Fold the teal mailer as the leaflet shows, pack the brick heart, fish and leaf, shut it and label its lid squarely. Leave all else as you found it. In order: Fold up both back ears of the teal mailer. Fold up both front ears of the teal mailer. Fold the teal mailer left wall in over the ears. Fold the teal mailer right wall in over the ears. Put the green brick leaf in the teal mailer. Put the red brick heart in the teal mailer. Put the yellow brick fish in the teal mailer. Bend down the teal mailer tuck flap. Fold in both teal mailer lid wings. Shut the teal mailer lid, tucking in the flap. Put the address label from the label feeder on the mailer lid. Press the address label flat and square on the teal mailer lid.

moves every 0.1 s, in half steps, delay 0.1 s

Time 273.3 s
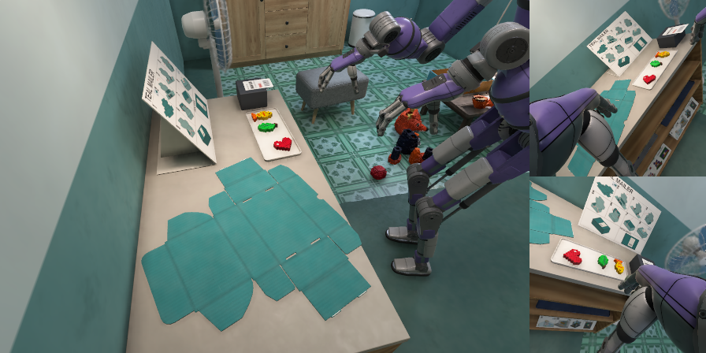C544 R561622481500600500402500520096t515488623i521606624m504606625r487607622e643602516 L579599391500600500598500480096t515512623i521394624m504394625r487393622e655596359

hold
B501501502
B505505506
B510511513
B516516520
B520521526
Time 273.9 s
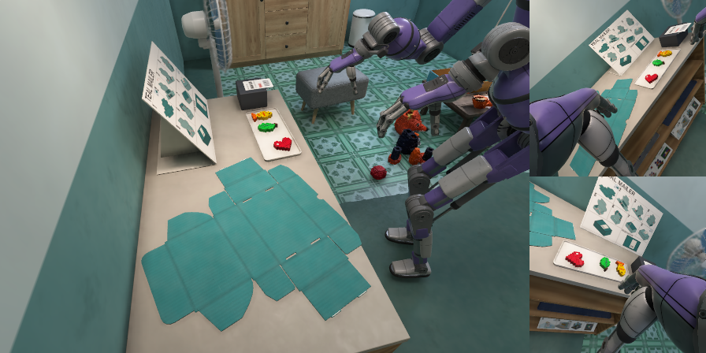C544 R558622477500600500402500519096t515488623i521606624m504606625r487607622e639602513 L578599388500600500598500481096t515512623i521394624m504394625r487393622e655596357

B524526531
B527529536
B530532540
B532536544
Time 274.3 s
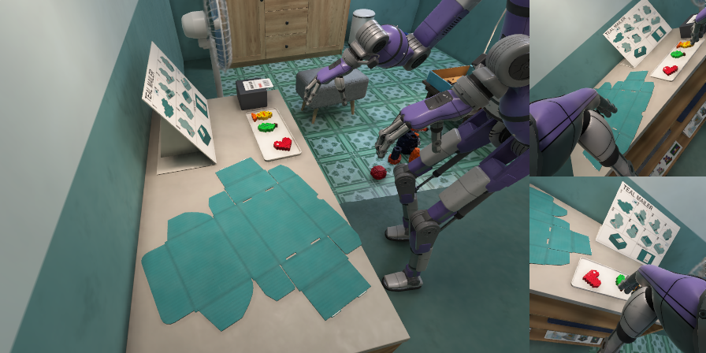C544 R545622458500600500400500510096t515488623i521606624m504606625r487607622e622602501 L572599370500600500600500490096t515512623i521394624m504394625r487393622e652596347

B534538546
B535539547
B535539548
B535539548
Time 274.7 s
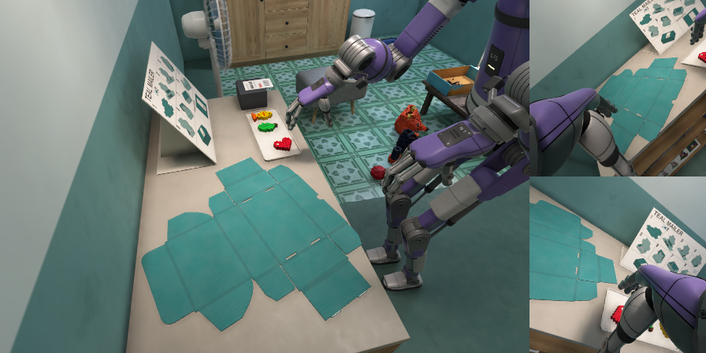C544 R528622427500600500400500496096t515488623i521606624m504606625r487607622e599602480 L567599343500600500600500504096t515512623i521394624m504394625r487393622e649596331

B534537546
B533536545
B530533541
B527530536
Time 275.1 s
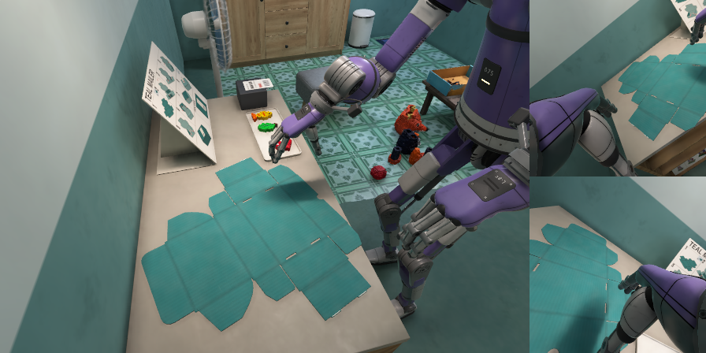C544 R515622393500600500402500483096t515488623i521606624m504606625r487607622e578602456 L566599316500600500598500518096t515512623i521394624m504394625r487393622e648596316

B524526532
B520522527
B516517521
B511511514
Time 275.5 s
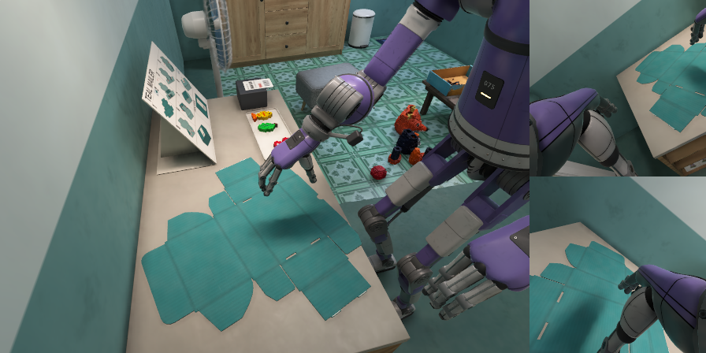C544 R509622368500600500404500473096t515488623i521606624m504606625r487607622e566602437 L567599296500600500596500527096t515512623i521394624m504394625r487393622e649596304

B505505507
hold
hold
hold
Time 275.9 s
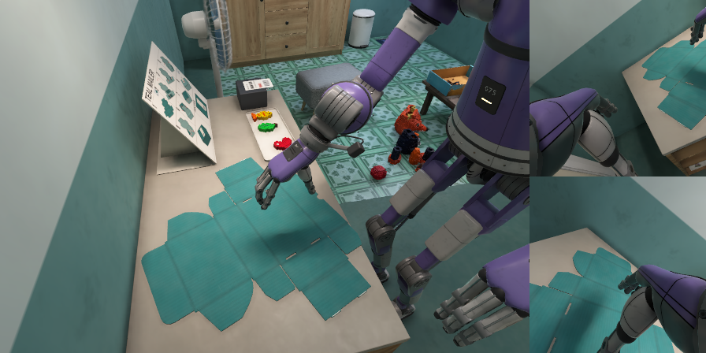C544 R508622361500600500404500471096t515488623i521606624m504606625r487607622e563602432 L567599291500600500596500529096t515512623i521394624m504394625r487393622e650596301

hold
hold
hold
R500498500 L501504502
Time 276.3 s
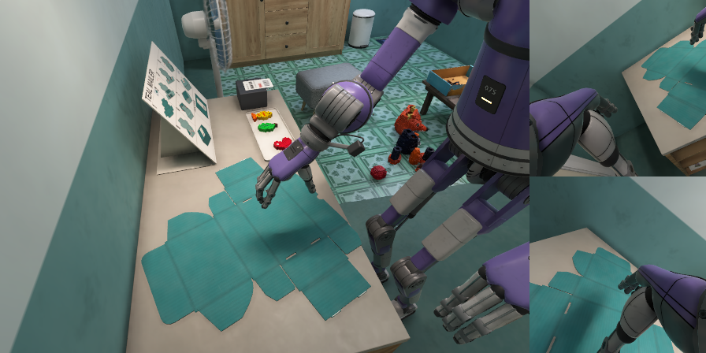C544 R508622362500600500404500471096t515488623i521606624m504606625r487607622e563602432 L568599292500600500596500529096t515512623i521394624m504394625r487393622e650596301

L500508500e506500494
L500510500e511496483
L502512499e515490476
L502516499502500499500e515490478
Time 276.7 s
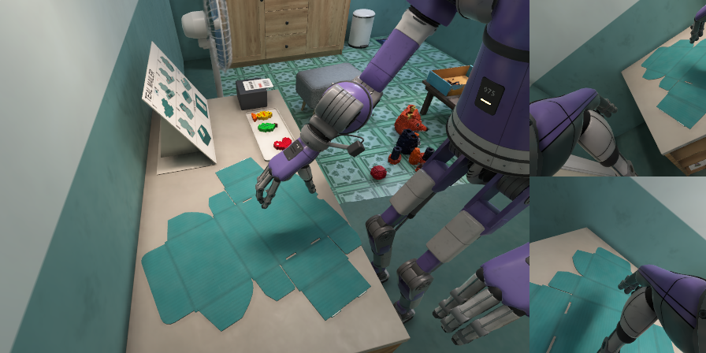C544 R508622362500600500404500471096t515488623i521606624m504606625r487607622e562603432 L568601292500600500596500529096t515512623i521394624m504394625r487393622e651596300

Re492514496 L500524500502500496500e508502487
R500498500e491518494 L501532502501500494500e505514497
Re490520492 L503536501501500494500e503520501
Re487522492 L506538501501500494500e506522501
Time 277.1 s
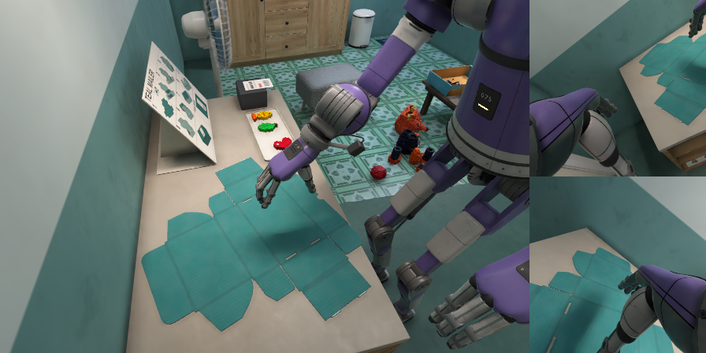C544 R508622362500600500404500471096t515488623i521606624m504606625r487607622e561606431 L568606292503600501596497529096t515512623i521394624m504394625r487393622e653596297

Re486524490 L506538501502500496500e506524501
Re485526488 L506542501501500494500e503526501
Re485524488 L506542501501500494500e503526501
Re485524488 L506542501501500494500e503526501
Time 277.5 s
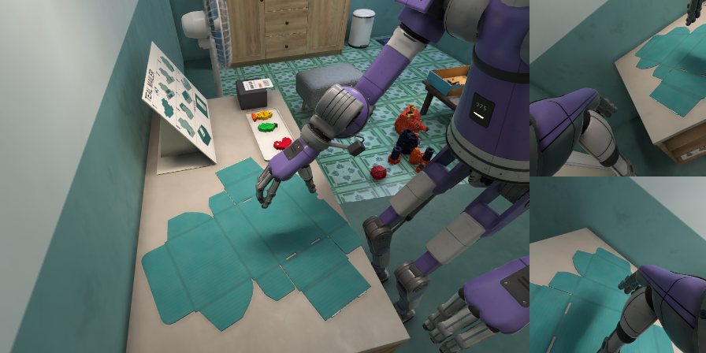C544 R508622362500600500404500471096t515488623i521606624m504606625r487607622e558611429 L569614292507600502595493529096t515512623i521394624m504394625r487393622e654601297

Re485524488 L506542501501500494500e503526501
Re484524487 L507542503501500494500e503528501
Re484524487 L507542503502500496500e503528501
Re483524485 L506542501502500496500e503528501
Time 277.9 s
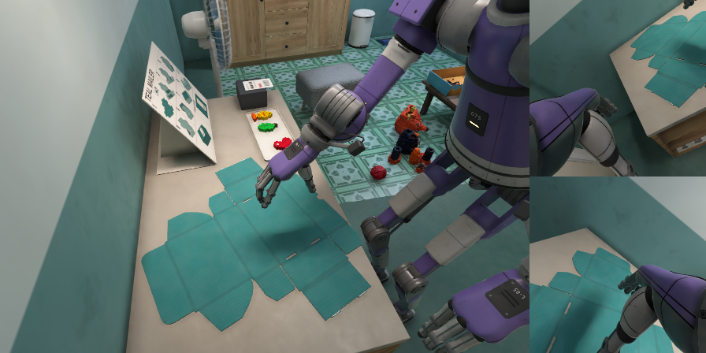C544 R508622362500600500404500471096t515488623i521606624m504606625r487607622e555617426 L571623292511599503595489529096t515512623i521394624m504394625r487393622e655607297

Re486522485 L506540501501500494500e502526499
Re487520487 L506538501501500494500e502524499
Re487518487 L504534502e503524501
R500502500e487518487 L504534502501500497500e503524501
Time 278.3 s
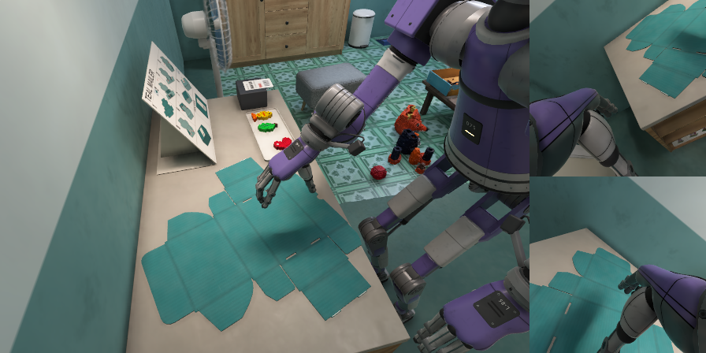C544 R508622362500600500404500471096t515488623i521606624m504606625r487607622e552621423 L572632293514599504595485529096t515512623i521394624m504394625r487393622e656613297

Re487516487 L506532501502500496500e503524501
R499500498e476508499 L504530499e501522502
Re440482532 L503528501501500497500e501520502
Re426466551 L503524501e502516499
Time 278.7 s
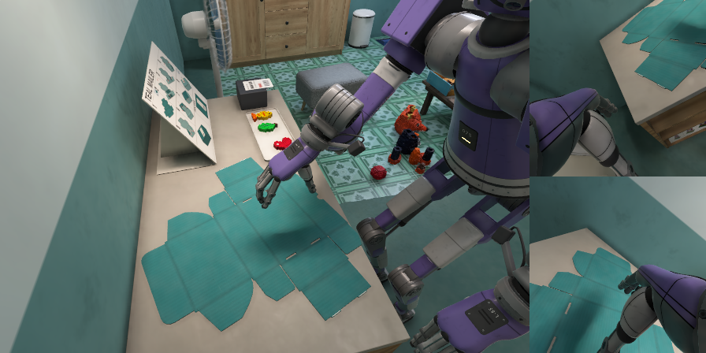C544 R508622362500600500404500471096t515488623i521606624m504606625r487607622e548625421 L573638293516598505594483529096t515512623i521394624m504394625r487393622e656618298

R499502503e439468542 L502522503501500497500e502514499
R501502502e460478526 L503518501e500514500
Re470484517 L503516501e500512500
Re479490512 L503514501e500510500
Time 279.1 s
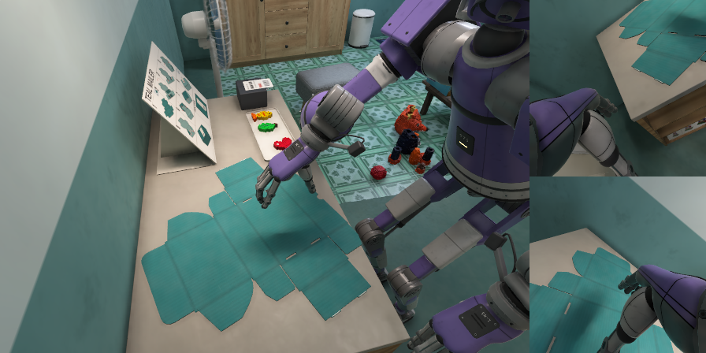C544 R508622362500600500404500471096t515488623i521606624m504606625r487607622e536619429 L574644293518598506594481529096t515512623i521394624m504394625r487393622e656621298

L501510502e499508503
Re492494505 L500508500e500504500
Le500500500
L502502499501500497500
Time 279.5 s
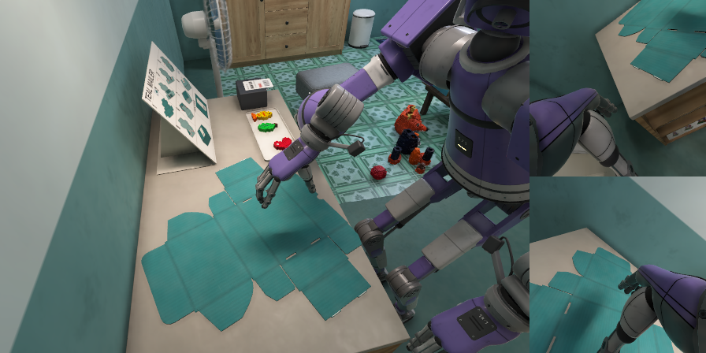C544 R508622362500600500404500471096t515488623i521606624m504606625r487607622e532617431 L574646293518598506594481529096t515512623i521394624m504394625r487393622e657623298

hold
L500500500500500500500
hold
hold
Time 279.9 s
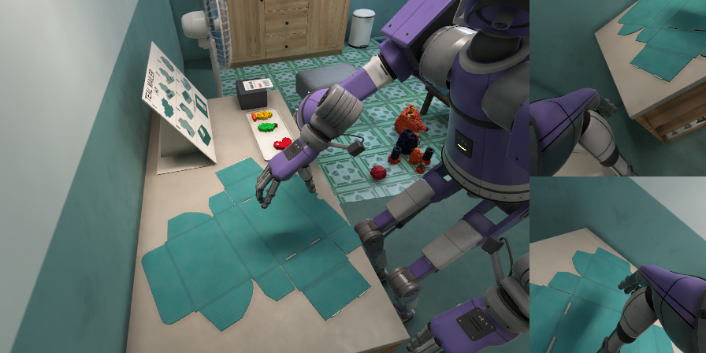C544 R508622362500600500404500471096t515488623i521606624m504606625r487607622e532617431 L574646293519598506594480529096t515512623i521394624m504394625r487393622e657622297

Lm500502500
Li498500500m500519499r500511501
Li496500500m500544485r500542494
Li495500500m502556462r502564467
Li496500500m502543456r503553448
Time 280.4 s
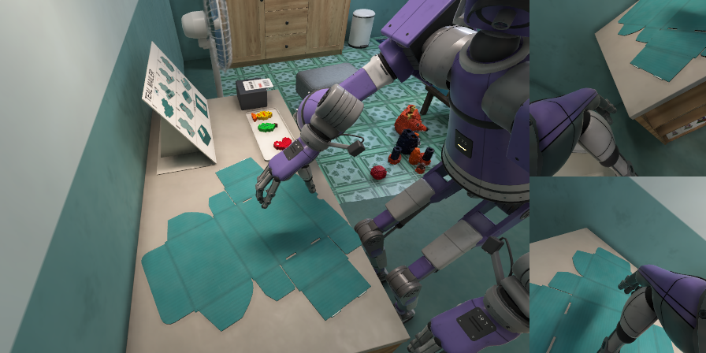C544 R508622362500600500404500471096t515488623i521606624m504606625r487607622e532617431 L574646293519598506594480529087t515512623i518395624m504426618r487420621e657622298

Lm502519467r503526454
Lr501503475
Lm500501493r500500492
Lm500500496r500499496
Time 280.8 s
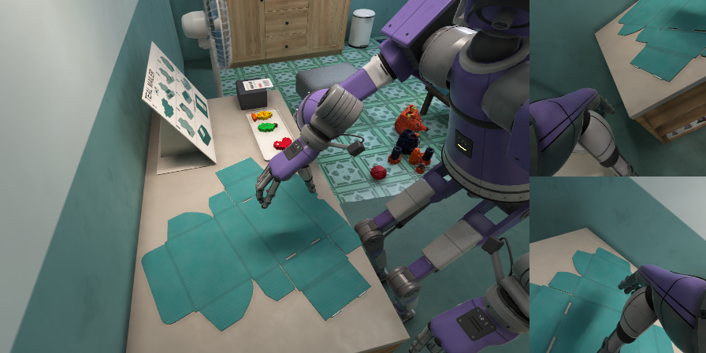C544 R508622362500600500404500471096t515488623i521606624m504606625r487607622e532617431 L574646293519598506594480529072t515512623i515395624m506456578r490460569e657622298

Rm500498500 Lr500500498
Ri498500500m500481499r500489501
Ri496500500m500456485r500458494
Ri495500500m502444462r502436467
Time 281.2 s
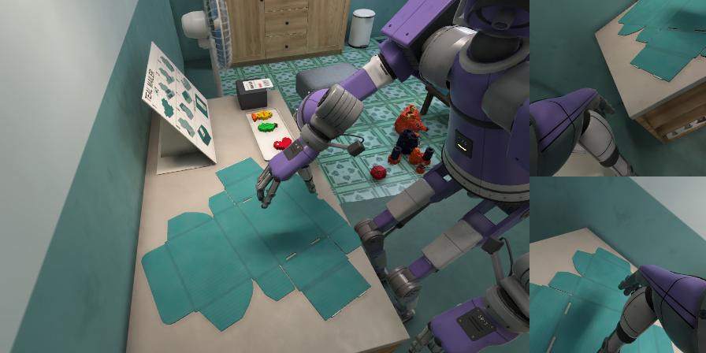C544 R508622362500600500404500471096t515488623i520606624m504595625r487601622e532617431 L574646293519598506594480529072t515512623i515395624m506456575r490460566e657622298

Ri496500500m502457456r503447447
Rm502481467r502475456
Rm501495486r501496477
Rm500498493r500499493
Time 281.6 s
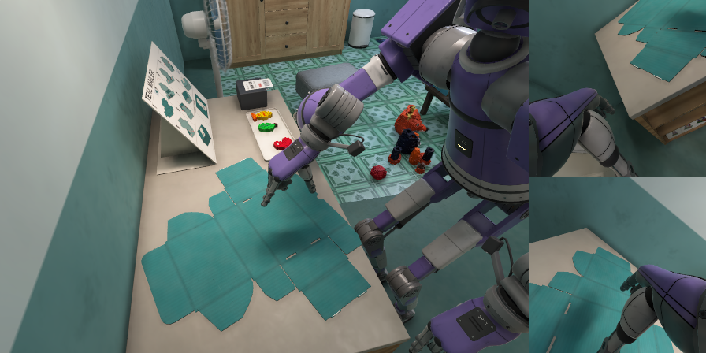C544 R508622362500600500404500471072t515488623i516605624m506544582r490540575e532617431 L574646293519598506594480529072t515512623i515395624m506456575r490460566e657622298

Rm500500496r500500495
L497500502501502502500
L482496512502510506500
L457490533503522512500
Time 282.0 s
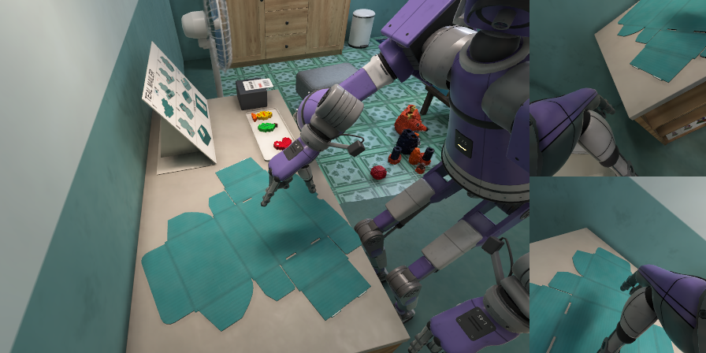C544 R508622362500600500404500471072t515488623i515605624m506544575r490540567e532617431 L574646294518598506594481528072t515512623i515395624m506456575r490460566e657622298

L433480554505534518500
L417468574508546526500e446500466
L410458593509556532500e439494459
L414450607509562535500e433488456
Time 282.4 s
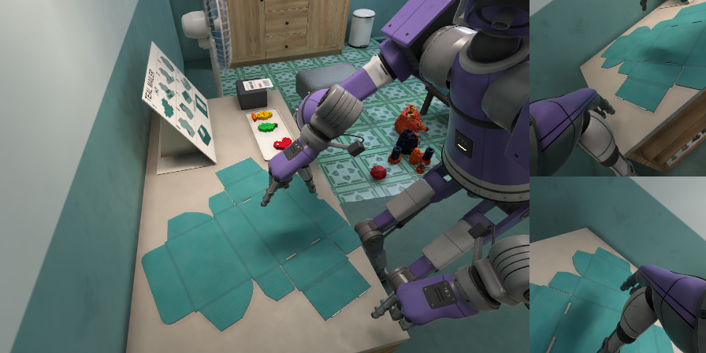C544 R508622362500600500404500471072t515488623i515605624m506544575r490540566e532617431 L560642304507600506600492505072t515512623i515395624m506456575r490460566e648623293

L424446614510564537500e428482456
L442444615510564537500e431474457
L459446608510560534500e435466456
L474452596511554528500e445460460
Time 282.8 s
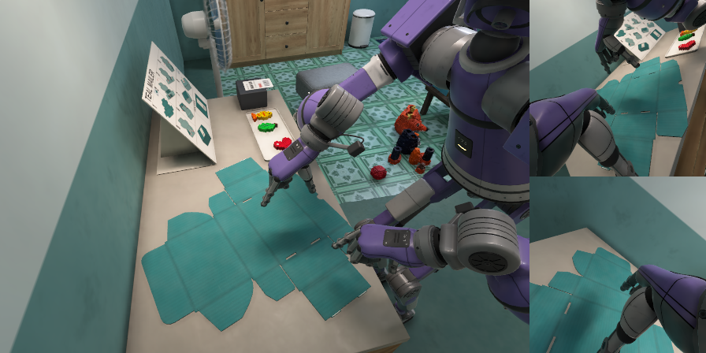C544 R508622362500600500404500471072t515488623i515605624m506544575r490540566e532617431 L543630330485598514588520456072t515512623i515395624m506456575r490460566e633619283

L486462581510544522500e454460466
L495470561509534518500e465462473
L498478544506526513500e475468476
L501486528505516508500e486478485
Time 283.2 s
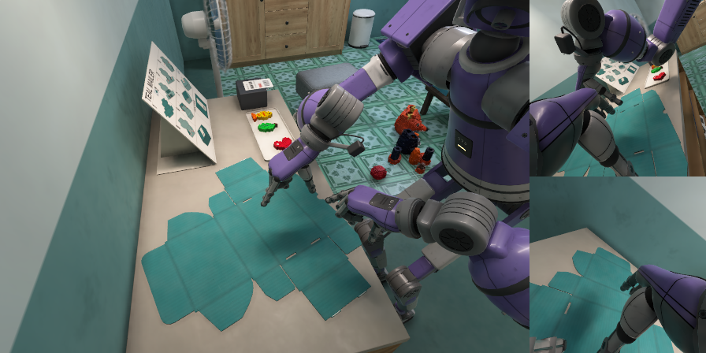C544 R508622362500600500404500471072t515488623i515605624m506544575r490540566e532617431 L540622346476594525567534434072t515512623i515395624m506456575r490460566e622611275

L500492514503508505500e495486492
hold
hold
hold
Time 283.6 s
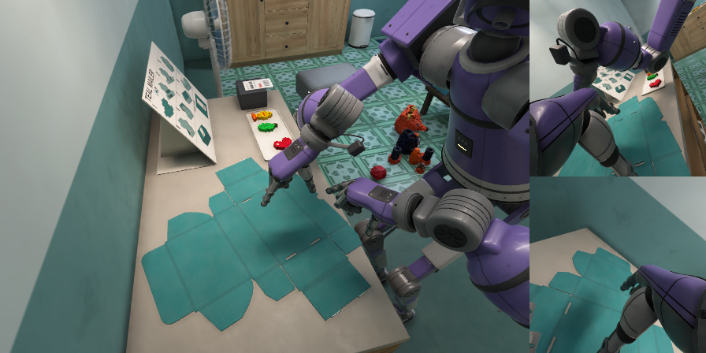C544 R508622362500600500404500471072t515488623i515605624m506544575r490540566e532617431 L540621348475593527562537431072t515512623i515395624m506456575r490460566e620608273

L500500500
R495500503498496501500t500504501i500491502 L501506502t500496501i500509502
R482502512497488502500t500509502i500490502 L501522502t500491502i500510502
R463504524494474506500t500511501 L501542502500502500500t500489501i500509501
R435506540488456510500t500511500i500495500 L501564502t500489500i500505500
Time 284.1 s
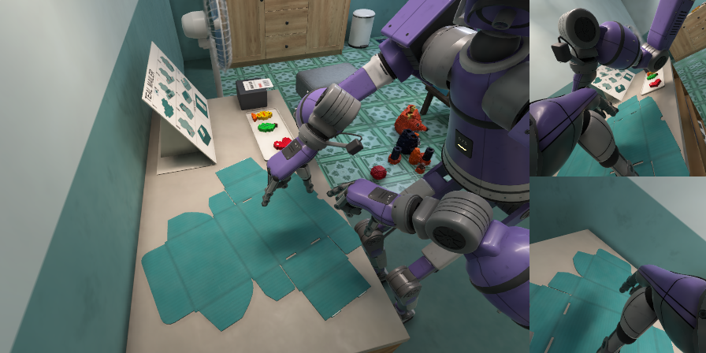C544 R507622363499600499406499467065t515492624i515598625m506544575r490540566e532617434 L540623349475593527563537431064t515508624i515402625m506456575r490460566e621609274

R411508554483440514500t500504500i500496500 L499574503t500497500i500504500
R399510564481432515500t500504500i500496500 L499560503t500496500i500504500
R395508566479430516500t500505500i500497500m500500499 L500538500t500495500i500506500m500500499r500500499
R399506562479434516500t499500500i500501500 L502518499t500501500i499500500r500500499
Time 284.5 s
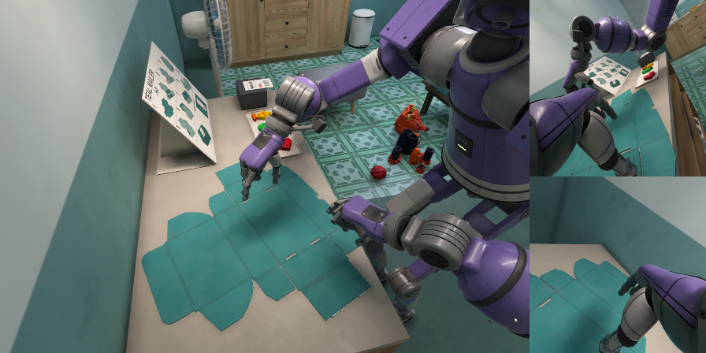C544 R490624372494599488427487433052t515501625i515592626m506544575r490540566e535614456 L540636349475593528562537431053t515500625i515408626m506456575r490460566e625612276

R403508559479440516500t500504500i500496500e493464536 Lt500498500i500502500
R408512556481444515500t500499500i499500500e481474500 Lt500501500i500499500r500500501
R413520553483448514500 Lr500500501
R436536537486458512500i500501500 Li500499500
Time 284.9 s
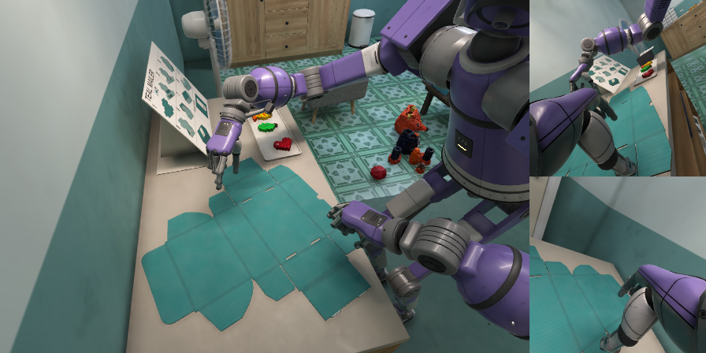C544 R469626384493596471465471411047t515504625i515589626m506544574r490540566e533607464 L540638349475593528562537431049t515497625i515411626m506456574r490460566e626613277

R463552520491474508500
R482554509498488504500
R495544503
R499528503
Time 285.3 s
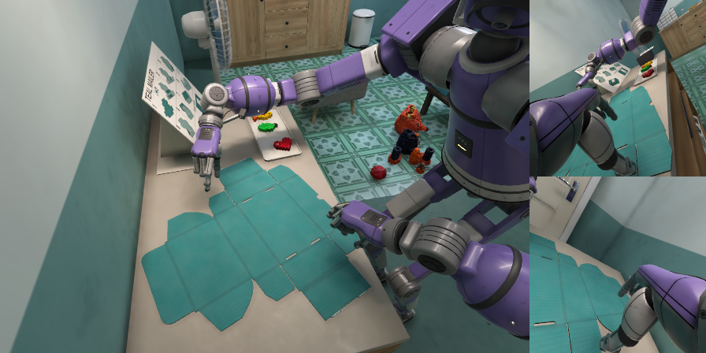C544 R459635389495593463487462408049t515503625i515590626m506544574r490540566e529607456 L540638349475593527562537431049t515497625i515410626m506456574r490460566e626613277

hold
hold
hold
hold
R500508500 L498508501503500501500
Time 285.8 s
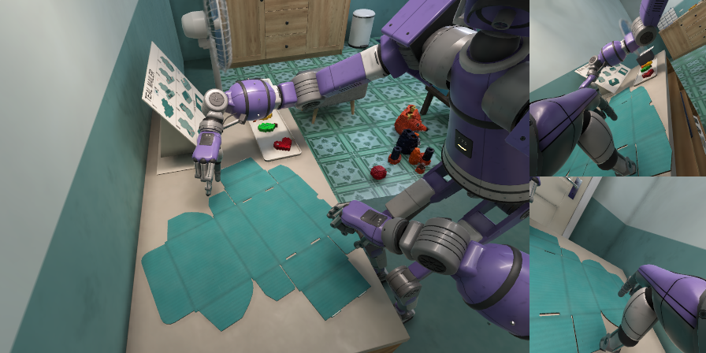C544 R459638389495593463487463408049t515503625i515590626m506544574r490540566e530608455 L540638349475593528562537431049t515497625i515410626m506456574r490460566e626613277

R499518498498500501500 L498518501
R497530499 L498530501
R497536499 L499538498
R497534499 L500536500
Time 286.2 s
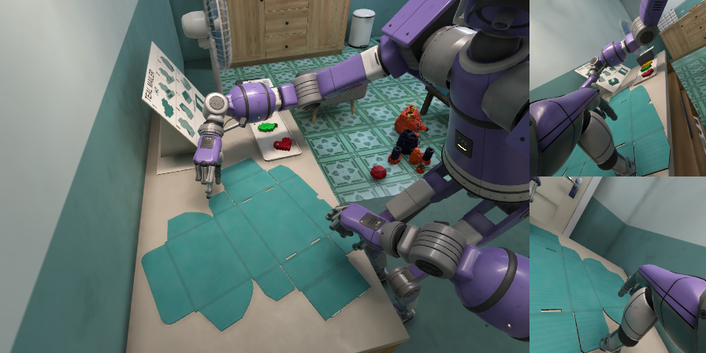C544 R459642389495593463487462408049t515503625i515590626m506544574r490540566e530609454 L540642349475592529562538431049t515497625i515410626m506456574r490460566e627614277

R499526498 L500528500
R500516500 L500516500
R501510502 L500510500
R500504500
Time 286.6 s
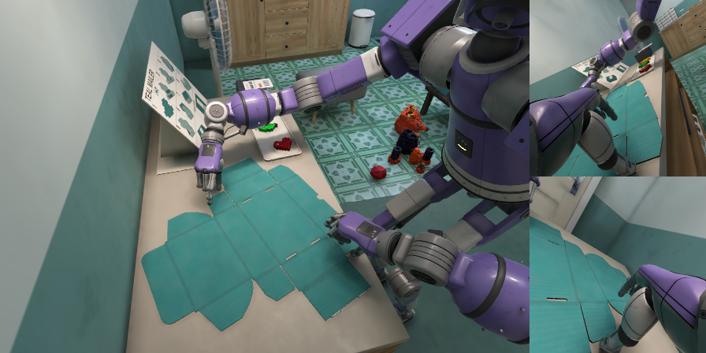C544 R459647389495593463487462408049t515503625i515590626m506544574r490540566e530611452 L539647349475592529562538431049t515497625i515410626m506456574r490460566e628615279

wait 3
R500502500 L500504500
R500504500 L500506500
R500504500
hold
hold
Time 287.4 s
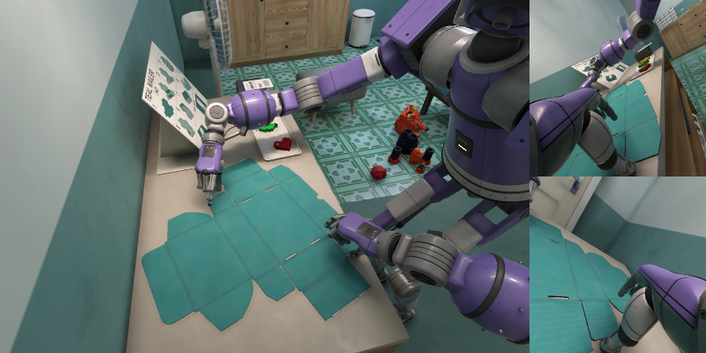C544 R459648389495593463487462408049t515503625i515590626m506544574r490540566e530611452 L539648349475592529562538431049t515497625i515410626m506456574r490460566e628615279

R502504499 L497504502t499501500
R506504498 L494504502
R509502496500498500500t500499500 L490502499500498500500
R514500493 L487502494
R517500482 L487500480
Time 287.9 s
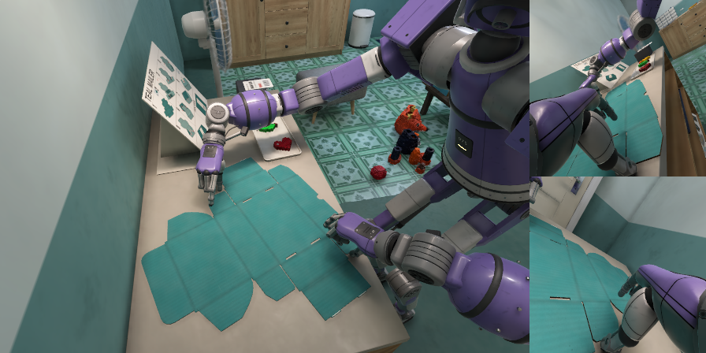C544 R460648389495593463488463408049t514503624i515590626m506544574r490540566e531611452 L539648349475593528562537431050t516498625i515410626m506456574r490460566e627616279

R518500473 L491500465498500501500
R524500467 L494500451t499500499
R531500470 L495500446t499499499
R535502484t502501500 L490500444
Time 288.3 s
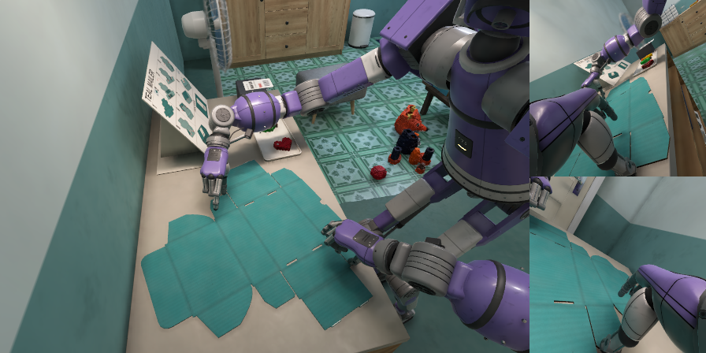C544 R463648385495593463488463408050t514502624i515590626m506544574r490540566e533614453 L537648344475593527563537431050t515498625i515410626m506456574r490460566e627612276

R534502501e520508530 L486500449t499498500
R528502510t503501500 L481500453
R519500511 L478500459
R509500506 L477500469t500500501
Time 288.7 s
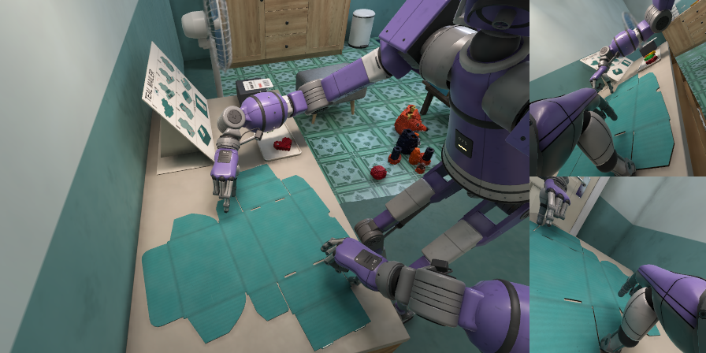C544 R471648383495593463488463408049t514504624i515590626m506544574r490540566e537616459 L534648331475593527563537431049t515497624i515410626m506456574r490460566e628607273

Rt502499500 L482500480
Rt501499500
hold
L500500500
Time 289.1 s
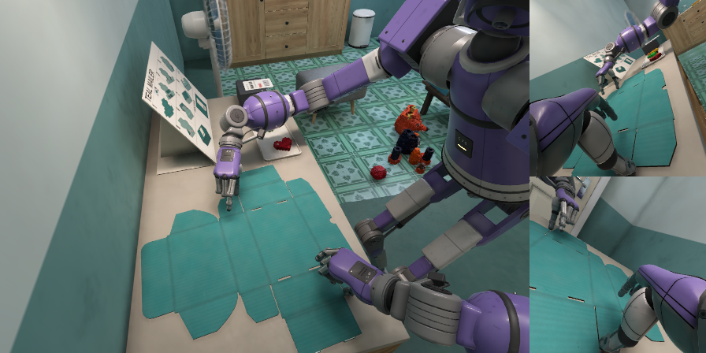C544 R472648384495593463488463408049t516503624i515590626m506544574r490540566e538616460 L531648327475593527562537431049t515497625i515410626m506456574r490460566e626608274

Rt500499500
Rt500500499i500499498 Lt500500499i500502497
R497492502t500505494i500493490 L503494498t501497496i500508489
R492482503t500511486i501488482 L505484497t501491489i501511482
R486472507504496499500t500511484i501490485 L502470492500502500500t501488483i501510485
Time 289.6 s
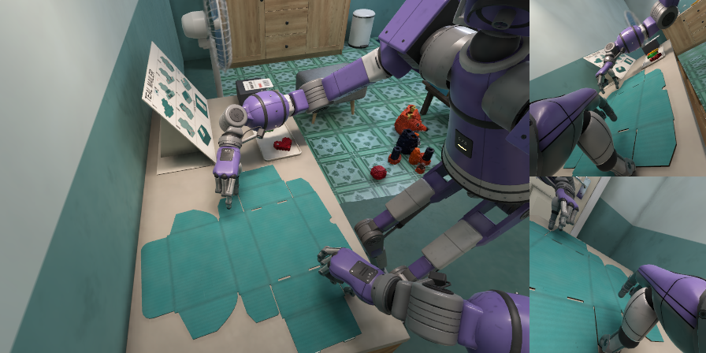C544 R472648384495593463488463408046t516505623i515587623m506544574r490540566e538616460 L531648327475593527563537431046t515496624i515414622m506456574r490460566e626608273

R482472512513488498500t500510487i501491491 L496462486499504498500t500491486i501508492
R478492514526476500500t500504494i500497498 L471470478495508496500t500491491i500504498
R480518513533468500500t500503498i500496499 L445486474491510494500t500497497i500504500
R484526513533470500500i500499500 L420504469489514491500t500496499
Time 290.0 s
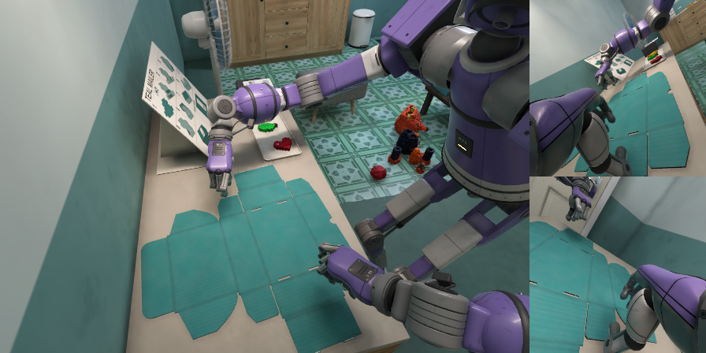C544 R468644387499597475500475403026t517518607i516574608m506544574r490540566e531610456 L528641323477594526560534428026t516482607i516426607m506456574r490460566e624605272

R491522508526476500500t500504499i501496499m500500499r500501499 L408516465486516490500t500499500i500502500r500500499
R496514505514486500500t500502500i500499500m500500501 L403520466483518489500t500495499i501506498m500500498r500500497
Rt500502499i500497499m500499500 L405520464483516489500t500501500i500501500m500500501r500500499
Rt501505499i501494498m500500498r500500498 L407518468485514491500t500498499i500503499m500500499
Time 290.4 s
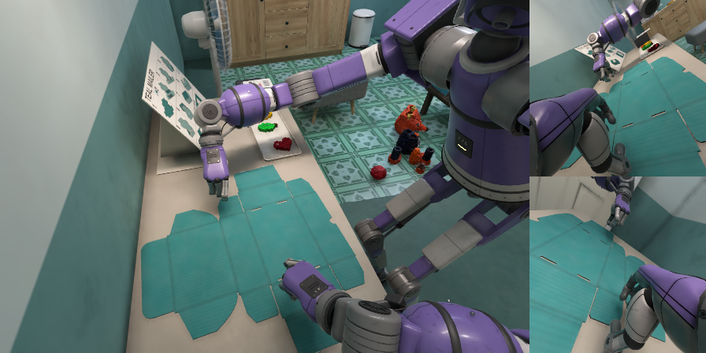C544 R466648389502599489514489402022t516521606i517572607m506544574r490541566e525603447 L509644315488597519553523418020t516478606i517430607m506456573r490460565e601610278

Rt500501500i500501500m501500500r500500501 L413518469486514493500t500501500i499496501m500500501r500500502
Rt500499501m500500501 L436514475487512494500
L456510484491508497500
L480506492494502499500i500499500
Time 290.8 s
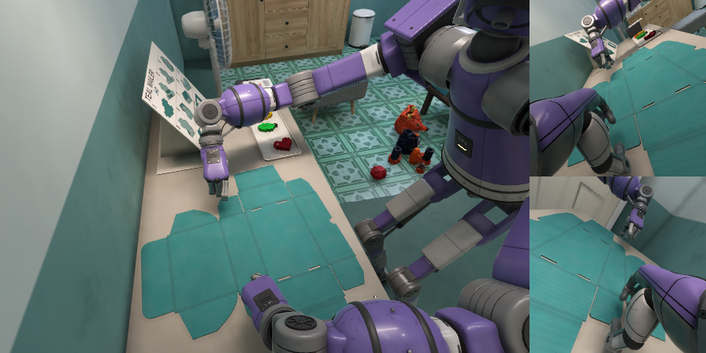C544 R466648389502599490514490402020t517523606i517571607m507544574r490541566e525603447 L494647310494599512546513412021t516478606i517428607m506456574r490460566e578605287

hold
hold
hold
R500506500 L498508501
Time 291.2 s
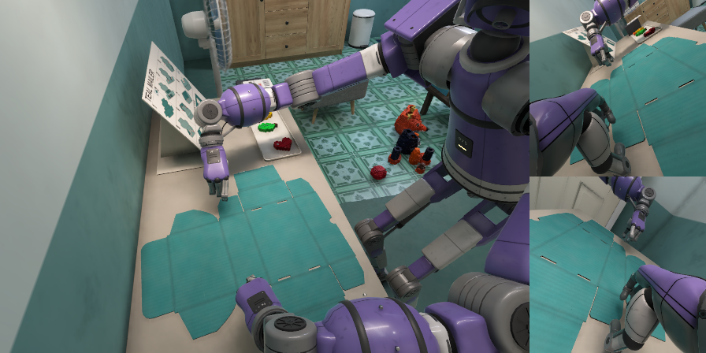C544 R466648389502599490514489402022t517521607i517572607m506543574r490541566e525603447 L492648308495599510545511411022t516479606i517427607m506456574r490460566e574603289

R502514499 L498516501
R502526496 L499526503
R501532494 L498532504
R501530494 L498532504499500498500
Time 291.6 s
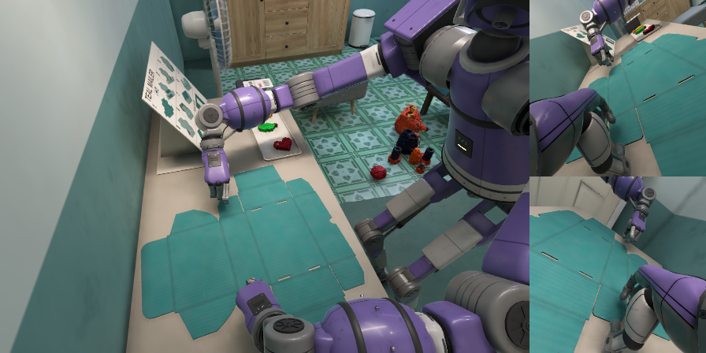C544 R466652389502599490514489401022t517521607i517572607m506543574r490541566e525604447 L491652309495599510545511411022t516479606i517427607m506456574r490460566e574604290

R501524497 L499526503
R502516499 L499516503
R500510500 L500510500
R500504500
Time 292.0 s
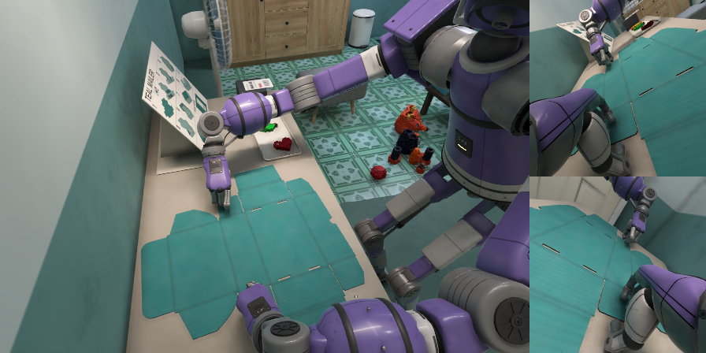C544 R467656388502599490514489402022t517521607i517572607m506543574r490541566e526606445 L491657309496599509545510411022t516479606i517427607m506456574r490460566e573606292

Lt501500501
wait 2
R501502494 L499504506
R502502489 L498504511
R503502486 L497504514t501501501
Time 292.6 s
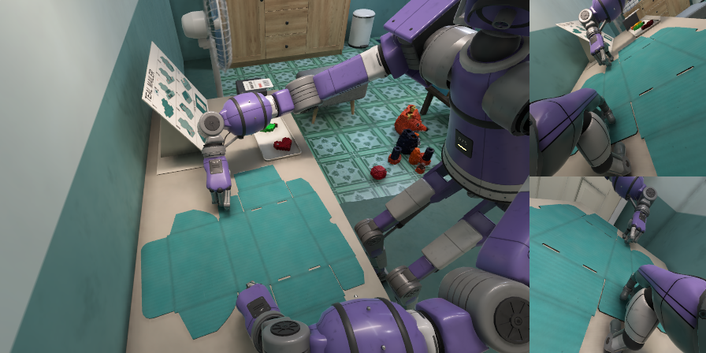C544 R467657388501599490514490401022t517521606i517572607m506543574r490541566e526606445 L491657310495599509545510411022t516479606i517427607m506456574r490460566e573606292

R502502489 L496504512
R503502491 L498504511
R503502491 L498504511t500500501
R503500491 L498500511
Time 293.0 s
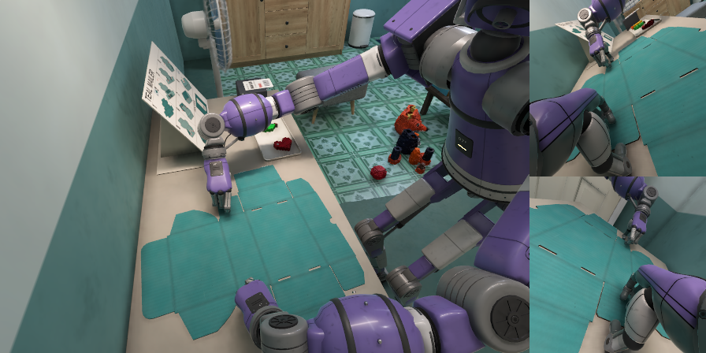C544 R467656386501599490513490401023t516520607i517572607m506543574r490541566e526606444 L490656311495600509545510411023t517480607i517427607m506456574r490460566e572606293

R502496492t501502499 L498496511
R502490492 L498490508t501497499
R502482492 L498484508
R502472489493502500500t501504498 L498474511508498504500t501495498
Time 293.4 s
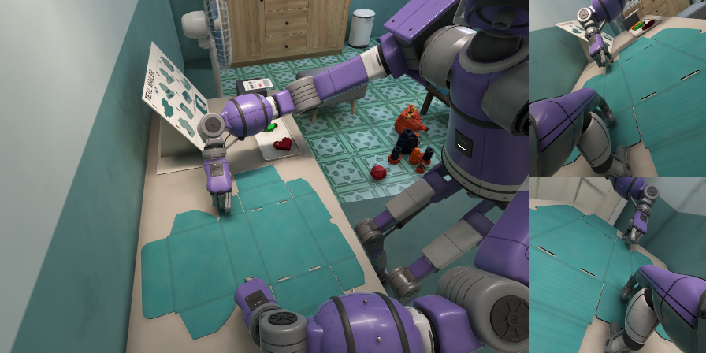C544 R467656385502599490514490401024t516519607i517572607m506543574r490541566e526606444 L490656312496600509545509411025t516482608i517427607m506456574r490460566e572606292

R502468489487504499500 L497470514512496507500t501495497
R505466485479504497500 L495466518518496510500t501493497e514504488
R505466482472506497500t501505497 L494466520525496512500
R506468477466508496500t501506498 L492468524530494516500t501492497
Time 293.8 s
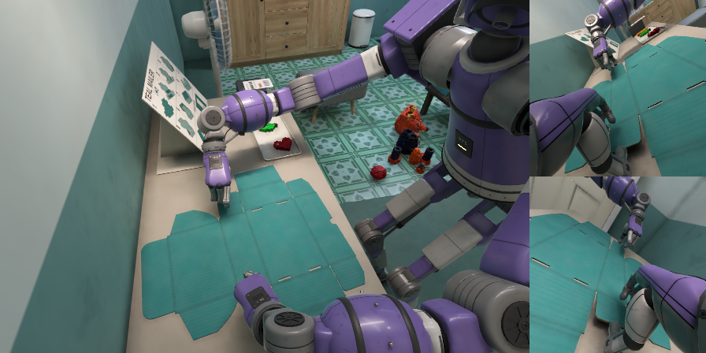C544 R468649384502598482512482402024t516519607i517572607m506543574r490541566e526606447 L490650313491598515547517413026t516483607i517427607m506456574r490460566e575606290

R507472474462510496500 L492472527534490519500
R508480473460516498500 L491480530535482520500t502492498
R507484474461524499500e541544526 L491486530533476521500
R508488473462528501500 L491490530531472522500
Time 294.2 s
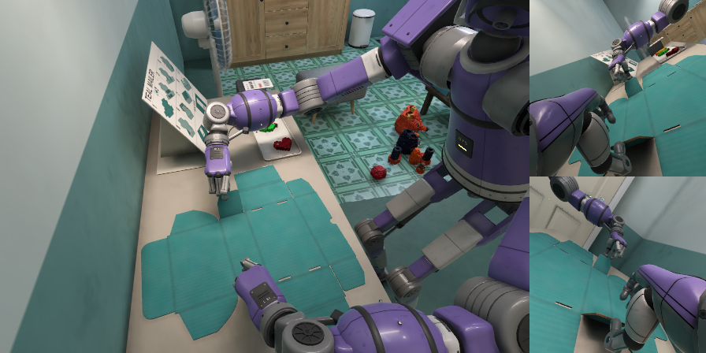C544 R469642379501591458503458409020t517523604i517573607m506543574r490541566e531612450 L488642318477591535549542424020t517476604i517427607m506456574r490460566e580611289

R508488473461530502500t500500501 L490490528533470524500t500501501
R508488473460530505500t500498502 L493488529532470527500t499503502
R508488473459528508500t500497502 L493486529529472529500t499505503
R512490471461518509500t500496502 L494490530529482529500t499505503
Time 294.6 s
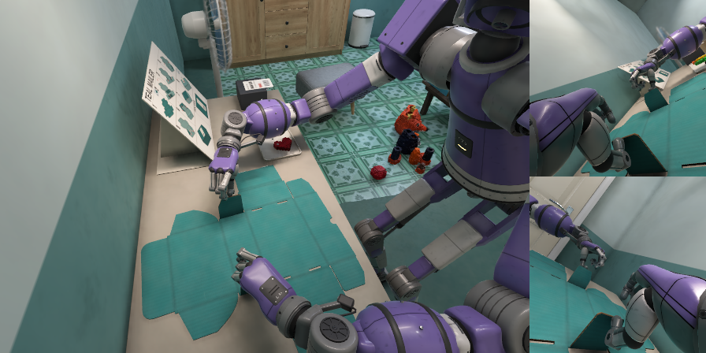C544 R470638373489576436487435425018t517525605i517573607m506543574r490541566e541622454 L485638324454576546553565446017t518474604i517427607m506456574r490460566e591622293

R511496469463508510500 L492496532526492528500t499504502
R499504462476502507500t500497501 L479504530517498518500t500503501
R489512457 L468512531t500502501
R492518459 L472518530501500502500
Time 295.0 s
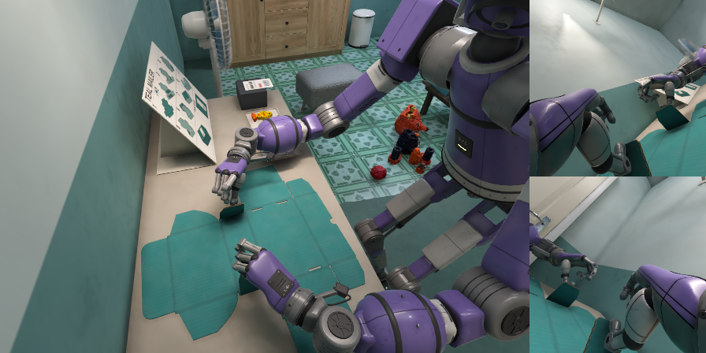C544 R471636366480558421485419444021t517521607i517573607m506543574r490541566e549631446 L482636330438558553544581462022t516479607i517427607m506456574r490460566e593631304

R502526470 L484526527
R506528480 L494528520t500501500
R505528482 L495528518
R504526488 L496526512
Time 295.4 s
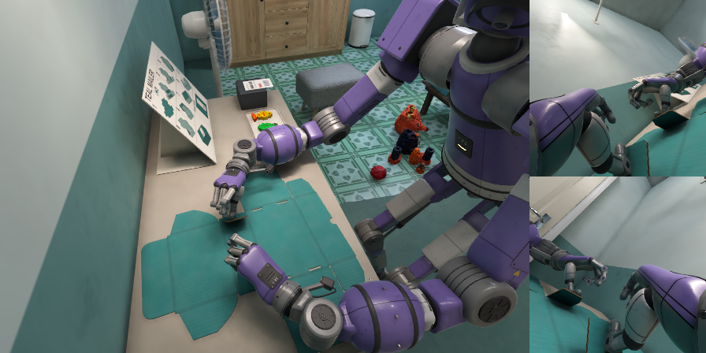C544 R471641359480557421486418445022t517521607i517573607m506543574r490541566e548631440 L478641336438557553543582463023t516479607i517427607m506456574r490460566e589631309

R502520492 L498522508
R502512496 L499512503t500500499
hold
hold
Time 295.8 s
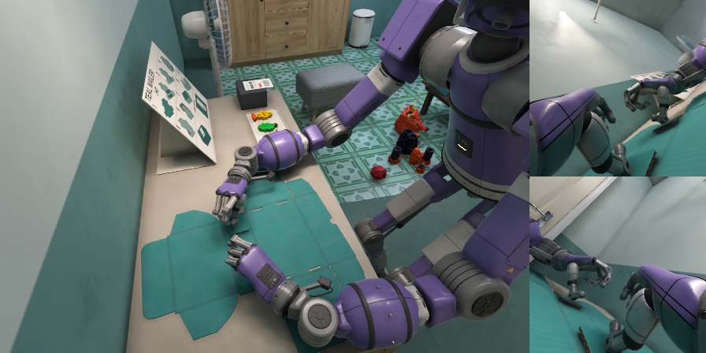C544 R472645357480557421486418444022t516521607i517573607m506543574r490541566e549632437 L478645337438557553543582462023t516479607i517427607m506456574r490460566e588632311

Lt501500500
R498502501
R496494505t500500499 L501496497500500500500e502496489
R495484511502502499500 L502486492499500498500
R492468520508502497500 L503468479497500495500
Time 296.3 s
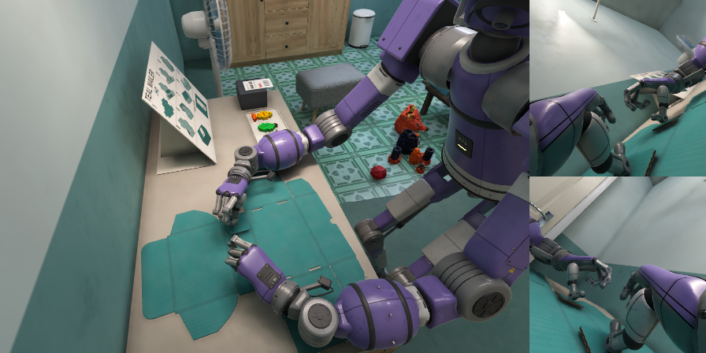C544 R472645357480558421486418444022t517521607i517573607m506543574r490541566e549632438 L478645337438558553544581462022t517478606i517427607m506456574r490460566e588632310

R490456528514500496500 L506454470492500491500
R486440533521500496500e467462560 L507440464485500484500
R486438533527500494500e460452562 L506440465481500479500
R487450528526500492500e463452549 L505448471484500479500
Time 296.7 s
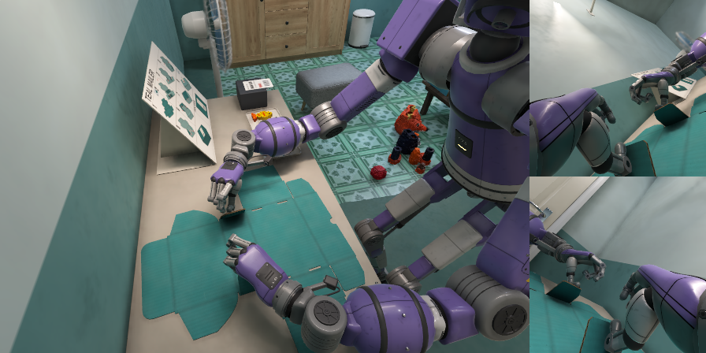C544 R469636363481566427483425436022t516521606i517573607m506543574r490541566e545627447 L479636331443566549550575457022t517479606i517427607m506456574r490460566e590627300

R490464518520500494500 L503464479486500483500
R496480508509500496500 L501480490
R499494503503500498500 L501494497498500497500
hold
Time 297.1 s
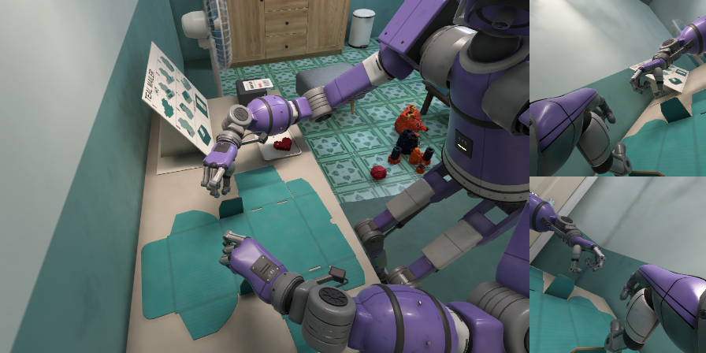C544 R467628368483576438480435426022t516521606i517573607m506543574r490541566e539620454 L480628327451576542558564450022t517479606i517427607m506456574r490460566e588618291

hold
hold
R510498512507496500500 L516498495495504496500
R524496530515492497500 L538494489489508491500
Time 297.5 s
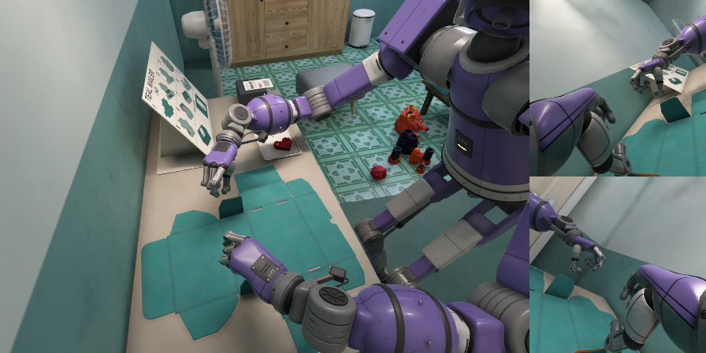C544 R467628368484577438480436426022t516521606i517573607m506543574r490541566e539620454 L480628327451577542558564450022t517479606i517427607m506456574r490460566e588618291

R545490554526486495500 L566488480482512483500
R563490574534480494500 L591488474475518476500
R572494580537476495500 L605492474471522474500
R579500580537474495500 L613500479471526474500
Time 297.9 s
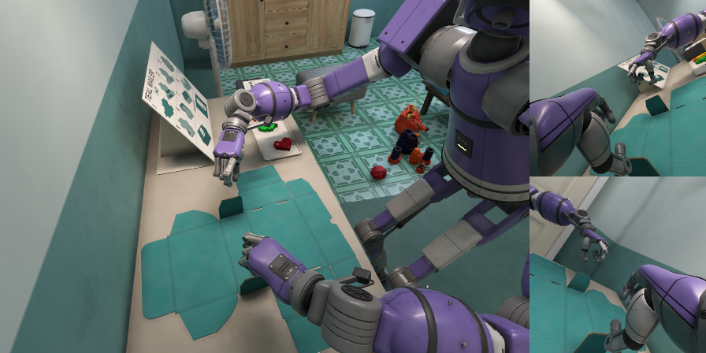C544 R476627378491586451486450415022t516521606i517573607m506543574r490541566e539614465 L493627323463586535560551438022t517479606i517427607m506456574r490460566e595613282

R586514568534472497500 L610514492476530478500
R589528559528468499500 L606526502479532483500e547470469
R591536550523466499500 L605536510480532487500
R593540547522466500500e531478547 L603542514481534489500
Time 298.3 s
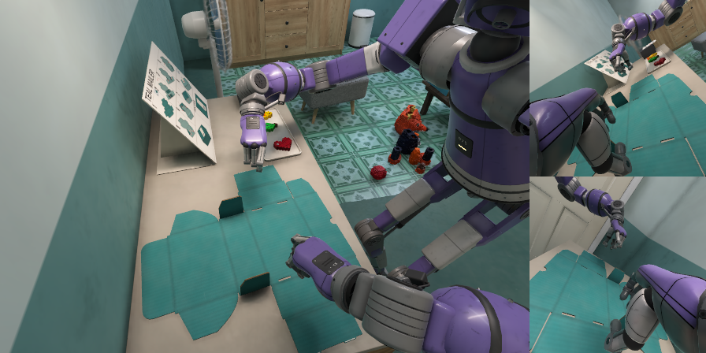C544 R494630394499596472504472404022t516521606i517573607m506543574r490541566e544608478 L517630320483596522552528419022t517479606i517427607m506456574r490460566e606605273

R587542541520468501500 L594544515483532489500
R578546535517472501500 L584546514486528490500
R556552523512480500500 L559550514490520492500
R531550511507488500500 L533550510494512494500
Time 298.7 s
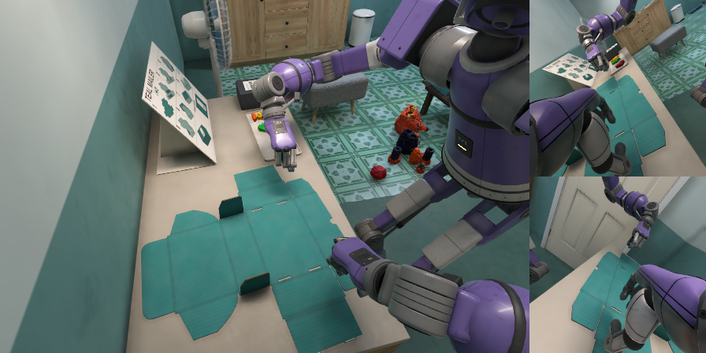C544 R512639404502599486526486404022t516521606i517573607m506543574r490541566e550604487 L538639323494599512534514407022t517479606i517427607m506456574r490460566e615602270

R514542503 L513542506
R505528497 L502530503
R501516497 L501516502
hold
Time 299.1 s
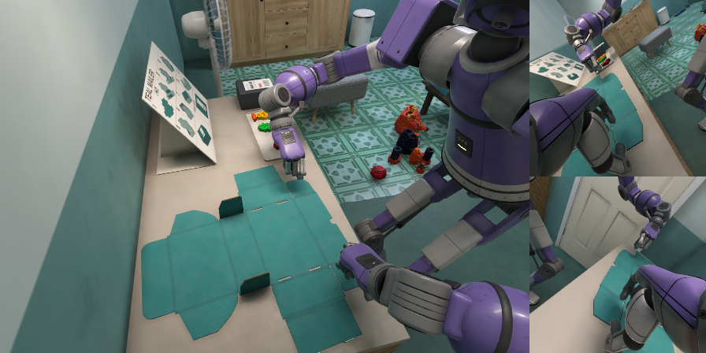C544 R517648405503599490531489405022t516521606i517573607m506543574r490541566e552606487 L542648324497599510530510405022t517479606i517427607m506456574r490460566e617604271

R500500500 L500500500
hold
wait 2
R502506499 L499506503
R501514497 L499514503
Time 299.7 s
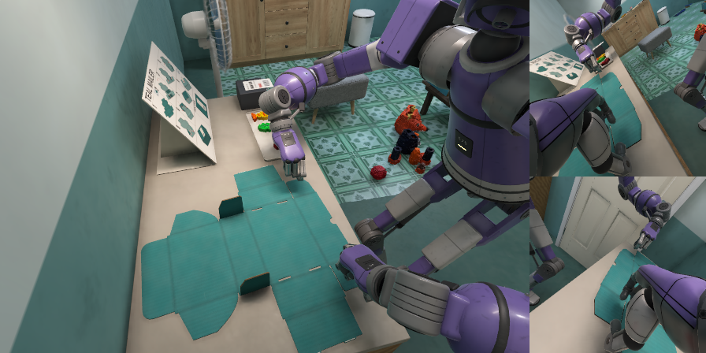C544 R516648405503599490531489405022t516521606i517573607m506543574r490541566e552606487 L542648324497599510530510405022t517479606i517427607m506456574r490460566e617604271

R501524494502502499500 L499524503
R503532493 L499530503
R504530495 L501530504
R502524496 L501524504
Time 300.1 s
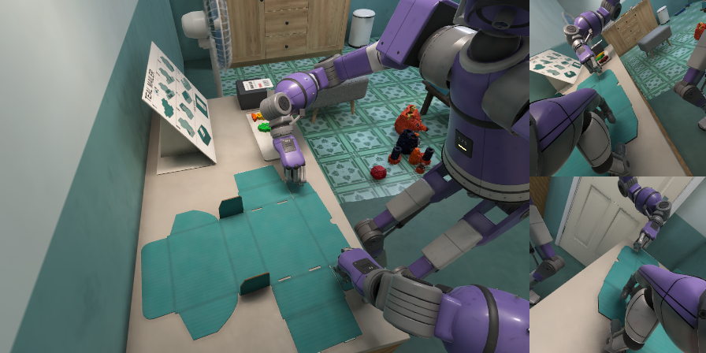C544 R517654404503599490530490405022t516521606i517573607m506543574r490541566e553608486 L542654325497599510530510405022t517479606i517427607m506456574r490460566e617606272

R502516496 L499516503
R502510499 L498510501
R500504500
Rt500500501 L500502500
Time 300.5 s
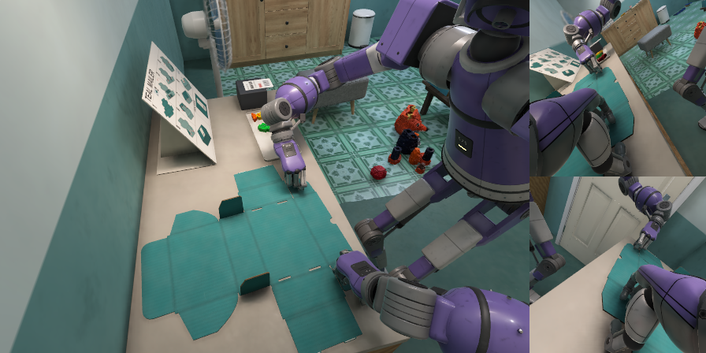C544 R517657404503599490530490405022t516521606i517573607m506543574r490541566e554610485 L542657325497599510530510405022t517479606i517427607m506456574r490460566e617608273

Lt499500500
R500502500499500498500
Rt501500501 Lt499500501
R500502500
hold
R501502494 L498502504
R503502491 L497502509
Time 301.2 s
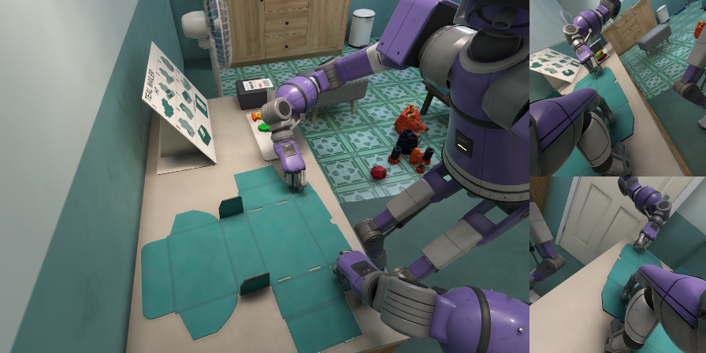C544 R517657404503599490530490405022t516521606i517573607m506543574r490541566e554610485 L542657326497599510530510405022t517479606i517427607m506456574r490460566e617608273

R504502488 L496502512
R502502489 L496502512502500499500
R502502489 L496502512
R505502489 L496502512
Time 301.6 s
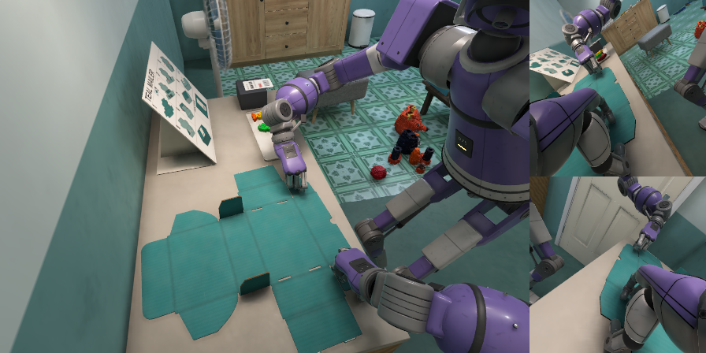C544 R518657402504599490530490405022t517521606i517573607m506543574r490541566e553611484 L541657327497600509530510405022t516479606i517427607m506456574r490460566e616608274

R505500489 L498498511
R504496492 L499494510
R504490492t499503499 L498490508t500496499
R504484492t499504498 L498484508t500495498
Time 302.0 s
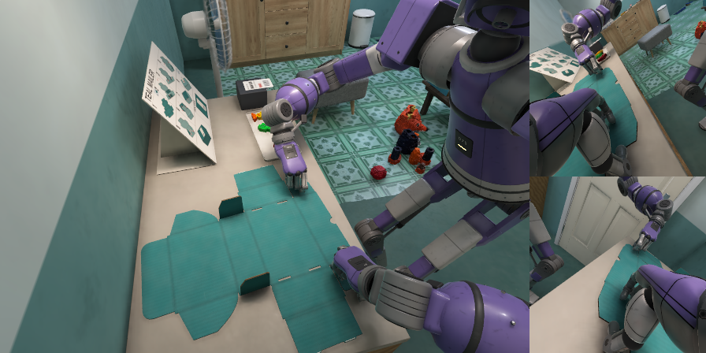C544 R518656401503600491529490405025t518518608i517573607m506543574r490541566e553611484 L541656328497600509530510405025t516482608i517427607m506456574r490460566e615609274

R503476491493500497500 L498476511507500503500t500494497
R504470488488500496500t499506497 L498470511512500504500
R505466485480500494500t498507496 L497466517520500506500t500492496
R508466483473498492500t498508496 L496466519527502508500t500492496
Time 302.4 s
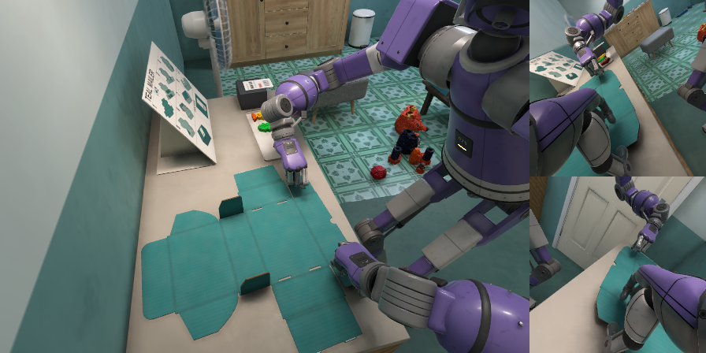C544 R518651400504599487529486405026t518517608i517573607m506543574r490541566e553610484 L541651329496599513530514406026t517483608i517427607m506456574r490460566e616607273

R509468477467498490500t498509496 L495468525534502509500t500491496
R510474475463500488500 L494472528537502509500t500492497e512514507
R508480473462500486500 L493480529540500510500
R507486471462500486500t500503500 L492486527538500511500t501497500
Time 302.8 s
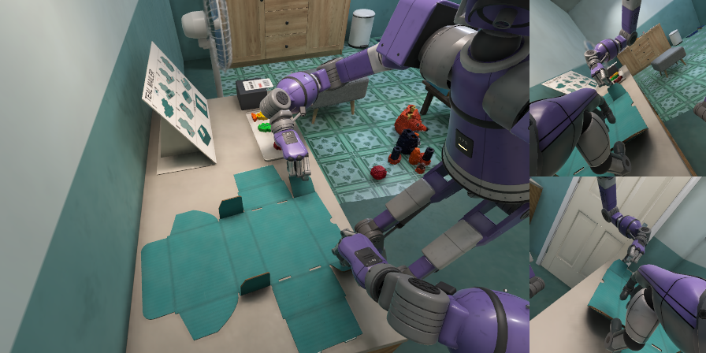C544 R520643396510594466528465411020t516523604i517573607m506543574r490541566e555611485 L540643333489594534528535411020t516476604i517427607m506456574r490460566e618608273

R507486471461500488500t500501501 L492486527538500511500t501499501
R507486474462500489500t500498502e517532479 L493484529538500511500t501501502
R507486474462500489500t500497503 L493484529538500511500t500503503
R507486471463500488500t500496503 L491486530539500512500t500504503
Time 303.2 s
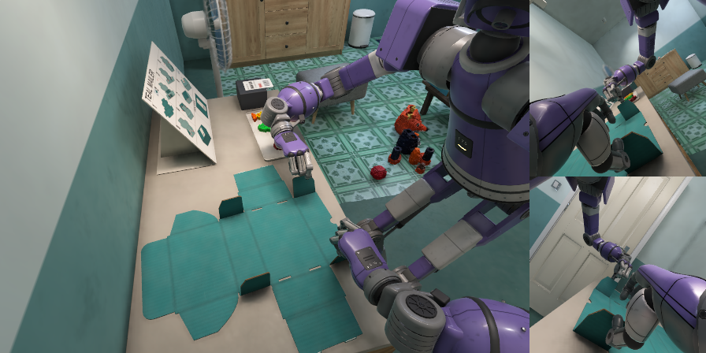C544 R521639391517582445524443422016t516527603i517573607m506543574r490541566e559618482 L538639338483582554525557422016t517473603i517427607m506456574r490460566e620615278

R509490470463500488500t500496503 L490490528537500512500t500504503
R511496469465500490500t500496502 L491496530534500511500t500504502
R511504462477500494500 L489504538523500506500t500503502
R514512455 L486512545e487522523
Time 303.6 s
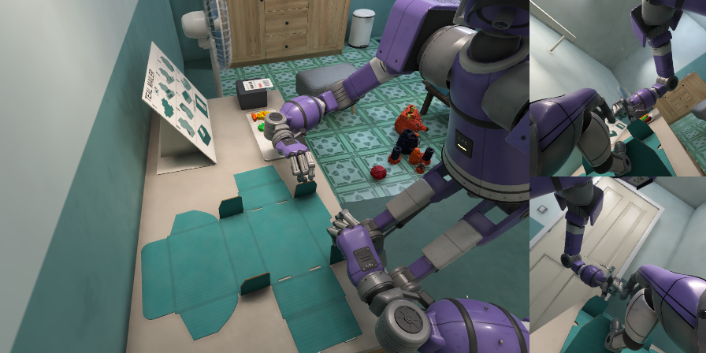C544 R524636383524560424518420442021t516522607i517573607m506543574r490541566e564626475 L535636345476561576518580442021t517478607i517427607m506456574r490460566e620624287

R512520461t500499500 L488520539
R509524470 L491524530
R506528480 L494528520
R506528484 L497528517t499501499
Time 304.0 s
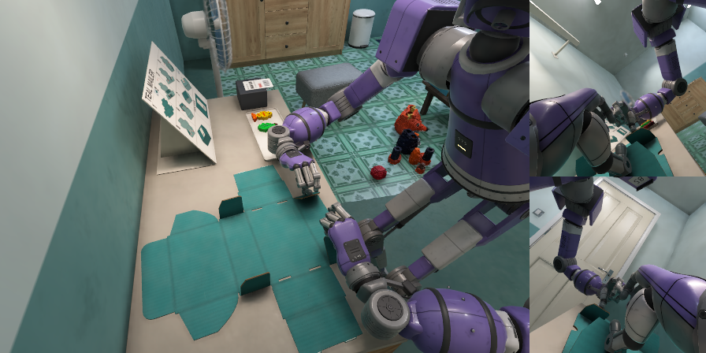C544 R526639376525557422517418445022t516521607i517573607m506543574r490541566e564630469 L533639353476557579517582446023t517479608i517427607m506456574r490460566e617628291

R504526488 L496526512t499501499
R503520491 L498520508
R502512496 L499512506t500500499
Rt501500499
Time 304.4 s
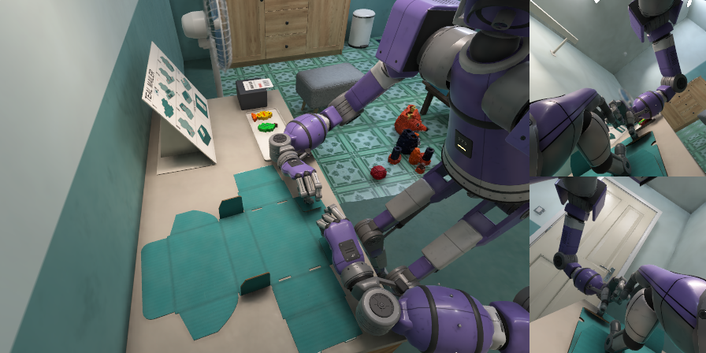C544 R527644373525557422517418445023t516520607i517573607m506543574r490541566e565632466 L532644356476557578517582445023t516480607i517427607m506456574r490460566e616631294

hold
hold
R498494504502500499500 L502496496500500500500t501500500
R498484511503500501500e492486517 L502486489497500499500
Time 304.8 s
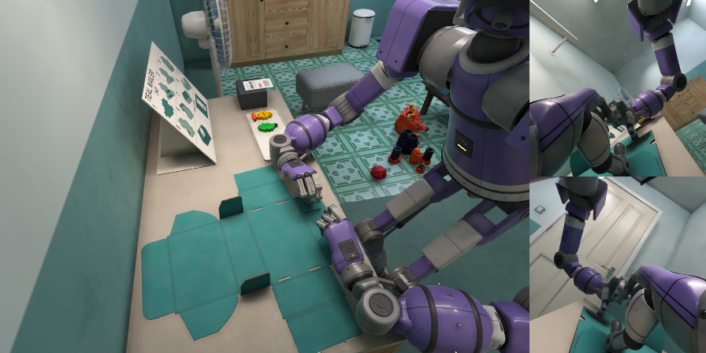C544 R527645373524558422517418445021t516522606i517573607m506543574r490541566e565632466 L532645356476558578517582445022t516479606i517427607m506456574r490460566e616631294

R493468522506500501500 L506468480493500497500
R491454530511500502500 L507454471488500496500
R490444533520500506500 L510442467480500494500t500501501
R489438531527500508500 L510438467473500492500e500436435
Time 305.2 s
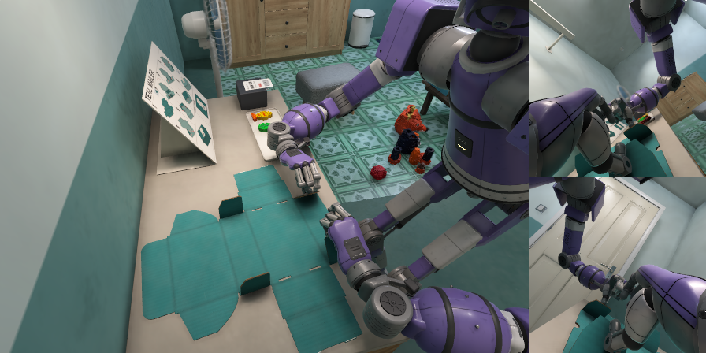C544 R525637378524564426519423439022t517521606i517573607m506543574r490541566e563628472 L534638351477564574519577439022t517479606i517427607m506456574r490460566e618627289

R492450524527500508500 L510450475476500492500t500500501
R495464518520500506500 L505464482480500494500
R497482509509500503500 L502482492
L501492497497500499500
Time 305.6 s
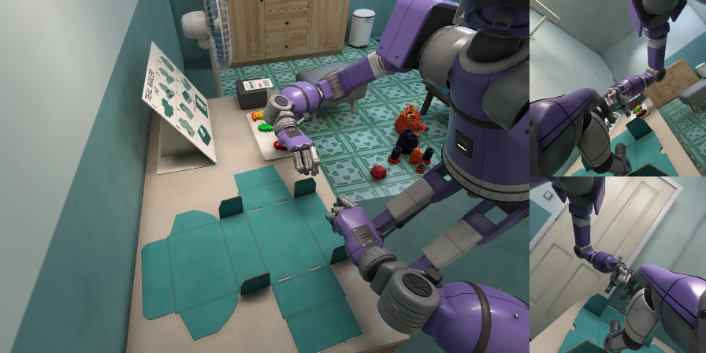C544 R524629383520576438522435428022t517521606i517573607m506543574r490541566e557618480 L535629346480576562523565428023t517479607i517427607m506456574r490460566e617615278

R500500500500500500500 Lt500500499
hold
hold
Rt500501500i500501501
Rt513507503i499508504m500500505r500499501
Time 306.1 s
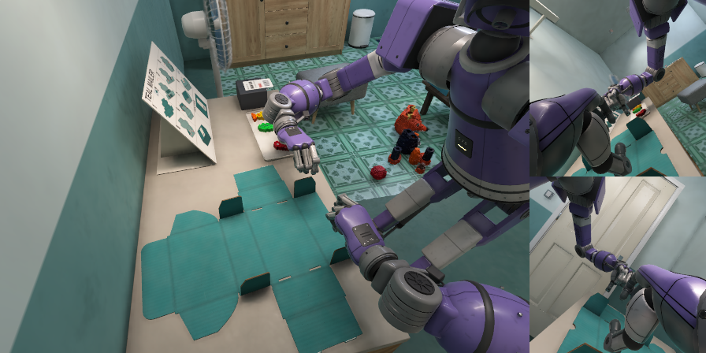C544 R524628383519577439523436427022t517521606i517573607m506543574r490541566e557617480 L535628346481576561523564427022t517479606i517427607m506456574r490460566e617614278

Rt536525501i500528509m499511531r500497515
Rt548545490i504554500m497554551r497523546
Rt538559475i508556489m498598530r494575548
Rt509561466i508542482m500599496r493605514
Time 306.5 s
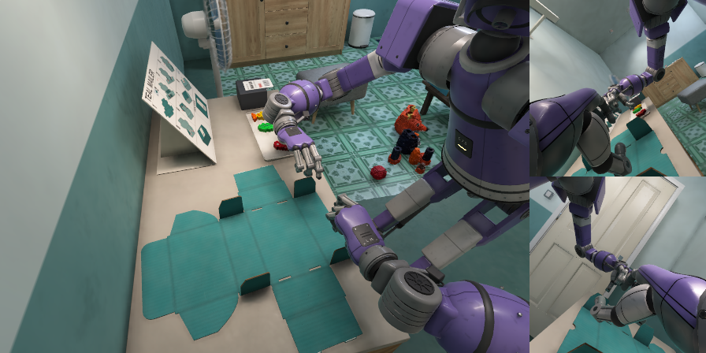C544 R524628383519577439523436427026t559550605i518613615m504569620r489545599e557617480 L535628346481576561523564427022t517479606i517427607m506456574r490460566e617614278

Rt490544473i507517489
Rt489522485i504506494m501512492r499530486
Rt494503500i499491509m500493506r500503497
Rt497485511i492463524m499453521r501474515
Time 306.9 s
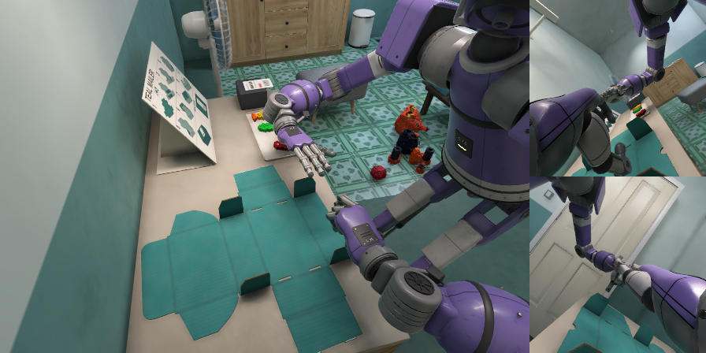C544 R524628383519577439523436427027t560602574i526641600m505648608r483639604e557617480 L535628346481576561523564427022t517479606i517427607m506456574r490460566e617614278

Rt488470515i490430528m500412500r504432511
Rt476458509i494420516m501410468r506408478
Rt467456495i499445503m502441452r506428453
Rt476470493i501474497r503468452
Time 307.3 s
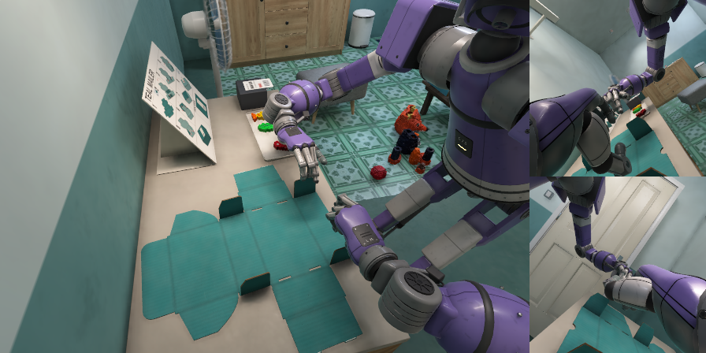C544 R524628383519577439523436427000t547577589i516579629m504563613r487572615e557617480 L535628346481576561523564427022t517479606i517427607m506456574r490460566e617614278

Rt486483495
Rt494496498i500498499m501499494r500500492
R499498498t497497498i500496499m500500496r500500497 L501500497499498498500t499503500i499497500
R495498492509500503500i500496499m500500497 L499498484493492497500
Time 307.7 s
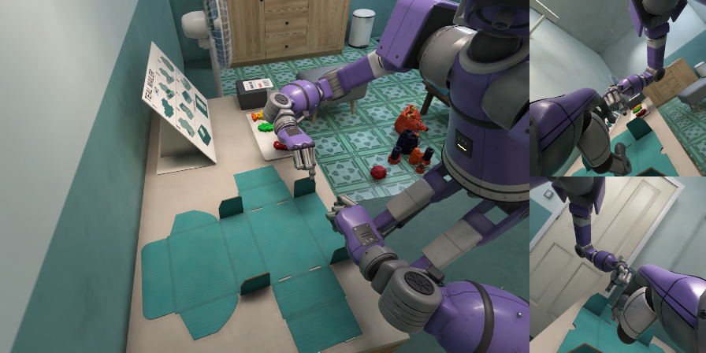C544 R524628383519577439523436427000t523547581i517552626m506543577r490540567e557617480 L535628346481576561523564427022t517479606i517427607m506456574r490460566e617614278

R488496482520500506500t499498499 L496496464488484493500
R480494465535498510500i500497499 L494490437478468488500i500499500
R472492454549498516500 L491488413469456482500
R465490444558500519500 L483492398465454480500
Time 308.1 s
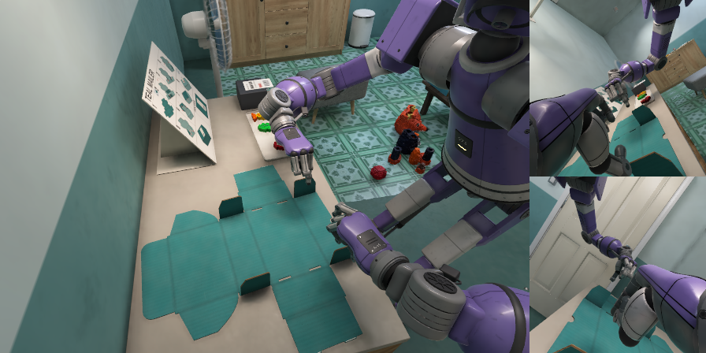C544 R520628378515588455527452416000t521545580i517548625m506543575r490540566e550615477 L534627336477585548540553425027t516482606i516424607m506456574r490460566e621608273

R463494443561500520500 L474500395465462480500
R463500443557500518500 L461514394468474480500
R464508445550502518500 L451530393472486480500
R469528449535502513500 L453546407477502484500
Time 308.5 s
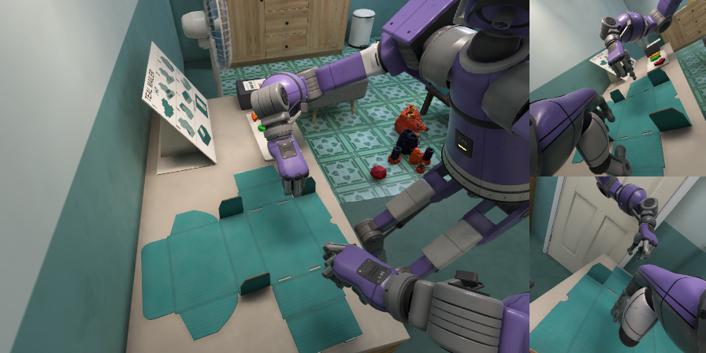C544 R512628368503600495531495405000t521545580i517548624m506543575r490540566e530606459 L528629312482596521564527428027t516482606i516424607m506456574r490460566e623594267

R473546455519500507500 L464554428481516486500
R476558460 L482562454486528490500
R477562465501500502500 L497566473489536495500
R482548473 L504554488493532497500
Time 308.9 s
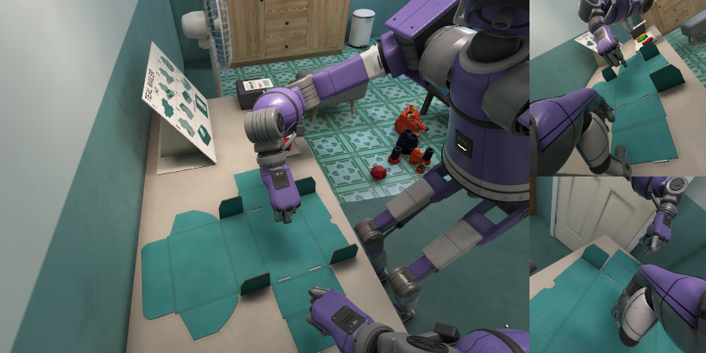C544 R506638359498600508530508405000t521545580i517548624m506543575r490540566e525604443 L523641298493599511555513418027t516482606i516424607m506456574r490460566e611600270

R490532481 L506538494497524499500e478506507
R496516491 L503518498e489500502
hold
hold
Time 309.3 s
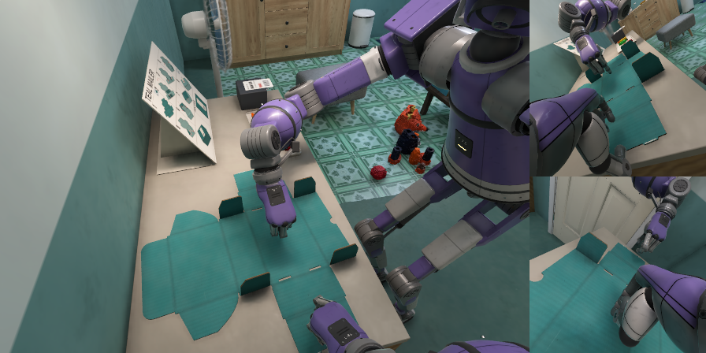C544 R504644355498600508530508405000t521545580i517548624m506543575r490540566e525607439 L524648296495599510543511410027t516482606i516424607m506456574r490460566e606602272

hold
hold
R500504500
R500510500
R498518501
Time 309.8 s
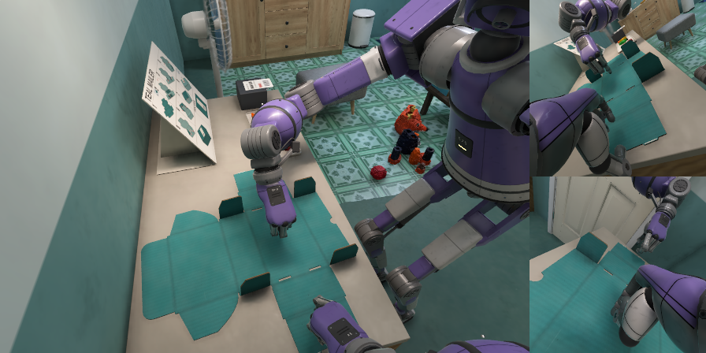C544 R504644356498600508530508405000t521545580i517548624m506543575r490540566e526607439 L524648296495599510543511411027t516482606i516424607m506456574r490460566e606602272

R498526501
R500528500501500502500
R500528500
R500522500
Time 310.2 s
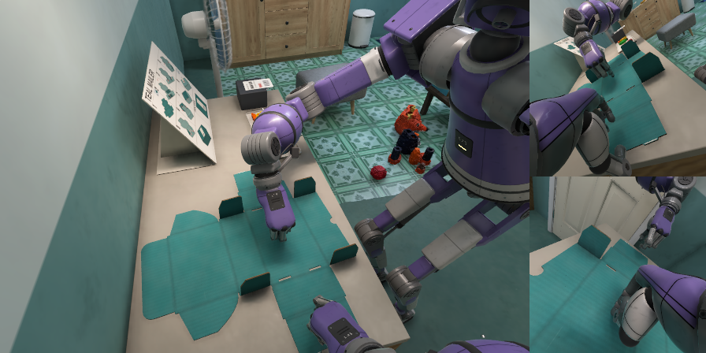C544 R504649356497600508530509405000t521545580i517548624m506543575r490540566e527609439 L524648296495599510543511411027t516482606i516424607m506456574r490460566e606602272

R500514500
R500506500
hold
Ri500501500
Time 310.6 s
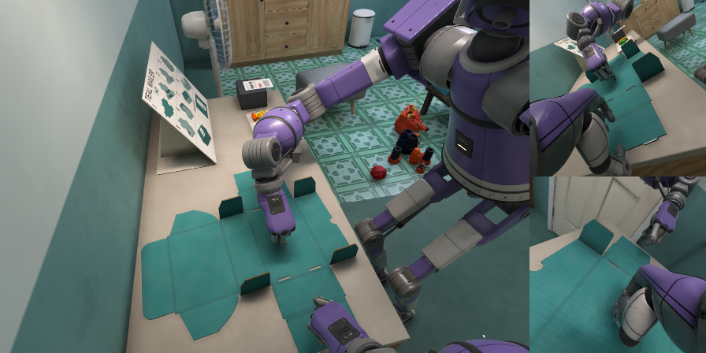C544 R504652356497600508530509405000t521545580i517547624m506543575r490540566e527610439 L524648296495599510543511411027t516482606i516424607m506456574r490460566e606602272

hold
R499506503
R499512503i499503501
R499516503i499504502
R499522503
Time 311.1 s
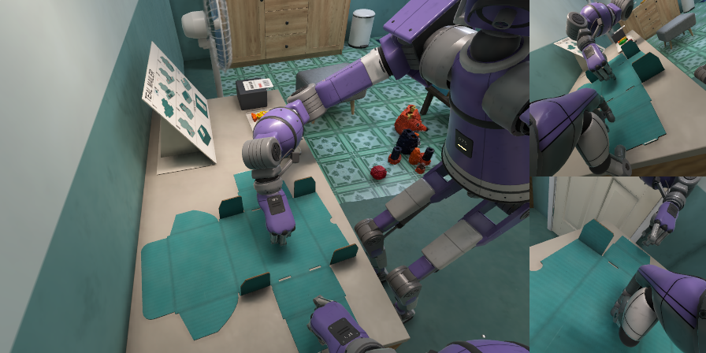C544 R504652355497600508530508405000t521545580i518546624m506543575r490540566e527610439 L524648296495599510543511411027t516482606i516424607m506456574r490460566e606602272

R501526504i499503501
R499528506
R500528507i499504501
R500528507i499504501
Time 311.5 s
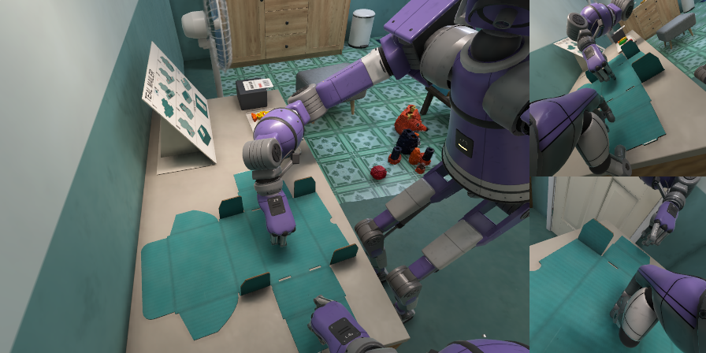C544 R504653355497600507530508405000t521544580i518543623m506543575r490540566e528610438 L524648297495599510543511411027t516482606i516424607m506456574r490460566e606602272

Ri499505502
Ri499507502
hold
R499528510i499508503 L497502499499502498500
R499530510i498509503 L497508502
R499532510i498509503 L497516502500502500500
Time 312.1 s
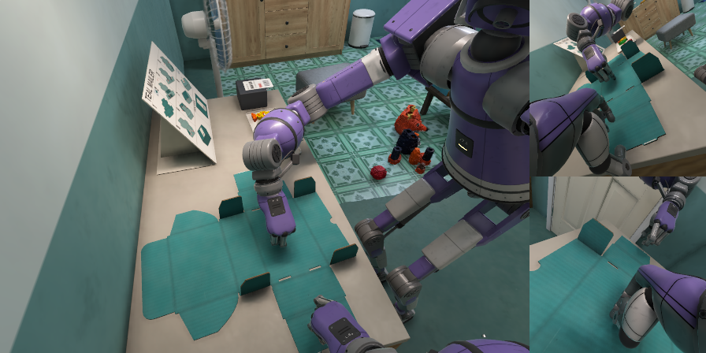C544 R504653355497600507530508405000t521543581i518542622m506543575r490540566e528610438 L524648296496599510543511410027t516482606i516424607m506456574r490460566e606602272

Ri498510503 L498526504500504500500
Ri498511504 L496532505500504500500
Ri498512504 L496530505499504498500
L498526504
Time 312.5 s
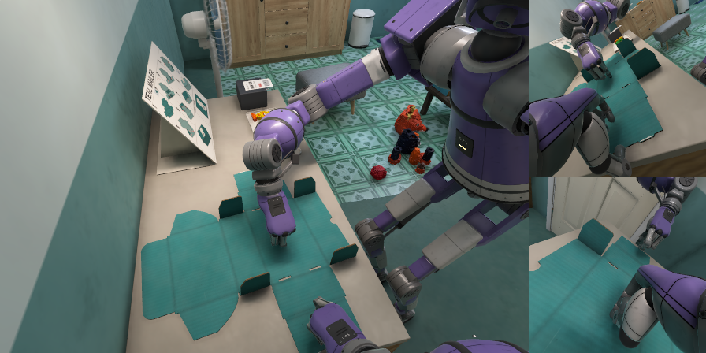C544 R504653355497600507530508405000t521543580i518542622m506543575r490540566e528610438 L524652297496599510541510409027t516482606i516424607m506456574r490460566e605604273

Ri497515505 L497518502
Ri497516505 L497510502
Ri497517505 L496504501
Ri497518505 L497502499
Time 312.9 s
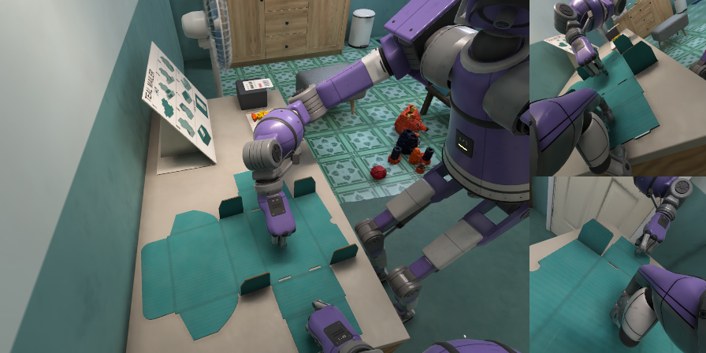C544 R504653355497600507530508405000t521544580i518543623m506543575r490540566e528610438 L524656298496600509540510409027t516482606i516424607m506456574r490460566e604606274

Ri497518505
Ri497519505
Ri497520505
Ri497521505
Ri496522505 L496502498
L494504499
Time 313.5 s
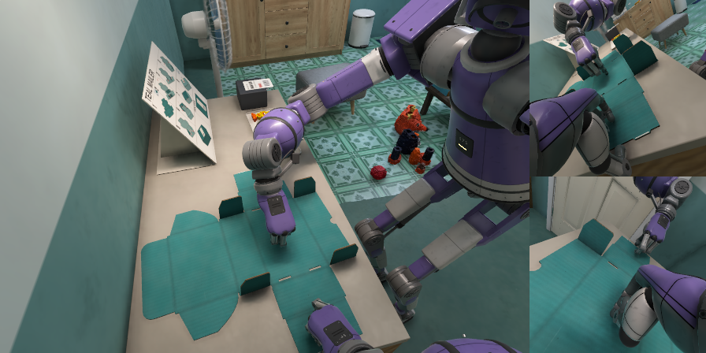C544 R504652355497600507530508405000t521544580i518544623m506543575r490540566e528610438 L524656298496600509540510409027t516482606i516424607m506456574r490460566e604606274

Ri496522505
R499534506
Ri496523505 Lt500501500
Ri496524505
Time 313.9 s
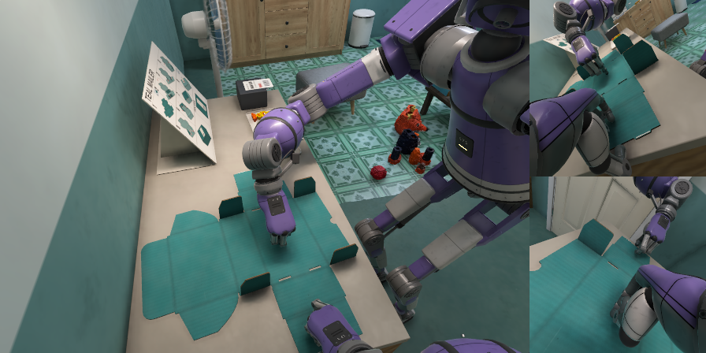C544 R504652355497600507530508405000t521544580i518544623m506543575r490540566e527610438 L523657298496600509540510409027t516482606i516424607m506456574r490460566e604606274

Ri496525505 L497502502
Ri496526505 L496502505
Ri496527505 L494504506t500501500
R499532506i495528505 L494504506
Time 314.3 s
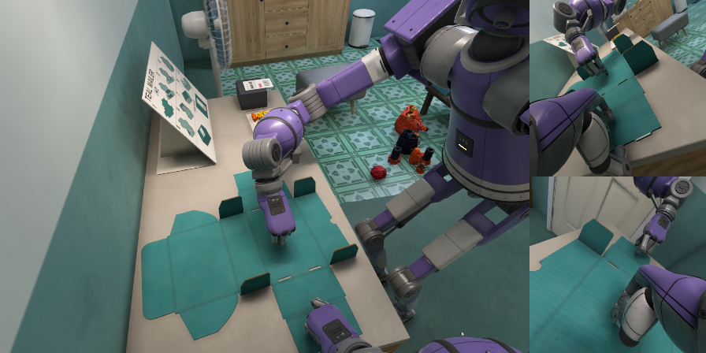C544 R504652355497600507530508405000t521544580i518544623m506543575r490540566e527610438 L523656299496600509540510409027t516483606i516424607m506456574r490460566e604606274

Ri495528505 L494504506
Ri495529505 L496504508
L496504508
Ri495530505 L496504508t500499500
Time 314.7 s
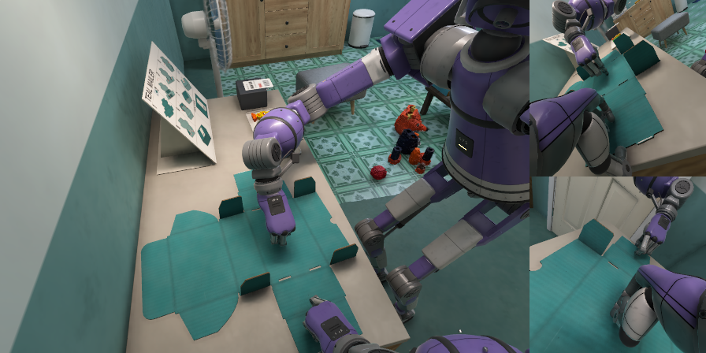C544 R504652355497600507530508405000t521544580i518545624m506543575r490540566e527610438 L523656300496600509540509409028t516484607i516424607m506456574r490460566e603606275

Ri495531505
Lt501498500
hold
Lt501497499
hold
Ri495531505 L496502505
Ri495532505 L496498505
Ri495531505 L496490508504500502500t501497498
Ri495530505 L496484508507500503500
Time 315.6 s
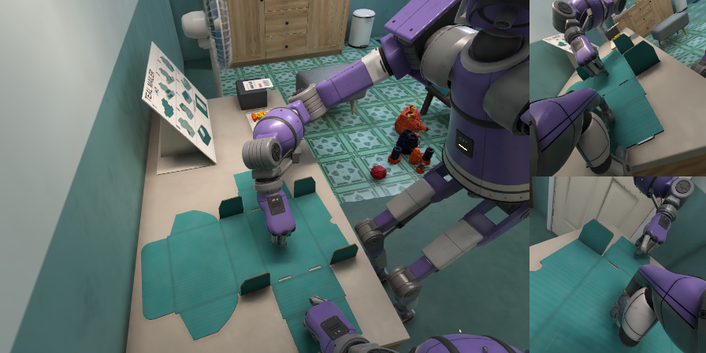C544 R504652355497600508530508405000t521544580i518545624m506543575r490540566e527610438 L523656300497600509540509409028t516484607i516424607m506456574r490460566e603606275

R501532504 L495480511512502504500t500496498
Ri495529505 L494476513519502507500
L494470516524500511500
L493470519529500512500
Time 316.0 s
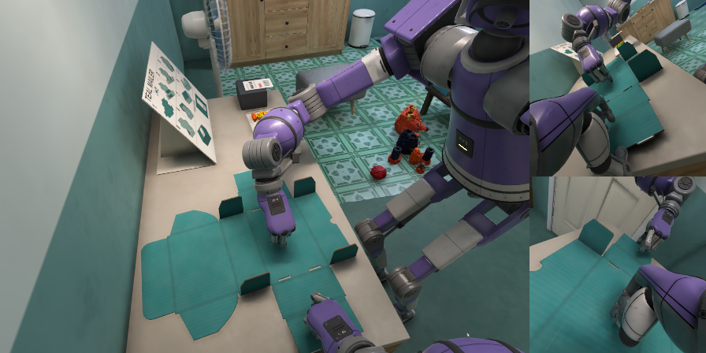C544 R504652355497600508530508405000t521544580i518545624m506543575r490540566e527610439 L523652300493598516539517410029t516484607i516424607m506456574r490460566e604606274

Ri495528505 L491472523532500512500t500495497
L490474525534500511500
L490480528532502512500
Ri495527505 L491486530532502512500e500520512
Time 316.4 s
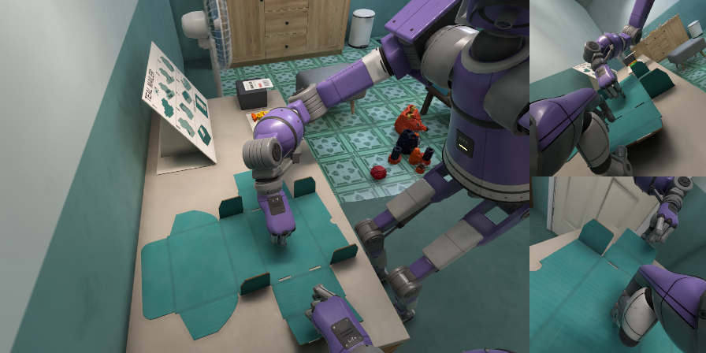C544 R504652355497600508530508405000t521544580i518545624m506543575r490540566e527610439 L522644303484592535537538416027t517482606i516424607m506456574r490460566e606608275

L490492528528502510500
Ri496526505 L489494527522500507500
L491498523515500505500t499503501
Ri496525505 Lt499504502
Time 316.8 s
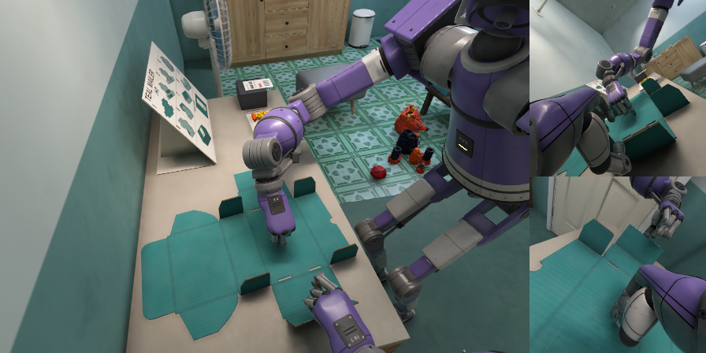C544 R504652355497600507530508405000t521544580i518546624m506543575r490540566e527610439 L520639308477583551533556424022t517477604i516424607m506456574r490460566e607610276

Lt499505502
Lt500506502
Ri496524505 Lt500507502
Lt500507502
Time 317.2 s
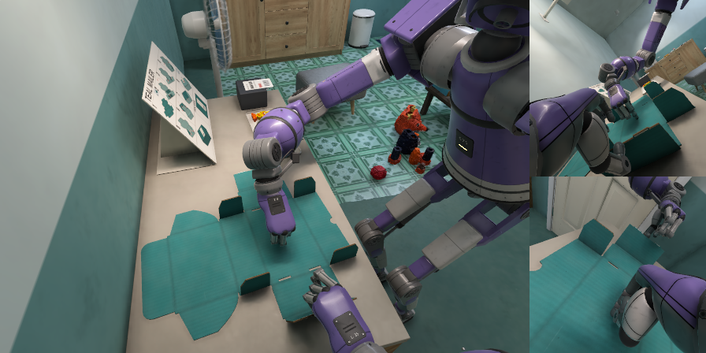C544 R504652355497600507530508405000t521544580i518545623m506543575r490540566e527610439 L520638309476581553533558425023t516479605i516424607m506456574r490460566e607611277

Ri496523505 Lt500507502
L496518493492494496500
Ri496522505 L498522479483488489500t500506501
L499528469477480487500
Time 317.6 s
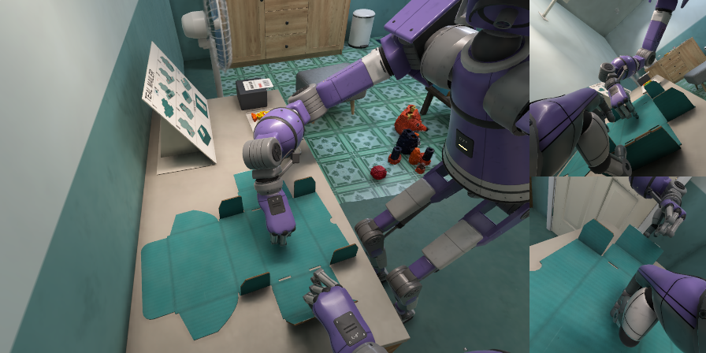C544 R504652355497600507530508405000t521544580i518545623m506543575r490540566e527610439 L520638308476583550535555424028t516483607i516424607m506456574r490460566e608610276

R499530506i496521505 L500532464473476484500
R499530506 L500540467473476484500t500499499
Ri496520505 L499548477476480485500t500497499
L494544502482486488500t500496499
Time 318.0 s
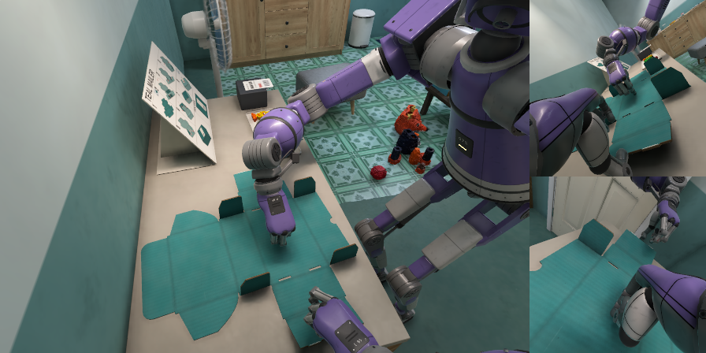C544 R504652355497600507530508405000t521544580i518545623m506543575r490540566e527610439 L521645300480593530552536423031t516487608i516424607m506456574r490460566e612606273

Ri497519504 L488530525488494493500
L486504533500492500500
R499532506 L485476529510488508500
Ri496519506 L489456524516482513500
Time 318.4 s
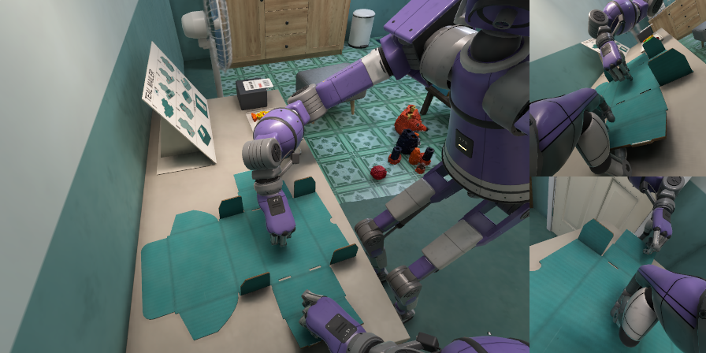C544 R504652355497600507530508405000t521544580i518546622m506543575r490540566e527610438 L519651303483596521560527425028t516483607i516424607m506456574r490460566e612607273

Ri496522506 L488446522519480518500e532490491
Ri496521506 L487442528520480520500
R498534508i497515505 L486440533521482522500
R500534507 L484444542520488520500
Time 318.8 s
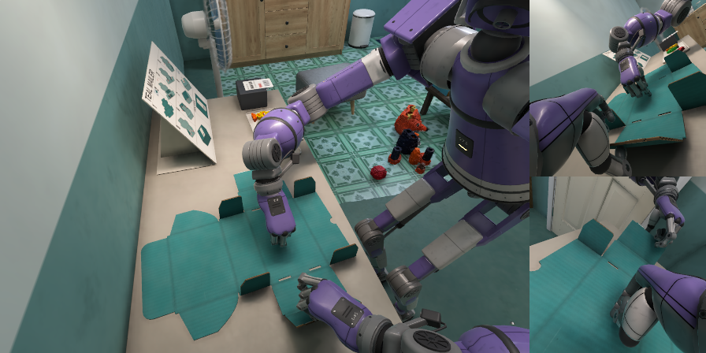C544 R504652355497600507530508405000t521544580i518544623m506543575r490540566e527610438 L517639309468590530565543438028t516483607i516424607m506456574r490460566e618605272

R500532507i497517504 L483450547519496521500
Ri497518504 L481458555518504520500
L482464560517508518500t501499499
R498532508i496521506 L482472564515514516500
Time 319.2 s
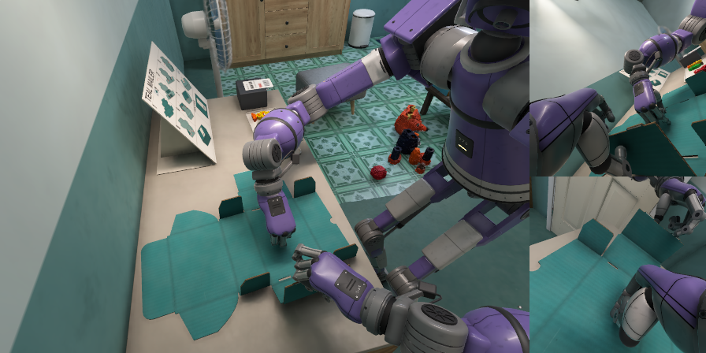C544 R504653355497600507530508405000t521544580i518544622m506543575r490540566e527610438 L513628319454579540560561448028t516483607i516424607m506456574r490460566e620609274

Ri497515506 L480480568513518513500
R498532508i497513506 L480490571514520510500
Ri497513504 L480500571513522508500e455536537
R499534510i498513504 L481506563510520508500
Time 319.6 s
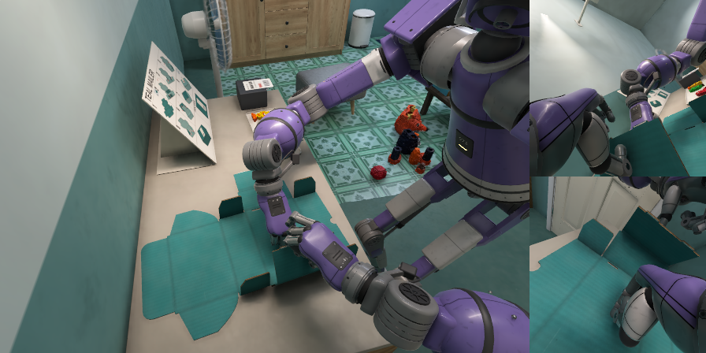C544 R504653355497600507530508405000t521544580i518544622m506543575r490540566e527610438 L510622332451571551548571448027t516482606i516424607m506456574r490460566e613617281

Ri498513504 L484506549506514506500t500501500
Ri498512504 L492504520
Ri497514505 L501502487498496497500
Ri498510504 L509500456493484493500
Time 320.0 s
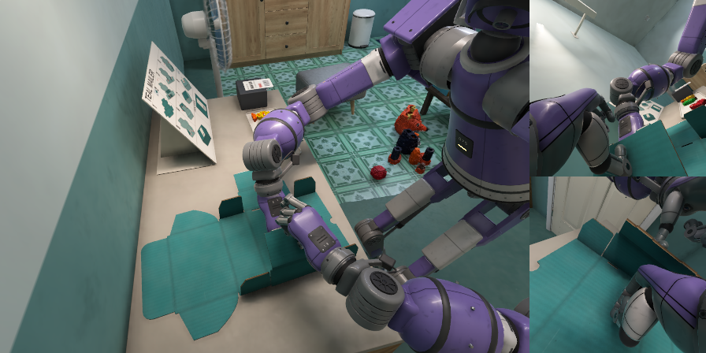C544 R504653354497600507530508405000t521544580i518543621m506543575r490540566e527611438 L507623344455565561538576447027t517482606i516424607m506456574r490460566e606622286

Ri497513505 L512500435489476491500
Ri498507504 L514504424487472487500
Ri498510504 L514510424485470484500t500501500e550438448
R499534513i499506503 L513516425482468480500e542424448
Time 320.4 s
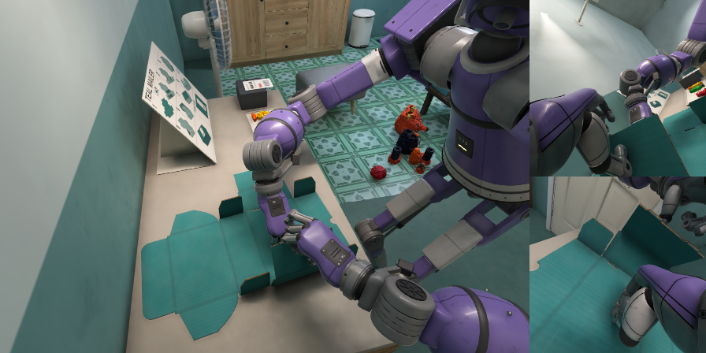C544 R504653354497600507530508405000t521544580i518543621m506543575r490540566e528611438 L510623331452572549551569449027t516482606i516424607m506456574r490460566e615615278

Ri499505502 L511520426482468476500e531420453
R499534513i499506503 L512510430481474474500
Ri499506503 L510496436481478472500
Ri499505502 L508486450484482475500
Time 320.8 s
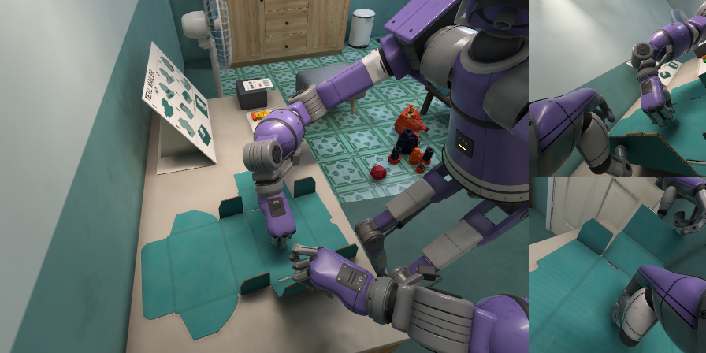C544 R504653354497600507530507405000t521544580i519541621m506543575r490540566e528611438 L513626315456585529572553454027t516483606i516424607m506456574r490460566e622599269

Ri499505502 L504484466487488480500
L501490483492496488500
Ri499504502
R498534516
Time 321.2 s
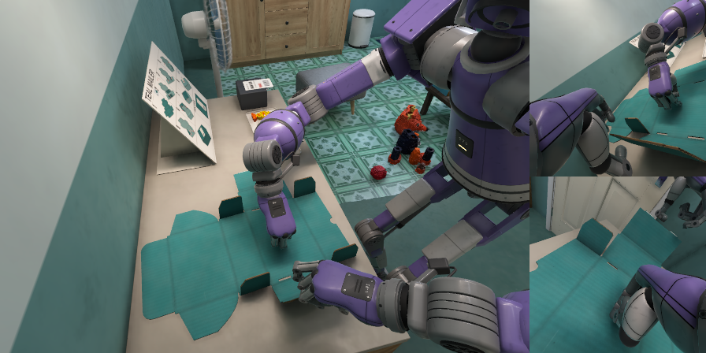C544 R504653354497600507530508405000t521544580i519541621m506543575r490540566e528611438 L516624306466593517582538457027t516483606i516424607m506456574r490460566e621592266

Ri499503502
hold
hold
L497502502
L498502504
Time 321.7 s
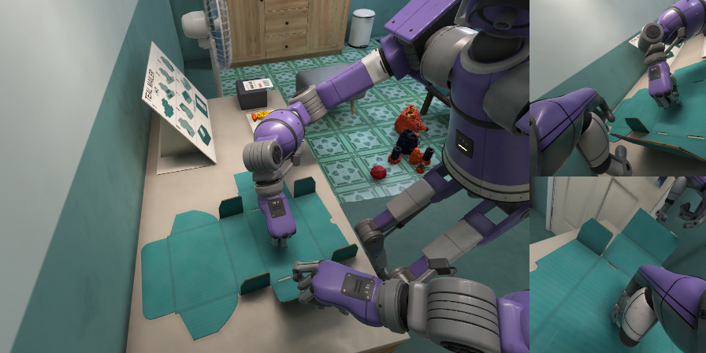C544 R504653354497600507530508405000t521544580i519539621m506543575r490540566e528611438 L516624306467593517582537457027t516483606i516424607m506456574r490460566e621593266

Ri499505502
L497502502
Ri499506502
hold
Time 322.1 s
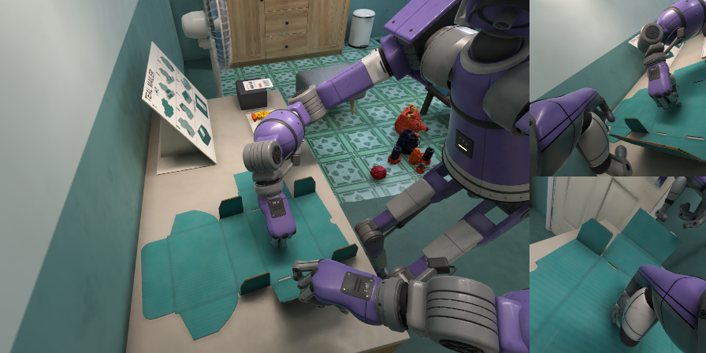C544 R504653354497600507530508405000t521544580i519540621m506543575r490540566e528611438 L516624307467593517582537457027t516483606i516424607m506456574r490460566e621593266

Lt500500501i500499502
Lt501504507i499494509
Lt502512515i498483516
Ri499504502 Lt499523516i499478515
Lt496524510i500479507
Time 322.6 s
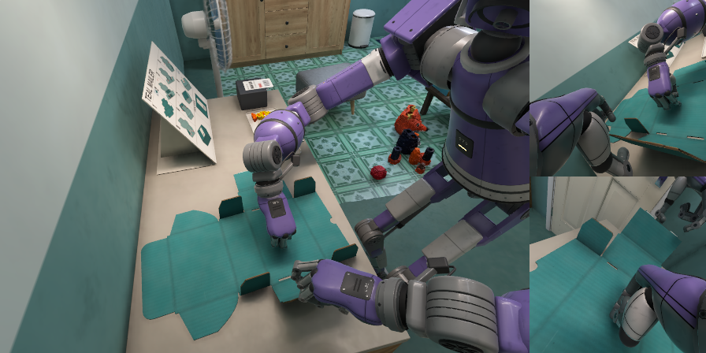C544 R504653354497600507530508405000t521544580i519540620m506543575r490540566e528611438 L515624307467593517582537457035t518487614i515416617m506456574r490460566e621593266

Ri499503502 Lt498518502
Lt499508499i501495499
Ri499502501
Lt500501500
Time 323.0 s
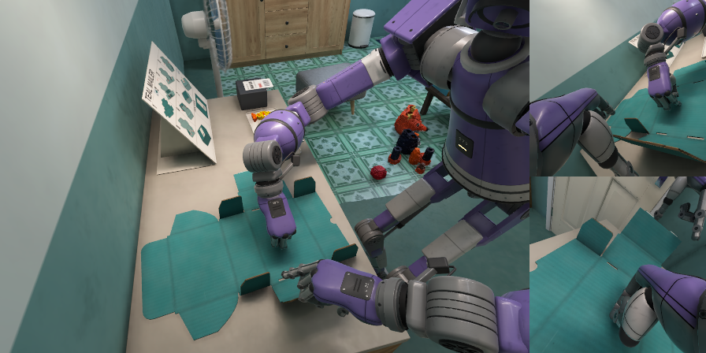C544 R504653354497600507530507405000t521544580i519540621m506543575r490540566e528611438 L515624307467593517582537457070t515511623i515395624m506456574r490460566e621593266

hold
R499530513i499505503
R499532513 L498500501t500493501i500503501
L502496506498508497500t500489501i500508501
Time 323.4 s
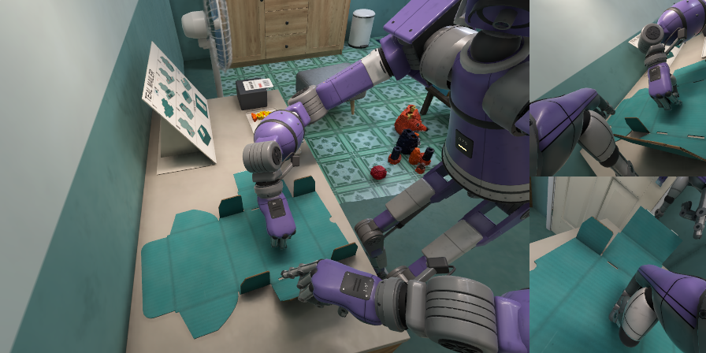C544 R504654354497600507530508405000t521544580i520536618m506543575r490540566e528611438 L515624307467593517582537457071t515512623i515395624m506456574r490460566e621593266

R498532516 L507492514494520494500t500489501i500512501
R499534517i498508504 L512484526491534489500t500489500i500511500
Ri498508505 L517476537487546487500t500488500
Ri498509505 L520472544484556487500t500488500i500507499
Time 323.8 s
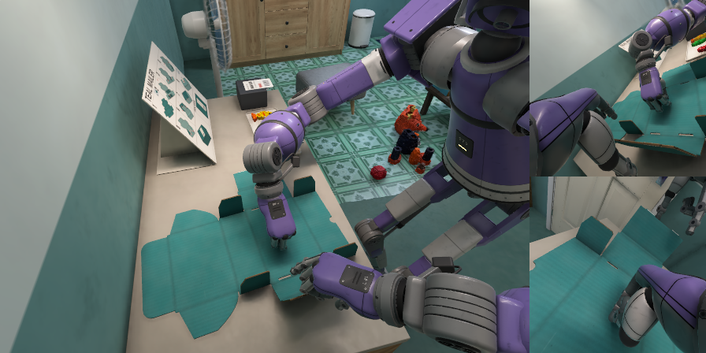C544 R504654354497600507530508405000t521544580i520534617m506543575r490540566e528611437 L518622309473595517577532445052t515500624i515408626m506456574r490460566e618593266

L524472547483560485500t500486500i500511500
Ri498508504 L524474547483556485500t500488500i500512500
R498536516i498509505 L527476549483554485500t500490500i500512500
Ri498510505 L534490552484542487500t500499500i499505500
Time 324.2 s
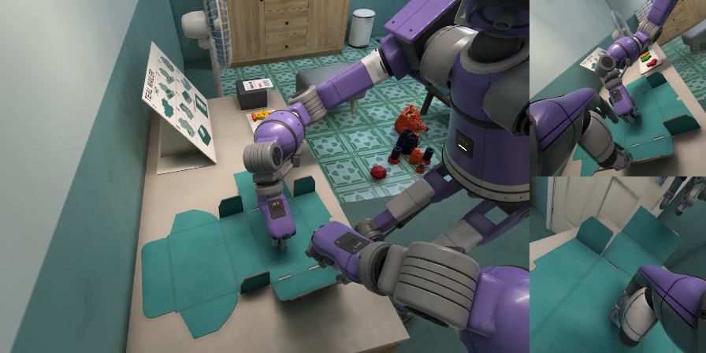C544 R504654354497600508530508405000t521544580i520534618m506543575r490540566e528611437 L523616319488598514550518415031t515484624i516419626m506456574r490460566e605594268

L541506555485526488500t500494499i500508499m500500499r500500499
L548520559487514492500t500501500i500502500m500500501r500501500
Ri497512506 L550532558491506494500t500497500i500505500r500501500
Ri497513506 L542546549492500496500t500497500i500503500m500500501r500500501e513508498
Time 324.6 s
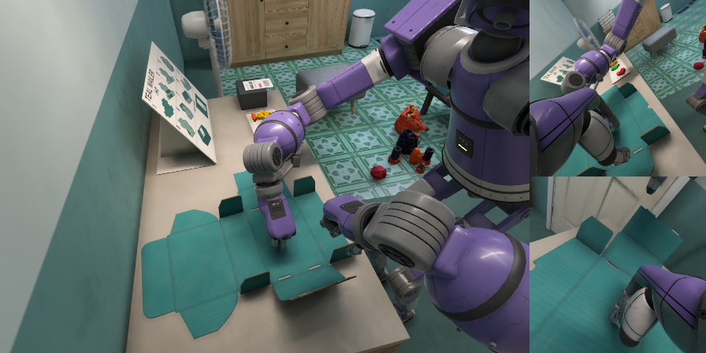C544 R504654354497600508530508405000t521544580i520534617m506543575r490540566e528611437 L533616330498600504531504405021t515478624i515428625m506456573r490460566e598594270

Ri497514507 L532556538t501484496i501516496m500500498r500499498e516514502
L518558524499500498500t500499500i500501500m500501500r500499500e517520503
Ri497514507 L510562515t501491498i501509498m500500499r500500498
Ri497515507 L501554509t499507502i499493502m500500501r500500501
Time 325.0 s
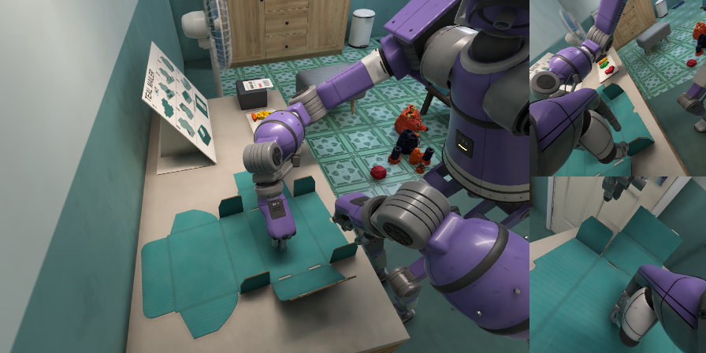C544 R504654354497600508530508405000t521544580i520535618m506543575r490540566e528611437 L541627338500600500531500405007t516469622i516437623m506457573r490460565e601597271

L499546506
Ri497516507 L498538504
L495536503
Ri497517507 L497528502
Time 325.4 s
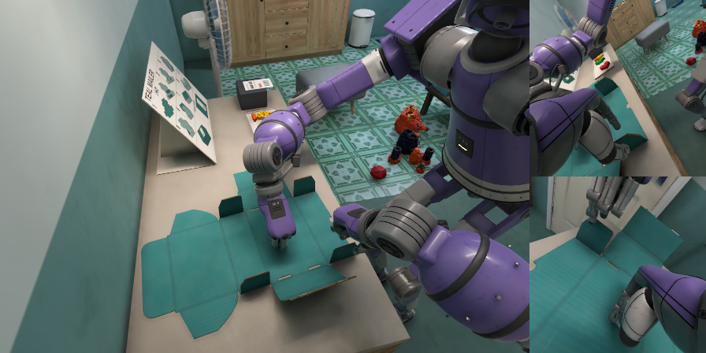C544 R504654354497600508530508405000t521544580i520535618m506543575r490540566e528611437 L541637339500600500530500405016t515475624i515431625m506456574r490460566e603601272

L496516501
L497508499
L498504501
Ri497515508
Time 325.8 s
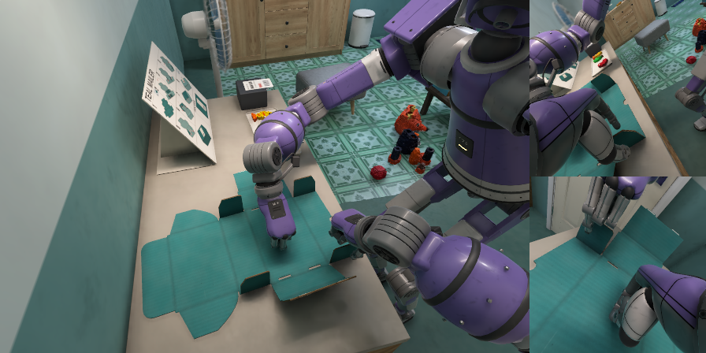C544 R504654354497600508530508405000t521544580i520536617m506543575r490540566e528611437 L541641340500600500530500405018t515476624i515431625m506456574r490460566e604603273

hold
Ri497514508
Ri497514507
hold
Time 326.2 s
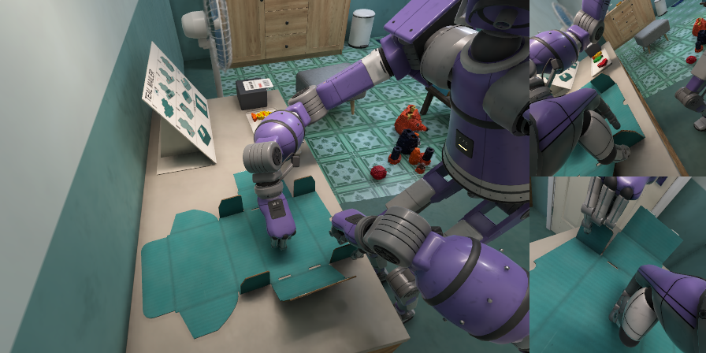C544 R504654354497600508530508405000t521544580i520535618m506543575r490540566e528611437 L541641340500600500530500405018t515476624i515431625m506456574r490460566e604603273

L496500498
R498534516i497516507
hold
hold
hold
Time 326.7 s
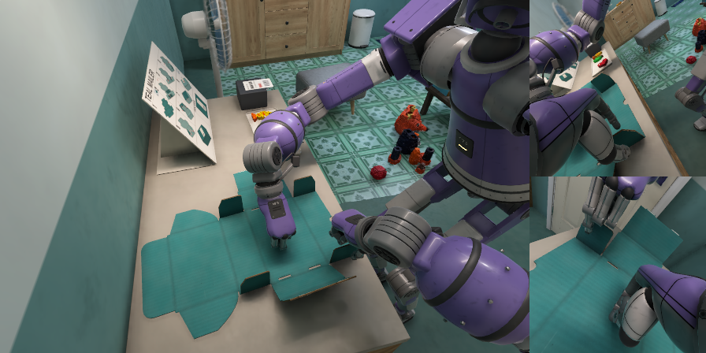C544 R504654354497600508530508405000t521544580i520536618m506543575r490540566e528611437 L541641339500600500530500405018t515476624i515431625m506456574r490460566e604603272

Lt501494500i500505500
hold
Li500505500
Lt500495500i500505500
Li500505500
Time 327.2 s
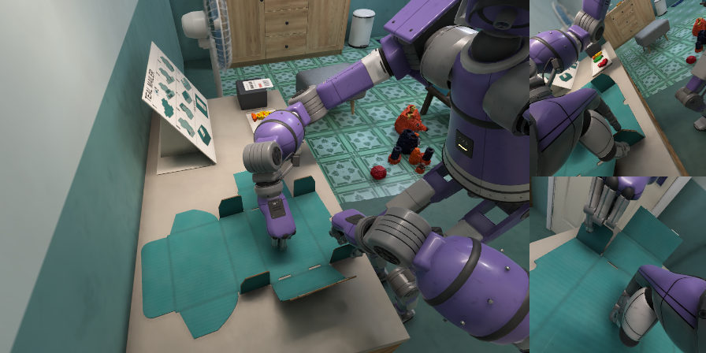C544 R504654354497600508530508405000t521544580i520536618m506543575r490540566e528611438 L541641339500600500530500405010t515471624i515435625m506457574r490460566e604603272

Lt499496500i500505500
Lt500496500i501506500
Lt500496500i501505500
Lt500496500i501506500
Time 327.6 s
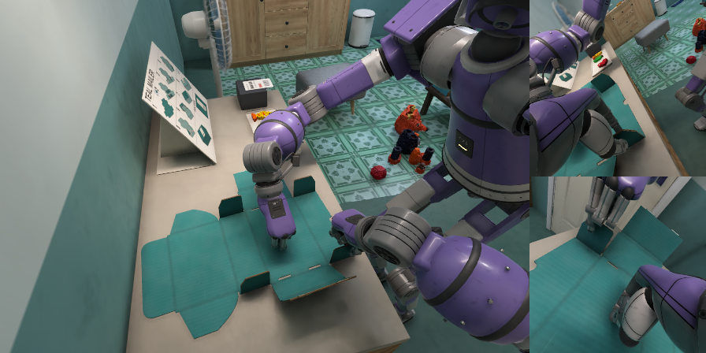C544 R504654354497600508530508405000t521544580i520536618m506543575r490540566e528611438 L541641339500600500530500405003t515467624i516441626m506457574r490460566e604603272

Lt500495500i501506500
Lt500495500
Lt500495500i500504499
Lt500497498i500505498
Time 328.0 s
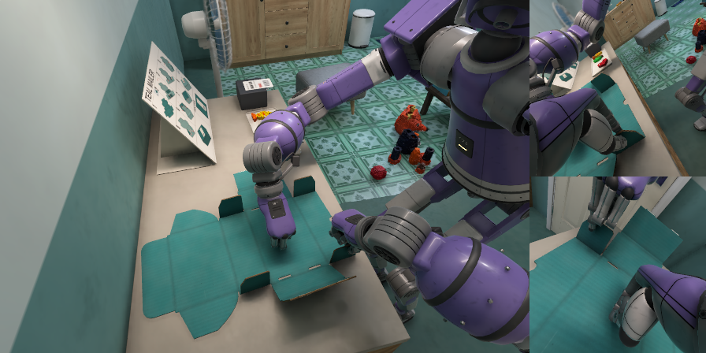C544 R504654354497600508530508405000t521544580i520536618m506543575r490540566e528611438 L541641339500600500530500405000t515462625i517446626m506457574r490460566e604603272

Lt500493497i501509497m500500498r500500498
Lt501489495i502513495m500500497r500500497
Lm500500497
Lm500500497r500500497
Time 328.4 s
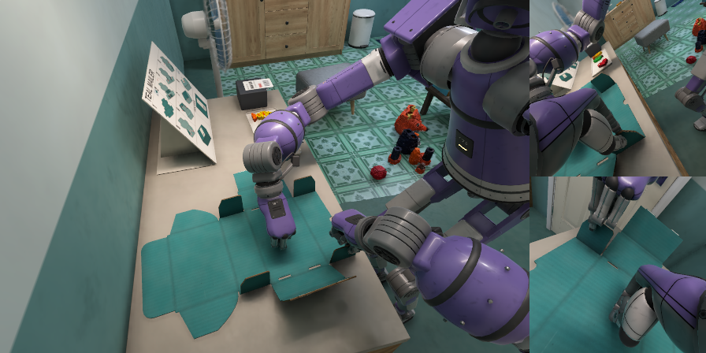C544 R504654354497600508530508405000t521544580i520536618m506543575r490540566e528611438 L541641339500600500530500405000t515462624i516448626m506456572r490459564e604603272

L493498500m500500497r500500497
L486494497t501488496m500500497
L477490494m500500497r500500497
L466486491
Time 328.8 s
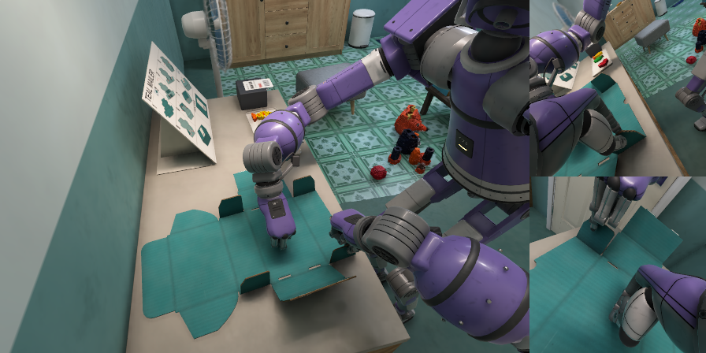C544 R504654354497600508530508405000t521544580i520536618m506543575r490540566e528611438 L540640339500600500530500405000t515462624i517448625m506456569r490459561e603603273

L457486490m500500497r500499497
L453490488
Ri497514507 L451496484t499489496m500500497r500499498
L452504486498500501500
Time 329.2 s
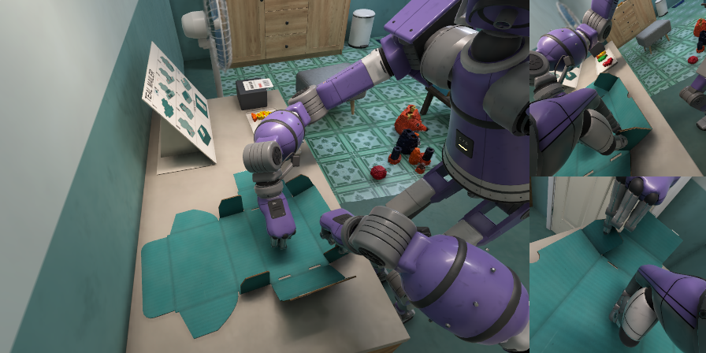C544 R504654354497600508530508405000t521544580i520536618m506543575r490540566e528611438 L533638337501600500530500405000t517462624i517449625m506456565r490459558e598603274

L452510486m500499498r500499499
L455516486
Ri497515506 L458522487
Ri496516507 L461528488
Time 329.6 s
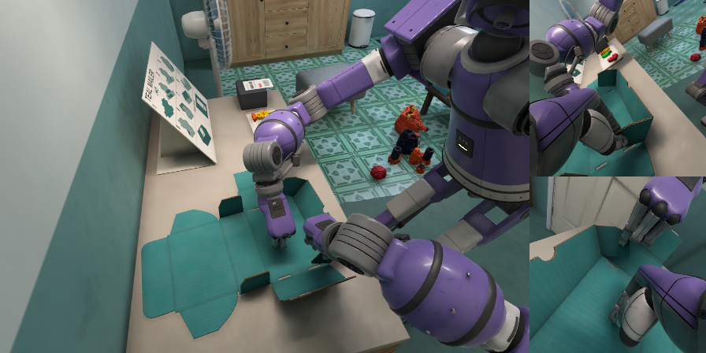C544 R504654354497600508530508405000t521544580i520536619m506543575r490540566e528611438 L525639335501600500530500405000t516462624i517449625m506456563r490458556e592603277

L466528489
Ri496516507 L476526492
L482520495
hold
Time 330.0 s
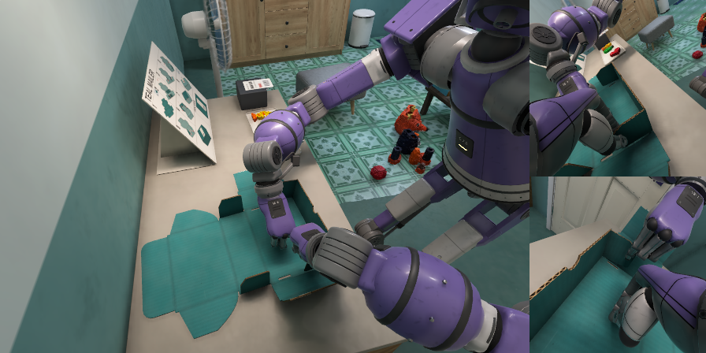C544 R504654354497600508530508405000t521544580i520536619m506543575r490540566e528611438 L519643333500600500530500405000t516462624i517449625m506455563r490457556e589605280

Ri496518507
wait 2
Lt499494498i501505498
Lt499500500i500501500
Ri496517507 Lt500501500i500499500
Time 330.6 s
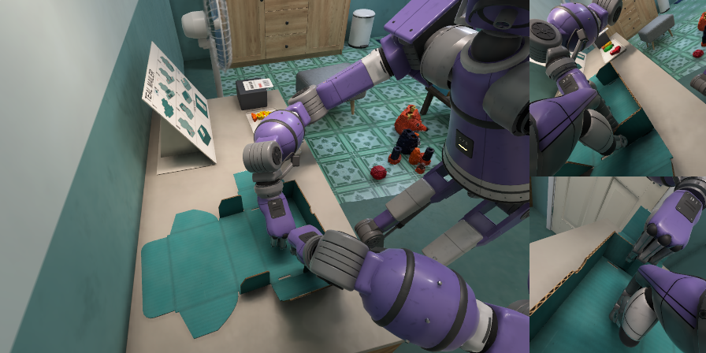C544 R504654354497600508530508405000t521544580i519537618m506543575r490540566e528611438 L518644332500600500530500405000t516462624i517449625m506455563r490457556e588605280

Ri496516507 Lt500502500i500499500
Lt500502500i500497500
Lt500502500i499492501
Lt499508499i498485499m500501504r500501503
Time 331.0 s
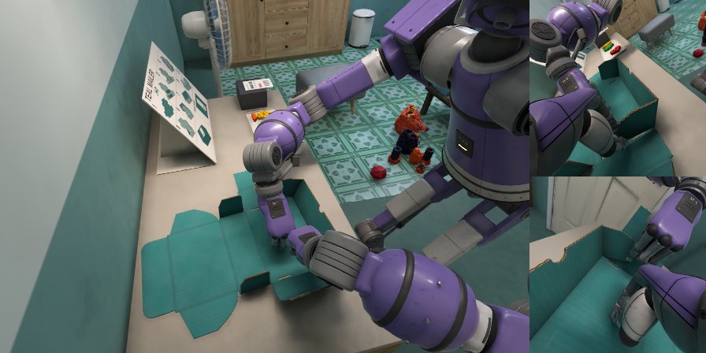C544 R504654354497600508530508405000t521544580i520537618m506543575r490540566e528611438 L518644332500600500530500405000t516466625i517449625m506455563r490457556e588605280

Ri497515507 Lt499508500i498483499m500502507r500502506
Ri497514507 Lt499505500i499490499m500501509r500502507
Li500496500r500501506
Ri497513507 Lt500499500m500499504r500500504
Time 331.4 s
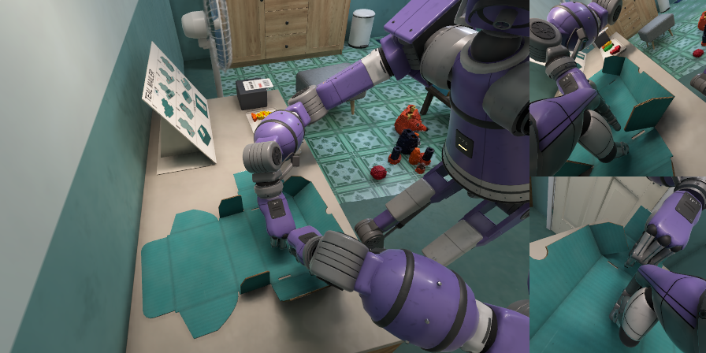C544 R504654354497600508530508405000t521544580i520537618m506543575r490540566e528611438 L518644332500600500530500405012t515472624i515434625m506457571r490460563e588605280

Li500502500m500500502
Ri497512507 Lm500500502
Ri497511506
hold
L497496499t500505500i500495500
Ri497512506 L498486501
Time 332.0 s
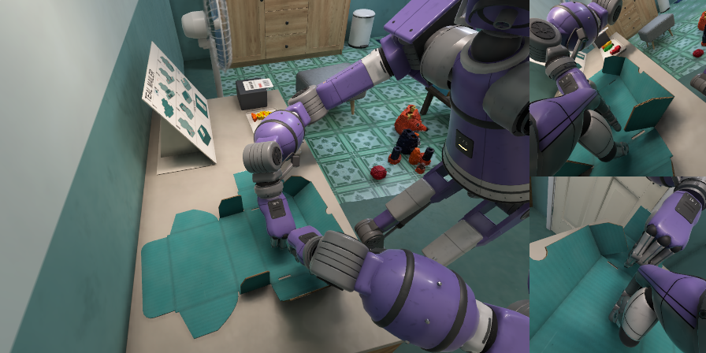C544 R504654354497600508530508405000t521544580i520535618m506543575r490540566e528611437 L518644332500600500530500405010t515471624i515435626m506457574r490459566e588605280

Ri497513506 L497468502
L496450501
L492440498
Ri497513507 L488440496500500500500e484472494
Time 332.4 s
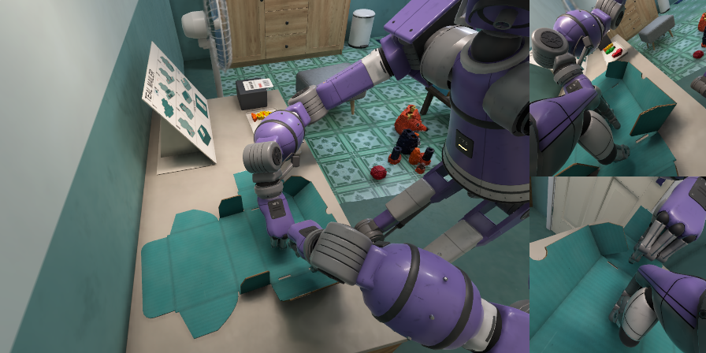C544 R504654354497600508530508405000t521544580i520535618m506543575r490540566e528611437 L518640332500600500530500405017t515476624i515430626m506457574r490459566e587603279

L470450491499500506500e477472498
L447470485497500509500
Ri497512505 L426488479496500512500
L410498473495500515500
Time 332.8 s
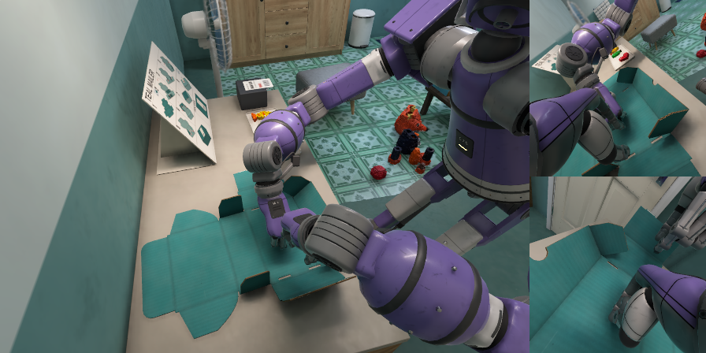C544 R504654354497600508530508405000t521543580i520535619m506543575r490540566e528611438 L512627330496600499530500405018t515476624i515430626m506457574r490459566e582598279

Ri497513505 L411506470495500518500
Ri496516507 L412510472495500518500
Ri496517508 L425520477495500515500
L450532485497500509500
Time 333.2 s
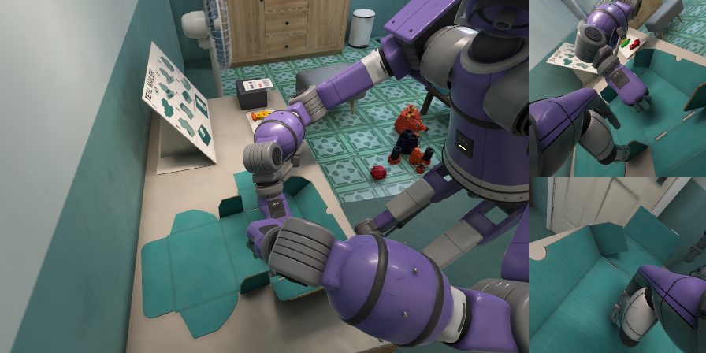C544 R504654354497600508530508405000t521544580i520535618m506543575r490540566e528611437 L493628324485599496530501405018t515476624i515430626m506457574r490459566e573596285

Ri496517507 L471536493
Ri497516506 L488534496
Ri497516506 L494524499498498501500
R499534513i496518507
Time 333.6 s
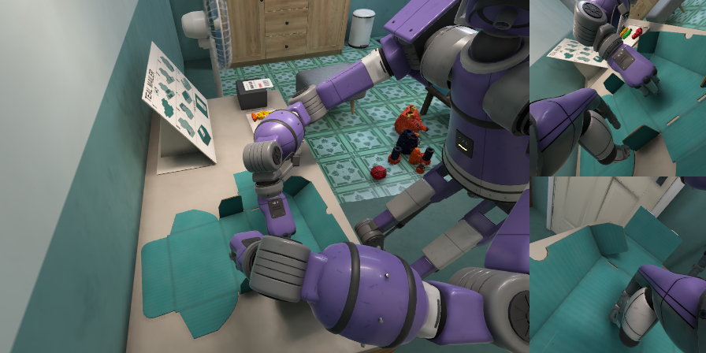C544 R504654354497600508530508405000t521544580i520536618m506543575r490540566e528611438 L486634322481598495530501405018t515476624i515430626m506457574r490459566e570598289

hold
Ri496517508
Ri496517508
L497506499
Ri497515507 L497510502
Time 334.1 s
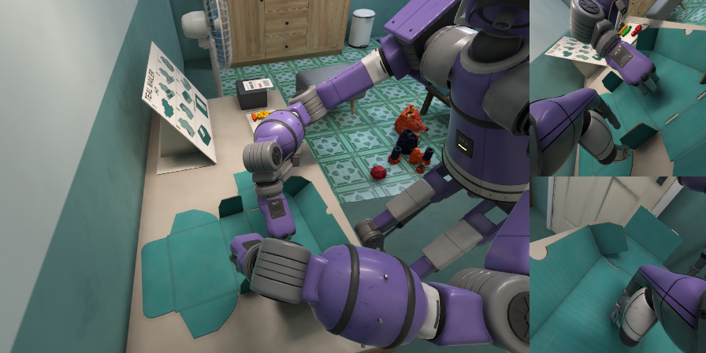C544 R504654354497600508530508405000t521544580i520537618m506543575r490540566e528611438 L486635322481598494531500405018t515476624i515430626m506457574r490459566e571598289

L496518505
Ri497514507 L496526505500502500500
L498528504
Ri497513507 L498524504
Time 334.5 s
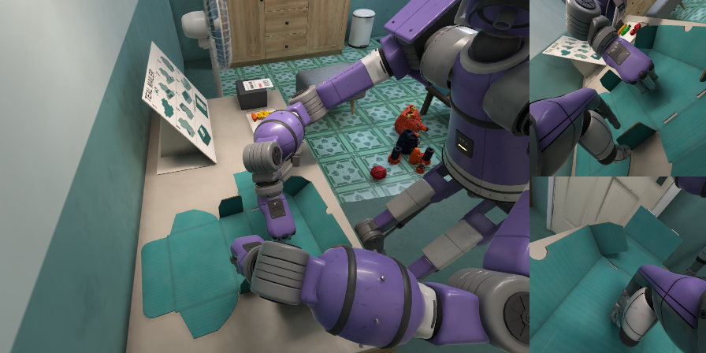C544 R504654354497600508530508405000t521544580i520537618m506543575r490540566e528611438 L486637322481598494531500405018t515476624i515430626m506457574r490459566e571600289

Ri497512507 L497514502
L497506502
hold
Ri497513506
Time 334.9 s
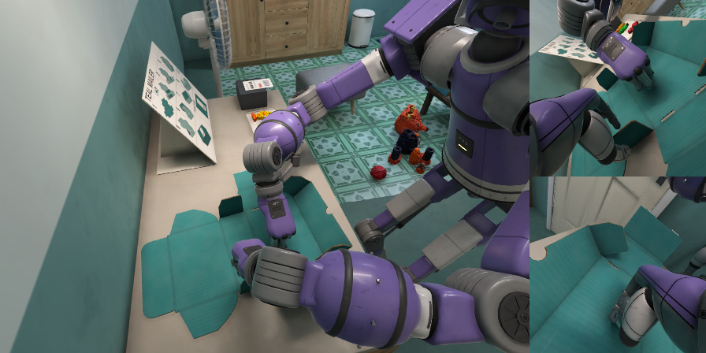C544 R504654354497600508530508405000t521544580i520535618m506543575r490540566e528611437 L486641323481598494530500405018t515476624i515430626m506457574r490459566e571601290

hold
Lt500495500i500505500
Ri497515506 L497502499
Ri497516507 Li500506500
Lt500496500i500506500
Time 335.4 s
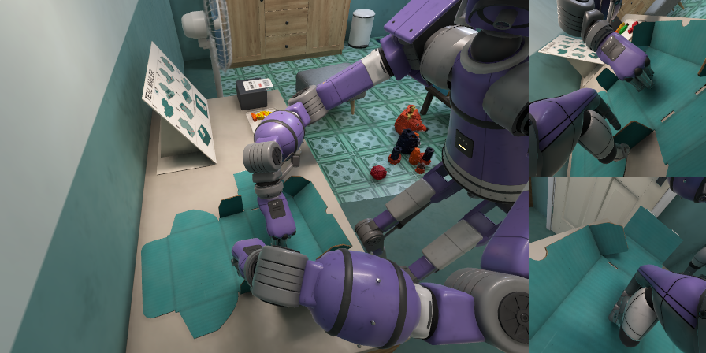C544 R504654354497600508530508405000t521544580i520535618m506543575r490540566e528611437 L486641323480598494530500405013t515473624i516433626m506457574r490459566e571601290

Lt500496500i500506500
Li500506500
Lt500496500i501506500
Lt500496500i501506500
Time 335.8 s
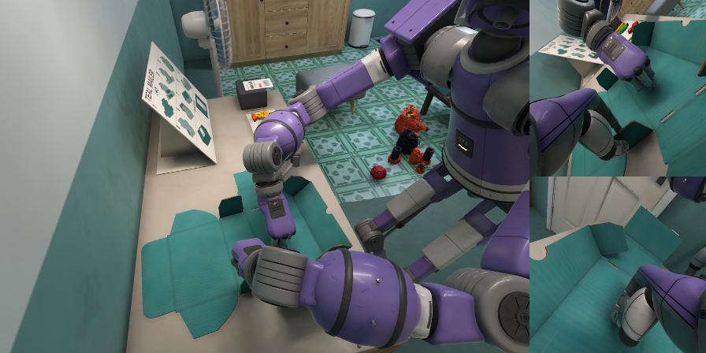C544 R504654354497600508530508405000t521544580i520536618m506543575r490540566e528611437 L486641323480598494530500405005t515469624i516440626m506457574r490459566e571601290

Lt500496500i501506500
Lt499496500i500506499
Lt499496500
Ri497514507 Lt499496500
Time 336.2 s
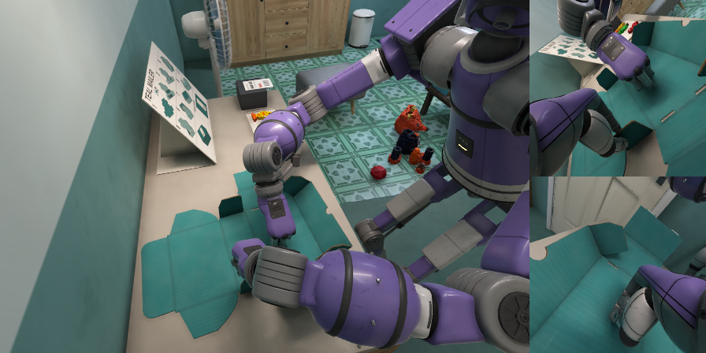C544 R504654354497600508530508405000t521544580i520536618m506543575r490540566e528611437 L486641323480598494530500405000t515464624i517447626m506457574r490459566e571601290

Lt500497499i500504499
Lt501494497i501508497m500500498r500500499
Lt501490496i502513495m500500497r500500497
Ri497515507 Lm500500497
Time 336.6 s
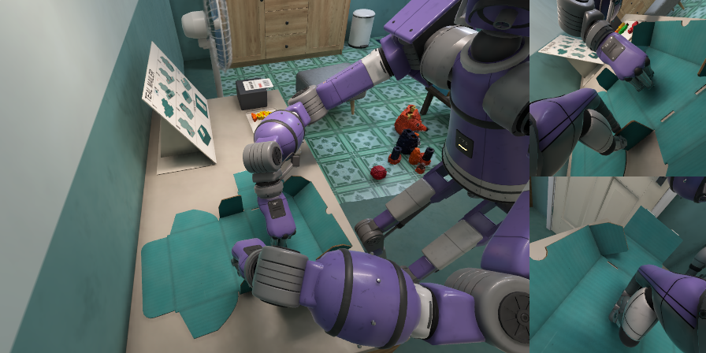C544 R504654354497600508530508405000t521544580i520535618m506543575r490540566e528611437 L486641323480598494530500405000t515463624i517448626m506457574r490459565e571601290

Lm500500497r500500497
Ri497516507 L501498502i502510496m500500497r500500497
L508494504498500501500m500500497
L519490507m500500497r500500497
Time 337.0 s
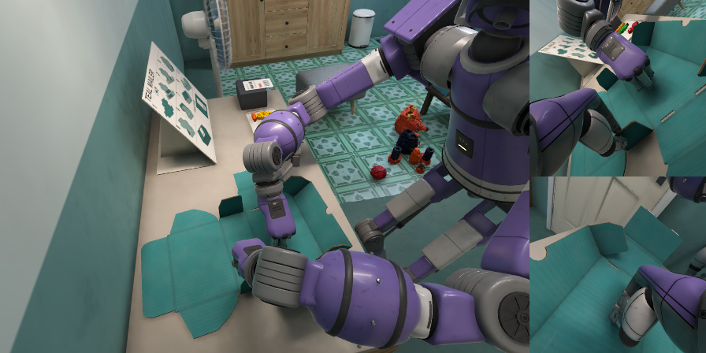C544 R504654354497600508530508405000t521544580i520535618m506543575r490540566e528611437 L487641323480598494530500405000t515463624i517450625m506457570r490459562e571601290

L530486509500498500500e527498475
L538488514t502489497m500500497r500499497e530498473
L540490514502500499500
L542496516m500500497r500499498
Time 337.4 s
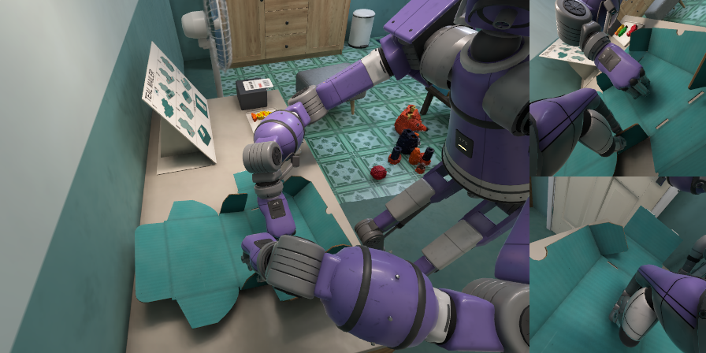C544 R504654354497600508530508405000t521544580i520536618m506543575r490540566e528611437 L492638325479598493531500405000t513463624i517449625m506457567r490459559e576601286

L542504516
L543510515t504490496m500499498r500499499
L542518513
L539524512
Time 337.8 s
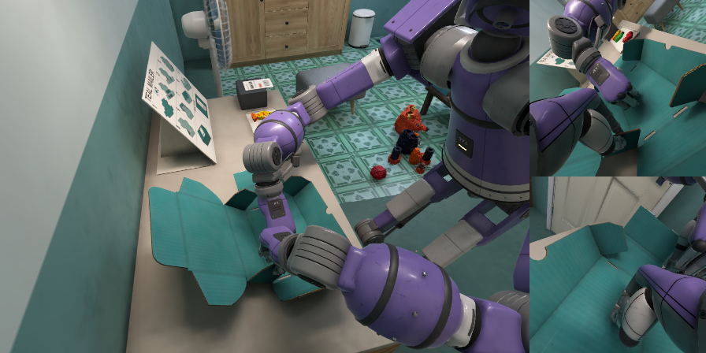C544 R504654354497600508530508405000t521544580i520536618m506543575r490540566e528611437 L500638327479597493531500405000t513462624i517449625m506456564r490458557e583603282

L535530513
L529530512
L523528509t505490497m500499500
L512520504
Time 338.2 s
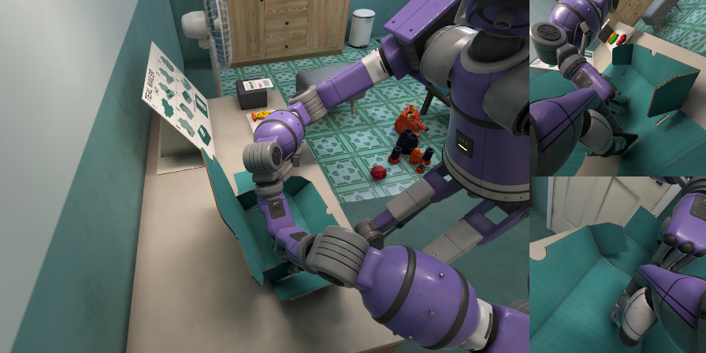C544 R504654354497600508530508405000t521544580i520536618m506543575r490540566e528611437 L508642330479598493531500405000t514462623i517449625m506456563r490457556e588605280

L507512503
hold
L501506502
Ri497515507
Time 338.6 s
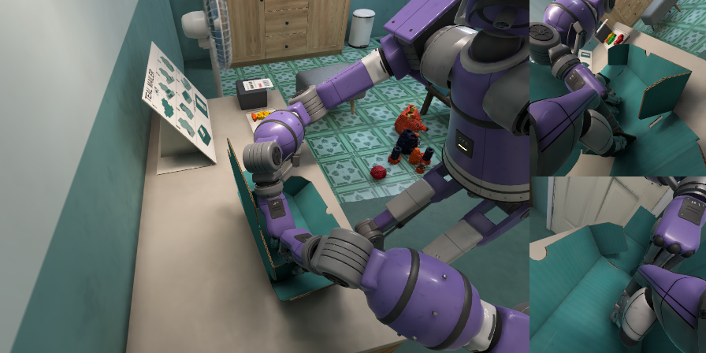C544 R504654354497600508530508405000t521544580i520536618m506543575r490540566e528611437 L510644330479598494531500405000t515462624i517449625m506455563r490457556e590606279

L498508501t505482493i503518492m500501501
L498512501t506472487i505528485
L498516501t506470486i506529484
L497516499m500500499
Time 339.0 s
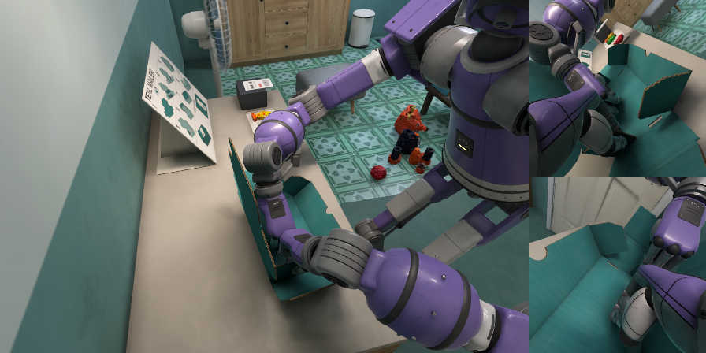C544 R504654354497600508530508405000t521544580i520536618m506543575r490540566e528611437 L509645330479598494531500405000t515462623i517450625m506455564r490457556e590606280

L496516498
Ri497514507 L493516497m500499499
L493516497
L493516497
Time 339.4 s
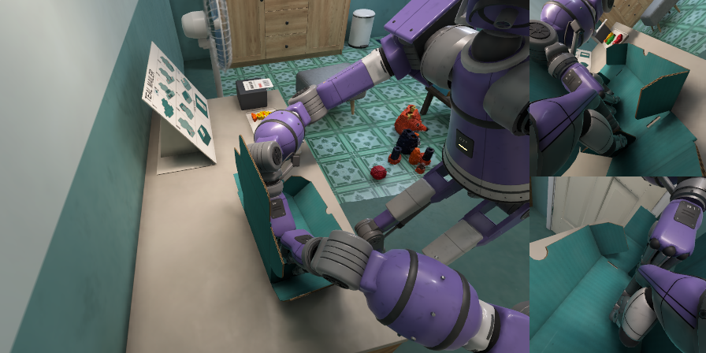C544 R504654354496600508530508405000t521544580i520536618m506543575r490540566e528611437 L510646331479598494531501405000t516462624i517450625m506455563r490457556e590607280

hold
hold
R497512507 L492518496
R499516513
R500506512i497513505 Lt503471486i506529483
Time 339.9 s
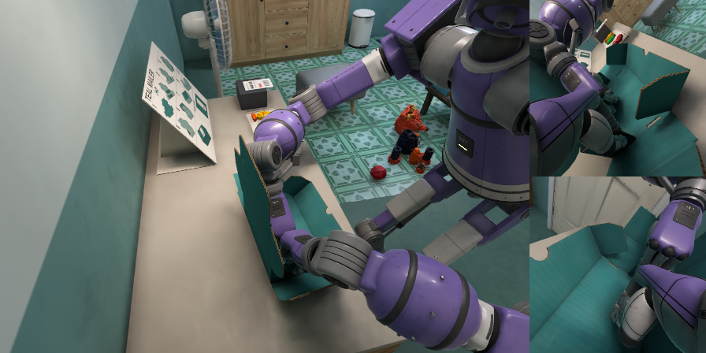C544 R504653355497600509530509405000t521544580i519538620m506543575r490540566e527610437 L510646331479598494531501405000t516462624i517450625m506455563r490457556e590607280

R500488512
R500466512498500497500
R497442517494500499500i499503501
R494426528492500498500i499502501
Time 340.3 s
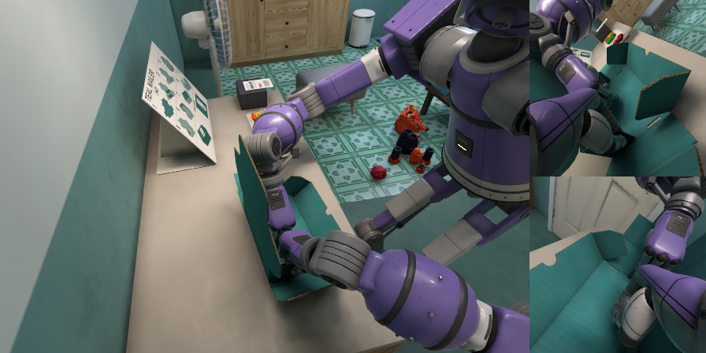C544 R504650357497600508530508405000t521544580i517550624m506543575r490540566e527609440 L509646331479598494531501405000t515461623i517450625m506455563r490457556e590607280

R496418538489500495500i500498500
R501420552483500492500i501496499
R511430564476500492500 L498520497
R524438580466498489500
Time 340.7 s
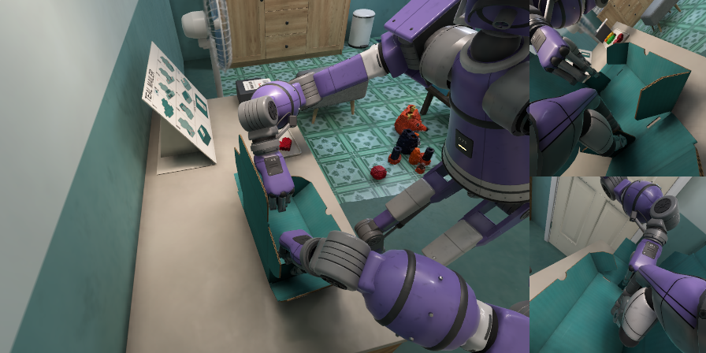C544 R505631366500600497530497405000t521544580i517548624m506543575r490540566e526605449 L509646331479598494531501405000t515461623i517450625m506455563r490457556e590607280

R535446590460498486500i500498500
R538456590456500484500
R537462586457500485500i500499500e575498604
R527472563468500488500i500502501
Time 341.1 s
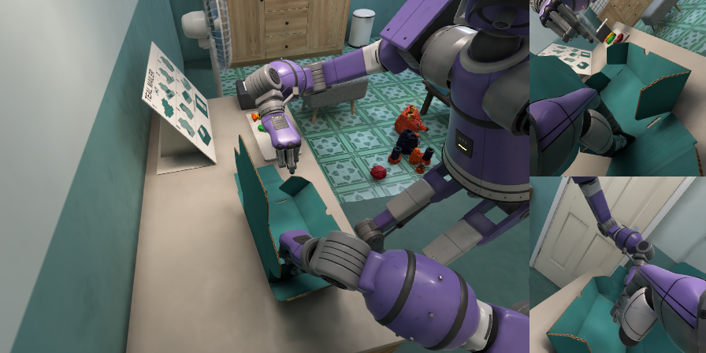C544 R511620381508596472529471409000t521544580i518546624m506543575r490540566e537607471 L509646331479598494531501405000t515461623i517450625m506455563r490457556e590607280

R517482541479500490500
R508494519489498495500
hold
R497502499499500498500
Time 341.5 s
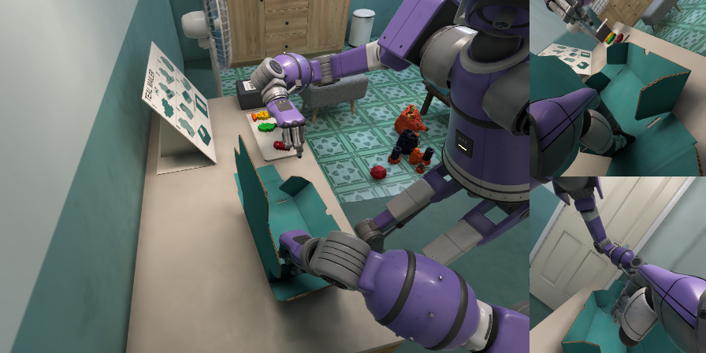C544 R516615391513589456527454416000t521544580i518548625m506543575r490540566e547606483 L509646331479598494531501405000t515461623i517450625m506455563r490457556e590607280

hold
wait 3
R497502499
R494504499
hold
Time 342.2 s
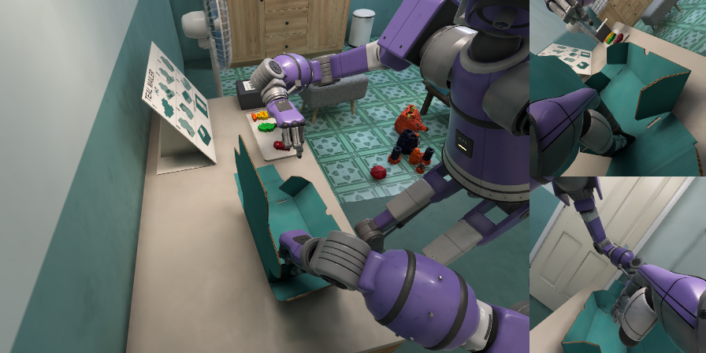C544 R516616391514588455527453416000t521544580i518548625m506543575r490540566e547606483 L509646331479598494531501405000t515461623i517450625m506455563r490457556e590607280

hold
hold
Rt502502502i499505502m500500501
Rt514514507i498531504m500500515r500499506
Rt526529508i501565496m498529545r499508533
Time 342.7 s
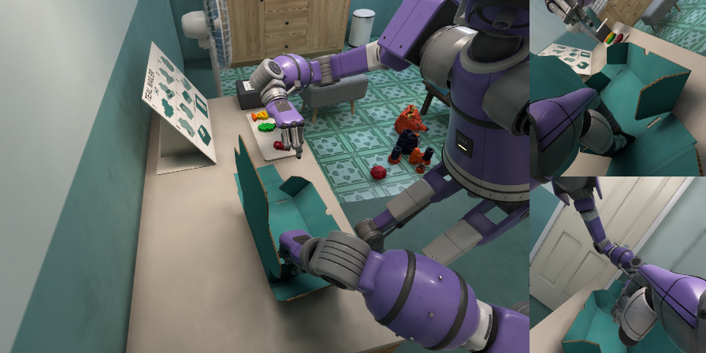C544 R516616391514588455527453416000t522545581i517550625m506543575r490540566e547606483 L509646331479598494531501405000t515461623i517450625m506455563r490457556e590607280

Rt531540502i506583477m497581544r495550553
Rt524543490i510566471m499602515r493594533
Rt511534484i509536475m501580487r494597499
Rt499522485i505513488r496561477
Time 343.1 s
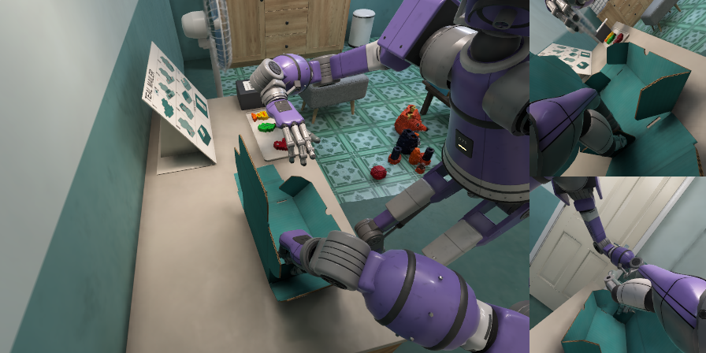C544 R516616391514588455527453416027t558589585i523633608m503629620r484606620e547606483 L509646331479598494531501405000t515461623i517450625m506455563r490457556e590607280

Rt497509493i502506494m500511490
Rt497504497i501504495m500506494r500505494
R501508497499500506500t499500501m500505495
R502518496497500514500t499500502i500503496m500503498
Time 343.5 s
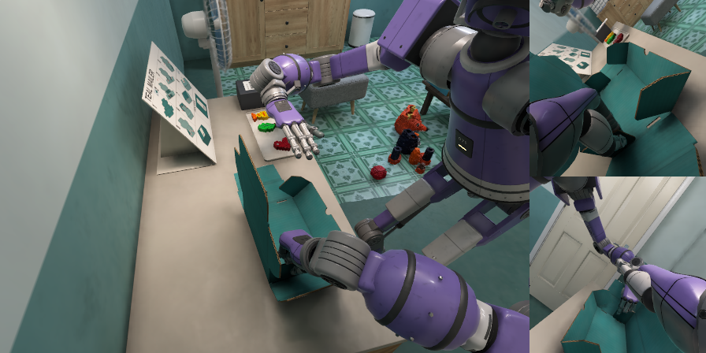C544 R516616391514588455527453416027t556604573i526640601m504651604r482644598e547606483 L509646331479598494531501405000t515461623i517450625m506455563r490457556e590607280

R506536491492500527500t500500501m500501499
R508556487486500545500
R512572485482502557500t498501499
R515582483480502564500t500500499i501503496
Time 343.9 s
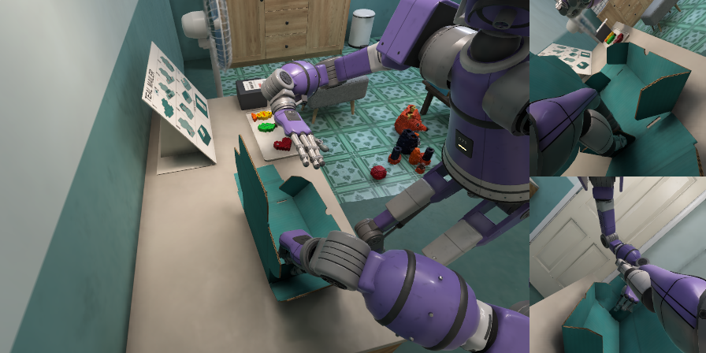C544 R517625388492585449539455419028t555604574i526640601m504653602r483645597e553609485 L509646331479598494531501405000t515461623i517450625m506455563r490457556e590607280

R511580481482502560500t501500500
R500568481487500549500
R486556485490500533500
R475542488
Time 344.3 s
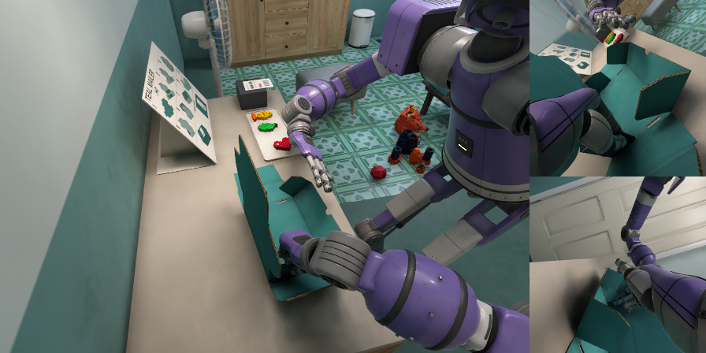C544 R517640384460568439554464424028t556604574i527640601m504653602r483645597e568618486 L509646331479598494531501405000t515461623i517450625m506455563r490457556e590607280

R468530488502500496500t499500500
R463524488507500481500
R467520490509500470500
R471516493511500462500
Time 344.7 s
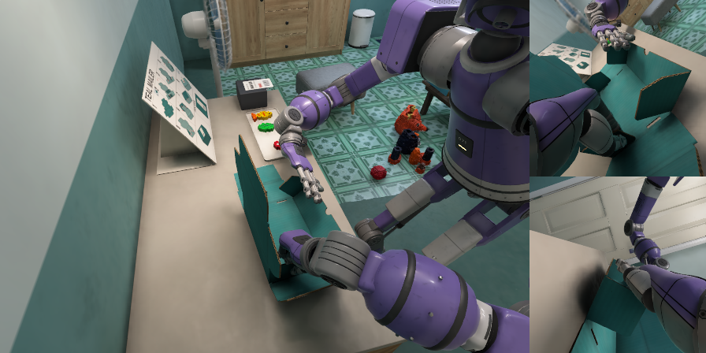C544 R511646382464571440552462424028t555604574i527640601m504653602r483645597e566623480 L509646331479598494531501405000t515461623i517450625m506455563r490457556e590607280

R477514494513500458500t499500500
R480514494514500455500
R481516493514500455500
R481518493514500455500
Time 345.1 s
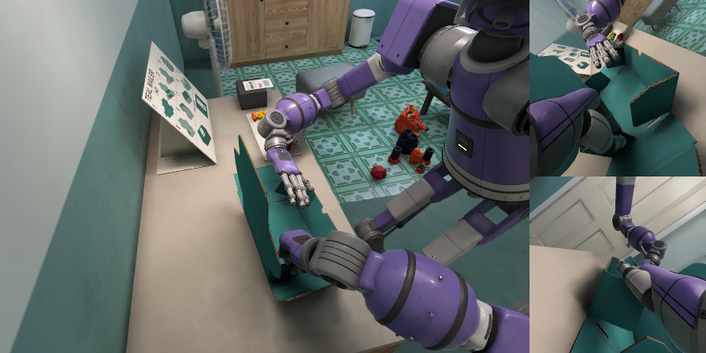C544 R508649381489584447539455420028t554604574i527640601m504653602r483645597e556622474 L509646331479598494531501405000t515461623i517450625m506455563r490457556e590607280

R482520495514500455500
R482524495513500458500t501500501e460492464
R485522495510500465500
R488518496508500476500t500500501
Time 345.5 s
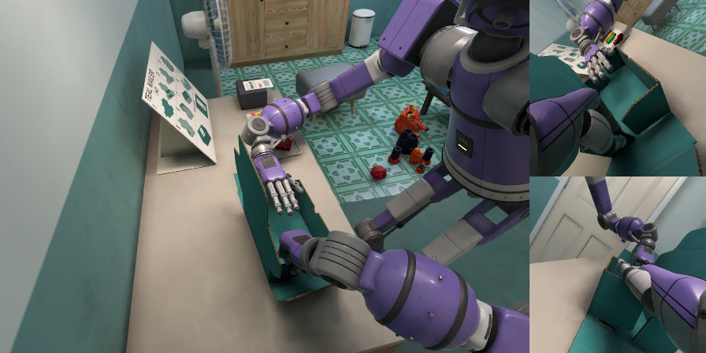C544 R505652381516588456525453415028t555604574i527640601m504653602r483645597e547621466 L509646331479598494531501405000t515461623i517450625m506455563r490457556e590607280

R491514497505500485500t501500500
R489512495501500494500
R489510495t502499500
R491510494501500497500
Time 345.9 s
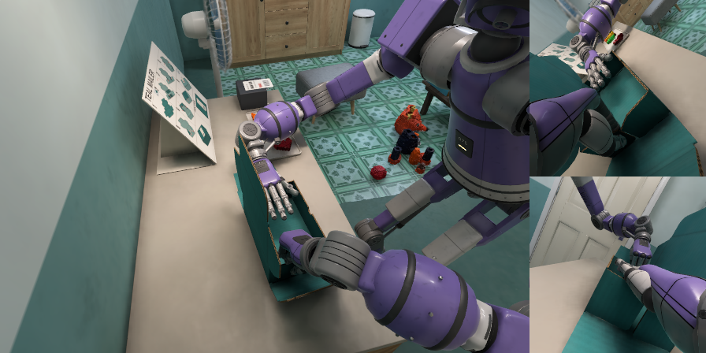C544 R504654380524588458520453414028t557604574i527640601m504653602r483645597e543620462 L509646331479598494531501405000t515461623i517450625m506455563r490457556e590607280

R497514492502500489500t499500500
R504516492505500482500
R510518493507500481500
R511518495505500485500
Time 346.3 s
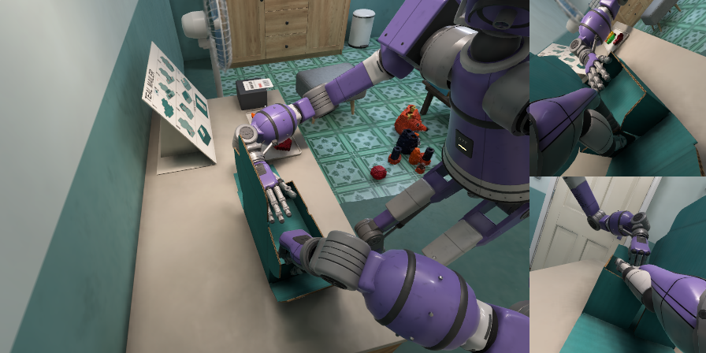C544 R504655379532586461516454413029t557603574i527640601m504653602r483645597e541620459 L509646331479598494531501405000t515461623i517450625m506455563r490457556e590607280

R509518496502500489500
hold
hold
hold
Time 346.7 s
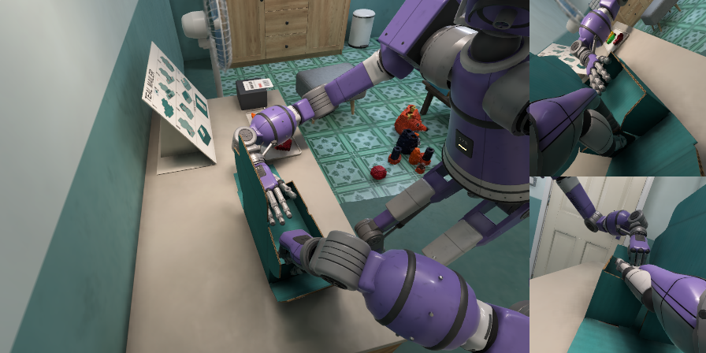C544 R505655379537585462513455412029t557603574i527640601m504653602r483645597e541620458 L509646331479598494531501405000t515461623i517450625m506455563r490457556e590607280

Rt498500501 Lt502485494i503516493
Lt500501500i500501500
Li500499500
Lt500501500i500499500
Lt500502500i500498500
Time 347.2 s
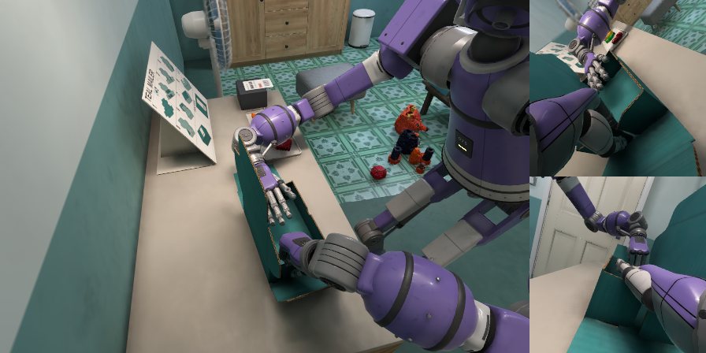C544 R505655378537585462513455412029t556603574i527640601m504653602r483645597e541620458 L509648330480598494531500405000t515464624i517449625m506455562r490457556e590607280

Rt497501500 Lt500502500i499493501
Lt500508500i498486499m500500503r500501504
Lt500509500i498485498m500502508r500502506
Rt500500501 Lt501506500i499487498m500504510r500502507
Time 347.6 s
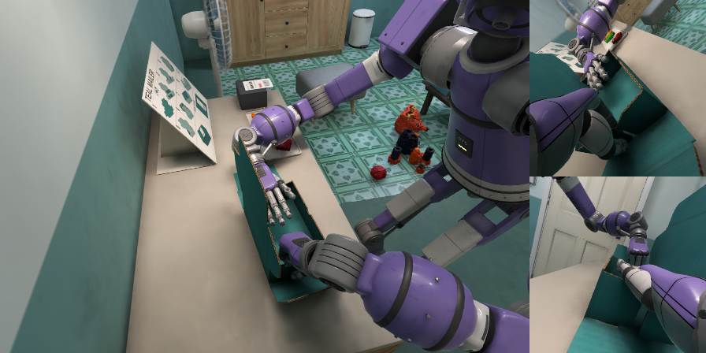C544 R505655378537585462513455412028t554604574i527641601m504653602r483645597e541620458 L509648330480598494531500405005t515468624i516443626m506455563r490458558e590607280

Rt499500500 Lt500501501i499494500m500501510r500501505
Rt498501500 Li500500501m500500510r500500504
Li500502501m499499511
Rt499500500 Lt500499500m499499510
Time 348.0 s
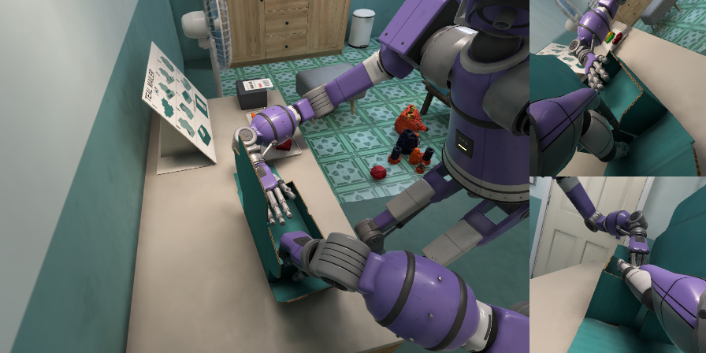C544 R505655378537585462513455412028t554604574i527641601m504653602r483645597e541620458 L509647330479598494531500405011t515472625i515434625m507458568r490460565e590607280

Rt498500500 Lm499498511
Rt497500501 Lm499497511
Rt500500501 Lm499496512
L496502498t500504500i500497500m499495511
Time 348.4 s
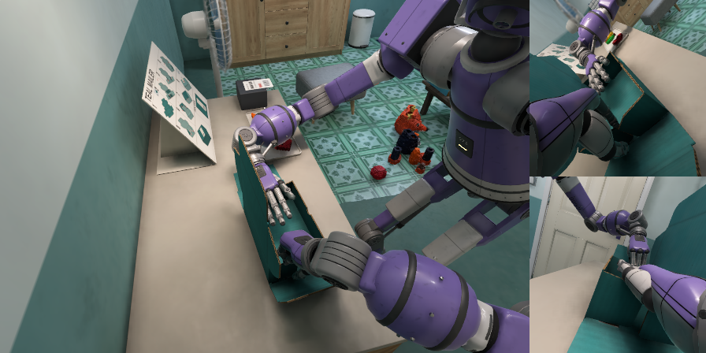C544 R505655378537585462513455412028t552604574i527641601m504653602r483645597e541620458 L509647331478597494530501405009t515471625i515435626m506459572r490459566e590607280

Rt500500501 L496500498501500494500m500495511
Rt497501500 L495496496501500490500m500496508
Rt496501500 L497478495503500486500
Rt496501500 L497456495505502482500m500499504
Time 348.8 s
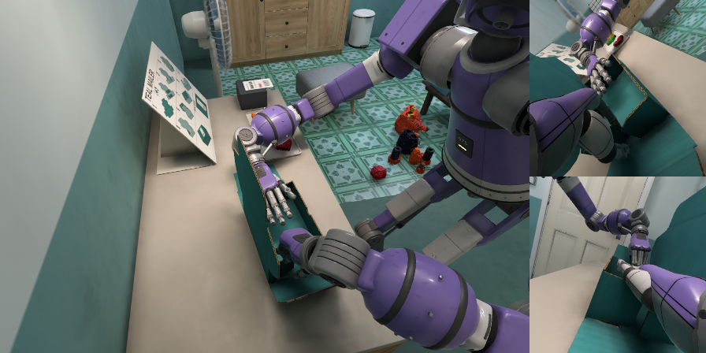C544 R505655379537585462513455412028t554604574i527641601m504653602r483645597e541620458 L509645331481598494530500405016t515475625i515432626m506455580r490459566e589606280

Rt498500500 L498440497507502481500m500501496
L500434493507498481500m500503492
L506436484508490487500m500503492
Rt501500501 L514436470513480494500
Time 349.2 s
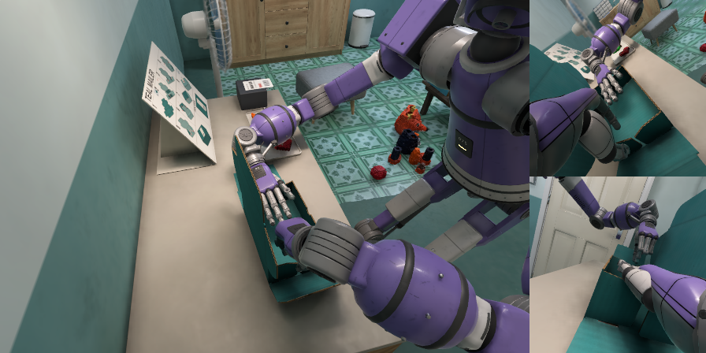C544 R505655378536585462513455412028t552605574i527641601m504653602r483645597e541620458 L510632329495600499531501405016t515475625i515432626m506455578r490459566e584601280

L521436452520466501500
L528442441525456510500m500500499
Rt496501500 L535456434525448517500m500500499
Rt496501500 L537476433525444520500e637470453
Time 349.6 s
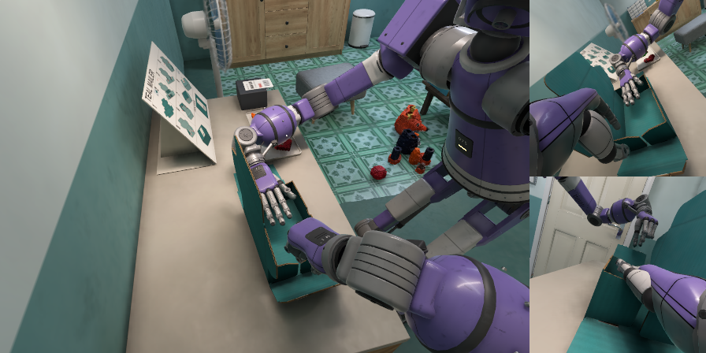C544 R505655378536585462513455412028t555604574i527641600m504653602r483645597e541620458 L515619320489599512554516418016t515475625i515432626m506456575r490459566e595598273

L536500435524442522500
L535518441521442525500
L532528448516446525500
L527530454515452523500
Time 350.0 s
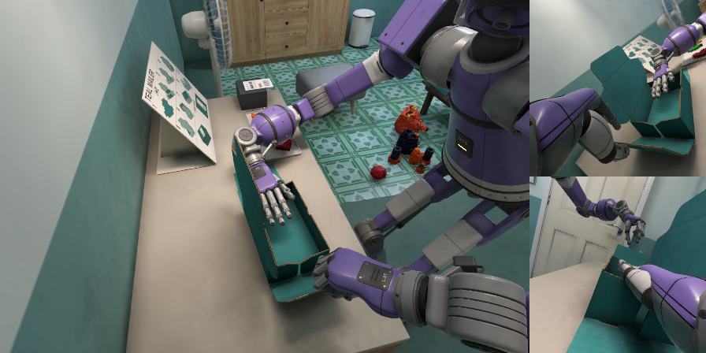C544 R505655378536585462513455412027t552605574i527641600m504653602r483645597e541620458 L523619306466592518578538451016t515475625i515432626m506456575r490459566e624589265

L516528470513466520500
Ri500503496 L511528491509482518500
L504528499508488516500
L504532499507488514500
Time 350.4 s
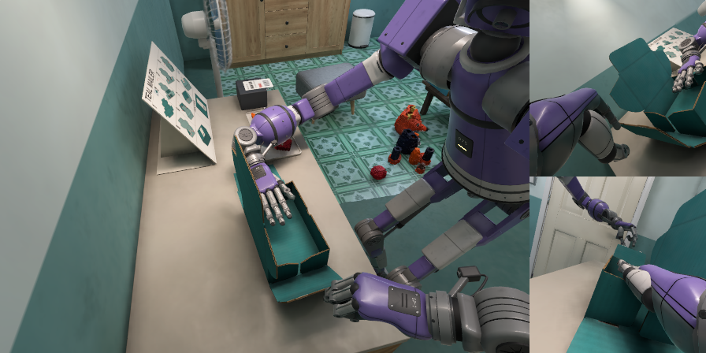C544 R505655378536585462513455412027t552605574i526641600m504653602r483645597e541620458 L526624302449585516580553472016t515475625i515432626m506456575r490459566e636577264

L503544498507488517500
L500554500506488520500
L498546504504492517500
L498532504502494511500
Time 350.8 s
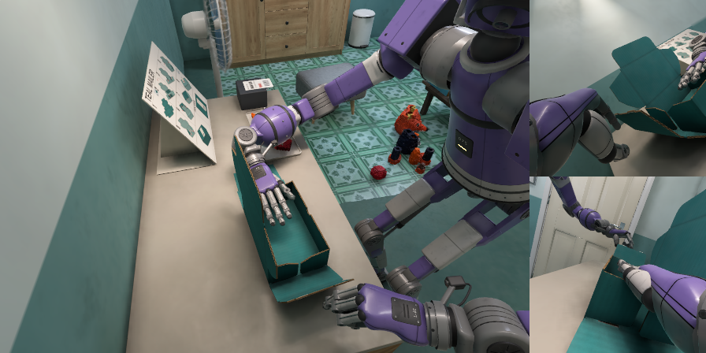C544 R505655378536585462513455412027t552605574i526641600m504653602r483645597e541620458 L526632302439577516575563480016t515475625i515432626m506456575r490459566e643596271

L498518501
hold
L498502501500500500500
hold
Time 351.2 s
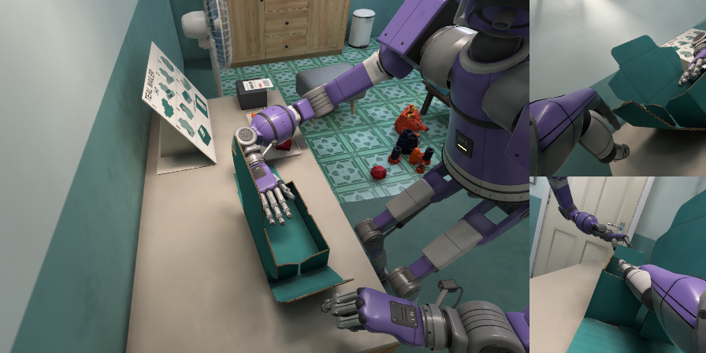C544 R505655378536585462513455412027t552605574i526641600m504653602r483645597e541620458 L526636302434574515572567483016t515475625i515432626m506456575r490459566e645603275

hold
R502516499498500501500t499500500
R501516497498500504500
hold
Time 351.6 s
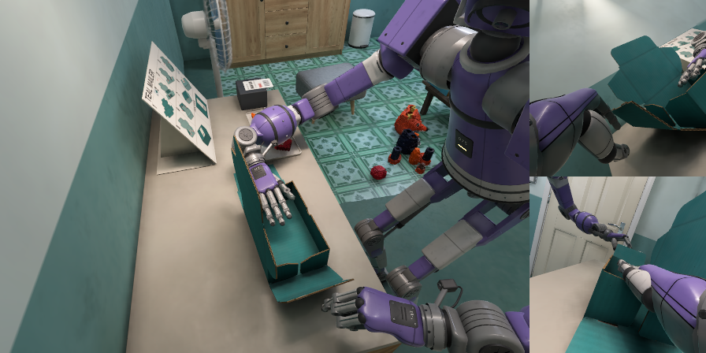C544 R505655378535586462514455412027t552605574i526641600m504653602r483645597e541620458 L526636302434574515572567483016t515475625i515432626m506456575r490459566e645603275

Rt500501500
Rt501500500
Rt499500500
L498504501
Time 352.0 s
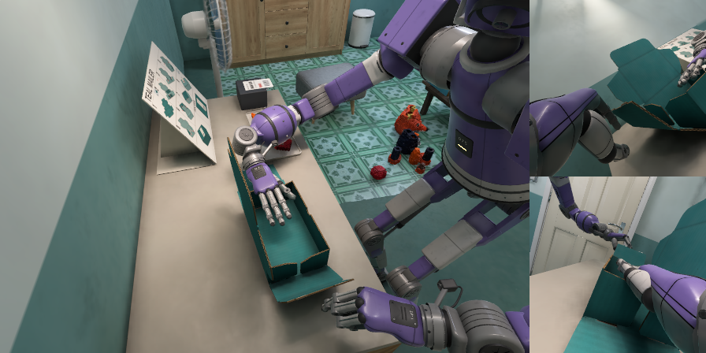C544 R505655378534586462514455412027t554605574i526641600m504653602r483645597e541620458 L526636302434574515572567483016t515475625i515432626m506456575r490459566e645603275

Rt496501500 L499512506
Rt499500500 L496520512
Rt500500501 L493528522502500499500
L491534530
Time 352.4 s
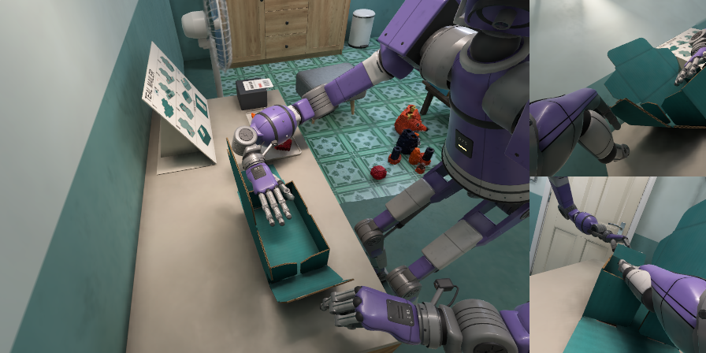C544 R504655378534586462514455412027t551605573i526641600m504653602r483645597e541620458 L525639304434574515572567483016t515475625i515432626m506456575r490459566e645605276

L489526534500502500500
L488512537500506500500
L488494532499514498500
Rt497501500 L487480528500524500500
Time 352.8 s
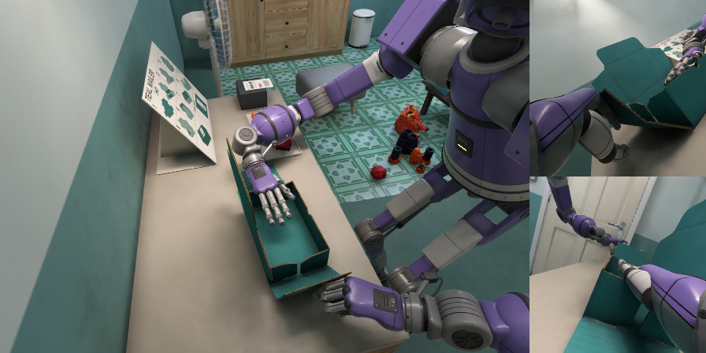C544 R505655378534586462514455412028t553605574i526641600m504653602r483645597e541620458 L523643311435574517572567481016t515475625i515432626m506456575r490459566e643612280

L487476523500528500500
L487478520502528499500
L489482519502528499500
Rt499500500 L488484518500528500500
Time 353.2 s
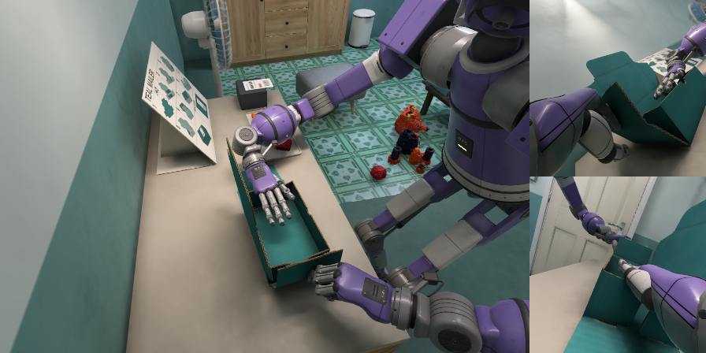C544 R505655378534586462514455412027t552605574i526641600m504653602r483645597e541620458 L521639317439574528567567469015t515475625i515432626m506456575r490459566e632599269

L489488519500528500500
L486488526502530499500e448470491
L483492533501534497500e443482497
Rt499500501 L483496533499532498500i499498500
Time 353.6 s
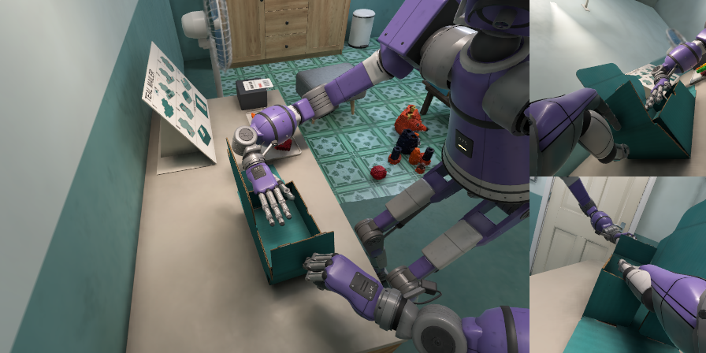C544 R504655378534586462514455412027t552605573i526641600m504653602r483645597e541620458 L518635322447574542558568455015t515475625i515433625m506457575r490459566e620588265

L486498526499526498500
L489498517499516498500
L489500512498510497500i500498500
L484502513497510495500
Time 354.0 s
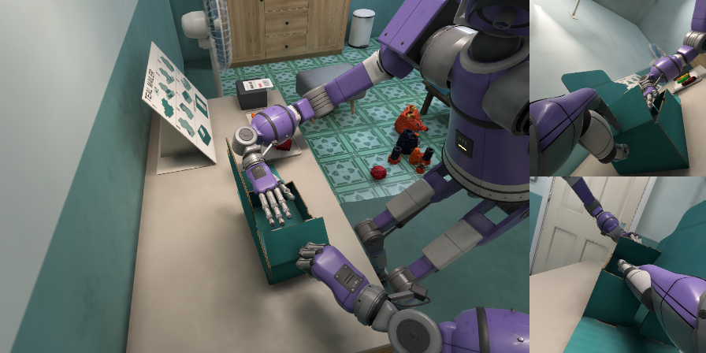C544 R505655378534586462514455412027t552605574i526641600m504653602r483645597e541620458 L516634327455575549550566445015t515475625i515433625m506457575r490459566e611586265

L479502516495512496500i500496501
L479502519491514494500
L479504519487514492500i499495501
L484506515482518488500
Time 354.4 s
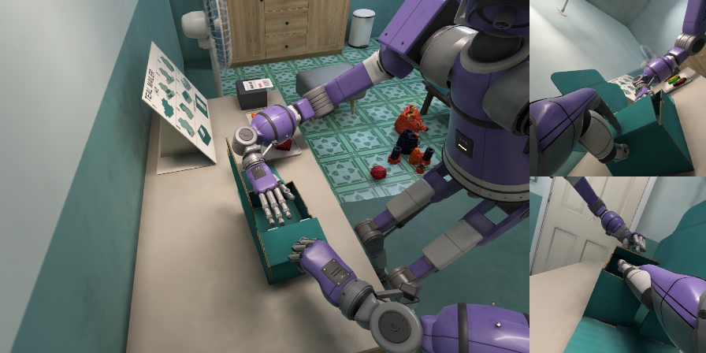C544 R505655378534586462514455412027t552605574i526641600m504653602r483645597e541620458 L513634330463579549547562437016t515475625i515432625m506457575r490459566e604584265

L489510512476520485500
Rt499500500 L493512512470522484500
L495512511469522482500
L497514509470522484500
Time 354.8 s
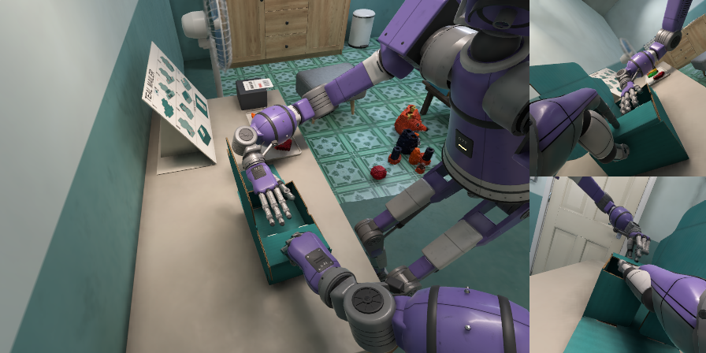C544 R505655378534586462514455412027t552605574i526641600m504653602r483645597e541620458 L512636332478590539542544421017t515475625i514429625m506457575r490459566e593576267

L496518508474520486500i501502501
L498524508479518490500
L499530506483516492500i501504500
L501528504488514496500i501505499
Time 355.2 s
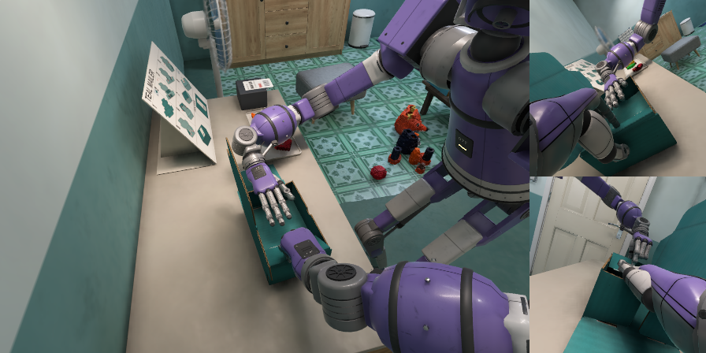C544 R505655378534586462514455412027t552605574i526641600m504653602r483645597e541620458 L512640333491596525534527410018t515475625i515428627m506457574r490459566e583568272

L499522503491510497500
L501520502i500505499
L501518502499502498500m500500503
L502516499m500499504
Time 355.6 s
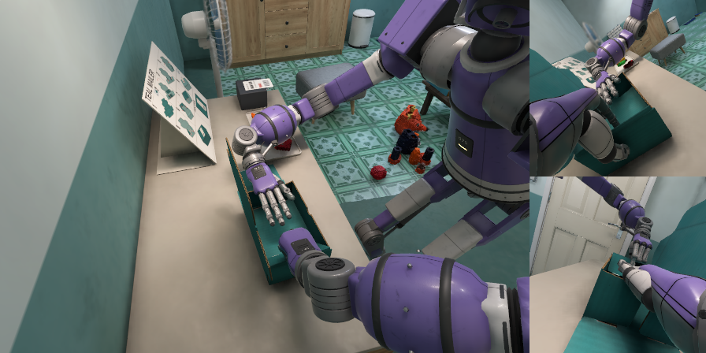C544 R505655378534586462514455412027t552605574i526641600m504653602r483645597e541620458 L512642333493598520529521406016t515475625i515431625m506456570r490459566e578567274

hold
Rt500500501 Lt500498500m500500506
Lt500494500i500501500m500501505
L502516496
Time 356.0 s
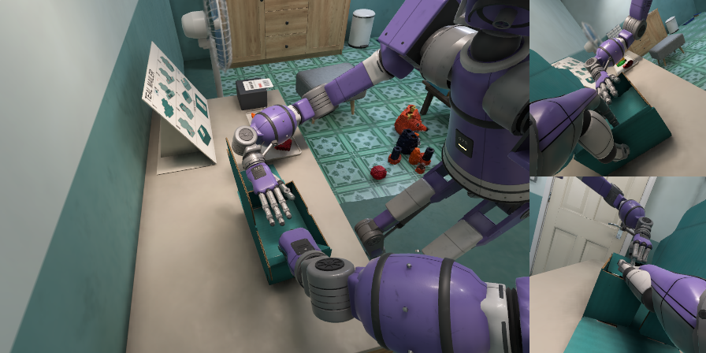C544 R505655378534586462514455412028t553605574i526641600m504653602r483645597e541620458 L512642333493598520528521406015t515474625i515432625m507456570r490459566e578567274

R503516501 L503518493t500498499i500503499
R503514501t497500500 L504520492504500499500t501493498i501509498m500500503r500500499
R503512501499500496500t498500500 L504520492t501493498i501510498m500500502r500500498
Rt497501500 L504520492t501492498m500501501
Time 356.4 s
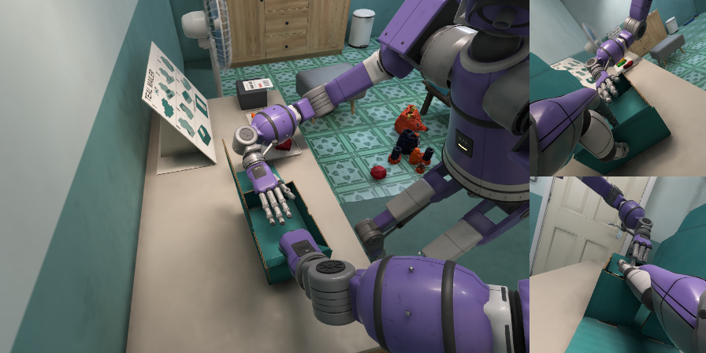C544 R505655378534586462514455412027t551605574i526642600m504653602r483645597e541620458 L512642332493598521528522406013t515472624i515432625m507455570r490459565e579567274

R503510498t501500500 L504520492i501508499r500500498
R503508498498500497500
R503508498 L504520492
Li501508498m500502501
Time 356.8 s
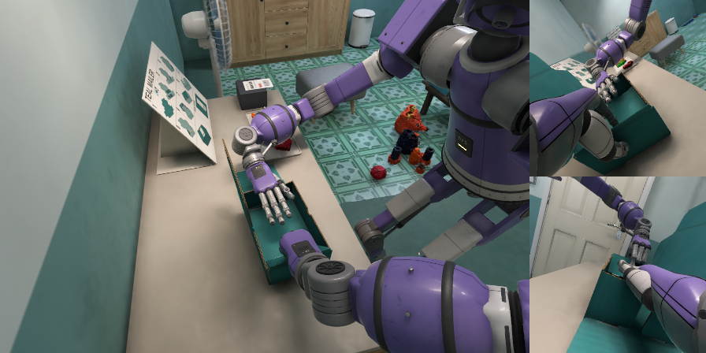C544 R505654379536585462513455412027t552605574i526642600m504653602r483645597e541620458 L512642332493598520528521406012t515471624i515433625m507455569r490459563e579567274

hold
R502508499
L504518492510500501500
L506516487519500504500
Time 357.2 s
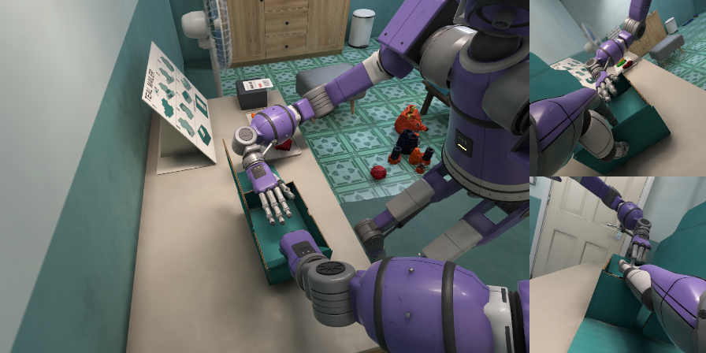C544 R505654378536585462513455412027t552605574i526642599m504653602r483645597e541620458 L512642332493598520528521406012t515471624i515433625m507454569r490459563e579567274

L506514487524498503500
L505516489524498503500
L503516493517498503500
hold
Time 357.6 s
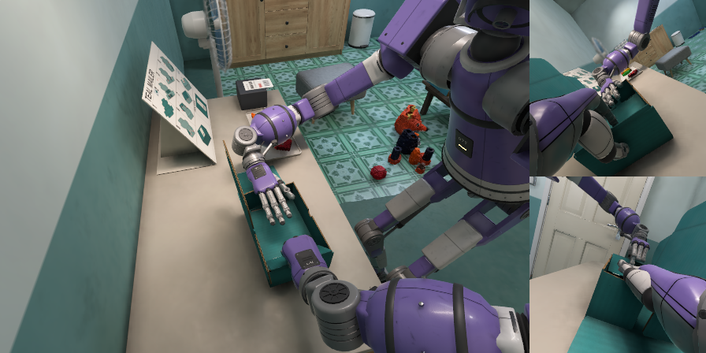C544 R505654378536585462513455412027t552605574i526642599m504653602r483645597e541620458 L512642331490594534526535410014t515473624i515433625m507454569r490459563e582573272

hold
Ri501504495
hold
Ri500503497 L500514500496500498500
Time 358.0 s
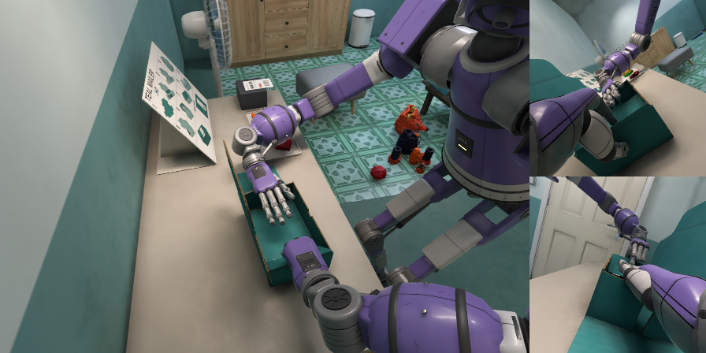C544 R505654378536585462513455412028t552605574i527643598m504653602r483645597e541620458 L512642331489593535526536411013t515472624i515433625m507454569r490459563e583574272

Ri500502497 L499514503486500493500
L500514507471500488500
Ri500499501 L498516511457500485500e453424531
L499518513451500484500e441420546
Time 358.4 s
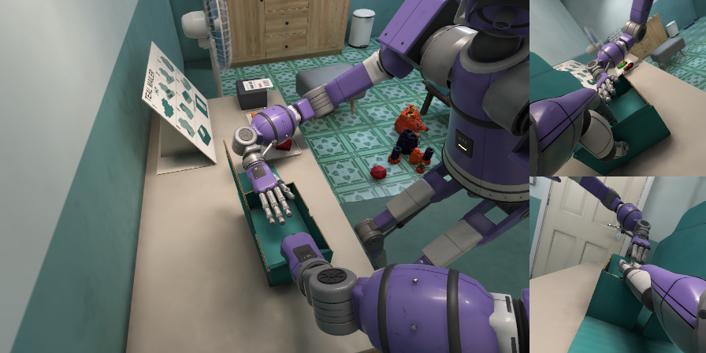C544 R505654378536585462513455412029t552605574i527645595m504653602r483645597e541620458 L512642331494598519528520406009t515470624i515436625m507456567r490459563e580569273

L497520514449500484500t501493499i501506499r500500499e438432555
L499524513454500485500t501492498i501507498m499500503e443452559
L499528510462500489500t501490497i501508498e450472555
L499524510473500492500t501488497i501508498r500500499e464484543
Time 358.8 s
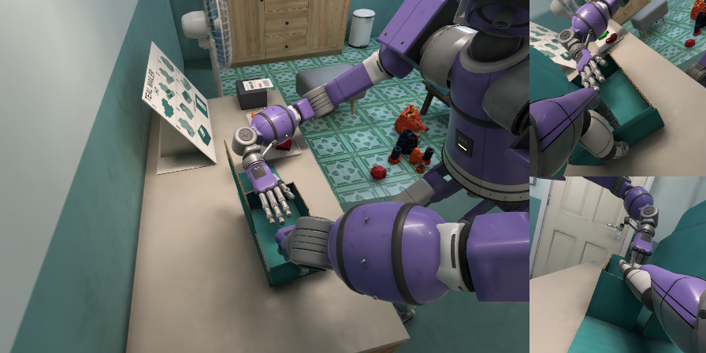C544 R505654378537585462513455412028t552605574i527644597m504653602r483645597e541620458 L512645332505599484528483406008t515470624i516438624m506457569r490459562e568554284

L498522508482500495500t501487496m500500499e475498528
L501520504491500497500t501484496i501506499r500499498
L501514504t501483495
Lt502482495i501506499m500499499
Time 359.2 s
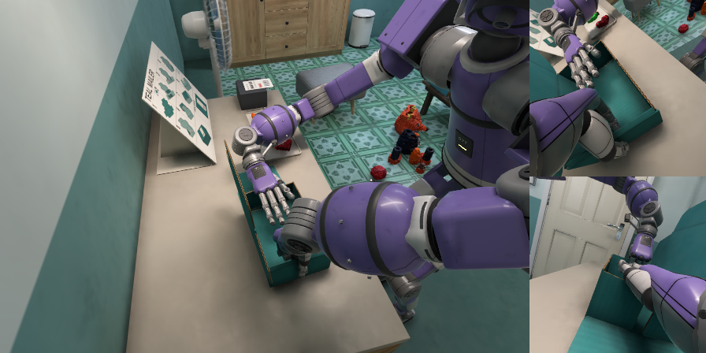C544 R505654378536585462513455412028t552605574i527644597m504653602r483645597e541620458 L512647332508596472528471409006t515470624i516442623m506457568r490459561e563551290

Lt502481494i501507498r500500499
Lt502480494m500499498
Lt502479493i501508497r500500498
Rt499500501 L502510506t502478493i501509497m500500498r500499498
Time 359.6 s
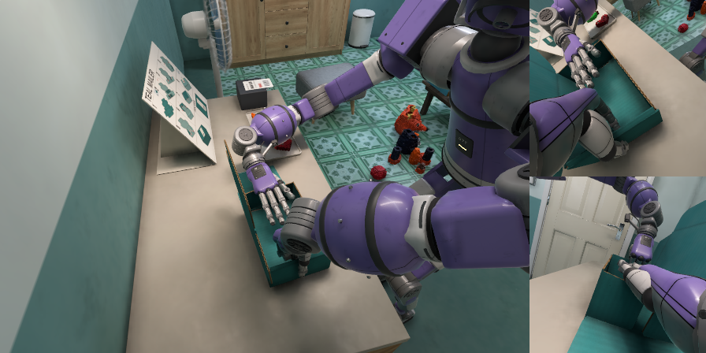C544 R505654378536585462513455412028t552605574i527644597m504653602r483645597e541620458 L512647332508596472528471409005t515470624i516443623m506456567r490459559e562551290

Lt502477492i501510497
Lt503476491i502510496
Lt503475491i502511496
Rt499500500 Lt503474490i502512495
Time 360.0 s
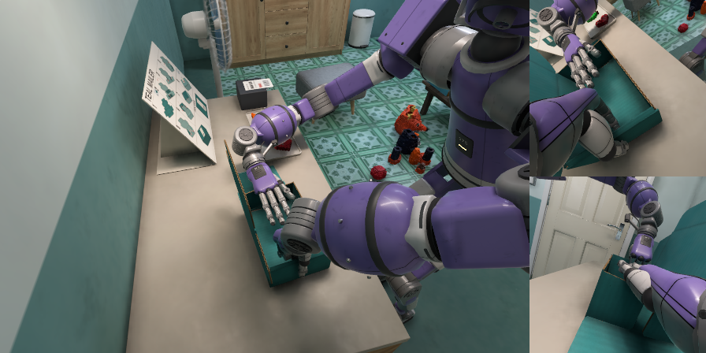C544 R505654378536585462513455412029t551605575i527644597m504653602r483645597e541620458 L512647332508596472528471409004t515469624i516443623m506456565r490458558e562551290

hold
Lt503473489i502514494m500500499
Rt501500500 Lt504472488i503515494r500500499
Rt501500499
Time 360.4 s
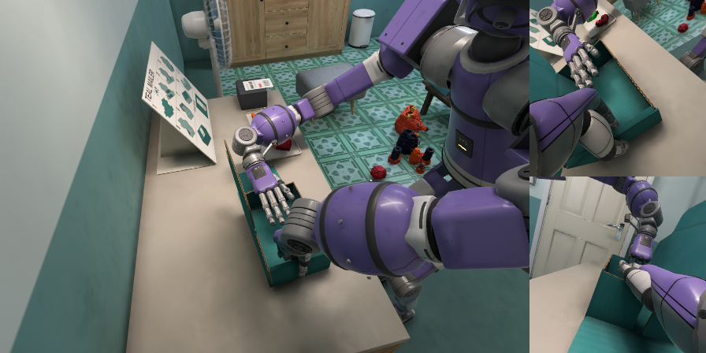C544 R505654378536585462513455412029t551605575i527644597m504653602r483645597e541620458 L512647331508596472528471409003t515468623i516444623m506456565r490458558e562551290

Lt504470487i503516493m500500499
hold
hold
L502500506518502502500e524536463
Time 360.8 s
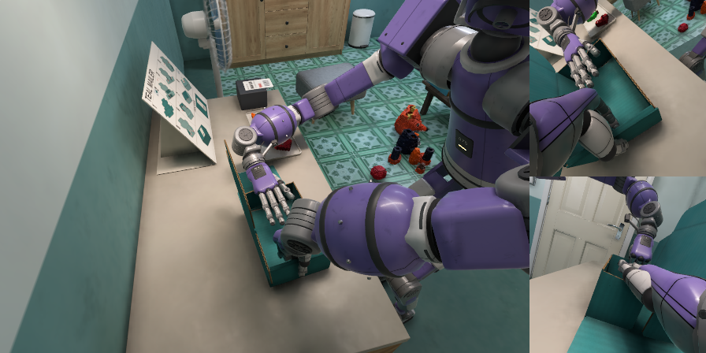C544 R505654378536585462513455412028t551605574i527644597m504653602r483645597e541620458 L512647331508596472528471409003t516467623i517444623m506456564r490458557e562551290

L504494502534500509500
L504492495541500511500i503518492m500499499r499499499
Rt500500501 L503490493539500512500t504471487i503516492
R503508501500498500500 L499492496527498508500i502513494
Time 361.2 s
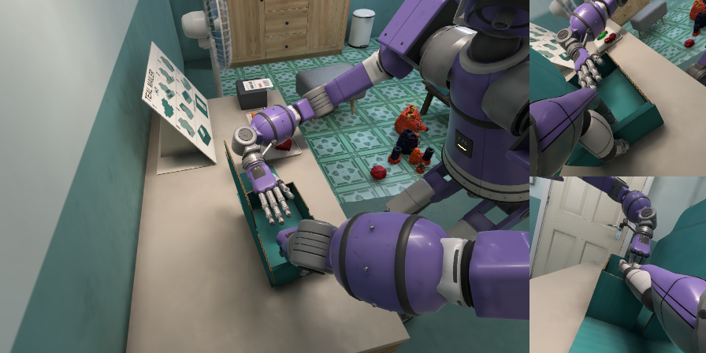C544 R505654378536585462513455412028t551605574i527644597m504653602r483645597e541620458 L513646332503600491527490404005t516470624i517446622m506453565r490456556e569559282

Lm500501499
L497496502508498502500i502510496
Rt499500500
Lt503467486
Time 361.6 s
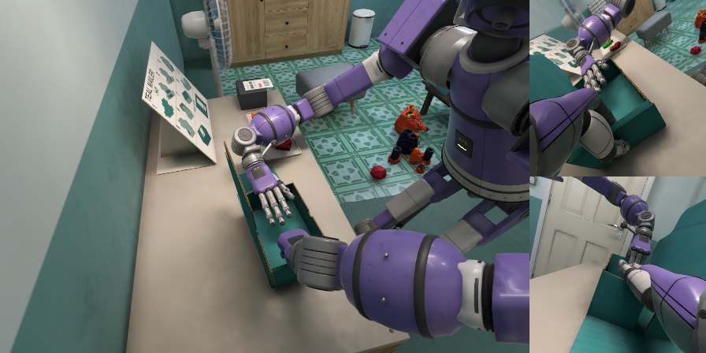C544 R505654378537585462514455412028t552605574i527644597m504653602r483645597e541620458 L512646331500600498528498404006t516471624i517447622m506452566r489456556e574563278

L499498503508498502500
Rt501500500 L501498497522498505500
R504506499t501500500 L503496493534498509500
L503496491534498509500m500502499
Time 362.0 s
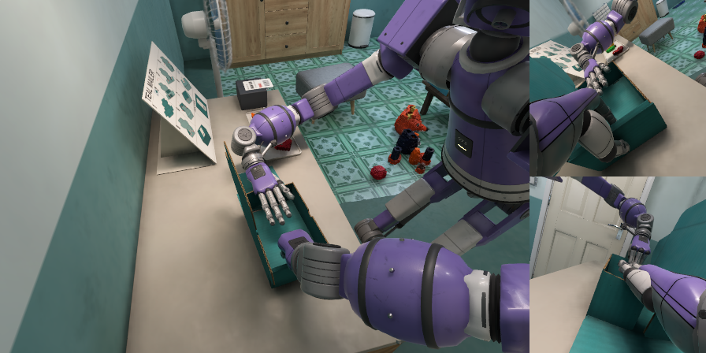C544 R505654378537585462514455412028t551605574i527644597m504653602r483645597e540620458 L512645332498600506528507404007t516472624i517447622m506451567r489456556e575566276

Rt499500500 L502496492529498507500i501509496m500501499
L500494493528498506500i501508496
L498494494529498507500t504464485m500502499
R502506499t501499500 L499494496529498507500m500502499
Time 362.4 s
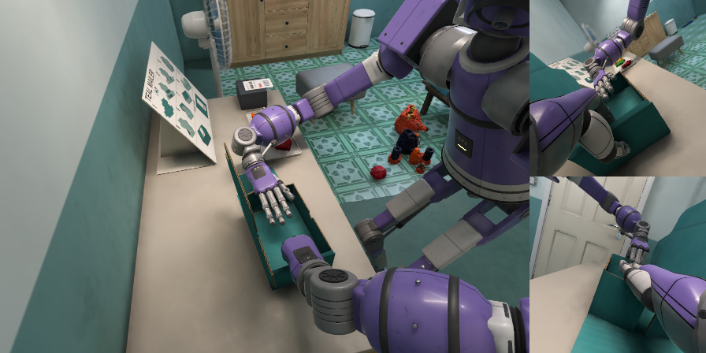C544 R505654378537585462514455412028t550605574i527644597m504653602r483645597e541620458 L513644331493597523527524407011t516475625i517448622m506449569r489456556e582574273

L501496497525498505500
Rt501500500 L502498499517498503500i501507497
hold
Rt501500500
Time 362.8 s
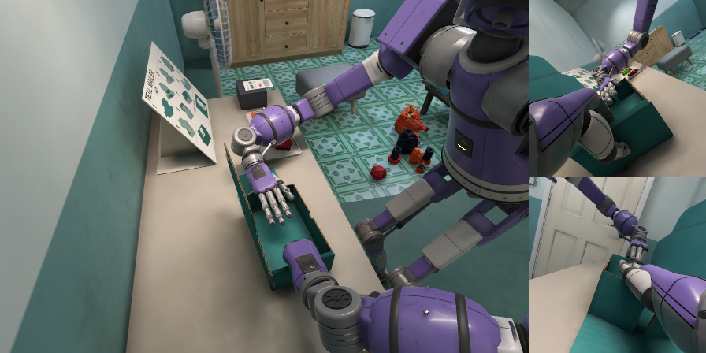C544 R505654378537585463514455412029t551605574i527644597m504653602r483645597e540620458 L513644330490594533526535410013t516476625i517448622m506447572r489456556e585579271

hold
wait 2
L501498502i501507497
L503496501t505462484
Rt499500500
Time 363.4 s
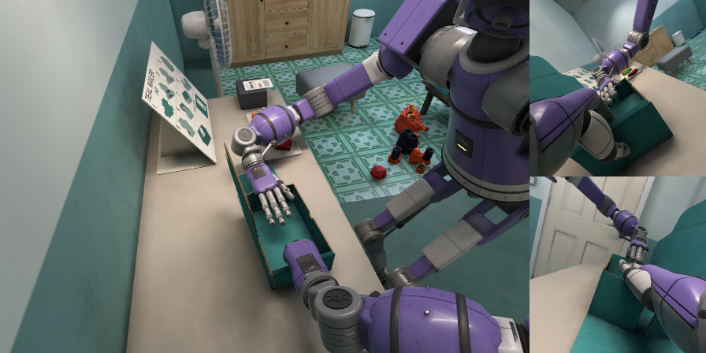C544 R505654378537585462514455412028t552605574i527644597m504653602r483645597e540620458 L513644331490594533527535410013t516476625i517447622m506447572r489456556e585579271

hold
Li501506497
hold
L499498503502500499500t502479495i500503499m500502498
L499496506491500497500t500501500i500501500m500500501
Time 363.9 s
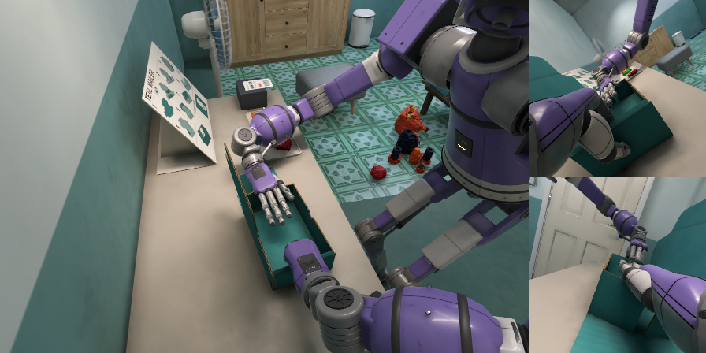C544 R505654378537585463514455412028t550605574i527644597m504653602r483645597e540620458 L513644330490594533527535410014t516476625i517447622m506447572r489456556e585579271

L498496508476500492500i500499500m500500501
L499500513462498486500i500500499m500500501
L497506514451498484500
L496508512447500485500t500488498i499495502m501510502r501503510
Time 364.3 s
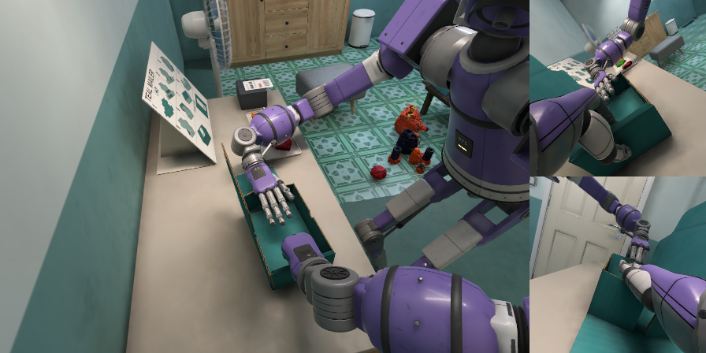C544 R505654378537585462514455412028t551605574i527644597m504653602r483645597e540620458 L513644331495598517528518406018t516479625i517445623m506447572r489456556e581571273

L497512509452500486500t501480496i500501501m501509501r501503508
L497516507459500489500t502471492i502512496m500506499r501502505
R503506501t500500501 L498516508468500492500t503468489i505523489m500500497r500500497e458470545
L498516508480502494500t502475492i503518492m500500497r500500497e473494528
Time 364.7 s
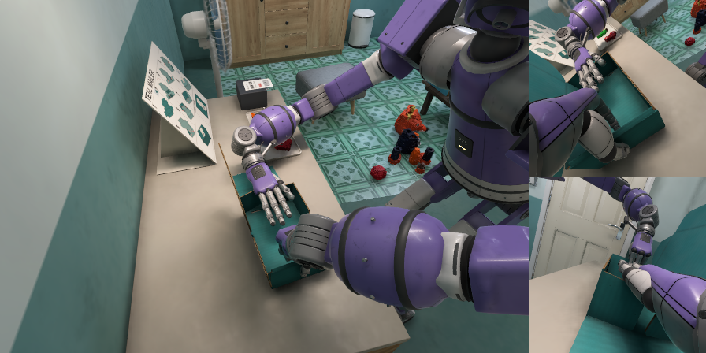C544 R505654378537585463514455412028t551605574i527644597m504653602r483645597e540620458 L513646332506598482529482406008t515473624i516444623m506455573r490459563e568557283

L499516506488502496500t502478494i502511496m500500497r500500497e482504517
Lt501481495i501507497m500500497r500499497
L501512502499500498500t501483495i501505498m500500497
Lt500485496i500503499m500500497r500499498
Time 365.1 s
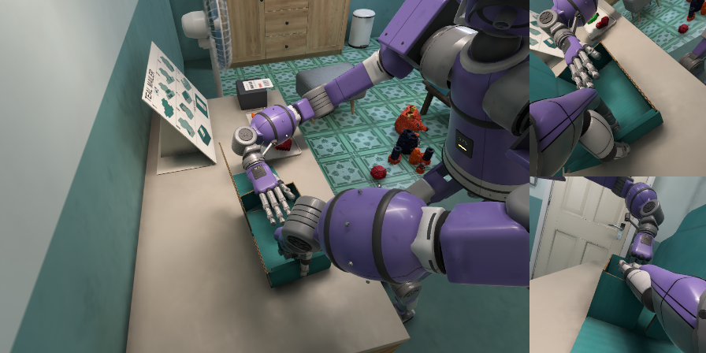C544 R505654378537585462514455412029t551605575i527644597m504653602r483645597e541620458 L512647332508596472528471408007t516473624i517447622m506455570r490459559e564555287

Rt499500500 Lt500487497i500501500m500500497r500499498
Lt501479495i501509497m500500497r500499499
Rt499501499 Lt503469489i504518491
Rt499501499 Lt503466487i504520489m500501498
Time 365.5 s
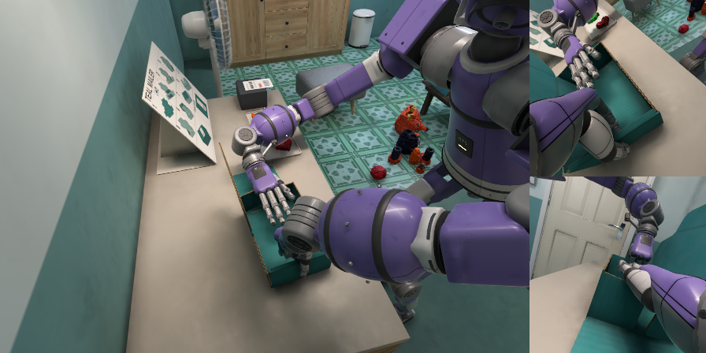C544 R505654378537585462514455412028t551605575i527644597m504653602r483645597e541620458 L512647332508596473528471408008t515473624i517447622m506454566r490458556e564555287

Lm500501498
hold
Lm500500498r500499499
hold
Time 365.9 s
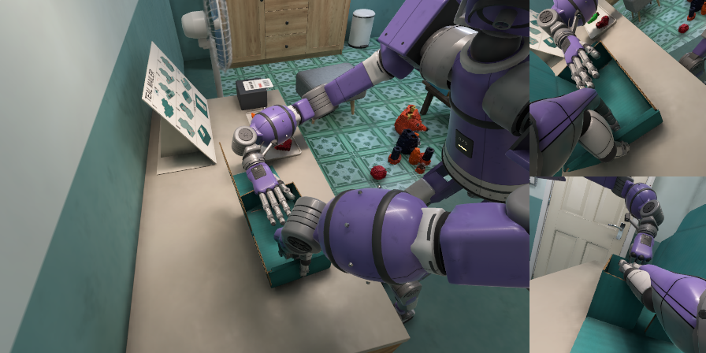C544 R505654378537585462514455412028t551606574i527644597m504653602r483645597e541620458 L512647332508596472528471408004t516471624i517449622m506455564r490457556e564555287

hold
Rt499500501 L503502501517502503500
L503496498533502507500
L503492491540500510500
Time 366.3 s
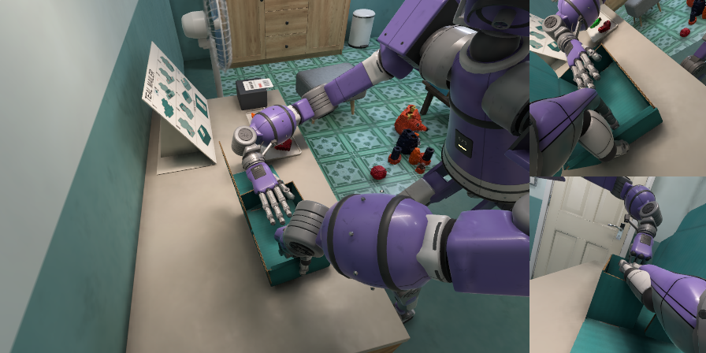C544 R505654379537585462514455412028t550606574i527644597m504653602r483645597e541620458 L513646332506598480528479406003t516469624i517447622m506455563r490456556e566557285

Rt500499501 L502492492535500510500t503472489i504521489
Rt501499501 L500494493523500506500
Rt502499500 Lt504468487m500502499
Rt501500500 Li504517491m500502499
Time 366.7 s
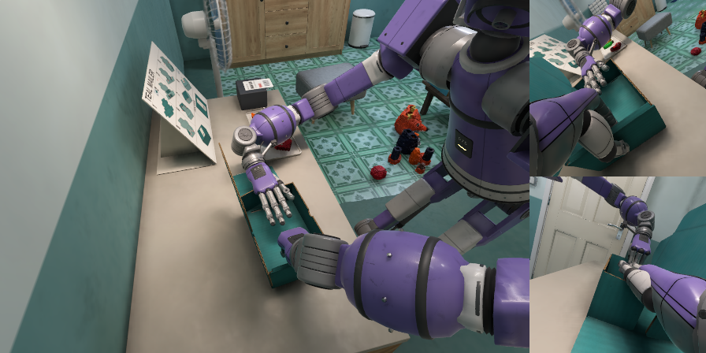C544 R505654378537585462514455412028t550605575i527644597m504653602r483645597e541620458 L513645332501600498528498404006t516472624i517450621m506453564r490456556e574565277

hold
Rt499500500
Rt501499500
hold
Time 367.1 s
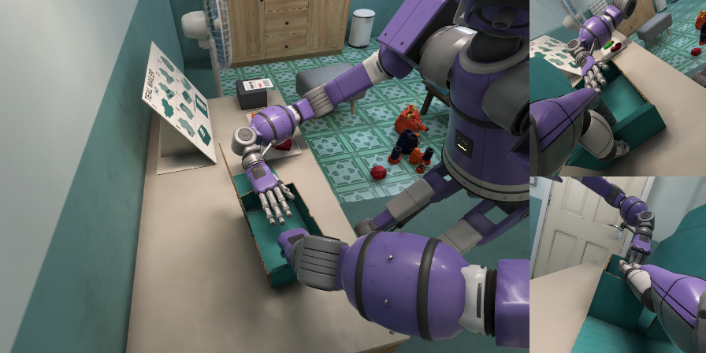C544 R505654378537585462514455412028t551605575i527644597m504653602r483645597e541620458 L513645332501600499528498404006t516472624i517449622m506452565r490456556e575566277

hold
hold
hold
R503506501t500500499 L501498494520500506500
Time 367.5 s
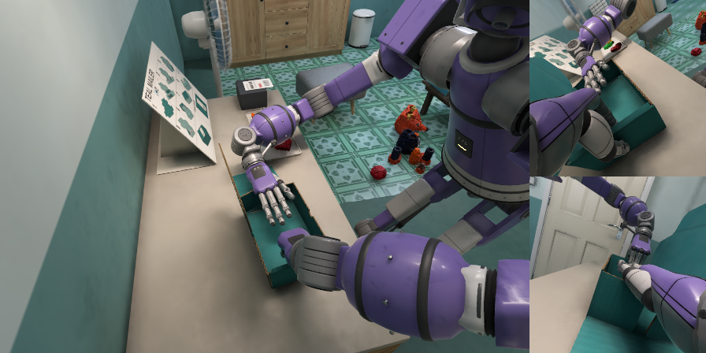C544 R505654378537585463514455412029t552604575i527644597m504653602r483645597e540620458 L513645332501600499528498404006t516472624i517449622m506452565r490456556e575566277

R503504501 L503496491535500510500
Rt501500499 L504496488535498510500t504466486i503516491m500502499
Rt503499500 L502496492529498507500t504464486i503514492m500502500
Rt499501500 L499496496526498507500
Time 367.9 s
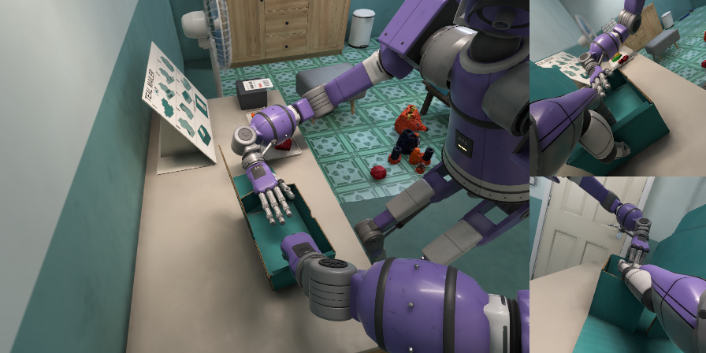C544 R505654378537585463514455412029t552604574i527644597m504653602r483645597e540620458 L513644331495599516528517405009t516475625i518452621m506450567r490456556e581572273

Rt503499501 L499496496527498508500i502513493m500502500
Rt497501500 L499496496528498506500t505462485
Rt500500501 L499498496525500505500m500502499
Rt499500500 L501498497517500503500
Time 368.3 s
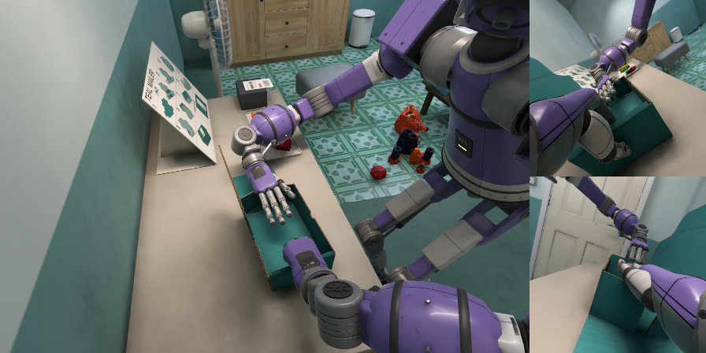C544 R505654378537585463514455412029t553604574i527644597m504653602r483645597e541620458 L513644330491595531527532409011t515476625i519452621m506448570r490456556e585579271

L500500500
Rt498501500 L501500502507498500500
Rt501500500
Rt500501500
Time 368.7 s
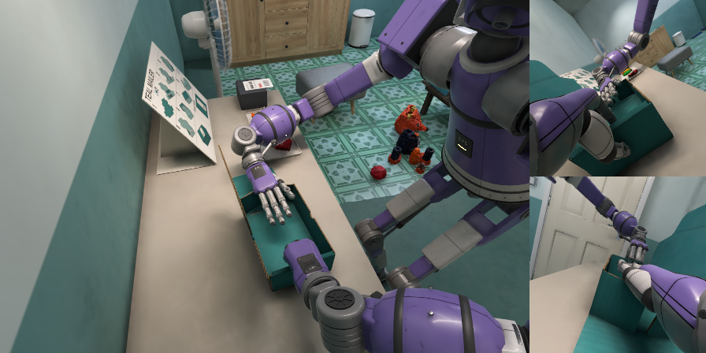C544 R505654378537585463514455412029t553605574i527644597m504653602r483645597e541620458 L513643330489593534527535410012t516476625i519451621m506447571r490456556e586581271

Rt499500500 Lt506461485
hold
hold
Rt498501500 L501502502
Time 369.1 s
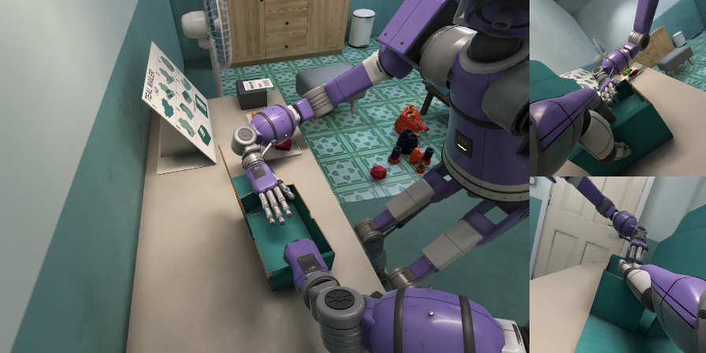C544 R505654378537585462514455412028t552605574i527644597m504653602r483645597e541620458 L513643330489593534527535410012t516476625i519451621m506447571r490456556e586581271

Rt498501500 Li501513493
hold
Rt500499500
Lt507461485i502512493
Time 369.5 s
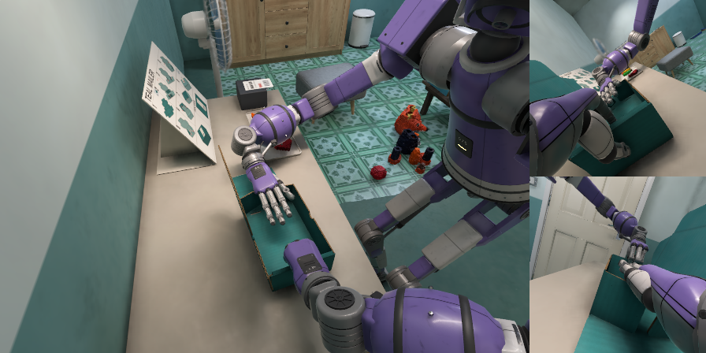C544 R505654378537585462514455412028t550606574i527644597m504653602r483645597e541620458 L513643330489594534527535410012t516476625i519452621m506447571r490456556e586581271

Rt500499500 L501500504499500498500t503479495i500506497m500501500
Rt499501500 L500500507489500495500t501500500i501500500m500500501
Rt500500501 L498500511477498491500t500501500i501499500
L496500512463498488500t500502500i500499500
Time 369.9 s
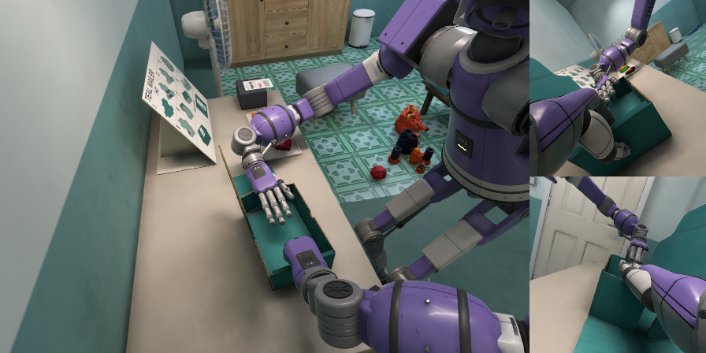C544 R505654378537585463514455412028t550605574i527644597m504653602r483645597e540620458 L513644331492596527527528408013t515477625i518450622m506447571r490456556e585579271

Rt499500500 L496504512452500486500i500499500
L496506512448500486500i500499500
L497510509451500487500
Rt499501500 L496514508459500489500t500490499i498491503m500509503r500503511
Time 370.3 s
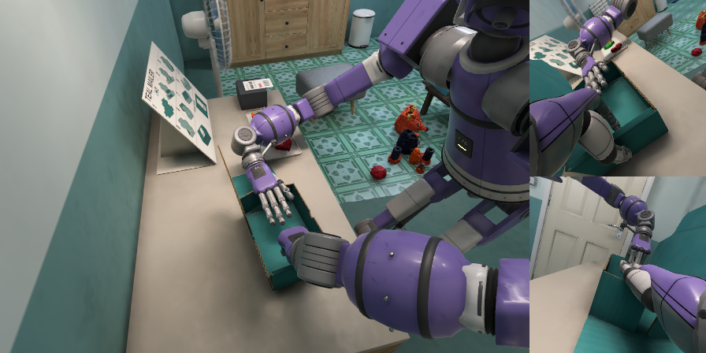C544 R505654378537585463514455412028t549606574i527644597m504653602r483645597e541620458 L513645332502600494529493404018t515480625i518448622m506447572r490456556e575565277

L497516507468500492500t500486498i498496502m500509502r500503510
Rt499500500 L498514504480500494500t501480496i500504499m500506500r500502506
Rt501499500 L499512503488500496500t501480495i502516494m500500497r500500497
Rt502498501 Lt501486497i502512495m500500497r500500497
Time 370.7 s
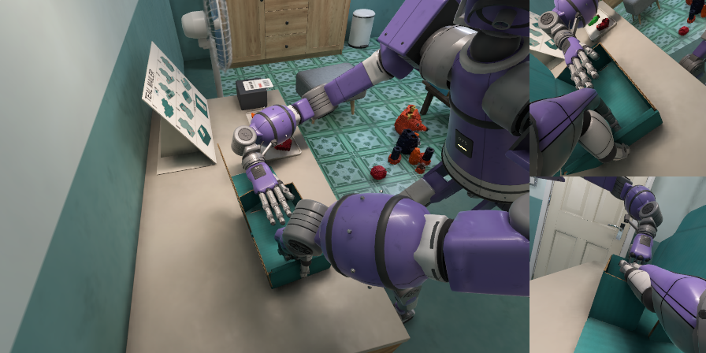C544 R505654378537585463514455412027t549606574i527644597m504653602r483645597e541620458 L513647332508596473528472408009t515473624i516444624m506455573r490459564e565557286

Rt501499501 L499504503t500490498i501507498m500500497r500500497
Lt500491499i500504499m500500497r500500497e495496503
Rt499501500 Lt500492498i500502499
Lt500494499i500501499m500500497r500499497
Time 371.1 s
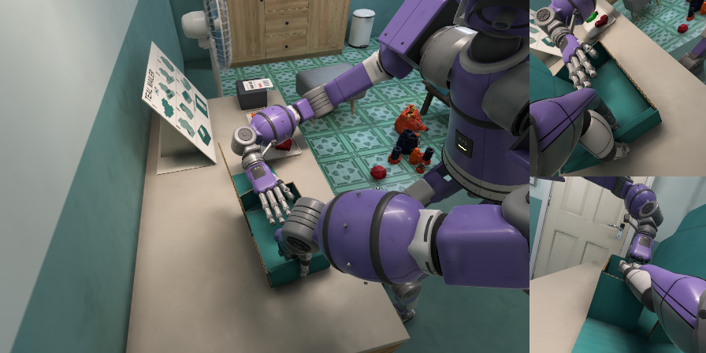C544 R505654378537585463514455412029t550605575i527644597m504653602r483645597e540620458 L513648332508596472528471408008t515473625i516445624m506454570r490459560e564556287

Lt500495499i500499500
Lt500496499i500499500m501501498r500499500
Rt501500500 Lt500493499i501505499m500502500r500500502
Rt501499500 Lt501484496i503517493
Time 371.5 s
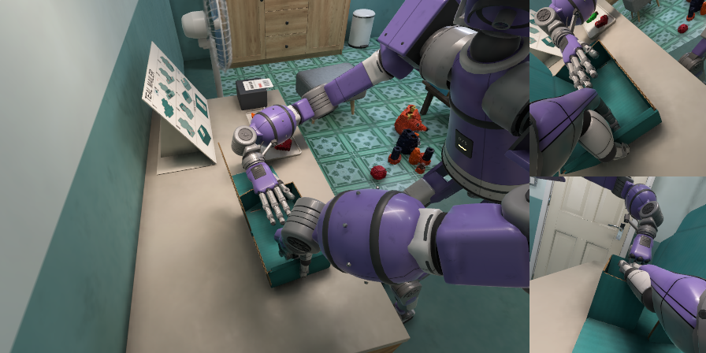C544 R505654378537585462514455412028t550606574i527644597m504653602r483645597e541620458 L513648332508596472528471408009t515473624i516444624m506454567r490458558e564556287

Rt502499500 Lt502472491i505526487m500501499r500500501
Rt502499500 Lt503469489i505527485m500500497r500499498
Rt500500499
Rt499501500 Li505525485m500500497r500499498
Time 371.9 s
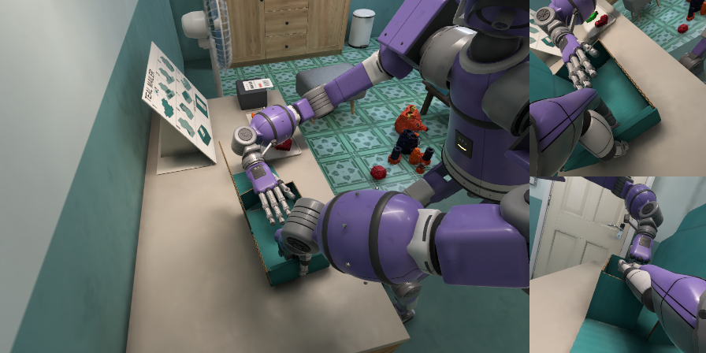C544 R505654378537585462514455412029t552605574i527644597m504653602r483645597e541620458 L513648332509596472528471408002t515469624i517449623m506456566r490458559e564556287

Rt498501500 Lm500499498r500499498
Rt498501500
Rt500499500 Lm500499499
hold
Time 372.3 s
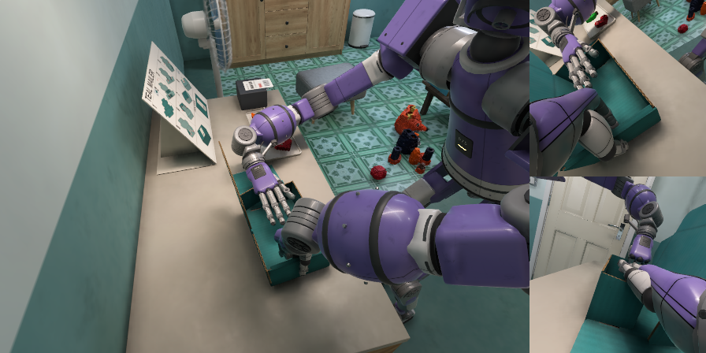C544 R505654378537585462514455412028t551606574i527644597m504653602r483645597e541620458 L513648332508596472528471408002t515469624i517449623m506455563r490457556e564556287

hold
hold
Rt502499501 L499496498511502502500
L498494494520502506500
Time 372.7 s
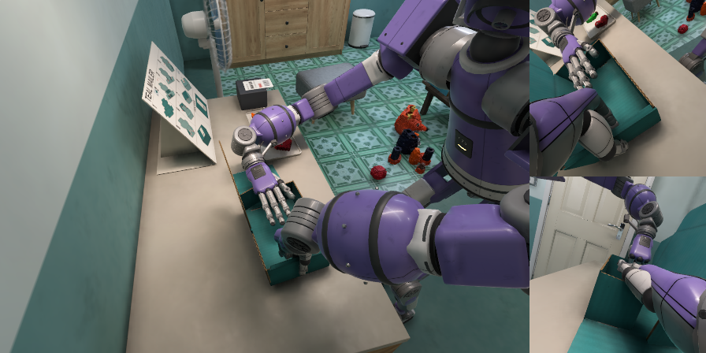C544 R505654378537585462514455412029t552604574i527644597m504653602r483645597e541620458 L513648333508596473528472408001t515468624i517449623m506455563r490457556e564556287

L499494491526500507500
L500494493527500508500
Rt499501500 L501496494530500509500
Rt499501499 L501496494529498507500t502469488i504521487
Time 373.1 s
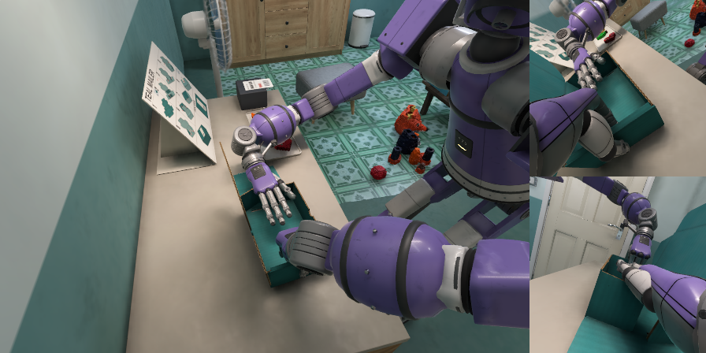C544 R505654378537585462514455412030t554604575i527644597m504653602r483645597e541620458 L512647332504599488528488405003t515471625i518452622m506455563r490456556e570562280

Rt498501499 L500498493518498505500t502466487i504518488
Rt497501499 L501500497509498503500
Rt497501499 L500502500
Lt502464486i504516490
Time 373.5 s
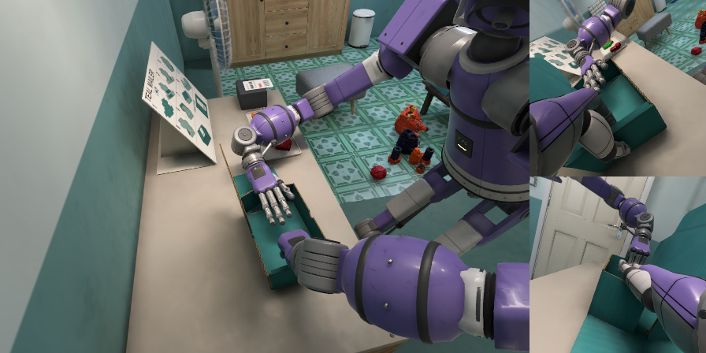C544 R505654378537585462513455412028t551605574i527644597m504653602r483645597e541620458 L512647331499600499528499404005t516475625i518455620m506454564r490456556e575567277

Rt499501500 L500502500507498500500t501467488i503513492
L501498497518498502500t500473492i501508496
L503494493530498506500t500477494i501504498
R502504499t500499501 L502494492529498507500t499479495i499501499
Rt501498501 L501500494520498506500t499480495i495498500
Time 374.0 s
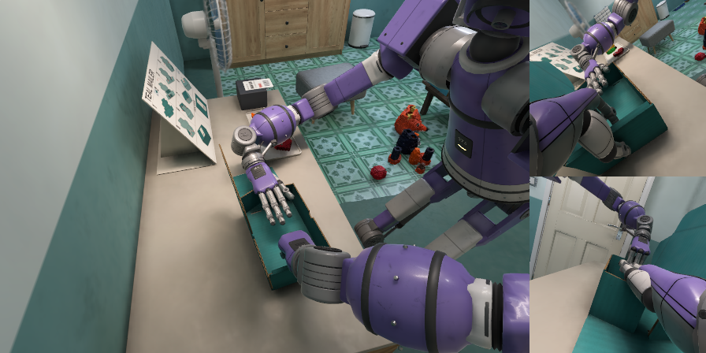C544 R505654378537585462514455412027t550606573i527644597m504653602r483645597e541620458 L513646331498600508528508404007t516477626i522455621m506454565r490456556e578570275

Rt502498501 L499506498508498502500t500481495i498499500m500501498
Rt500500501 L500514500499498498500t500481495i500499500m500501499
Rt500500501 L500516500494500499500t500482496
Rt499501500 L500518500494500499500t499483496m500502499
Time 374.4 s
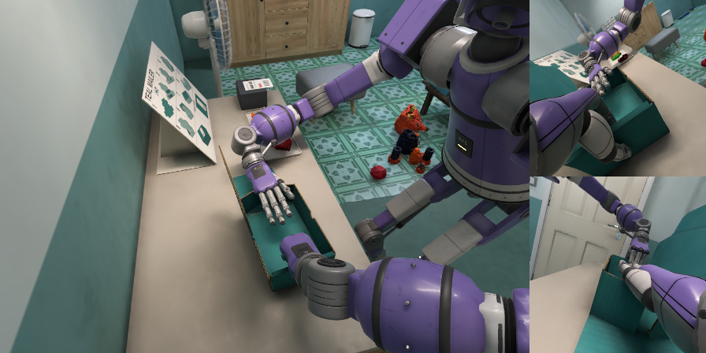C544 R505654378537585462514455412029t551605574i527644597m504653602r483645597e540620458 L513646331496599513528513405011t516478626i518451622m506453565r490456555e580573274

Rt499500500 Lt499484497i499500500
Lt498485497
Rt500499500 L500516500503500498500m500502499
Rt502499500
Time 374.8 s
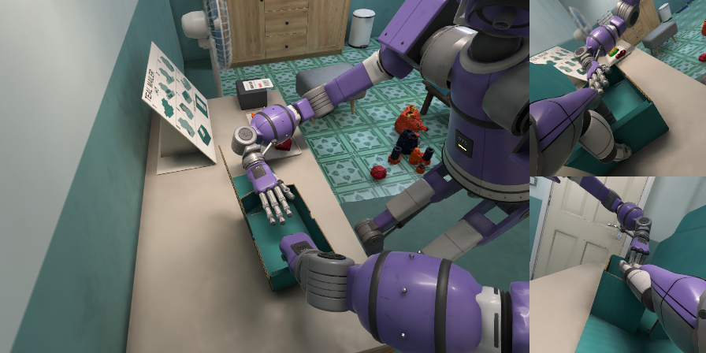C544 R505654378537585462514455412028t550605575i527644597m504653602r483645597e541620458 L513646331496600509528509404011t516478625i517450622m506453564r490456554e579571274

Rt502500500 Lm500502500r500501502
L500514500t498484497i500501500
L500506500507500500500t499474493i502509496m500502501r500501504
L502498499513500501500t501464488i504519490r500501503
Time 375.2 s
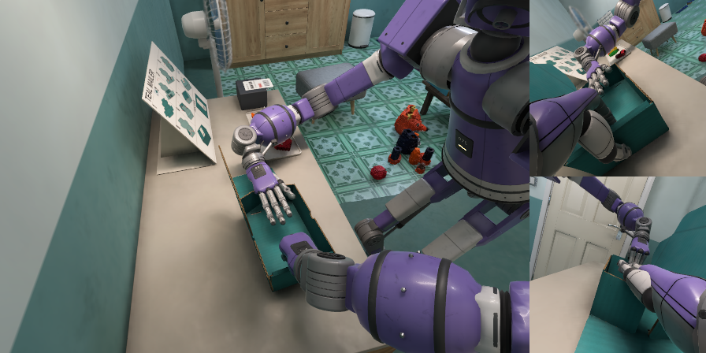C544 R505654378537585462514455412029t552605575i527644597m504653602r483645597e540620458 L513646331496600508528509404011t516478625i517450622m506454564r490457554e579571274

L502494499518500502500t501460485i504521487m500502500
Rt500499500 L501494497521500503500i503517490m500501499r500500501
Rt501499500 L501492494525498505500i503513492
L501492494526498507500i502512493m500501498r500500499
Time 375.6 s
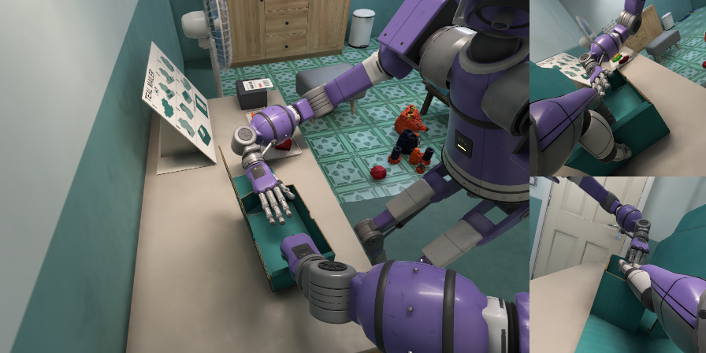C544 R505654378537585462514455412028t552605575i527644597m504653602r483645597e541620458 L513645331495598517527518405008t515478626i519457619m506453567r490457556e581574273

Rt499501499 L501492497526498507500t502458484m500501498
L500494500526500507500m500501498
L500496500520500506500m500501499
Rt498501500 Lt503457484
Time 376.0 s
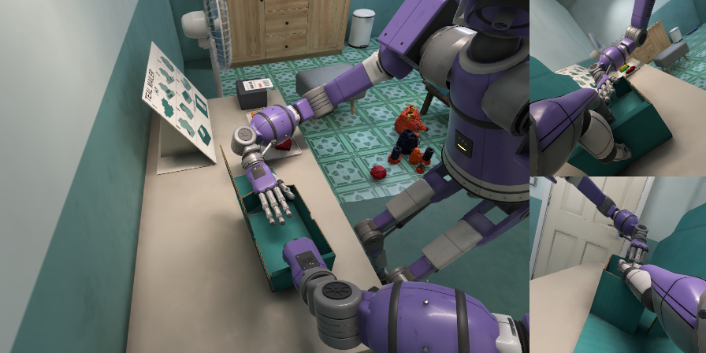C544 R505654378537585462514455412029t552605574i527644597m504653602r483645597e540620458 L513644331491595529527530409011t515479626i519456620m506450569r490456556e585580272

Li502512492
hold
Rt500499500
Rt501499501
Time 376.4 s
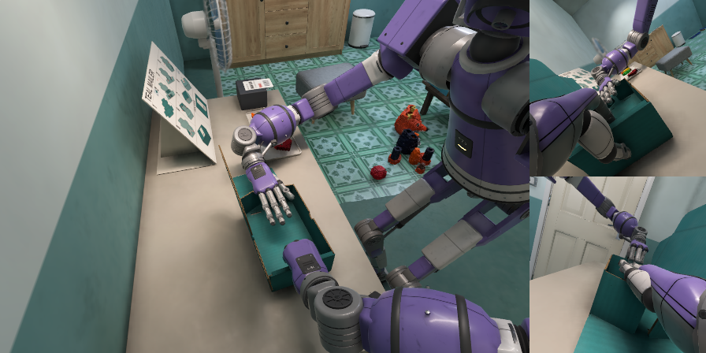C544 R505654378537585462514455412028t550606574i527644597m504653602r483645597e540620458 L513644331490594533526535410012t515479626i519456620m506448571r490457555e586581271

Rt501499501 L501496502502498499500t501476494i501507496m500501499
L499496503491498497500t500498500i500501500m500501500
L498498508476500492500t500501500i500499500m500500501
L496500512462500489500t500502500i500499500m500500501
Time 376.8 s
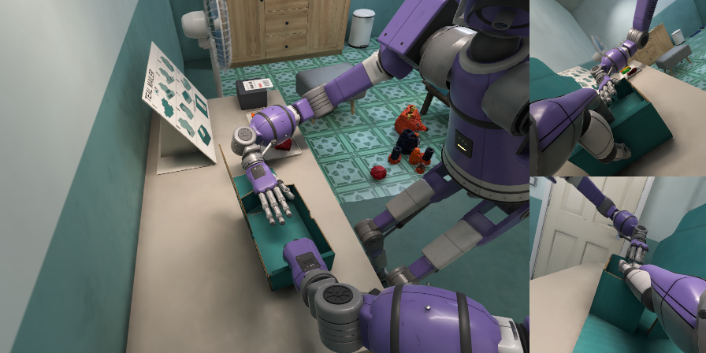C544 R505654378537585462514455412028t551605574i527644597m504653602r483645597e540620458 L513644331491595530527531409012t515479626i518455621m506447570r490456555e585579271

L497504514454500485500t500502499i500499499
L498506511450500485500i500499499
L497510509452500486500m500500499e436424552
L497516507459500489500t501491499i498488504m501507502r500503508e441440556
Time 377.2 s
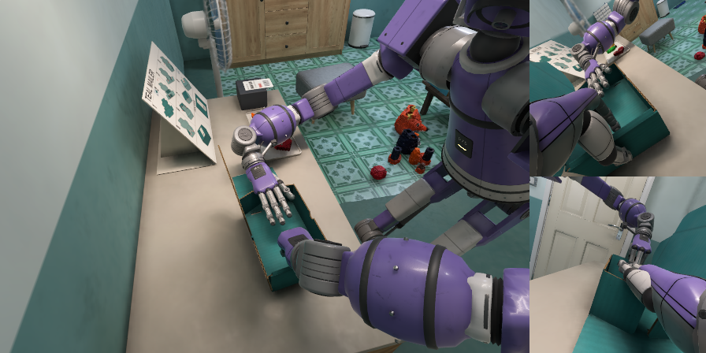C544 R505654378537585462514455412028t551605574i527644597m504653602r483645597e540620458 L513645332501600498528498404018t515483625i518452621m506448571r490457555e575566277

Re503502501 L498518504467500490500t501483498i498494503m501509502r500503510e454464547
L498516504477500494500t501475495i500505499m500506501r500502506
L501512504486500497500t502471492i504523489m500501498r500499499
L499504506t502478494i505523489m500500497r500500497
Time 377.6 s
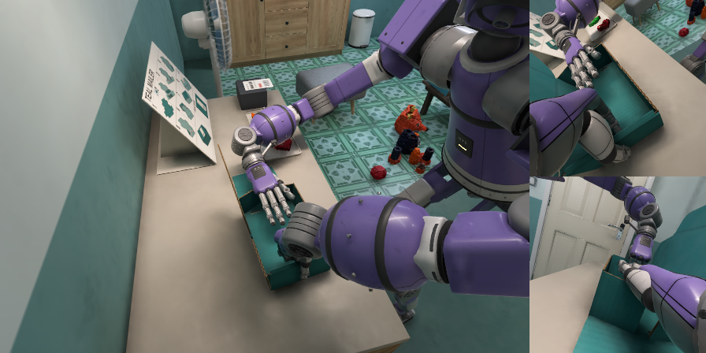C544 R505654378537585463514455412028t551605574i527644597m504653602r483645597e540620458 L512648332508596474528473408009t515474624i516445624m506455573r490460564e565557286

Lt501486496i503514494m500500497r500500497
Lt500491498i501508497m500500497r500500497
Lt500494499i501504499m500500497
Lt500489498i501513494m500500497r500499498
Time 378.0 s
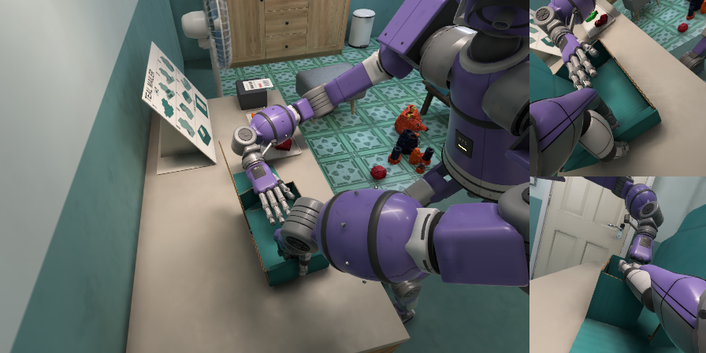C544 R505654378537585462514455412028t551605574i527644597m504653602r483645597e541620458 L512648332508596472528471408004t515471624i518448623m506455570r490459560e564556288

Lt501479493i505524486m500500497
Lt502474491i506528483m500500497r500499498
Rt500500499 Lt502472490i506528483m500500497
Lr500499498
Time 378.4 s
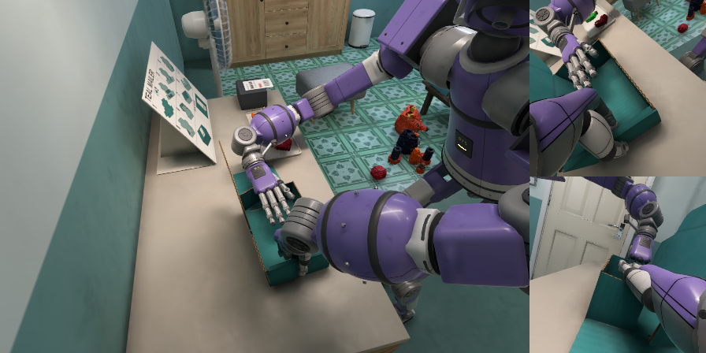C544 R505654378537585462514455412028t551605574i527644597m504653602r483645597e541620458 L512648333508596472528471408003t515470624i517450623m506455566r490458558e564556288

Lm500500498
hold
hold
Rt501500501 L501496497510500501500
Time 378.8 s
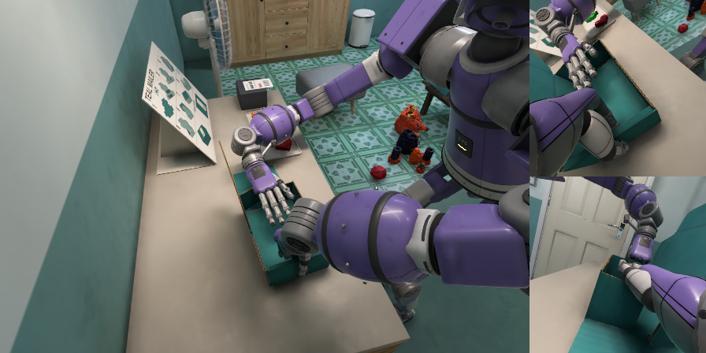C544 R505654378537585463514455412028t551605573i527644597m504653602r483645597e540620458 L512648332508596472528471408002t515470624i517451623m506454564r490457556e564556287

L501492494521500503500
Rt500500501 L502492492526500507500
Rt498500500 L502494492527500508500
Rt499500500 L500496493527500508500
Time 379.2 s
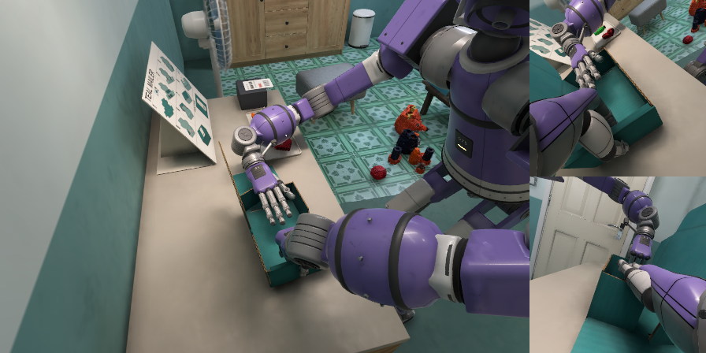C544 R505654378537585462514455412028t552605574i527644597m504653602r483645597e541620458 L513647332506599484528483406002t515471624i518453622m506455563r490456556e568560282

Rt499500500 L498496494527500508500
Rt501500500 L499498496520500506500t502468488i505521485m500500499
Lt501466487i504519486
L500500500504498499500
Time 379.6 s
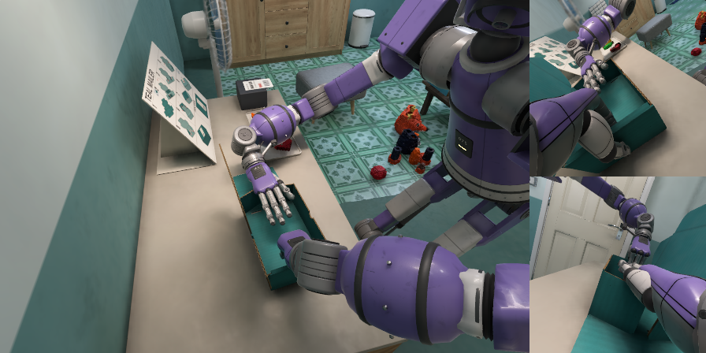C544 R505654378537585462514455412028t551605574i527644597m504653602r483645597e540620458 L512647331500600500527500404005t515475625i518457620m506454563r490456556e575567277

hold
Rt499500500
L500500500507498500500t501467489i503515491
L501496497517498503500t500474492i502509494
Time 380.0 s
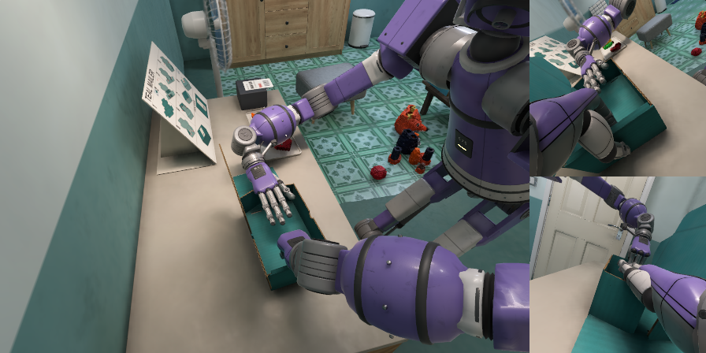C544 R505654378537585462514455412028t551605574i527644597m504653602r483645597e541620458 L512647331500600499528499404005t515475625i519457620m506454563r490456556e575567277

Rt498500500 L503492493529498507500t499478494i501506497
L502494492529498507500t499480495i501504498
L501498494520498506500t499480496i501502499
L500506500508500502500t499481496i500501499
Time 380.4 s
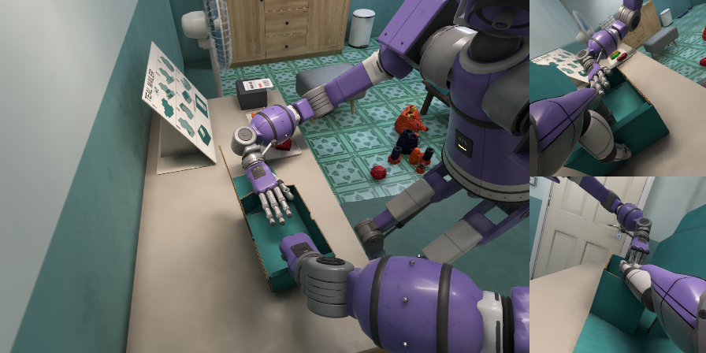C544 R505654378537585463514455412028t549606574i527644597m504653602r483645597e540620458 L513646331496599513528514405010t515479626i518455621m506453564r490456555e579572274

L500512500497500499500t499481496i500500499m500501499
L500516500493498497500t499482496i499500500
Rt500500501 L499516503493498497500m500502499
L501516502t499484497
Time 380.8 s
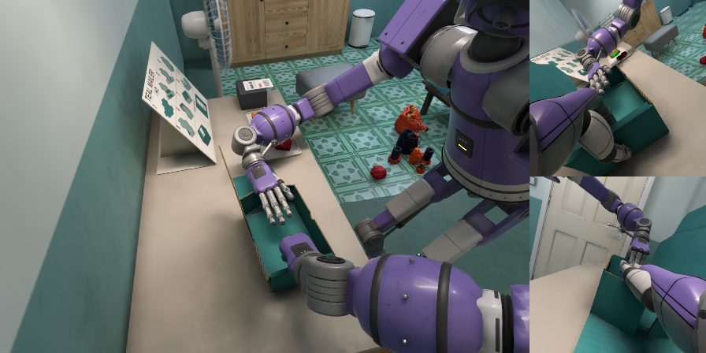C544 R505654378537585462514455412028t549606574i527644597m504653602r483645597e540620458 L513646331497599511528511405011t515479626i518453621m506453564r490456555e579572274

Lt499485497i500501500
Li500500499
Lt499486497i500499500r500500502
L501512502t499483497i501503499m500501501r500501503
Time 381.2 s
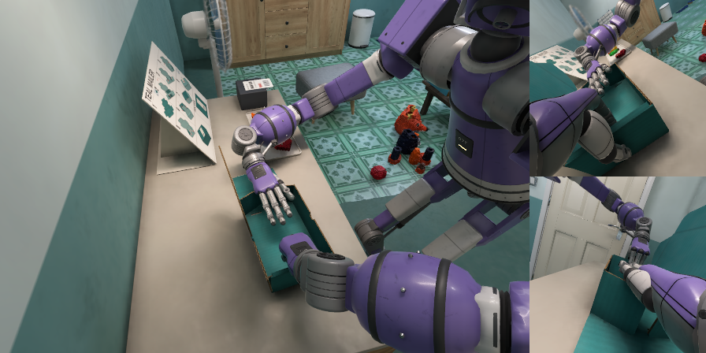C544 R505654378537585462514455412028t549605575i527644597m504653602r483645597e541620458 L513646331497600508529509405010t515479625i518453622m506454563r490457554e579571274

L501504502509500499500t500473493i503512494m500502502r500501504
Rt500500499 L500494500514500500500t501462487i504522487m500501501r500501503
L502492499518500502500t502461486i505521487m500501500
Rt500501499 L501492497520500506500t503459485i504516490r500500501
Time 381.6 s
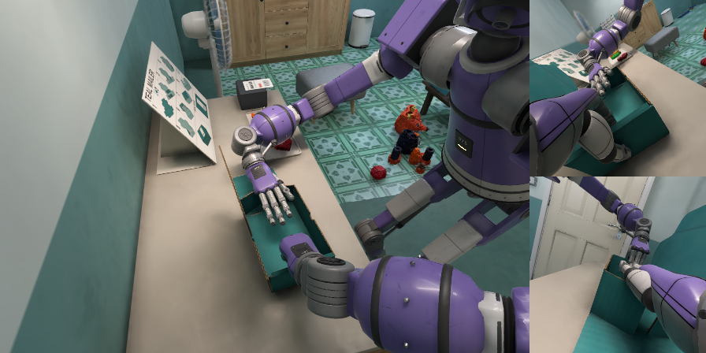C544 R505654378537585462514455412028t549606574i527644597m504653602r483645597e541620458 L513645331496599513528514405008t515479626i519458620m506454566r490457556e580572274

L501490497524500508500i503514491m500501498
L501490497526500507500m500501498r500500499
Rt500500501 L501494497528498506500m500501498
Rt502499501 L501496497525498505500m500501498
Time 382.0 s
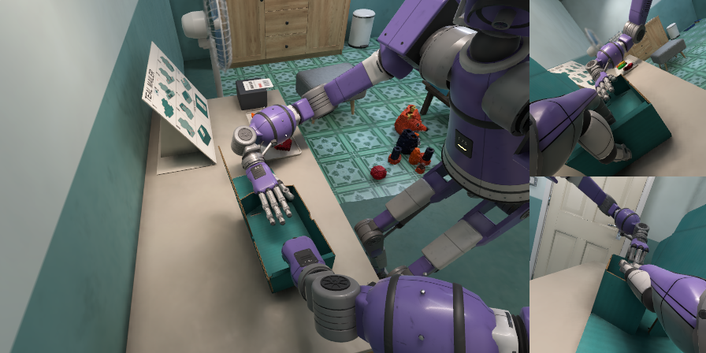C544 R505654378537585462514455412027t550606574i527644597m504653602r483645597e541620458 L513644331492596527527528408010t515481626i519459620m506451568r490456556e584577272

Rt502498501 Lm500501498
Rt499499500 L500496500509500503500m500501499
Rt502499500
Rt503499500
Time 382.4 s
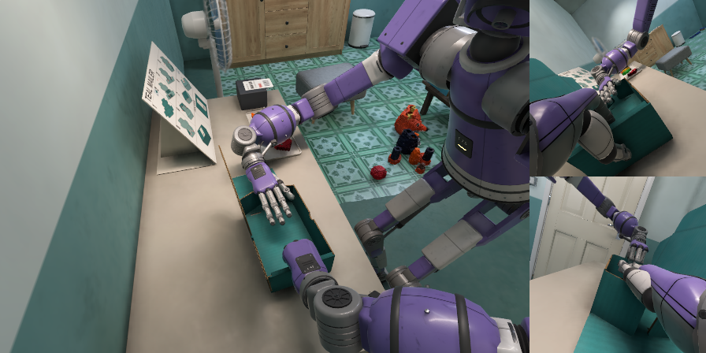C544 R505654378537585462514455412029t551605574i527644597m504653602r483645597e540620458 L513644330490594533526535410012t515480626i519458620m506448570r490456555e585581272

Rt502499500
hold
Rt499500500 L501500502501500497500
Rt501500500 L499504503492500496500
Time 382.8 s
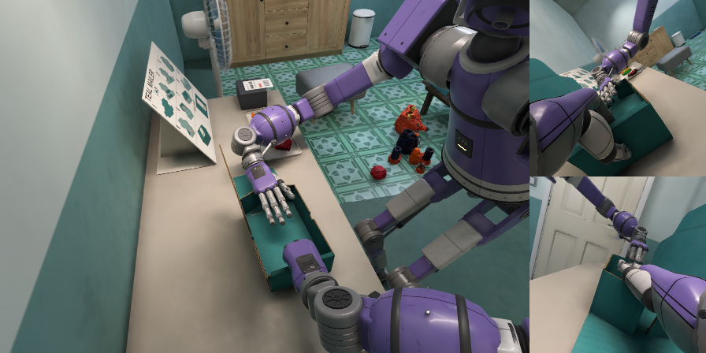C544 R505654378537585462514455412029t552604574i527644597m504653602r483645597e540620458 L513644330490594533526535410011t514479626i519458620m506448570r490456555e586581271

Rt502499500 L499504506488500496500
Rt501500500 L499506506485500495500
L499508506484498494500
Rt501500500 L501510504481500493500
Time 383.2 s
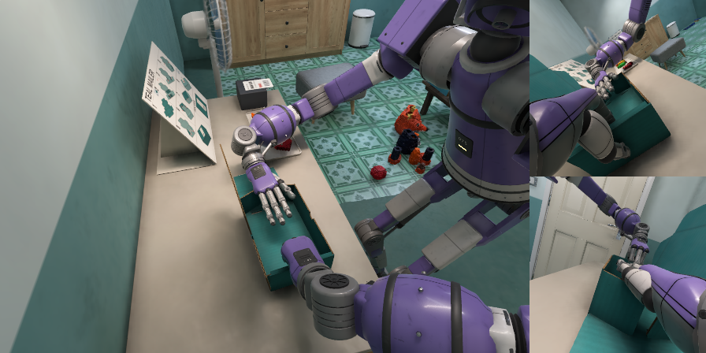C544 R505654378537585463514455412030t554604574i527644597m504653602r483645597e540620458 L512645331493597522528523407009t515477625i518457620m506449568r490456554e583577272

Rt499500500 L501514504478500493500
L500518507477500491500
L501518504483500492500i504517489m500501499
Rt501500500 L499516503492502496500
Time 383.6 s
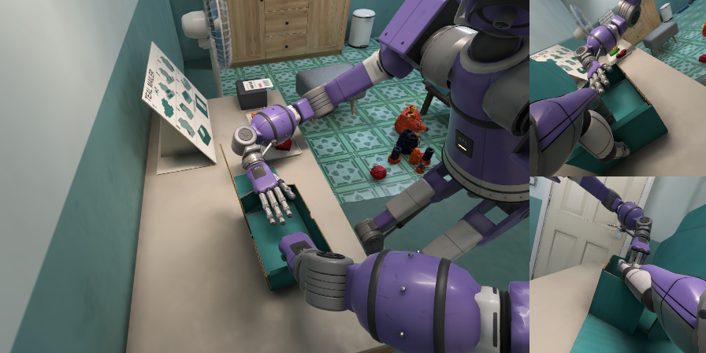C544 R505654378537585463514455412029t553604574i527644597m504653602r483645597e541620458 L512646331497600508529509405006t514475625i518457620m506451568r490457554e578571274

hold
Rt502499500 Lt504464486m500501498
Rt499500500
Li503515491
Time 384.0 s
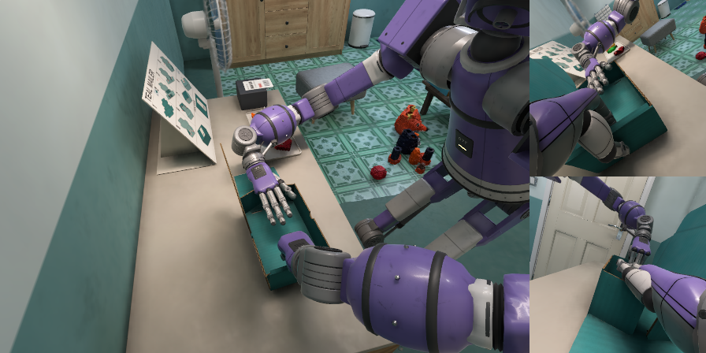C544 R505654378537585462514455412030t555604574i527644597m504653602r483645597e541620458 L512646331499600505529505404005t514475625i518457620m506452567r490456554e577570275

Rt501500501 L502508499507500500500t503471491i502509495m501501499
L502498496517500503500t502476493i501505498m501501499
Rt500500501 L502498496520500506500t501480495i500502500
Rt496501500 L502500496518500505500t501482495i500499500
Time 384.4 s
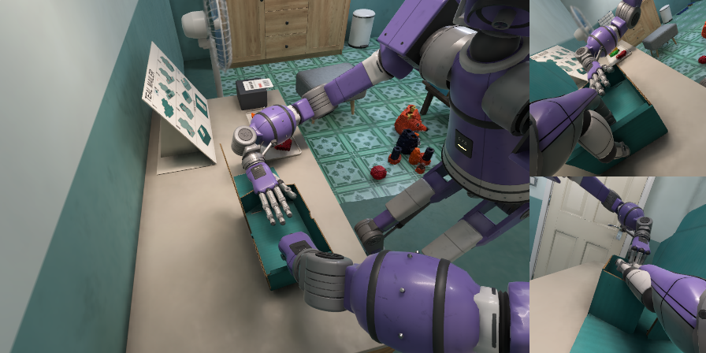C544 R505654378537585462514455412030t556604575i527644597m504653602r483645597e541620458 L513646331497599511529511405007t514476625i518456621m506452567r490456555e579571274

L502506499508500502500t501483496i500499500
Rt497501499 L500512500499500498500t501483496i500499500m500501499
L500516500493500497500t501484497
L500518500493500497500t501485497m500502499
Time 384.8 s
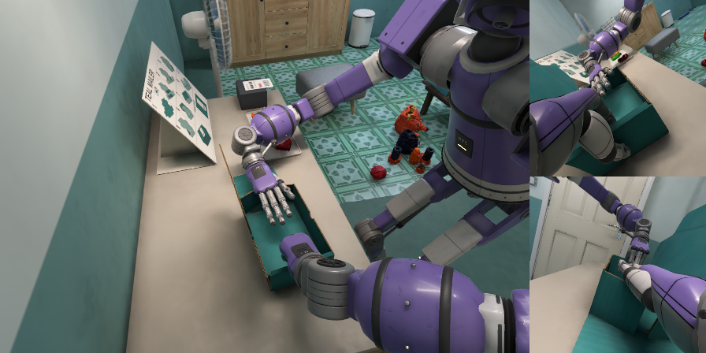C544 R505654378537585462514455412029t552605574i527644597m504653602r483645597e541620458 L513646331496599513528513405009t515477625i518454622m507451566r490456554e580573274

L500518500496500498500t500486498
Lt500487498
Li499500500m500502499r500500502
hold
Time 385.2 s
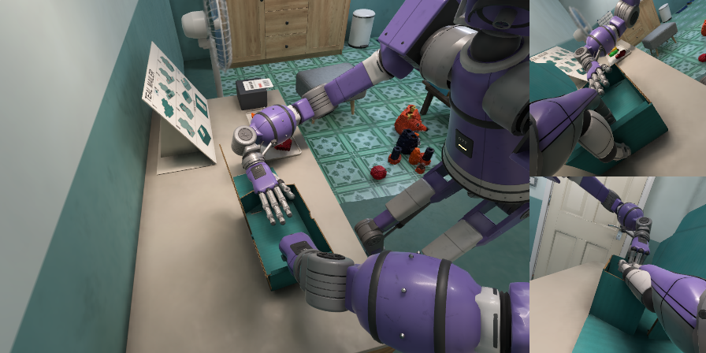C544 R505654378537585462514455412028t551605574i527644597m504653602r483645597e540620458 L512646331496600509528509404009t515476626i518453622m506452565r490457554e579572274

Lt499489498i500501500m500502500r500501502
L502512499505498497500t500495499i500501500m500501500r500500501
L499508496509498499500t500501500i500501500m500499500r500499500
L500504493512498500500i500500499r500499500
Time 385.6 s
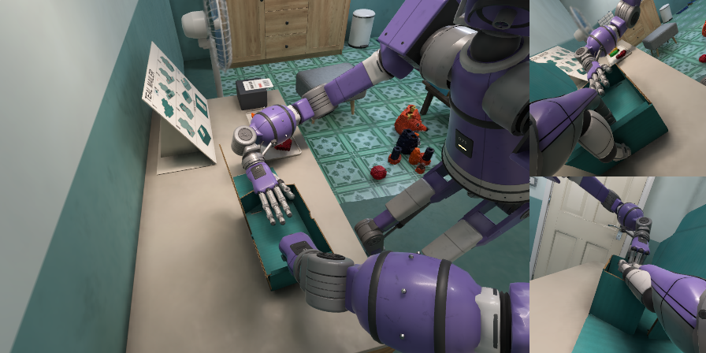C544 R505654378537585462514455412028t551605574i527644597m504653602r483645597e540620458 L512646331497599510529510405010t515478626i517452623m506452565r490457554e579572274

Rt500500501 L502500489511498502500t500501500i500499499
L504496488511498502500i500499499m500501500
L504496488511500502500m500501500r500501500
L502496489511500502500
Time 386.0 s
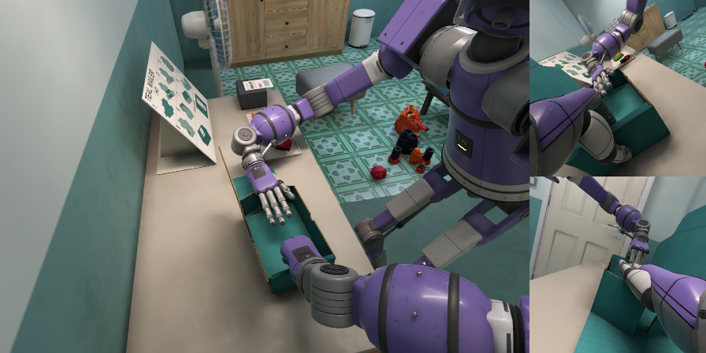C544 R505654378537585463514455412029t552605574i527644597m504653602r483645597e540620458 L513645330495598517529517406015t515481626i517449623m506452566r490456554e582574273

Rt498500500 L501496490
L500498493
Rt500499500 L502498496503500501500
Rt501500500 L501500497t501496499i501503499
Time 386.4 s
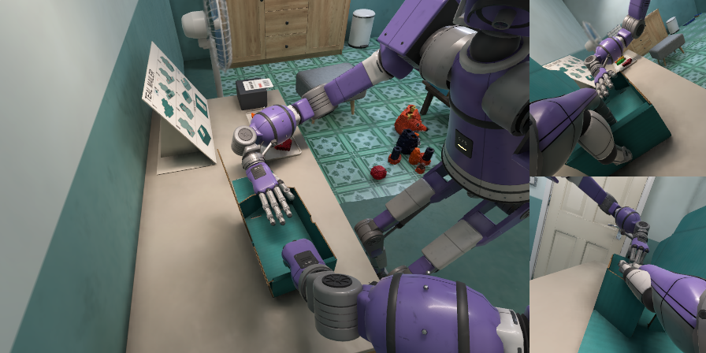C544 R505654378537585462514455412028t550605574i527644597m504653602r483645597e541620458 L513645328494598520529521407017t515482626i517448623m506452566r490457554e584576272

Lm500501499
Rt501500500 Lt501495499
Lt500492498i499499500m500502501r500500502
Lt500486498i499496501m500505507r500503511
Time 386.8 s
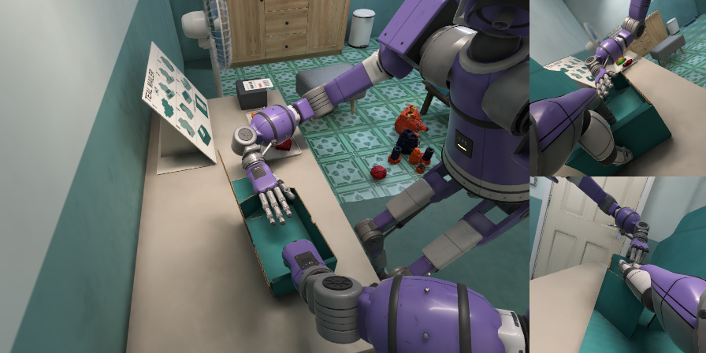C544 R505654378537585462514455412029t552605574i527644597m504653602r483645597e541620458 L513645328494598521529522407017t515482625i518449623m506452566r490457554e584576272

Rt499500500 L503500491500498500500t501478495i500505498m500504505r500502509
L506500477t502469492i503517492m500503501r500501505
L506504477502498499500t503464488i505527486m500500497r500499499
Rt501500500 L503506486t503465488i504523487m500500497r500499497
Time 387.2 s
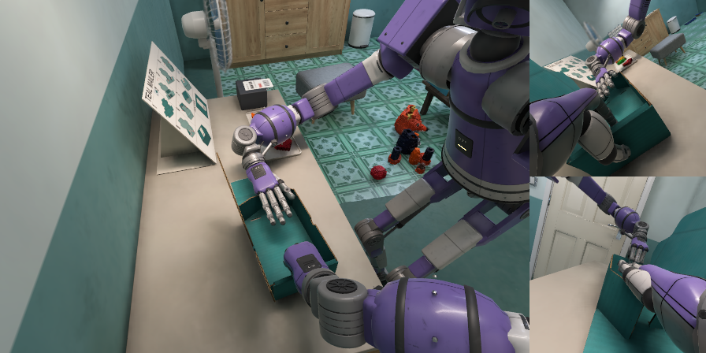C544 R505654378537585462514455412029t551605574i527644597m504653602r483645597e541620458 L514644326493598520529521407011t515477625i517448623m506454572r490459561e585576271

L501504494503498501500t503464487m500500497
Li503518489m500500497r500499497
Rt499500500 Lm500500497
Lt503466488m500500497
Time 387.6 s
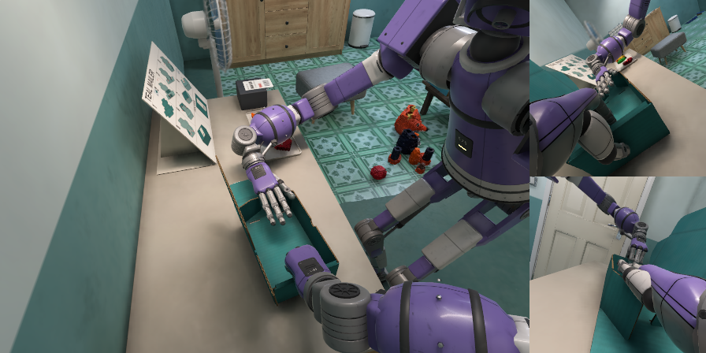C544 R505654378537585463514455412029t552605574i527644597m504653602r483645597e541620458 L514644324493598520530521407008t515475624i518452622m506451571r490458557e586576270

L501500497511500502500t503467488r500499499
L501498494520500506500
Rt501500500 L501498494523500506500
L501498494522500507500
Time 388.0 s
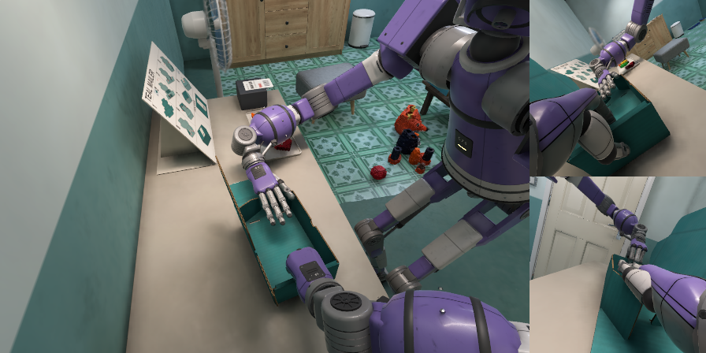C544 R505654378537585463514455412029t551605574i527644597m504653602r483645597e541620458 L514644324492596525530527408009t515475624i518452622m506449571r490457556e588578270

L501498497518498505500
hold
Rt499500500
hold
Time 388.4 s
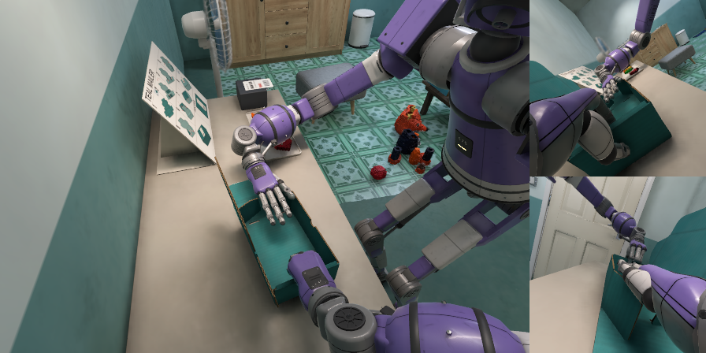C544 R505654378537585463514455412029t552605574i527644597m504653602r483645597e541620458 L514644324489594533529535411011t515476624i518452622m506448572r490457556e590581270

hold
R502500499
R502494499t501500500
R500484500
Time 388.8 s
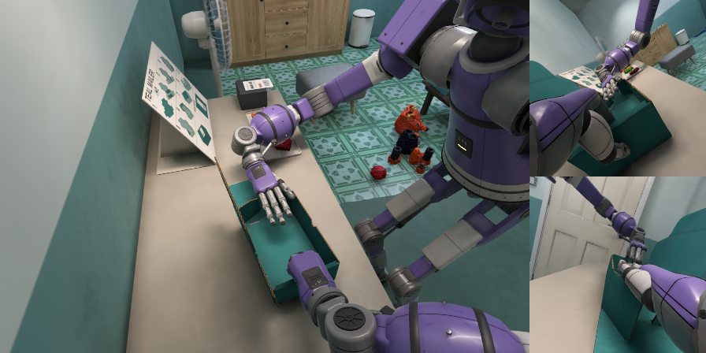C544 R505654378537585463514455412029t551605574i527644597m504653602r483645597e541620458 L514644324489594533529535411011t515476624i518452622m506448572r490457556e590581270

R500472500
R500458500t499500500
R502448499
R497436495500498507500 L500500500
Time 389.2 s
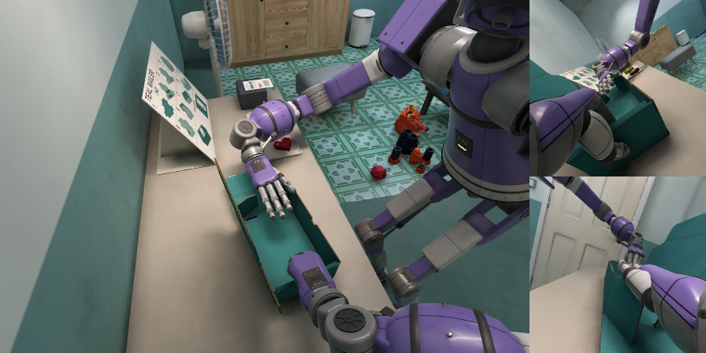C544 R505648378537585462514455412029t552605574i527644597m504653602r483645597e540618459 L514644324489593534529536411009t515475624i518452622m506449571r490457556e590581269

R490424488500496514500
R483416478499492524500t502500501
R479414471500490533500t504499501
R481428472500490533500e465464487
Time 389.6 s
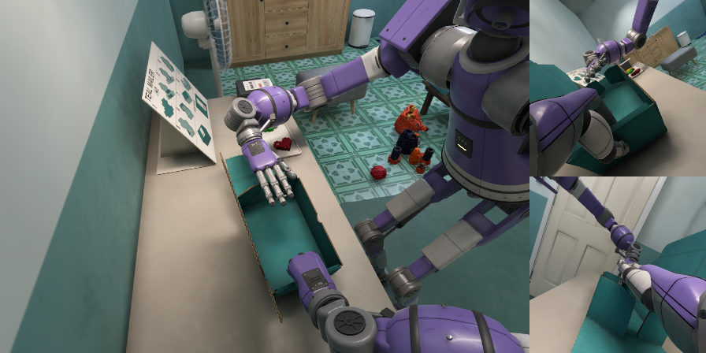C544 R502631375526590464523458412029t553605574i527644597m504653602r483645597e536614460 L514644324489593535529537412006t515473624i518453621m506451569r490457556e590581270

R487450480501492523500
R491470489500496514500
hold
hold
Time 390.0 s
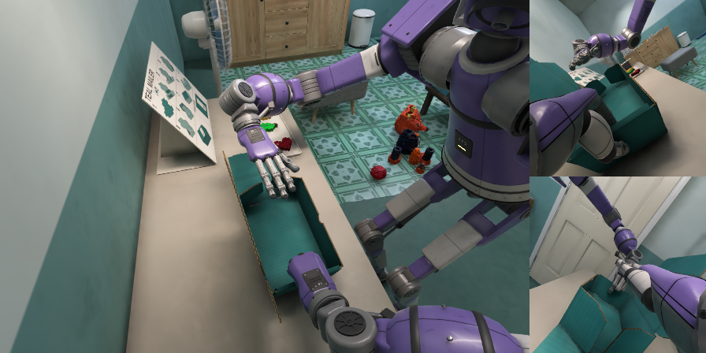C544 R499622371514593465533463413030t555604575i527644597m504653602r483645597e530608457 L514644324489593536529537412006t515473624i518453621m506451569r490457556e590582269

hold
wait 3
R503500501
hold
hold
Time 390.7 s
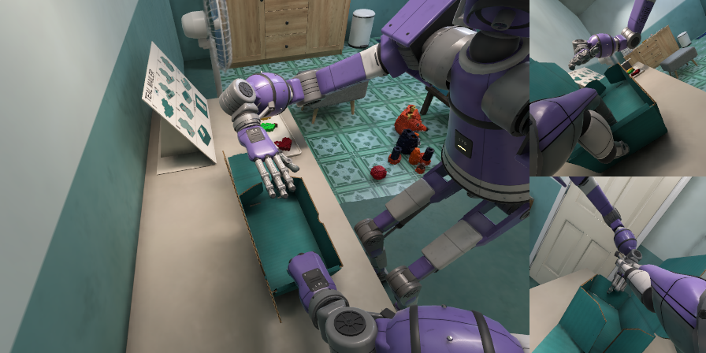C544 R499621371514593465533462414030t555604575i527644597m504653602r483645597e530608457 L514644324489593536529537412006t515473624i518453621m506451569r490457556e590582269

hold
Ri500498502
Rt502495504i495484515m500488511r500497504
Rt500483510i490454529m499445524r501470520
Rt492469513i491423528m500404503r504420515 Lt505470488m500501498
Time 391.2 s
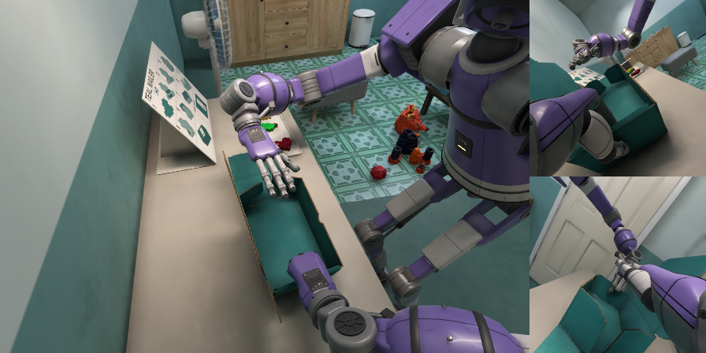C544 R499621371514593465533462414028t555603576i526640601m504651604r483644598e530608457 L514644324489593536529537412006t515473624i518453621m506451569r490457556e590582269

Rt479458507i495425514m502408467r507401476
Rt469458497i500445500m503444450r506428448
Rt477470494i501475496
Rt486482496i500496499
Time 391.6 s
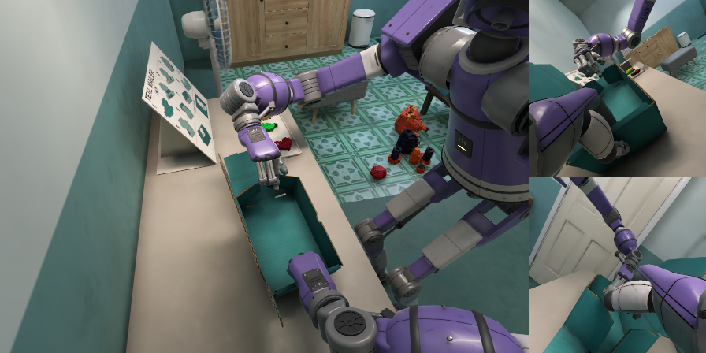C544 R499621371514593465533462414000t537563586i517556627m506547588r489543587e530608457 L514644324489593536529537412005t516473624i518453621m506451567r490457556e590582269

Rt492493498i500498499m500499496
R499500496503498501500t496498498
R498506482508494504500t498499497
R496514464517490508500t499499498i500499500
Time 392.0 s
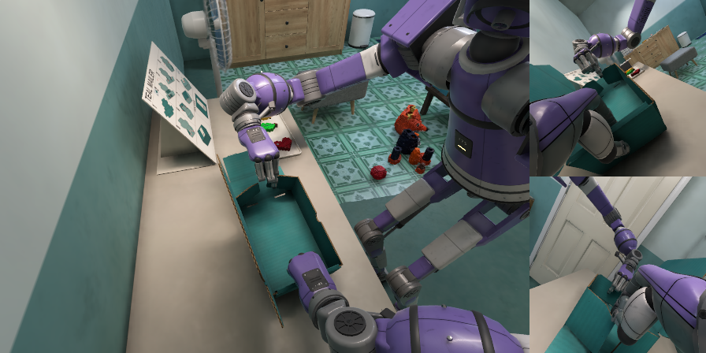C544 R499621371514593465533463413000t523545583i517549625m506543575r490540566e530608457 L514644324489593536529537412005t516473624i518453621m506451567r490457556e590582269

R495524441529486515500i500498500
R493536428535484517500i500499500
R497552433533486517500i500501500
R500566450525490512500
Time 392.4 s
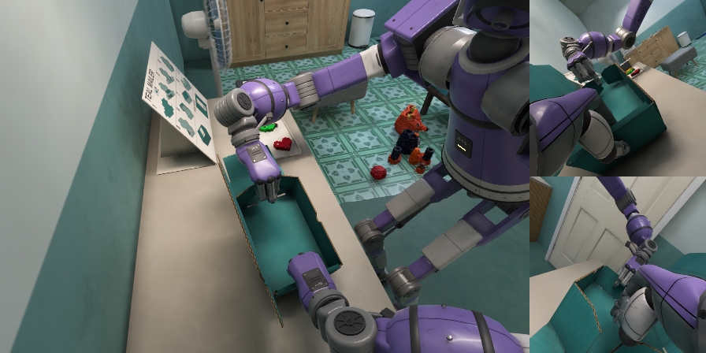C544 R498627361508598484545482412000t521544580i517547624m506543574r490540566e524603443 L514644324489593536529537412005t516473624i518453621m506451567r490457556e590582269

R503574472514494507500i500501500
R505574485
R503562493502500503500i500502501
R502552496i500502501
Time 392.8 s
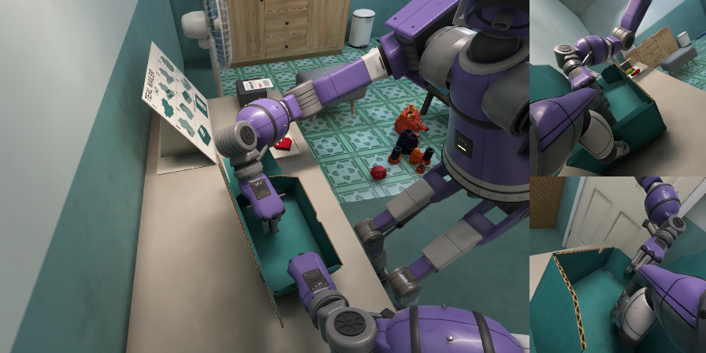C544 R498641354503600497550496413000t521544580i518546624m506543574r490540566e524605433 L514644324489593536529537412005t516473624i518453621m506451567r490457556e590582269

R502544499
R500536500i499503501 Lt504466487i503517490m500502499
R501530502
R501522502i499503501
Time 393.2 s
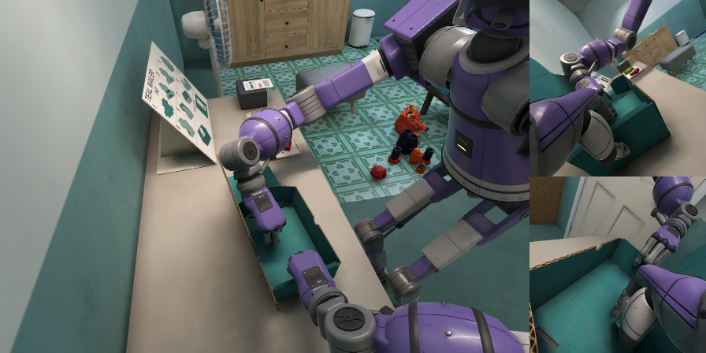C544 R499649353502600497550497413000t521544580i518546624m506543574r490540566e526608432 L514644324489593534529536411009t515475624i518453621m506448569r490457556e590581270

hold
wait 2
R498508501
R499514503
R499518503
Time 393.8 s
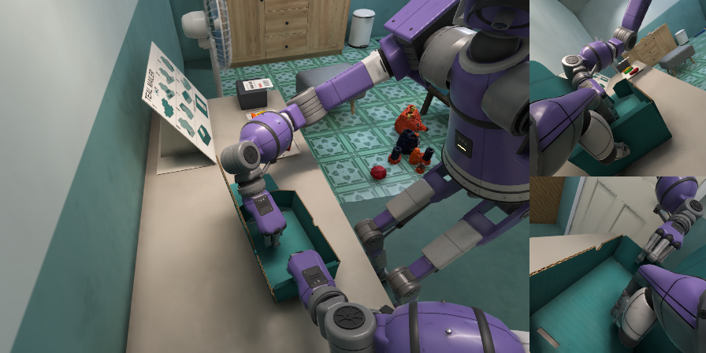C544 R499652353501600497550497413000t521544580i517548625m506543574r490540566e526609432 L514643324489594533529535411010t515475624i518453622m506447571r490457556e590581270

R499522503
R499524503
R499526506i499504501
hold
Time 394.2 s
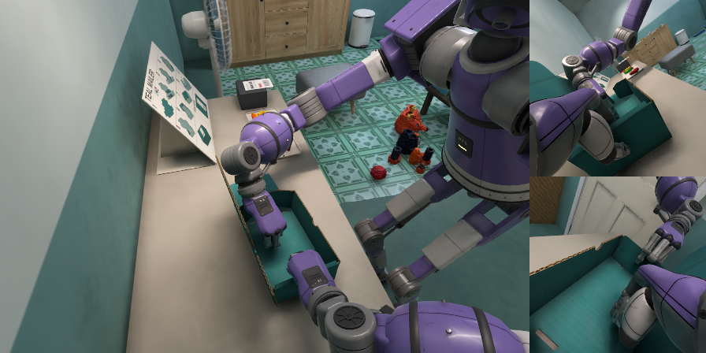C544 R499652353501600496550496413000t521544580i518546624m506543574r490540566e526609432 L514643324489594533529535411010t515475624i518453622m506447571r490457556e589581270

hold
Lt504474492i501509495m500501499
R499528506 Lt499509500i500501500m500500501
Lt498513500i501500500
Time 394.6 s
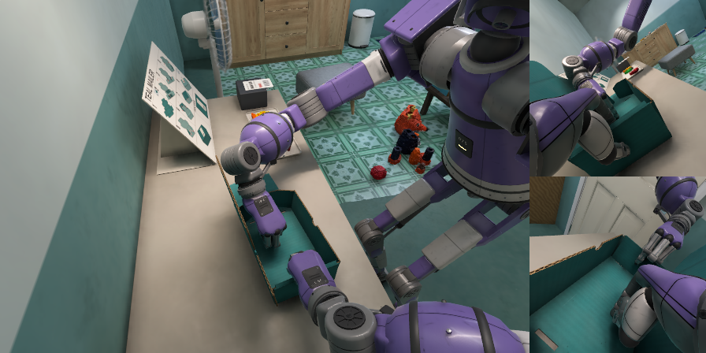C544 R499652353501600496550496413000t521544580i518545624m506543574r490540566e526609432 L514643324489594533529535411011t515475624i517452622m506447571r490457556e589581270

Ri498508503 Lt498516499i501502499m500501500
Ri498509503 Lt499510500m500500499
Ri499507502 Lt500498500
Ri498507502 Lt501492500
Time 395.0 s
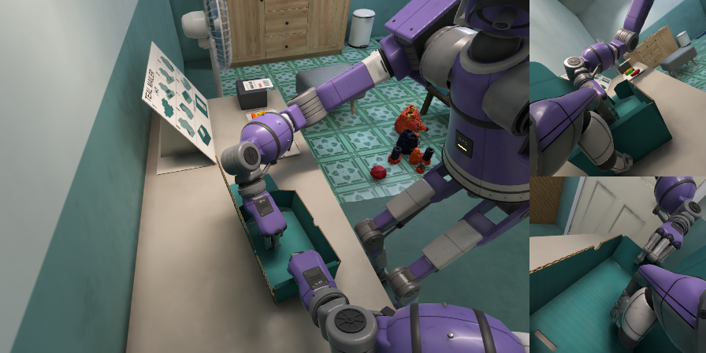C544 R499652352501600496550496413000t521544580i518545624m506543574r490540566e526609432 L514643324488593535529537412027t513490624i518450623m506447571r490457556e590581270

Lt501492500
Ri499506502 Lt501495500
L499502496500500500500
hold
hold
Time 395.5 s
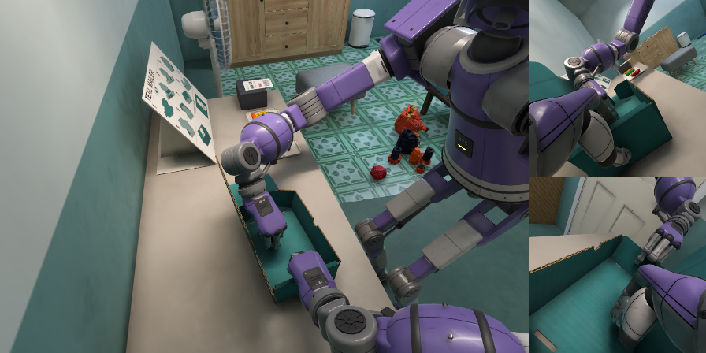C544 R499652352502600496550496413000t521544580i518546623m506543574r490540566e526609432 L514643324488593536529537412018t515481624i518450623m506446571r490457556e590582270

Ri498507502 L498500497493494497500
L495498496485490495500
L495494496481494493500e492462498
Ri498508503 L496492498480498492500
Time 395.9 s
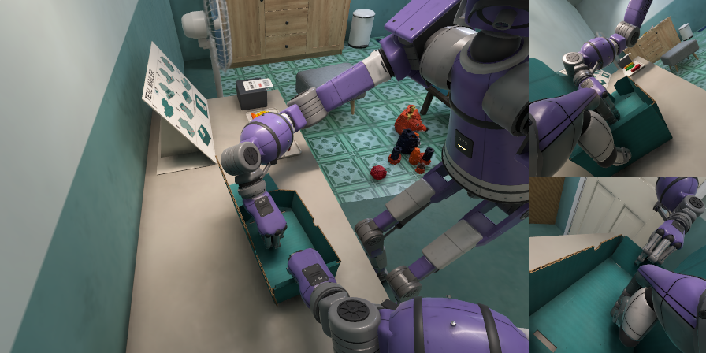C544 R499652352501600496550496413000t521544580i518546623m506543574r490540566e526609432 L514643324489595529533531411018t515481624i518449623m506447571r490457556e590579269

Ri498509503 L496492501480500492500
Ri498508503 L497494499481500493500
L496496498488500496500
Ri498510503
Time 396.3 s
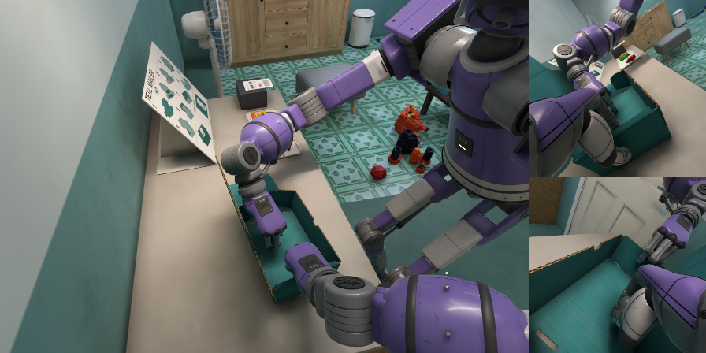C544 R499652353501600496550496413000t521544580i518546624m506543574r490540566e526609432 L514641324494599516535517408018t515481624i518449623m506447571r490457556e587572270

hold
Ri498511503
Lt500494500i498493502m501510504r500503510
Ri498512503 Lt500489500
Lt501495500i499497501
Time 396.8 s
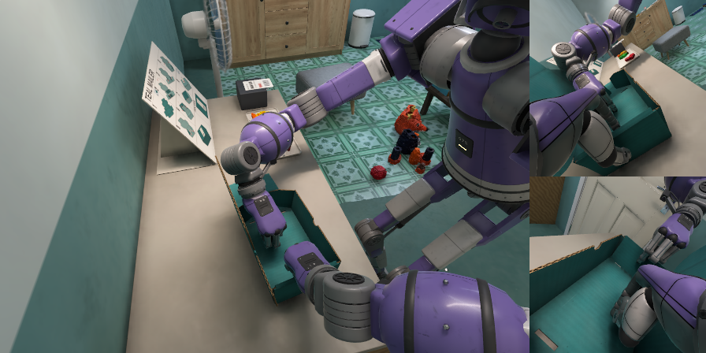C544 R499652353501600496550496413000t521544580i518546624m506543574r490540566e526609432 L514641324494599515535516408018t515481624i518449623m506447571r490457556e586571270

Lt501488497i501511496m500502498r500500501
R499528506 Lt502481494i504522491m500500497r500500497
Ri498513503 Lt502479493i504523490m500500497
Lt502479493i504522490m500500497r500500497
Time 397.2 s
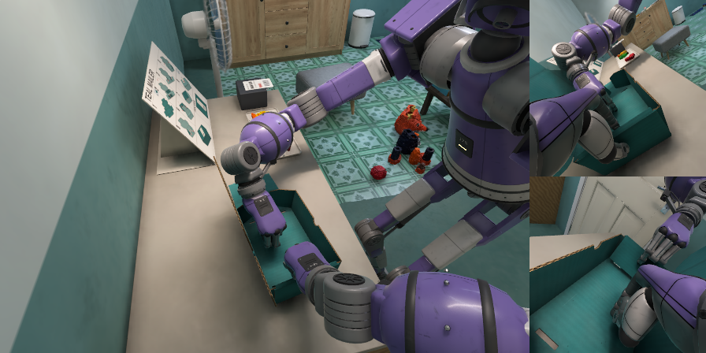C544 R499652353501600496550496413000t521544580i518546624m506543574r490540566e526609432 L514641323494599515535516408007t515472624i516444625m506456573r490459564e586571270

L499502498499500498500t502480494i504521491m500500497r500500497
Ri497514503 L501504497t501481495i503519492m500500497
L499506496499500498500t501485496i502517493m500500497r500500497
L499506496497500499500t501489497i502513495m500500497r500499497
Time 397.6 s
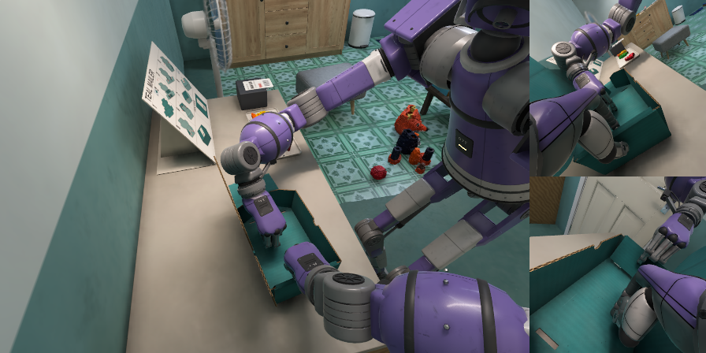C544 R499652353501600496550496413000t521544580i517546624m506543574r490540566e526609432 L514641323495599514535515408006t515471624i516445625m506456569r490460561e586571270

Ri497515503 L499508496t501494498i502510496m500500497
L498508494497500499500t500497499i501507497m500500497r500499498
L500510493t500499500i501506498m500500497r500499499
Ri497516504 L500510493498500497500m500499499
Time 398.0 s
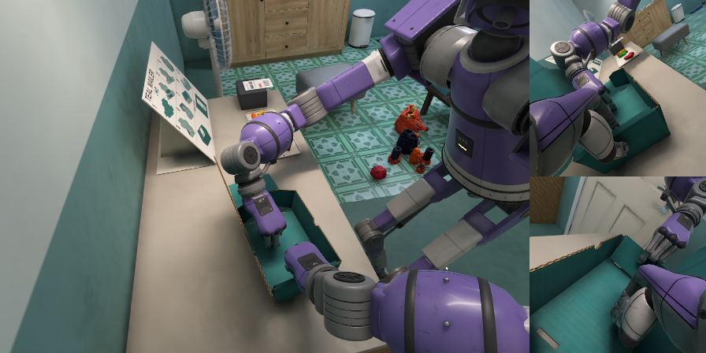C544 R499652353501600496550496413000t521544580i517547624m506543574r490540566e526609432 L514641323494599513535514407006t515471623i516444625m507456566r490459558e586571270

L500510493t501494499i502512496
L500512493496500498500t501493498m500499499
Lr500499499
Ri497514503 L501514490t500496499i502512496
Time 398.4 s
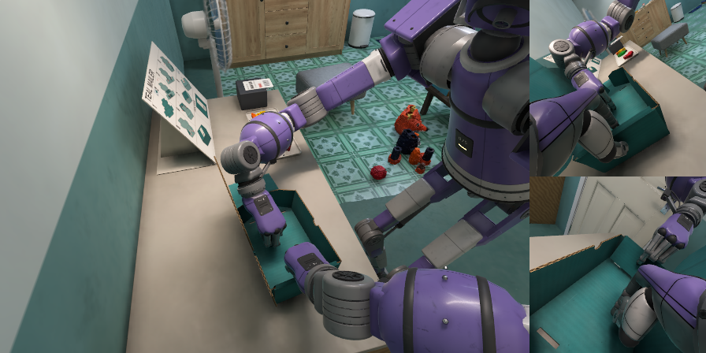C544 R499652353501600496550496413000t521544580i517548625m506543574r490540566e526609432 L514642323495599512535513407006t515470623i516443625m507455565r490458557e586570270

Lm500500499
L501514490496500498500i502513496
hold
hold
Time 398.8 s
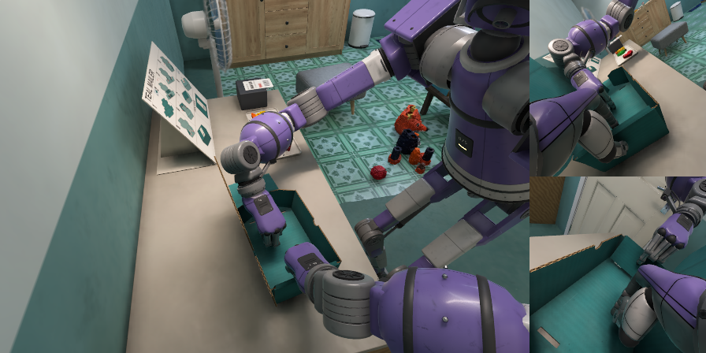C544 R499652353501600496550496413000t521544580i517548625m506543574r490540566e526609432 L514642323495599511535512407006t515470623i516442626m507455563r490457556e586570270

Lt500498500i502513496
L501516490t500499500i502512496
Lt500497499i503515494
L501512490502500499500t501487496i505524489m500501501r500501501
L501510490t503476491i507533482
L501510487503500501500i507533482
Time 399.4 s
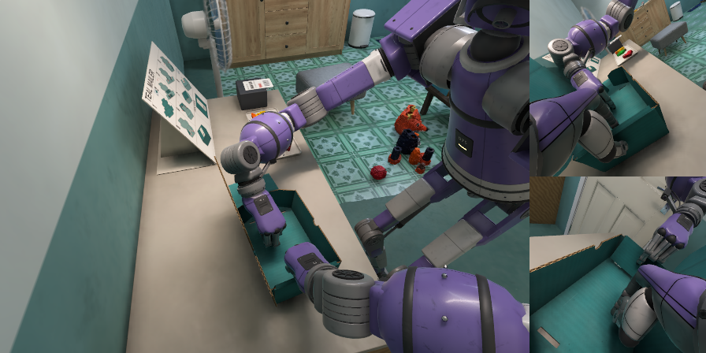C544 R499652353501600496550496413000t521544580i517548625m506543574r490540566e526609432 L514642323495599511535512407005t515469623i516443625m507455563r490457556e586570270

L501508487503500501500t502477491i507533482m500500499r500499499
Li507532483m500499499
Ri497514503
hold
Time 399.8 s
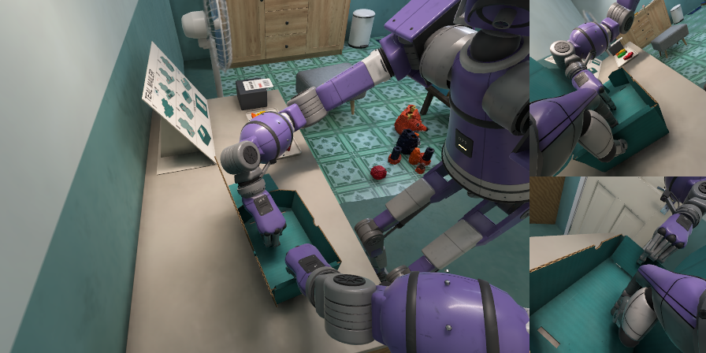C544 R499652353501600496550496413000t521544580i517548625m506543574r490540566e526609432 L515642322495599513534514407003t515467623i516443625m507455563r490457556e586571270

L499508491502498499500
L501508490508500502500
L502506489512500504500
L501506487516500506500
L500506488516500506500t502480492i507533482
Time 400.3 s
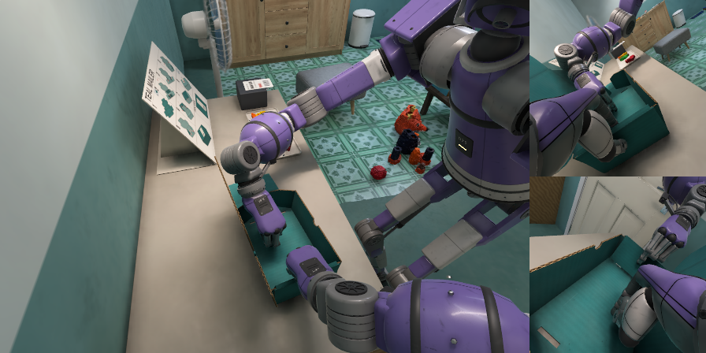C544 R499652353501600496550496413000t521544580i517548625m506543574r490540566e526609432 L515642322493598518534520408003t515467623i516442626m507455563r490457556e588573269

L501504490i507534481
L499504491503498501500
hold
L500504493502500499500
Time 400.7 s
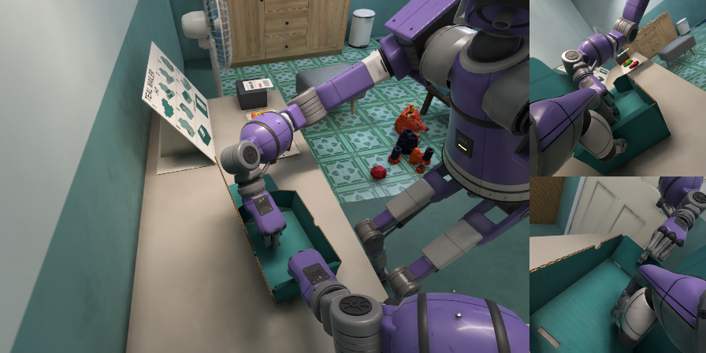C544 R499652353502600496550496413000t521544580i517548625m506543574r490540566e526609432 L515642322490596525534527410002t515466622i516442626m507455563r490457556e590576269

hold
L500504493500500500500
hold
Lt502484495i506531484
L498504494496500498500t501489497i505527487
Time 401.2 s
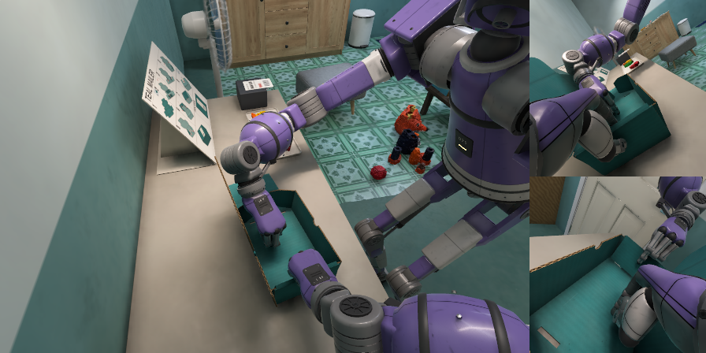C544 R499652353502600496550496413000t521544580i517548625m506543574r490540566e526609432 L515642322490596526534528410002t515466622i516442626m507455563r490457556e590576269

L498504497493500497500t501493498i504524489
L498506497489500495500t501495499i504522491
L498508497487500494500t500496499i503520492
L499510496487500494500t500497499i503519492
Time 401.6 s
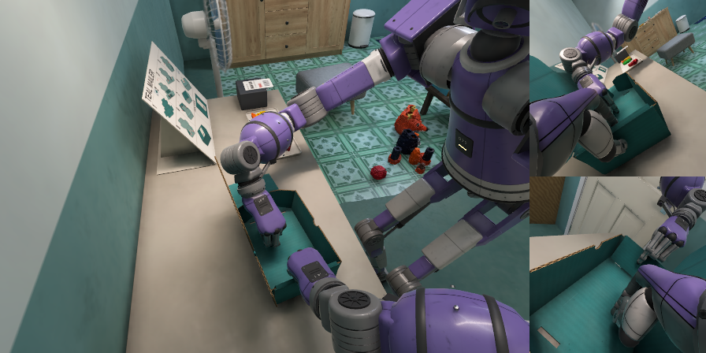C544 R499652353501600496550496413000t521544580i517548625m506543574r490540566e526609432 L515642322492597522534523409004t515467623i517442626m507455563r490457556e589574269

L499512496487500494500t500497499i503518493
L499514496487500494500i503517493
L499516496484500494500t500497500i502516494
L498520494484500494500
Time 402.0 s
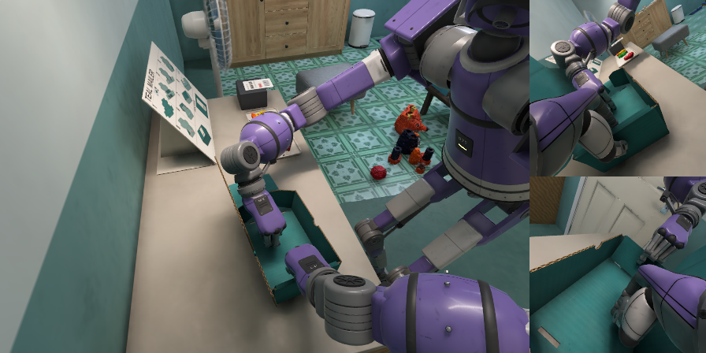C544 R499652353501600496550496413000t521544580i517548625m506543574r490540566e526609432 L514642322495599514535515407005t515469623i516443625m507455563r490457556e586571270

L500522493486500493500
L502522492487500494500i502514495
L502524492489500495500
L501526490
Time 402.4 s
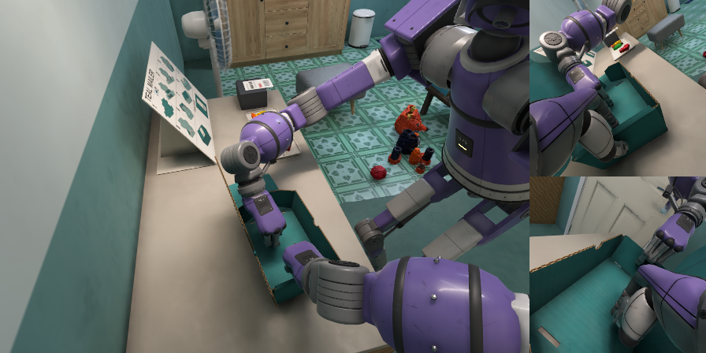C544 R499652353501600496550496413000t521544580i517548625m506543574r490540566e526609432 L514642323498600503535504407005t515470624i517444625m507455563r490457556e583567272

Ri498513503 L502526489
L502522489496500498500
Lt501493498i501511496
hold
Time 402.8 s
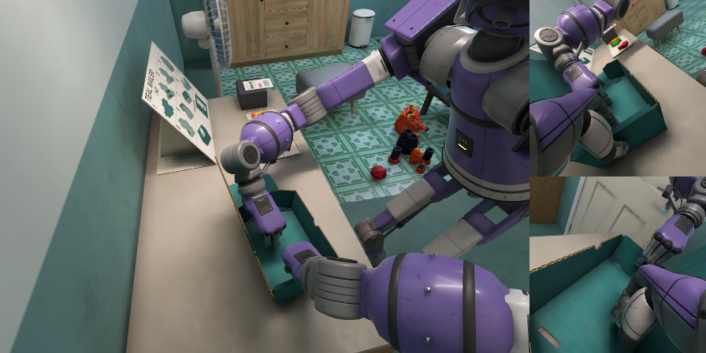C544 R499652353501600496550496413000t521544580i517548625m506543574r490540566e526609432 L514643323499600501535501407006t515470624i517444625m507455563r490457556e582567272

L502520489
Lt501494498i502512496
R499530503i498513502 Lt501495499
Lt501496499
Ri498512502 L500518493t501497499i502511496
Ri498513503 L499516496i502510497
L499518496t501497499
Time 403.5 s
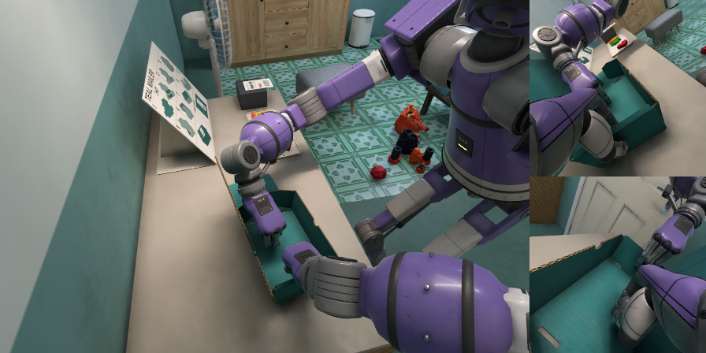C544 R499652353501600496550496413000t521544580i517548625m506543574r490540566e526609432 L514644323499600500535501406006t515470623i516443625m507455563r490457556e582567272

hold
L501520494i501509497
L501522494t500497500
L500522493i501508498r500500501
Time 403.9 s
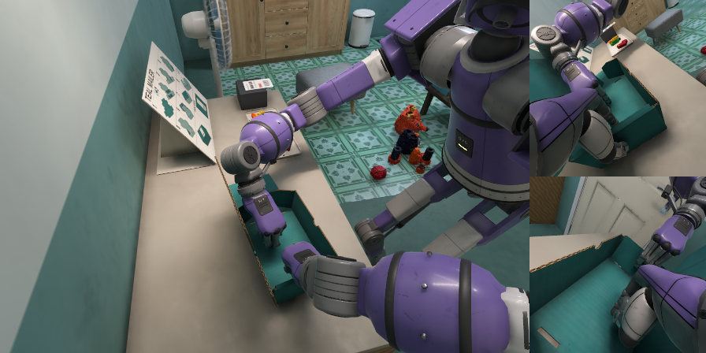C544 R499652353501600496550496413000t521544580i517548625m506543574r490540566e526609432 L514644323499600500535500407007t515471623i517443625m507455562r490457556e581567272

L502524492
Ri498514502 L502526492
L502526492m500501503r500501500
L503528491501500497500t501496499
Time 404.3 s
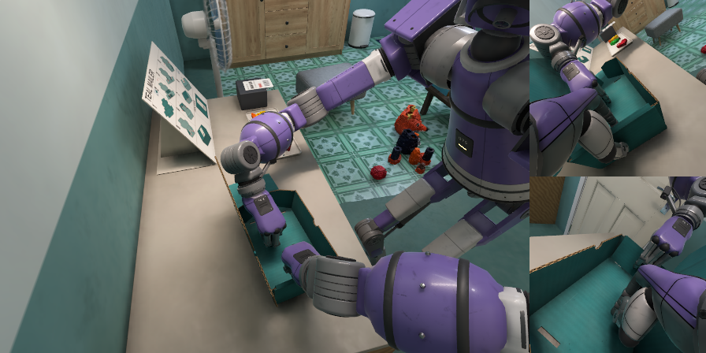C544 R499652353501600496550496413000t521544580i517548625m506543574r490540566e526609432 L514645323499600500535500406008t515472624i516444626m507454560r490457557e581567273

Ri497514503 L502528489
hold
hold
Ri498514502
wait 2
L502520489503500498500t501491498i502511496m499501505r500500501
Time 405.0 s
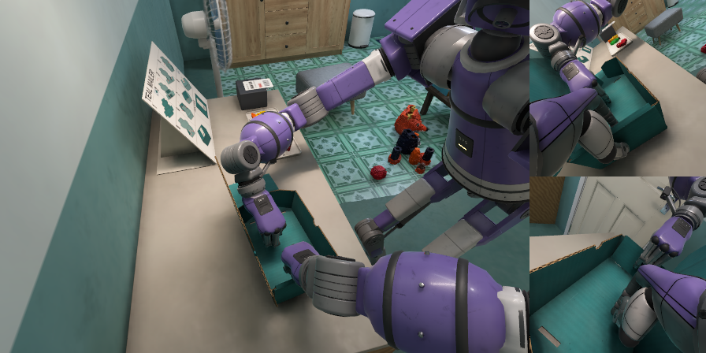C544 R499652353501600496550496413000t521544580i517549625m506543574r490540566e526609432 L514645323499600500535500406008t515473624i516444626m507454560r490458556e581567273

L504512488506500498500t502486496i503516493m499501504
L504506488510500501500t502485496i503517493r500499500
L504502488516500502500m500501502
L502502489518500502500
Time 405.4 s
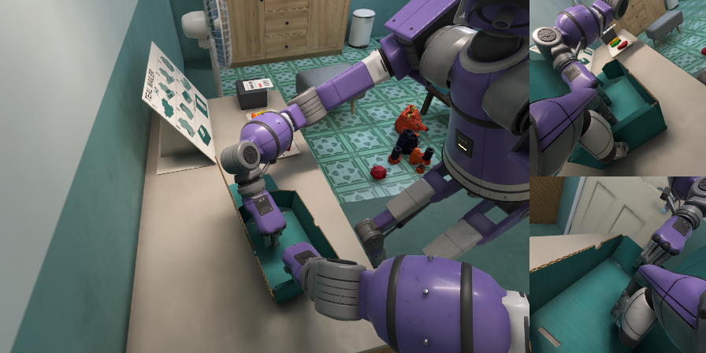C544 R499652353502600496550496413000t521544580i517548625m506543574r490540566e526609432 L514645323498600503535503406007t515471624i518444626m506454561r490457557e582568272

Ri497514503 L502504489517500503500r500500499
L502508492511500502500
L500512493t502484496i501519493
Ri498512502 L500516493
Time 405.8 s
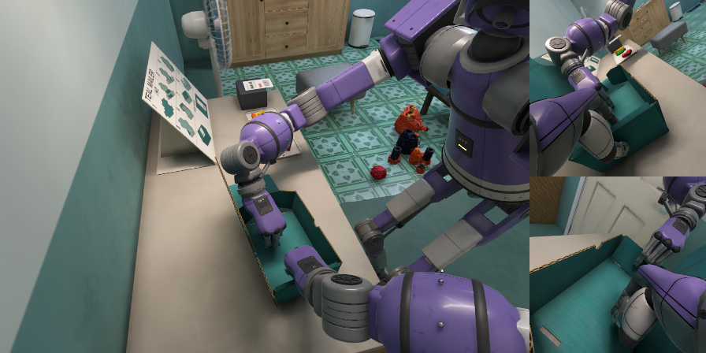C544 R499652353502600496550495414000t521544580i517550625m506543574r490540566e526609432 L514644323495599512534513407008t515472624i519445625m506453562r490457556e586572270

Ri498511502 L502520492502498499500
L503524493t501482495
L504528492
Ri498512502 L503530493499500496500
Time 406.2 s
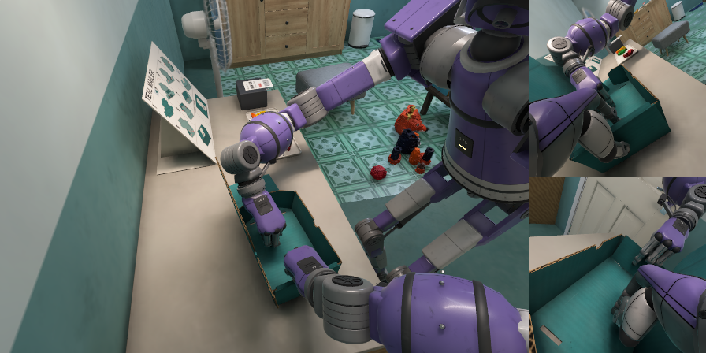C544 R499652353501600496550495413000t521544580i517550625m506543574r490540566e526609432 L514644323494599512535514407006t517472624i525448626m507454561r490457556e586572270

L503534493
L504536495499502496500
L506538494
L506540494
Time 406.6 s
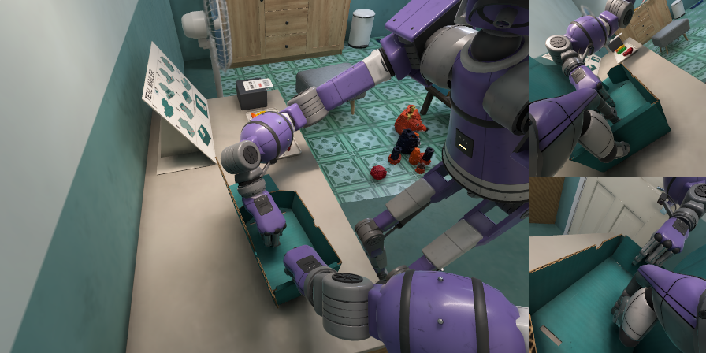C544 R499652353501600496550496413000t521544580i517550625m506543574r490540566e526609432 L514644323494599511535512407006t517473624i525449625m507454560r490457556e585572271

L506542494
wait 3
L504536492
L504530492
L506524491505500497500
L506520491508500497500
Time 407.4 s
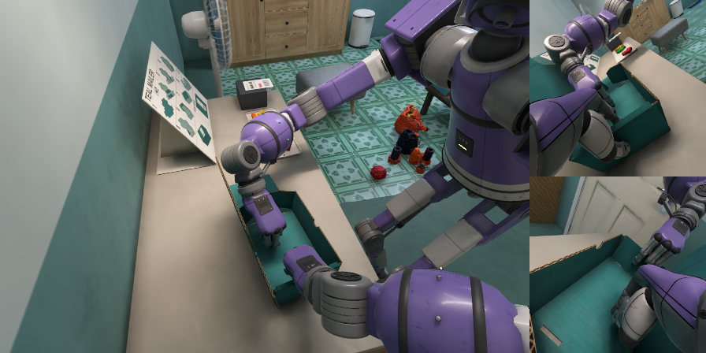C544 R499652353501600496550495413000t521544580i517550625m506543574r490540566e526609432 L514644323494599510535511407006t517473624i525449625m507454560r490457556e585572271

R499524503 L504518492
R501514504 L504516492
R501498504504502499500i498512502
R501476504502506499500
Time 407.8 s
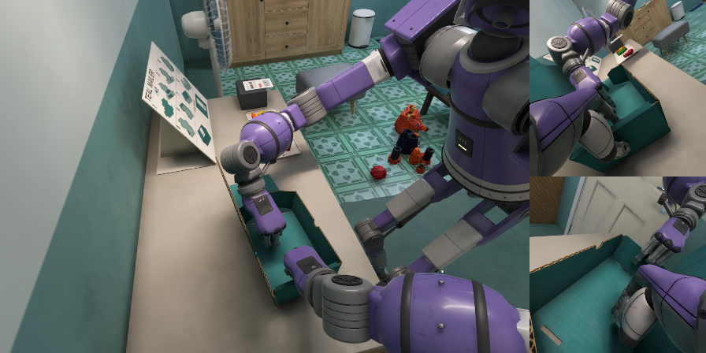C544 R499652353501600496550496413000t521544580i517551625m506543574r490540566e526609432 L514644323494599512535514407006t516473624i525449625m507454561r490457556e586572270

R502450506497512499500
R503432512494520499500i500497499
R506420520493528497500i501492498 Lt500483495i495514493
R507416524492534496500i501492498
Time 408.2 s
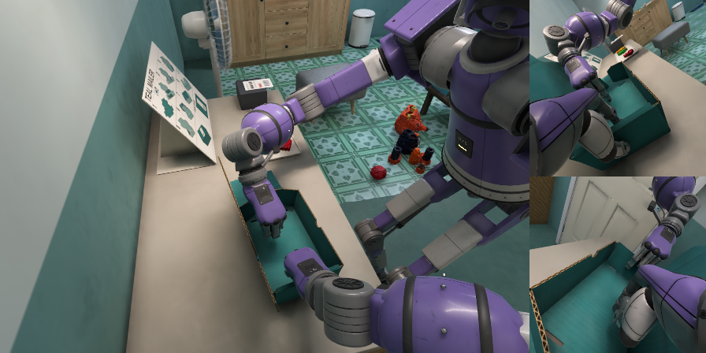C544 R499643355501600495542495410000t521544580i516556627m506543574r490540566e526608437 L514644322494599513535514408006t516472624i525449625m507454560r490457556e586572270

R506428534488540496500
R501444545482548498500
R497462557476558499500
R496476563473564499500e558514610
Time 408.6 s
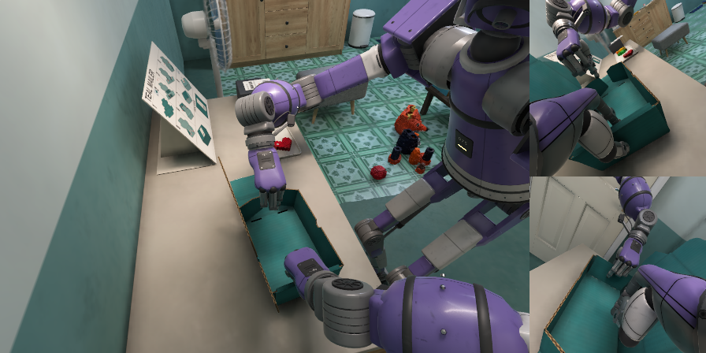C544 R500627362500599486514486402000t521544580i517548625m506543574r490540566e528608452 L514644322495599513535514407006t516472624i521448625m506454560r490457556e586573270

R493488562470564491500
R489498555471558481500
R481512548472550465500
R476522540472544454500
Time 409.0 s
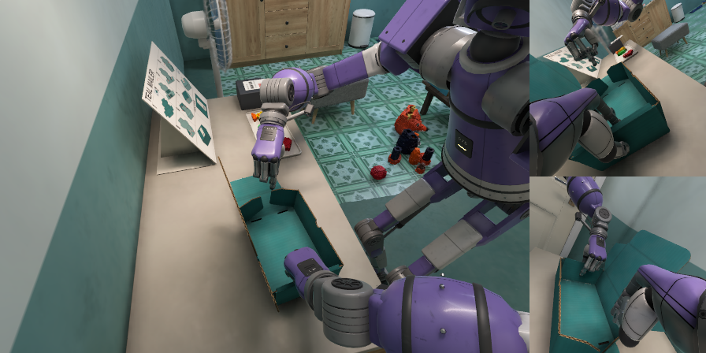C544 R499623374496594467469467411000t521544580i517548625m506543574r490540566e541611472 L514644322495599513535514407006t516472624i521448625m506454560r490457556e586573270

R474530536471538445500
R473534535469538442500 Lt500483495
R474532534470536443500
R477532534470536443500
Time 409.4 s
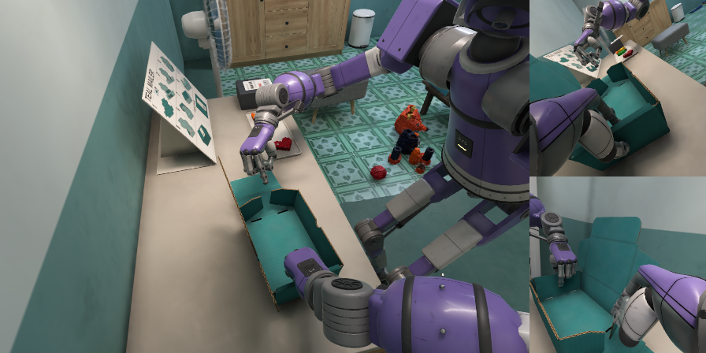C544 R495627381514585449437469429000t521544580i517548625m506543574r490540566e549614478 L514644322495599513535514407006t516472624i521448625m506454560r490457556e586573270

R478532531471534445500
R480530528473532448500 Lt499483495
R485524522480524458500
R493516514488516474500
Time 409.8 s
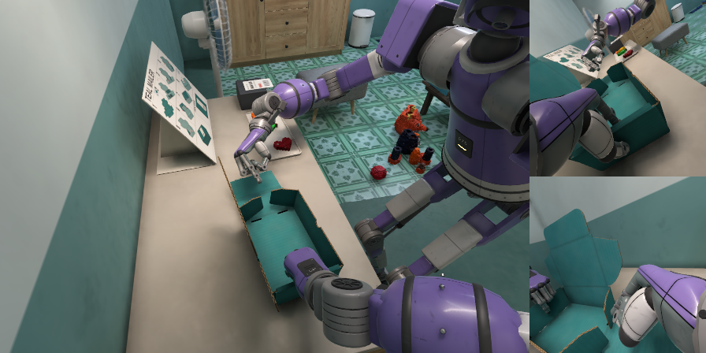C544 R490633387530559425410491457000t521544580i517548625m506543574r490540566e556618480 L514644322495599513535514407006t515472624i521448625m506454560r490457556e586573270

R494508506495508489500
hold
R499502498500500500500
hold
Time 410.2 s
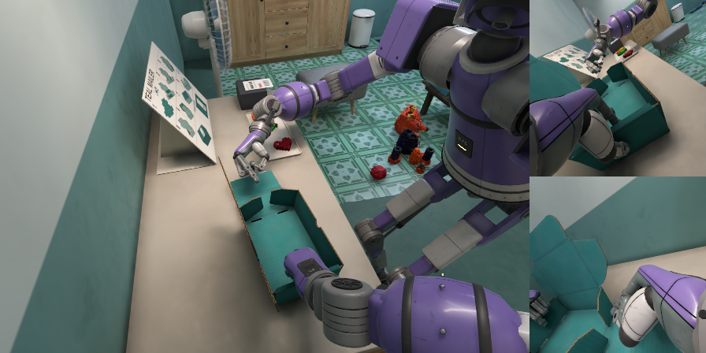C544 R489635389531550419407500464000t521544580i517548625m506543574r490540566e558618480 L514644322495599513535514407006t515472624i521448625m506454560r490457556e586573270

Lt498484495
Rt499500510i499513503m500501505r500500501
Rt496486532i498541503m499512524r500500513
Rt495458541i500568492m497546540r498525542
Rt496429523i504566483m498577530r497562547
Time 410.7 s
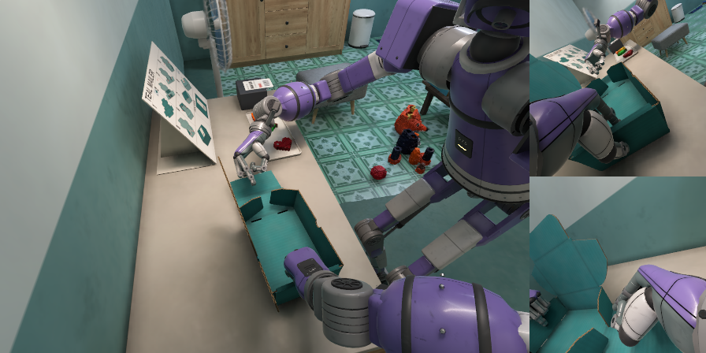C544 R489635389531550419407500464004t519540601i516570629m505548589r490539573e558619480 L514644322495599513535514407006t515472624i521448625m506454560r490457556e586573270

Rt497432498i505548479m499576510r497589523
Rt498457487i504521485r500570498
Rt498482488i502509492
Rt500491492m500504497r501510494
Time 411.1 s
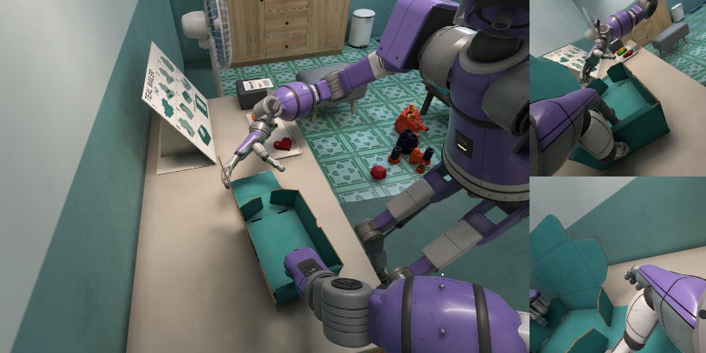C544 R489635389531550419407500464096t515469612i520628609m504629610r487625608e558619480 L514644322495599513535514407006t515472624i521448625m506454560r490457556e586573270

Rr500503498
Ri504497503m500496505r497496505 Lt497483495i498514494
Ri504501501r497496505
hold
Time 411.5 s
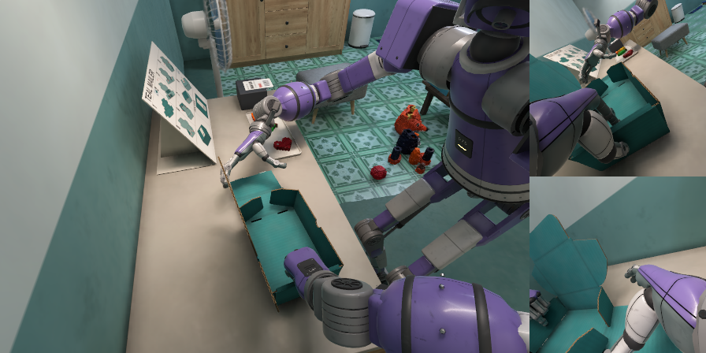C544 R490635389531550419407500464096t516464606i523629609m504629611r486628607e558619480 L514644322495599513535514407006t514472624i520448625m506454560r490457556e586573270

Ri501504498m501497505r499501501 Li501515493
Rt499500500i501504497m501499503r499503500
Ri501504497m500500502
Ri501504497m500503500r500504499 Lt497483495i495510495
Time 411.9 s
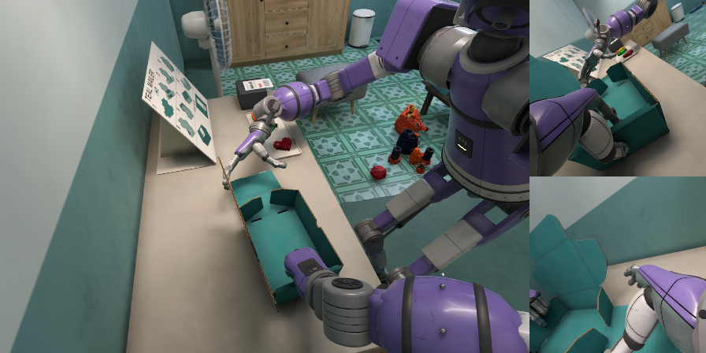C544 R490635389531550419407500464096t515464606i525633607m505626616r484629609e558619480 L514644322495599513535514407005t514473624i524450625m507454560r490457556e586573270

Rm500504500r500504498
Ri500502499m500504500r500505497
Ri500502498m500504499r499505497 Li501515493
Rm500505499r499504497 L499514498
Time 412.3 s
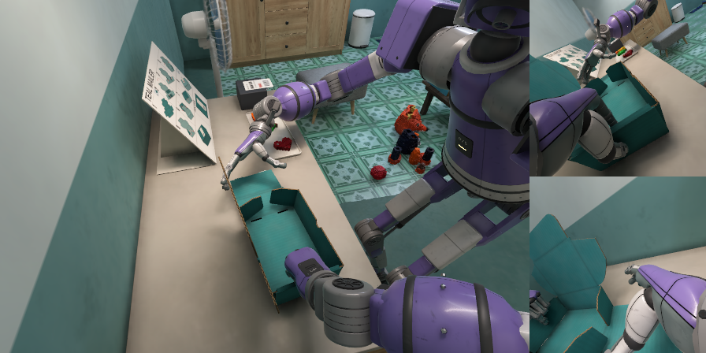C544 R490635389531550419407500464096t515464606i526637604m504630616r484633607e558619480 L514644322495599513535514407006t513472624i517449625m506454560r490457556e586573270

Rm500505498r500504497
Rm500504499r500503498
Rm500504498
Rm500504498
R497502499m500504498
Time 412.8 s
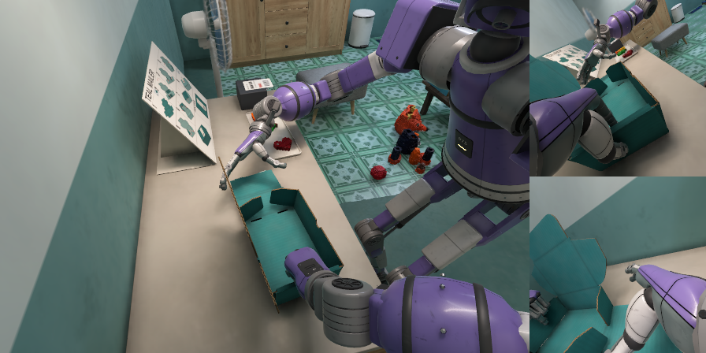C544 R490635389531550419407500464096t515464606i526638603m504637614r483640603e558619480 L514644322496599513535514407006t513472624i517449624m506454560r490457556e586573270

Rm500504498
hold
Rm500503498
Rm500503498
hold
R499502496m500503499
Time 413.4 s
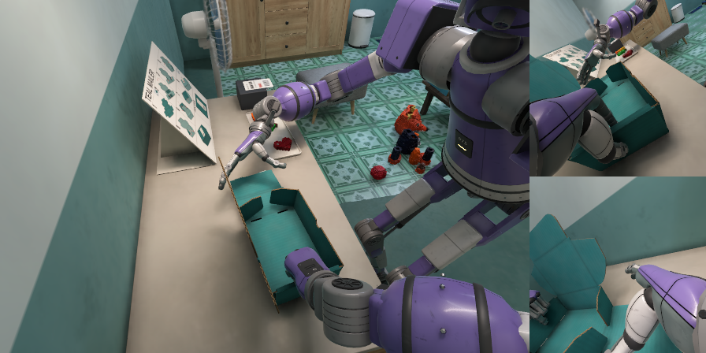C544 R489635389531550419407500464096t515464606i526638603m504644610r483640603e558619480 L514644322496599513535514407006t513472624i517449624m506454560r490457556e586573270

R504506488502500499500m500502499
R511512476504502499500m500502499
R517518465506502501500
R522520457507500503500
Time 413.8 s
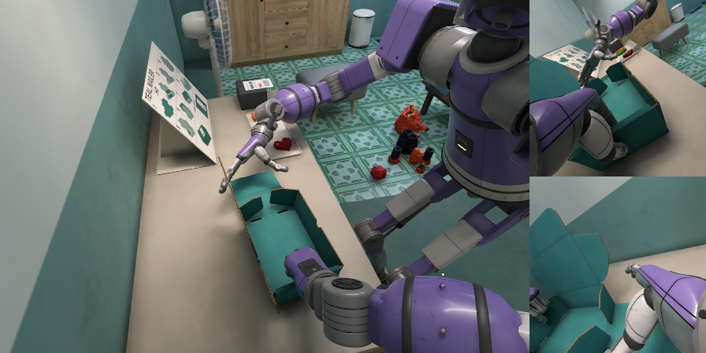C544 R491637386530552420406500465096t515464606i526638603m504647609r483640603e557619479 L514644322496599513535514407006t513472624i517449624m506454560r490457556e586573270

R522522454508502502500
R521522455508502502500
R515520461
R511516469503500501500
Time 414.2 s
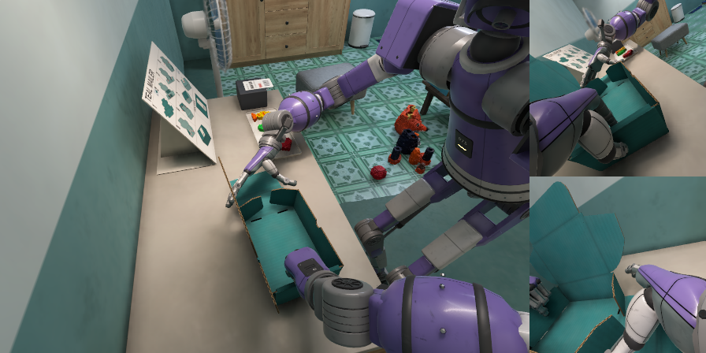C544 R495641378529556423406501466096t515464606i526638603m504647608r483640603e557622476 L514644322496599513535514407006t513472624i517449624m506454560r490457556e586573270

R508514476
R507510481
R504508488
R502504492
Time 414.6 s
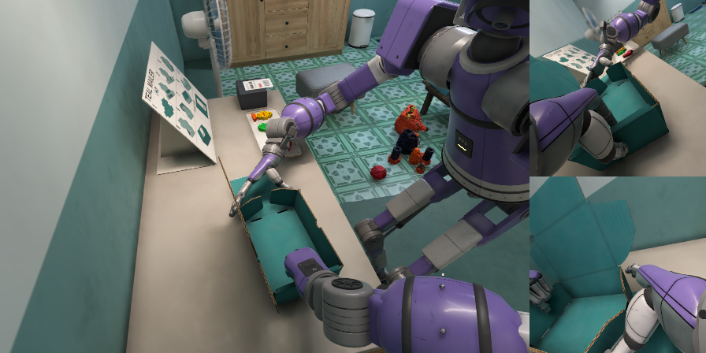C544 R498644372529557423406501466096t515464606i526638603m504647608r483640603e557625472 L514644322496599513535514407006t513472624i517449624m506454560r490457556e586573270

hold
hold
hold
R497504499
R495508496500504500500
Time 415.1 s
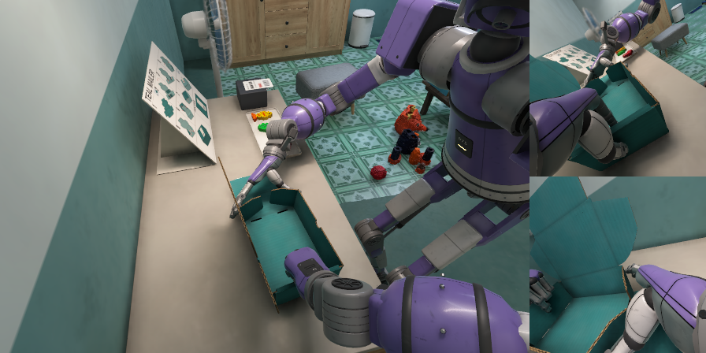C544 R498644371529557423406501466096t515464606i526638603m504647608r483640603e558625472 L514644322496599513535514407006t513472624i517449624m506454560r490457556e586573270

R494508494
R497506492500504500500
R499506491
R503504491
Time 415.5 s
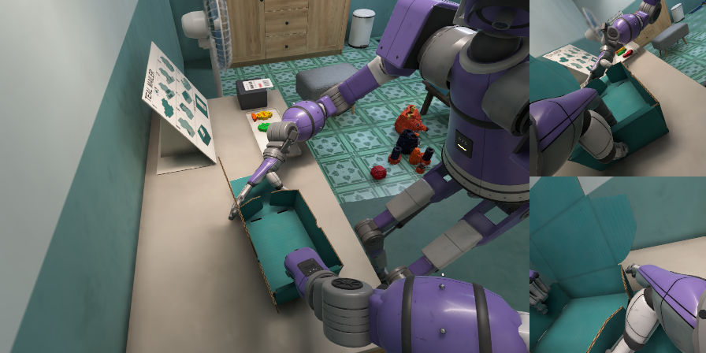C544 R497646370527557422405501468096t514463606i526638603m504647608r483640603e558626471 L514644322496599513535514407006t513472624i517449624m506454560r490457556e586573270

R502504489
R499502498500500500500 L499502498500500500500
hold
hold
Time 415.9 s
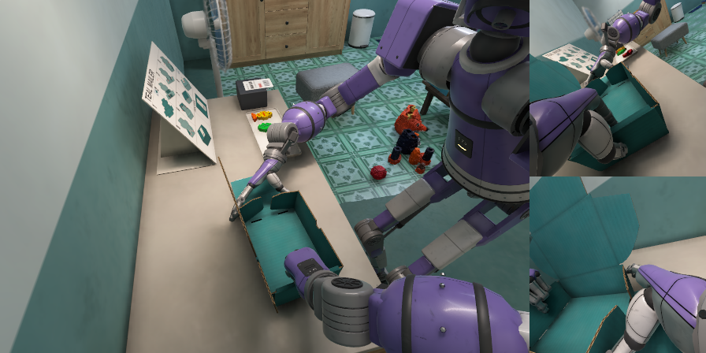C544 R498646370527557423406501467096t513463606i526638603m504647608r483640603e558626470 L514644322496599512535513407006t512473624i517449624m506454561r490457556e586572270

R500500500500502500500
hold
hold
Rt500501501i499498503
R500502500t490505505i499496504
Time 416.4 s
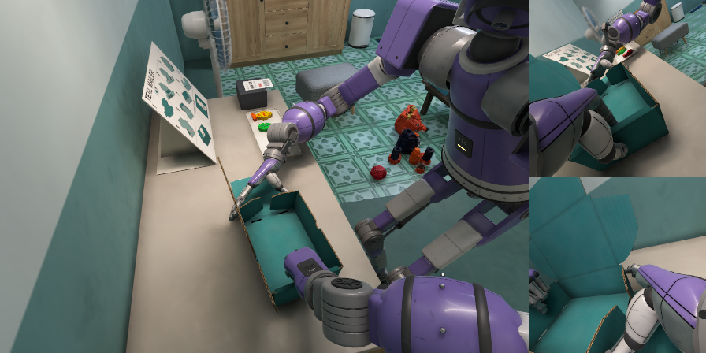C544 R497646370527557423405501468096t514463606i526638603m504647608r483640603e558626470 L514644322496599512535513407006t512473624i517449624m506454561r490457556e586572270

Rt490508507i499496504
Ri499493506
Ri499496504
Rt501502502i500496504
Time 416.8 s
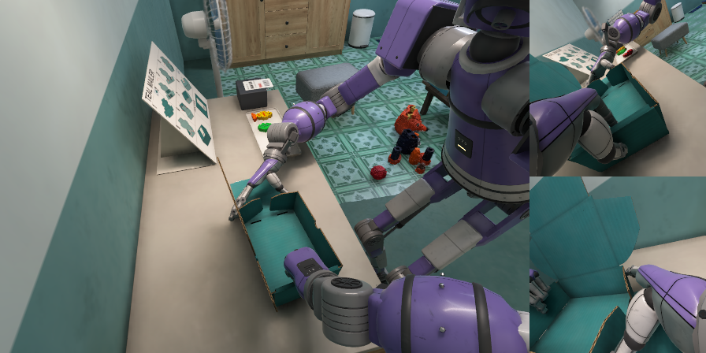C544 R497646370527557423405501468096t504469611i524635606m504647608r483640603e558626470 L514644322496599512535513407006t512473624i517449624m506454561r490457556e586572270

Rt502501501
Rt503500501
hold
hold
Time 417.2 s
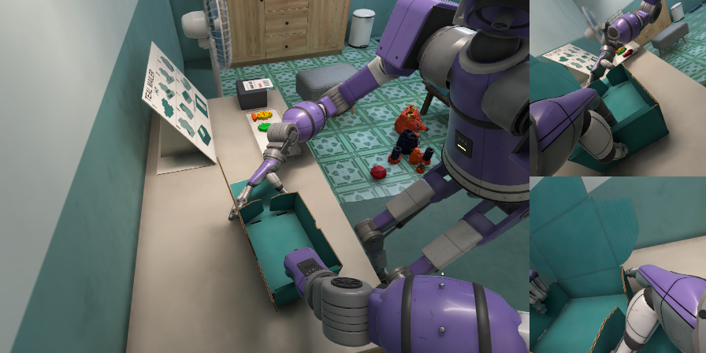C544 R497646370526557422405501468096t504470612i524634607m504647608r483640603e558626470 L514644322496599512535513407006t512473624i517449624m506454561r490457556e586572270

R502500496t501501500i500499501
R501500494t500501500i500501500
R501500494t500499499i500501499m500501499r500501499
R501498494i500501499
R501498494
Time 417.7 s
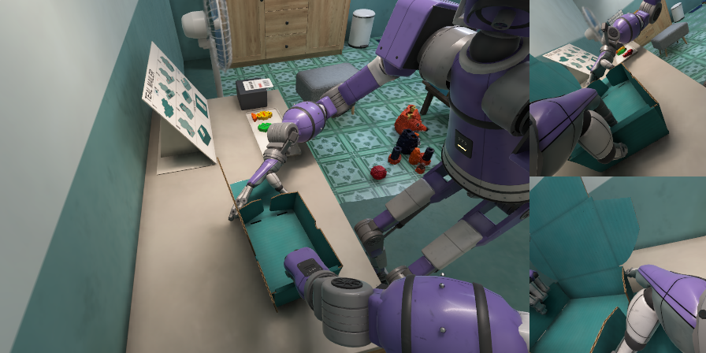C544 R497646370526557422405501468096t503469611i524635607m504647608r483640603e558627470 L514644322496599512535513407006t512473624i517450624m506454561r490457556e586572270

R501498494i501500500m500499500
Rt505499499i499494504m500488506r502493504
R501500494t507498499i499493504m500489506r502492505
Rt508499499i499493503
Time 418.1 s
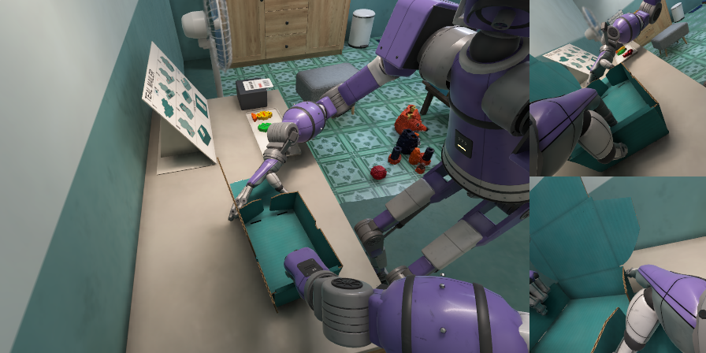C544 R497645370526557422405501469096t503467610i523634607m504645609r484639604e558627470 L514644321496599512535513407006t512473624i517450624m506454561r490457556e586572270

R504500495t509499500i501495501m500495502
Rt509500500i502496500r501499501
Rt508503502i500479512m500476508r502482510
Rt504506504i499479513m500477508r502477513
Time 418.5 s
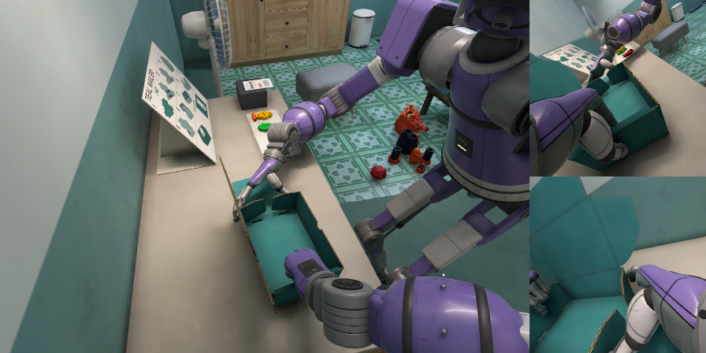C544 R497645369526557422405501468096t510464607i522629609m504634614r485632607e558627470 L514644321496599512536513407006t512473624i517450624m506454561r490457556e586572270

Rt502507505i499481512r501478512
Rt502504503i500489506
hold
Rt502501501i500496502m500498501r500498500
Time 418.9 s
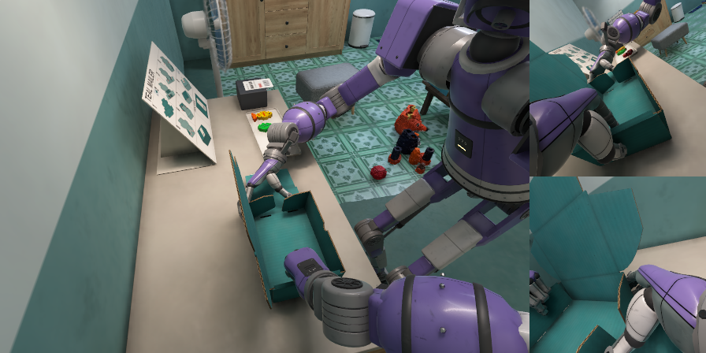C544 R497645369526557422405501468096t513470611i521610621m504612622r487609621e558627470 L514644322496599512535513407005t511473624i517451624m506454561r490457556e586572270

Rr500498500
R499500503i500501499m500501499r500502498
R497498507t500499500i500510494m499509494r500512493
R494494516t500499500i500514491m499514491r500516491
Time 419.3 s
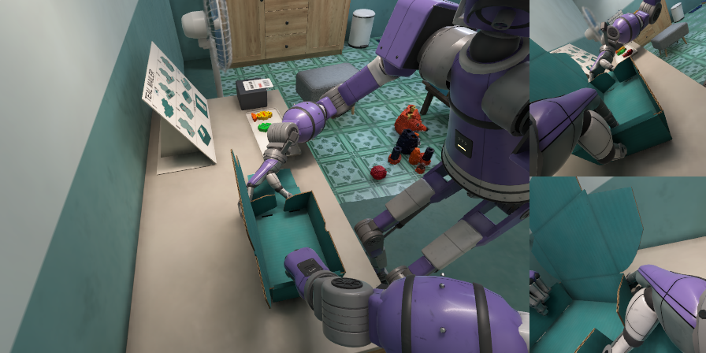C544 R497645369527557422405501468096t515470611i521607623m505610623r487606621e558627470 L514644322496599512535513407005t511473624i517451624m506454561r490457556e586572270

R492488524t500498500i500515491r501512492
R493484533t500499500i500509494m500507495r500508494
R495480539497502499500r500505496
R504472543492504498500
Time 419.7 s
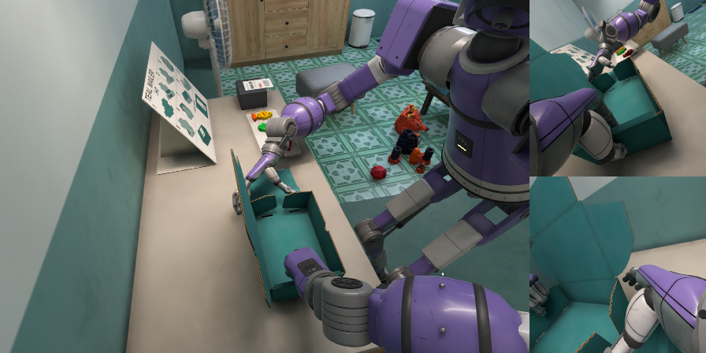C544 R496643373526557422405501468096t515469611i521622614m504623614r488621612e558624473 L514644322496599512535513407005t511473624i517451624m506454561r490457556e586572270

R515466541486508497500
R524462537480512494500
R530464531474514493500
R528470525478512495500
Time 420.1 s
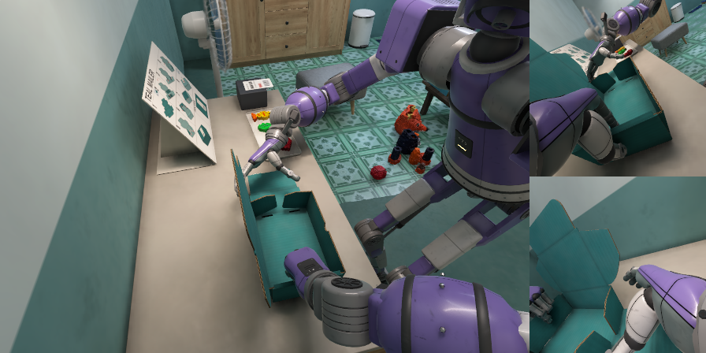C544 R498636382523549416403500474096t515469611i521624612m504625613r487625609e564621482 L514644322496599512535513407005t511473624i517451624m506454561r490457556e586572270

R520478516483508497500
R510488508492504498500
hold
R500500500499500498500
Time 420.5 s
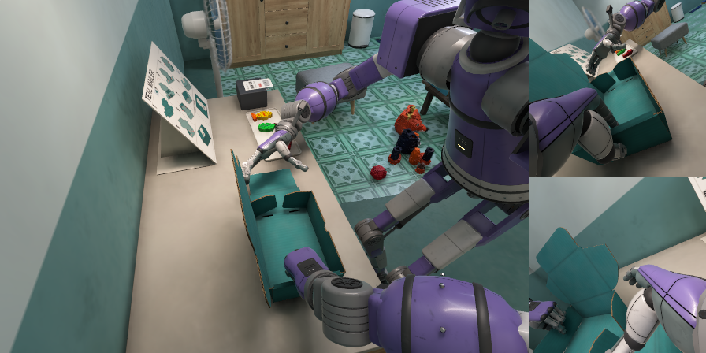C544 R503630386518538409402500480096t515469611i521624612m504625613r487625609e571619487 L514644322496599512535513407005t511473624i517451624m506454561r490457556e586572270

R499502498
hold
Rt500501501i500499501m500496501
Rt501506505i498493506m500473505r500485505
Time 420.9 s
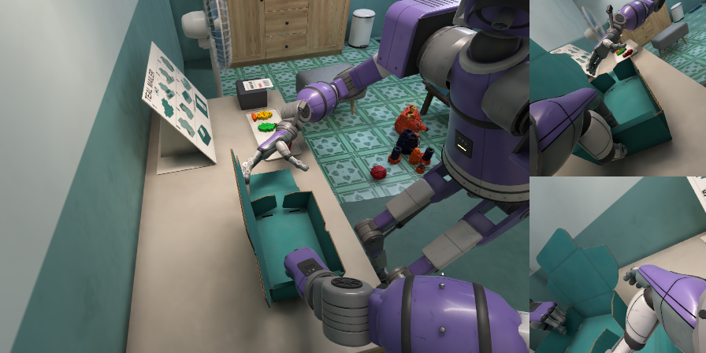C544 R503630386518538409402500480096t515469611i521624612m504625613r487625609e571619487 L514644322496599512535513407005t511473624i517451624m506454561r490457556e586572270

Rt502511508i496487509m501436491r500445503
Rt499516509i495483510m502428468r502420474
Rt501514507m502448459r502434455
Rt502509504r503468459
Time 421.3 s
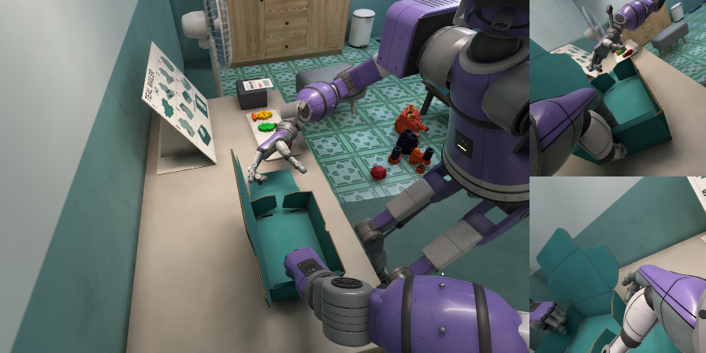C544 R503630386518538409402500480096t516476617i518616619m504579613r487590616e571619487 L514644322496599512535513407005t511473624i517451624m506454561r490457556e586572270

R500500500t502504502
Rt499501500m500499495r501499493
Rr500500495
Rt498500500
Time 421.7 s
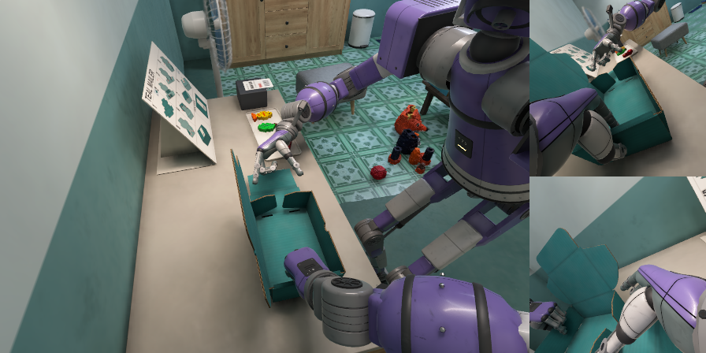C544 R503630386518538409402500480073t517487623i515606624m506544576r490540570e571619487 L514644322496599512535513407005t511473624i517451624m506454561r490457556e586572270

Rt499500500
Rr500500499
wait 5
Lt500481495i502512495
hold
Rt500507502i500493502
R502500489497500499500t500510503i500490503
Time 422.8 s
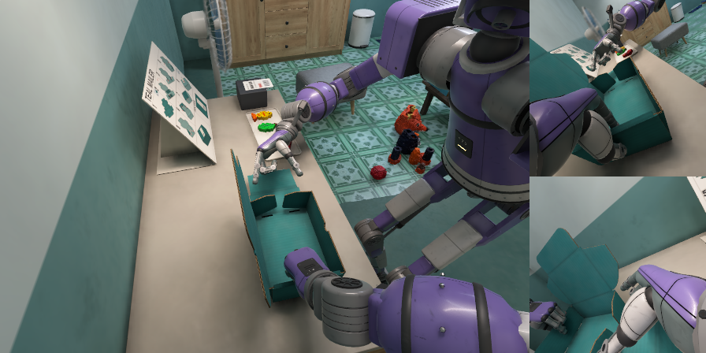C544 R503630386518538409402500480072t515488623i515606624m506544574r490540566e571619487 L514644322496599512535513407005t511473624i517451624m506454561r490457556e586572270

R505500478493500500500t500506501i499494501
R507500464490502499500t500507501i500494501r500500499
R510504457489502498500t500511502i500489502m500500497r500500497
R511506455t500499500i500501500m500499500r500499500
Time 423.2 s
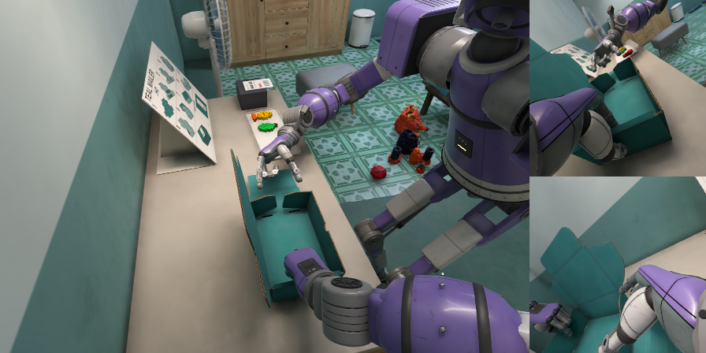C544 R504630380518533407402500481058t515497625i515596626m506544574r490540566e572623483 L514644322496599512535513407005t511473624i517451624m506454561r490457556e586572270

R508510461t500496499i500504499m500500501r500500501
R505514475
R502520489
R501520497
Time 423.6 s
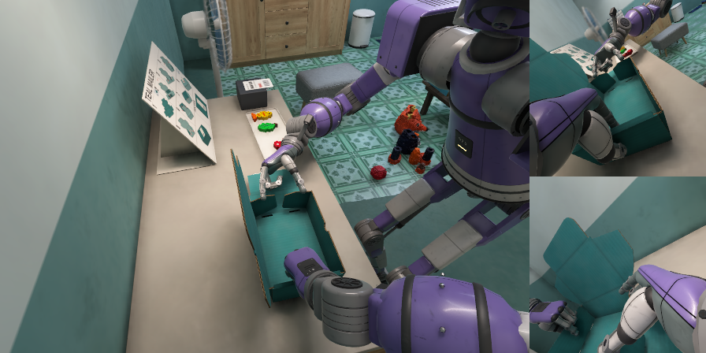C544 R506632373518531406402500481060t515496625i515598626m506544574r490540566e573629477 L514644322496599512535513407005t511473624i517451624m506454561r490457556e586572270

R500520500
R498518501
R499518503
R499514503
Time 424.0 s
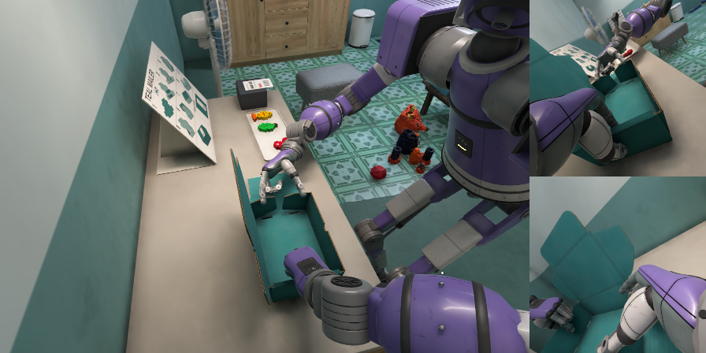C544 R506636374518531406402500481061t516495624i515598625m506544574r490540566e573629476 L514644322496599512535513407006t510473624i517451624m506453562r490457556e586572270

R498510501t498500500
R500508500
Rt495500500
Rt494500500
Rt493500500
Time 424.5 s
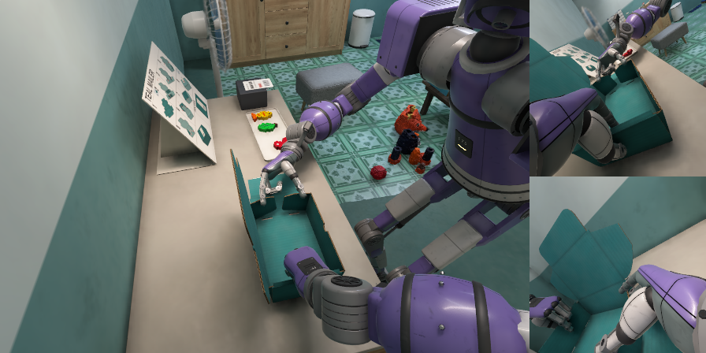C544 R506637374518530406402500481061t519495625i516598626m506544574r490540566e573629477 L514644322496599512535513407006t510473624i517451624m506453562r490457556e586572270

Rt492500499i498501500 Lt501483495i502511495
R499508498501500497500t491500499 L501504497502502499500t501486496i501508496
R499510498 L499502496502506499500t501488497i501507497
R500512500502500496500t491500499 L498500497500510500500t502489497i501506497
R502514499501500494500t491501499i498499499 L497498495498514501500t502490498i501506498
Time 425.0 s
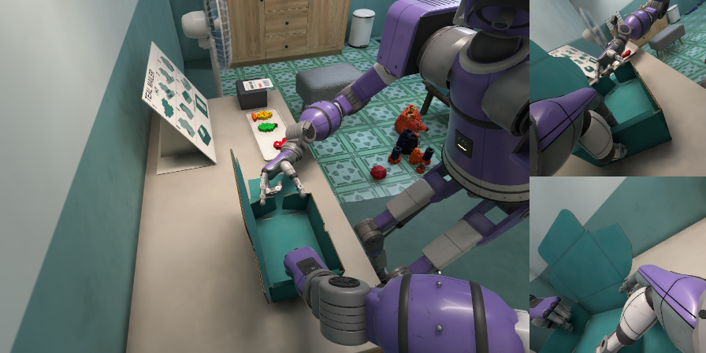C544 R505638374518530406402501482062t518494624i516599626m506544574r490540566e573629477 L514644322497599512532512406006t511473624i517450624m506453562r490457556e585572270

R502514499t490501499i497499499 L497496495498516501500t502491498i501505498
Rt490501499 L497494495499516498500
Ri496501499 L497494495499514498500t501493498
Rt489501499i495501499 L495496496499510498500
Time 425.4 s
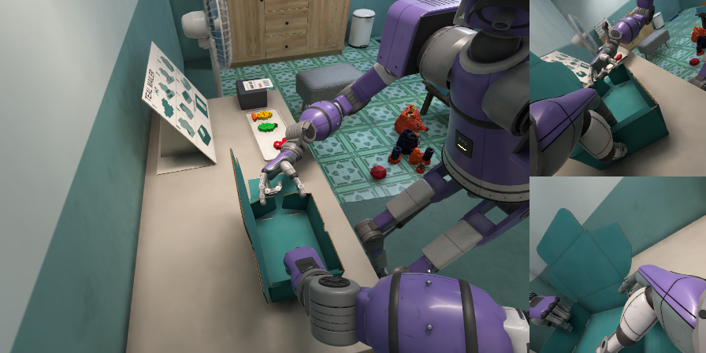C544 R505638374518529406402503482061t517495624i517598625m506544574r490540566e573629477 L514643321498599511522511403005t512471624i517447625m506454563r490457556e583572272

L498498497500504500500
Rt489502500 L498498497t500495499m500501501r500500501
Rt489502500
Ri495501500
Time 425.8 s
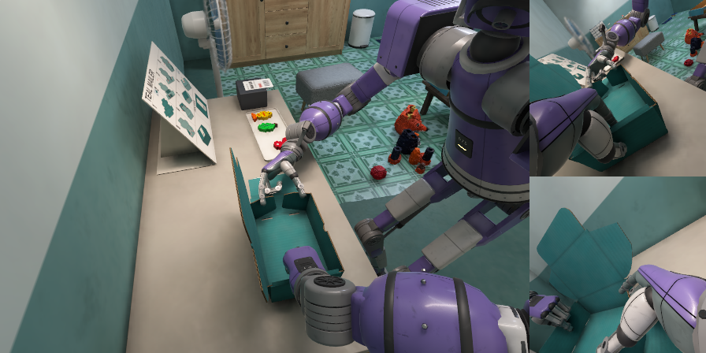C544 R505637374518529406402503482061t516494624i516598625m506544574r490540566e573629477 L514643321498599510519510402005t512471624i517447625m506455563r490457556e582572272

Rt493504500i497497500
Rt498509500i499494500
R502518499t499511500i500490500
Rt498508501i499493501m500500499r500500499
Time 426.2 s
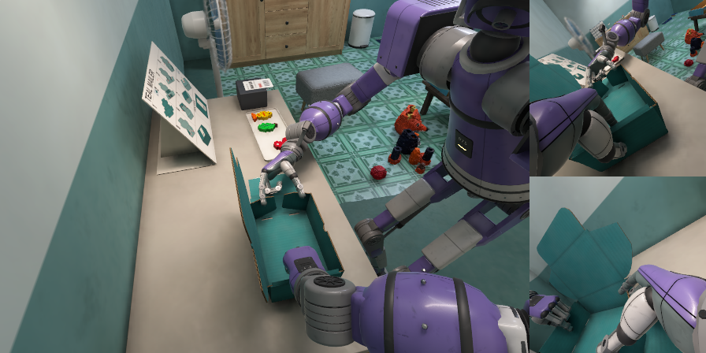C544 R505638374518530406402502482056t517498625i517595625m506544574r490540566e573629477 L514643321498599510519510402005t512471624i517447625m506455563r490457557e582572272

R502514499t498516501i498483501m500500497r500500497
Rt497524499i498475499
Rm500500497r500500497
Rt496519497i499483497m500500497r500500497
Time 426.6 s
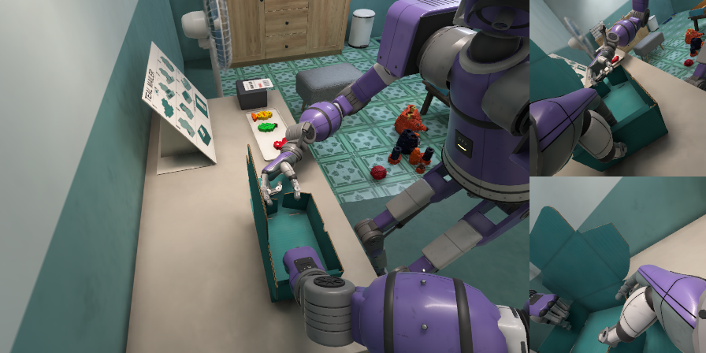C544 R506639374518530406402503482031t521514625i517576626m506544572r490540563e573629477 L514643321498599510519510402004t512471624i517448625m506455563r490457557e582572272

R500510500t495506499i499498500m500500497
Rt495498500i499507501m500500497r500500497
R499510498t494491500i499513501m501500497r500501497
R499512498t494491500i499512500m501500497
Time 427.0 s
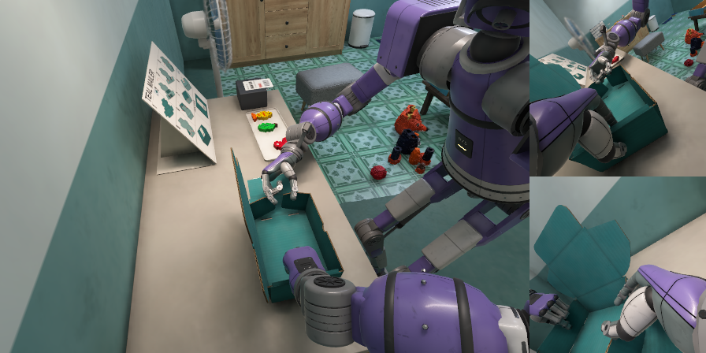C544 R506639374518530406402503482022t522520624i517570625m506544568r490540560e573629477 L514643321498599510519510402004t512471624i517448625m506455563r490457557e582572272

Rt494491500i499512500m500500497
Rt494492500i498512500m500500499
Rt494492500i498513500m500499501r500500502
Rt494493500m500499503r500500503
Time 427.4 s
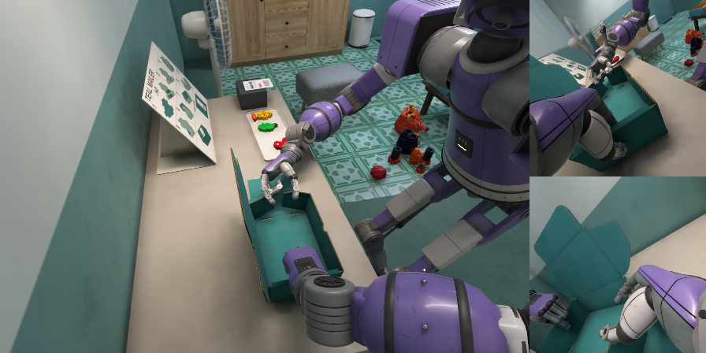C544 R506639374518530406402503482030t521514624i517573625m506545566r490541558e573629477 L514643321498599510519510402004t512471624i517448625m506455563r490457557e582572272

R501514497t494494500i498513500m500499503
Rm500500503r500499503
Rt494495500m500500503
Rr500499502
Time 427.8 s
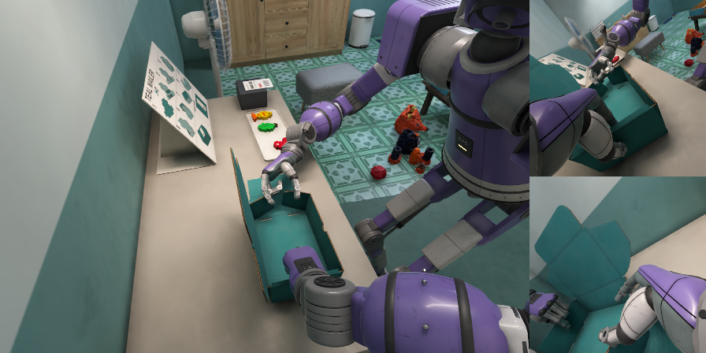C544 R506639374518530406402503482034t521511625i517576626m507543569r490541561e573629477 L514643321498599510519510402004t512471624i517448625m506455563r490457557e582572272

Rm500501503r500500502
hold
Rm500501503
Ri498510500
R498508497502500499500t494495500i497512500r500500501
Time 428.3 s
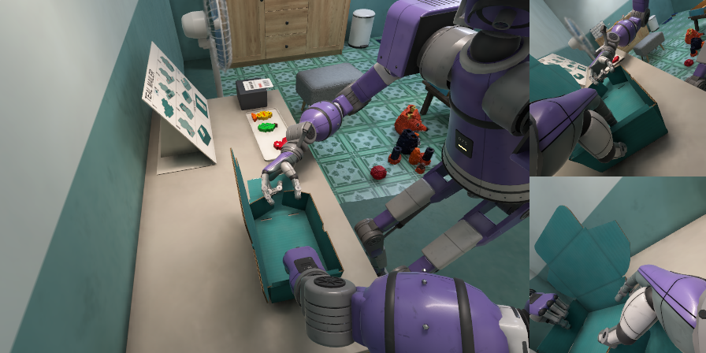C544 R506639374518530406402503482036t521509625i517577626m507543570r490540564e573629477 L514643321498599510519510402004t512471624i517448625m506455563r490457557e582572272

R498502497t494490500i497517500
R497492495503500501500t495487500i498519499m500500502r500500502
R497480495502500503500t495488499i498517498m500500502
R496470498511500505500t497491499i499513498
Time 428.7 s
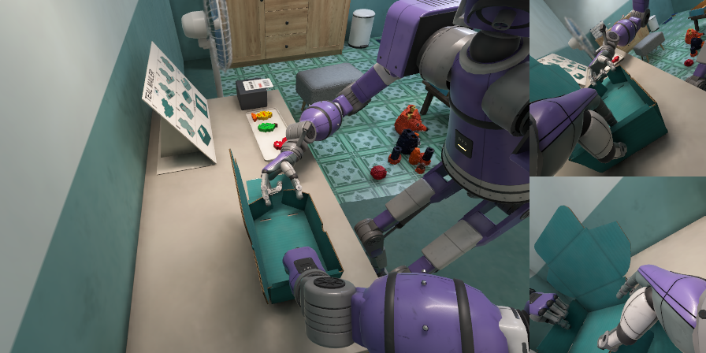C544 R506638374518532407402503482050t517501625i516589627m507544573r490540565e573629476 L514643321499599510519510402004t512471624i517448625m506455563r490457557e582572272

R497466499522500507500t499497499i499504499
R497468499537498509500i500499500
R496470501550498510500t500502500
R496476501560500511500t500501500
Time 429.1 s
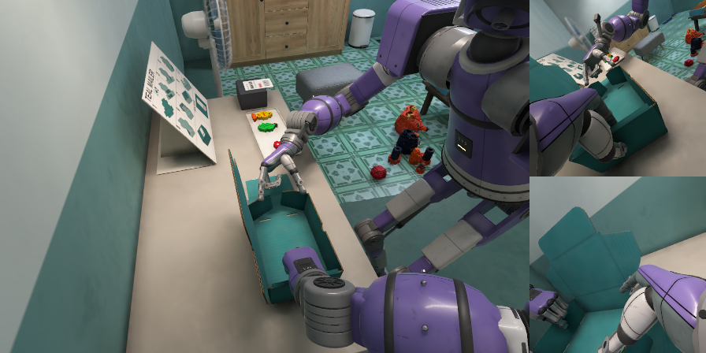C544 R505632374517547413402500481063t515494624i515600625m507544574r490541566e570629475 L514643321498599510519510402004t512471624i517448625m506455563r490457557e582572272

R496482498565502512500
R495490496568500513500
R497496495570500512500
R498500494567500511500
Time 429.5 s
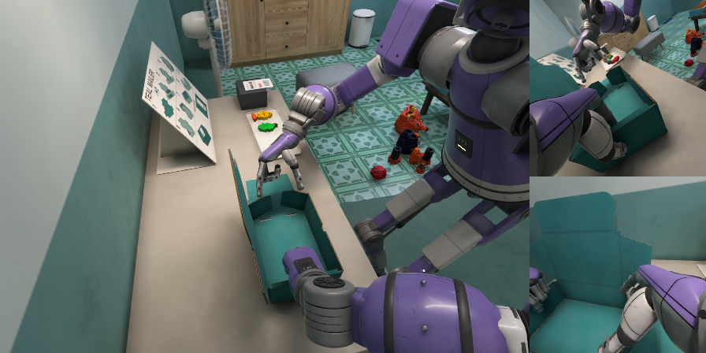C544 R504630375510582443402500482061t515495624i515598625m507544574r490541566e553625467 L514643321498599510519510402004t512471624i517448625m506455563r490457557e582572272

R500500493563500511500
R499502496550500508500
R501502497534500504500
R502502499518498502500
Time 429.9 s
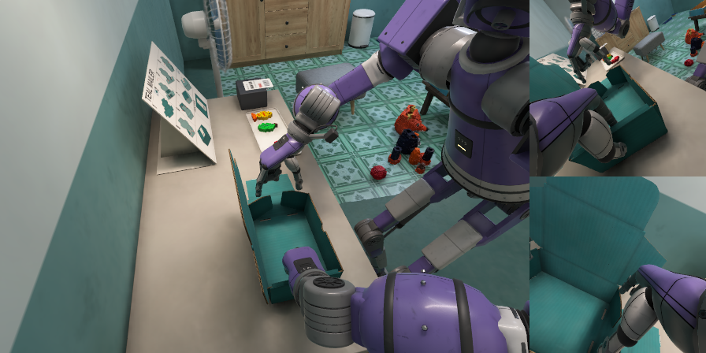C544 R503630375503599483402500482061t515495624i515598625m507544574r490541566e538620453 L514643321498599510519510402004t512471624i517448625m506455563r490457557e582572272

R500500500
hold
hold
hold
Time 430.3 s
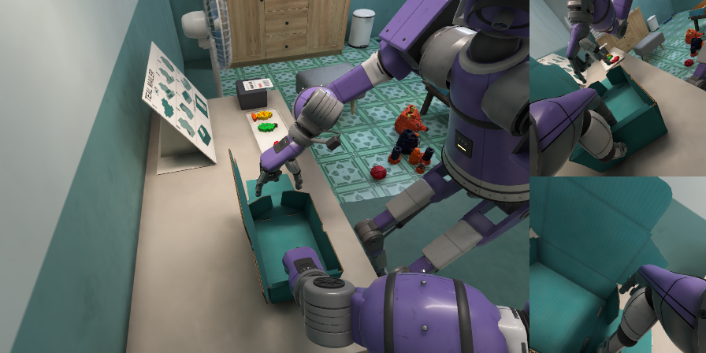C544 R503631375502600491402500481061t515495624i515598625m507544574r490541566e536619450 L514643321498599510519511402004t512471624i517448625m506455563r490457557e582572272

hold
hold
R503500501
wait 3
R498508501510500501500
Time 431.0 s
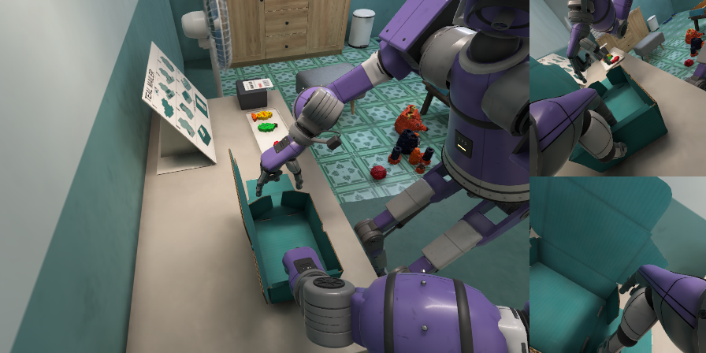C544 R503631375502600491402500481061t515495624i515598625m507544574r490541566e536619450 L514643321498599510519511402004t512471624i517448625m506455563r490457557e582572272

R497512502519498500500
R497514502514498500500
R498514501
R501514502
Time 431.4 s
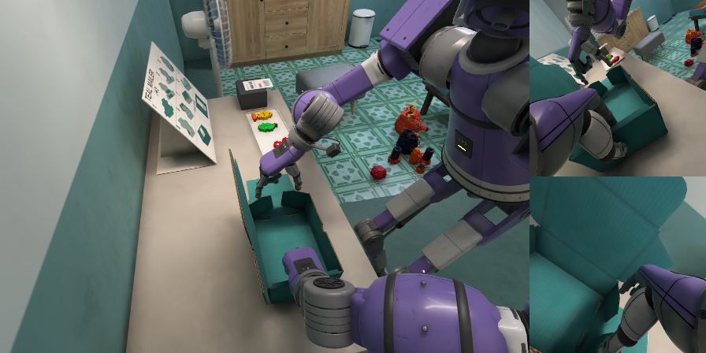C544 R503633376501600500402501481061t515495624i515598625m507544574r490541566e535618448 L514643321499599510519511402004t512471624i517448625m506455563r490457557e582572272

R501512502
R500512500
R500512500
R502516499
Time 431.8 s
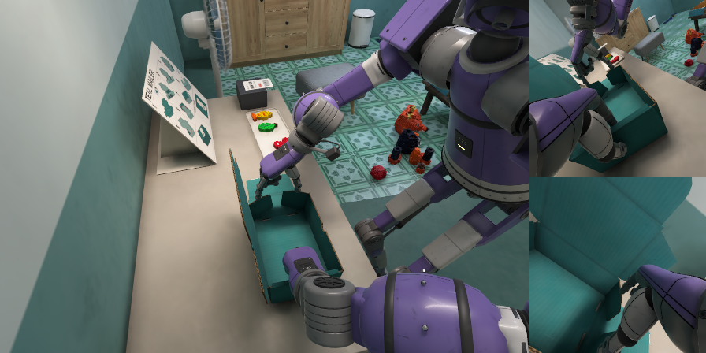C544 R503635376501600500402501481061t515495624i514598625m507544574r490541566e536619449 L514643321498599510519511402004t512471624i517448625m506455563r490457557e582572272

R500518500
R500520500t501501501
R502522499i502500501
R502522499502498496500t502502501e501500504
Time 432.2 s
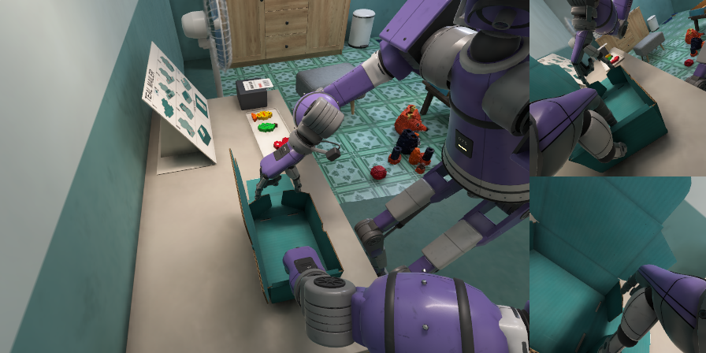C544 R503635376500600499402500481063t513493624i513599625m507544574r490541566e536619449 L514643321498599510519510402004t512471624i517448625m506455563r490457557e582572272

Ri503500501
Ri503499501
Rt502507502i502493502m500500499r500500499
Rt502514502i502487502m500500497r500500497
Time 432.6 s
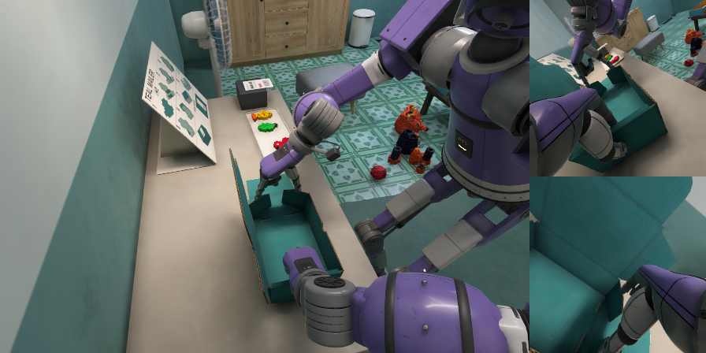C544 R503635376500600500402500481063t513493624i513599626m507544574r490541566e536618449 L514643321498599510519510402004t512471624i517448625m506455563r490457557e582573272

Rt502517503i502483503
Ri502485502m500500497r500500497
Rt501514502m500500497r500500497
Rm500500497
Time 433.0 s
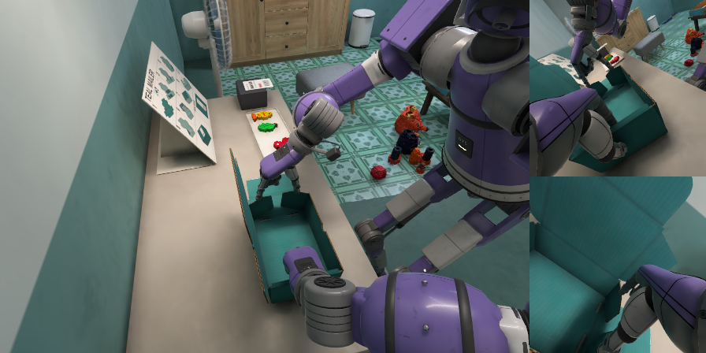C544 R503635376500600499402500480059t514496625i514596626m507544571r490541563e536618449 L514643321498599510519510402004t512471624i517448625m506455563r490457557e582572272

R502526503i501488502m500500497r500500497
R502528503m500500497r500500497
Rm500500497
Rm500500497r500501497
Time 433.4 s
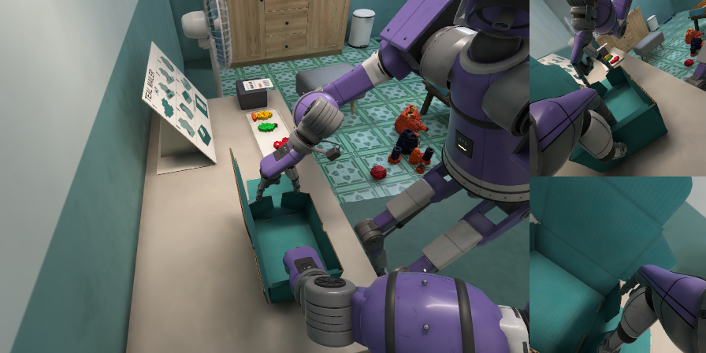C544 R503635376500600499402500480059t515496625i514596626m507544567r490541559e536618449 L514643321498599510519510402004t512471624i517448625m506455563r490457557e582572272

R503530501
Rm500501498r500501498
hold
R502532503t501512502m500501498r500501499
hold
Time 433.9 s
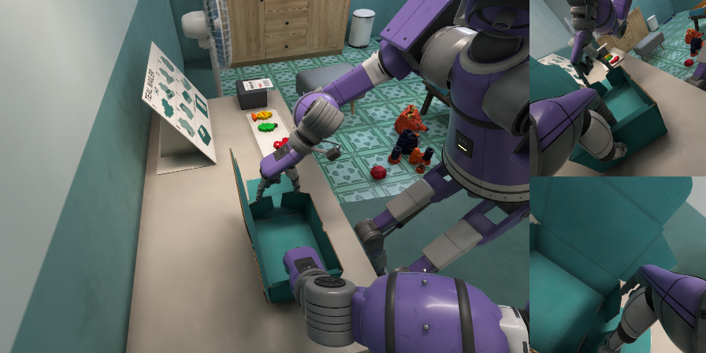C544 R503635375500600499402500480059t514496625i514596626m507544564r490542557e536618449 L514643321498599510519510402004t512471624i517448625m506455563r490457557e582572272

hold
hold
R497502499500500500500
hold
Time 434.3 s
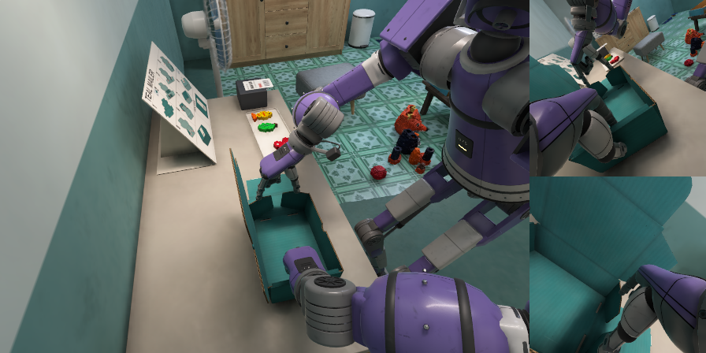C544 R502635376500600499402499480059t514496625i514596626m507545562r490543556e536618449 L514643321498599510519510402004t512471624i517448625m506455563r490457557e582572272

Rr500501500
hold
hold
R500500500500500500500
hold
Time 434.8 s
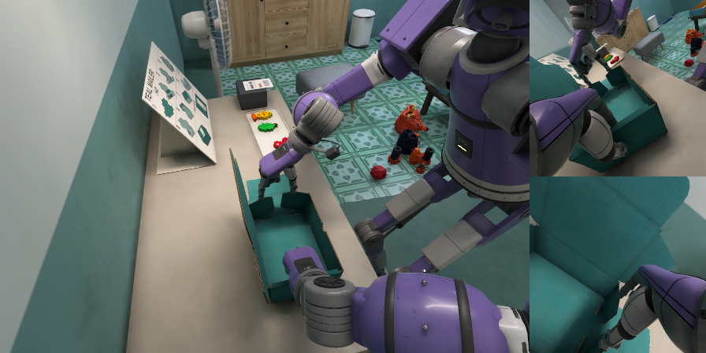C544 R502634375499600498402499480048t515504627i515588628m507545562r490543556e535618449 L514643321498599510519510402004t512471624i517448625m506455563r490457557e582572272

hold
R500502500
R500504500t500505500i500496500m500500501
R504518502502500499500t501516499i501485499r500499501
R508534504504500495500t501525498i502477498r500499500
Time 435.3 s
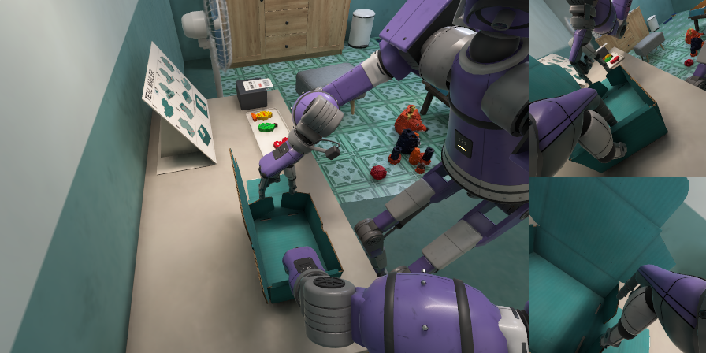C544 R502634375499600498402499480043t515507627i515584628m507545563r490543556e535618449 L514643321498599510519510402004t512471624i517448625m506455563r490457557e582572272

R508536504t501525498i502477497
R505530504t501520494i502479494r500500499
Rt499497499i499493497m500499511r500498510
Rt499487500i499502498 Lt501494499i501507498m500500501r500501500
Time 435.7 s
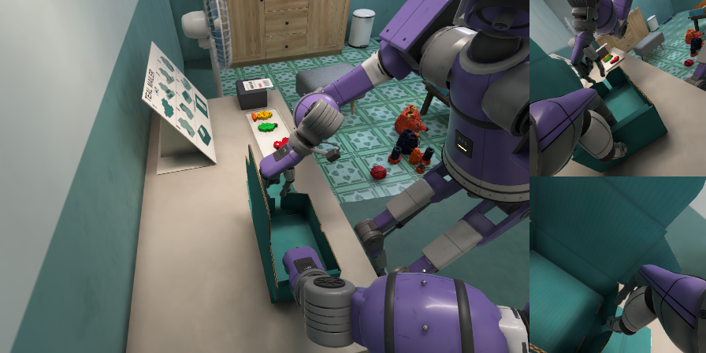C544 R502635376498600499402498480011t516532624i516572627m507545563r490543556e536619450 L514643321498599510519510402004t512471624i517449625m506455563r490457557e582572272

Rt499479502i498519502
Rt499480501i499520501m499500502r500500503
R500500500t500480500i500520501m499500501
Ri500513500
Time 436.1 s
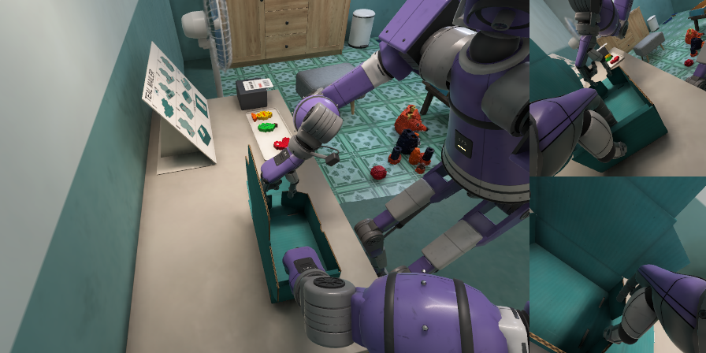C544 R503639376501600500402501480031t515516625i515579626m507544574r490541566e537620450 L514643321498599510519511402004t512471624i517449625m506455564r490458557e582572272

Ri500509499
R500498500t500495499i500505499
R499496498i500504499
hold
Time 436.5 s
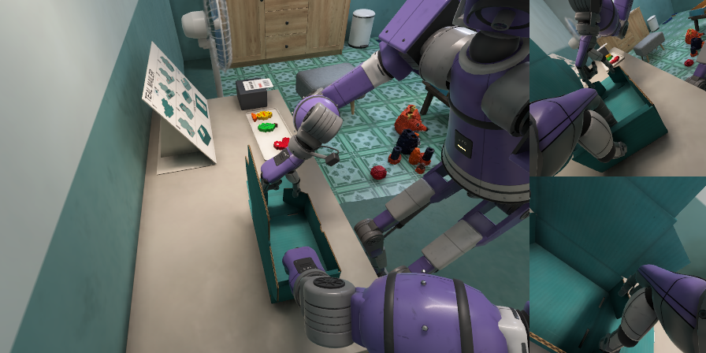C544 R503639376502600500402502480050t516502625i515592625m506544575r490540566e537620450 L514643321498599510519511402004t512471624i517449625m506455564r490458557e582572272

Rt499498500
hold
Ri500501500
hold
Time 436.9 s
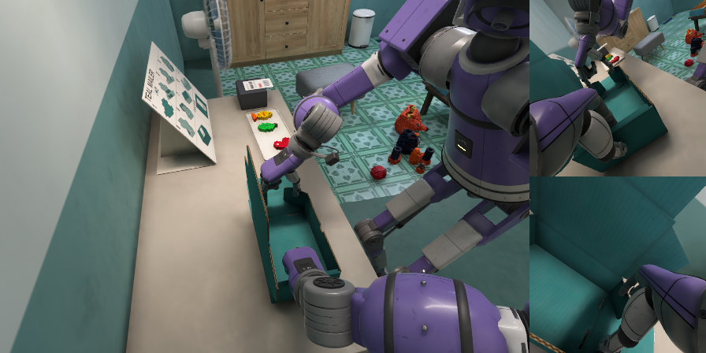C544 R503638376502600500402502480053t515500624i515594625m506544575r490540566e537620450 L514643321499599510519511402004t512471624i517449625m506455564r490458557e582572272

Rt499500500i499500500
L499498498t501489497i502512495m500500501r500500501
Ri499499500 L495494496t503478493i504522489m500501502
Rt500501500 L493490493t504469488i506530482m500500501
Ri500499501 Lm500500499r500499499
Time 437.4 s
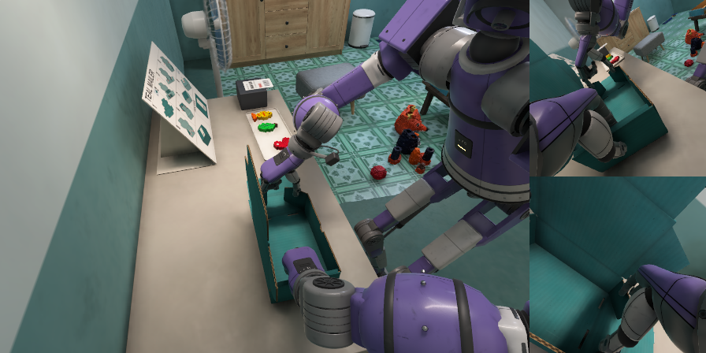C544 R503638376502600500402502480053t515501624i515593625m506544575r490540566e537620450 L513642320499599510519511402002t512470624i517451625m506455564r490458557e582572272

L499498496t504469487i506529483
L501500497t503469487
L501500497i506530482
Lr500500499
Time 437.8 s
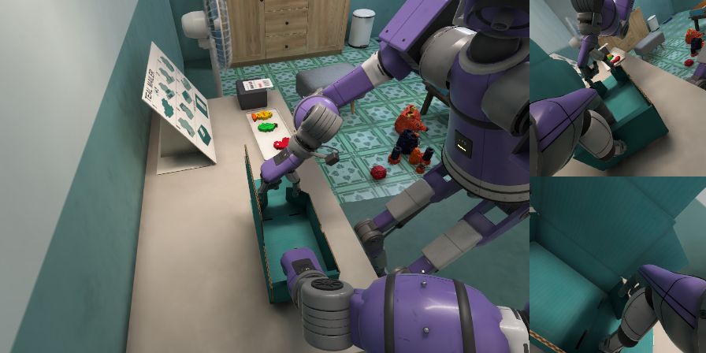C544 R503638376502600500402502480051t515502624i515592626m506544575r490540566e537620450 L513641319498599510519510402000t512468623i517451625m506455563r490457557e581572273

Ri500500499
hold
hold
hold
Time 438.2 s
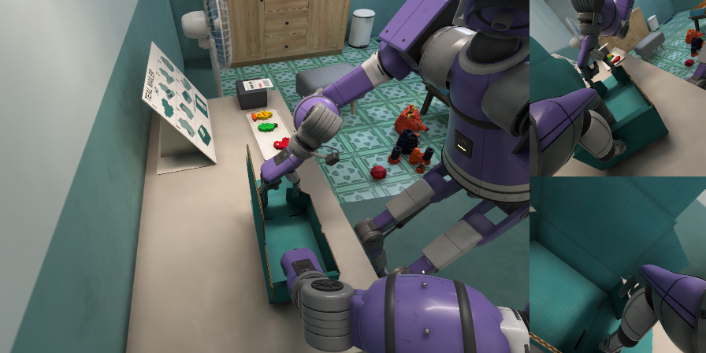C544 R503638376502600500402502480051t515502624i515591625m506544575r490540566e537620450 L513641319498599510519510402000t512468623i517451625m506455563r490457556e582572272

hold
Lt503470488i506531481
Ri501502500
hold
Ri500502500 L501500497
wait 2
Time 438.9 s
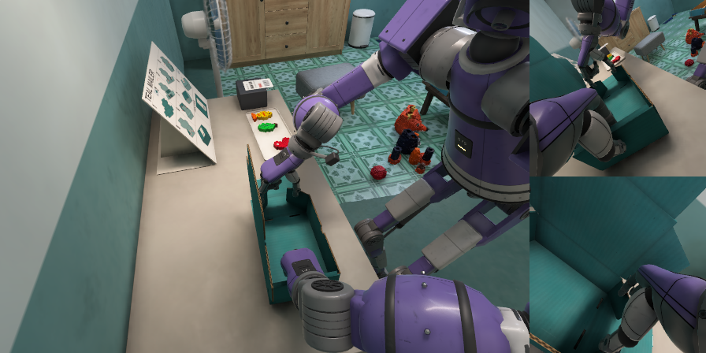C544 R503638376502600500402502480051t515502624i516592625m506544575r490540566e537620450 L513641319498599510519510402000t512468624i517451625m506455563r490457556e582572272

Lt502470488
hold
L500502500
Ri499501500 L500506500
L500508500
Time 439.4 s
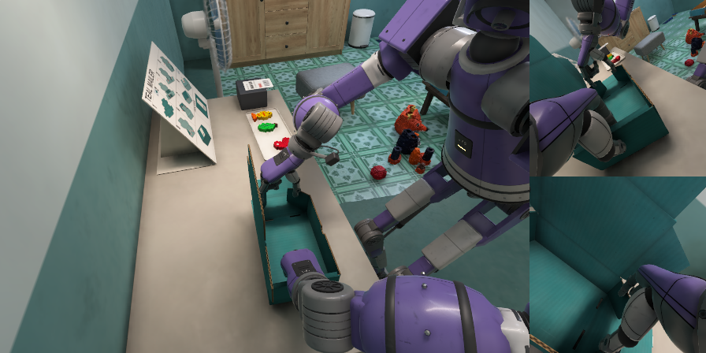C544 R503638376502600500402502480051t515502624i515592625m506544575r490540566e537620450 L513642319499599510519510402000t511468624i517451625m506455563r490457556e582572272

L500508500
L500508500
L500510500t501471488
L500510500
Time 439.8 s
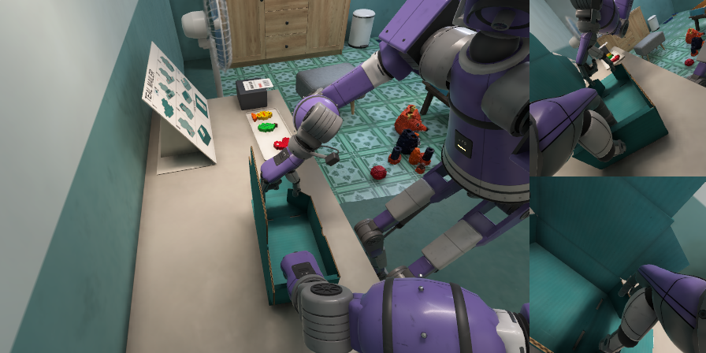C544 R503638376502600500402502480051t515502624i515592626m506544575r490540566e537620450 L513643319499599511519511402000t511469624i517451625m506455563r490457556e581573273

L500514500
L500516500
L500518500
L500522500
hold
L500524500t507469487i505528483
Ri500500499
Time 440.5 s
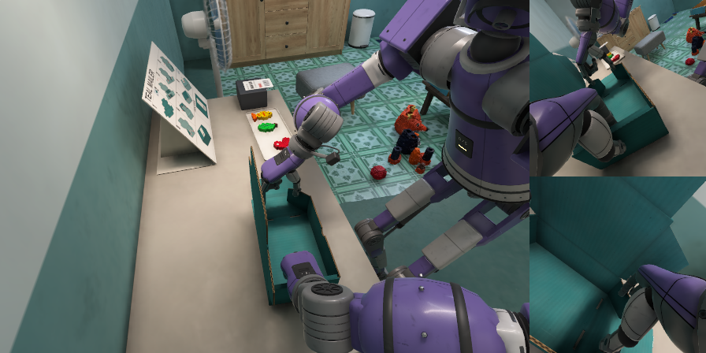C544 R503638376501600500402501480051t515502624i515592626m506544575r490540566e537620450 L513644319498599510519511402001t511469624i518452624m507455562r490457556e581574273

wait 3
Ri500501500 Lt505474491i504523488m500500501
Lt505478493i503519491
Lt505481494i503517492
Ri500501501 L503526501t504483495i502515493
L503528501t504485496i502513494
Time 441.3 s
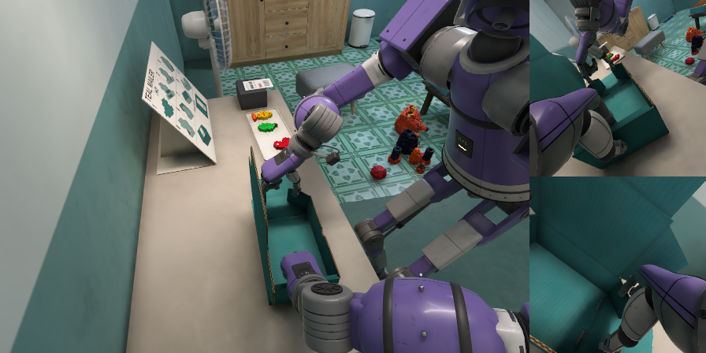C544 R503638376502600500402502480051t515502624i515592625m506544575r490540566e537620450 L513644319497599510519510402001t512469624i517452625m507455562r490457556e581574273

L502530499t504486496i502512495
Lt503486497
R497502499 Lt503486497i498510496
Lt503487497
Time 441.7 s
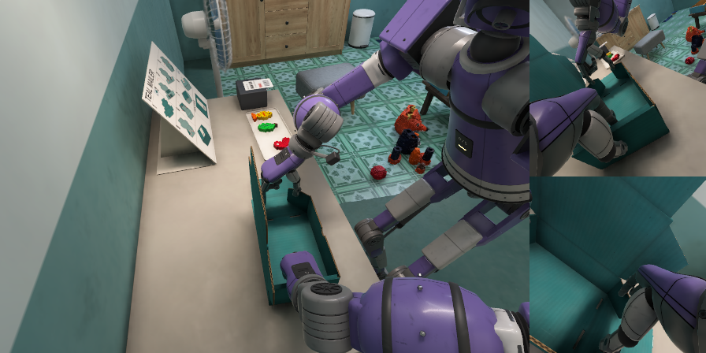C544 R503638376501600500402501480051t515502624i515592626m506544575r490540566e537620450 L512644319497599510519510402002t513470624i521452625m507454560r490457556e581574273

hold
Li500509496
R497500499i500499499 Li500509496
R499492498501504502500 Lt503487497
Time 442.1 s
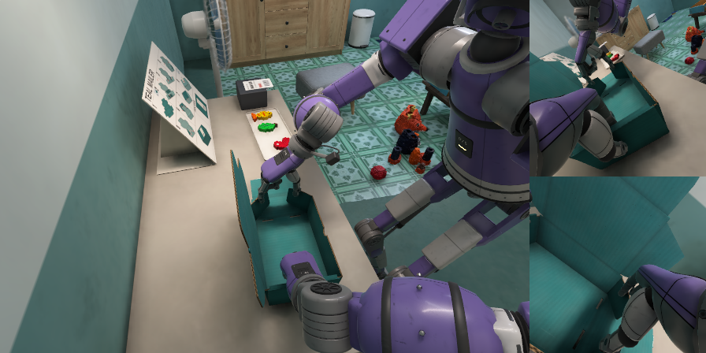C544 R503638376501600500402501480051t515502624i515592626m506544575r490540566e537620450 L512644319497599510519510402002t513471624i519452625m507454560r490457556e581574273

R501480497499508503500
R501472504499506503500i500501500
R499470517501504502500
R496488531
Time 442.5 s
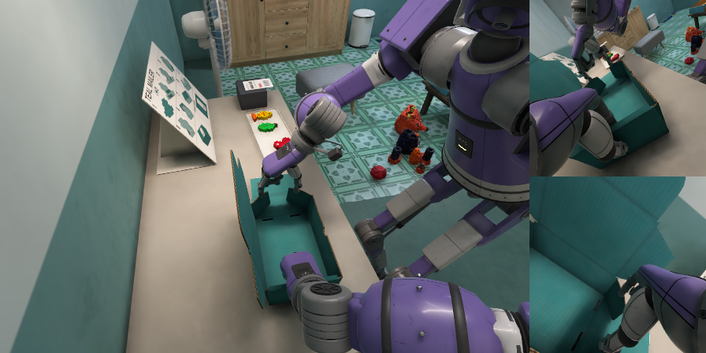C544 R504634377500600500401500484051t515502624i515591625m506544575r490540566e536619448 L512644319497599510519510402003t513471624i518452625m507454560r490457556e581574273

R496512534500502500500
R495530522
R498536501
R501528480
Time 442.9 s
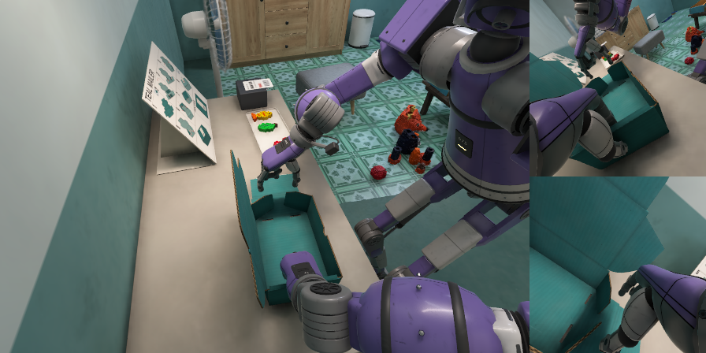C544 R503636383499600500401499486051t515502624i515592625m506544575r490540566e538619454 L512644319497599510519510402003t513471624i518452624m507454560r490457556e581574273

R501514466
R501504461
R504502462
R505502463
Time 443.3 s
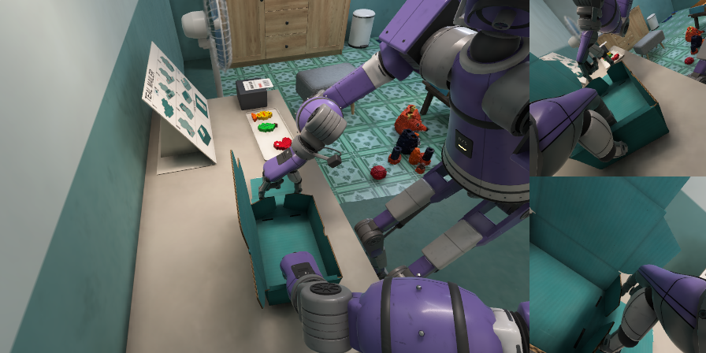C544 R504639376499600500401499486051t515502624i515592625m506544575r490540566e538621449 L512644319497599510519510402003t513471624i518452624m507454560r490457556e581574273

R504502466e490498471
R501500473
R501500480t501500500
R497500495
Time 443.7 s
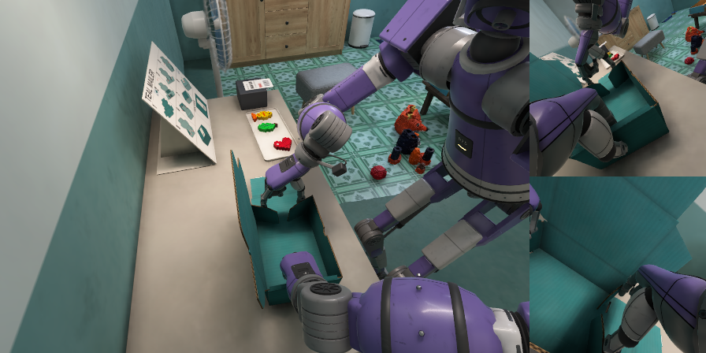C544 R505639370499600500401499486051t514502624i515592625m506544575r490540566e537621443 L512644319497599510519510402003t513471624i518452624m507454560r490457556e581574273

R495496511
R494490520
R495484522
R495476515
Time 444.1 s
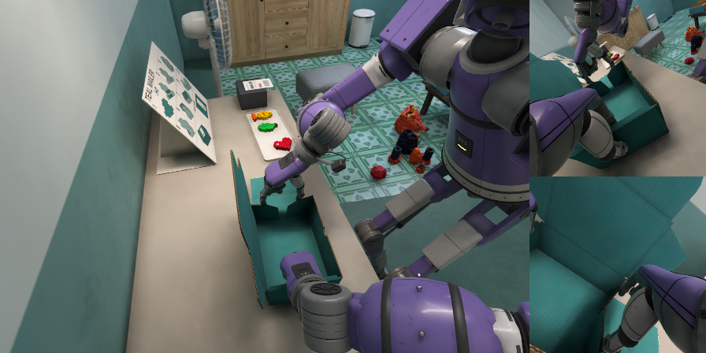C544 R505637373499600500401499486051t515502624i515592625m506544575r490540566e537621444 L512644319497599510519510402003t513471624i518452624m507454560r490457556e581574273

R496470508
R498474497
R500482488
R500492488
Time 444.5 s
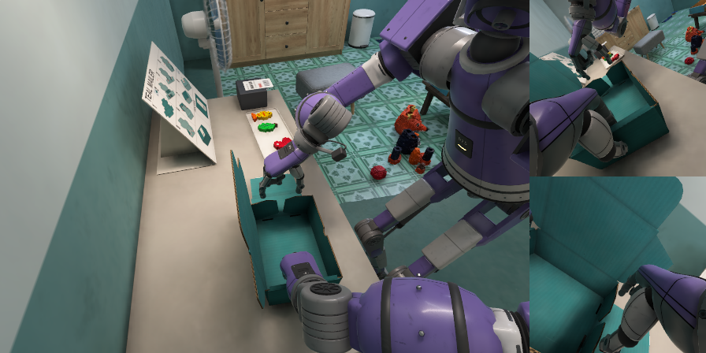C544 R505632374499600500401499485051t515502624i515592625m506544575r490540566e535619444 L512644319497599510519510402003t513471624i518452624m507454560r490457556e581574273

R498498494
hold
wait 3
R496502498
R494502499
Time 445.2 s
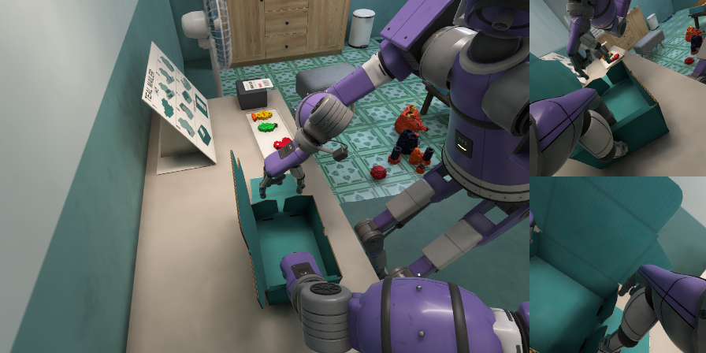C544 R505631373499600500401499485051t515502624i515592625m506544575r490540566e534619442 L512644319497599510519510402003t513471624i518452624m507454560r490457556e581574273

hold
hold
hold
R499504498t500495500i500505500 L504522499t503488497i501507497
R499508498t500493500i500507500 L504518499t502489497
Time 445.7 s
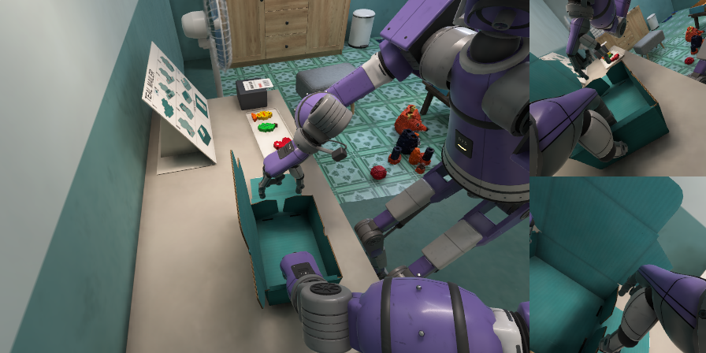C544 R504631373499600500401499486051t515502624i515592625m506544575r490540566e534619442 L512644319497599510519510402003t513471624i518452624m507454560r490457556e581574273

R499512498 L503514498t502490498i500506498
R500512500i500502500 L503510498
R500510500501498497500 L502508499t503491498i500506498
R500508500 L503506501
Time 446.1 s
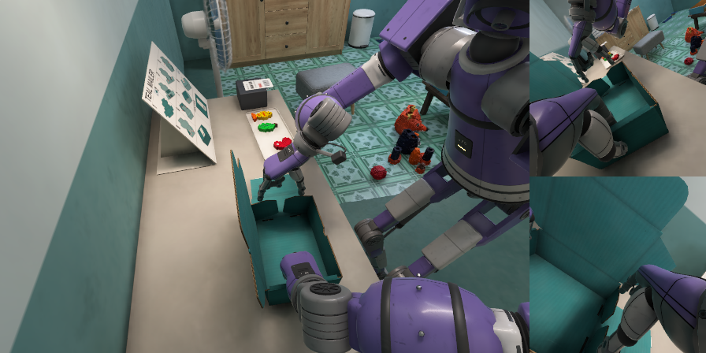C544 R504633373499600500401499486061t515495624i515599625m506544575r490540566e535620443 L513644319498599510519510402003t513471624i517451625m506454560r490457556e581574273

R497504499500500500500 Lr500500501
Lt502492498m500501503
R500502500
hold
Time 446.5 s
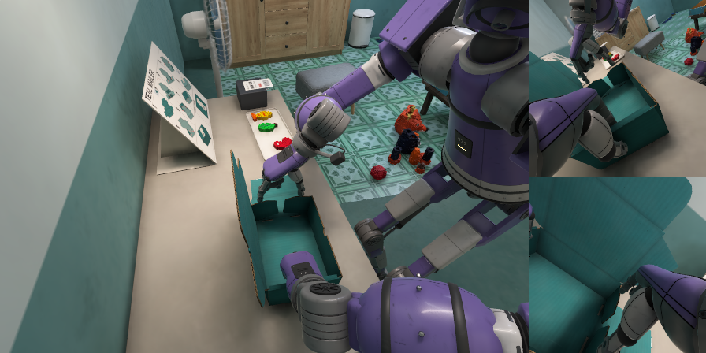C544 R504634372500600500401500485061t515495624i515599625m506544575r490540566e535620443 L513644319498599510519510402003t513471624i517451625m506454561r490457556e581574273

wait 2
R502500499
R503498501
hold
R500500500
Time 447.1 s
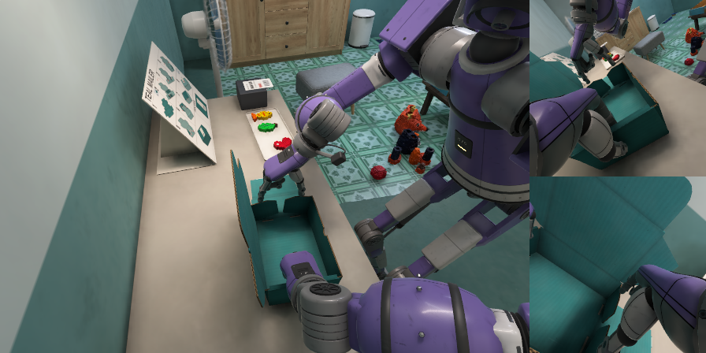C544 R505634372500600500401500485061t515495624i515599625m506544575r490540566e535620443 L513644319498599510519511402003t513471624i517451625m507455561r490457557e581574273

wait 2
R500506500 L502506499
R501512502 L502504499
R501516502
R500514500
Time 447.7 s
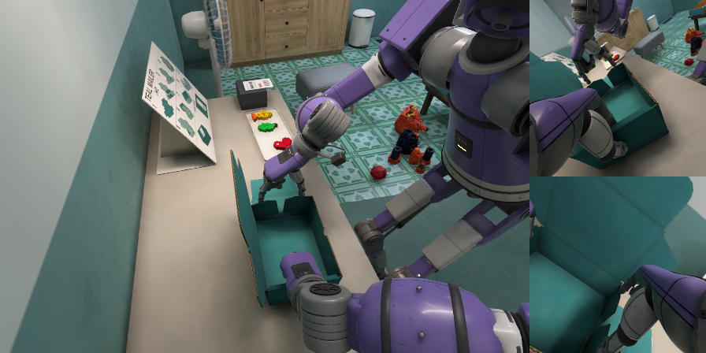C544 R505634373500600500401500485061t515495624i515599625m506544575r490540566e536620444 L513644319498599510519511402003t513471624i517451625m506455561r490457557e581574273

R500518500 L502504499
R500522500
Rt501502501
hold
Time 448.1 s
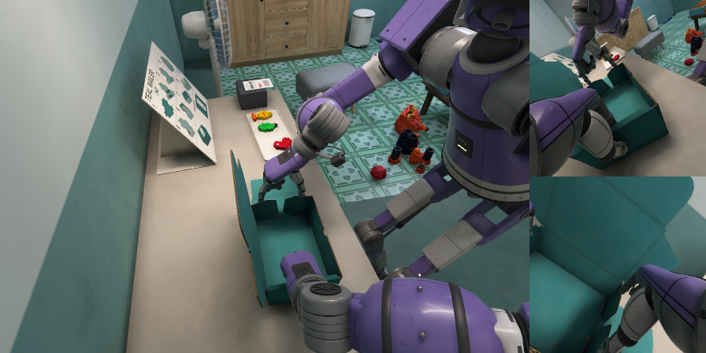C544 R504635373500600499401499485063t514493624i514598625m506544575r490540566e536621444 L513644319498599510519511402003t513471624i517451625m506455562r490457557e581574273

Rt501503501
hold
Rt501504500i501497500 Lt501492499
R503524501t501505500i501495500
Rt501506500
R503526501t501504501
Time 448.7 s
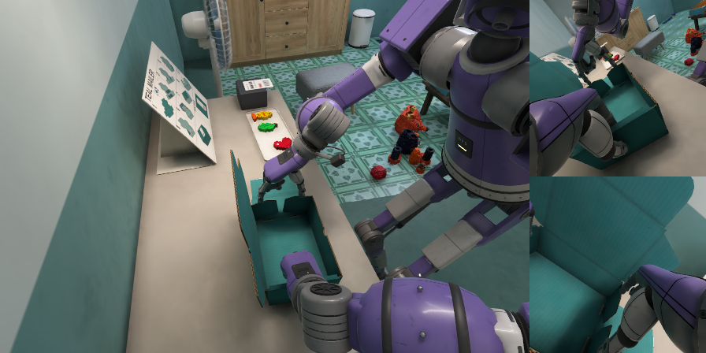C544 R504635373500600499401500485063t514493623i514598624m506544575r490540566e536621444 L513644319498599510519511402003t512471625i517451625m506455562r490457557e581574273

R502526499t501517502i501483502m500500498r500500498
R502528499t502528501i502472501m501500497r500500497
Rt502530502i502470501
Rt502521500i501482500m500500497r500500497
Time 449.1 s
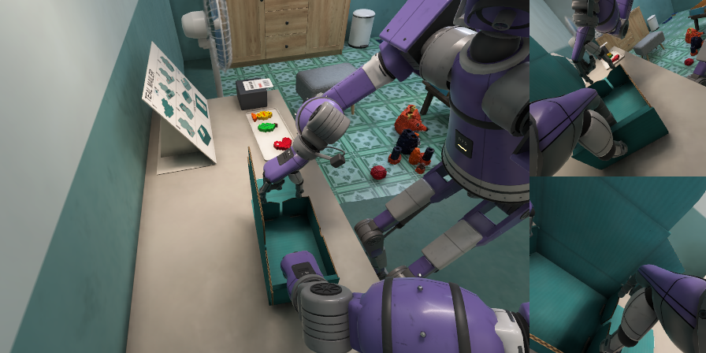C544 R505635372500600499401500485047t513502625i515584626m506544572r490540564e536621444 L513644319498599510519511402003t512471625i517451625m506455562r490457557e581574273

R499528503503502501500t502513500i500501500m500500497r500500497
Rt502501499i499517500m500500503r500500503
Rt502495500i499521500
Rt503495500m500500504
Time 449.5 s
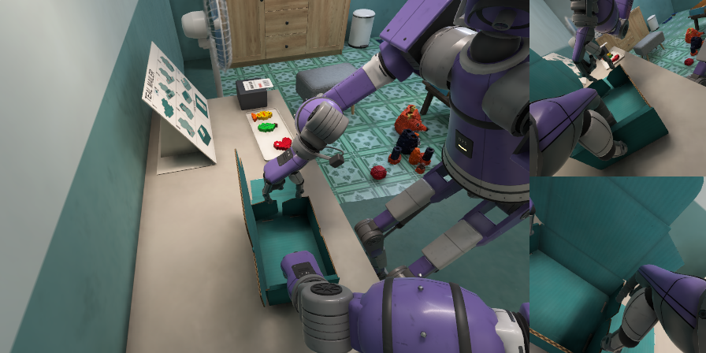C544 R505636372503600500401503485041t513504624i516577626m506544570r490540562e536621443 L513644319498599510519511402003t512471625i517451625m506455562r490457557e581574273

Rt503496500
Rt503496500
R499500498500500500500i500501500 L499502498
hold
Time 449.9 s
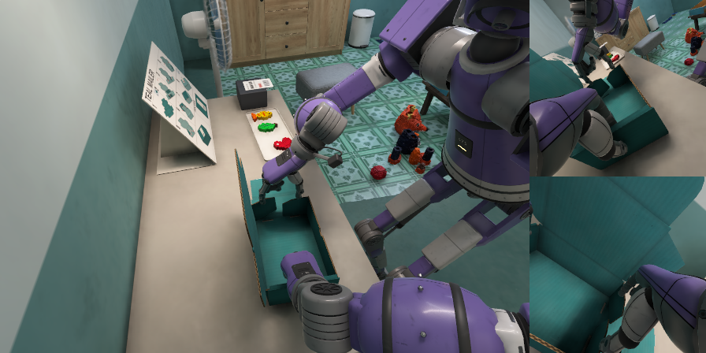C544 R504636372503600500401503486052t515501624i515592626m506544574r490540566e536621443 L513644319498599510519510402003t512471625i517451625m507455562r490457557e581574273

R497502499
Rt499501501 L500502500
Rt499502501
Rt499503501
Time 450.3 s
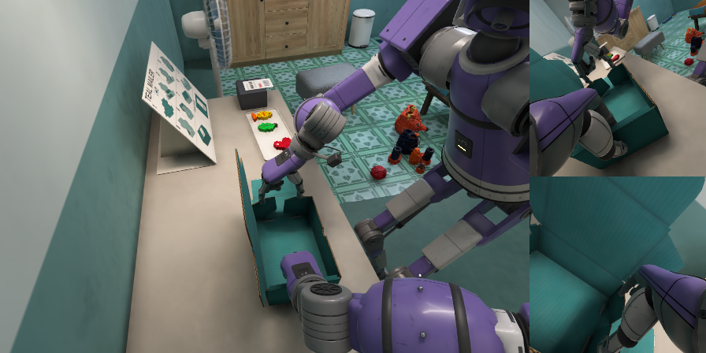C544 R504635372504600500401504486056t516498624i515593626m506544574r490540566e536621443 L513644319498599510519510402003t512471625i517451625m507455562r490457557e581574273

Rt500503500
R503510501501500504500t500504500
R504522502500500507500
R506528501501500509500
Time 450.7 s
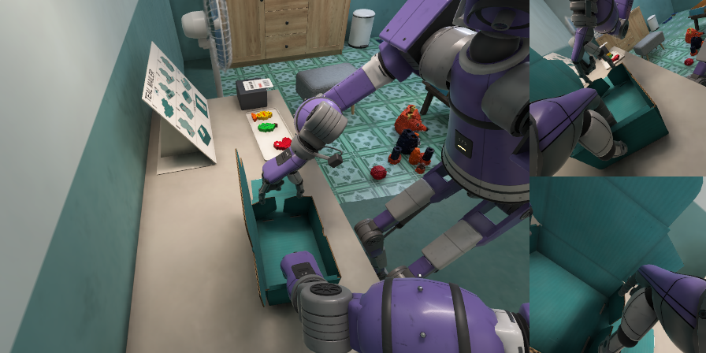C544 R504635372502600499401502486056t514498624i515593626m506544574r490540566e536621443 L513644319498599510519510402003t512471625i517451625m507455562r490457557e581574273

R506530501t502506501
Rt505507501
Rt508507502
Rt510507502
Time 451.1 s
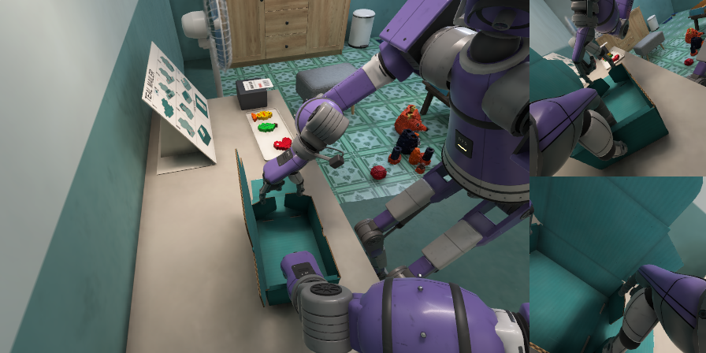C544 R505636372502600500401502486055t508499623i515593626m506544574r490540566e536621443 L513644319498599510519510402003t512471625i517451625m507455562r490457557e581574273

Rt511506502
Rt512506502 Lt501486496i502512495m500501503r500501501
Rt513504501 Lt503478492i504520490
R504526502t513502501 Lt503475491i504523488m500500502
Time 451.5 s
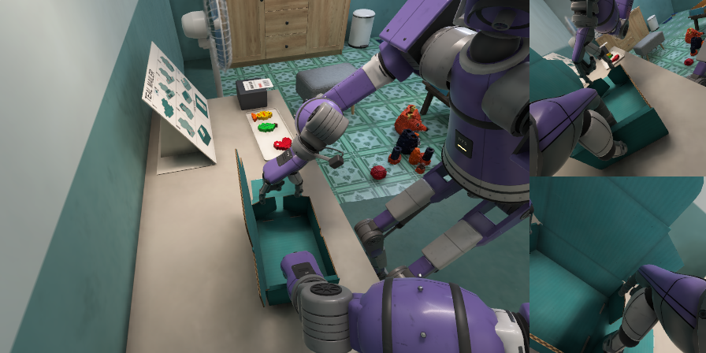C544 R504636372502600500401502485050t511503624i515593626m506544574r490540566e536621443 L513644319498599510519510402002t512470625i517451625m507455562r490457557e581574273

Rt512501501 Lt503473491i505525487m500500501r500499499
Rt509499501
Rt506498500 Lm500500501
Rt503497500
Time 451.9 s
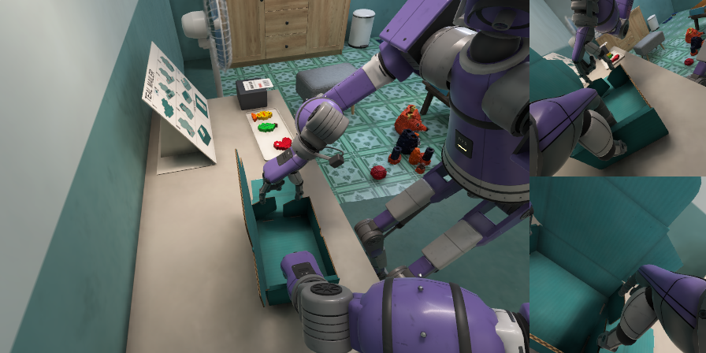C544 R504635372501600499401501486049t520505625i515593626m506544574r490540566e536621443 L513644319498599510519510402001t512470625i517452625m507455562r490457556e581574273

Rt502496500
Rt500496500
Rt498495500
R504526502t497495500
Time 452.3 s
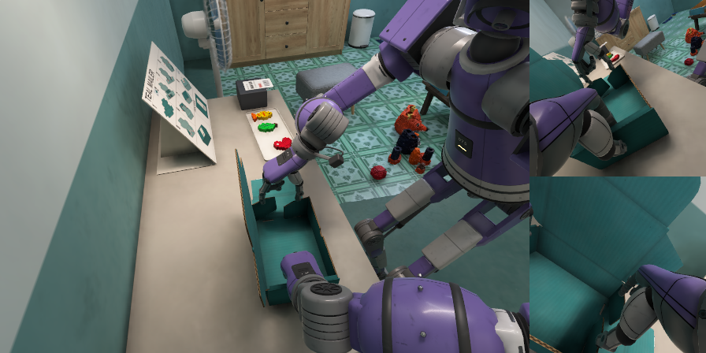C544 R504635372501600499401501486049t521504625i515593626m506544574r490540566e536621443 L513644319498599510519510402001t512470625i517452625m507455562r490457556e581574273

R504522502t496494500
R504512502t497493500
R506500501t497493500
R506494501t498492499
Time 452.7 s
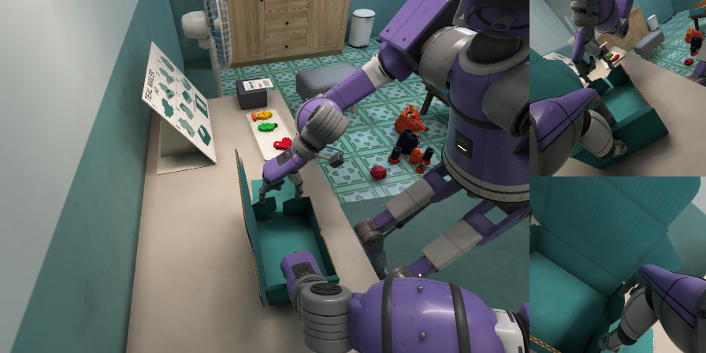C544 R505635372501600500401501486052t516501625i515593626m506544574r490540566e536621443 L513644319498599510519510402001t512470625i517452625m507454562r490457556e581574273

R500492500t498497499
Rt499502500
hold
Rt500503500
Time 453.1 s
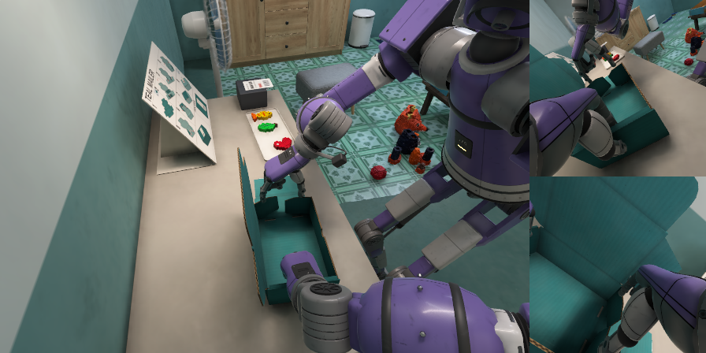C544 R505634372499600500401499486056t515497624i515593626m506544574r490540566e536621443 L513644319498599510519510402001t512470625i517452625m507454562r490457556e581573273

R500500500t500502500
R500498500500498500500i500498500
R498482501502490499500t500506500i500493500
R496468501502478499500t500512500i500489500
R494472499504460502500i500489500
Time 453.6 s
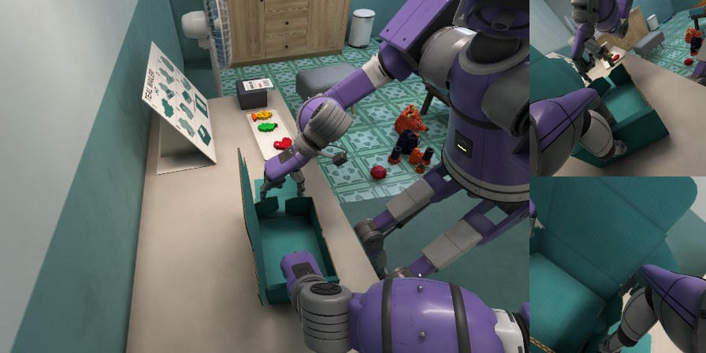C544 R505633373499600500402499483051t515501624i515591626m506544574r490540566e535620443 L513644319498599510519510402001t512470625i517452625m507454562r490457556e581573273

R493482500506442506500t500511500i500489500
R491492501505432508500t500510500i500489500e494472559
R491498501505426508500t500510500i500495500e497470564 Lt505473490i505524487r500500499
R491500501505422508500t500503500i500498500
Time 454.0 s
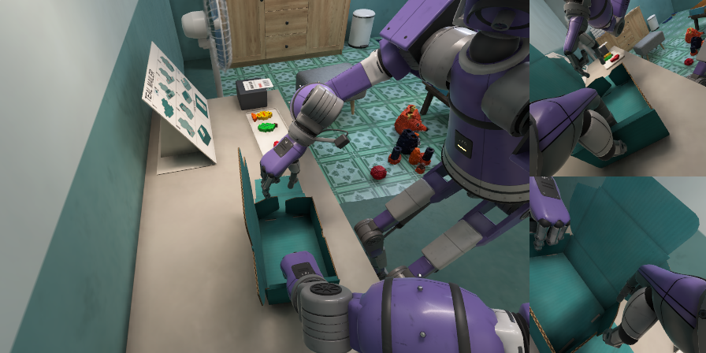C544 R503628373496600503412498453033t515513625i515578626m506544574r490540566e533615451 L513644319498599510519510402001t512470625i517452625m507454562r490457556e581574273

R488500500505422508500t501505499i501490498m500500499r500500499
R488502500505422508500t501500500i500497500m499500500r500499500
R489502502505422508500t500504499i500495499m499500500r500499500
R489502502505424508500t500514497i501488497m500500498r500500498
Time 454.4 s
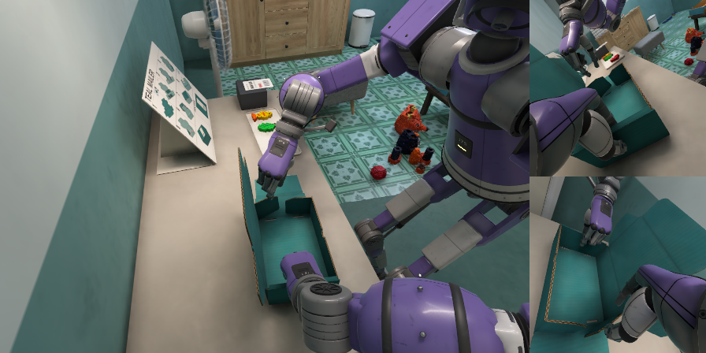C544 R501628373486599503457497410020t515521624i516569625m506544574r490540566e532609461 L513644319498599510519510402001t512470625i517452625m507454562r490457555e581574273

R489504502504430507500t500502500i500499500m500500501r500501500
R491512501503444505500t500498501i500505501
R494520502502462503500i499509502m500500502
R497522499501480502500r500500501
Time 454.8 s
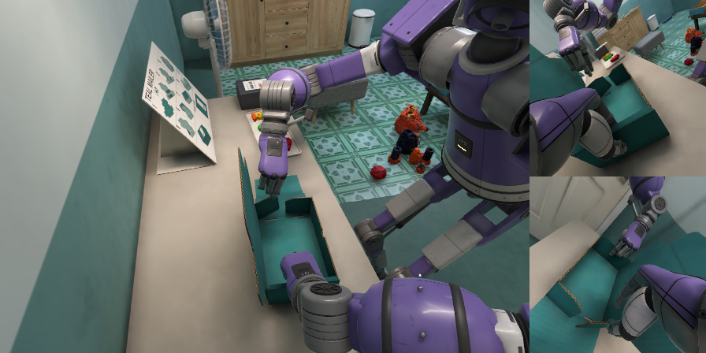C544 R499629373480598498506499400015t515526624i516567625m506543574r490541565e530604462 L513644319498599510519510402001t512470625i517452625m507454562r490457555e581574273

R500518500
R500510500
R498504501
hold
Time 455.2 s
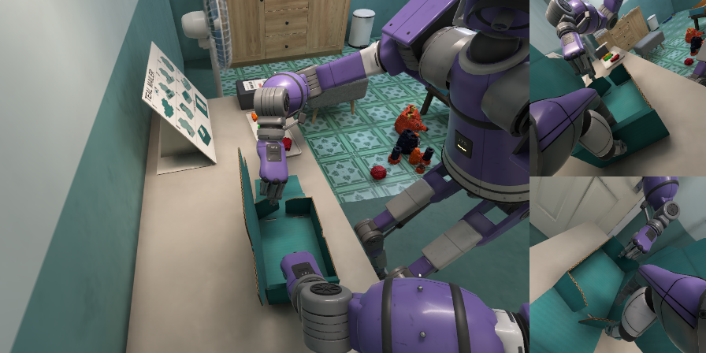C544 R498633373480598497515500401020t515522624i515571625m506543575r490541566e531605462 L513644319498599510519510402001t512470625i517452625m507454562r490457555e581574273

hold
R501506502
R505510504501502502500
R509518506501504502500 Li505523488
R509526506500506500500
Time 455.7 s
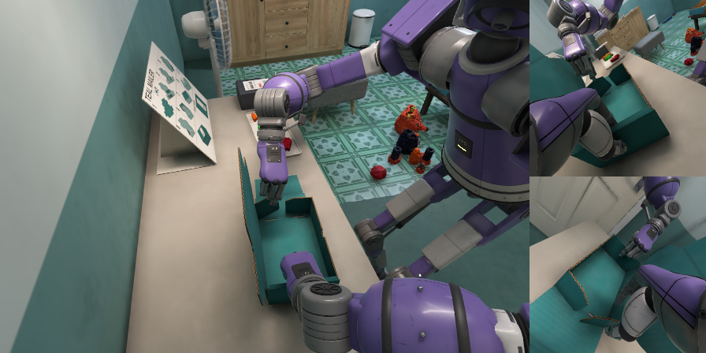C544 R499634373479598497514500401020t515522624i515571625m506543575r490541566e531606463 L513644319498599510519510402001t512470625i517452625m507454562r490457555e581574273

R507532503
R506530501500502500500
R503524501
R500516500
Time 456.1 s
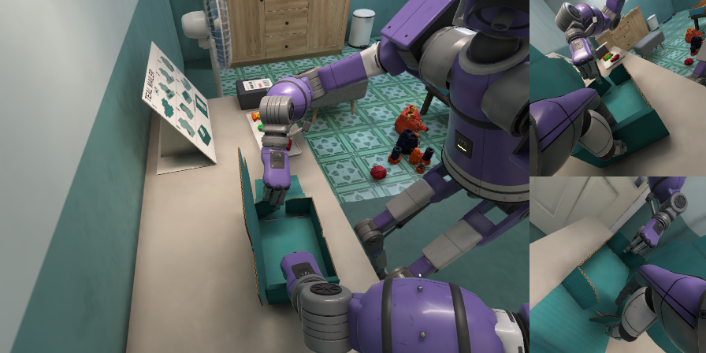C544 R500640374479598498511500401020t515522624i515571625m506543575r490541566e534608464 L513644319498599510519510402001t512470625i517452625m507454562r490457555e581574273

R499510498
hold
hold
hold
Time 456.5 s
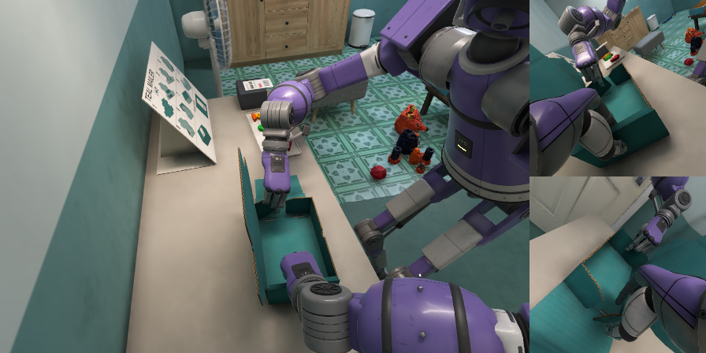C544 R500642374479598498511500401020t515522624i515571625m506543575r490541566e534609464 L513644319498599510519510402001t512470625i517452625m507454562r490457555e581574273

Rt500506500i500495500
R501500497
R499500496t500506500i500495500
R500500493t500505500i500495500
R500500493t500505500i500495500
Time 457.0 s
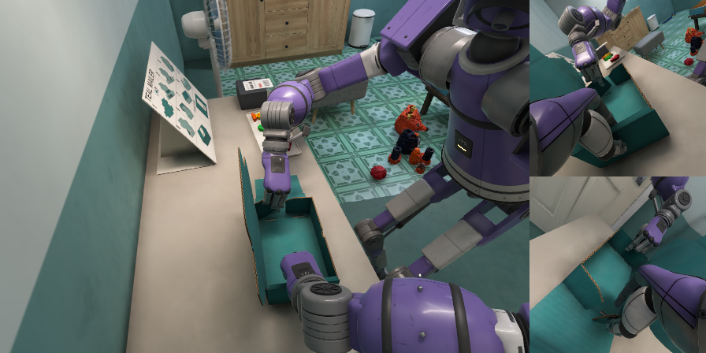C544 R500642373479598498511500401012t515528625i515566626m506543574r490541566e534609464 L513644319498599510519510402001t512470625i517452625m507454562r490457555e581574273

R501500490i500495500
R501500490500502500500t499505500i500494500
R502500492t499505500i500494500
R501500494t500505500i501494500
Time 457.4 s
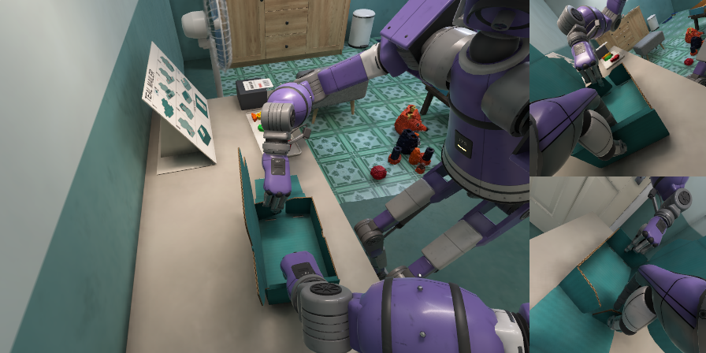C544 R500642372479598498510500400004t515533625i516560626m506543575r490541566e534610462 L513644319498599510519510402001t512470625i517452625m507454562r490457555e581574273

Rt500505500i501494500
Rt500505500i501494500
Rt500505500i500495500
Rt500502499i500497499
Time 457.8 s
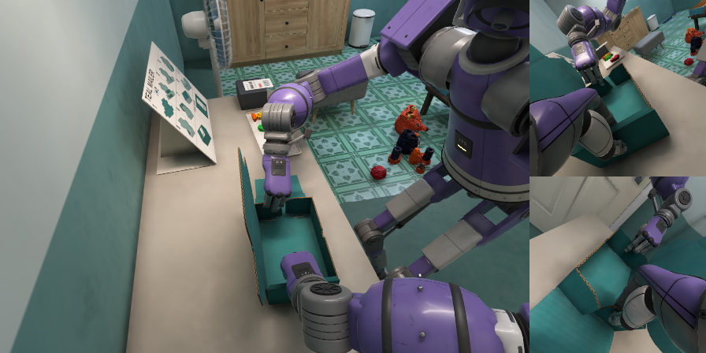C544 R501642371479598498510500400000t515538625i516554626m506543575r490541566e534610462 L513644319498599510519510402001t512470625i517452625m507454562r490457555e581574273

Rt501513495i502486495m500500498r500500498
Rt503525488i505476488m500500497r500500497
Rt505534482i506472483m500500497
R502502499i506473484m500500497r500500497
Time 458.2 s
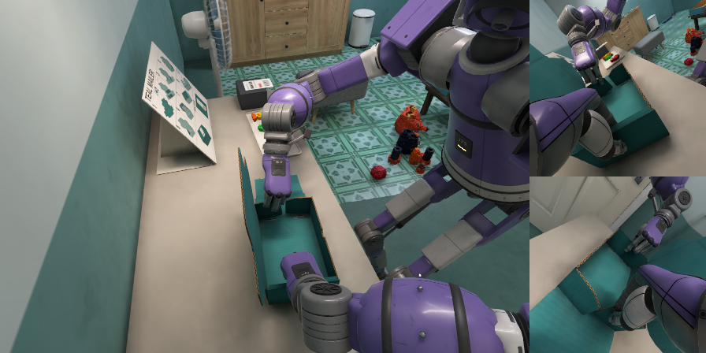C544 R500642371479598498510500400000t515538624i517550625m506543572r490541564e534610462 L513644319498599510519510402001t512470625i517452625m507454562r490457555e581574273

R503502498t504534483i506470483m500500497r500500497
R504504499501498497500t504532484m500500497
R504504499m500500497r500500497
R504506499
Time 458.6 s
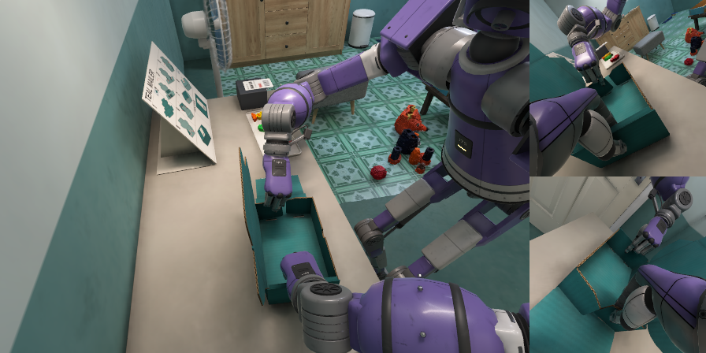C544 R501642371480598498510500401000t515540624i517551625m506544569r490541561e534610462 L513644319498599510519510402001t512470625i517452625m507454562r490457555e581574273

R506508498500500500500m500500497r500501497
R507510500
Rm500500497r500501498
R506510501
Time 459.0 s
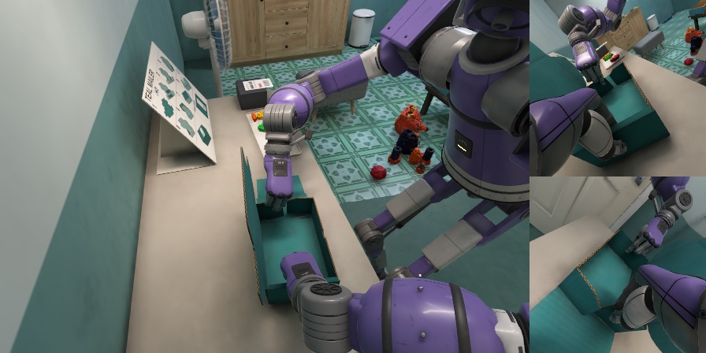C544 R502642371479598498510500401000t515540624i517551625m506544566r490542558e534610462 L513644319498599510519510402001t512470625i517452625m507454562r490457555e581573273

R503510501t505532484m500501498r500501498
hold
hold
R506512501502500499500
R510516501502502499500
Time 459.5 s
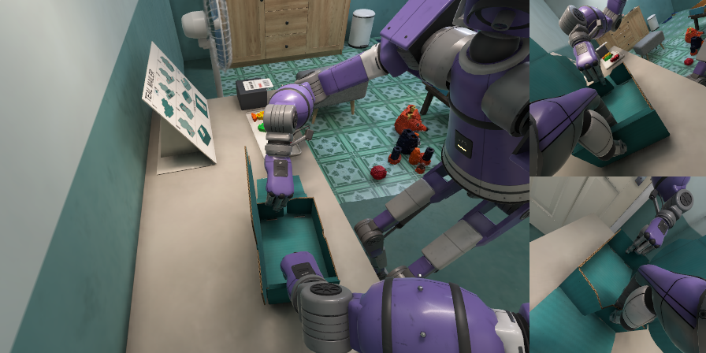C544 R502643371479598498510500401000t515540624i517551625m506545564r490543556e534610462 L513644319498599510519510402001t512470625i517452625m507454562r490457555e581574273

R510518501
R507518500
R506518501
R506520501
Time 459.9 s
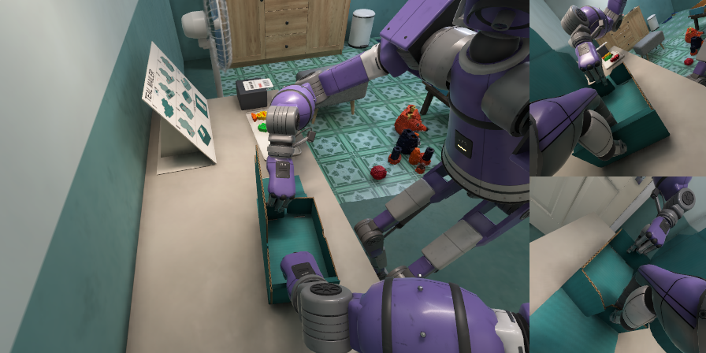C544 R503644371479598498509500400000t515540624i517551625m506545563r490543556e535611463 L513644319498599510519510402001t512470625i517452625m507454562r490457555e581574273

hold
Ri507468482m500501499r500501500
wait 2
L499506503
R504516502 L499510503
L501516502
L500520500
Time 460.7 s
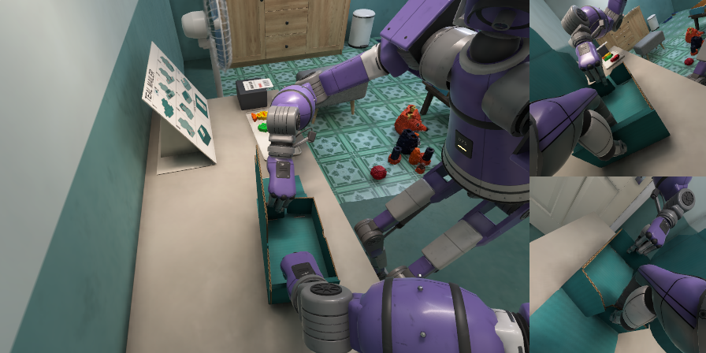C544 R503644371479598498509500400000t514540624i517551625m506546563r490544556e535611463 L513644319498599510519510402001t512470625i517453624m507454562r490457555e581574273

L500524500
L500526500
L500530500
L500532500
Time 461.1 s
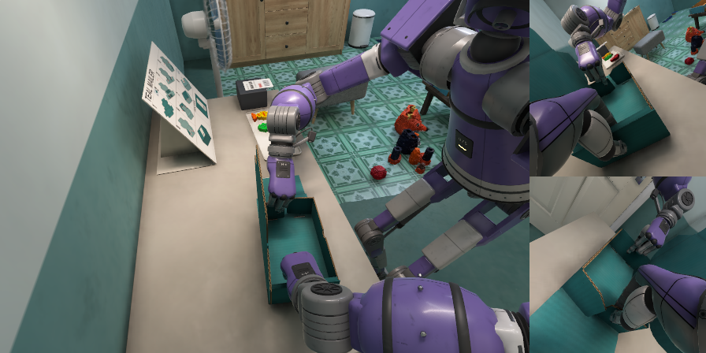C544 R503644371478598498509500400000t514540624i517551626m506546563r490544556e535611463 L513644319498599510519510402002t512470625i517453624m507454561r490457555e581574273

hold
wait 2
L502534499t505475492i504519490m500501502
L502536499t505477493i504518492
Lt504478493i503516492
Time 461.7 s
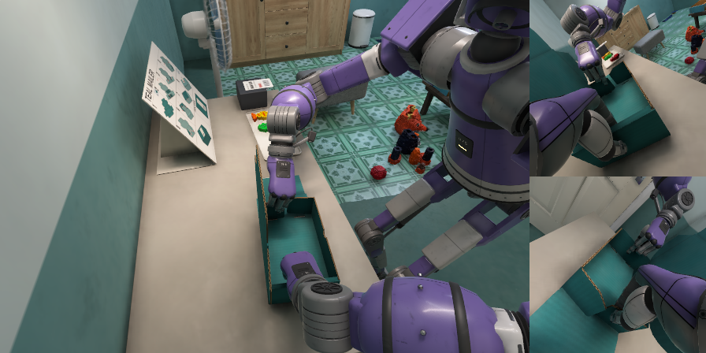C544 R503644371478598498509500400000t514540624i517551626m506546563r490544556e535611463 L512644319497600510519510402002t512471625i517453624m507454561r490457555e581574273

L502536499t504479494i503515493
L502536499i503514493
Lt504479494i502513494
hold
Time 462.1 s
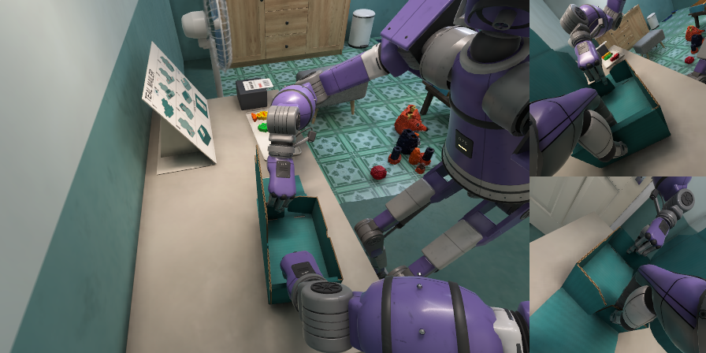C544 R503644371478598498509499400000t514540624i517551626m506546563r490544556e535611463 L512644319497600509519510402003t512472625i518454624m507454560r490457555e581574273

Lt504479495
Lt504480495
L503526498
L503516498
R504516499 L503506498
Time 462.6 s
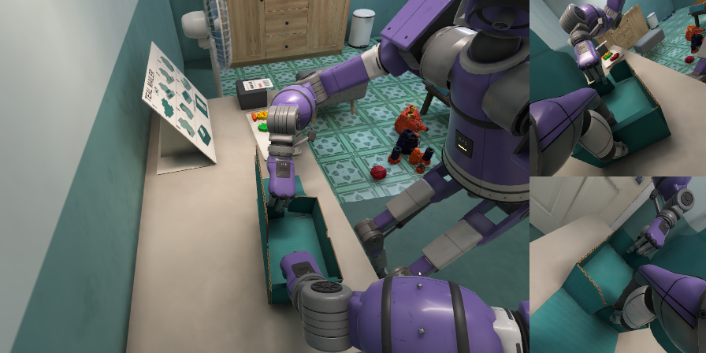C544 R503644371478598498509499400000t514540624i517551626m506546563r490544556e535611463 L512645319497600509519510402003t513472625i519454624m507454560r490457555e581574273

L502498499
L502498499
Lt504481495i501513494
hold
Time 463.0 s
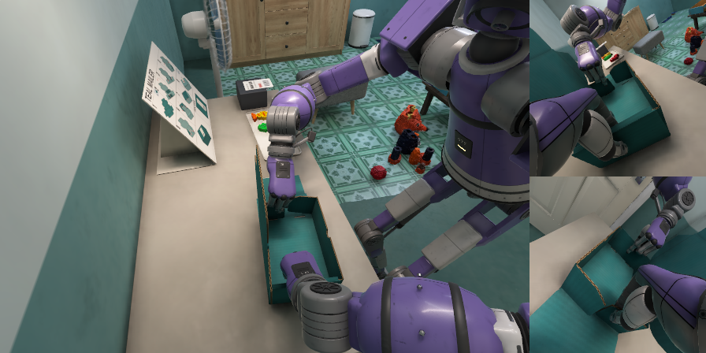C544 R503644371479598498509500400000t514540624i517551625m506546563r490544556e535611463 L513644319498600510519510402002t513472625i519453624m507455561r490457555e581574273

hold
Lt505474491i504520489m500501502r500500501
L500502500t505468488i505526485
L500504500
L500506500t505467488i505526485
L499510498r500500499
L499512498
hold
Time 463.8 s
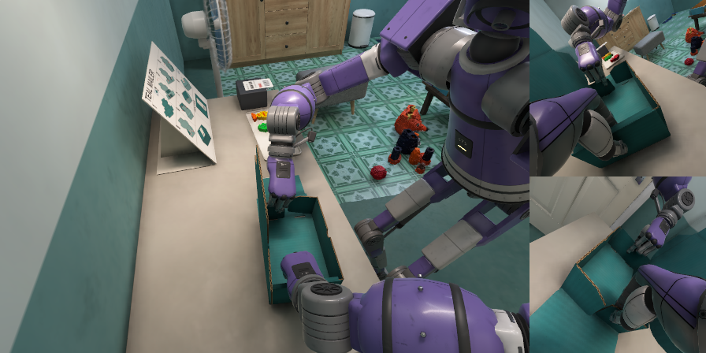C544 R503644371479598498509500400000t514540624i517551626m506546563r490544556e535611463 L513644319498599510519510402002t512471625i518454624m507455561r490457556e581574273

hold
R503510501t502517494i503483493
R503506501t499500500i500499500
R504506499t500499500i500501500
Rt500499500i499501500
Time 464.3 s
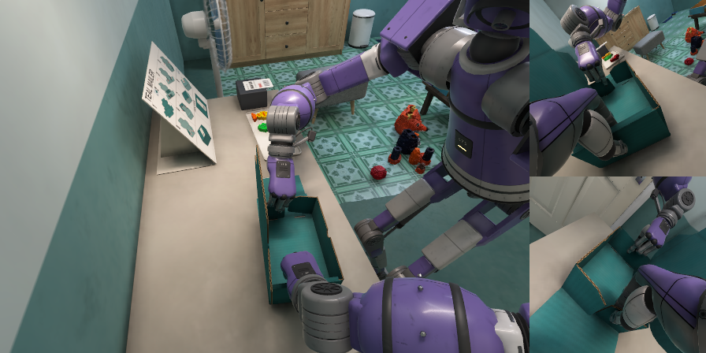C544 R503644371479598498509500400000t513539624i517553626m506546563r490544556e535611463 L513644319498599510519510402002t512471625i518454624m507455561r490457555e581574273

R500504500t501499500i499502500
Rt502499499i499507501
Rt502492499i499513499m500499504r500498504
Rt502489499i498519499m500499506r500497506
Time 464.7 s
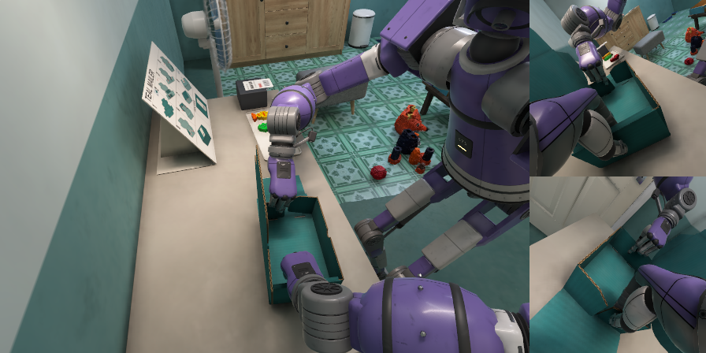C544 R504644371480598498509500400000t514536624i516553626m506546563r490543556e535611462 L513644319498599510519510402002t512471625i518454624m507455561r490457555e581574273

R497496499t501491500i498514499m500499504r500498507 L500512500
R497486499t500498501i499504500m500499506r500499506
R499468498m500500504r500500504
R500452500m500501504r500499503
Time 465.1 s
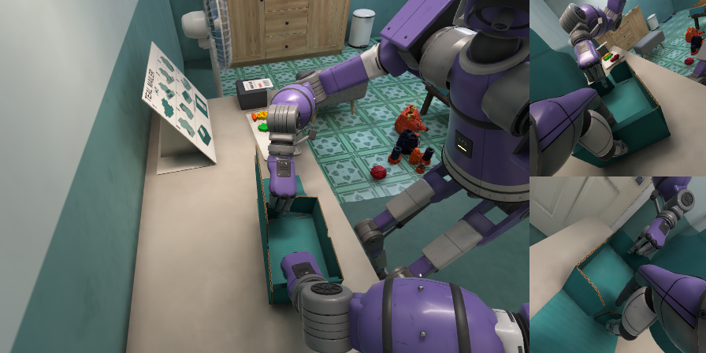C544 R504642371480598498509500400014t515527624i515568626m506544569r490541564e535611462 L513644319498599510519510402002t512471625i518454624m507455561r490457555e581574273

R500458500m500500502
R499480498500502500500m500500502r500500501
hold
Rm500500502
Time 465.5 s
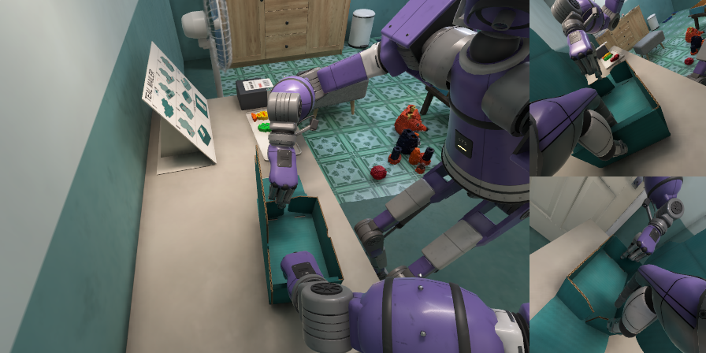C544 R504635371479598498509500400011t515529625i515566626m506544572r490540566e532608462 L513644319498599510519510402002t512471625i518454624m507455561r490457555e581574273

R498502501 Lt504467487i505526484m500500502
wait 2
R497502499
Ri500499500
R497502499
L500512500502500499500
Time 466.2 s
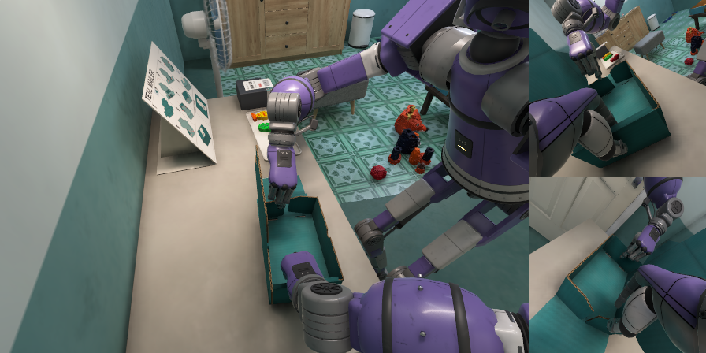C544 R504635371480598498508500400011t515529625i515565626m506544574r490540566e532608462 L513644319498599510519510402002t512471625i518454624m507454561r490457555e581574273

hold
R500500500t500505500i500495500
R502492499499502498500t500506500i501494500
R506482494496506498500t500506500i501494500
R520472482488516496500t500506500i501493500
R535466470480528492500t500506500i500494500
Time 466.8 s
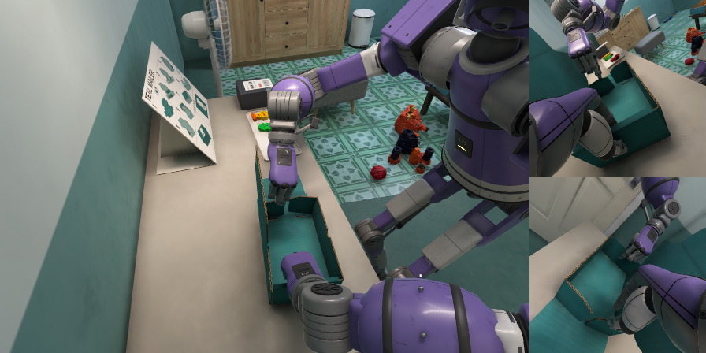C544 R504633371480598498507499400003t515534625i516559626m506544574r490540566e532608462 L513644319498599510519510402002t512471625i518454624m507454561r490457555e581574273

R549464458472538487500t500506500i501493500
R558468450467546486500t500506499i501495499
R564474444466548489500t500505498i501494498
R560482442470548491500t501514495i502485495m500500498r500500498
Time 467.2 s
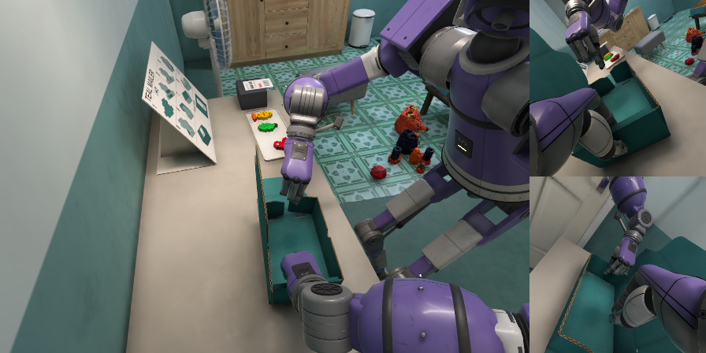C544 R514626362486598484480481404000t515540625i517553626m506544574r490540566e536614460 L513644319498599510519510402002t512471625i518454624m507454561r490457555e581574273

R552496437480546494500m500500497r500500497
R547506433487544499500t501504499i501495499m500500497r500500497
R544514428492544503500t501504499i501497499m500500497r500500497 Lt503467487
R543516426495544503500t500503499i500501500m500500497r500501498
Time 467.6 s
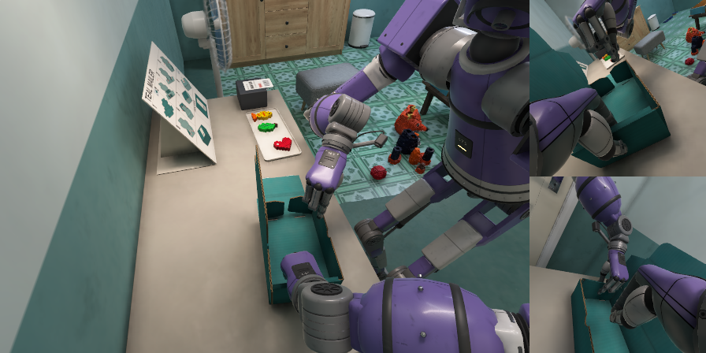C544 R526624349482595473449468420000t514540625i517550625m506544572r490540563e543627445 L513644319498599510519510402002t512471625i518454624m507454561r490457555e581574273

R539518431496540505500t500504499m500499500r500501500
R536516438498536504500t500503499m500500502r500500502e540518404
R527512451498528504500m500500503r500499503e531508427
R515508468499518503500i500501500m500500503e520502454
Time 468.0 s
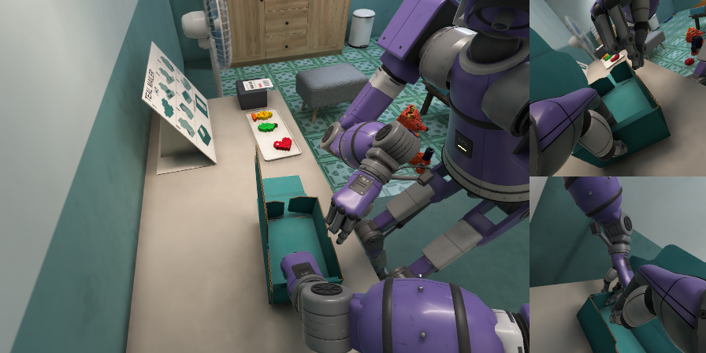C544 R534627336474593476430464438000t514539625i517550625m506543570r490541562e553634422 L513644319498599510519510402002t512471625i518454624m507454561r490457555e581574273

R507506486r500500502
Rr500500501
R497500499500500500500
hold
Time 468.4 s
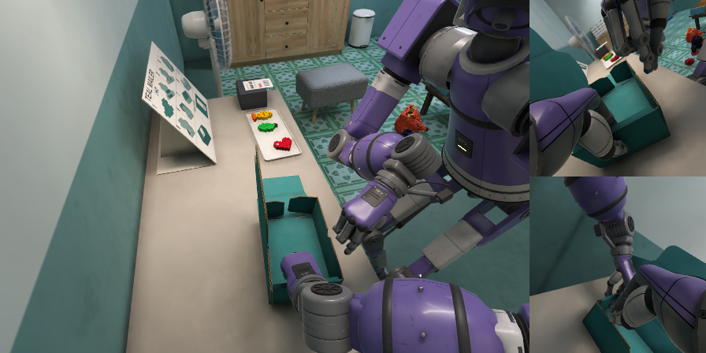C544 R537628331470593478424463447000t514539625i517550625m506543573r490540565e555635416 L513644319498599510519510402002t512471625i518454624m507454561r490457555e581574273

hold
hold
R499502498
hold
hold
R497500499
hold
hold
Ri500502500
Rt500503499
hold
hold
hold
Ri500501500
hold
hold
hold
Ri500502500
hold
Lt502467487
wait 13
R499510498
R498520497
R498534497
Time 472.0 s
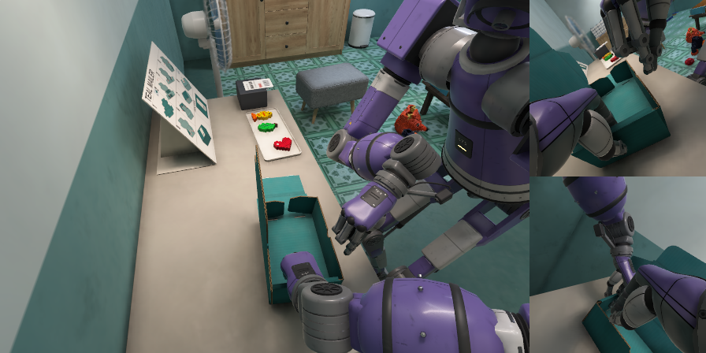C544 R537629330470593478424463446000t514539625i518550625m506543573r490540565e556635416 L513644319498599510519510402002t512471625i518454624m507454561r490457555e581574273

R497542495
R495542496
R491532497
R488518496
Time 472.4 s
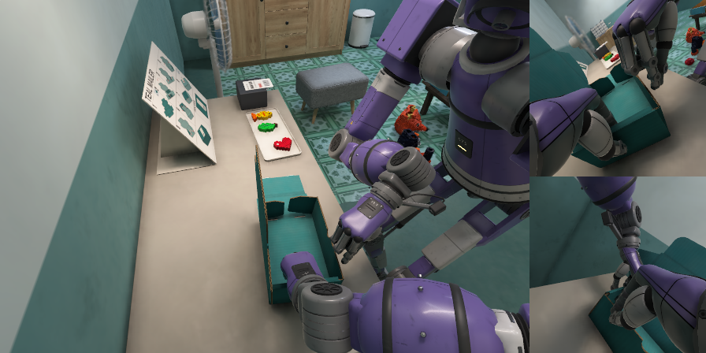C544 R536637330470593479424463446000t514539625i518550625m506543573r490540565e558636419 L513644319498599510519510402002t512471625i518454624m507454561r490457555e581574273

R486506497
R484500498e488494503
R483500499501502502500
R484500501 L502512499
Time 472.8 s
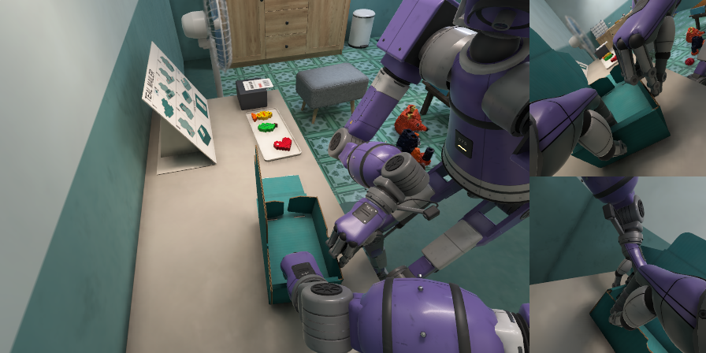C544 R534639329470593478424463446000t514537625i518548625m506543573r490540565e557636420 L513644319498599510519510402002t511471625i518454624m507454561r490457555e581574273

R488502500
R490502499500500500500t501504498
hold
hold
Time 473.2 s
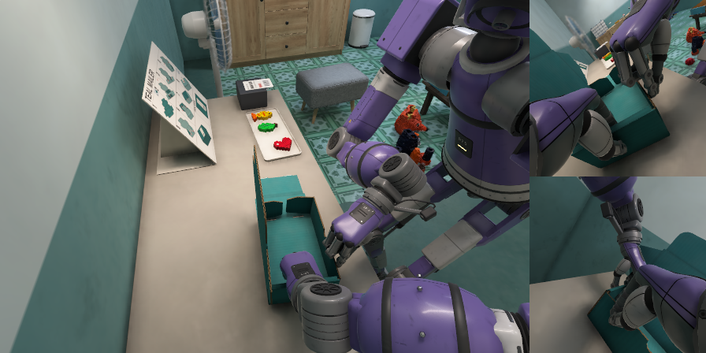C544 R532639329469593479424463447000t514536625i518547624m506543573r490540565e556636420 L512644319498599510519510402002t511471625i518453624m507454561r490457555e581574273

Rt500507498i500504501m500500499r500500499
Rm500500497r500500497
Ri500504501
R490502499i500504501m500500497r500500497
R486502500i500505501m500500498r500501498
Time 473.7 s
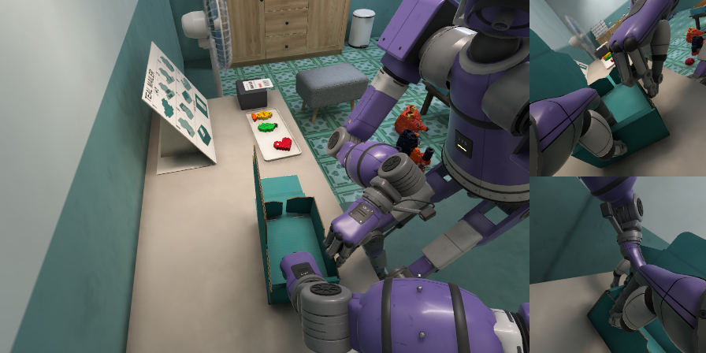C544 R532639329470593478424463447000t514536625i518546624m506543571r490540563e556636420 L512644319498599510519510402002t511471625i518453624m507454561r490457555e581574273

R484502498i500505501
R484502498t501506498i500505501
Ri500506501
Ri500507501
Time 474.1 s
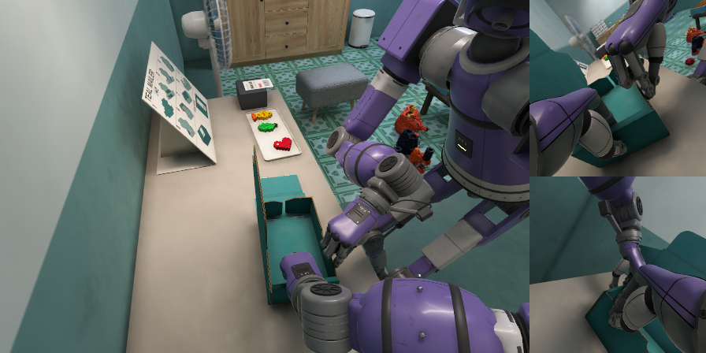C544 R531639329470593478424463446000t514536625i519545623m506543569r490541561e555635420 L512644319498599510520510402002t511471625i518453624m507454561r490457555e581574273

Ri500507501m500500499
Rt500507497i500508501
hold
R496502501t500506498
R499502503500500500500
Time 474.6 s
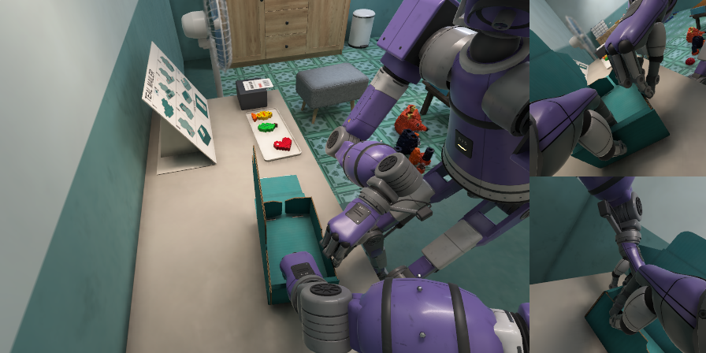C544 R531638329470593478424463446000t513536623i519545622m506543568r490541561e555635420 L512644319498599510520511403002t511471625i518453624m507454561r490457555e581574273

R507500503i500507503
R514496503500498500500
R517486501
R513474498t501506498i501497499
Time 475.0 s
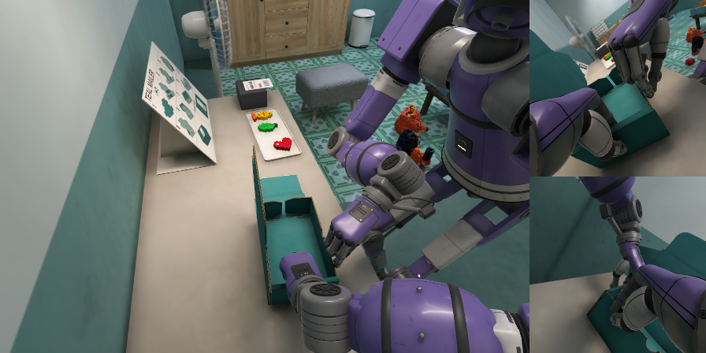C544 R533638329470593478425463446000t513540623i519552625m506543568r490541561e556636421 L512644319498599510519511402002t511471625i518453624m507454561r490457555e581574273

R504464492t502517493i502485493r500500499
R493462486500504500500t500495501i498503501m500500506r500499505e484484465
R482470476500510500500e484480458
R474482467500514500500e479476454
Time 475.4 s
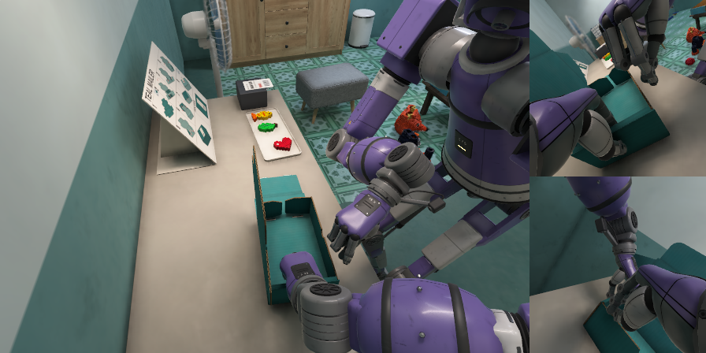C544 R533631328469593478424462447000t513547620i525546623m506543569r490541561e555634416 L512644319498599510520510402002t511471625i518453624m507454561r490457555e581574273

R469492463500516500500t501495502i496502501e475470454
R469500463500516500500i499499500e472466461
R474506472500514500500t501498500i500498499e479472471
R483510482500510500500t502510496i502488495m500500498r500500499e486482483
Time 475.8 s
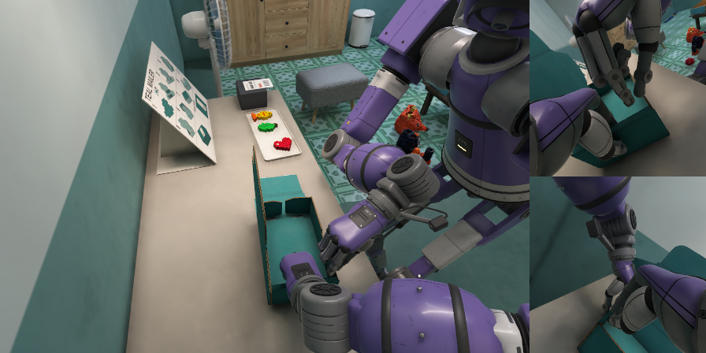C544 R527629320467593482418462456000t514536624i517554626m506543574r490540566e550628407 L512644319498599510519510402002t511471625i518453624m507454561r490457555e581574273

R491512489t501500500i500499500m499500500r500500501e488488493
R495510496t500500501i499501501m500500501e488492500
Rm500500501r500500501e492496503
R500502500500500500500t500501501i499500500
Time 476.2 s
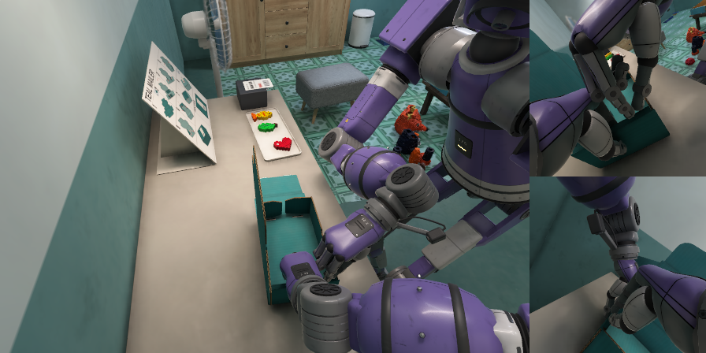C544 R525631318466593483417462459000t514537624i517552626m506543574r490540567e547625405 L512644319498599510520510402002t511471625i518453624m507454561r490457555e581574273

Rt501503500
Rt501504500i500499500
Rt500504500
Rt500504500i500498500
R500500500t501507498i501491497r500500499
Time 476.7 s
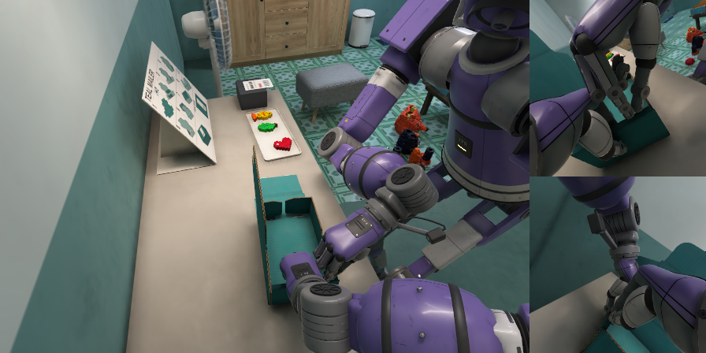C544 R525631318466593483417462459000t515540625i517553626m506543574r490540567e547625405 L512644319498599510520510402002t511471625i518453624m507454561r490457555e581574273

Rt502518493i503480492m500500497r500500497
Rt503521491i504478490
Rt501505499i500499500m500500497r500500497
Rt501502499i500502500m500500497r500500497
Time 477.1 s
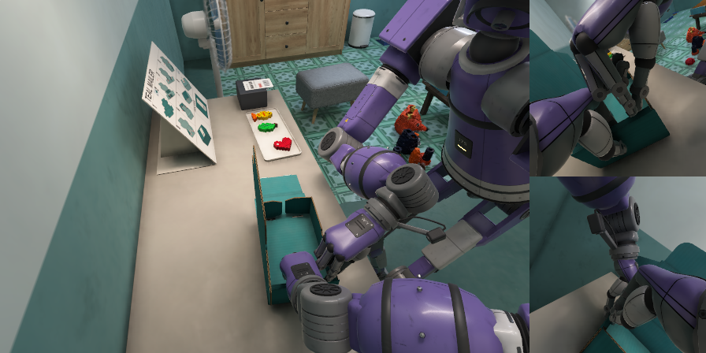C544 R525631318466593483417462459000t514540624i518549625m506543572r490540564e547625405 L512644319498599510520510402002t511471625i518453624m507454561r490457555e581574273

Rt501504499i500499500m500500499r500500499
Rt501505498i501496498m500500499r500501499
R502504499m500500499r500501499 L504514499
R501508497e494494502 L504516499
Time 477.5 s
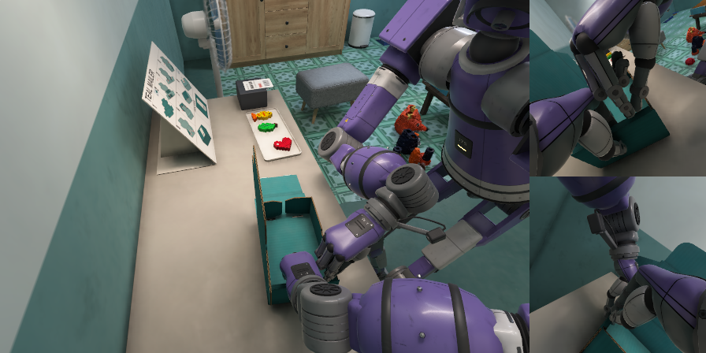C544 R525631318466593483417462459000t514541624i517552626m506543570r490541562e547625405 L512644319498599510520510402002t511471625i518453624m507454561r490457555e581574273

R501512497e488490503 L504520499
R499512498e486490504 L503522501
R500514500502500499500m500500499e488494503 L504524499t507467487i505526485
R497516499t502512496i502486495e489494505 L504528499
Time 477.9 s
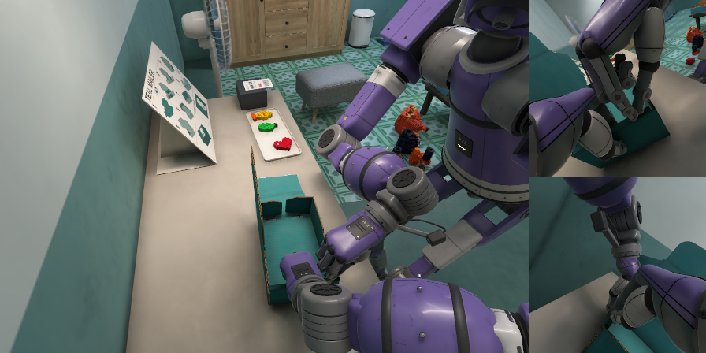C544 R526633318466593483417462459000t514543623i517553625m506543569r490541561e545624405 L512644319498599510520510402002t511471625i518454624m507454560r490457555e581574273

R496520501t504521491i505476489m500501498r500500499e489494505 L504530499
R496522501t504523488i505472485m500500497r500500497e488492508 L504532499
R494522502m500500497e492496505 L504532499
R491520501t504513493i505480491m500500497r500501497
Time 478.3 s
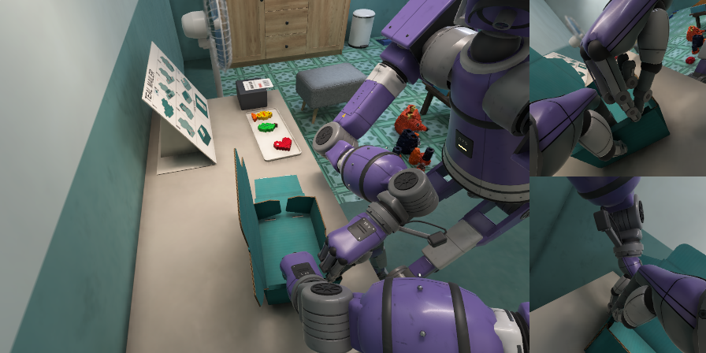C544 R527634318466592483417462459000t511547621i516553626m506544566r490541559e543622406 L512644319497599510519510402002t512471625i518454624m507454561r490457555e581574273

Rt504503497i504490496m500500497r500501497
Rt503494501i502498500
Ri503498500m500501499r500501499
R494510502m500501502r500500502 L504532499
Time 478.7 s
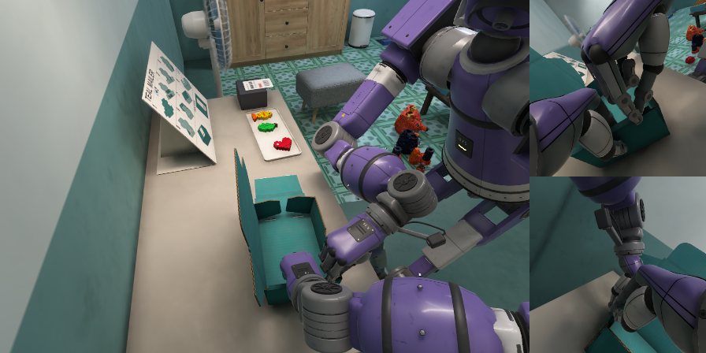C544 R526634318466593483417462459000t513547620i519554626m506544563r490542556e542621406 L512645319497600509519510402002t512471625i518454624m507454561r490457555e581574273

R494504502t502503498i502488495m500500504r500499503e491490501
R494492502t503513493i504478489m500500503e480478499 L504532502
R497476502t503517490i504475486m500500499r499500500
R500464512500496500500t503511494i501485492m500500497r500501497
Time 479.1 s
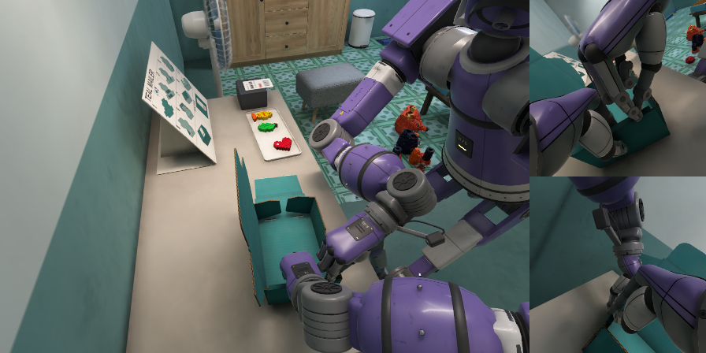C544 R526633318466593484417463459000t510545619i517549624m506544566r490542559e540619406 L512645319497600509519510402002t512471625i518454624m507454560r490457555e581574273

R504462528500490500500t505502499i504497499m500500497
R506466549500484500500t504493502i502506503m500500497
R506468570500478500500i503505503m500501500
R502472587502474499500m500500502r500500502
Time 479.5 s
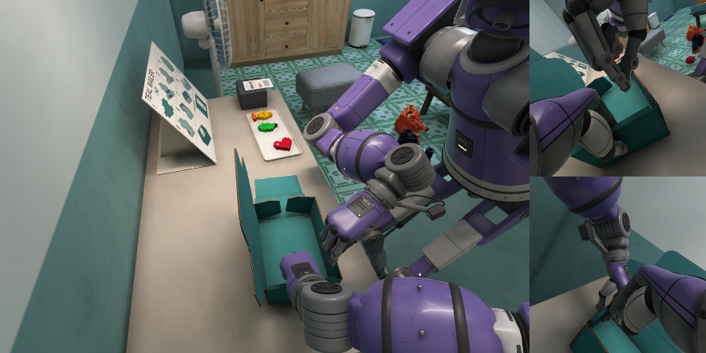C544 R527625326467593481421462452000t511543619i520551625m506545562r490543556e537618411 L512645319497599510519510402002t512471625i518454624m507454560r490457555e581574273

R491476599502474496500t502503500i501495498m500499504r500499504
R481480606502474496500t503516495i501481491e478480637
R473484611502472496500t504525490i503474486m500500501r500500501e486464657
R465484614502472496500t504520492i504480490m500501498r500501497e502450671
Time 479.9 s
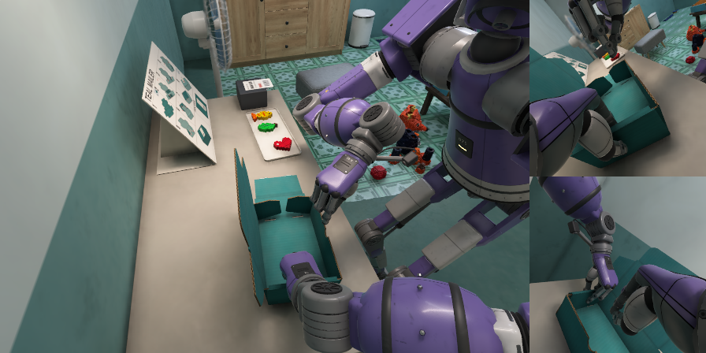C544 R526620344472593476430463439000t512543620i519549625m506544566r490542559e531616435 L512645319497599510520510402002t512471625i518454624m507454560r490457555e581574273

R459486613502474496500t505510497i505489496m500500497r500501497e521436673
R453488610502476499500t505500500i503499500m500500497e540422670
R447490605500478500500t504496501i501503501m500501498r500501498e556412655
R441490603497480499500i497508503m500500501r500500501e568402637
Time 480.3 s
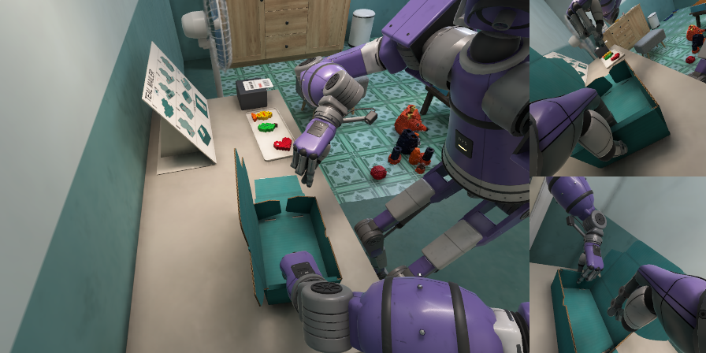C544 R517617371478594473444465425000t512548619i523545624m506544563r490543556e535604471 L512645319497599510519510402002t512471625i518454624m507454560r490457555e581574273

R441492599497482499500t502495502i498505502m500500503r500499502
R448494582496486501500m500499504r500498504
R461496557497490499500m500500503
R476498533500494500500t501488502i499504501m500499509r500498508
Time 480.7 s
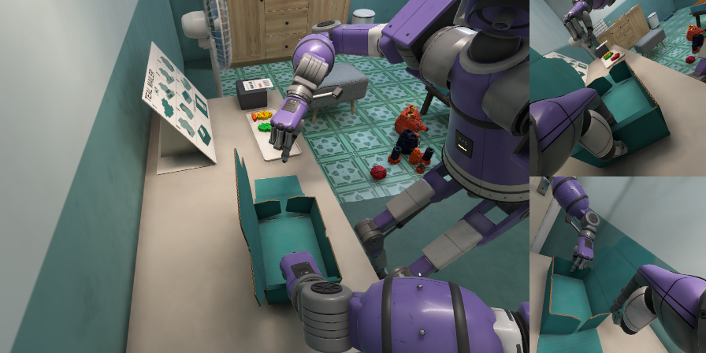C544 R508615388481593469453463420000t512542621i520552626m506544565r490542558e548585494 L512645319497599510520510402002t512471625i518454624m507454560r490457555e581574273

R487500513500498500500t500492501
Rt501494501i499502500
Rt501498501i499499500
Rt501498501
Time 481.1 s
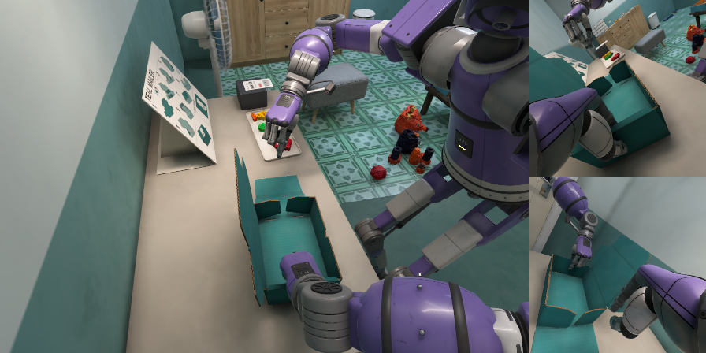C544 R505614393482593468455463419000t513534622i519554627m506543574r490540566e551581497 L512645319497599510520510402002t512471625i518454624m507454560r490457555e581574273

Rt501499501i499498500
Rt501503499i500492497
R496504498t502515495i502481492m500500497r500500497
R495504496t504525490i505473486
Rt503522491i504482490m500500497r500500497
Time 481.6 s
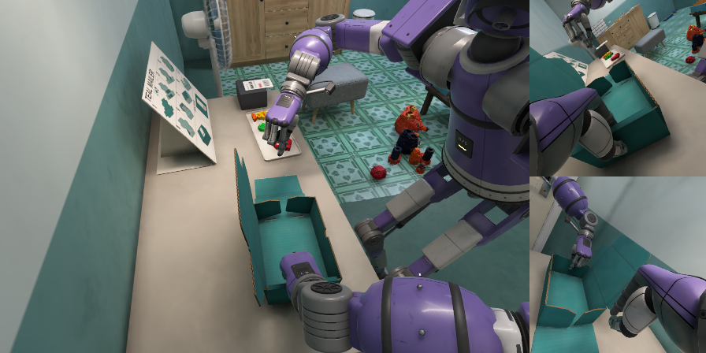C544 R505614392482593468455463419000t514534623i518547624m506543574r490540566e551581497 L512645319497600509519510402002t512471625i518454624m507454560r490457555e581574273

Rt503513496i502492496m500500497r500500497
Rt503504499i501501500m500500497r500500497
Rt502499501i500505502
Rt502497501i500512504
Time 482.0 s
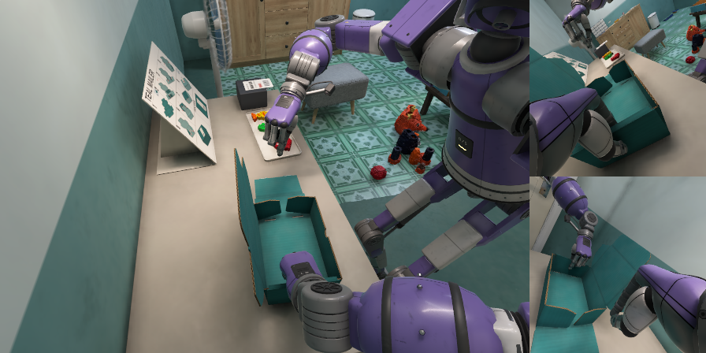C544 R505615392482593468455463419000t513536622i518545624m506543569r490540561e551581497 L512645319497600509520510402002t512471625i518454624m507454560r490457555e581574273

Rt500482504i498529505m500500501r500500501
Rt500465503i498546501m500500504r500500503
Rt501458500i499546497m500500505r500500505
Ri500530496m500500505r500500505
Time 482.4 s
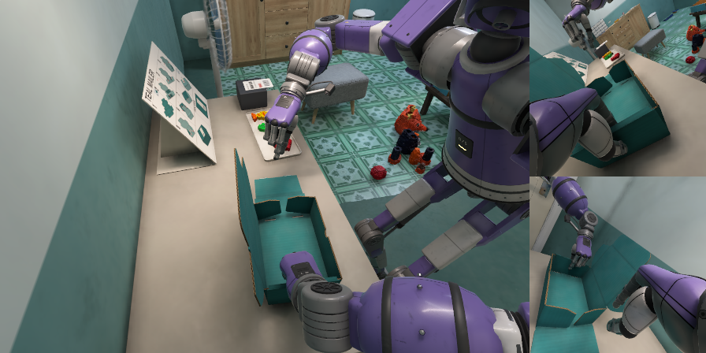C544 R505615392482593468455463419023t513521626i516573629m506543570r490540561e551581497 L512645319497600509520510402002t512471625i518454624m507454560r490457555e581574273

Rt501484497i500519495
Rt500492498i499509497
hold
hold
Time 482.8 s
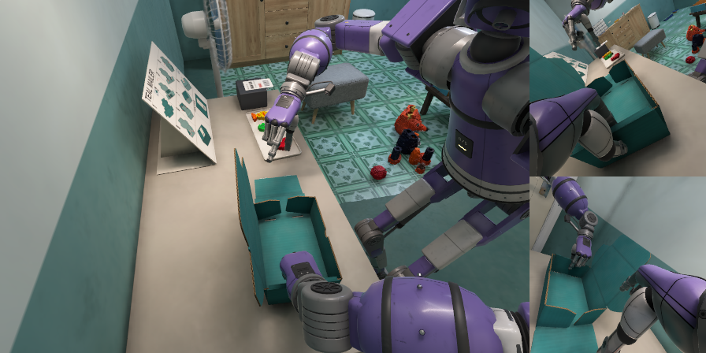C544 R505615392482593468455463419068t515491624i516604624m506543574r490540566e551581497 L512645319497600509520510402002t512471625i518454624m507454560r490457555e581574273

hold
R493516507505496497500t501506502i500489502
R489534519511490495500t501511502i500483500
R483558533519484492500t501511501i500483497
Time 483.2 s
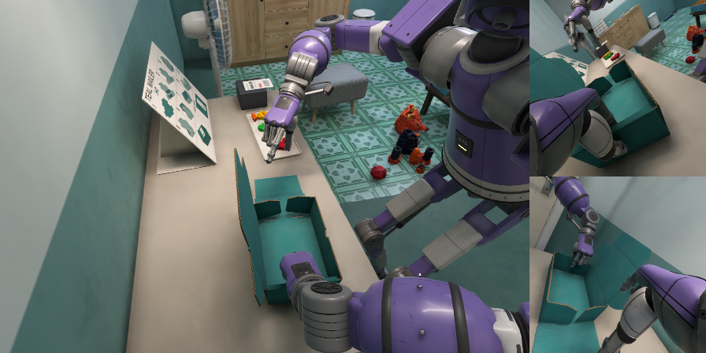C544 R504617393484594470456465417067t515490624i515600625m506543575r490540566e551581497 L512645319497599510520510402002t512471625i518454624m507454560r490457555e581574273

R478580543526478488500t500511500i500488490
R481590544526472488500t500508497i501489484
R486590538521466491500t500510491i501490486
R494584528516460495500t500513483i500497493
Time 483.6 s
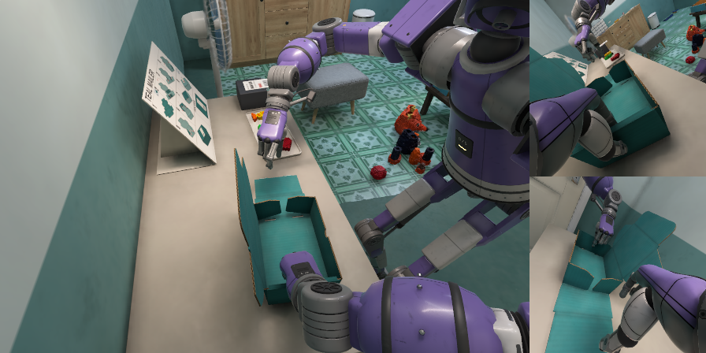C544 R501633403494598484470483406042t516504623i516580612m506543575r490540566e549583496 L512645319497600509519510402002t512471625i518454624m507454560r490457555e581574273

R499572517511460498500t500510485i500498498
R499554510504468499500t500505496i500498499m500500499
R499534506503480501500t500506503i502491497m500500498r500500498
R498518504503490501500t500502498i500499500m500501500r500501500
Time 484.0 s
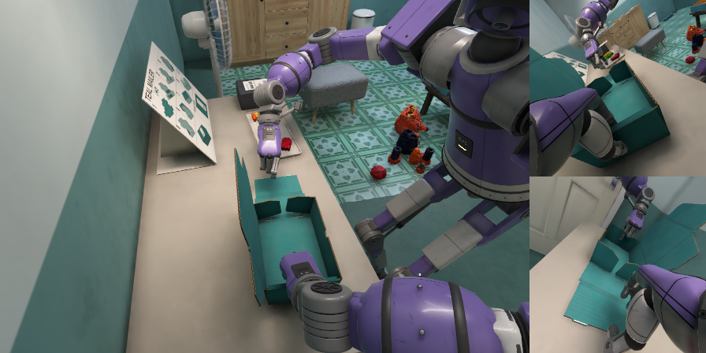C544 R501646406499599488493488401030t516515609i516577608m506543575r490540566e547589492 L512645319497600509519510402002t512471625i518454624m507454560r490457555e581574273

Rt500505496i500496499m500500499r500500499
R497502499t500496496i499505501m500500501r500500501
Rt500496500i500502500
R497504499t500498499i499504501
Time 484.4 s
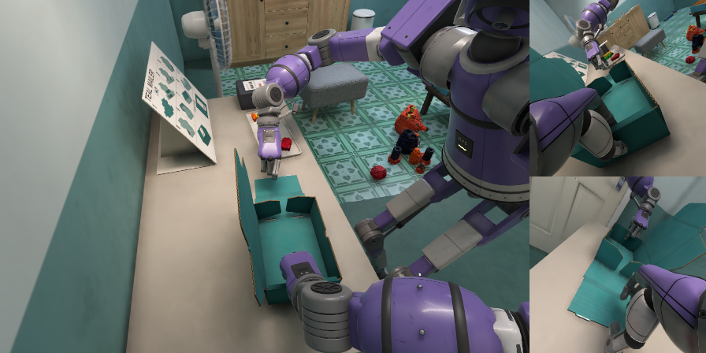C544 R502648407500599489497489401026t516518608i517574607m506543574r490540566e546591491 L512645319497600509520510402002t512471625i518454624m507454560r490457555e581574273

R498510497
R499516496500498500500
R499526496500496500500
R501534494502496499500e495508492
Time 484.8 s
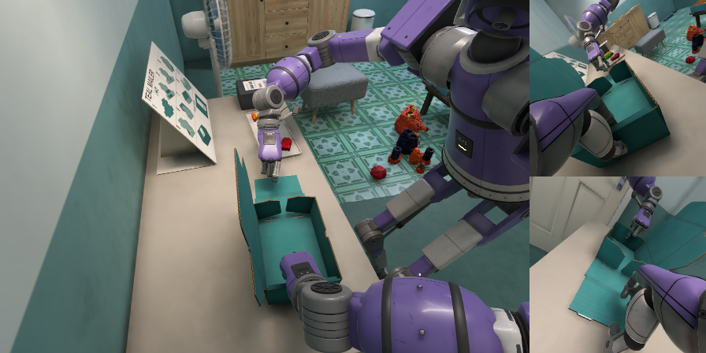C544 R502650406499599489498489401028t516517607i516576607m506543574r490540566e546591491 L512645319497600509520510402002t512471625i518454624m507454560r490457555e581574273

R500534493
R498526494
R499518496
R499510498
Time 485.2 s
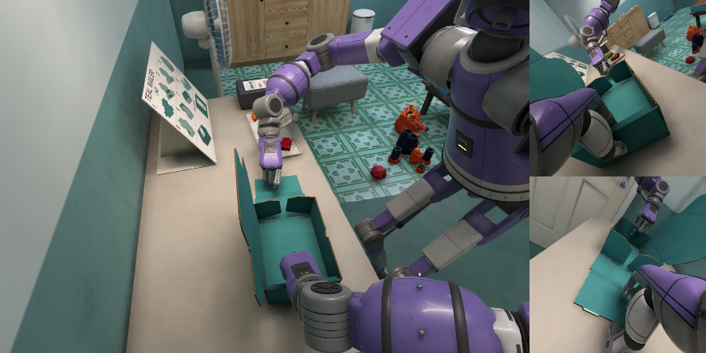C544 R502656405500600490499490400028t516517607i516576607m506543574r490540566e545593489 L512645319497599509519510402002t512471625i518454624m507454560r490457555e581574273

R497506499
hold
hold
R498504494
R499504491
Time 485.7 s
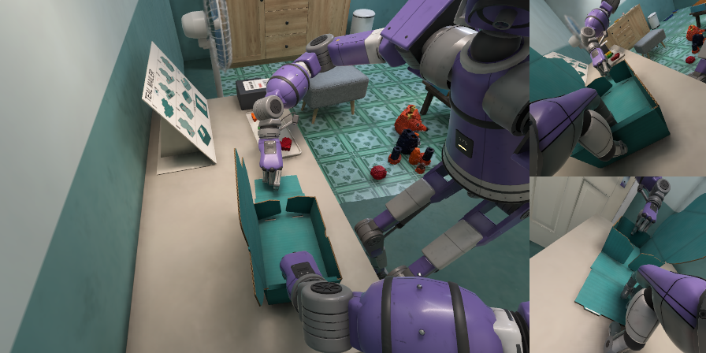C544 R502656405500600490499490400027t516518607i516576607m506543574r490540566e545594489 L512645319497599510520510402002t512471625i518454624m507454560r490457555e581574273

R498504489
R498504489
R499504491
R499504491t500500499
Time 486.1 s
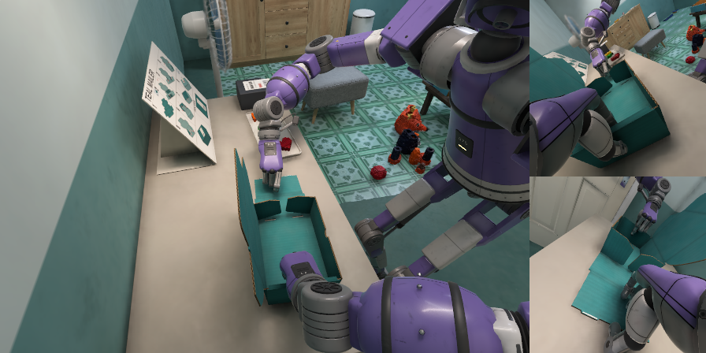C544 R502656404500600490499490400028t516517607i516576607m506543574r490540566e544594488 L512645319497600509519510402002t512471625i518454624m507454560r490457555e581574273

R501504490
R501504490t501501499
Rt501502499
R499504491
Rt501503499
hold
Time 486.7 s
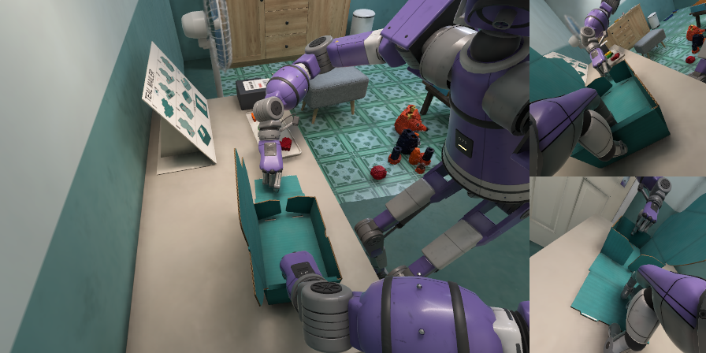C544 R502656403500600491499491400029t516516607i516576607m506543574r490540566e544595487 L512645319497600509520510402002t512471625i518454624m507454560r490457555e581574273

hold
R501500490t501504499
R501494490497500499500
R500488488494500499500t501504498
R501480487490500499500
R500474486483500499500t501505497
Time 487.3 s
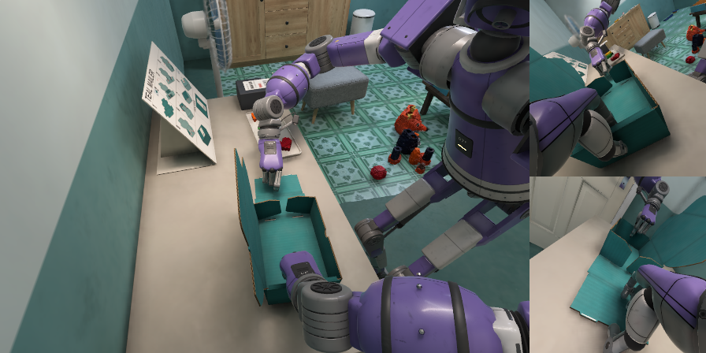C544 R502655403500599489500489401029t516516608i516576607m506543574r490540566e544594488 L512645319497600509520510402002t512471625i518454624m507454560r490457555e581574273

R502472482478500500500
R502472477471500500500t500506497
R502472474466500499500t500506496
R503472472466500499500t500507496
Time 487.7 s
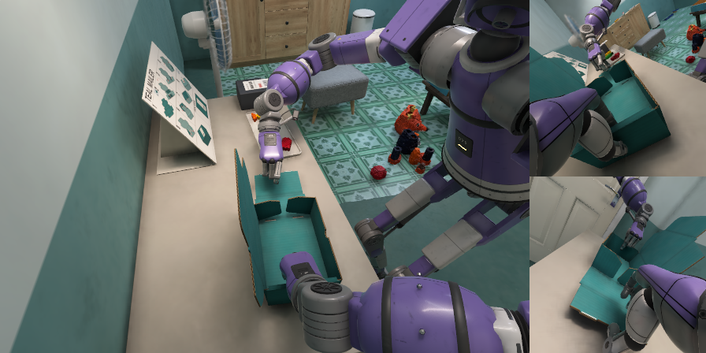C544 R502648402499596472500472404029t517516607i516576607m506543574r490540566e547594490 L512645319497600509520510402002t512472625i518455624m507454560r490457555e581574273

R504476469466498499500t499507497
R504482466466498499500
R502490467467500498500t499502499
R500494471473500499500t499498501e506526491
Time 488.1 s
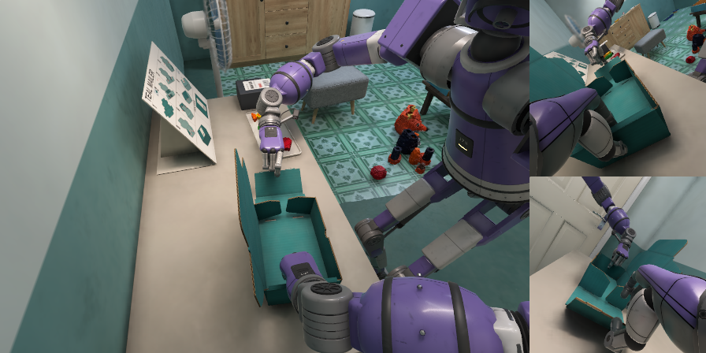C544 R503641397499587451500451413021t517524603i516576607m506543574r490540566e551596492 L512645319497600510520510402002t512472625i518454624m507454560r490457555e581574273

R498498475481500500500t499496502
R498502482490500499500t499495502
Rt499493503
Rt499492503
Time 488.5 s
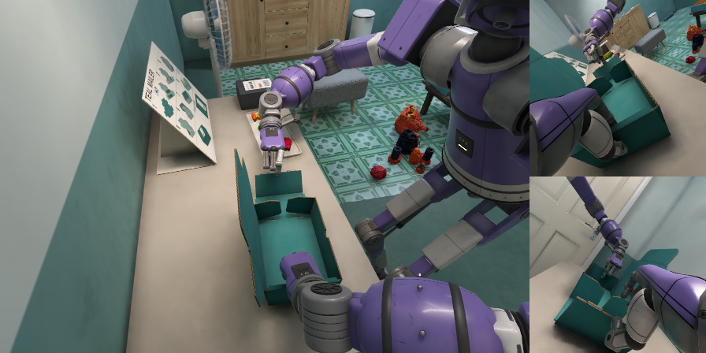C544 R504638394499582442500442418021t516524604i516576607m506543574r490540566e552599491 L512645319497600509520510402002t512472625i518454624m507454560r490457555e581574273

Rt499491503
Rt499491502
Rt499491502
R496516498503502498500t499491501
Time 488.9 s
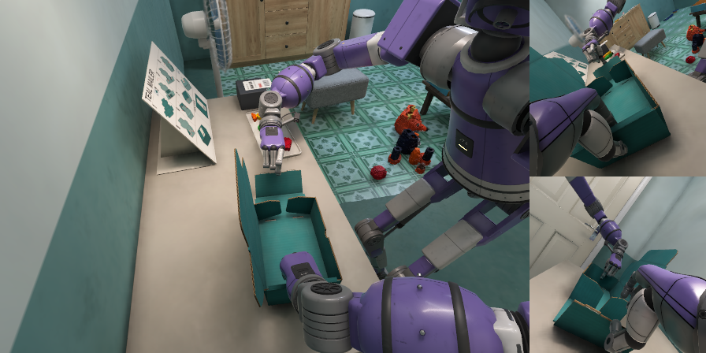C544 R504637394499582442499442418025t516520606i516576607m506543574r490540566e552598491 L512645319497600509520510402002t512472625i518454624m507454560r490457555e581574273

R492520510512508497500
R489526524522516497500t499492501
R486530530529522497500t500496500
R486534530531524496500t500499499
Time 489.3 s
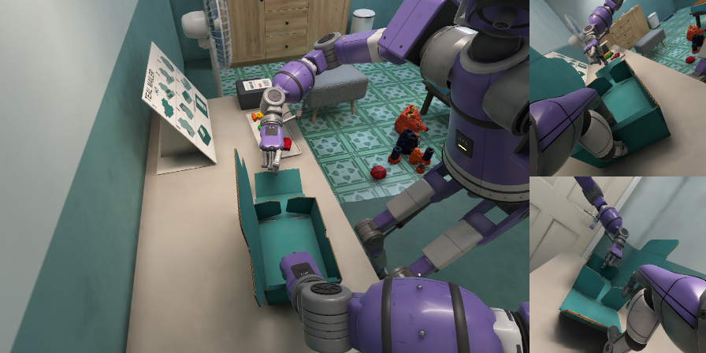C544 R502641398496588453492453412033t515512608i516576607m506543574r490540566e552594494 L512645319497600510520510402002t512472625i518454624m507454560r490457555e581574273

R489542527530524495500t501504499
R492546510526518495500t501505499
R496538483519510497500
R498518468509506499500
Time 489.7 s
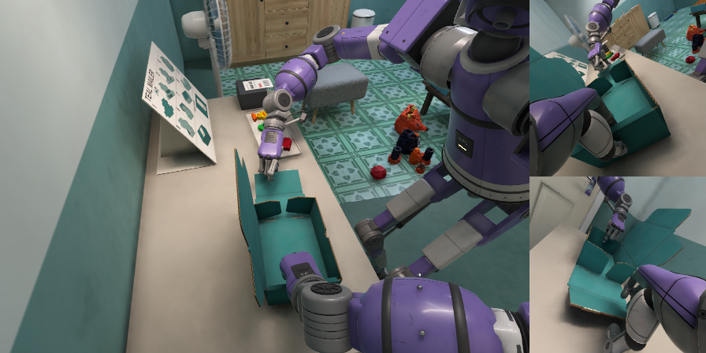C544 R501650403493596472477472407029t516516607i516576607m506543574r490540566e551590495 L512645319497600509520510402002t512472625i518454624m507454560r490457555e581574273

R499490465494510502500
R497466471482516505500
R498450475477520508500
R499442472475520509500t500501499
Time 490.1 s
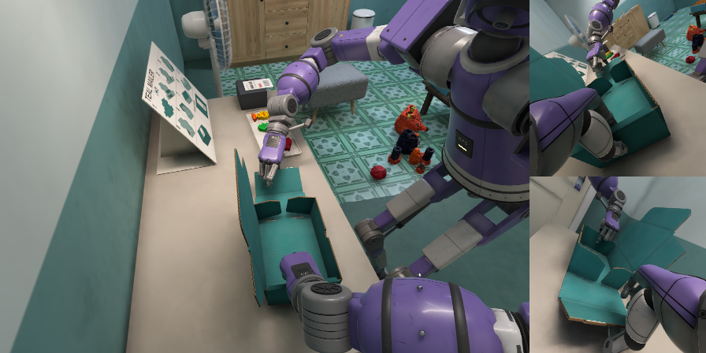C544 R500647397490595469471468410028t516517607i516576607m506543574r490540566e549591493 L512645319497600509520510402002t512472625i518454624m507454560r490457555e581574273

R500440467473518510500
R501440458472514511500
R504448452474508512500
R504452445476502511500t500501500
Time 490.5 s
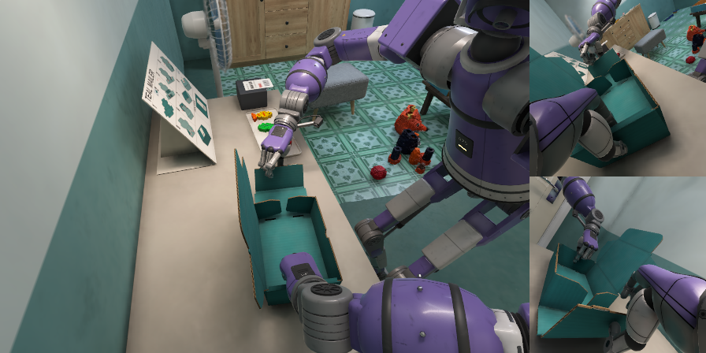C544 R501633388477585452464447423028t516517606i516576607m506543574r490540566e552591495 L512645319497599510520510402002t512472625i518454624m507454560r490457555e581574273

R505458442476496511500
R506466436478490510500
R507476433481484508500
R506486429484480505500
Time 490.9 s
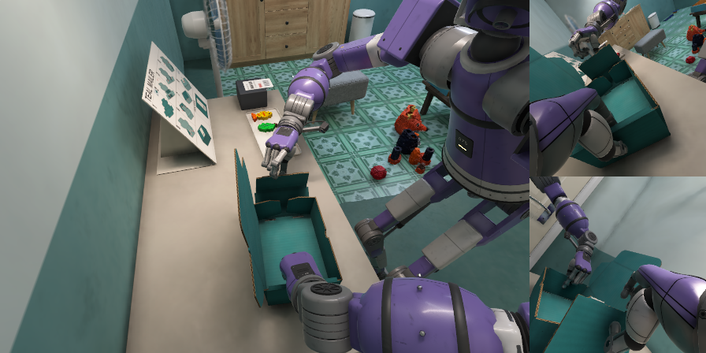C544 R503624375474574438471433432027t516518606i516576607m506543574r490540566e552601490 L512645319497599510520510402002t512472625i518454624m507454560r490457555e581574273

R507496426486480504500
R507504431488480503500
R508506442489482502500
R503504465t500499500
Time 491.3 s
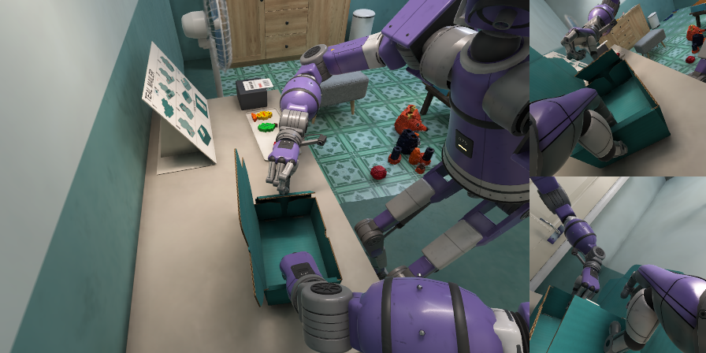C544 R505622360481566428484425436027t516518606i516576607m506543574r490540566e540599481 L512645319497600509520510402002t512472625i518454624m507454560r490457555e581574273

R496504498500500500500
R493502529505510497500
R489500555511518495500
R487502568516524495500e574544543
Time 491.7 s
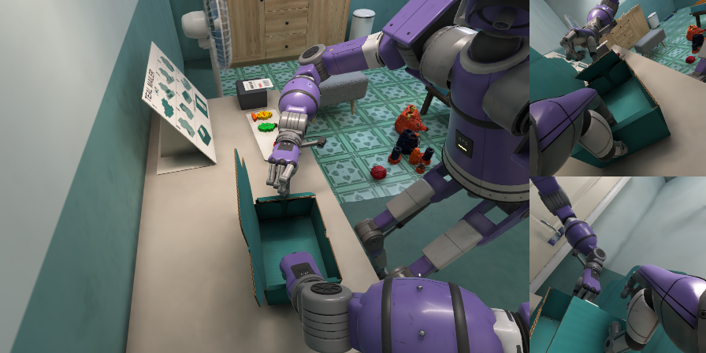C544 R505622361481567429482426435027t516518606i516576607m506543574r490540566e539599480 L512645319497600509520510402002t512472625i518454624m507454560r490457555e581574273

R484508578519530492500
R482516579522532490500
R480520578524534486500
R481516573528532484500t501500500
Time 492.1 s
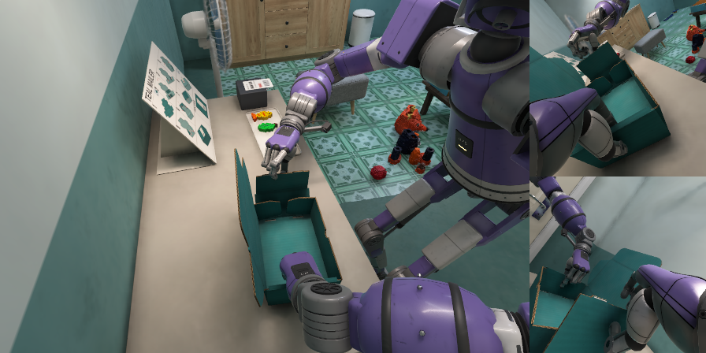C544 R502624378472578444464437431028t516517606i516576607m506543574r490540566e553606488 L512645319497600509520510402002t512472625i518454624m507454560r490457555e581574273

R481504570531528482500
R484490556528520481500
R489484541522514483500t499500500
R494488523514506488500t499500500
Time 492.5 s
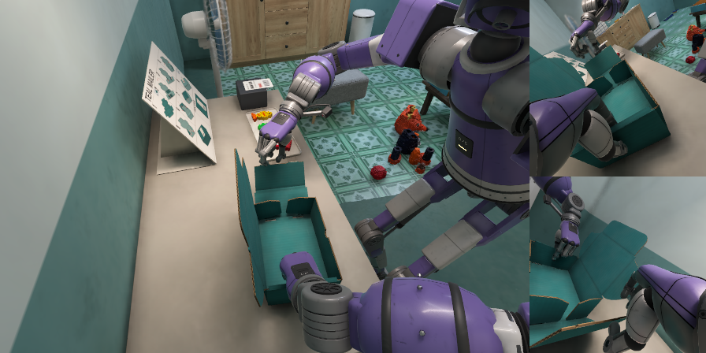C544 R499625392474591467444458429028t517517606i516576607m506543574r490540566e556601493 L512645319497600509520510402002t512472625i518454624m507454560r490457555e581574273

R495494511507502496500
hold
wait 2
Rt501499503i499502505
Rt503492512i498511514
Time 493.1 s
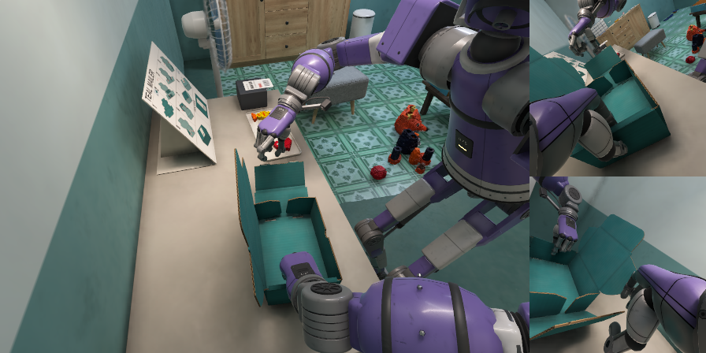C544 R499623395476593471442463428028t516517606i516577608m506543574r490540566e555597494 L512645319497600509520510402002t512472625i518454624m507454560r490457555e581574273

Rt500482517i499522516
Rt498475513i500524510
Rt498478505i501514503
Rt499488500i501506500
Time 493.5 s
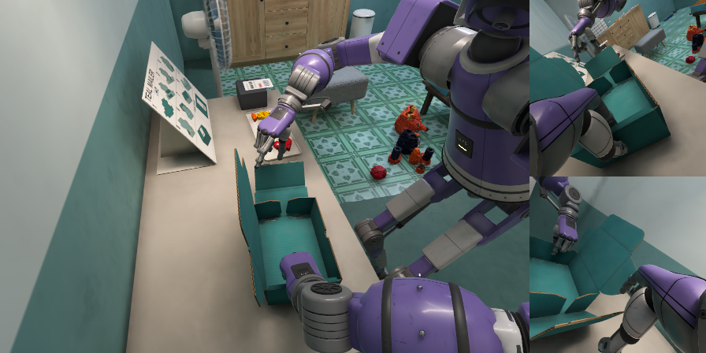C544 R499623395476593471442462428061t516497624i514601624m506543574r490540566e555597494 L512645319497600509520510402002t512472625i518454624m507454560r490457555e581574273

Ri501503500
Rt499498500
Ri500501500
hold
hold
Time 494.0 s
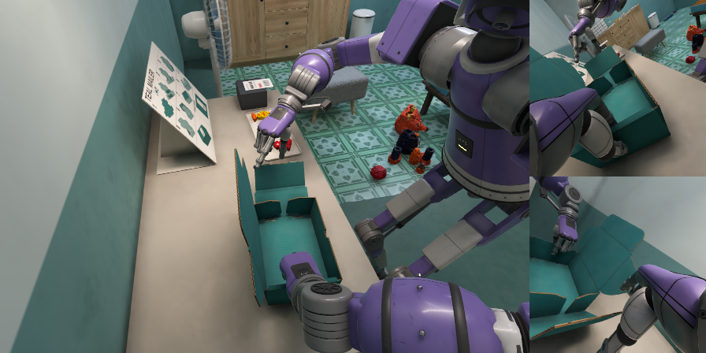C544 R499623395476593471442462428072t515488623i515605624m506543574r490540566e555597494 L512645319497600509520510402002t512472625i518454624m507454560r490457555e581574273

R497502499502498499500t500503501 L504530502
R501496504503490498500t500511502i500495502 L504526502t505472491i504520490
R508490512505480497500t500516502i500489502 L503520501t505476493i503516492
R519480521511464495500 L503514501t504479494i502513494
R526472526514450493500t500509499i500488500 L502510499t504481495i502511495
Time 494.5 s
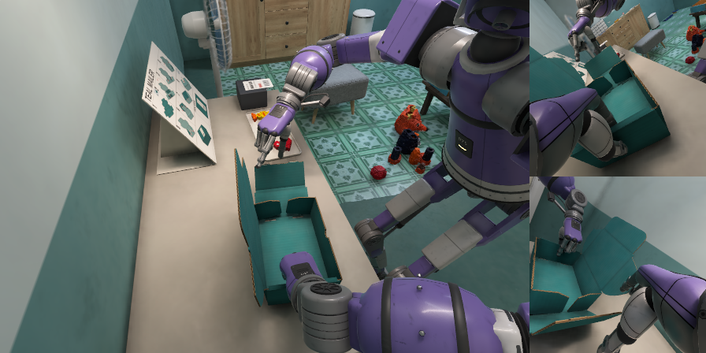C544 R500622396479594471447465423060t515497625i515601625m506543574r490540566e554593495 L512644319497600510519510402003t512472625i517454624m507454560r490457555e581574273

R529472507516442492500t500508499i500490499 L500506500t504483496i502510496
R532478479519440492500t500510500i500490500 L500502500t504485497i501509496
R531492441522444493500t500513500i500489500 L500500500
R525504421522452497500t500512500i500487500 L501498497t502486497i498509496
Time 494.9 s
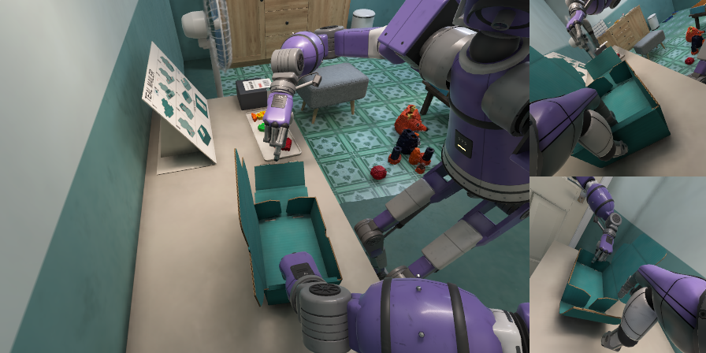C544 R505618398492597476474475407043t515508624i515587625m506543574r490540566e549589494 L512644319498599510519510402003t513471625i520453625m507454561r490457555e581574273

R513520422522462500500t500509500i500488500 L499498498i499508497
R503536431518472502500t500499500i500498500 L500498500t503487497
R489552450512486507500t500504499i500495499m500500498r500500498 Lt503488497r500500501
R480564463508496509500t500501500i499496500m500501500r499500500 Li501508497m500501501
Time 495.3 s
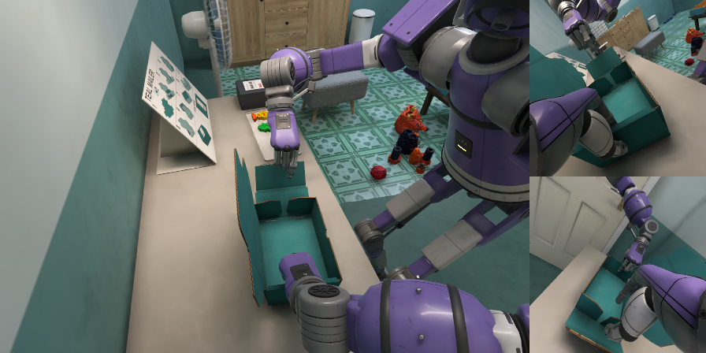C544 R510621382499600492508492401023t515520625i515573626m506543574r490540566e534598474 L512644318499599510519511402003t513471625i517452625m507454562r490457555e581574273

R476570468507500510500t500504500m500500501r500500501
R476570470505500508500i500499500m500500501r500500501 Lm500501502
R485558477505500508500t501508499i501493499m500500498r500500498
R496544483503502508500t500501500i500499500m499500500r500500499 Lr500501501
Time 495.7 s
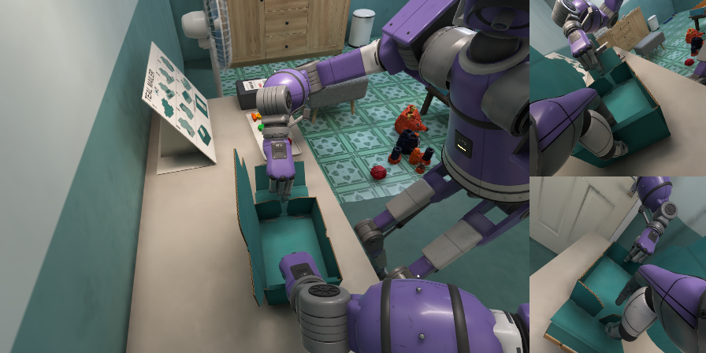C544 R505635375493600497511498401019t515523624i515570625m506543574r490540566e532604465 L512644319499599511519511402003t513472625i517452624m507455562r490457556e581574273

R506526491i500501500m500500501r500500501
R511512498501500502500
Rr500500501
hold
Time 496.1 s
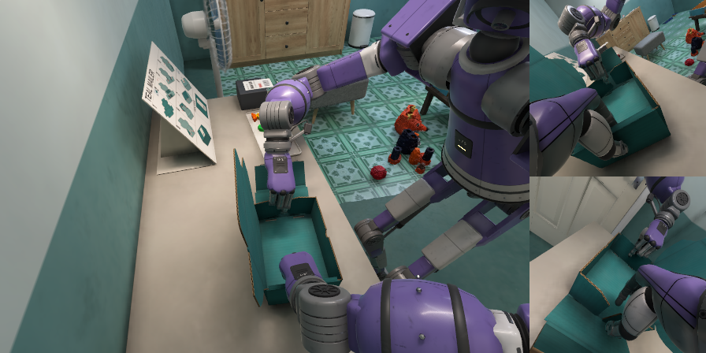C544 R505641373490599499510500400017t515525624i515569625m506543574r490540566e533607464 L512644319498599511519511402003t513472625i517452624m507455562r490458557e581574273

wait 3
R501498502
hold
Lt501488497
hold
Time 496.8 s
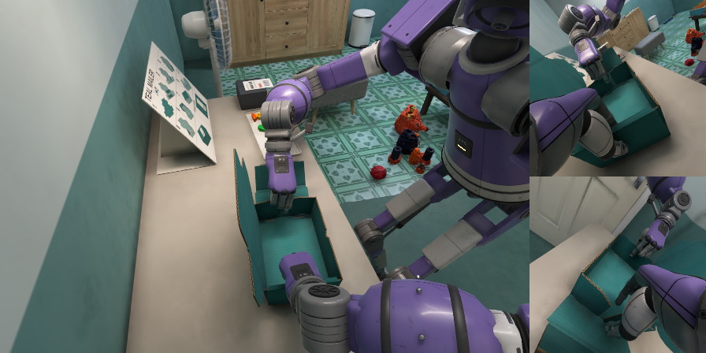C544 R506641373490599499510500401018t515524624i515570625m506544575r490540566e533607464 L512644319498599511519511402003t513472625i517452624m507455562r490458557e581574273

hold
Lt503480494i503515493m500501503r500500501
Lt504470489i505525486
Lt505463485i507531481m500500502r499500500
L500502500m500500501r500500499
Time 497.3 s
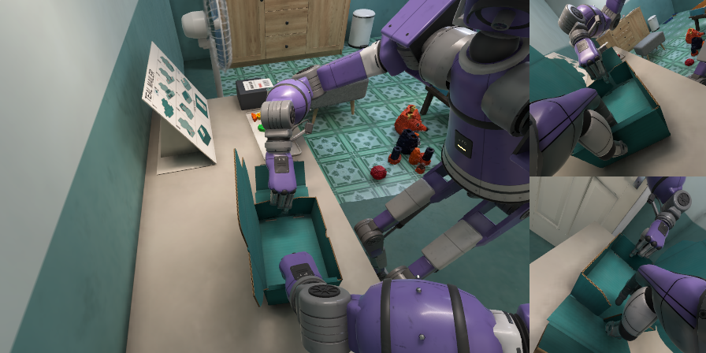C544 R506641373490599499510500401018t515524624i515570625m506544575r490540566e533607464 L512644319498599511519511402002t512471625i517453624m507455563r490458558e581574273

L500504500r500499498
R502500499 L500506500t506464484
L500508500m500500501
L500510500
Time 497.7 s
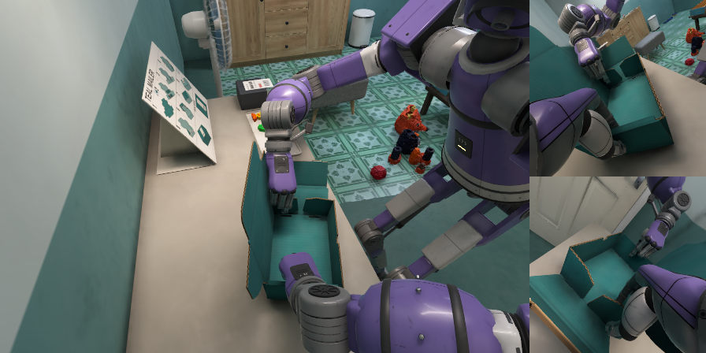C544 R506641373490599499510500401018t515524624i515570625m506544575r490540566e533607464 L512644319498599510519511402001t510471625i518454624m507455562r490457556e581574273

hold
L500510500t508464485
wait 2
R502502499499504503500t500505500i500496500
R504502499499508503500
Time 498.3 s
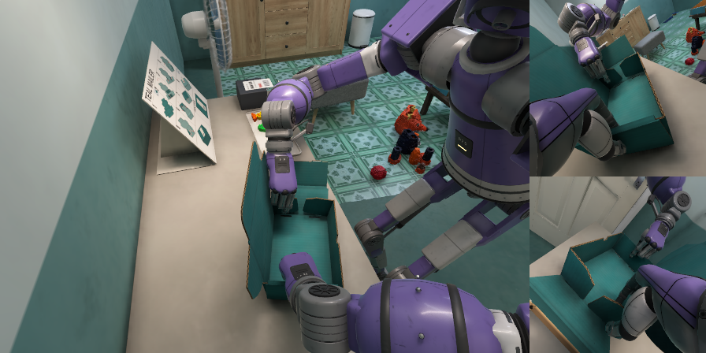C544 R506641373490599499510500400018t515524624i515570625m506544575r490540566e533607464 L512644319498599510519510402001t510471625i518454624m507454561r490457556e581574273

R510502501499512506500t500505500
R513502498499516510500t500505500i500496500
R517502496499518510500t500504500i500496500 Lt509463485i506528482
R517502496499516510500t500504500i500496500
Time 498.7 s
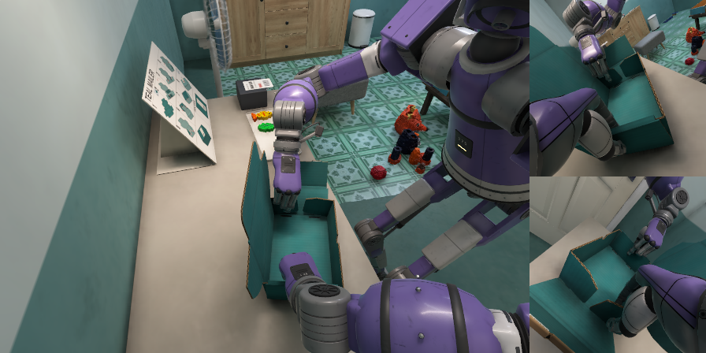C544 R508642373484599500500500400009t515530624i515565625m506544575r490540566e534608466 L512644319498599510519510402001t510471625i518454624m507454561r490457556e581574273

R512502497500514507500t500504500i500496500
R508502497499510506500t500504500i500496500
Rt500504500i500496500
R501502497t500505500i501496500
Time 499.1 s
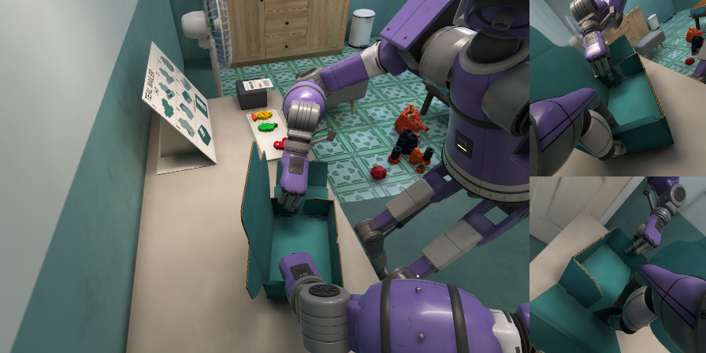C544 R511642372479598501491499400002t515535625i516561625m506544575r490540566e536610466 L512644319498599510519510402001t510471625i518455624m507454561r490457556e581574273

R498500494t500505500i501496500
Rt500505500i501496500
R498500497t500505500i500496500
Ri500496500
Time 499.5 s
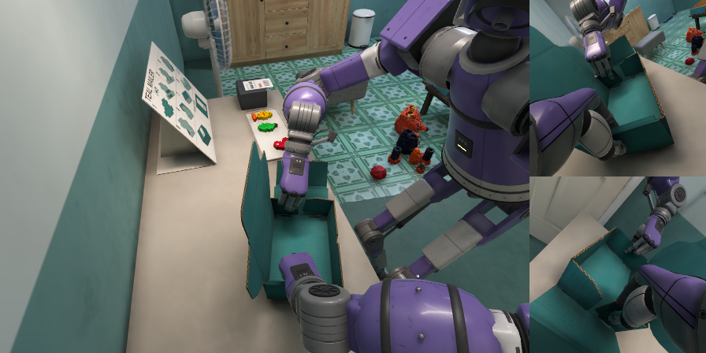C544 R510642372479598501491499400000t515540625i517556626m506544575r490540566e536610466 L512644319498599510519510402001t510471625i518455624m507454561r490457556e581574273

Rt500506498i500495498m500500499 Lt510463485i506528483
Rt501518493i503484493m500500497r500500497
Rt503529486i505474486
Rt504532483i506471483m500500497r500500497
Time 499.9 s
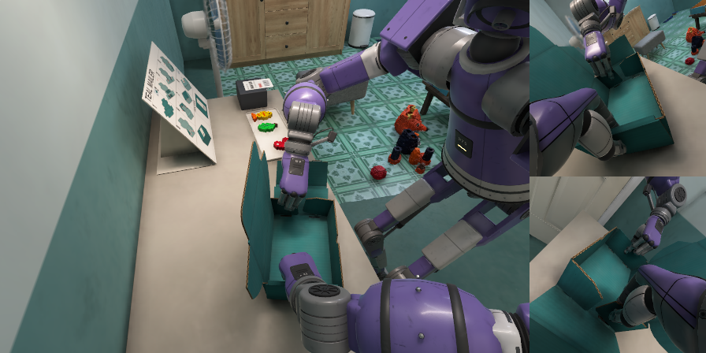C544 R510642371479598501491499400000t515542625i517554625m506544573r490540565e536610466 L512644319498599510519510402001t511471625i518455624m507454561r490457556e581574273

Ri505471484m500500497r500500497
Rm500500497r500500497
Ri506471484m500500497
R494502499502498499500t503530484m500500497r500501497
R489502498502494499500
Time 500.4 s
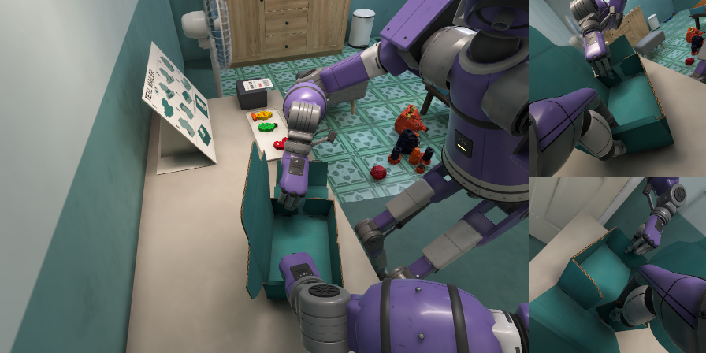C544 R510642372479598501491499400000t516543624i517554625m506544569r490540561e536610466 L512644319498599510519510402001t511471625i518455624m507454561r490457556e581574273

R477500498500488500500m500500497r500501497
R472500497500484500500
R466500496500484500500m500500497r500501498e483482492 L503510501
R466502496502484499500
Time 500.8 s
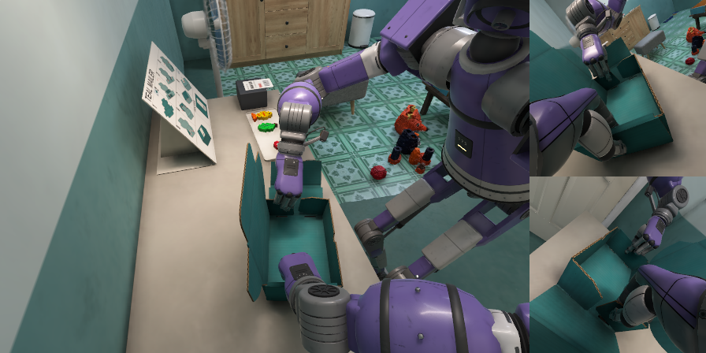C544 R507642371479598500499500400000t516543624i516554625m507544566r490541558e535609465 L512644319498599510519510402001t511471625i518454624m507454561r490457556e581574273

R466500496501484502500
R470500494500484500500m500501498r500501499
R477500494500488500500
R483500497500492500500
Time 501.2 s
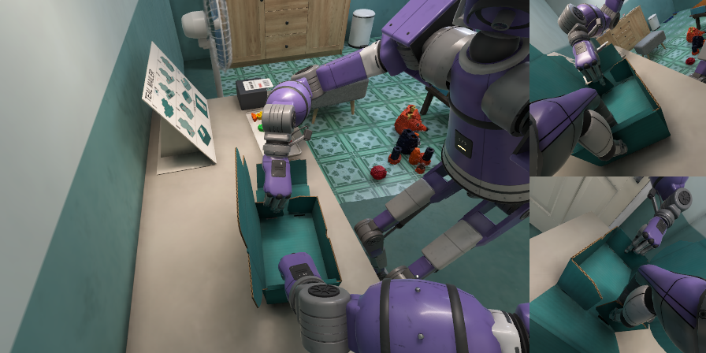C544 R500642370479598498509500400000t516543624i516554625m507544564r490542557e531606462 L512644319498599510519511402001t512471625i517454624m507454561r490457556e581574273

hold
R497500499500498500500
hold
hold
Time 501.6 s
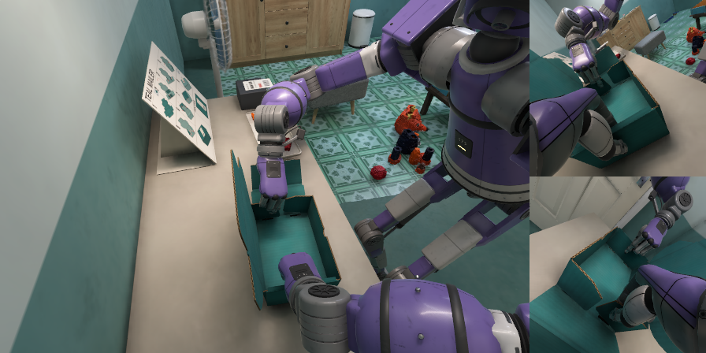C544 R498642370480598497514500401000t516543624i516554625m507545562r490543556e530606461 L512644319498599510520511403001t513471625i517453624m507454562r490457556e581574273

R503502501500502500500 L504512499
R506504501 L504514499
R507506503500502500500 L503516501
R506508501 L503518501
R504508499
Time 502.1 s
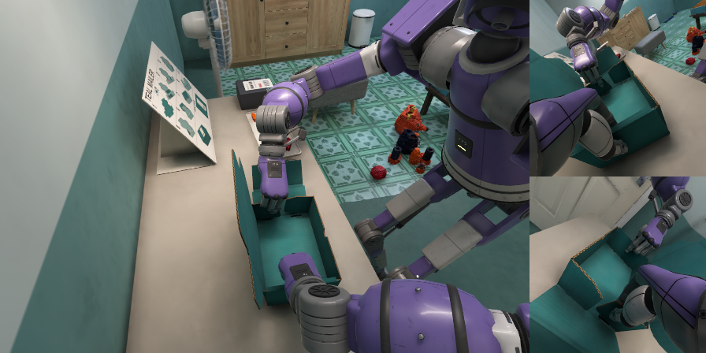C544 R499643370479598497513500401000t515543624i516554625m507545562r490543556e531606462 L512644319498599510519511402002t513471625i517454624m507454561r490457556e581574273

R504510499
R504512499
R504512499
R503512501
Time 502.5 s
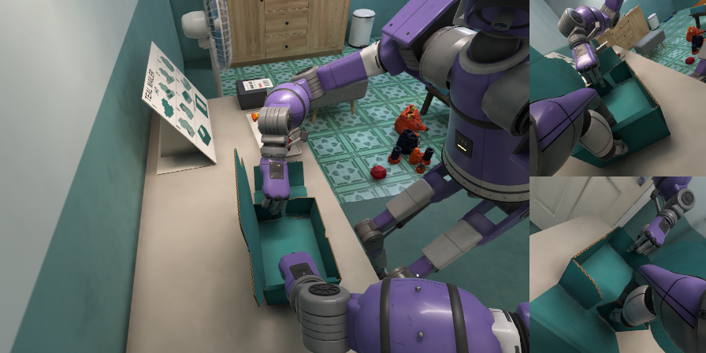C544 R500644370479598497513500401000t515543624i516554625m507545562r490543556e532607462 L512644319497599510519510402002t513471625i517454624m507454561r490457556e581574273

hold
hold
R500510500
R502514499
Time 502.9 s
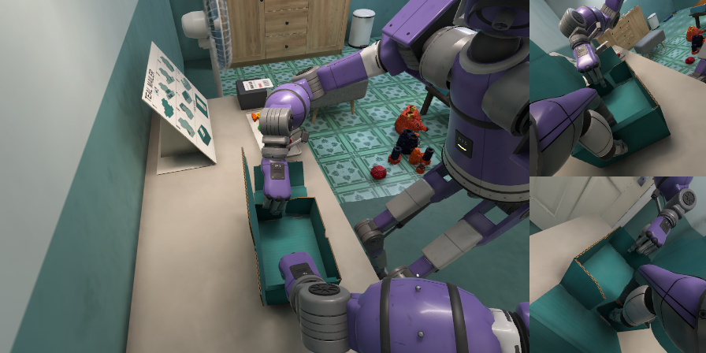C544 R500644370479598497513500401000t515543624i516554625m507545562r490543556e532607462 L512644319497599510519510402002t513471625i517454624m507454561r490457556e581574273

R502516499
hold
R500514500
hold
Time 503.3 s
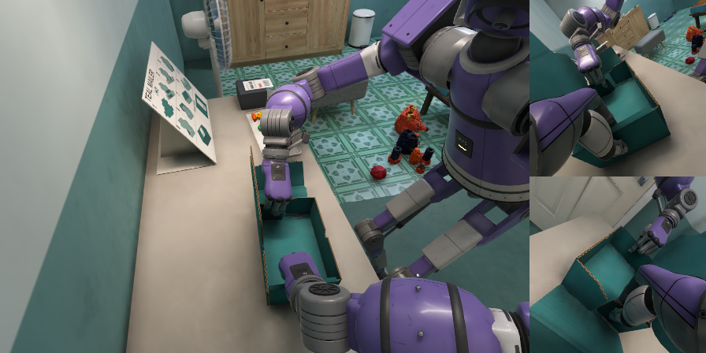C544 R500645370479598497513500401000t516543624i516554625m507545562r490543556e532607462 L512644319497599510519510402002t513471625i517454624m507454562r490457556e581574273

hold
R497508499t502523489i505477489
R498504501t500508497i501492497
R497504499t500499500i500501500
R497504499t500499500
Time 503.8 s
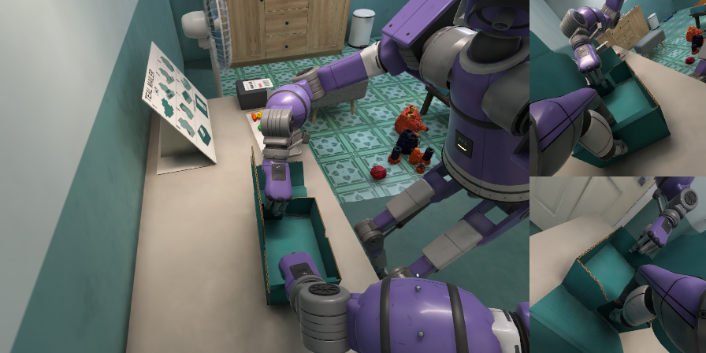C544 R501645370479598497513500401000t515542624i516554625m507545562r490543556e532607463 L512644319497599510519510402002t513471625i517454624m507454561r490457556e581574273

Rt500499500i500502500
Rt500498500i500502500
Rt500493500i499506500m500500502r500499502
Rt500485500i499512500r500499505
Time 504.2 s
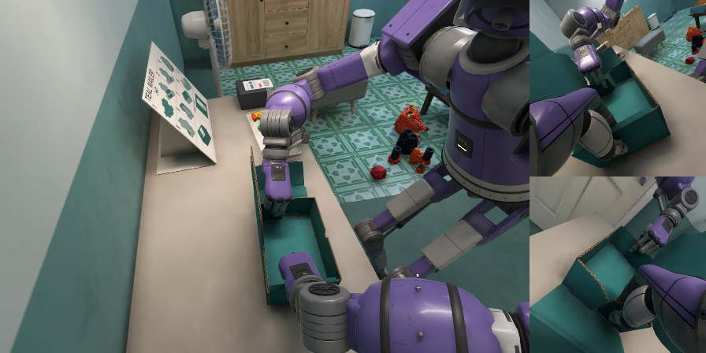C544 R501646370479598497513500401000t515540624i516557625m507545562r490543556e532607462 L512644319497599510519510402002t513471625i517454624m507454561r490457556e581574273

Rt500486500i499512500m500499507r500497506
R496502498i500507500m500499504r500498506
Ri500502500m500499507r500499505
Rt500499500m500500505r500500504
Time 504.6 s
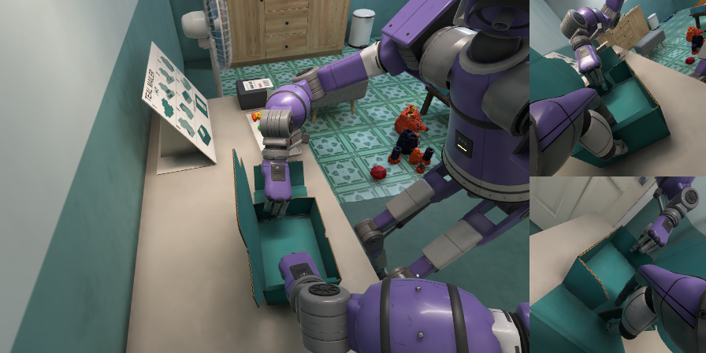C544 R500646370479598497513500401016t515526624i515569625m507544568r490540562e532608462 L512644319497599510519510402002t513471625i517454624m507454561r490457556e581574273

Rm500500505
hold
R498498501
R499494503
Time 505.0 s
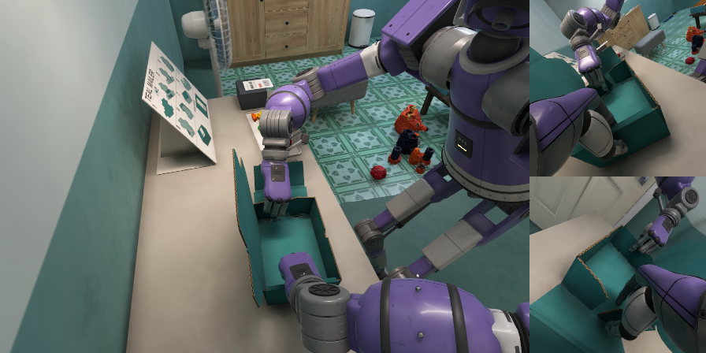C544 R500646370479598497513500401017t515525624i515569625m507544573r490540566e532608462 L512644319497599510519510402002t513471625i517454624m507454561r490457556e581574273

R502490506500502500500
R505486508500504500500
R514484507501504497500
R524490508500502493500
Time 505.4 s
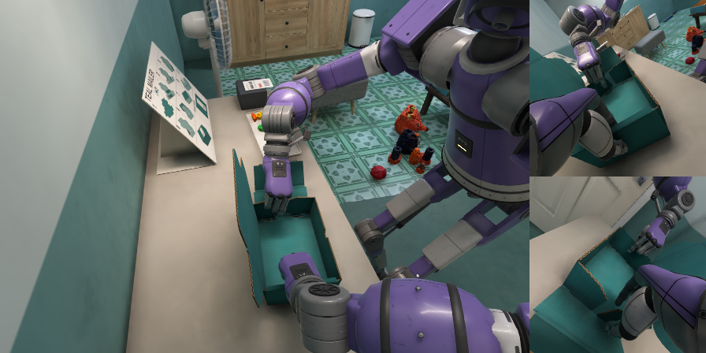C544 R501643372479598498511500401017t515525624i515569625m507544574r490540566e532607464 L512644319497599510519510402002t513471625i517454624m507454561r490457556e581574273

R536496507501502490500
R542500506501502487500
R538502504502500489500
R526502502502500492500
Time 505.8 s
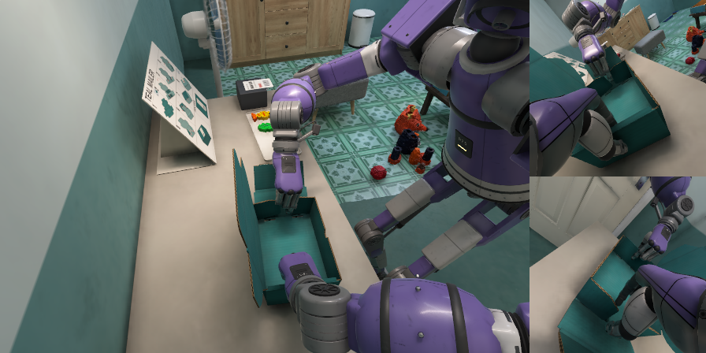C544 R510642373486599498510500400017t515525624i515569625m507544574r490540566e534607466 L512644319497599510519510402002t513471625i517454624m507454561r490457556e581574273

R513502501
R504502499 Lt506463485
hold
hold
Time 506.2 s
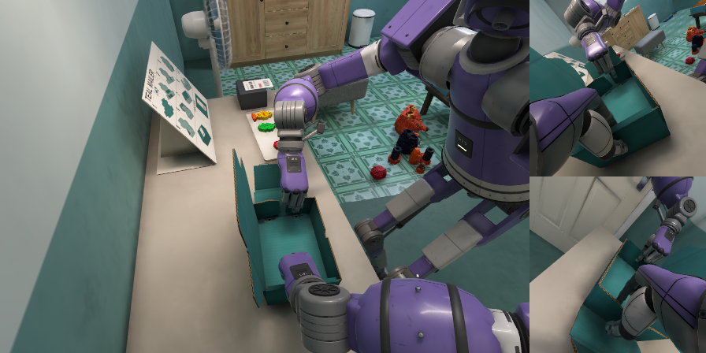C544 R513642374489599499510500400017t515525624i515569625m507544574r490540566e534607467 L512644319497599510519510402002t512471625i517454624m507454561r490457556e581574273

hold
R498500497499498498500t500505500i500496500
R497500495
R497500492t500505500i500496500
R497502492t500505500i500496500m499500501
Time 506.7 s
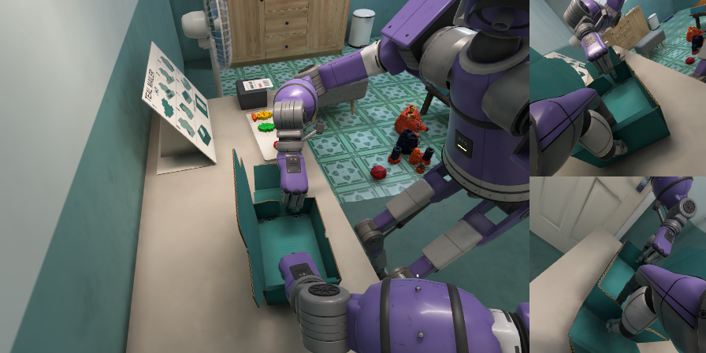C544 R512642373489599498511500401011t515529624i516566625m507544574r490540566e534607466 L512644319498599510519510402002t512471625i517454624m507454561r490457556e581574273

R498502494t500504500i500496500
R499500496t500504500i500496500
R499500496t500504500i500495500
Rt500505500i500495500
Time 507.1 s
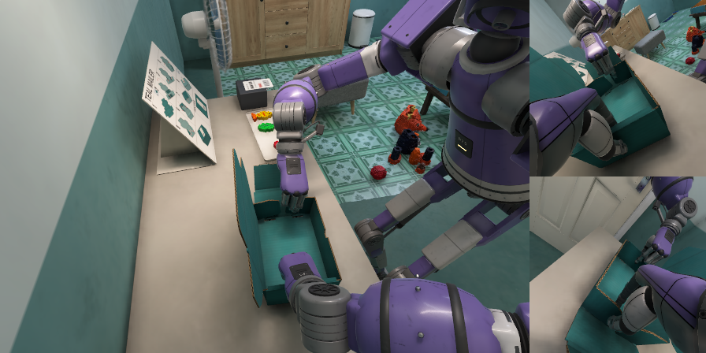C544 R512642372489599498511500401005t515533625i516561625m506544574r490540566e534607465 L512644319498599510519510402002t512471625i517454624m507454561r490457556e581574273

Rt500505500i501495500
Rt500505500i501495500
Rt500505500i501495500
Rt500505500i500495500
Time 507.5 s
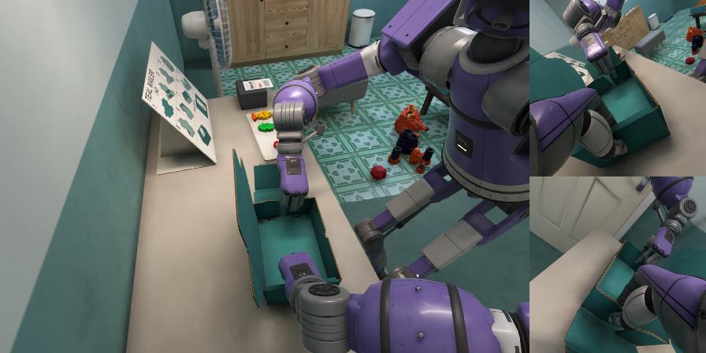C544 R512642372489599498511500401000t515538625i517556626m506544574r490540566e534607465 L512644319498599510519510402002t512471625i517454624m507454561r490457556e581574273

Rt500506498i500495498
Rt502517492i503483492m501500497r500500498
Rt504528486i506473485r500500497
Rt504531484i506471483m500500497
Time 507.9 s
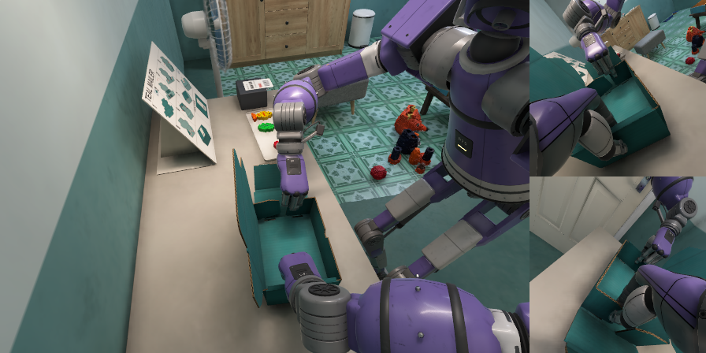C544 R512642372489599498511500401000t515541624i517553625m506544573r490540565e534607465 L512644319498599510519510402002t512471625i517454624m507454561r490457556e581574273

Rm500500497r500500497
R498502501m500500497r500500497
R497504499502500499500m500500497
R494506499m500500497r500501497
R494508499
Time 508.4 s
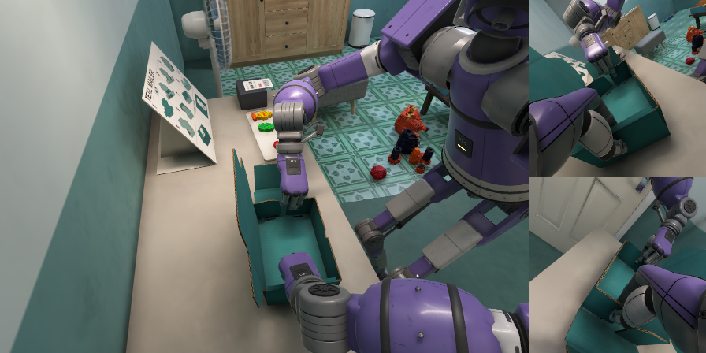C544 R512642372490599498511500401000t515541624i517553625m506544569r490540561e534607465 L512644319498599510519510402002t512471625i517454624m507454561r490457556e581574273

R493510500m500500497r500501497
R493512500
R493514500i506472484m500500497r500501498
hold
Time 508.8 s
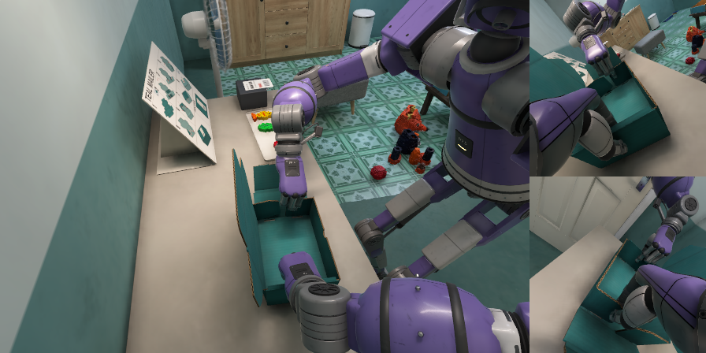C544 R512643372490599499511500401000t515541624i517552625m506544566r490541557e534608465 L512644319498599510519510402002t512471625i517454624m507454561r490457556e581574273

R497510499
Rm500501498r500501499
hold
hold
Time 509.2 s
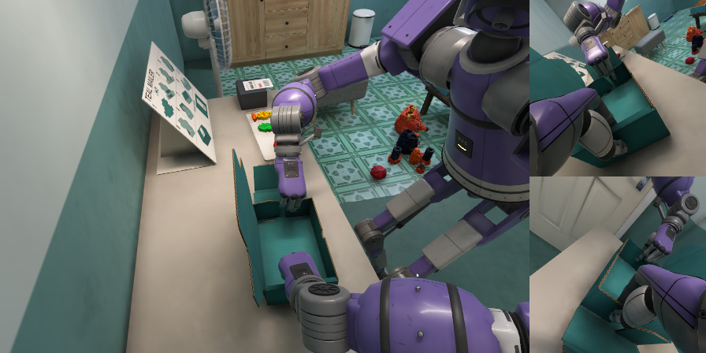C544 R511644371490599499511500401000t515541624i517552625m506545563r490543556e534608464 L512644319498599510519510402002t512471625i517454624m507454561r490457556e581574273

R498508501 L501510490502498499500t503480494i503516492m500500501
L501504483502494499500t500499500i500501500
L499500484t500502500i500499500
L501498490t500502500
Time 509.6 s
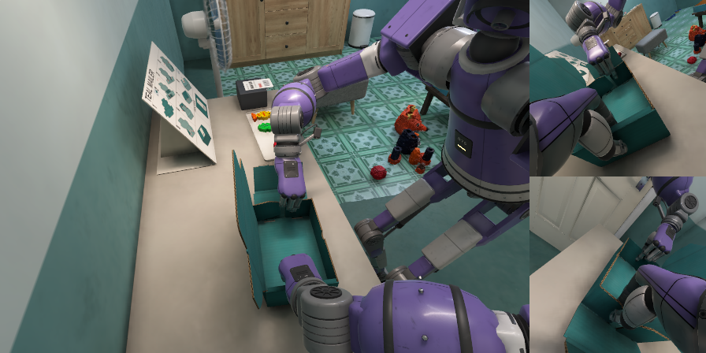C544 R511644371490599498510500401000t515541624i517553625m506545562r490543556e534608464 L512644318497599510521510403003t512471625i517452625m507453562r490457556e581574273

Lt500503500i500501500
Li499500500
Lt502504500i499491500m500502504r500502504
Lt502499500i498489499m500503508r500503506
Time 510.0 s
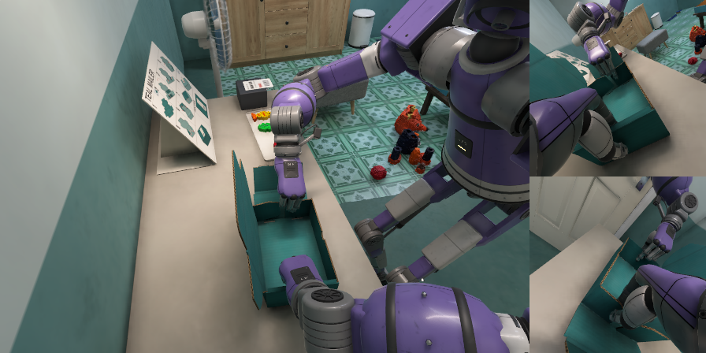C544 R511644371490599499510500401000t515541624i517553625m506545562r490543556e534608464 L512644317498599510522511403008t512474625i516447626m507454563r490457556e582574272

L499502498t503496499i499488498m499502507r500503507
Lt501493499i499492498m499501511r500501506
L500504500502500499500t501494500m499500511
L501500497504500499500i500500499m500499511
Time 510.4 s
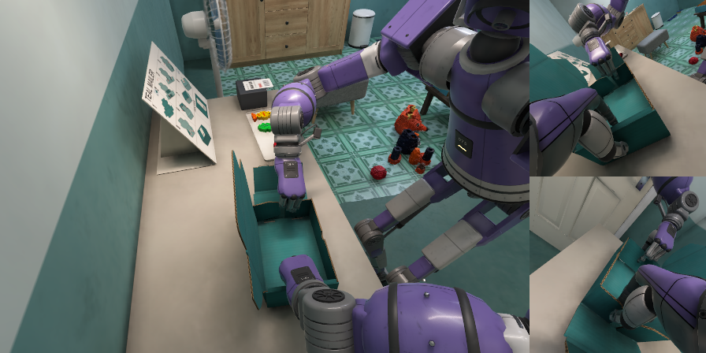C544 R511644371490599499510500401000t515541624i517553625m506545562r490543556e534608464 L512643317497599511522511403009t515470624i515434624m506457568r490460564e582574272

L501500497506500501500t501496499i500499500m500498508r500500501
L500504500504500499500t502484494i502513497m500498501r500500499
Lt503474489i504525492m500500497r500500497
Lt504472487i505528489
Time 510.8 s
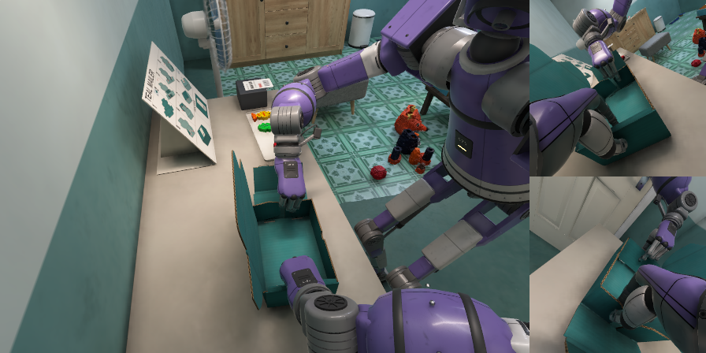C544 R511644371490599499510500401000t515541624i517553625m506545562r490543556e534608464 L512642316496599514522514404006t515466624i515433624m506457574r490460565e583574272

Lt503473488i503521492m500500497r500500497
Lt503474488m500500497r500500497
L501502504m500500497
L499504506i504520491m500500497r500499497
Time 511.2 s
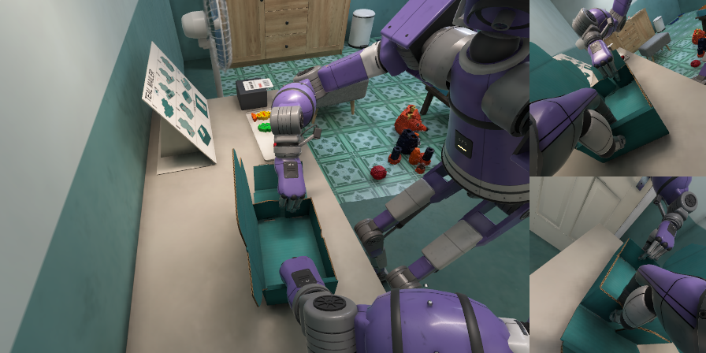C544 R511644371490599499510500401000t515541624i517552625m506545562r490543556e534608464 L512642316497599514522514404000t515460622i516442623m506457569r490460561e583575272

L499504506499500498500m500500497r500499497
L501504504m500500497
hold
L501504504500500500500t505475488m500499498r500499498
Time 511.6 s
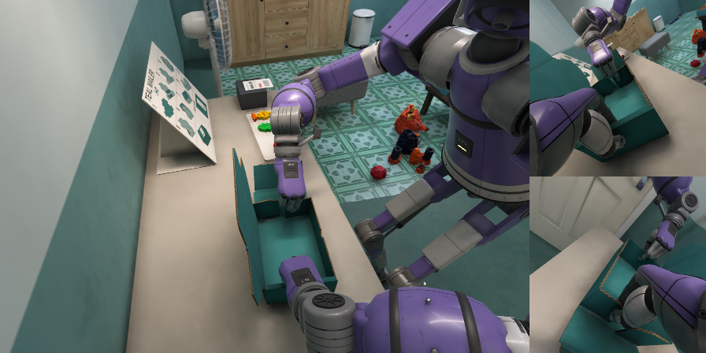C544 R511644371490599499511500401000t515541624i517552625m506545562r490543556e534608464 L512642317497599513522514403000t515460622i516442623m507457566r490459558e583574272

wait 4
L501504504t503485494i502512495
L500500507t500497499i500502499
L498498508t500501500i500499500
L499494506t500501500i500499500
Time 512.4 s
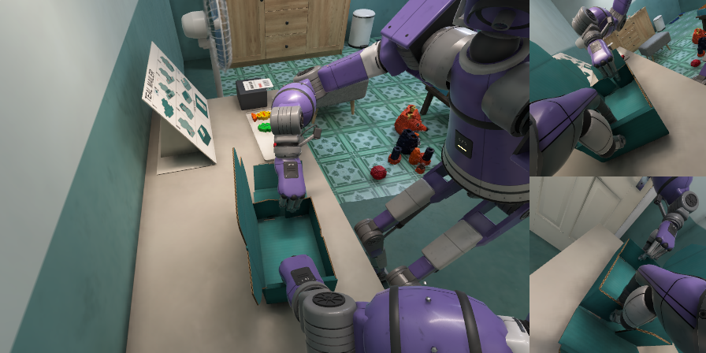C544 R511644371490599499511500401000t515541624i517552625m506545562r490543556e534608464 L512642317497599513522513403000t515461622i516442623m507456564r490458556e583574272

Lt500501499i500498500
Lt500500499i500498500
Lt501500499
Lt501499499
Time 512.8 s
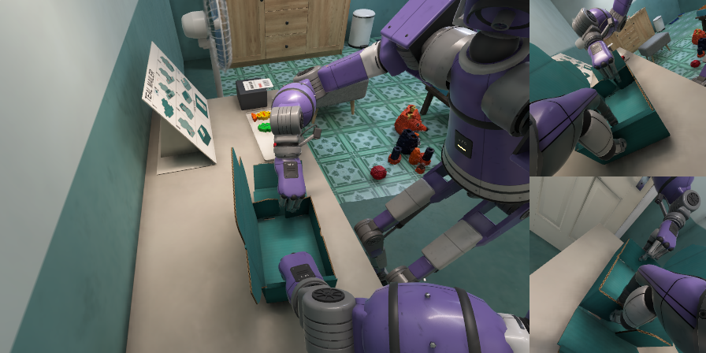C544 R511644371490599499511500401000t514541624i517552625m506545562r490543556e534608464 L512642318497599513522513403004t514466623i516438623m507456564r490458556e582574272

Lt501498499
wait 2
L499502498
Rt506530485 Lt501497499i501503499
hold
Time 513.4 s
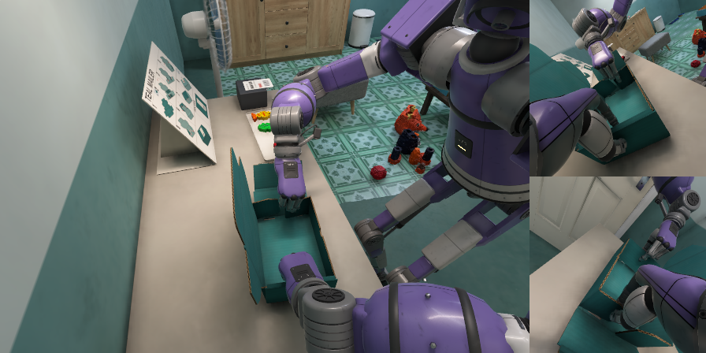C544 R511644371490599499511500401000t514541624i517552625m506545562r490543556e534608464 L512641318497599513522514403005t515466622i516436624m507456564r490458556e582574272

Lt501497500
Lt501504502i499495502m500501511r500502510
L499500498t500501501i499499501m500501510r500502509
Lt501492498i500508499m500500506r500501506
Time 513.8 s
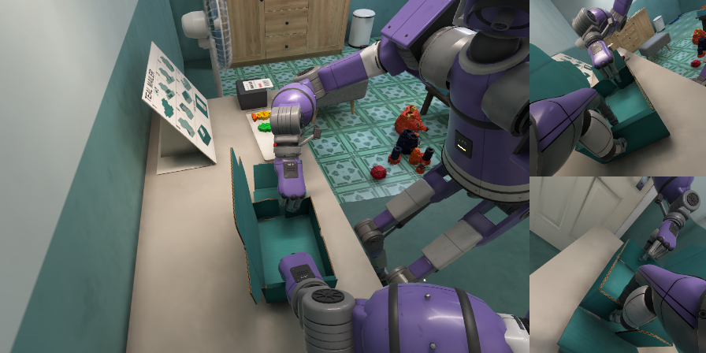C544 R511644371490599499511500401000t515541624i517552625m506545562r490543556e534608464 L512642318497599513522514403004t515465623i517436624m507456565r490458557e582574272

L499498498503502501500t502480493i503521493m500500498r500499498
L499498498504502502500t503474489i504527489r500500497
L499498498m500500497r500500497
Lt503476489i504525489m500500497r500500497
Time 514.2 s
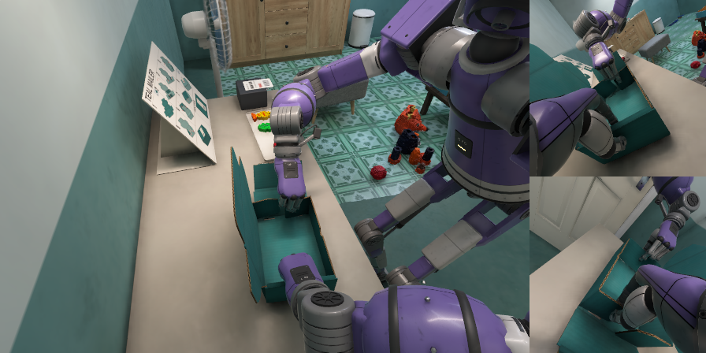C544 R511644371490599499511500401000t515541624i517552625m506545562r490543556e534608464 L511641317497599514521515403000t516462622i517438624m507457571r490459562e582574272

L499498498503500501500m500500497
Lt503477489i505526489m500500497r500499497
L499500498503500501500m500500497
L500500500
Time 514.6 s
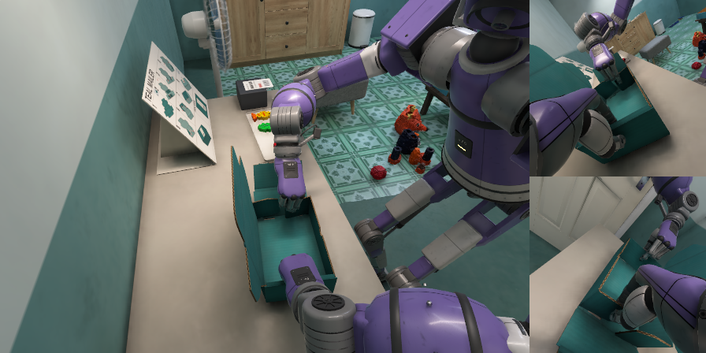C544 R511644371490599499511500401000t515541624i517552625m506545562r490543556e534608464 L511641317496599516521516404000t515460622i515438624m507457567r490459559e583575272

Lm500499498r500499498
hold
hold
Lm500499498r500499500
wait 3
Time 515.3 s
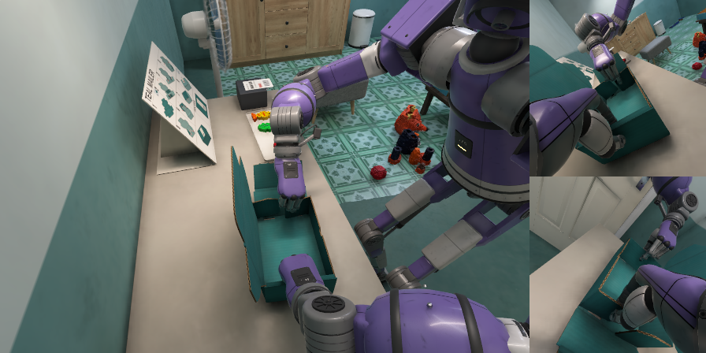C544 R511644371490599499511500401000t515541624i517552625m506545562r490543556e534608464 L511641317496599517521517404000t515460622i516439624m507455562r490457556e583575272

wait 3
L501498502
hold
hold
Rt507530484i506473485 L498500501
hold
L500504500
L500508500
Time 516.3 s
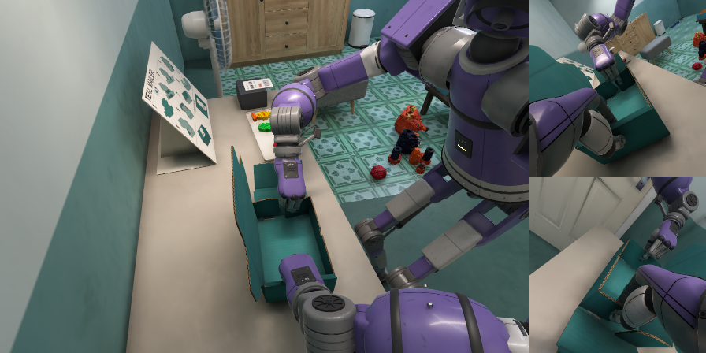C544 R511644371490599499511500401000t515541624i517552625m506545562r490543556e534608464 L511641317496599517521517404000t515460622i516439624m507455562r490457556e583575272

L500510500
L499508503
L499508503
L501510502
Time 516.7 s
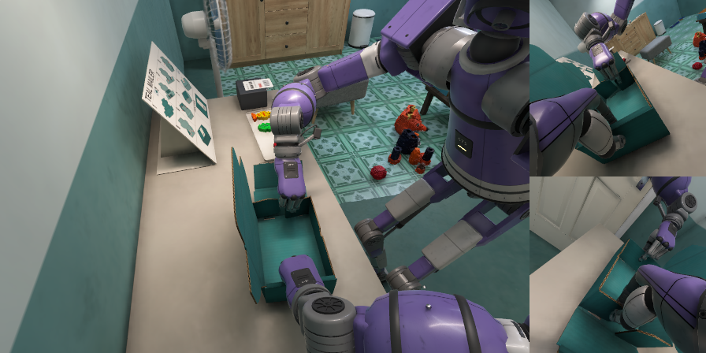C544 R511644371490599499511500401000t515541624i517552625m506545562r490543556e534608464 L511642317496598517521517404000t515460622i516439624m507455562r490457556e583576272

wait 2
R499506503 L499510503
R499508506 L499512503
R497508507 L501514502
R499510506
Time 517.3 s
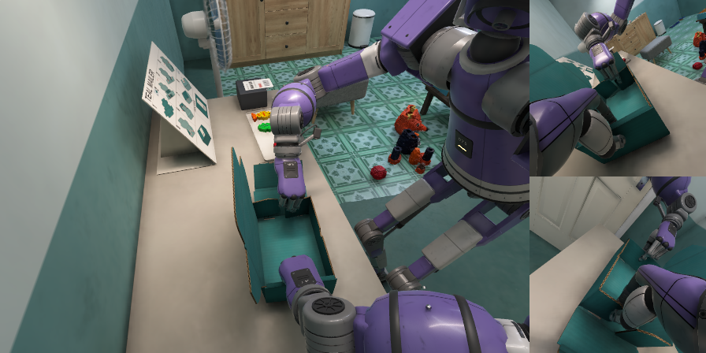C544 R511645372490599499511500401000t515541624i517552625m506545562r490543556e534608465 L511642317496598517521517404000t515460622i516439624m507455562r490457556e583576272

L499514503
R499510503
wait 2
R499506503t503516494i503485494
R499502503t499500500i500499500
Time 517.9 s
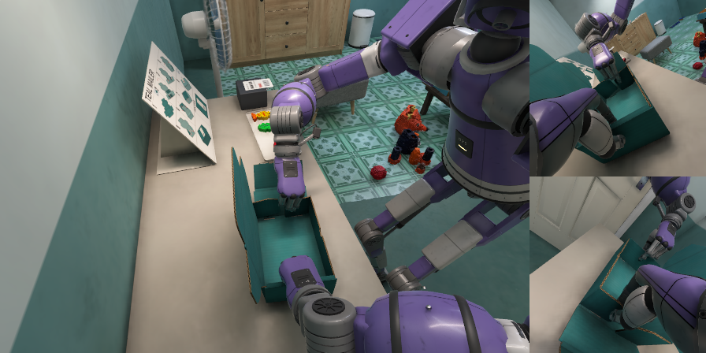C544 R511645372490599499510500401000t515541624i517553625m506545562r490543556e534608465 L511642317496598517521518404000t515460622i516439624m507455562r490457556e583576272

Rt500499500i500501500
R500502500t500498500i499501500 Lt503478490i505525488
Rt500499499i499502499
Rt500498499i499502499
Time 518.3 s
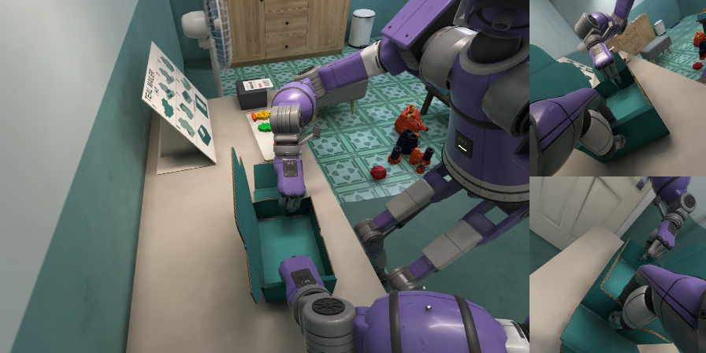C544 R511645373490599499510500401000t515539624i517555625m506545562r490543556e534608465 L511642317496598517521518404000t515460622i516439624m507455562r490457556e583576272

Rt500491500i498510499m500499504r500498504 L501514502
Rt500488500i499511500r500499505
R500498500t500490501i499509501m500499508r500499506
R501496502500502500500t500495501m500500504r500499506
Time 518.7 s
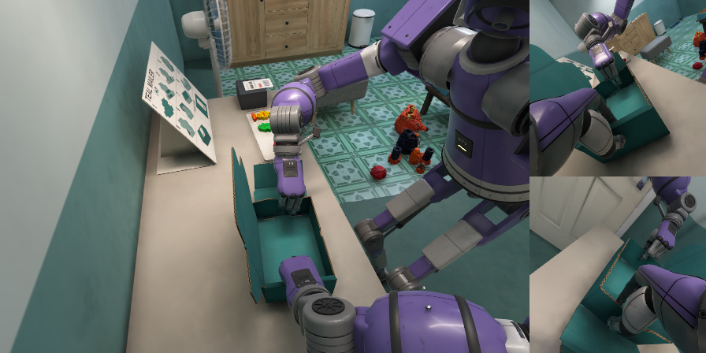C544 R511645373490599499511500401007t515532624i515562624m507544565r490542559e534608465 L511642317496598517521518404000t515460622i516440624m507455562r490457556e583576272

R498492504r500499505
R493488504499502503500m500500502r500499504
R483488504499500506500
R471494500498500508500
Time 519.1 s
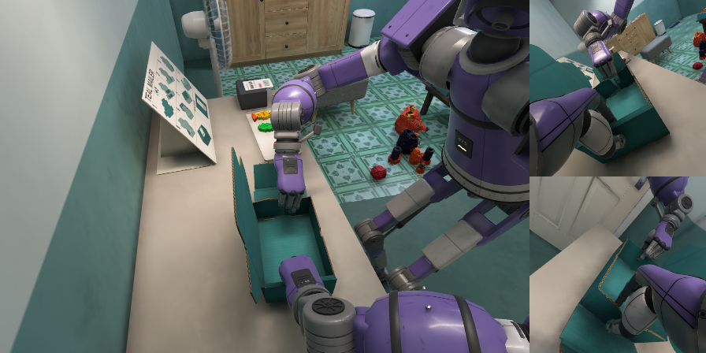C544 R510642373488599499509500400014t515527625i515567625m507544570r490541566e534607466 L511642317496598517521518404000t515460622i516440624m507455562r490457556e583576272

R461498499499500510500m500500502
R457500497499500510500m500500502
R465502497501500509500m500500502
R473502496500500507500m500500502
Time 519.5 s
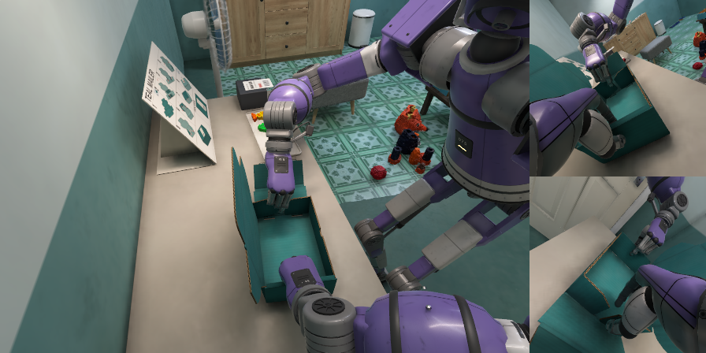C544 R502642373482598498510500400013t515527625i515567625m507543572r490540566e533606465 L511642317496598517521518404000t515460622i516440624m507455562r490457556e583576272

R484500498
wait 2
R498502501
hold
Rt500506500i500495500 L501514502502500499500
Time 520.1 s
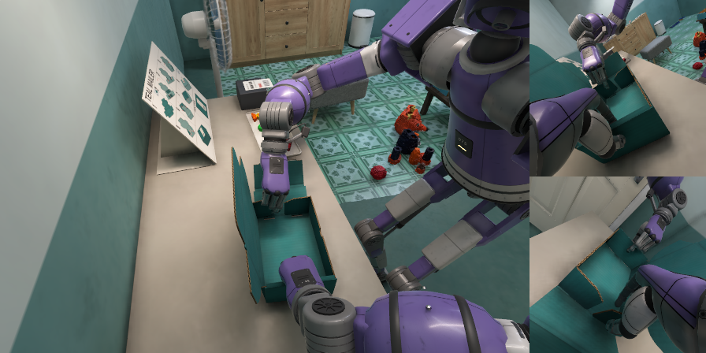C544 R499642373479598498510500400013t515527625i515567625m507543574r490540566e532606464 L511642317496598517521518404000t515460622i516440624m507455562r490457556e583576272

R499502498 L500514500504500499500
R499502496t500506500i500495500 L500512500508500502500
Rt500506500i501495500 L500512500508500502500
R498500497t500505500i501495500 L500510500507500500500
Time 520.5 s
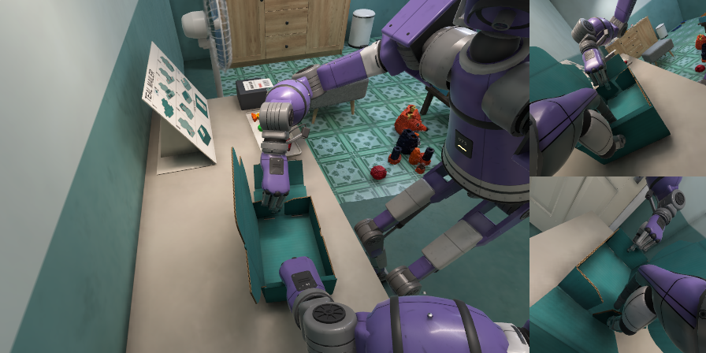C544 R500642372480598498509500400005t515532625i515562626m507543574r490540566e532606464 L511642317495598521521522405000t515460622i516439624m507455562r490457556e583577272

R499500498t500506500i501495500
Rt500506500i501495500
Rt500506500i500495500
Rt500505500i500495500 Lt503479491i505526488
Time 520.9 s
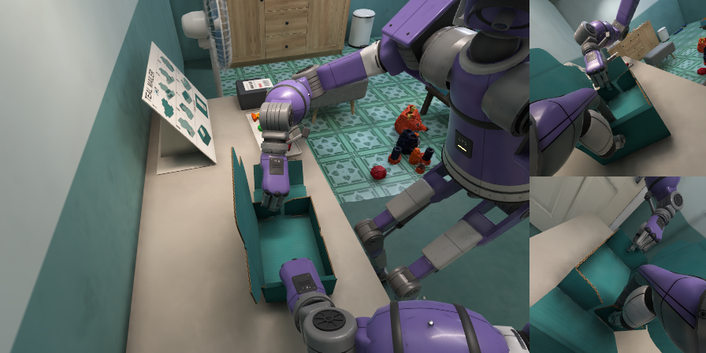C544 R499642372479598498509500400000t515539625i517556626m507543574r490540566e532606463 L511642317495597524521524405000t515460621i516439624m507455562r490457556e584578272

Rt501508497i501494497
Rt502520492i504482492m500500498r500500497
Rt504530484i506472484m500500497
Rt503532483i503470482m500500497r500500497 L501510502
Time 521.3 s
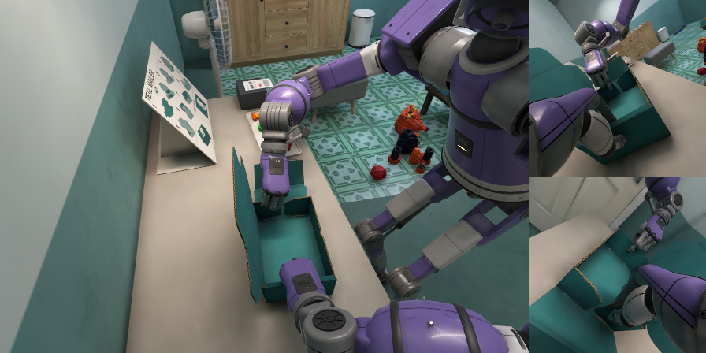C544 R499642372479598498509500400000t517541625i523554626m507543573r490540565e532606463 L511642317495597524521524405000t515459622i516439624m507455562r490457556e583578272

R502502499500500500500i499470483m500500497r500500497
Rt504531484m500500497
R499500498i505471484m500500497r500500497 L501510502500500500500
Rm500500497r500501497
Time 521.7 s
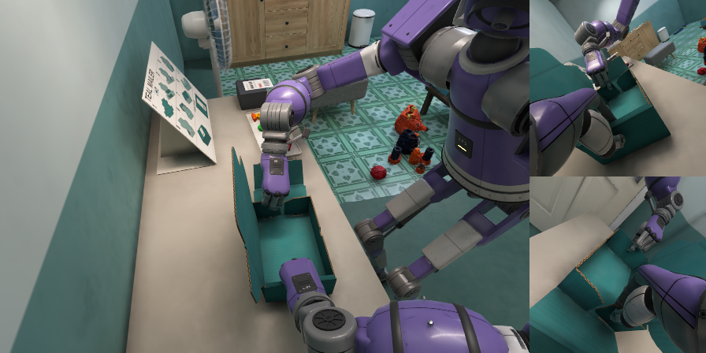C544 R500642372479598498509500400000t514542624i517553625m507543569r490540561e532606464 L511642317495597524521524405000t515459621i516439624m507455562r490457556e584578272

hold
Rm500500497r500501497
R500500500
R502502499
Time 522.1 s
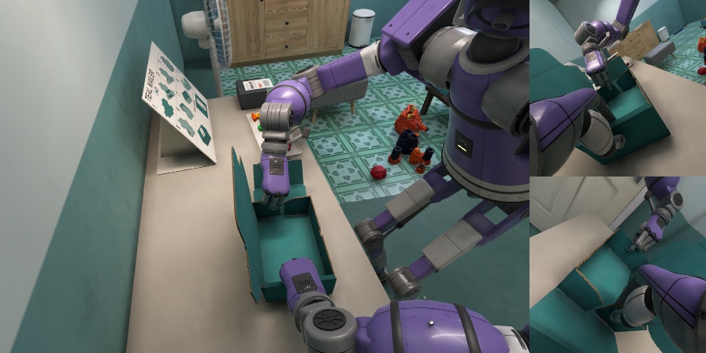C544 R499642372479598498509500400000t514542624i517553625m507543566r490542558e532606463 L511642317495597524521524405000t515459621i516439624m507455562r490457556e584578272

R504504499t506532484m500501498r500501499
R507506500
R507508500
R506512498
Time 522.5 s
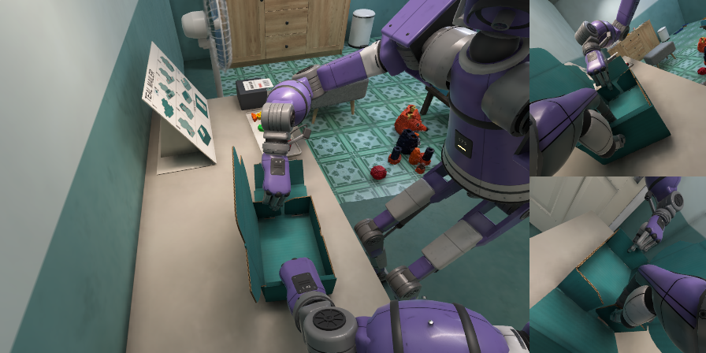C544 R500642372479598498509500400000t514542624i517553625m507544564r490543556e532607464 L511642317495597524521524405000t515459621i516439624m507455562r490457556e584578272

R507516500
R507518500
hold
R506518501
R506518501501498497500t508532484m500501499r500501499
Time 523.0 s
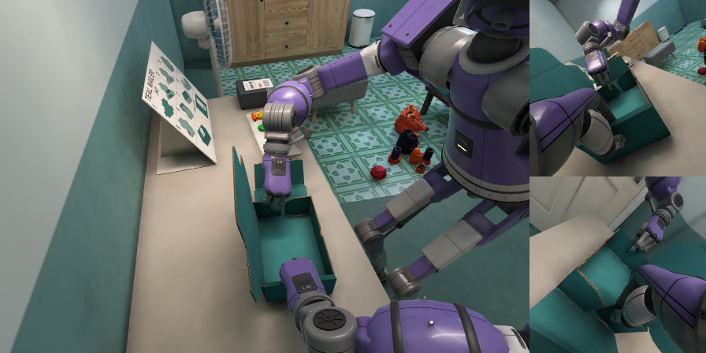C544 R500642372478598498509499400000t513542624i516553625m507545564r490543556e533607464 L511642317495597524521524405000t515459621i516439624m507455562r490457556e584578272

hold
hold
R507522500
R508524502 Lt503481492i505527487
R508526502t506532483
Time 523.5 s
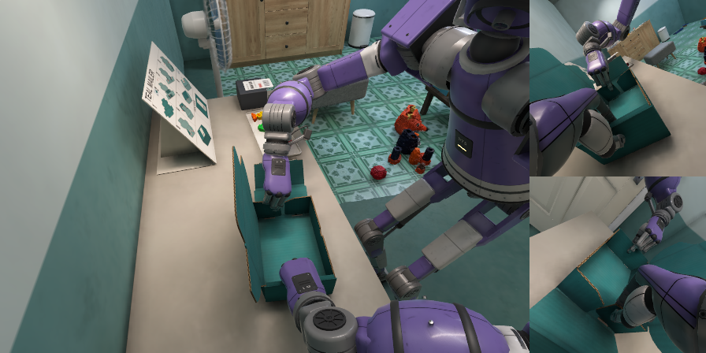C544 R500642372478598497509499400000t513542624i516553625m507546563r490544555e533607464 L511642317495597524521524405000t515459621i516439624m507455562r490457556e584578272

R508528502
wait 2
Lt503485494i504522490
Lt502489496i503518492
Lt502492498i503516494
Lt501494499i502514495
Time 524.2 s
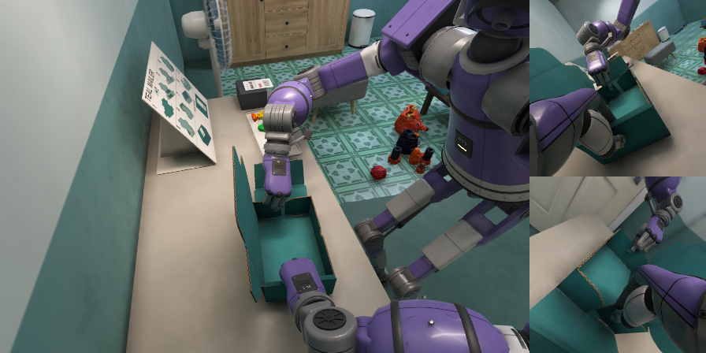C544 R500643372478597496509498400000t513542624i516553625m507546563r490544555e533607464 L511642317495597523521524405000t515459622i516439624m507455562r490457556e584578272

Lt502495499i502513495
Li501511496
Li502509497
Lt502495499i502508497
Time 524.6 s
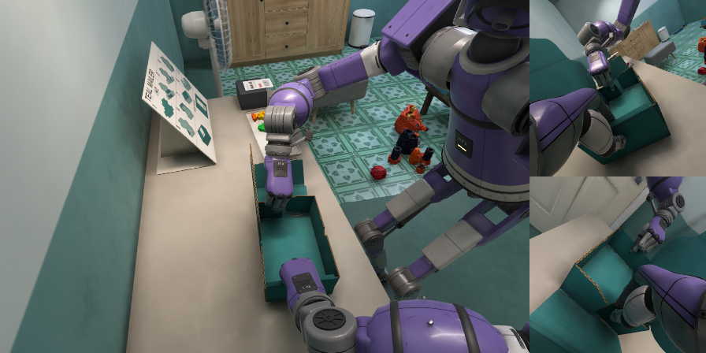C544 R501644372479598497509499400000t514542624i516553625m507546563r490544555e534608464 L511643317495597524521524405000t515460622i516441624m507455562r490457556e584578272

Lt502493498i502511496m500500501
L502508499t503483493i503520491
Lt503478490i504524488
Lt504477490i505526488
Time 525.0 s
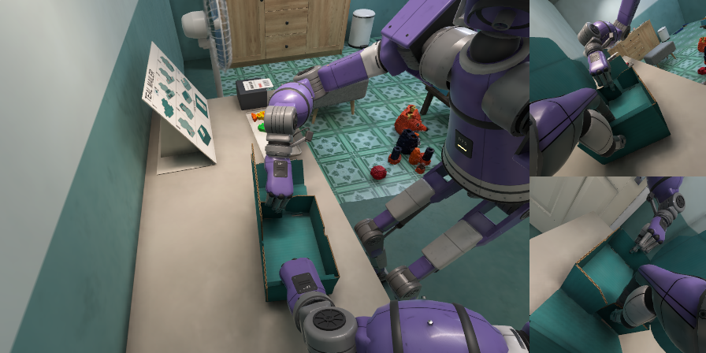C544 R502644372479598497509499400000t514542624i516553625m507546563r490544555e534608464 L511643317495597524521524405000t515459622i516441623m507455563r490457556e584578272

Rt504531484i506470483
L500508500i505526487
L500512500
hold
L502514499
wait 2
R498508501t502517493i503484493
R498502501t501500500i500499500
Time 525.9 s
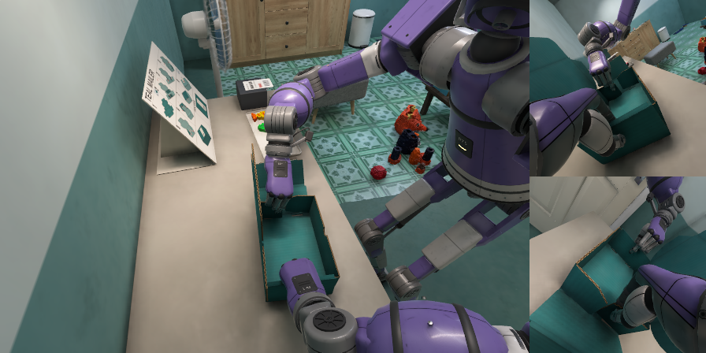C544 R502644372479598497509499400000t514542624i517553625m507546563r490544555e534608464 L511643317494597524521524405000t515459622i516441624m507455563r490457556e583579272

R498502501502500499500t500499500i500501500
R500502500t499499500i499501500
Rt499499499i499502499
Rt500498499i499502499
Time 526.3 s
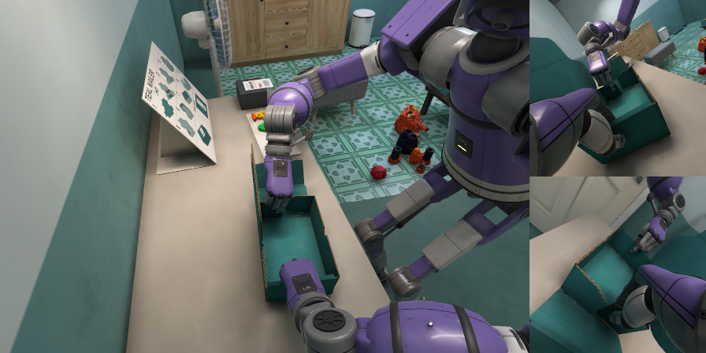C544 R502644372479598498509500400000t514539624i517556626m507546563r490544555e533608464 L511643317494597524521524405000t515459622i516441624m507455563r490457556e584578272

Rt501490499i499509499m500498503r500498504
Rt501485500i499513500m500499503r500499505
R498498501t501488501i499510501m500500506r500499505
R498496504m500500504r500499506
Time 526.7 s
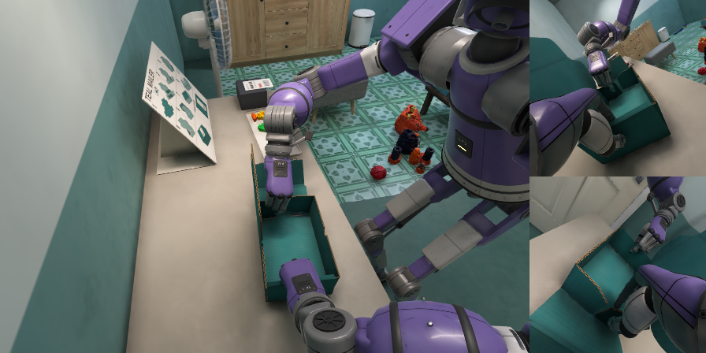C544 R502644372479598498509500400011t514529624i515566625m507544565r490542559e533608464 L511643317494597524521524405000t515459622i516441624m507455563r490457556e584578272

R500494507502500499500m500498505
R505494508502500496500m499498504r500499504
R517494508501500494500t500501500m499500505r500499502
R528496506501502490500r500499502
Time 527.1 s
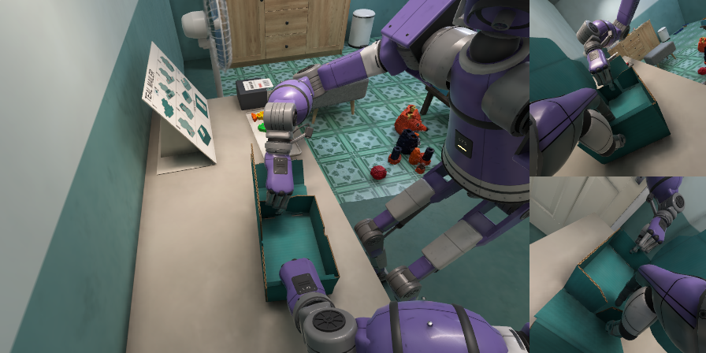C544 R502643374481598499509500400016t515525625i515569626m506542571r490541565e533607465 L511643317494597524521524405000t515459622i516441624m507455563r490457556e584578272

R535500503501500490500m500501502
R535502503501500490500m500500501
R531502504502500492500m500500501e502496511
R521502503500500493500
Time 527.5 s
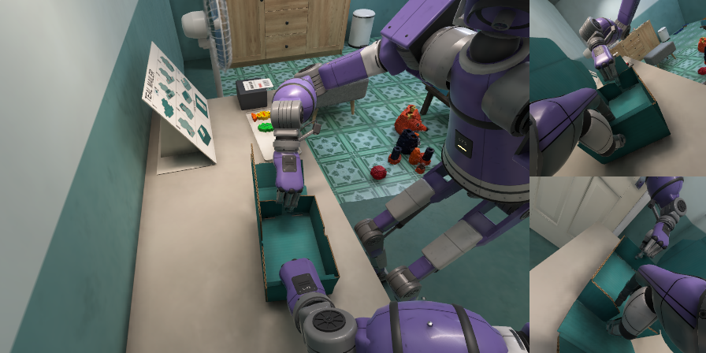C544 R509642374486599499509500400015t515526624i515569626m506543574r490540566e535607467 L511643317494597524521524405000t515459622i516441624m507455563r490457556e584578272

R510500501
R504500499
hold
hold
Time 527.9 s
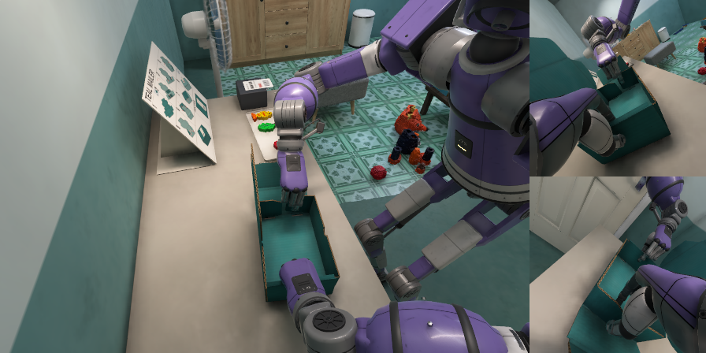C544 R513642375489599499509500400015t515526624i515569626m506543574r490540566e535606468 L511643317494597524521524405000t515459622i516441624m507455563r490457556e584579272

Rt500501500i500498500
R498500497502500499500t500505500i500494500
R497500495i500493500
Rt500505500i500493500
R499502496t500504500i501493500
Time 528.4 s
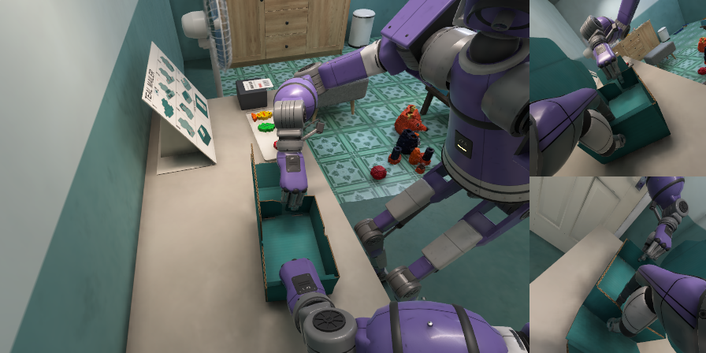C544 R512642374490599500509501400008t515530624i515563626m506543574r490540566e534606467 L511643317495597524521524405000t516459622i516441624m507455563r490457556e584579272

R500502493t500504500i501493500
Rt500505500i501493500
Rt500505500i501493499
Rt500505500 Lt505478489i505525487
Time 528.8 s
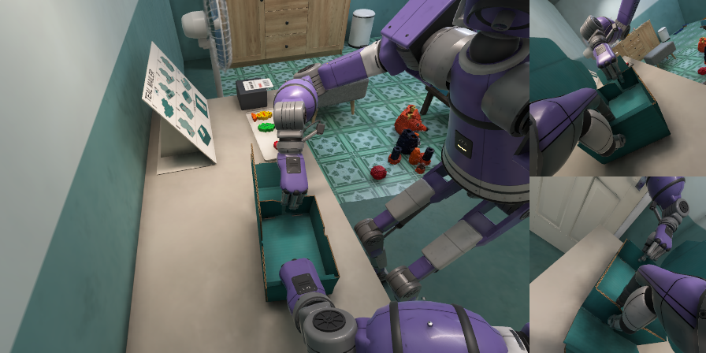C544 R513642373490599500509501400000t515535625i516555626m506543574r490540566e534607467 L511643317495597524521524405000t515459622i516441624m507455563r490457556e584579272

R499500498t500505500
Rt501506498i501494498
Rt502517493i503482492m500500497r500500498
Rt504527487i506471485r500500497
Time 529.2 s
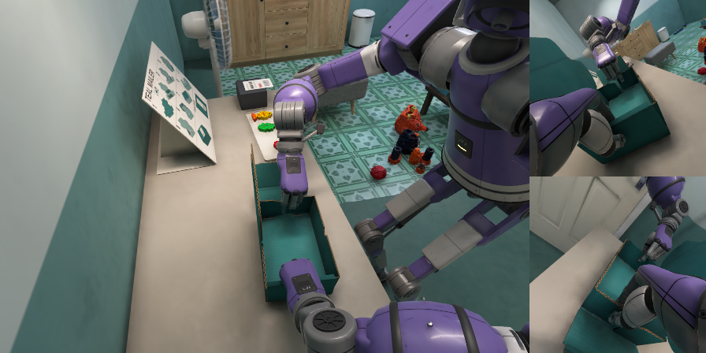C544 R513642373490599500509501400000t515538625i517553626m506543574r490540566e534607466 L511643317494597524521524405000t516459622i516441624m507455563r490457556e584579272

R497502499t504530485i506469482m500500497
R496504501m500500497r500500497
R496504501i506470483m500500497r500500497
R496506501m500500497
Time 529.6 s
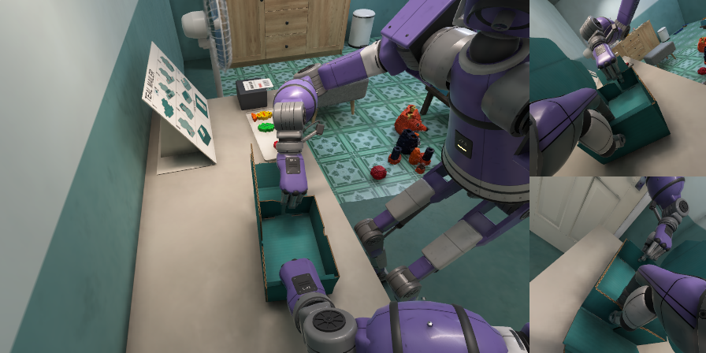C544 R512643373490599499509500400000t515539624i517551625m506544570r490540563e534607466 L511643317494597524521524405000t516459622i516441624m507455563r490457556e584579272

R493510500m500500497r500500497
R493514500
R494516502m500500497r500501497
R496516501
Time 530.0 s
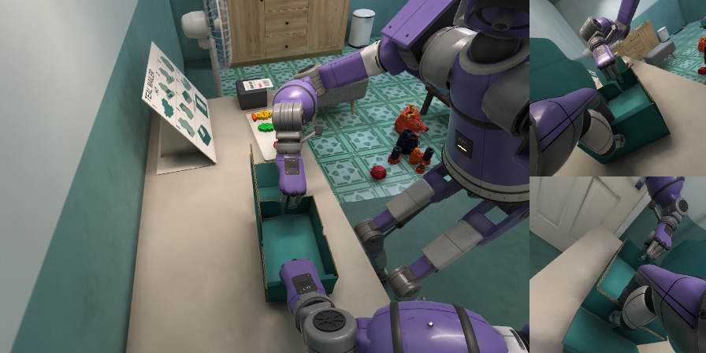C544 R511643373490599499509500400000t515539624i517551625m506544567r490540559e534607466 L511643317494597524521524405000t516459622i516441624m507455563r490457556e584579272

Rm500500497r500501498
hold
hold
R498512501m500501499r500501499
R497514502
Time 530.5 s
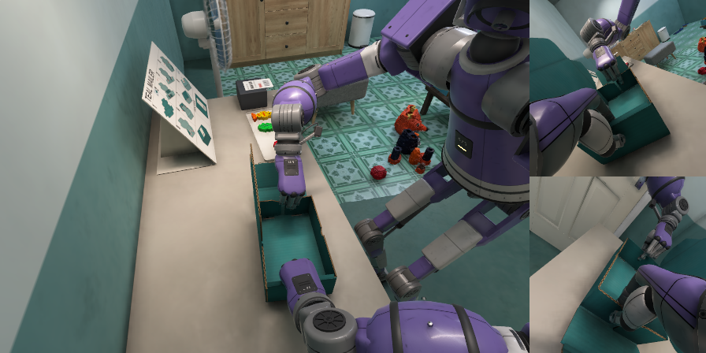C544 R511644373490599499509500400000t515539624i517551625m506544564r490541557e534607466 L511643317494597524521524405000t516459622i516441624m507455563r490457556e584579272

hold
hold
hold
R500506500t502515494i503484493
R500500500t500499500i500499500
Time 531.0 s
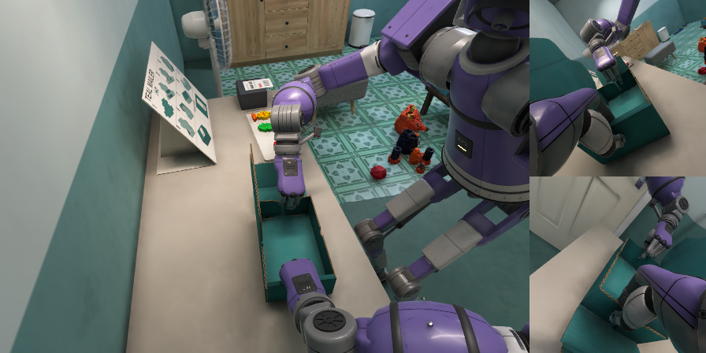C544 R511644373490599499509500400000t515539624i517551625m506545563r490542556e534608466 L511643317494597524521524405000t516459622i516441624m507455563r490457556e584579272

Ri500501500
Rt500499500i500502500
Rt500499500i500502500
Rt500498500i500503500
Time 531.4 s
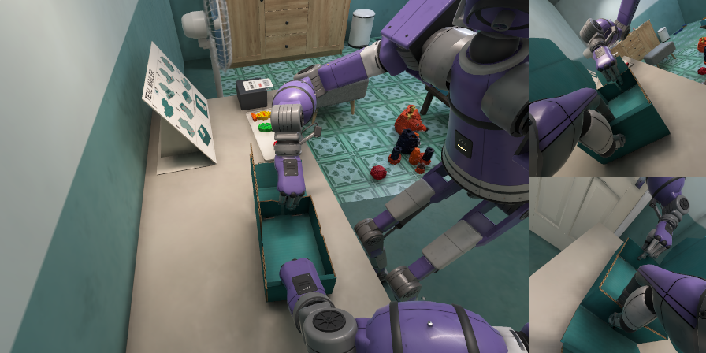C544 R511644373490599500509500400000t515537624i517552626m506545563r490542556e534607466 L511643317494597524521524405000t516459622i516441624m507455563r490457556e584579272

Rt501492500i499511500m500500502r500499504
Rt501491500i499511500m500499507r500499505
Rt500494500m500500505r500499506
Rt499500500i499502500m500500503r500499506
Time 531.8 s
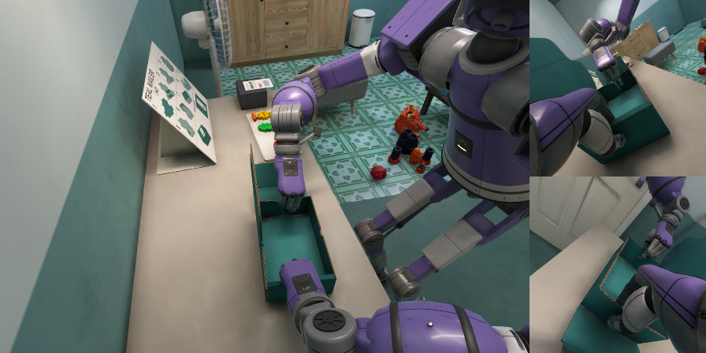C544 R511644373490599500509501400007t515531624i516561625m506544565r490541559e534607466 L511643317494597524521524405000t516459622i516441624m507455563r490457556e584579272

R498492501499500498500t500497500i499505500m500499504
R496482501501500497500m500499505
R493464500501500494500m500500505r500500501
R490450499501500490500m500500502r500500501
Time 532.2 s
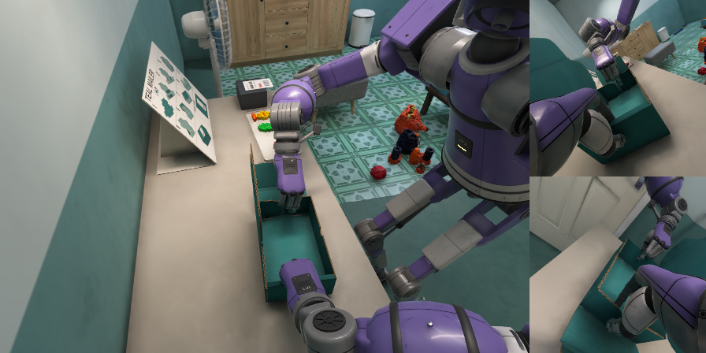C544 R511643373490600499509500400011t515528624i515565625m506543570r490540565e534607466 L511643317494597524521524405000t516459622i516441624m507455563r490457556e584579272

R488440503498502489500m500500501
R487436509496506491500
R486434526490518492500
R484430544483532497500
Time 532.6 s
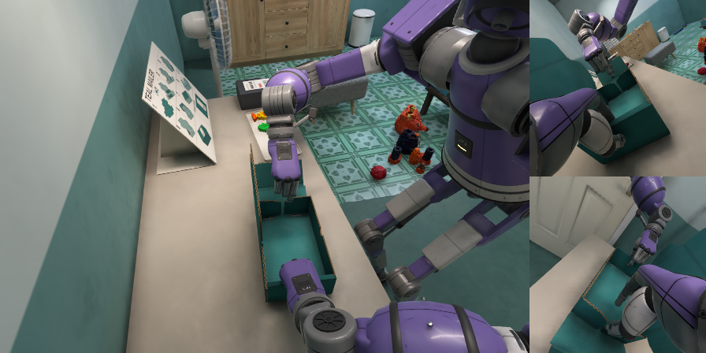C544 R509631374497600499507499400015t515526624i515568626m506543574r490540566e530602465 L511643317494597524521524405000t516459622i516441624m507455563r490457556e584579272

R484440563477544501500
R486450574470554505500
R493474581468560509500
R502498583468562514500
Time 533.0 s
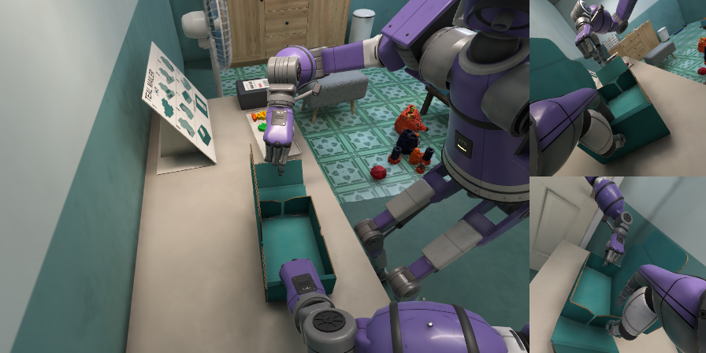C544 R505617385494598483477483404015t515526624i515568626m506543574r490540566e539597482 L511643317494597524521525405000t516459622i516441624m507455563r490457556e584579272

R508514567476552514500
R509518547482536512500
R507520536485530510500
R507520536487528509500
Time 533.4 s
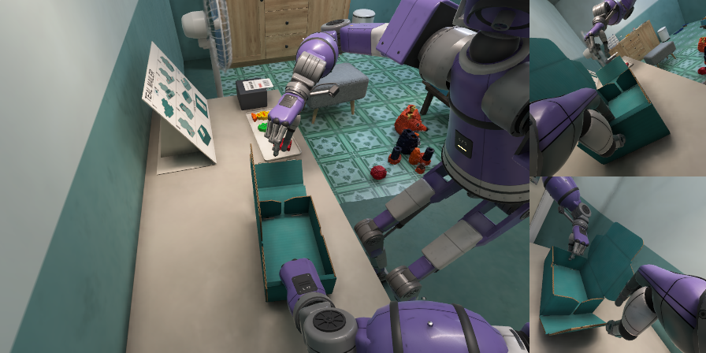C544 R506618398478593471449464422015t515526624i515568626m506543574r490540566e558584501 L511643317494597524521524405000t516459622i516441623m507455563r490457556e584579272

R506524532487526509500
R504530524486524512500
R504534517484522513500
R505538511484520515500e531558504
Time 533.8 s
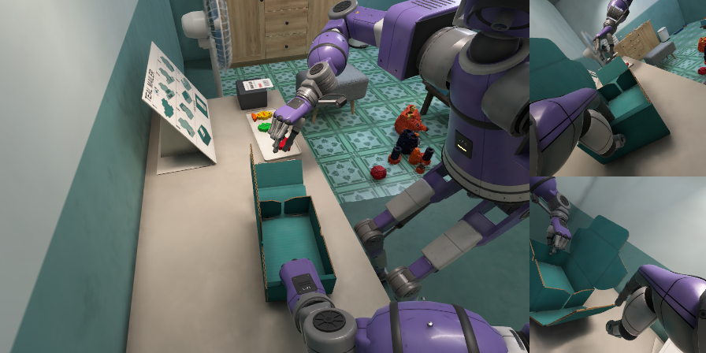C544 R507623405464587467437451439015t515526624i515568626m506543574r490540566e564574505 L511643317494597524521525405000t516459622i516441623m507455563r490457556e584579272

R505546504482518519500e563616497
R502550499484514520500e576632484
R502542496489510517500e566604480
R499526496e542560484
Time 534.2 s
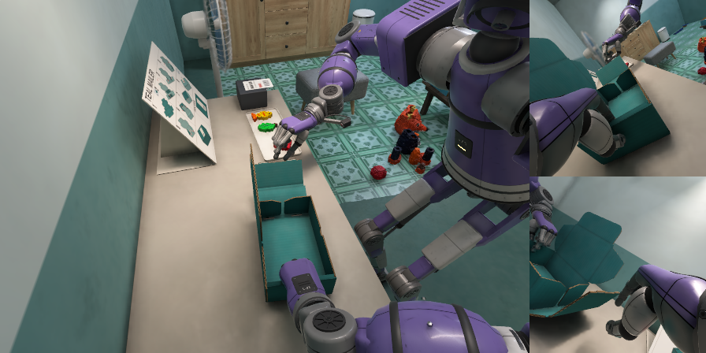C544 R507632407449577462438437454015t515526624i515568626m506543574r490540566e575593504 L511643317494597524521524405000t516459622i516441623m507455563r490457556e584579272

R501512497498502504500e519526492
Re506506498
hold
hold
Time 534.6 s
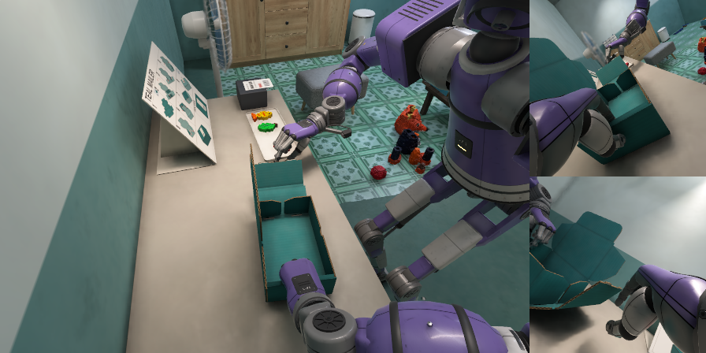C544 R507635406445574461440433457015t515526624i515568626m506543574r490540566e580601502 L511643317494597524521524405000t516459622i516441623m507455563r490457556e584579272

R499510491
R499520484501500497500
R498530475
R500538467
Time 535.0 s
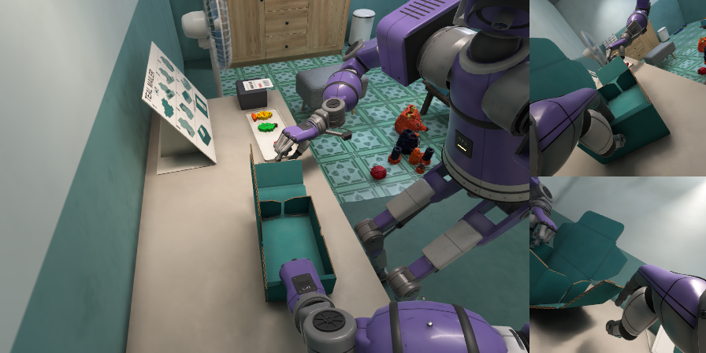C544 R507637404445574461439433457015t515526624i515568626m506543574r490540566e580604500 L511643317494597524521524405000t516459622i516441623m507455563r490457556e584578272

R502530460500496500500
R502516460500494500500
R500498464500488500500
R499484469500480500500
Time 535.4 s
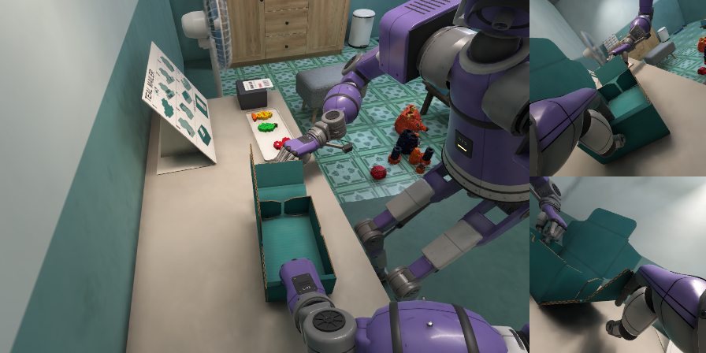C544 R508643397446575461440433456015t515526624i515568626m506543574r490540566e580613494 L511643317494597524521524405000t516459622i516441623m507455563r490457556e584578272

R497476471500470500500
R495474467499464498500
R494476466499462498500
R496480464499462498500
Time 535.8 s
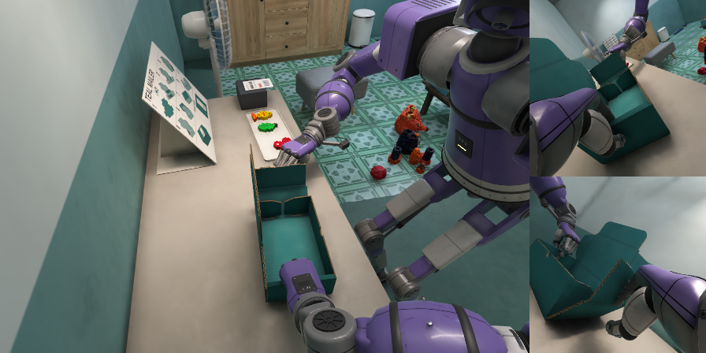C544 R508639389455575451450433445015t515526624i515568625m506543574r490540566e570609495 L511643317494597524521524405000t516459622i516441623m507455563r490457556e584578272

R495484463500460500500
R495488463500462500500
R494492468500470500500
R496496476500478500500
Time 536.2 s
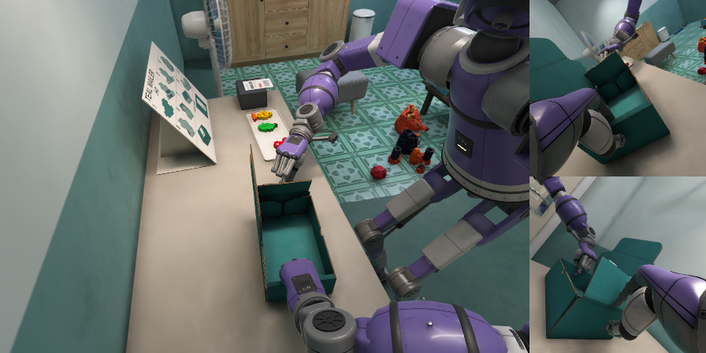C544 R508635382469574441465433434015t515526624i515568625m506543574r490540566e557601493 L511643317494597524521524405000t516459622i516441623m507455563r490457556e584578272

R498500487500488500500
Ri500502500
hold
hold
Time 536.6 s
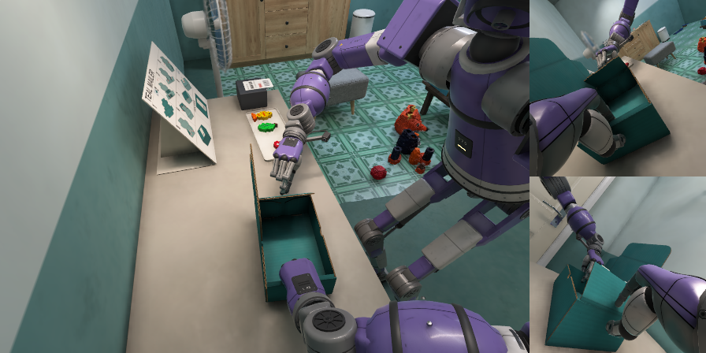C544 R507634378476574437474433430015t515526624i515567625m506543574r490540566e552598492 L511643317494597524521524405000t516459622i516441623m507455563r490457556e584578272

R497500492502496499500i500503501
R494500487503494498500
R490502481505490497500
R487504477509488496500
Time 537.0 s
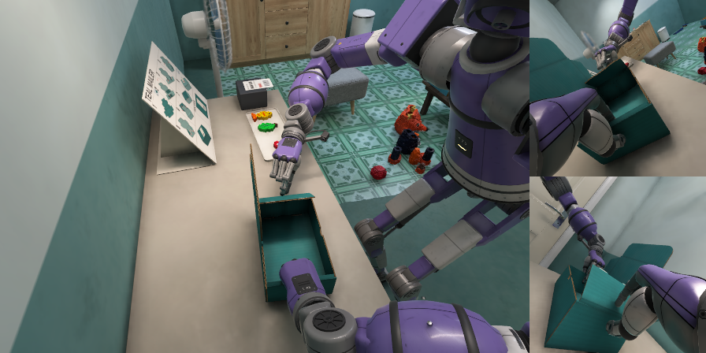C544 R507634377478575438475434429015t515526624i515567625m506543574r490540566e549596491 L511643317494597524521524405000t516459622i516441623m507455563r490457556e584578272

R485504477514486496500
R487504480517484496500
R493506486521482496500
R498508489527482497500
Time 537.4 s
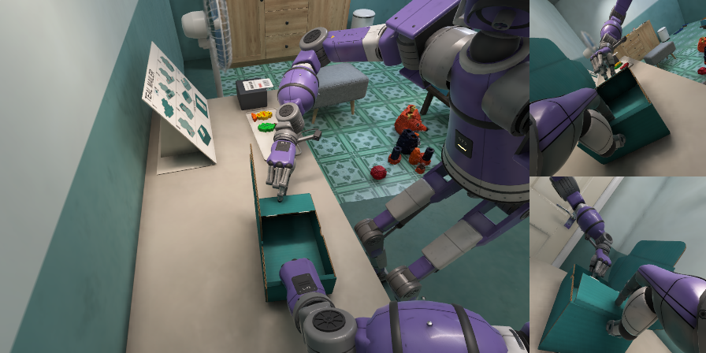C544 R505635373487580442481440422016t515526624i515569626m506543574r490540566e538587485 L511643317494597524521524405000t516459622i516441623m507455563r490457556e584578272

R499510491531482496500
R501512490534478494500i500499500
R499514491533478495500e453414428
R500518493531478496500i501498499e463430433
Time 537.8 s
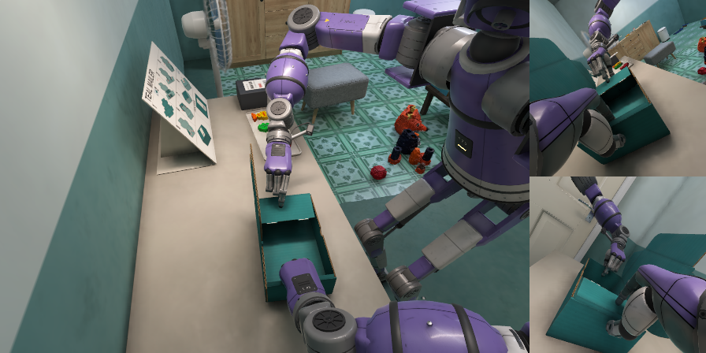C544 R505636372496591458492458410017t515525624i515571626m506543574r490540566e527568475 L511643317494597524521524405000t516459622i516441623m507455563r490457556e584578272

R503524493527480497500i501498499
R504528495521484498500i501497499
R502526496513486501500t500501500i500498500
R501522497510490501500t500507499i500493499m500500499r500500499
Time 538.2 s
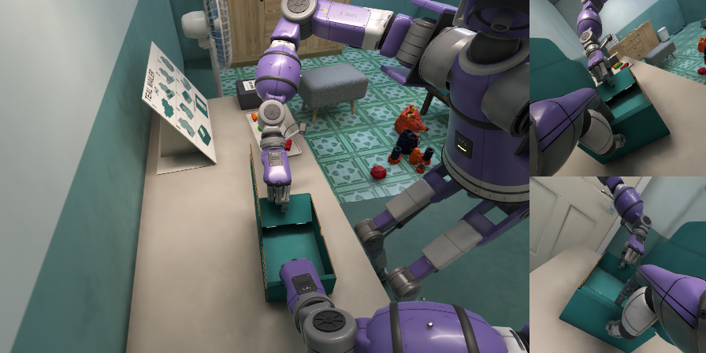C544 R506641371502597475504475403016t515525624i516570625m506543574r490540566e521558463 L511643317494597524521524405000t516459622i516441623m507455563r490457556e584579272

R501516497507494500500i500494499m500500497r500500497
Rt501509498i501493499m500500497
Rt501510498i501494499m500500497r500500497
Ri501493499m500500497r500500497
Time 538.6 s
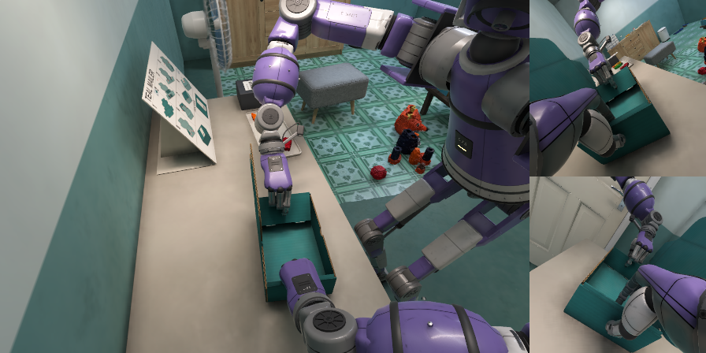C544 R506643371502598480509480403015t515525624i515567625m506544572r490540564e520556459 L511643317494597524521524405000t516459622i516441623m507455563r490457556e583579272

Rm500500497
Rt500508498i500495499m500500497r500500497
Rt500506499i500497499m500500497r500501497
Rt500504500i500499500
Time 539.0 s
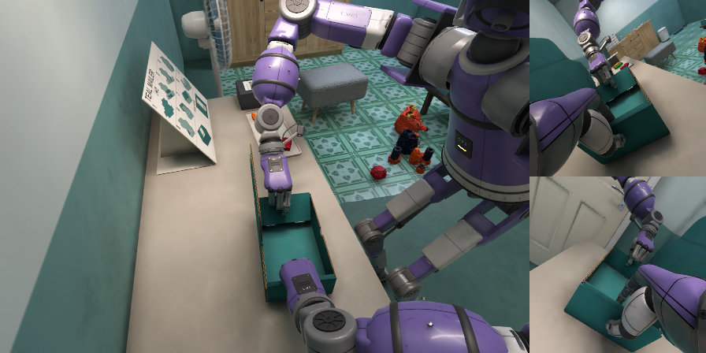C544 R506643371502598480509480402015t515526624i515566625m506546570r490540560e520556458 L511643317494597524521524405000t516459622i516441623m507455563r490457556e584579272

R500508500497500499500t501508498i501496499r500501499
R499508503t501517495i502487496m500498499r500501501
R499510506t501519495i502485496
R500510507496500498500t501520495i502484496
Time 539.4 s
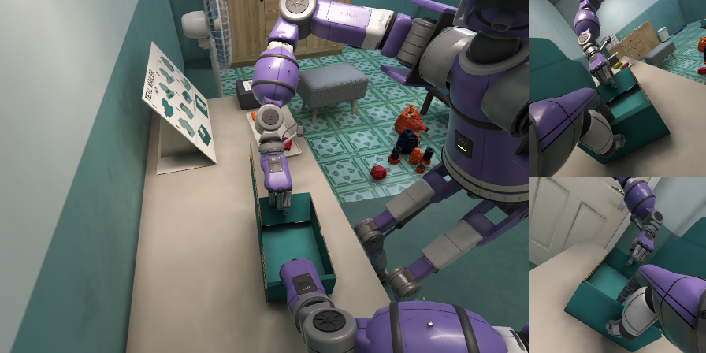C544 R506643371502598480510480403015t515527624i516566625m506547568r490542558e520556459 L511643317494597524521524405000t516459622i516441623m507455563r490457556e584579272

R499512510t501521494i502484496 Lt504478490
R498512511i503484495r500500499
R498514511t502522493i503483494m500498500
R499514510494502499500i503482493
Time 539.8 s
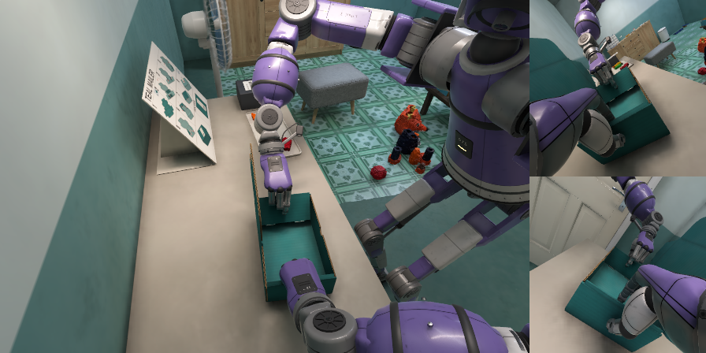C544 R506643371502598480510480403013t515528624i516564625m506548568r490542559e520557459 L511643317494597524521525405000t515458622i516441624m507455563r490457556e583579272

Rt502522492i502481493m500498500r500500499
Rt502523492i502480492m500498500
Rt502524491i503480492
hold
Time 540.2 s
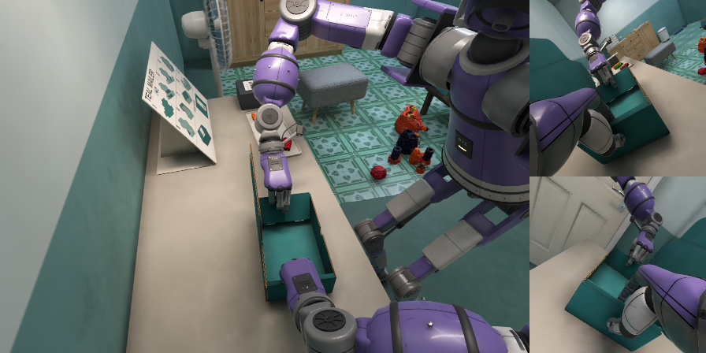C544 R506643372502598479510479403012t515530624i515563624m506550568r490542558e520557460 L511643318494597524521525405000t515458622i516440624m507455563r490457556e583579272

R500512507t503525490i504478491m500498500r500501499
R500510507493502497500t502526490i503477490
R498508508491502497500t503527489i504476489
R498508508491502497500
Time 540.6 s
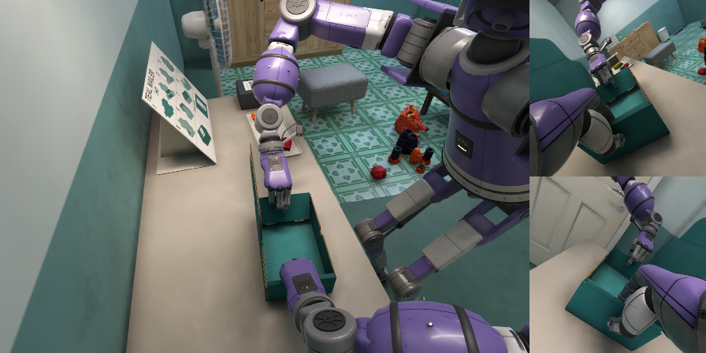C544 R506643372502598478510478403012t515531623i515563624m506551568r490543557e520558461 L511643318494597524521525405000t515458622i516440624m507455563r490457556e583579272

hold
R502510506496500498500t502530488i493477490r500500499 L501512497
Rt503531487m500498500
hold
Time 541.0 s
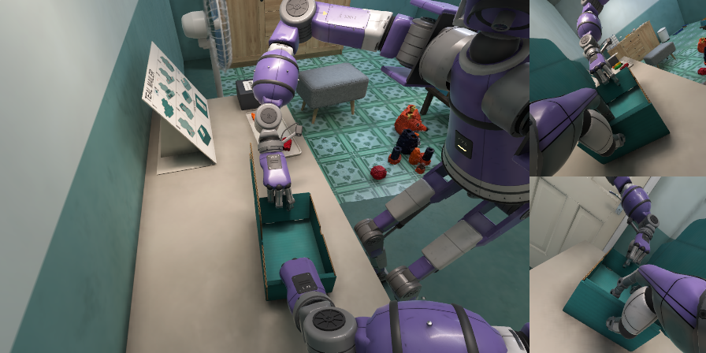C544 R505643372502597476509475403010t517530624i528559623m506551568r490543557e521560463 L511643318494597524521525405000t516458622i516440624m507455563r490457556e583579272

hold
Rt506530487i501478490
Rt506527489i501481492
R499510506502502499500t506522492i499485494 Lt504480491i506527487
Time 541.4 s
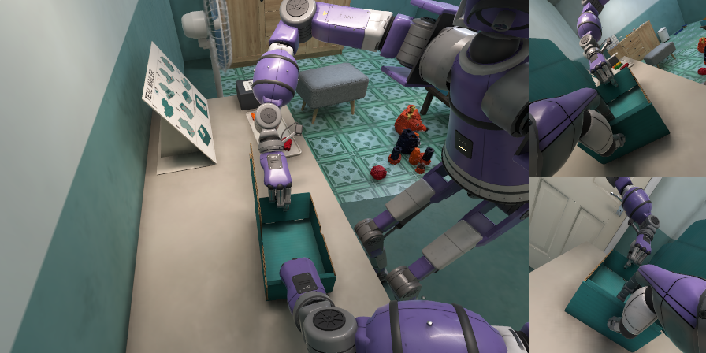C544 R506643372503597476510475404010t515531624i520560624m506552568r490543556e521560463 L511643318494597524521525405000t516458622i516440624m507455563r490457556e583579272

R500512507506500498500t505518494i496488495
R500512507510500501500t505515495i499492497
R499512506513502501500t505513496i500493498
R499514503513502501500t504510497i500493498
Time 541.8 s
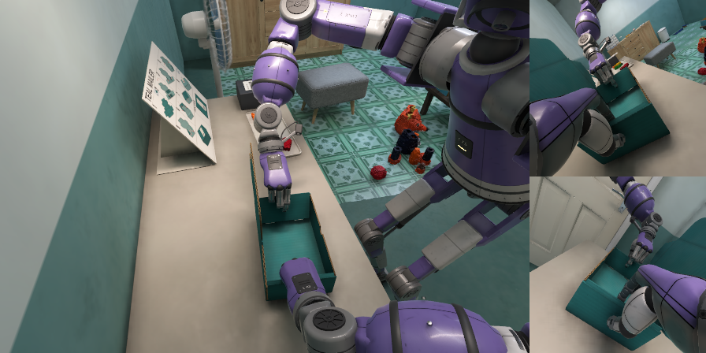C544 R506643373503598480511480403010t517532623i517562624m506552568r490543556e520556460 L511643318494597524521525405000t516458622i516440624m507455563r490457556e583579272

R499516503512502500500t503508498i500493498
R501516502514502500500t502507498i500494498m500498500
R499516503513500501500i500494499m500498500
R499516503507500500500t502506499i500494499m500498500
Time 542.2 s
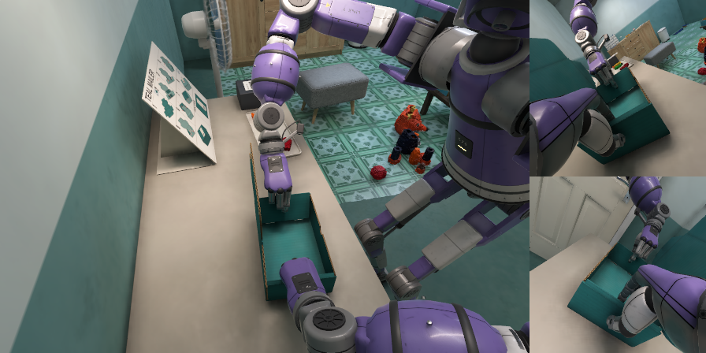C544 R506643373501599490510490401009t517533623i516563624m506551567r490543556e519549453 L511643318495597524521525405000t516458622i516440624m507455563r490457556e583579272

Rt502505499i500495499m500498500
Rt501505499
hold
Rt501509497i501490497m500497500
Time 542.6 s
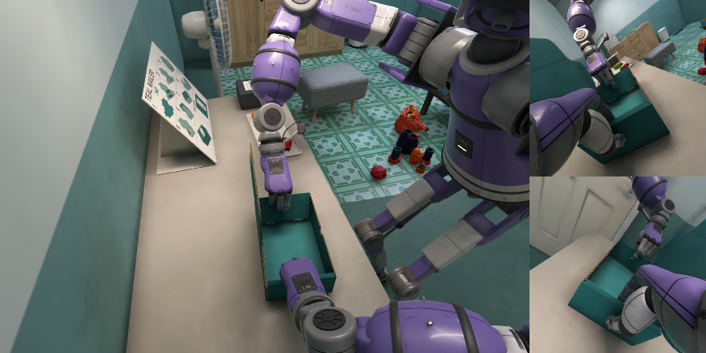C544 R506643373501600493511493401009t517532623i515564624m506550566r490543556e519548450 L511643318495597524521525405000t516458622i516440624m507455563r490457556e583579272

R499514503t502519493i503480493r500500501
Rt503526489i505474489
R499514503
R499514503502502499500t503528488i505475489r500500499
R501514502509502499500
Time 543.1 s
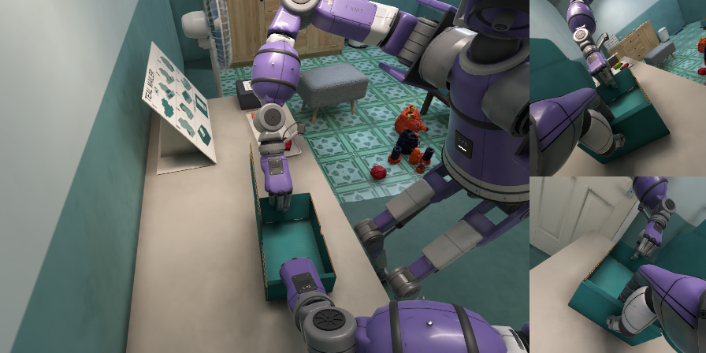C544 R506643372501600493511493401007t517533623i516561623m506549566r490543557e519547450 L511643318495597524521525405000t516458622i516440624m507455563r490457556e583579272

R500516500514502500500e496492472
R502516499519500500500e496492469
R502516499522500500500e496496464
R501518497522500500500t502527489m500498499e496496462
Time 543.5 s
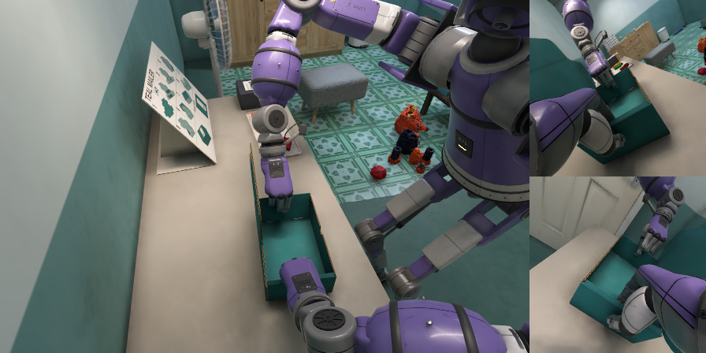C544 R506644372500600504511504401005t517534623i516560623m506548566r490543556e519543444 L511643318494597524521525405000t516458622i516440624m507455563r490457556e583579272

R501518497520502501500e497496463
R500516500513502501500e497502473
R500514500t502526489i504479491m500499499
hold
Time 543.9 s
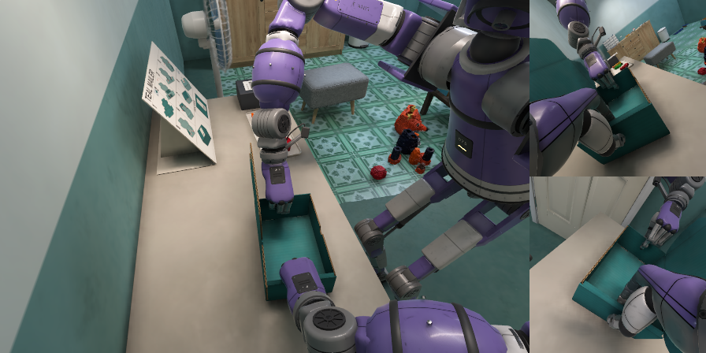C544 R505644373498599517510517402003t517535623i516558622m506547565r490543556e519541437 L511643318494597524521525405000t515458622i516440624m507455563r490457556e583579272

hold
R502516499506500498500m500499498
R502516499512500500500e497504478
R502518499516498499500e497506473
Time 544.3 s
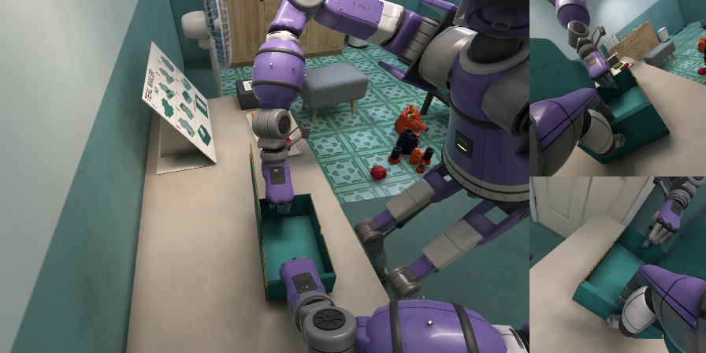C544 R505644373498598519510519402002t517535623i516557623m506546564r490543556e519540436 L511643318494597524521525405000t515458622i516440624m507455563r490457556e583579272

R502518499516498499500e497506471
R502518499512500500500e498506475
Rt501527488i503482492e498506489
hold
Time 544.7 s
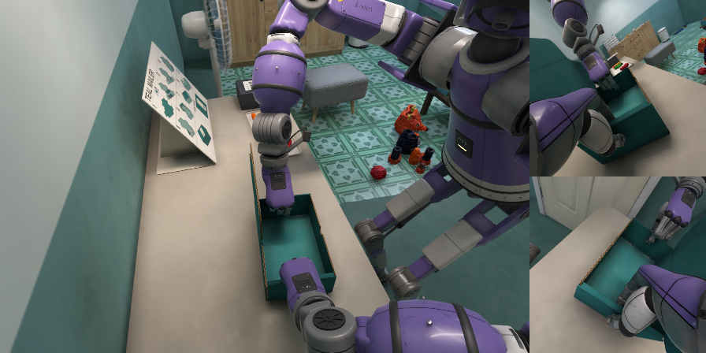C544 R505645372497596529510529405001t517534623i517555622m506545563r490543556e519540431 L511643318494597524521525405000t516458622i516440624m507455563r490457556e583579272

hold
hold
R507516503t499525490i493485493
Rt499521491i492488494
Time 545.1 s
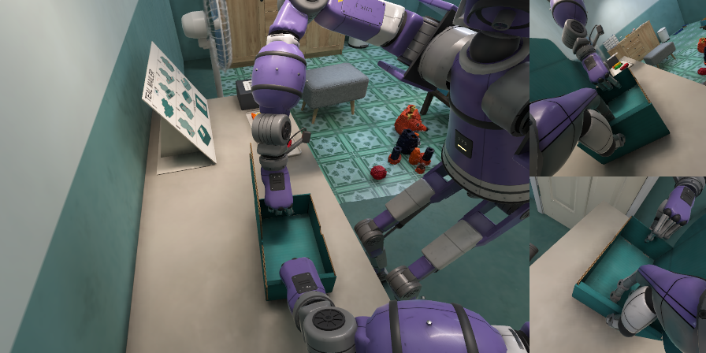C544 R505645372497596528509529405001t519534623i528555623m506545563r490543556e519540430 L511643318495597524521525405000t516458622i516440624m507455563r490457556e583579272

R504518502t500519493i492490496
R501520502t502516494i495492497
Rt503515495i497495498
Rt503514496i499496499
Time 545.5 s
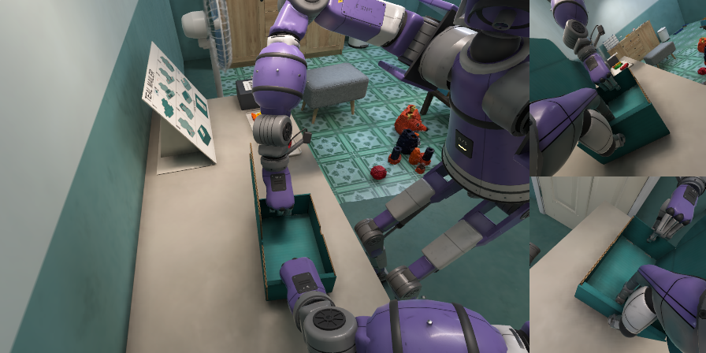C544 R506646373498596529509529405001t516534623i518555622m506545562r490543556e519541430 L511643318494597524521525405000t515458622i516440624m507455563r490457556e583579272

Rt503513496i500497499
hold
Rt503516494i501493498
R500508500t503525489i502484493m500499501
R498504501t503526488i503482493
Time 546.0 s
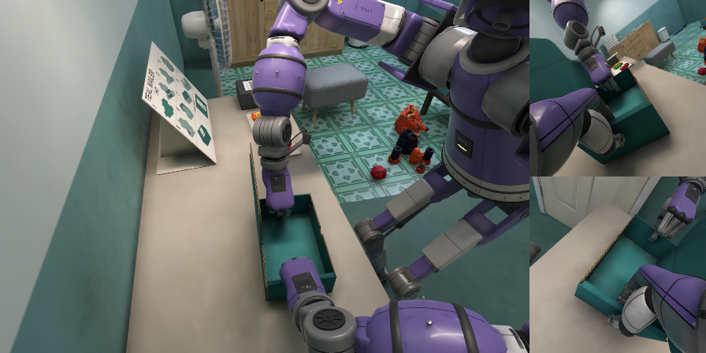C544 R506647373498596529510529405001t517535623i517557622m506546562r490543556e519541430 L511643318494597524521525405000t515458622i516440624m507455563r490457556e583579272

R498504501t503528487i503481492
R500502500i503481492
R504502502494500499500i498480490
R504502502487498499500
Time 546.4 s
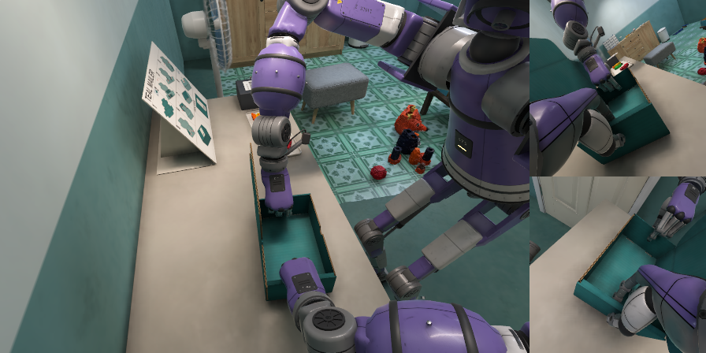C544 R505646373497596529510530405000t519536623i523555623m506545563r490543556e519541430 L511643318495597524521525405000t516458622i516440624m507455563r490457556e583579272

R499502503484498498500
R499504503484500498500t503528487i502481491
hold
hold
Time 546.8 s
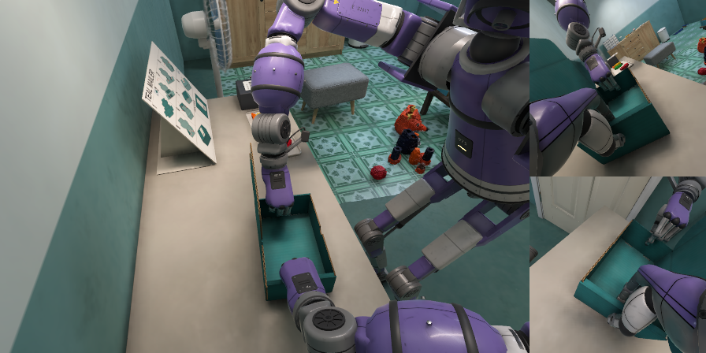C544 R505646373498598522511522403001t517535623i518555623m506547563r490543556e518543435 L511643318494597524521525405000t516458622i516440624m507455563r490457556e583579272

hold
R501504502486502497500
R501504502479502497500
R501506504476502497500i502483492m501498500
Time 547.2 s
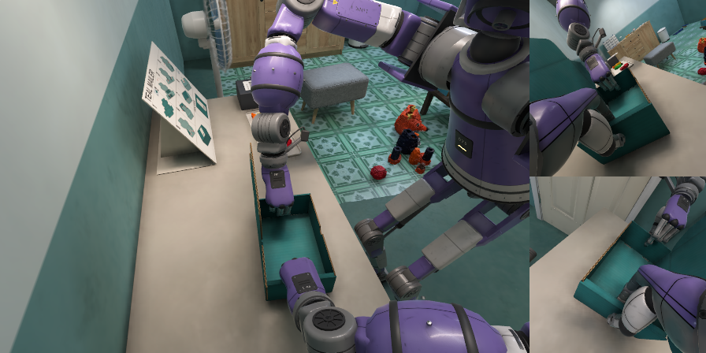C544 R506646373499598519511519402001t517534623i518554623m506547563r490543556e518544438 L511643318495597524521525405000t516458622i516440624m507455563r490457556e583579272

R501506504476502497500i502485492
R502508506474502498500i502486493m500498500
R502508506474502498500
Rm500498500
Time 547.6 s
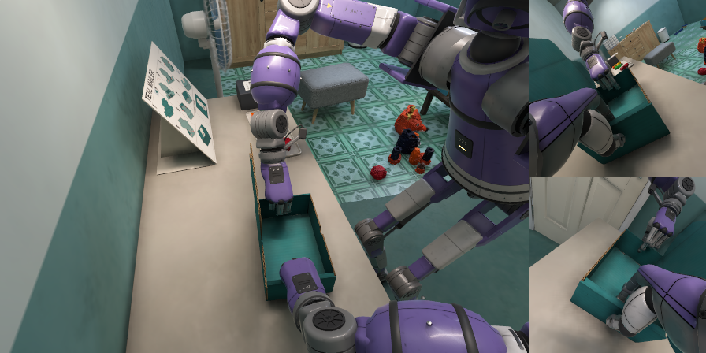C544 R505646372500600506511506401004t518531624i521551622m506549565r490543556e518550447 L511643318494597524521525405000t516458622i516440624m507455563r490457556e583579272

Rt504533485m500498500
hold
R502512506i494488494
R502512506492500496500t504531487i494490495
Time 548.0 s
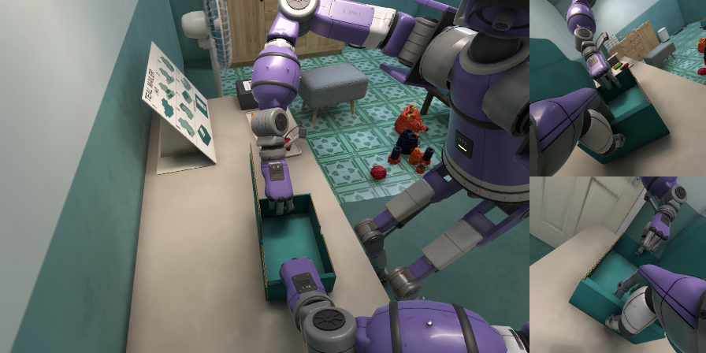C544 R505645372499600502511502401004t518531624i526550622m506550566r490543556e518551450 L511643318494597524521525405000t516458622i516440624m507455563r490457556e583579272

R502506506487500494500t504525490i493495497
R501502509482502495500t504521493i494499499m500498500
R501500509478502495500t504519494i497503501
R500500512475502495500t503517495i499505502m500498500
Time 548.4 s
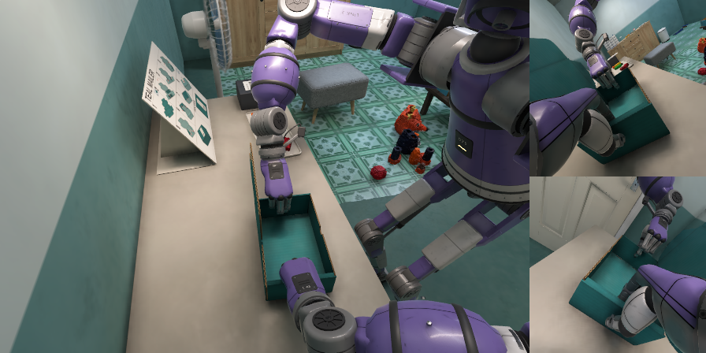C544 R505645372500600498511498401005t518531624i518551622m506550567r490543556e518554454 L511643318495597524521525405000t516458622i516440624m507455563r490457556e583579272

R499502513476502497500t502515495i499504501
R499504513479502497500t501515496m500497500
Rt500514496
Rt500513496
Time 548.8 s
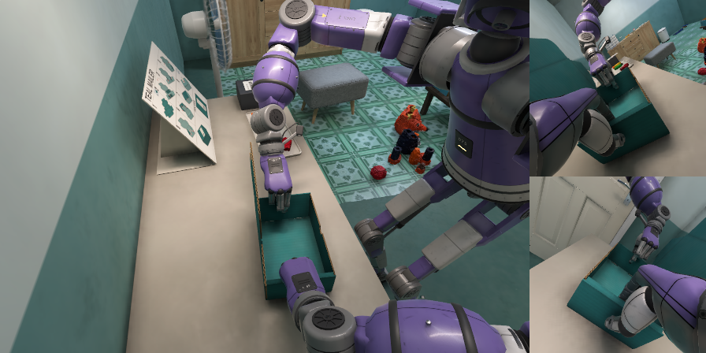C544 R506644373501599486512486402011t518530625i516559624m506552569r490543556e520563463 L511643318494597524521525405000t515458622i516440624m507455563r490457556e583579272

hold
Ri500498500
Rt499512497
R497512507
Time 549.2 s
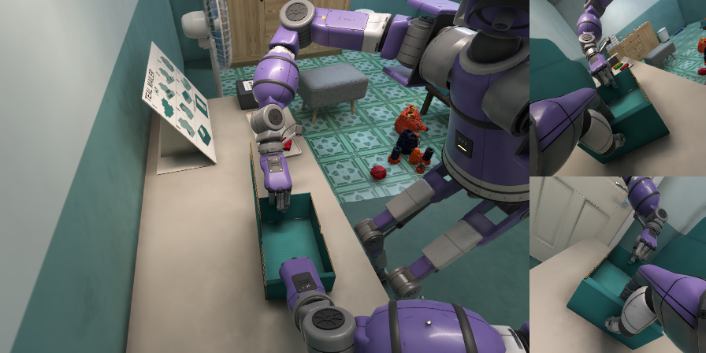C544 R506644373502599483511483402012t518529625i516560625m506553569r490543556e521564464 L511643318494597524521525405000t515458622i516440624m507455563r490457556e583579272

R499518506499502498500
R499522506503502498500
R499526506506502498500t499511497i501496498
R499528506506502498500
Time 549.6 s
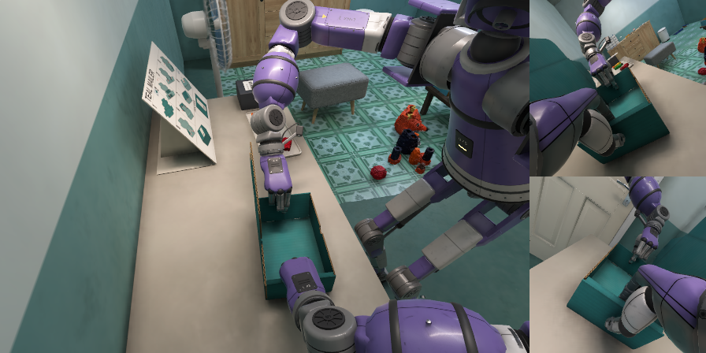C544 R506644372502599486511486402012t518529625i516560625m506552568r490543556e520563462 L511643318494597524521525405000t515458622i516440624m507455563r490457556e583579272

R499526506506502498500
R499526506t498510498
Rm500497500
hold
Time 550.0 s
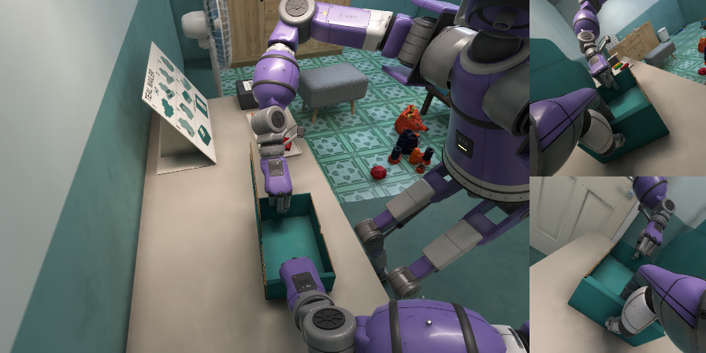C544 R505645372500600491511491401010t517530624i516558623m506552568r490543554e519559458 L511643318494597524521525405000t515458622i516440624m507455563r490457556e583579272

hold
R502514506t499508498m500498500
R503506505t500503499i500499500m500499500r500500501
R502500503497504495500t500499500i500501500m500500501
R502494503t500498500m500500499
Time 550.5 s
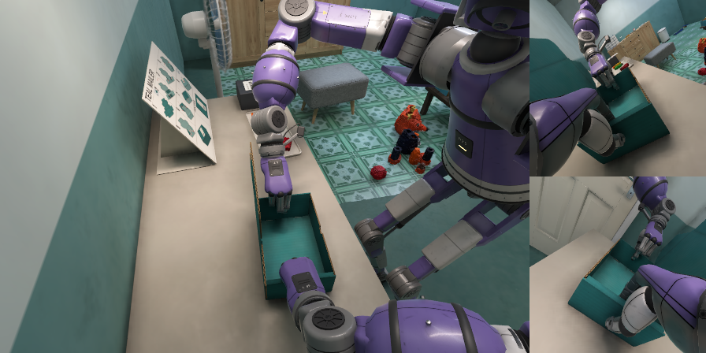C544 R505645373500600491511491401011t517530625i516558624m506552568r490543555e519558458 L511643318495597524521525405000t515458622i516440624m507455563r490457556e583579272

R501488504493502497500t500498500i500501500m500500499r500500499
R501484504489500498500t500497500i500501499m500499499
R500486507480500499500t500496500i500501500m500498500r500499501
R500486507472500497500i500500499
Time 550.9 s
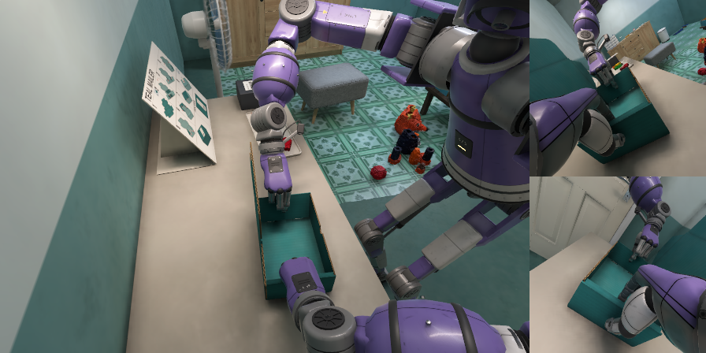C544 R506643373502599488510488401015t517527625i516563624m506552568r490543554e520559461 L511643318494597524521525405000t515458622i516440624m507455563r490457556e583579272

R498490508468500495500m500498500
R498494508466502496500m500499500
R497500509470502498500
R497502507476502499500i501497499
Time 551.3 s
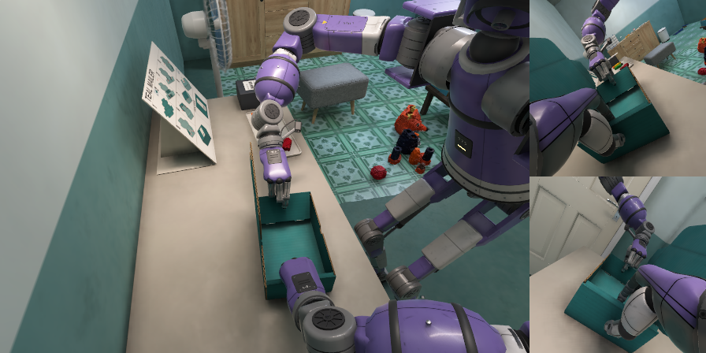C544 R506641374504595471510470405018t517524625i516565624m506550569r490542556e526572473 L511643318494597524521525405000t515458622i516440624m507455563r490457556e583579272

R498502504483500499500i501496499m500501500 Lt504481492i506528486
Ri501495499
hold
Ri500494499
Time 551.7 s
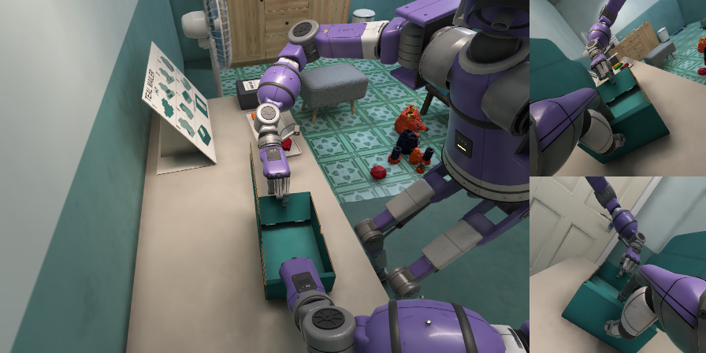C544 R506641374505590457509456410019t517524625i516566624m506551569r490542556e529580477 L511643318494597524521525405000t515458622i516440624m507455563r490457556e583579272

Rt498504500i499503501m500492506r500498510
R498504501t498506500i499505501
R497506499
R497508499t499506500m500499501
R499508498t500505500
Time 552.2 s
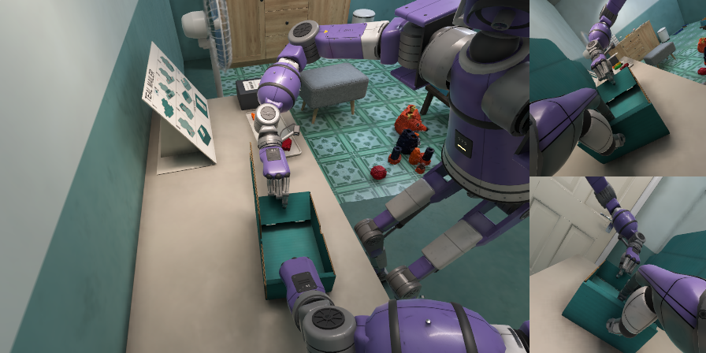C544 R506641375505590456509456411013t515529625i516570625m506543575r490540565e529580477 L511643318495597524521525405000t515458622i516440624m507455563r490457556e583579272

R499510498t500501500
R501512497t500505498i500493499m500500499r500500499
R501514497502500499500t501510496i501487497m500500497r500500497
R501514497504500499500t501513495i501485496m500500497
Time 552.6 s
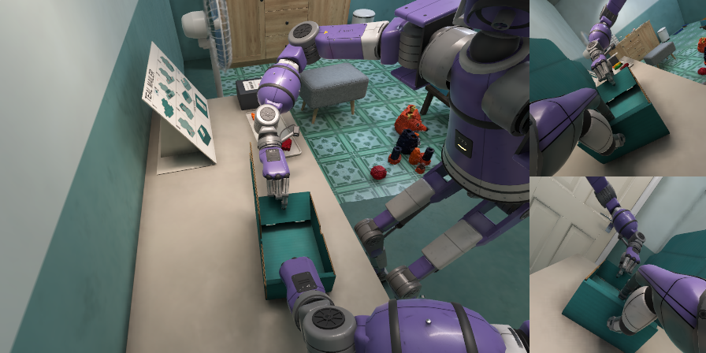C544 R505642375504590456509456411011t515531625i515570625m506544573r490540566e529581477 L511643318494597524521525405000t515458622i516440624m507455563r490457556e583579272

R501514497506500498500t501512496i501488497m500500497r500500497
R501512494506500498500m500500497r500500497
R501514494504500499500t501510497m500500497
R501514494504500499500t501511497m500500497r500500497
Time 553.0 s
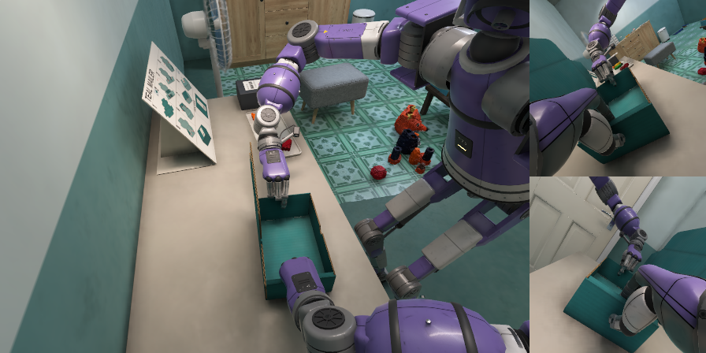C544 R505643374504591459509459409003t515536623i516561623m506546569r490540562e528580476 L511643318494597524521525405000t515458622i516440624m507455563r490457556e583579272

R502516496506500498500i501496499r500501497
R501516494506500498500t501509498m500500498
Rr500501498
Rr500501498
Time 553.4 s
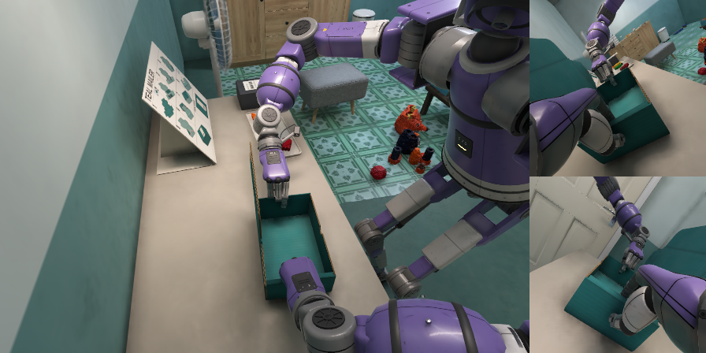C544 R505643374504593462509462408002t516537623i516560623m506547566r490541558e527578475 L511643318494597524521525405000t515458622i516440624m507455563r490457556e583579272

hold
Rr500501499
Rr500501499
hold
Rt501512496i501493498m500498499
Rt502521491i502485494
R502516496t502522491i502484494
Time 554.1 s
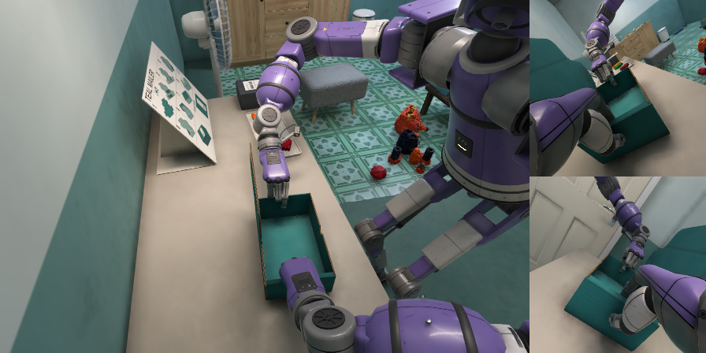C544 R505643374504593463509462408002t516537623i516560623m506548565r490543556e527577474 L511643318494597524521525405000t515458622i516440624m507455563r490457556e583579272

R502516496502500499500t502522491
R502514496504500499500
hold
Ri503485494
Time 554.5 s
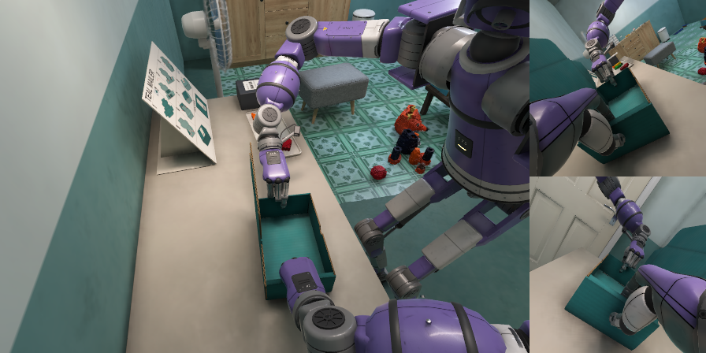C544 R505643375504593463509463407000t516538622i516559623m506547565r490543556e527576474 L511643318494597524521525405000t515458622i516440624m507455563r490457556e583579272

Rm500499499
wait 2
Rt503524489i503482492
hold
R503514493502500499500i502481492
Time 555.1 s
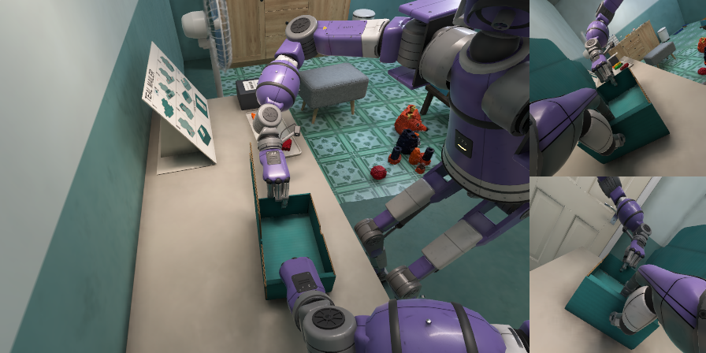C544 R505643375503593465509464407000t516539622i519559623m506547565r490543556e527576474 L511643318494597524521525405000t515458622i516440624m507455563r490457556e583579272

R504516495503500498500i500481491
R504518495505498497500
R504520495506498498500m500498499
R503522493
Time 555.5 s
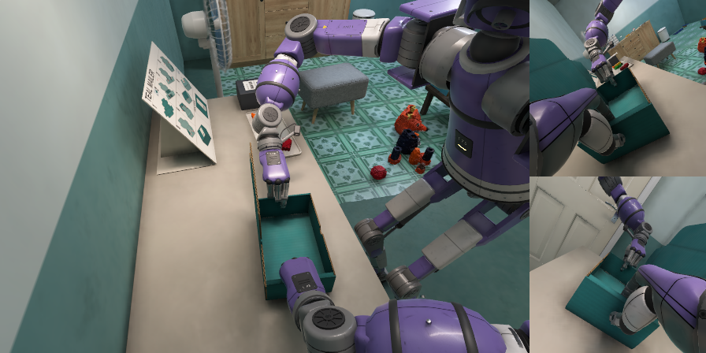C544 R505643375504594467509467406000t516539622i516558623m506547564r490543556e526575473 L511643318494597524521525405000t515458622i516440624m507455563r490457556e583579272

R503524493504500499500
R504528495506500498500
R504530495506500498500
R504532495506500498500
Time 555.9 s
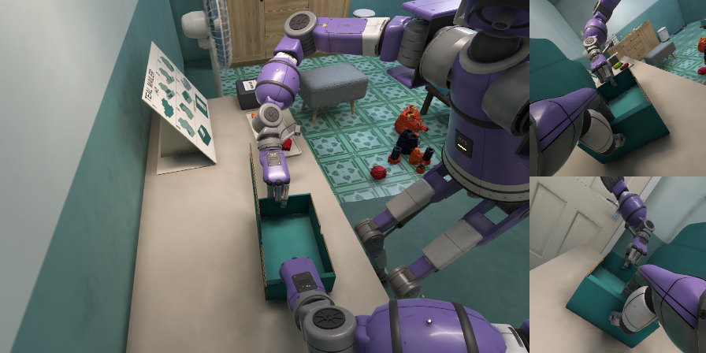C544 R505643375503595470509469405000t516539622i516557623m506547563r490543556e525573472 L511643318494597524521524405000t515458622i516440624m507455563r490457556e583579272

R504534495506500498500
hold
hold
hold
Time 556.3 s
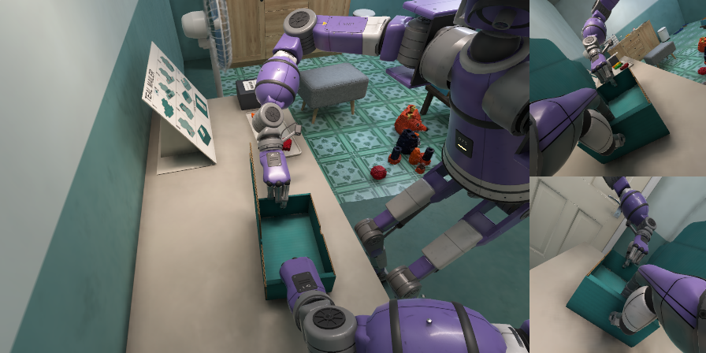C544 R505643374502596472509472405000t516539622i516557623m506547562r490543556e524571471 L511643318494597524521524405000t515458622i516440624m507455563r490457556e583579272

R504536495505500497500
R504538495506500498500
R504538495506500498500
R502540496506500498500
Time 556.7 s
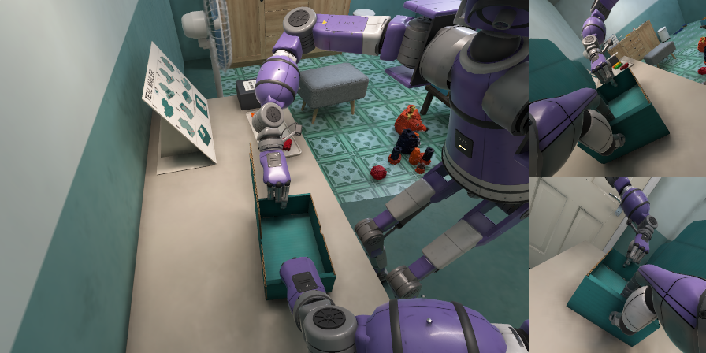C544 R505644374502596473509473404000t516539622i516558623m506547563r490543556e524570470 L511643318494597524521524405000t515458622i516440624m507455563r490457556e583579272

R504540495505498497500
R504542495505498497500
hold
hold
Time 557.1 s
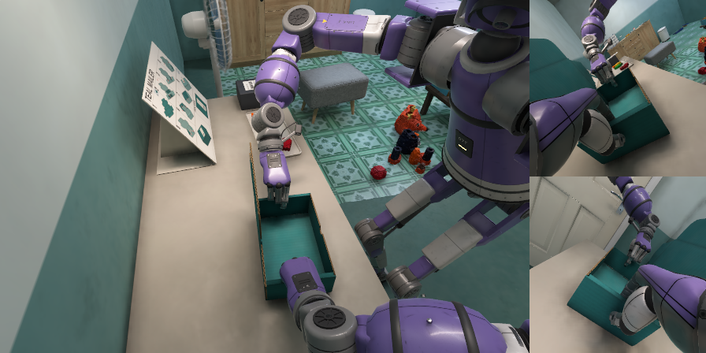C544 R505644374502597476510476404000t516539622i516558623m506547562r490543556e523569469 L511643318494597524521524405000t515458622i516440624m507455563r490457556e583579272

R503536498 L498516497499500498500
R503530498 L496520498496500498500
R503526498 L497522499
R503520498503500498500 L497526499493500497500
L498530501492500496500t503477488i505525489
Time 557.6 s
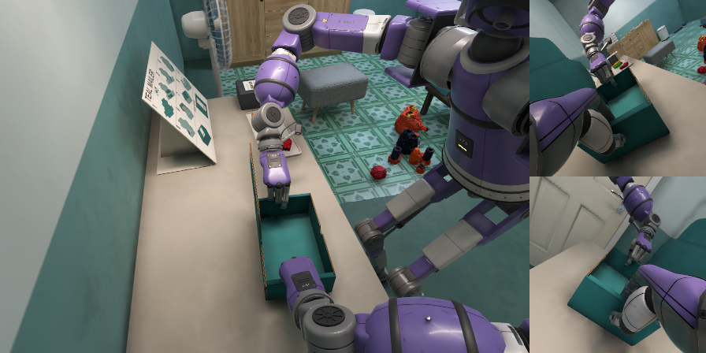C544 R505644374502597476510476403000t516540622i516558623m506547563r490543556e523568469 L511643318494597523521523405000t516458622i516440624m507455563r490457556e583578272

R502520496 L498534501491500497500
R502520496 L499538503491500497500
L498540504492500496500
L498542504492500496500
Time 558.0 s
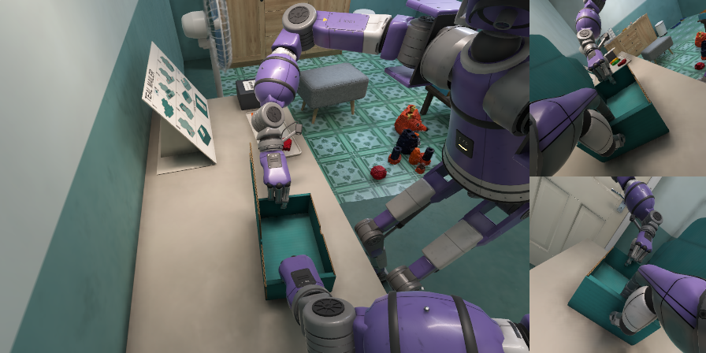C544 R505644375502597477510477403000t516540622i516558623m506546563r490543556e523567468 L511643318495598518521519404000t516458622i516440624m507455562r490457556e582577272

L498542504492500496500
L498544504
hold
hold
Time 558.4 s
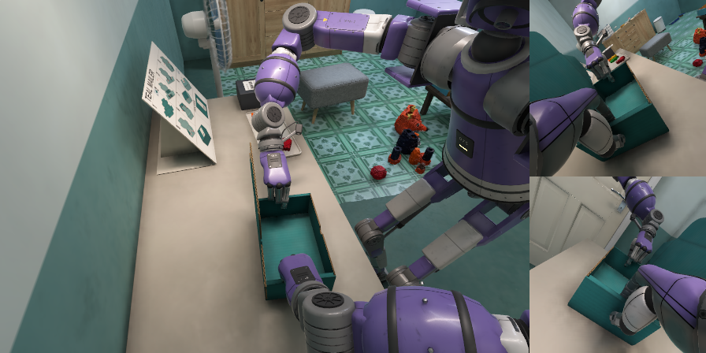C544 R505644375502597477509477403000t516540622i516558623m506546563r490543556e523567468 L511643318495599515521516404000t516459622i516441624m507455561r490457556e582576273

hold
R502520496 L498534501499500496500t501488495i502513495m500500501
L500524500t500499500i500500501
L499514498502500496500t500501500i500499500
R502520496 L499506498503500498500t500501500i500498500
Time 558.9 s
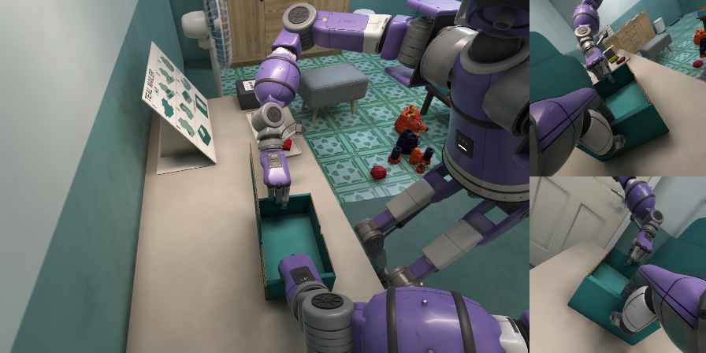C544 R505644375502597477509477403000t516540622i516558623m506546563r490543556e523567468 L511643319495599516521516404000t515460622i516441624m507455561r490457556e582576273

L498502501t500501499i500498499
L498500501
L498498501i500499500
L498496501t501499500i500501500m500500499
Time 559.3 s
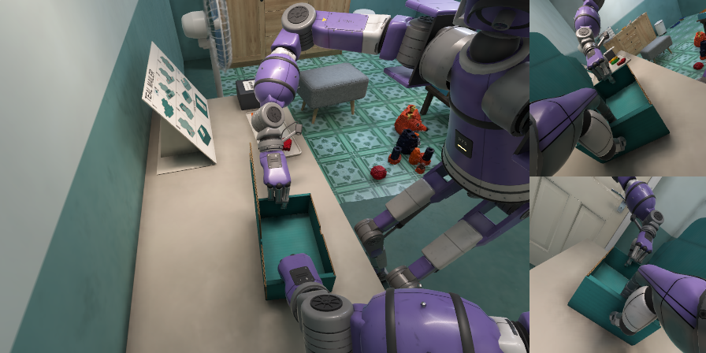C544 R505644374502597477510477403000t516540622i516558623m506546563r490543556e523567468 L511643319496598517521518404002t515464622i516438624m507455562r490457556e582577273

R502514496505500497500 L497488499502500499500i500502500
R502510496509500499500 L499478498504500499500
R501506494509500499500 L498462497508498502500t501497499e506482494
R502502496506500498500 L501450497508498502500t501497499
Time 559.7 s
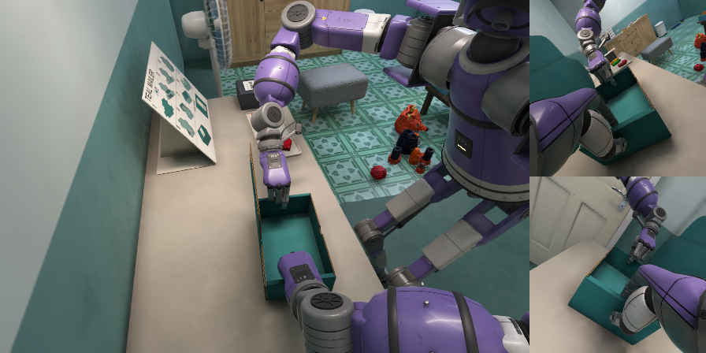C544 R505644374502598480510480402000t516540622i516558623m506546562r490543556e522565467 L511640319496598519522519404002t515465622i516440624m507455561r490457556e583576272

R502498496504500499500 L511444498508488502500t501496499
R502498499504500499500 L524444496506474501500
L542448491502456499500t500503501i500499501m500501504r500501502
Rt503524489i504477489 L554454488498442497500t499508502i499497501m499501508r500502506
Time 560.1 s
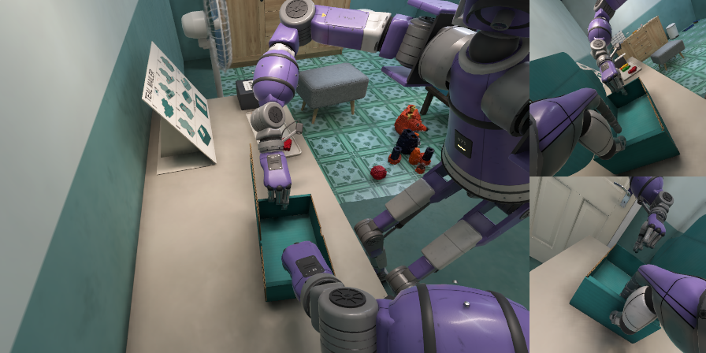C544 R505643374502599484510484402000t516541622i516559623m506545563r490543556e521562464 L512631319493597523527524407000t516462622i516440624m507455561r490457556e590570268

R496500505500496500500 L560460489496436498500t499509502i499496501m499500506r500503507
R492500510500494500500 L557464491496438498500t499507502i499496501m500502506r500502506
R483500518500488500500 L544472497499452498500t500504501m500500506r500501504
R476500525500484500500 L529480500501468497500r500500503
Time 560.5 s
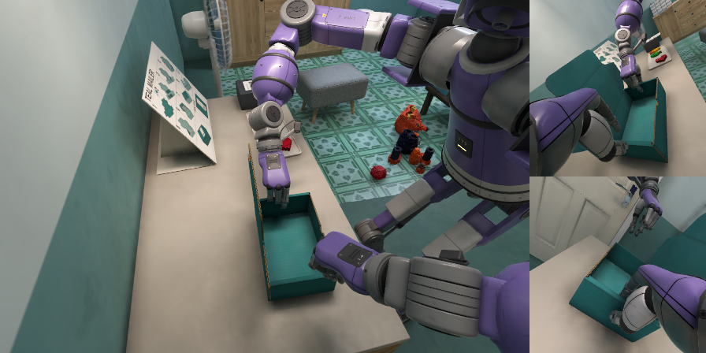C544 R505643375503599485512484402000t516541622i517559623m506545563r490543556e521563465 L525620316485598515567521429008t515470624i515436625m506456568r490460563e613563262

R471500529500480500500 L516490499501482497500
R471500529500480500500 Lt500501500m500500502
R477500523500484500500 L500502500500500500500
R484502515500490500500
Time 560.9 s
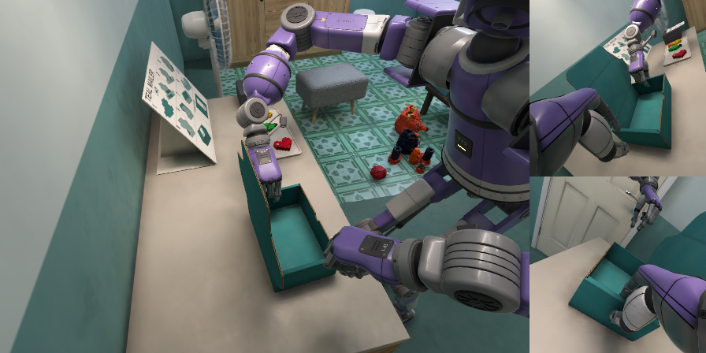C544 R499643381504599485525485404000t516541622i517559623m506545563r490543556e522567467 L529617316484598513578521441011t515471624i515434625m507457573r490460566e620562262

R493502507
hold
hold
hold
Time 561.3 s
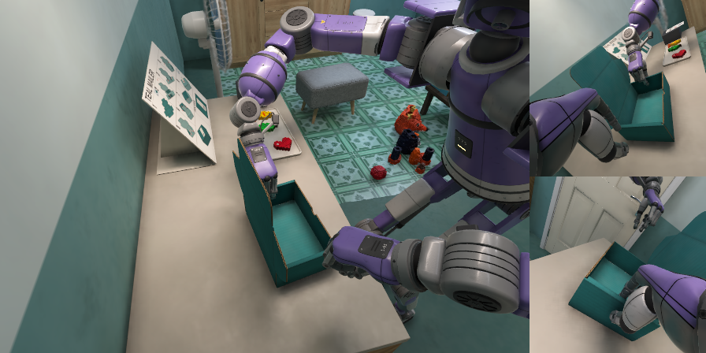C544 R497643383505599485529485406000t516541622i517559623m506545563r490543556e522569466 L528617316484598513577521440011t515472624i515434625m507457574r490460566e620562262

hold
R501500502
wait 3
R502500499499498498500t502514495i501486495
Rt500501500i500499500
R502500496497496499500t500499500i500501500
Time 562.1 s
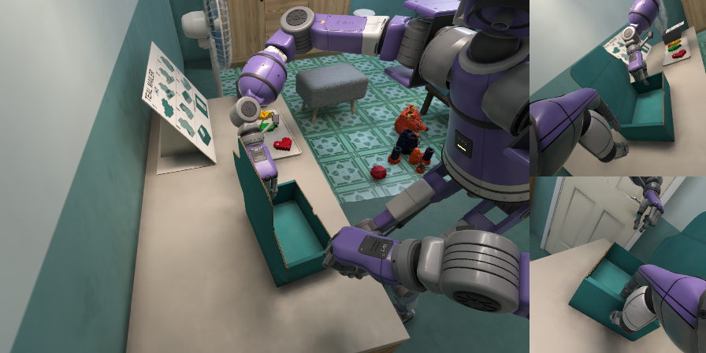C544 R498643383506599485530484406000t516541622i516560624m506545563r490543556e522569467 L528617316484598513577521440011t515472624i515434625m507457574r490460566e619562262

R502500496498494501500t500499500i501501500
R502500496498496501500t500498499i500501499
R501498497497498499500t500498500i500502500
R500492500497498499500t500498500
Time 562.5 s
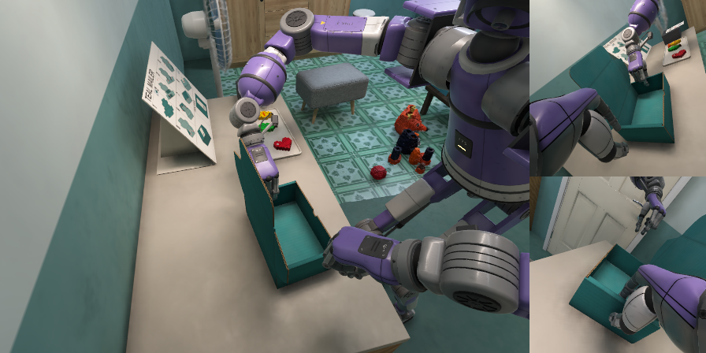C544 R498643382506599484532483407001t515538622i517562623m506545563r490543556e522569466 L528617316484598513577521440011t515472624i515434625m507457574r490460566e619562262

R499482503497498499500
R499464503494500499500t500494501i500501501m500499503r500499503
R499450503491502497500t500492501i499502501m500499506r500499505
R500442512491506497500t500492501r500499505
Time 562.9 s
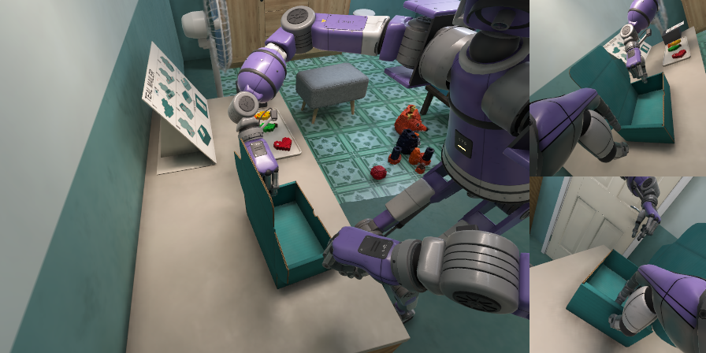C544 R498638382507598480533479408005t515534623i517564624m506545565r490542557e523568468 L528617316484598513577521440011t515472624i515434625m507457574r490460566e619562262

R500442526493512497500t500494501i499502501r500499506
R503446548496522498500m500500502r500499505
R506452568496532498500i499501500m500500502r500499504
R511460586497536499500m500500502
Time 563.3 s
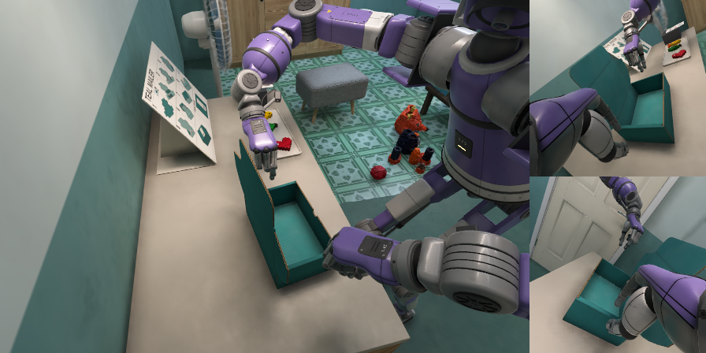C544 R498627387506597476524475406013t515527624i516567626m506544569r490541563e528564477 L528617316484598513577521440011t515472624i515434625m507457574r490460566e620562262

R517472594500534500500m500500502r500499501
R522484598502530499500m500500502
R524492594499524498500m500500502
R521496575500516500500m500500502
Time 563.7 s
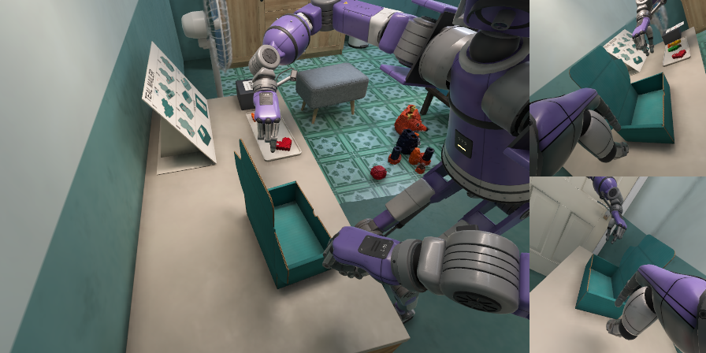C544 R501620409499597474498474403014t515527624i515567625m506544572r490540566e546564495 L529617316484598513577521440011t515472624i515434625m507457574r490460566e620562262

R513496549502510499500m500500502
R505498523502506499500m500500502 L499500498
hold
R500502500
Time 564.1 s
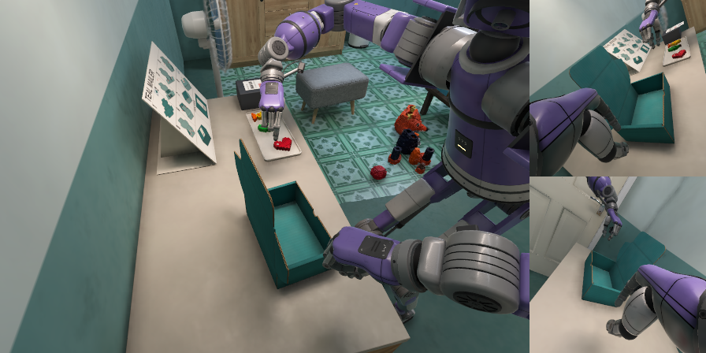C544 R504620418497597474490474404014t515527624i515567625m506544574r490540566e558567502 L528617316484598513577521440011t515472624i515434625m507457574r490460566e620562262

hold
Ri500501500
R500500500t500496501i500506501m500500504
Rt500484502i501515502m499505522
Rt500471501i505528501m498528544
Rt500467498i505531498m498548545
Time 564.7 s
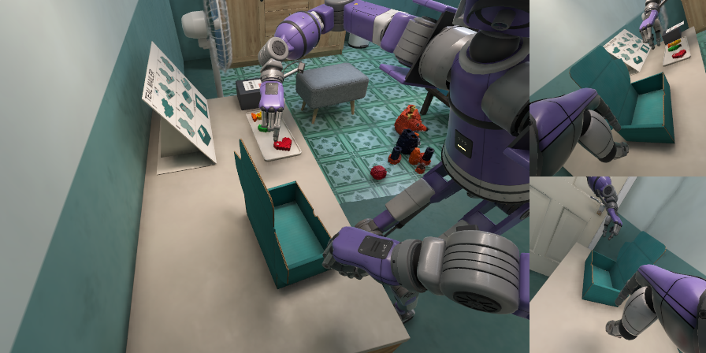C544 R504620418498597474491474404017t515525625i515571626m506543576r490540566e558567502 L528617316484598513577521440011t515472624i515434625m507457574r490460566e619562262

Rt500475497i506521498m501557528
Ri505511498m502533509
Ri503504499m502520500
hold
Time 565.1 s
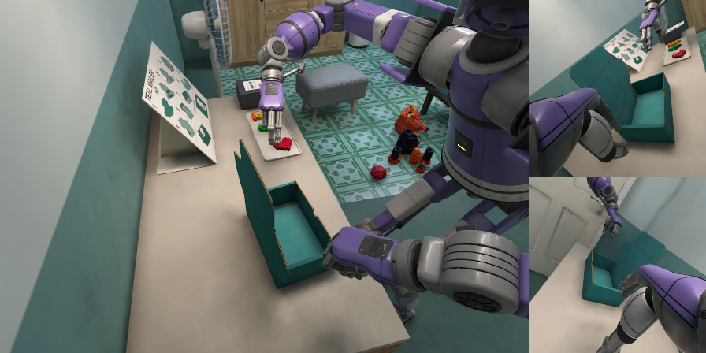C544 R504620418498597474491474404096t515489623i522604625m505599626r490540566e558567502 L528617316484598513577521440011t515472624i515434625m507457574r490460566e619562262

hold
R500500500499500498500m500502500
R502500499496502498500
R502498496491506497500
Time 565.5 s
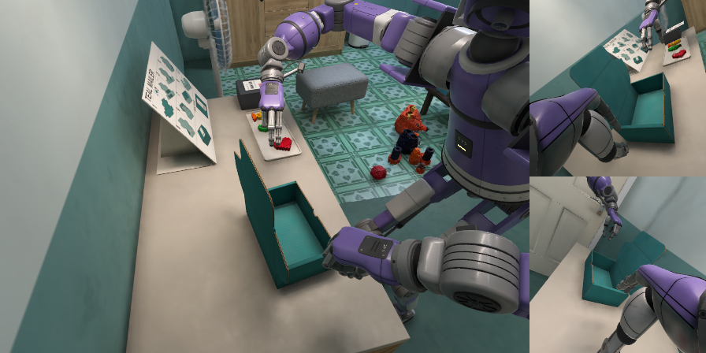C544 R504620418498597474490474404096t515488623i523604625m506606625r490540566e558567502 L528617316484598513577521440011t515472624i515434625m507457574r490460566e619562262

R502496496488512496500
R502494496484516494500
R501492497480520492500
R498492501479522490500
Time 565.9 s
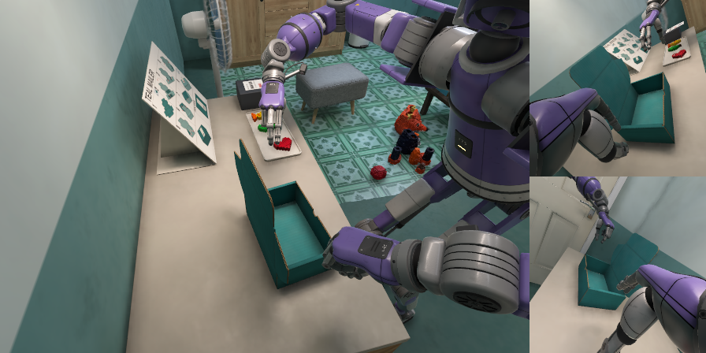C544 R504619417499595468484468407096t515488623i523604625m506607625r490540566e561568504 L528617316484598513577521440011t515472624i515434625m507457574r490460566e619562262

R497490507478528488500
R494488513476534489500
R488490522478538488500
R485492532480542487500
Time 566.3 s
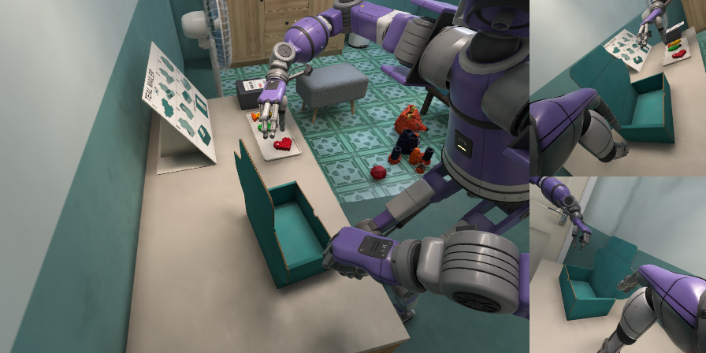C544 R503616418498587452461454420096t515488623i523604625m506607625r490540566e567570506 L528617316484598513577521440011t515472624i515434625m507457574r490460566e619562262

R483492543481546486500
R482494553485548484500
R482498560491548482500
R483502569495550482500
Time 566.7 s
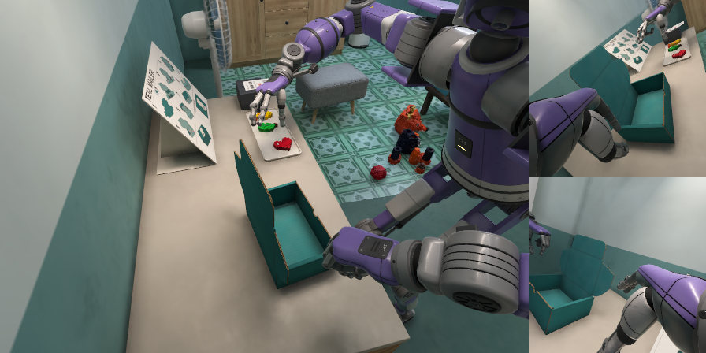C544 R499614426489581442433451444096t515488623i523604625m506607625r490540566e578572509 L528617316484598513577521440011t515472624i515434625m507457574r490460566e619562262

R486504574501550483500e529416500
R490508576505550482500e509382492
R493514581510554479500e506382487
R498520592517558475500e504390481
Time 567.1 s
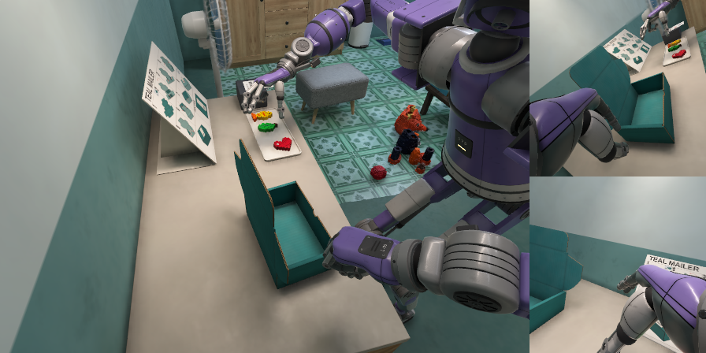C544 R496614439480581445414458469096t515488623i523604625m506607625r490540566e585561510 L528617316484598513577521440011t515472624i515434625m507457574r490460566e619562262

R506520585521550474500e503408479
R511516567521540477500
R516516557521536477500
R517514548522532479500
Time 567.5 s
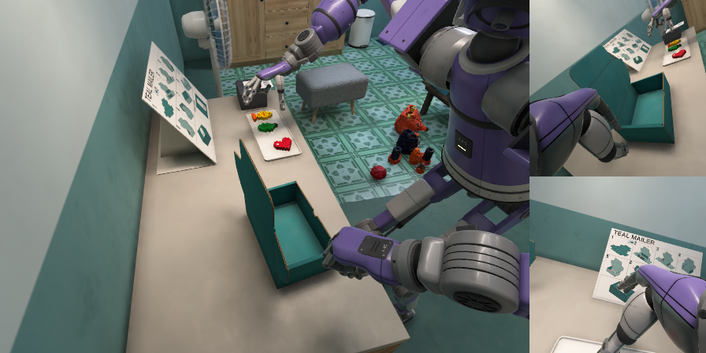C544 R497618457478591465403476499096t515488623i523604625m506607625r490540566e586541506 L528617316484598513577521440011t515472624i515434625m507457574r490460566e619562262

R520514542522528479500
R520514535521522481500
R521514529520518482500
R521512522518516483500
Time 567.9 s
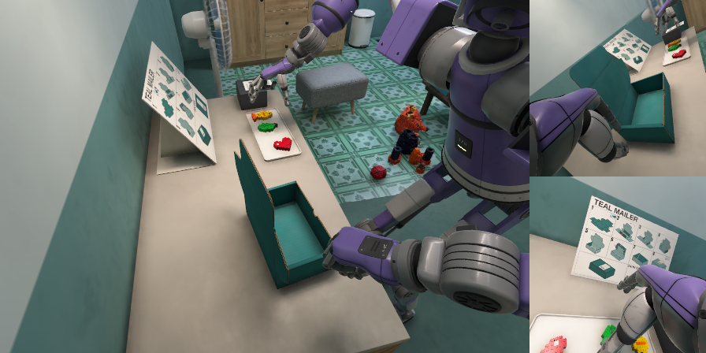C544 R501622467487598483402490517096t515488623i523604625m506607625r490540566e581529499 L528617316484598513577521440011t515472624i515434625m507457574r490460566e619562262

R521510517516514485500
R516508513516510487500
R513506508512506490500
R509504506507504493500
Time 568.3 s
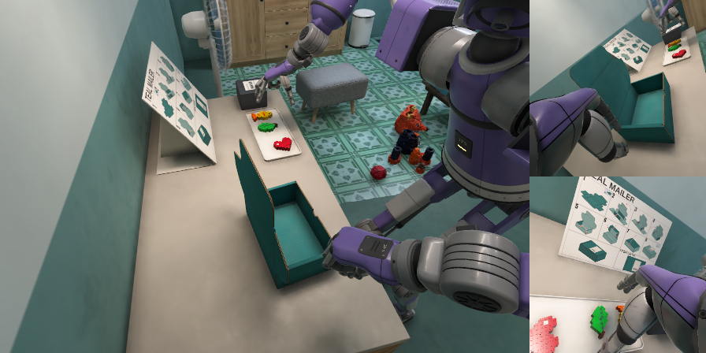C544 R505624472497600496403498526096t515488623i523604625m506607625r490540566e576523494 L528617316484598513577521440011t515472624i515434625m507457574r490460566e619562262

R505502504
hold
hold
R502502499t500503501i501500500m500499500
R502510499t500511501i501494500m500494500
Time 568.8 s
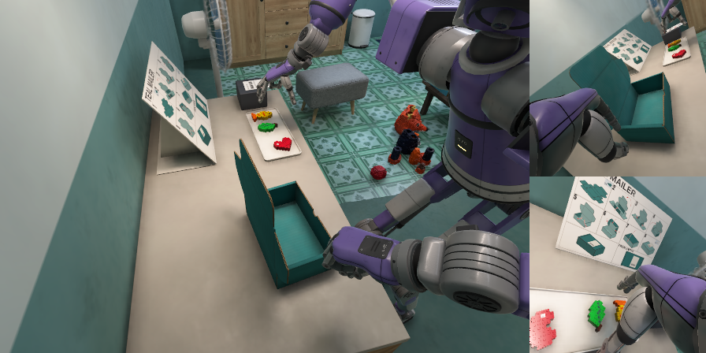C544 R507625473500600500404500528096t515488623i523604625m506607625r490540566e574521493 L528617316484598513577521440011t515472624i515434625m507457574r490460566e619562262

R502518499502500499500t500514501i500489500m500488500
R500522500t500509501i500489500m500488500
R500522500t500504500i500497500m500495500
R500516500t500502500i500498500m500495500
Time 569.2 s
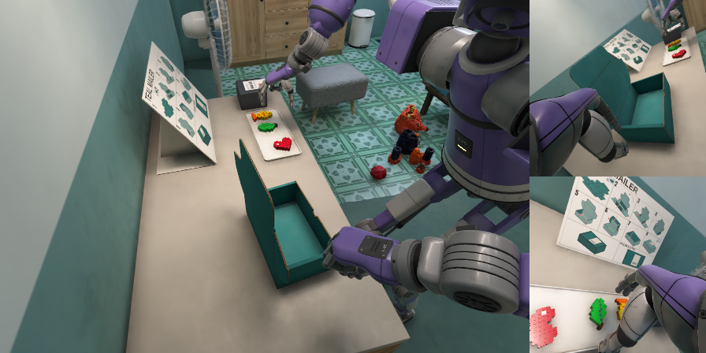C544 R507628473500600501404500528079t515500624i524593625m506596625r490540566e573524494 L528617316484598513577521440011t515472624i515434625m507457574r490460566e620562262

Rt500507500i500498500m500498500
Rt500501500i500499500
Rt500506500i500497500m500497500
R498500501t500499500i500499500
R492508503t500503500i500498500m500498500
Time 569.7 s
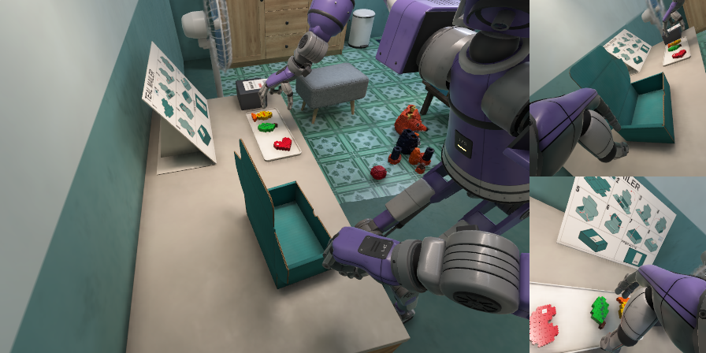C544 R507630473500600501404500528073t515504625i524591626m506592625r490540566e572526496 L528617316484598513577521440011t515472624i515434625m507457574r490460566e620562262

R483522504t500498500i500501500
R468538506t500498500
R457552507
R459556508498502501500
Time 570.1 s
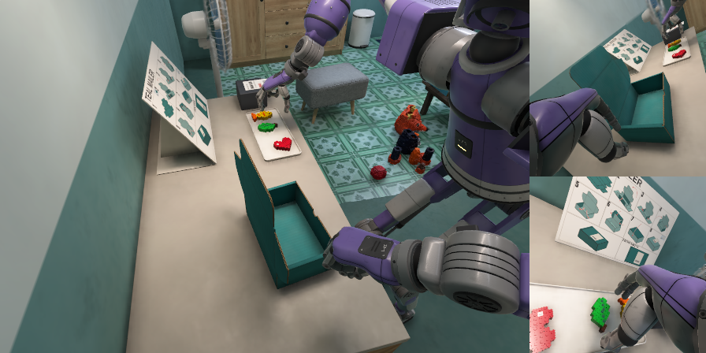C544 R505633473500600500404500528070t515505625i524590626m506590625r490540566e569531498 L528617316484598513577521440011t515472624i515434625m507457574r490460566e620562262

R470552505
R483538504
R494522502
R500510500
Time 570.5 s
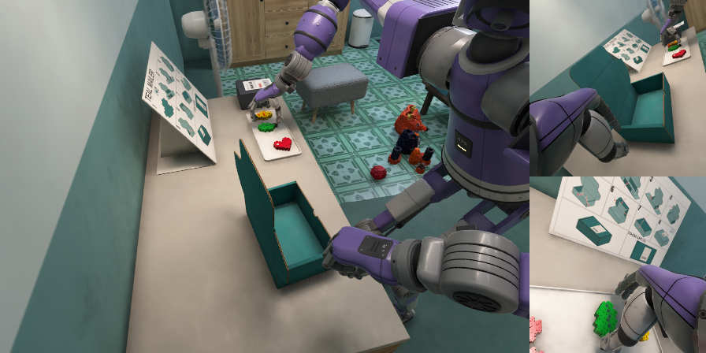C544 R497645475500600500404500528071t515504625i524590626m506590625r490540566e564545501 L528617316484598513577521440011t515472624i515434625m507457574r490460566e620562262

hold
hold
hold
R499512498t500504500i500496500m500495500
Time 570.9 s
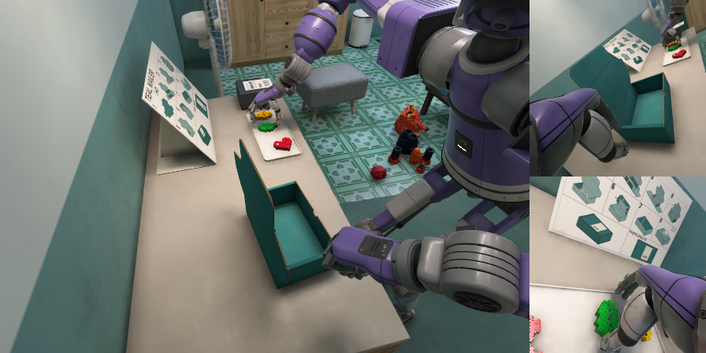C544 R497646475500600500404500528071t515504625i524590626m506590625r490540566e564546502 L528617316484598513577521440011t515472624i515434625m507457574r490460566e620562262

R499522498500498500500
R500526500i500496500m500495500
R500524500t500503500i500496500m500495500
Rt500503500i500495500m500495500
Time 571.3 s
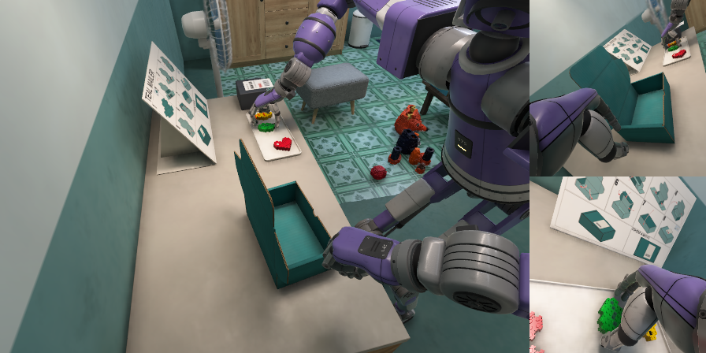C544 R497649474500600500404500528065t515507625i524587626m506586625r490540566e563550503 L528617316484598513577521440011t515472624i515434625m507457574r490460566e620562262

Rt500503500m500495500
R500500500t500503500i500495500m500495500
Rt500504500i500495500m500495500
Ri500495500m500495500
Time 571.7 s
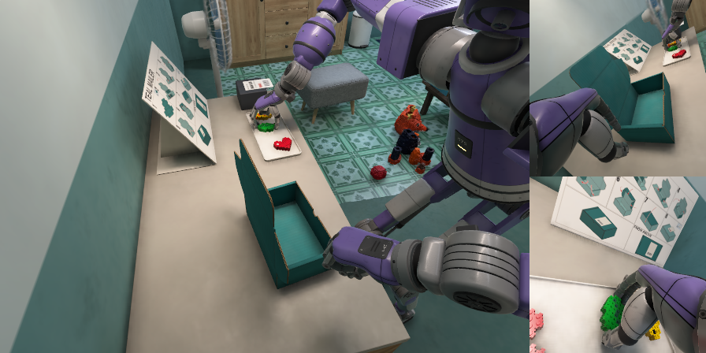C544 R497651474500600500404500528056t515510625i524582626m506580625r490540566e563552503 L528617316484598513577521440011t515472624i515434625m507457574r490460566e620562262

Rt500499500i500501500m500495500
Ri500501500m500495500
Rm500495500
Rm500495500
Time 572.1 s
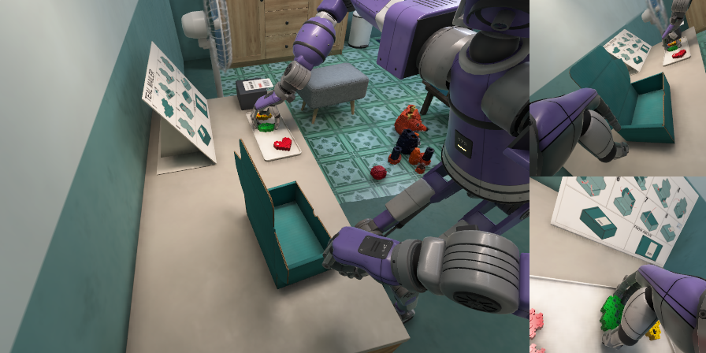C544 R497651474500600500404500528053t515510625i524581626m506573625r490540566e563552503 L528617316484598513577521440011t515472624i515434625m507457574r490460566e619562262

Rm500495500
Rt500505500i500498500m500499500
Rt501513499i499495499m500497498r500501498
Rt501520498i499492499m500494497r500500497
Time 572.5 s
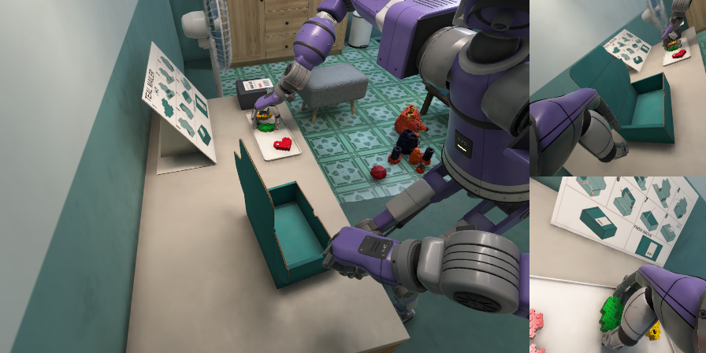C544 R497651474500600500404500528051t515509625i524580626m506570626r490540566e563552503 L528617316484598513577521440011t515472624i515434625m507457574r490460566e619562262

Ri499492499m500492497
Rt501518497i500490499m500490497r500500497
Rr500500497
Re504508502
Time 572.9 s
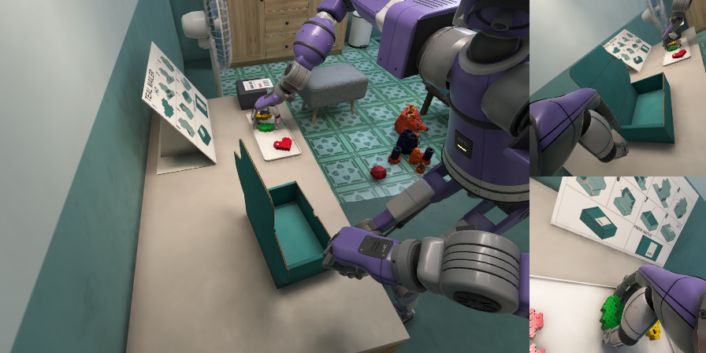C544 R497651474500600500404500528048t515512624i524579625m506571625r490540562e563552503 L528617316484598513577521440011t515472624i515434625m507457574r490460566e619562262

R498500501t500519498r500500497e513516508
Re517520511
Re515522509
R500500500502500499500r500501498e515520509
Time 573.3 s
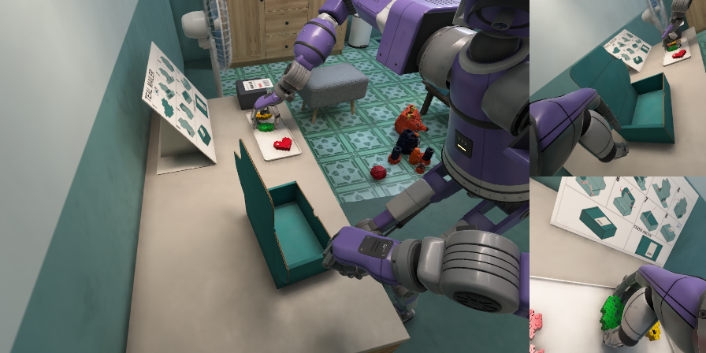C544 R496651475500600500404500527048t514512624i524579625m506570625r490540559e565555505 L528617316484598513577521440011t515472624i515434625m507457574r490460566e620562262

Re512516507
Re511518505
Rt502519497r500501499
R501496497e511506505
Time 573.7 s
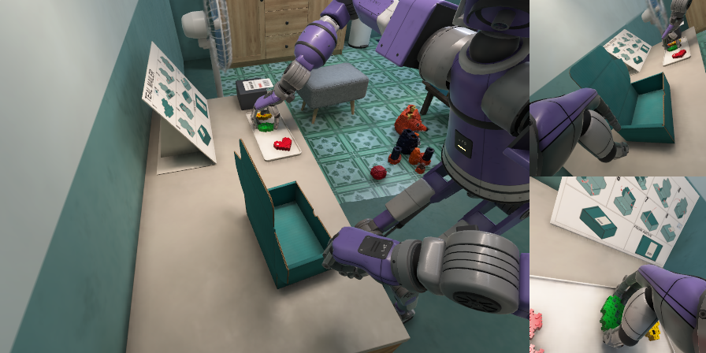C544 R496651475500600500404500528048t514512624i524579625m506570625r490541557e568559506 L528617316484598513577521440011t515472624i515434625m507457574r490460566e619562262

R500486500
R500468500
R500450500
R499428498
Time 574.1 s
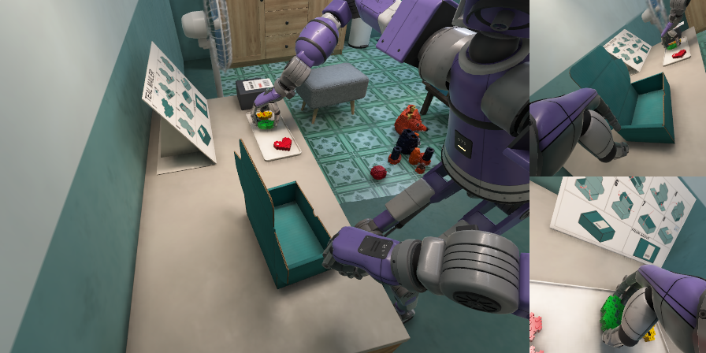C544 R497647475500600500404500528048t515512624i524579625m506570625r490542556e570558507 L528617316484598513577521440011t515472624i515434625m507457574r490460566e620562262

R499410496
R500410478500494500500
R500424450500486500500
R502452415499476498500
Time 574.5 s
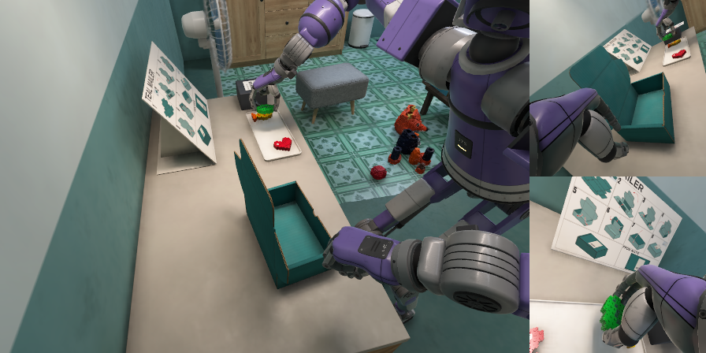C544 R497629471500600501403500525048t515512624i524579625m506570625r490542556e575548506 L528617316484598513577521440011t515472624i515434625m507457574r490460566e619562262

R502478384499468498500
R504494361500462500500
R504500356500460500500
R504500354500460500500
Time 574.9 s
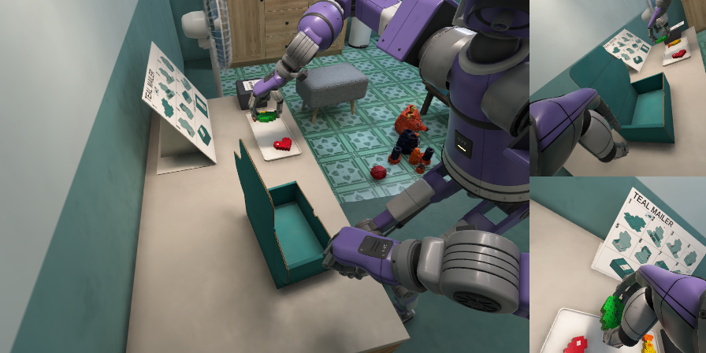C544 R498624446500600501400500501048t515512624i524579625m506570625r490542556e568557506 L528617316484598513577521440011t515472624i515434625m507457574r490460566e619562262

R504500356500460500500e412652443
R504500356499462498500
R505500355498462501500
R511502354498468501500
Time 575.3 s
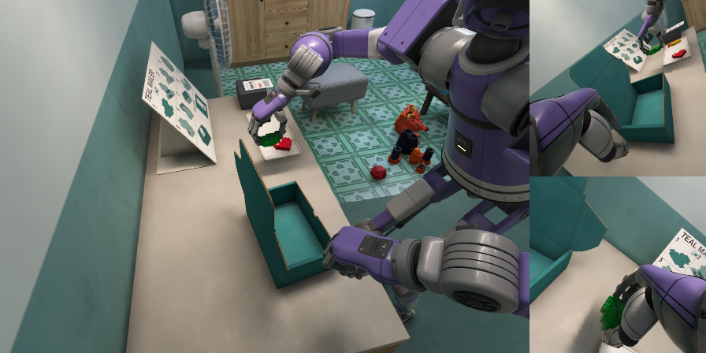C544 R499624415501600501404501473048t515512624i524579625m506570625r490542556e550588495 L528617316484598513577521440011t515472624i515434625m507457574r490460566e619562262

R517502362500476500500
R525502364499484498500e431542380
R531504365498490501500e440526379
R531504369498494501500t503519498i499491499r500501499e452522376
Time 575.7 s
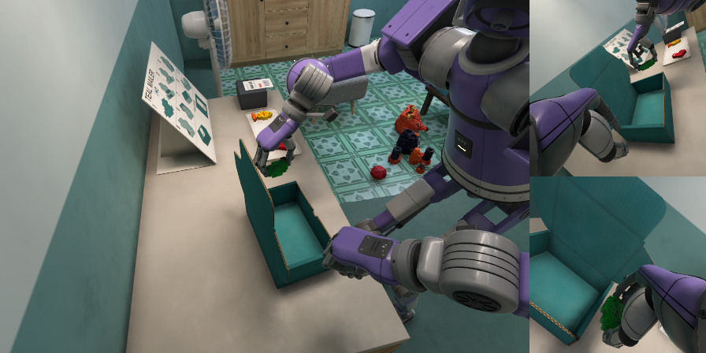C544 R503625386501600501409501458048t515512624i524579625m506570625r490542556e534603470 L528617316484598513577521440011t515472624i515434625m507457574r490460566e619562262

R532504371500494500500e465520370
R533504368500494500500e475514368
R533506368498494501500e486508373
R529516388498494501500e497508394
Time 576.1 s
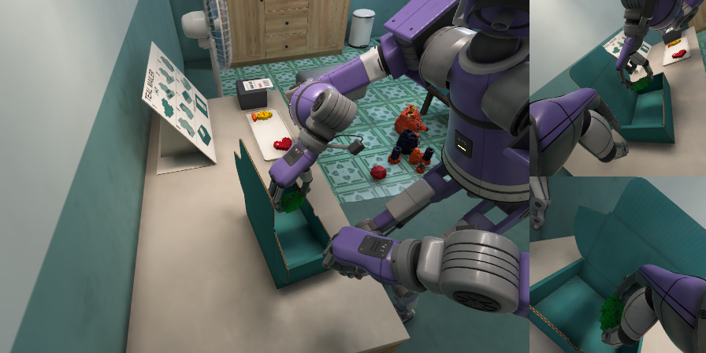C544 R509626362501600501411501454048t516512624i524579625m506570625r490543555e526607442 L528617316484598513577521440011t515472624i515434625m507457574r490460566e619562262

R525532407e508512418
R515552440e516520456
R508574468t500519498e522530490
R503582491e522534512
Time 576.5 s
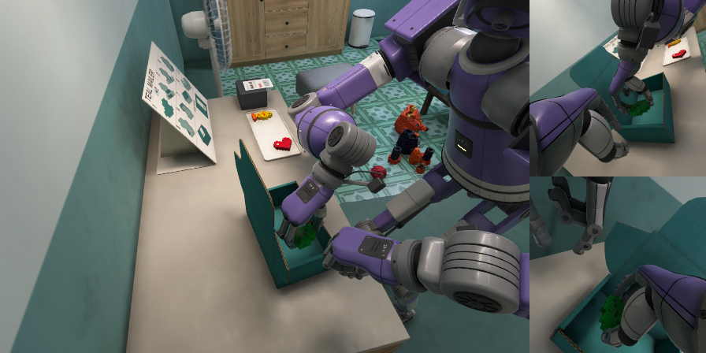C544 R515634341500600501412500452048t516512624i524579625m506570625r490543555e527609424 L528617315484598513577521440011t515472624i515434625m507457574r490460566e619562262

R500576500e524536518
R499560503e523534513
R499544503500498500500
R501530502
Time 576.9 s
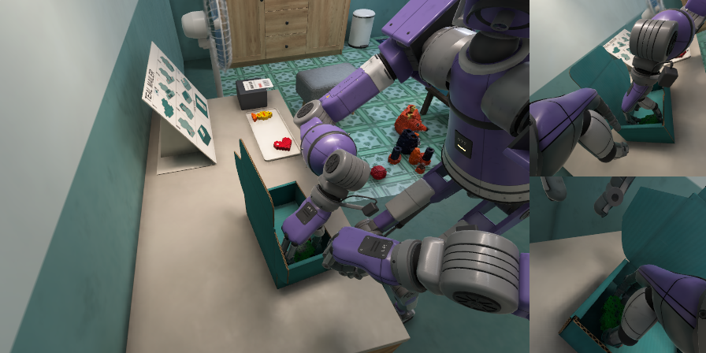C544 R515648341500600501412501452048t515512624i524579625m506570625r490543555e532617426 L528617316484598513577521440011t515472624i515434625m507457574r490460566e619562262

R500518500
R500512500
hold
hold
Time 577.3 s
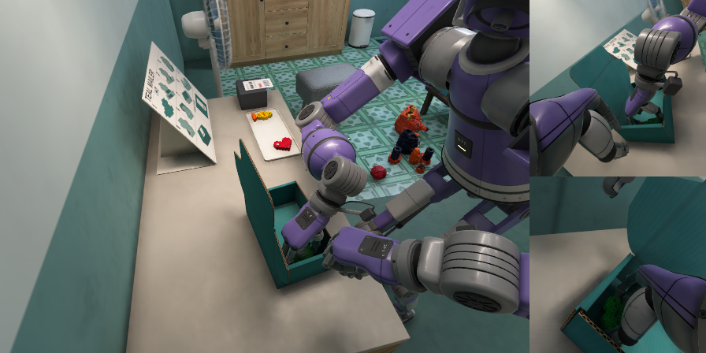C544 R515652341500600500413500451048t515512624i524579625m506570625r490543555e533618427 L528617316484598513577521440011t515472624i515434625m507457574r490460566e620562262

Rt500514499i499494500m500494499
Rt500504500i500498500m500498500
Rt500499500i500501500m500501500
Rt500499500i500502500m500501500
Rt500499500i500502500m500502500
Rt500498500i500503500m500503500
Rt500496500i500505500m500505500
Ri500506500m500505500
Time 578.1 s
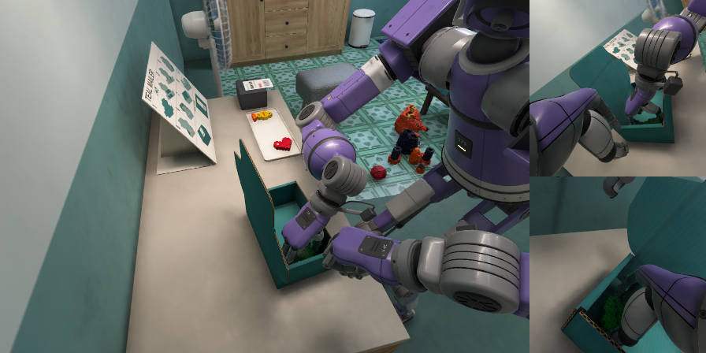C544 R515652341500600500413500451053t515508625i524580625m506572625r490543555e533619427 L528617316484598513577521440011t515472624i515434625m507457574r490460566e620562262

Rt500499500i500506500m500505500
Rt500502500i500505500
hold
hold
R500494500t500499500i500503500m500513500r500497510
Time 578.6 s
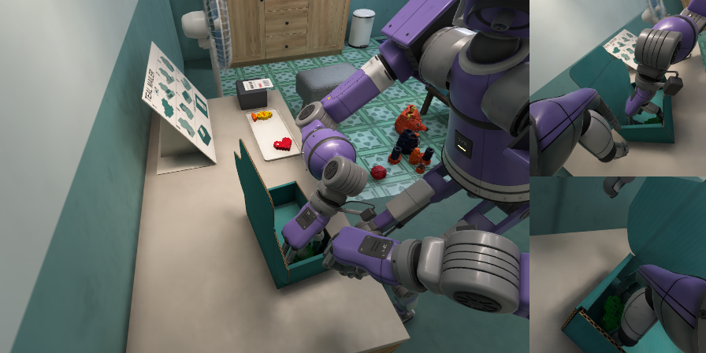C544 R515652341500600500413500451060t515507625i524586625m506577625r490543555e533619427 L528617316484598513577521440011t515472624i515434625m507457574r490460566e620562262

R498482501t500495500i500507500m500518500
R499456498t500495500i500504500m500514500
R500434500t500497500m500504500r500500503
R499414503i500499500m500498500
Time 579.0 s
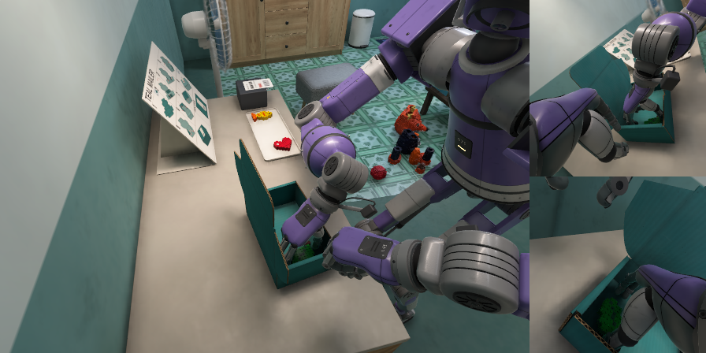C544 R515648341500600501413500451074t515504625i524592625m506593625r490540565e532617426 L528617316484598513577521440011t515472624i515434625m507457574r490460566e620563262

R496408512r500500501e473460489
R489422538500502500500
R482442567500504500500
R475468600502506499500
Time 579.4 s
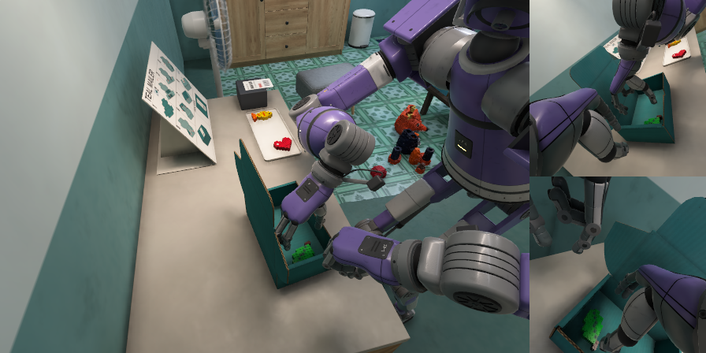C544 R514632342500600500413500451073t515503625i524591625m506591625r490540566e527611426 L528617315484598513577521440011t515472624i515434625m507457574r490460566e620562262

R471486620502506499500
R469496631e514490630
R467496632500504500500e524480635
R467496632500506500500e536474632
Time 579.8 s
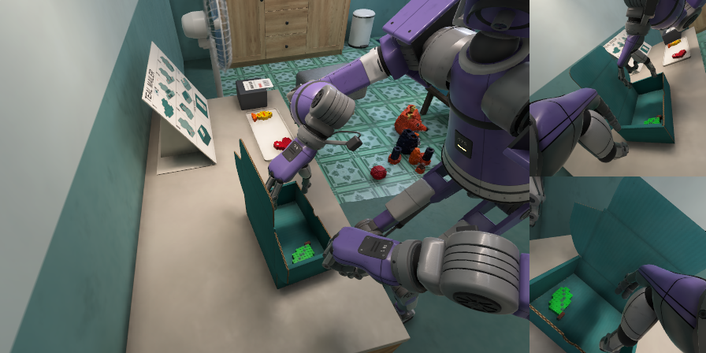C544 R508625368500600500411500455073t515503625i524591625m506591625r490540566e528609448 L528617316484598513577521440011t515472624i515434625m507457574r490460566e620562262

R470496632e549464633
R479498631502496499500
R490500631501484497500
R506502630501468497500
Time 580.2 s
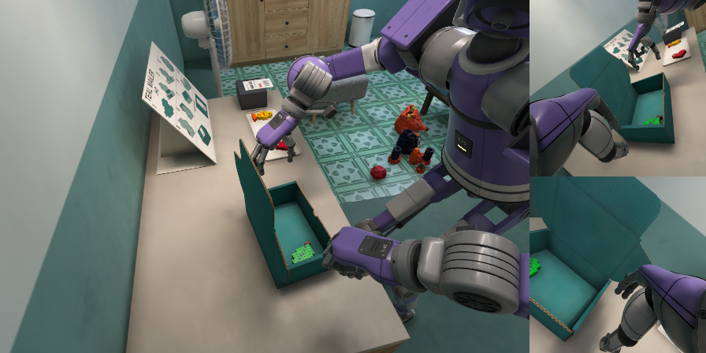C544 R502625396500600500410500456073t515503625i524591625m506591625r490540566e538602476 L528617316484598513577521440011t515472624i515434625m507457574r490460566e620562262

R519502627500456500500
R524502613500454500500
R525502603499454498500
R524502602499456498500e576342524
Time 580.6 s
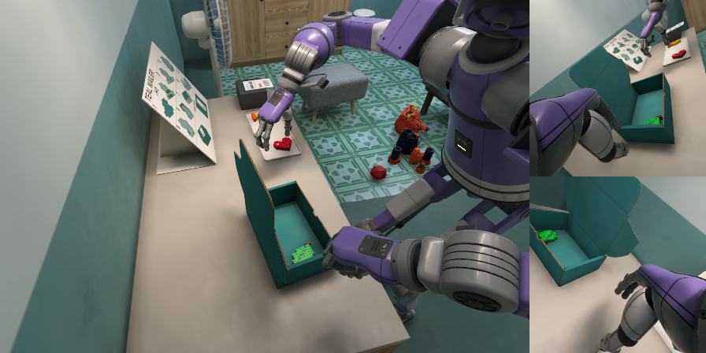C544 R505625422500600501426501432073t515503625i524591625m506591625r490540566e559575503 L529617316484598513577521440011t515472624i515434625m507457574r490460566e620562262

R520502599500460500500e563396509
R519502598500462500500e555454507
R520506592499462498500e547492510
R521514587499462498500
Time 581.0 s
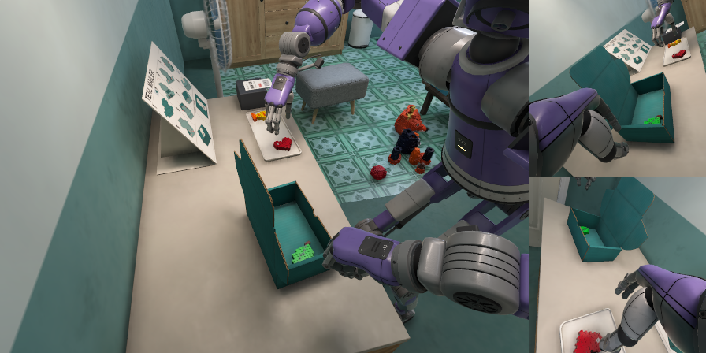C544 R509625442500600501450501413073t515503625i524591625m506591625r490540566e574552506 L528617315484598513577521440011t515472624i515434625m507457574r490460566e620562262

R520520573499464498500
R512520544501478497500
R507518522502490499500
R503510505502496499500
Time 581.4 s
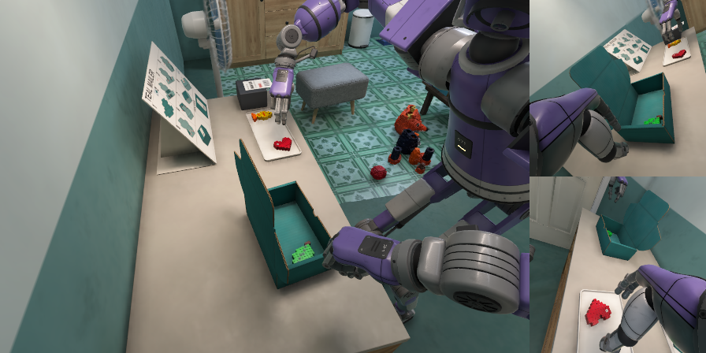C544 R512628457500600500471500404073t515503625i524591625m506591625r490540566e579552508 L528617316484598513577521440011t515472624i515434625m507457574r490460566e620563262

hold
R500502500
hold
R501504497i500499500
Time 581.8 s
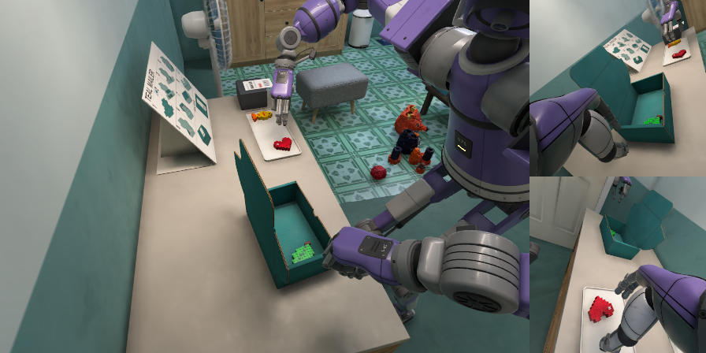C544 R513629458500600500473501404073t515503625i524591625m506591625r490540566e578553508 L528617316484598513577521440011t515472624i515434625m507457574r490460566e620563262

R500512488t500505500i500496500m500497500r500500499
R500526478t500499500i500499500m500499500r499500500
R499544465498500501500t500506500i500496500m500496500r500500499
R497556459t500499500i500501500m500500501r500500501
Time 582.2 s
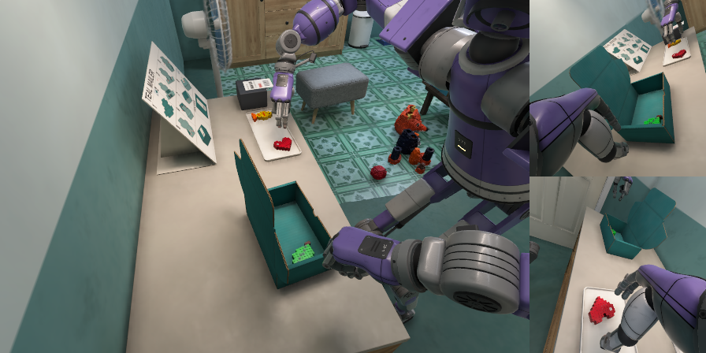C544 R513632456501600501472501404068t515505625i524588625m506589625r490540566e577554508 L528617316484598513577521440011t515472624i515434625m507457574r490460566e620563262

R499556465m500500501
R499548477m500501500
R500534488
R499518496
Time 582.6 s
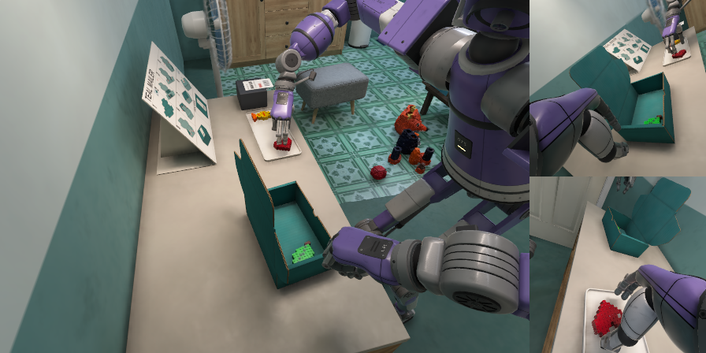C544 R512644449500600500473500404069t515505625i524589625m506589626r490540566e571561507 L528617316484598513577521440011t515472624i515434625m507457574r490460566e620563262

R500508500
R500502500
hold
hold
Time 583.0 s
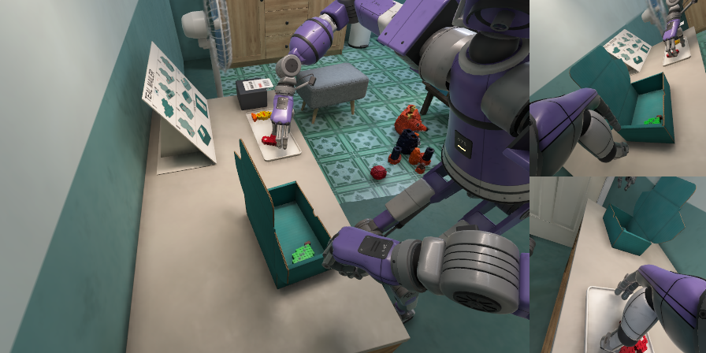C544 R512646448500600500473500404069t515505625i524589625m506589625r490540567e570562507 L528617316484598513577521440011t515472624i515434625m507457574r490460566e620563262

hold
R499490503t500503500i500495500m500496500
R497480509t500509500m500495500
R489468524t500510500i500495500m500495500
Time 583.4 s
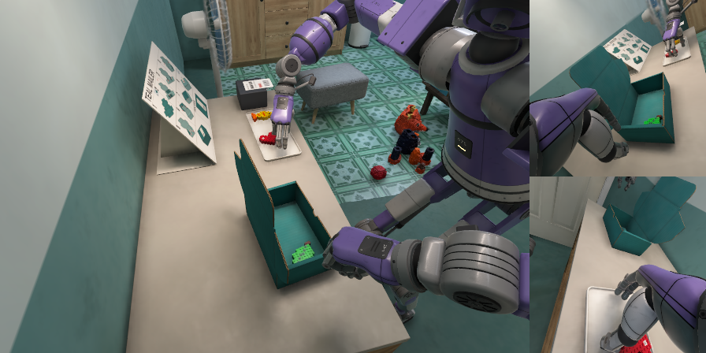C544 R512646448500600500473500404069t515505625i524589625m506589625r490540567e570562507 L528617316484598513577521440011t515472624i515434625m507457574r490460566e620563262

R482460538t500504500i500495500m500495500
R476458554t500503500i500495500m500495500
R471460565t500500499i500499500m500499500r500500499
R472462566t500507499i500497500m500497499r500500498
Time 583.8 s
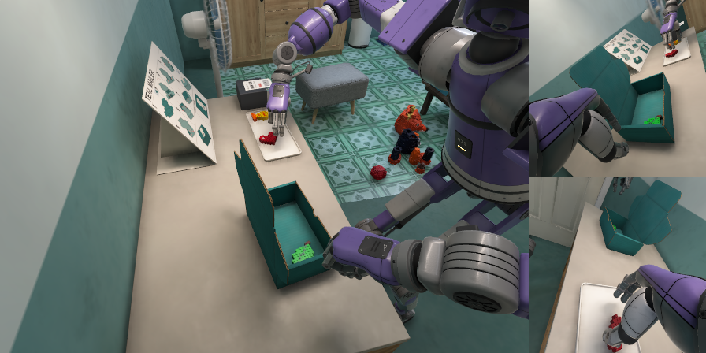C544 R510639454500600500473500404055t515513625i524582625m506582625r490540567e573558507 L528617316484598513577521440011t515472624i515434625m507457574r490460566e620563262

R474464563t500499500i500499500m500499500r500500499
R479472548t500505500i500496500m500496500
R485482532t500498500i500499500m500499500r500500501
R493492514
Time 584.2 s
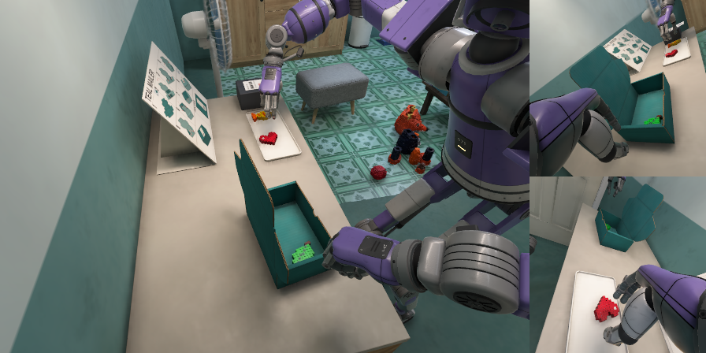C544 R503630468500600500473500404049t515515624i524579625m506579625r490540565e574557508 L528617316484598513577521440011t515472624i515434625m507457574r490460566e620563262

R499498506t500498500m500501500
hold
hold
R498510489t500494500i500506500m500506500
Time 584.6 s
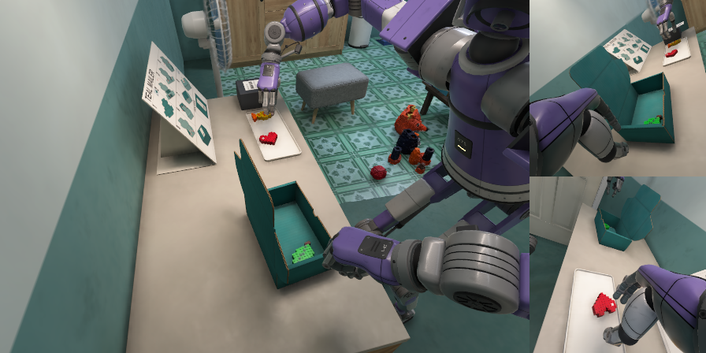C544 R503629470500600500473500404049t515515624i524578625m506579625r490540566e574558508 L528617316484598513577521440011t515472624i515434625m507457574r490460566e620563262

R496522476t500489500i500511500m500511500
R494538458t500490500
R491552446501500502500
R490558449
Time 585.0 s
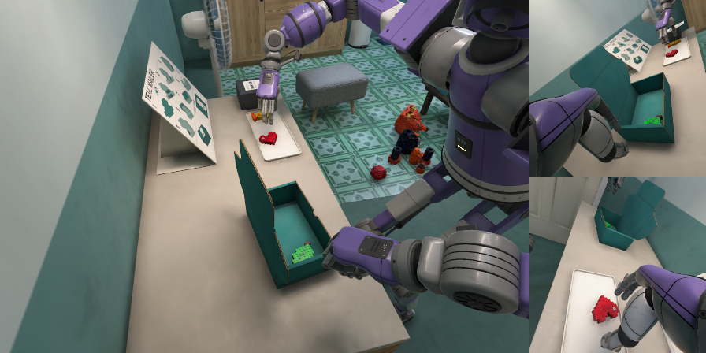C544 R502635464500600500473500404069t515505624i524589625m506589625r490540566e571560507 L528617316484598513577521440011t515472624i515434625m507457574r490460566e620563262

R494552461
R497540478
R499526491
hold
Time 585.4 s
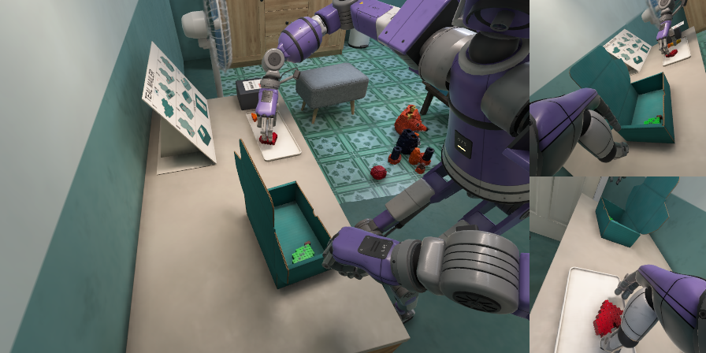C544 R501645457500600500473500404070t515504624i524589625m506590625r490540566e566566506 L528617316484598513577521440011t515472624i515434625m507457574r490460566e620563262

R500504500
hold
hold
R500510500500502500500t500504500i500497500m500497500
R500520500t500507500i500495500m500495500
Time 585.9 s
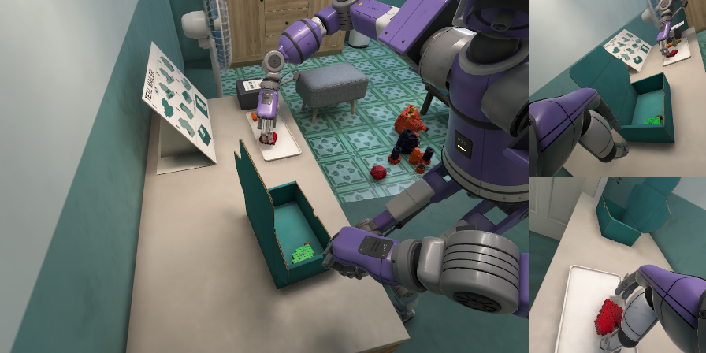C544 R501646457500600500473500404070t515504624i524589625m506590625r490540566e566567506 L528617316484598513577521440011t515472624i515434625m507457574r490460566e620563262

R500526500499500498500i500495500m500495500
R500522500t500505500i500495500m500495500
R500514500t500505500i500495500m500495500
Ri500495500m500495500
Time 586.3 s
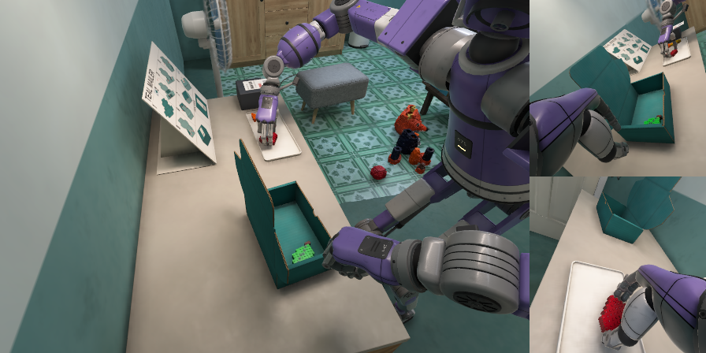C544 R501651457500600500472500404059t515511624i524584625m506584625r490540566e565569505 L528617316484598513577521440011t515472624i515434625m507457574r490460566e620563262

Rt500504500i500495500m500495500
Rt500501500i500499500m500499500
Rt500508500i499497500m500498500r500500499
Rt501515499i499495500m500495499r500500497
Rt501519497i499492499m500493498
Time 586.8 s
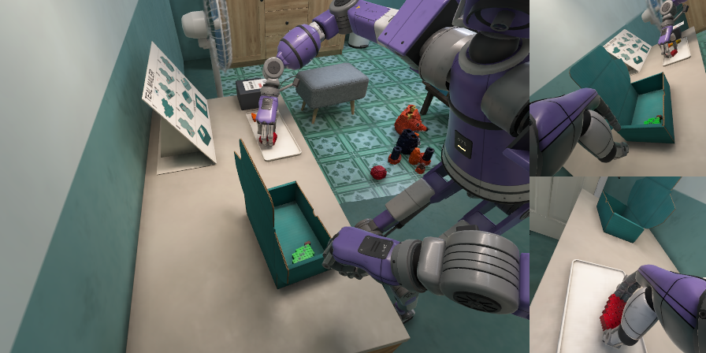C544 R501651457500600500472500404053t515513624i524581625m506581625r490540566e564569505 L528617316484598513577521440011t515472624i515434625m507457574r490460566e620563262

Rt501517497m500492498r500500497
Rt501517497i499489499m500490498r500500497
hold
Rr500500497
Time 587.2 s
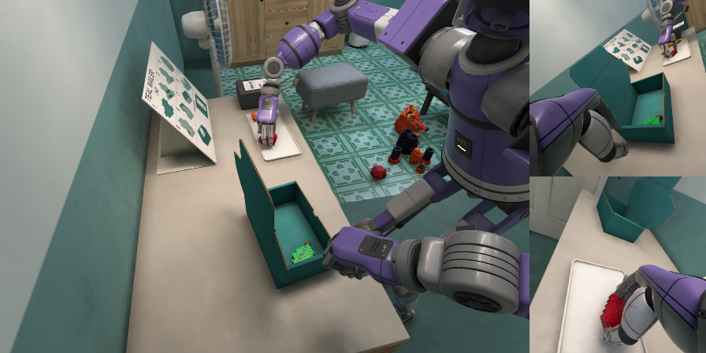C544 R501651457500600500472500404050t515515624i524580625m506580625r490540562e564569505 L528617316484598513577521440011t515472624i515434625m507457574r490460566e620563262

Rr500501497
hold
Rr500501497
hold
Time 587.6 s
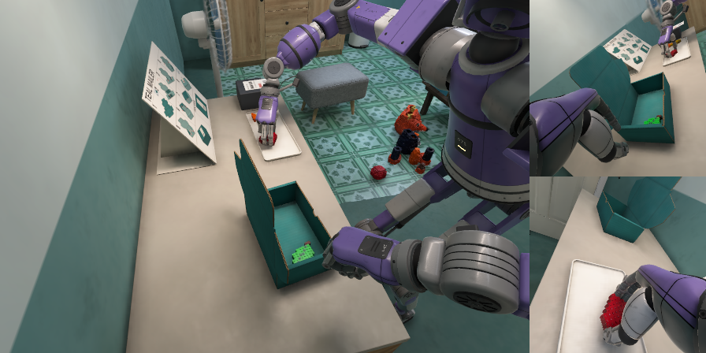C544 R501651457500600500472500404050t515515624i524580626m506580625r490541558e564569505 L528617316484598513577521440011t515472624i515434625m507457574r490460566e620563262

R500498500
R500492500i499491499r500501499
R500480500
R500460500
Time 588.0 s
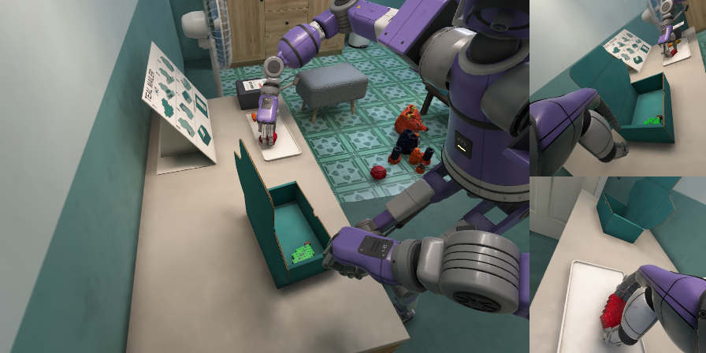C544 R501651457500600500472500404050t515515624i524580626m506580625r490542556e565569505 L528617316484598513577521440011t515472624i515434625m507457574r490460566e620563262

R500440500
R501418497500502500500
R501410490500504500500
R498416468500514500500
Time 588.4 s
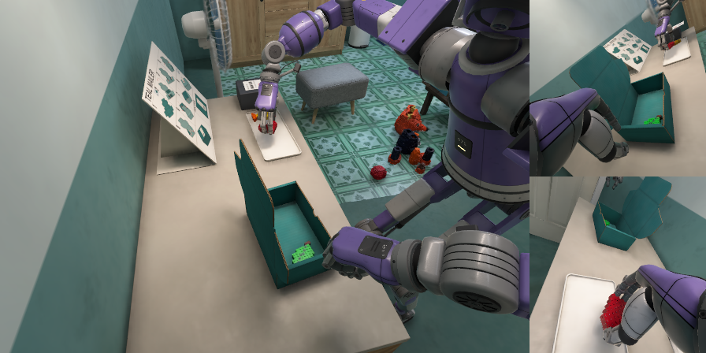C544 R500636456500600500471500404050t515515624i524580626m506580625r490542556e568564506 L528617316484598513577521440011t515472624i515434625m507457574r490460566e620563262

R498436442499526498500
R497462416499538498500
R498484398500546500500
R498496391500548500500
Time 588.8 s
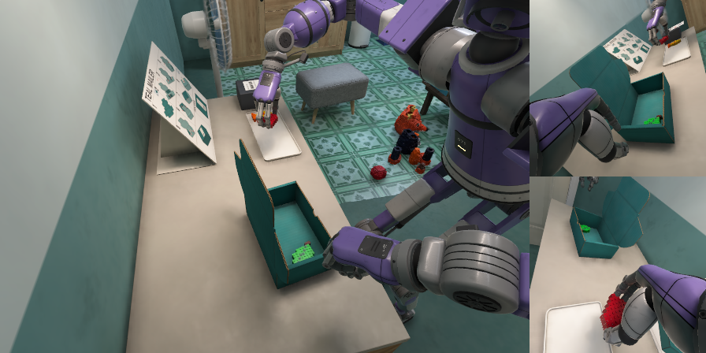C544 R500625443500600501452501413050t515515624i524580626m506580625r490542556e569561507 L528617316484598513577521440011t515472624i515434625m507457574r490460566e619562262

R498498388498548501500
R496498385498550501500e426588465
R496498378498552501500e402600435
R496498366500554500500e382610401
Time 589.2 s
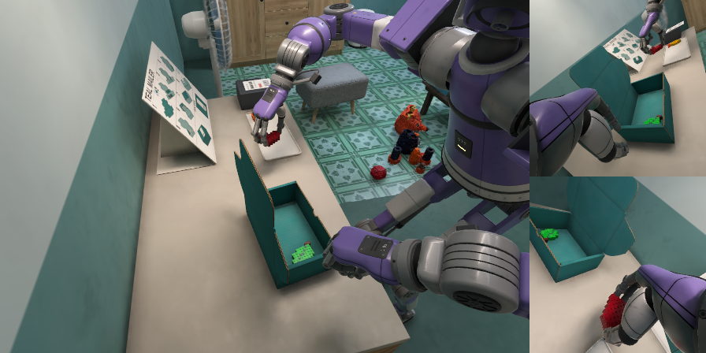C544 R500624419501600500424501435050t515515624i524580626m506580625r490542556e558575502 L528617316484598513577521440011t515472624i515434625m507457574r490460566e619562262

R504500361501542502500
R514502361501526502500
R524504365
R529506366500500500500e438540366
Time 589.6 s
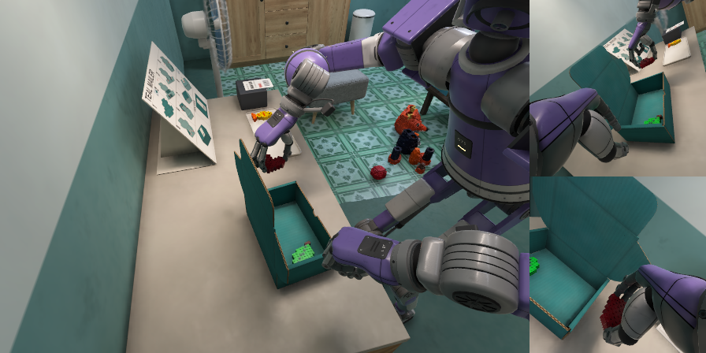C544 R502624390500600500410500457050t515515624i524580626m506580625r490542556e535595477 L528617316484598513577521440011t515472624i515434625m507457574r490460566e619562262

R530508370500494500500
R530508370500492500500
R526520390500492500500
R522536409
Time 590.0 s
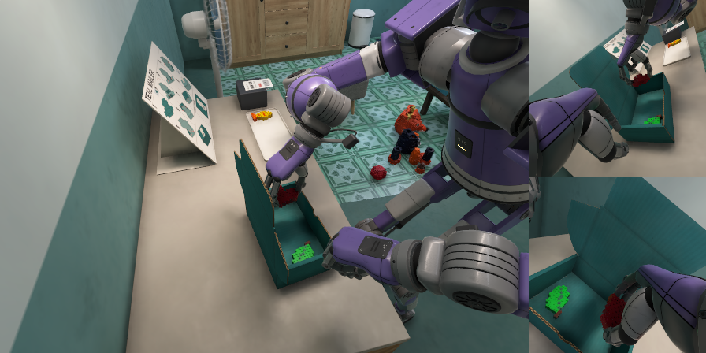C544 R508626363501600500412501453050t515515624i524580626m506580625r490542556e524602449 L528617315484598513577521440011t515472624i515434625m507457574r490460566e619562262

R514558445
R507578474498498501500e517530493
R501580494e519528514
R499572503e517526515
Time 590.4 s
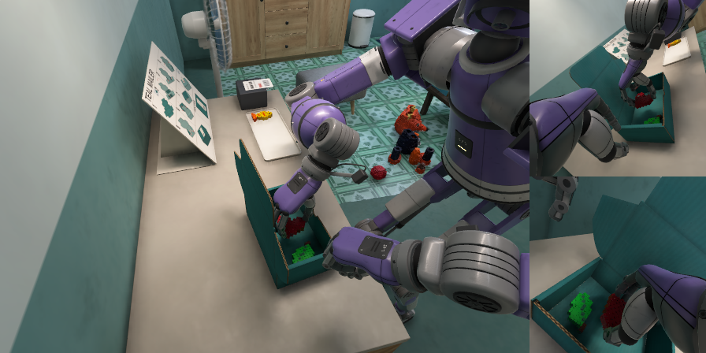C544 R511639352500600500412500452050t515515624i524580626m506580625r490542556e526608437 L528617316484598513577521440011t515472624i515434625m507457574r490460566e619562262

R499556503
R501542502
R498526501
R498518501
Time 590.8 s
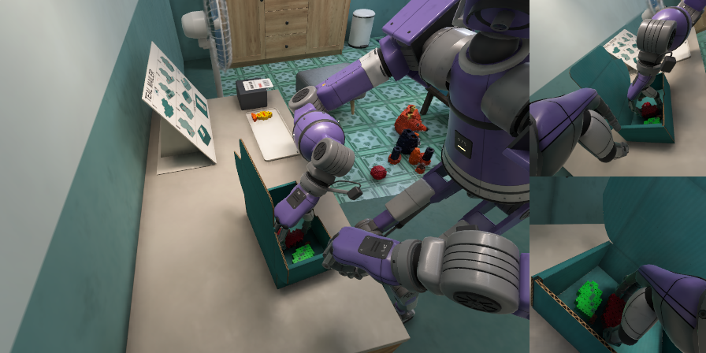C544 R511650352500600500412500452050t515515624i524580626m506580625r490542556e529613440 L528617316484598513577521440011t515472624i515434625m507457574r490460566e620563262

R500510500
hold
hold
Rt501515498i498492499m501493499r500501500
Rt500506500i499497500m500497500
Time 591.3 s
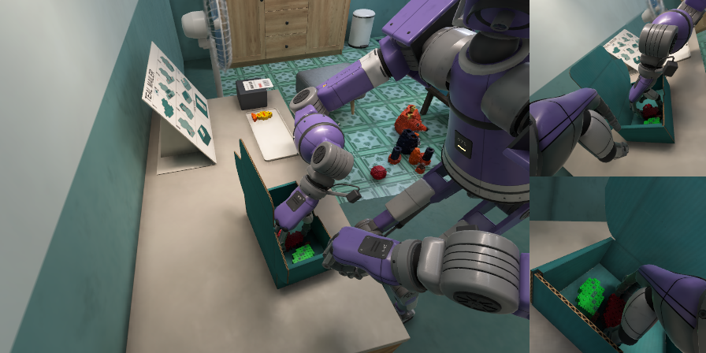C544 R511652352500600500412500452050t515515624i524580626m506580625r490542556e530614440 L528617316484598513577521440011t515472624i515434625m507457574r490460566e620563262

Rt500499500i500501500m500501500r500499500
Rt500499500r500499500
Rt500499500i500502500m500502500
Rt500498500i500502500m500502500
Rt500497500i500504500m500503500
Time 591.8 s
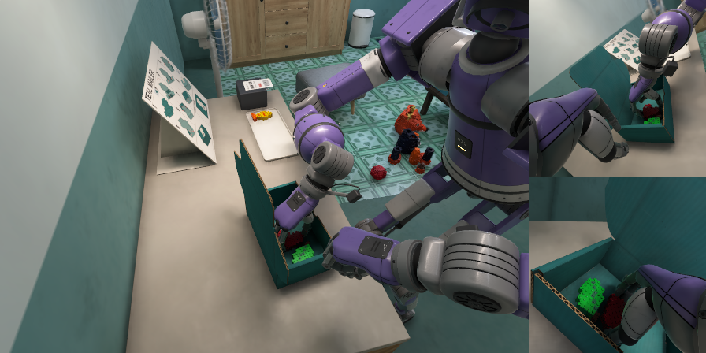C544 R511652352500600500412500452054t515513624i524581626m506581625r490542556e530614440 L528617316484598513577521440011t515472624i515434625m507457574r490460566e620563262

Rt500497500m500503500
Ri500502500m500501500r500499502
Rr500499505
Ri499499500r500500506
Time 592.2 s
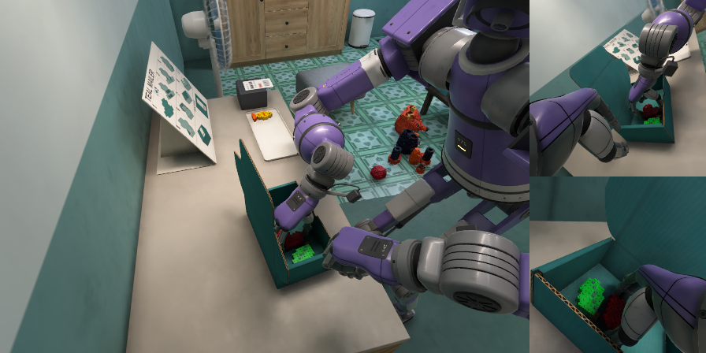C544 R511652352500600500412500452060t515510624i524585626m506585625r490542556e530614440 L528617316484598513577521440011t515472624i515434625m507457574r490460566e620563262

Rr500499506
Rr500499505
Rt500499500i500501500m500501500r500499504
R500492500
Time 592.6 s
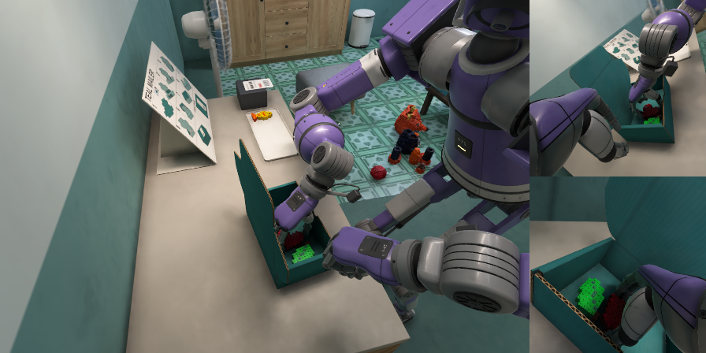C544 R511652352500600500412500452060t515509624i523584626m506584625r490540564e530614440 L528617316484598513577521440011t515472624i515434625m507457574r490460566e620563262

R500484500
R500462500501500502500
R500438500
R499418503e476464489
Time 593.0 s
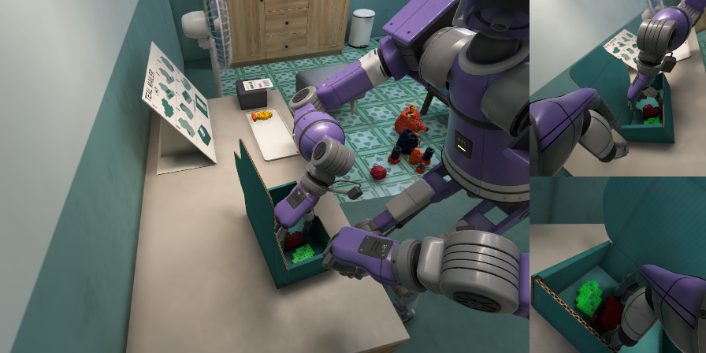C544 R511649353500600500412500452062t515509624i524585626m506585625r490540566e529613439 L528617316484598513577521440011t515472624i515434625m507457574r490460566e620563262

R499408510e474456493
R493418536502502499500
R485438565502504499500
R477466596500504500500
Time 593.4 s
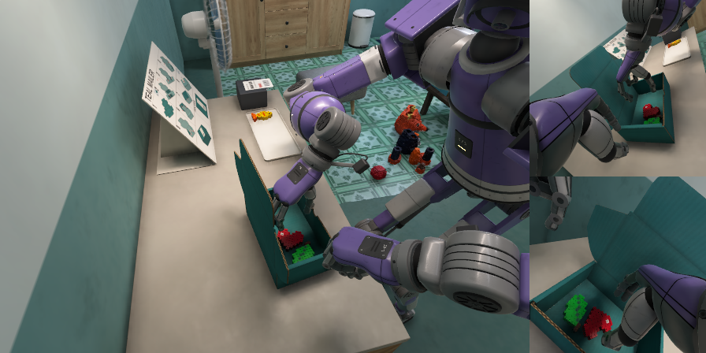C544 R510630356499600500412500452062t515508624i524585626m506585625r490540566e524605440 L528617315484598513577521440011t515472624i515434625m507457574r490460566e619562262

R471482620500506500500
R470492630502506499500e535472630
R470494632502506499500e547460634
R474496635500502500500e564452637
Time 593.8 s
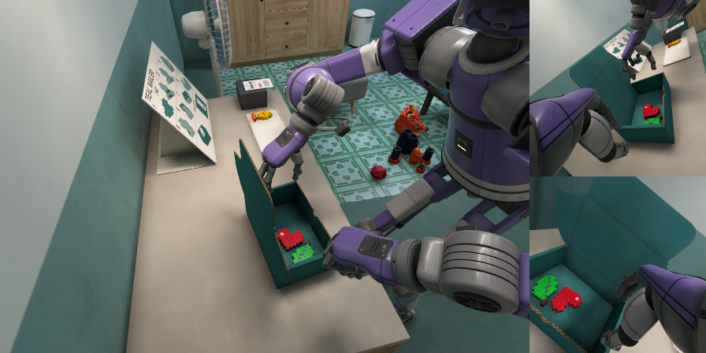C544 R504625379499600500410500456062t515508624i524585626m506585625r490540566e528600462 L528617316484598513577521440011t515472624i515434625m507457574r490460566e620562262

R478498634499496498500e581440634
R485500637502486499500
R491500635502476499500
R495502638500470500500
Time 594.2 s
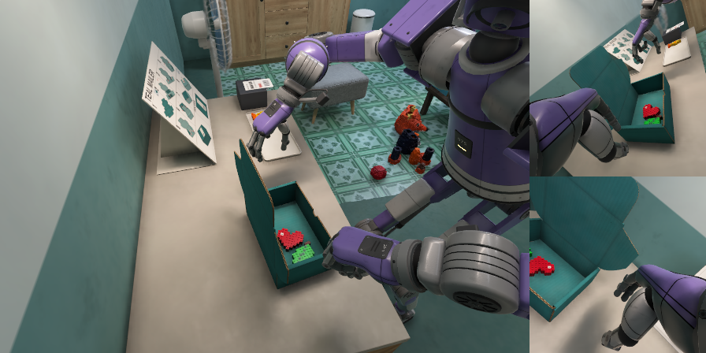C544 R500624408500600500412500452062t515508624i524585626m506585625r490540566e544588490 L528617316484598513577521440011t515472624i515434625m507457574r490460566e620562262

R496502639499468498500
R496502636499468498500
R495500635500468500500e576410522
R494500633500468500500e554444510
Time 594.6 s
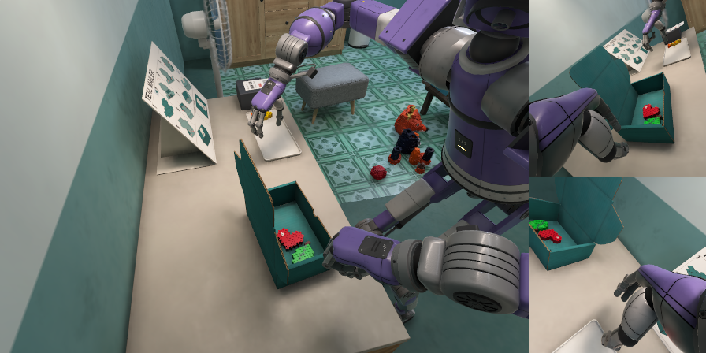C544 R499625436501600501425501433062t515508624i524585626m506585625r490540566e567563506 L529617316484598513577521440011t515472624i515434625m507457574r490460566e620562262

R495500630500468500500e540474507
R496502636500466500500e528494506
R499504633500466500500
R499504633500466500500
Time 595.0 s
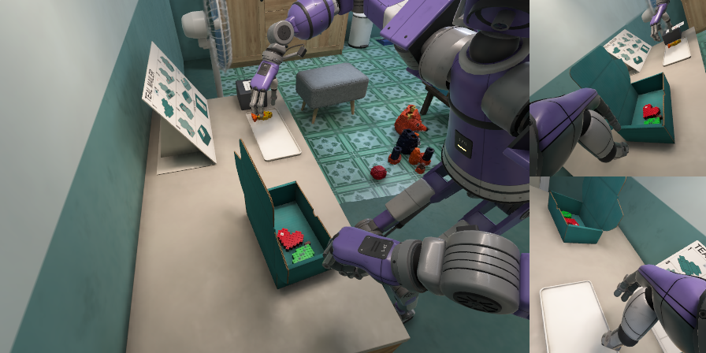C544 R497625465500600501443500418062t515508624i524585626m506585625r490540566e576556508 L528617316484598513577521440011t515472624i515434625m507457574r490460566e620562262

R497504634500466500500
R497508619502468499500
R499514604502472499500
R498520570501480497500
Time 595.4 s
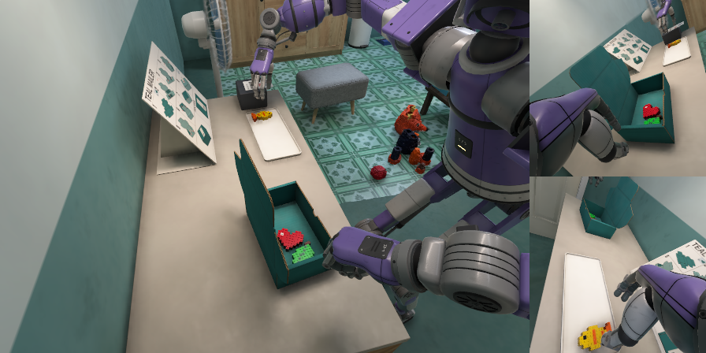C544 R497625493499600500463499407062t515508624i524585626m506585625r490540566e573560508 L528617316484598513577521440011t515472624i515434625m507457574r490460566e620562262

R500520536501488497500
R500516512
hold
hold
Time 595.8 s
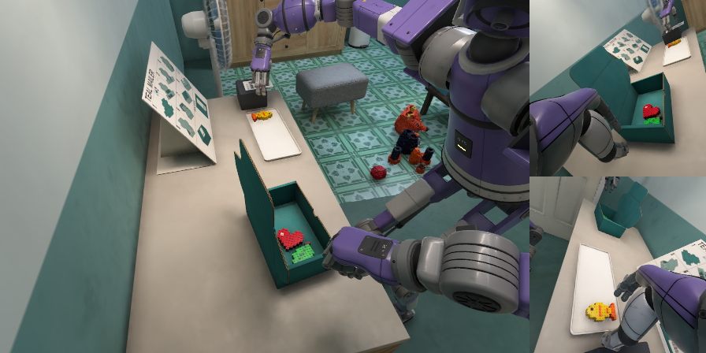C544 R496628503499600499472499404062t515508624i524585626m506585625r490540566e567565506 L528617316484598513577521440011t515472624i515434625m507457574r490460566e620562262

hold
R499502498m500501500
R500512493502500499500
R498524482
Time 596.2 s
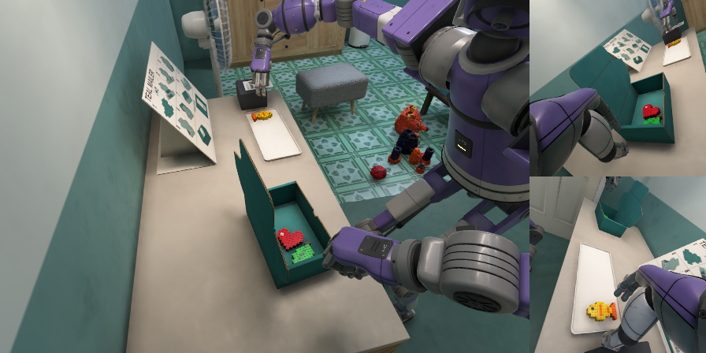C544 R496629503500600500472500404062t515508624i524585626m506585625r490540566e567565506 L528617316484598513577521440011t515472624i515434625m507457574r490460566e619562262

R498542468
R498554461
R497558463
R499554472
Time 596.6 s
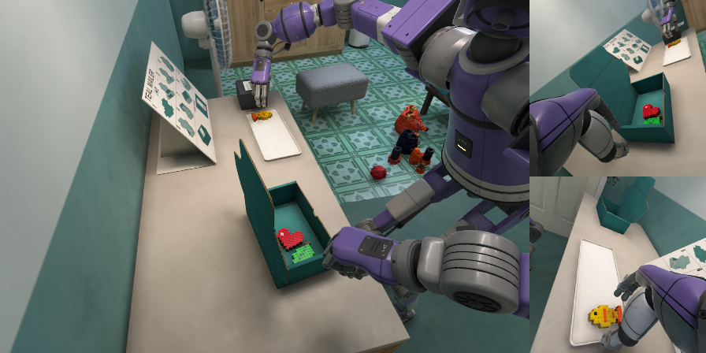C544 R496639496500600501472501404062t515508624i524585626m506586625r490540566e566566506 L528617316484598513577521440011t515472624i515434625m507457574r490460566e619562262

R498538487
R500526493
R501512497
hold
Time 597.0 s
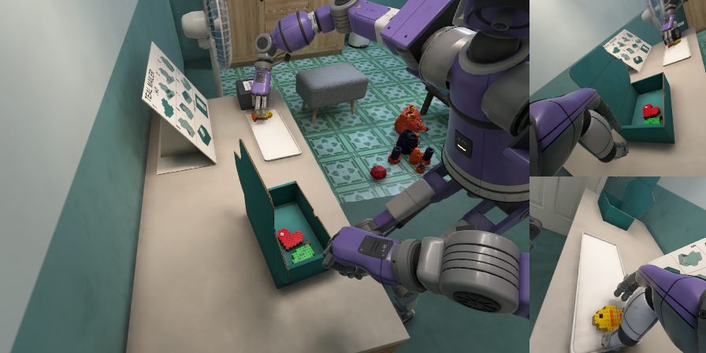C544 R496646493500600500472501404062t515508624i524585626m506586625r490540566e565569505 L528617316484598513577521440011t515472624i515434625m507457574r490460566e619562262

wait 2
R498510501t500503500i500498500m500497500
R498522501t500505500i500496500m500495500
R500526500i500496500
R500522500t500504500i500495500m501495500
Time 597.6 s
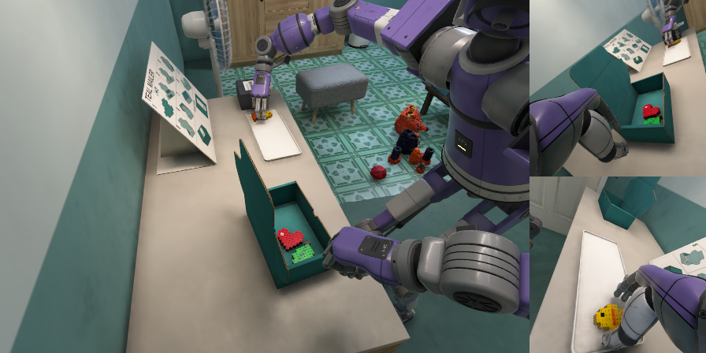C544 R496648493500600500472500404058t515510624i524584626m506584625r490540566e564570505 L528617316484598513577521440011t515472624i515434625m507457574r490460566e619562262

R502514499t500504500i500495500m501495500
Rt500504500i500495500m500495500
Rt500504500i500495500m500495500
Rt500504500i500494500m500495500
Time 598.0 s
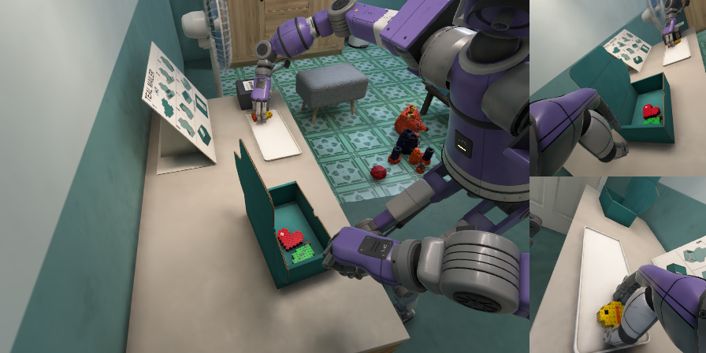C544 R496651493500600500472500404048t515515624i524579626m507577625r490540566e563571505 L528617316484598513577521440011t515472624i515434625m507457574r490460566e619562262

Rt500504500i500494500m500495500
Rt500504500i500494500m500495500
Rt500504500i500494500m500495500
Rt500499500i500493500m500500499
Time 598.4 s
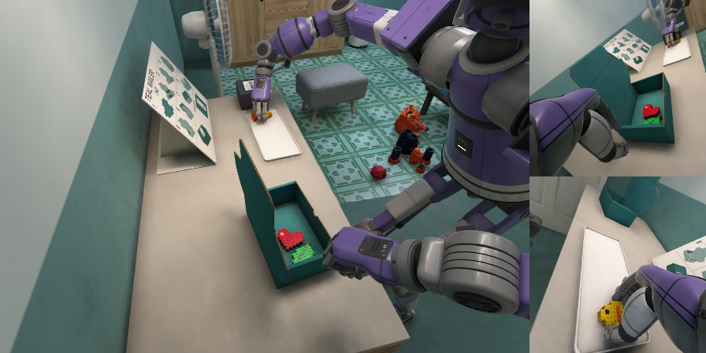C544 R496651493500600500472500404039t515519625i524574626m506572625r490540566e563571505 L528617315484598513577521440011t515472624i515434625m507457574r490460566e619562262

Ri500493500m500501500
Ri500493500
Ri500491499
Rt500505499i499495498m500498499
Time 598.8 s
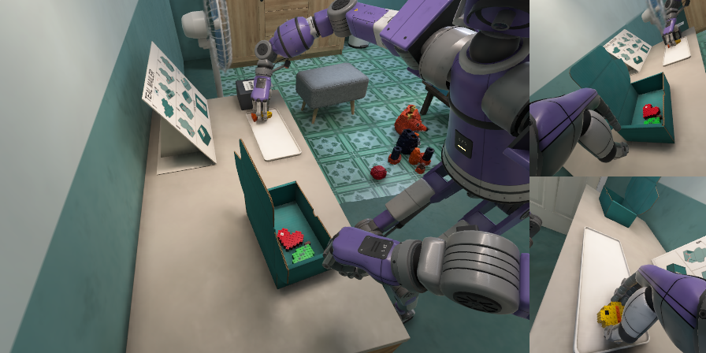C544 R496651493500600500472500404038t515517625i524569626m506573625r490540566e563571505 L528617315484598513577521440011t515472624i515434625m507457574r490460566e619562262

Rt501513498i499495498m500495498r500500498
Rt502520496i498493497m500492497r500500497
Rt502520496i499492498
Ri499491498m500492498r500500497
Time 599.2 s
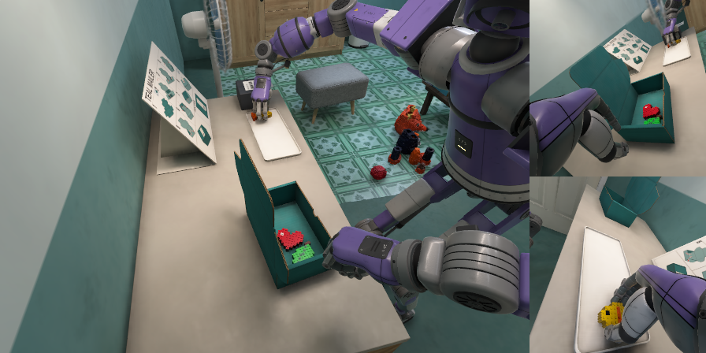C544 R496651493500600500472500404035t515519624i524566625m506572625r490540564e563571505 L528617316484598513577521440011t515472624i515434625m507457574r490460566e619562262

R498498501t501515497i499492498m500493498r500500497
R500492500t501512498i498493498m500495499
R499482498i498492498r500500497
R500462500t502512498m500496499
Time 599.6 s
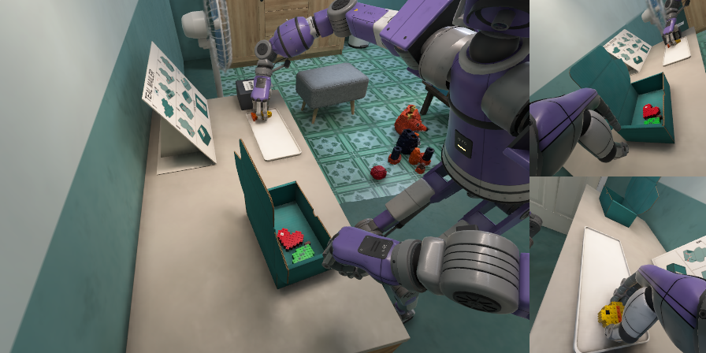C544 R496651494500600500472500404034t515520624i525567626m506571625r490540561e563571505 L528617316484598513577521440011t515472624i515434625m507457574r490460566e619562262

R500444500r500501497
R500422500
R500410493500502500500
R502414474500508500500r500501498
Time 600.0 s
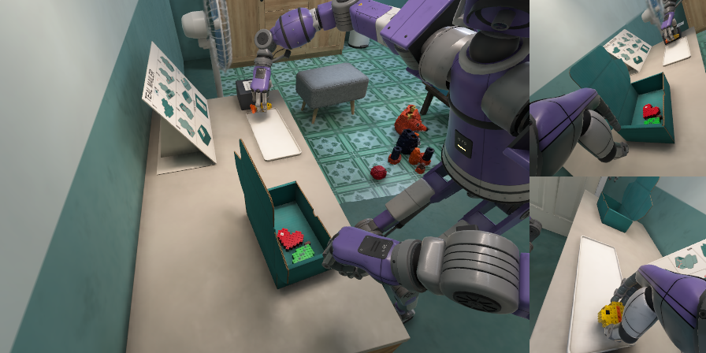C544 R496640493500600501472500404034t515520624i524567626m506571625r490541558e566567506 L528617316484598513577521440011t515472624i515434625m507457574r490460566e619562262

R504428447499516498500
R504456411499526498500e536474507
R505480384498534501500t502513498m500495499r500501500e532474505
R507494369498540501500t502515498i498491498m500494499r500501500e520476501
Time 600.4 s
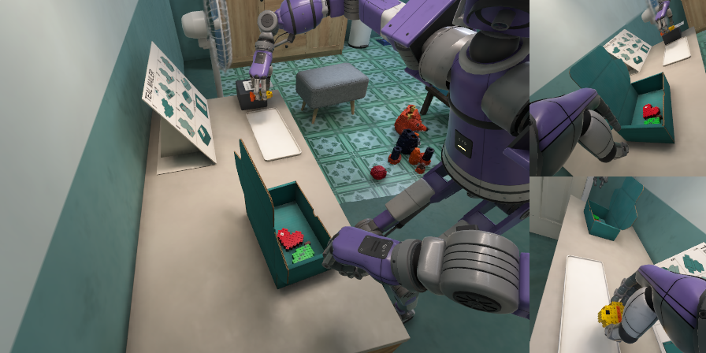C544 R497625483501600501462501408034t515520624i524567626m506571625r490542556e573560508 L528617316484598513577521440011t515472624i515434625m507457574r490460566e619562262

R509500365500542500500t502517496i498490497m500493498
R507500369498540501500t502518496i498489497
R507498376498536501500t502519496i498488497m500492498
R509500379497534499500
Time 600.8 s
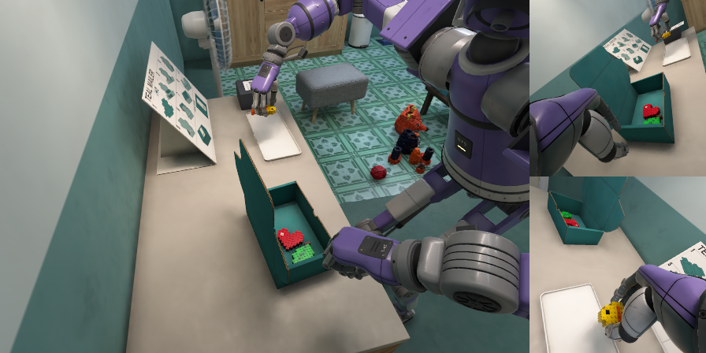C544 R498624455501600502437502422033t515520624i524567626m506571625r490543556e574556507 L528617316484598513577521440011t515472624i515434625m507457574r490460566e619563262

R508500377497536499500
R506500374498538501500
R505500370499542503500
R504498364499542503500
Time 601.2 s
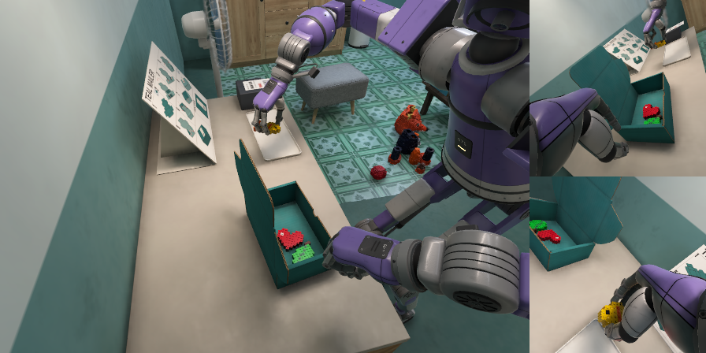C544 R500624430501600501420502441033t515520624i524567626m506570625r490543556e563568505 L528617316484598513577521440011t515472624i515434625m507457574r490460566e619563262

R506498364498536501500e382628386
R512500365500528500500
R517504366501518502500
R522508370
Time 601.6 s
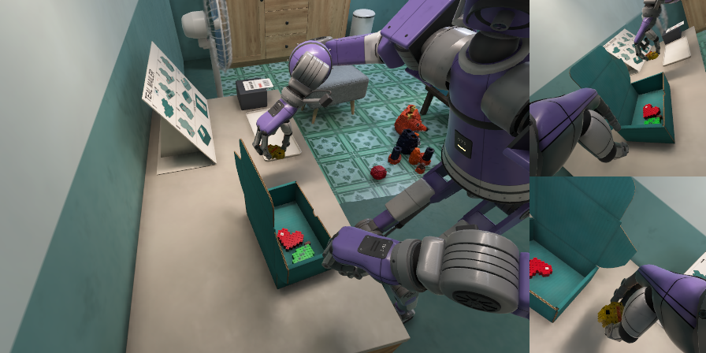C544 R502624401500600499407500464033t515520624i524567626m506570625r490543556e539595482 L528617316484598513577521440011t515472624i515434625m507457574r490460566e619562262

R523510375500502500500
R522516388e464526380
R517532410e482522411
R511552437e501526447
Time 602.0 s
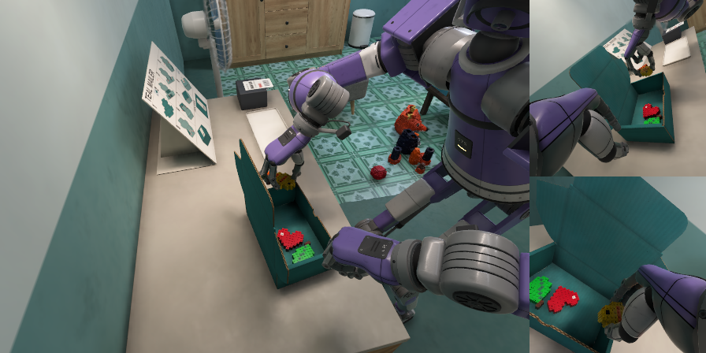C544 R506626377500600499405500467033t515520624i524567626m506570625r490543556e527605454 L528617316484598513577521440011t515472624i515434625m507457574r490460566e619562262

R506572470e516532485
R503578491e523530509
R501574502
R499560503500500500500
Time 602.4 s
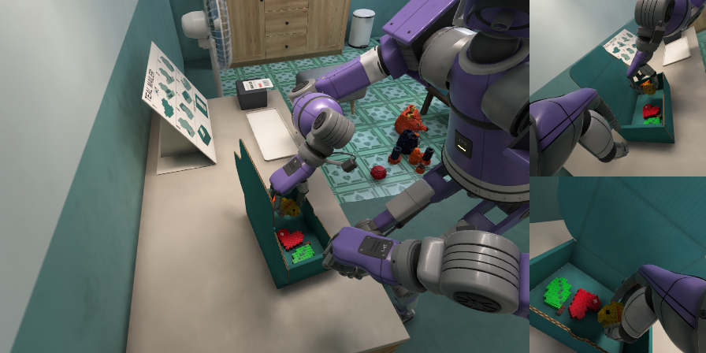C544 R509640366500600500405500467033t515520624i524567626m506570625r490543556e529611448 L528617316484598513577521440011t515472624i515434625m507457574r490460566e619562262

R500544500
R500532500
R500520500
R501512502
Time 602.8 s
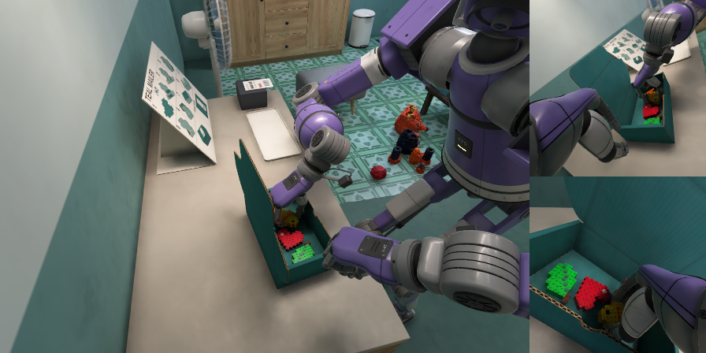C544 R509650366500600500406500467033t515520624i524567626m506570625r490543556e533615449 L528617316484598513577521440011t515472624i515434625m507457574r490460566e620562262

R500506500
hold
hold
hold
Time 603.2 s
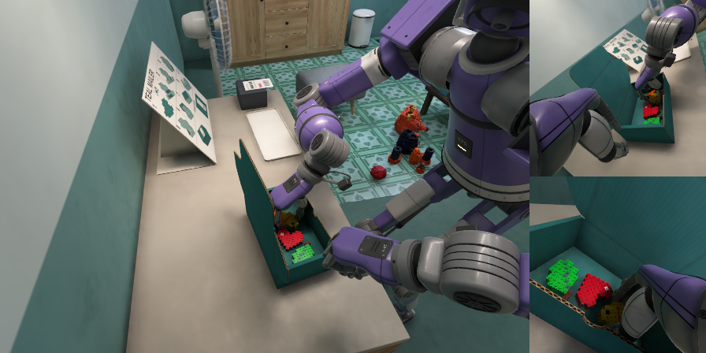C544 R509652366500600500405500467033t515520624i524567626m506570625r490543556e533616450 L528617316484598513577521440011t515472624i515434625m507457574r490460566e620562262

Rt501511498i499493498m500495498
Rt500502500i500499500m500499500
Rt500499500i500501500m500501500
Rt500499500i500502500m500502500
Rt500498500i500502500m500502500
Rt500498500i500503500m500503500
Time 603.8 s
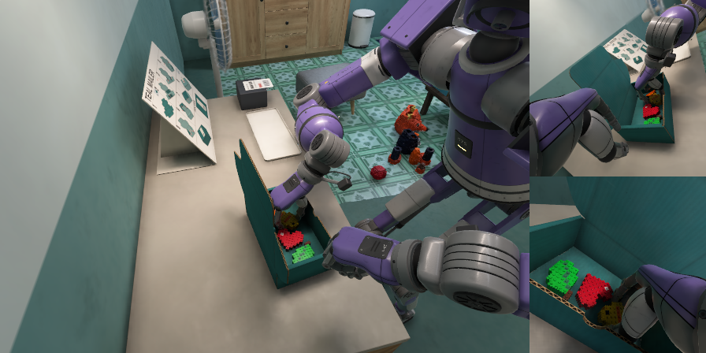C544 R509652366500600500405500467037t515518624i524568626m506572625r490543556e533616450 L528617316484598513577521440011t515472624i515434625m507457574r490460566e620562262

Rt500495500i499508500m500505500r500499503
Rr500499505
Ri500505499m501502500r500499505
Rt501498500r500499506
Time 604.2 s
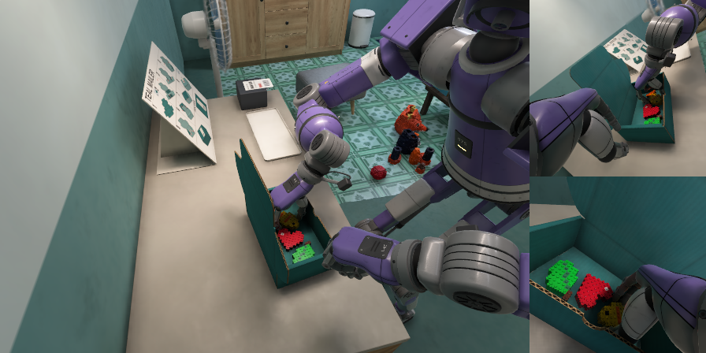C544 R509652366500600500405500467046t515515625i524575626m506577625r490542558e533616450 L528617316484598513577521440011t515472624i515434625m507457574r490460566e619562262

Rt501499500r500499505
Rt501500500r500499504
hold
Rt500501500r500499501
hold
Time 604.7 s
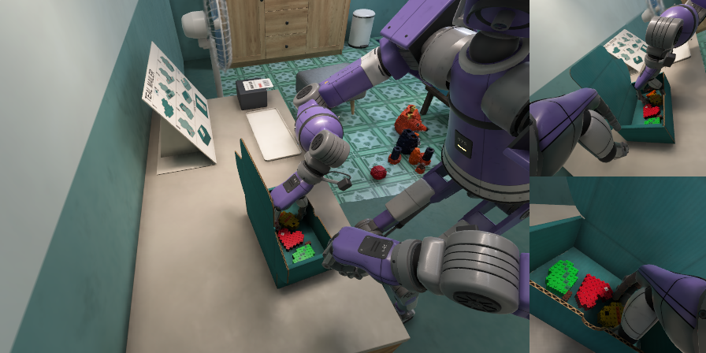C544 R509652366500600500406500467048t515514625i524576625m507577625r490540565e533616450 L528617316484598513577521440011t515472624i515434625m507457574r490460566e619562262

R500496500t500501500
R500490500t500502500
R500474500
R500452500t500503500
R502428499e475472488
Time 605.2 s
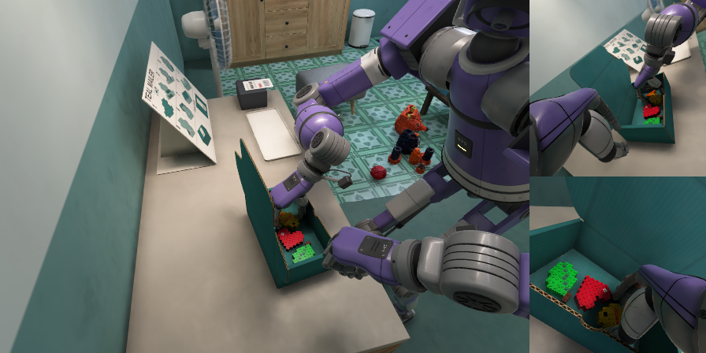C544 R509649366500600500405500467047t515515625i524576625m507577625r490540566e533615449 L528617316484598513577521440011t515472624i515434625m507457574r490460566e619562262

R503410498501500502500e469464482
R507398496501500504500e469462475
R518402491498500508500e472466465
R524418486496500512500e477474465
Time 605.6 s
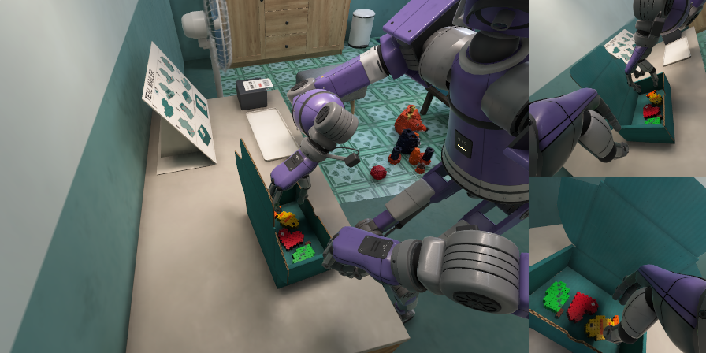C544 R509631366498600500405498467045t516517625i524577625m507577625r490540566e527608445 L528617316484598513577521440011t515472624i515434625m507457574r490460566e619562262

R523442485496500512500e482478469
R518466488498500508500e486478478
R508486495e492486491
Re496494498
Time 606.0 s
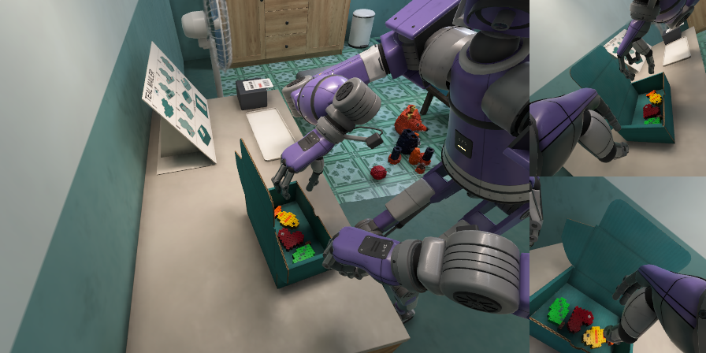C544 R514618363490599497406490468045t516517625i524577625m507577625r490540566e523603439 L528617316484598513577521440011t515472624i515434625m507457574r490460566e619562262

R500500500500500500500
R500500500
Rt499500500i499501501
Rt499495501i498507502m499492496
Rt500485501i496516501m498475482
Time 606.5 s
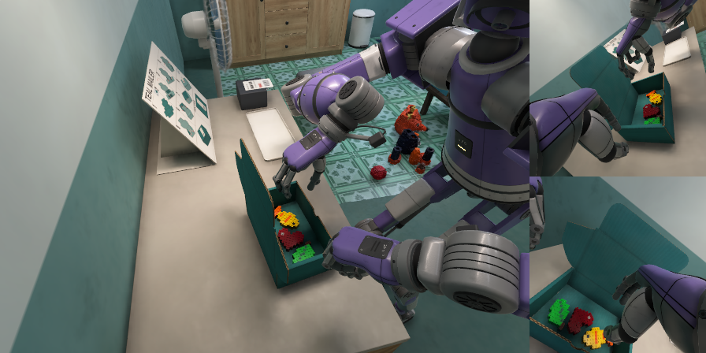C544 R514617363490599497406489468045t515517625i524577625m507577625r490540566e523602439 L528617316484598513577521440011t515472624i515434625m507457574r490460566e619562262

Rt500477500i494521500m499471466
Rt500477498i494519498m501476456
Rt500484497i495514497m501489470
Rm501499485
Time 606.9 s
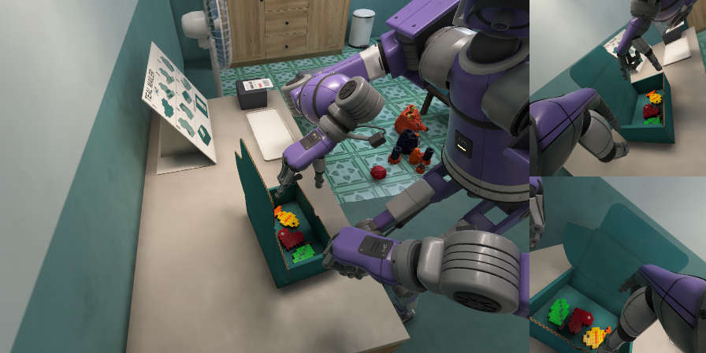C544 R514617363490599497406489468065t515493625i517601626m506544585r490540566e523603439 L528617316484598513577521440011t515472624i515434625m507457574r490460566e619562262

Rm500500494
hold
hold
R503480498498500504500t500504501i500499500e489480498 Lt500501500i500499500
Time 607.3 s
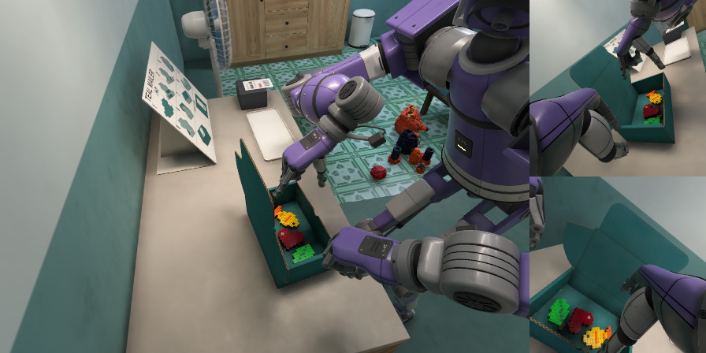C544 R514617363490599497406489468071t515488623i516604624m506544575r490540566e523603439 L528617316484598513577521440011t515472624i515434625m507457574r490460566e619562262

R507458496495500511500t500512501i499493501e480456494 Lt500503500i500497500
R504426492493500519500t500516501i499488501e467422490 L500500507500510500500
R499402491492500527500t500514501i500491500e465392490 L498502516500524500500
R483388492491500530500t500512500e469368501 L493506526500540500500
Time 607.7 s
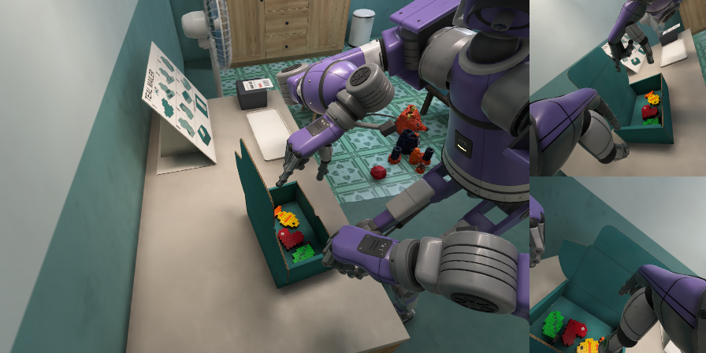C544 R515609362482598494407481468056t515498624i515595627m506544575r490540566e519594438 L528617316484598514576521438014t515474624i515432625m507457574r490460566e619562262

R467386493489500531500t500513500i500494499e482360519 L491508537497554499500
R450402492490500525500t500512500i500491500e495390525 L489512545497560499500
R437420489493500522500t500511500i500490500e501432523 L489518548497556499500
R429450482494500513500t500509500i500489500e503472515 L490532543493538497500
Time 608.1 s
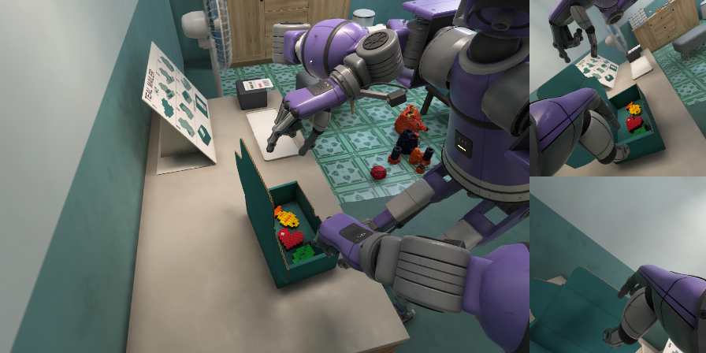C544 R506584359460591486414458471034t515515624i515584626m506544575r490540566e515567440 L527620325491598517545519413016t515475624i515431625m507457574r490460566e607562263

R429474480496500508500t500507500i500489500 L490538535491522497500
R441494484t500501500i500495500 L492538527491510497500
R461500488t500502500i500494500 L494526516493502497500
R481502493t500503499i500494499m500500499 L498514508
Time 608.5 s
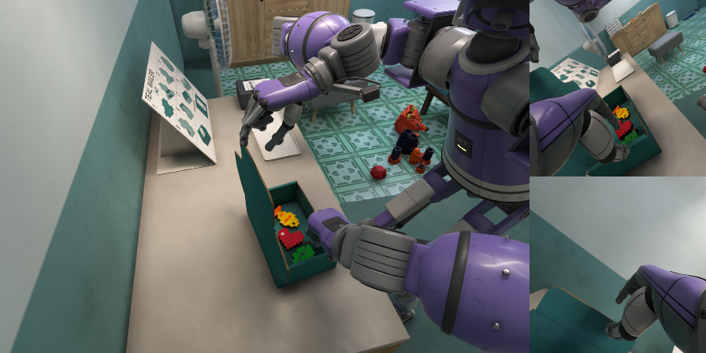C544 R493579356456588485416453472021t515522625i515574626m506544574r490540566e515564442 L525626331496599513532514406016t515475624i515431625m507457574r490460566e594563267

Rt500501500i500496500m501500500
R500502500t500504499i500495499m500500499 L500500500498500501500
Rt500499500i500501500m500500501
Ri500501500
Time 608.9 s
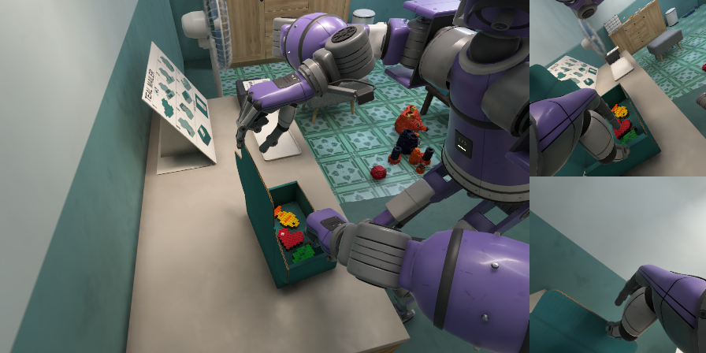C544 R491579355456588484417453472016t515525624i515568625m506543574r490540566e515564442 L525628332496599511532512406016t515475624i515431625m507457574r490460566e593563267

hold
R500506500 L500506500
R500512500 L500516500
R500524500 L500532500
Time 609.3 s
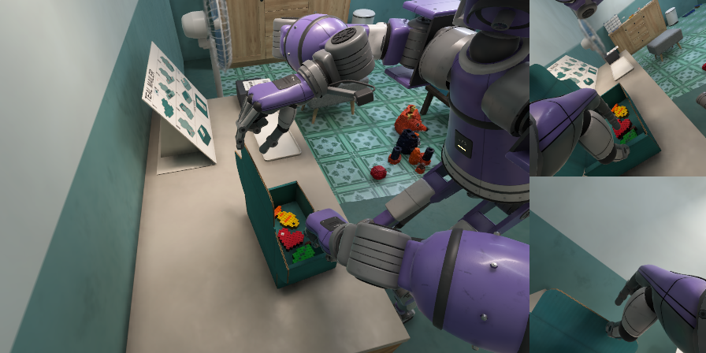C544 R491580355456588484417453472018t515523624i515570625m506543575r490540566e515565442 L525629332496599511532512406016t515475624i515431625m507457574r490460566e592563267

R500532500501500502500 L502544499
R500536500 L503548501
R500534500e501512504 L501546502
R500526500 L500536500
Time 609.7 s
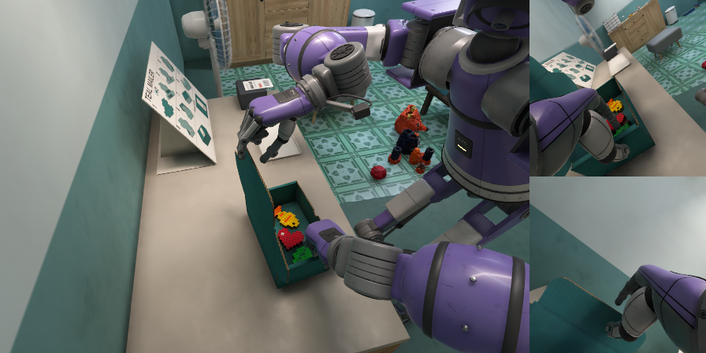C544 R491586355455588485417452471018t515523624i515570625m506543575r490540566e515568442 L525638332496599511532512406016t515475624i515431625m507457574r490460566e591567268

R500516500 L500524500503500501500
R500510500
L502504499500500500500
R500500500
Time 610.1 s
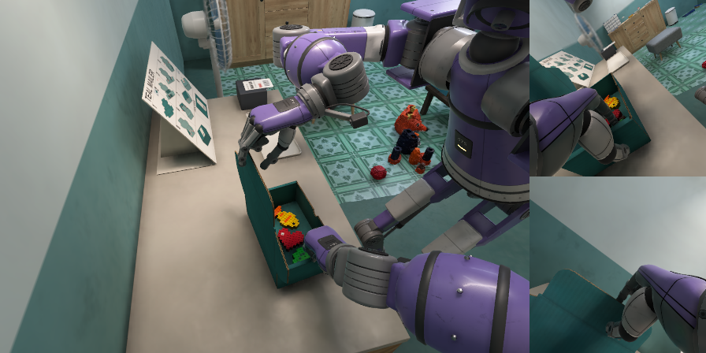C544 R491589355455588485417452471018t515523624i515570625m506543575r490540566e515570443 L525642332496599512532513406016t515475624i515431625m507457574r490460566e590570268

hold
Rt500502500i499497500 Lt500497500i500503500
Rt500504500i500495500 Lt500495500i500505500
Ri500495500 Li500505500
Rt500503501i500494500 Lt500496500i500506500
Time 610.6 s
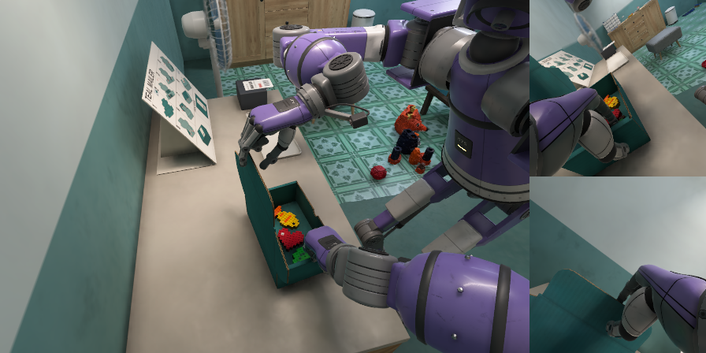C544 R491589355455588485417452471016t515525624i515568626m506543575r490540566e515570442 L525642332496599512532513406012t515473624i515434626m507457574r490460566e590570268

Rt500503501i500494500 Lt500496500i500506500
Rt500504500i500494500 Li501506500
Rt500506500i501494500 Lt500496500i501506500
Rt500506500i501494500 Lt500496500i501506500
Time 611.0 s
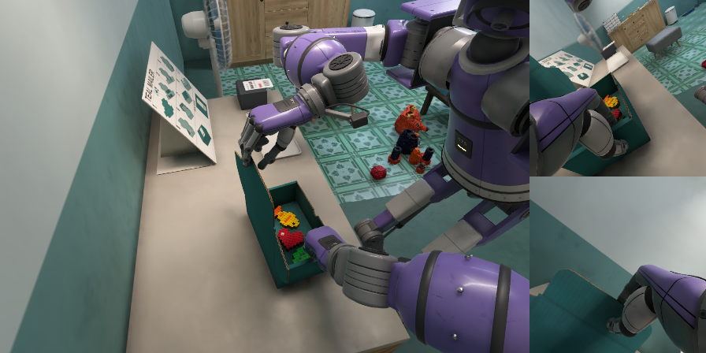C544 R491589355455588485417452471007t515530625i515560626m506543575r490540566e515570442 L525642332496599512532513406003t515468624i516441626m507457574r490460566e590570268

Rt500505500i501494500 Lt500496500
Rt500505500i501494500 L500500500t500496500i500500499
Rt500506499i501494499 Lt501490497i502513495m500500499r500500499
Rt500502499i500497499 Lt502478491i504525489m500500497r500500497
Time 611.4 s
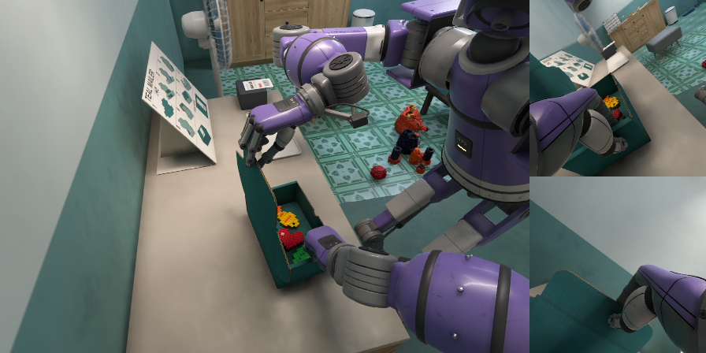C544 R491589355455588485417452471000t515535625i516555627m506543575r490540566e515570442 L525642332496599512532513406000t515465625i516443626m507457574r490460566e590570268

Rt501513495i502486494m500500498r500500499 Lt504470485i507533483
Rt502525489i504476488m500500497r500500497 Lm500500497r500500497
Rt504533484i506471483 Lt504470486i506532483m500500497r500500497
Ri506473485m500500497r500500497 Lt504470486m500500497
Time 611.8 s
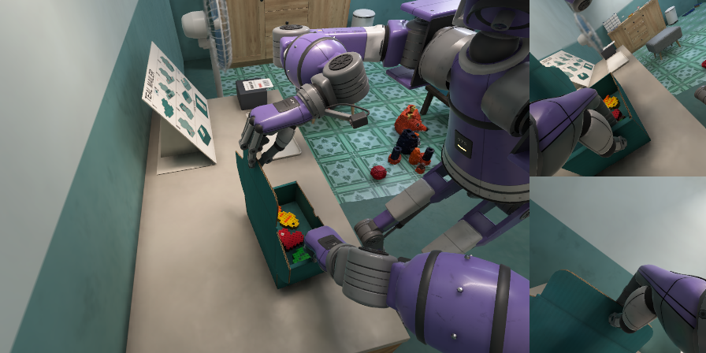C544 R491589355455588485417453471000t515537624i517550625m506543573r490540565e515570442 L525642332496599512532512406000t515463624i516445626m507457571r490460563e590570268

Rm500500497r500500497 Lm500500497r500500497
Rm500500497
Rt504530486m500500497r500500497 Lm500500497r500499497
hold
Rm500500497r500501497
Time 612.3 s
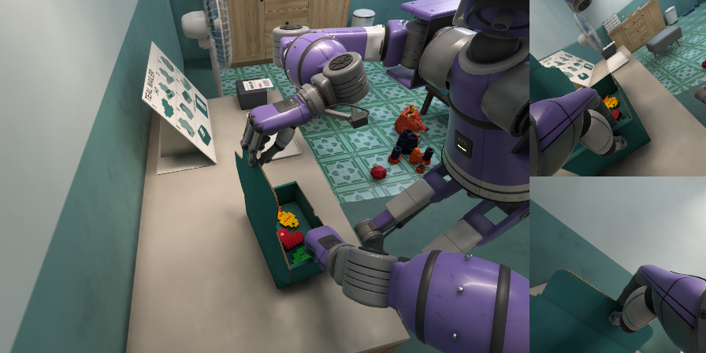C544 R491589355455588485417453471000t516538624i517550625m506544568r490540560e515570442 L525642332496599512532513406000t515464624i516446626m507457566r490459558e590570268

Lm500499498r500499498
R498498501m500500497r500501498
hold
Rm500501498r500501499
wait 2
Rt504530485m500501499r500501499 L500506500
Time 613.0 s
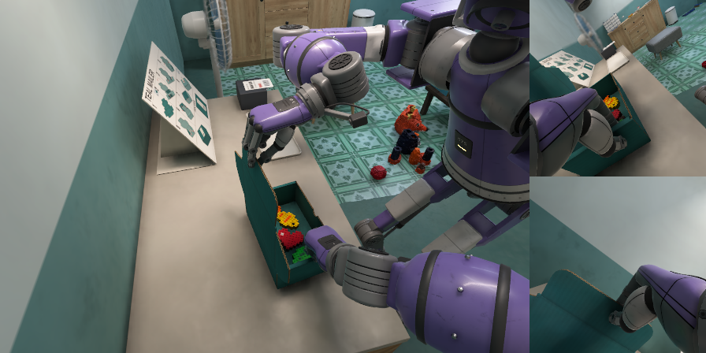C544 R491589355455588485417453471000t516538624i517550625m506545564r490542556e515570442 L525642332496599512532513406000t515464624i516446626m507456564r490458556e590570268

R500500500499500503500 L500512500
R503500501497500509500 L500516500
R507502503493500519500 L501520502499502498500
R512504504489500531500
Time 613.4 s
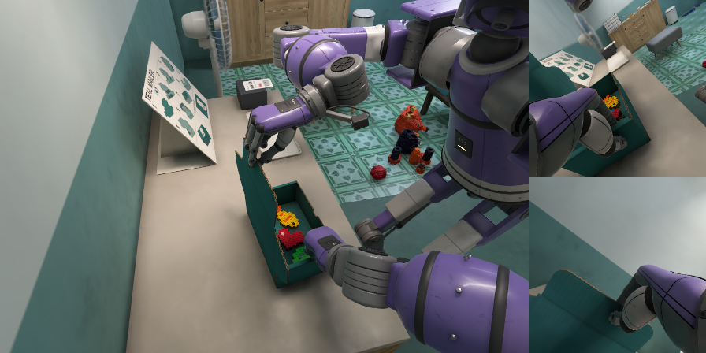C544 R491589355453587484418451472000t516538624i517550625m506545563r490543556e515570443 L525642332496599512532513406000t515463624i516446626m507456564r490458556e590570268

R514508503488500539500
R518512505485500543500e503526501
R520516506485500543500e503528498
R523520506486500545500e503534493
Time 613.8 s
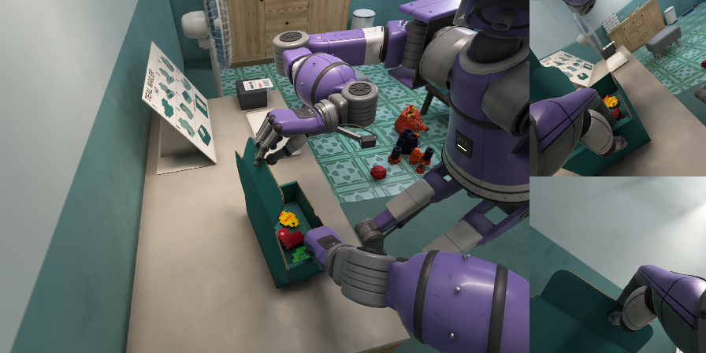C544 R493590356433571478433430477000t515538624i517551625m506545563r490543556e515575443 L525642332496599512532512406000t515463624i516446626m507456564r490458556e590570268

R523524506486500545500
R523532506485500543500e511562495
R518538505487500542500e519578500
R511548502487500542500e524582503
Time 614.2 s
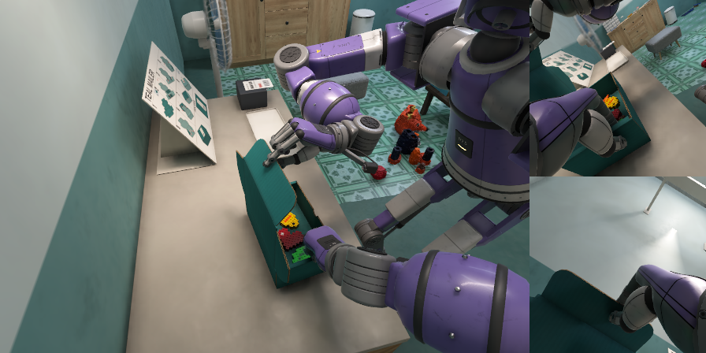C544 R499593358413540471461409488000t515539623i517551625m506545563r490543556e517584442 L525642332496599512532512406000t515463624i516446626m507456564r490458556e590570268

R504554499488500537500e526574502
R498558497491500530500t504527487i506471484e527566504
R492558496495500522500e527560501
R489548495498500516500e523544502
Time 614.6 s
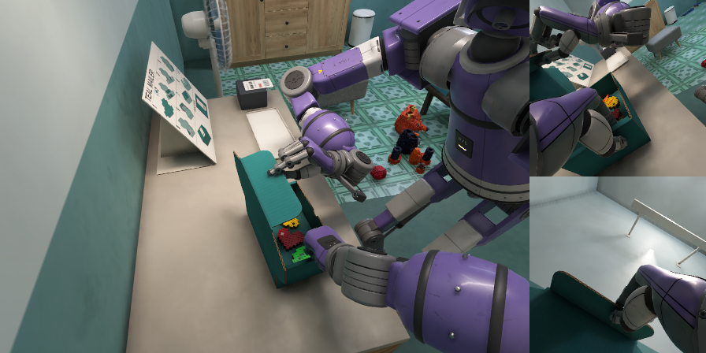C544 R500601358406514468486401497000t515540623i517551625m506545563r490543556e522599443 L525642332496599512532512406000t515463624i516446626m507456564r490458556e590570268

R489538495499500510500e516530502
hold
R493518497
hold
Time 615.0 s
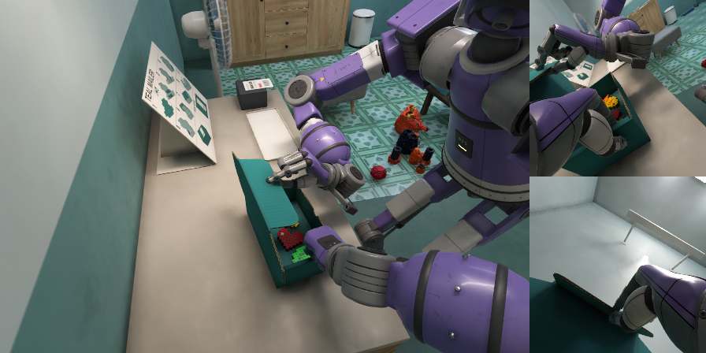C544 R499605358405506468494400499000t515539624i517551625m506545563r490543556e525606443 L525642332496599512532512406000t515463624i516446626m507456564r490458556e590570268

hold
R502506499504500492500t503522490i504478489 L502514499t503477490i505525488m500499499r500499500
R507500500505500489500t501508497i501492497e508508512 L502510499t501492498i502509497m500500499
R508494502507500488500t500499500i500501500 L502506499t500501500i500499500m500501500r500501500
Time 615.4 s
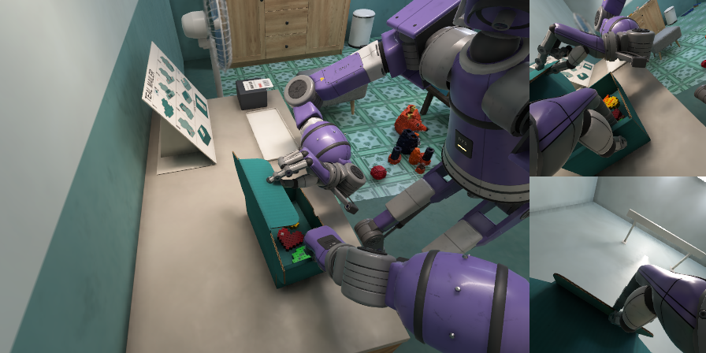C544 R499605358405507468493400498000t515539624i517551625m506545563r490543556e525606443 L525642332496599512532512406000t515463624i516446626m507455564r490458556e590570268

R507490500505500489500t500499500e507508514 L502502499t500501500i500499500m500501501r500501500
R506486501505500489500t500498500i500502500 L502500499500500500500t500502500i499499500
R504486502504500488500t500497500i500501499 L500498500t500502500i499499500
R503486501503500491500t500494500i499505499m500500502r500499502 Lt500506500i499494499m500500501r500500502
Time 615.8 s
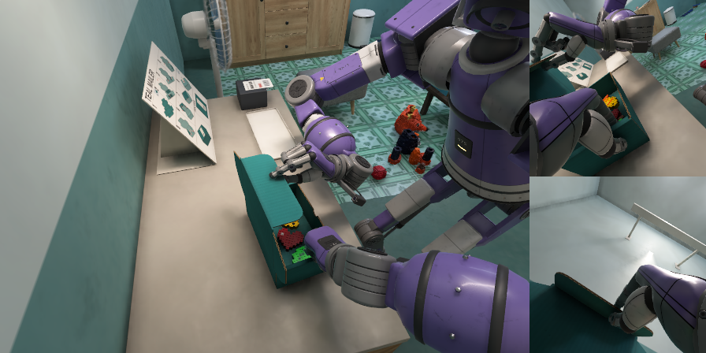C544 R502602359406515468486401495000t515537624i516555626m506545563r490543556e526607446 L525642332496599512532512406001t514466624i516443626m507456564r490458556e590570268

R503488501503500493500t500489500i499512499m500501504r500499505 Lt500510500i499487498m500501505r500501505
R509482503503500493500t500488501i499517499m500499505r500499505 Lt500510500i499486498m500500504r500502506
R519474507503500491500t500492501i499516499m500498507r500499505 Lt501506500i500491500m500502505r500502506
R530472509505500485500i499507500r500499505e504504502 Li500498500m500501504r500500505
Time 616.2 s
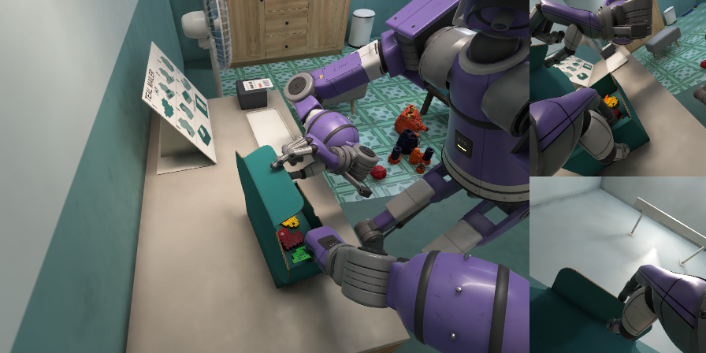C544 R503600359407520469481402493014t515527624i515566625m506546567r490542560e526606447 L525642332496599512532512406014t514474624i515432625m507457568r490459560e590570268

R534474511507502481500t500499500i500499501m500499505r500499505e511518502 L500498500i500501501m499500505r500500504
R528486510509502470500i500496501m500500503e519532497 L500490500m499499504
R518502505514500455500i500496501e524542489 L500480500m500499502
R503516493518500443500i500498500e517536472 L500462500m500499501
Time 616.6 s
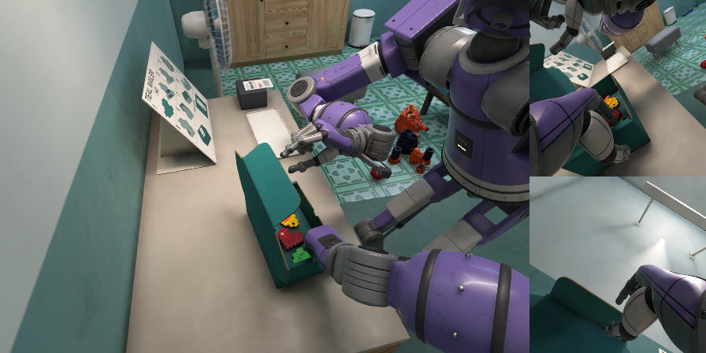C544 R509596361413540471462408487019t515524625i515572625m506543573r490540566e528609447 L525641332496599512532512406018t515476624i515429626m506457573r490460566e590569268

R491526487521498438500m500500501e501512461 L499448498
R484528498525494436500e490492478 L498438489503496501500e519470492
R485526517526488435500e486476507 L495432477507488503500m500500501
R491522542528480436500e484462542 L492426455512478507500
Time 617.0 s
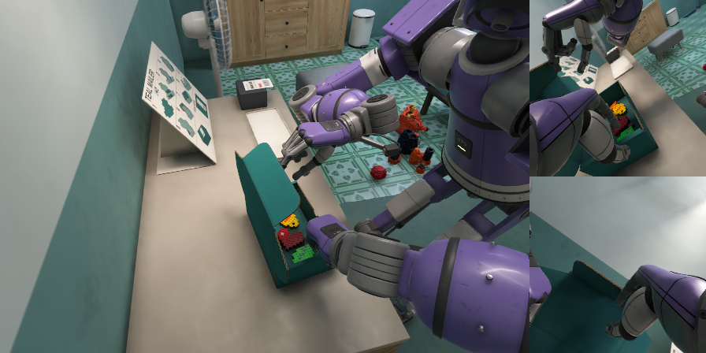C544 R508602361441578479427438472018t515524624i515570625m506543574r490540566e529613441 L525629330495599513534514407018t515476624i515430626m506456574r490460566e593565267

R497518562526472442500 L487426437517472508500
R498516573524462456500 L485430426519470511500
R493512577518450469500 L483434427519474514500
R481508580511438481500 L484448443510496519500
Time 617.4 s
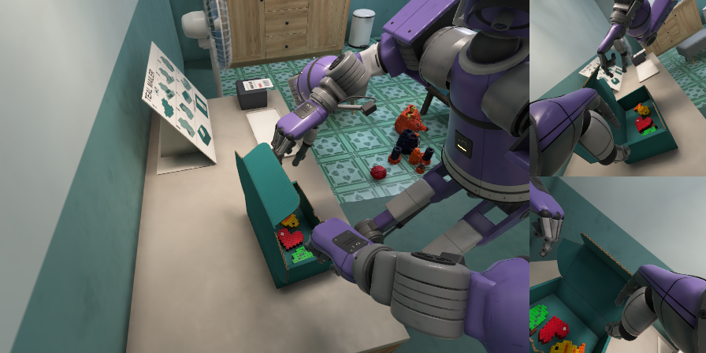C544 R508607374477597487420474446018t515524624i515570625m506543574r490540566e528606455 L522614317484596522550527418018t515476624i515430626m506457574r490460566e606563263

R468502579505430489500 L484464461502518525500
R454496576498430497500 L482482480493540529500
R445490570489430502500 L483492492488554532500
R436484563480432506500 L483496497484560534500
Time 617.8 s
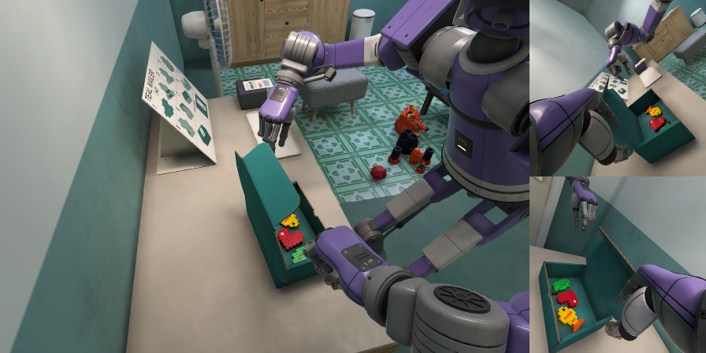C544 R502606390491598483455480413018t515524624i515570625m506543574r490540566e539596481 L518607310471592526529535411018t515476624i515430626m506457574r490460566e609564263

R434482553473436510500 L483496497484560534500
R445484534478436517500 L483496497484560534500
R459490517483434525500 L483496497484560534500e444496517
R473498503490436533500 L483496497483560533500e442490521
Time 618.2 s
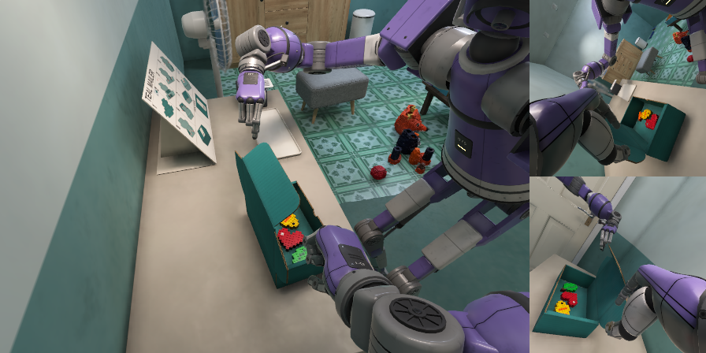C544 R489602399494593463501463407018t515524624i515570625m506543574r490540566e541595484 L514605310461586532479525405018t515476624i515430626m506457574r490460566e598566265

R484502494494438538500 L483494497483560533500
R491502489496440538500 L483494497485556532500
R491506489496438538500 L485498495485554532500
R488504489495438539500 L488496496489542524500
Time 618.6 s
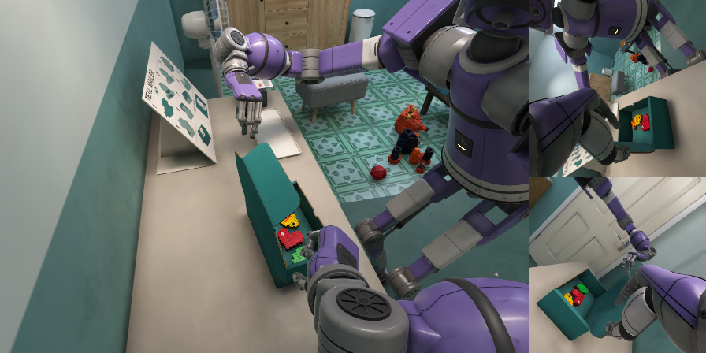C544 R486602398489588454552466421018t515524624i515570625m506543574r490540566e533598473 L511604309456580540438505422018t515476624i515430626m506457574r490460566e587565270

R488502489495440539500 L492498498493526514500
R488502489498438540500 L497500499496512508500
R489504491496440538500e470464465
R487504492496442538500e471448478
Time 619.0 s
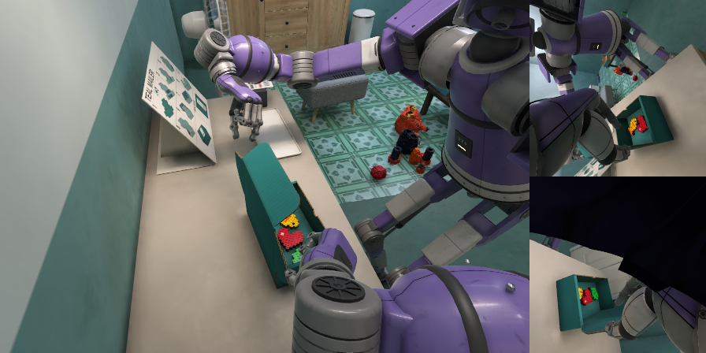C544 R483603395487583446584480450018t515524624i515570625m506543574r490540566e525595461 L509604309455578544425495434018t515476624i515430626m506457574r490460566e582564272

R487502494497446535500e478446485
R491500494496460527500e482456488 L498498501
R494502494498474518500e488470493
R496502498499486510500e496484498
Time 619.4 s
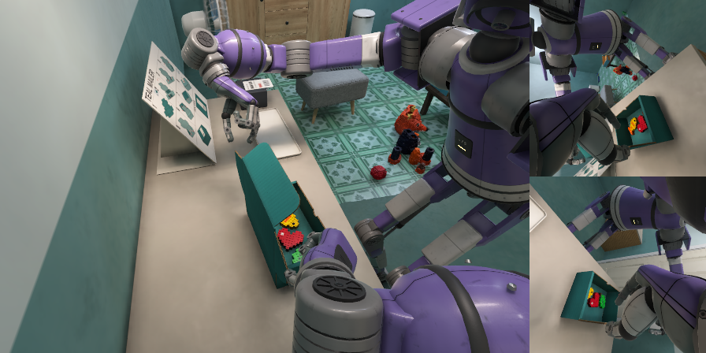C544 R481603393490578438599503488018t515524624i515570625m506543574r490540566e520585457 L509603309455578544425494434018t515476624i515430626m506457574r490460566e582564272

hold
hold
hold
R501504497t500501500i500499500 L498506504i500502500
R500512493t501508498i501492498m500500499r500500499 L494512506t500493499i501509498m500500499r500500499
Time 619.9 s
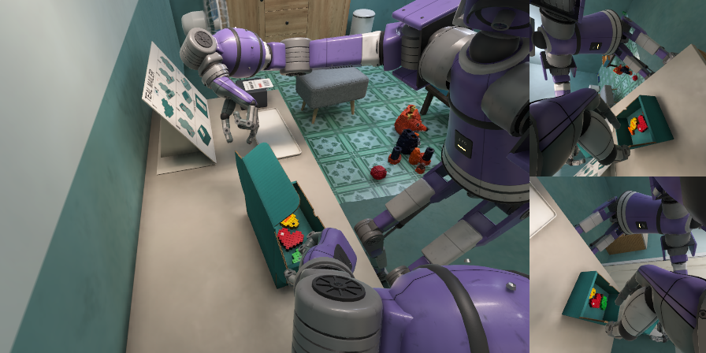C544 R481603393490578438599506492018t515524624i515570625m506543574r490540566e520583457 L509603309455578544425494434018t515476624i515430626m506457574r490460566e582564272

R499522484t500502500i500498500m499500500r500500501 L489522512499500503500t500499500i500503500m500499500r500499500
R498530479499502503500t500506499i500495499r500499500 L485530517t500495499i500506499
R501532476t501512497i502489497m500500497r500500498 L483534521499502503500t501488497i502512497m500500498r500499498
R502532477t500501500i500499500m500501500r500500499 L483532521498502504500t500499500i500501500m500501500r500501500
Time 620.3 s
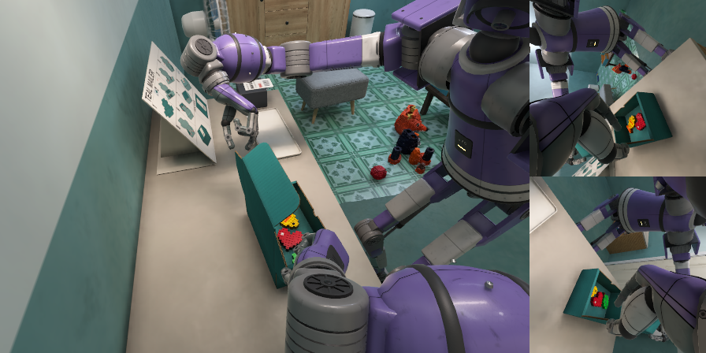C544 R481608390489577438599507492012t515528624i515567625m506543574r490540566e520585455 L507608311454578544425494434013t515473624i515434625m506456574r490459566e580566273

R500526481t499495501i499504501m500500501r500500501 L487526516t499503501i499495501m500500501r500501501
R500518488498502501500t499490502m500500502 L492516510t499507502
Rt499495501m500500501r500500501 Li499495501
Rt500499500
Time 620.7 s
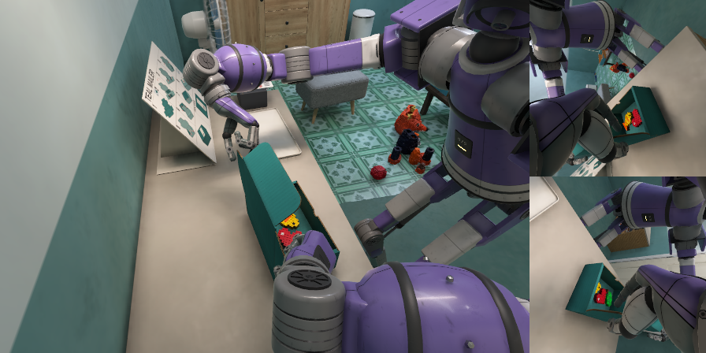C544 R481613386488577437599508491012t515528624i515566625m506543574r490540566e520588454 L504613315454577543425492434011t515472624i515435625m506456574r490460566e577568275

L500500500
hold
Rt500503500i500499500 Lt500497500i500503500
Rt500504500i500497500 Lt500495500i500505500
Rt500504500 Li500506500
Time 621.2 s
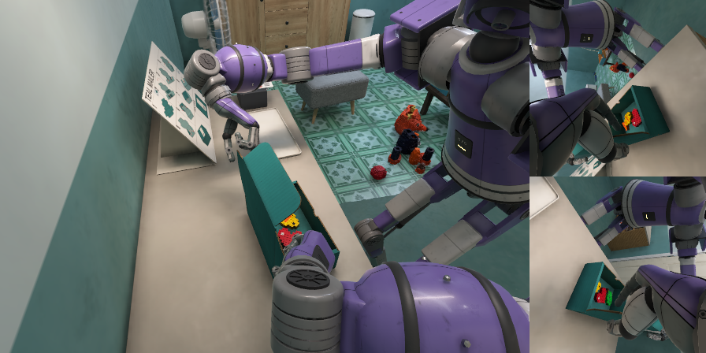C544 R481613386488577437599508490013t515528624i515567625m506544574r490540566e520588454 L504613315453577543425492434012t515472624i515434626m506456575r490460566e577568275

Rt500504500i500496500 Lt500496500i500506500
Rt500503500i500496500 Lt500496500i501506500
Rt500503500 Li501506500
Rt500503500i500496500 Lt500496500i501506500
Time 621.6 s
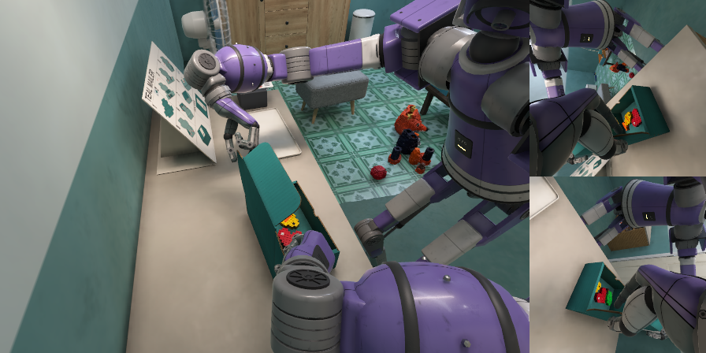C544 R481613386488577437599508490007t515532624i515563625m506544574r490540566e520588454 L504613315453577543425492434004t515468624i516441626m506456575r490460566e577568275

Rt500503500i500496500 Lt500496500i501506500
Rt500503500i500496500 Lt500496500i501505499
Rt500503500i501496500 Lt500496500i500504499
Rt500504500i501496500 Lt501496499i501506498m500500499r500500499
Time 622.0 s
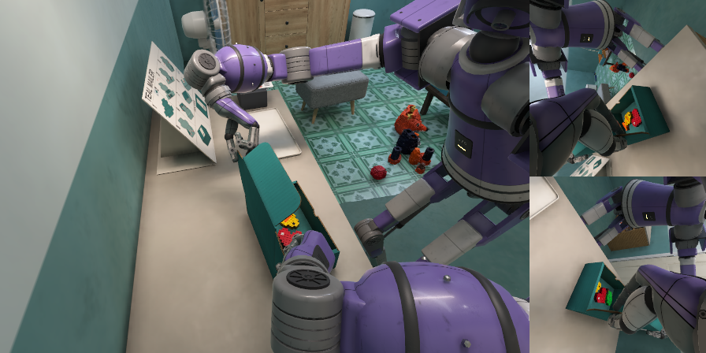C544 R481613386488577437599508490001t515535624i516558625m506544574r490540566e520588454 L504613315453577543425492434000t515464625i517447626m506456575r490460566e577568275

Rt500502500i501496500 Lt501489496i502513495m500500497r500500497
Rt500498500i500496500 Lt502482492i504520491
Ri500496500 Lt502481492i503520491m500500497r500500497
Rt500504499i500497499 Lm500500497r500500497
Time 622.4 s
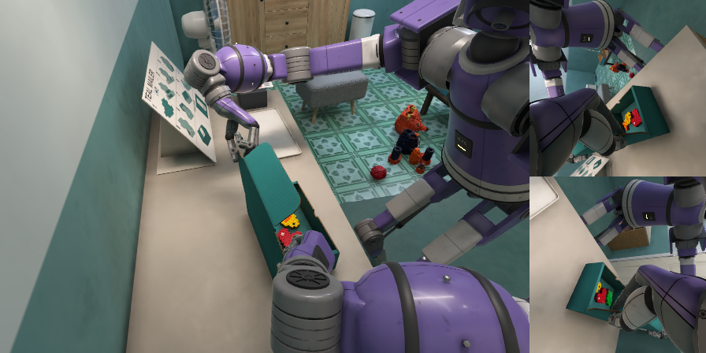C544 R481613386488577437599508490000t515536624i516554626m506544574r490540566e520588454 L504613315454577543425492434000t515462624i517449625m506456572r490460564e577568275

Rt501513497i502490496m500500498r500500498 Lm500500497
Rt502521493i503484492m500500497r500500497 Lm500500497r500500497
Rt502520492i503482491m500500497 Lm500500497r500500497
Rt502519493m500500497r500500497
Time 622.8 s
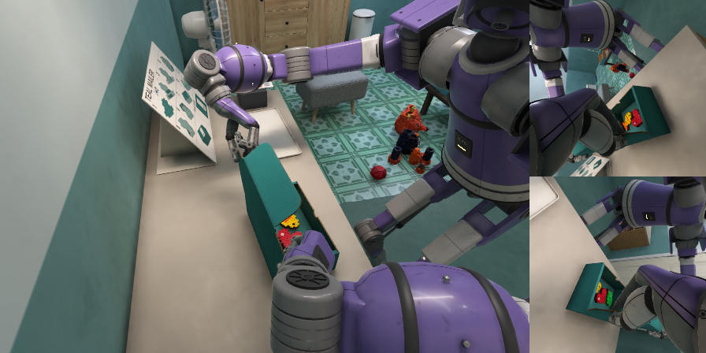C544 R481613386488577437599508490000t515539624i517552625m506544572r490540564e520588454 L504613315454577544425492434000t515462624i519449625m506456568r490460560e577568275

Ri503482492m500500497r500500497 Lm500500497r500499497
Rm500500497
Rm500500497r500500497 Lm500500497
L502500499500498500500t503481493r500499499
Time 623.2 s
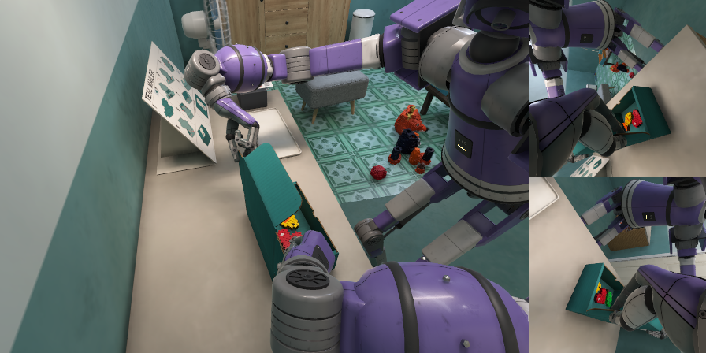C544 R481613386488577437599508490000t515539624i518552625m506544568r490540561e520588454 L504613315454577543425492434000t515462624i519449625m506456565r490459557e577568275

R504502499499506498500t503518493m500500497r500501497 L506502501503492501500
R508502502496512498500 L509502503508486502500m500499499r500498499
R513502501492518496500m500500497r500501498 L513502506510480501500
R516502502491522494500 L513502506512478500500
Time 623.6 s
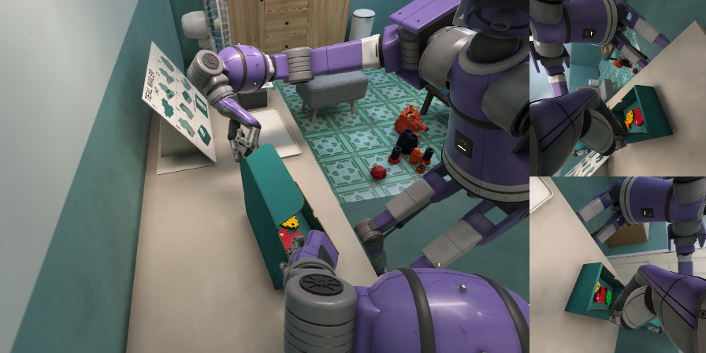C544 R482613386485576437599507485000t514539624i517552625m506544565r490541558e521589456 L505613315450575543430494429000t516462624i519449625m506455563r490458556e580569273

R517502501488526493500 L515502509513476501500
R517502501488526493500t504518493m500501499r500501499 L514502510513474501500e543502479
R512500500492516496500 L510502508508482502500
R506500498
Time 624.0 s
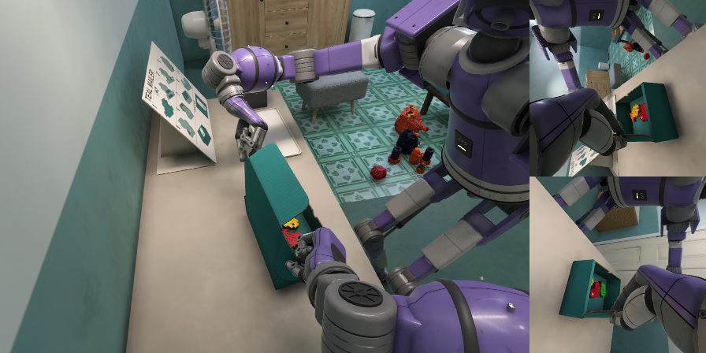C544 R484614387478573435595501469000t514539624i518551625m506544564r490542557e526594465 L507614317443572540442499418000t515462624i519450625m506455563r490457556e589571268

hold
hold
R502500496496504501500t505523490i503480490r500501500 L502500506503496501500t504477490i502521490
R507502496493512500500t506528486i504475486 L504502509506490501500t505471486i503526486
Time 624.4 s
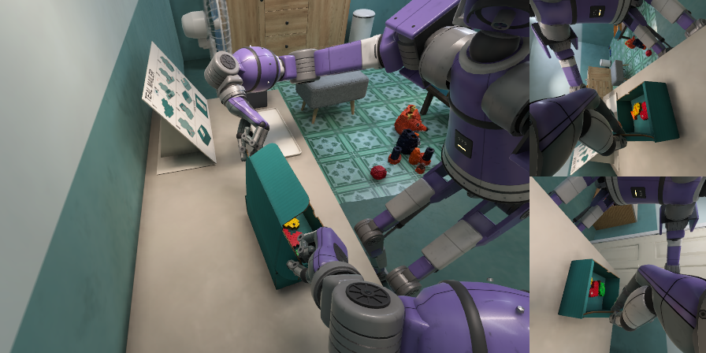C544 R485614387477572435594500466000t514539624i518551625m506545563r490542556e527594466 L508614317442571539445500417000t515462624i519450625m506455563r490457556e591570268

R514502493492518498500t506529486e522506533 L509502513508482504500t506470485i504527485
R519502492489524498500i505475486 L511502517511476505500
R521504491487526499500t506530485 L512502518511474505500i505526486
R519504492487526499500 L511502517511474505500
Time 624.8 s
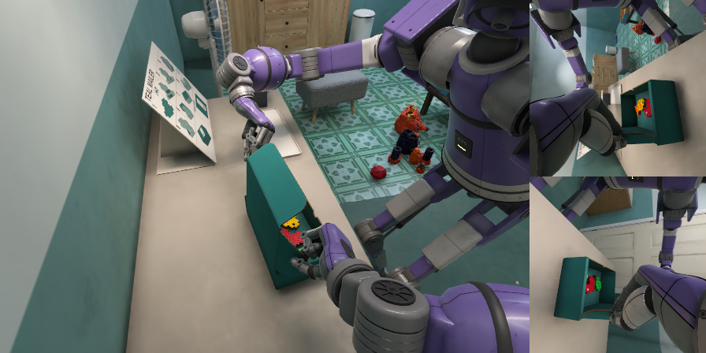C544 R488614386468568434588496452000t515539624i517550624m506545563r490543556e532596473 L510614319435568534458505410000t515462624i517451625m506455563r490457556e598572265

R518504491489526498500 L509502518512472507500
R517504489489526498500 L508502519512472507500
R516504487487526499500 L507502517511474505500
R516504487487528499500 L505504518511474505500
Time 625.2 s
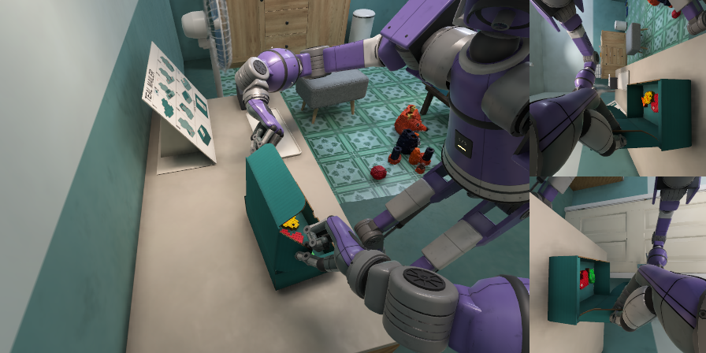C544 R490614385457564436578491439000t514540624i517551624m506545563r490543556e539597481 L511614322427563526474510404000t515461623i517450625m506455563r490457556e606573263

R514502488487528499500 L505504518511474505500
R514502488487526499500 L505502518509474506500
R513504484488526500500 L502502521510474508500
R514504481487528502500 L501502523510472508500
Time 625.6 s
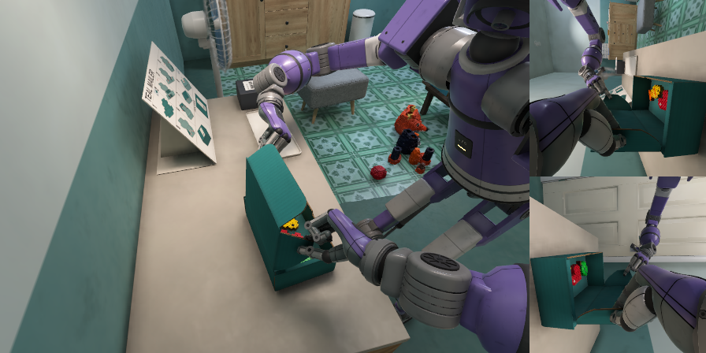C544 R493614383444559442562484424000t514540623i517551625m506545563r490543556e545598486 L512614325420559514495517402000t516461623i517449625m506455563r490457556e611573263

R515502478488526503500e513490516 L500502526508474509500t505472487i506528485
R515502478489526502500t507528486 L498500530508476509500
R512502475489524502500 L494500530508478509500e458452506
R510502475489520502500 L492500527505478508500e456472510
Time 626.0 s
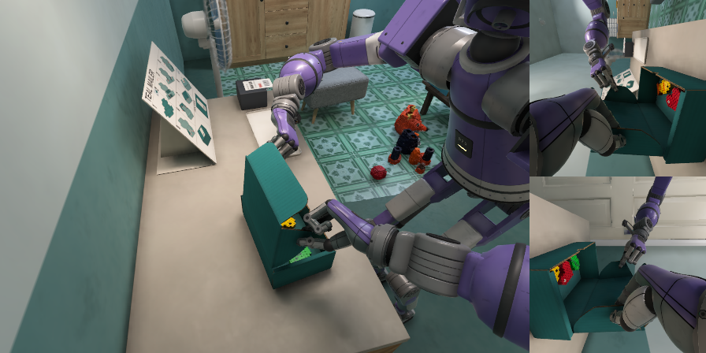C544 R496615379433554450546478414000t515541623i517552625m506545563r490543556e547596489 L512614330415553502513524404000t515461623i517450625m506455563r490457556e610567263

R508500476492516503500 L492504520503482505500e466488506
R504500481495512503500e505540478 L494502516502488503500e473496506
R503500486497506502500e501522487 Le485502503
L498498508
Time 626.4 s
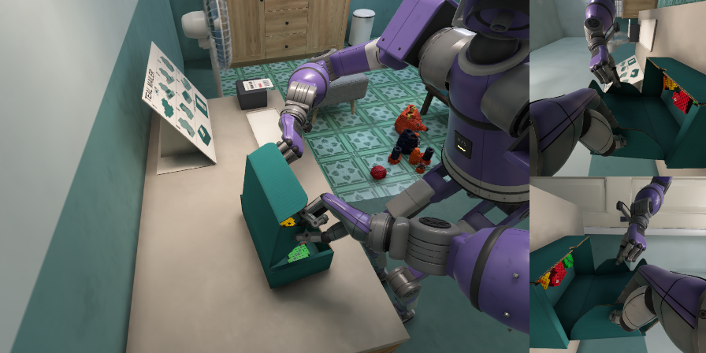C544 R497615376427551455537475411000t516540623i517552625m506545563r490543556e549604486 L510615332414551493524527407000t515462624i517450625m506455563r490457556e603563264

hold
hold
hold
R505506497496502501500t505528487 L500506512501500504500t506471486
R507514500492506503500 L504512517503496508500e493528500
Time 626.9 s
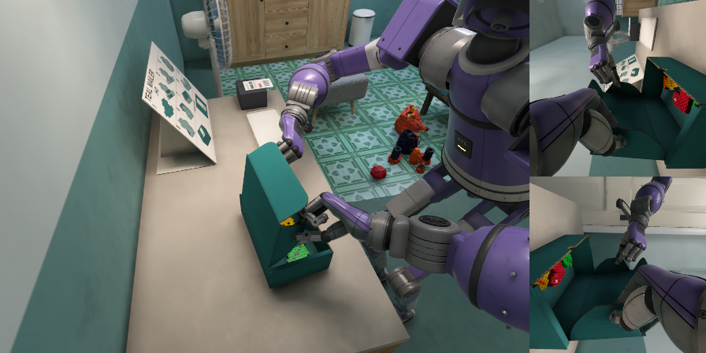C544 R496615375426550456536474410000t516540623i517552625m506545563r490543556e549604486 L510615333414551491525527407000t515462624i517450625m506455563r490457556e602563264

R515522505488502510500 L512520518503498515500e503550498
R523530506486498519500 L523530516500502522500e513564498
R529536507487494520500 L528536513499508524500e519562500
R528540510489490519500 L529538512498512523500
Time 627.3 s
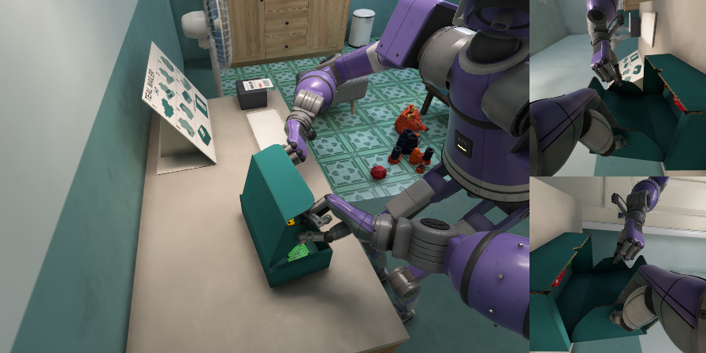C544 R499618377421542455535471411000t515540623i517552625m506545563r490543556e556609488 L512618335410542489526530408000t514461623i517450625m506455563r490457556e603571264

R524542511490486518500 L527540508497514521500
R521542510492484517500 L523544506495518518500
R518546510497482517500 L520546506491520515500
R514546510498482516500 L518548505492520513500
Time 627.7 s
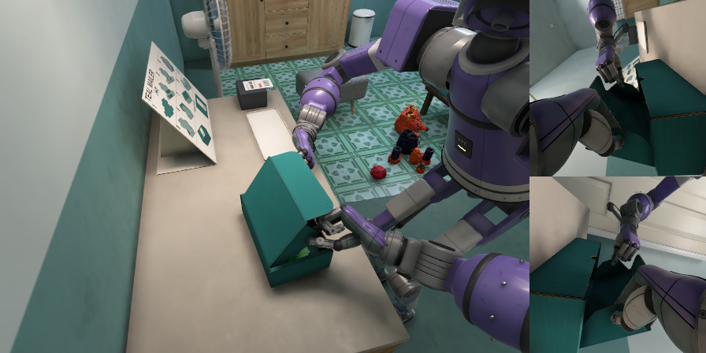C544 R504625379420527446546470417000t513540623i517552625m506545563r490543556e561607492 L518625336404527495514531406000t512461623i517450625m506455563r490457556e607580264

R509538506500486512500 L513540506492516510500t512471486i506527485
R507532503503490508500t511528487 L509532506493512504500
R504518499502492503500 L504520507496508501500
Lt514470486i505525486
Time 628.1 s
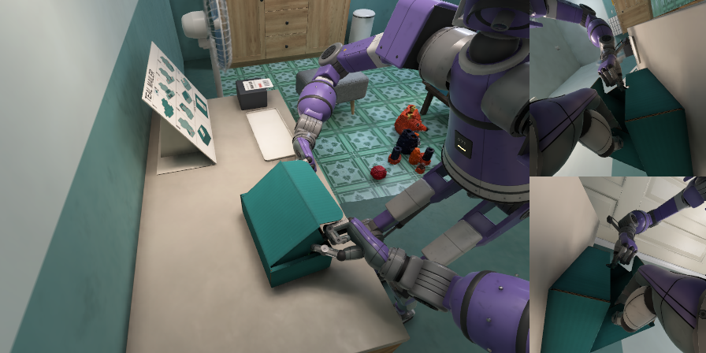C544 R506632381423519440555474421000t511540623i517552625m506545563r490543556e558603493 L521631336402519501504527404000t510462623i517451625m506455563r490457556e607583265

R501506497 L501506504499506498500
hold
Rt512529486 L499506506
Rt509522491i504480491 Lt512477491i504520491
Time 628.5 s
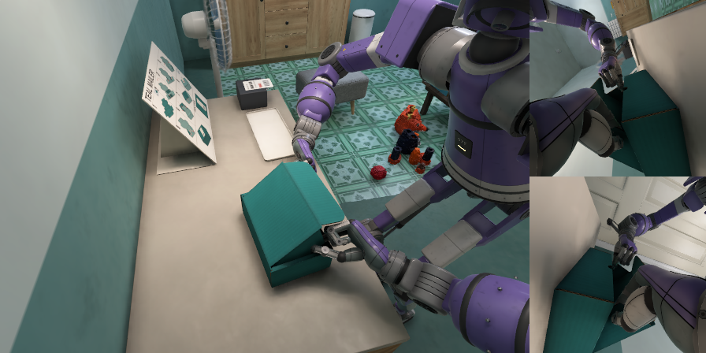C544 R506633381423518438557475422000t512540623i517552625m506545563r490543556e558603493 L521633336402517503502526403000t510462623i517451625m506455563r490457556e607584265

Rt503508498i501493498 Lt504492498i501507498
Rt500499500i500501500 Lt500501500i500499500
Rt500499500
Rt501499499i500501499 Lt501501499i500499499
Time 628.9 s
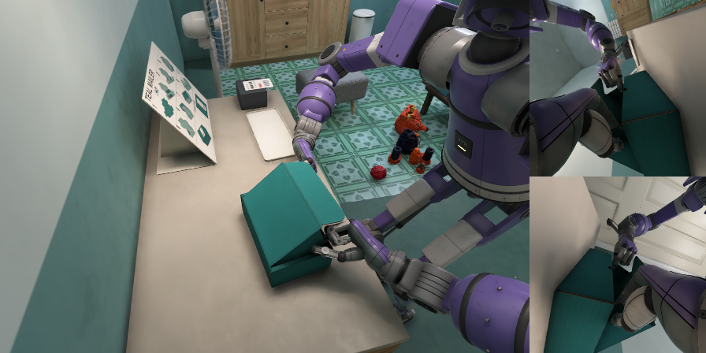C544 R507633381424519438557475422000t510537624i516554625m506545563r490543556e558603493 L521633336402518504501526404000t509464624i517449625m506455563r490457556e607584265

Rt502499500i500502500 L498504501499502498500t502501500i500498500
Rt502496500i499507500m500500502r500499501 Lt503504500i499492500m500500502r500501502
Rt504494500m500499505r500499505 Lt505506501i499490501m500499504r500501505
Rt503496500i499506500m500499504r500497507 Lt504504501m500501506r500503506
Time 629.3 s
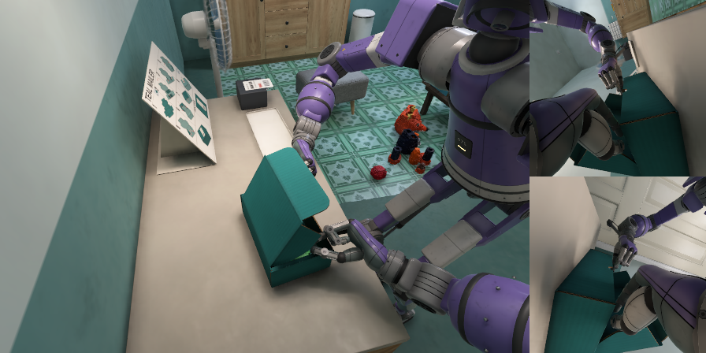C544 R507633381424519437558475422001t512535624i516557625m506545564r490543556e557602493 L521633337402519504501526403002t511467623i517445625m507455564r490458557e606584265

Rt502498501m500498505r500498507 Lt503500501m500503506r500502507
Rm500499504r500499505 Li499498500m500502505r500501505
Rm500499504r500500503 Lm500501504r500500504
Rr500500502
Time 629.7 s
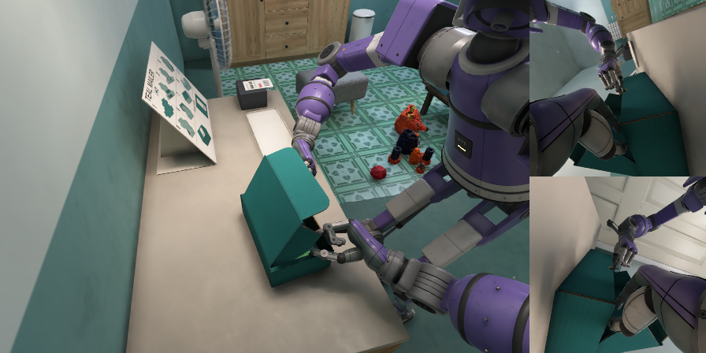C544 R507633381424519437558475422006t514531624i516561625m506543570r490540564e557602493 L521633337402519505500526403006t514469624i516439626m507457570r490460564e606584265

Rm500500502 Lt501500500m500500502
Rm500501502 Lm500499502
hold
R506498506m500501502 L507498500
R513496513 L516496499
R523494521502498499500 L532494501497502499500
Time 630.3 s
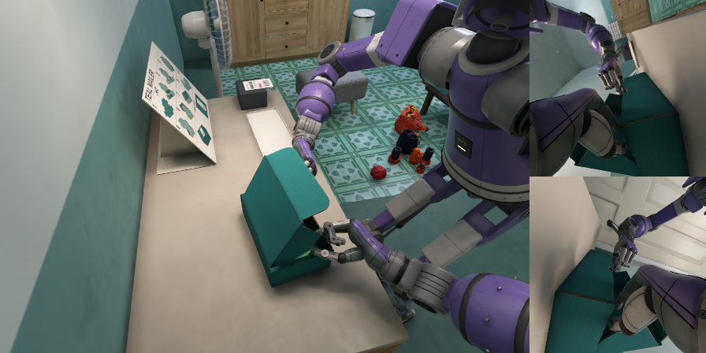C544 R507633381424519438558475422006t515531625i516562625m506543574r490540566e557602493 L522633337402519504501526403006t515468625i515438625m507456574r490460566e607583265

R530490528503498498500 L540492500498502497500
R524486532504502492500 L539490494503498491500
R514478532506506480500 L529486490512494482500
R495470525506512462500 L511482483523486470500
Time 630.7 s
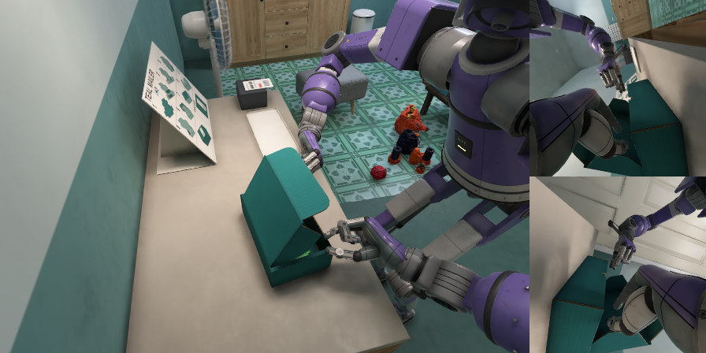C544 R512631388425524439556474421006t515531625i516562625m506544574r490540566e561596498 L530631336403524504502527404006t515468625i515438625m507456574r490460566e614581263

R480466520509516451500 L496480479530482461500
R476468514506516455500 L490484481527484465500
R479476512504512466500 L490488485521486474500
R481480508503510472500 L491490487517488479500
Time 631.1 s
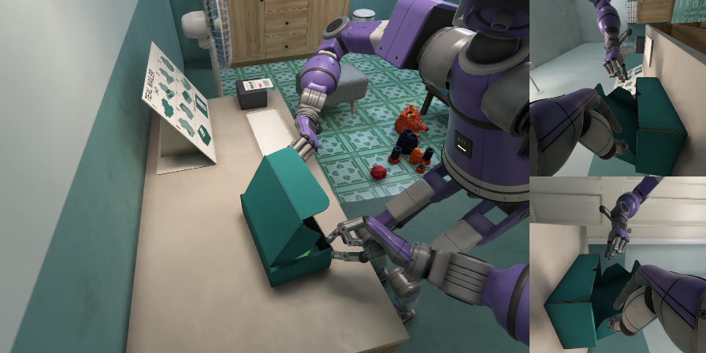C544 R509626391430548447540465415006t515531625i516562625m506544574r490540566e561586501 L530629332410544500519541411006t515468625i515438625m507456574r490460566e620578262

R481482508506510472500 L491490487516490477500
R481482508506510472500 L491490487516490477500
R479480509504510473500 L491490487517488479500
R479480509505510471500 L491490487517488479500
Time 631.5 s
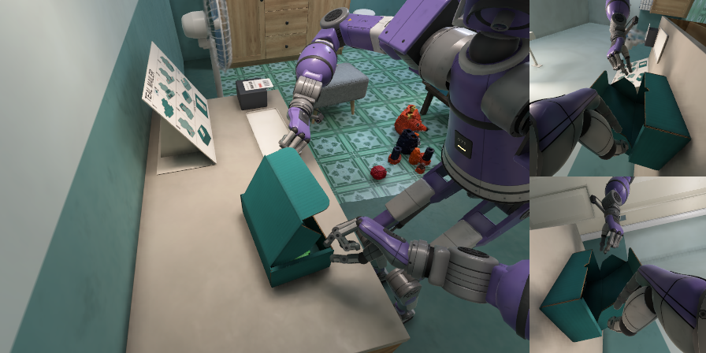C544 R505622394439565455523461411006t515531625i516562625m506544574r490540566e558579501 L528627329420560500535548420006t515468625i515438625m507456574r490460566e622576262

R479482509505510471500 L491490487519490478500
R479480509505510471500 L490490485518488476500
R472474511507514460500 L486488478524484467500
R462464515509520444500 L482482473533480459500
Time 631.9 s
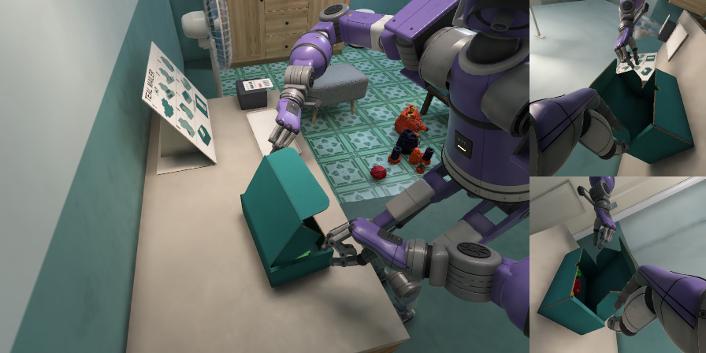C544 R501618396452579462507461408006t515531625i516562625m506544574r490540566e555576501 L526626326431573503551551431006t515468625i515438625m507456574r490460566e623573262

R456462517508522440500 L480480470537476454500
R458462516509522441500 L480482470537476454500
R468472514508516454500 L485488477529482464500
R479480509506510470500 L489492483520488475500
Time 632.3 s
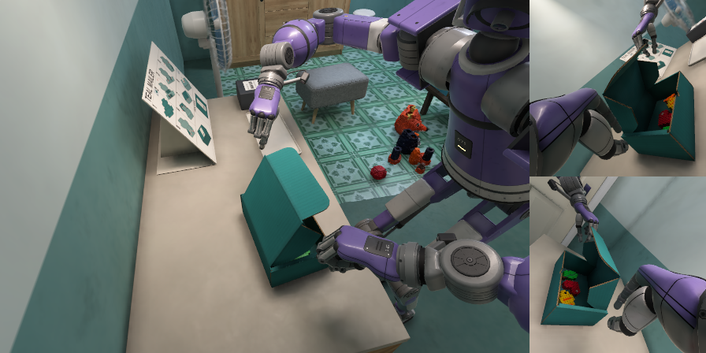C544 R494611400484595473478470407006t515531625i516562625m506544574r490540566e548576496 L523622320455588515576546454006t515468625i515438625m507456574r490460566e620565262

R491492504503506486500 L495496492510492486500
R497498502
hold
R500500500500500500500
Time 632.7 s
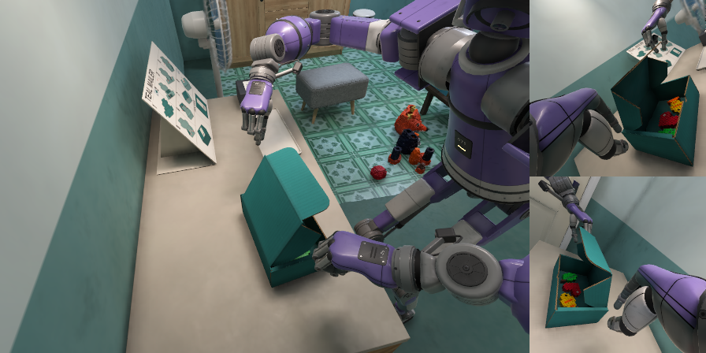C544 R493610401493597475472474407006t515531625i516562625m506544574r490540566e545576494 L523622319462591519581542460006t515468625i515438625m507456574r490460566e618559262

hold
Ri500501501
Rt500496501i500506502m500500503
Rt500484502i501517503m499503519
Rt500469501i503531501m498523541
Rt501464498i505530499m497551546
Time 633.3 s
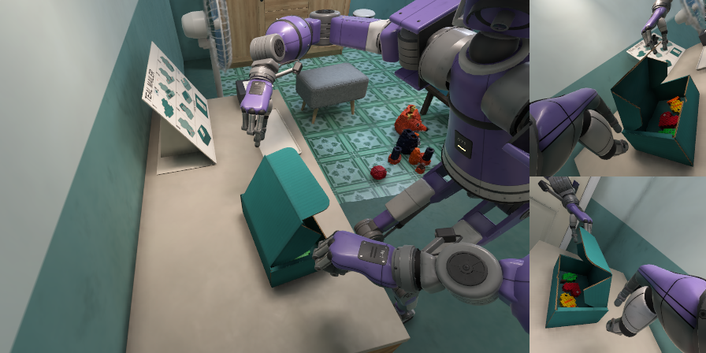C544 R493610401493597475472474407021t514523626i516573628m506544586r490540566e545576494 L523622319462591519581542460006t515468625i515438625m507456574r490460566e618559262

Rt501470496i506526496m501553531
Ri506515497m502542511
Rm502521501
Ri502503499m501509499
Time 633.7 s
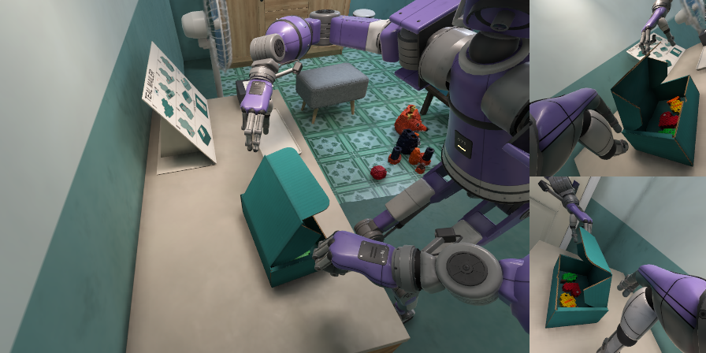C544 R493610401493597475472474407096t515489623i523604625m506601626r490540566e545576494 L523622319462591519581542460006t515468625i515438625m507456574r490460566e618559262

hold
hold
hold
Le508514497
Re501492502
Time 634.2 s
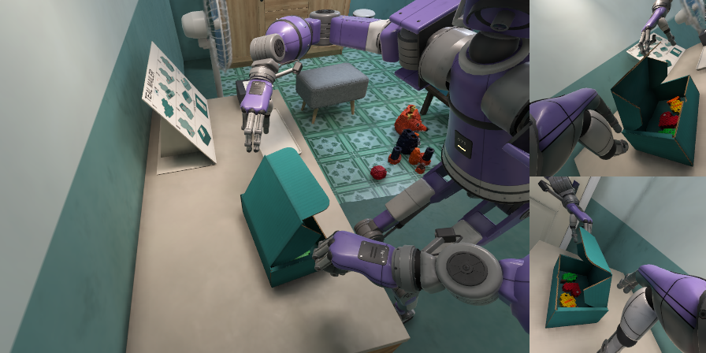C544 R493610401493597475472474407096t515487623i524605624m506606625r490540566e545576494 L523622319462591519581542460006t515468625i515438625m507456574r490460566e618559262

Le509520496
Re499498498 L500498500e511524498
Le512524500
Le508518502
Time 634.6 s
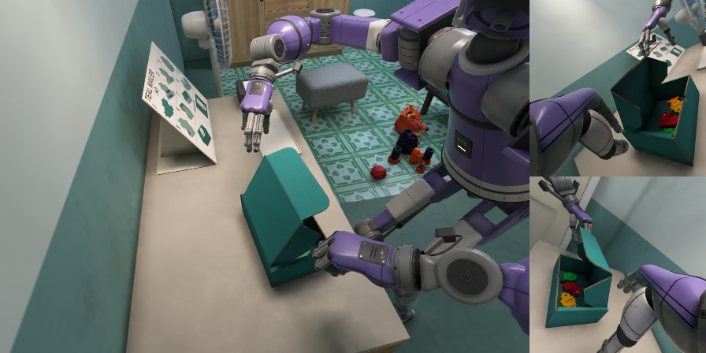C544 R493610401493597475472474407096t515487623i524606624m506606625r490540566e545575494 L523622319462591519581542460006t515468625i515438625m507456574r490460566e619564262

Le508520502
Le510522501
Le506520501
Le506518501
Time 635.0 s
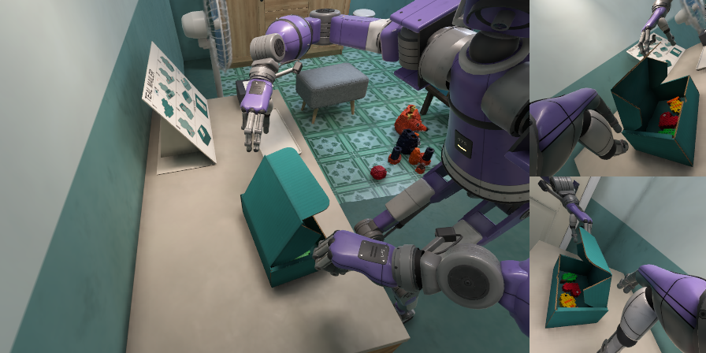C544 R493610401493597475472474407096t515487623i524606624m506606625r490540566e545575494 L523622319462591519581542460006t515468625i515438625m507456574r490460566e621568262

Le506518501
Le508522502
hold
Le506516501
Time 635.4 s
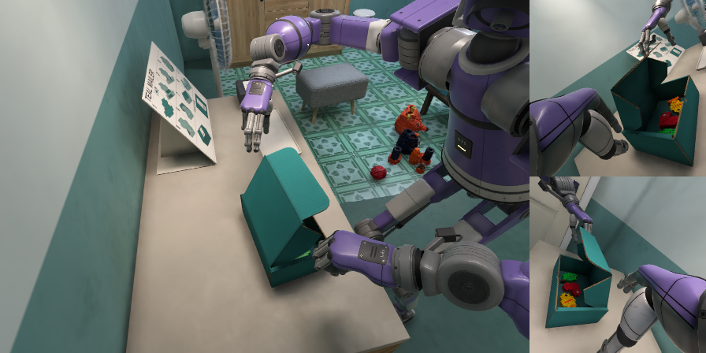C544 R493610401493597475472474407096t515487623i524606624m506606625r490540566e545575494 L523622319462591519581542460006t515468625i515438625m507456574r490460566e622572262

Le508524502
hold
Le506516501
Le507524503
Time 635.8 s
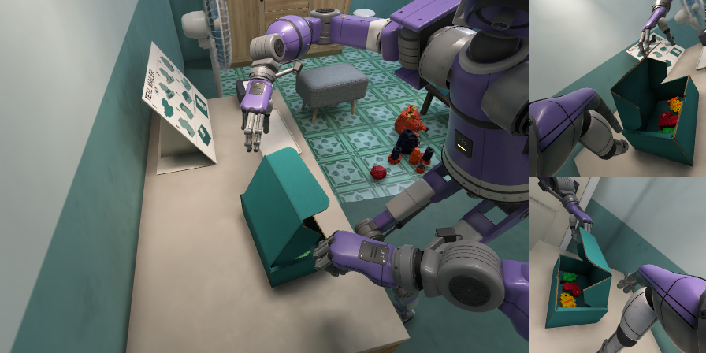C544 R493610401493597475472474407096t515487623i524606624m506606625r490540566e545575494 L523622319462591519581542460006t515468625i515438625m507456574r490460566e624576262

Le507524503
R499496498502502499500t500510501i500492501m500495500 L496500498t500496500i501504500e502522503
R497484488507508496500t500515501i500486501m500490500 L487500494498504497500t500495500i501505500e489518502
R493462471516518492500t500517501i500485501m500487500 L474498493496508493500t500495500e472522504
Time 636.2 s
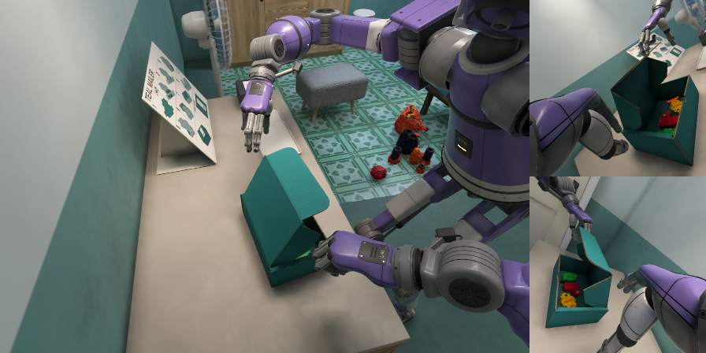C544 R493610400493597476472475407096t515489623i524604624m506605625r490540566e545575494 L523622319462591519581542460005t515468625i515439625m507456574r490460566e625580263

R488436453526530485500t499514500i500487500m500487500 L454498492491512489500t500495500i500505500e446520505
R484418436535540480500t500507500i500494500m500487500 L440500489489516483500t500495500i500505500e425524509
R484414424538548477500t500505500i500495500m500495500 L432496487488520482500t500495500i501505500e409520514
R488430419538550475500m500495500 L432498487488520482500i501504500e406514521
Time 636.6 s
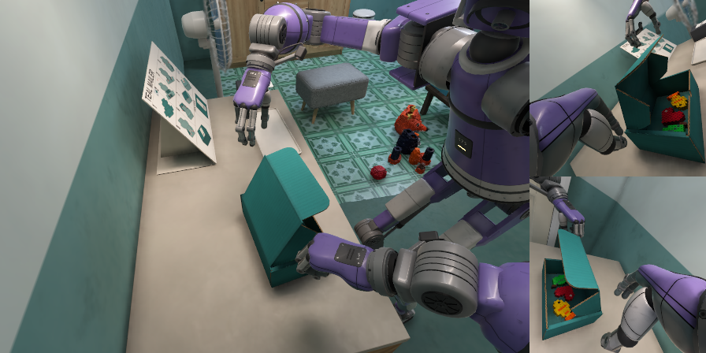C544 R491598392500600493452494412065t515508624i524586625m506589625r490540566e532571482 L514622317471594516581533451000t515462625i516445626m507456574r490460566e614585264

R497462416538548470500t500505500i500497500m500499500 L433498489486520483500t500494498i501506498m500500499
R505498413533544466500t500501500i500499500m500499500 L440496489487518484500t501488495i502513495m500500497r500500497
R511526411529544464500m500498500e467472366 L457498493491512489500t502483493i503517493
R515538414527542461500 L473498496494508494500t500493498i501508498m500500497r500500497
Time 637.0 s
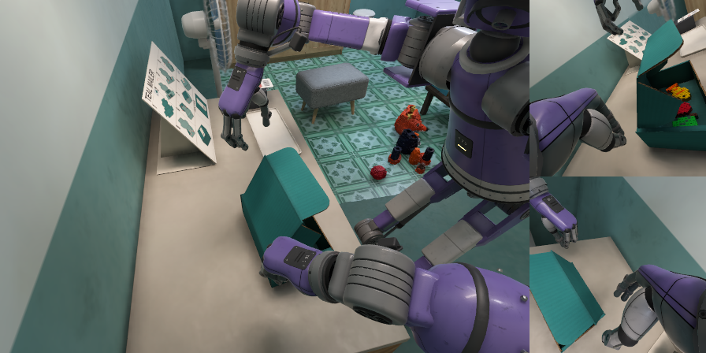C544 R491589375524596516428529437058t515511624i524584625m506585625r490540566e517559452 L501622314486598512576518437000t515459624i517448625m507456573r490460565e594587269

R516540415525540462500 L488500496t500496499i501504499m500500497r500500497
R513536425522536469500 L496498498t500497499m500500497r500500497
R511528445516528477500 Li501503499m500500497r500499498
R509518466509518485500 Lt500496499i500501500m500500499r500499500
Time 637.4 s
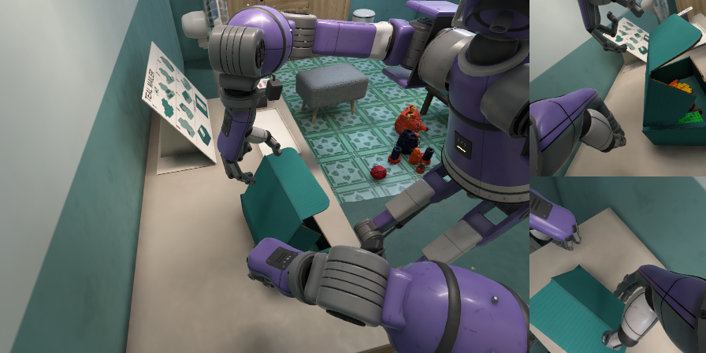C544 R495596358554581522426558467059t515510624i524584625m506584625r490540566e515558424 L498621313489599509574514434000t515460625i517449625m507456569r490460561e589587271

R503508486 Lm500501502r500500502
R499504496 Lm500501503r500500503
Lt501494498i501503499r500500502
Lm500499500r500500499
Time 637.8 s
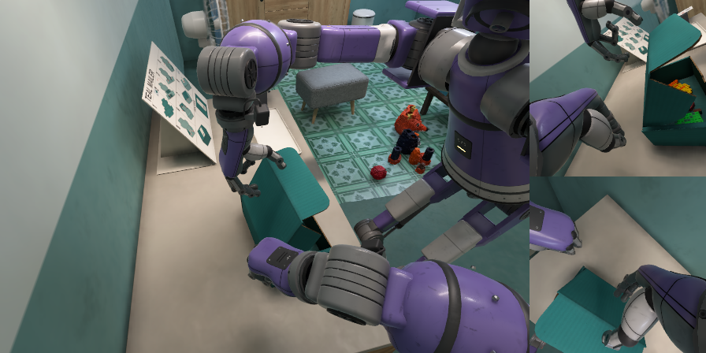C544 R496598354561576520428565476059t515510624i524584625m506584625r490540566e516559417 L498621313489599509574514434000t514460625i517448626m507457570r490459562e589587271

Lm500499498
Lt500497499i500501500m500500499r500500499
Li499500500m500500501r500500501
Li500500499r500500502
Lt500494498i500503499m500500501r500500501
R503504501 Lm500500499r500500499
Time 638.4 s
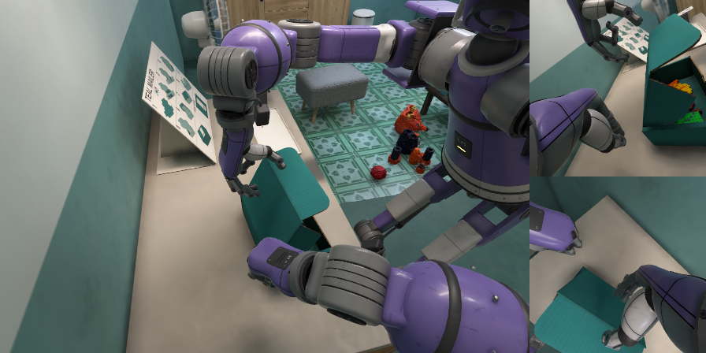C544 R496599354561577520427564475059t515510624i524584625m506584625r490540566e516559417 L498621313489599509574514434000t514460625i517448626m507456570r490459562e589587271

R509510503501500502500 L500500500499500498500t500497499i500500499r500500499
R518518505499500503500 Lt501496498i501501499m499500500
R523526509498502504500 Li501500500
R528528510497502509500 L497502507500502500500t501497499i500499500m500500501r500500501
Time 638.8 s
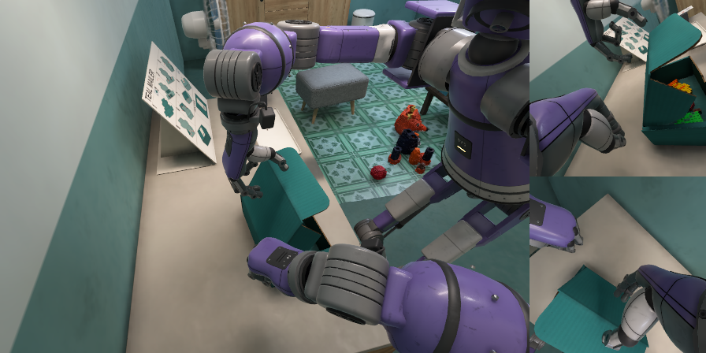C544 R498601354560577520427563476059t515510624i524584625m506584625r490540566e515560419 L498621313490599509574514434000t514461624i517450625m506456570r490459562e589587271

R528524510497500517500 L493504514501504502500t501496499i500499500m500500501
R527520508494500523500e498498544 L485508532503508501500t500495498i500501499
R527516508491500530500 L477514549503512501500t500496499i500499500
R527514508489500534500 L470518560501516502500i500499500
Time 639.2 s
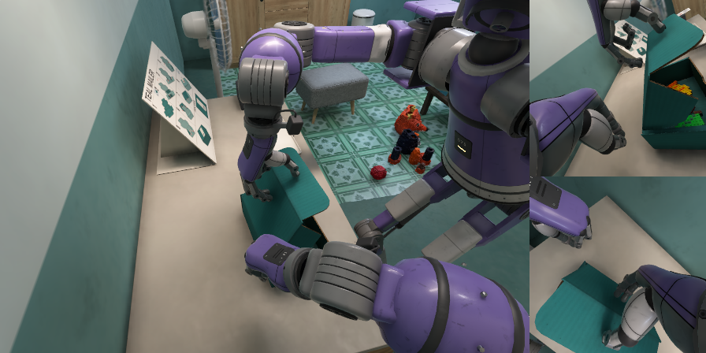C544 R504606356551584517420554474059t515510624i524584625m506584625r490540566e514562428 L496622317490599510572515432000t515461624i518450625m506456571r490459563e586588273

R528520510489500534500 L467520567501518502500i500499500
R527518508489500534500 L468518564501516502500
R530522509489500534500t499500501 L472522564501514502500i500498500
R530524509489500534500 L479528555501510502500
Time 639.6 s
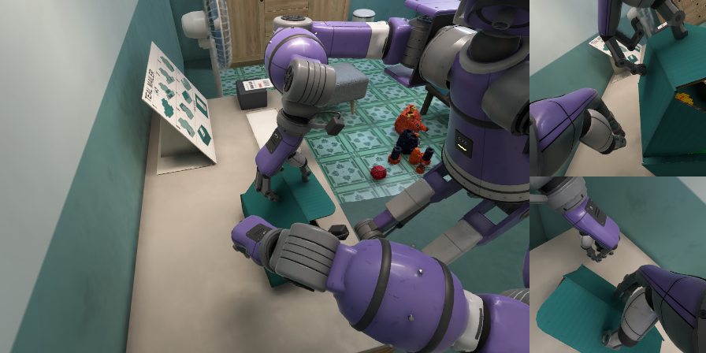C544 R508610358528596510409529471059t515510624i524584625m506584625r490540566e514563436 L489626330490599513563516424000t514461624i518450625m506456571r490459563e576591280

R527526508489500534500 L484536542501506502500r500500501e478514524
R524524508491500530500 L489542531500504500500e486514519
R518520505492500524500 L493542526m500500501e489516517
R509512503495500515500t500499500 L496536519t501497498
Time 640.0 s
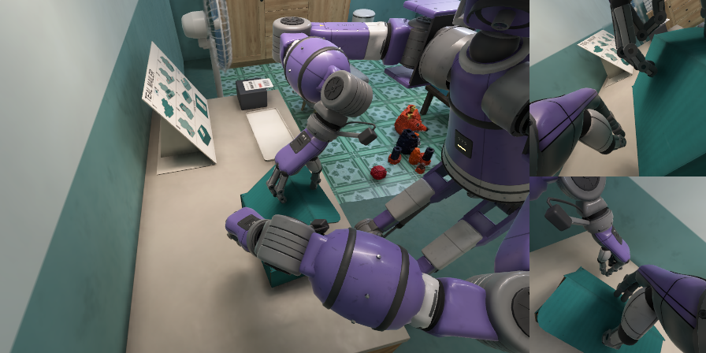C544 R513615359504600502405504469059t515510625i524584625m506584625r490540566e514565439 L486633340491599514558517420000t514461624i518450625m506456571r490459564e571594286

L497526514
L498514508
R500502500 L499506503t500495498i500500499m500500499r500500499
Lm500500498r500500498
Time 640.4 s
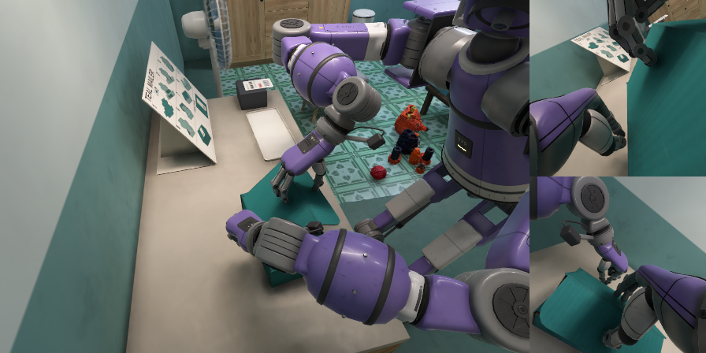C544 R514616360497600499405497469059t515510625i524584625m506584625r490540566e514566439 L485639343491599514558516420000t515462624i518450625m506456572r490459564e570597289

Lt500495499m500500497
Rt501500499 Lr500500498
R500502500498498504500 L501500502i500499500
R500506500497498509500e499496503 L504500502m500500499
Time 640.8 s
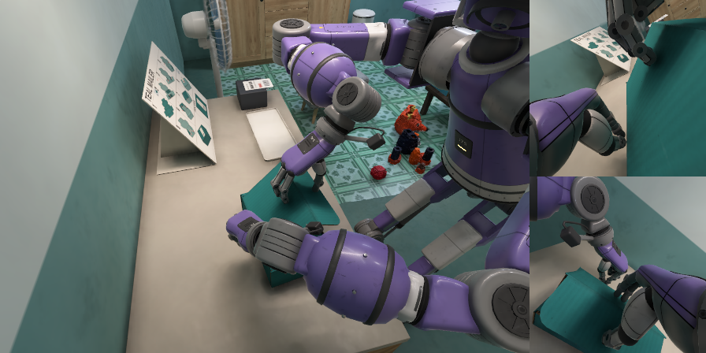C544 R514617360498600500405498469059t515510625i524584625m506584625r490540566e514566439 L485639343491599514558517420000t514462624i518451625m506456569r490459562e570597289

R500512500495498515500 L507500503501500502500
R500518500492500524500 L511498502
R497524499492500527500 L511498502
R493528497492500524500 L508500502500498500500
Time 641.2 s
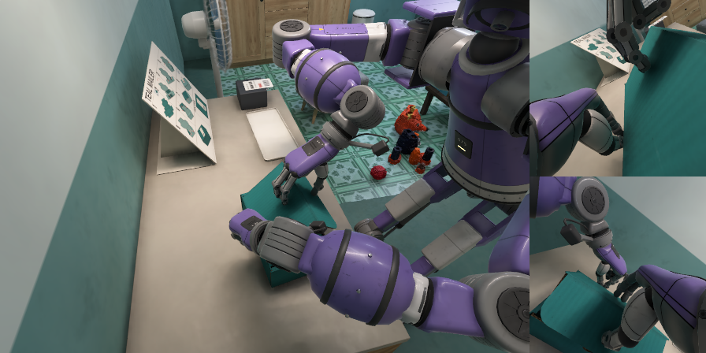C544 R514619359484599495407483469060t515509624i524584625m506584625r490540566e514567439 L487639343490598514558517420000t514461624i518451625m506456568r490459561e571598288

R488532496493500519500t500501501 Lt501496498i500498500
R488536496495500518500
R494536499494500520500t500503501
R507532503492500527500t500505501e502530482
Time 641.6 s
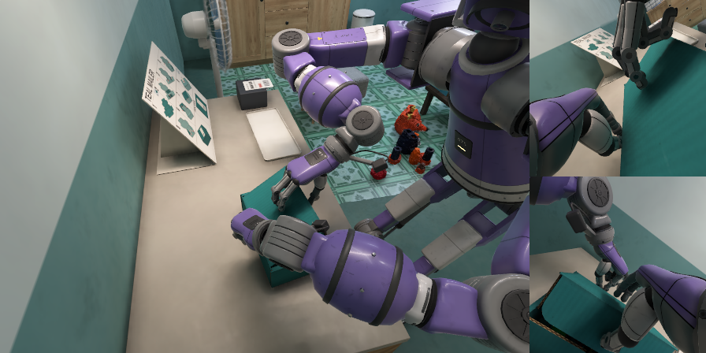C544 R512626359471595491410469469063t515505624i524584625m506584625r490540566e514573438 L487639344490598514559517421000t513460623i518450625m506456568r490459561e572598287

R513528506490500528500t500507500e503528476
R514520503490500525500t500507500
R514512503494500516500t500507500
R515502505
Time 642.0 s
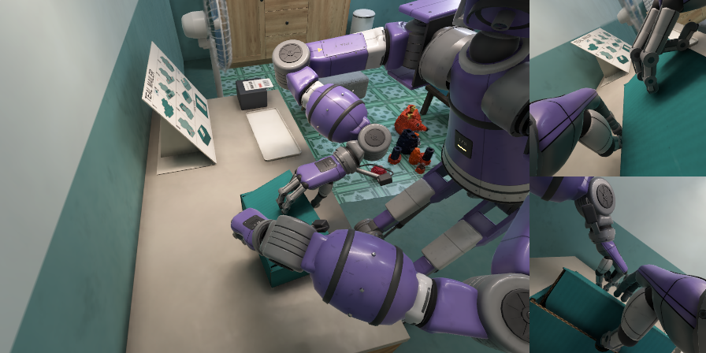C544 R514630359454588485417452472061t515507624i524584625m506584625r490541566e515579434 L487639344490598514559517421000t513460623i518450625m506456568r490459561e572597287

R519500507501500497500t501507500
R522502507503502491500t501506500
R522512507506500484500t501500500
R518524505508500480500t500497500i500499500 L500500500501500502500
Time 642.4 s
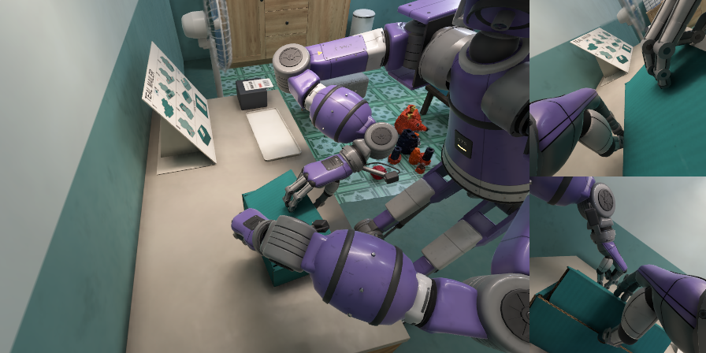C544 R518630361457589486415455472056t515514625i524585625m506585625r490540566e515581433 L488639344490599514559517421000t514461623i518450625m506456568r490459561e572598287

R512532504507500481500t500496500e502508506
R507532503505500485500i500498500e502506506
R504526502502500489500i500498500m500496500
R503520501502500492500
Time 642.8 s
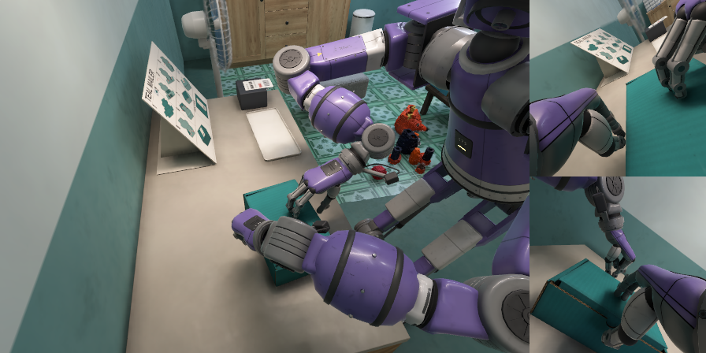C544 R520636362468594489411466470060t515511625i524584625m506586625r490540566e516582434 L488639344489598514559518421000t514461623i518450625m506456568r490459561e572598287

R501512502m500495500 Lt501497499
R500506500
Ri500501500m500495500
Rm500494500
hold
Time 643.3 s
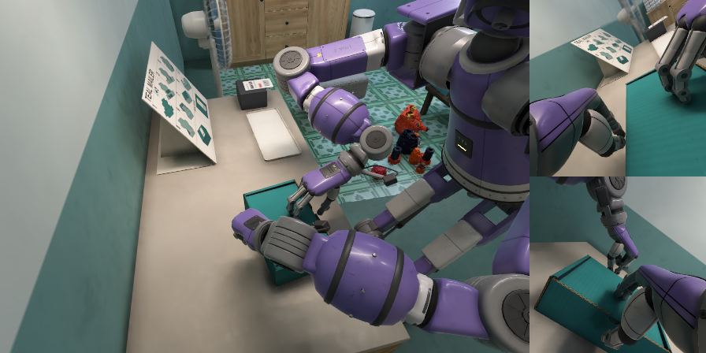C544 R521638362469595490410468470060t515510625i524584625m506586625r490540566e516583435 L488639344489598514559518421000t514461623i518450625m506456568r490459561e572598287

R501502502t500505500i500494500m500493500 L500496500
R501494502t500511500i500488500m500489500 L500488500
R500480500t500511500i500488500m500488500 L500478500
R500462500t500509500i500495500m500488500 L502466499
R495452503502498499500t500503500i500496500m500495500e493464512 L505458497
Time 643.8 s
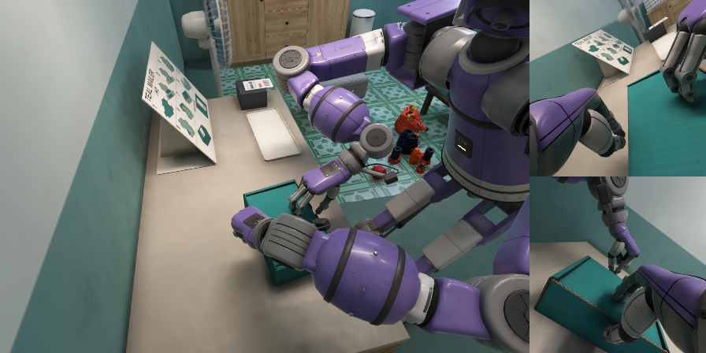C544 R521637362470595490410469469046t515517625i524576625m506579625r490540566e516582435 L488638344489598514559518421000t514461623i518450625m506456568r490459561e572597286

R486448507502492496500t500503500m500496500e495452529 L509454492503498501500
R465454523504480492500t500503499i500496500e504444579 L521458484508498504500
R440462551508468487500t500501500i500499500e523440640 L537466473514498510500
R432468590512458485500e555428682 L549474465517498515500t500497499
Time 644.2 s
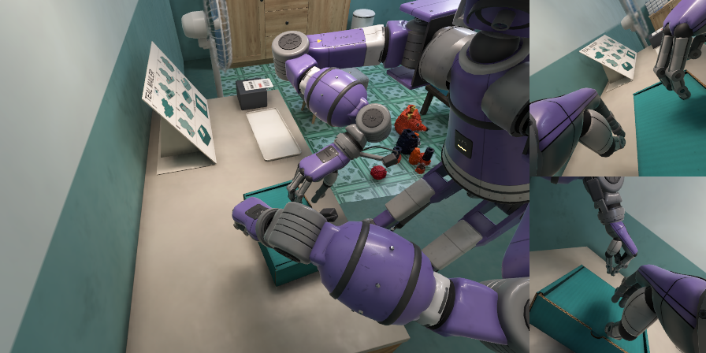C544 R519627363473596490411471465033t515523625i524571625m506571625r490540566e515573443 L489629343488598516559519422000t514461623i518450625m506456568r490459561e574594283

R447472623511452483500e594436701 L552478463520498516500
R473476633511448483500e620460687 L552480463520498513500e548510475
R508484614511444488500e616486639 L547482469518498512500i501498500e568502469
R529490596512442492500 L540486469515498512500
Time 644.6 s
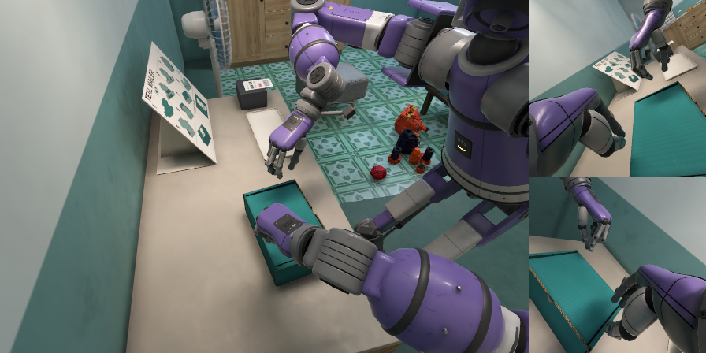C544 R507621387488599492426486434032t515523625i524570625m506570625r490540566e532562481 L500622335477593529557537427000t514461623i518450625m506456568r490459561e590596274

R543496580513440491500 L535492472514498510500
R546498566514434493500 L524492482512500507500i500498500
R547500557516428492500 L518494488508500504500
R536502558520420494500 L510496493
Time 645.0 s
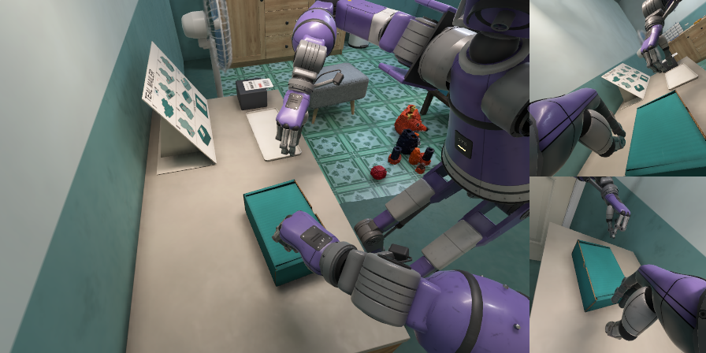C544 R515619404495600498462496408032t515523625i524570625m506570625r490540566e550563498 L507619330469588537555548431000t514461623i519450625m506456568r490459561e602596270

R517502563527412497500 Li500498500
R505504566534408504500 Li500498500
R505502566540408514500e475474480 Li500498500
R508504567545410521500 Li500498500
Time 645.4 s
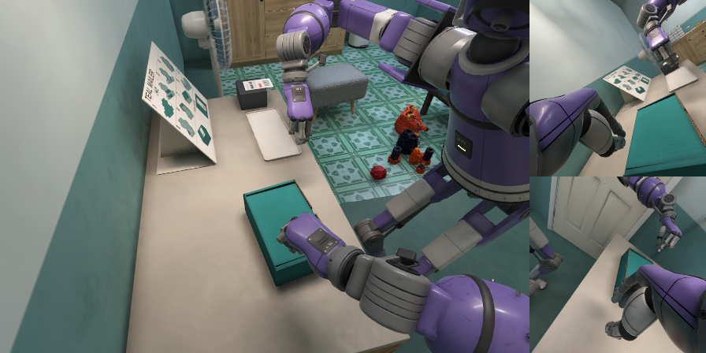C544 R520619417492599511520513403032t515523625i524570625m506570625r490540566e551563499 L508619330469587538554549432000t514461623i519450625m506456568r490459561e604596269

R510504566545414525500 Lt501496499i500498500
R498506566544418534500 Li500498500
R481504570542422542500 Li500498500
R445506577535430553500 L500500500i500498500
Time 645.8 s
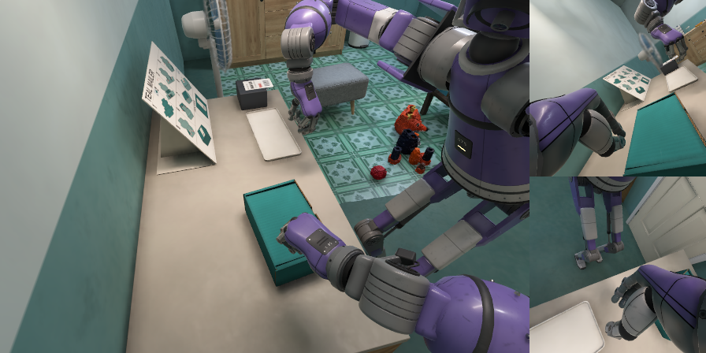C544 R519619432459588525566547441032t515523625i524570625m506570625r490540566e550560497 L508619330469587538554549432000t514461623i519450625m506456568r490459561e604596269

R403508590526434565500 Li500498500
R407512609518442567500 L500500500i500498500
R435512631515446569500e686562553 Li500498500
R481510639512452566500e723534533 Li500498500
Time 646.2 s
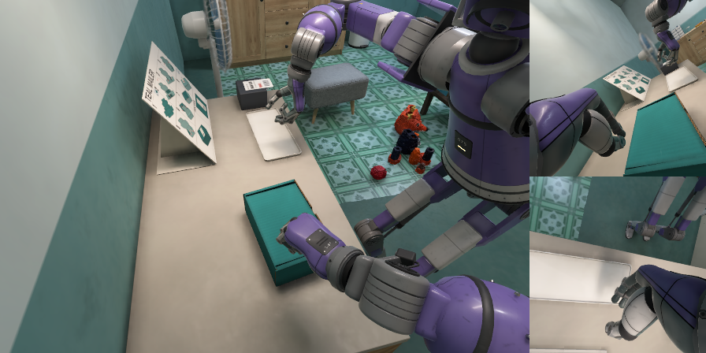C544 R501620449418557509555582483032t515523625i524570625m506570625r490540566e566570506 L508619329469587538554549432000t514461623i519450625m506456568r490459561e604596269

R540508637512458559500e737486500 Li500498500e498500501
R581506619512466547500e723452471 Li500498500
R594502592509480528500e656410460 Li500498500
R583500568504492514500e580380462 Li500498500
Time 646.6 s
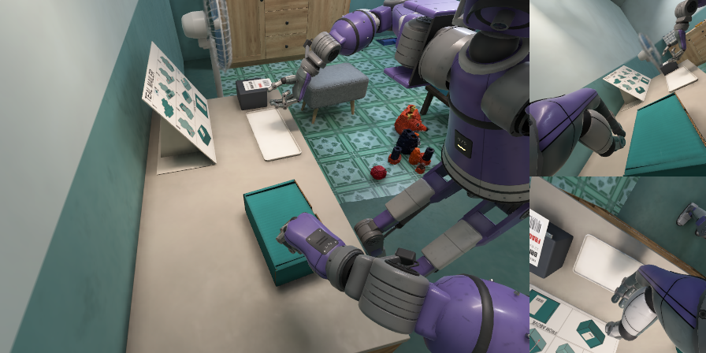C544 R506621475403519483519598500032t515523625i524570625m506570625r490540566e613569508 L508619330469587538554549432000t514461623i519450625m506456568r490459561e604596269

R562502565e516358470 Li500498500
R539500570 Li500498500
R518500572 Li500498500
R503502567502500499500e405408486 Li500498500
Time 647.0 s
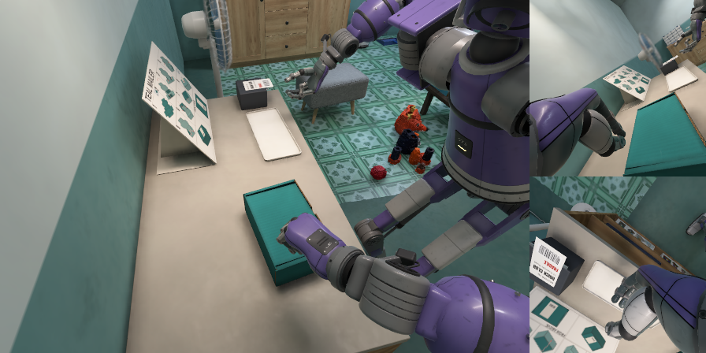C544 R519620490403514480513599503032t515523625i524570625m506570625r490540566e619541501 L508619329469587538554549432000t514461623i519450625m506456568r490459561e604596269

R499504568501500497500e424446490 Li500498500
R500504569501500497500 Li500498500
R499510589502500492500 Li500498500
R495518606503500483500 Li500498500
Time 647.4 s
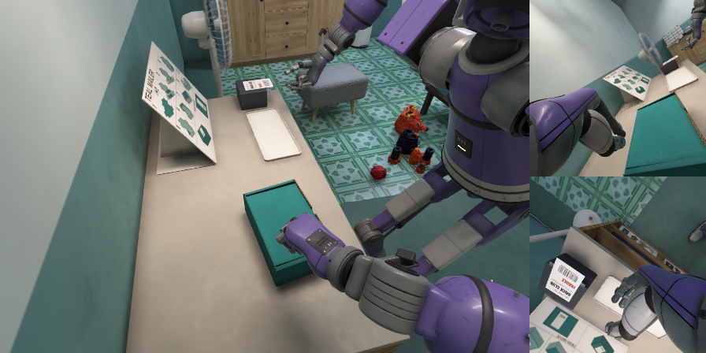C544 R519621504403515480515599503032t515523625i524570625m506570625r490540566e601527499 L508619329469587538554549432000t514461623i519450625m506456568r490459561e604596269

R494524611503500479500 Li500498500
R495524601505502478500 Li500498500
R497520576505502482500 Li500498500
R499512549502502489500 Li500498500
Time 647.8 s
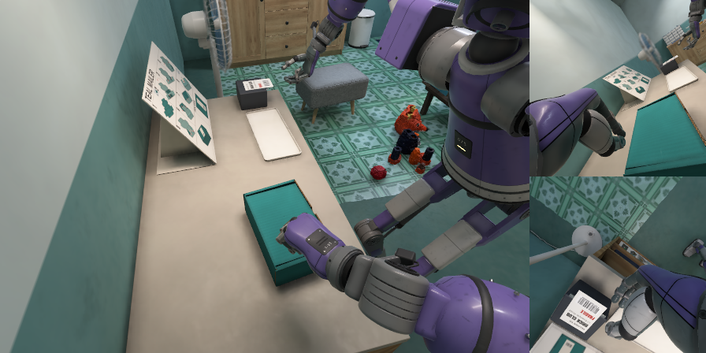C544 R518626526406529480528596506032t515523625i524570625m506570625r490540566e581527498 L508619329469587538555549432000t514461623i519450625m506456568r490459561e604596269

R499506527501502494500 Li500498500
Li500498500
Li500498500
Li500498500
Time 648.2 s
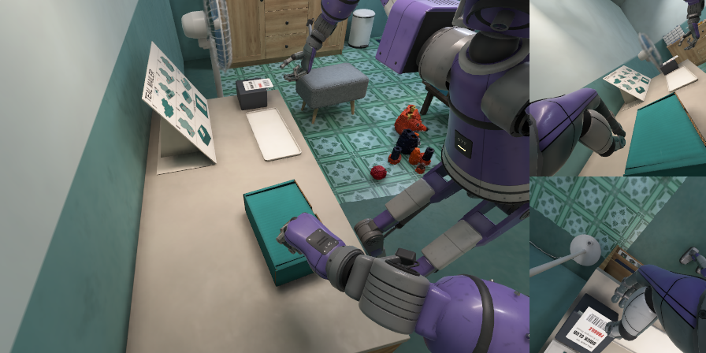C544 R518628533408534481533594506032t515523625i524570625m506570625r490540566e576529499 L508619329469587538554549432000t514461623i519450625m506456568r490459561e604596269

R499500498501500502500 Li500498500
R494508499499500506500 Lt501497499i500498500
R490516499498500511500 Li500498500
R482530498497500521500 Li500498500
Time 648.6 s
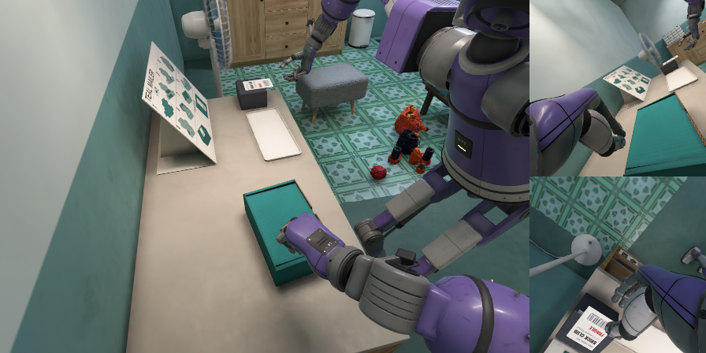C544 R518628533407532481532595507032t515523625i524570625m506570625r490540566e577530499 L508619329469587538554549432000t514461623i519450625m506456568r490459561e604596269

R471538495494498528500e521562532 Li500498500
R467536493496498527500e509562528 Lt500497499
R467528493497500521500
R470518494499502513500 Li500498500
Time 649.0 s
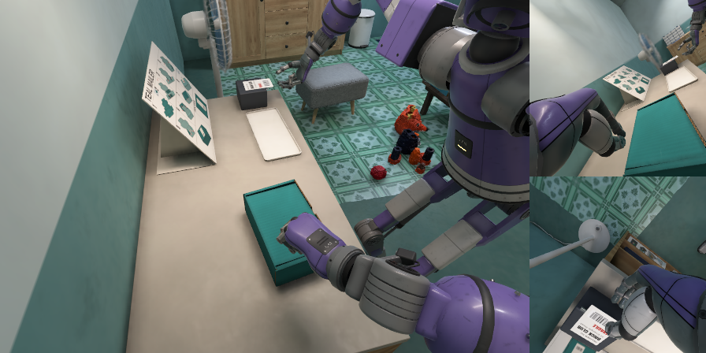C544 R512634532403516479515599504032t515523625i524570625m506570625r490540566e581541505 L508619330469587538554549432000t514461623i519450625m506456568r490459561e604596269

R472510494499500506500 Li500498500
R472504494499500503500 Li500498500
R473502496 Li500498500
R479500497 Li500498500
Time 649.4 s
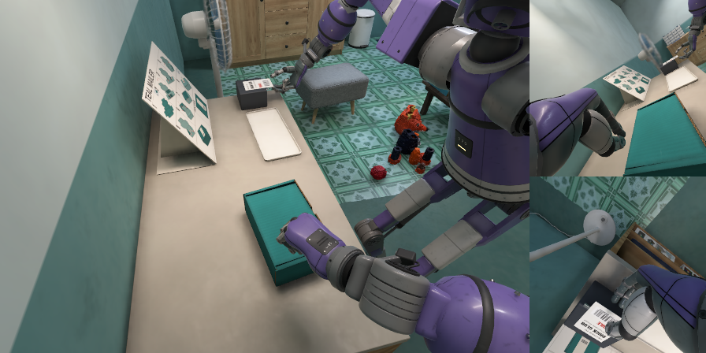C544 R506637531403509479509600502032t515523625i524570625m506570625r490540566e580547507 L508619329469587538554549432000t514461623i519450625m506456568r490459561e604596269

R488502496 Li500498500
R494502499 Li500498500
Li500498500
R500500500 Li500498500
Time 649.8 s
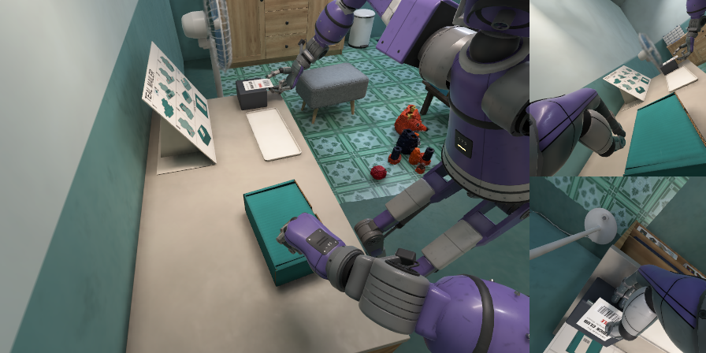C544 R503637530403509479509600502032t515523625i524570625m506570625r490540566e579548507 L508619329469587538554549432000t514461623i519450625m506456568r490459561e604596269

Li500498500
Li500498500
Li500498500
Rt500506500i500495500m500495500 Li500498500
Li500498500
Ri500495500m500495500 Li500498500
Rt500505500i500495500m500495500 Li500498500
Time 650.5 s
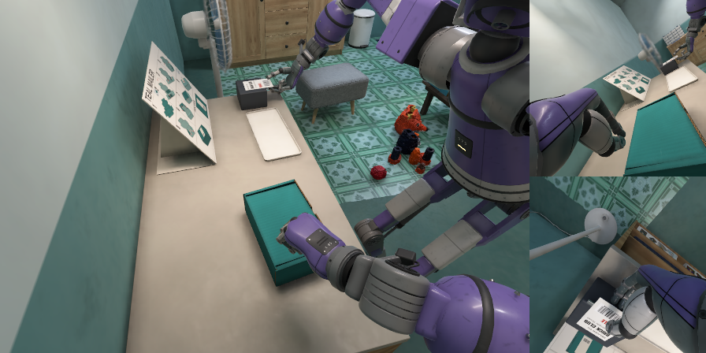C544 R503637530403509479509600503025t515527625i524567625m506567625r490540566e579548507 L508619329469587538554549432000t514461623i519450625m506456568r490459561e604596269

Rt500505500i500495500m500495500 Li500498500
Ri500495500m500495500 Lt501496499i500498500
Rt500505500i500494500m500495500 Li500498500
Rt500505500i500494500m500495500 Li500498500
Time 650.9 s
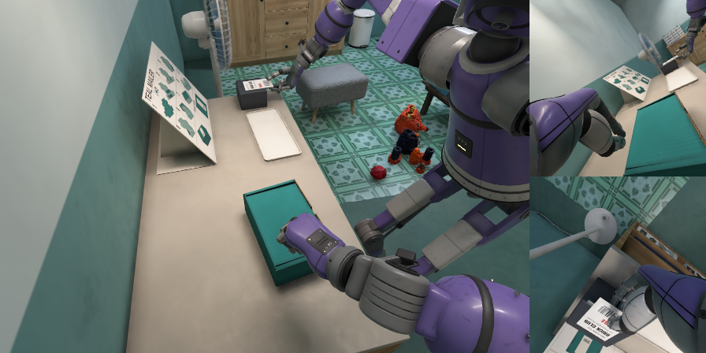C544 R503637530403509479509600503013t515533625i524561626m506561625r490540566e579548507 L508619329469587538554549432000t514461623i519450625m506456568r490459561e604596269

Rt500505500i500494500m500495500 Li500498500
Rt500505500i500494500m500495500 Li500498500
Rt499506500i500494500m500495500 Li500498500
Rt500503500i499498500m500499500 Li500498500
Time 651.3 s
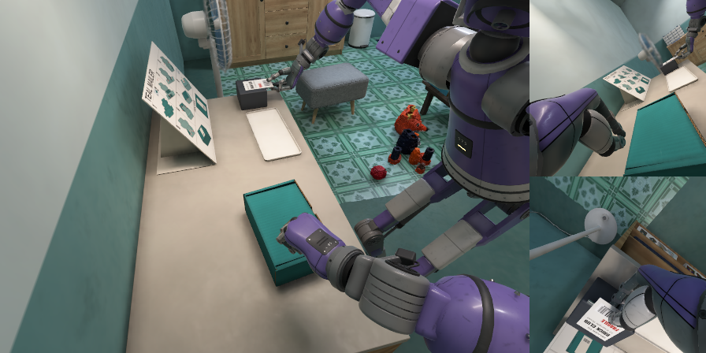C544 R503637530403509479509600503001t516538625i524554626m506555625r490540566e579548507 L508619329469587538554549432000t514461623i519450625m506456568r490459561e604596269

Rt500507498i499496499m500497499r500500499 Li500498500
Rt501512495i498494497m499496497r500500497 Li500498500
Rt502517493i498494497m499494497 Li500498500
Ri498495497r500500497 Li500498500
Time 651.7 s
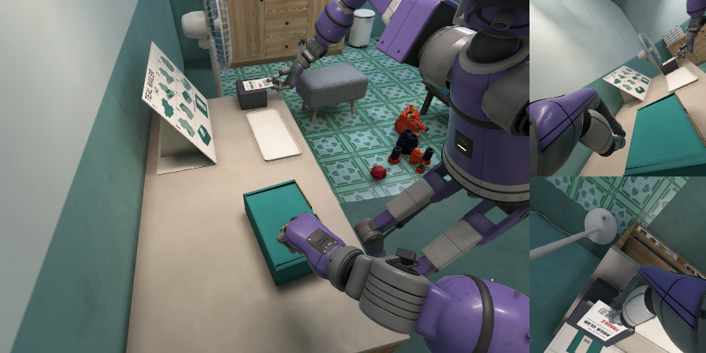C544 R503637530403509480509600502000t515539625i524551626m506552625r490540565e579548507 L508619330469587538554549432000t514461623i519450625m506456568r490459561e604596269

Rt502518494i499494497m500495498r500500497 Li500498500
R501498497t502517494 Li500498500
R502494499499500498500r500500497 Li500498500
R503486501499500496500t501517494r500501497 Li500498500
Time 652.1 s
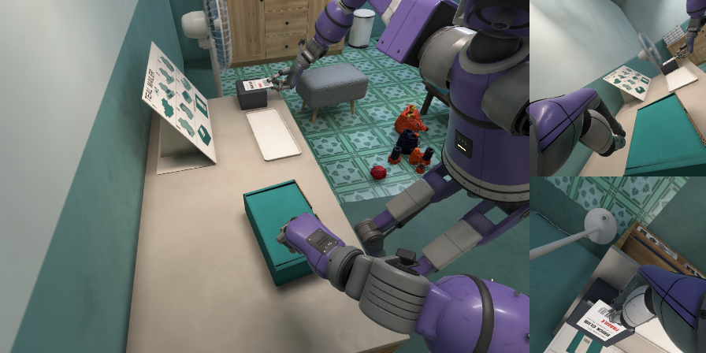C544 R503637530403509480509600502000t515540625i524550625m506551624r490540561e579547507 L508619329469587538554549432000t514461623i519450625m506456568r490459561e604596269

R506476501501500494500 Lt501497499i500498500
R510466501503502493500r500501497 Li500498500
R513454501501502494500 Li500498500
R514448496499500496500 Lt500497499
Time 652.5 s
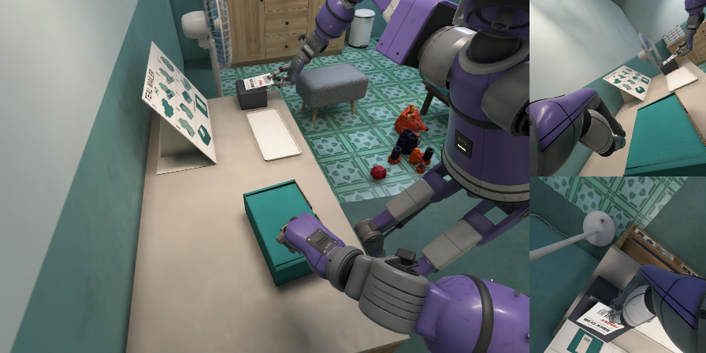C544 R504632530403513480512599503000t515539625i524549625m506551625r490541558e579542505 L508619329469587538554549432000t514461623i519450625m506456568r490459561e604596269

R515444486501498494500i499497499m499493497r500501499
R511452459 Li500498500
R503466424501498497500 Li500498500
R496482395501496497500 Li500498500
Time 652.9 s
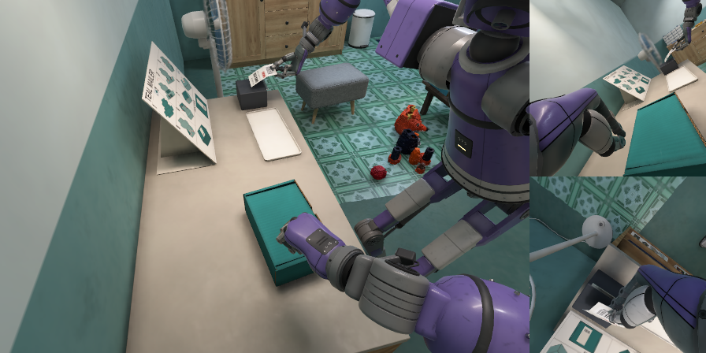C544 R507622526403516480516599504000t515540625i524549625m506551625r490542556e582531501 L508619329469587538554549432000t514461623i519450625m506456568r490459561e604596269

R493494380 Li500498500
R492500376499496498500 Li500498500
R491500374499494498500 Li500498500
R490502372499494498500 Li500498500
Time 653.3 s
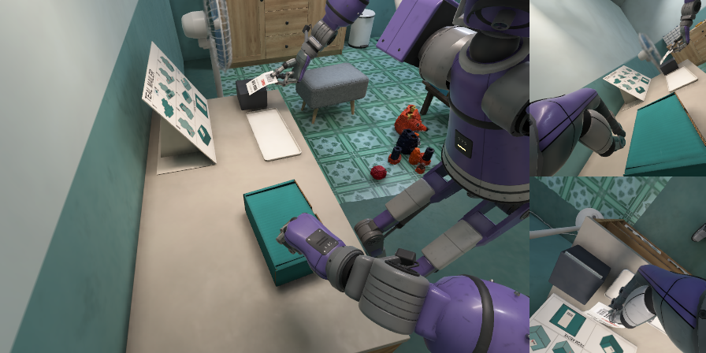C544 R506619502404518478517598504000t515540625i524549625m506551625r490543556e592528500 L508619329469587538554549432000t514461623i519450625m506456568r490459561e604596269

R490504368 Li500498500
R484502377500496500500 Li500498500
R472498384500496500500 Li500498500
R459500393502496499500 Li500498500
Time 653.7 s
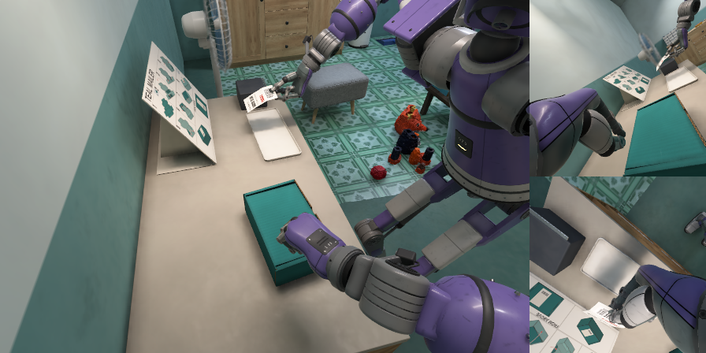C544 R504620478405518476518598504000t515540625i524550625m506551625r490543556e601545507 L508619330469587538554549432000t514461623i519450625m506456568r490459561e604596269

R445500395502496499500 Li500498500
R439500385499496498500 Li500498500
R444500374499496498500 Li500498500
R455500355500496500500 Li500498500
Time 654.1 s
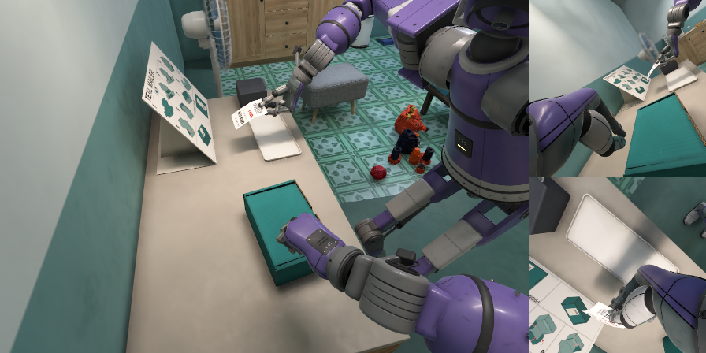C544 R493620452406519473519598506000t515540625i524550625m506551625r490543556e582559509 L508619329469587538554549432000t514461623i519450625m506456568r490459561e604596269

R470500342500496500500 Li500498500
R492500342e352572420 Li500498500
R511500342500496500500e361568398 Li500498500
R526500358e385556394 Li500498500
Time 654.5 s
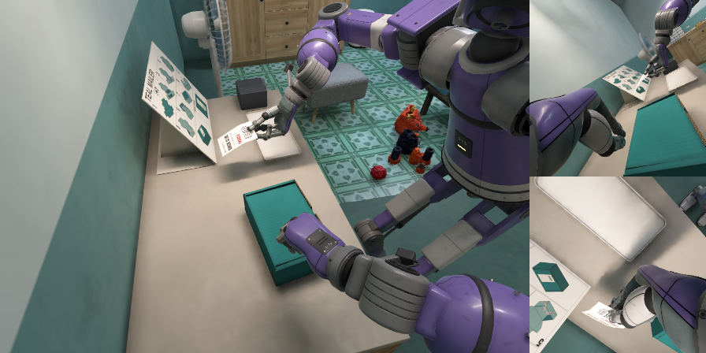C544 R487620419407520470519598506000t515540625i524550625m506551625r490543556e550576497 L508619329469587538555549432000t514461623i519450625m506456568r490459561e604596269

R537504375501498497500 Li500498500
R542502393 Li500498500
R544502411500498500500 Li500498500
R545504427e458520418 Li500498500
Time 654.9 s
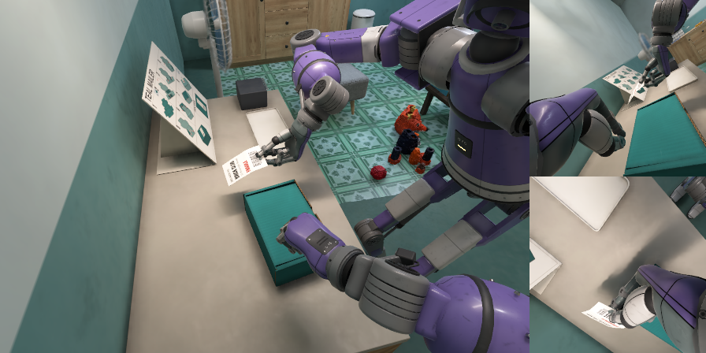C544 R494620392407521469520598507000t515540625i524550625m506551625r490543556e529587474 L508619329469587538555549432000t514461623i519450625m506456568r490459561e604596269

R548506435e465516418 Li500498500
R550504441 Li500498500
R553506446 Li500498500
R550504448 Li500498500
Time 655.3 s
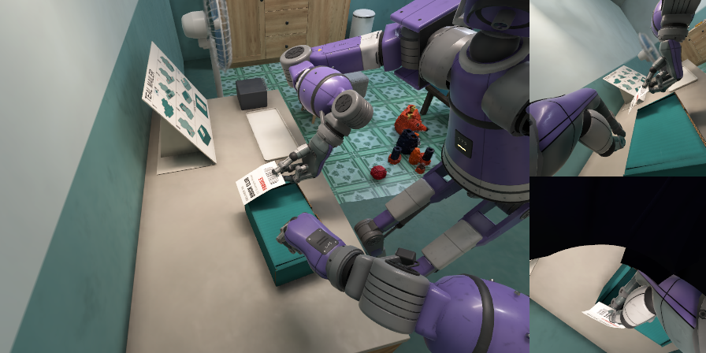C544 R505621378407520468519598507000t515540625i524550625m506551625r490543556e522591456 L508619329469587538554549432000t514461623i519450625m506456568r490459561e604596269

R544504450 Li500498500
R532504455 Li500498500
R521502467 Li500498500
R510502479 Li500498500
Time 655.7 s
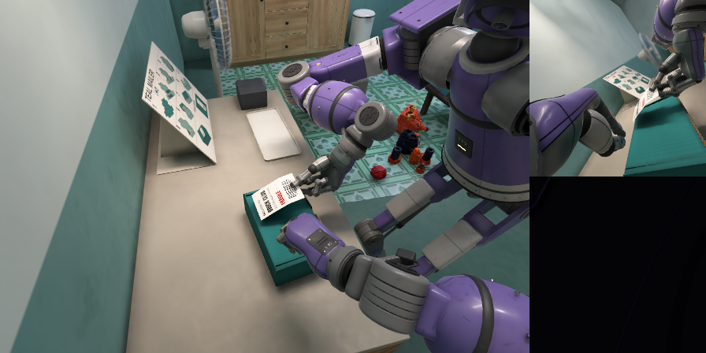C544 R514622368408520468519598507000t515540625i524550625m506551625r490543556e520596441 L508619329469587538554549432000t514461623i519450625m506456568r490459561e604596269

Li500498500
R501500497 Li500498500
Li500498500
Li500498500
R500502500499500498500 L497502507i500498500
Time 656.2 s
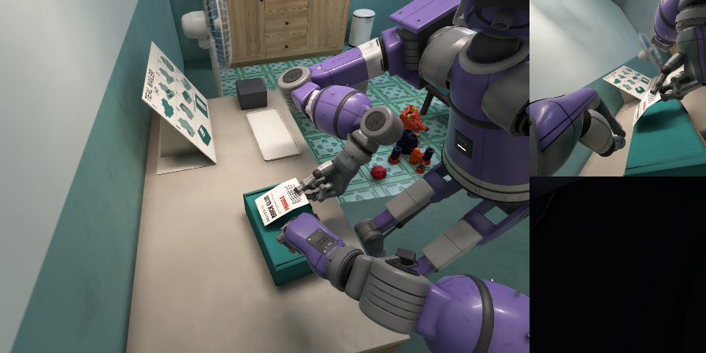C544 R515622365408520468519598507000t515540625i524550625m506551625r490543556e520597437 L508619329469587538554549432000t514461623i519450625m506456568r490459561e604596269

R499506503496500498500t502517494m499492496r500501500 L494504516i500498500
R499512503492498496500 L486508533503500501500t501496499i500498500
R499518503491498494500 L479514552i500498500
R498520501493500493500 L475518564i500498500
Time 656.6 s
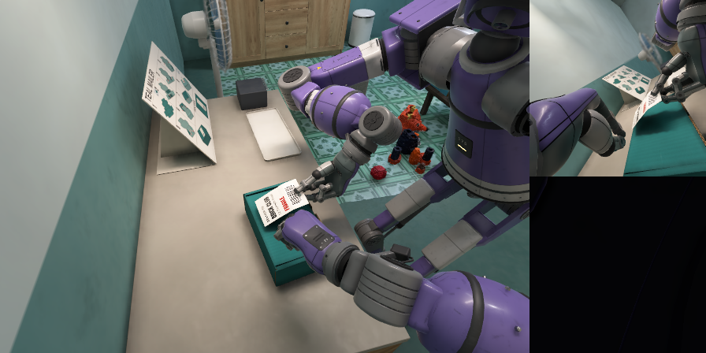C544 R515623365408521467520598505000t515540625i524550625m506551625r490543556e520597439 L507620332469587538555550432000t514461623i519450625m506456568r490459561e601597270

R498518501496500491500 L473518568i500498500
R498516501500498488500 L474520565i500498500e454512525
R500514500502498489500 L478520558i500498500e460510524
R500510500502500492500 L483520547i500498500e470512520
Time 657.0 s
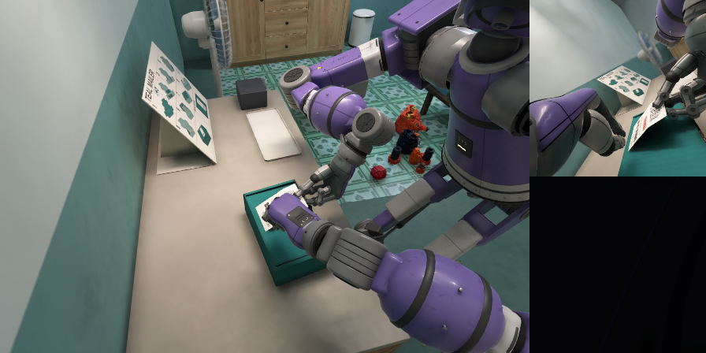C544 R515627365409525466526596501000t515540625i524550626m505551625r490543556e521599443 L502623345469586539554550433000t514461623i519450625m506456568r490459561e592601276

R500508500501500494500 L487520542t501497499i500498500
R500504500 L488522537i500498500
L492522527i500498500
L495520515i500498500
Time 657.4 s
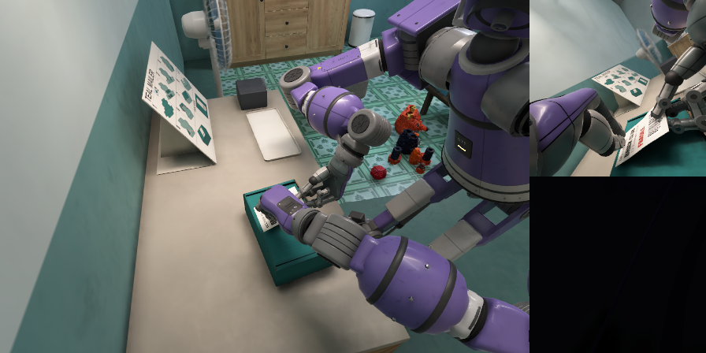C544 R515629365411530466532595502000t515540625i524550626m505551625r490543556e522599443 L498628356469586539554550433000t514461623i519450625m506456568r490459561e586604280

L497518507i500498500
L498518501i500498500
L500520500i500498500
L500520500i500498500
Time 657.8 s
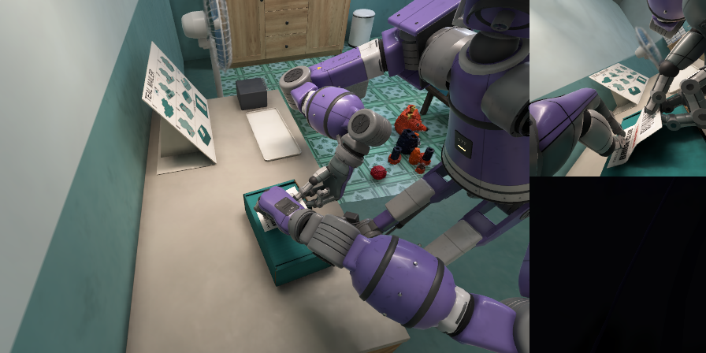C544 R515629365411530466532595502000t515540625i524550626m505551625r490543556e522599443 L497632358469586539554550433000t514461623i519450625m506456568r490459561e585606282

L500520500t500495498i500501499
L501522502t501491496i501508496m500500499r500499499
L499522503t501488495i502513493m500500497r500499498
L499522503t502490495i502512493r500499497
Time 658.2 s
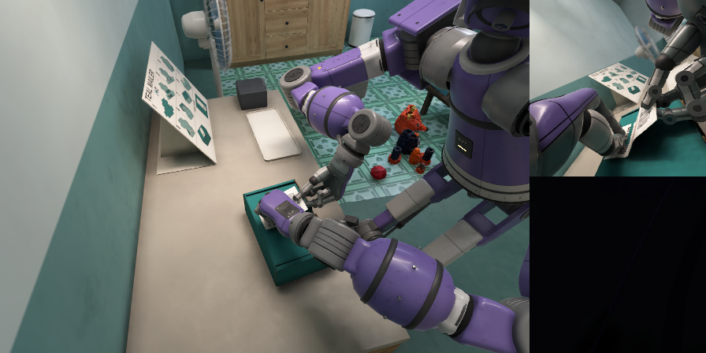C544 R515629365411530466531595502000t515540625i524550626m505551625r490543556e522599443 L497634358468586540554551433000t513456621i519449626m506456568r490459561e586607282

Lt502492497i500510494m501500497
Lt502499500i495505497m500499498r500499497
Lt500505504i493500501m500499499r500500499
Lt501505504m500500501r500500501
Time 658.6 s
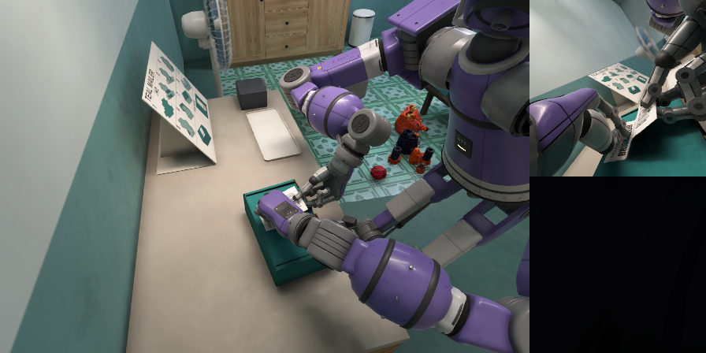C544 R515629365411530466532595502000t515540625i524550626m505551625r490543556e522599443 L497635359468586540554551434000t514448618i525453623m506456565r490458558e586608283

Rt501509497i499498499m500496498 Lt502503503i496502500m500501503r500501503
R497498499502502499500t499500500i500500501m500499500 L496516498t505501502i499504499m500501503
R497496499t500499500i500501500m500501500 Li499505498m500500503r500501502
R497494499502500496500t500499500i500502500m500502500 Lt506501502
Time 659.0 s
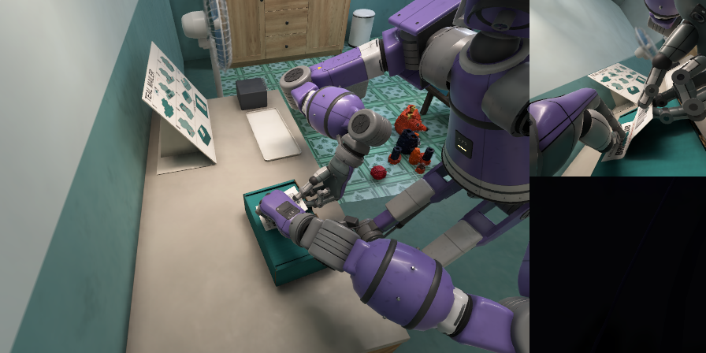C544 R515629365411531466532595503000t515539625i524550626m505551625r490543556e521599443 L497635359468586540554551433000t510451620i519451625m506456567r490458559e586608282

R499494498t500498500i500502501m500503500 Lr500500501
R499494498502500496500t500497500i500502501m500503500 Lt506501502i500506498
R499496498t500493499i500508499m500509499r500498504
R497498499501500497500t500495499i500512499m500510499r500497506
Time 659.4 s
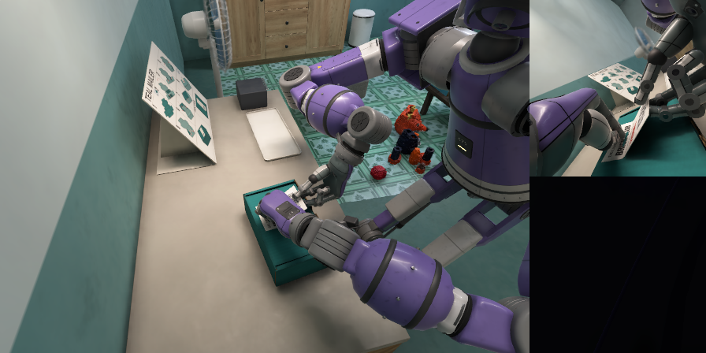C544 R515628365412533467534594504003t514537625i524554627m505555626r490543556e521598442 L497635359468586540554551433000t509450620i518451625m506456568r490459561e586608282

Ri499510497m501509499r500497507 Lt507501501i500507497
Ri499508497m501504500r500499505
R500500500i499500499r500500504
Ri500497501m500499500
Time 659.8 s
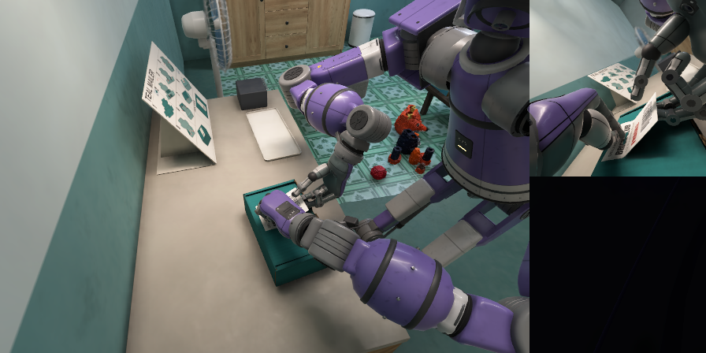C544 R515627365412534467535594504018t514532624i524565624m506565625r490540563e521598442 L497635359468586540554551433000t509449620i518451625m506456568r490459561e586608282

Rm500498500r500500502
hold
Ri500498500m500498500
R497502499
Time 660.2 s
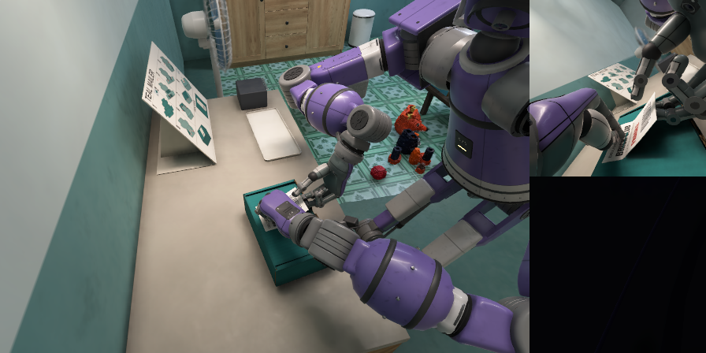C544 R515627365412534467535594504017t515532624i524563625m506564625r490540566e521598442 L497635359468586540554551433000t509449620i518451625m506456568r490459561e586608282

R497504499
Rm500499500
R497502499m500499500
hold
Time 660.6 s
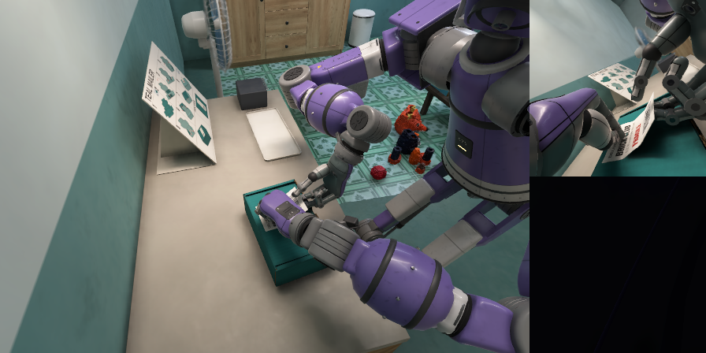C544 R515628365412534467535594504015t515531624i523561625m506563625r490540566e521598442 L497635359468586540554551433000t509449620i518451625m506456568r490459561e586608282

Ri500500501
R501500502
R506500501i501501501
R512500504
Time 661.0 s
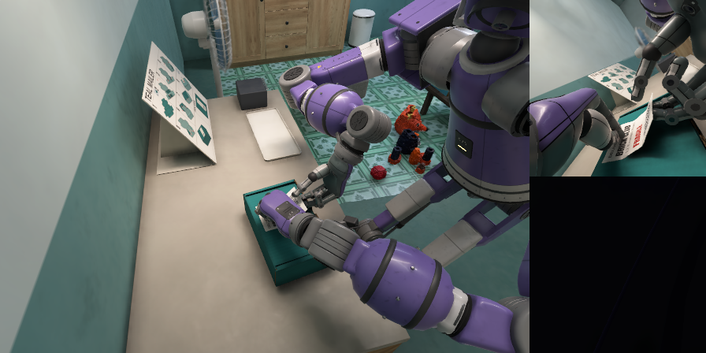C544 R515627365412534467535594504015t515532624i523561626m506562625r490540566e521598442 L497635359468586540554551433000t509449620i518451625m506456568r490459561e586608282

R519500507498500501500
R525500510i500499499
R534498511m500497499
R541494511i499497498m500495497
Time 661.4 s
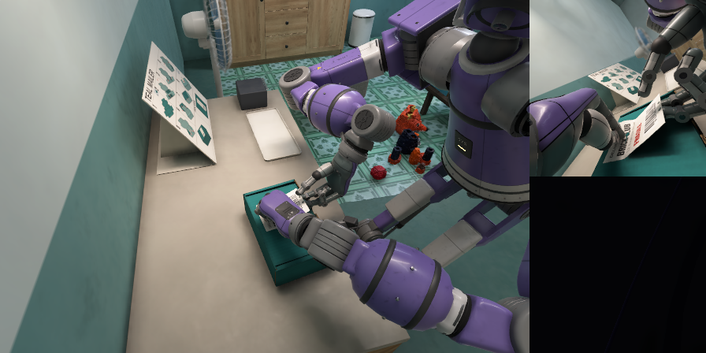C544 R518627367411533467534594503018t515532624i525564627m507565627r490540566e521599442 L497635359468586540554551433000t509450620i518451625m506456568r490459561e586608282

R544490512m500495497e496492486
R541492511i499497499m499493496e490482485
R532494508e491484487 Lt507499501
R515496505i500500501m500499499
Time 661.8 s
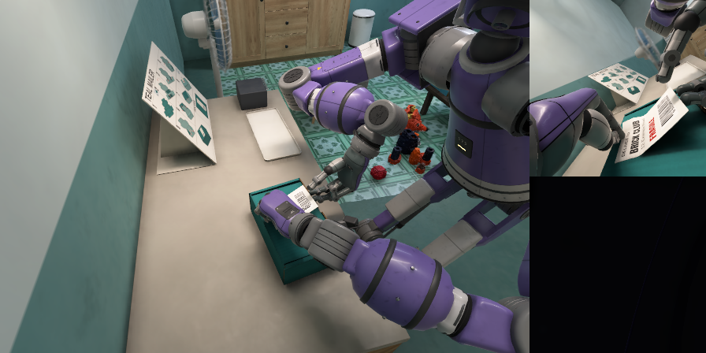C544 R526626369412533467534594503015t515532624i524561625m507562625r490540566e521598440 L497635358468586540554551433000t508450621i518452624m506456568r490459561e586608282

Ri500501500m500502501
Ri500501500
hold
R498500497
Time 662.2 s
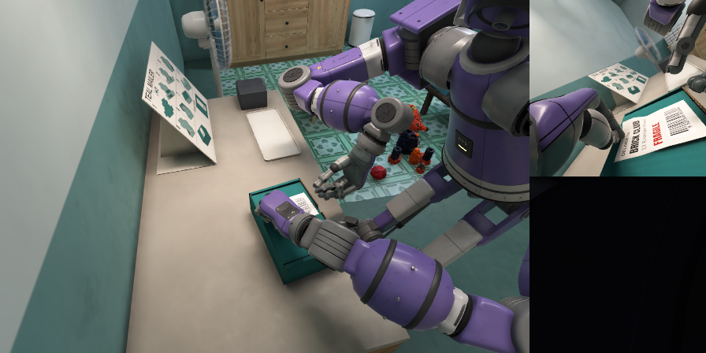C544 R528626370412533467534594503014t515532624i524561625m506561624r490540566e520597439 L497635358468586540554551433000t508450621i518451625m506456569r490459561e586608282

R487492484e491478489 L499510498499498498500
R476484475500498500500e484458487 L501506497
R465476487502496499500e484454508 L501504497499498498500
R457474511503494498500
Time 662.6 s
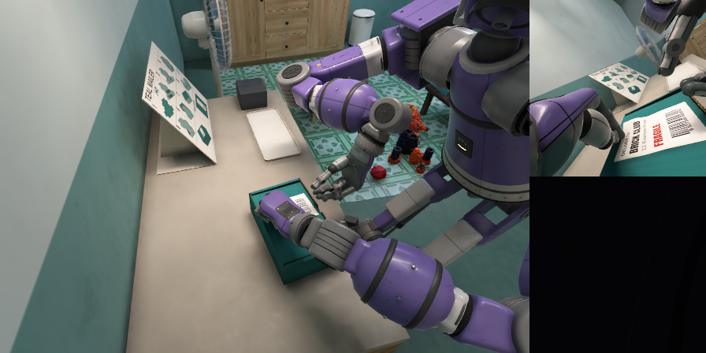C544 R526624367412533467534594504015t515532624i524561625m506561625r490540566e518593437 L497635358468586540555551434000t508450621i518451625m506456569r490459561e586607282

R443478537503490498500 L506504501
R429484559503488498500 L514504503
R426488577505488497500 L523506506
R430490589506486498500e550474635 L530506509
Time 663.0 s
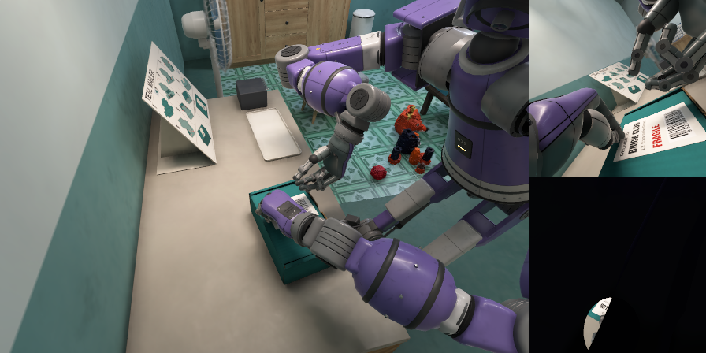C544 R516620371414535463535593508015t515532624i524561625m506561625r490540566e519585452 L498635358467586539555551434000t508450621i518452625m506456569r490459561e587607282

R439490600506486498500 L534506511
R451492607506486498500 L534506511
R464490610504488499500 L534506511
R475490612504488499500 L535506513
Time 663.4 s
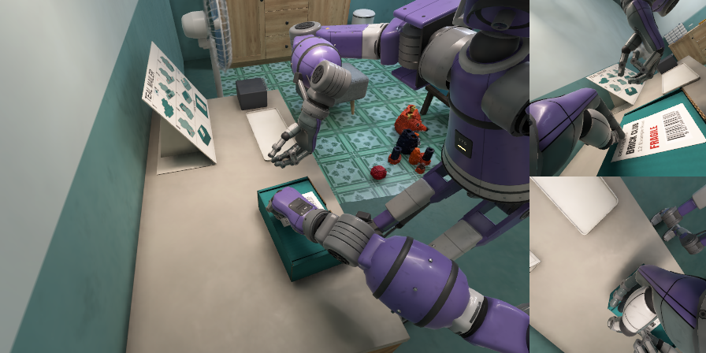C544 R502618391419539456536592515015t515532624i524561625m506561625r490540566e531579480 L503635360467586539555551434000t508450621i518452624m506456569r490459561e591608280

R489490600506488498500 L535506513
R497492590505488497500 L534508511
R502494565503490498500 L534508511e517502493
R503496541 L534508511
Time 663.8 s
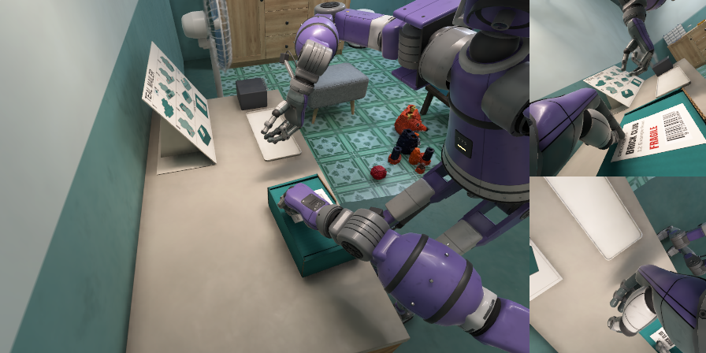C544 R498616415424542450535591522015t515532624i524561625m506561625r490540566e552571499 L511635363467586539555551434000t508450621i518452624m506456569r490459561e595609279

R502500521503498501500 L534508511
L534508511
L532508512
L528506510
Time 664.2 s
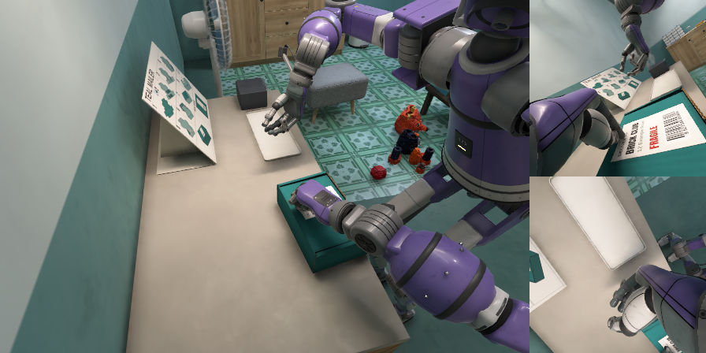C544 R498615421426542448535591524015t515532624i524561625m506561625r490540566e558569502 L517635365467586539555551434000t508450621i518452624m506456569r490459561e599609278

L522500507
L512490504
L503476501
L496464498t508497500i501506498m500500499
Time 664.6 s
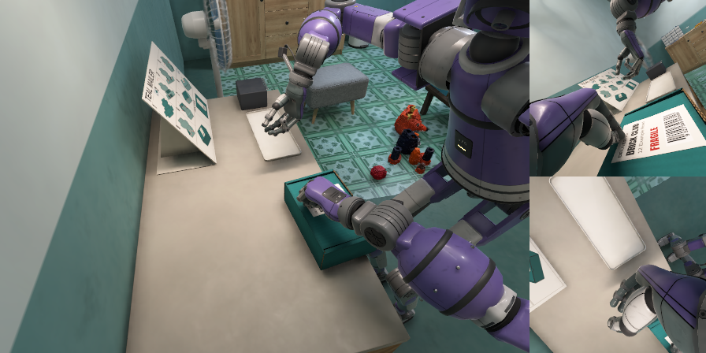C544 R498615421426542448535591524015t515532624i524561625m506561625r490540566e557569502 L522634367468586539555551434000t508451621i518452624m506456569r490459561e601610278

L493462497t508496499i501507497r500500499
L496466498t508495499i501508497m500500498r500500498
L497480499t508494498i501509496
Lt508493498i501510496m500500498r500499498
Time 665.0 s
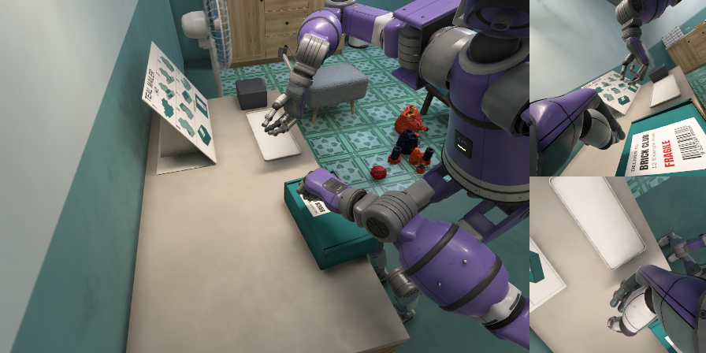C544 R498615420426542448535591524015t515532624i524561625m506561625r490540566e557569502 L521627366468586539555551434000t508451622i518453624m506455568r490459560e599608277

Lt508492498m500500498
Lt507499501i500503499m500500497r500499497
Lt507506503i500495502m500501500r500500501
Lt506506502m500501503r500501504
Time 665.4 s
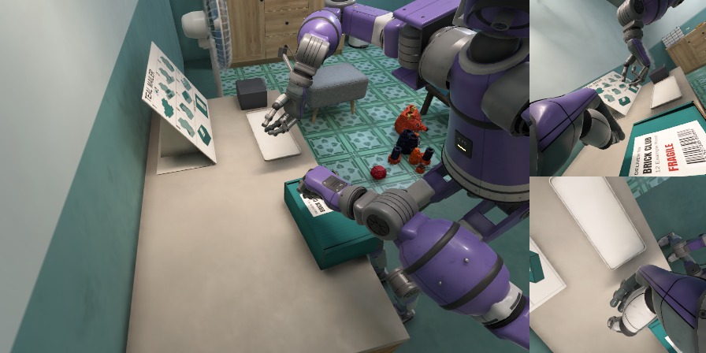C544 R498615420426542448535591524015t515532624i524561625m506561625r490540566e557569502 L521626366468586539555551434000t508451622i517454624m506455566r490458558e598608277

R502500499 Lm500501506r500502506
Li501496501m500501506r500502506
Li501497501m500500505r500501504
Lt505504501i500496501
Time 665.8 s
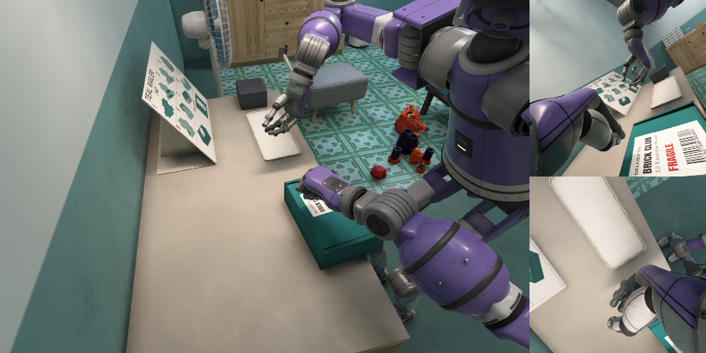C544 R499615420426542448535591524015t515532624i524561625m506561625r490540566e557569502 L521626366468586539555551434000t508454622i519452625m506457571r490460564e598608277

Li500495501r500500501
Lt504504501i500496501m500500501r500500501
Lt504502501i501497501
Li501497501m500500499r500499500
Lr500500499
hold
Lm500500499r500500499
hold
Lt503502500
Li501496501
hold
Lt503501500i501498501m500500499r500500499
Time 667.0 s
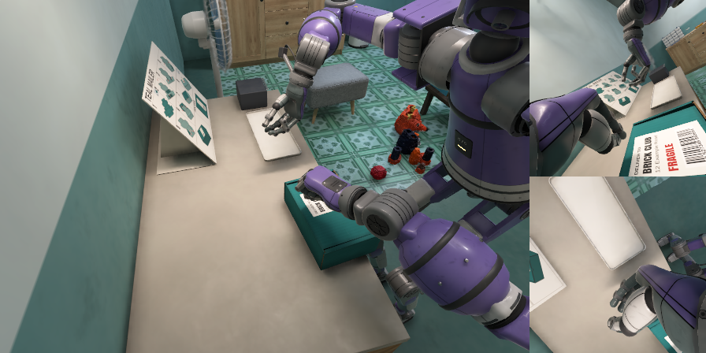C544 R499615420426542448535591524015t515532624i524561625m506561625r490540566e557569502 L521626366468586539555551434000t509455621i520454624m506456572r490459564e598608277

L506502501m500500498r500500498
R500500493501500497500 L518510502m500500497r500500497
R502502484502500496500 L531520504499502498500t502501501
R503504476502500496500 L540528507497504499500m500500498
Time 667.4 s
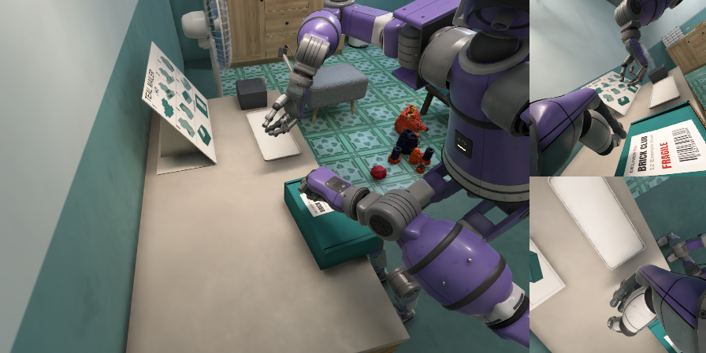C544 R499615419426543448536590524015t515532624i524561625m506561625r490540566e557570502 L523627367468586539555551434000t510454620i521453625m506456570r490459562e600608277

R504506469504500495500 L539532508
R504506466506500494500 L525530505500502500500r500499499
R503506465506500494500 L511526502
R503508465503502493500 L503520501
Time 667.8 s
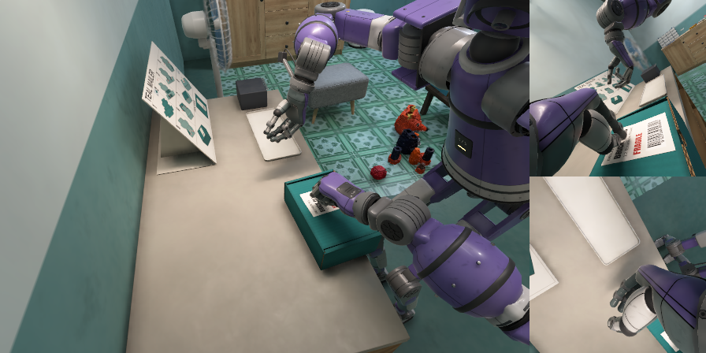C544 R500617413428548450539588527015t515532624i524561625m506561625r490540566e549572497 L530633368469587539554550432000t509454621i521453625m506456568r490459561e605610276

R503508465503502493500 L501512502
R503506465504500492500e458504465 L500508500t503497499i501504498
R503506465506500494500 L497508499t504491497i501511495m500500499r500500499
R503508465506500494500 L492506498t505490497i500514494m500500497r500499497
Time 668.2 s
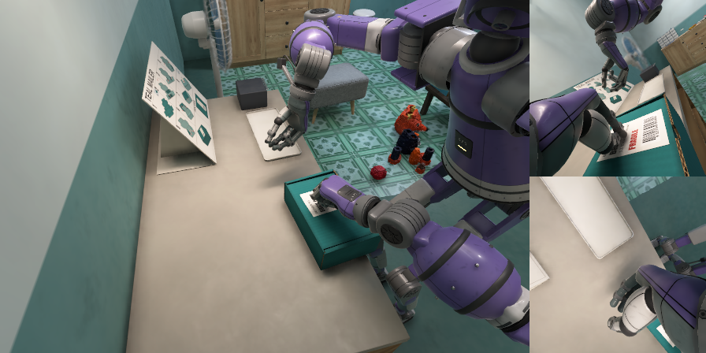C544 R500618406430553452544585530015t515532624i524561625m506561625r490540566e540574490 L530635368468586539554550432000t510452620i522452625m506456568r490458560e606611276

R505508463503500493500 L485508495t504491497i496512494
R503506465503500493500 L471508488t503494499i497508496m500500497r500499497
R502508463506502494500 L460508486t506499501i501504498m500499498r500500499
R502508463506502494500 L457508485t506500502i500501500
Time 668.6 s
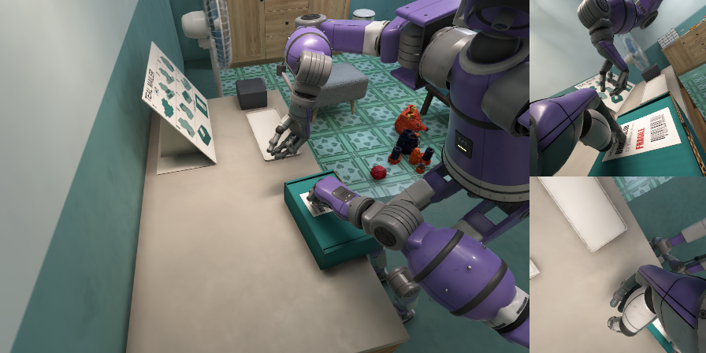C544 R502620398432557454547582532015t515532624i524561625m506561625r490540566e533576482 L526635367469586540554550432000t510448619i521458623m506456565r490457557e604610276

R503508465503500493500 L456510484t504506504i495495502m500500502r500501502
R503508465503500493500 L456510484t505492497i499510495m500501501r500500501
R502508463503500493500 L454508485t505504502i499499501m500500499r500500499
R503506465506500494500 L457508485t506506502i500497501m500501501r500500501e473488503
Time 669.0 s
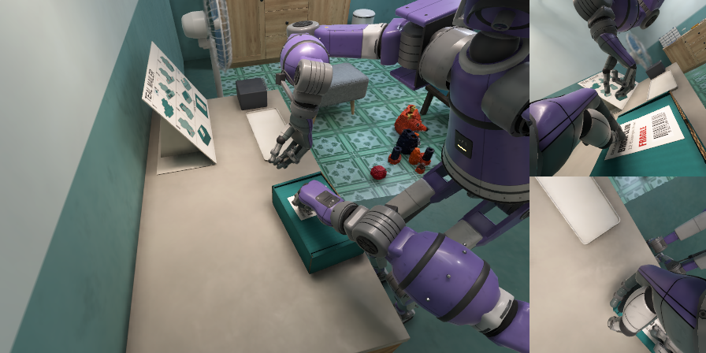C544 R503622390435562456551579534015t515532624i524561625m506561625r490540566e526577473 L517635364469586540554550432000t507449621i518455623m506455566r490458558e598608277

R503506465506500494500 L457508483t507508503i500494502m500501502r500501502
R501508466503500493500 L458508484t507507504i498495502m500501505r500501505
R501508473503500493500 L463508488i498496501m500501506r500501505
R501506480 L473508492i499495502m500500506r500501505
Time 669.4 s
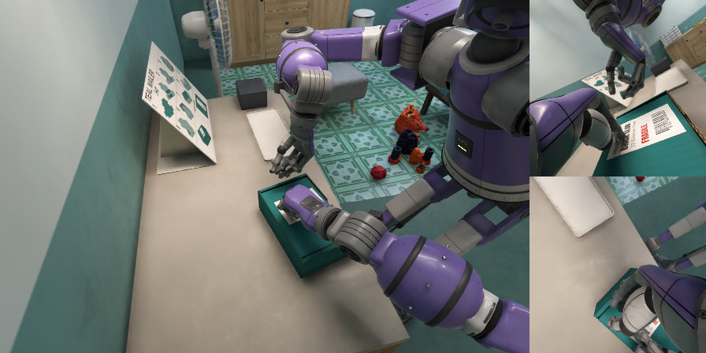C544 R503623383438566458555575536015t515532624i524561625m506561625r490540566e522578464 L509635361469586540554550432000t508450621i518454624m506456568r490459561e593606278

R501502487 L483508492t508490496i502514494m500500502r500500501
Li502513494m500500497r500500497
R499500498 Lt507508503i499496501m500500498r500500497
Lm500501501r500501500
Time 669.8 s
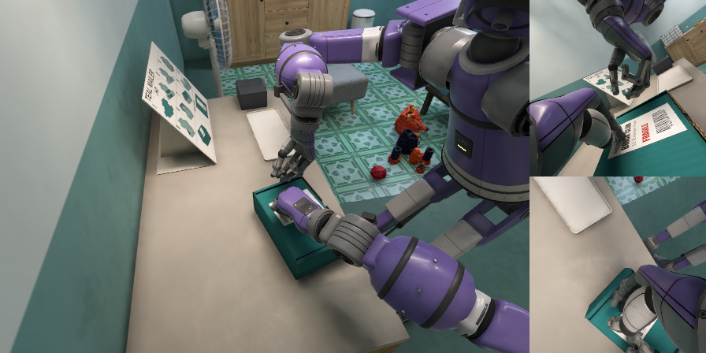C544 R504624381438567458556574537015t515532624i524561625m506561625r490540566e520579461 L506635360469586540554550432000t508449621i519455624m506456569r490459562e591606278

Lm500501503r500500503
R500504500502500499500 Lt508490496i502513494m500500502r500500502
R502512503502500496500 Lm500500498r500499498
R504524507504498495500 Lm500500497
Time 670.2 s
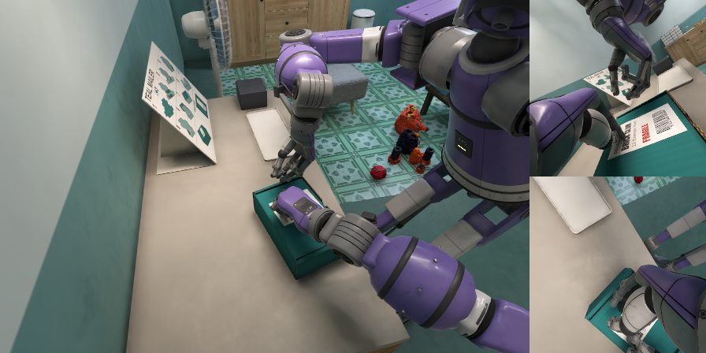C544 R504624381439567459556574537015t515532624i524561625m506561625r490540566e520579460 L506635360469586540554550432000t508450621i518454624m506457570r490459563e591606278

R505532508504498495500 Lm500500497
R505534508504498495500 L498508497t509491497m500500497r500500497
R504528507 Lt508503502i500499500
R501522502 Lm500501499r500500499
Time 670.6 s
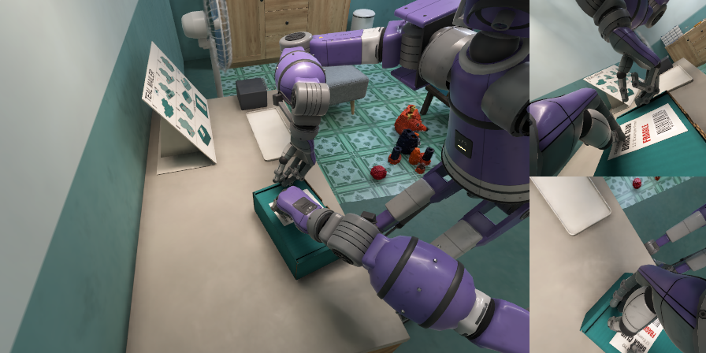C544 R505630383442570460558571540015t515532624i524561625m506561625r490540566e521581461 L506635360469586540554550432000t508449621i518455623m506455568r490459560e591606278

R500514500 Lt509490497i502512495r500500501
R499512498i500502501 L496508501m500500498r500499500
Rm500504502 L490508507r500499498
R496510498i501505502m501506503 L484506513t507507503i498494502m500501500r500500501
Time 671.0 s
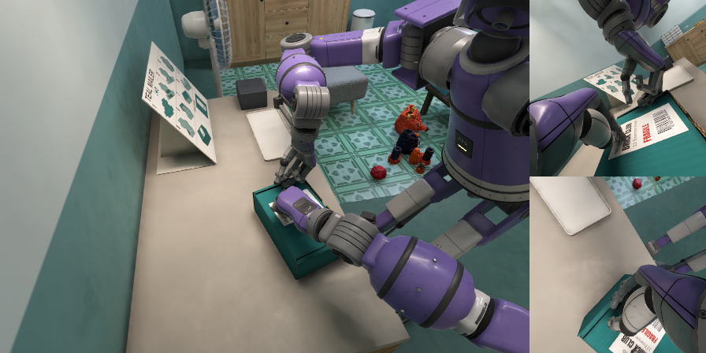C544 R506632384442571460558571540011t515532624i523558624m506557623r490540566e521583462 L506635361469586539554550432000t508450621i519457623m506455567r490458559e591606279

Ri501506502m501507503 L477506520m500501504r500501504
Rm501508503 L479506526m500501506r500501506
Ri501507502m500508503 L489506524r500501505
Ri501508502m500509503 L505506523m500500504
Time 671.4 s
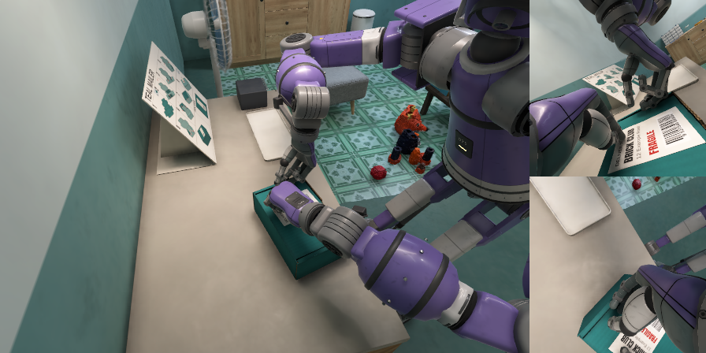C544 R506632383442571460558570541011t515532624i523558625m506558624r490540566e521583462 L503634364469586539554550432000t508451621i518455624m506456569r490459562e587607281

Ri501509502m500510503 L521506522m500500503r500500502
L533506521
Ri501510502m501511504 L538506518r500500501
Ri502510502 L538506518
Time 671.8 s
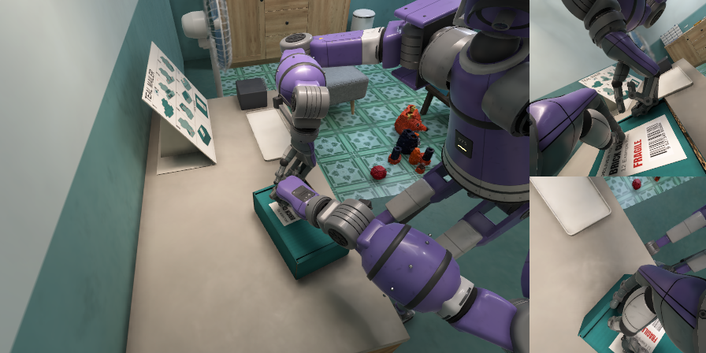C544 R506632384442571460558570540012t515532624i523559625m506559624r490540566e521582462 L506635368469587539554550432000t507451621i518454624m506456573r490459565e588609282

Rm501511504 L538506518
Ri502510502 L538506518
Rm500511503 L539506520
Ri501511503m500511503 L538504514
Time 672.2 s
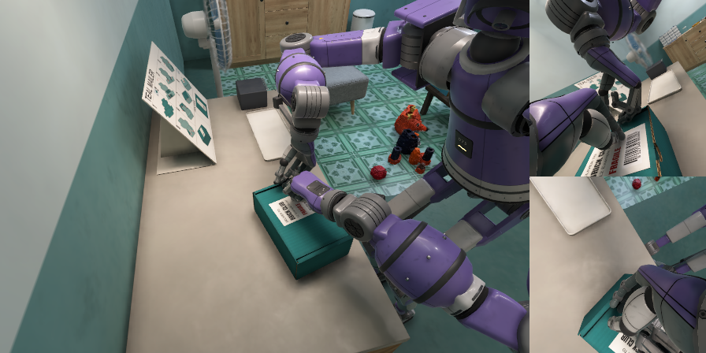C544 R506632383442571460558570540013t515532624i524560625m506560625r490540566e521582461 L516635372468586539554550432000t507451621i518454624m506456574r490460566e592612282

L532504501
Rm500512503 L527504487
Ri502511502 L520504472
Ri502512502 L516504463
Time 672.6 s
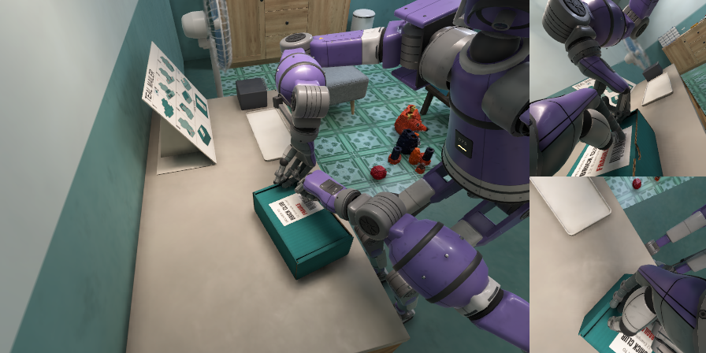C544 R505632383442571460558571540014t515532624i523560625m506561626r490540566e521582462 L522635372469586539554550432000t507451621i518454624m506456574r490460566e597613281

Rm501512502 L512504461
L501504466
L486502471e498472482
Ri502512502e500498500 L470502477
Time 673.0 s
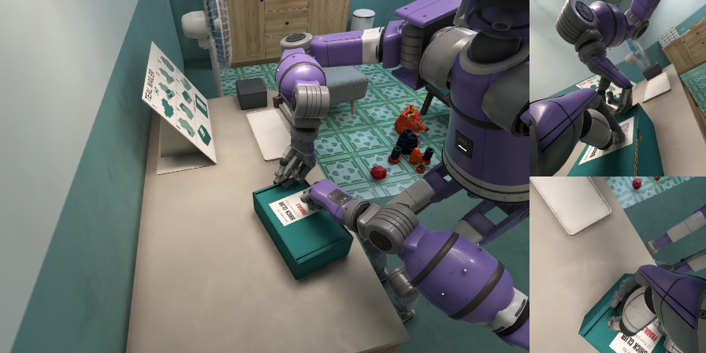C544 R505632383442571460558571540014t515532624i523561625m506561625r490540566e521582461 L524635365469586539554550432000t507451621i518454624m506456574r490460566e602608276

L462502479
L458502480
L459502481
Rm500512503 L463498484
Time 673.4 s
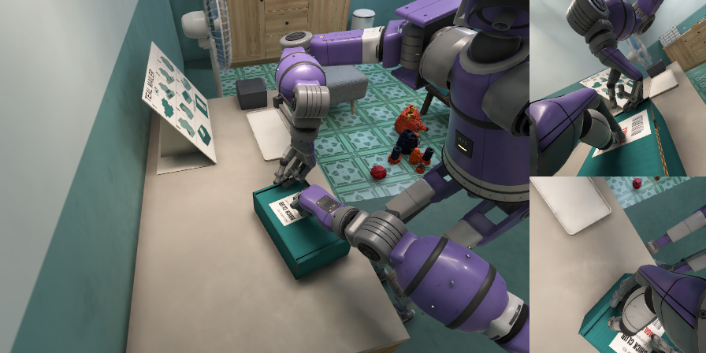C544 R505632383442571460558571540015t515532624i524561625m506561625r490540566e521581461 L518635361469587539554550432000t507451621i518454624m506456574r490460566e599604274

L470490486
Ri502512503 L477476487
Rm500512504 L488462486
L497456485
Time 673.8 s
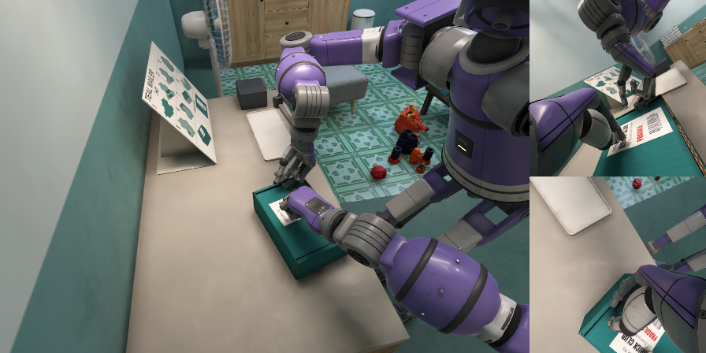C544 R505632383442571460558571540015t515532624i524561625m506561625r490540566e521581461 L512631358469587539554550432000t507452622i518454624m506456574r490460566e595602275

L500460486
Ri502512502 L501472490
hold
Rm500511503
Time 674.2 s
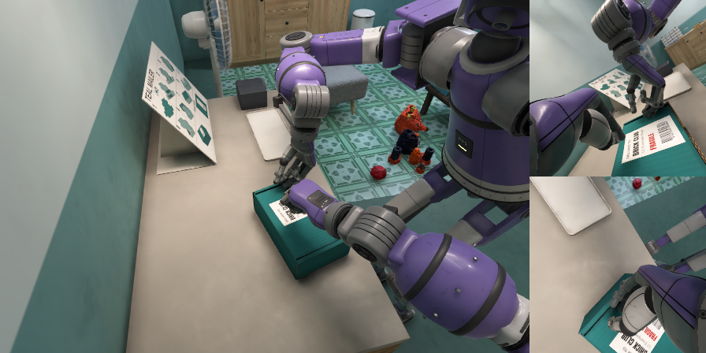C544 R505631383442571460558571540015t515532624i524561626m506562626r490540566e521581461 L512624355469587539554550432000t507452622i518454624m506456574r490460566e596598272

Li500495502
Ri502513502m500510502 Lt507505502
hold
Lt506505502i500494502
L497502499t505506502
Li500494502
Rm501510503
Lt505505502i501494502
Lt504504501
Li501495502
Lt504501500i501497501m500500498r500500498
L498512504m500500497r500500497
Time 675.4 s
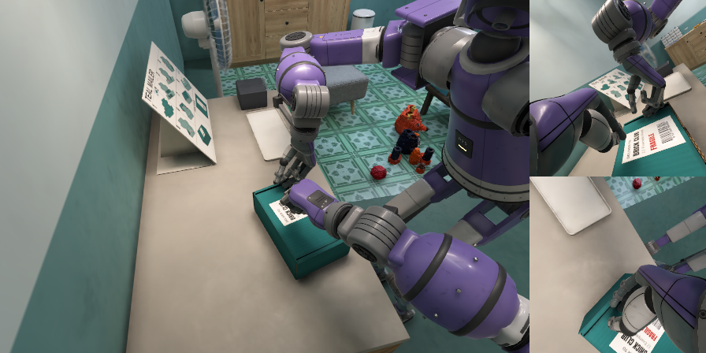C544 R505632383442571460558571540015t515532624i524561625m506562626r490540566e521581461 L512624355469587539554550432000t509453621i520455624m506456574r490460566e596598272

L497524509t503502501i501497501
L497536514m500500497r500500497
L495542515m500500497r500499498
Rm500509502 L495538511r500499498
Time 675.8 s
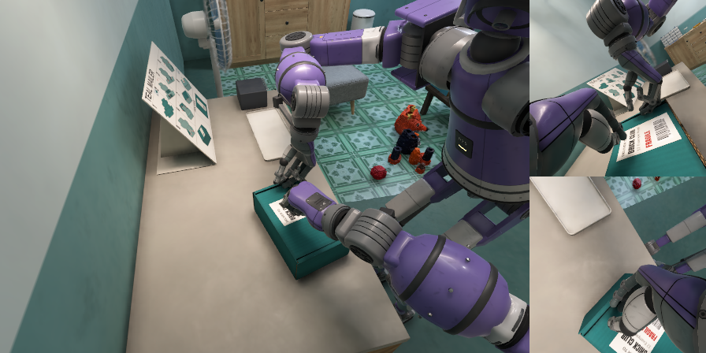C544 R505632383442571460558571540015t515532624i524561625m506562626r490540566e521581461 L512628357469587539554550432000t509452621i520455623m506456571r490460563e595600274

L495530503i501496502
L491520494
Ri502514503m500509503 L486512490
L481506489t502501501i501499500
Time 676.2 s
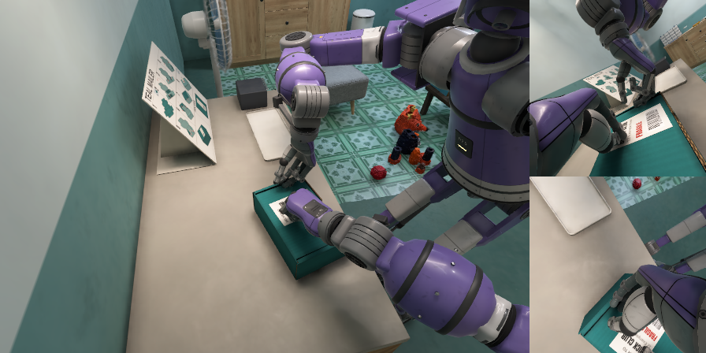C544 R505632383442571460558571540015t515532624i524561625m506562625r490540566e521581461 L511635358469587539554550432000t509452621i521454624m506456568r490459561e595603275

L477504487t503498501i501503499e488494500
L476502485i499503499
L477500484t504498501
R500508500 L482492488i498503499
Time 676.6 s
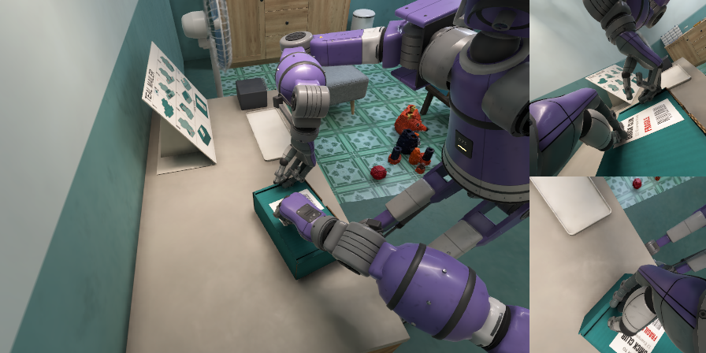C544 R505632383442571460558571540015t515532624i524561626m506562626r490540566e521581461 L507635355469587539554550432000t510450621i522454624m506456568r490459561e593603276

R500496500i503514502 L491480489i498504498
R500474500 L500462488t504506502i497495502m500500501r500500501
R501452502i502511501m500504500 L509450485m500500503r500501503
R500444500i500501500m500495498 L512454485t506495498i500505498m500500502r500501502
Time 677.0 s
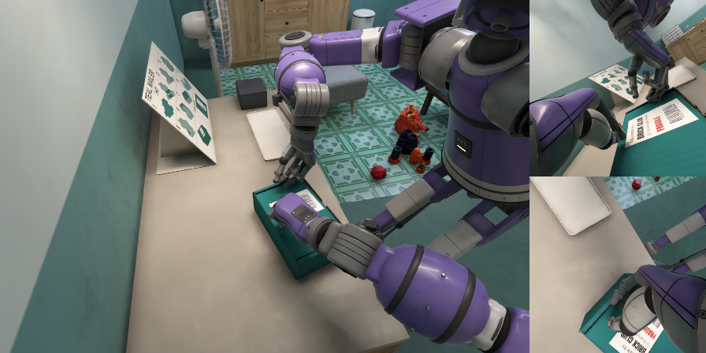C544 R505629383442571460558570541023t515532624i525570627m506569628r490540566e521580461 L505630353469587539554550432000t509452622i519455624m506456569r490459561e592601275

R500454500i498490498m500492497 L511466488t507493498i501507497m500500499r500500499
R499474498i498488498m500493498 L504480492t507492498i500508497m500500497r500500497
R500492500 Lt507492498i500508497
Ri499496499 L500500500t506494499i500505498m500500497r500500497
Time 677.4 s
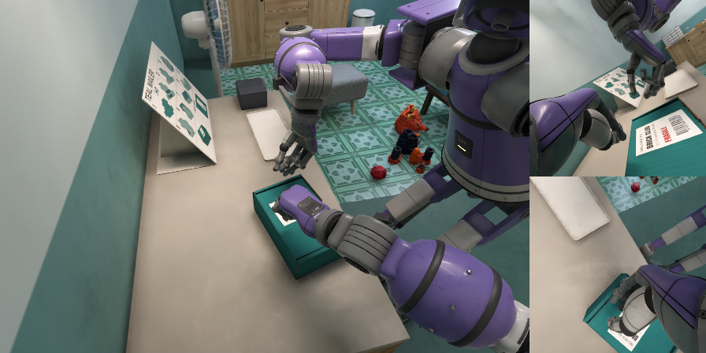C544 R505620383442571460558571540018t515531624i525566626m506563625r490540566e520576461 L507623350469587539554550432000t509451621i519456623m506456569r490459561e594597272

Lt506506502i499493502m500500498r500499499
Li499493502m500500502r500500502
Lt505506502m500501504r500500505
Lt505500500i501499500r500501503
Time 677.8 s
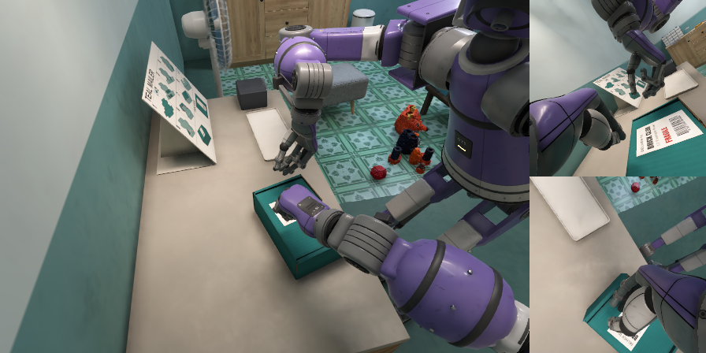C544 R505620383442571460558571540015t515532624i524562625m506562625r490540566e520576461 L507623350469587539554550432000t508453622i519454624m506456567r490459559e594597272

L503500501i501499501m501500500
Lt505500500m500500498r500500498
hold
Li501498501m500500499
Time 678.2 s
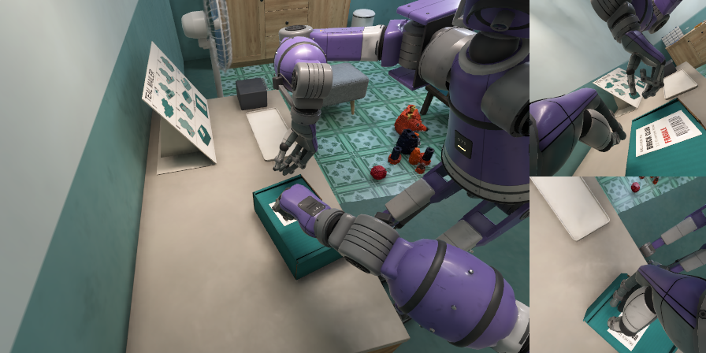C544 R505620383442571460558571540015t515532624i524562625m506562625r490540566e520576461 L507623350469587539554550432000t509453621i519454624m506456570r490460562e595597272

Lt503504501i500495501m500500501r500500501
Lm500500503r500500502
Li500496501r500500503
Lt503501501
Li501496502r500500501
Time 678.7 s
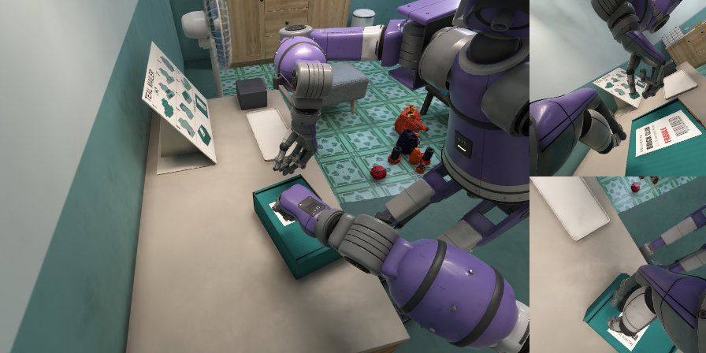C544 R505620383442571460558571540015t515532624i524562625m506562625r490540566e520576461 L507623350469587539554550432000t509455621i520455624m506457571r490459562e595597272

Lm500500499r500500499
Lt503502501i501495502
Lt503501500i501497501
R498500504t500496500i500504500m500504500 L500498500t503502500i501497501
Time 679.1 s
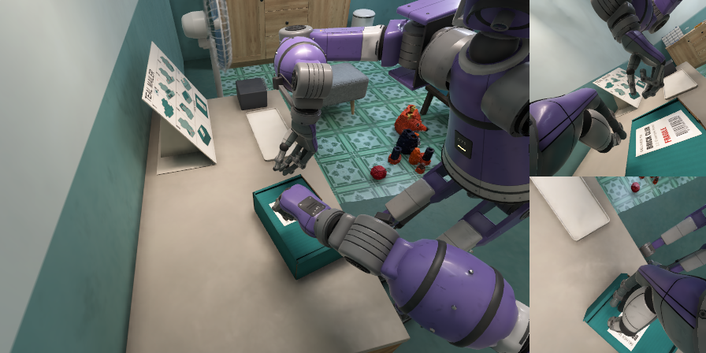C544 R505620383442571460558571540015t515532624i524562625m506562625r490540566e520576461 L507623350469587539554550432000t509454621i520453624m506457571r490459563e595597272

R498498518t500490500i500510500m500510500 L502490499t501515503i499486504m500500501r500500501
R496494538t501485500i500515500m500515500 L507482496t499535503i499468505m500500503r500500502
R494490564t501482500i500518500m500518500 L519478485t500540502i500458503r500500503
R492488586t500482500i500518500m500518500 L536478474t502532499i499471500m500500503
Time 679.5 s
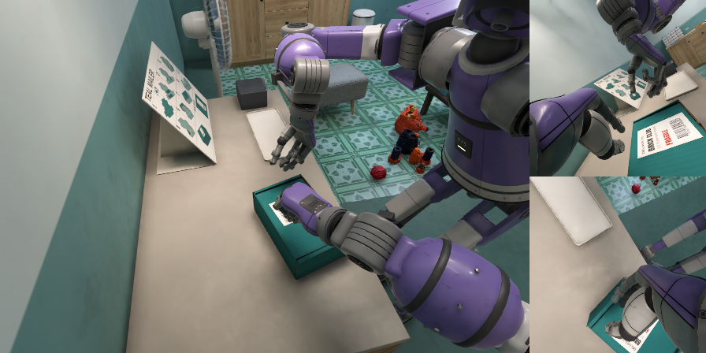C544 R505619387442571460558571540032t515523624i524571625m506571625r490540566e522576465 L508621350469587539554550432003t510467624i520440628m506457572r490459564e595596272

R491488599t500485500i500514500m500514500 L553486460t504517499i498477497e561472472
R490488602 L565494450i496491497e578468470
R493488598m500504500 L570500447i497497498e586468474
R492488586 L569500448t501500500i498501499e585466480
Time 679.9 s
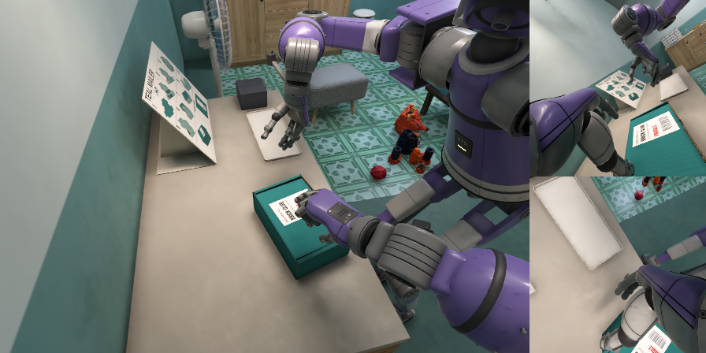C544 R503617407442571460558571540070t515504625i524589625m506589625r490540566e533573483 L518617342469587539554550432050t513498624i518408627m506457575r490459566e607591266

R493492567i500501500 L570500447e584456486
R495496539 L569502448
R497498517 L565502450i499500500
L557502455t502499501
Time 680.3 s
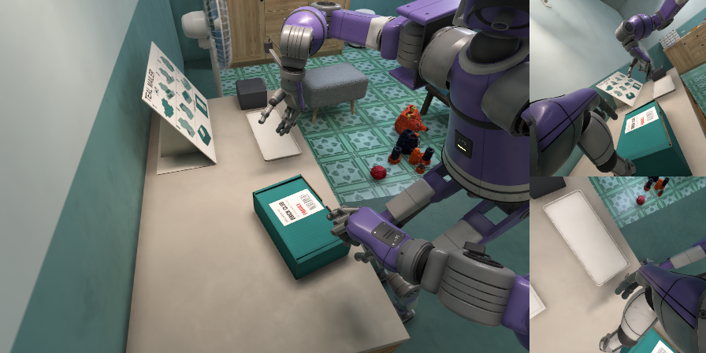C544 R501615422442571460558571540073t515503624i524591625m506591625r490540566e544571494 L535617329469587539554550432050t514498624i516409626m506457575r490459566e626581263

L543500464t501499501
R500500500 L527500480
L513500491
hold
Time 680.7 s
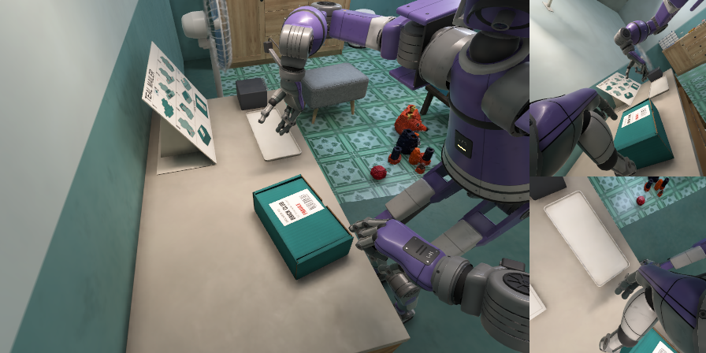C544 R501615422442571460558571540073t515503624i524591625m506591625r490540566e544570494 L543617323469587539554550432049t515497625i515409626m506457575r490459566e636571263

hold
hold
hold
hold
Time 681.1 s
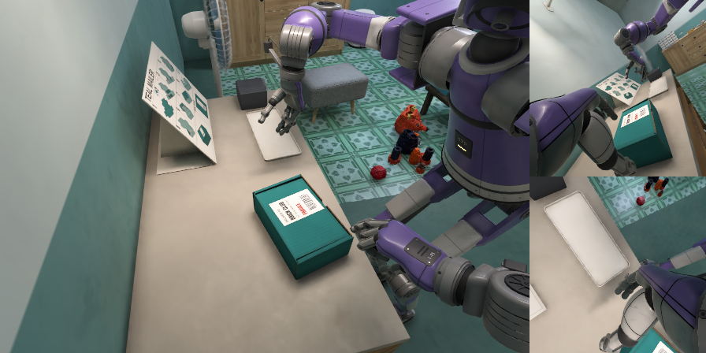C544 R501615422442571460558571540073t515503624i524591625m506591625r490540566e544570494 L543617323469587539554550432049t515497625i515409626m506457575r490459566e637570263

hold
hold
hold
hold
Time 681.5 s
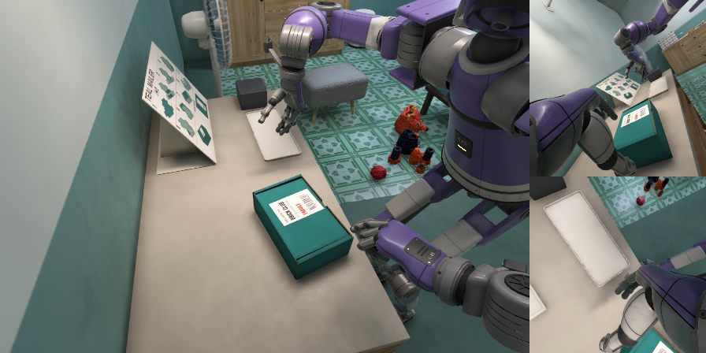C544 R501615422442571460558571540073t515503624i524591625m506591625r490540566e544570494 L543617323469587539554550432049t515497625i515409626m506457575r490459566e637570263

done
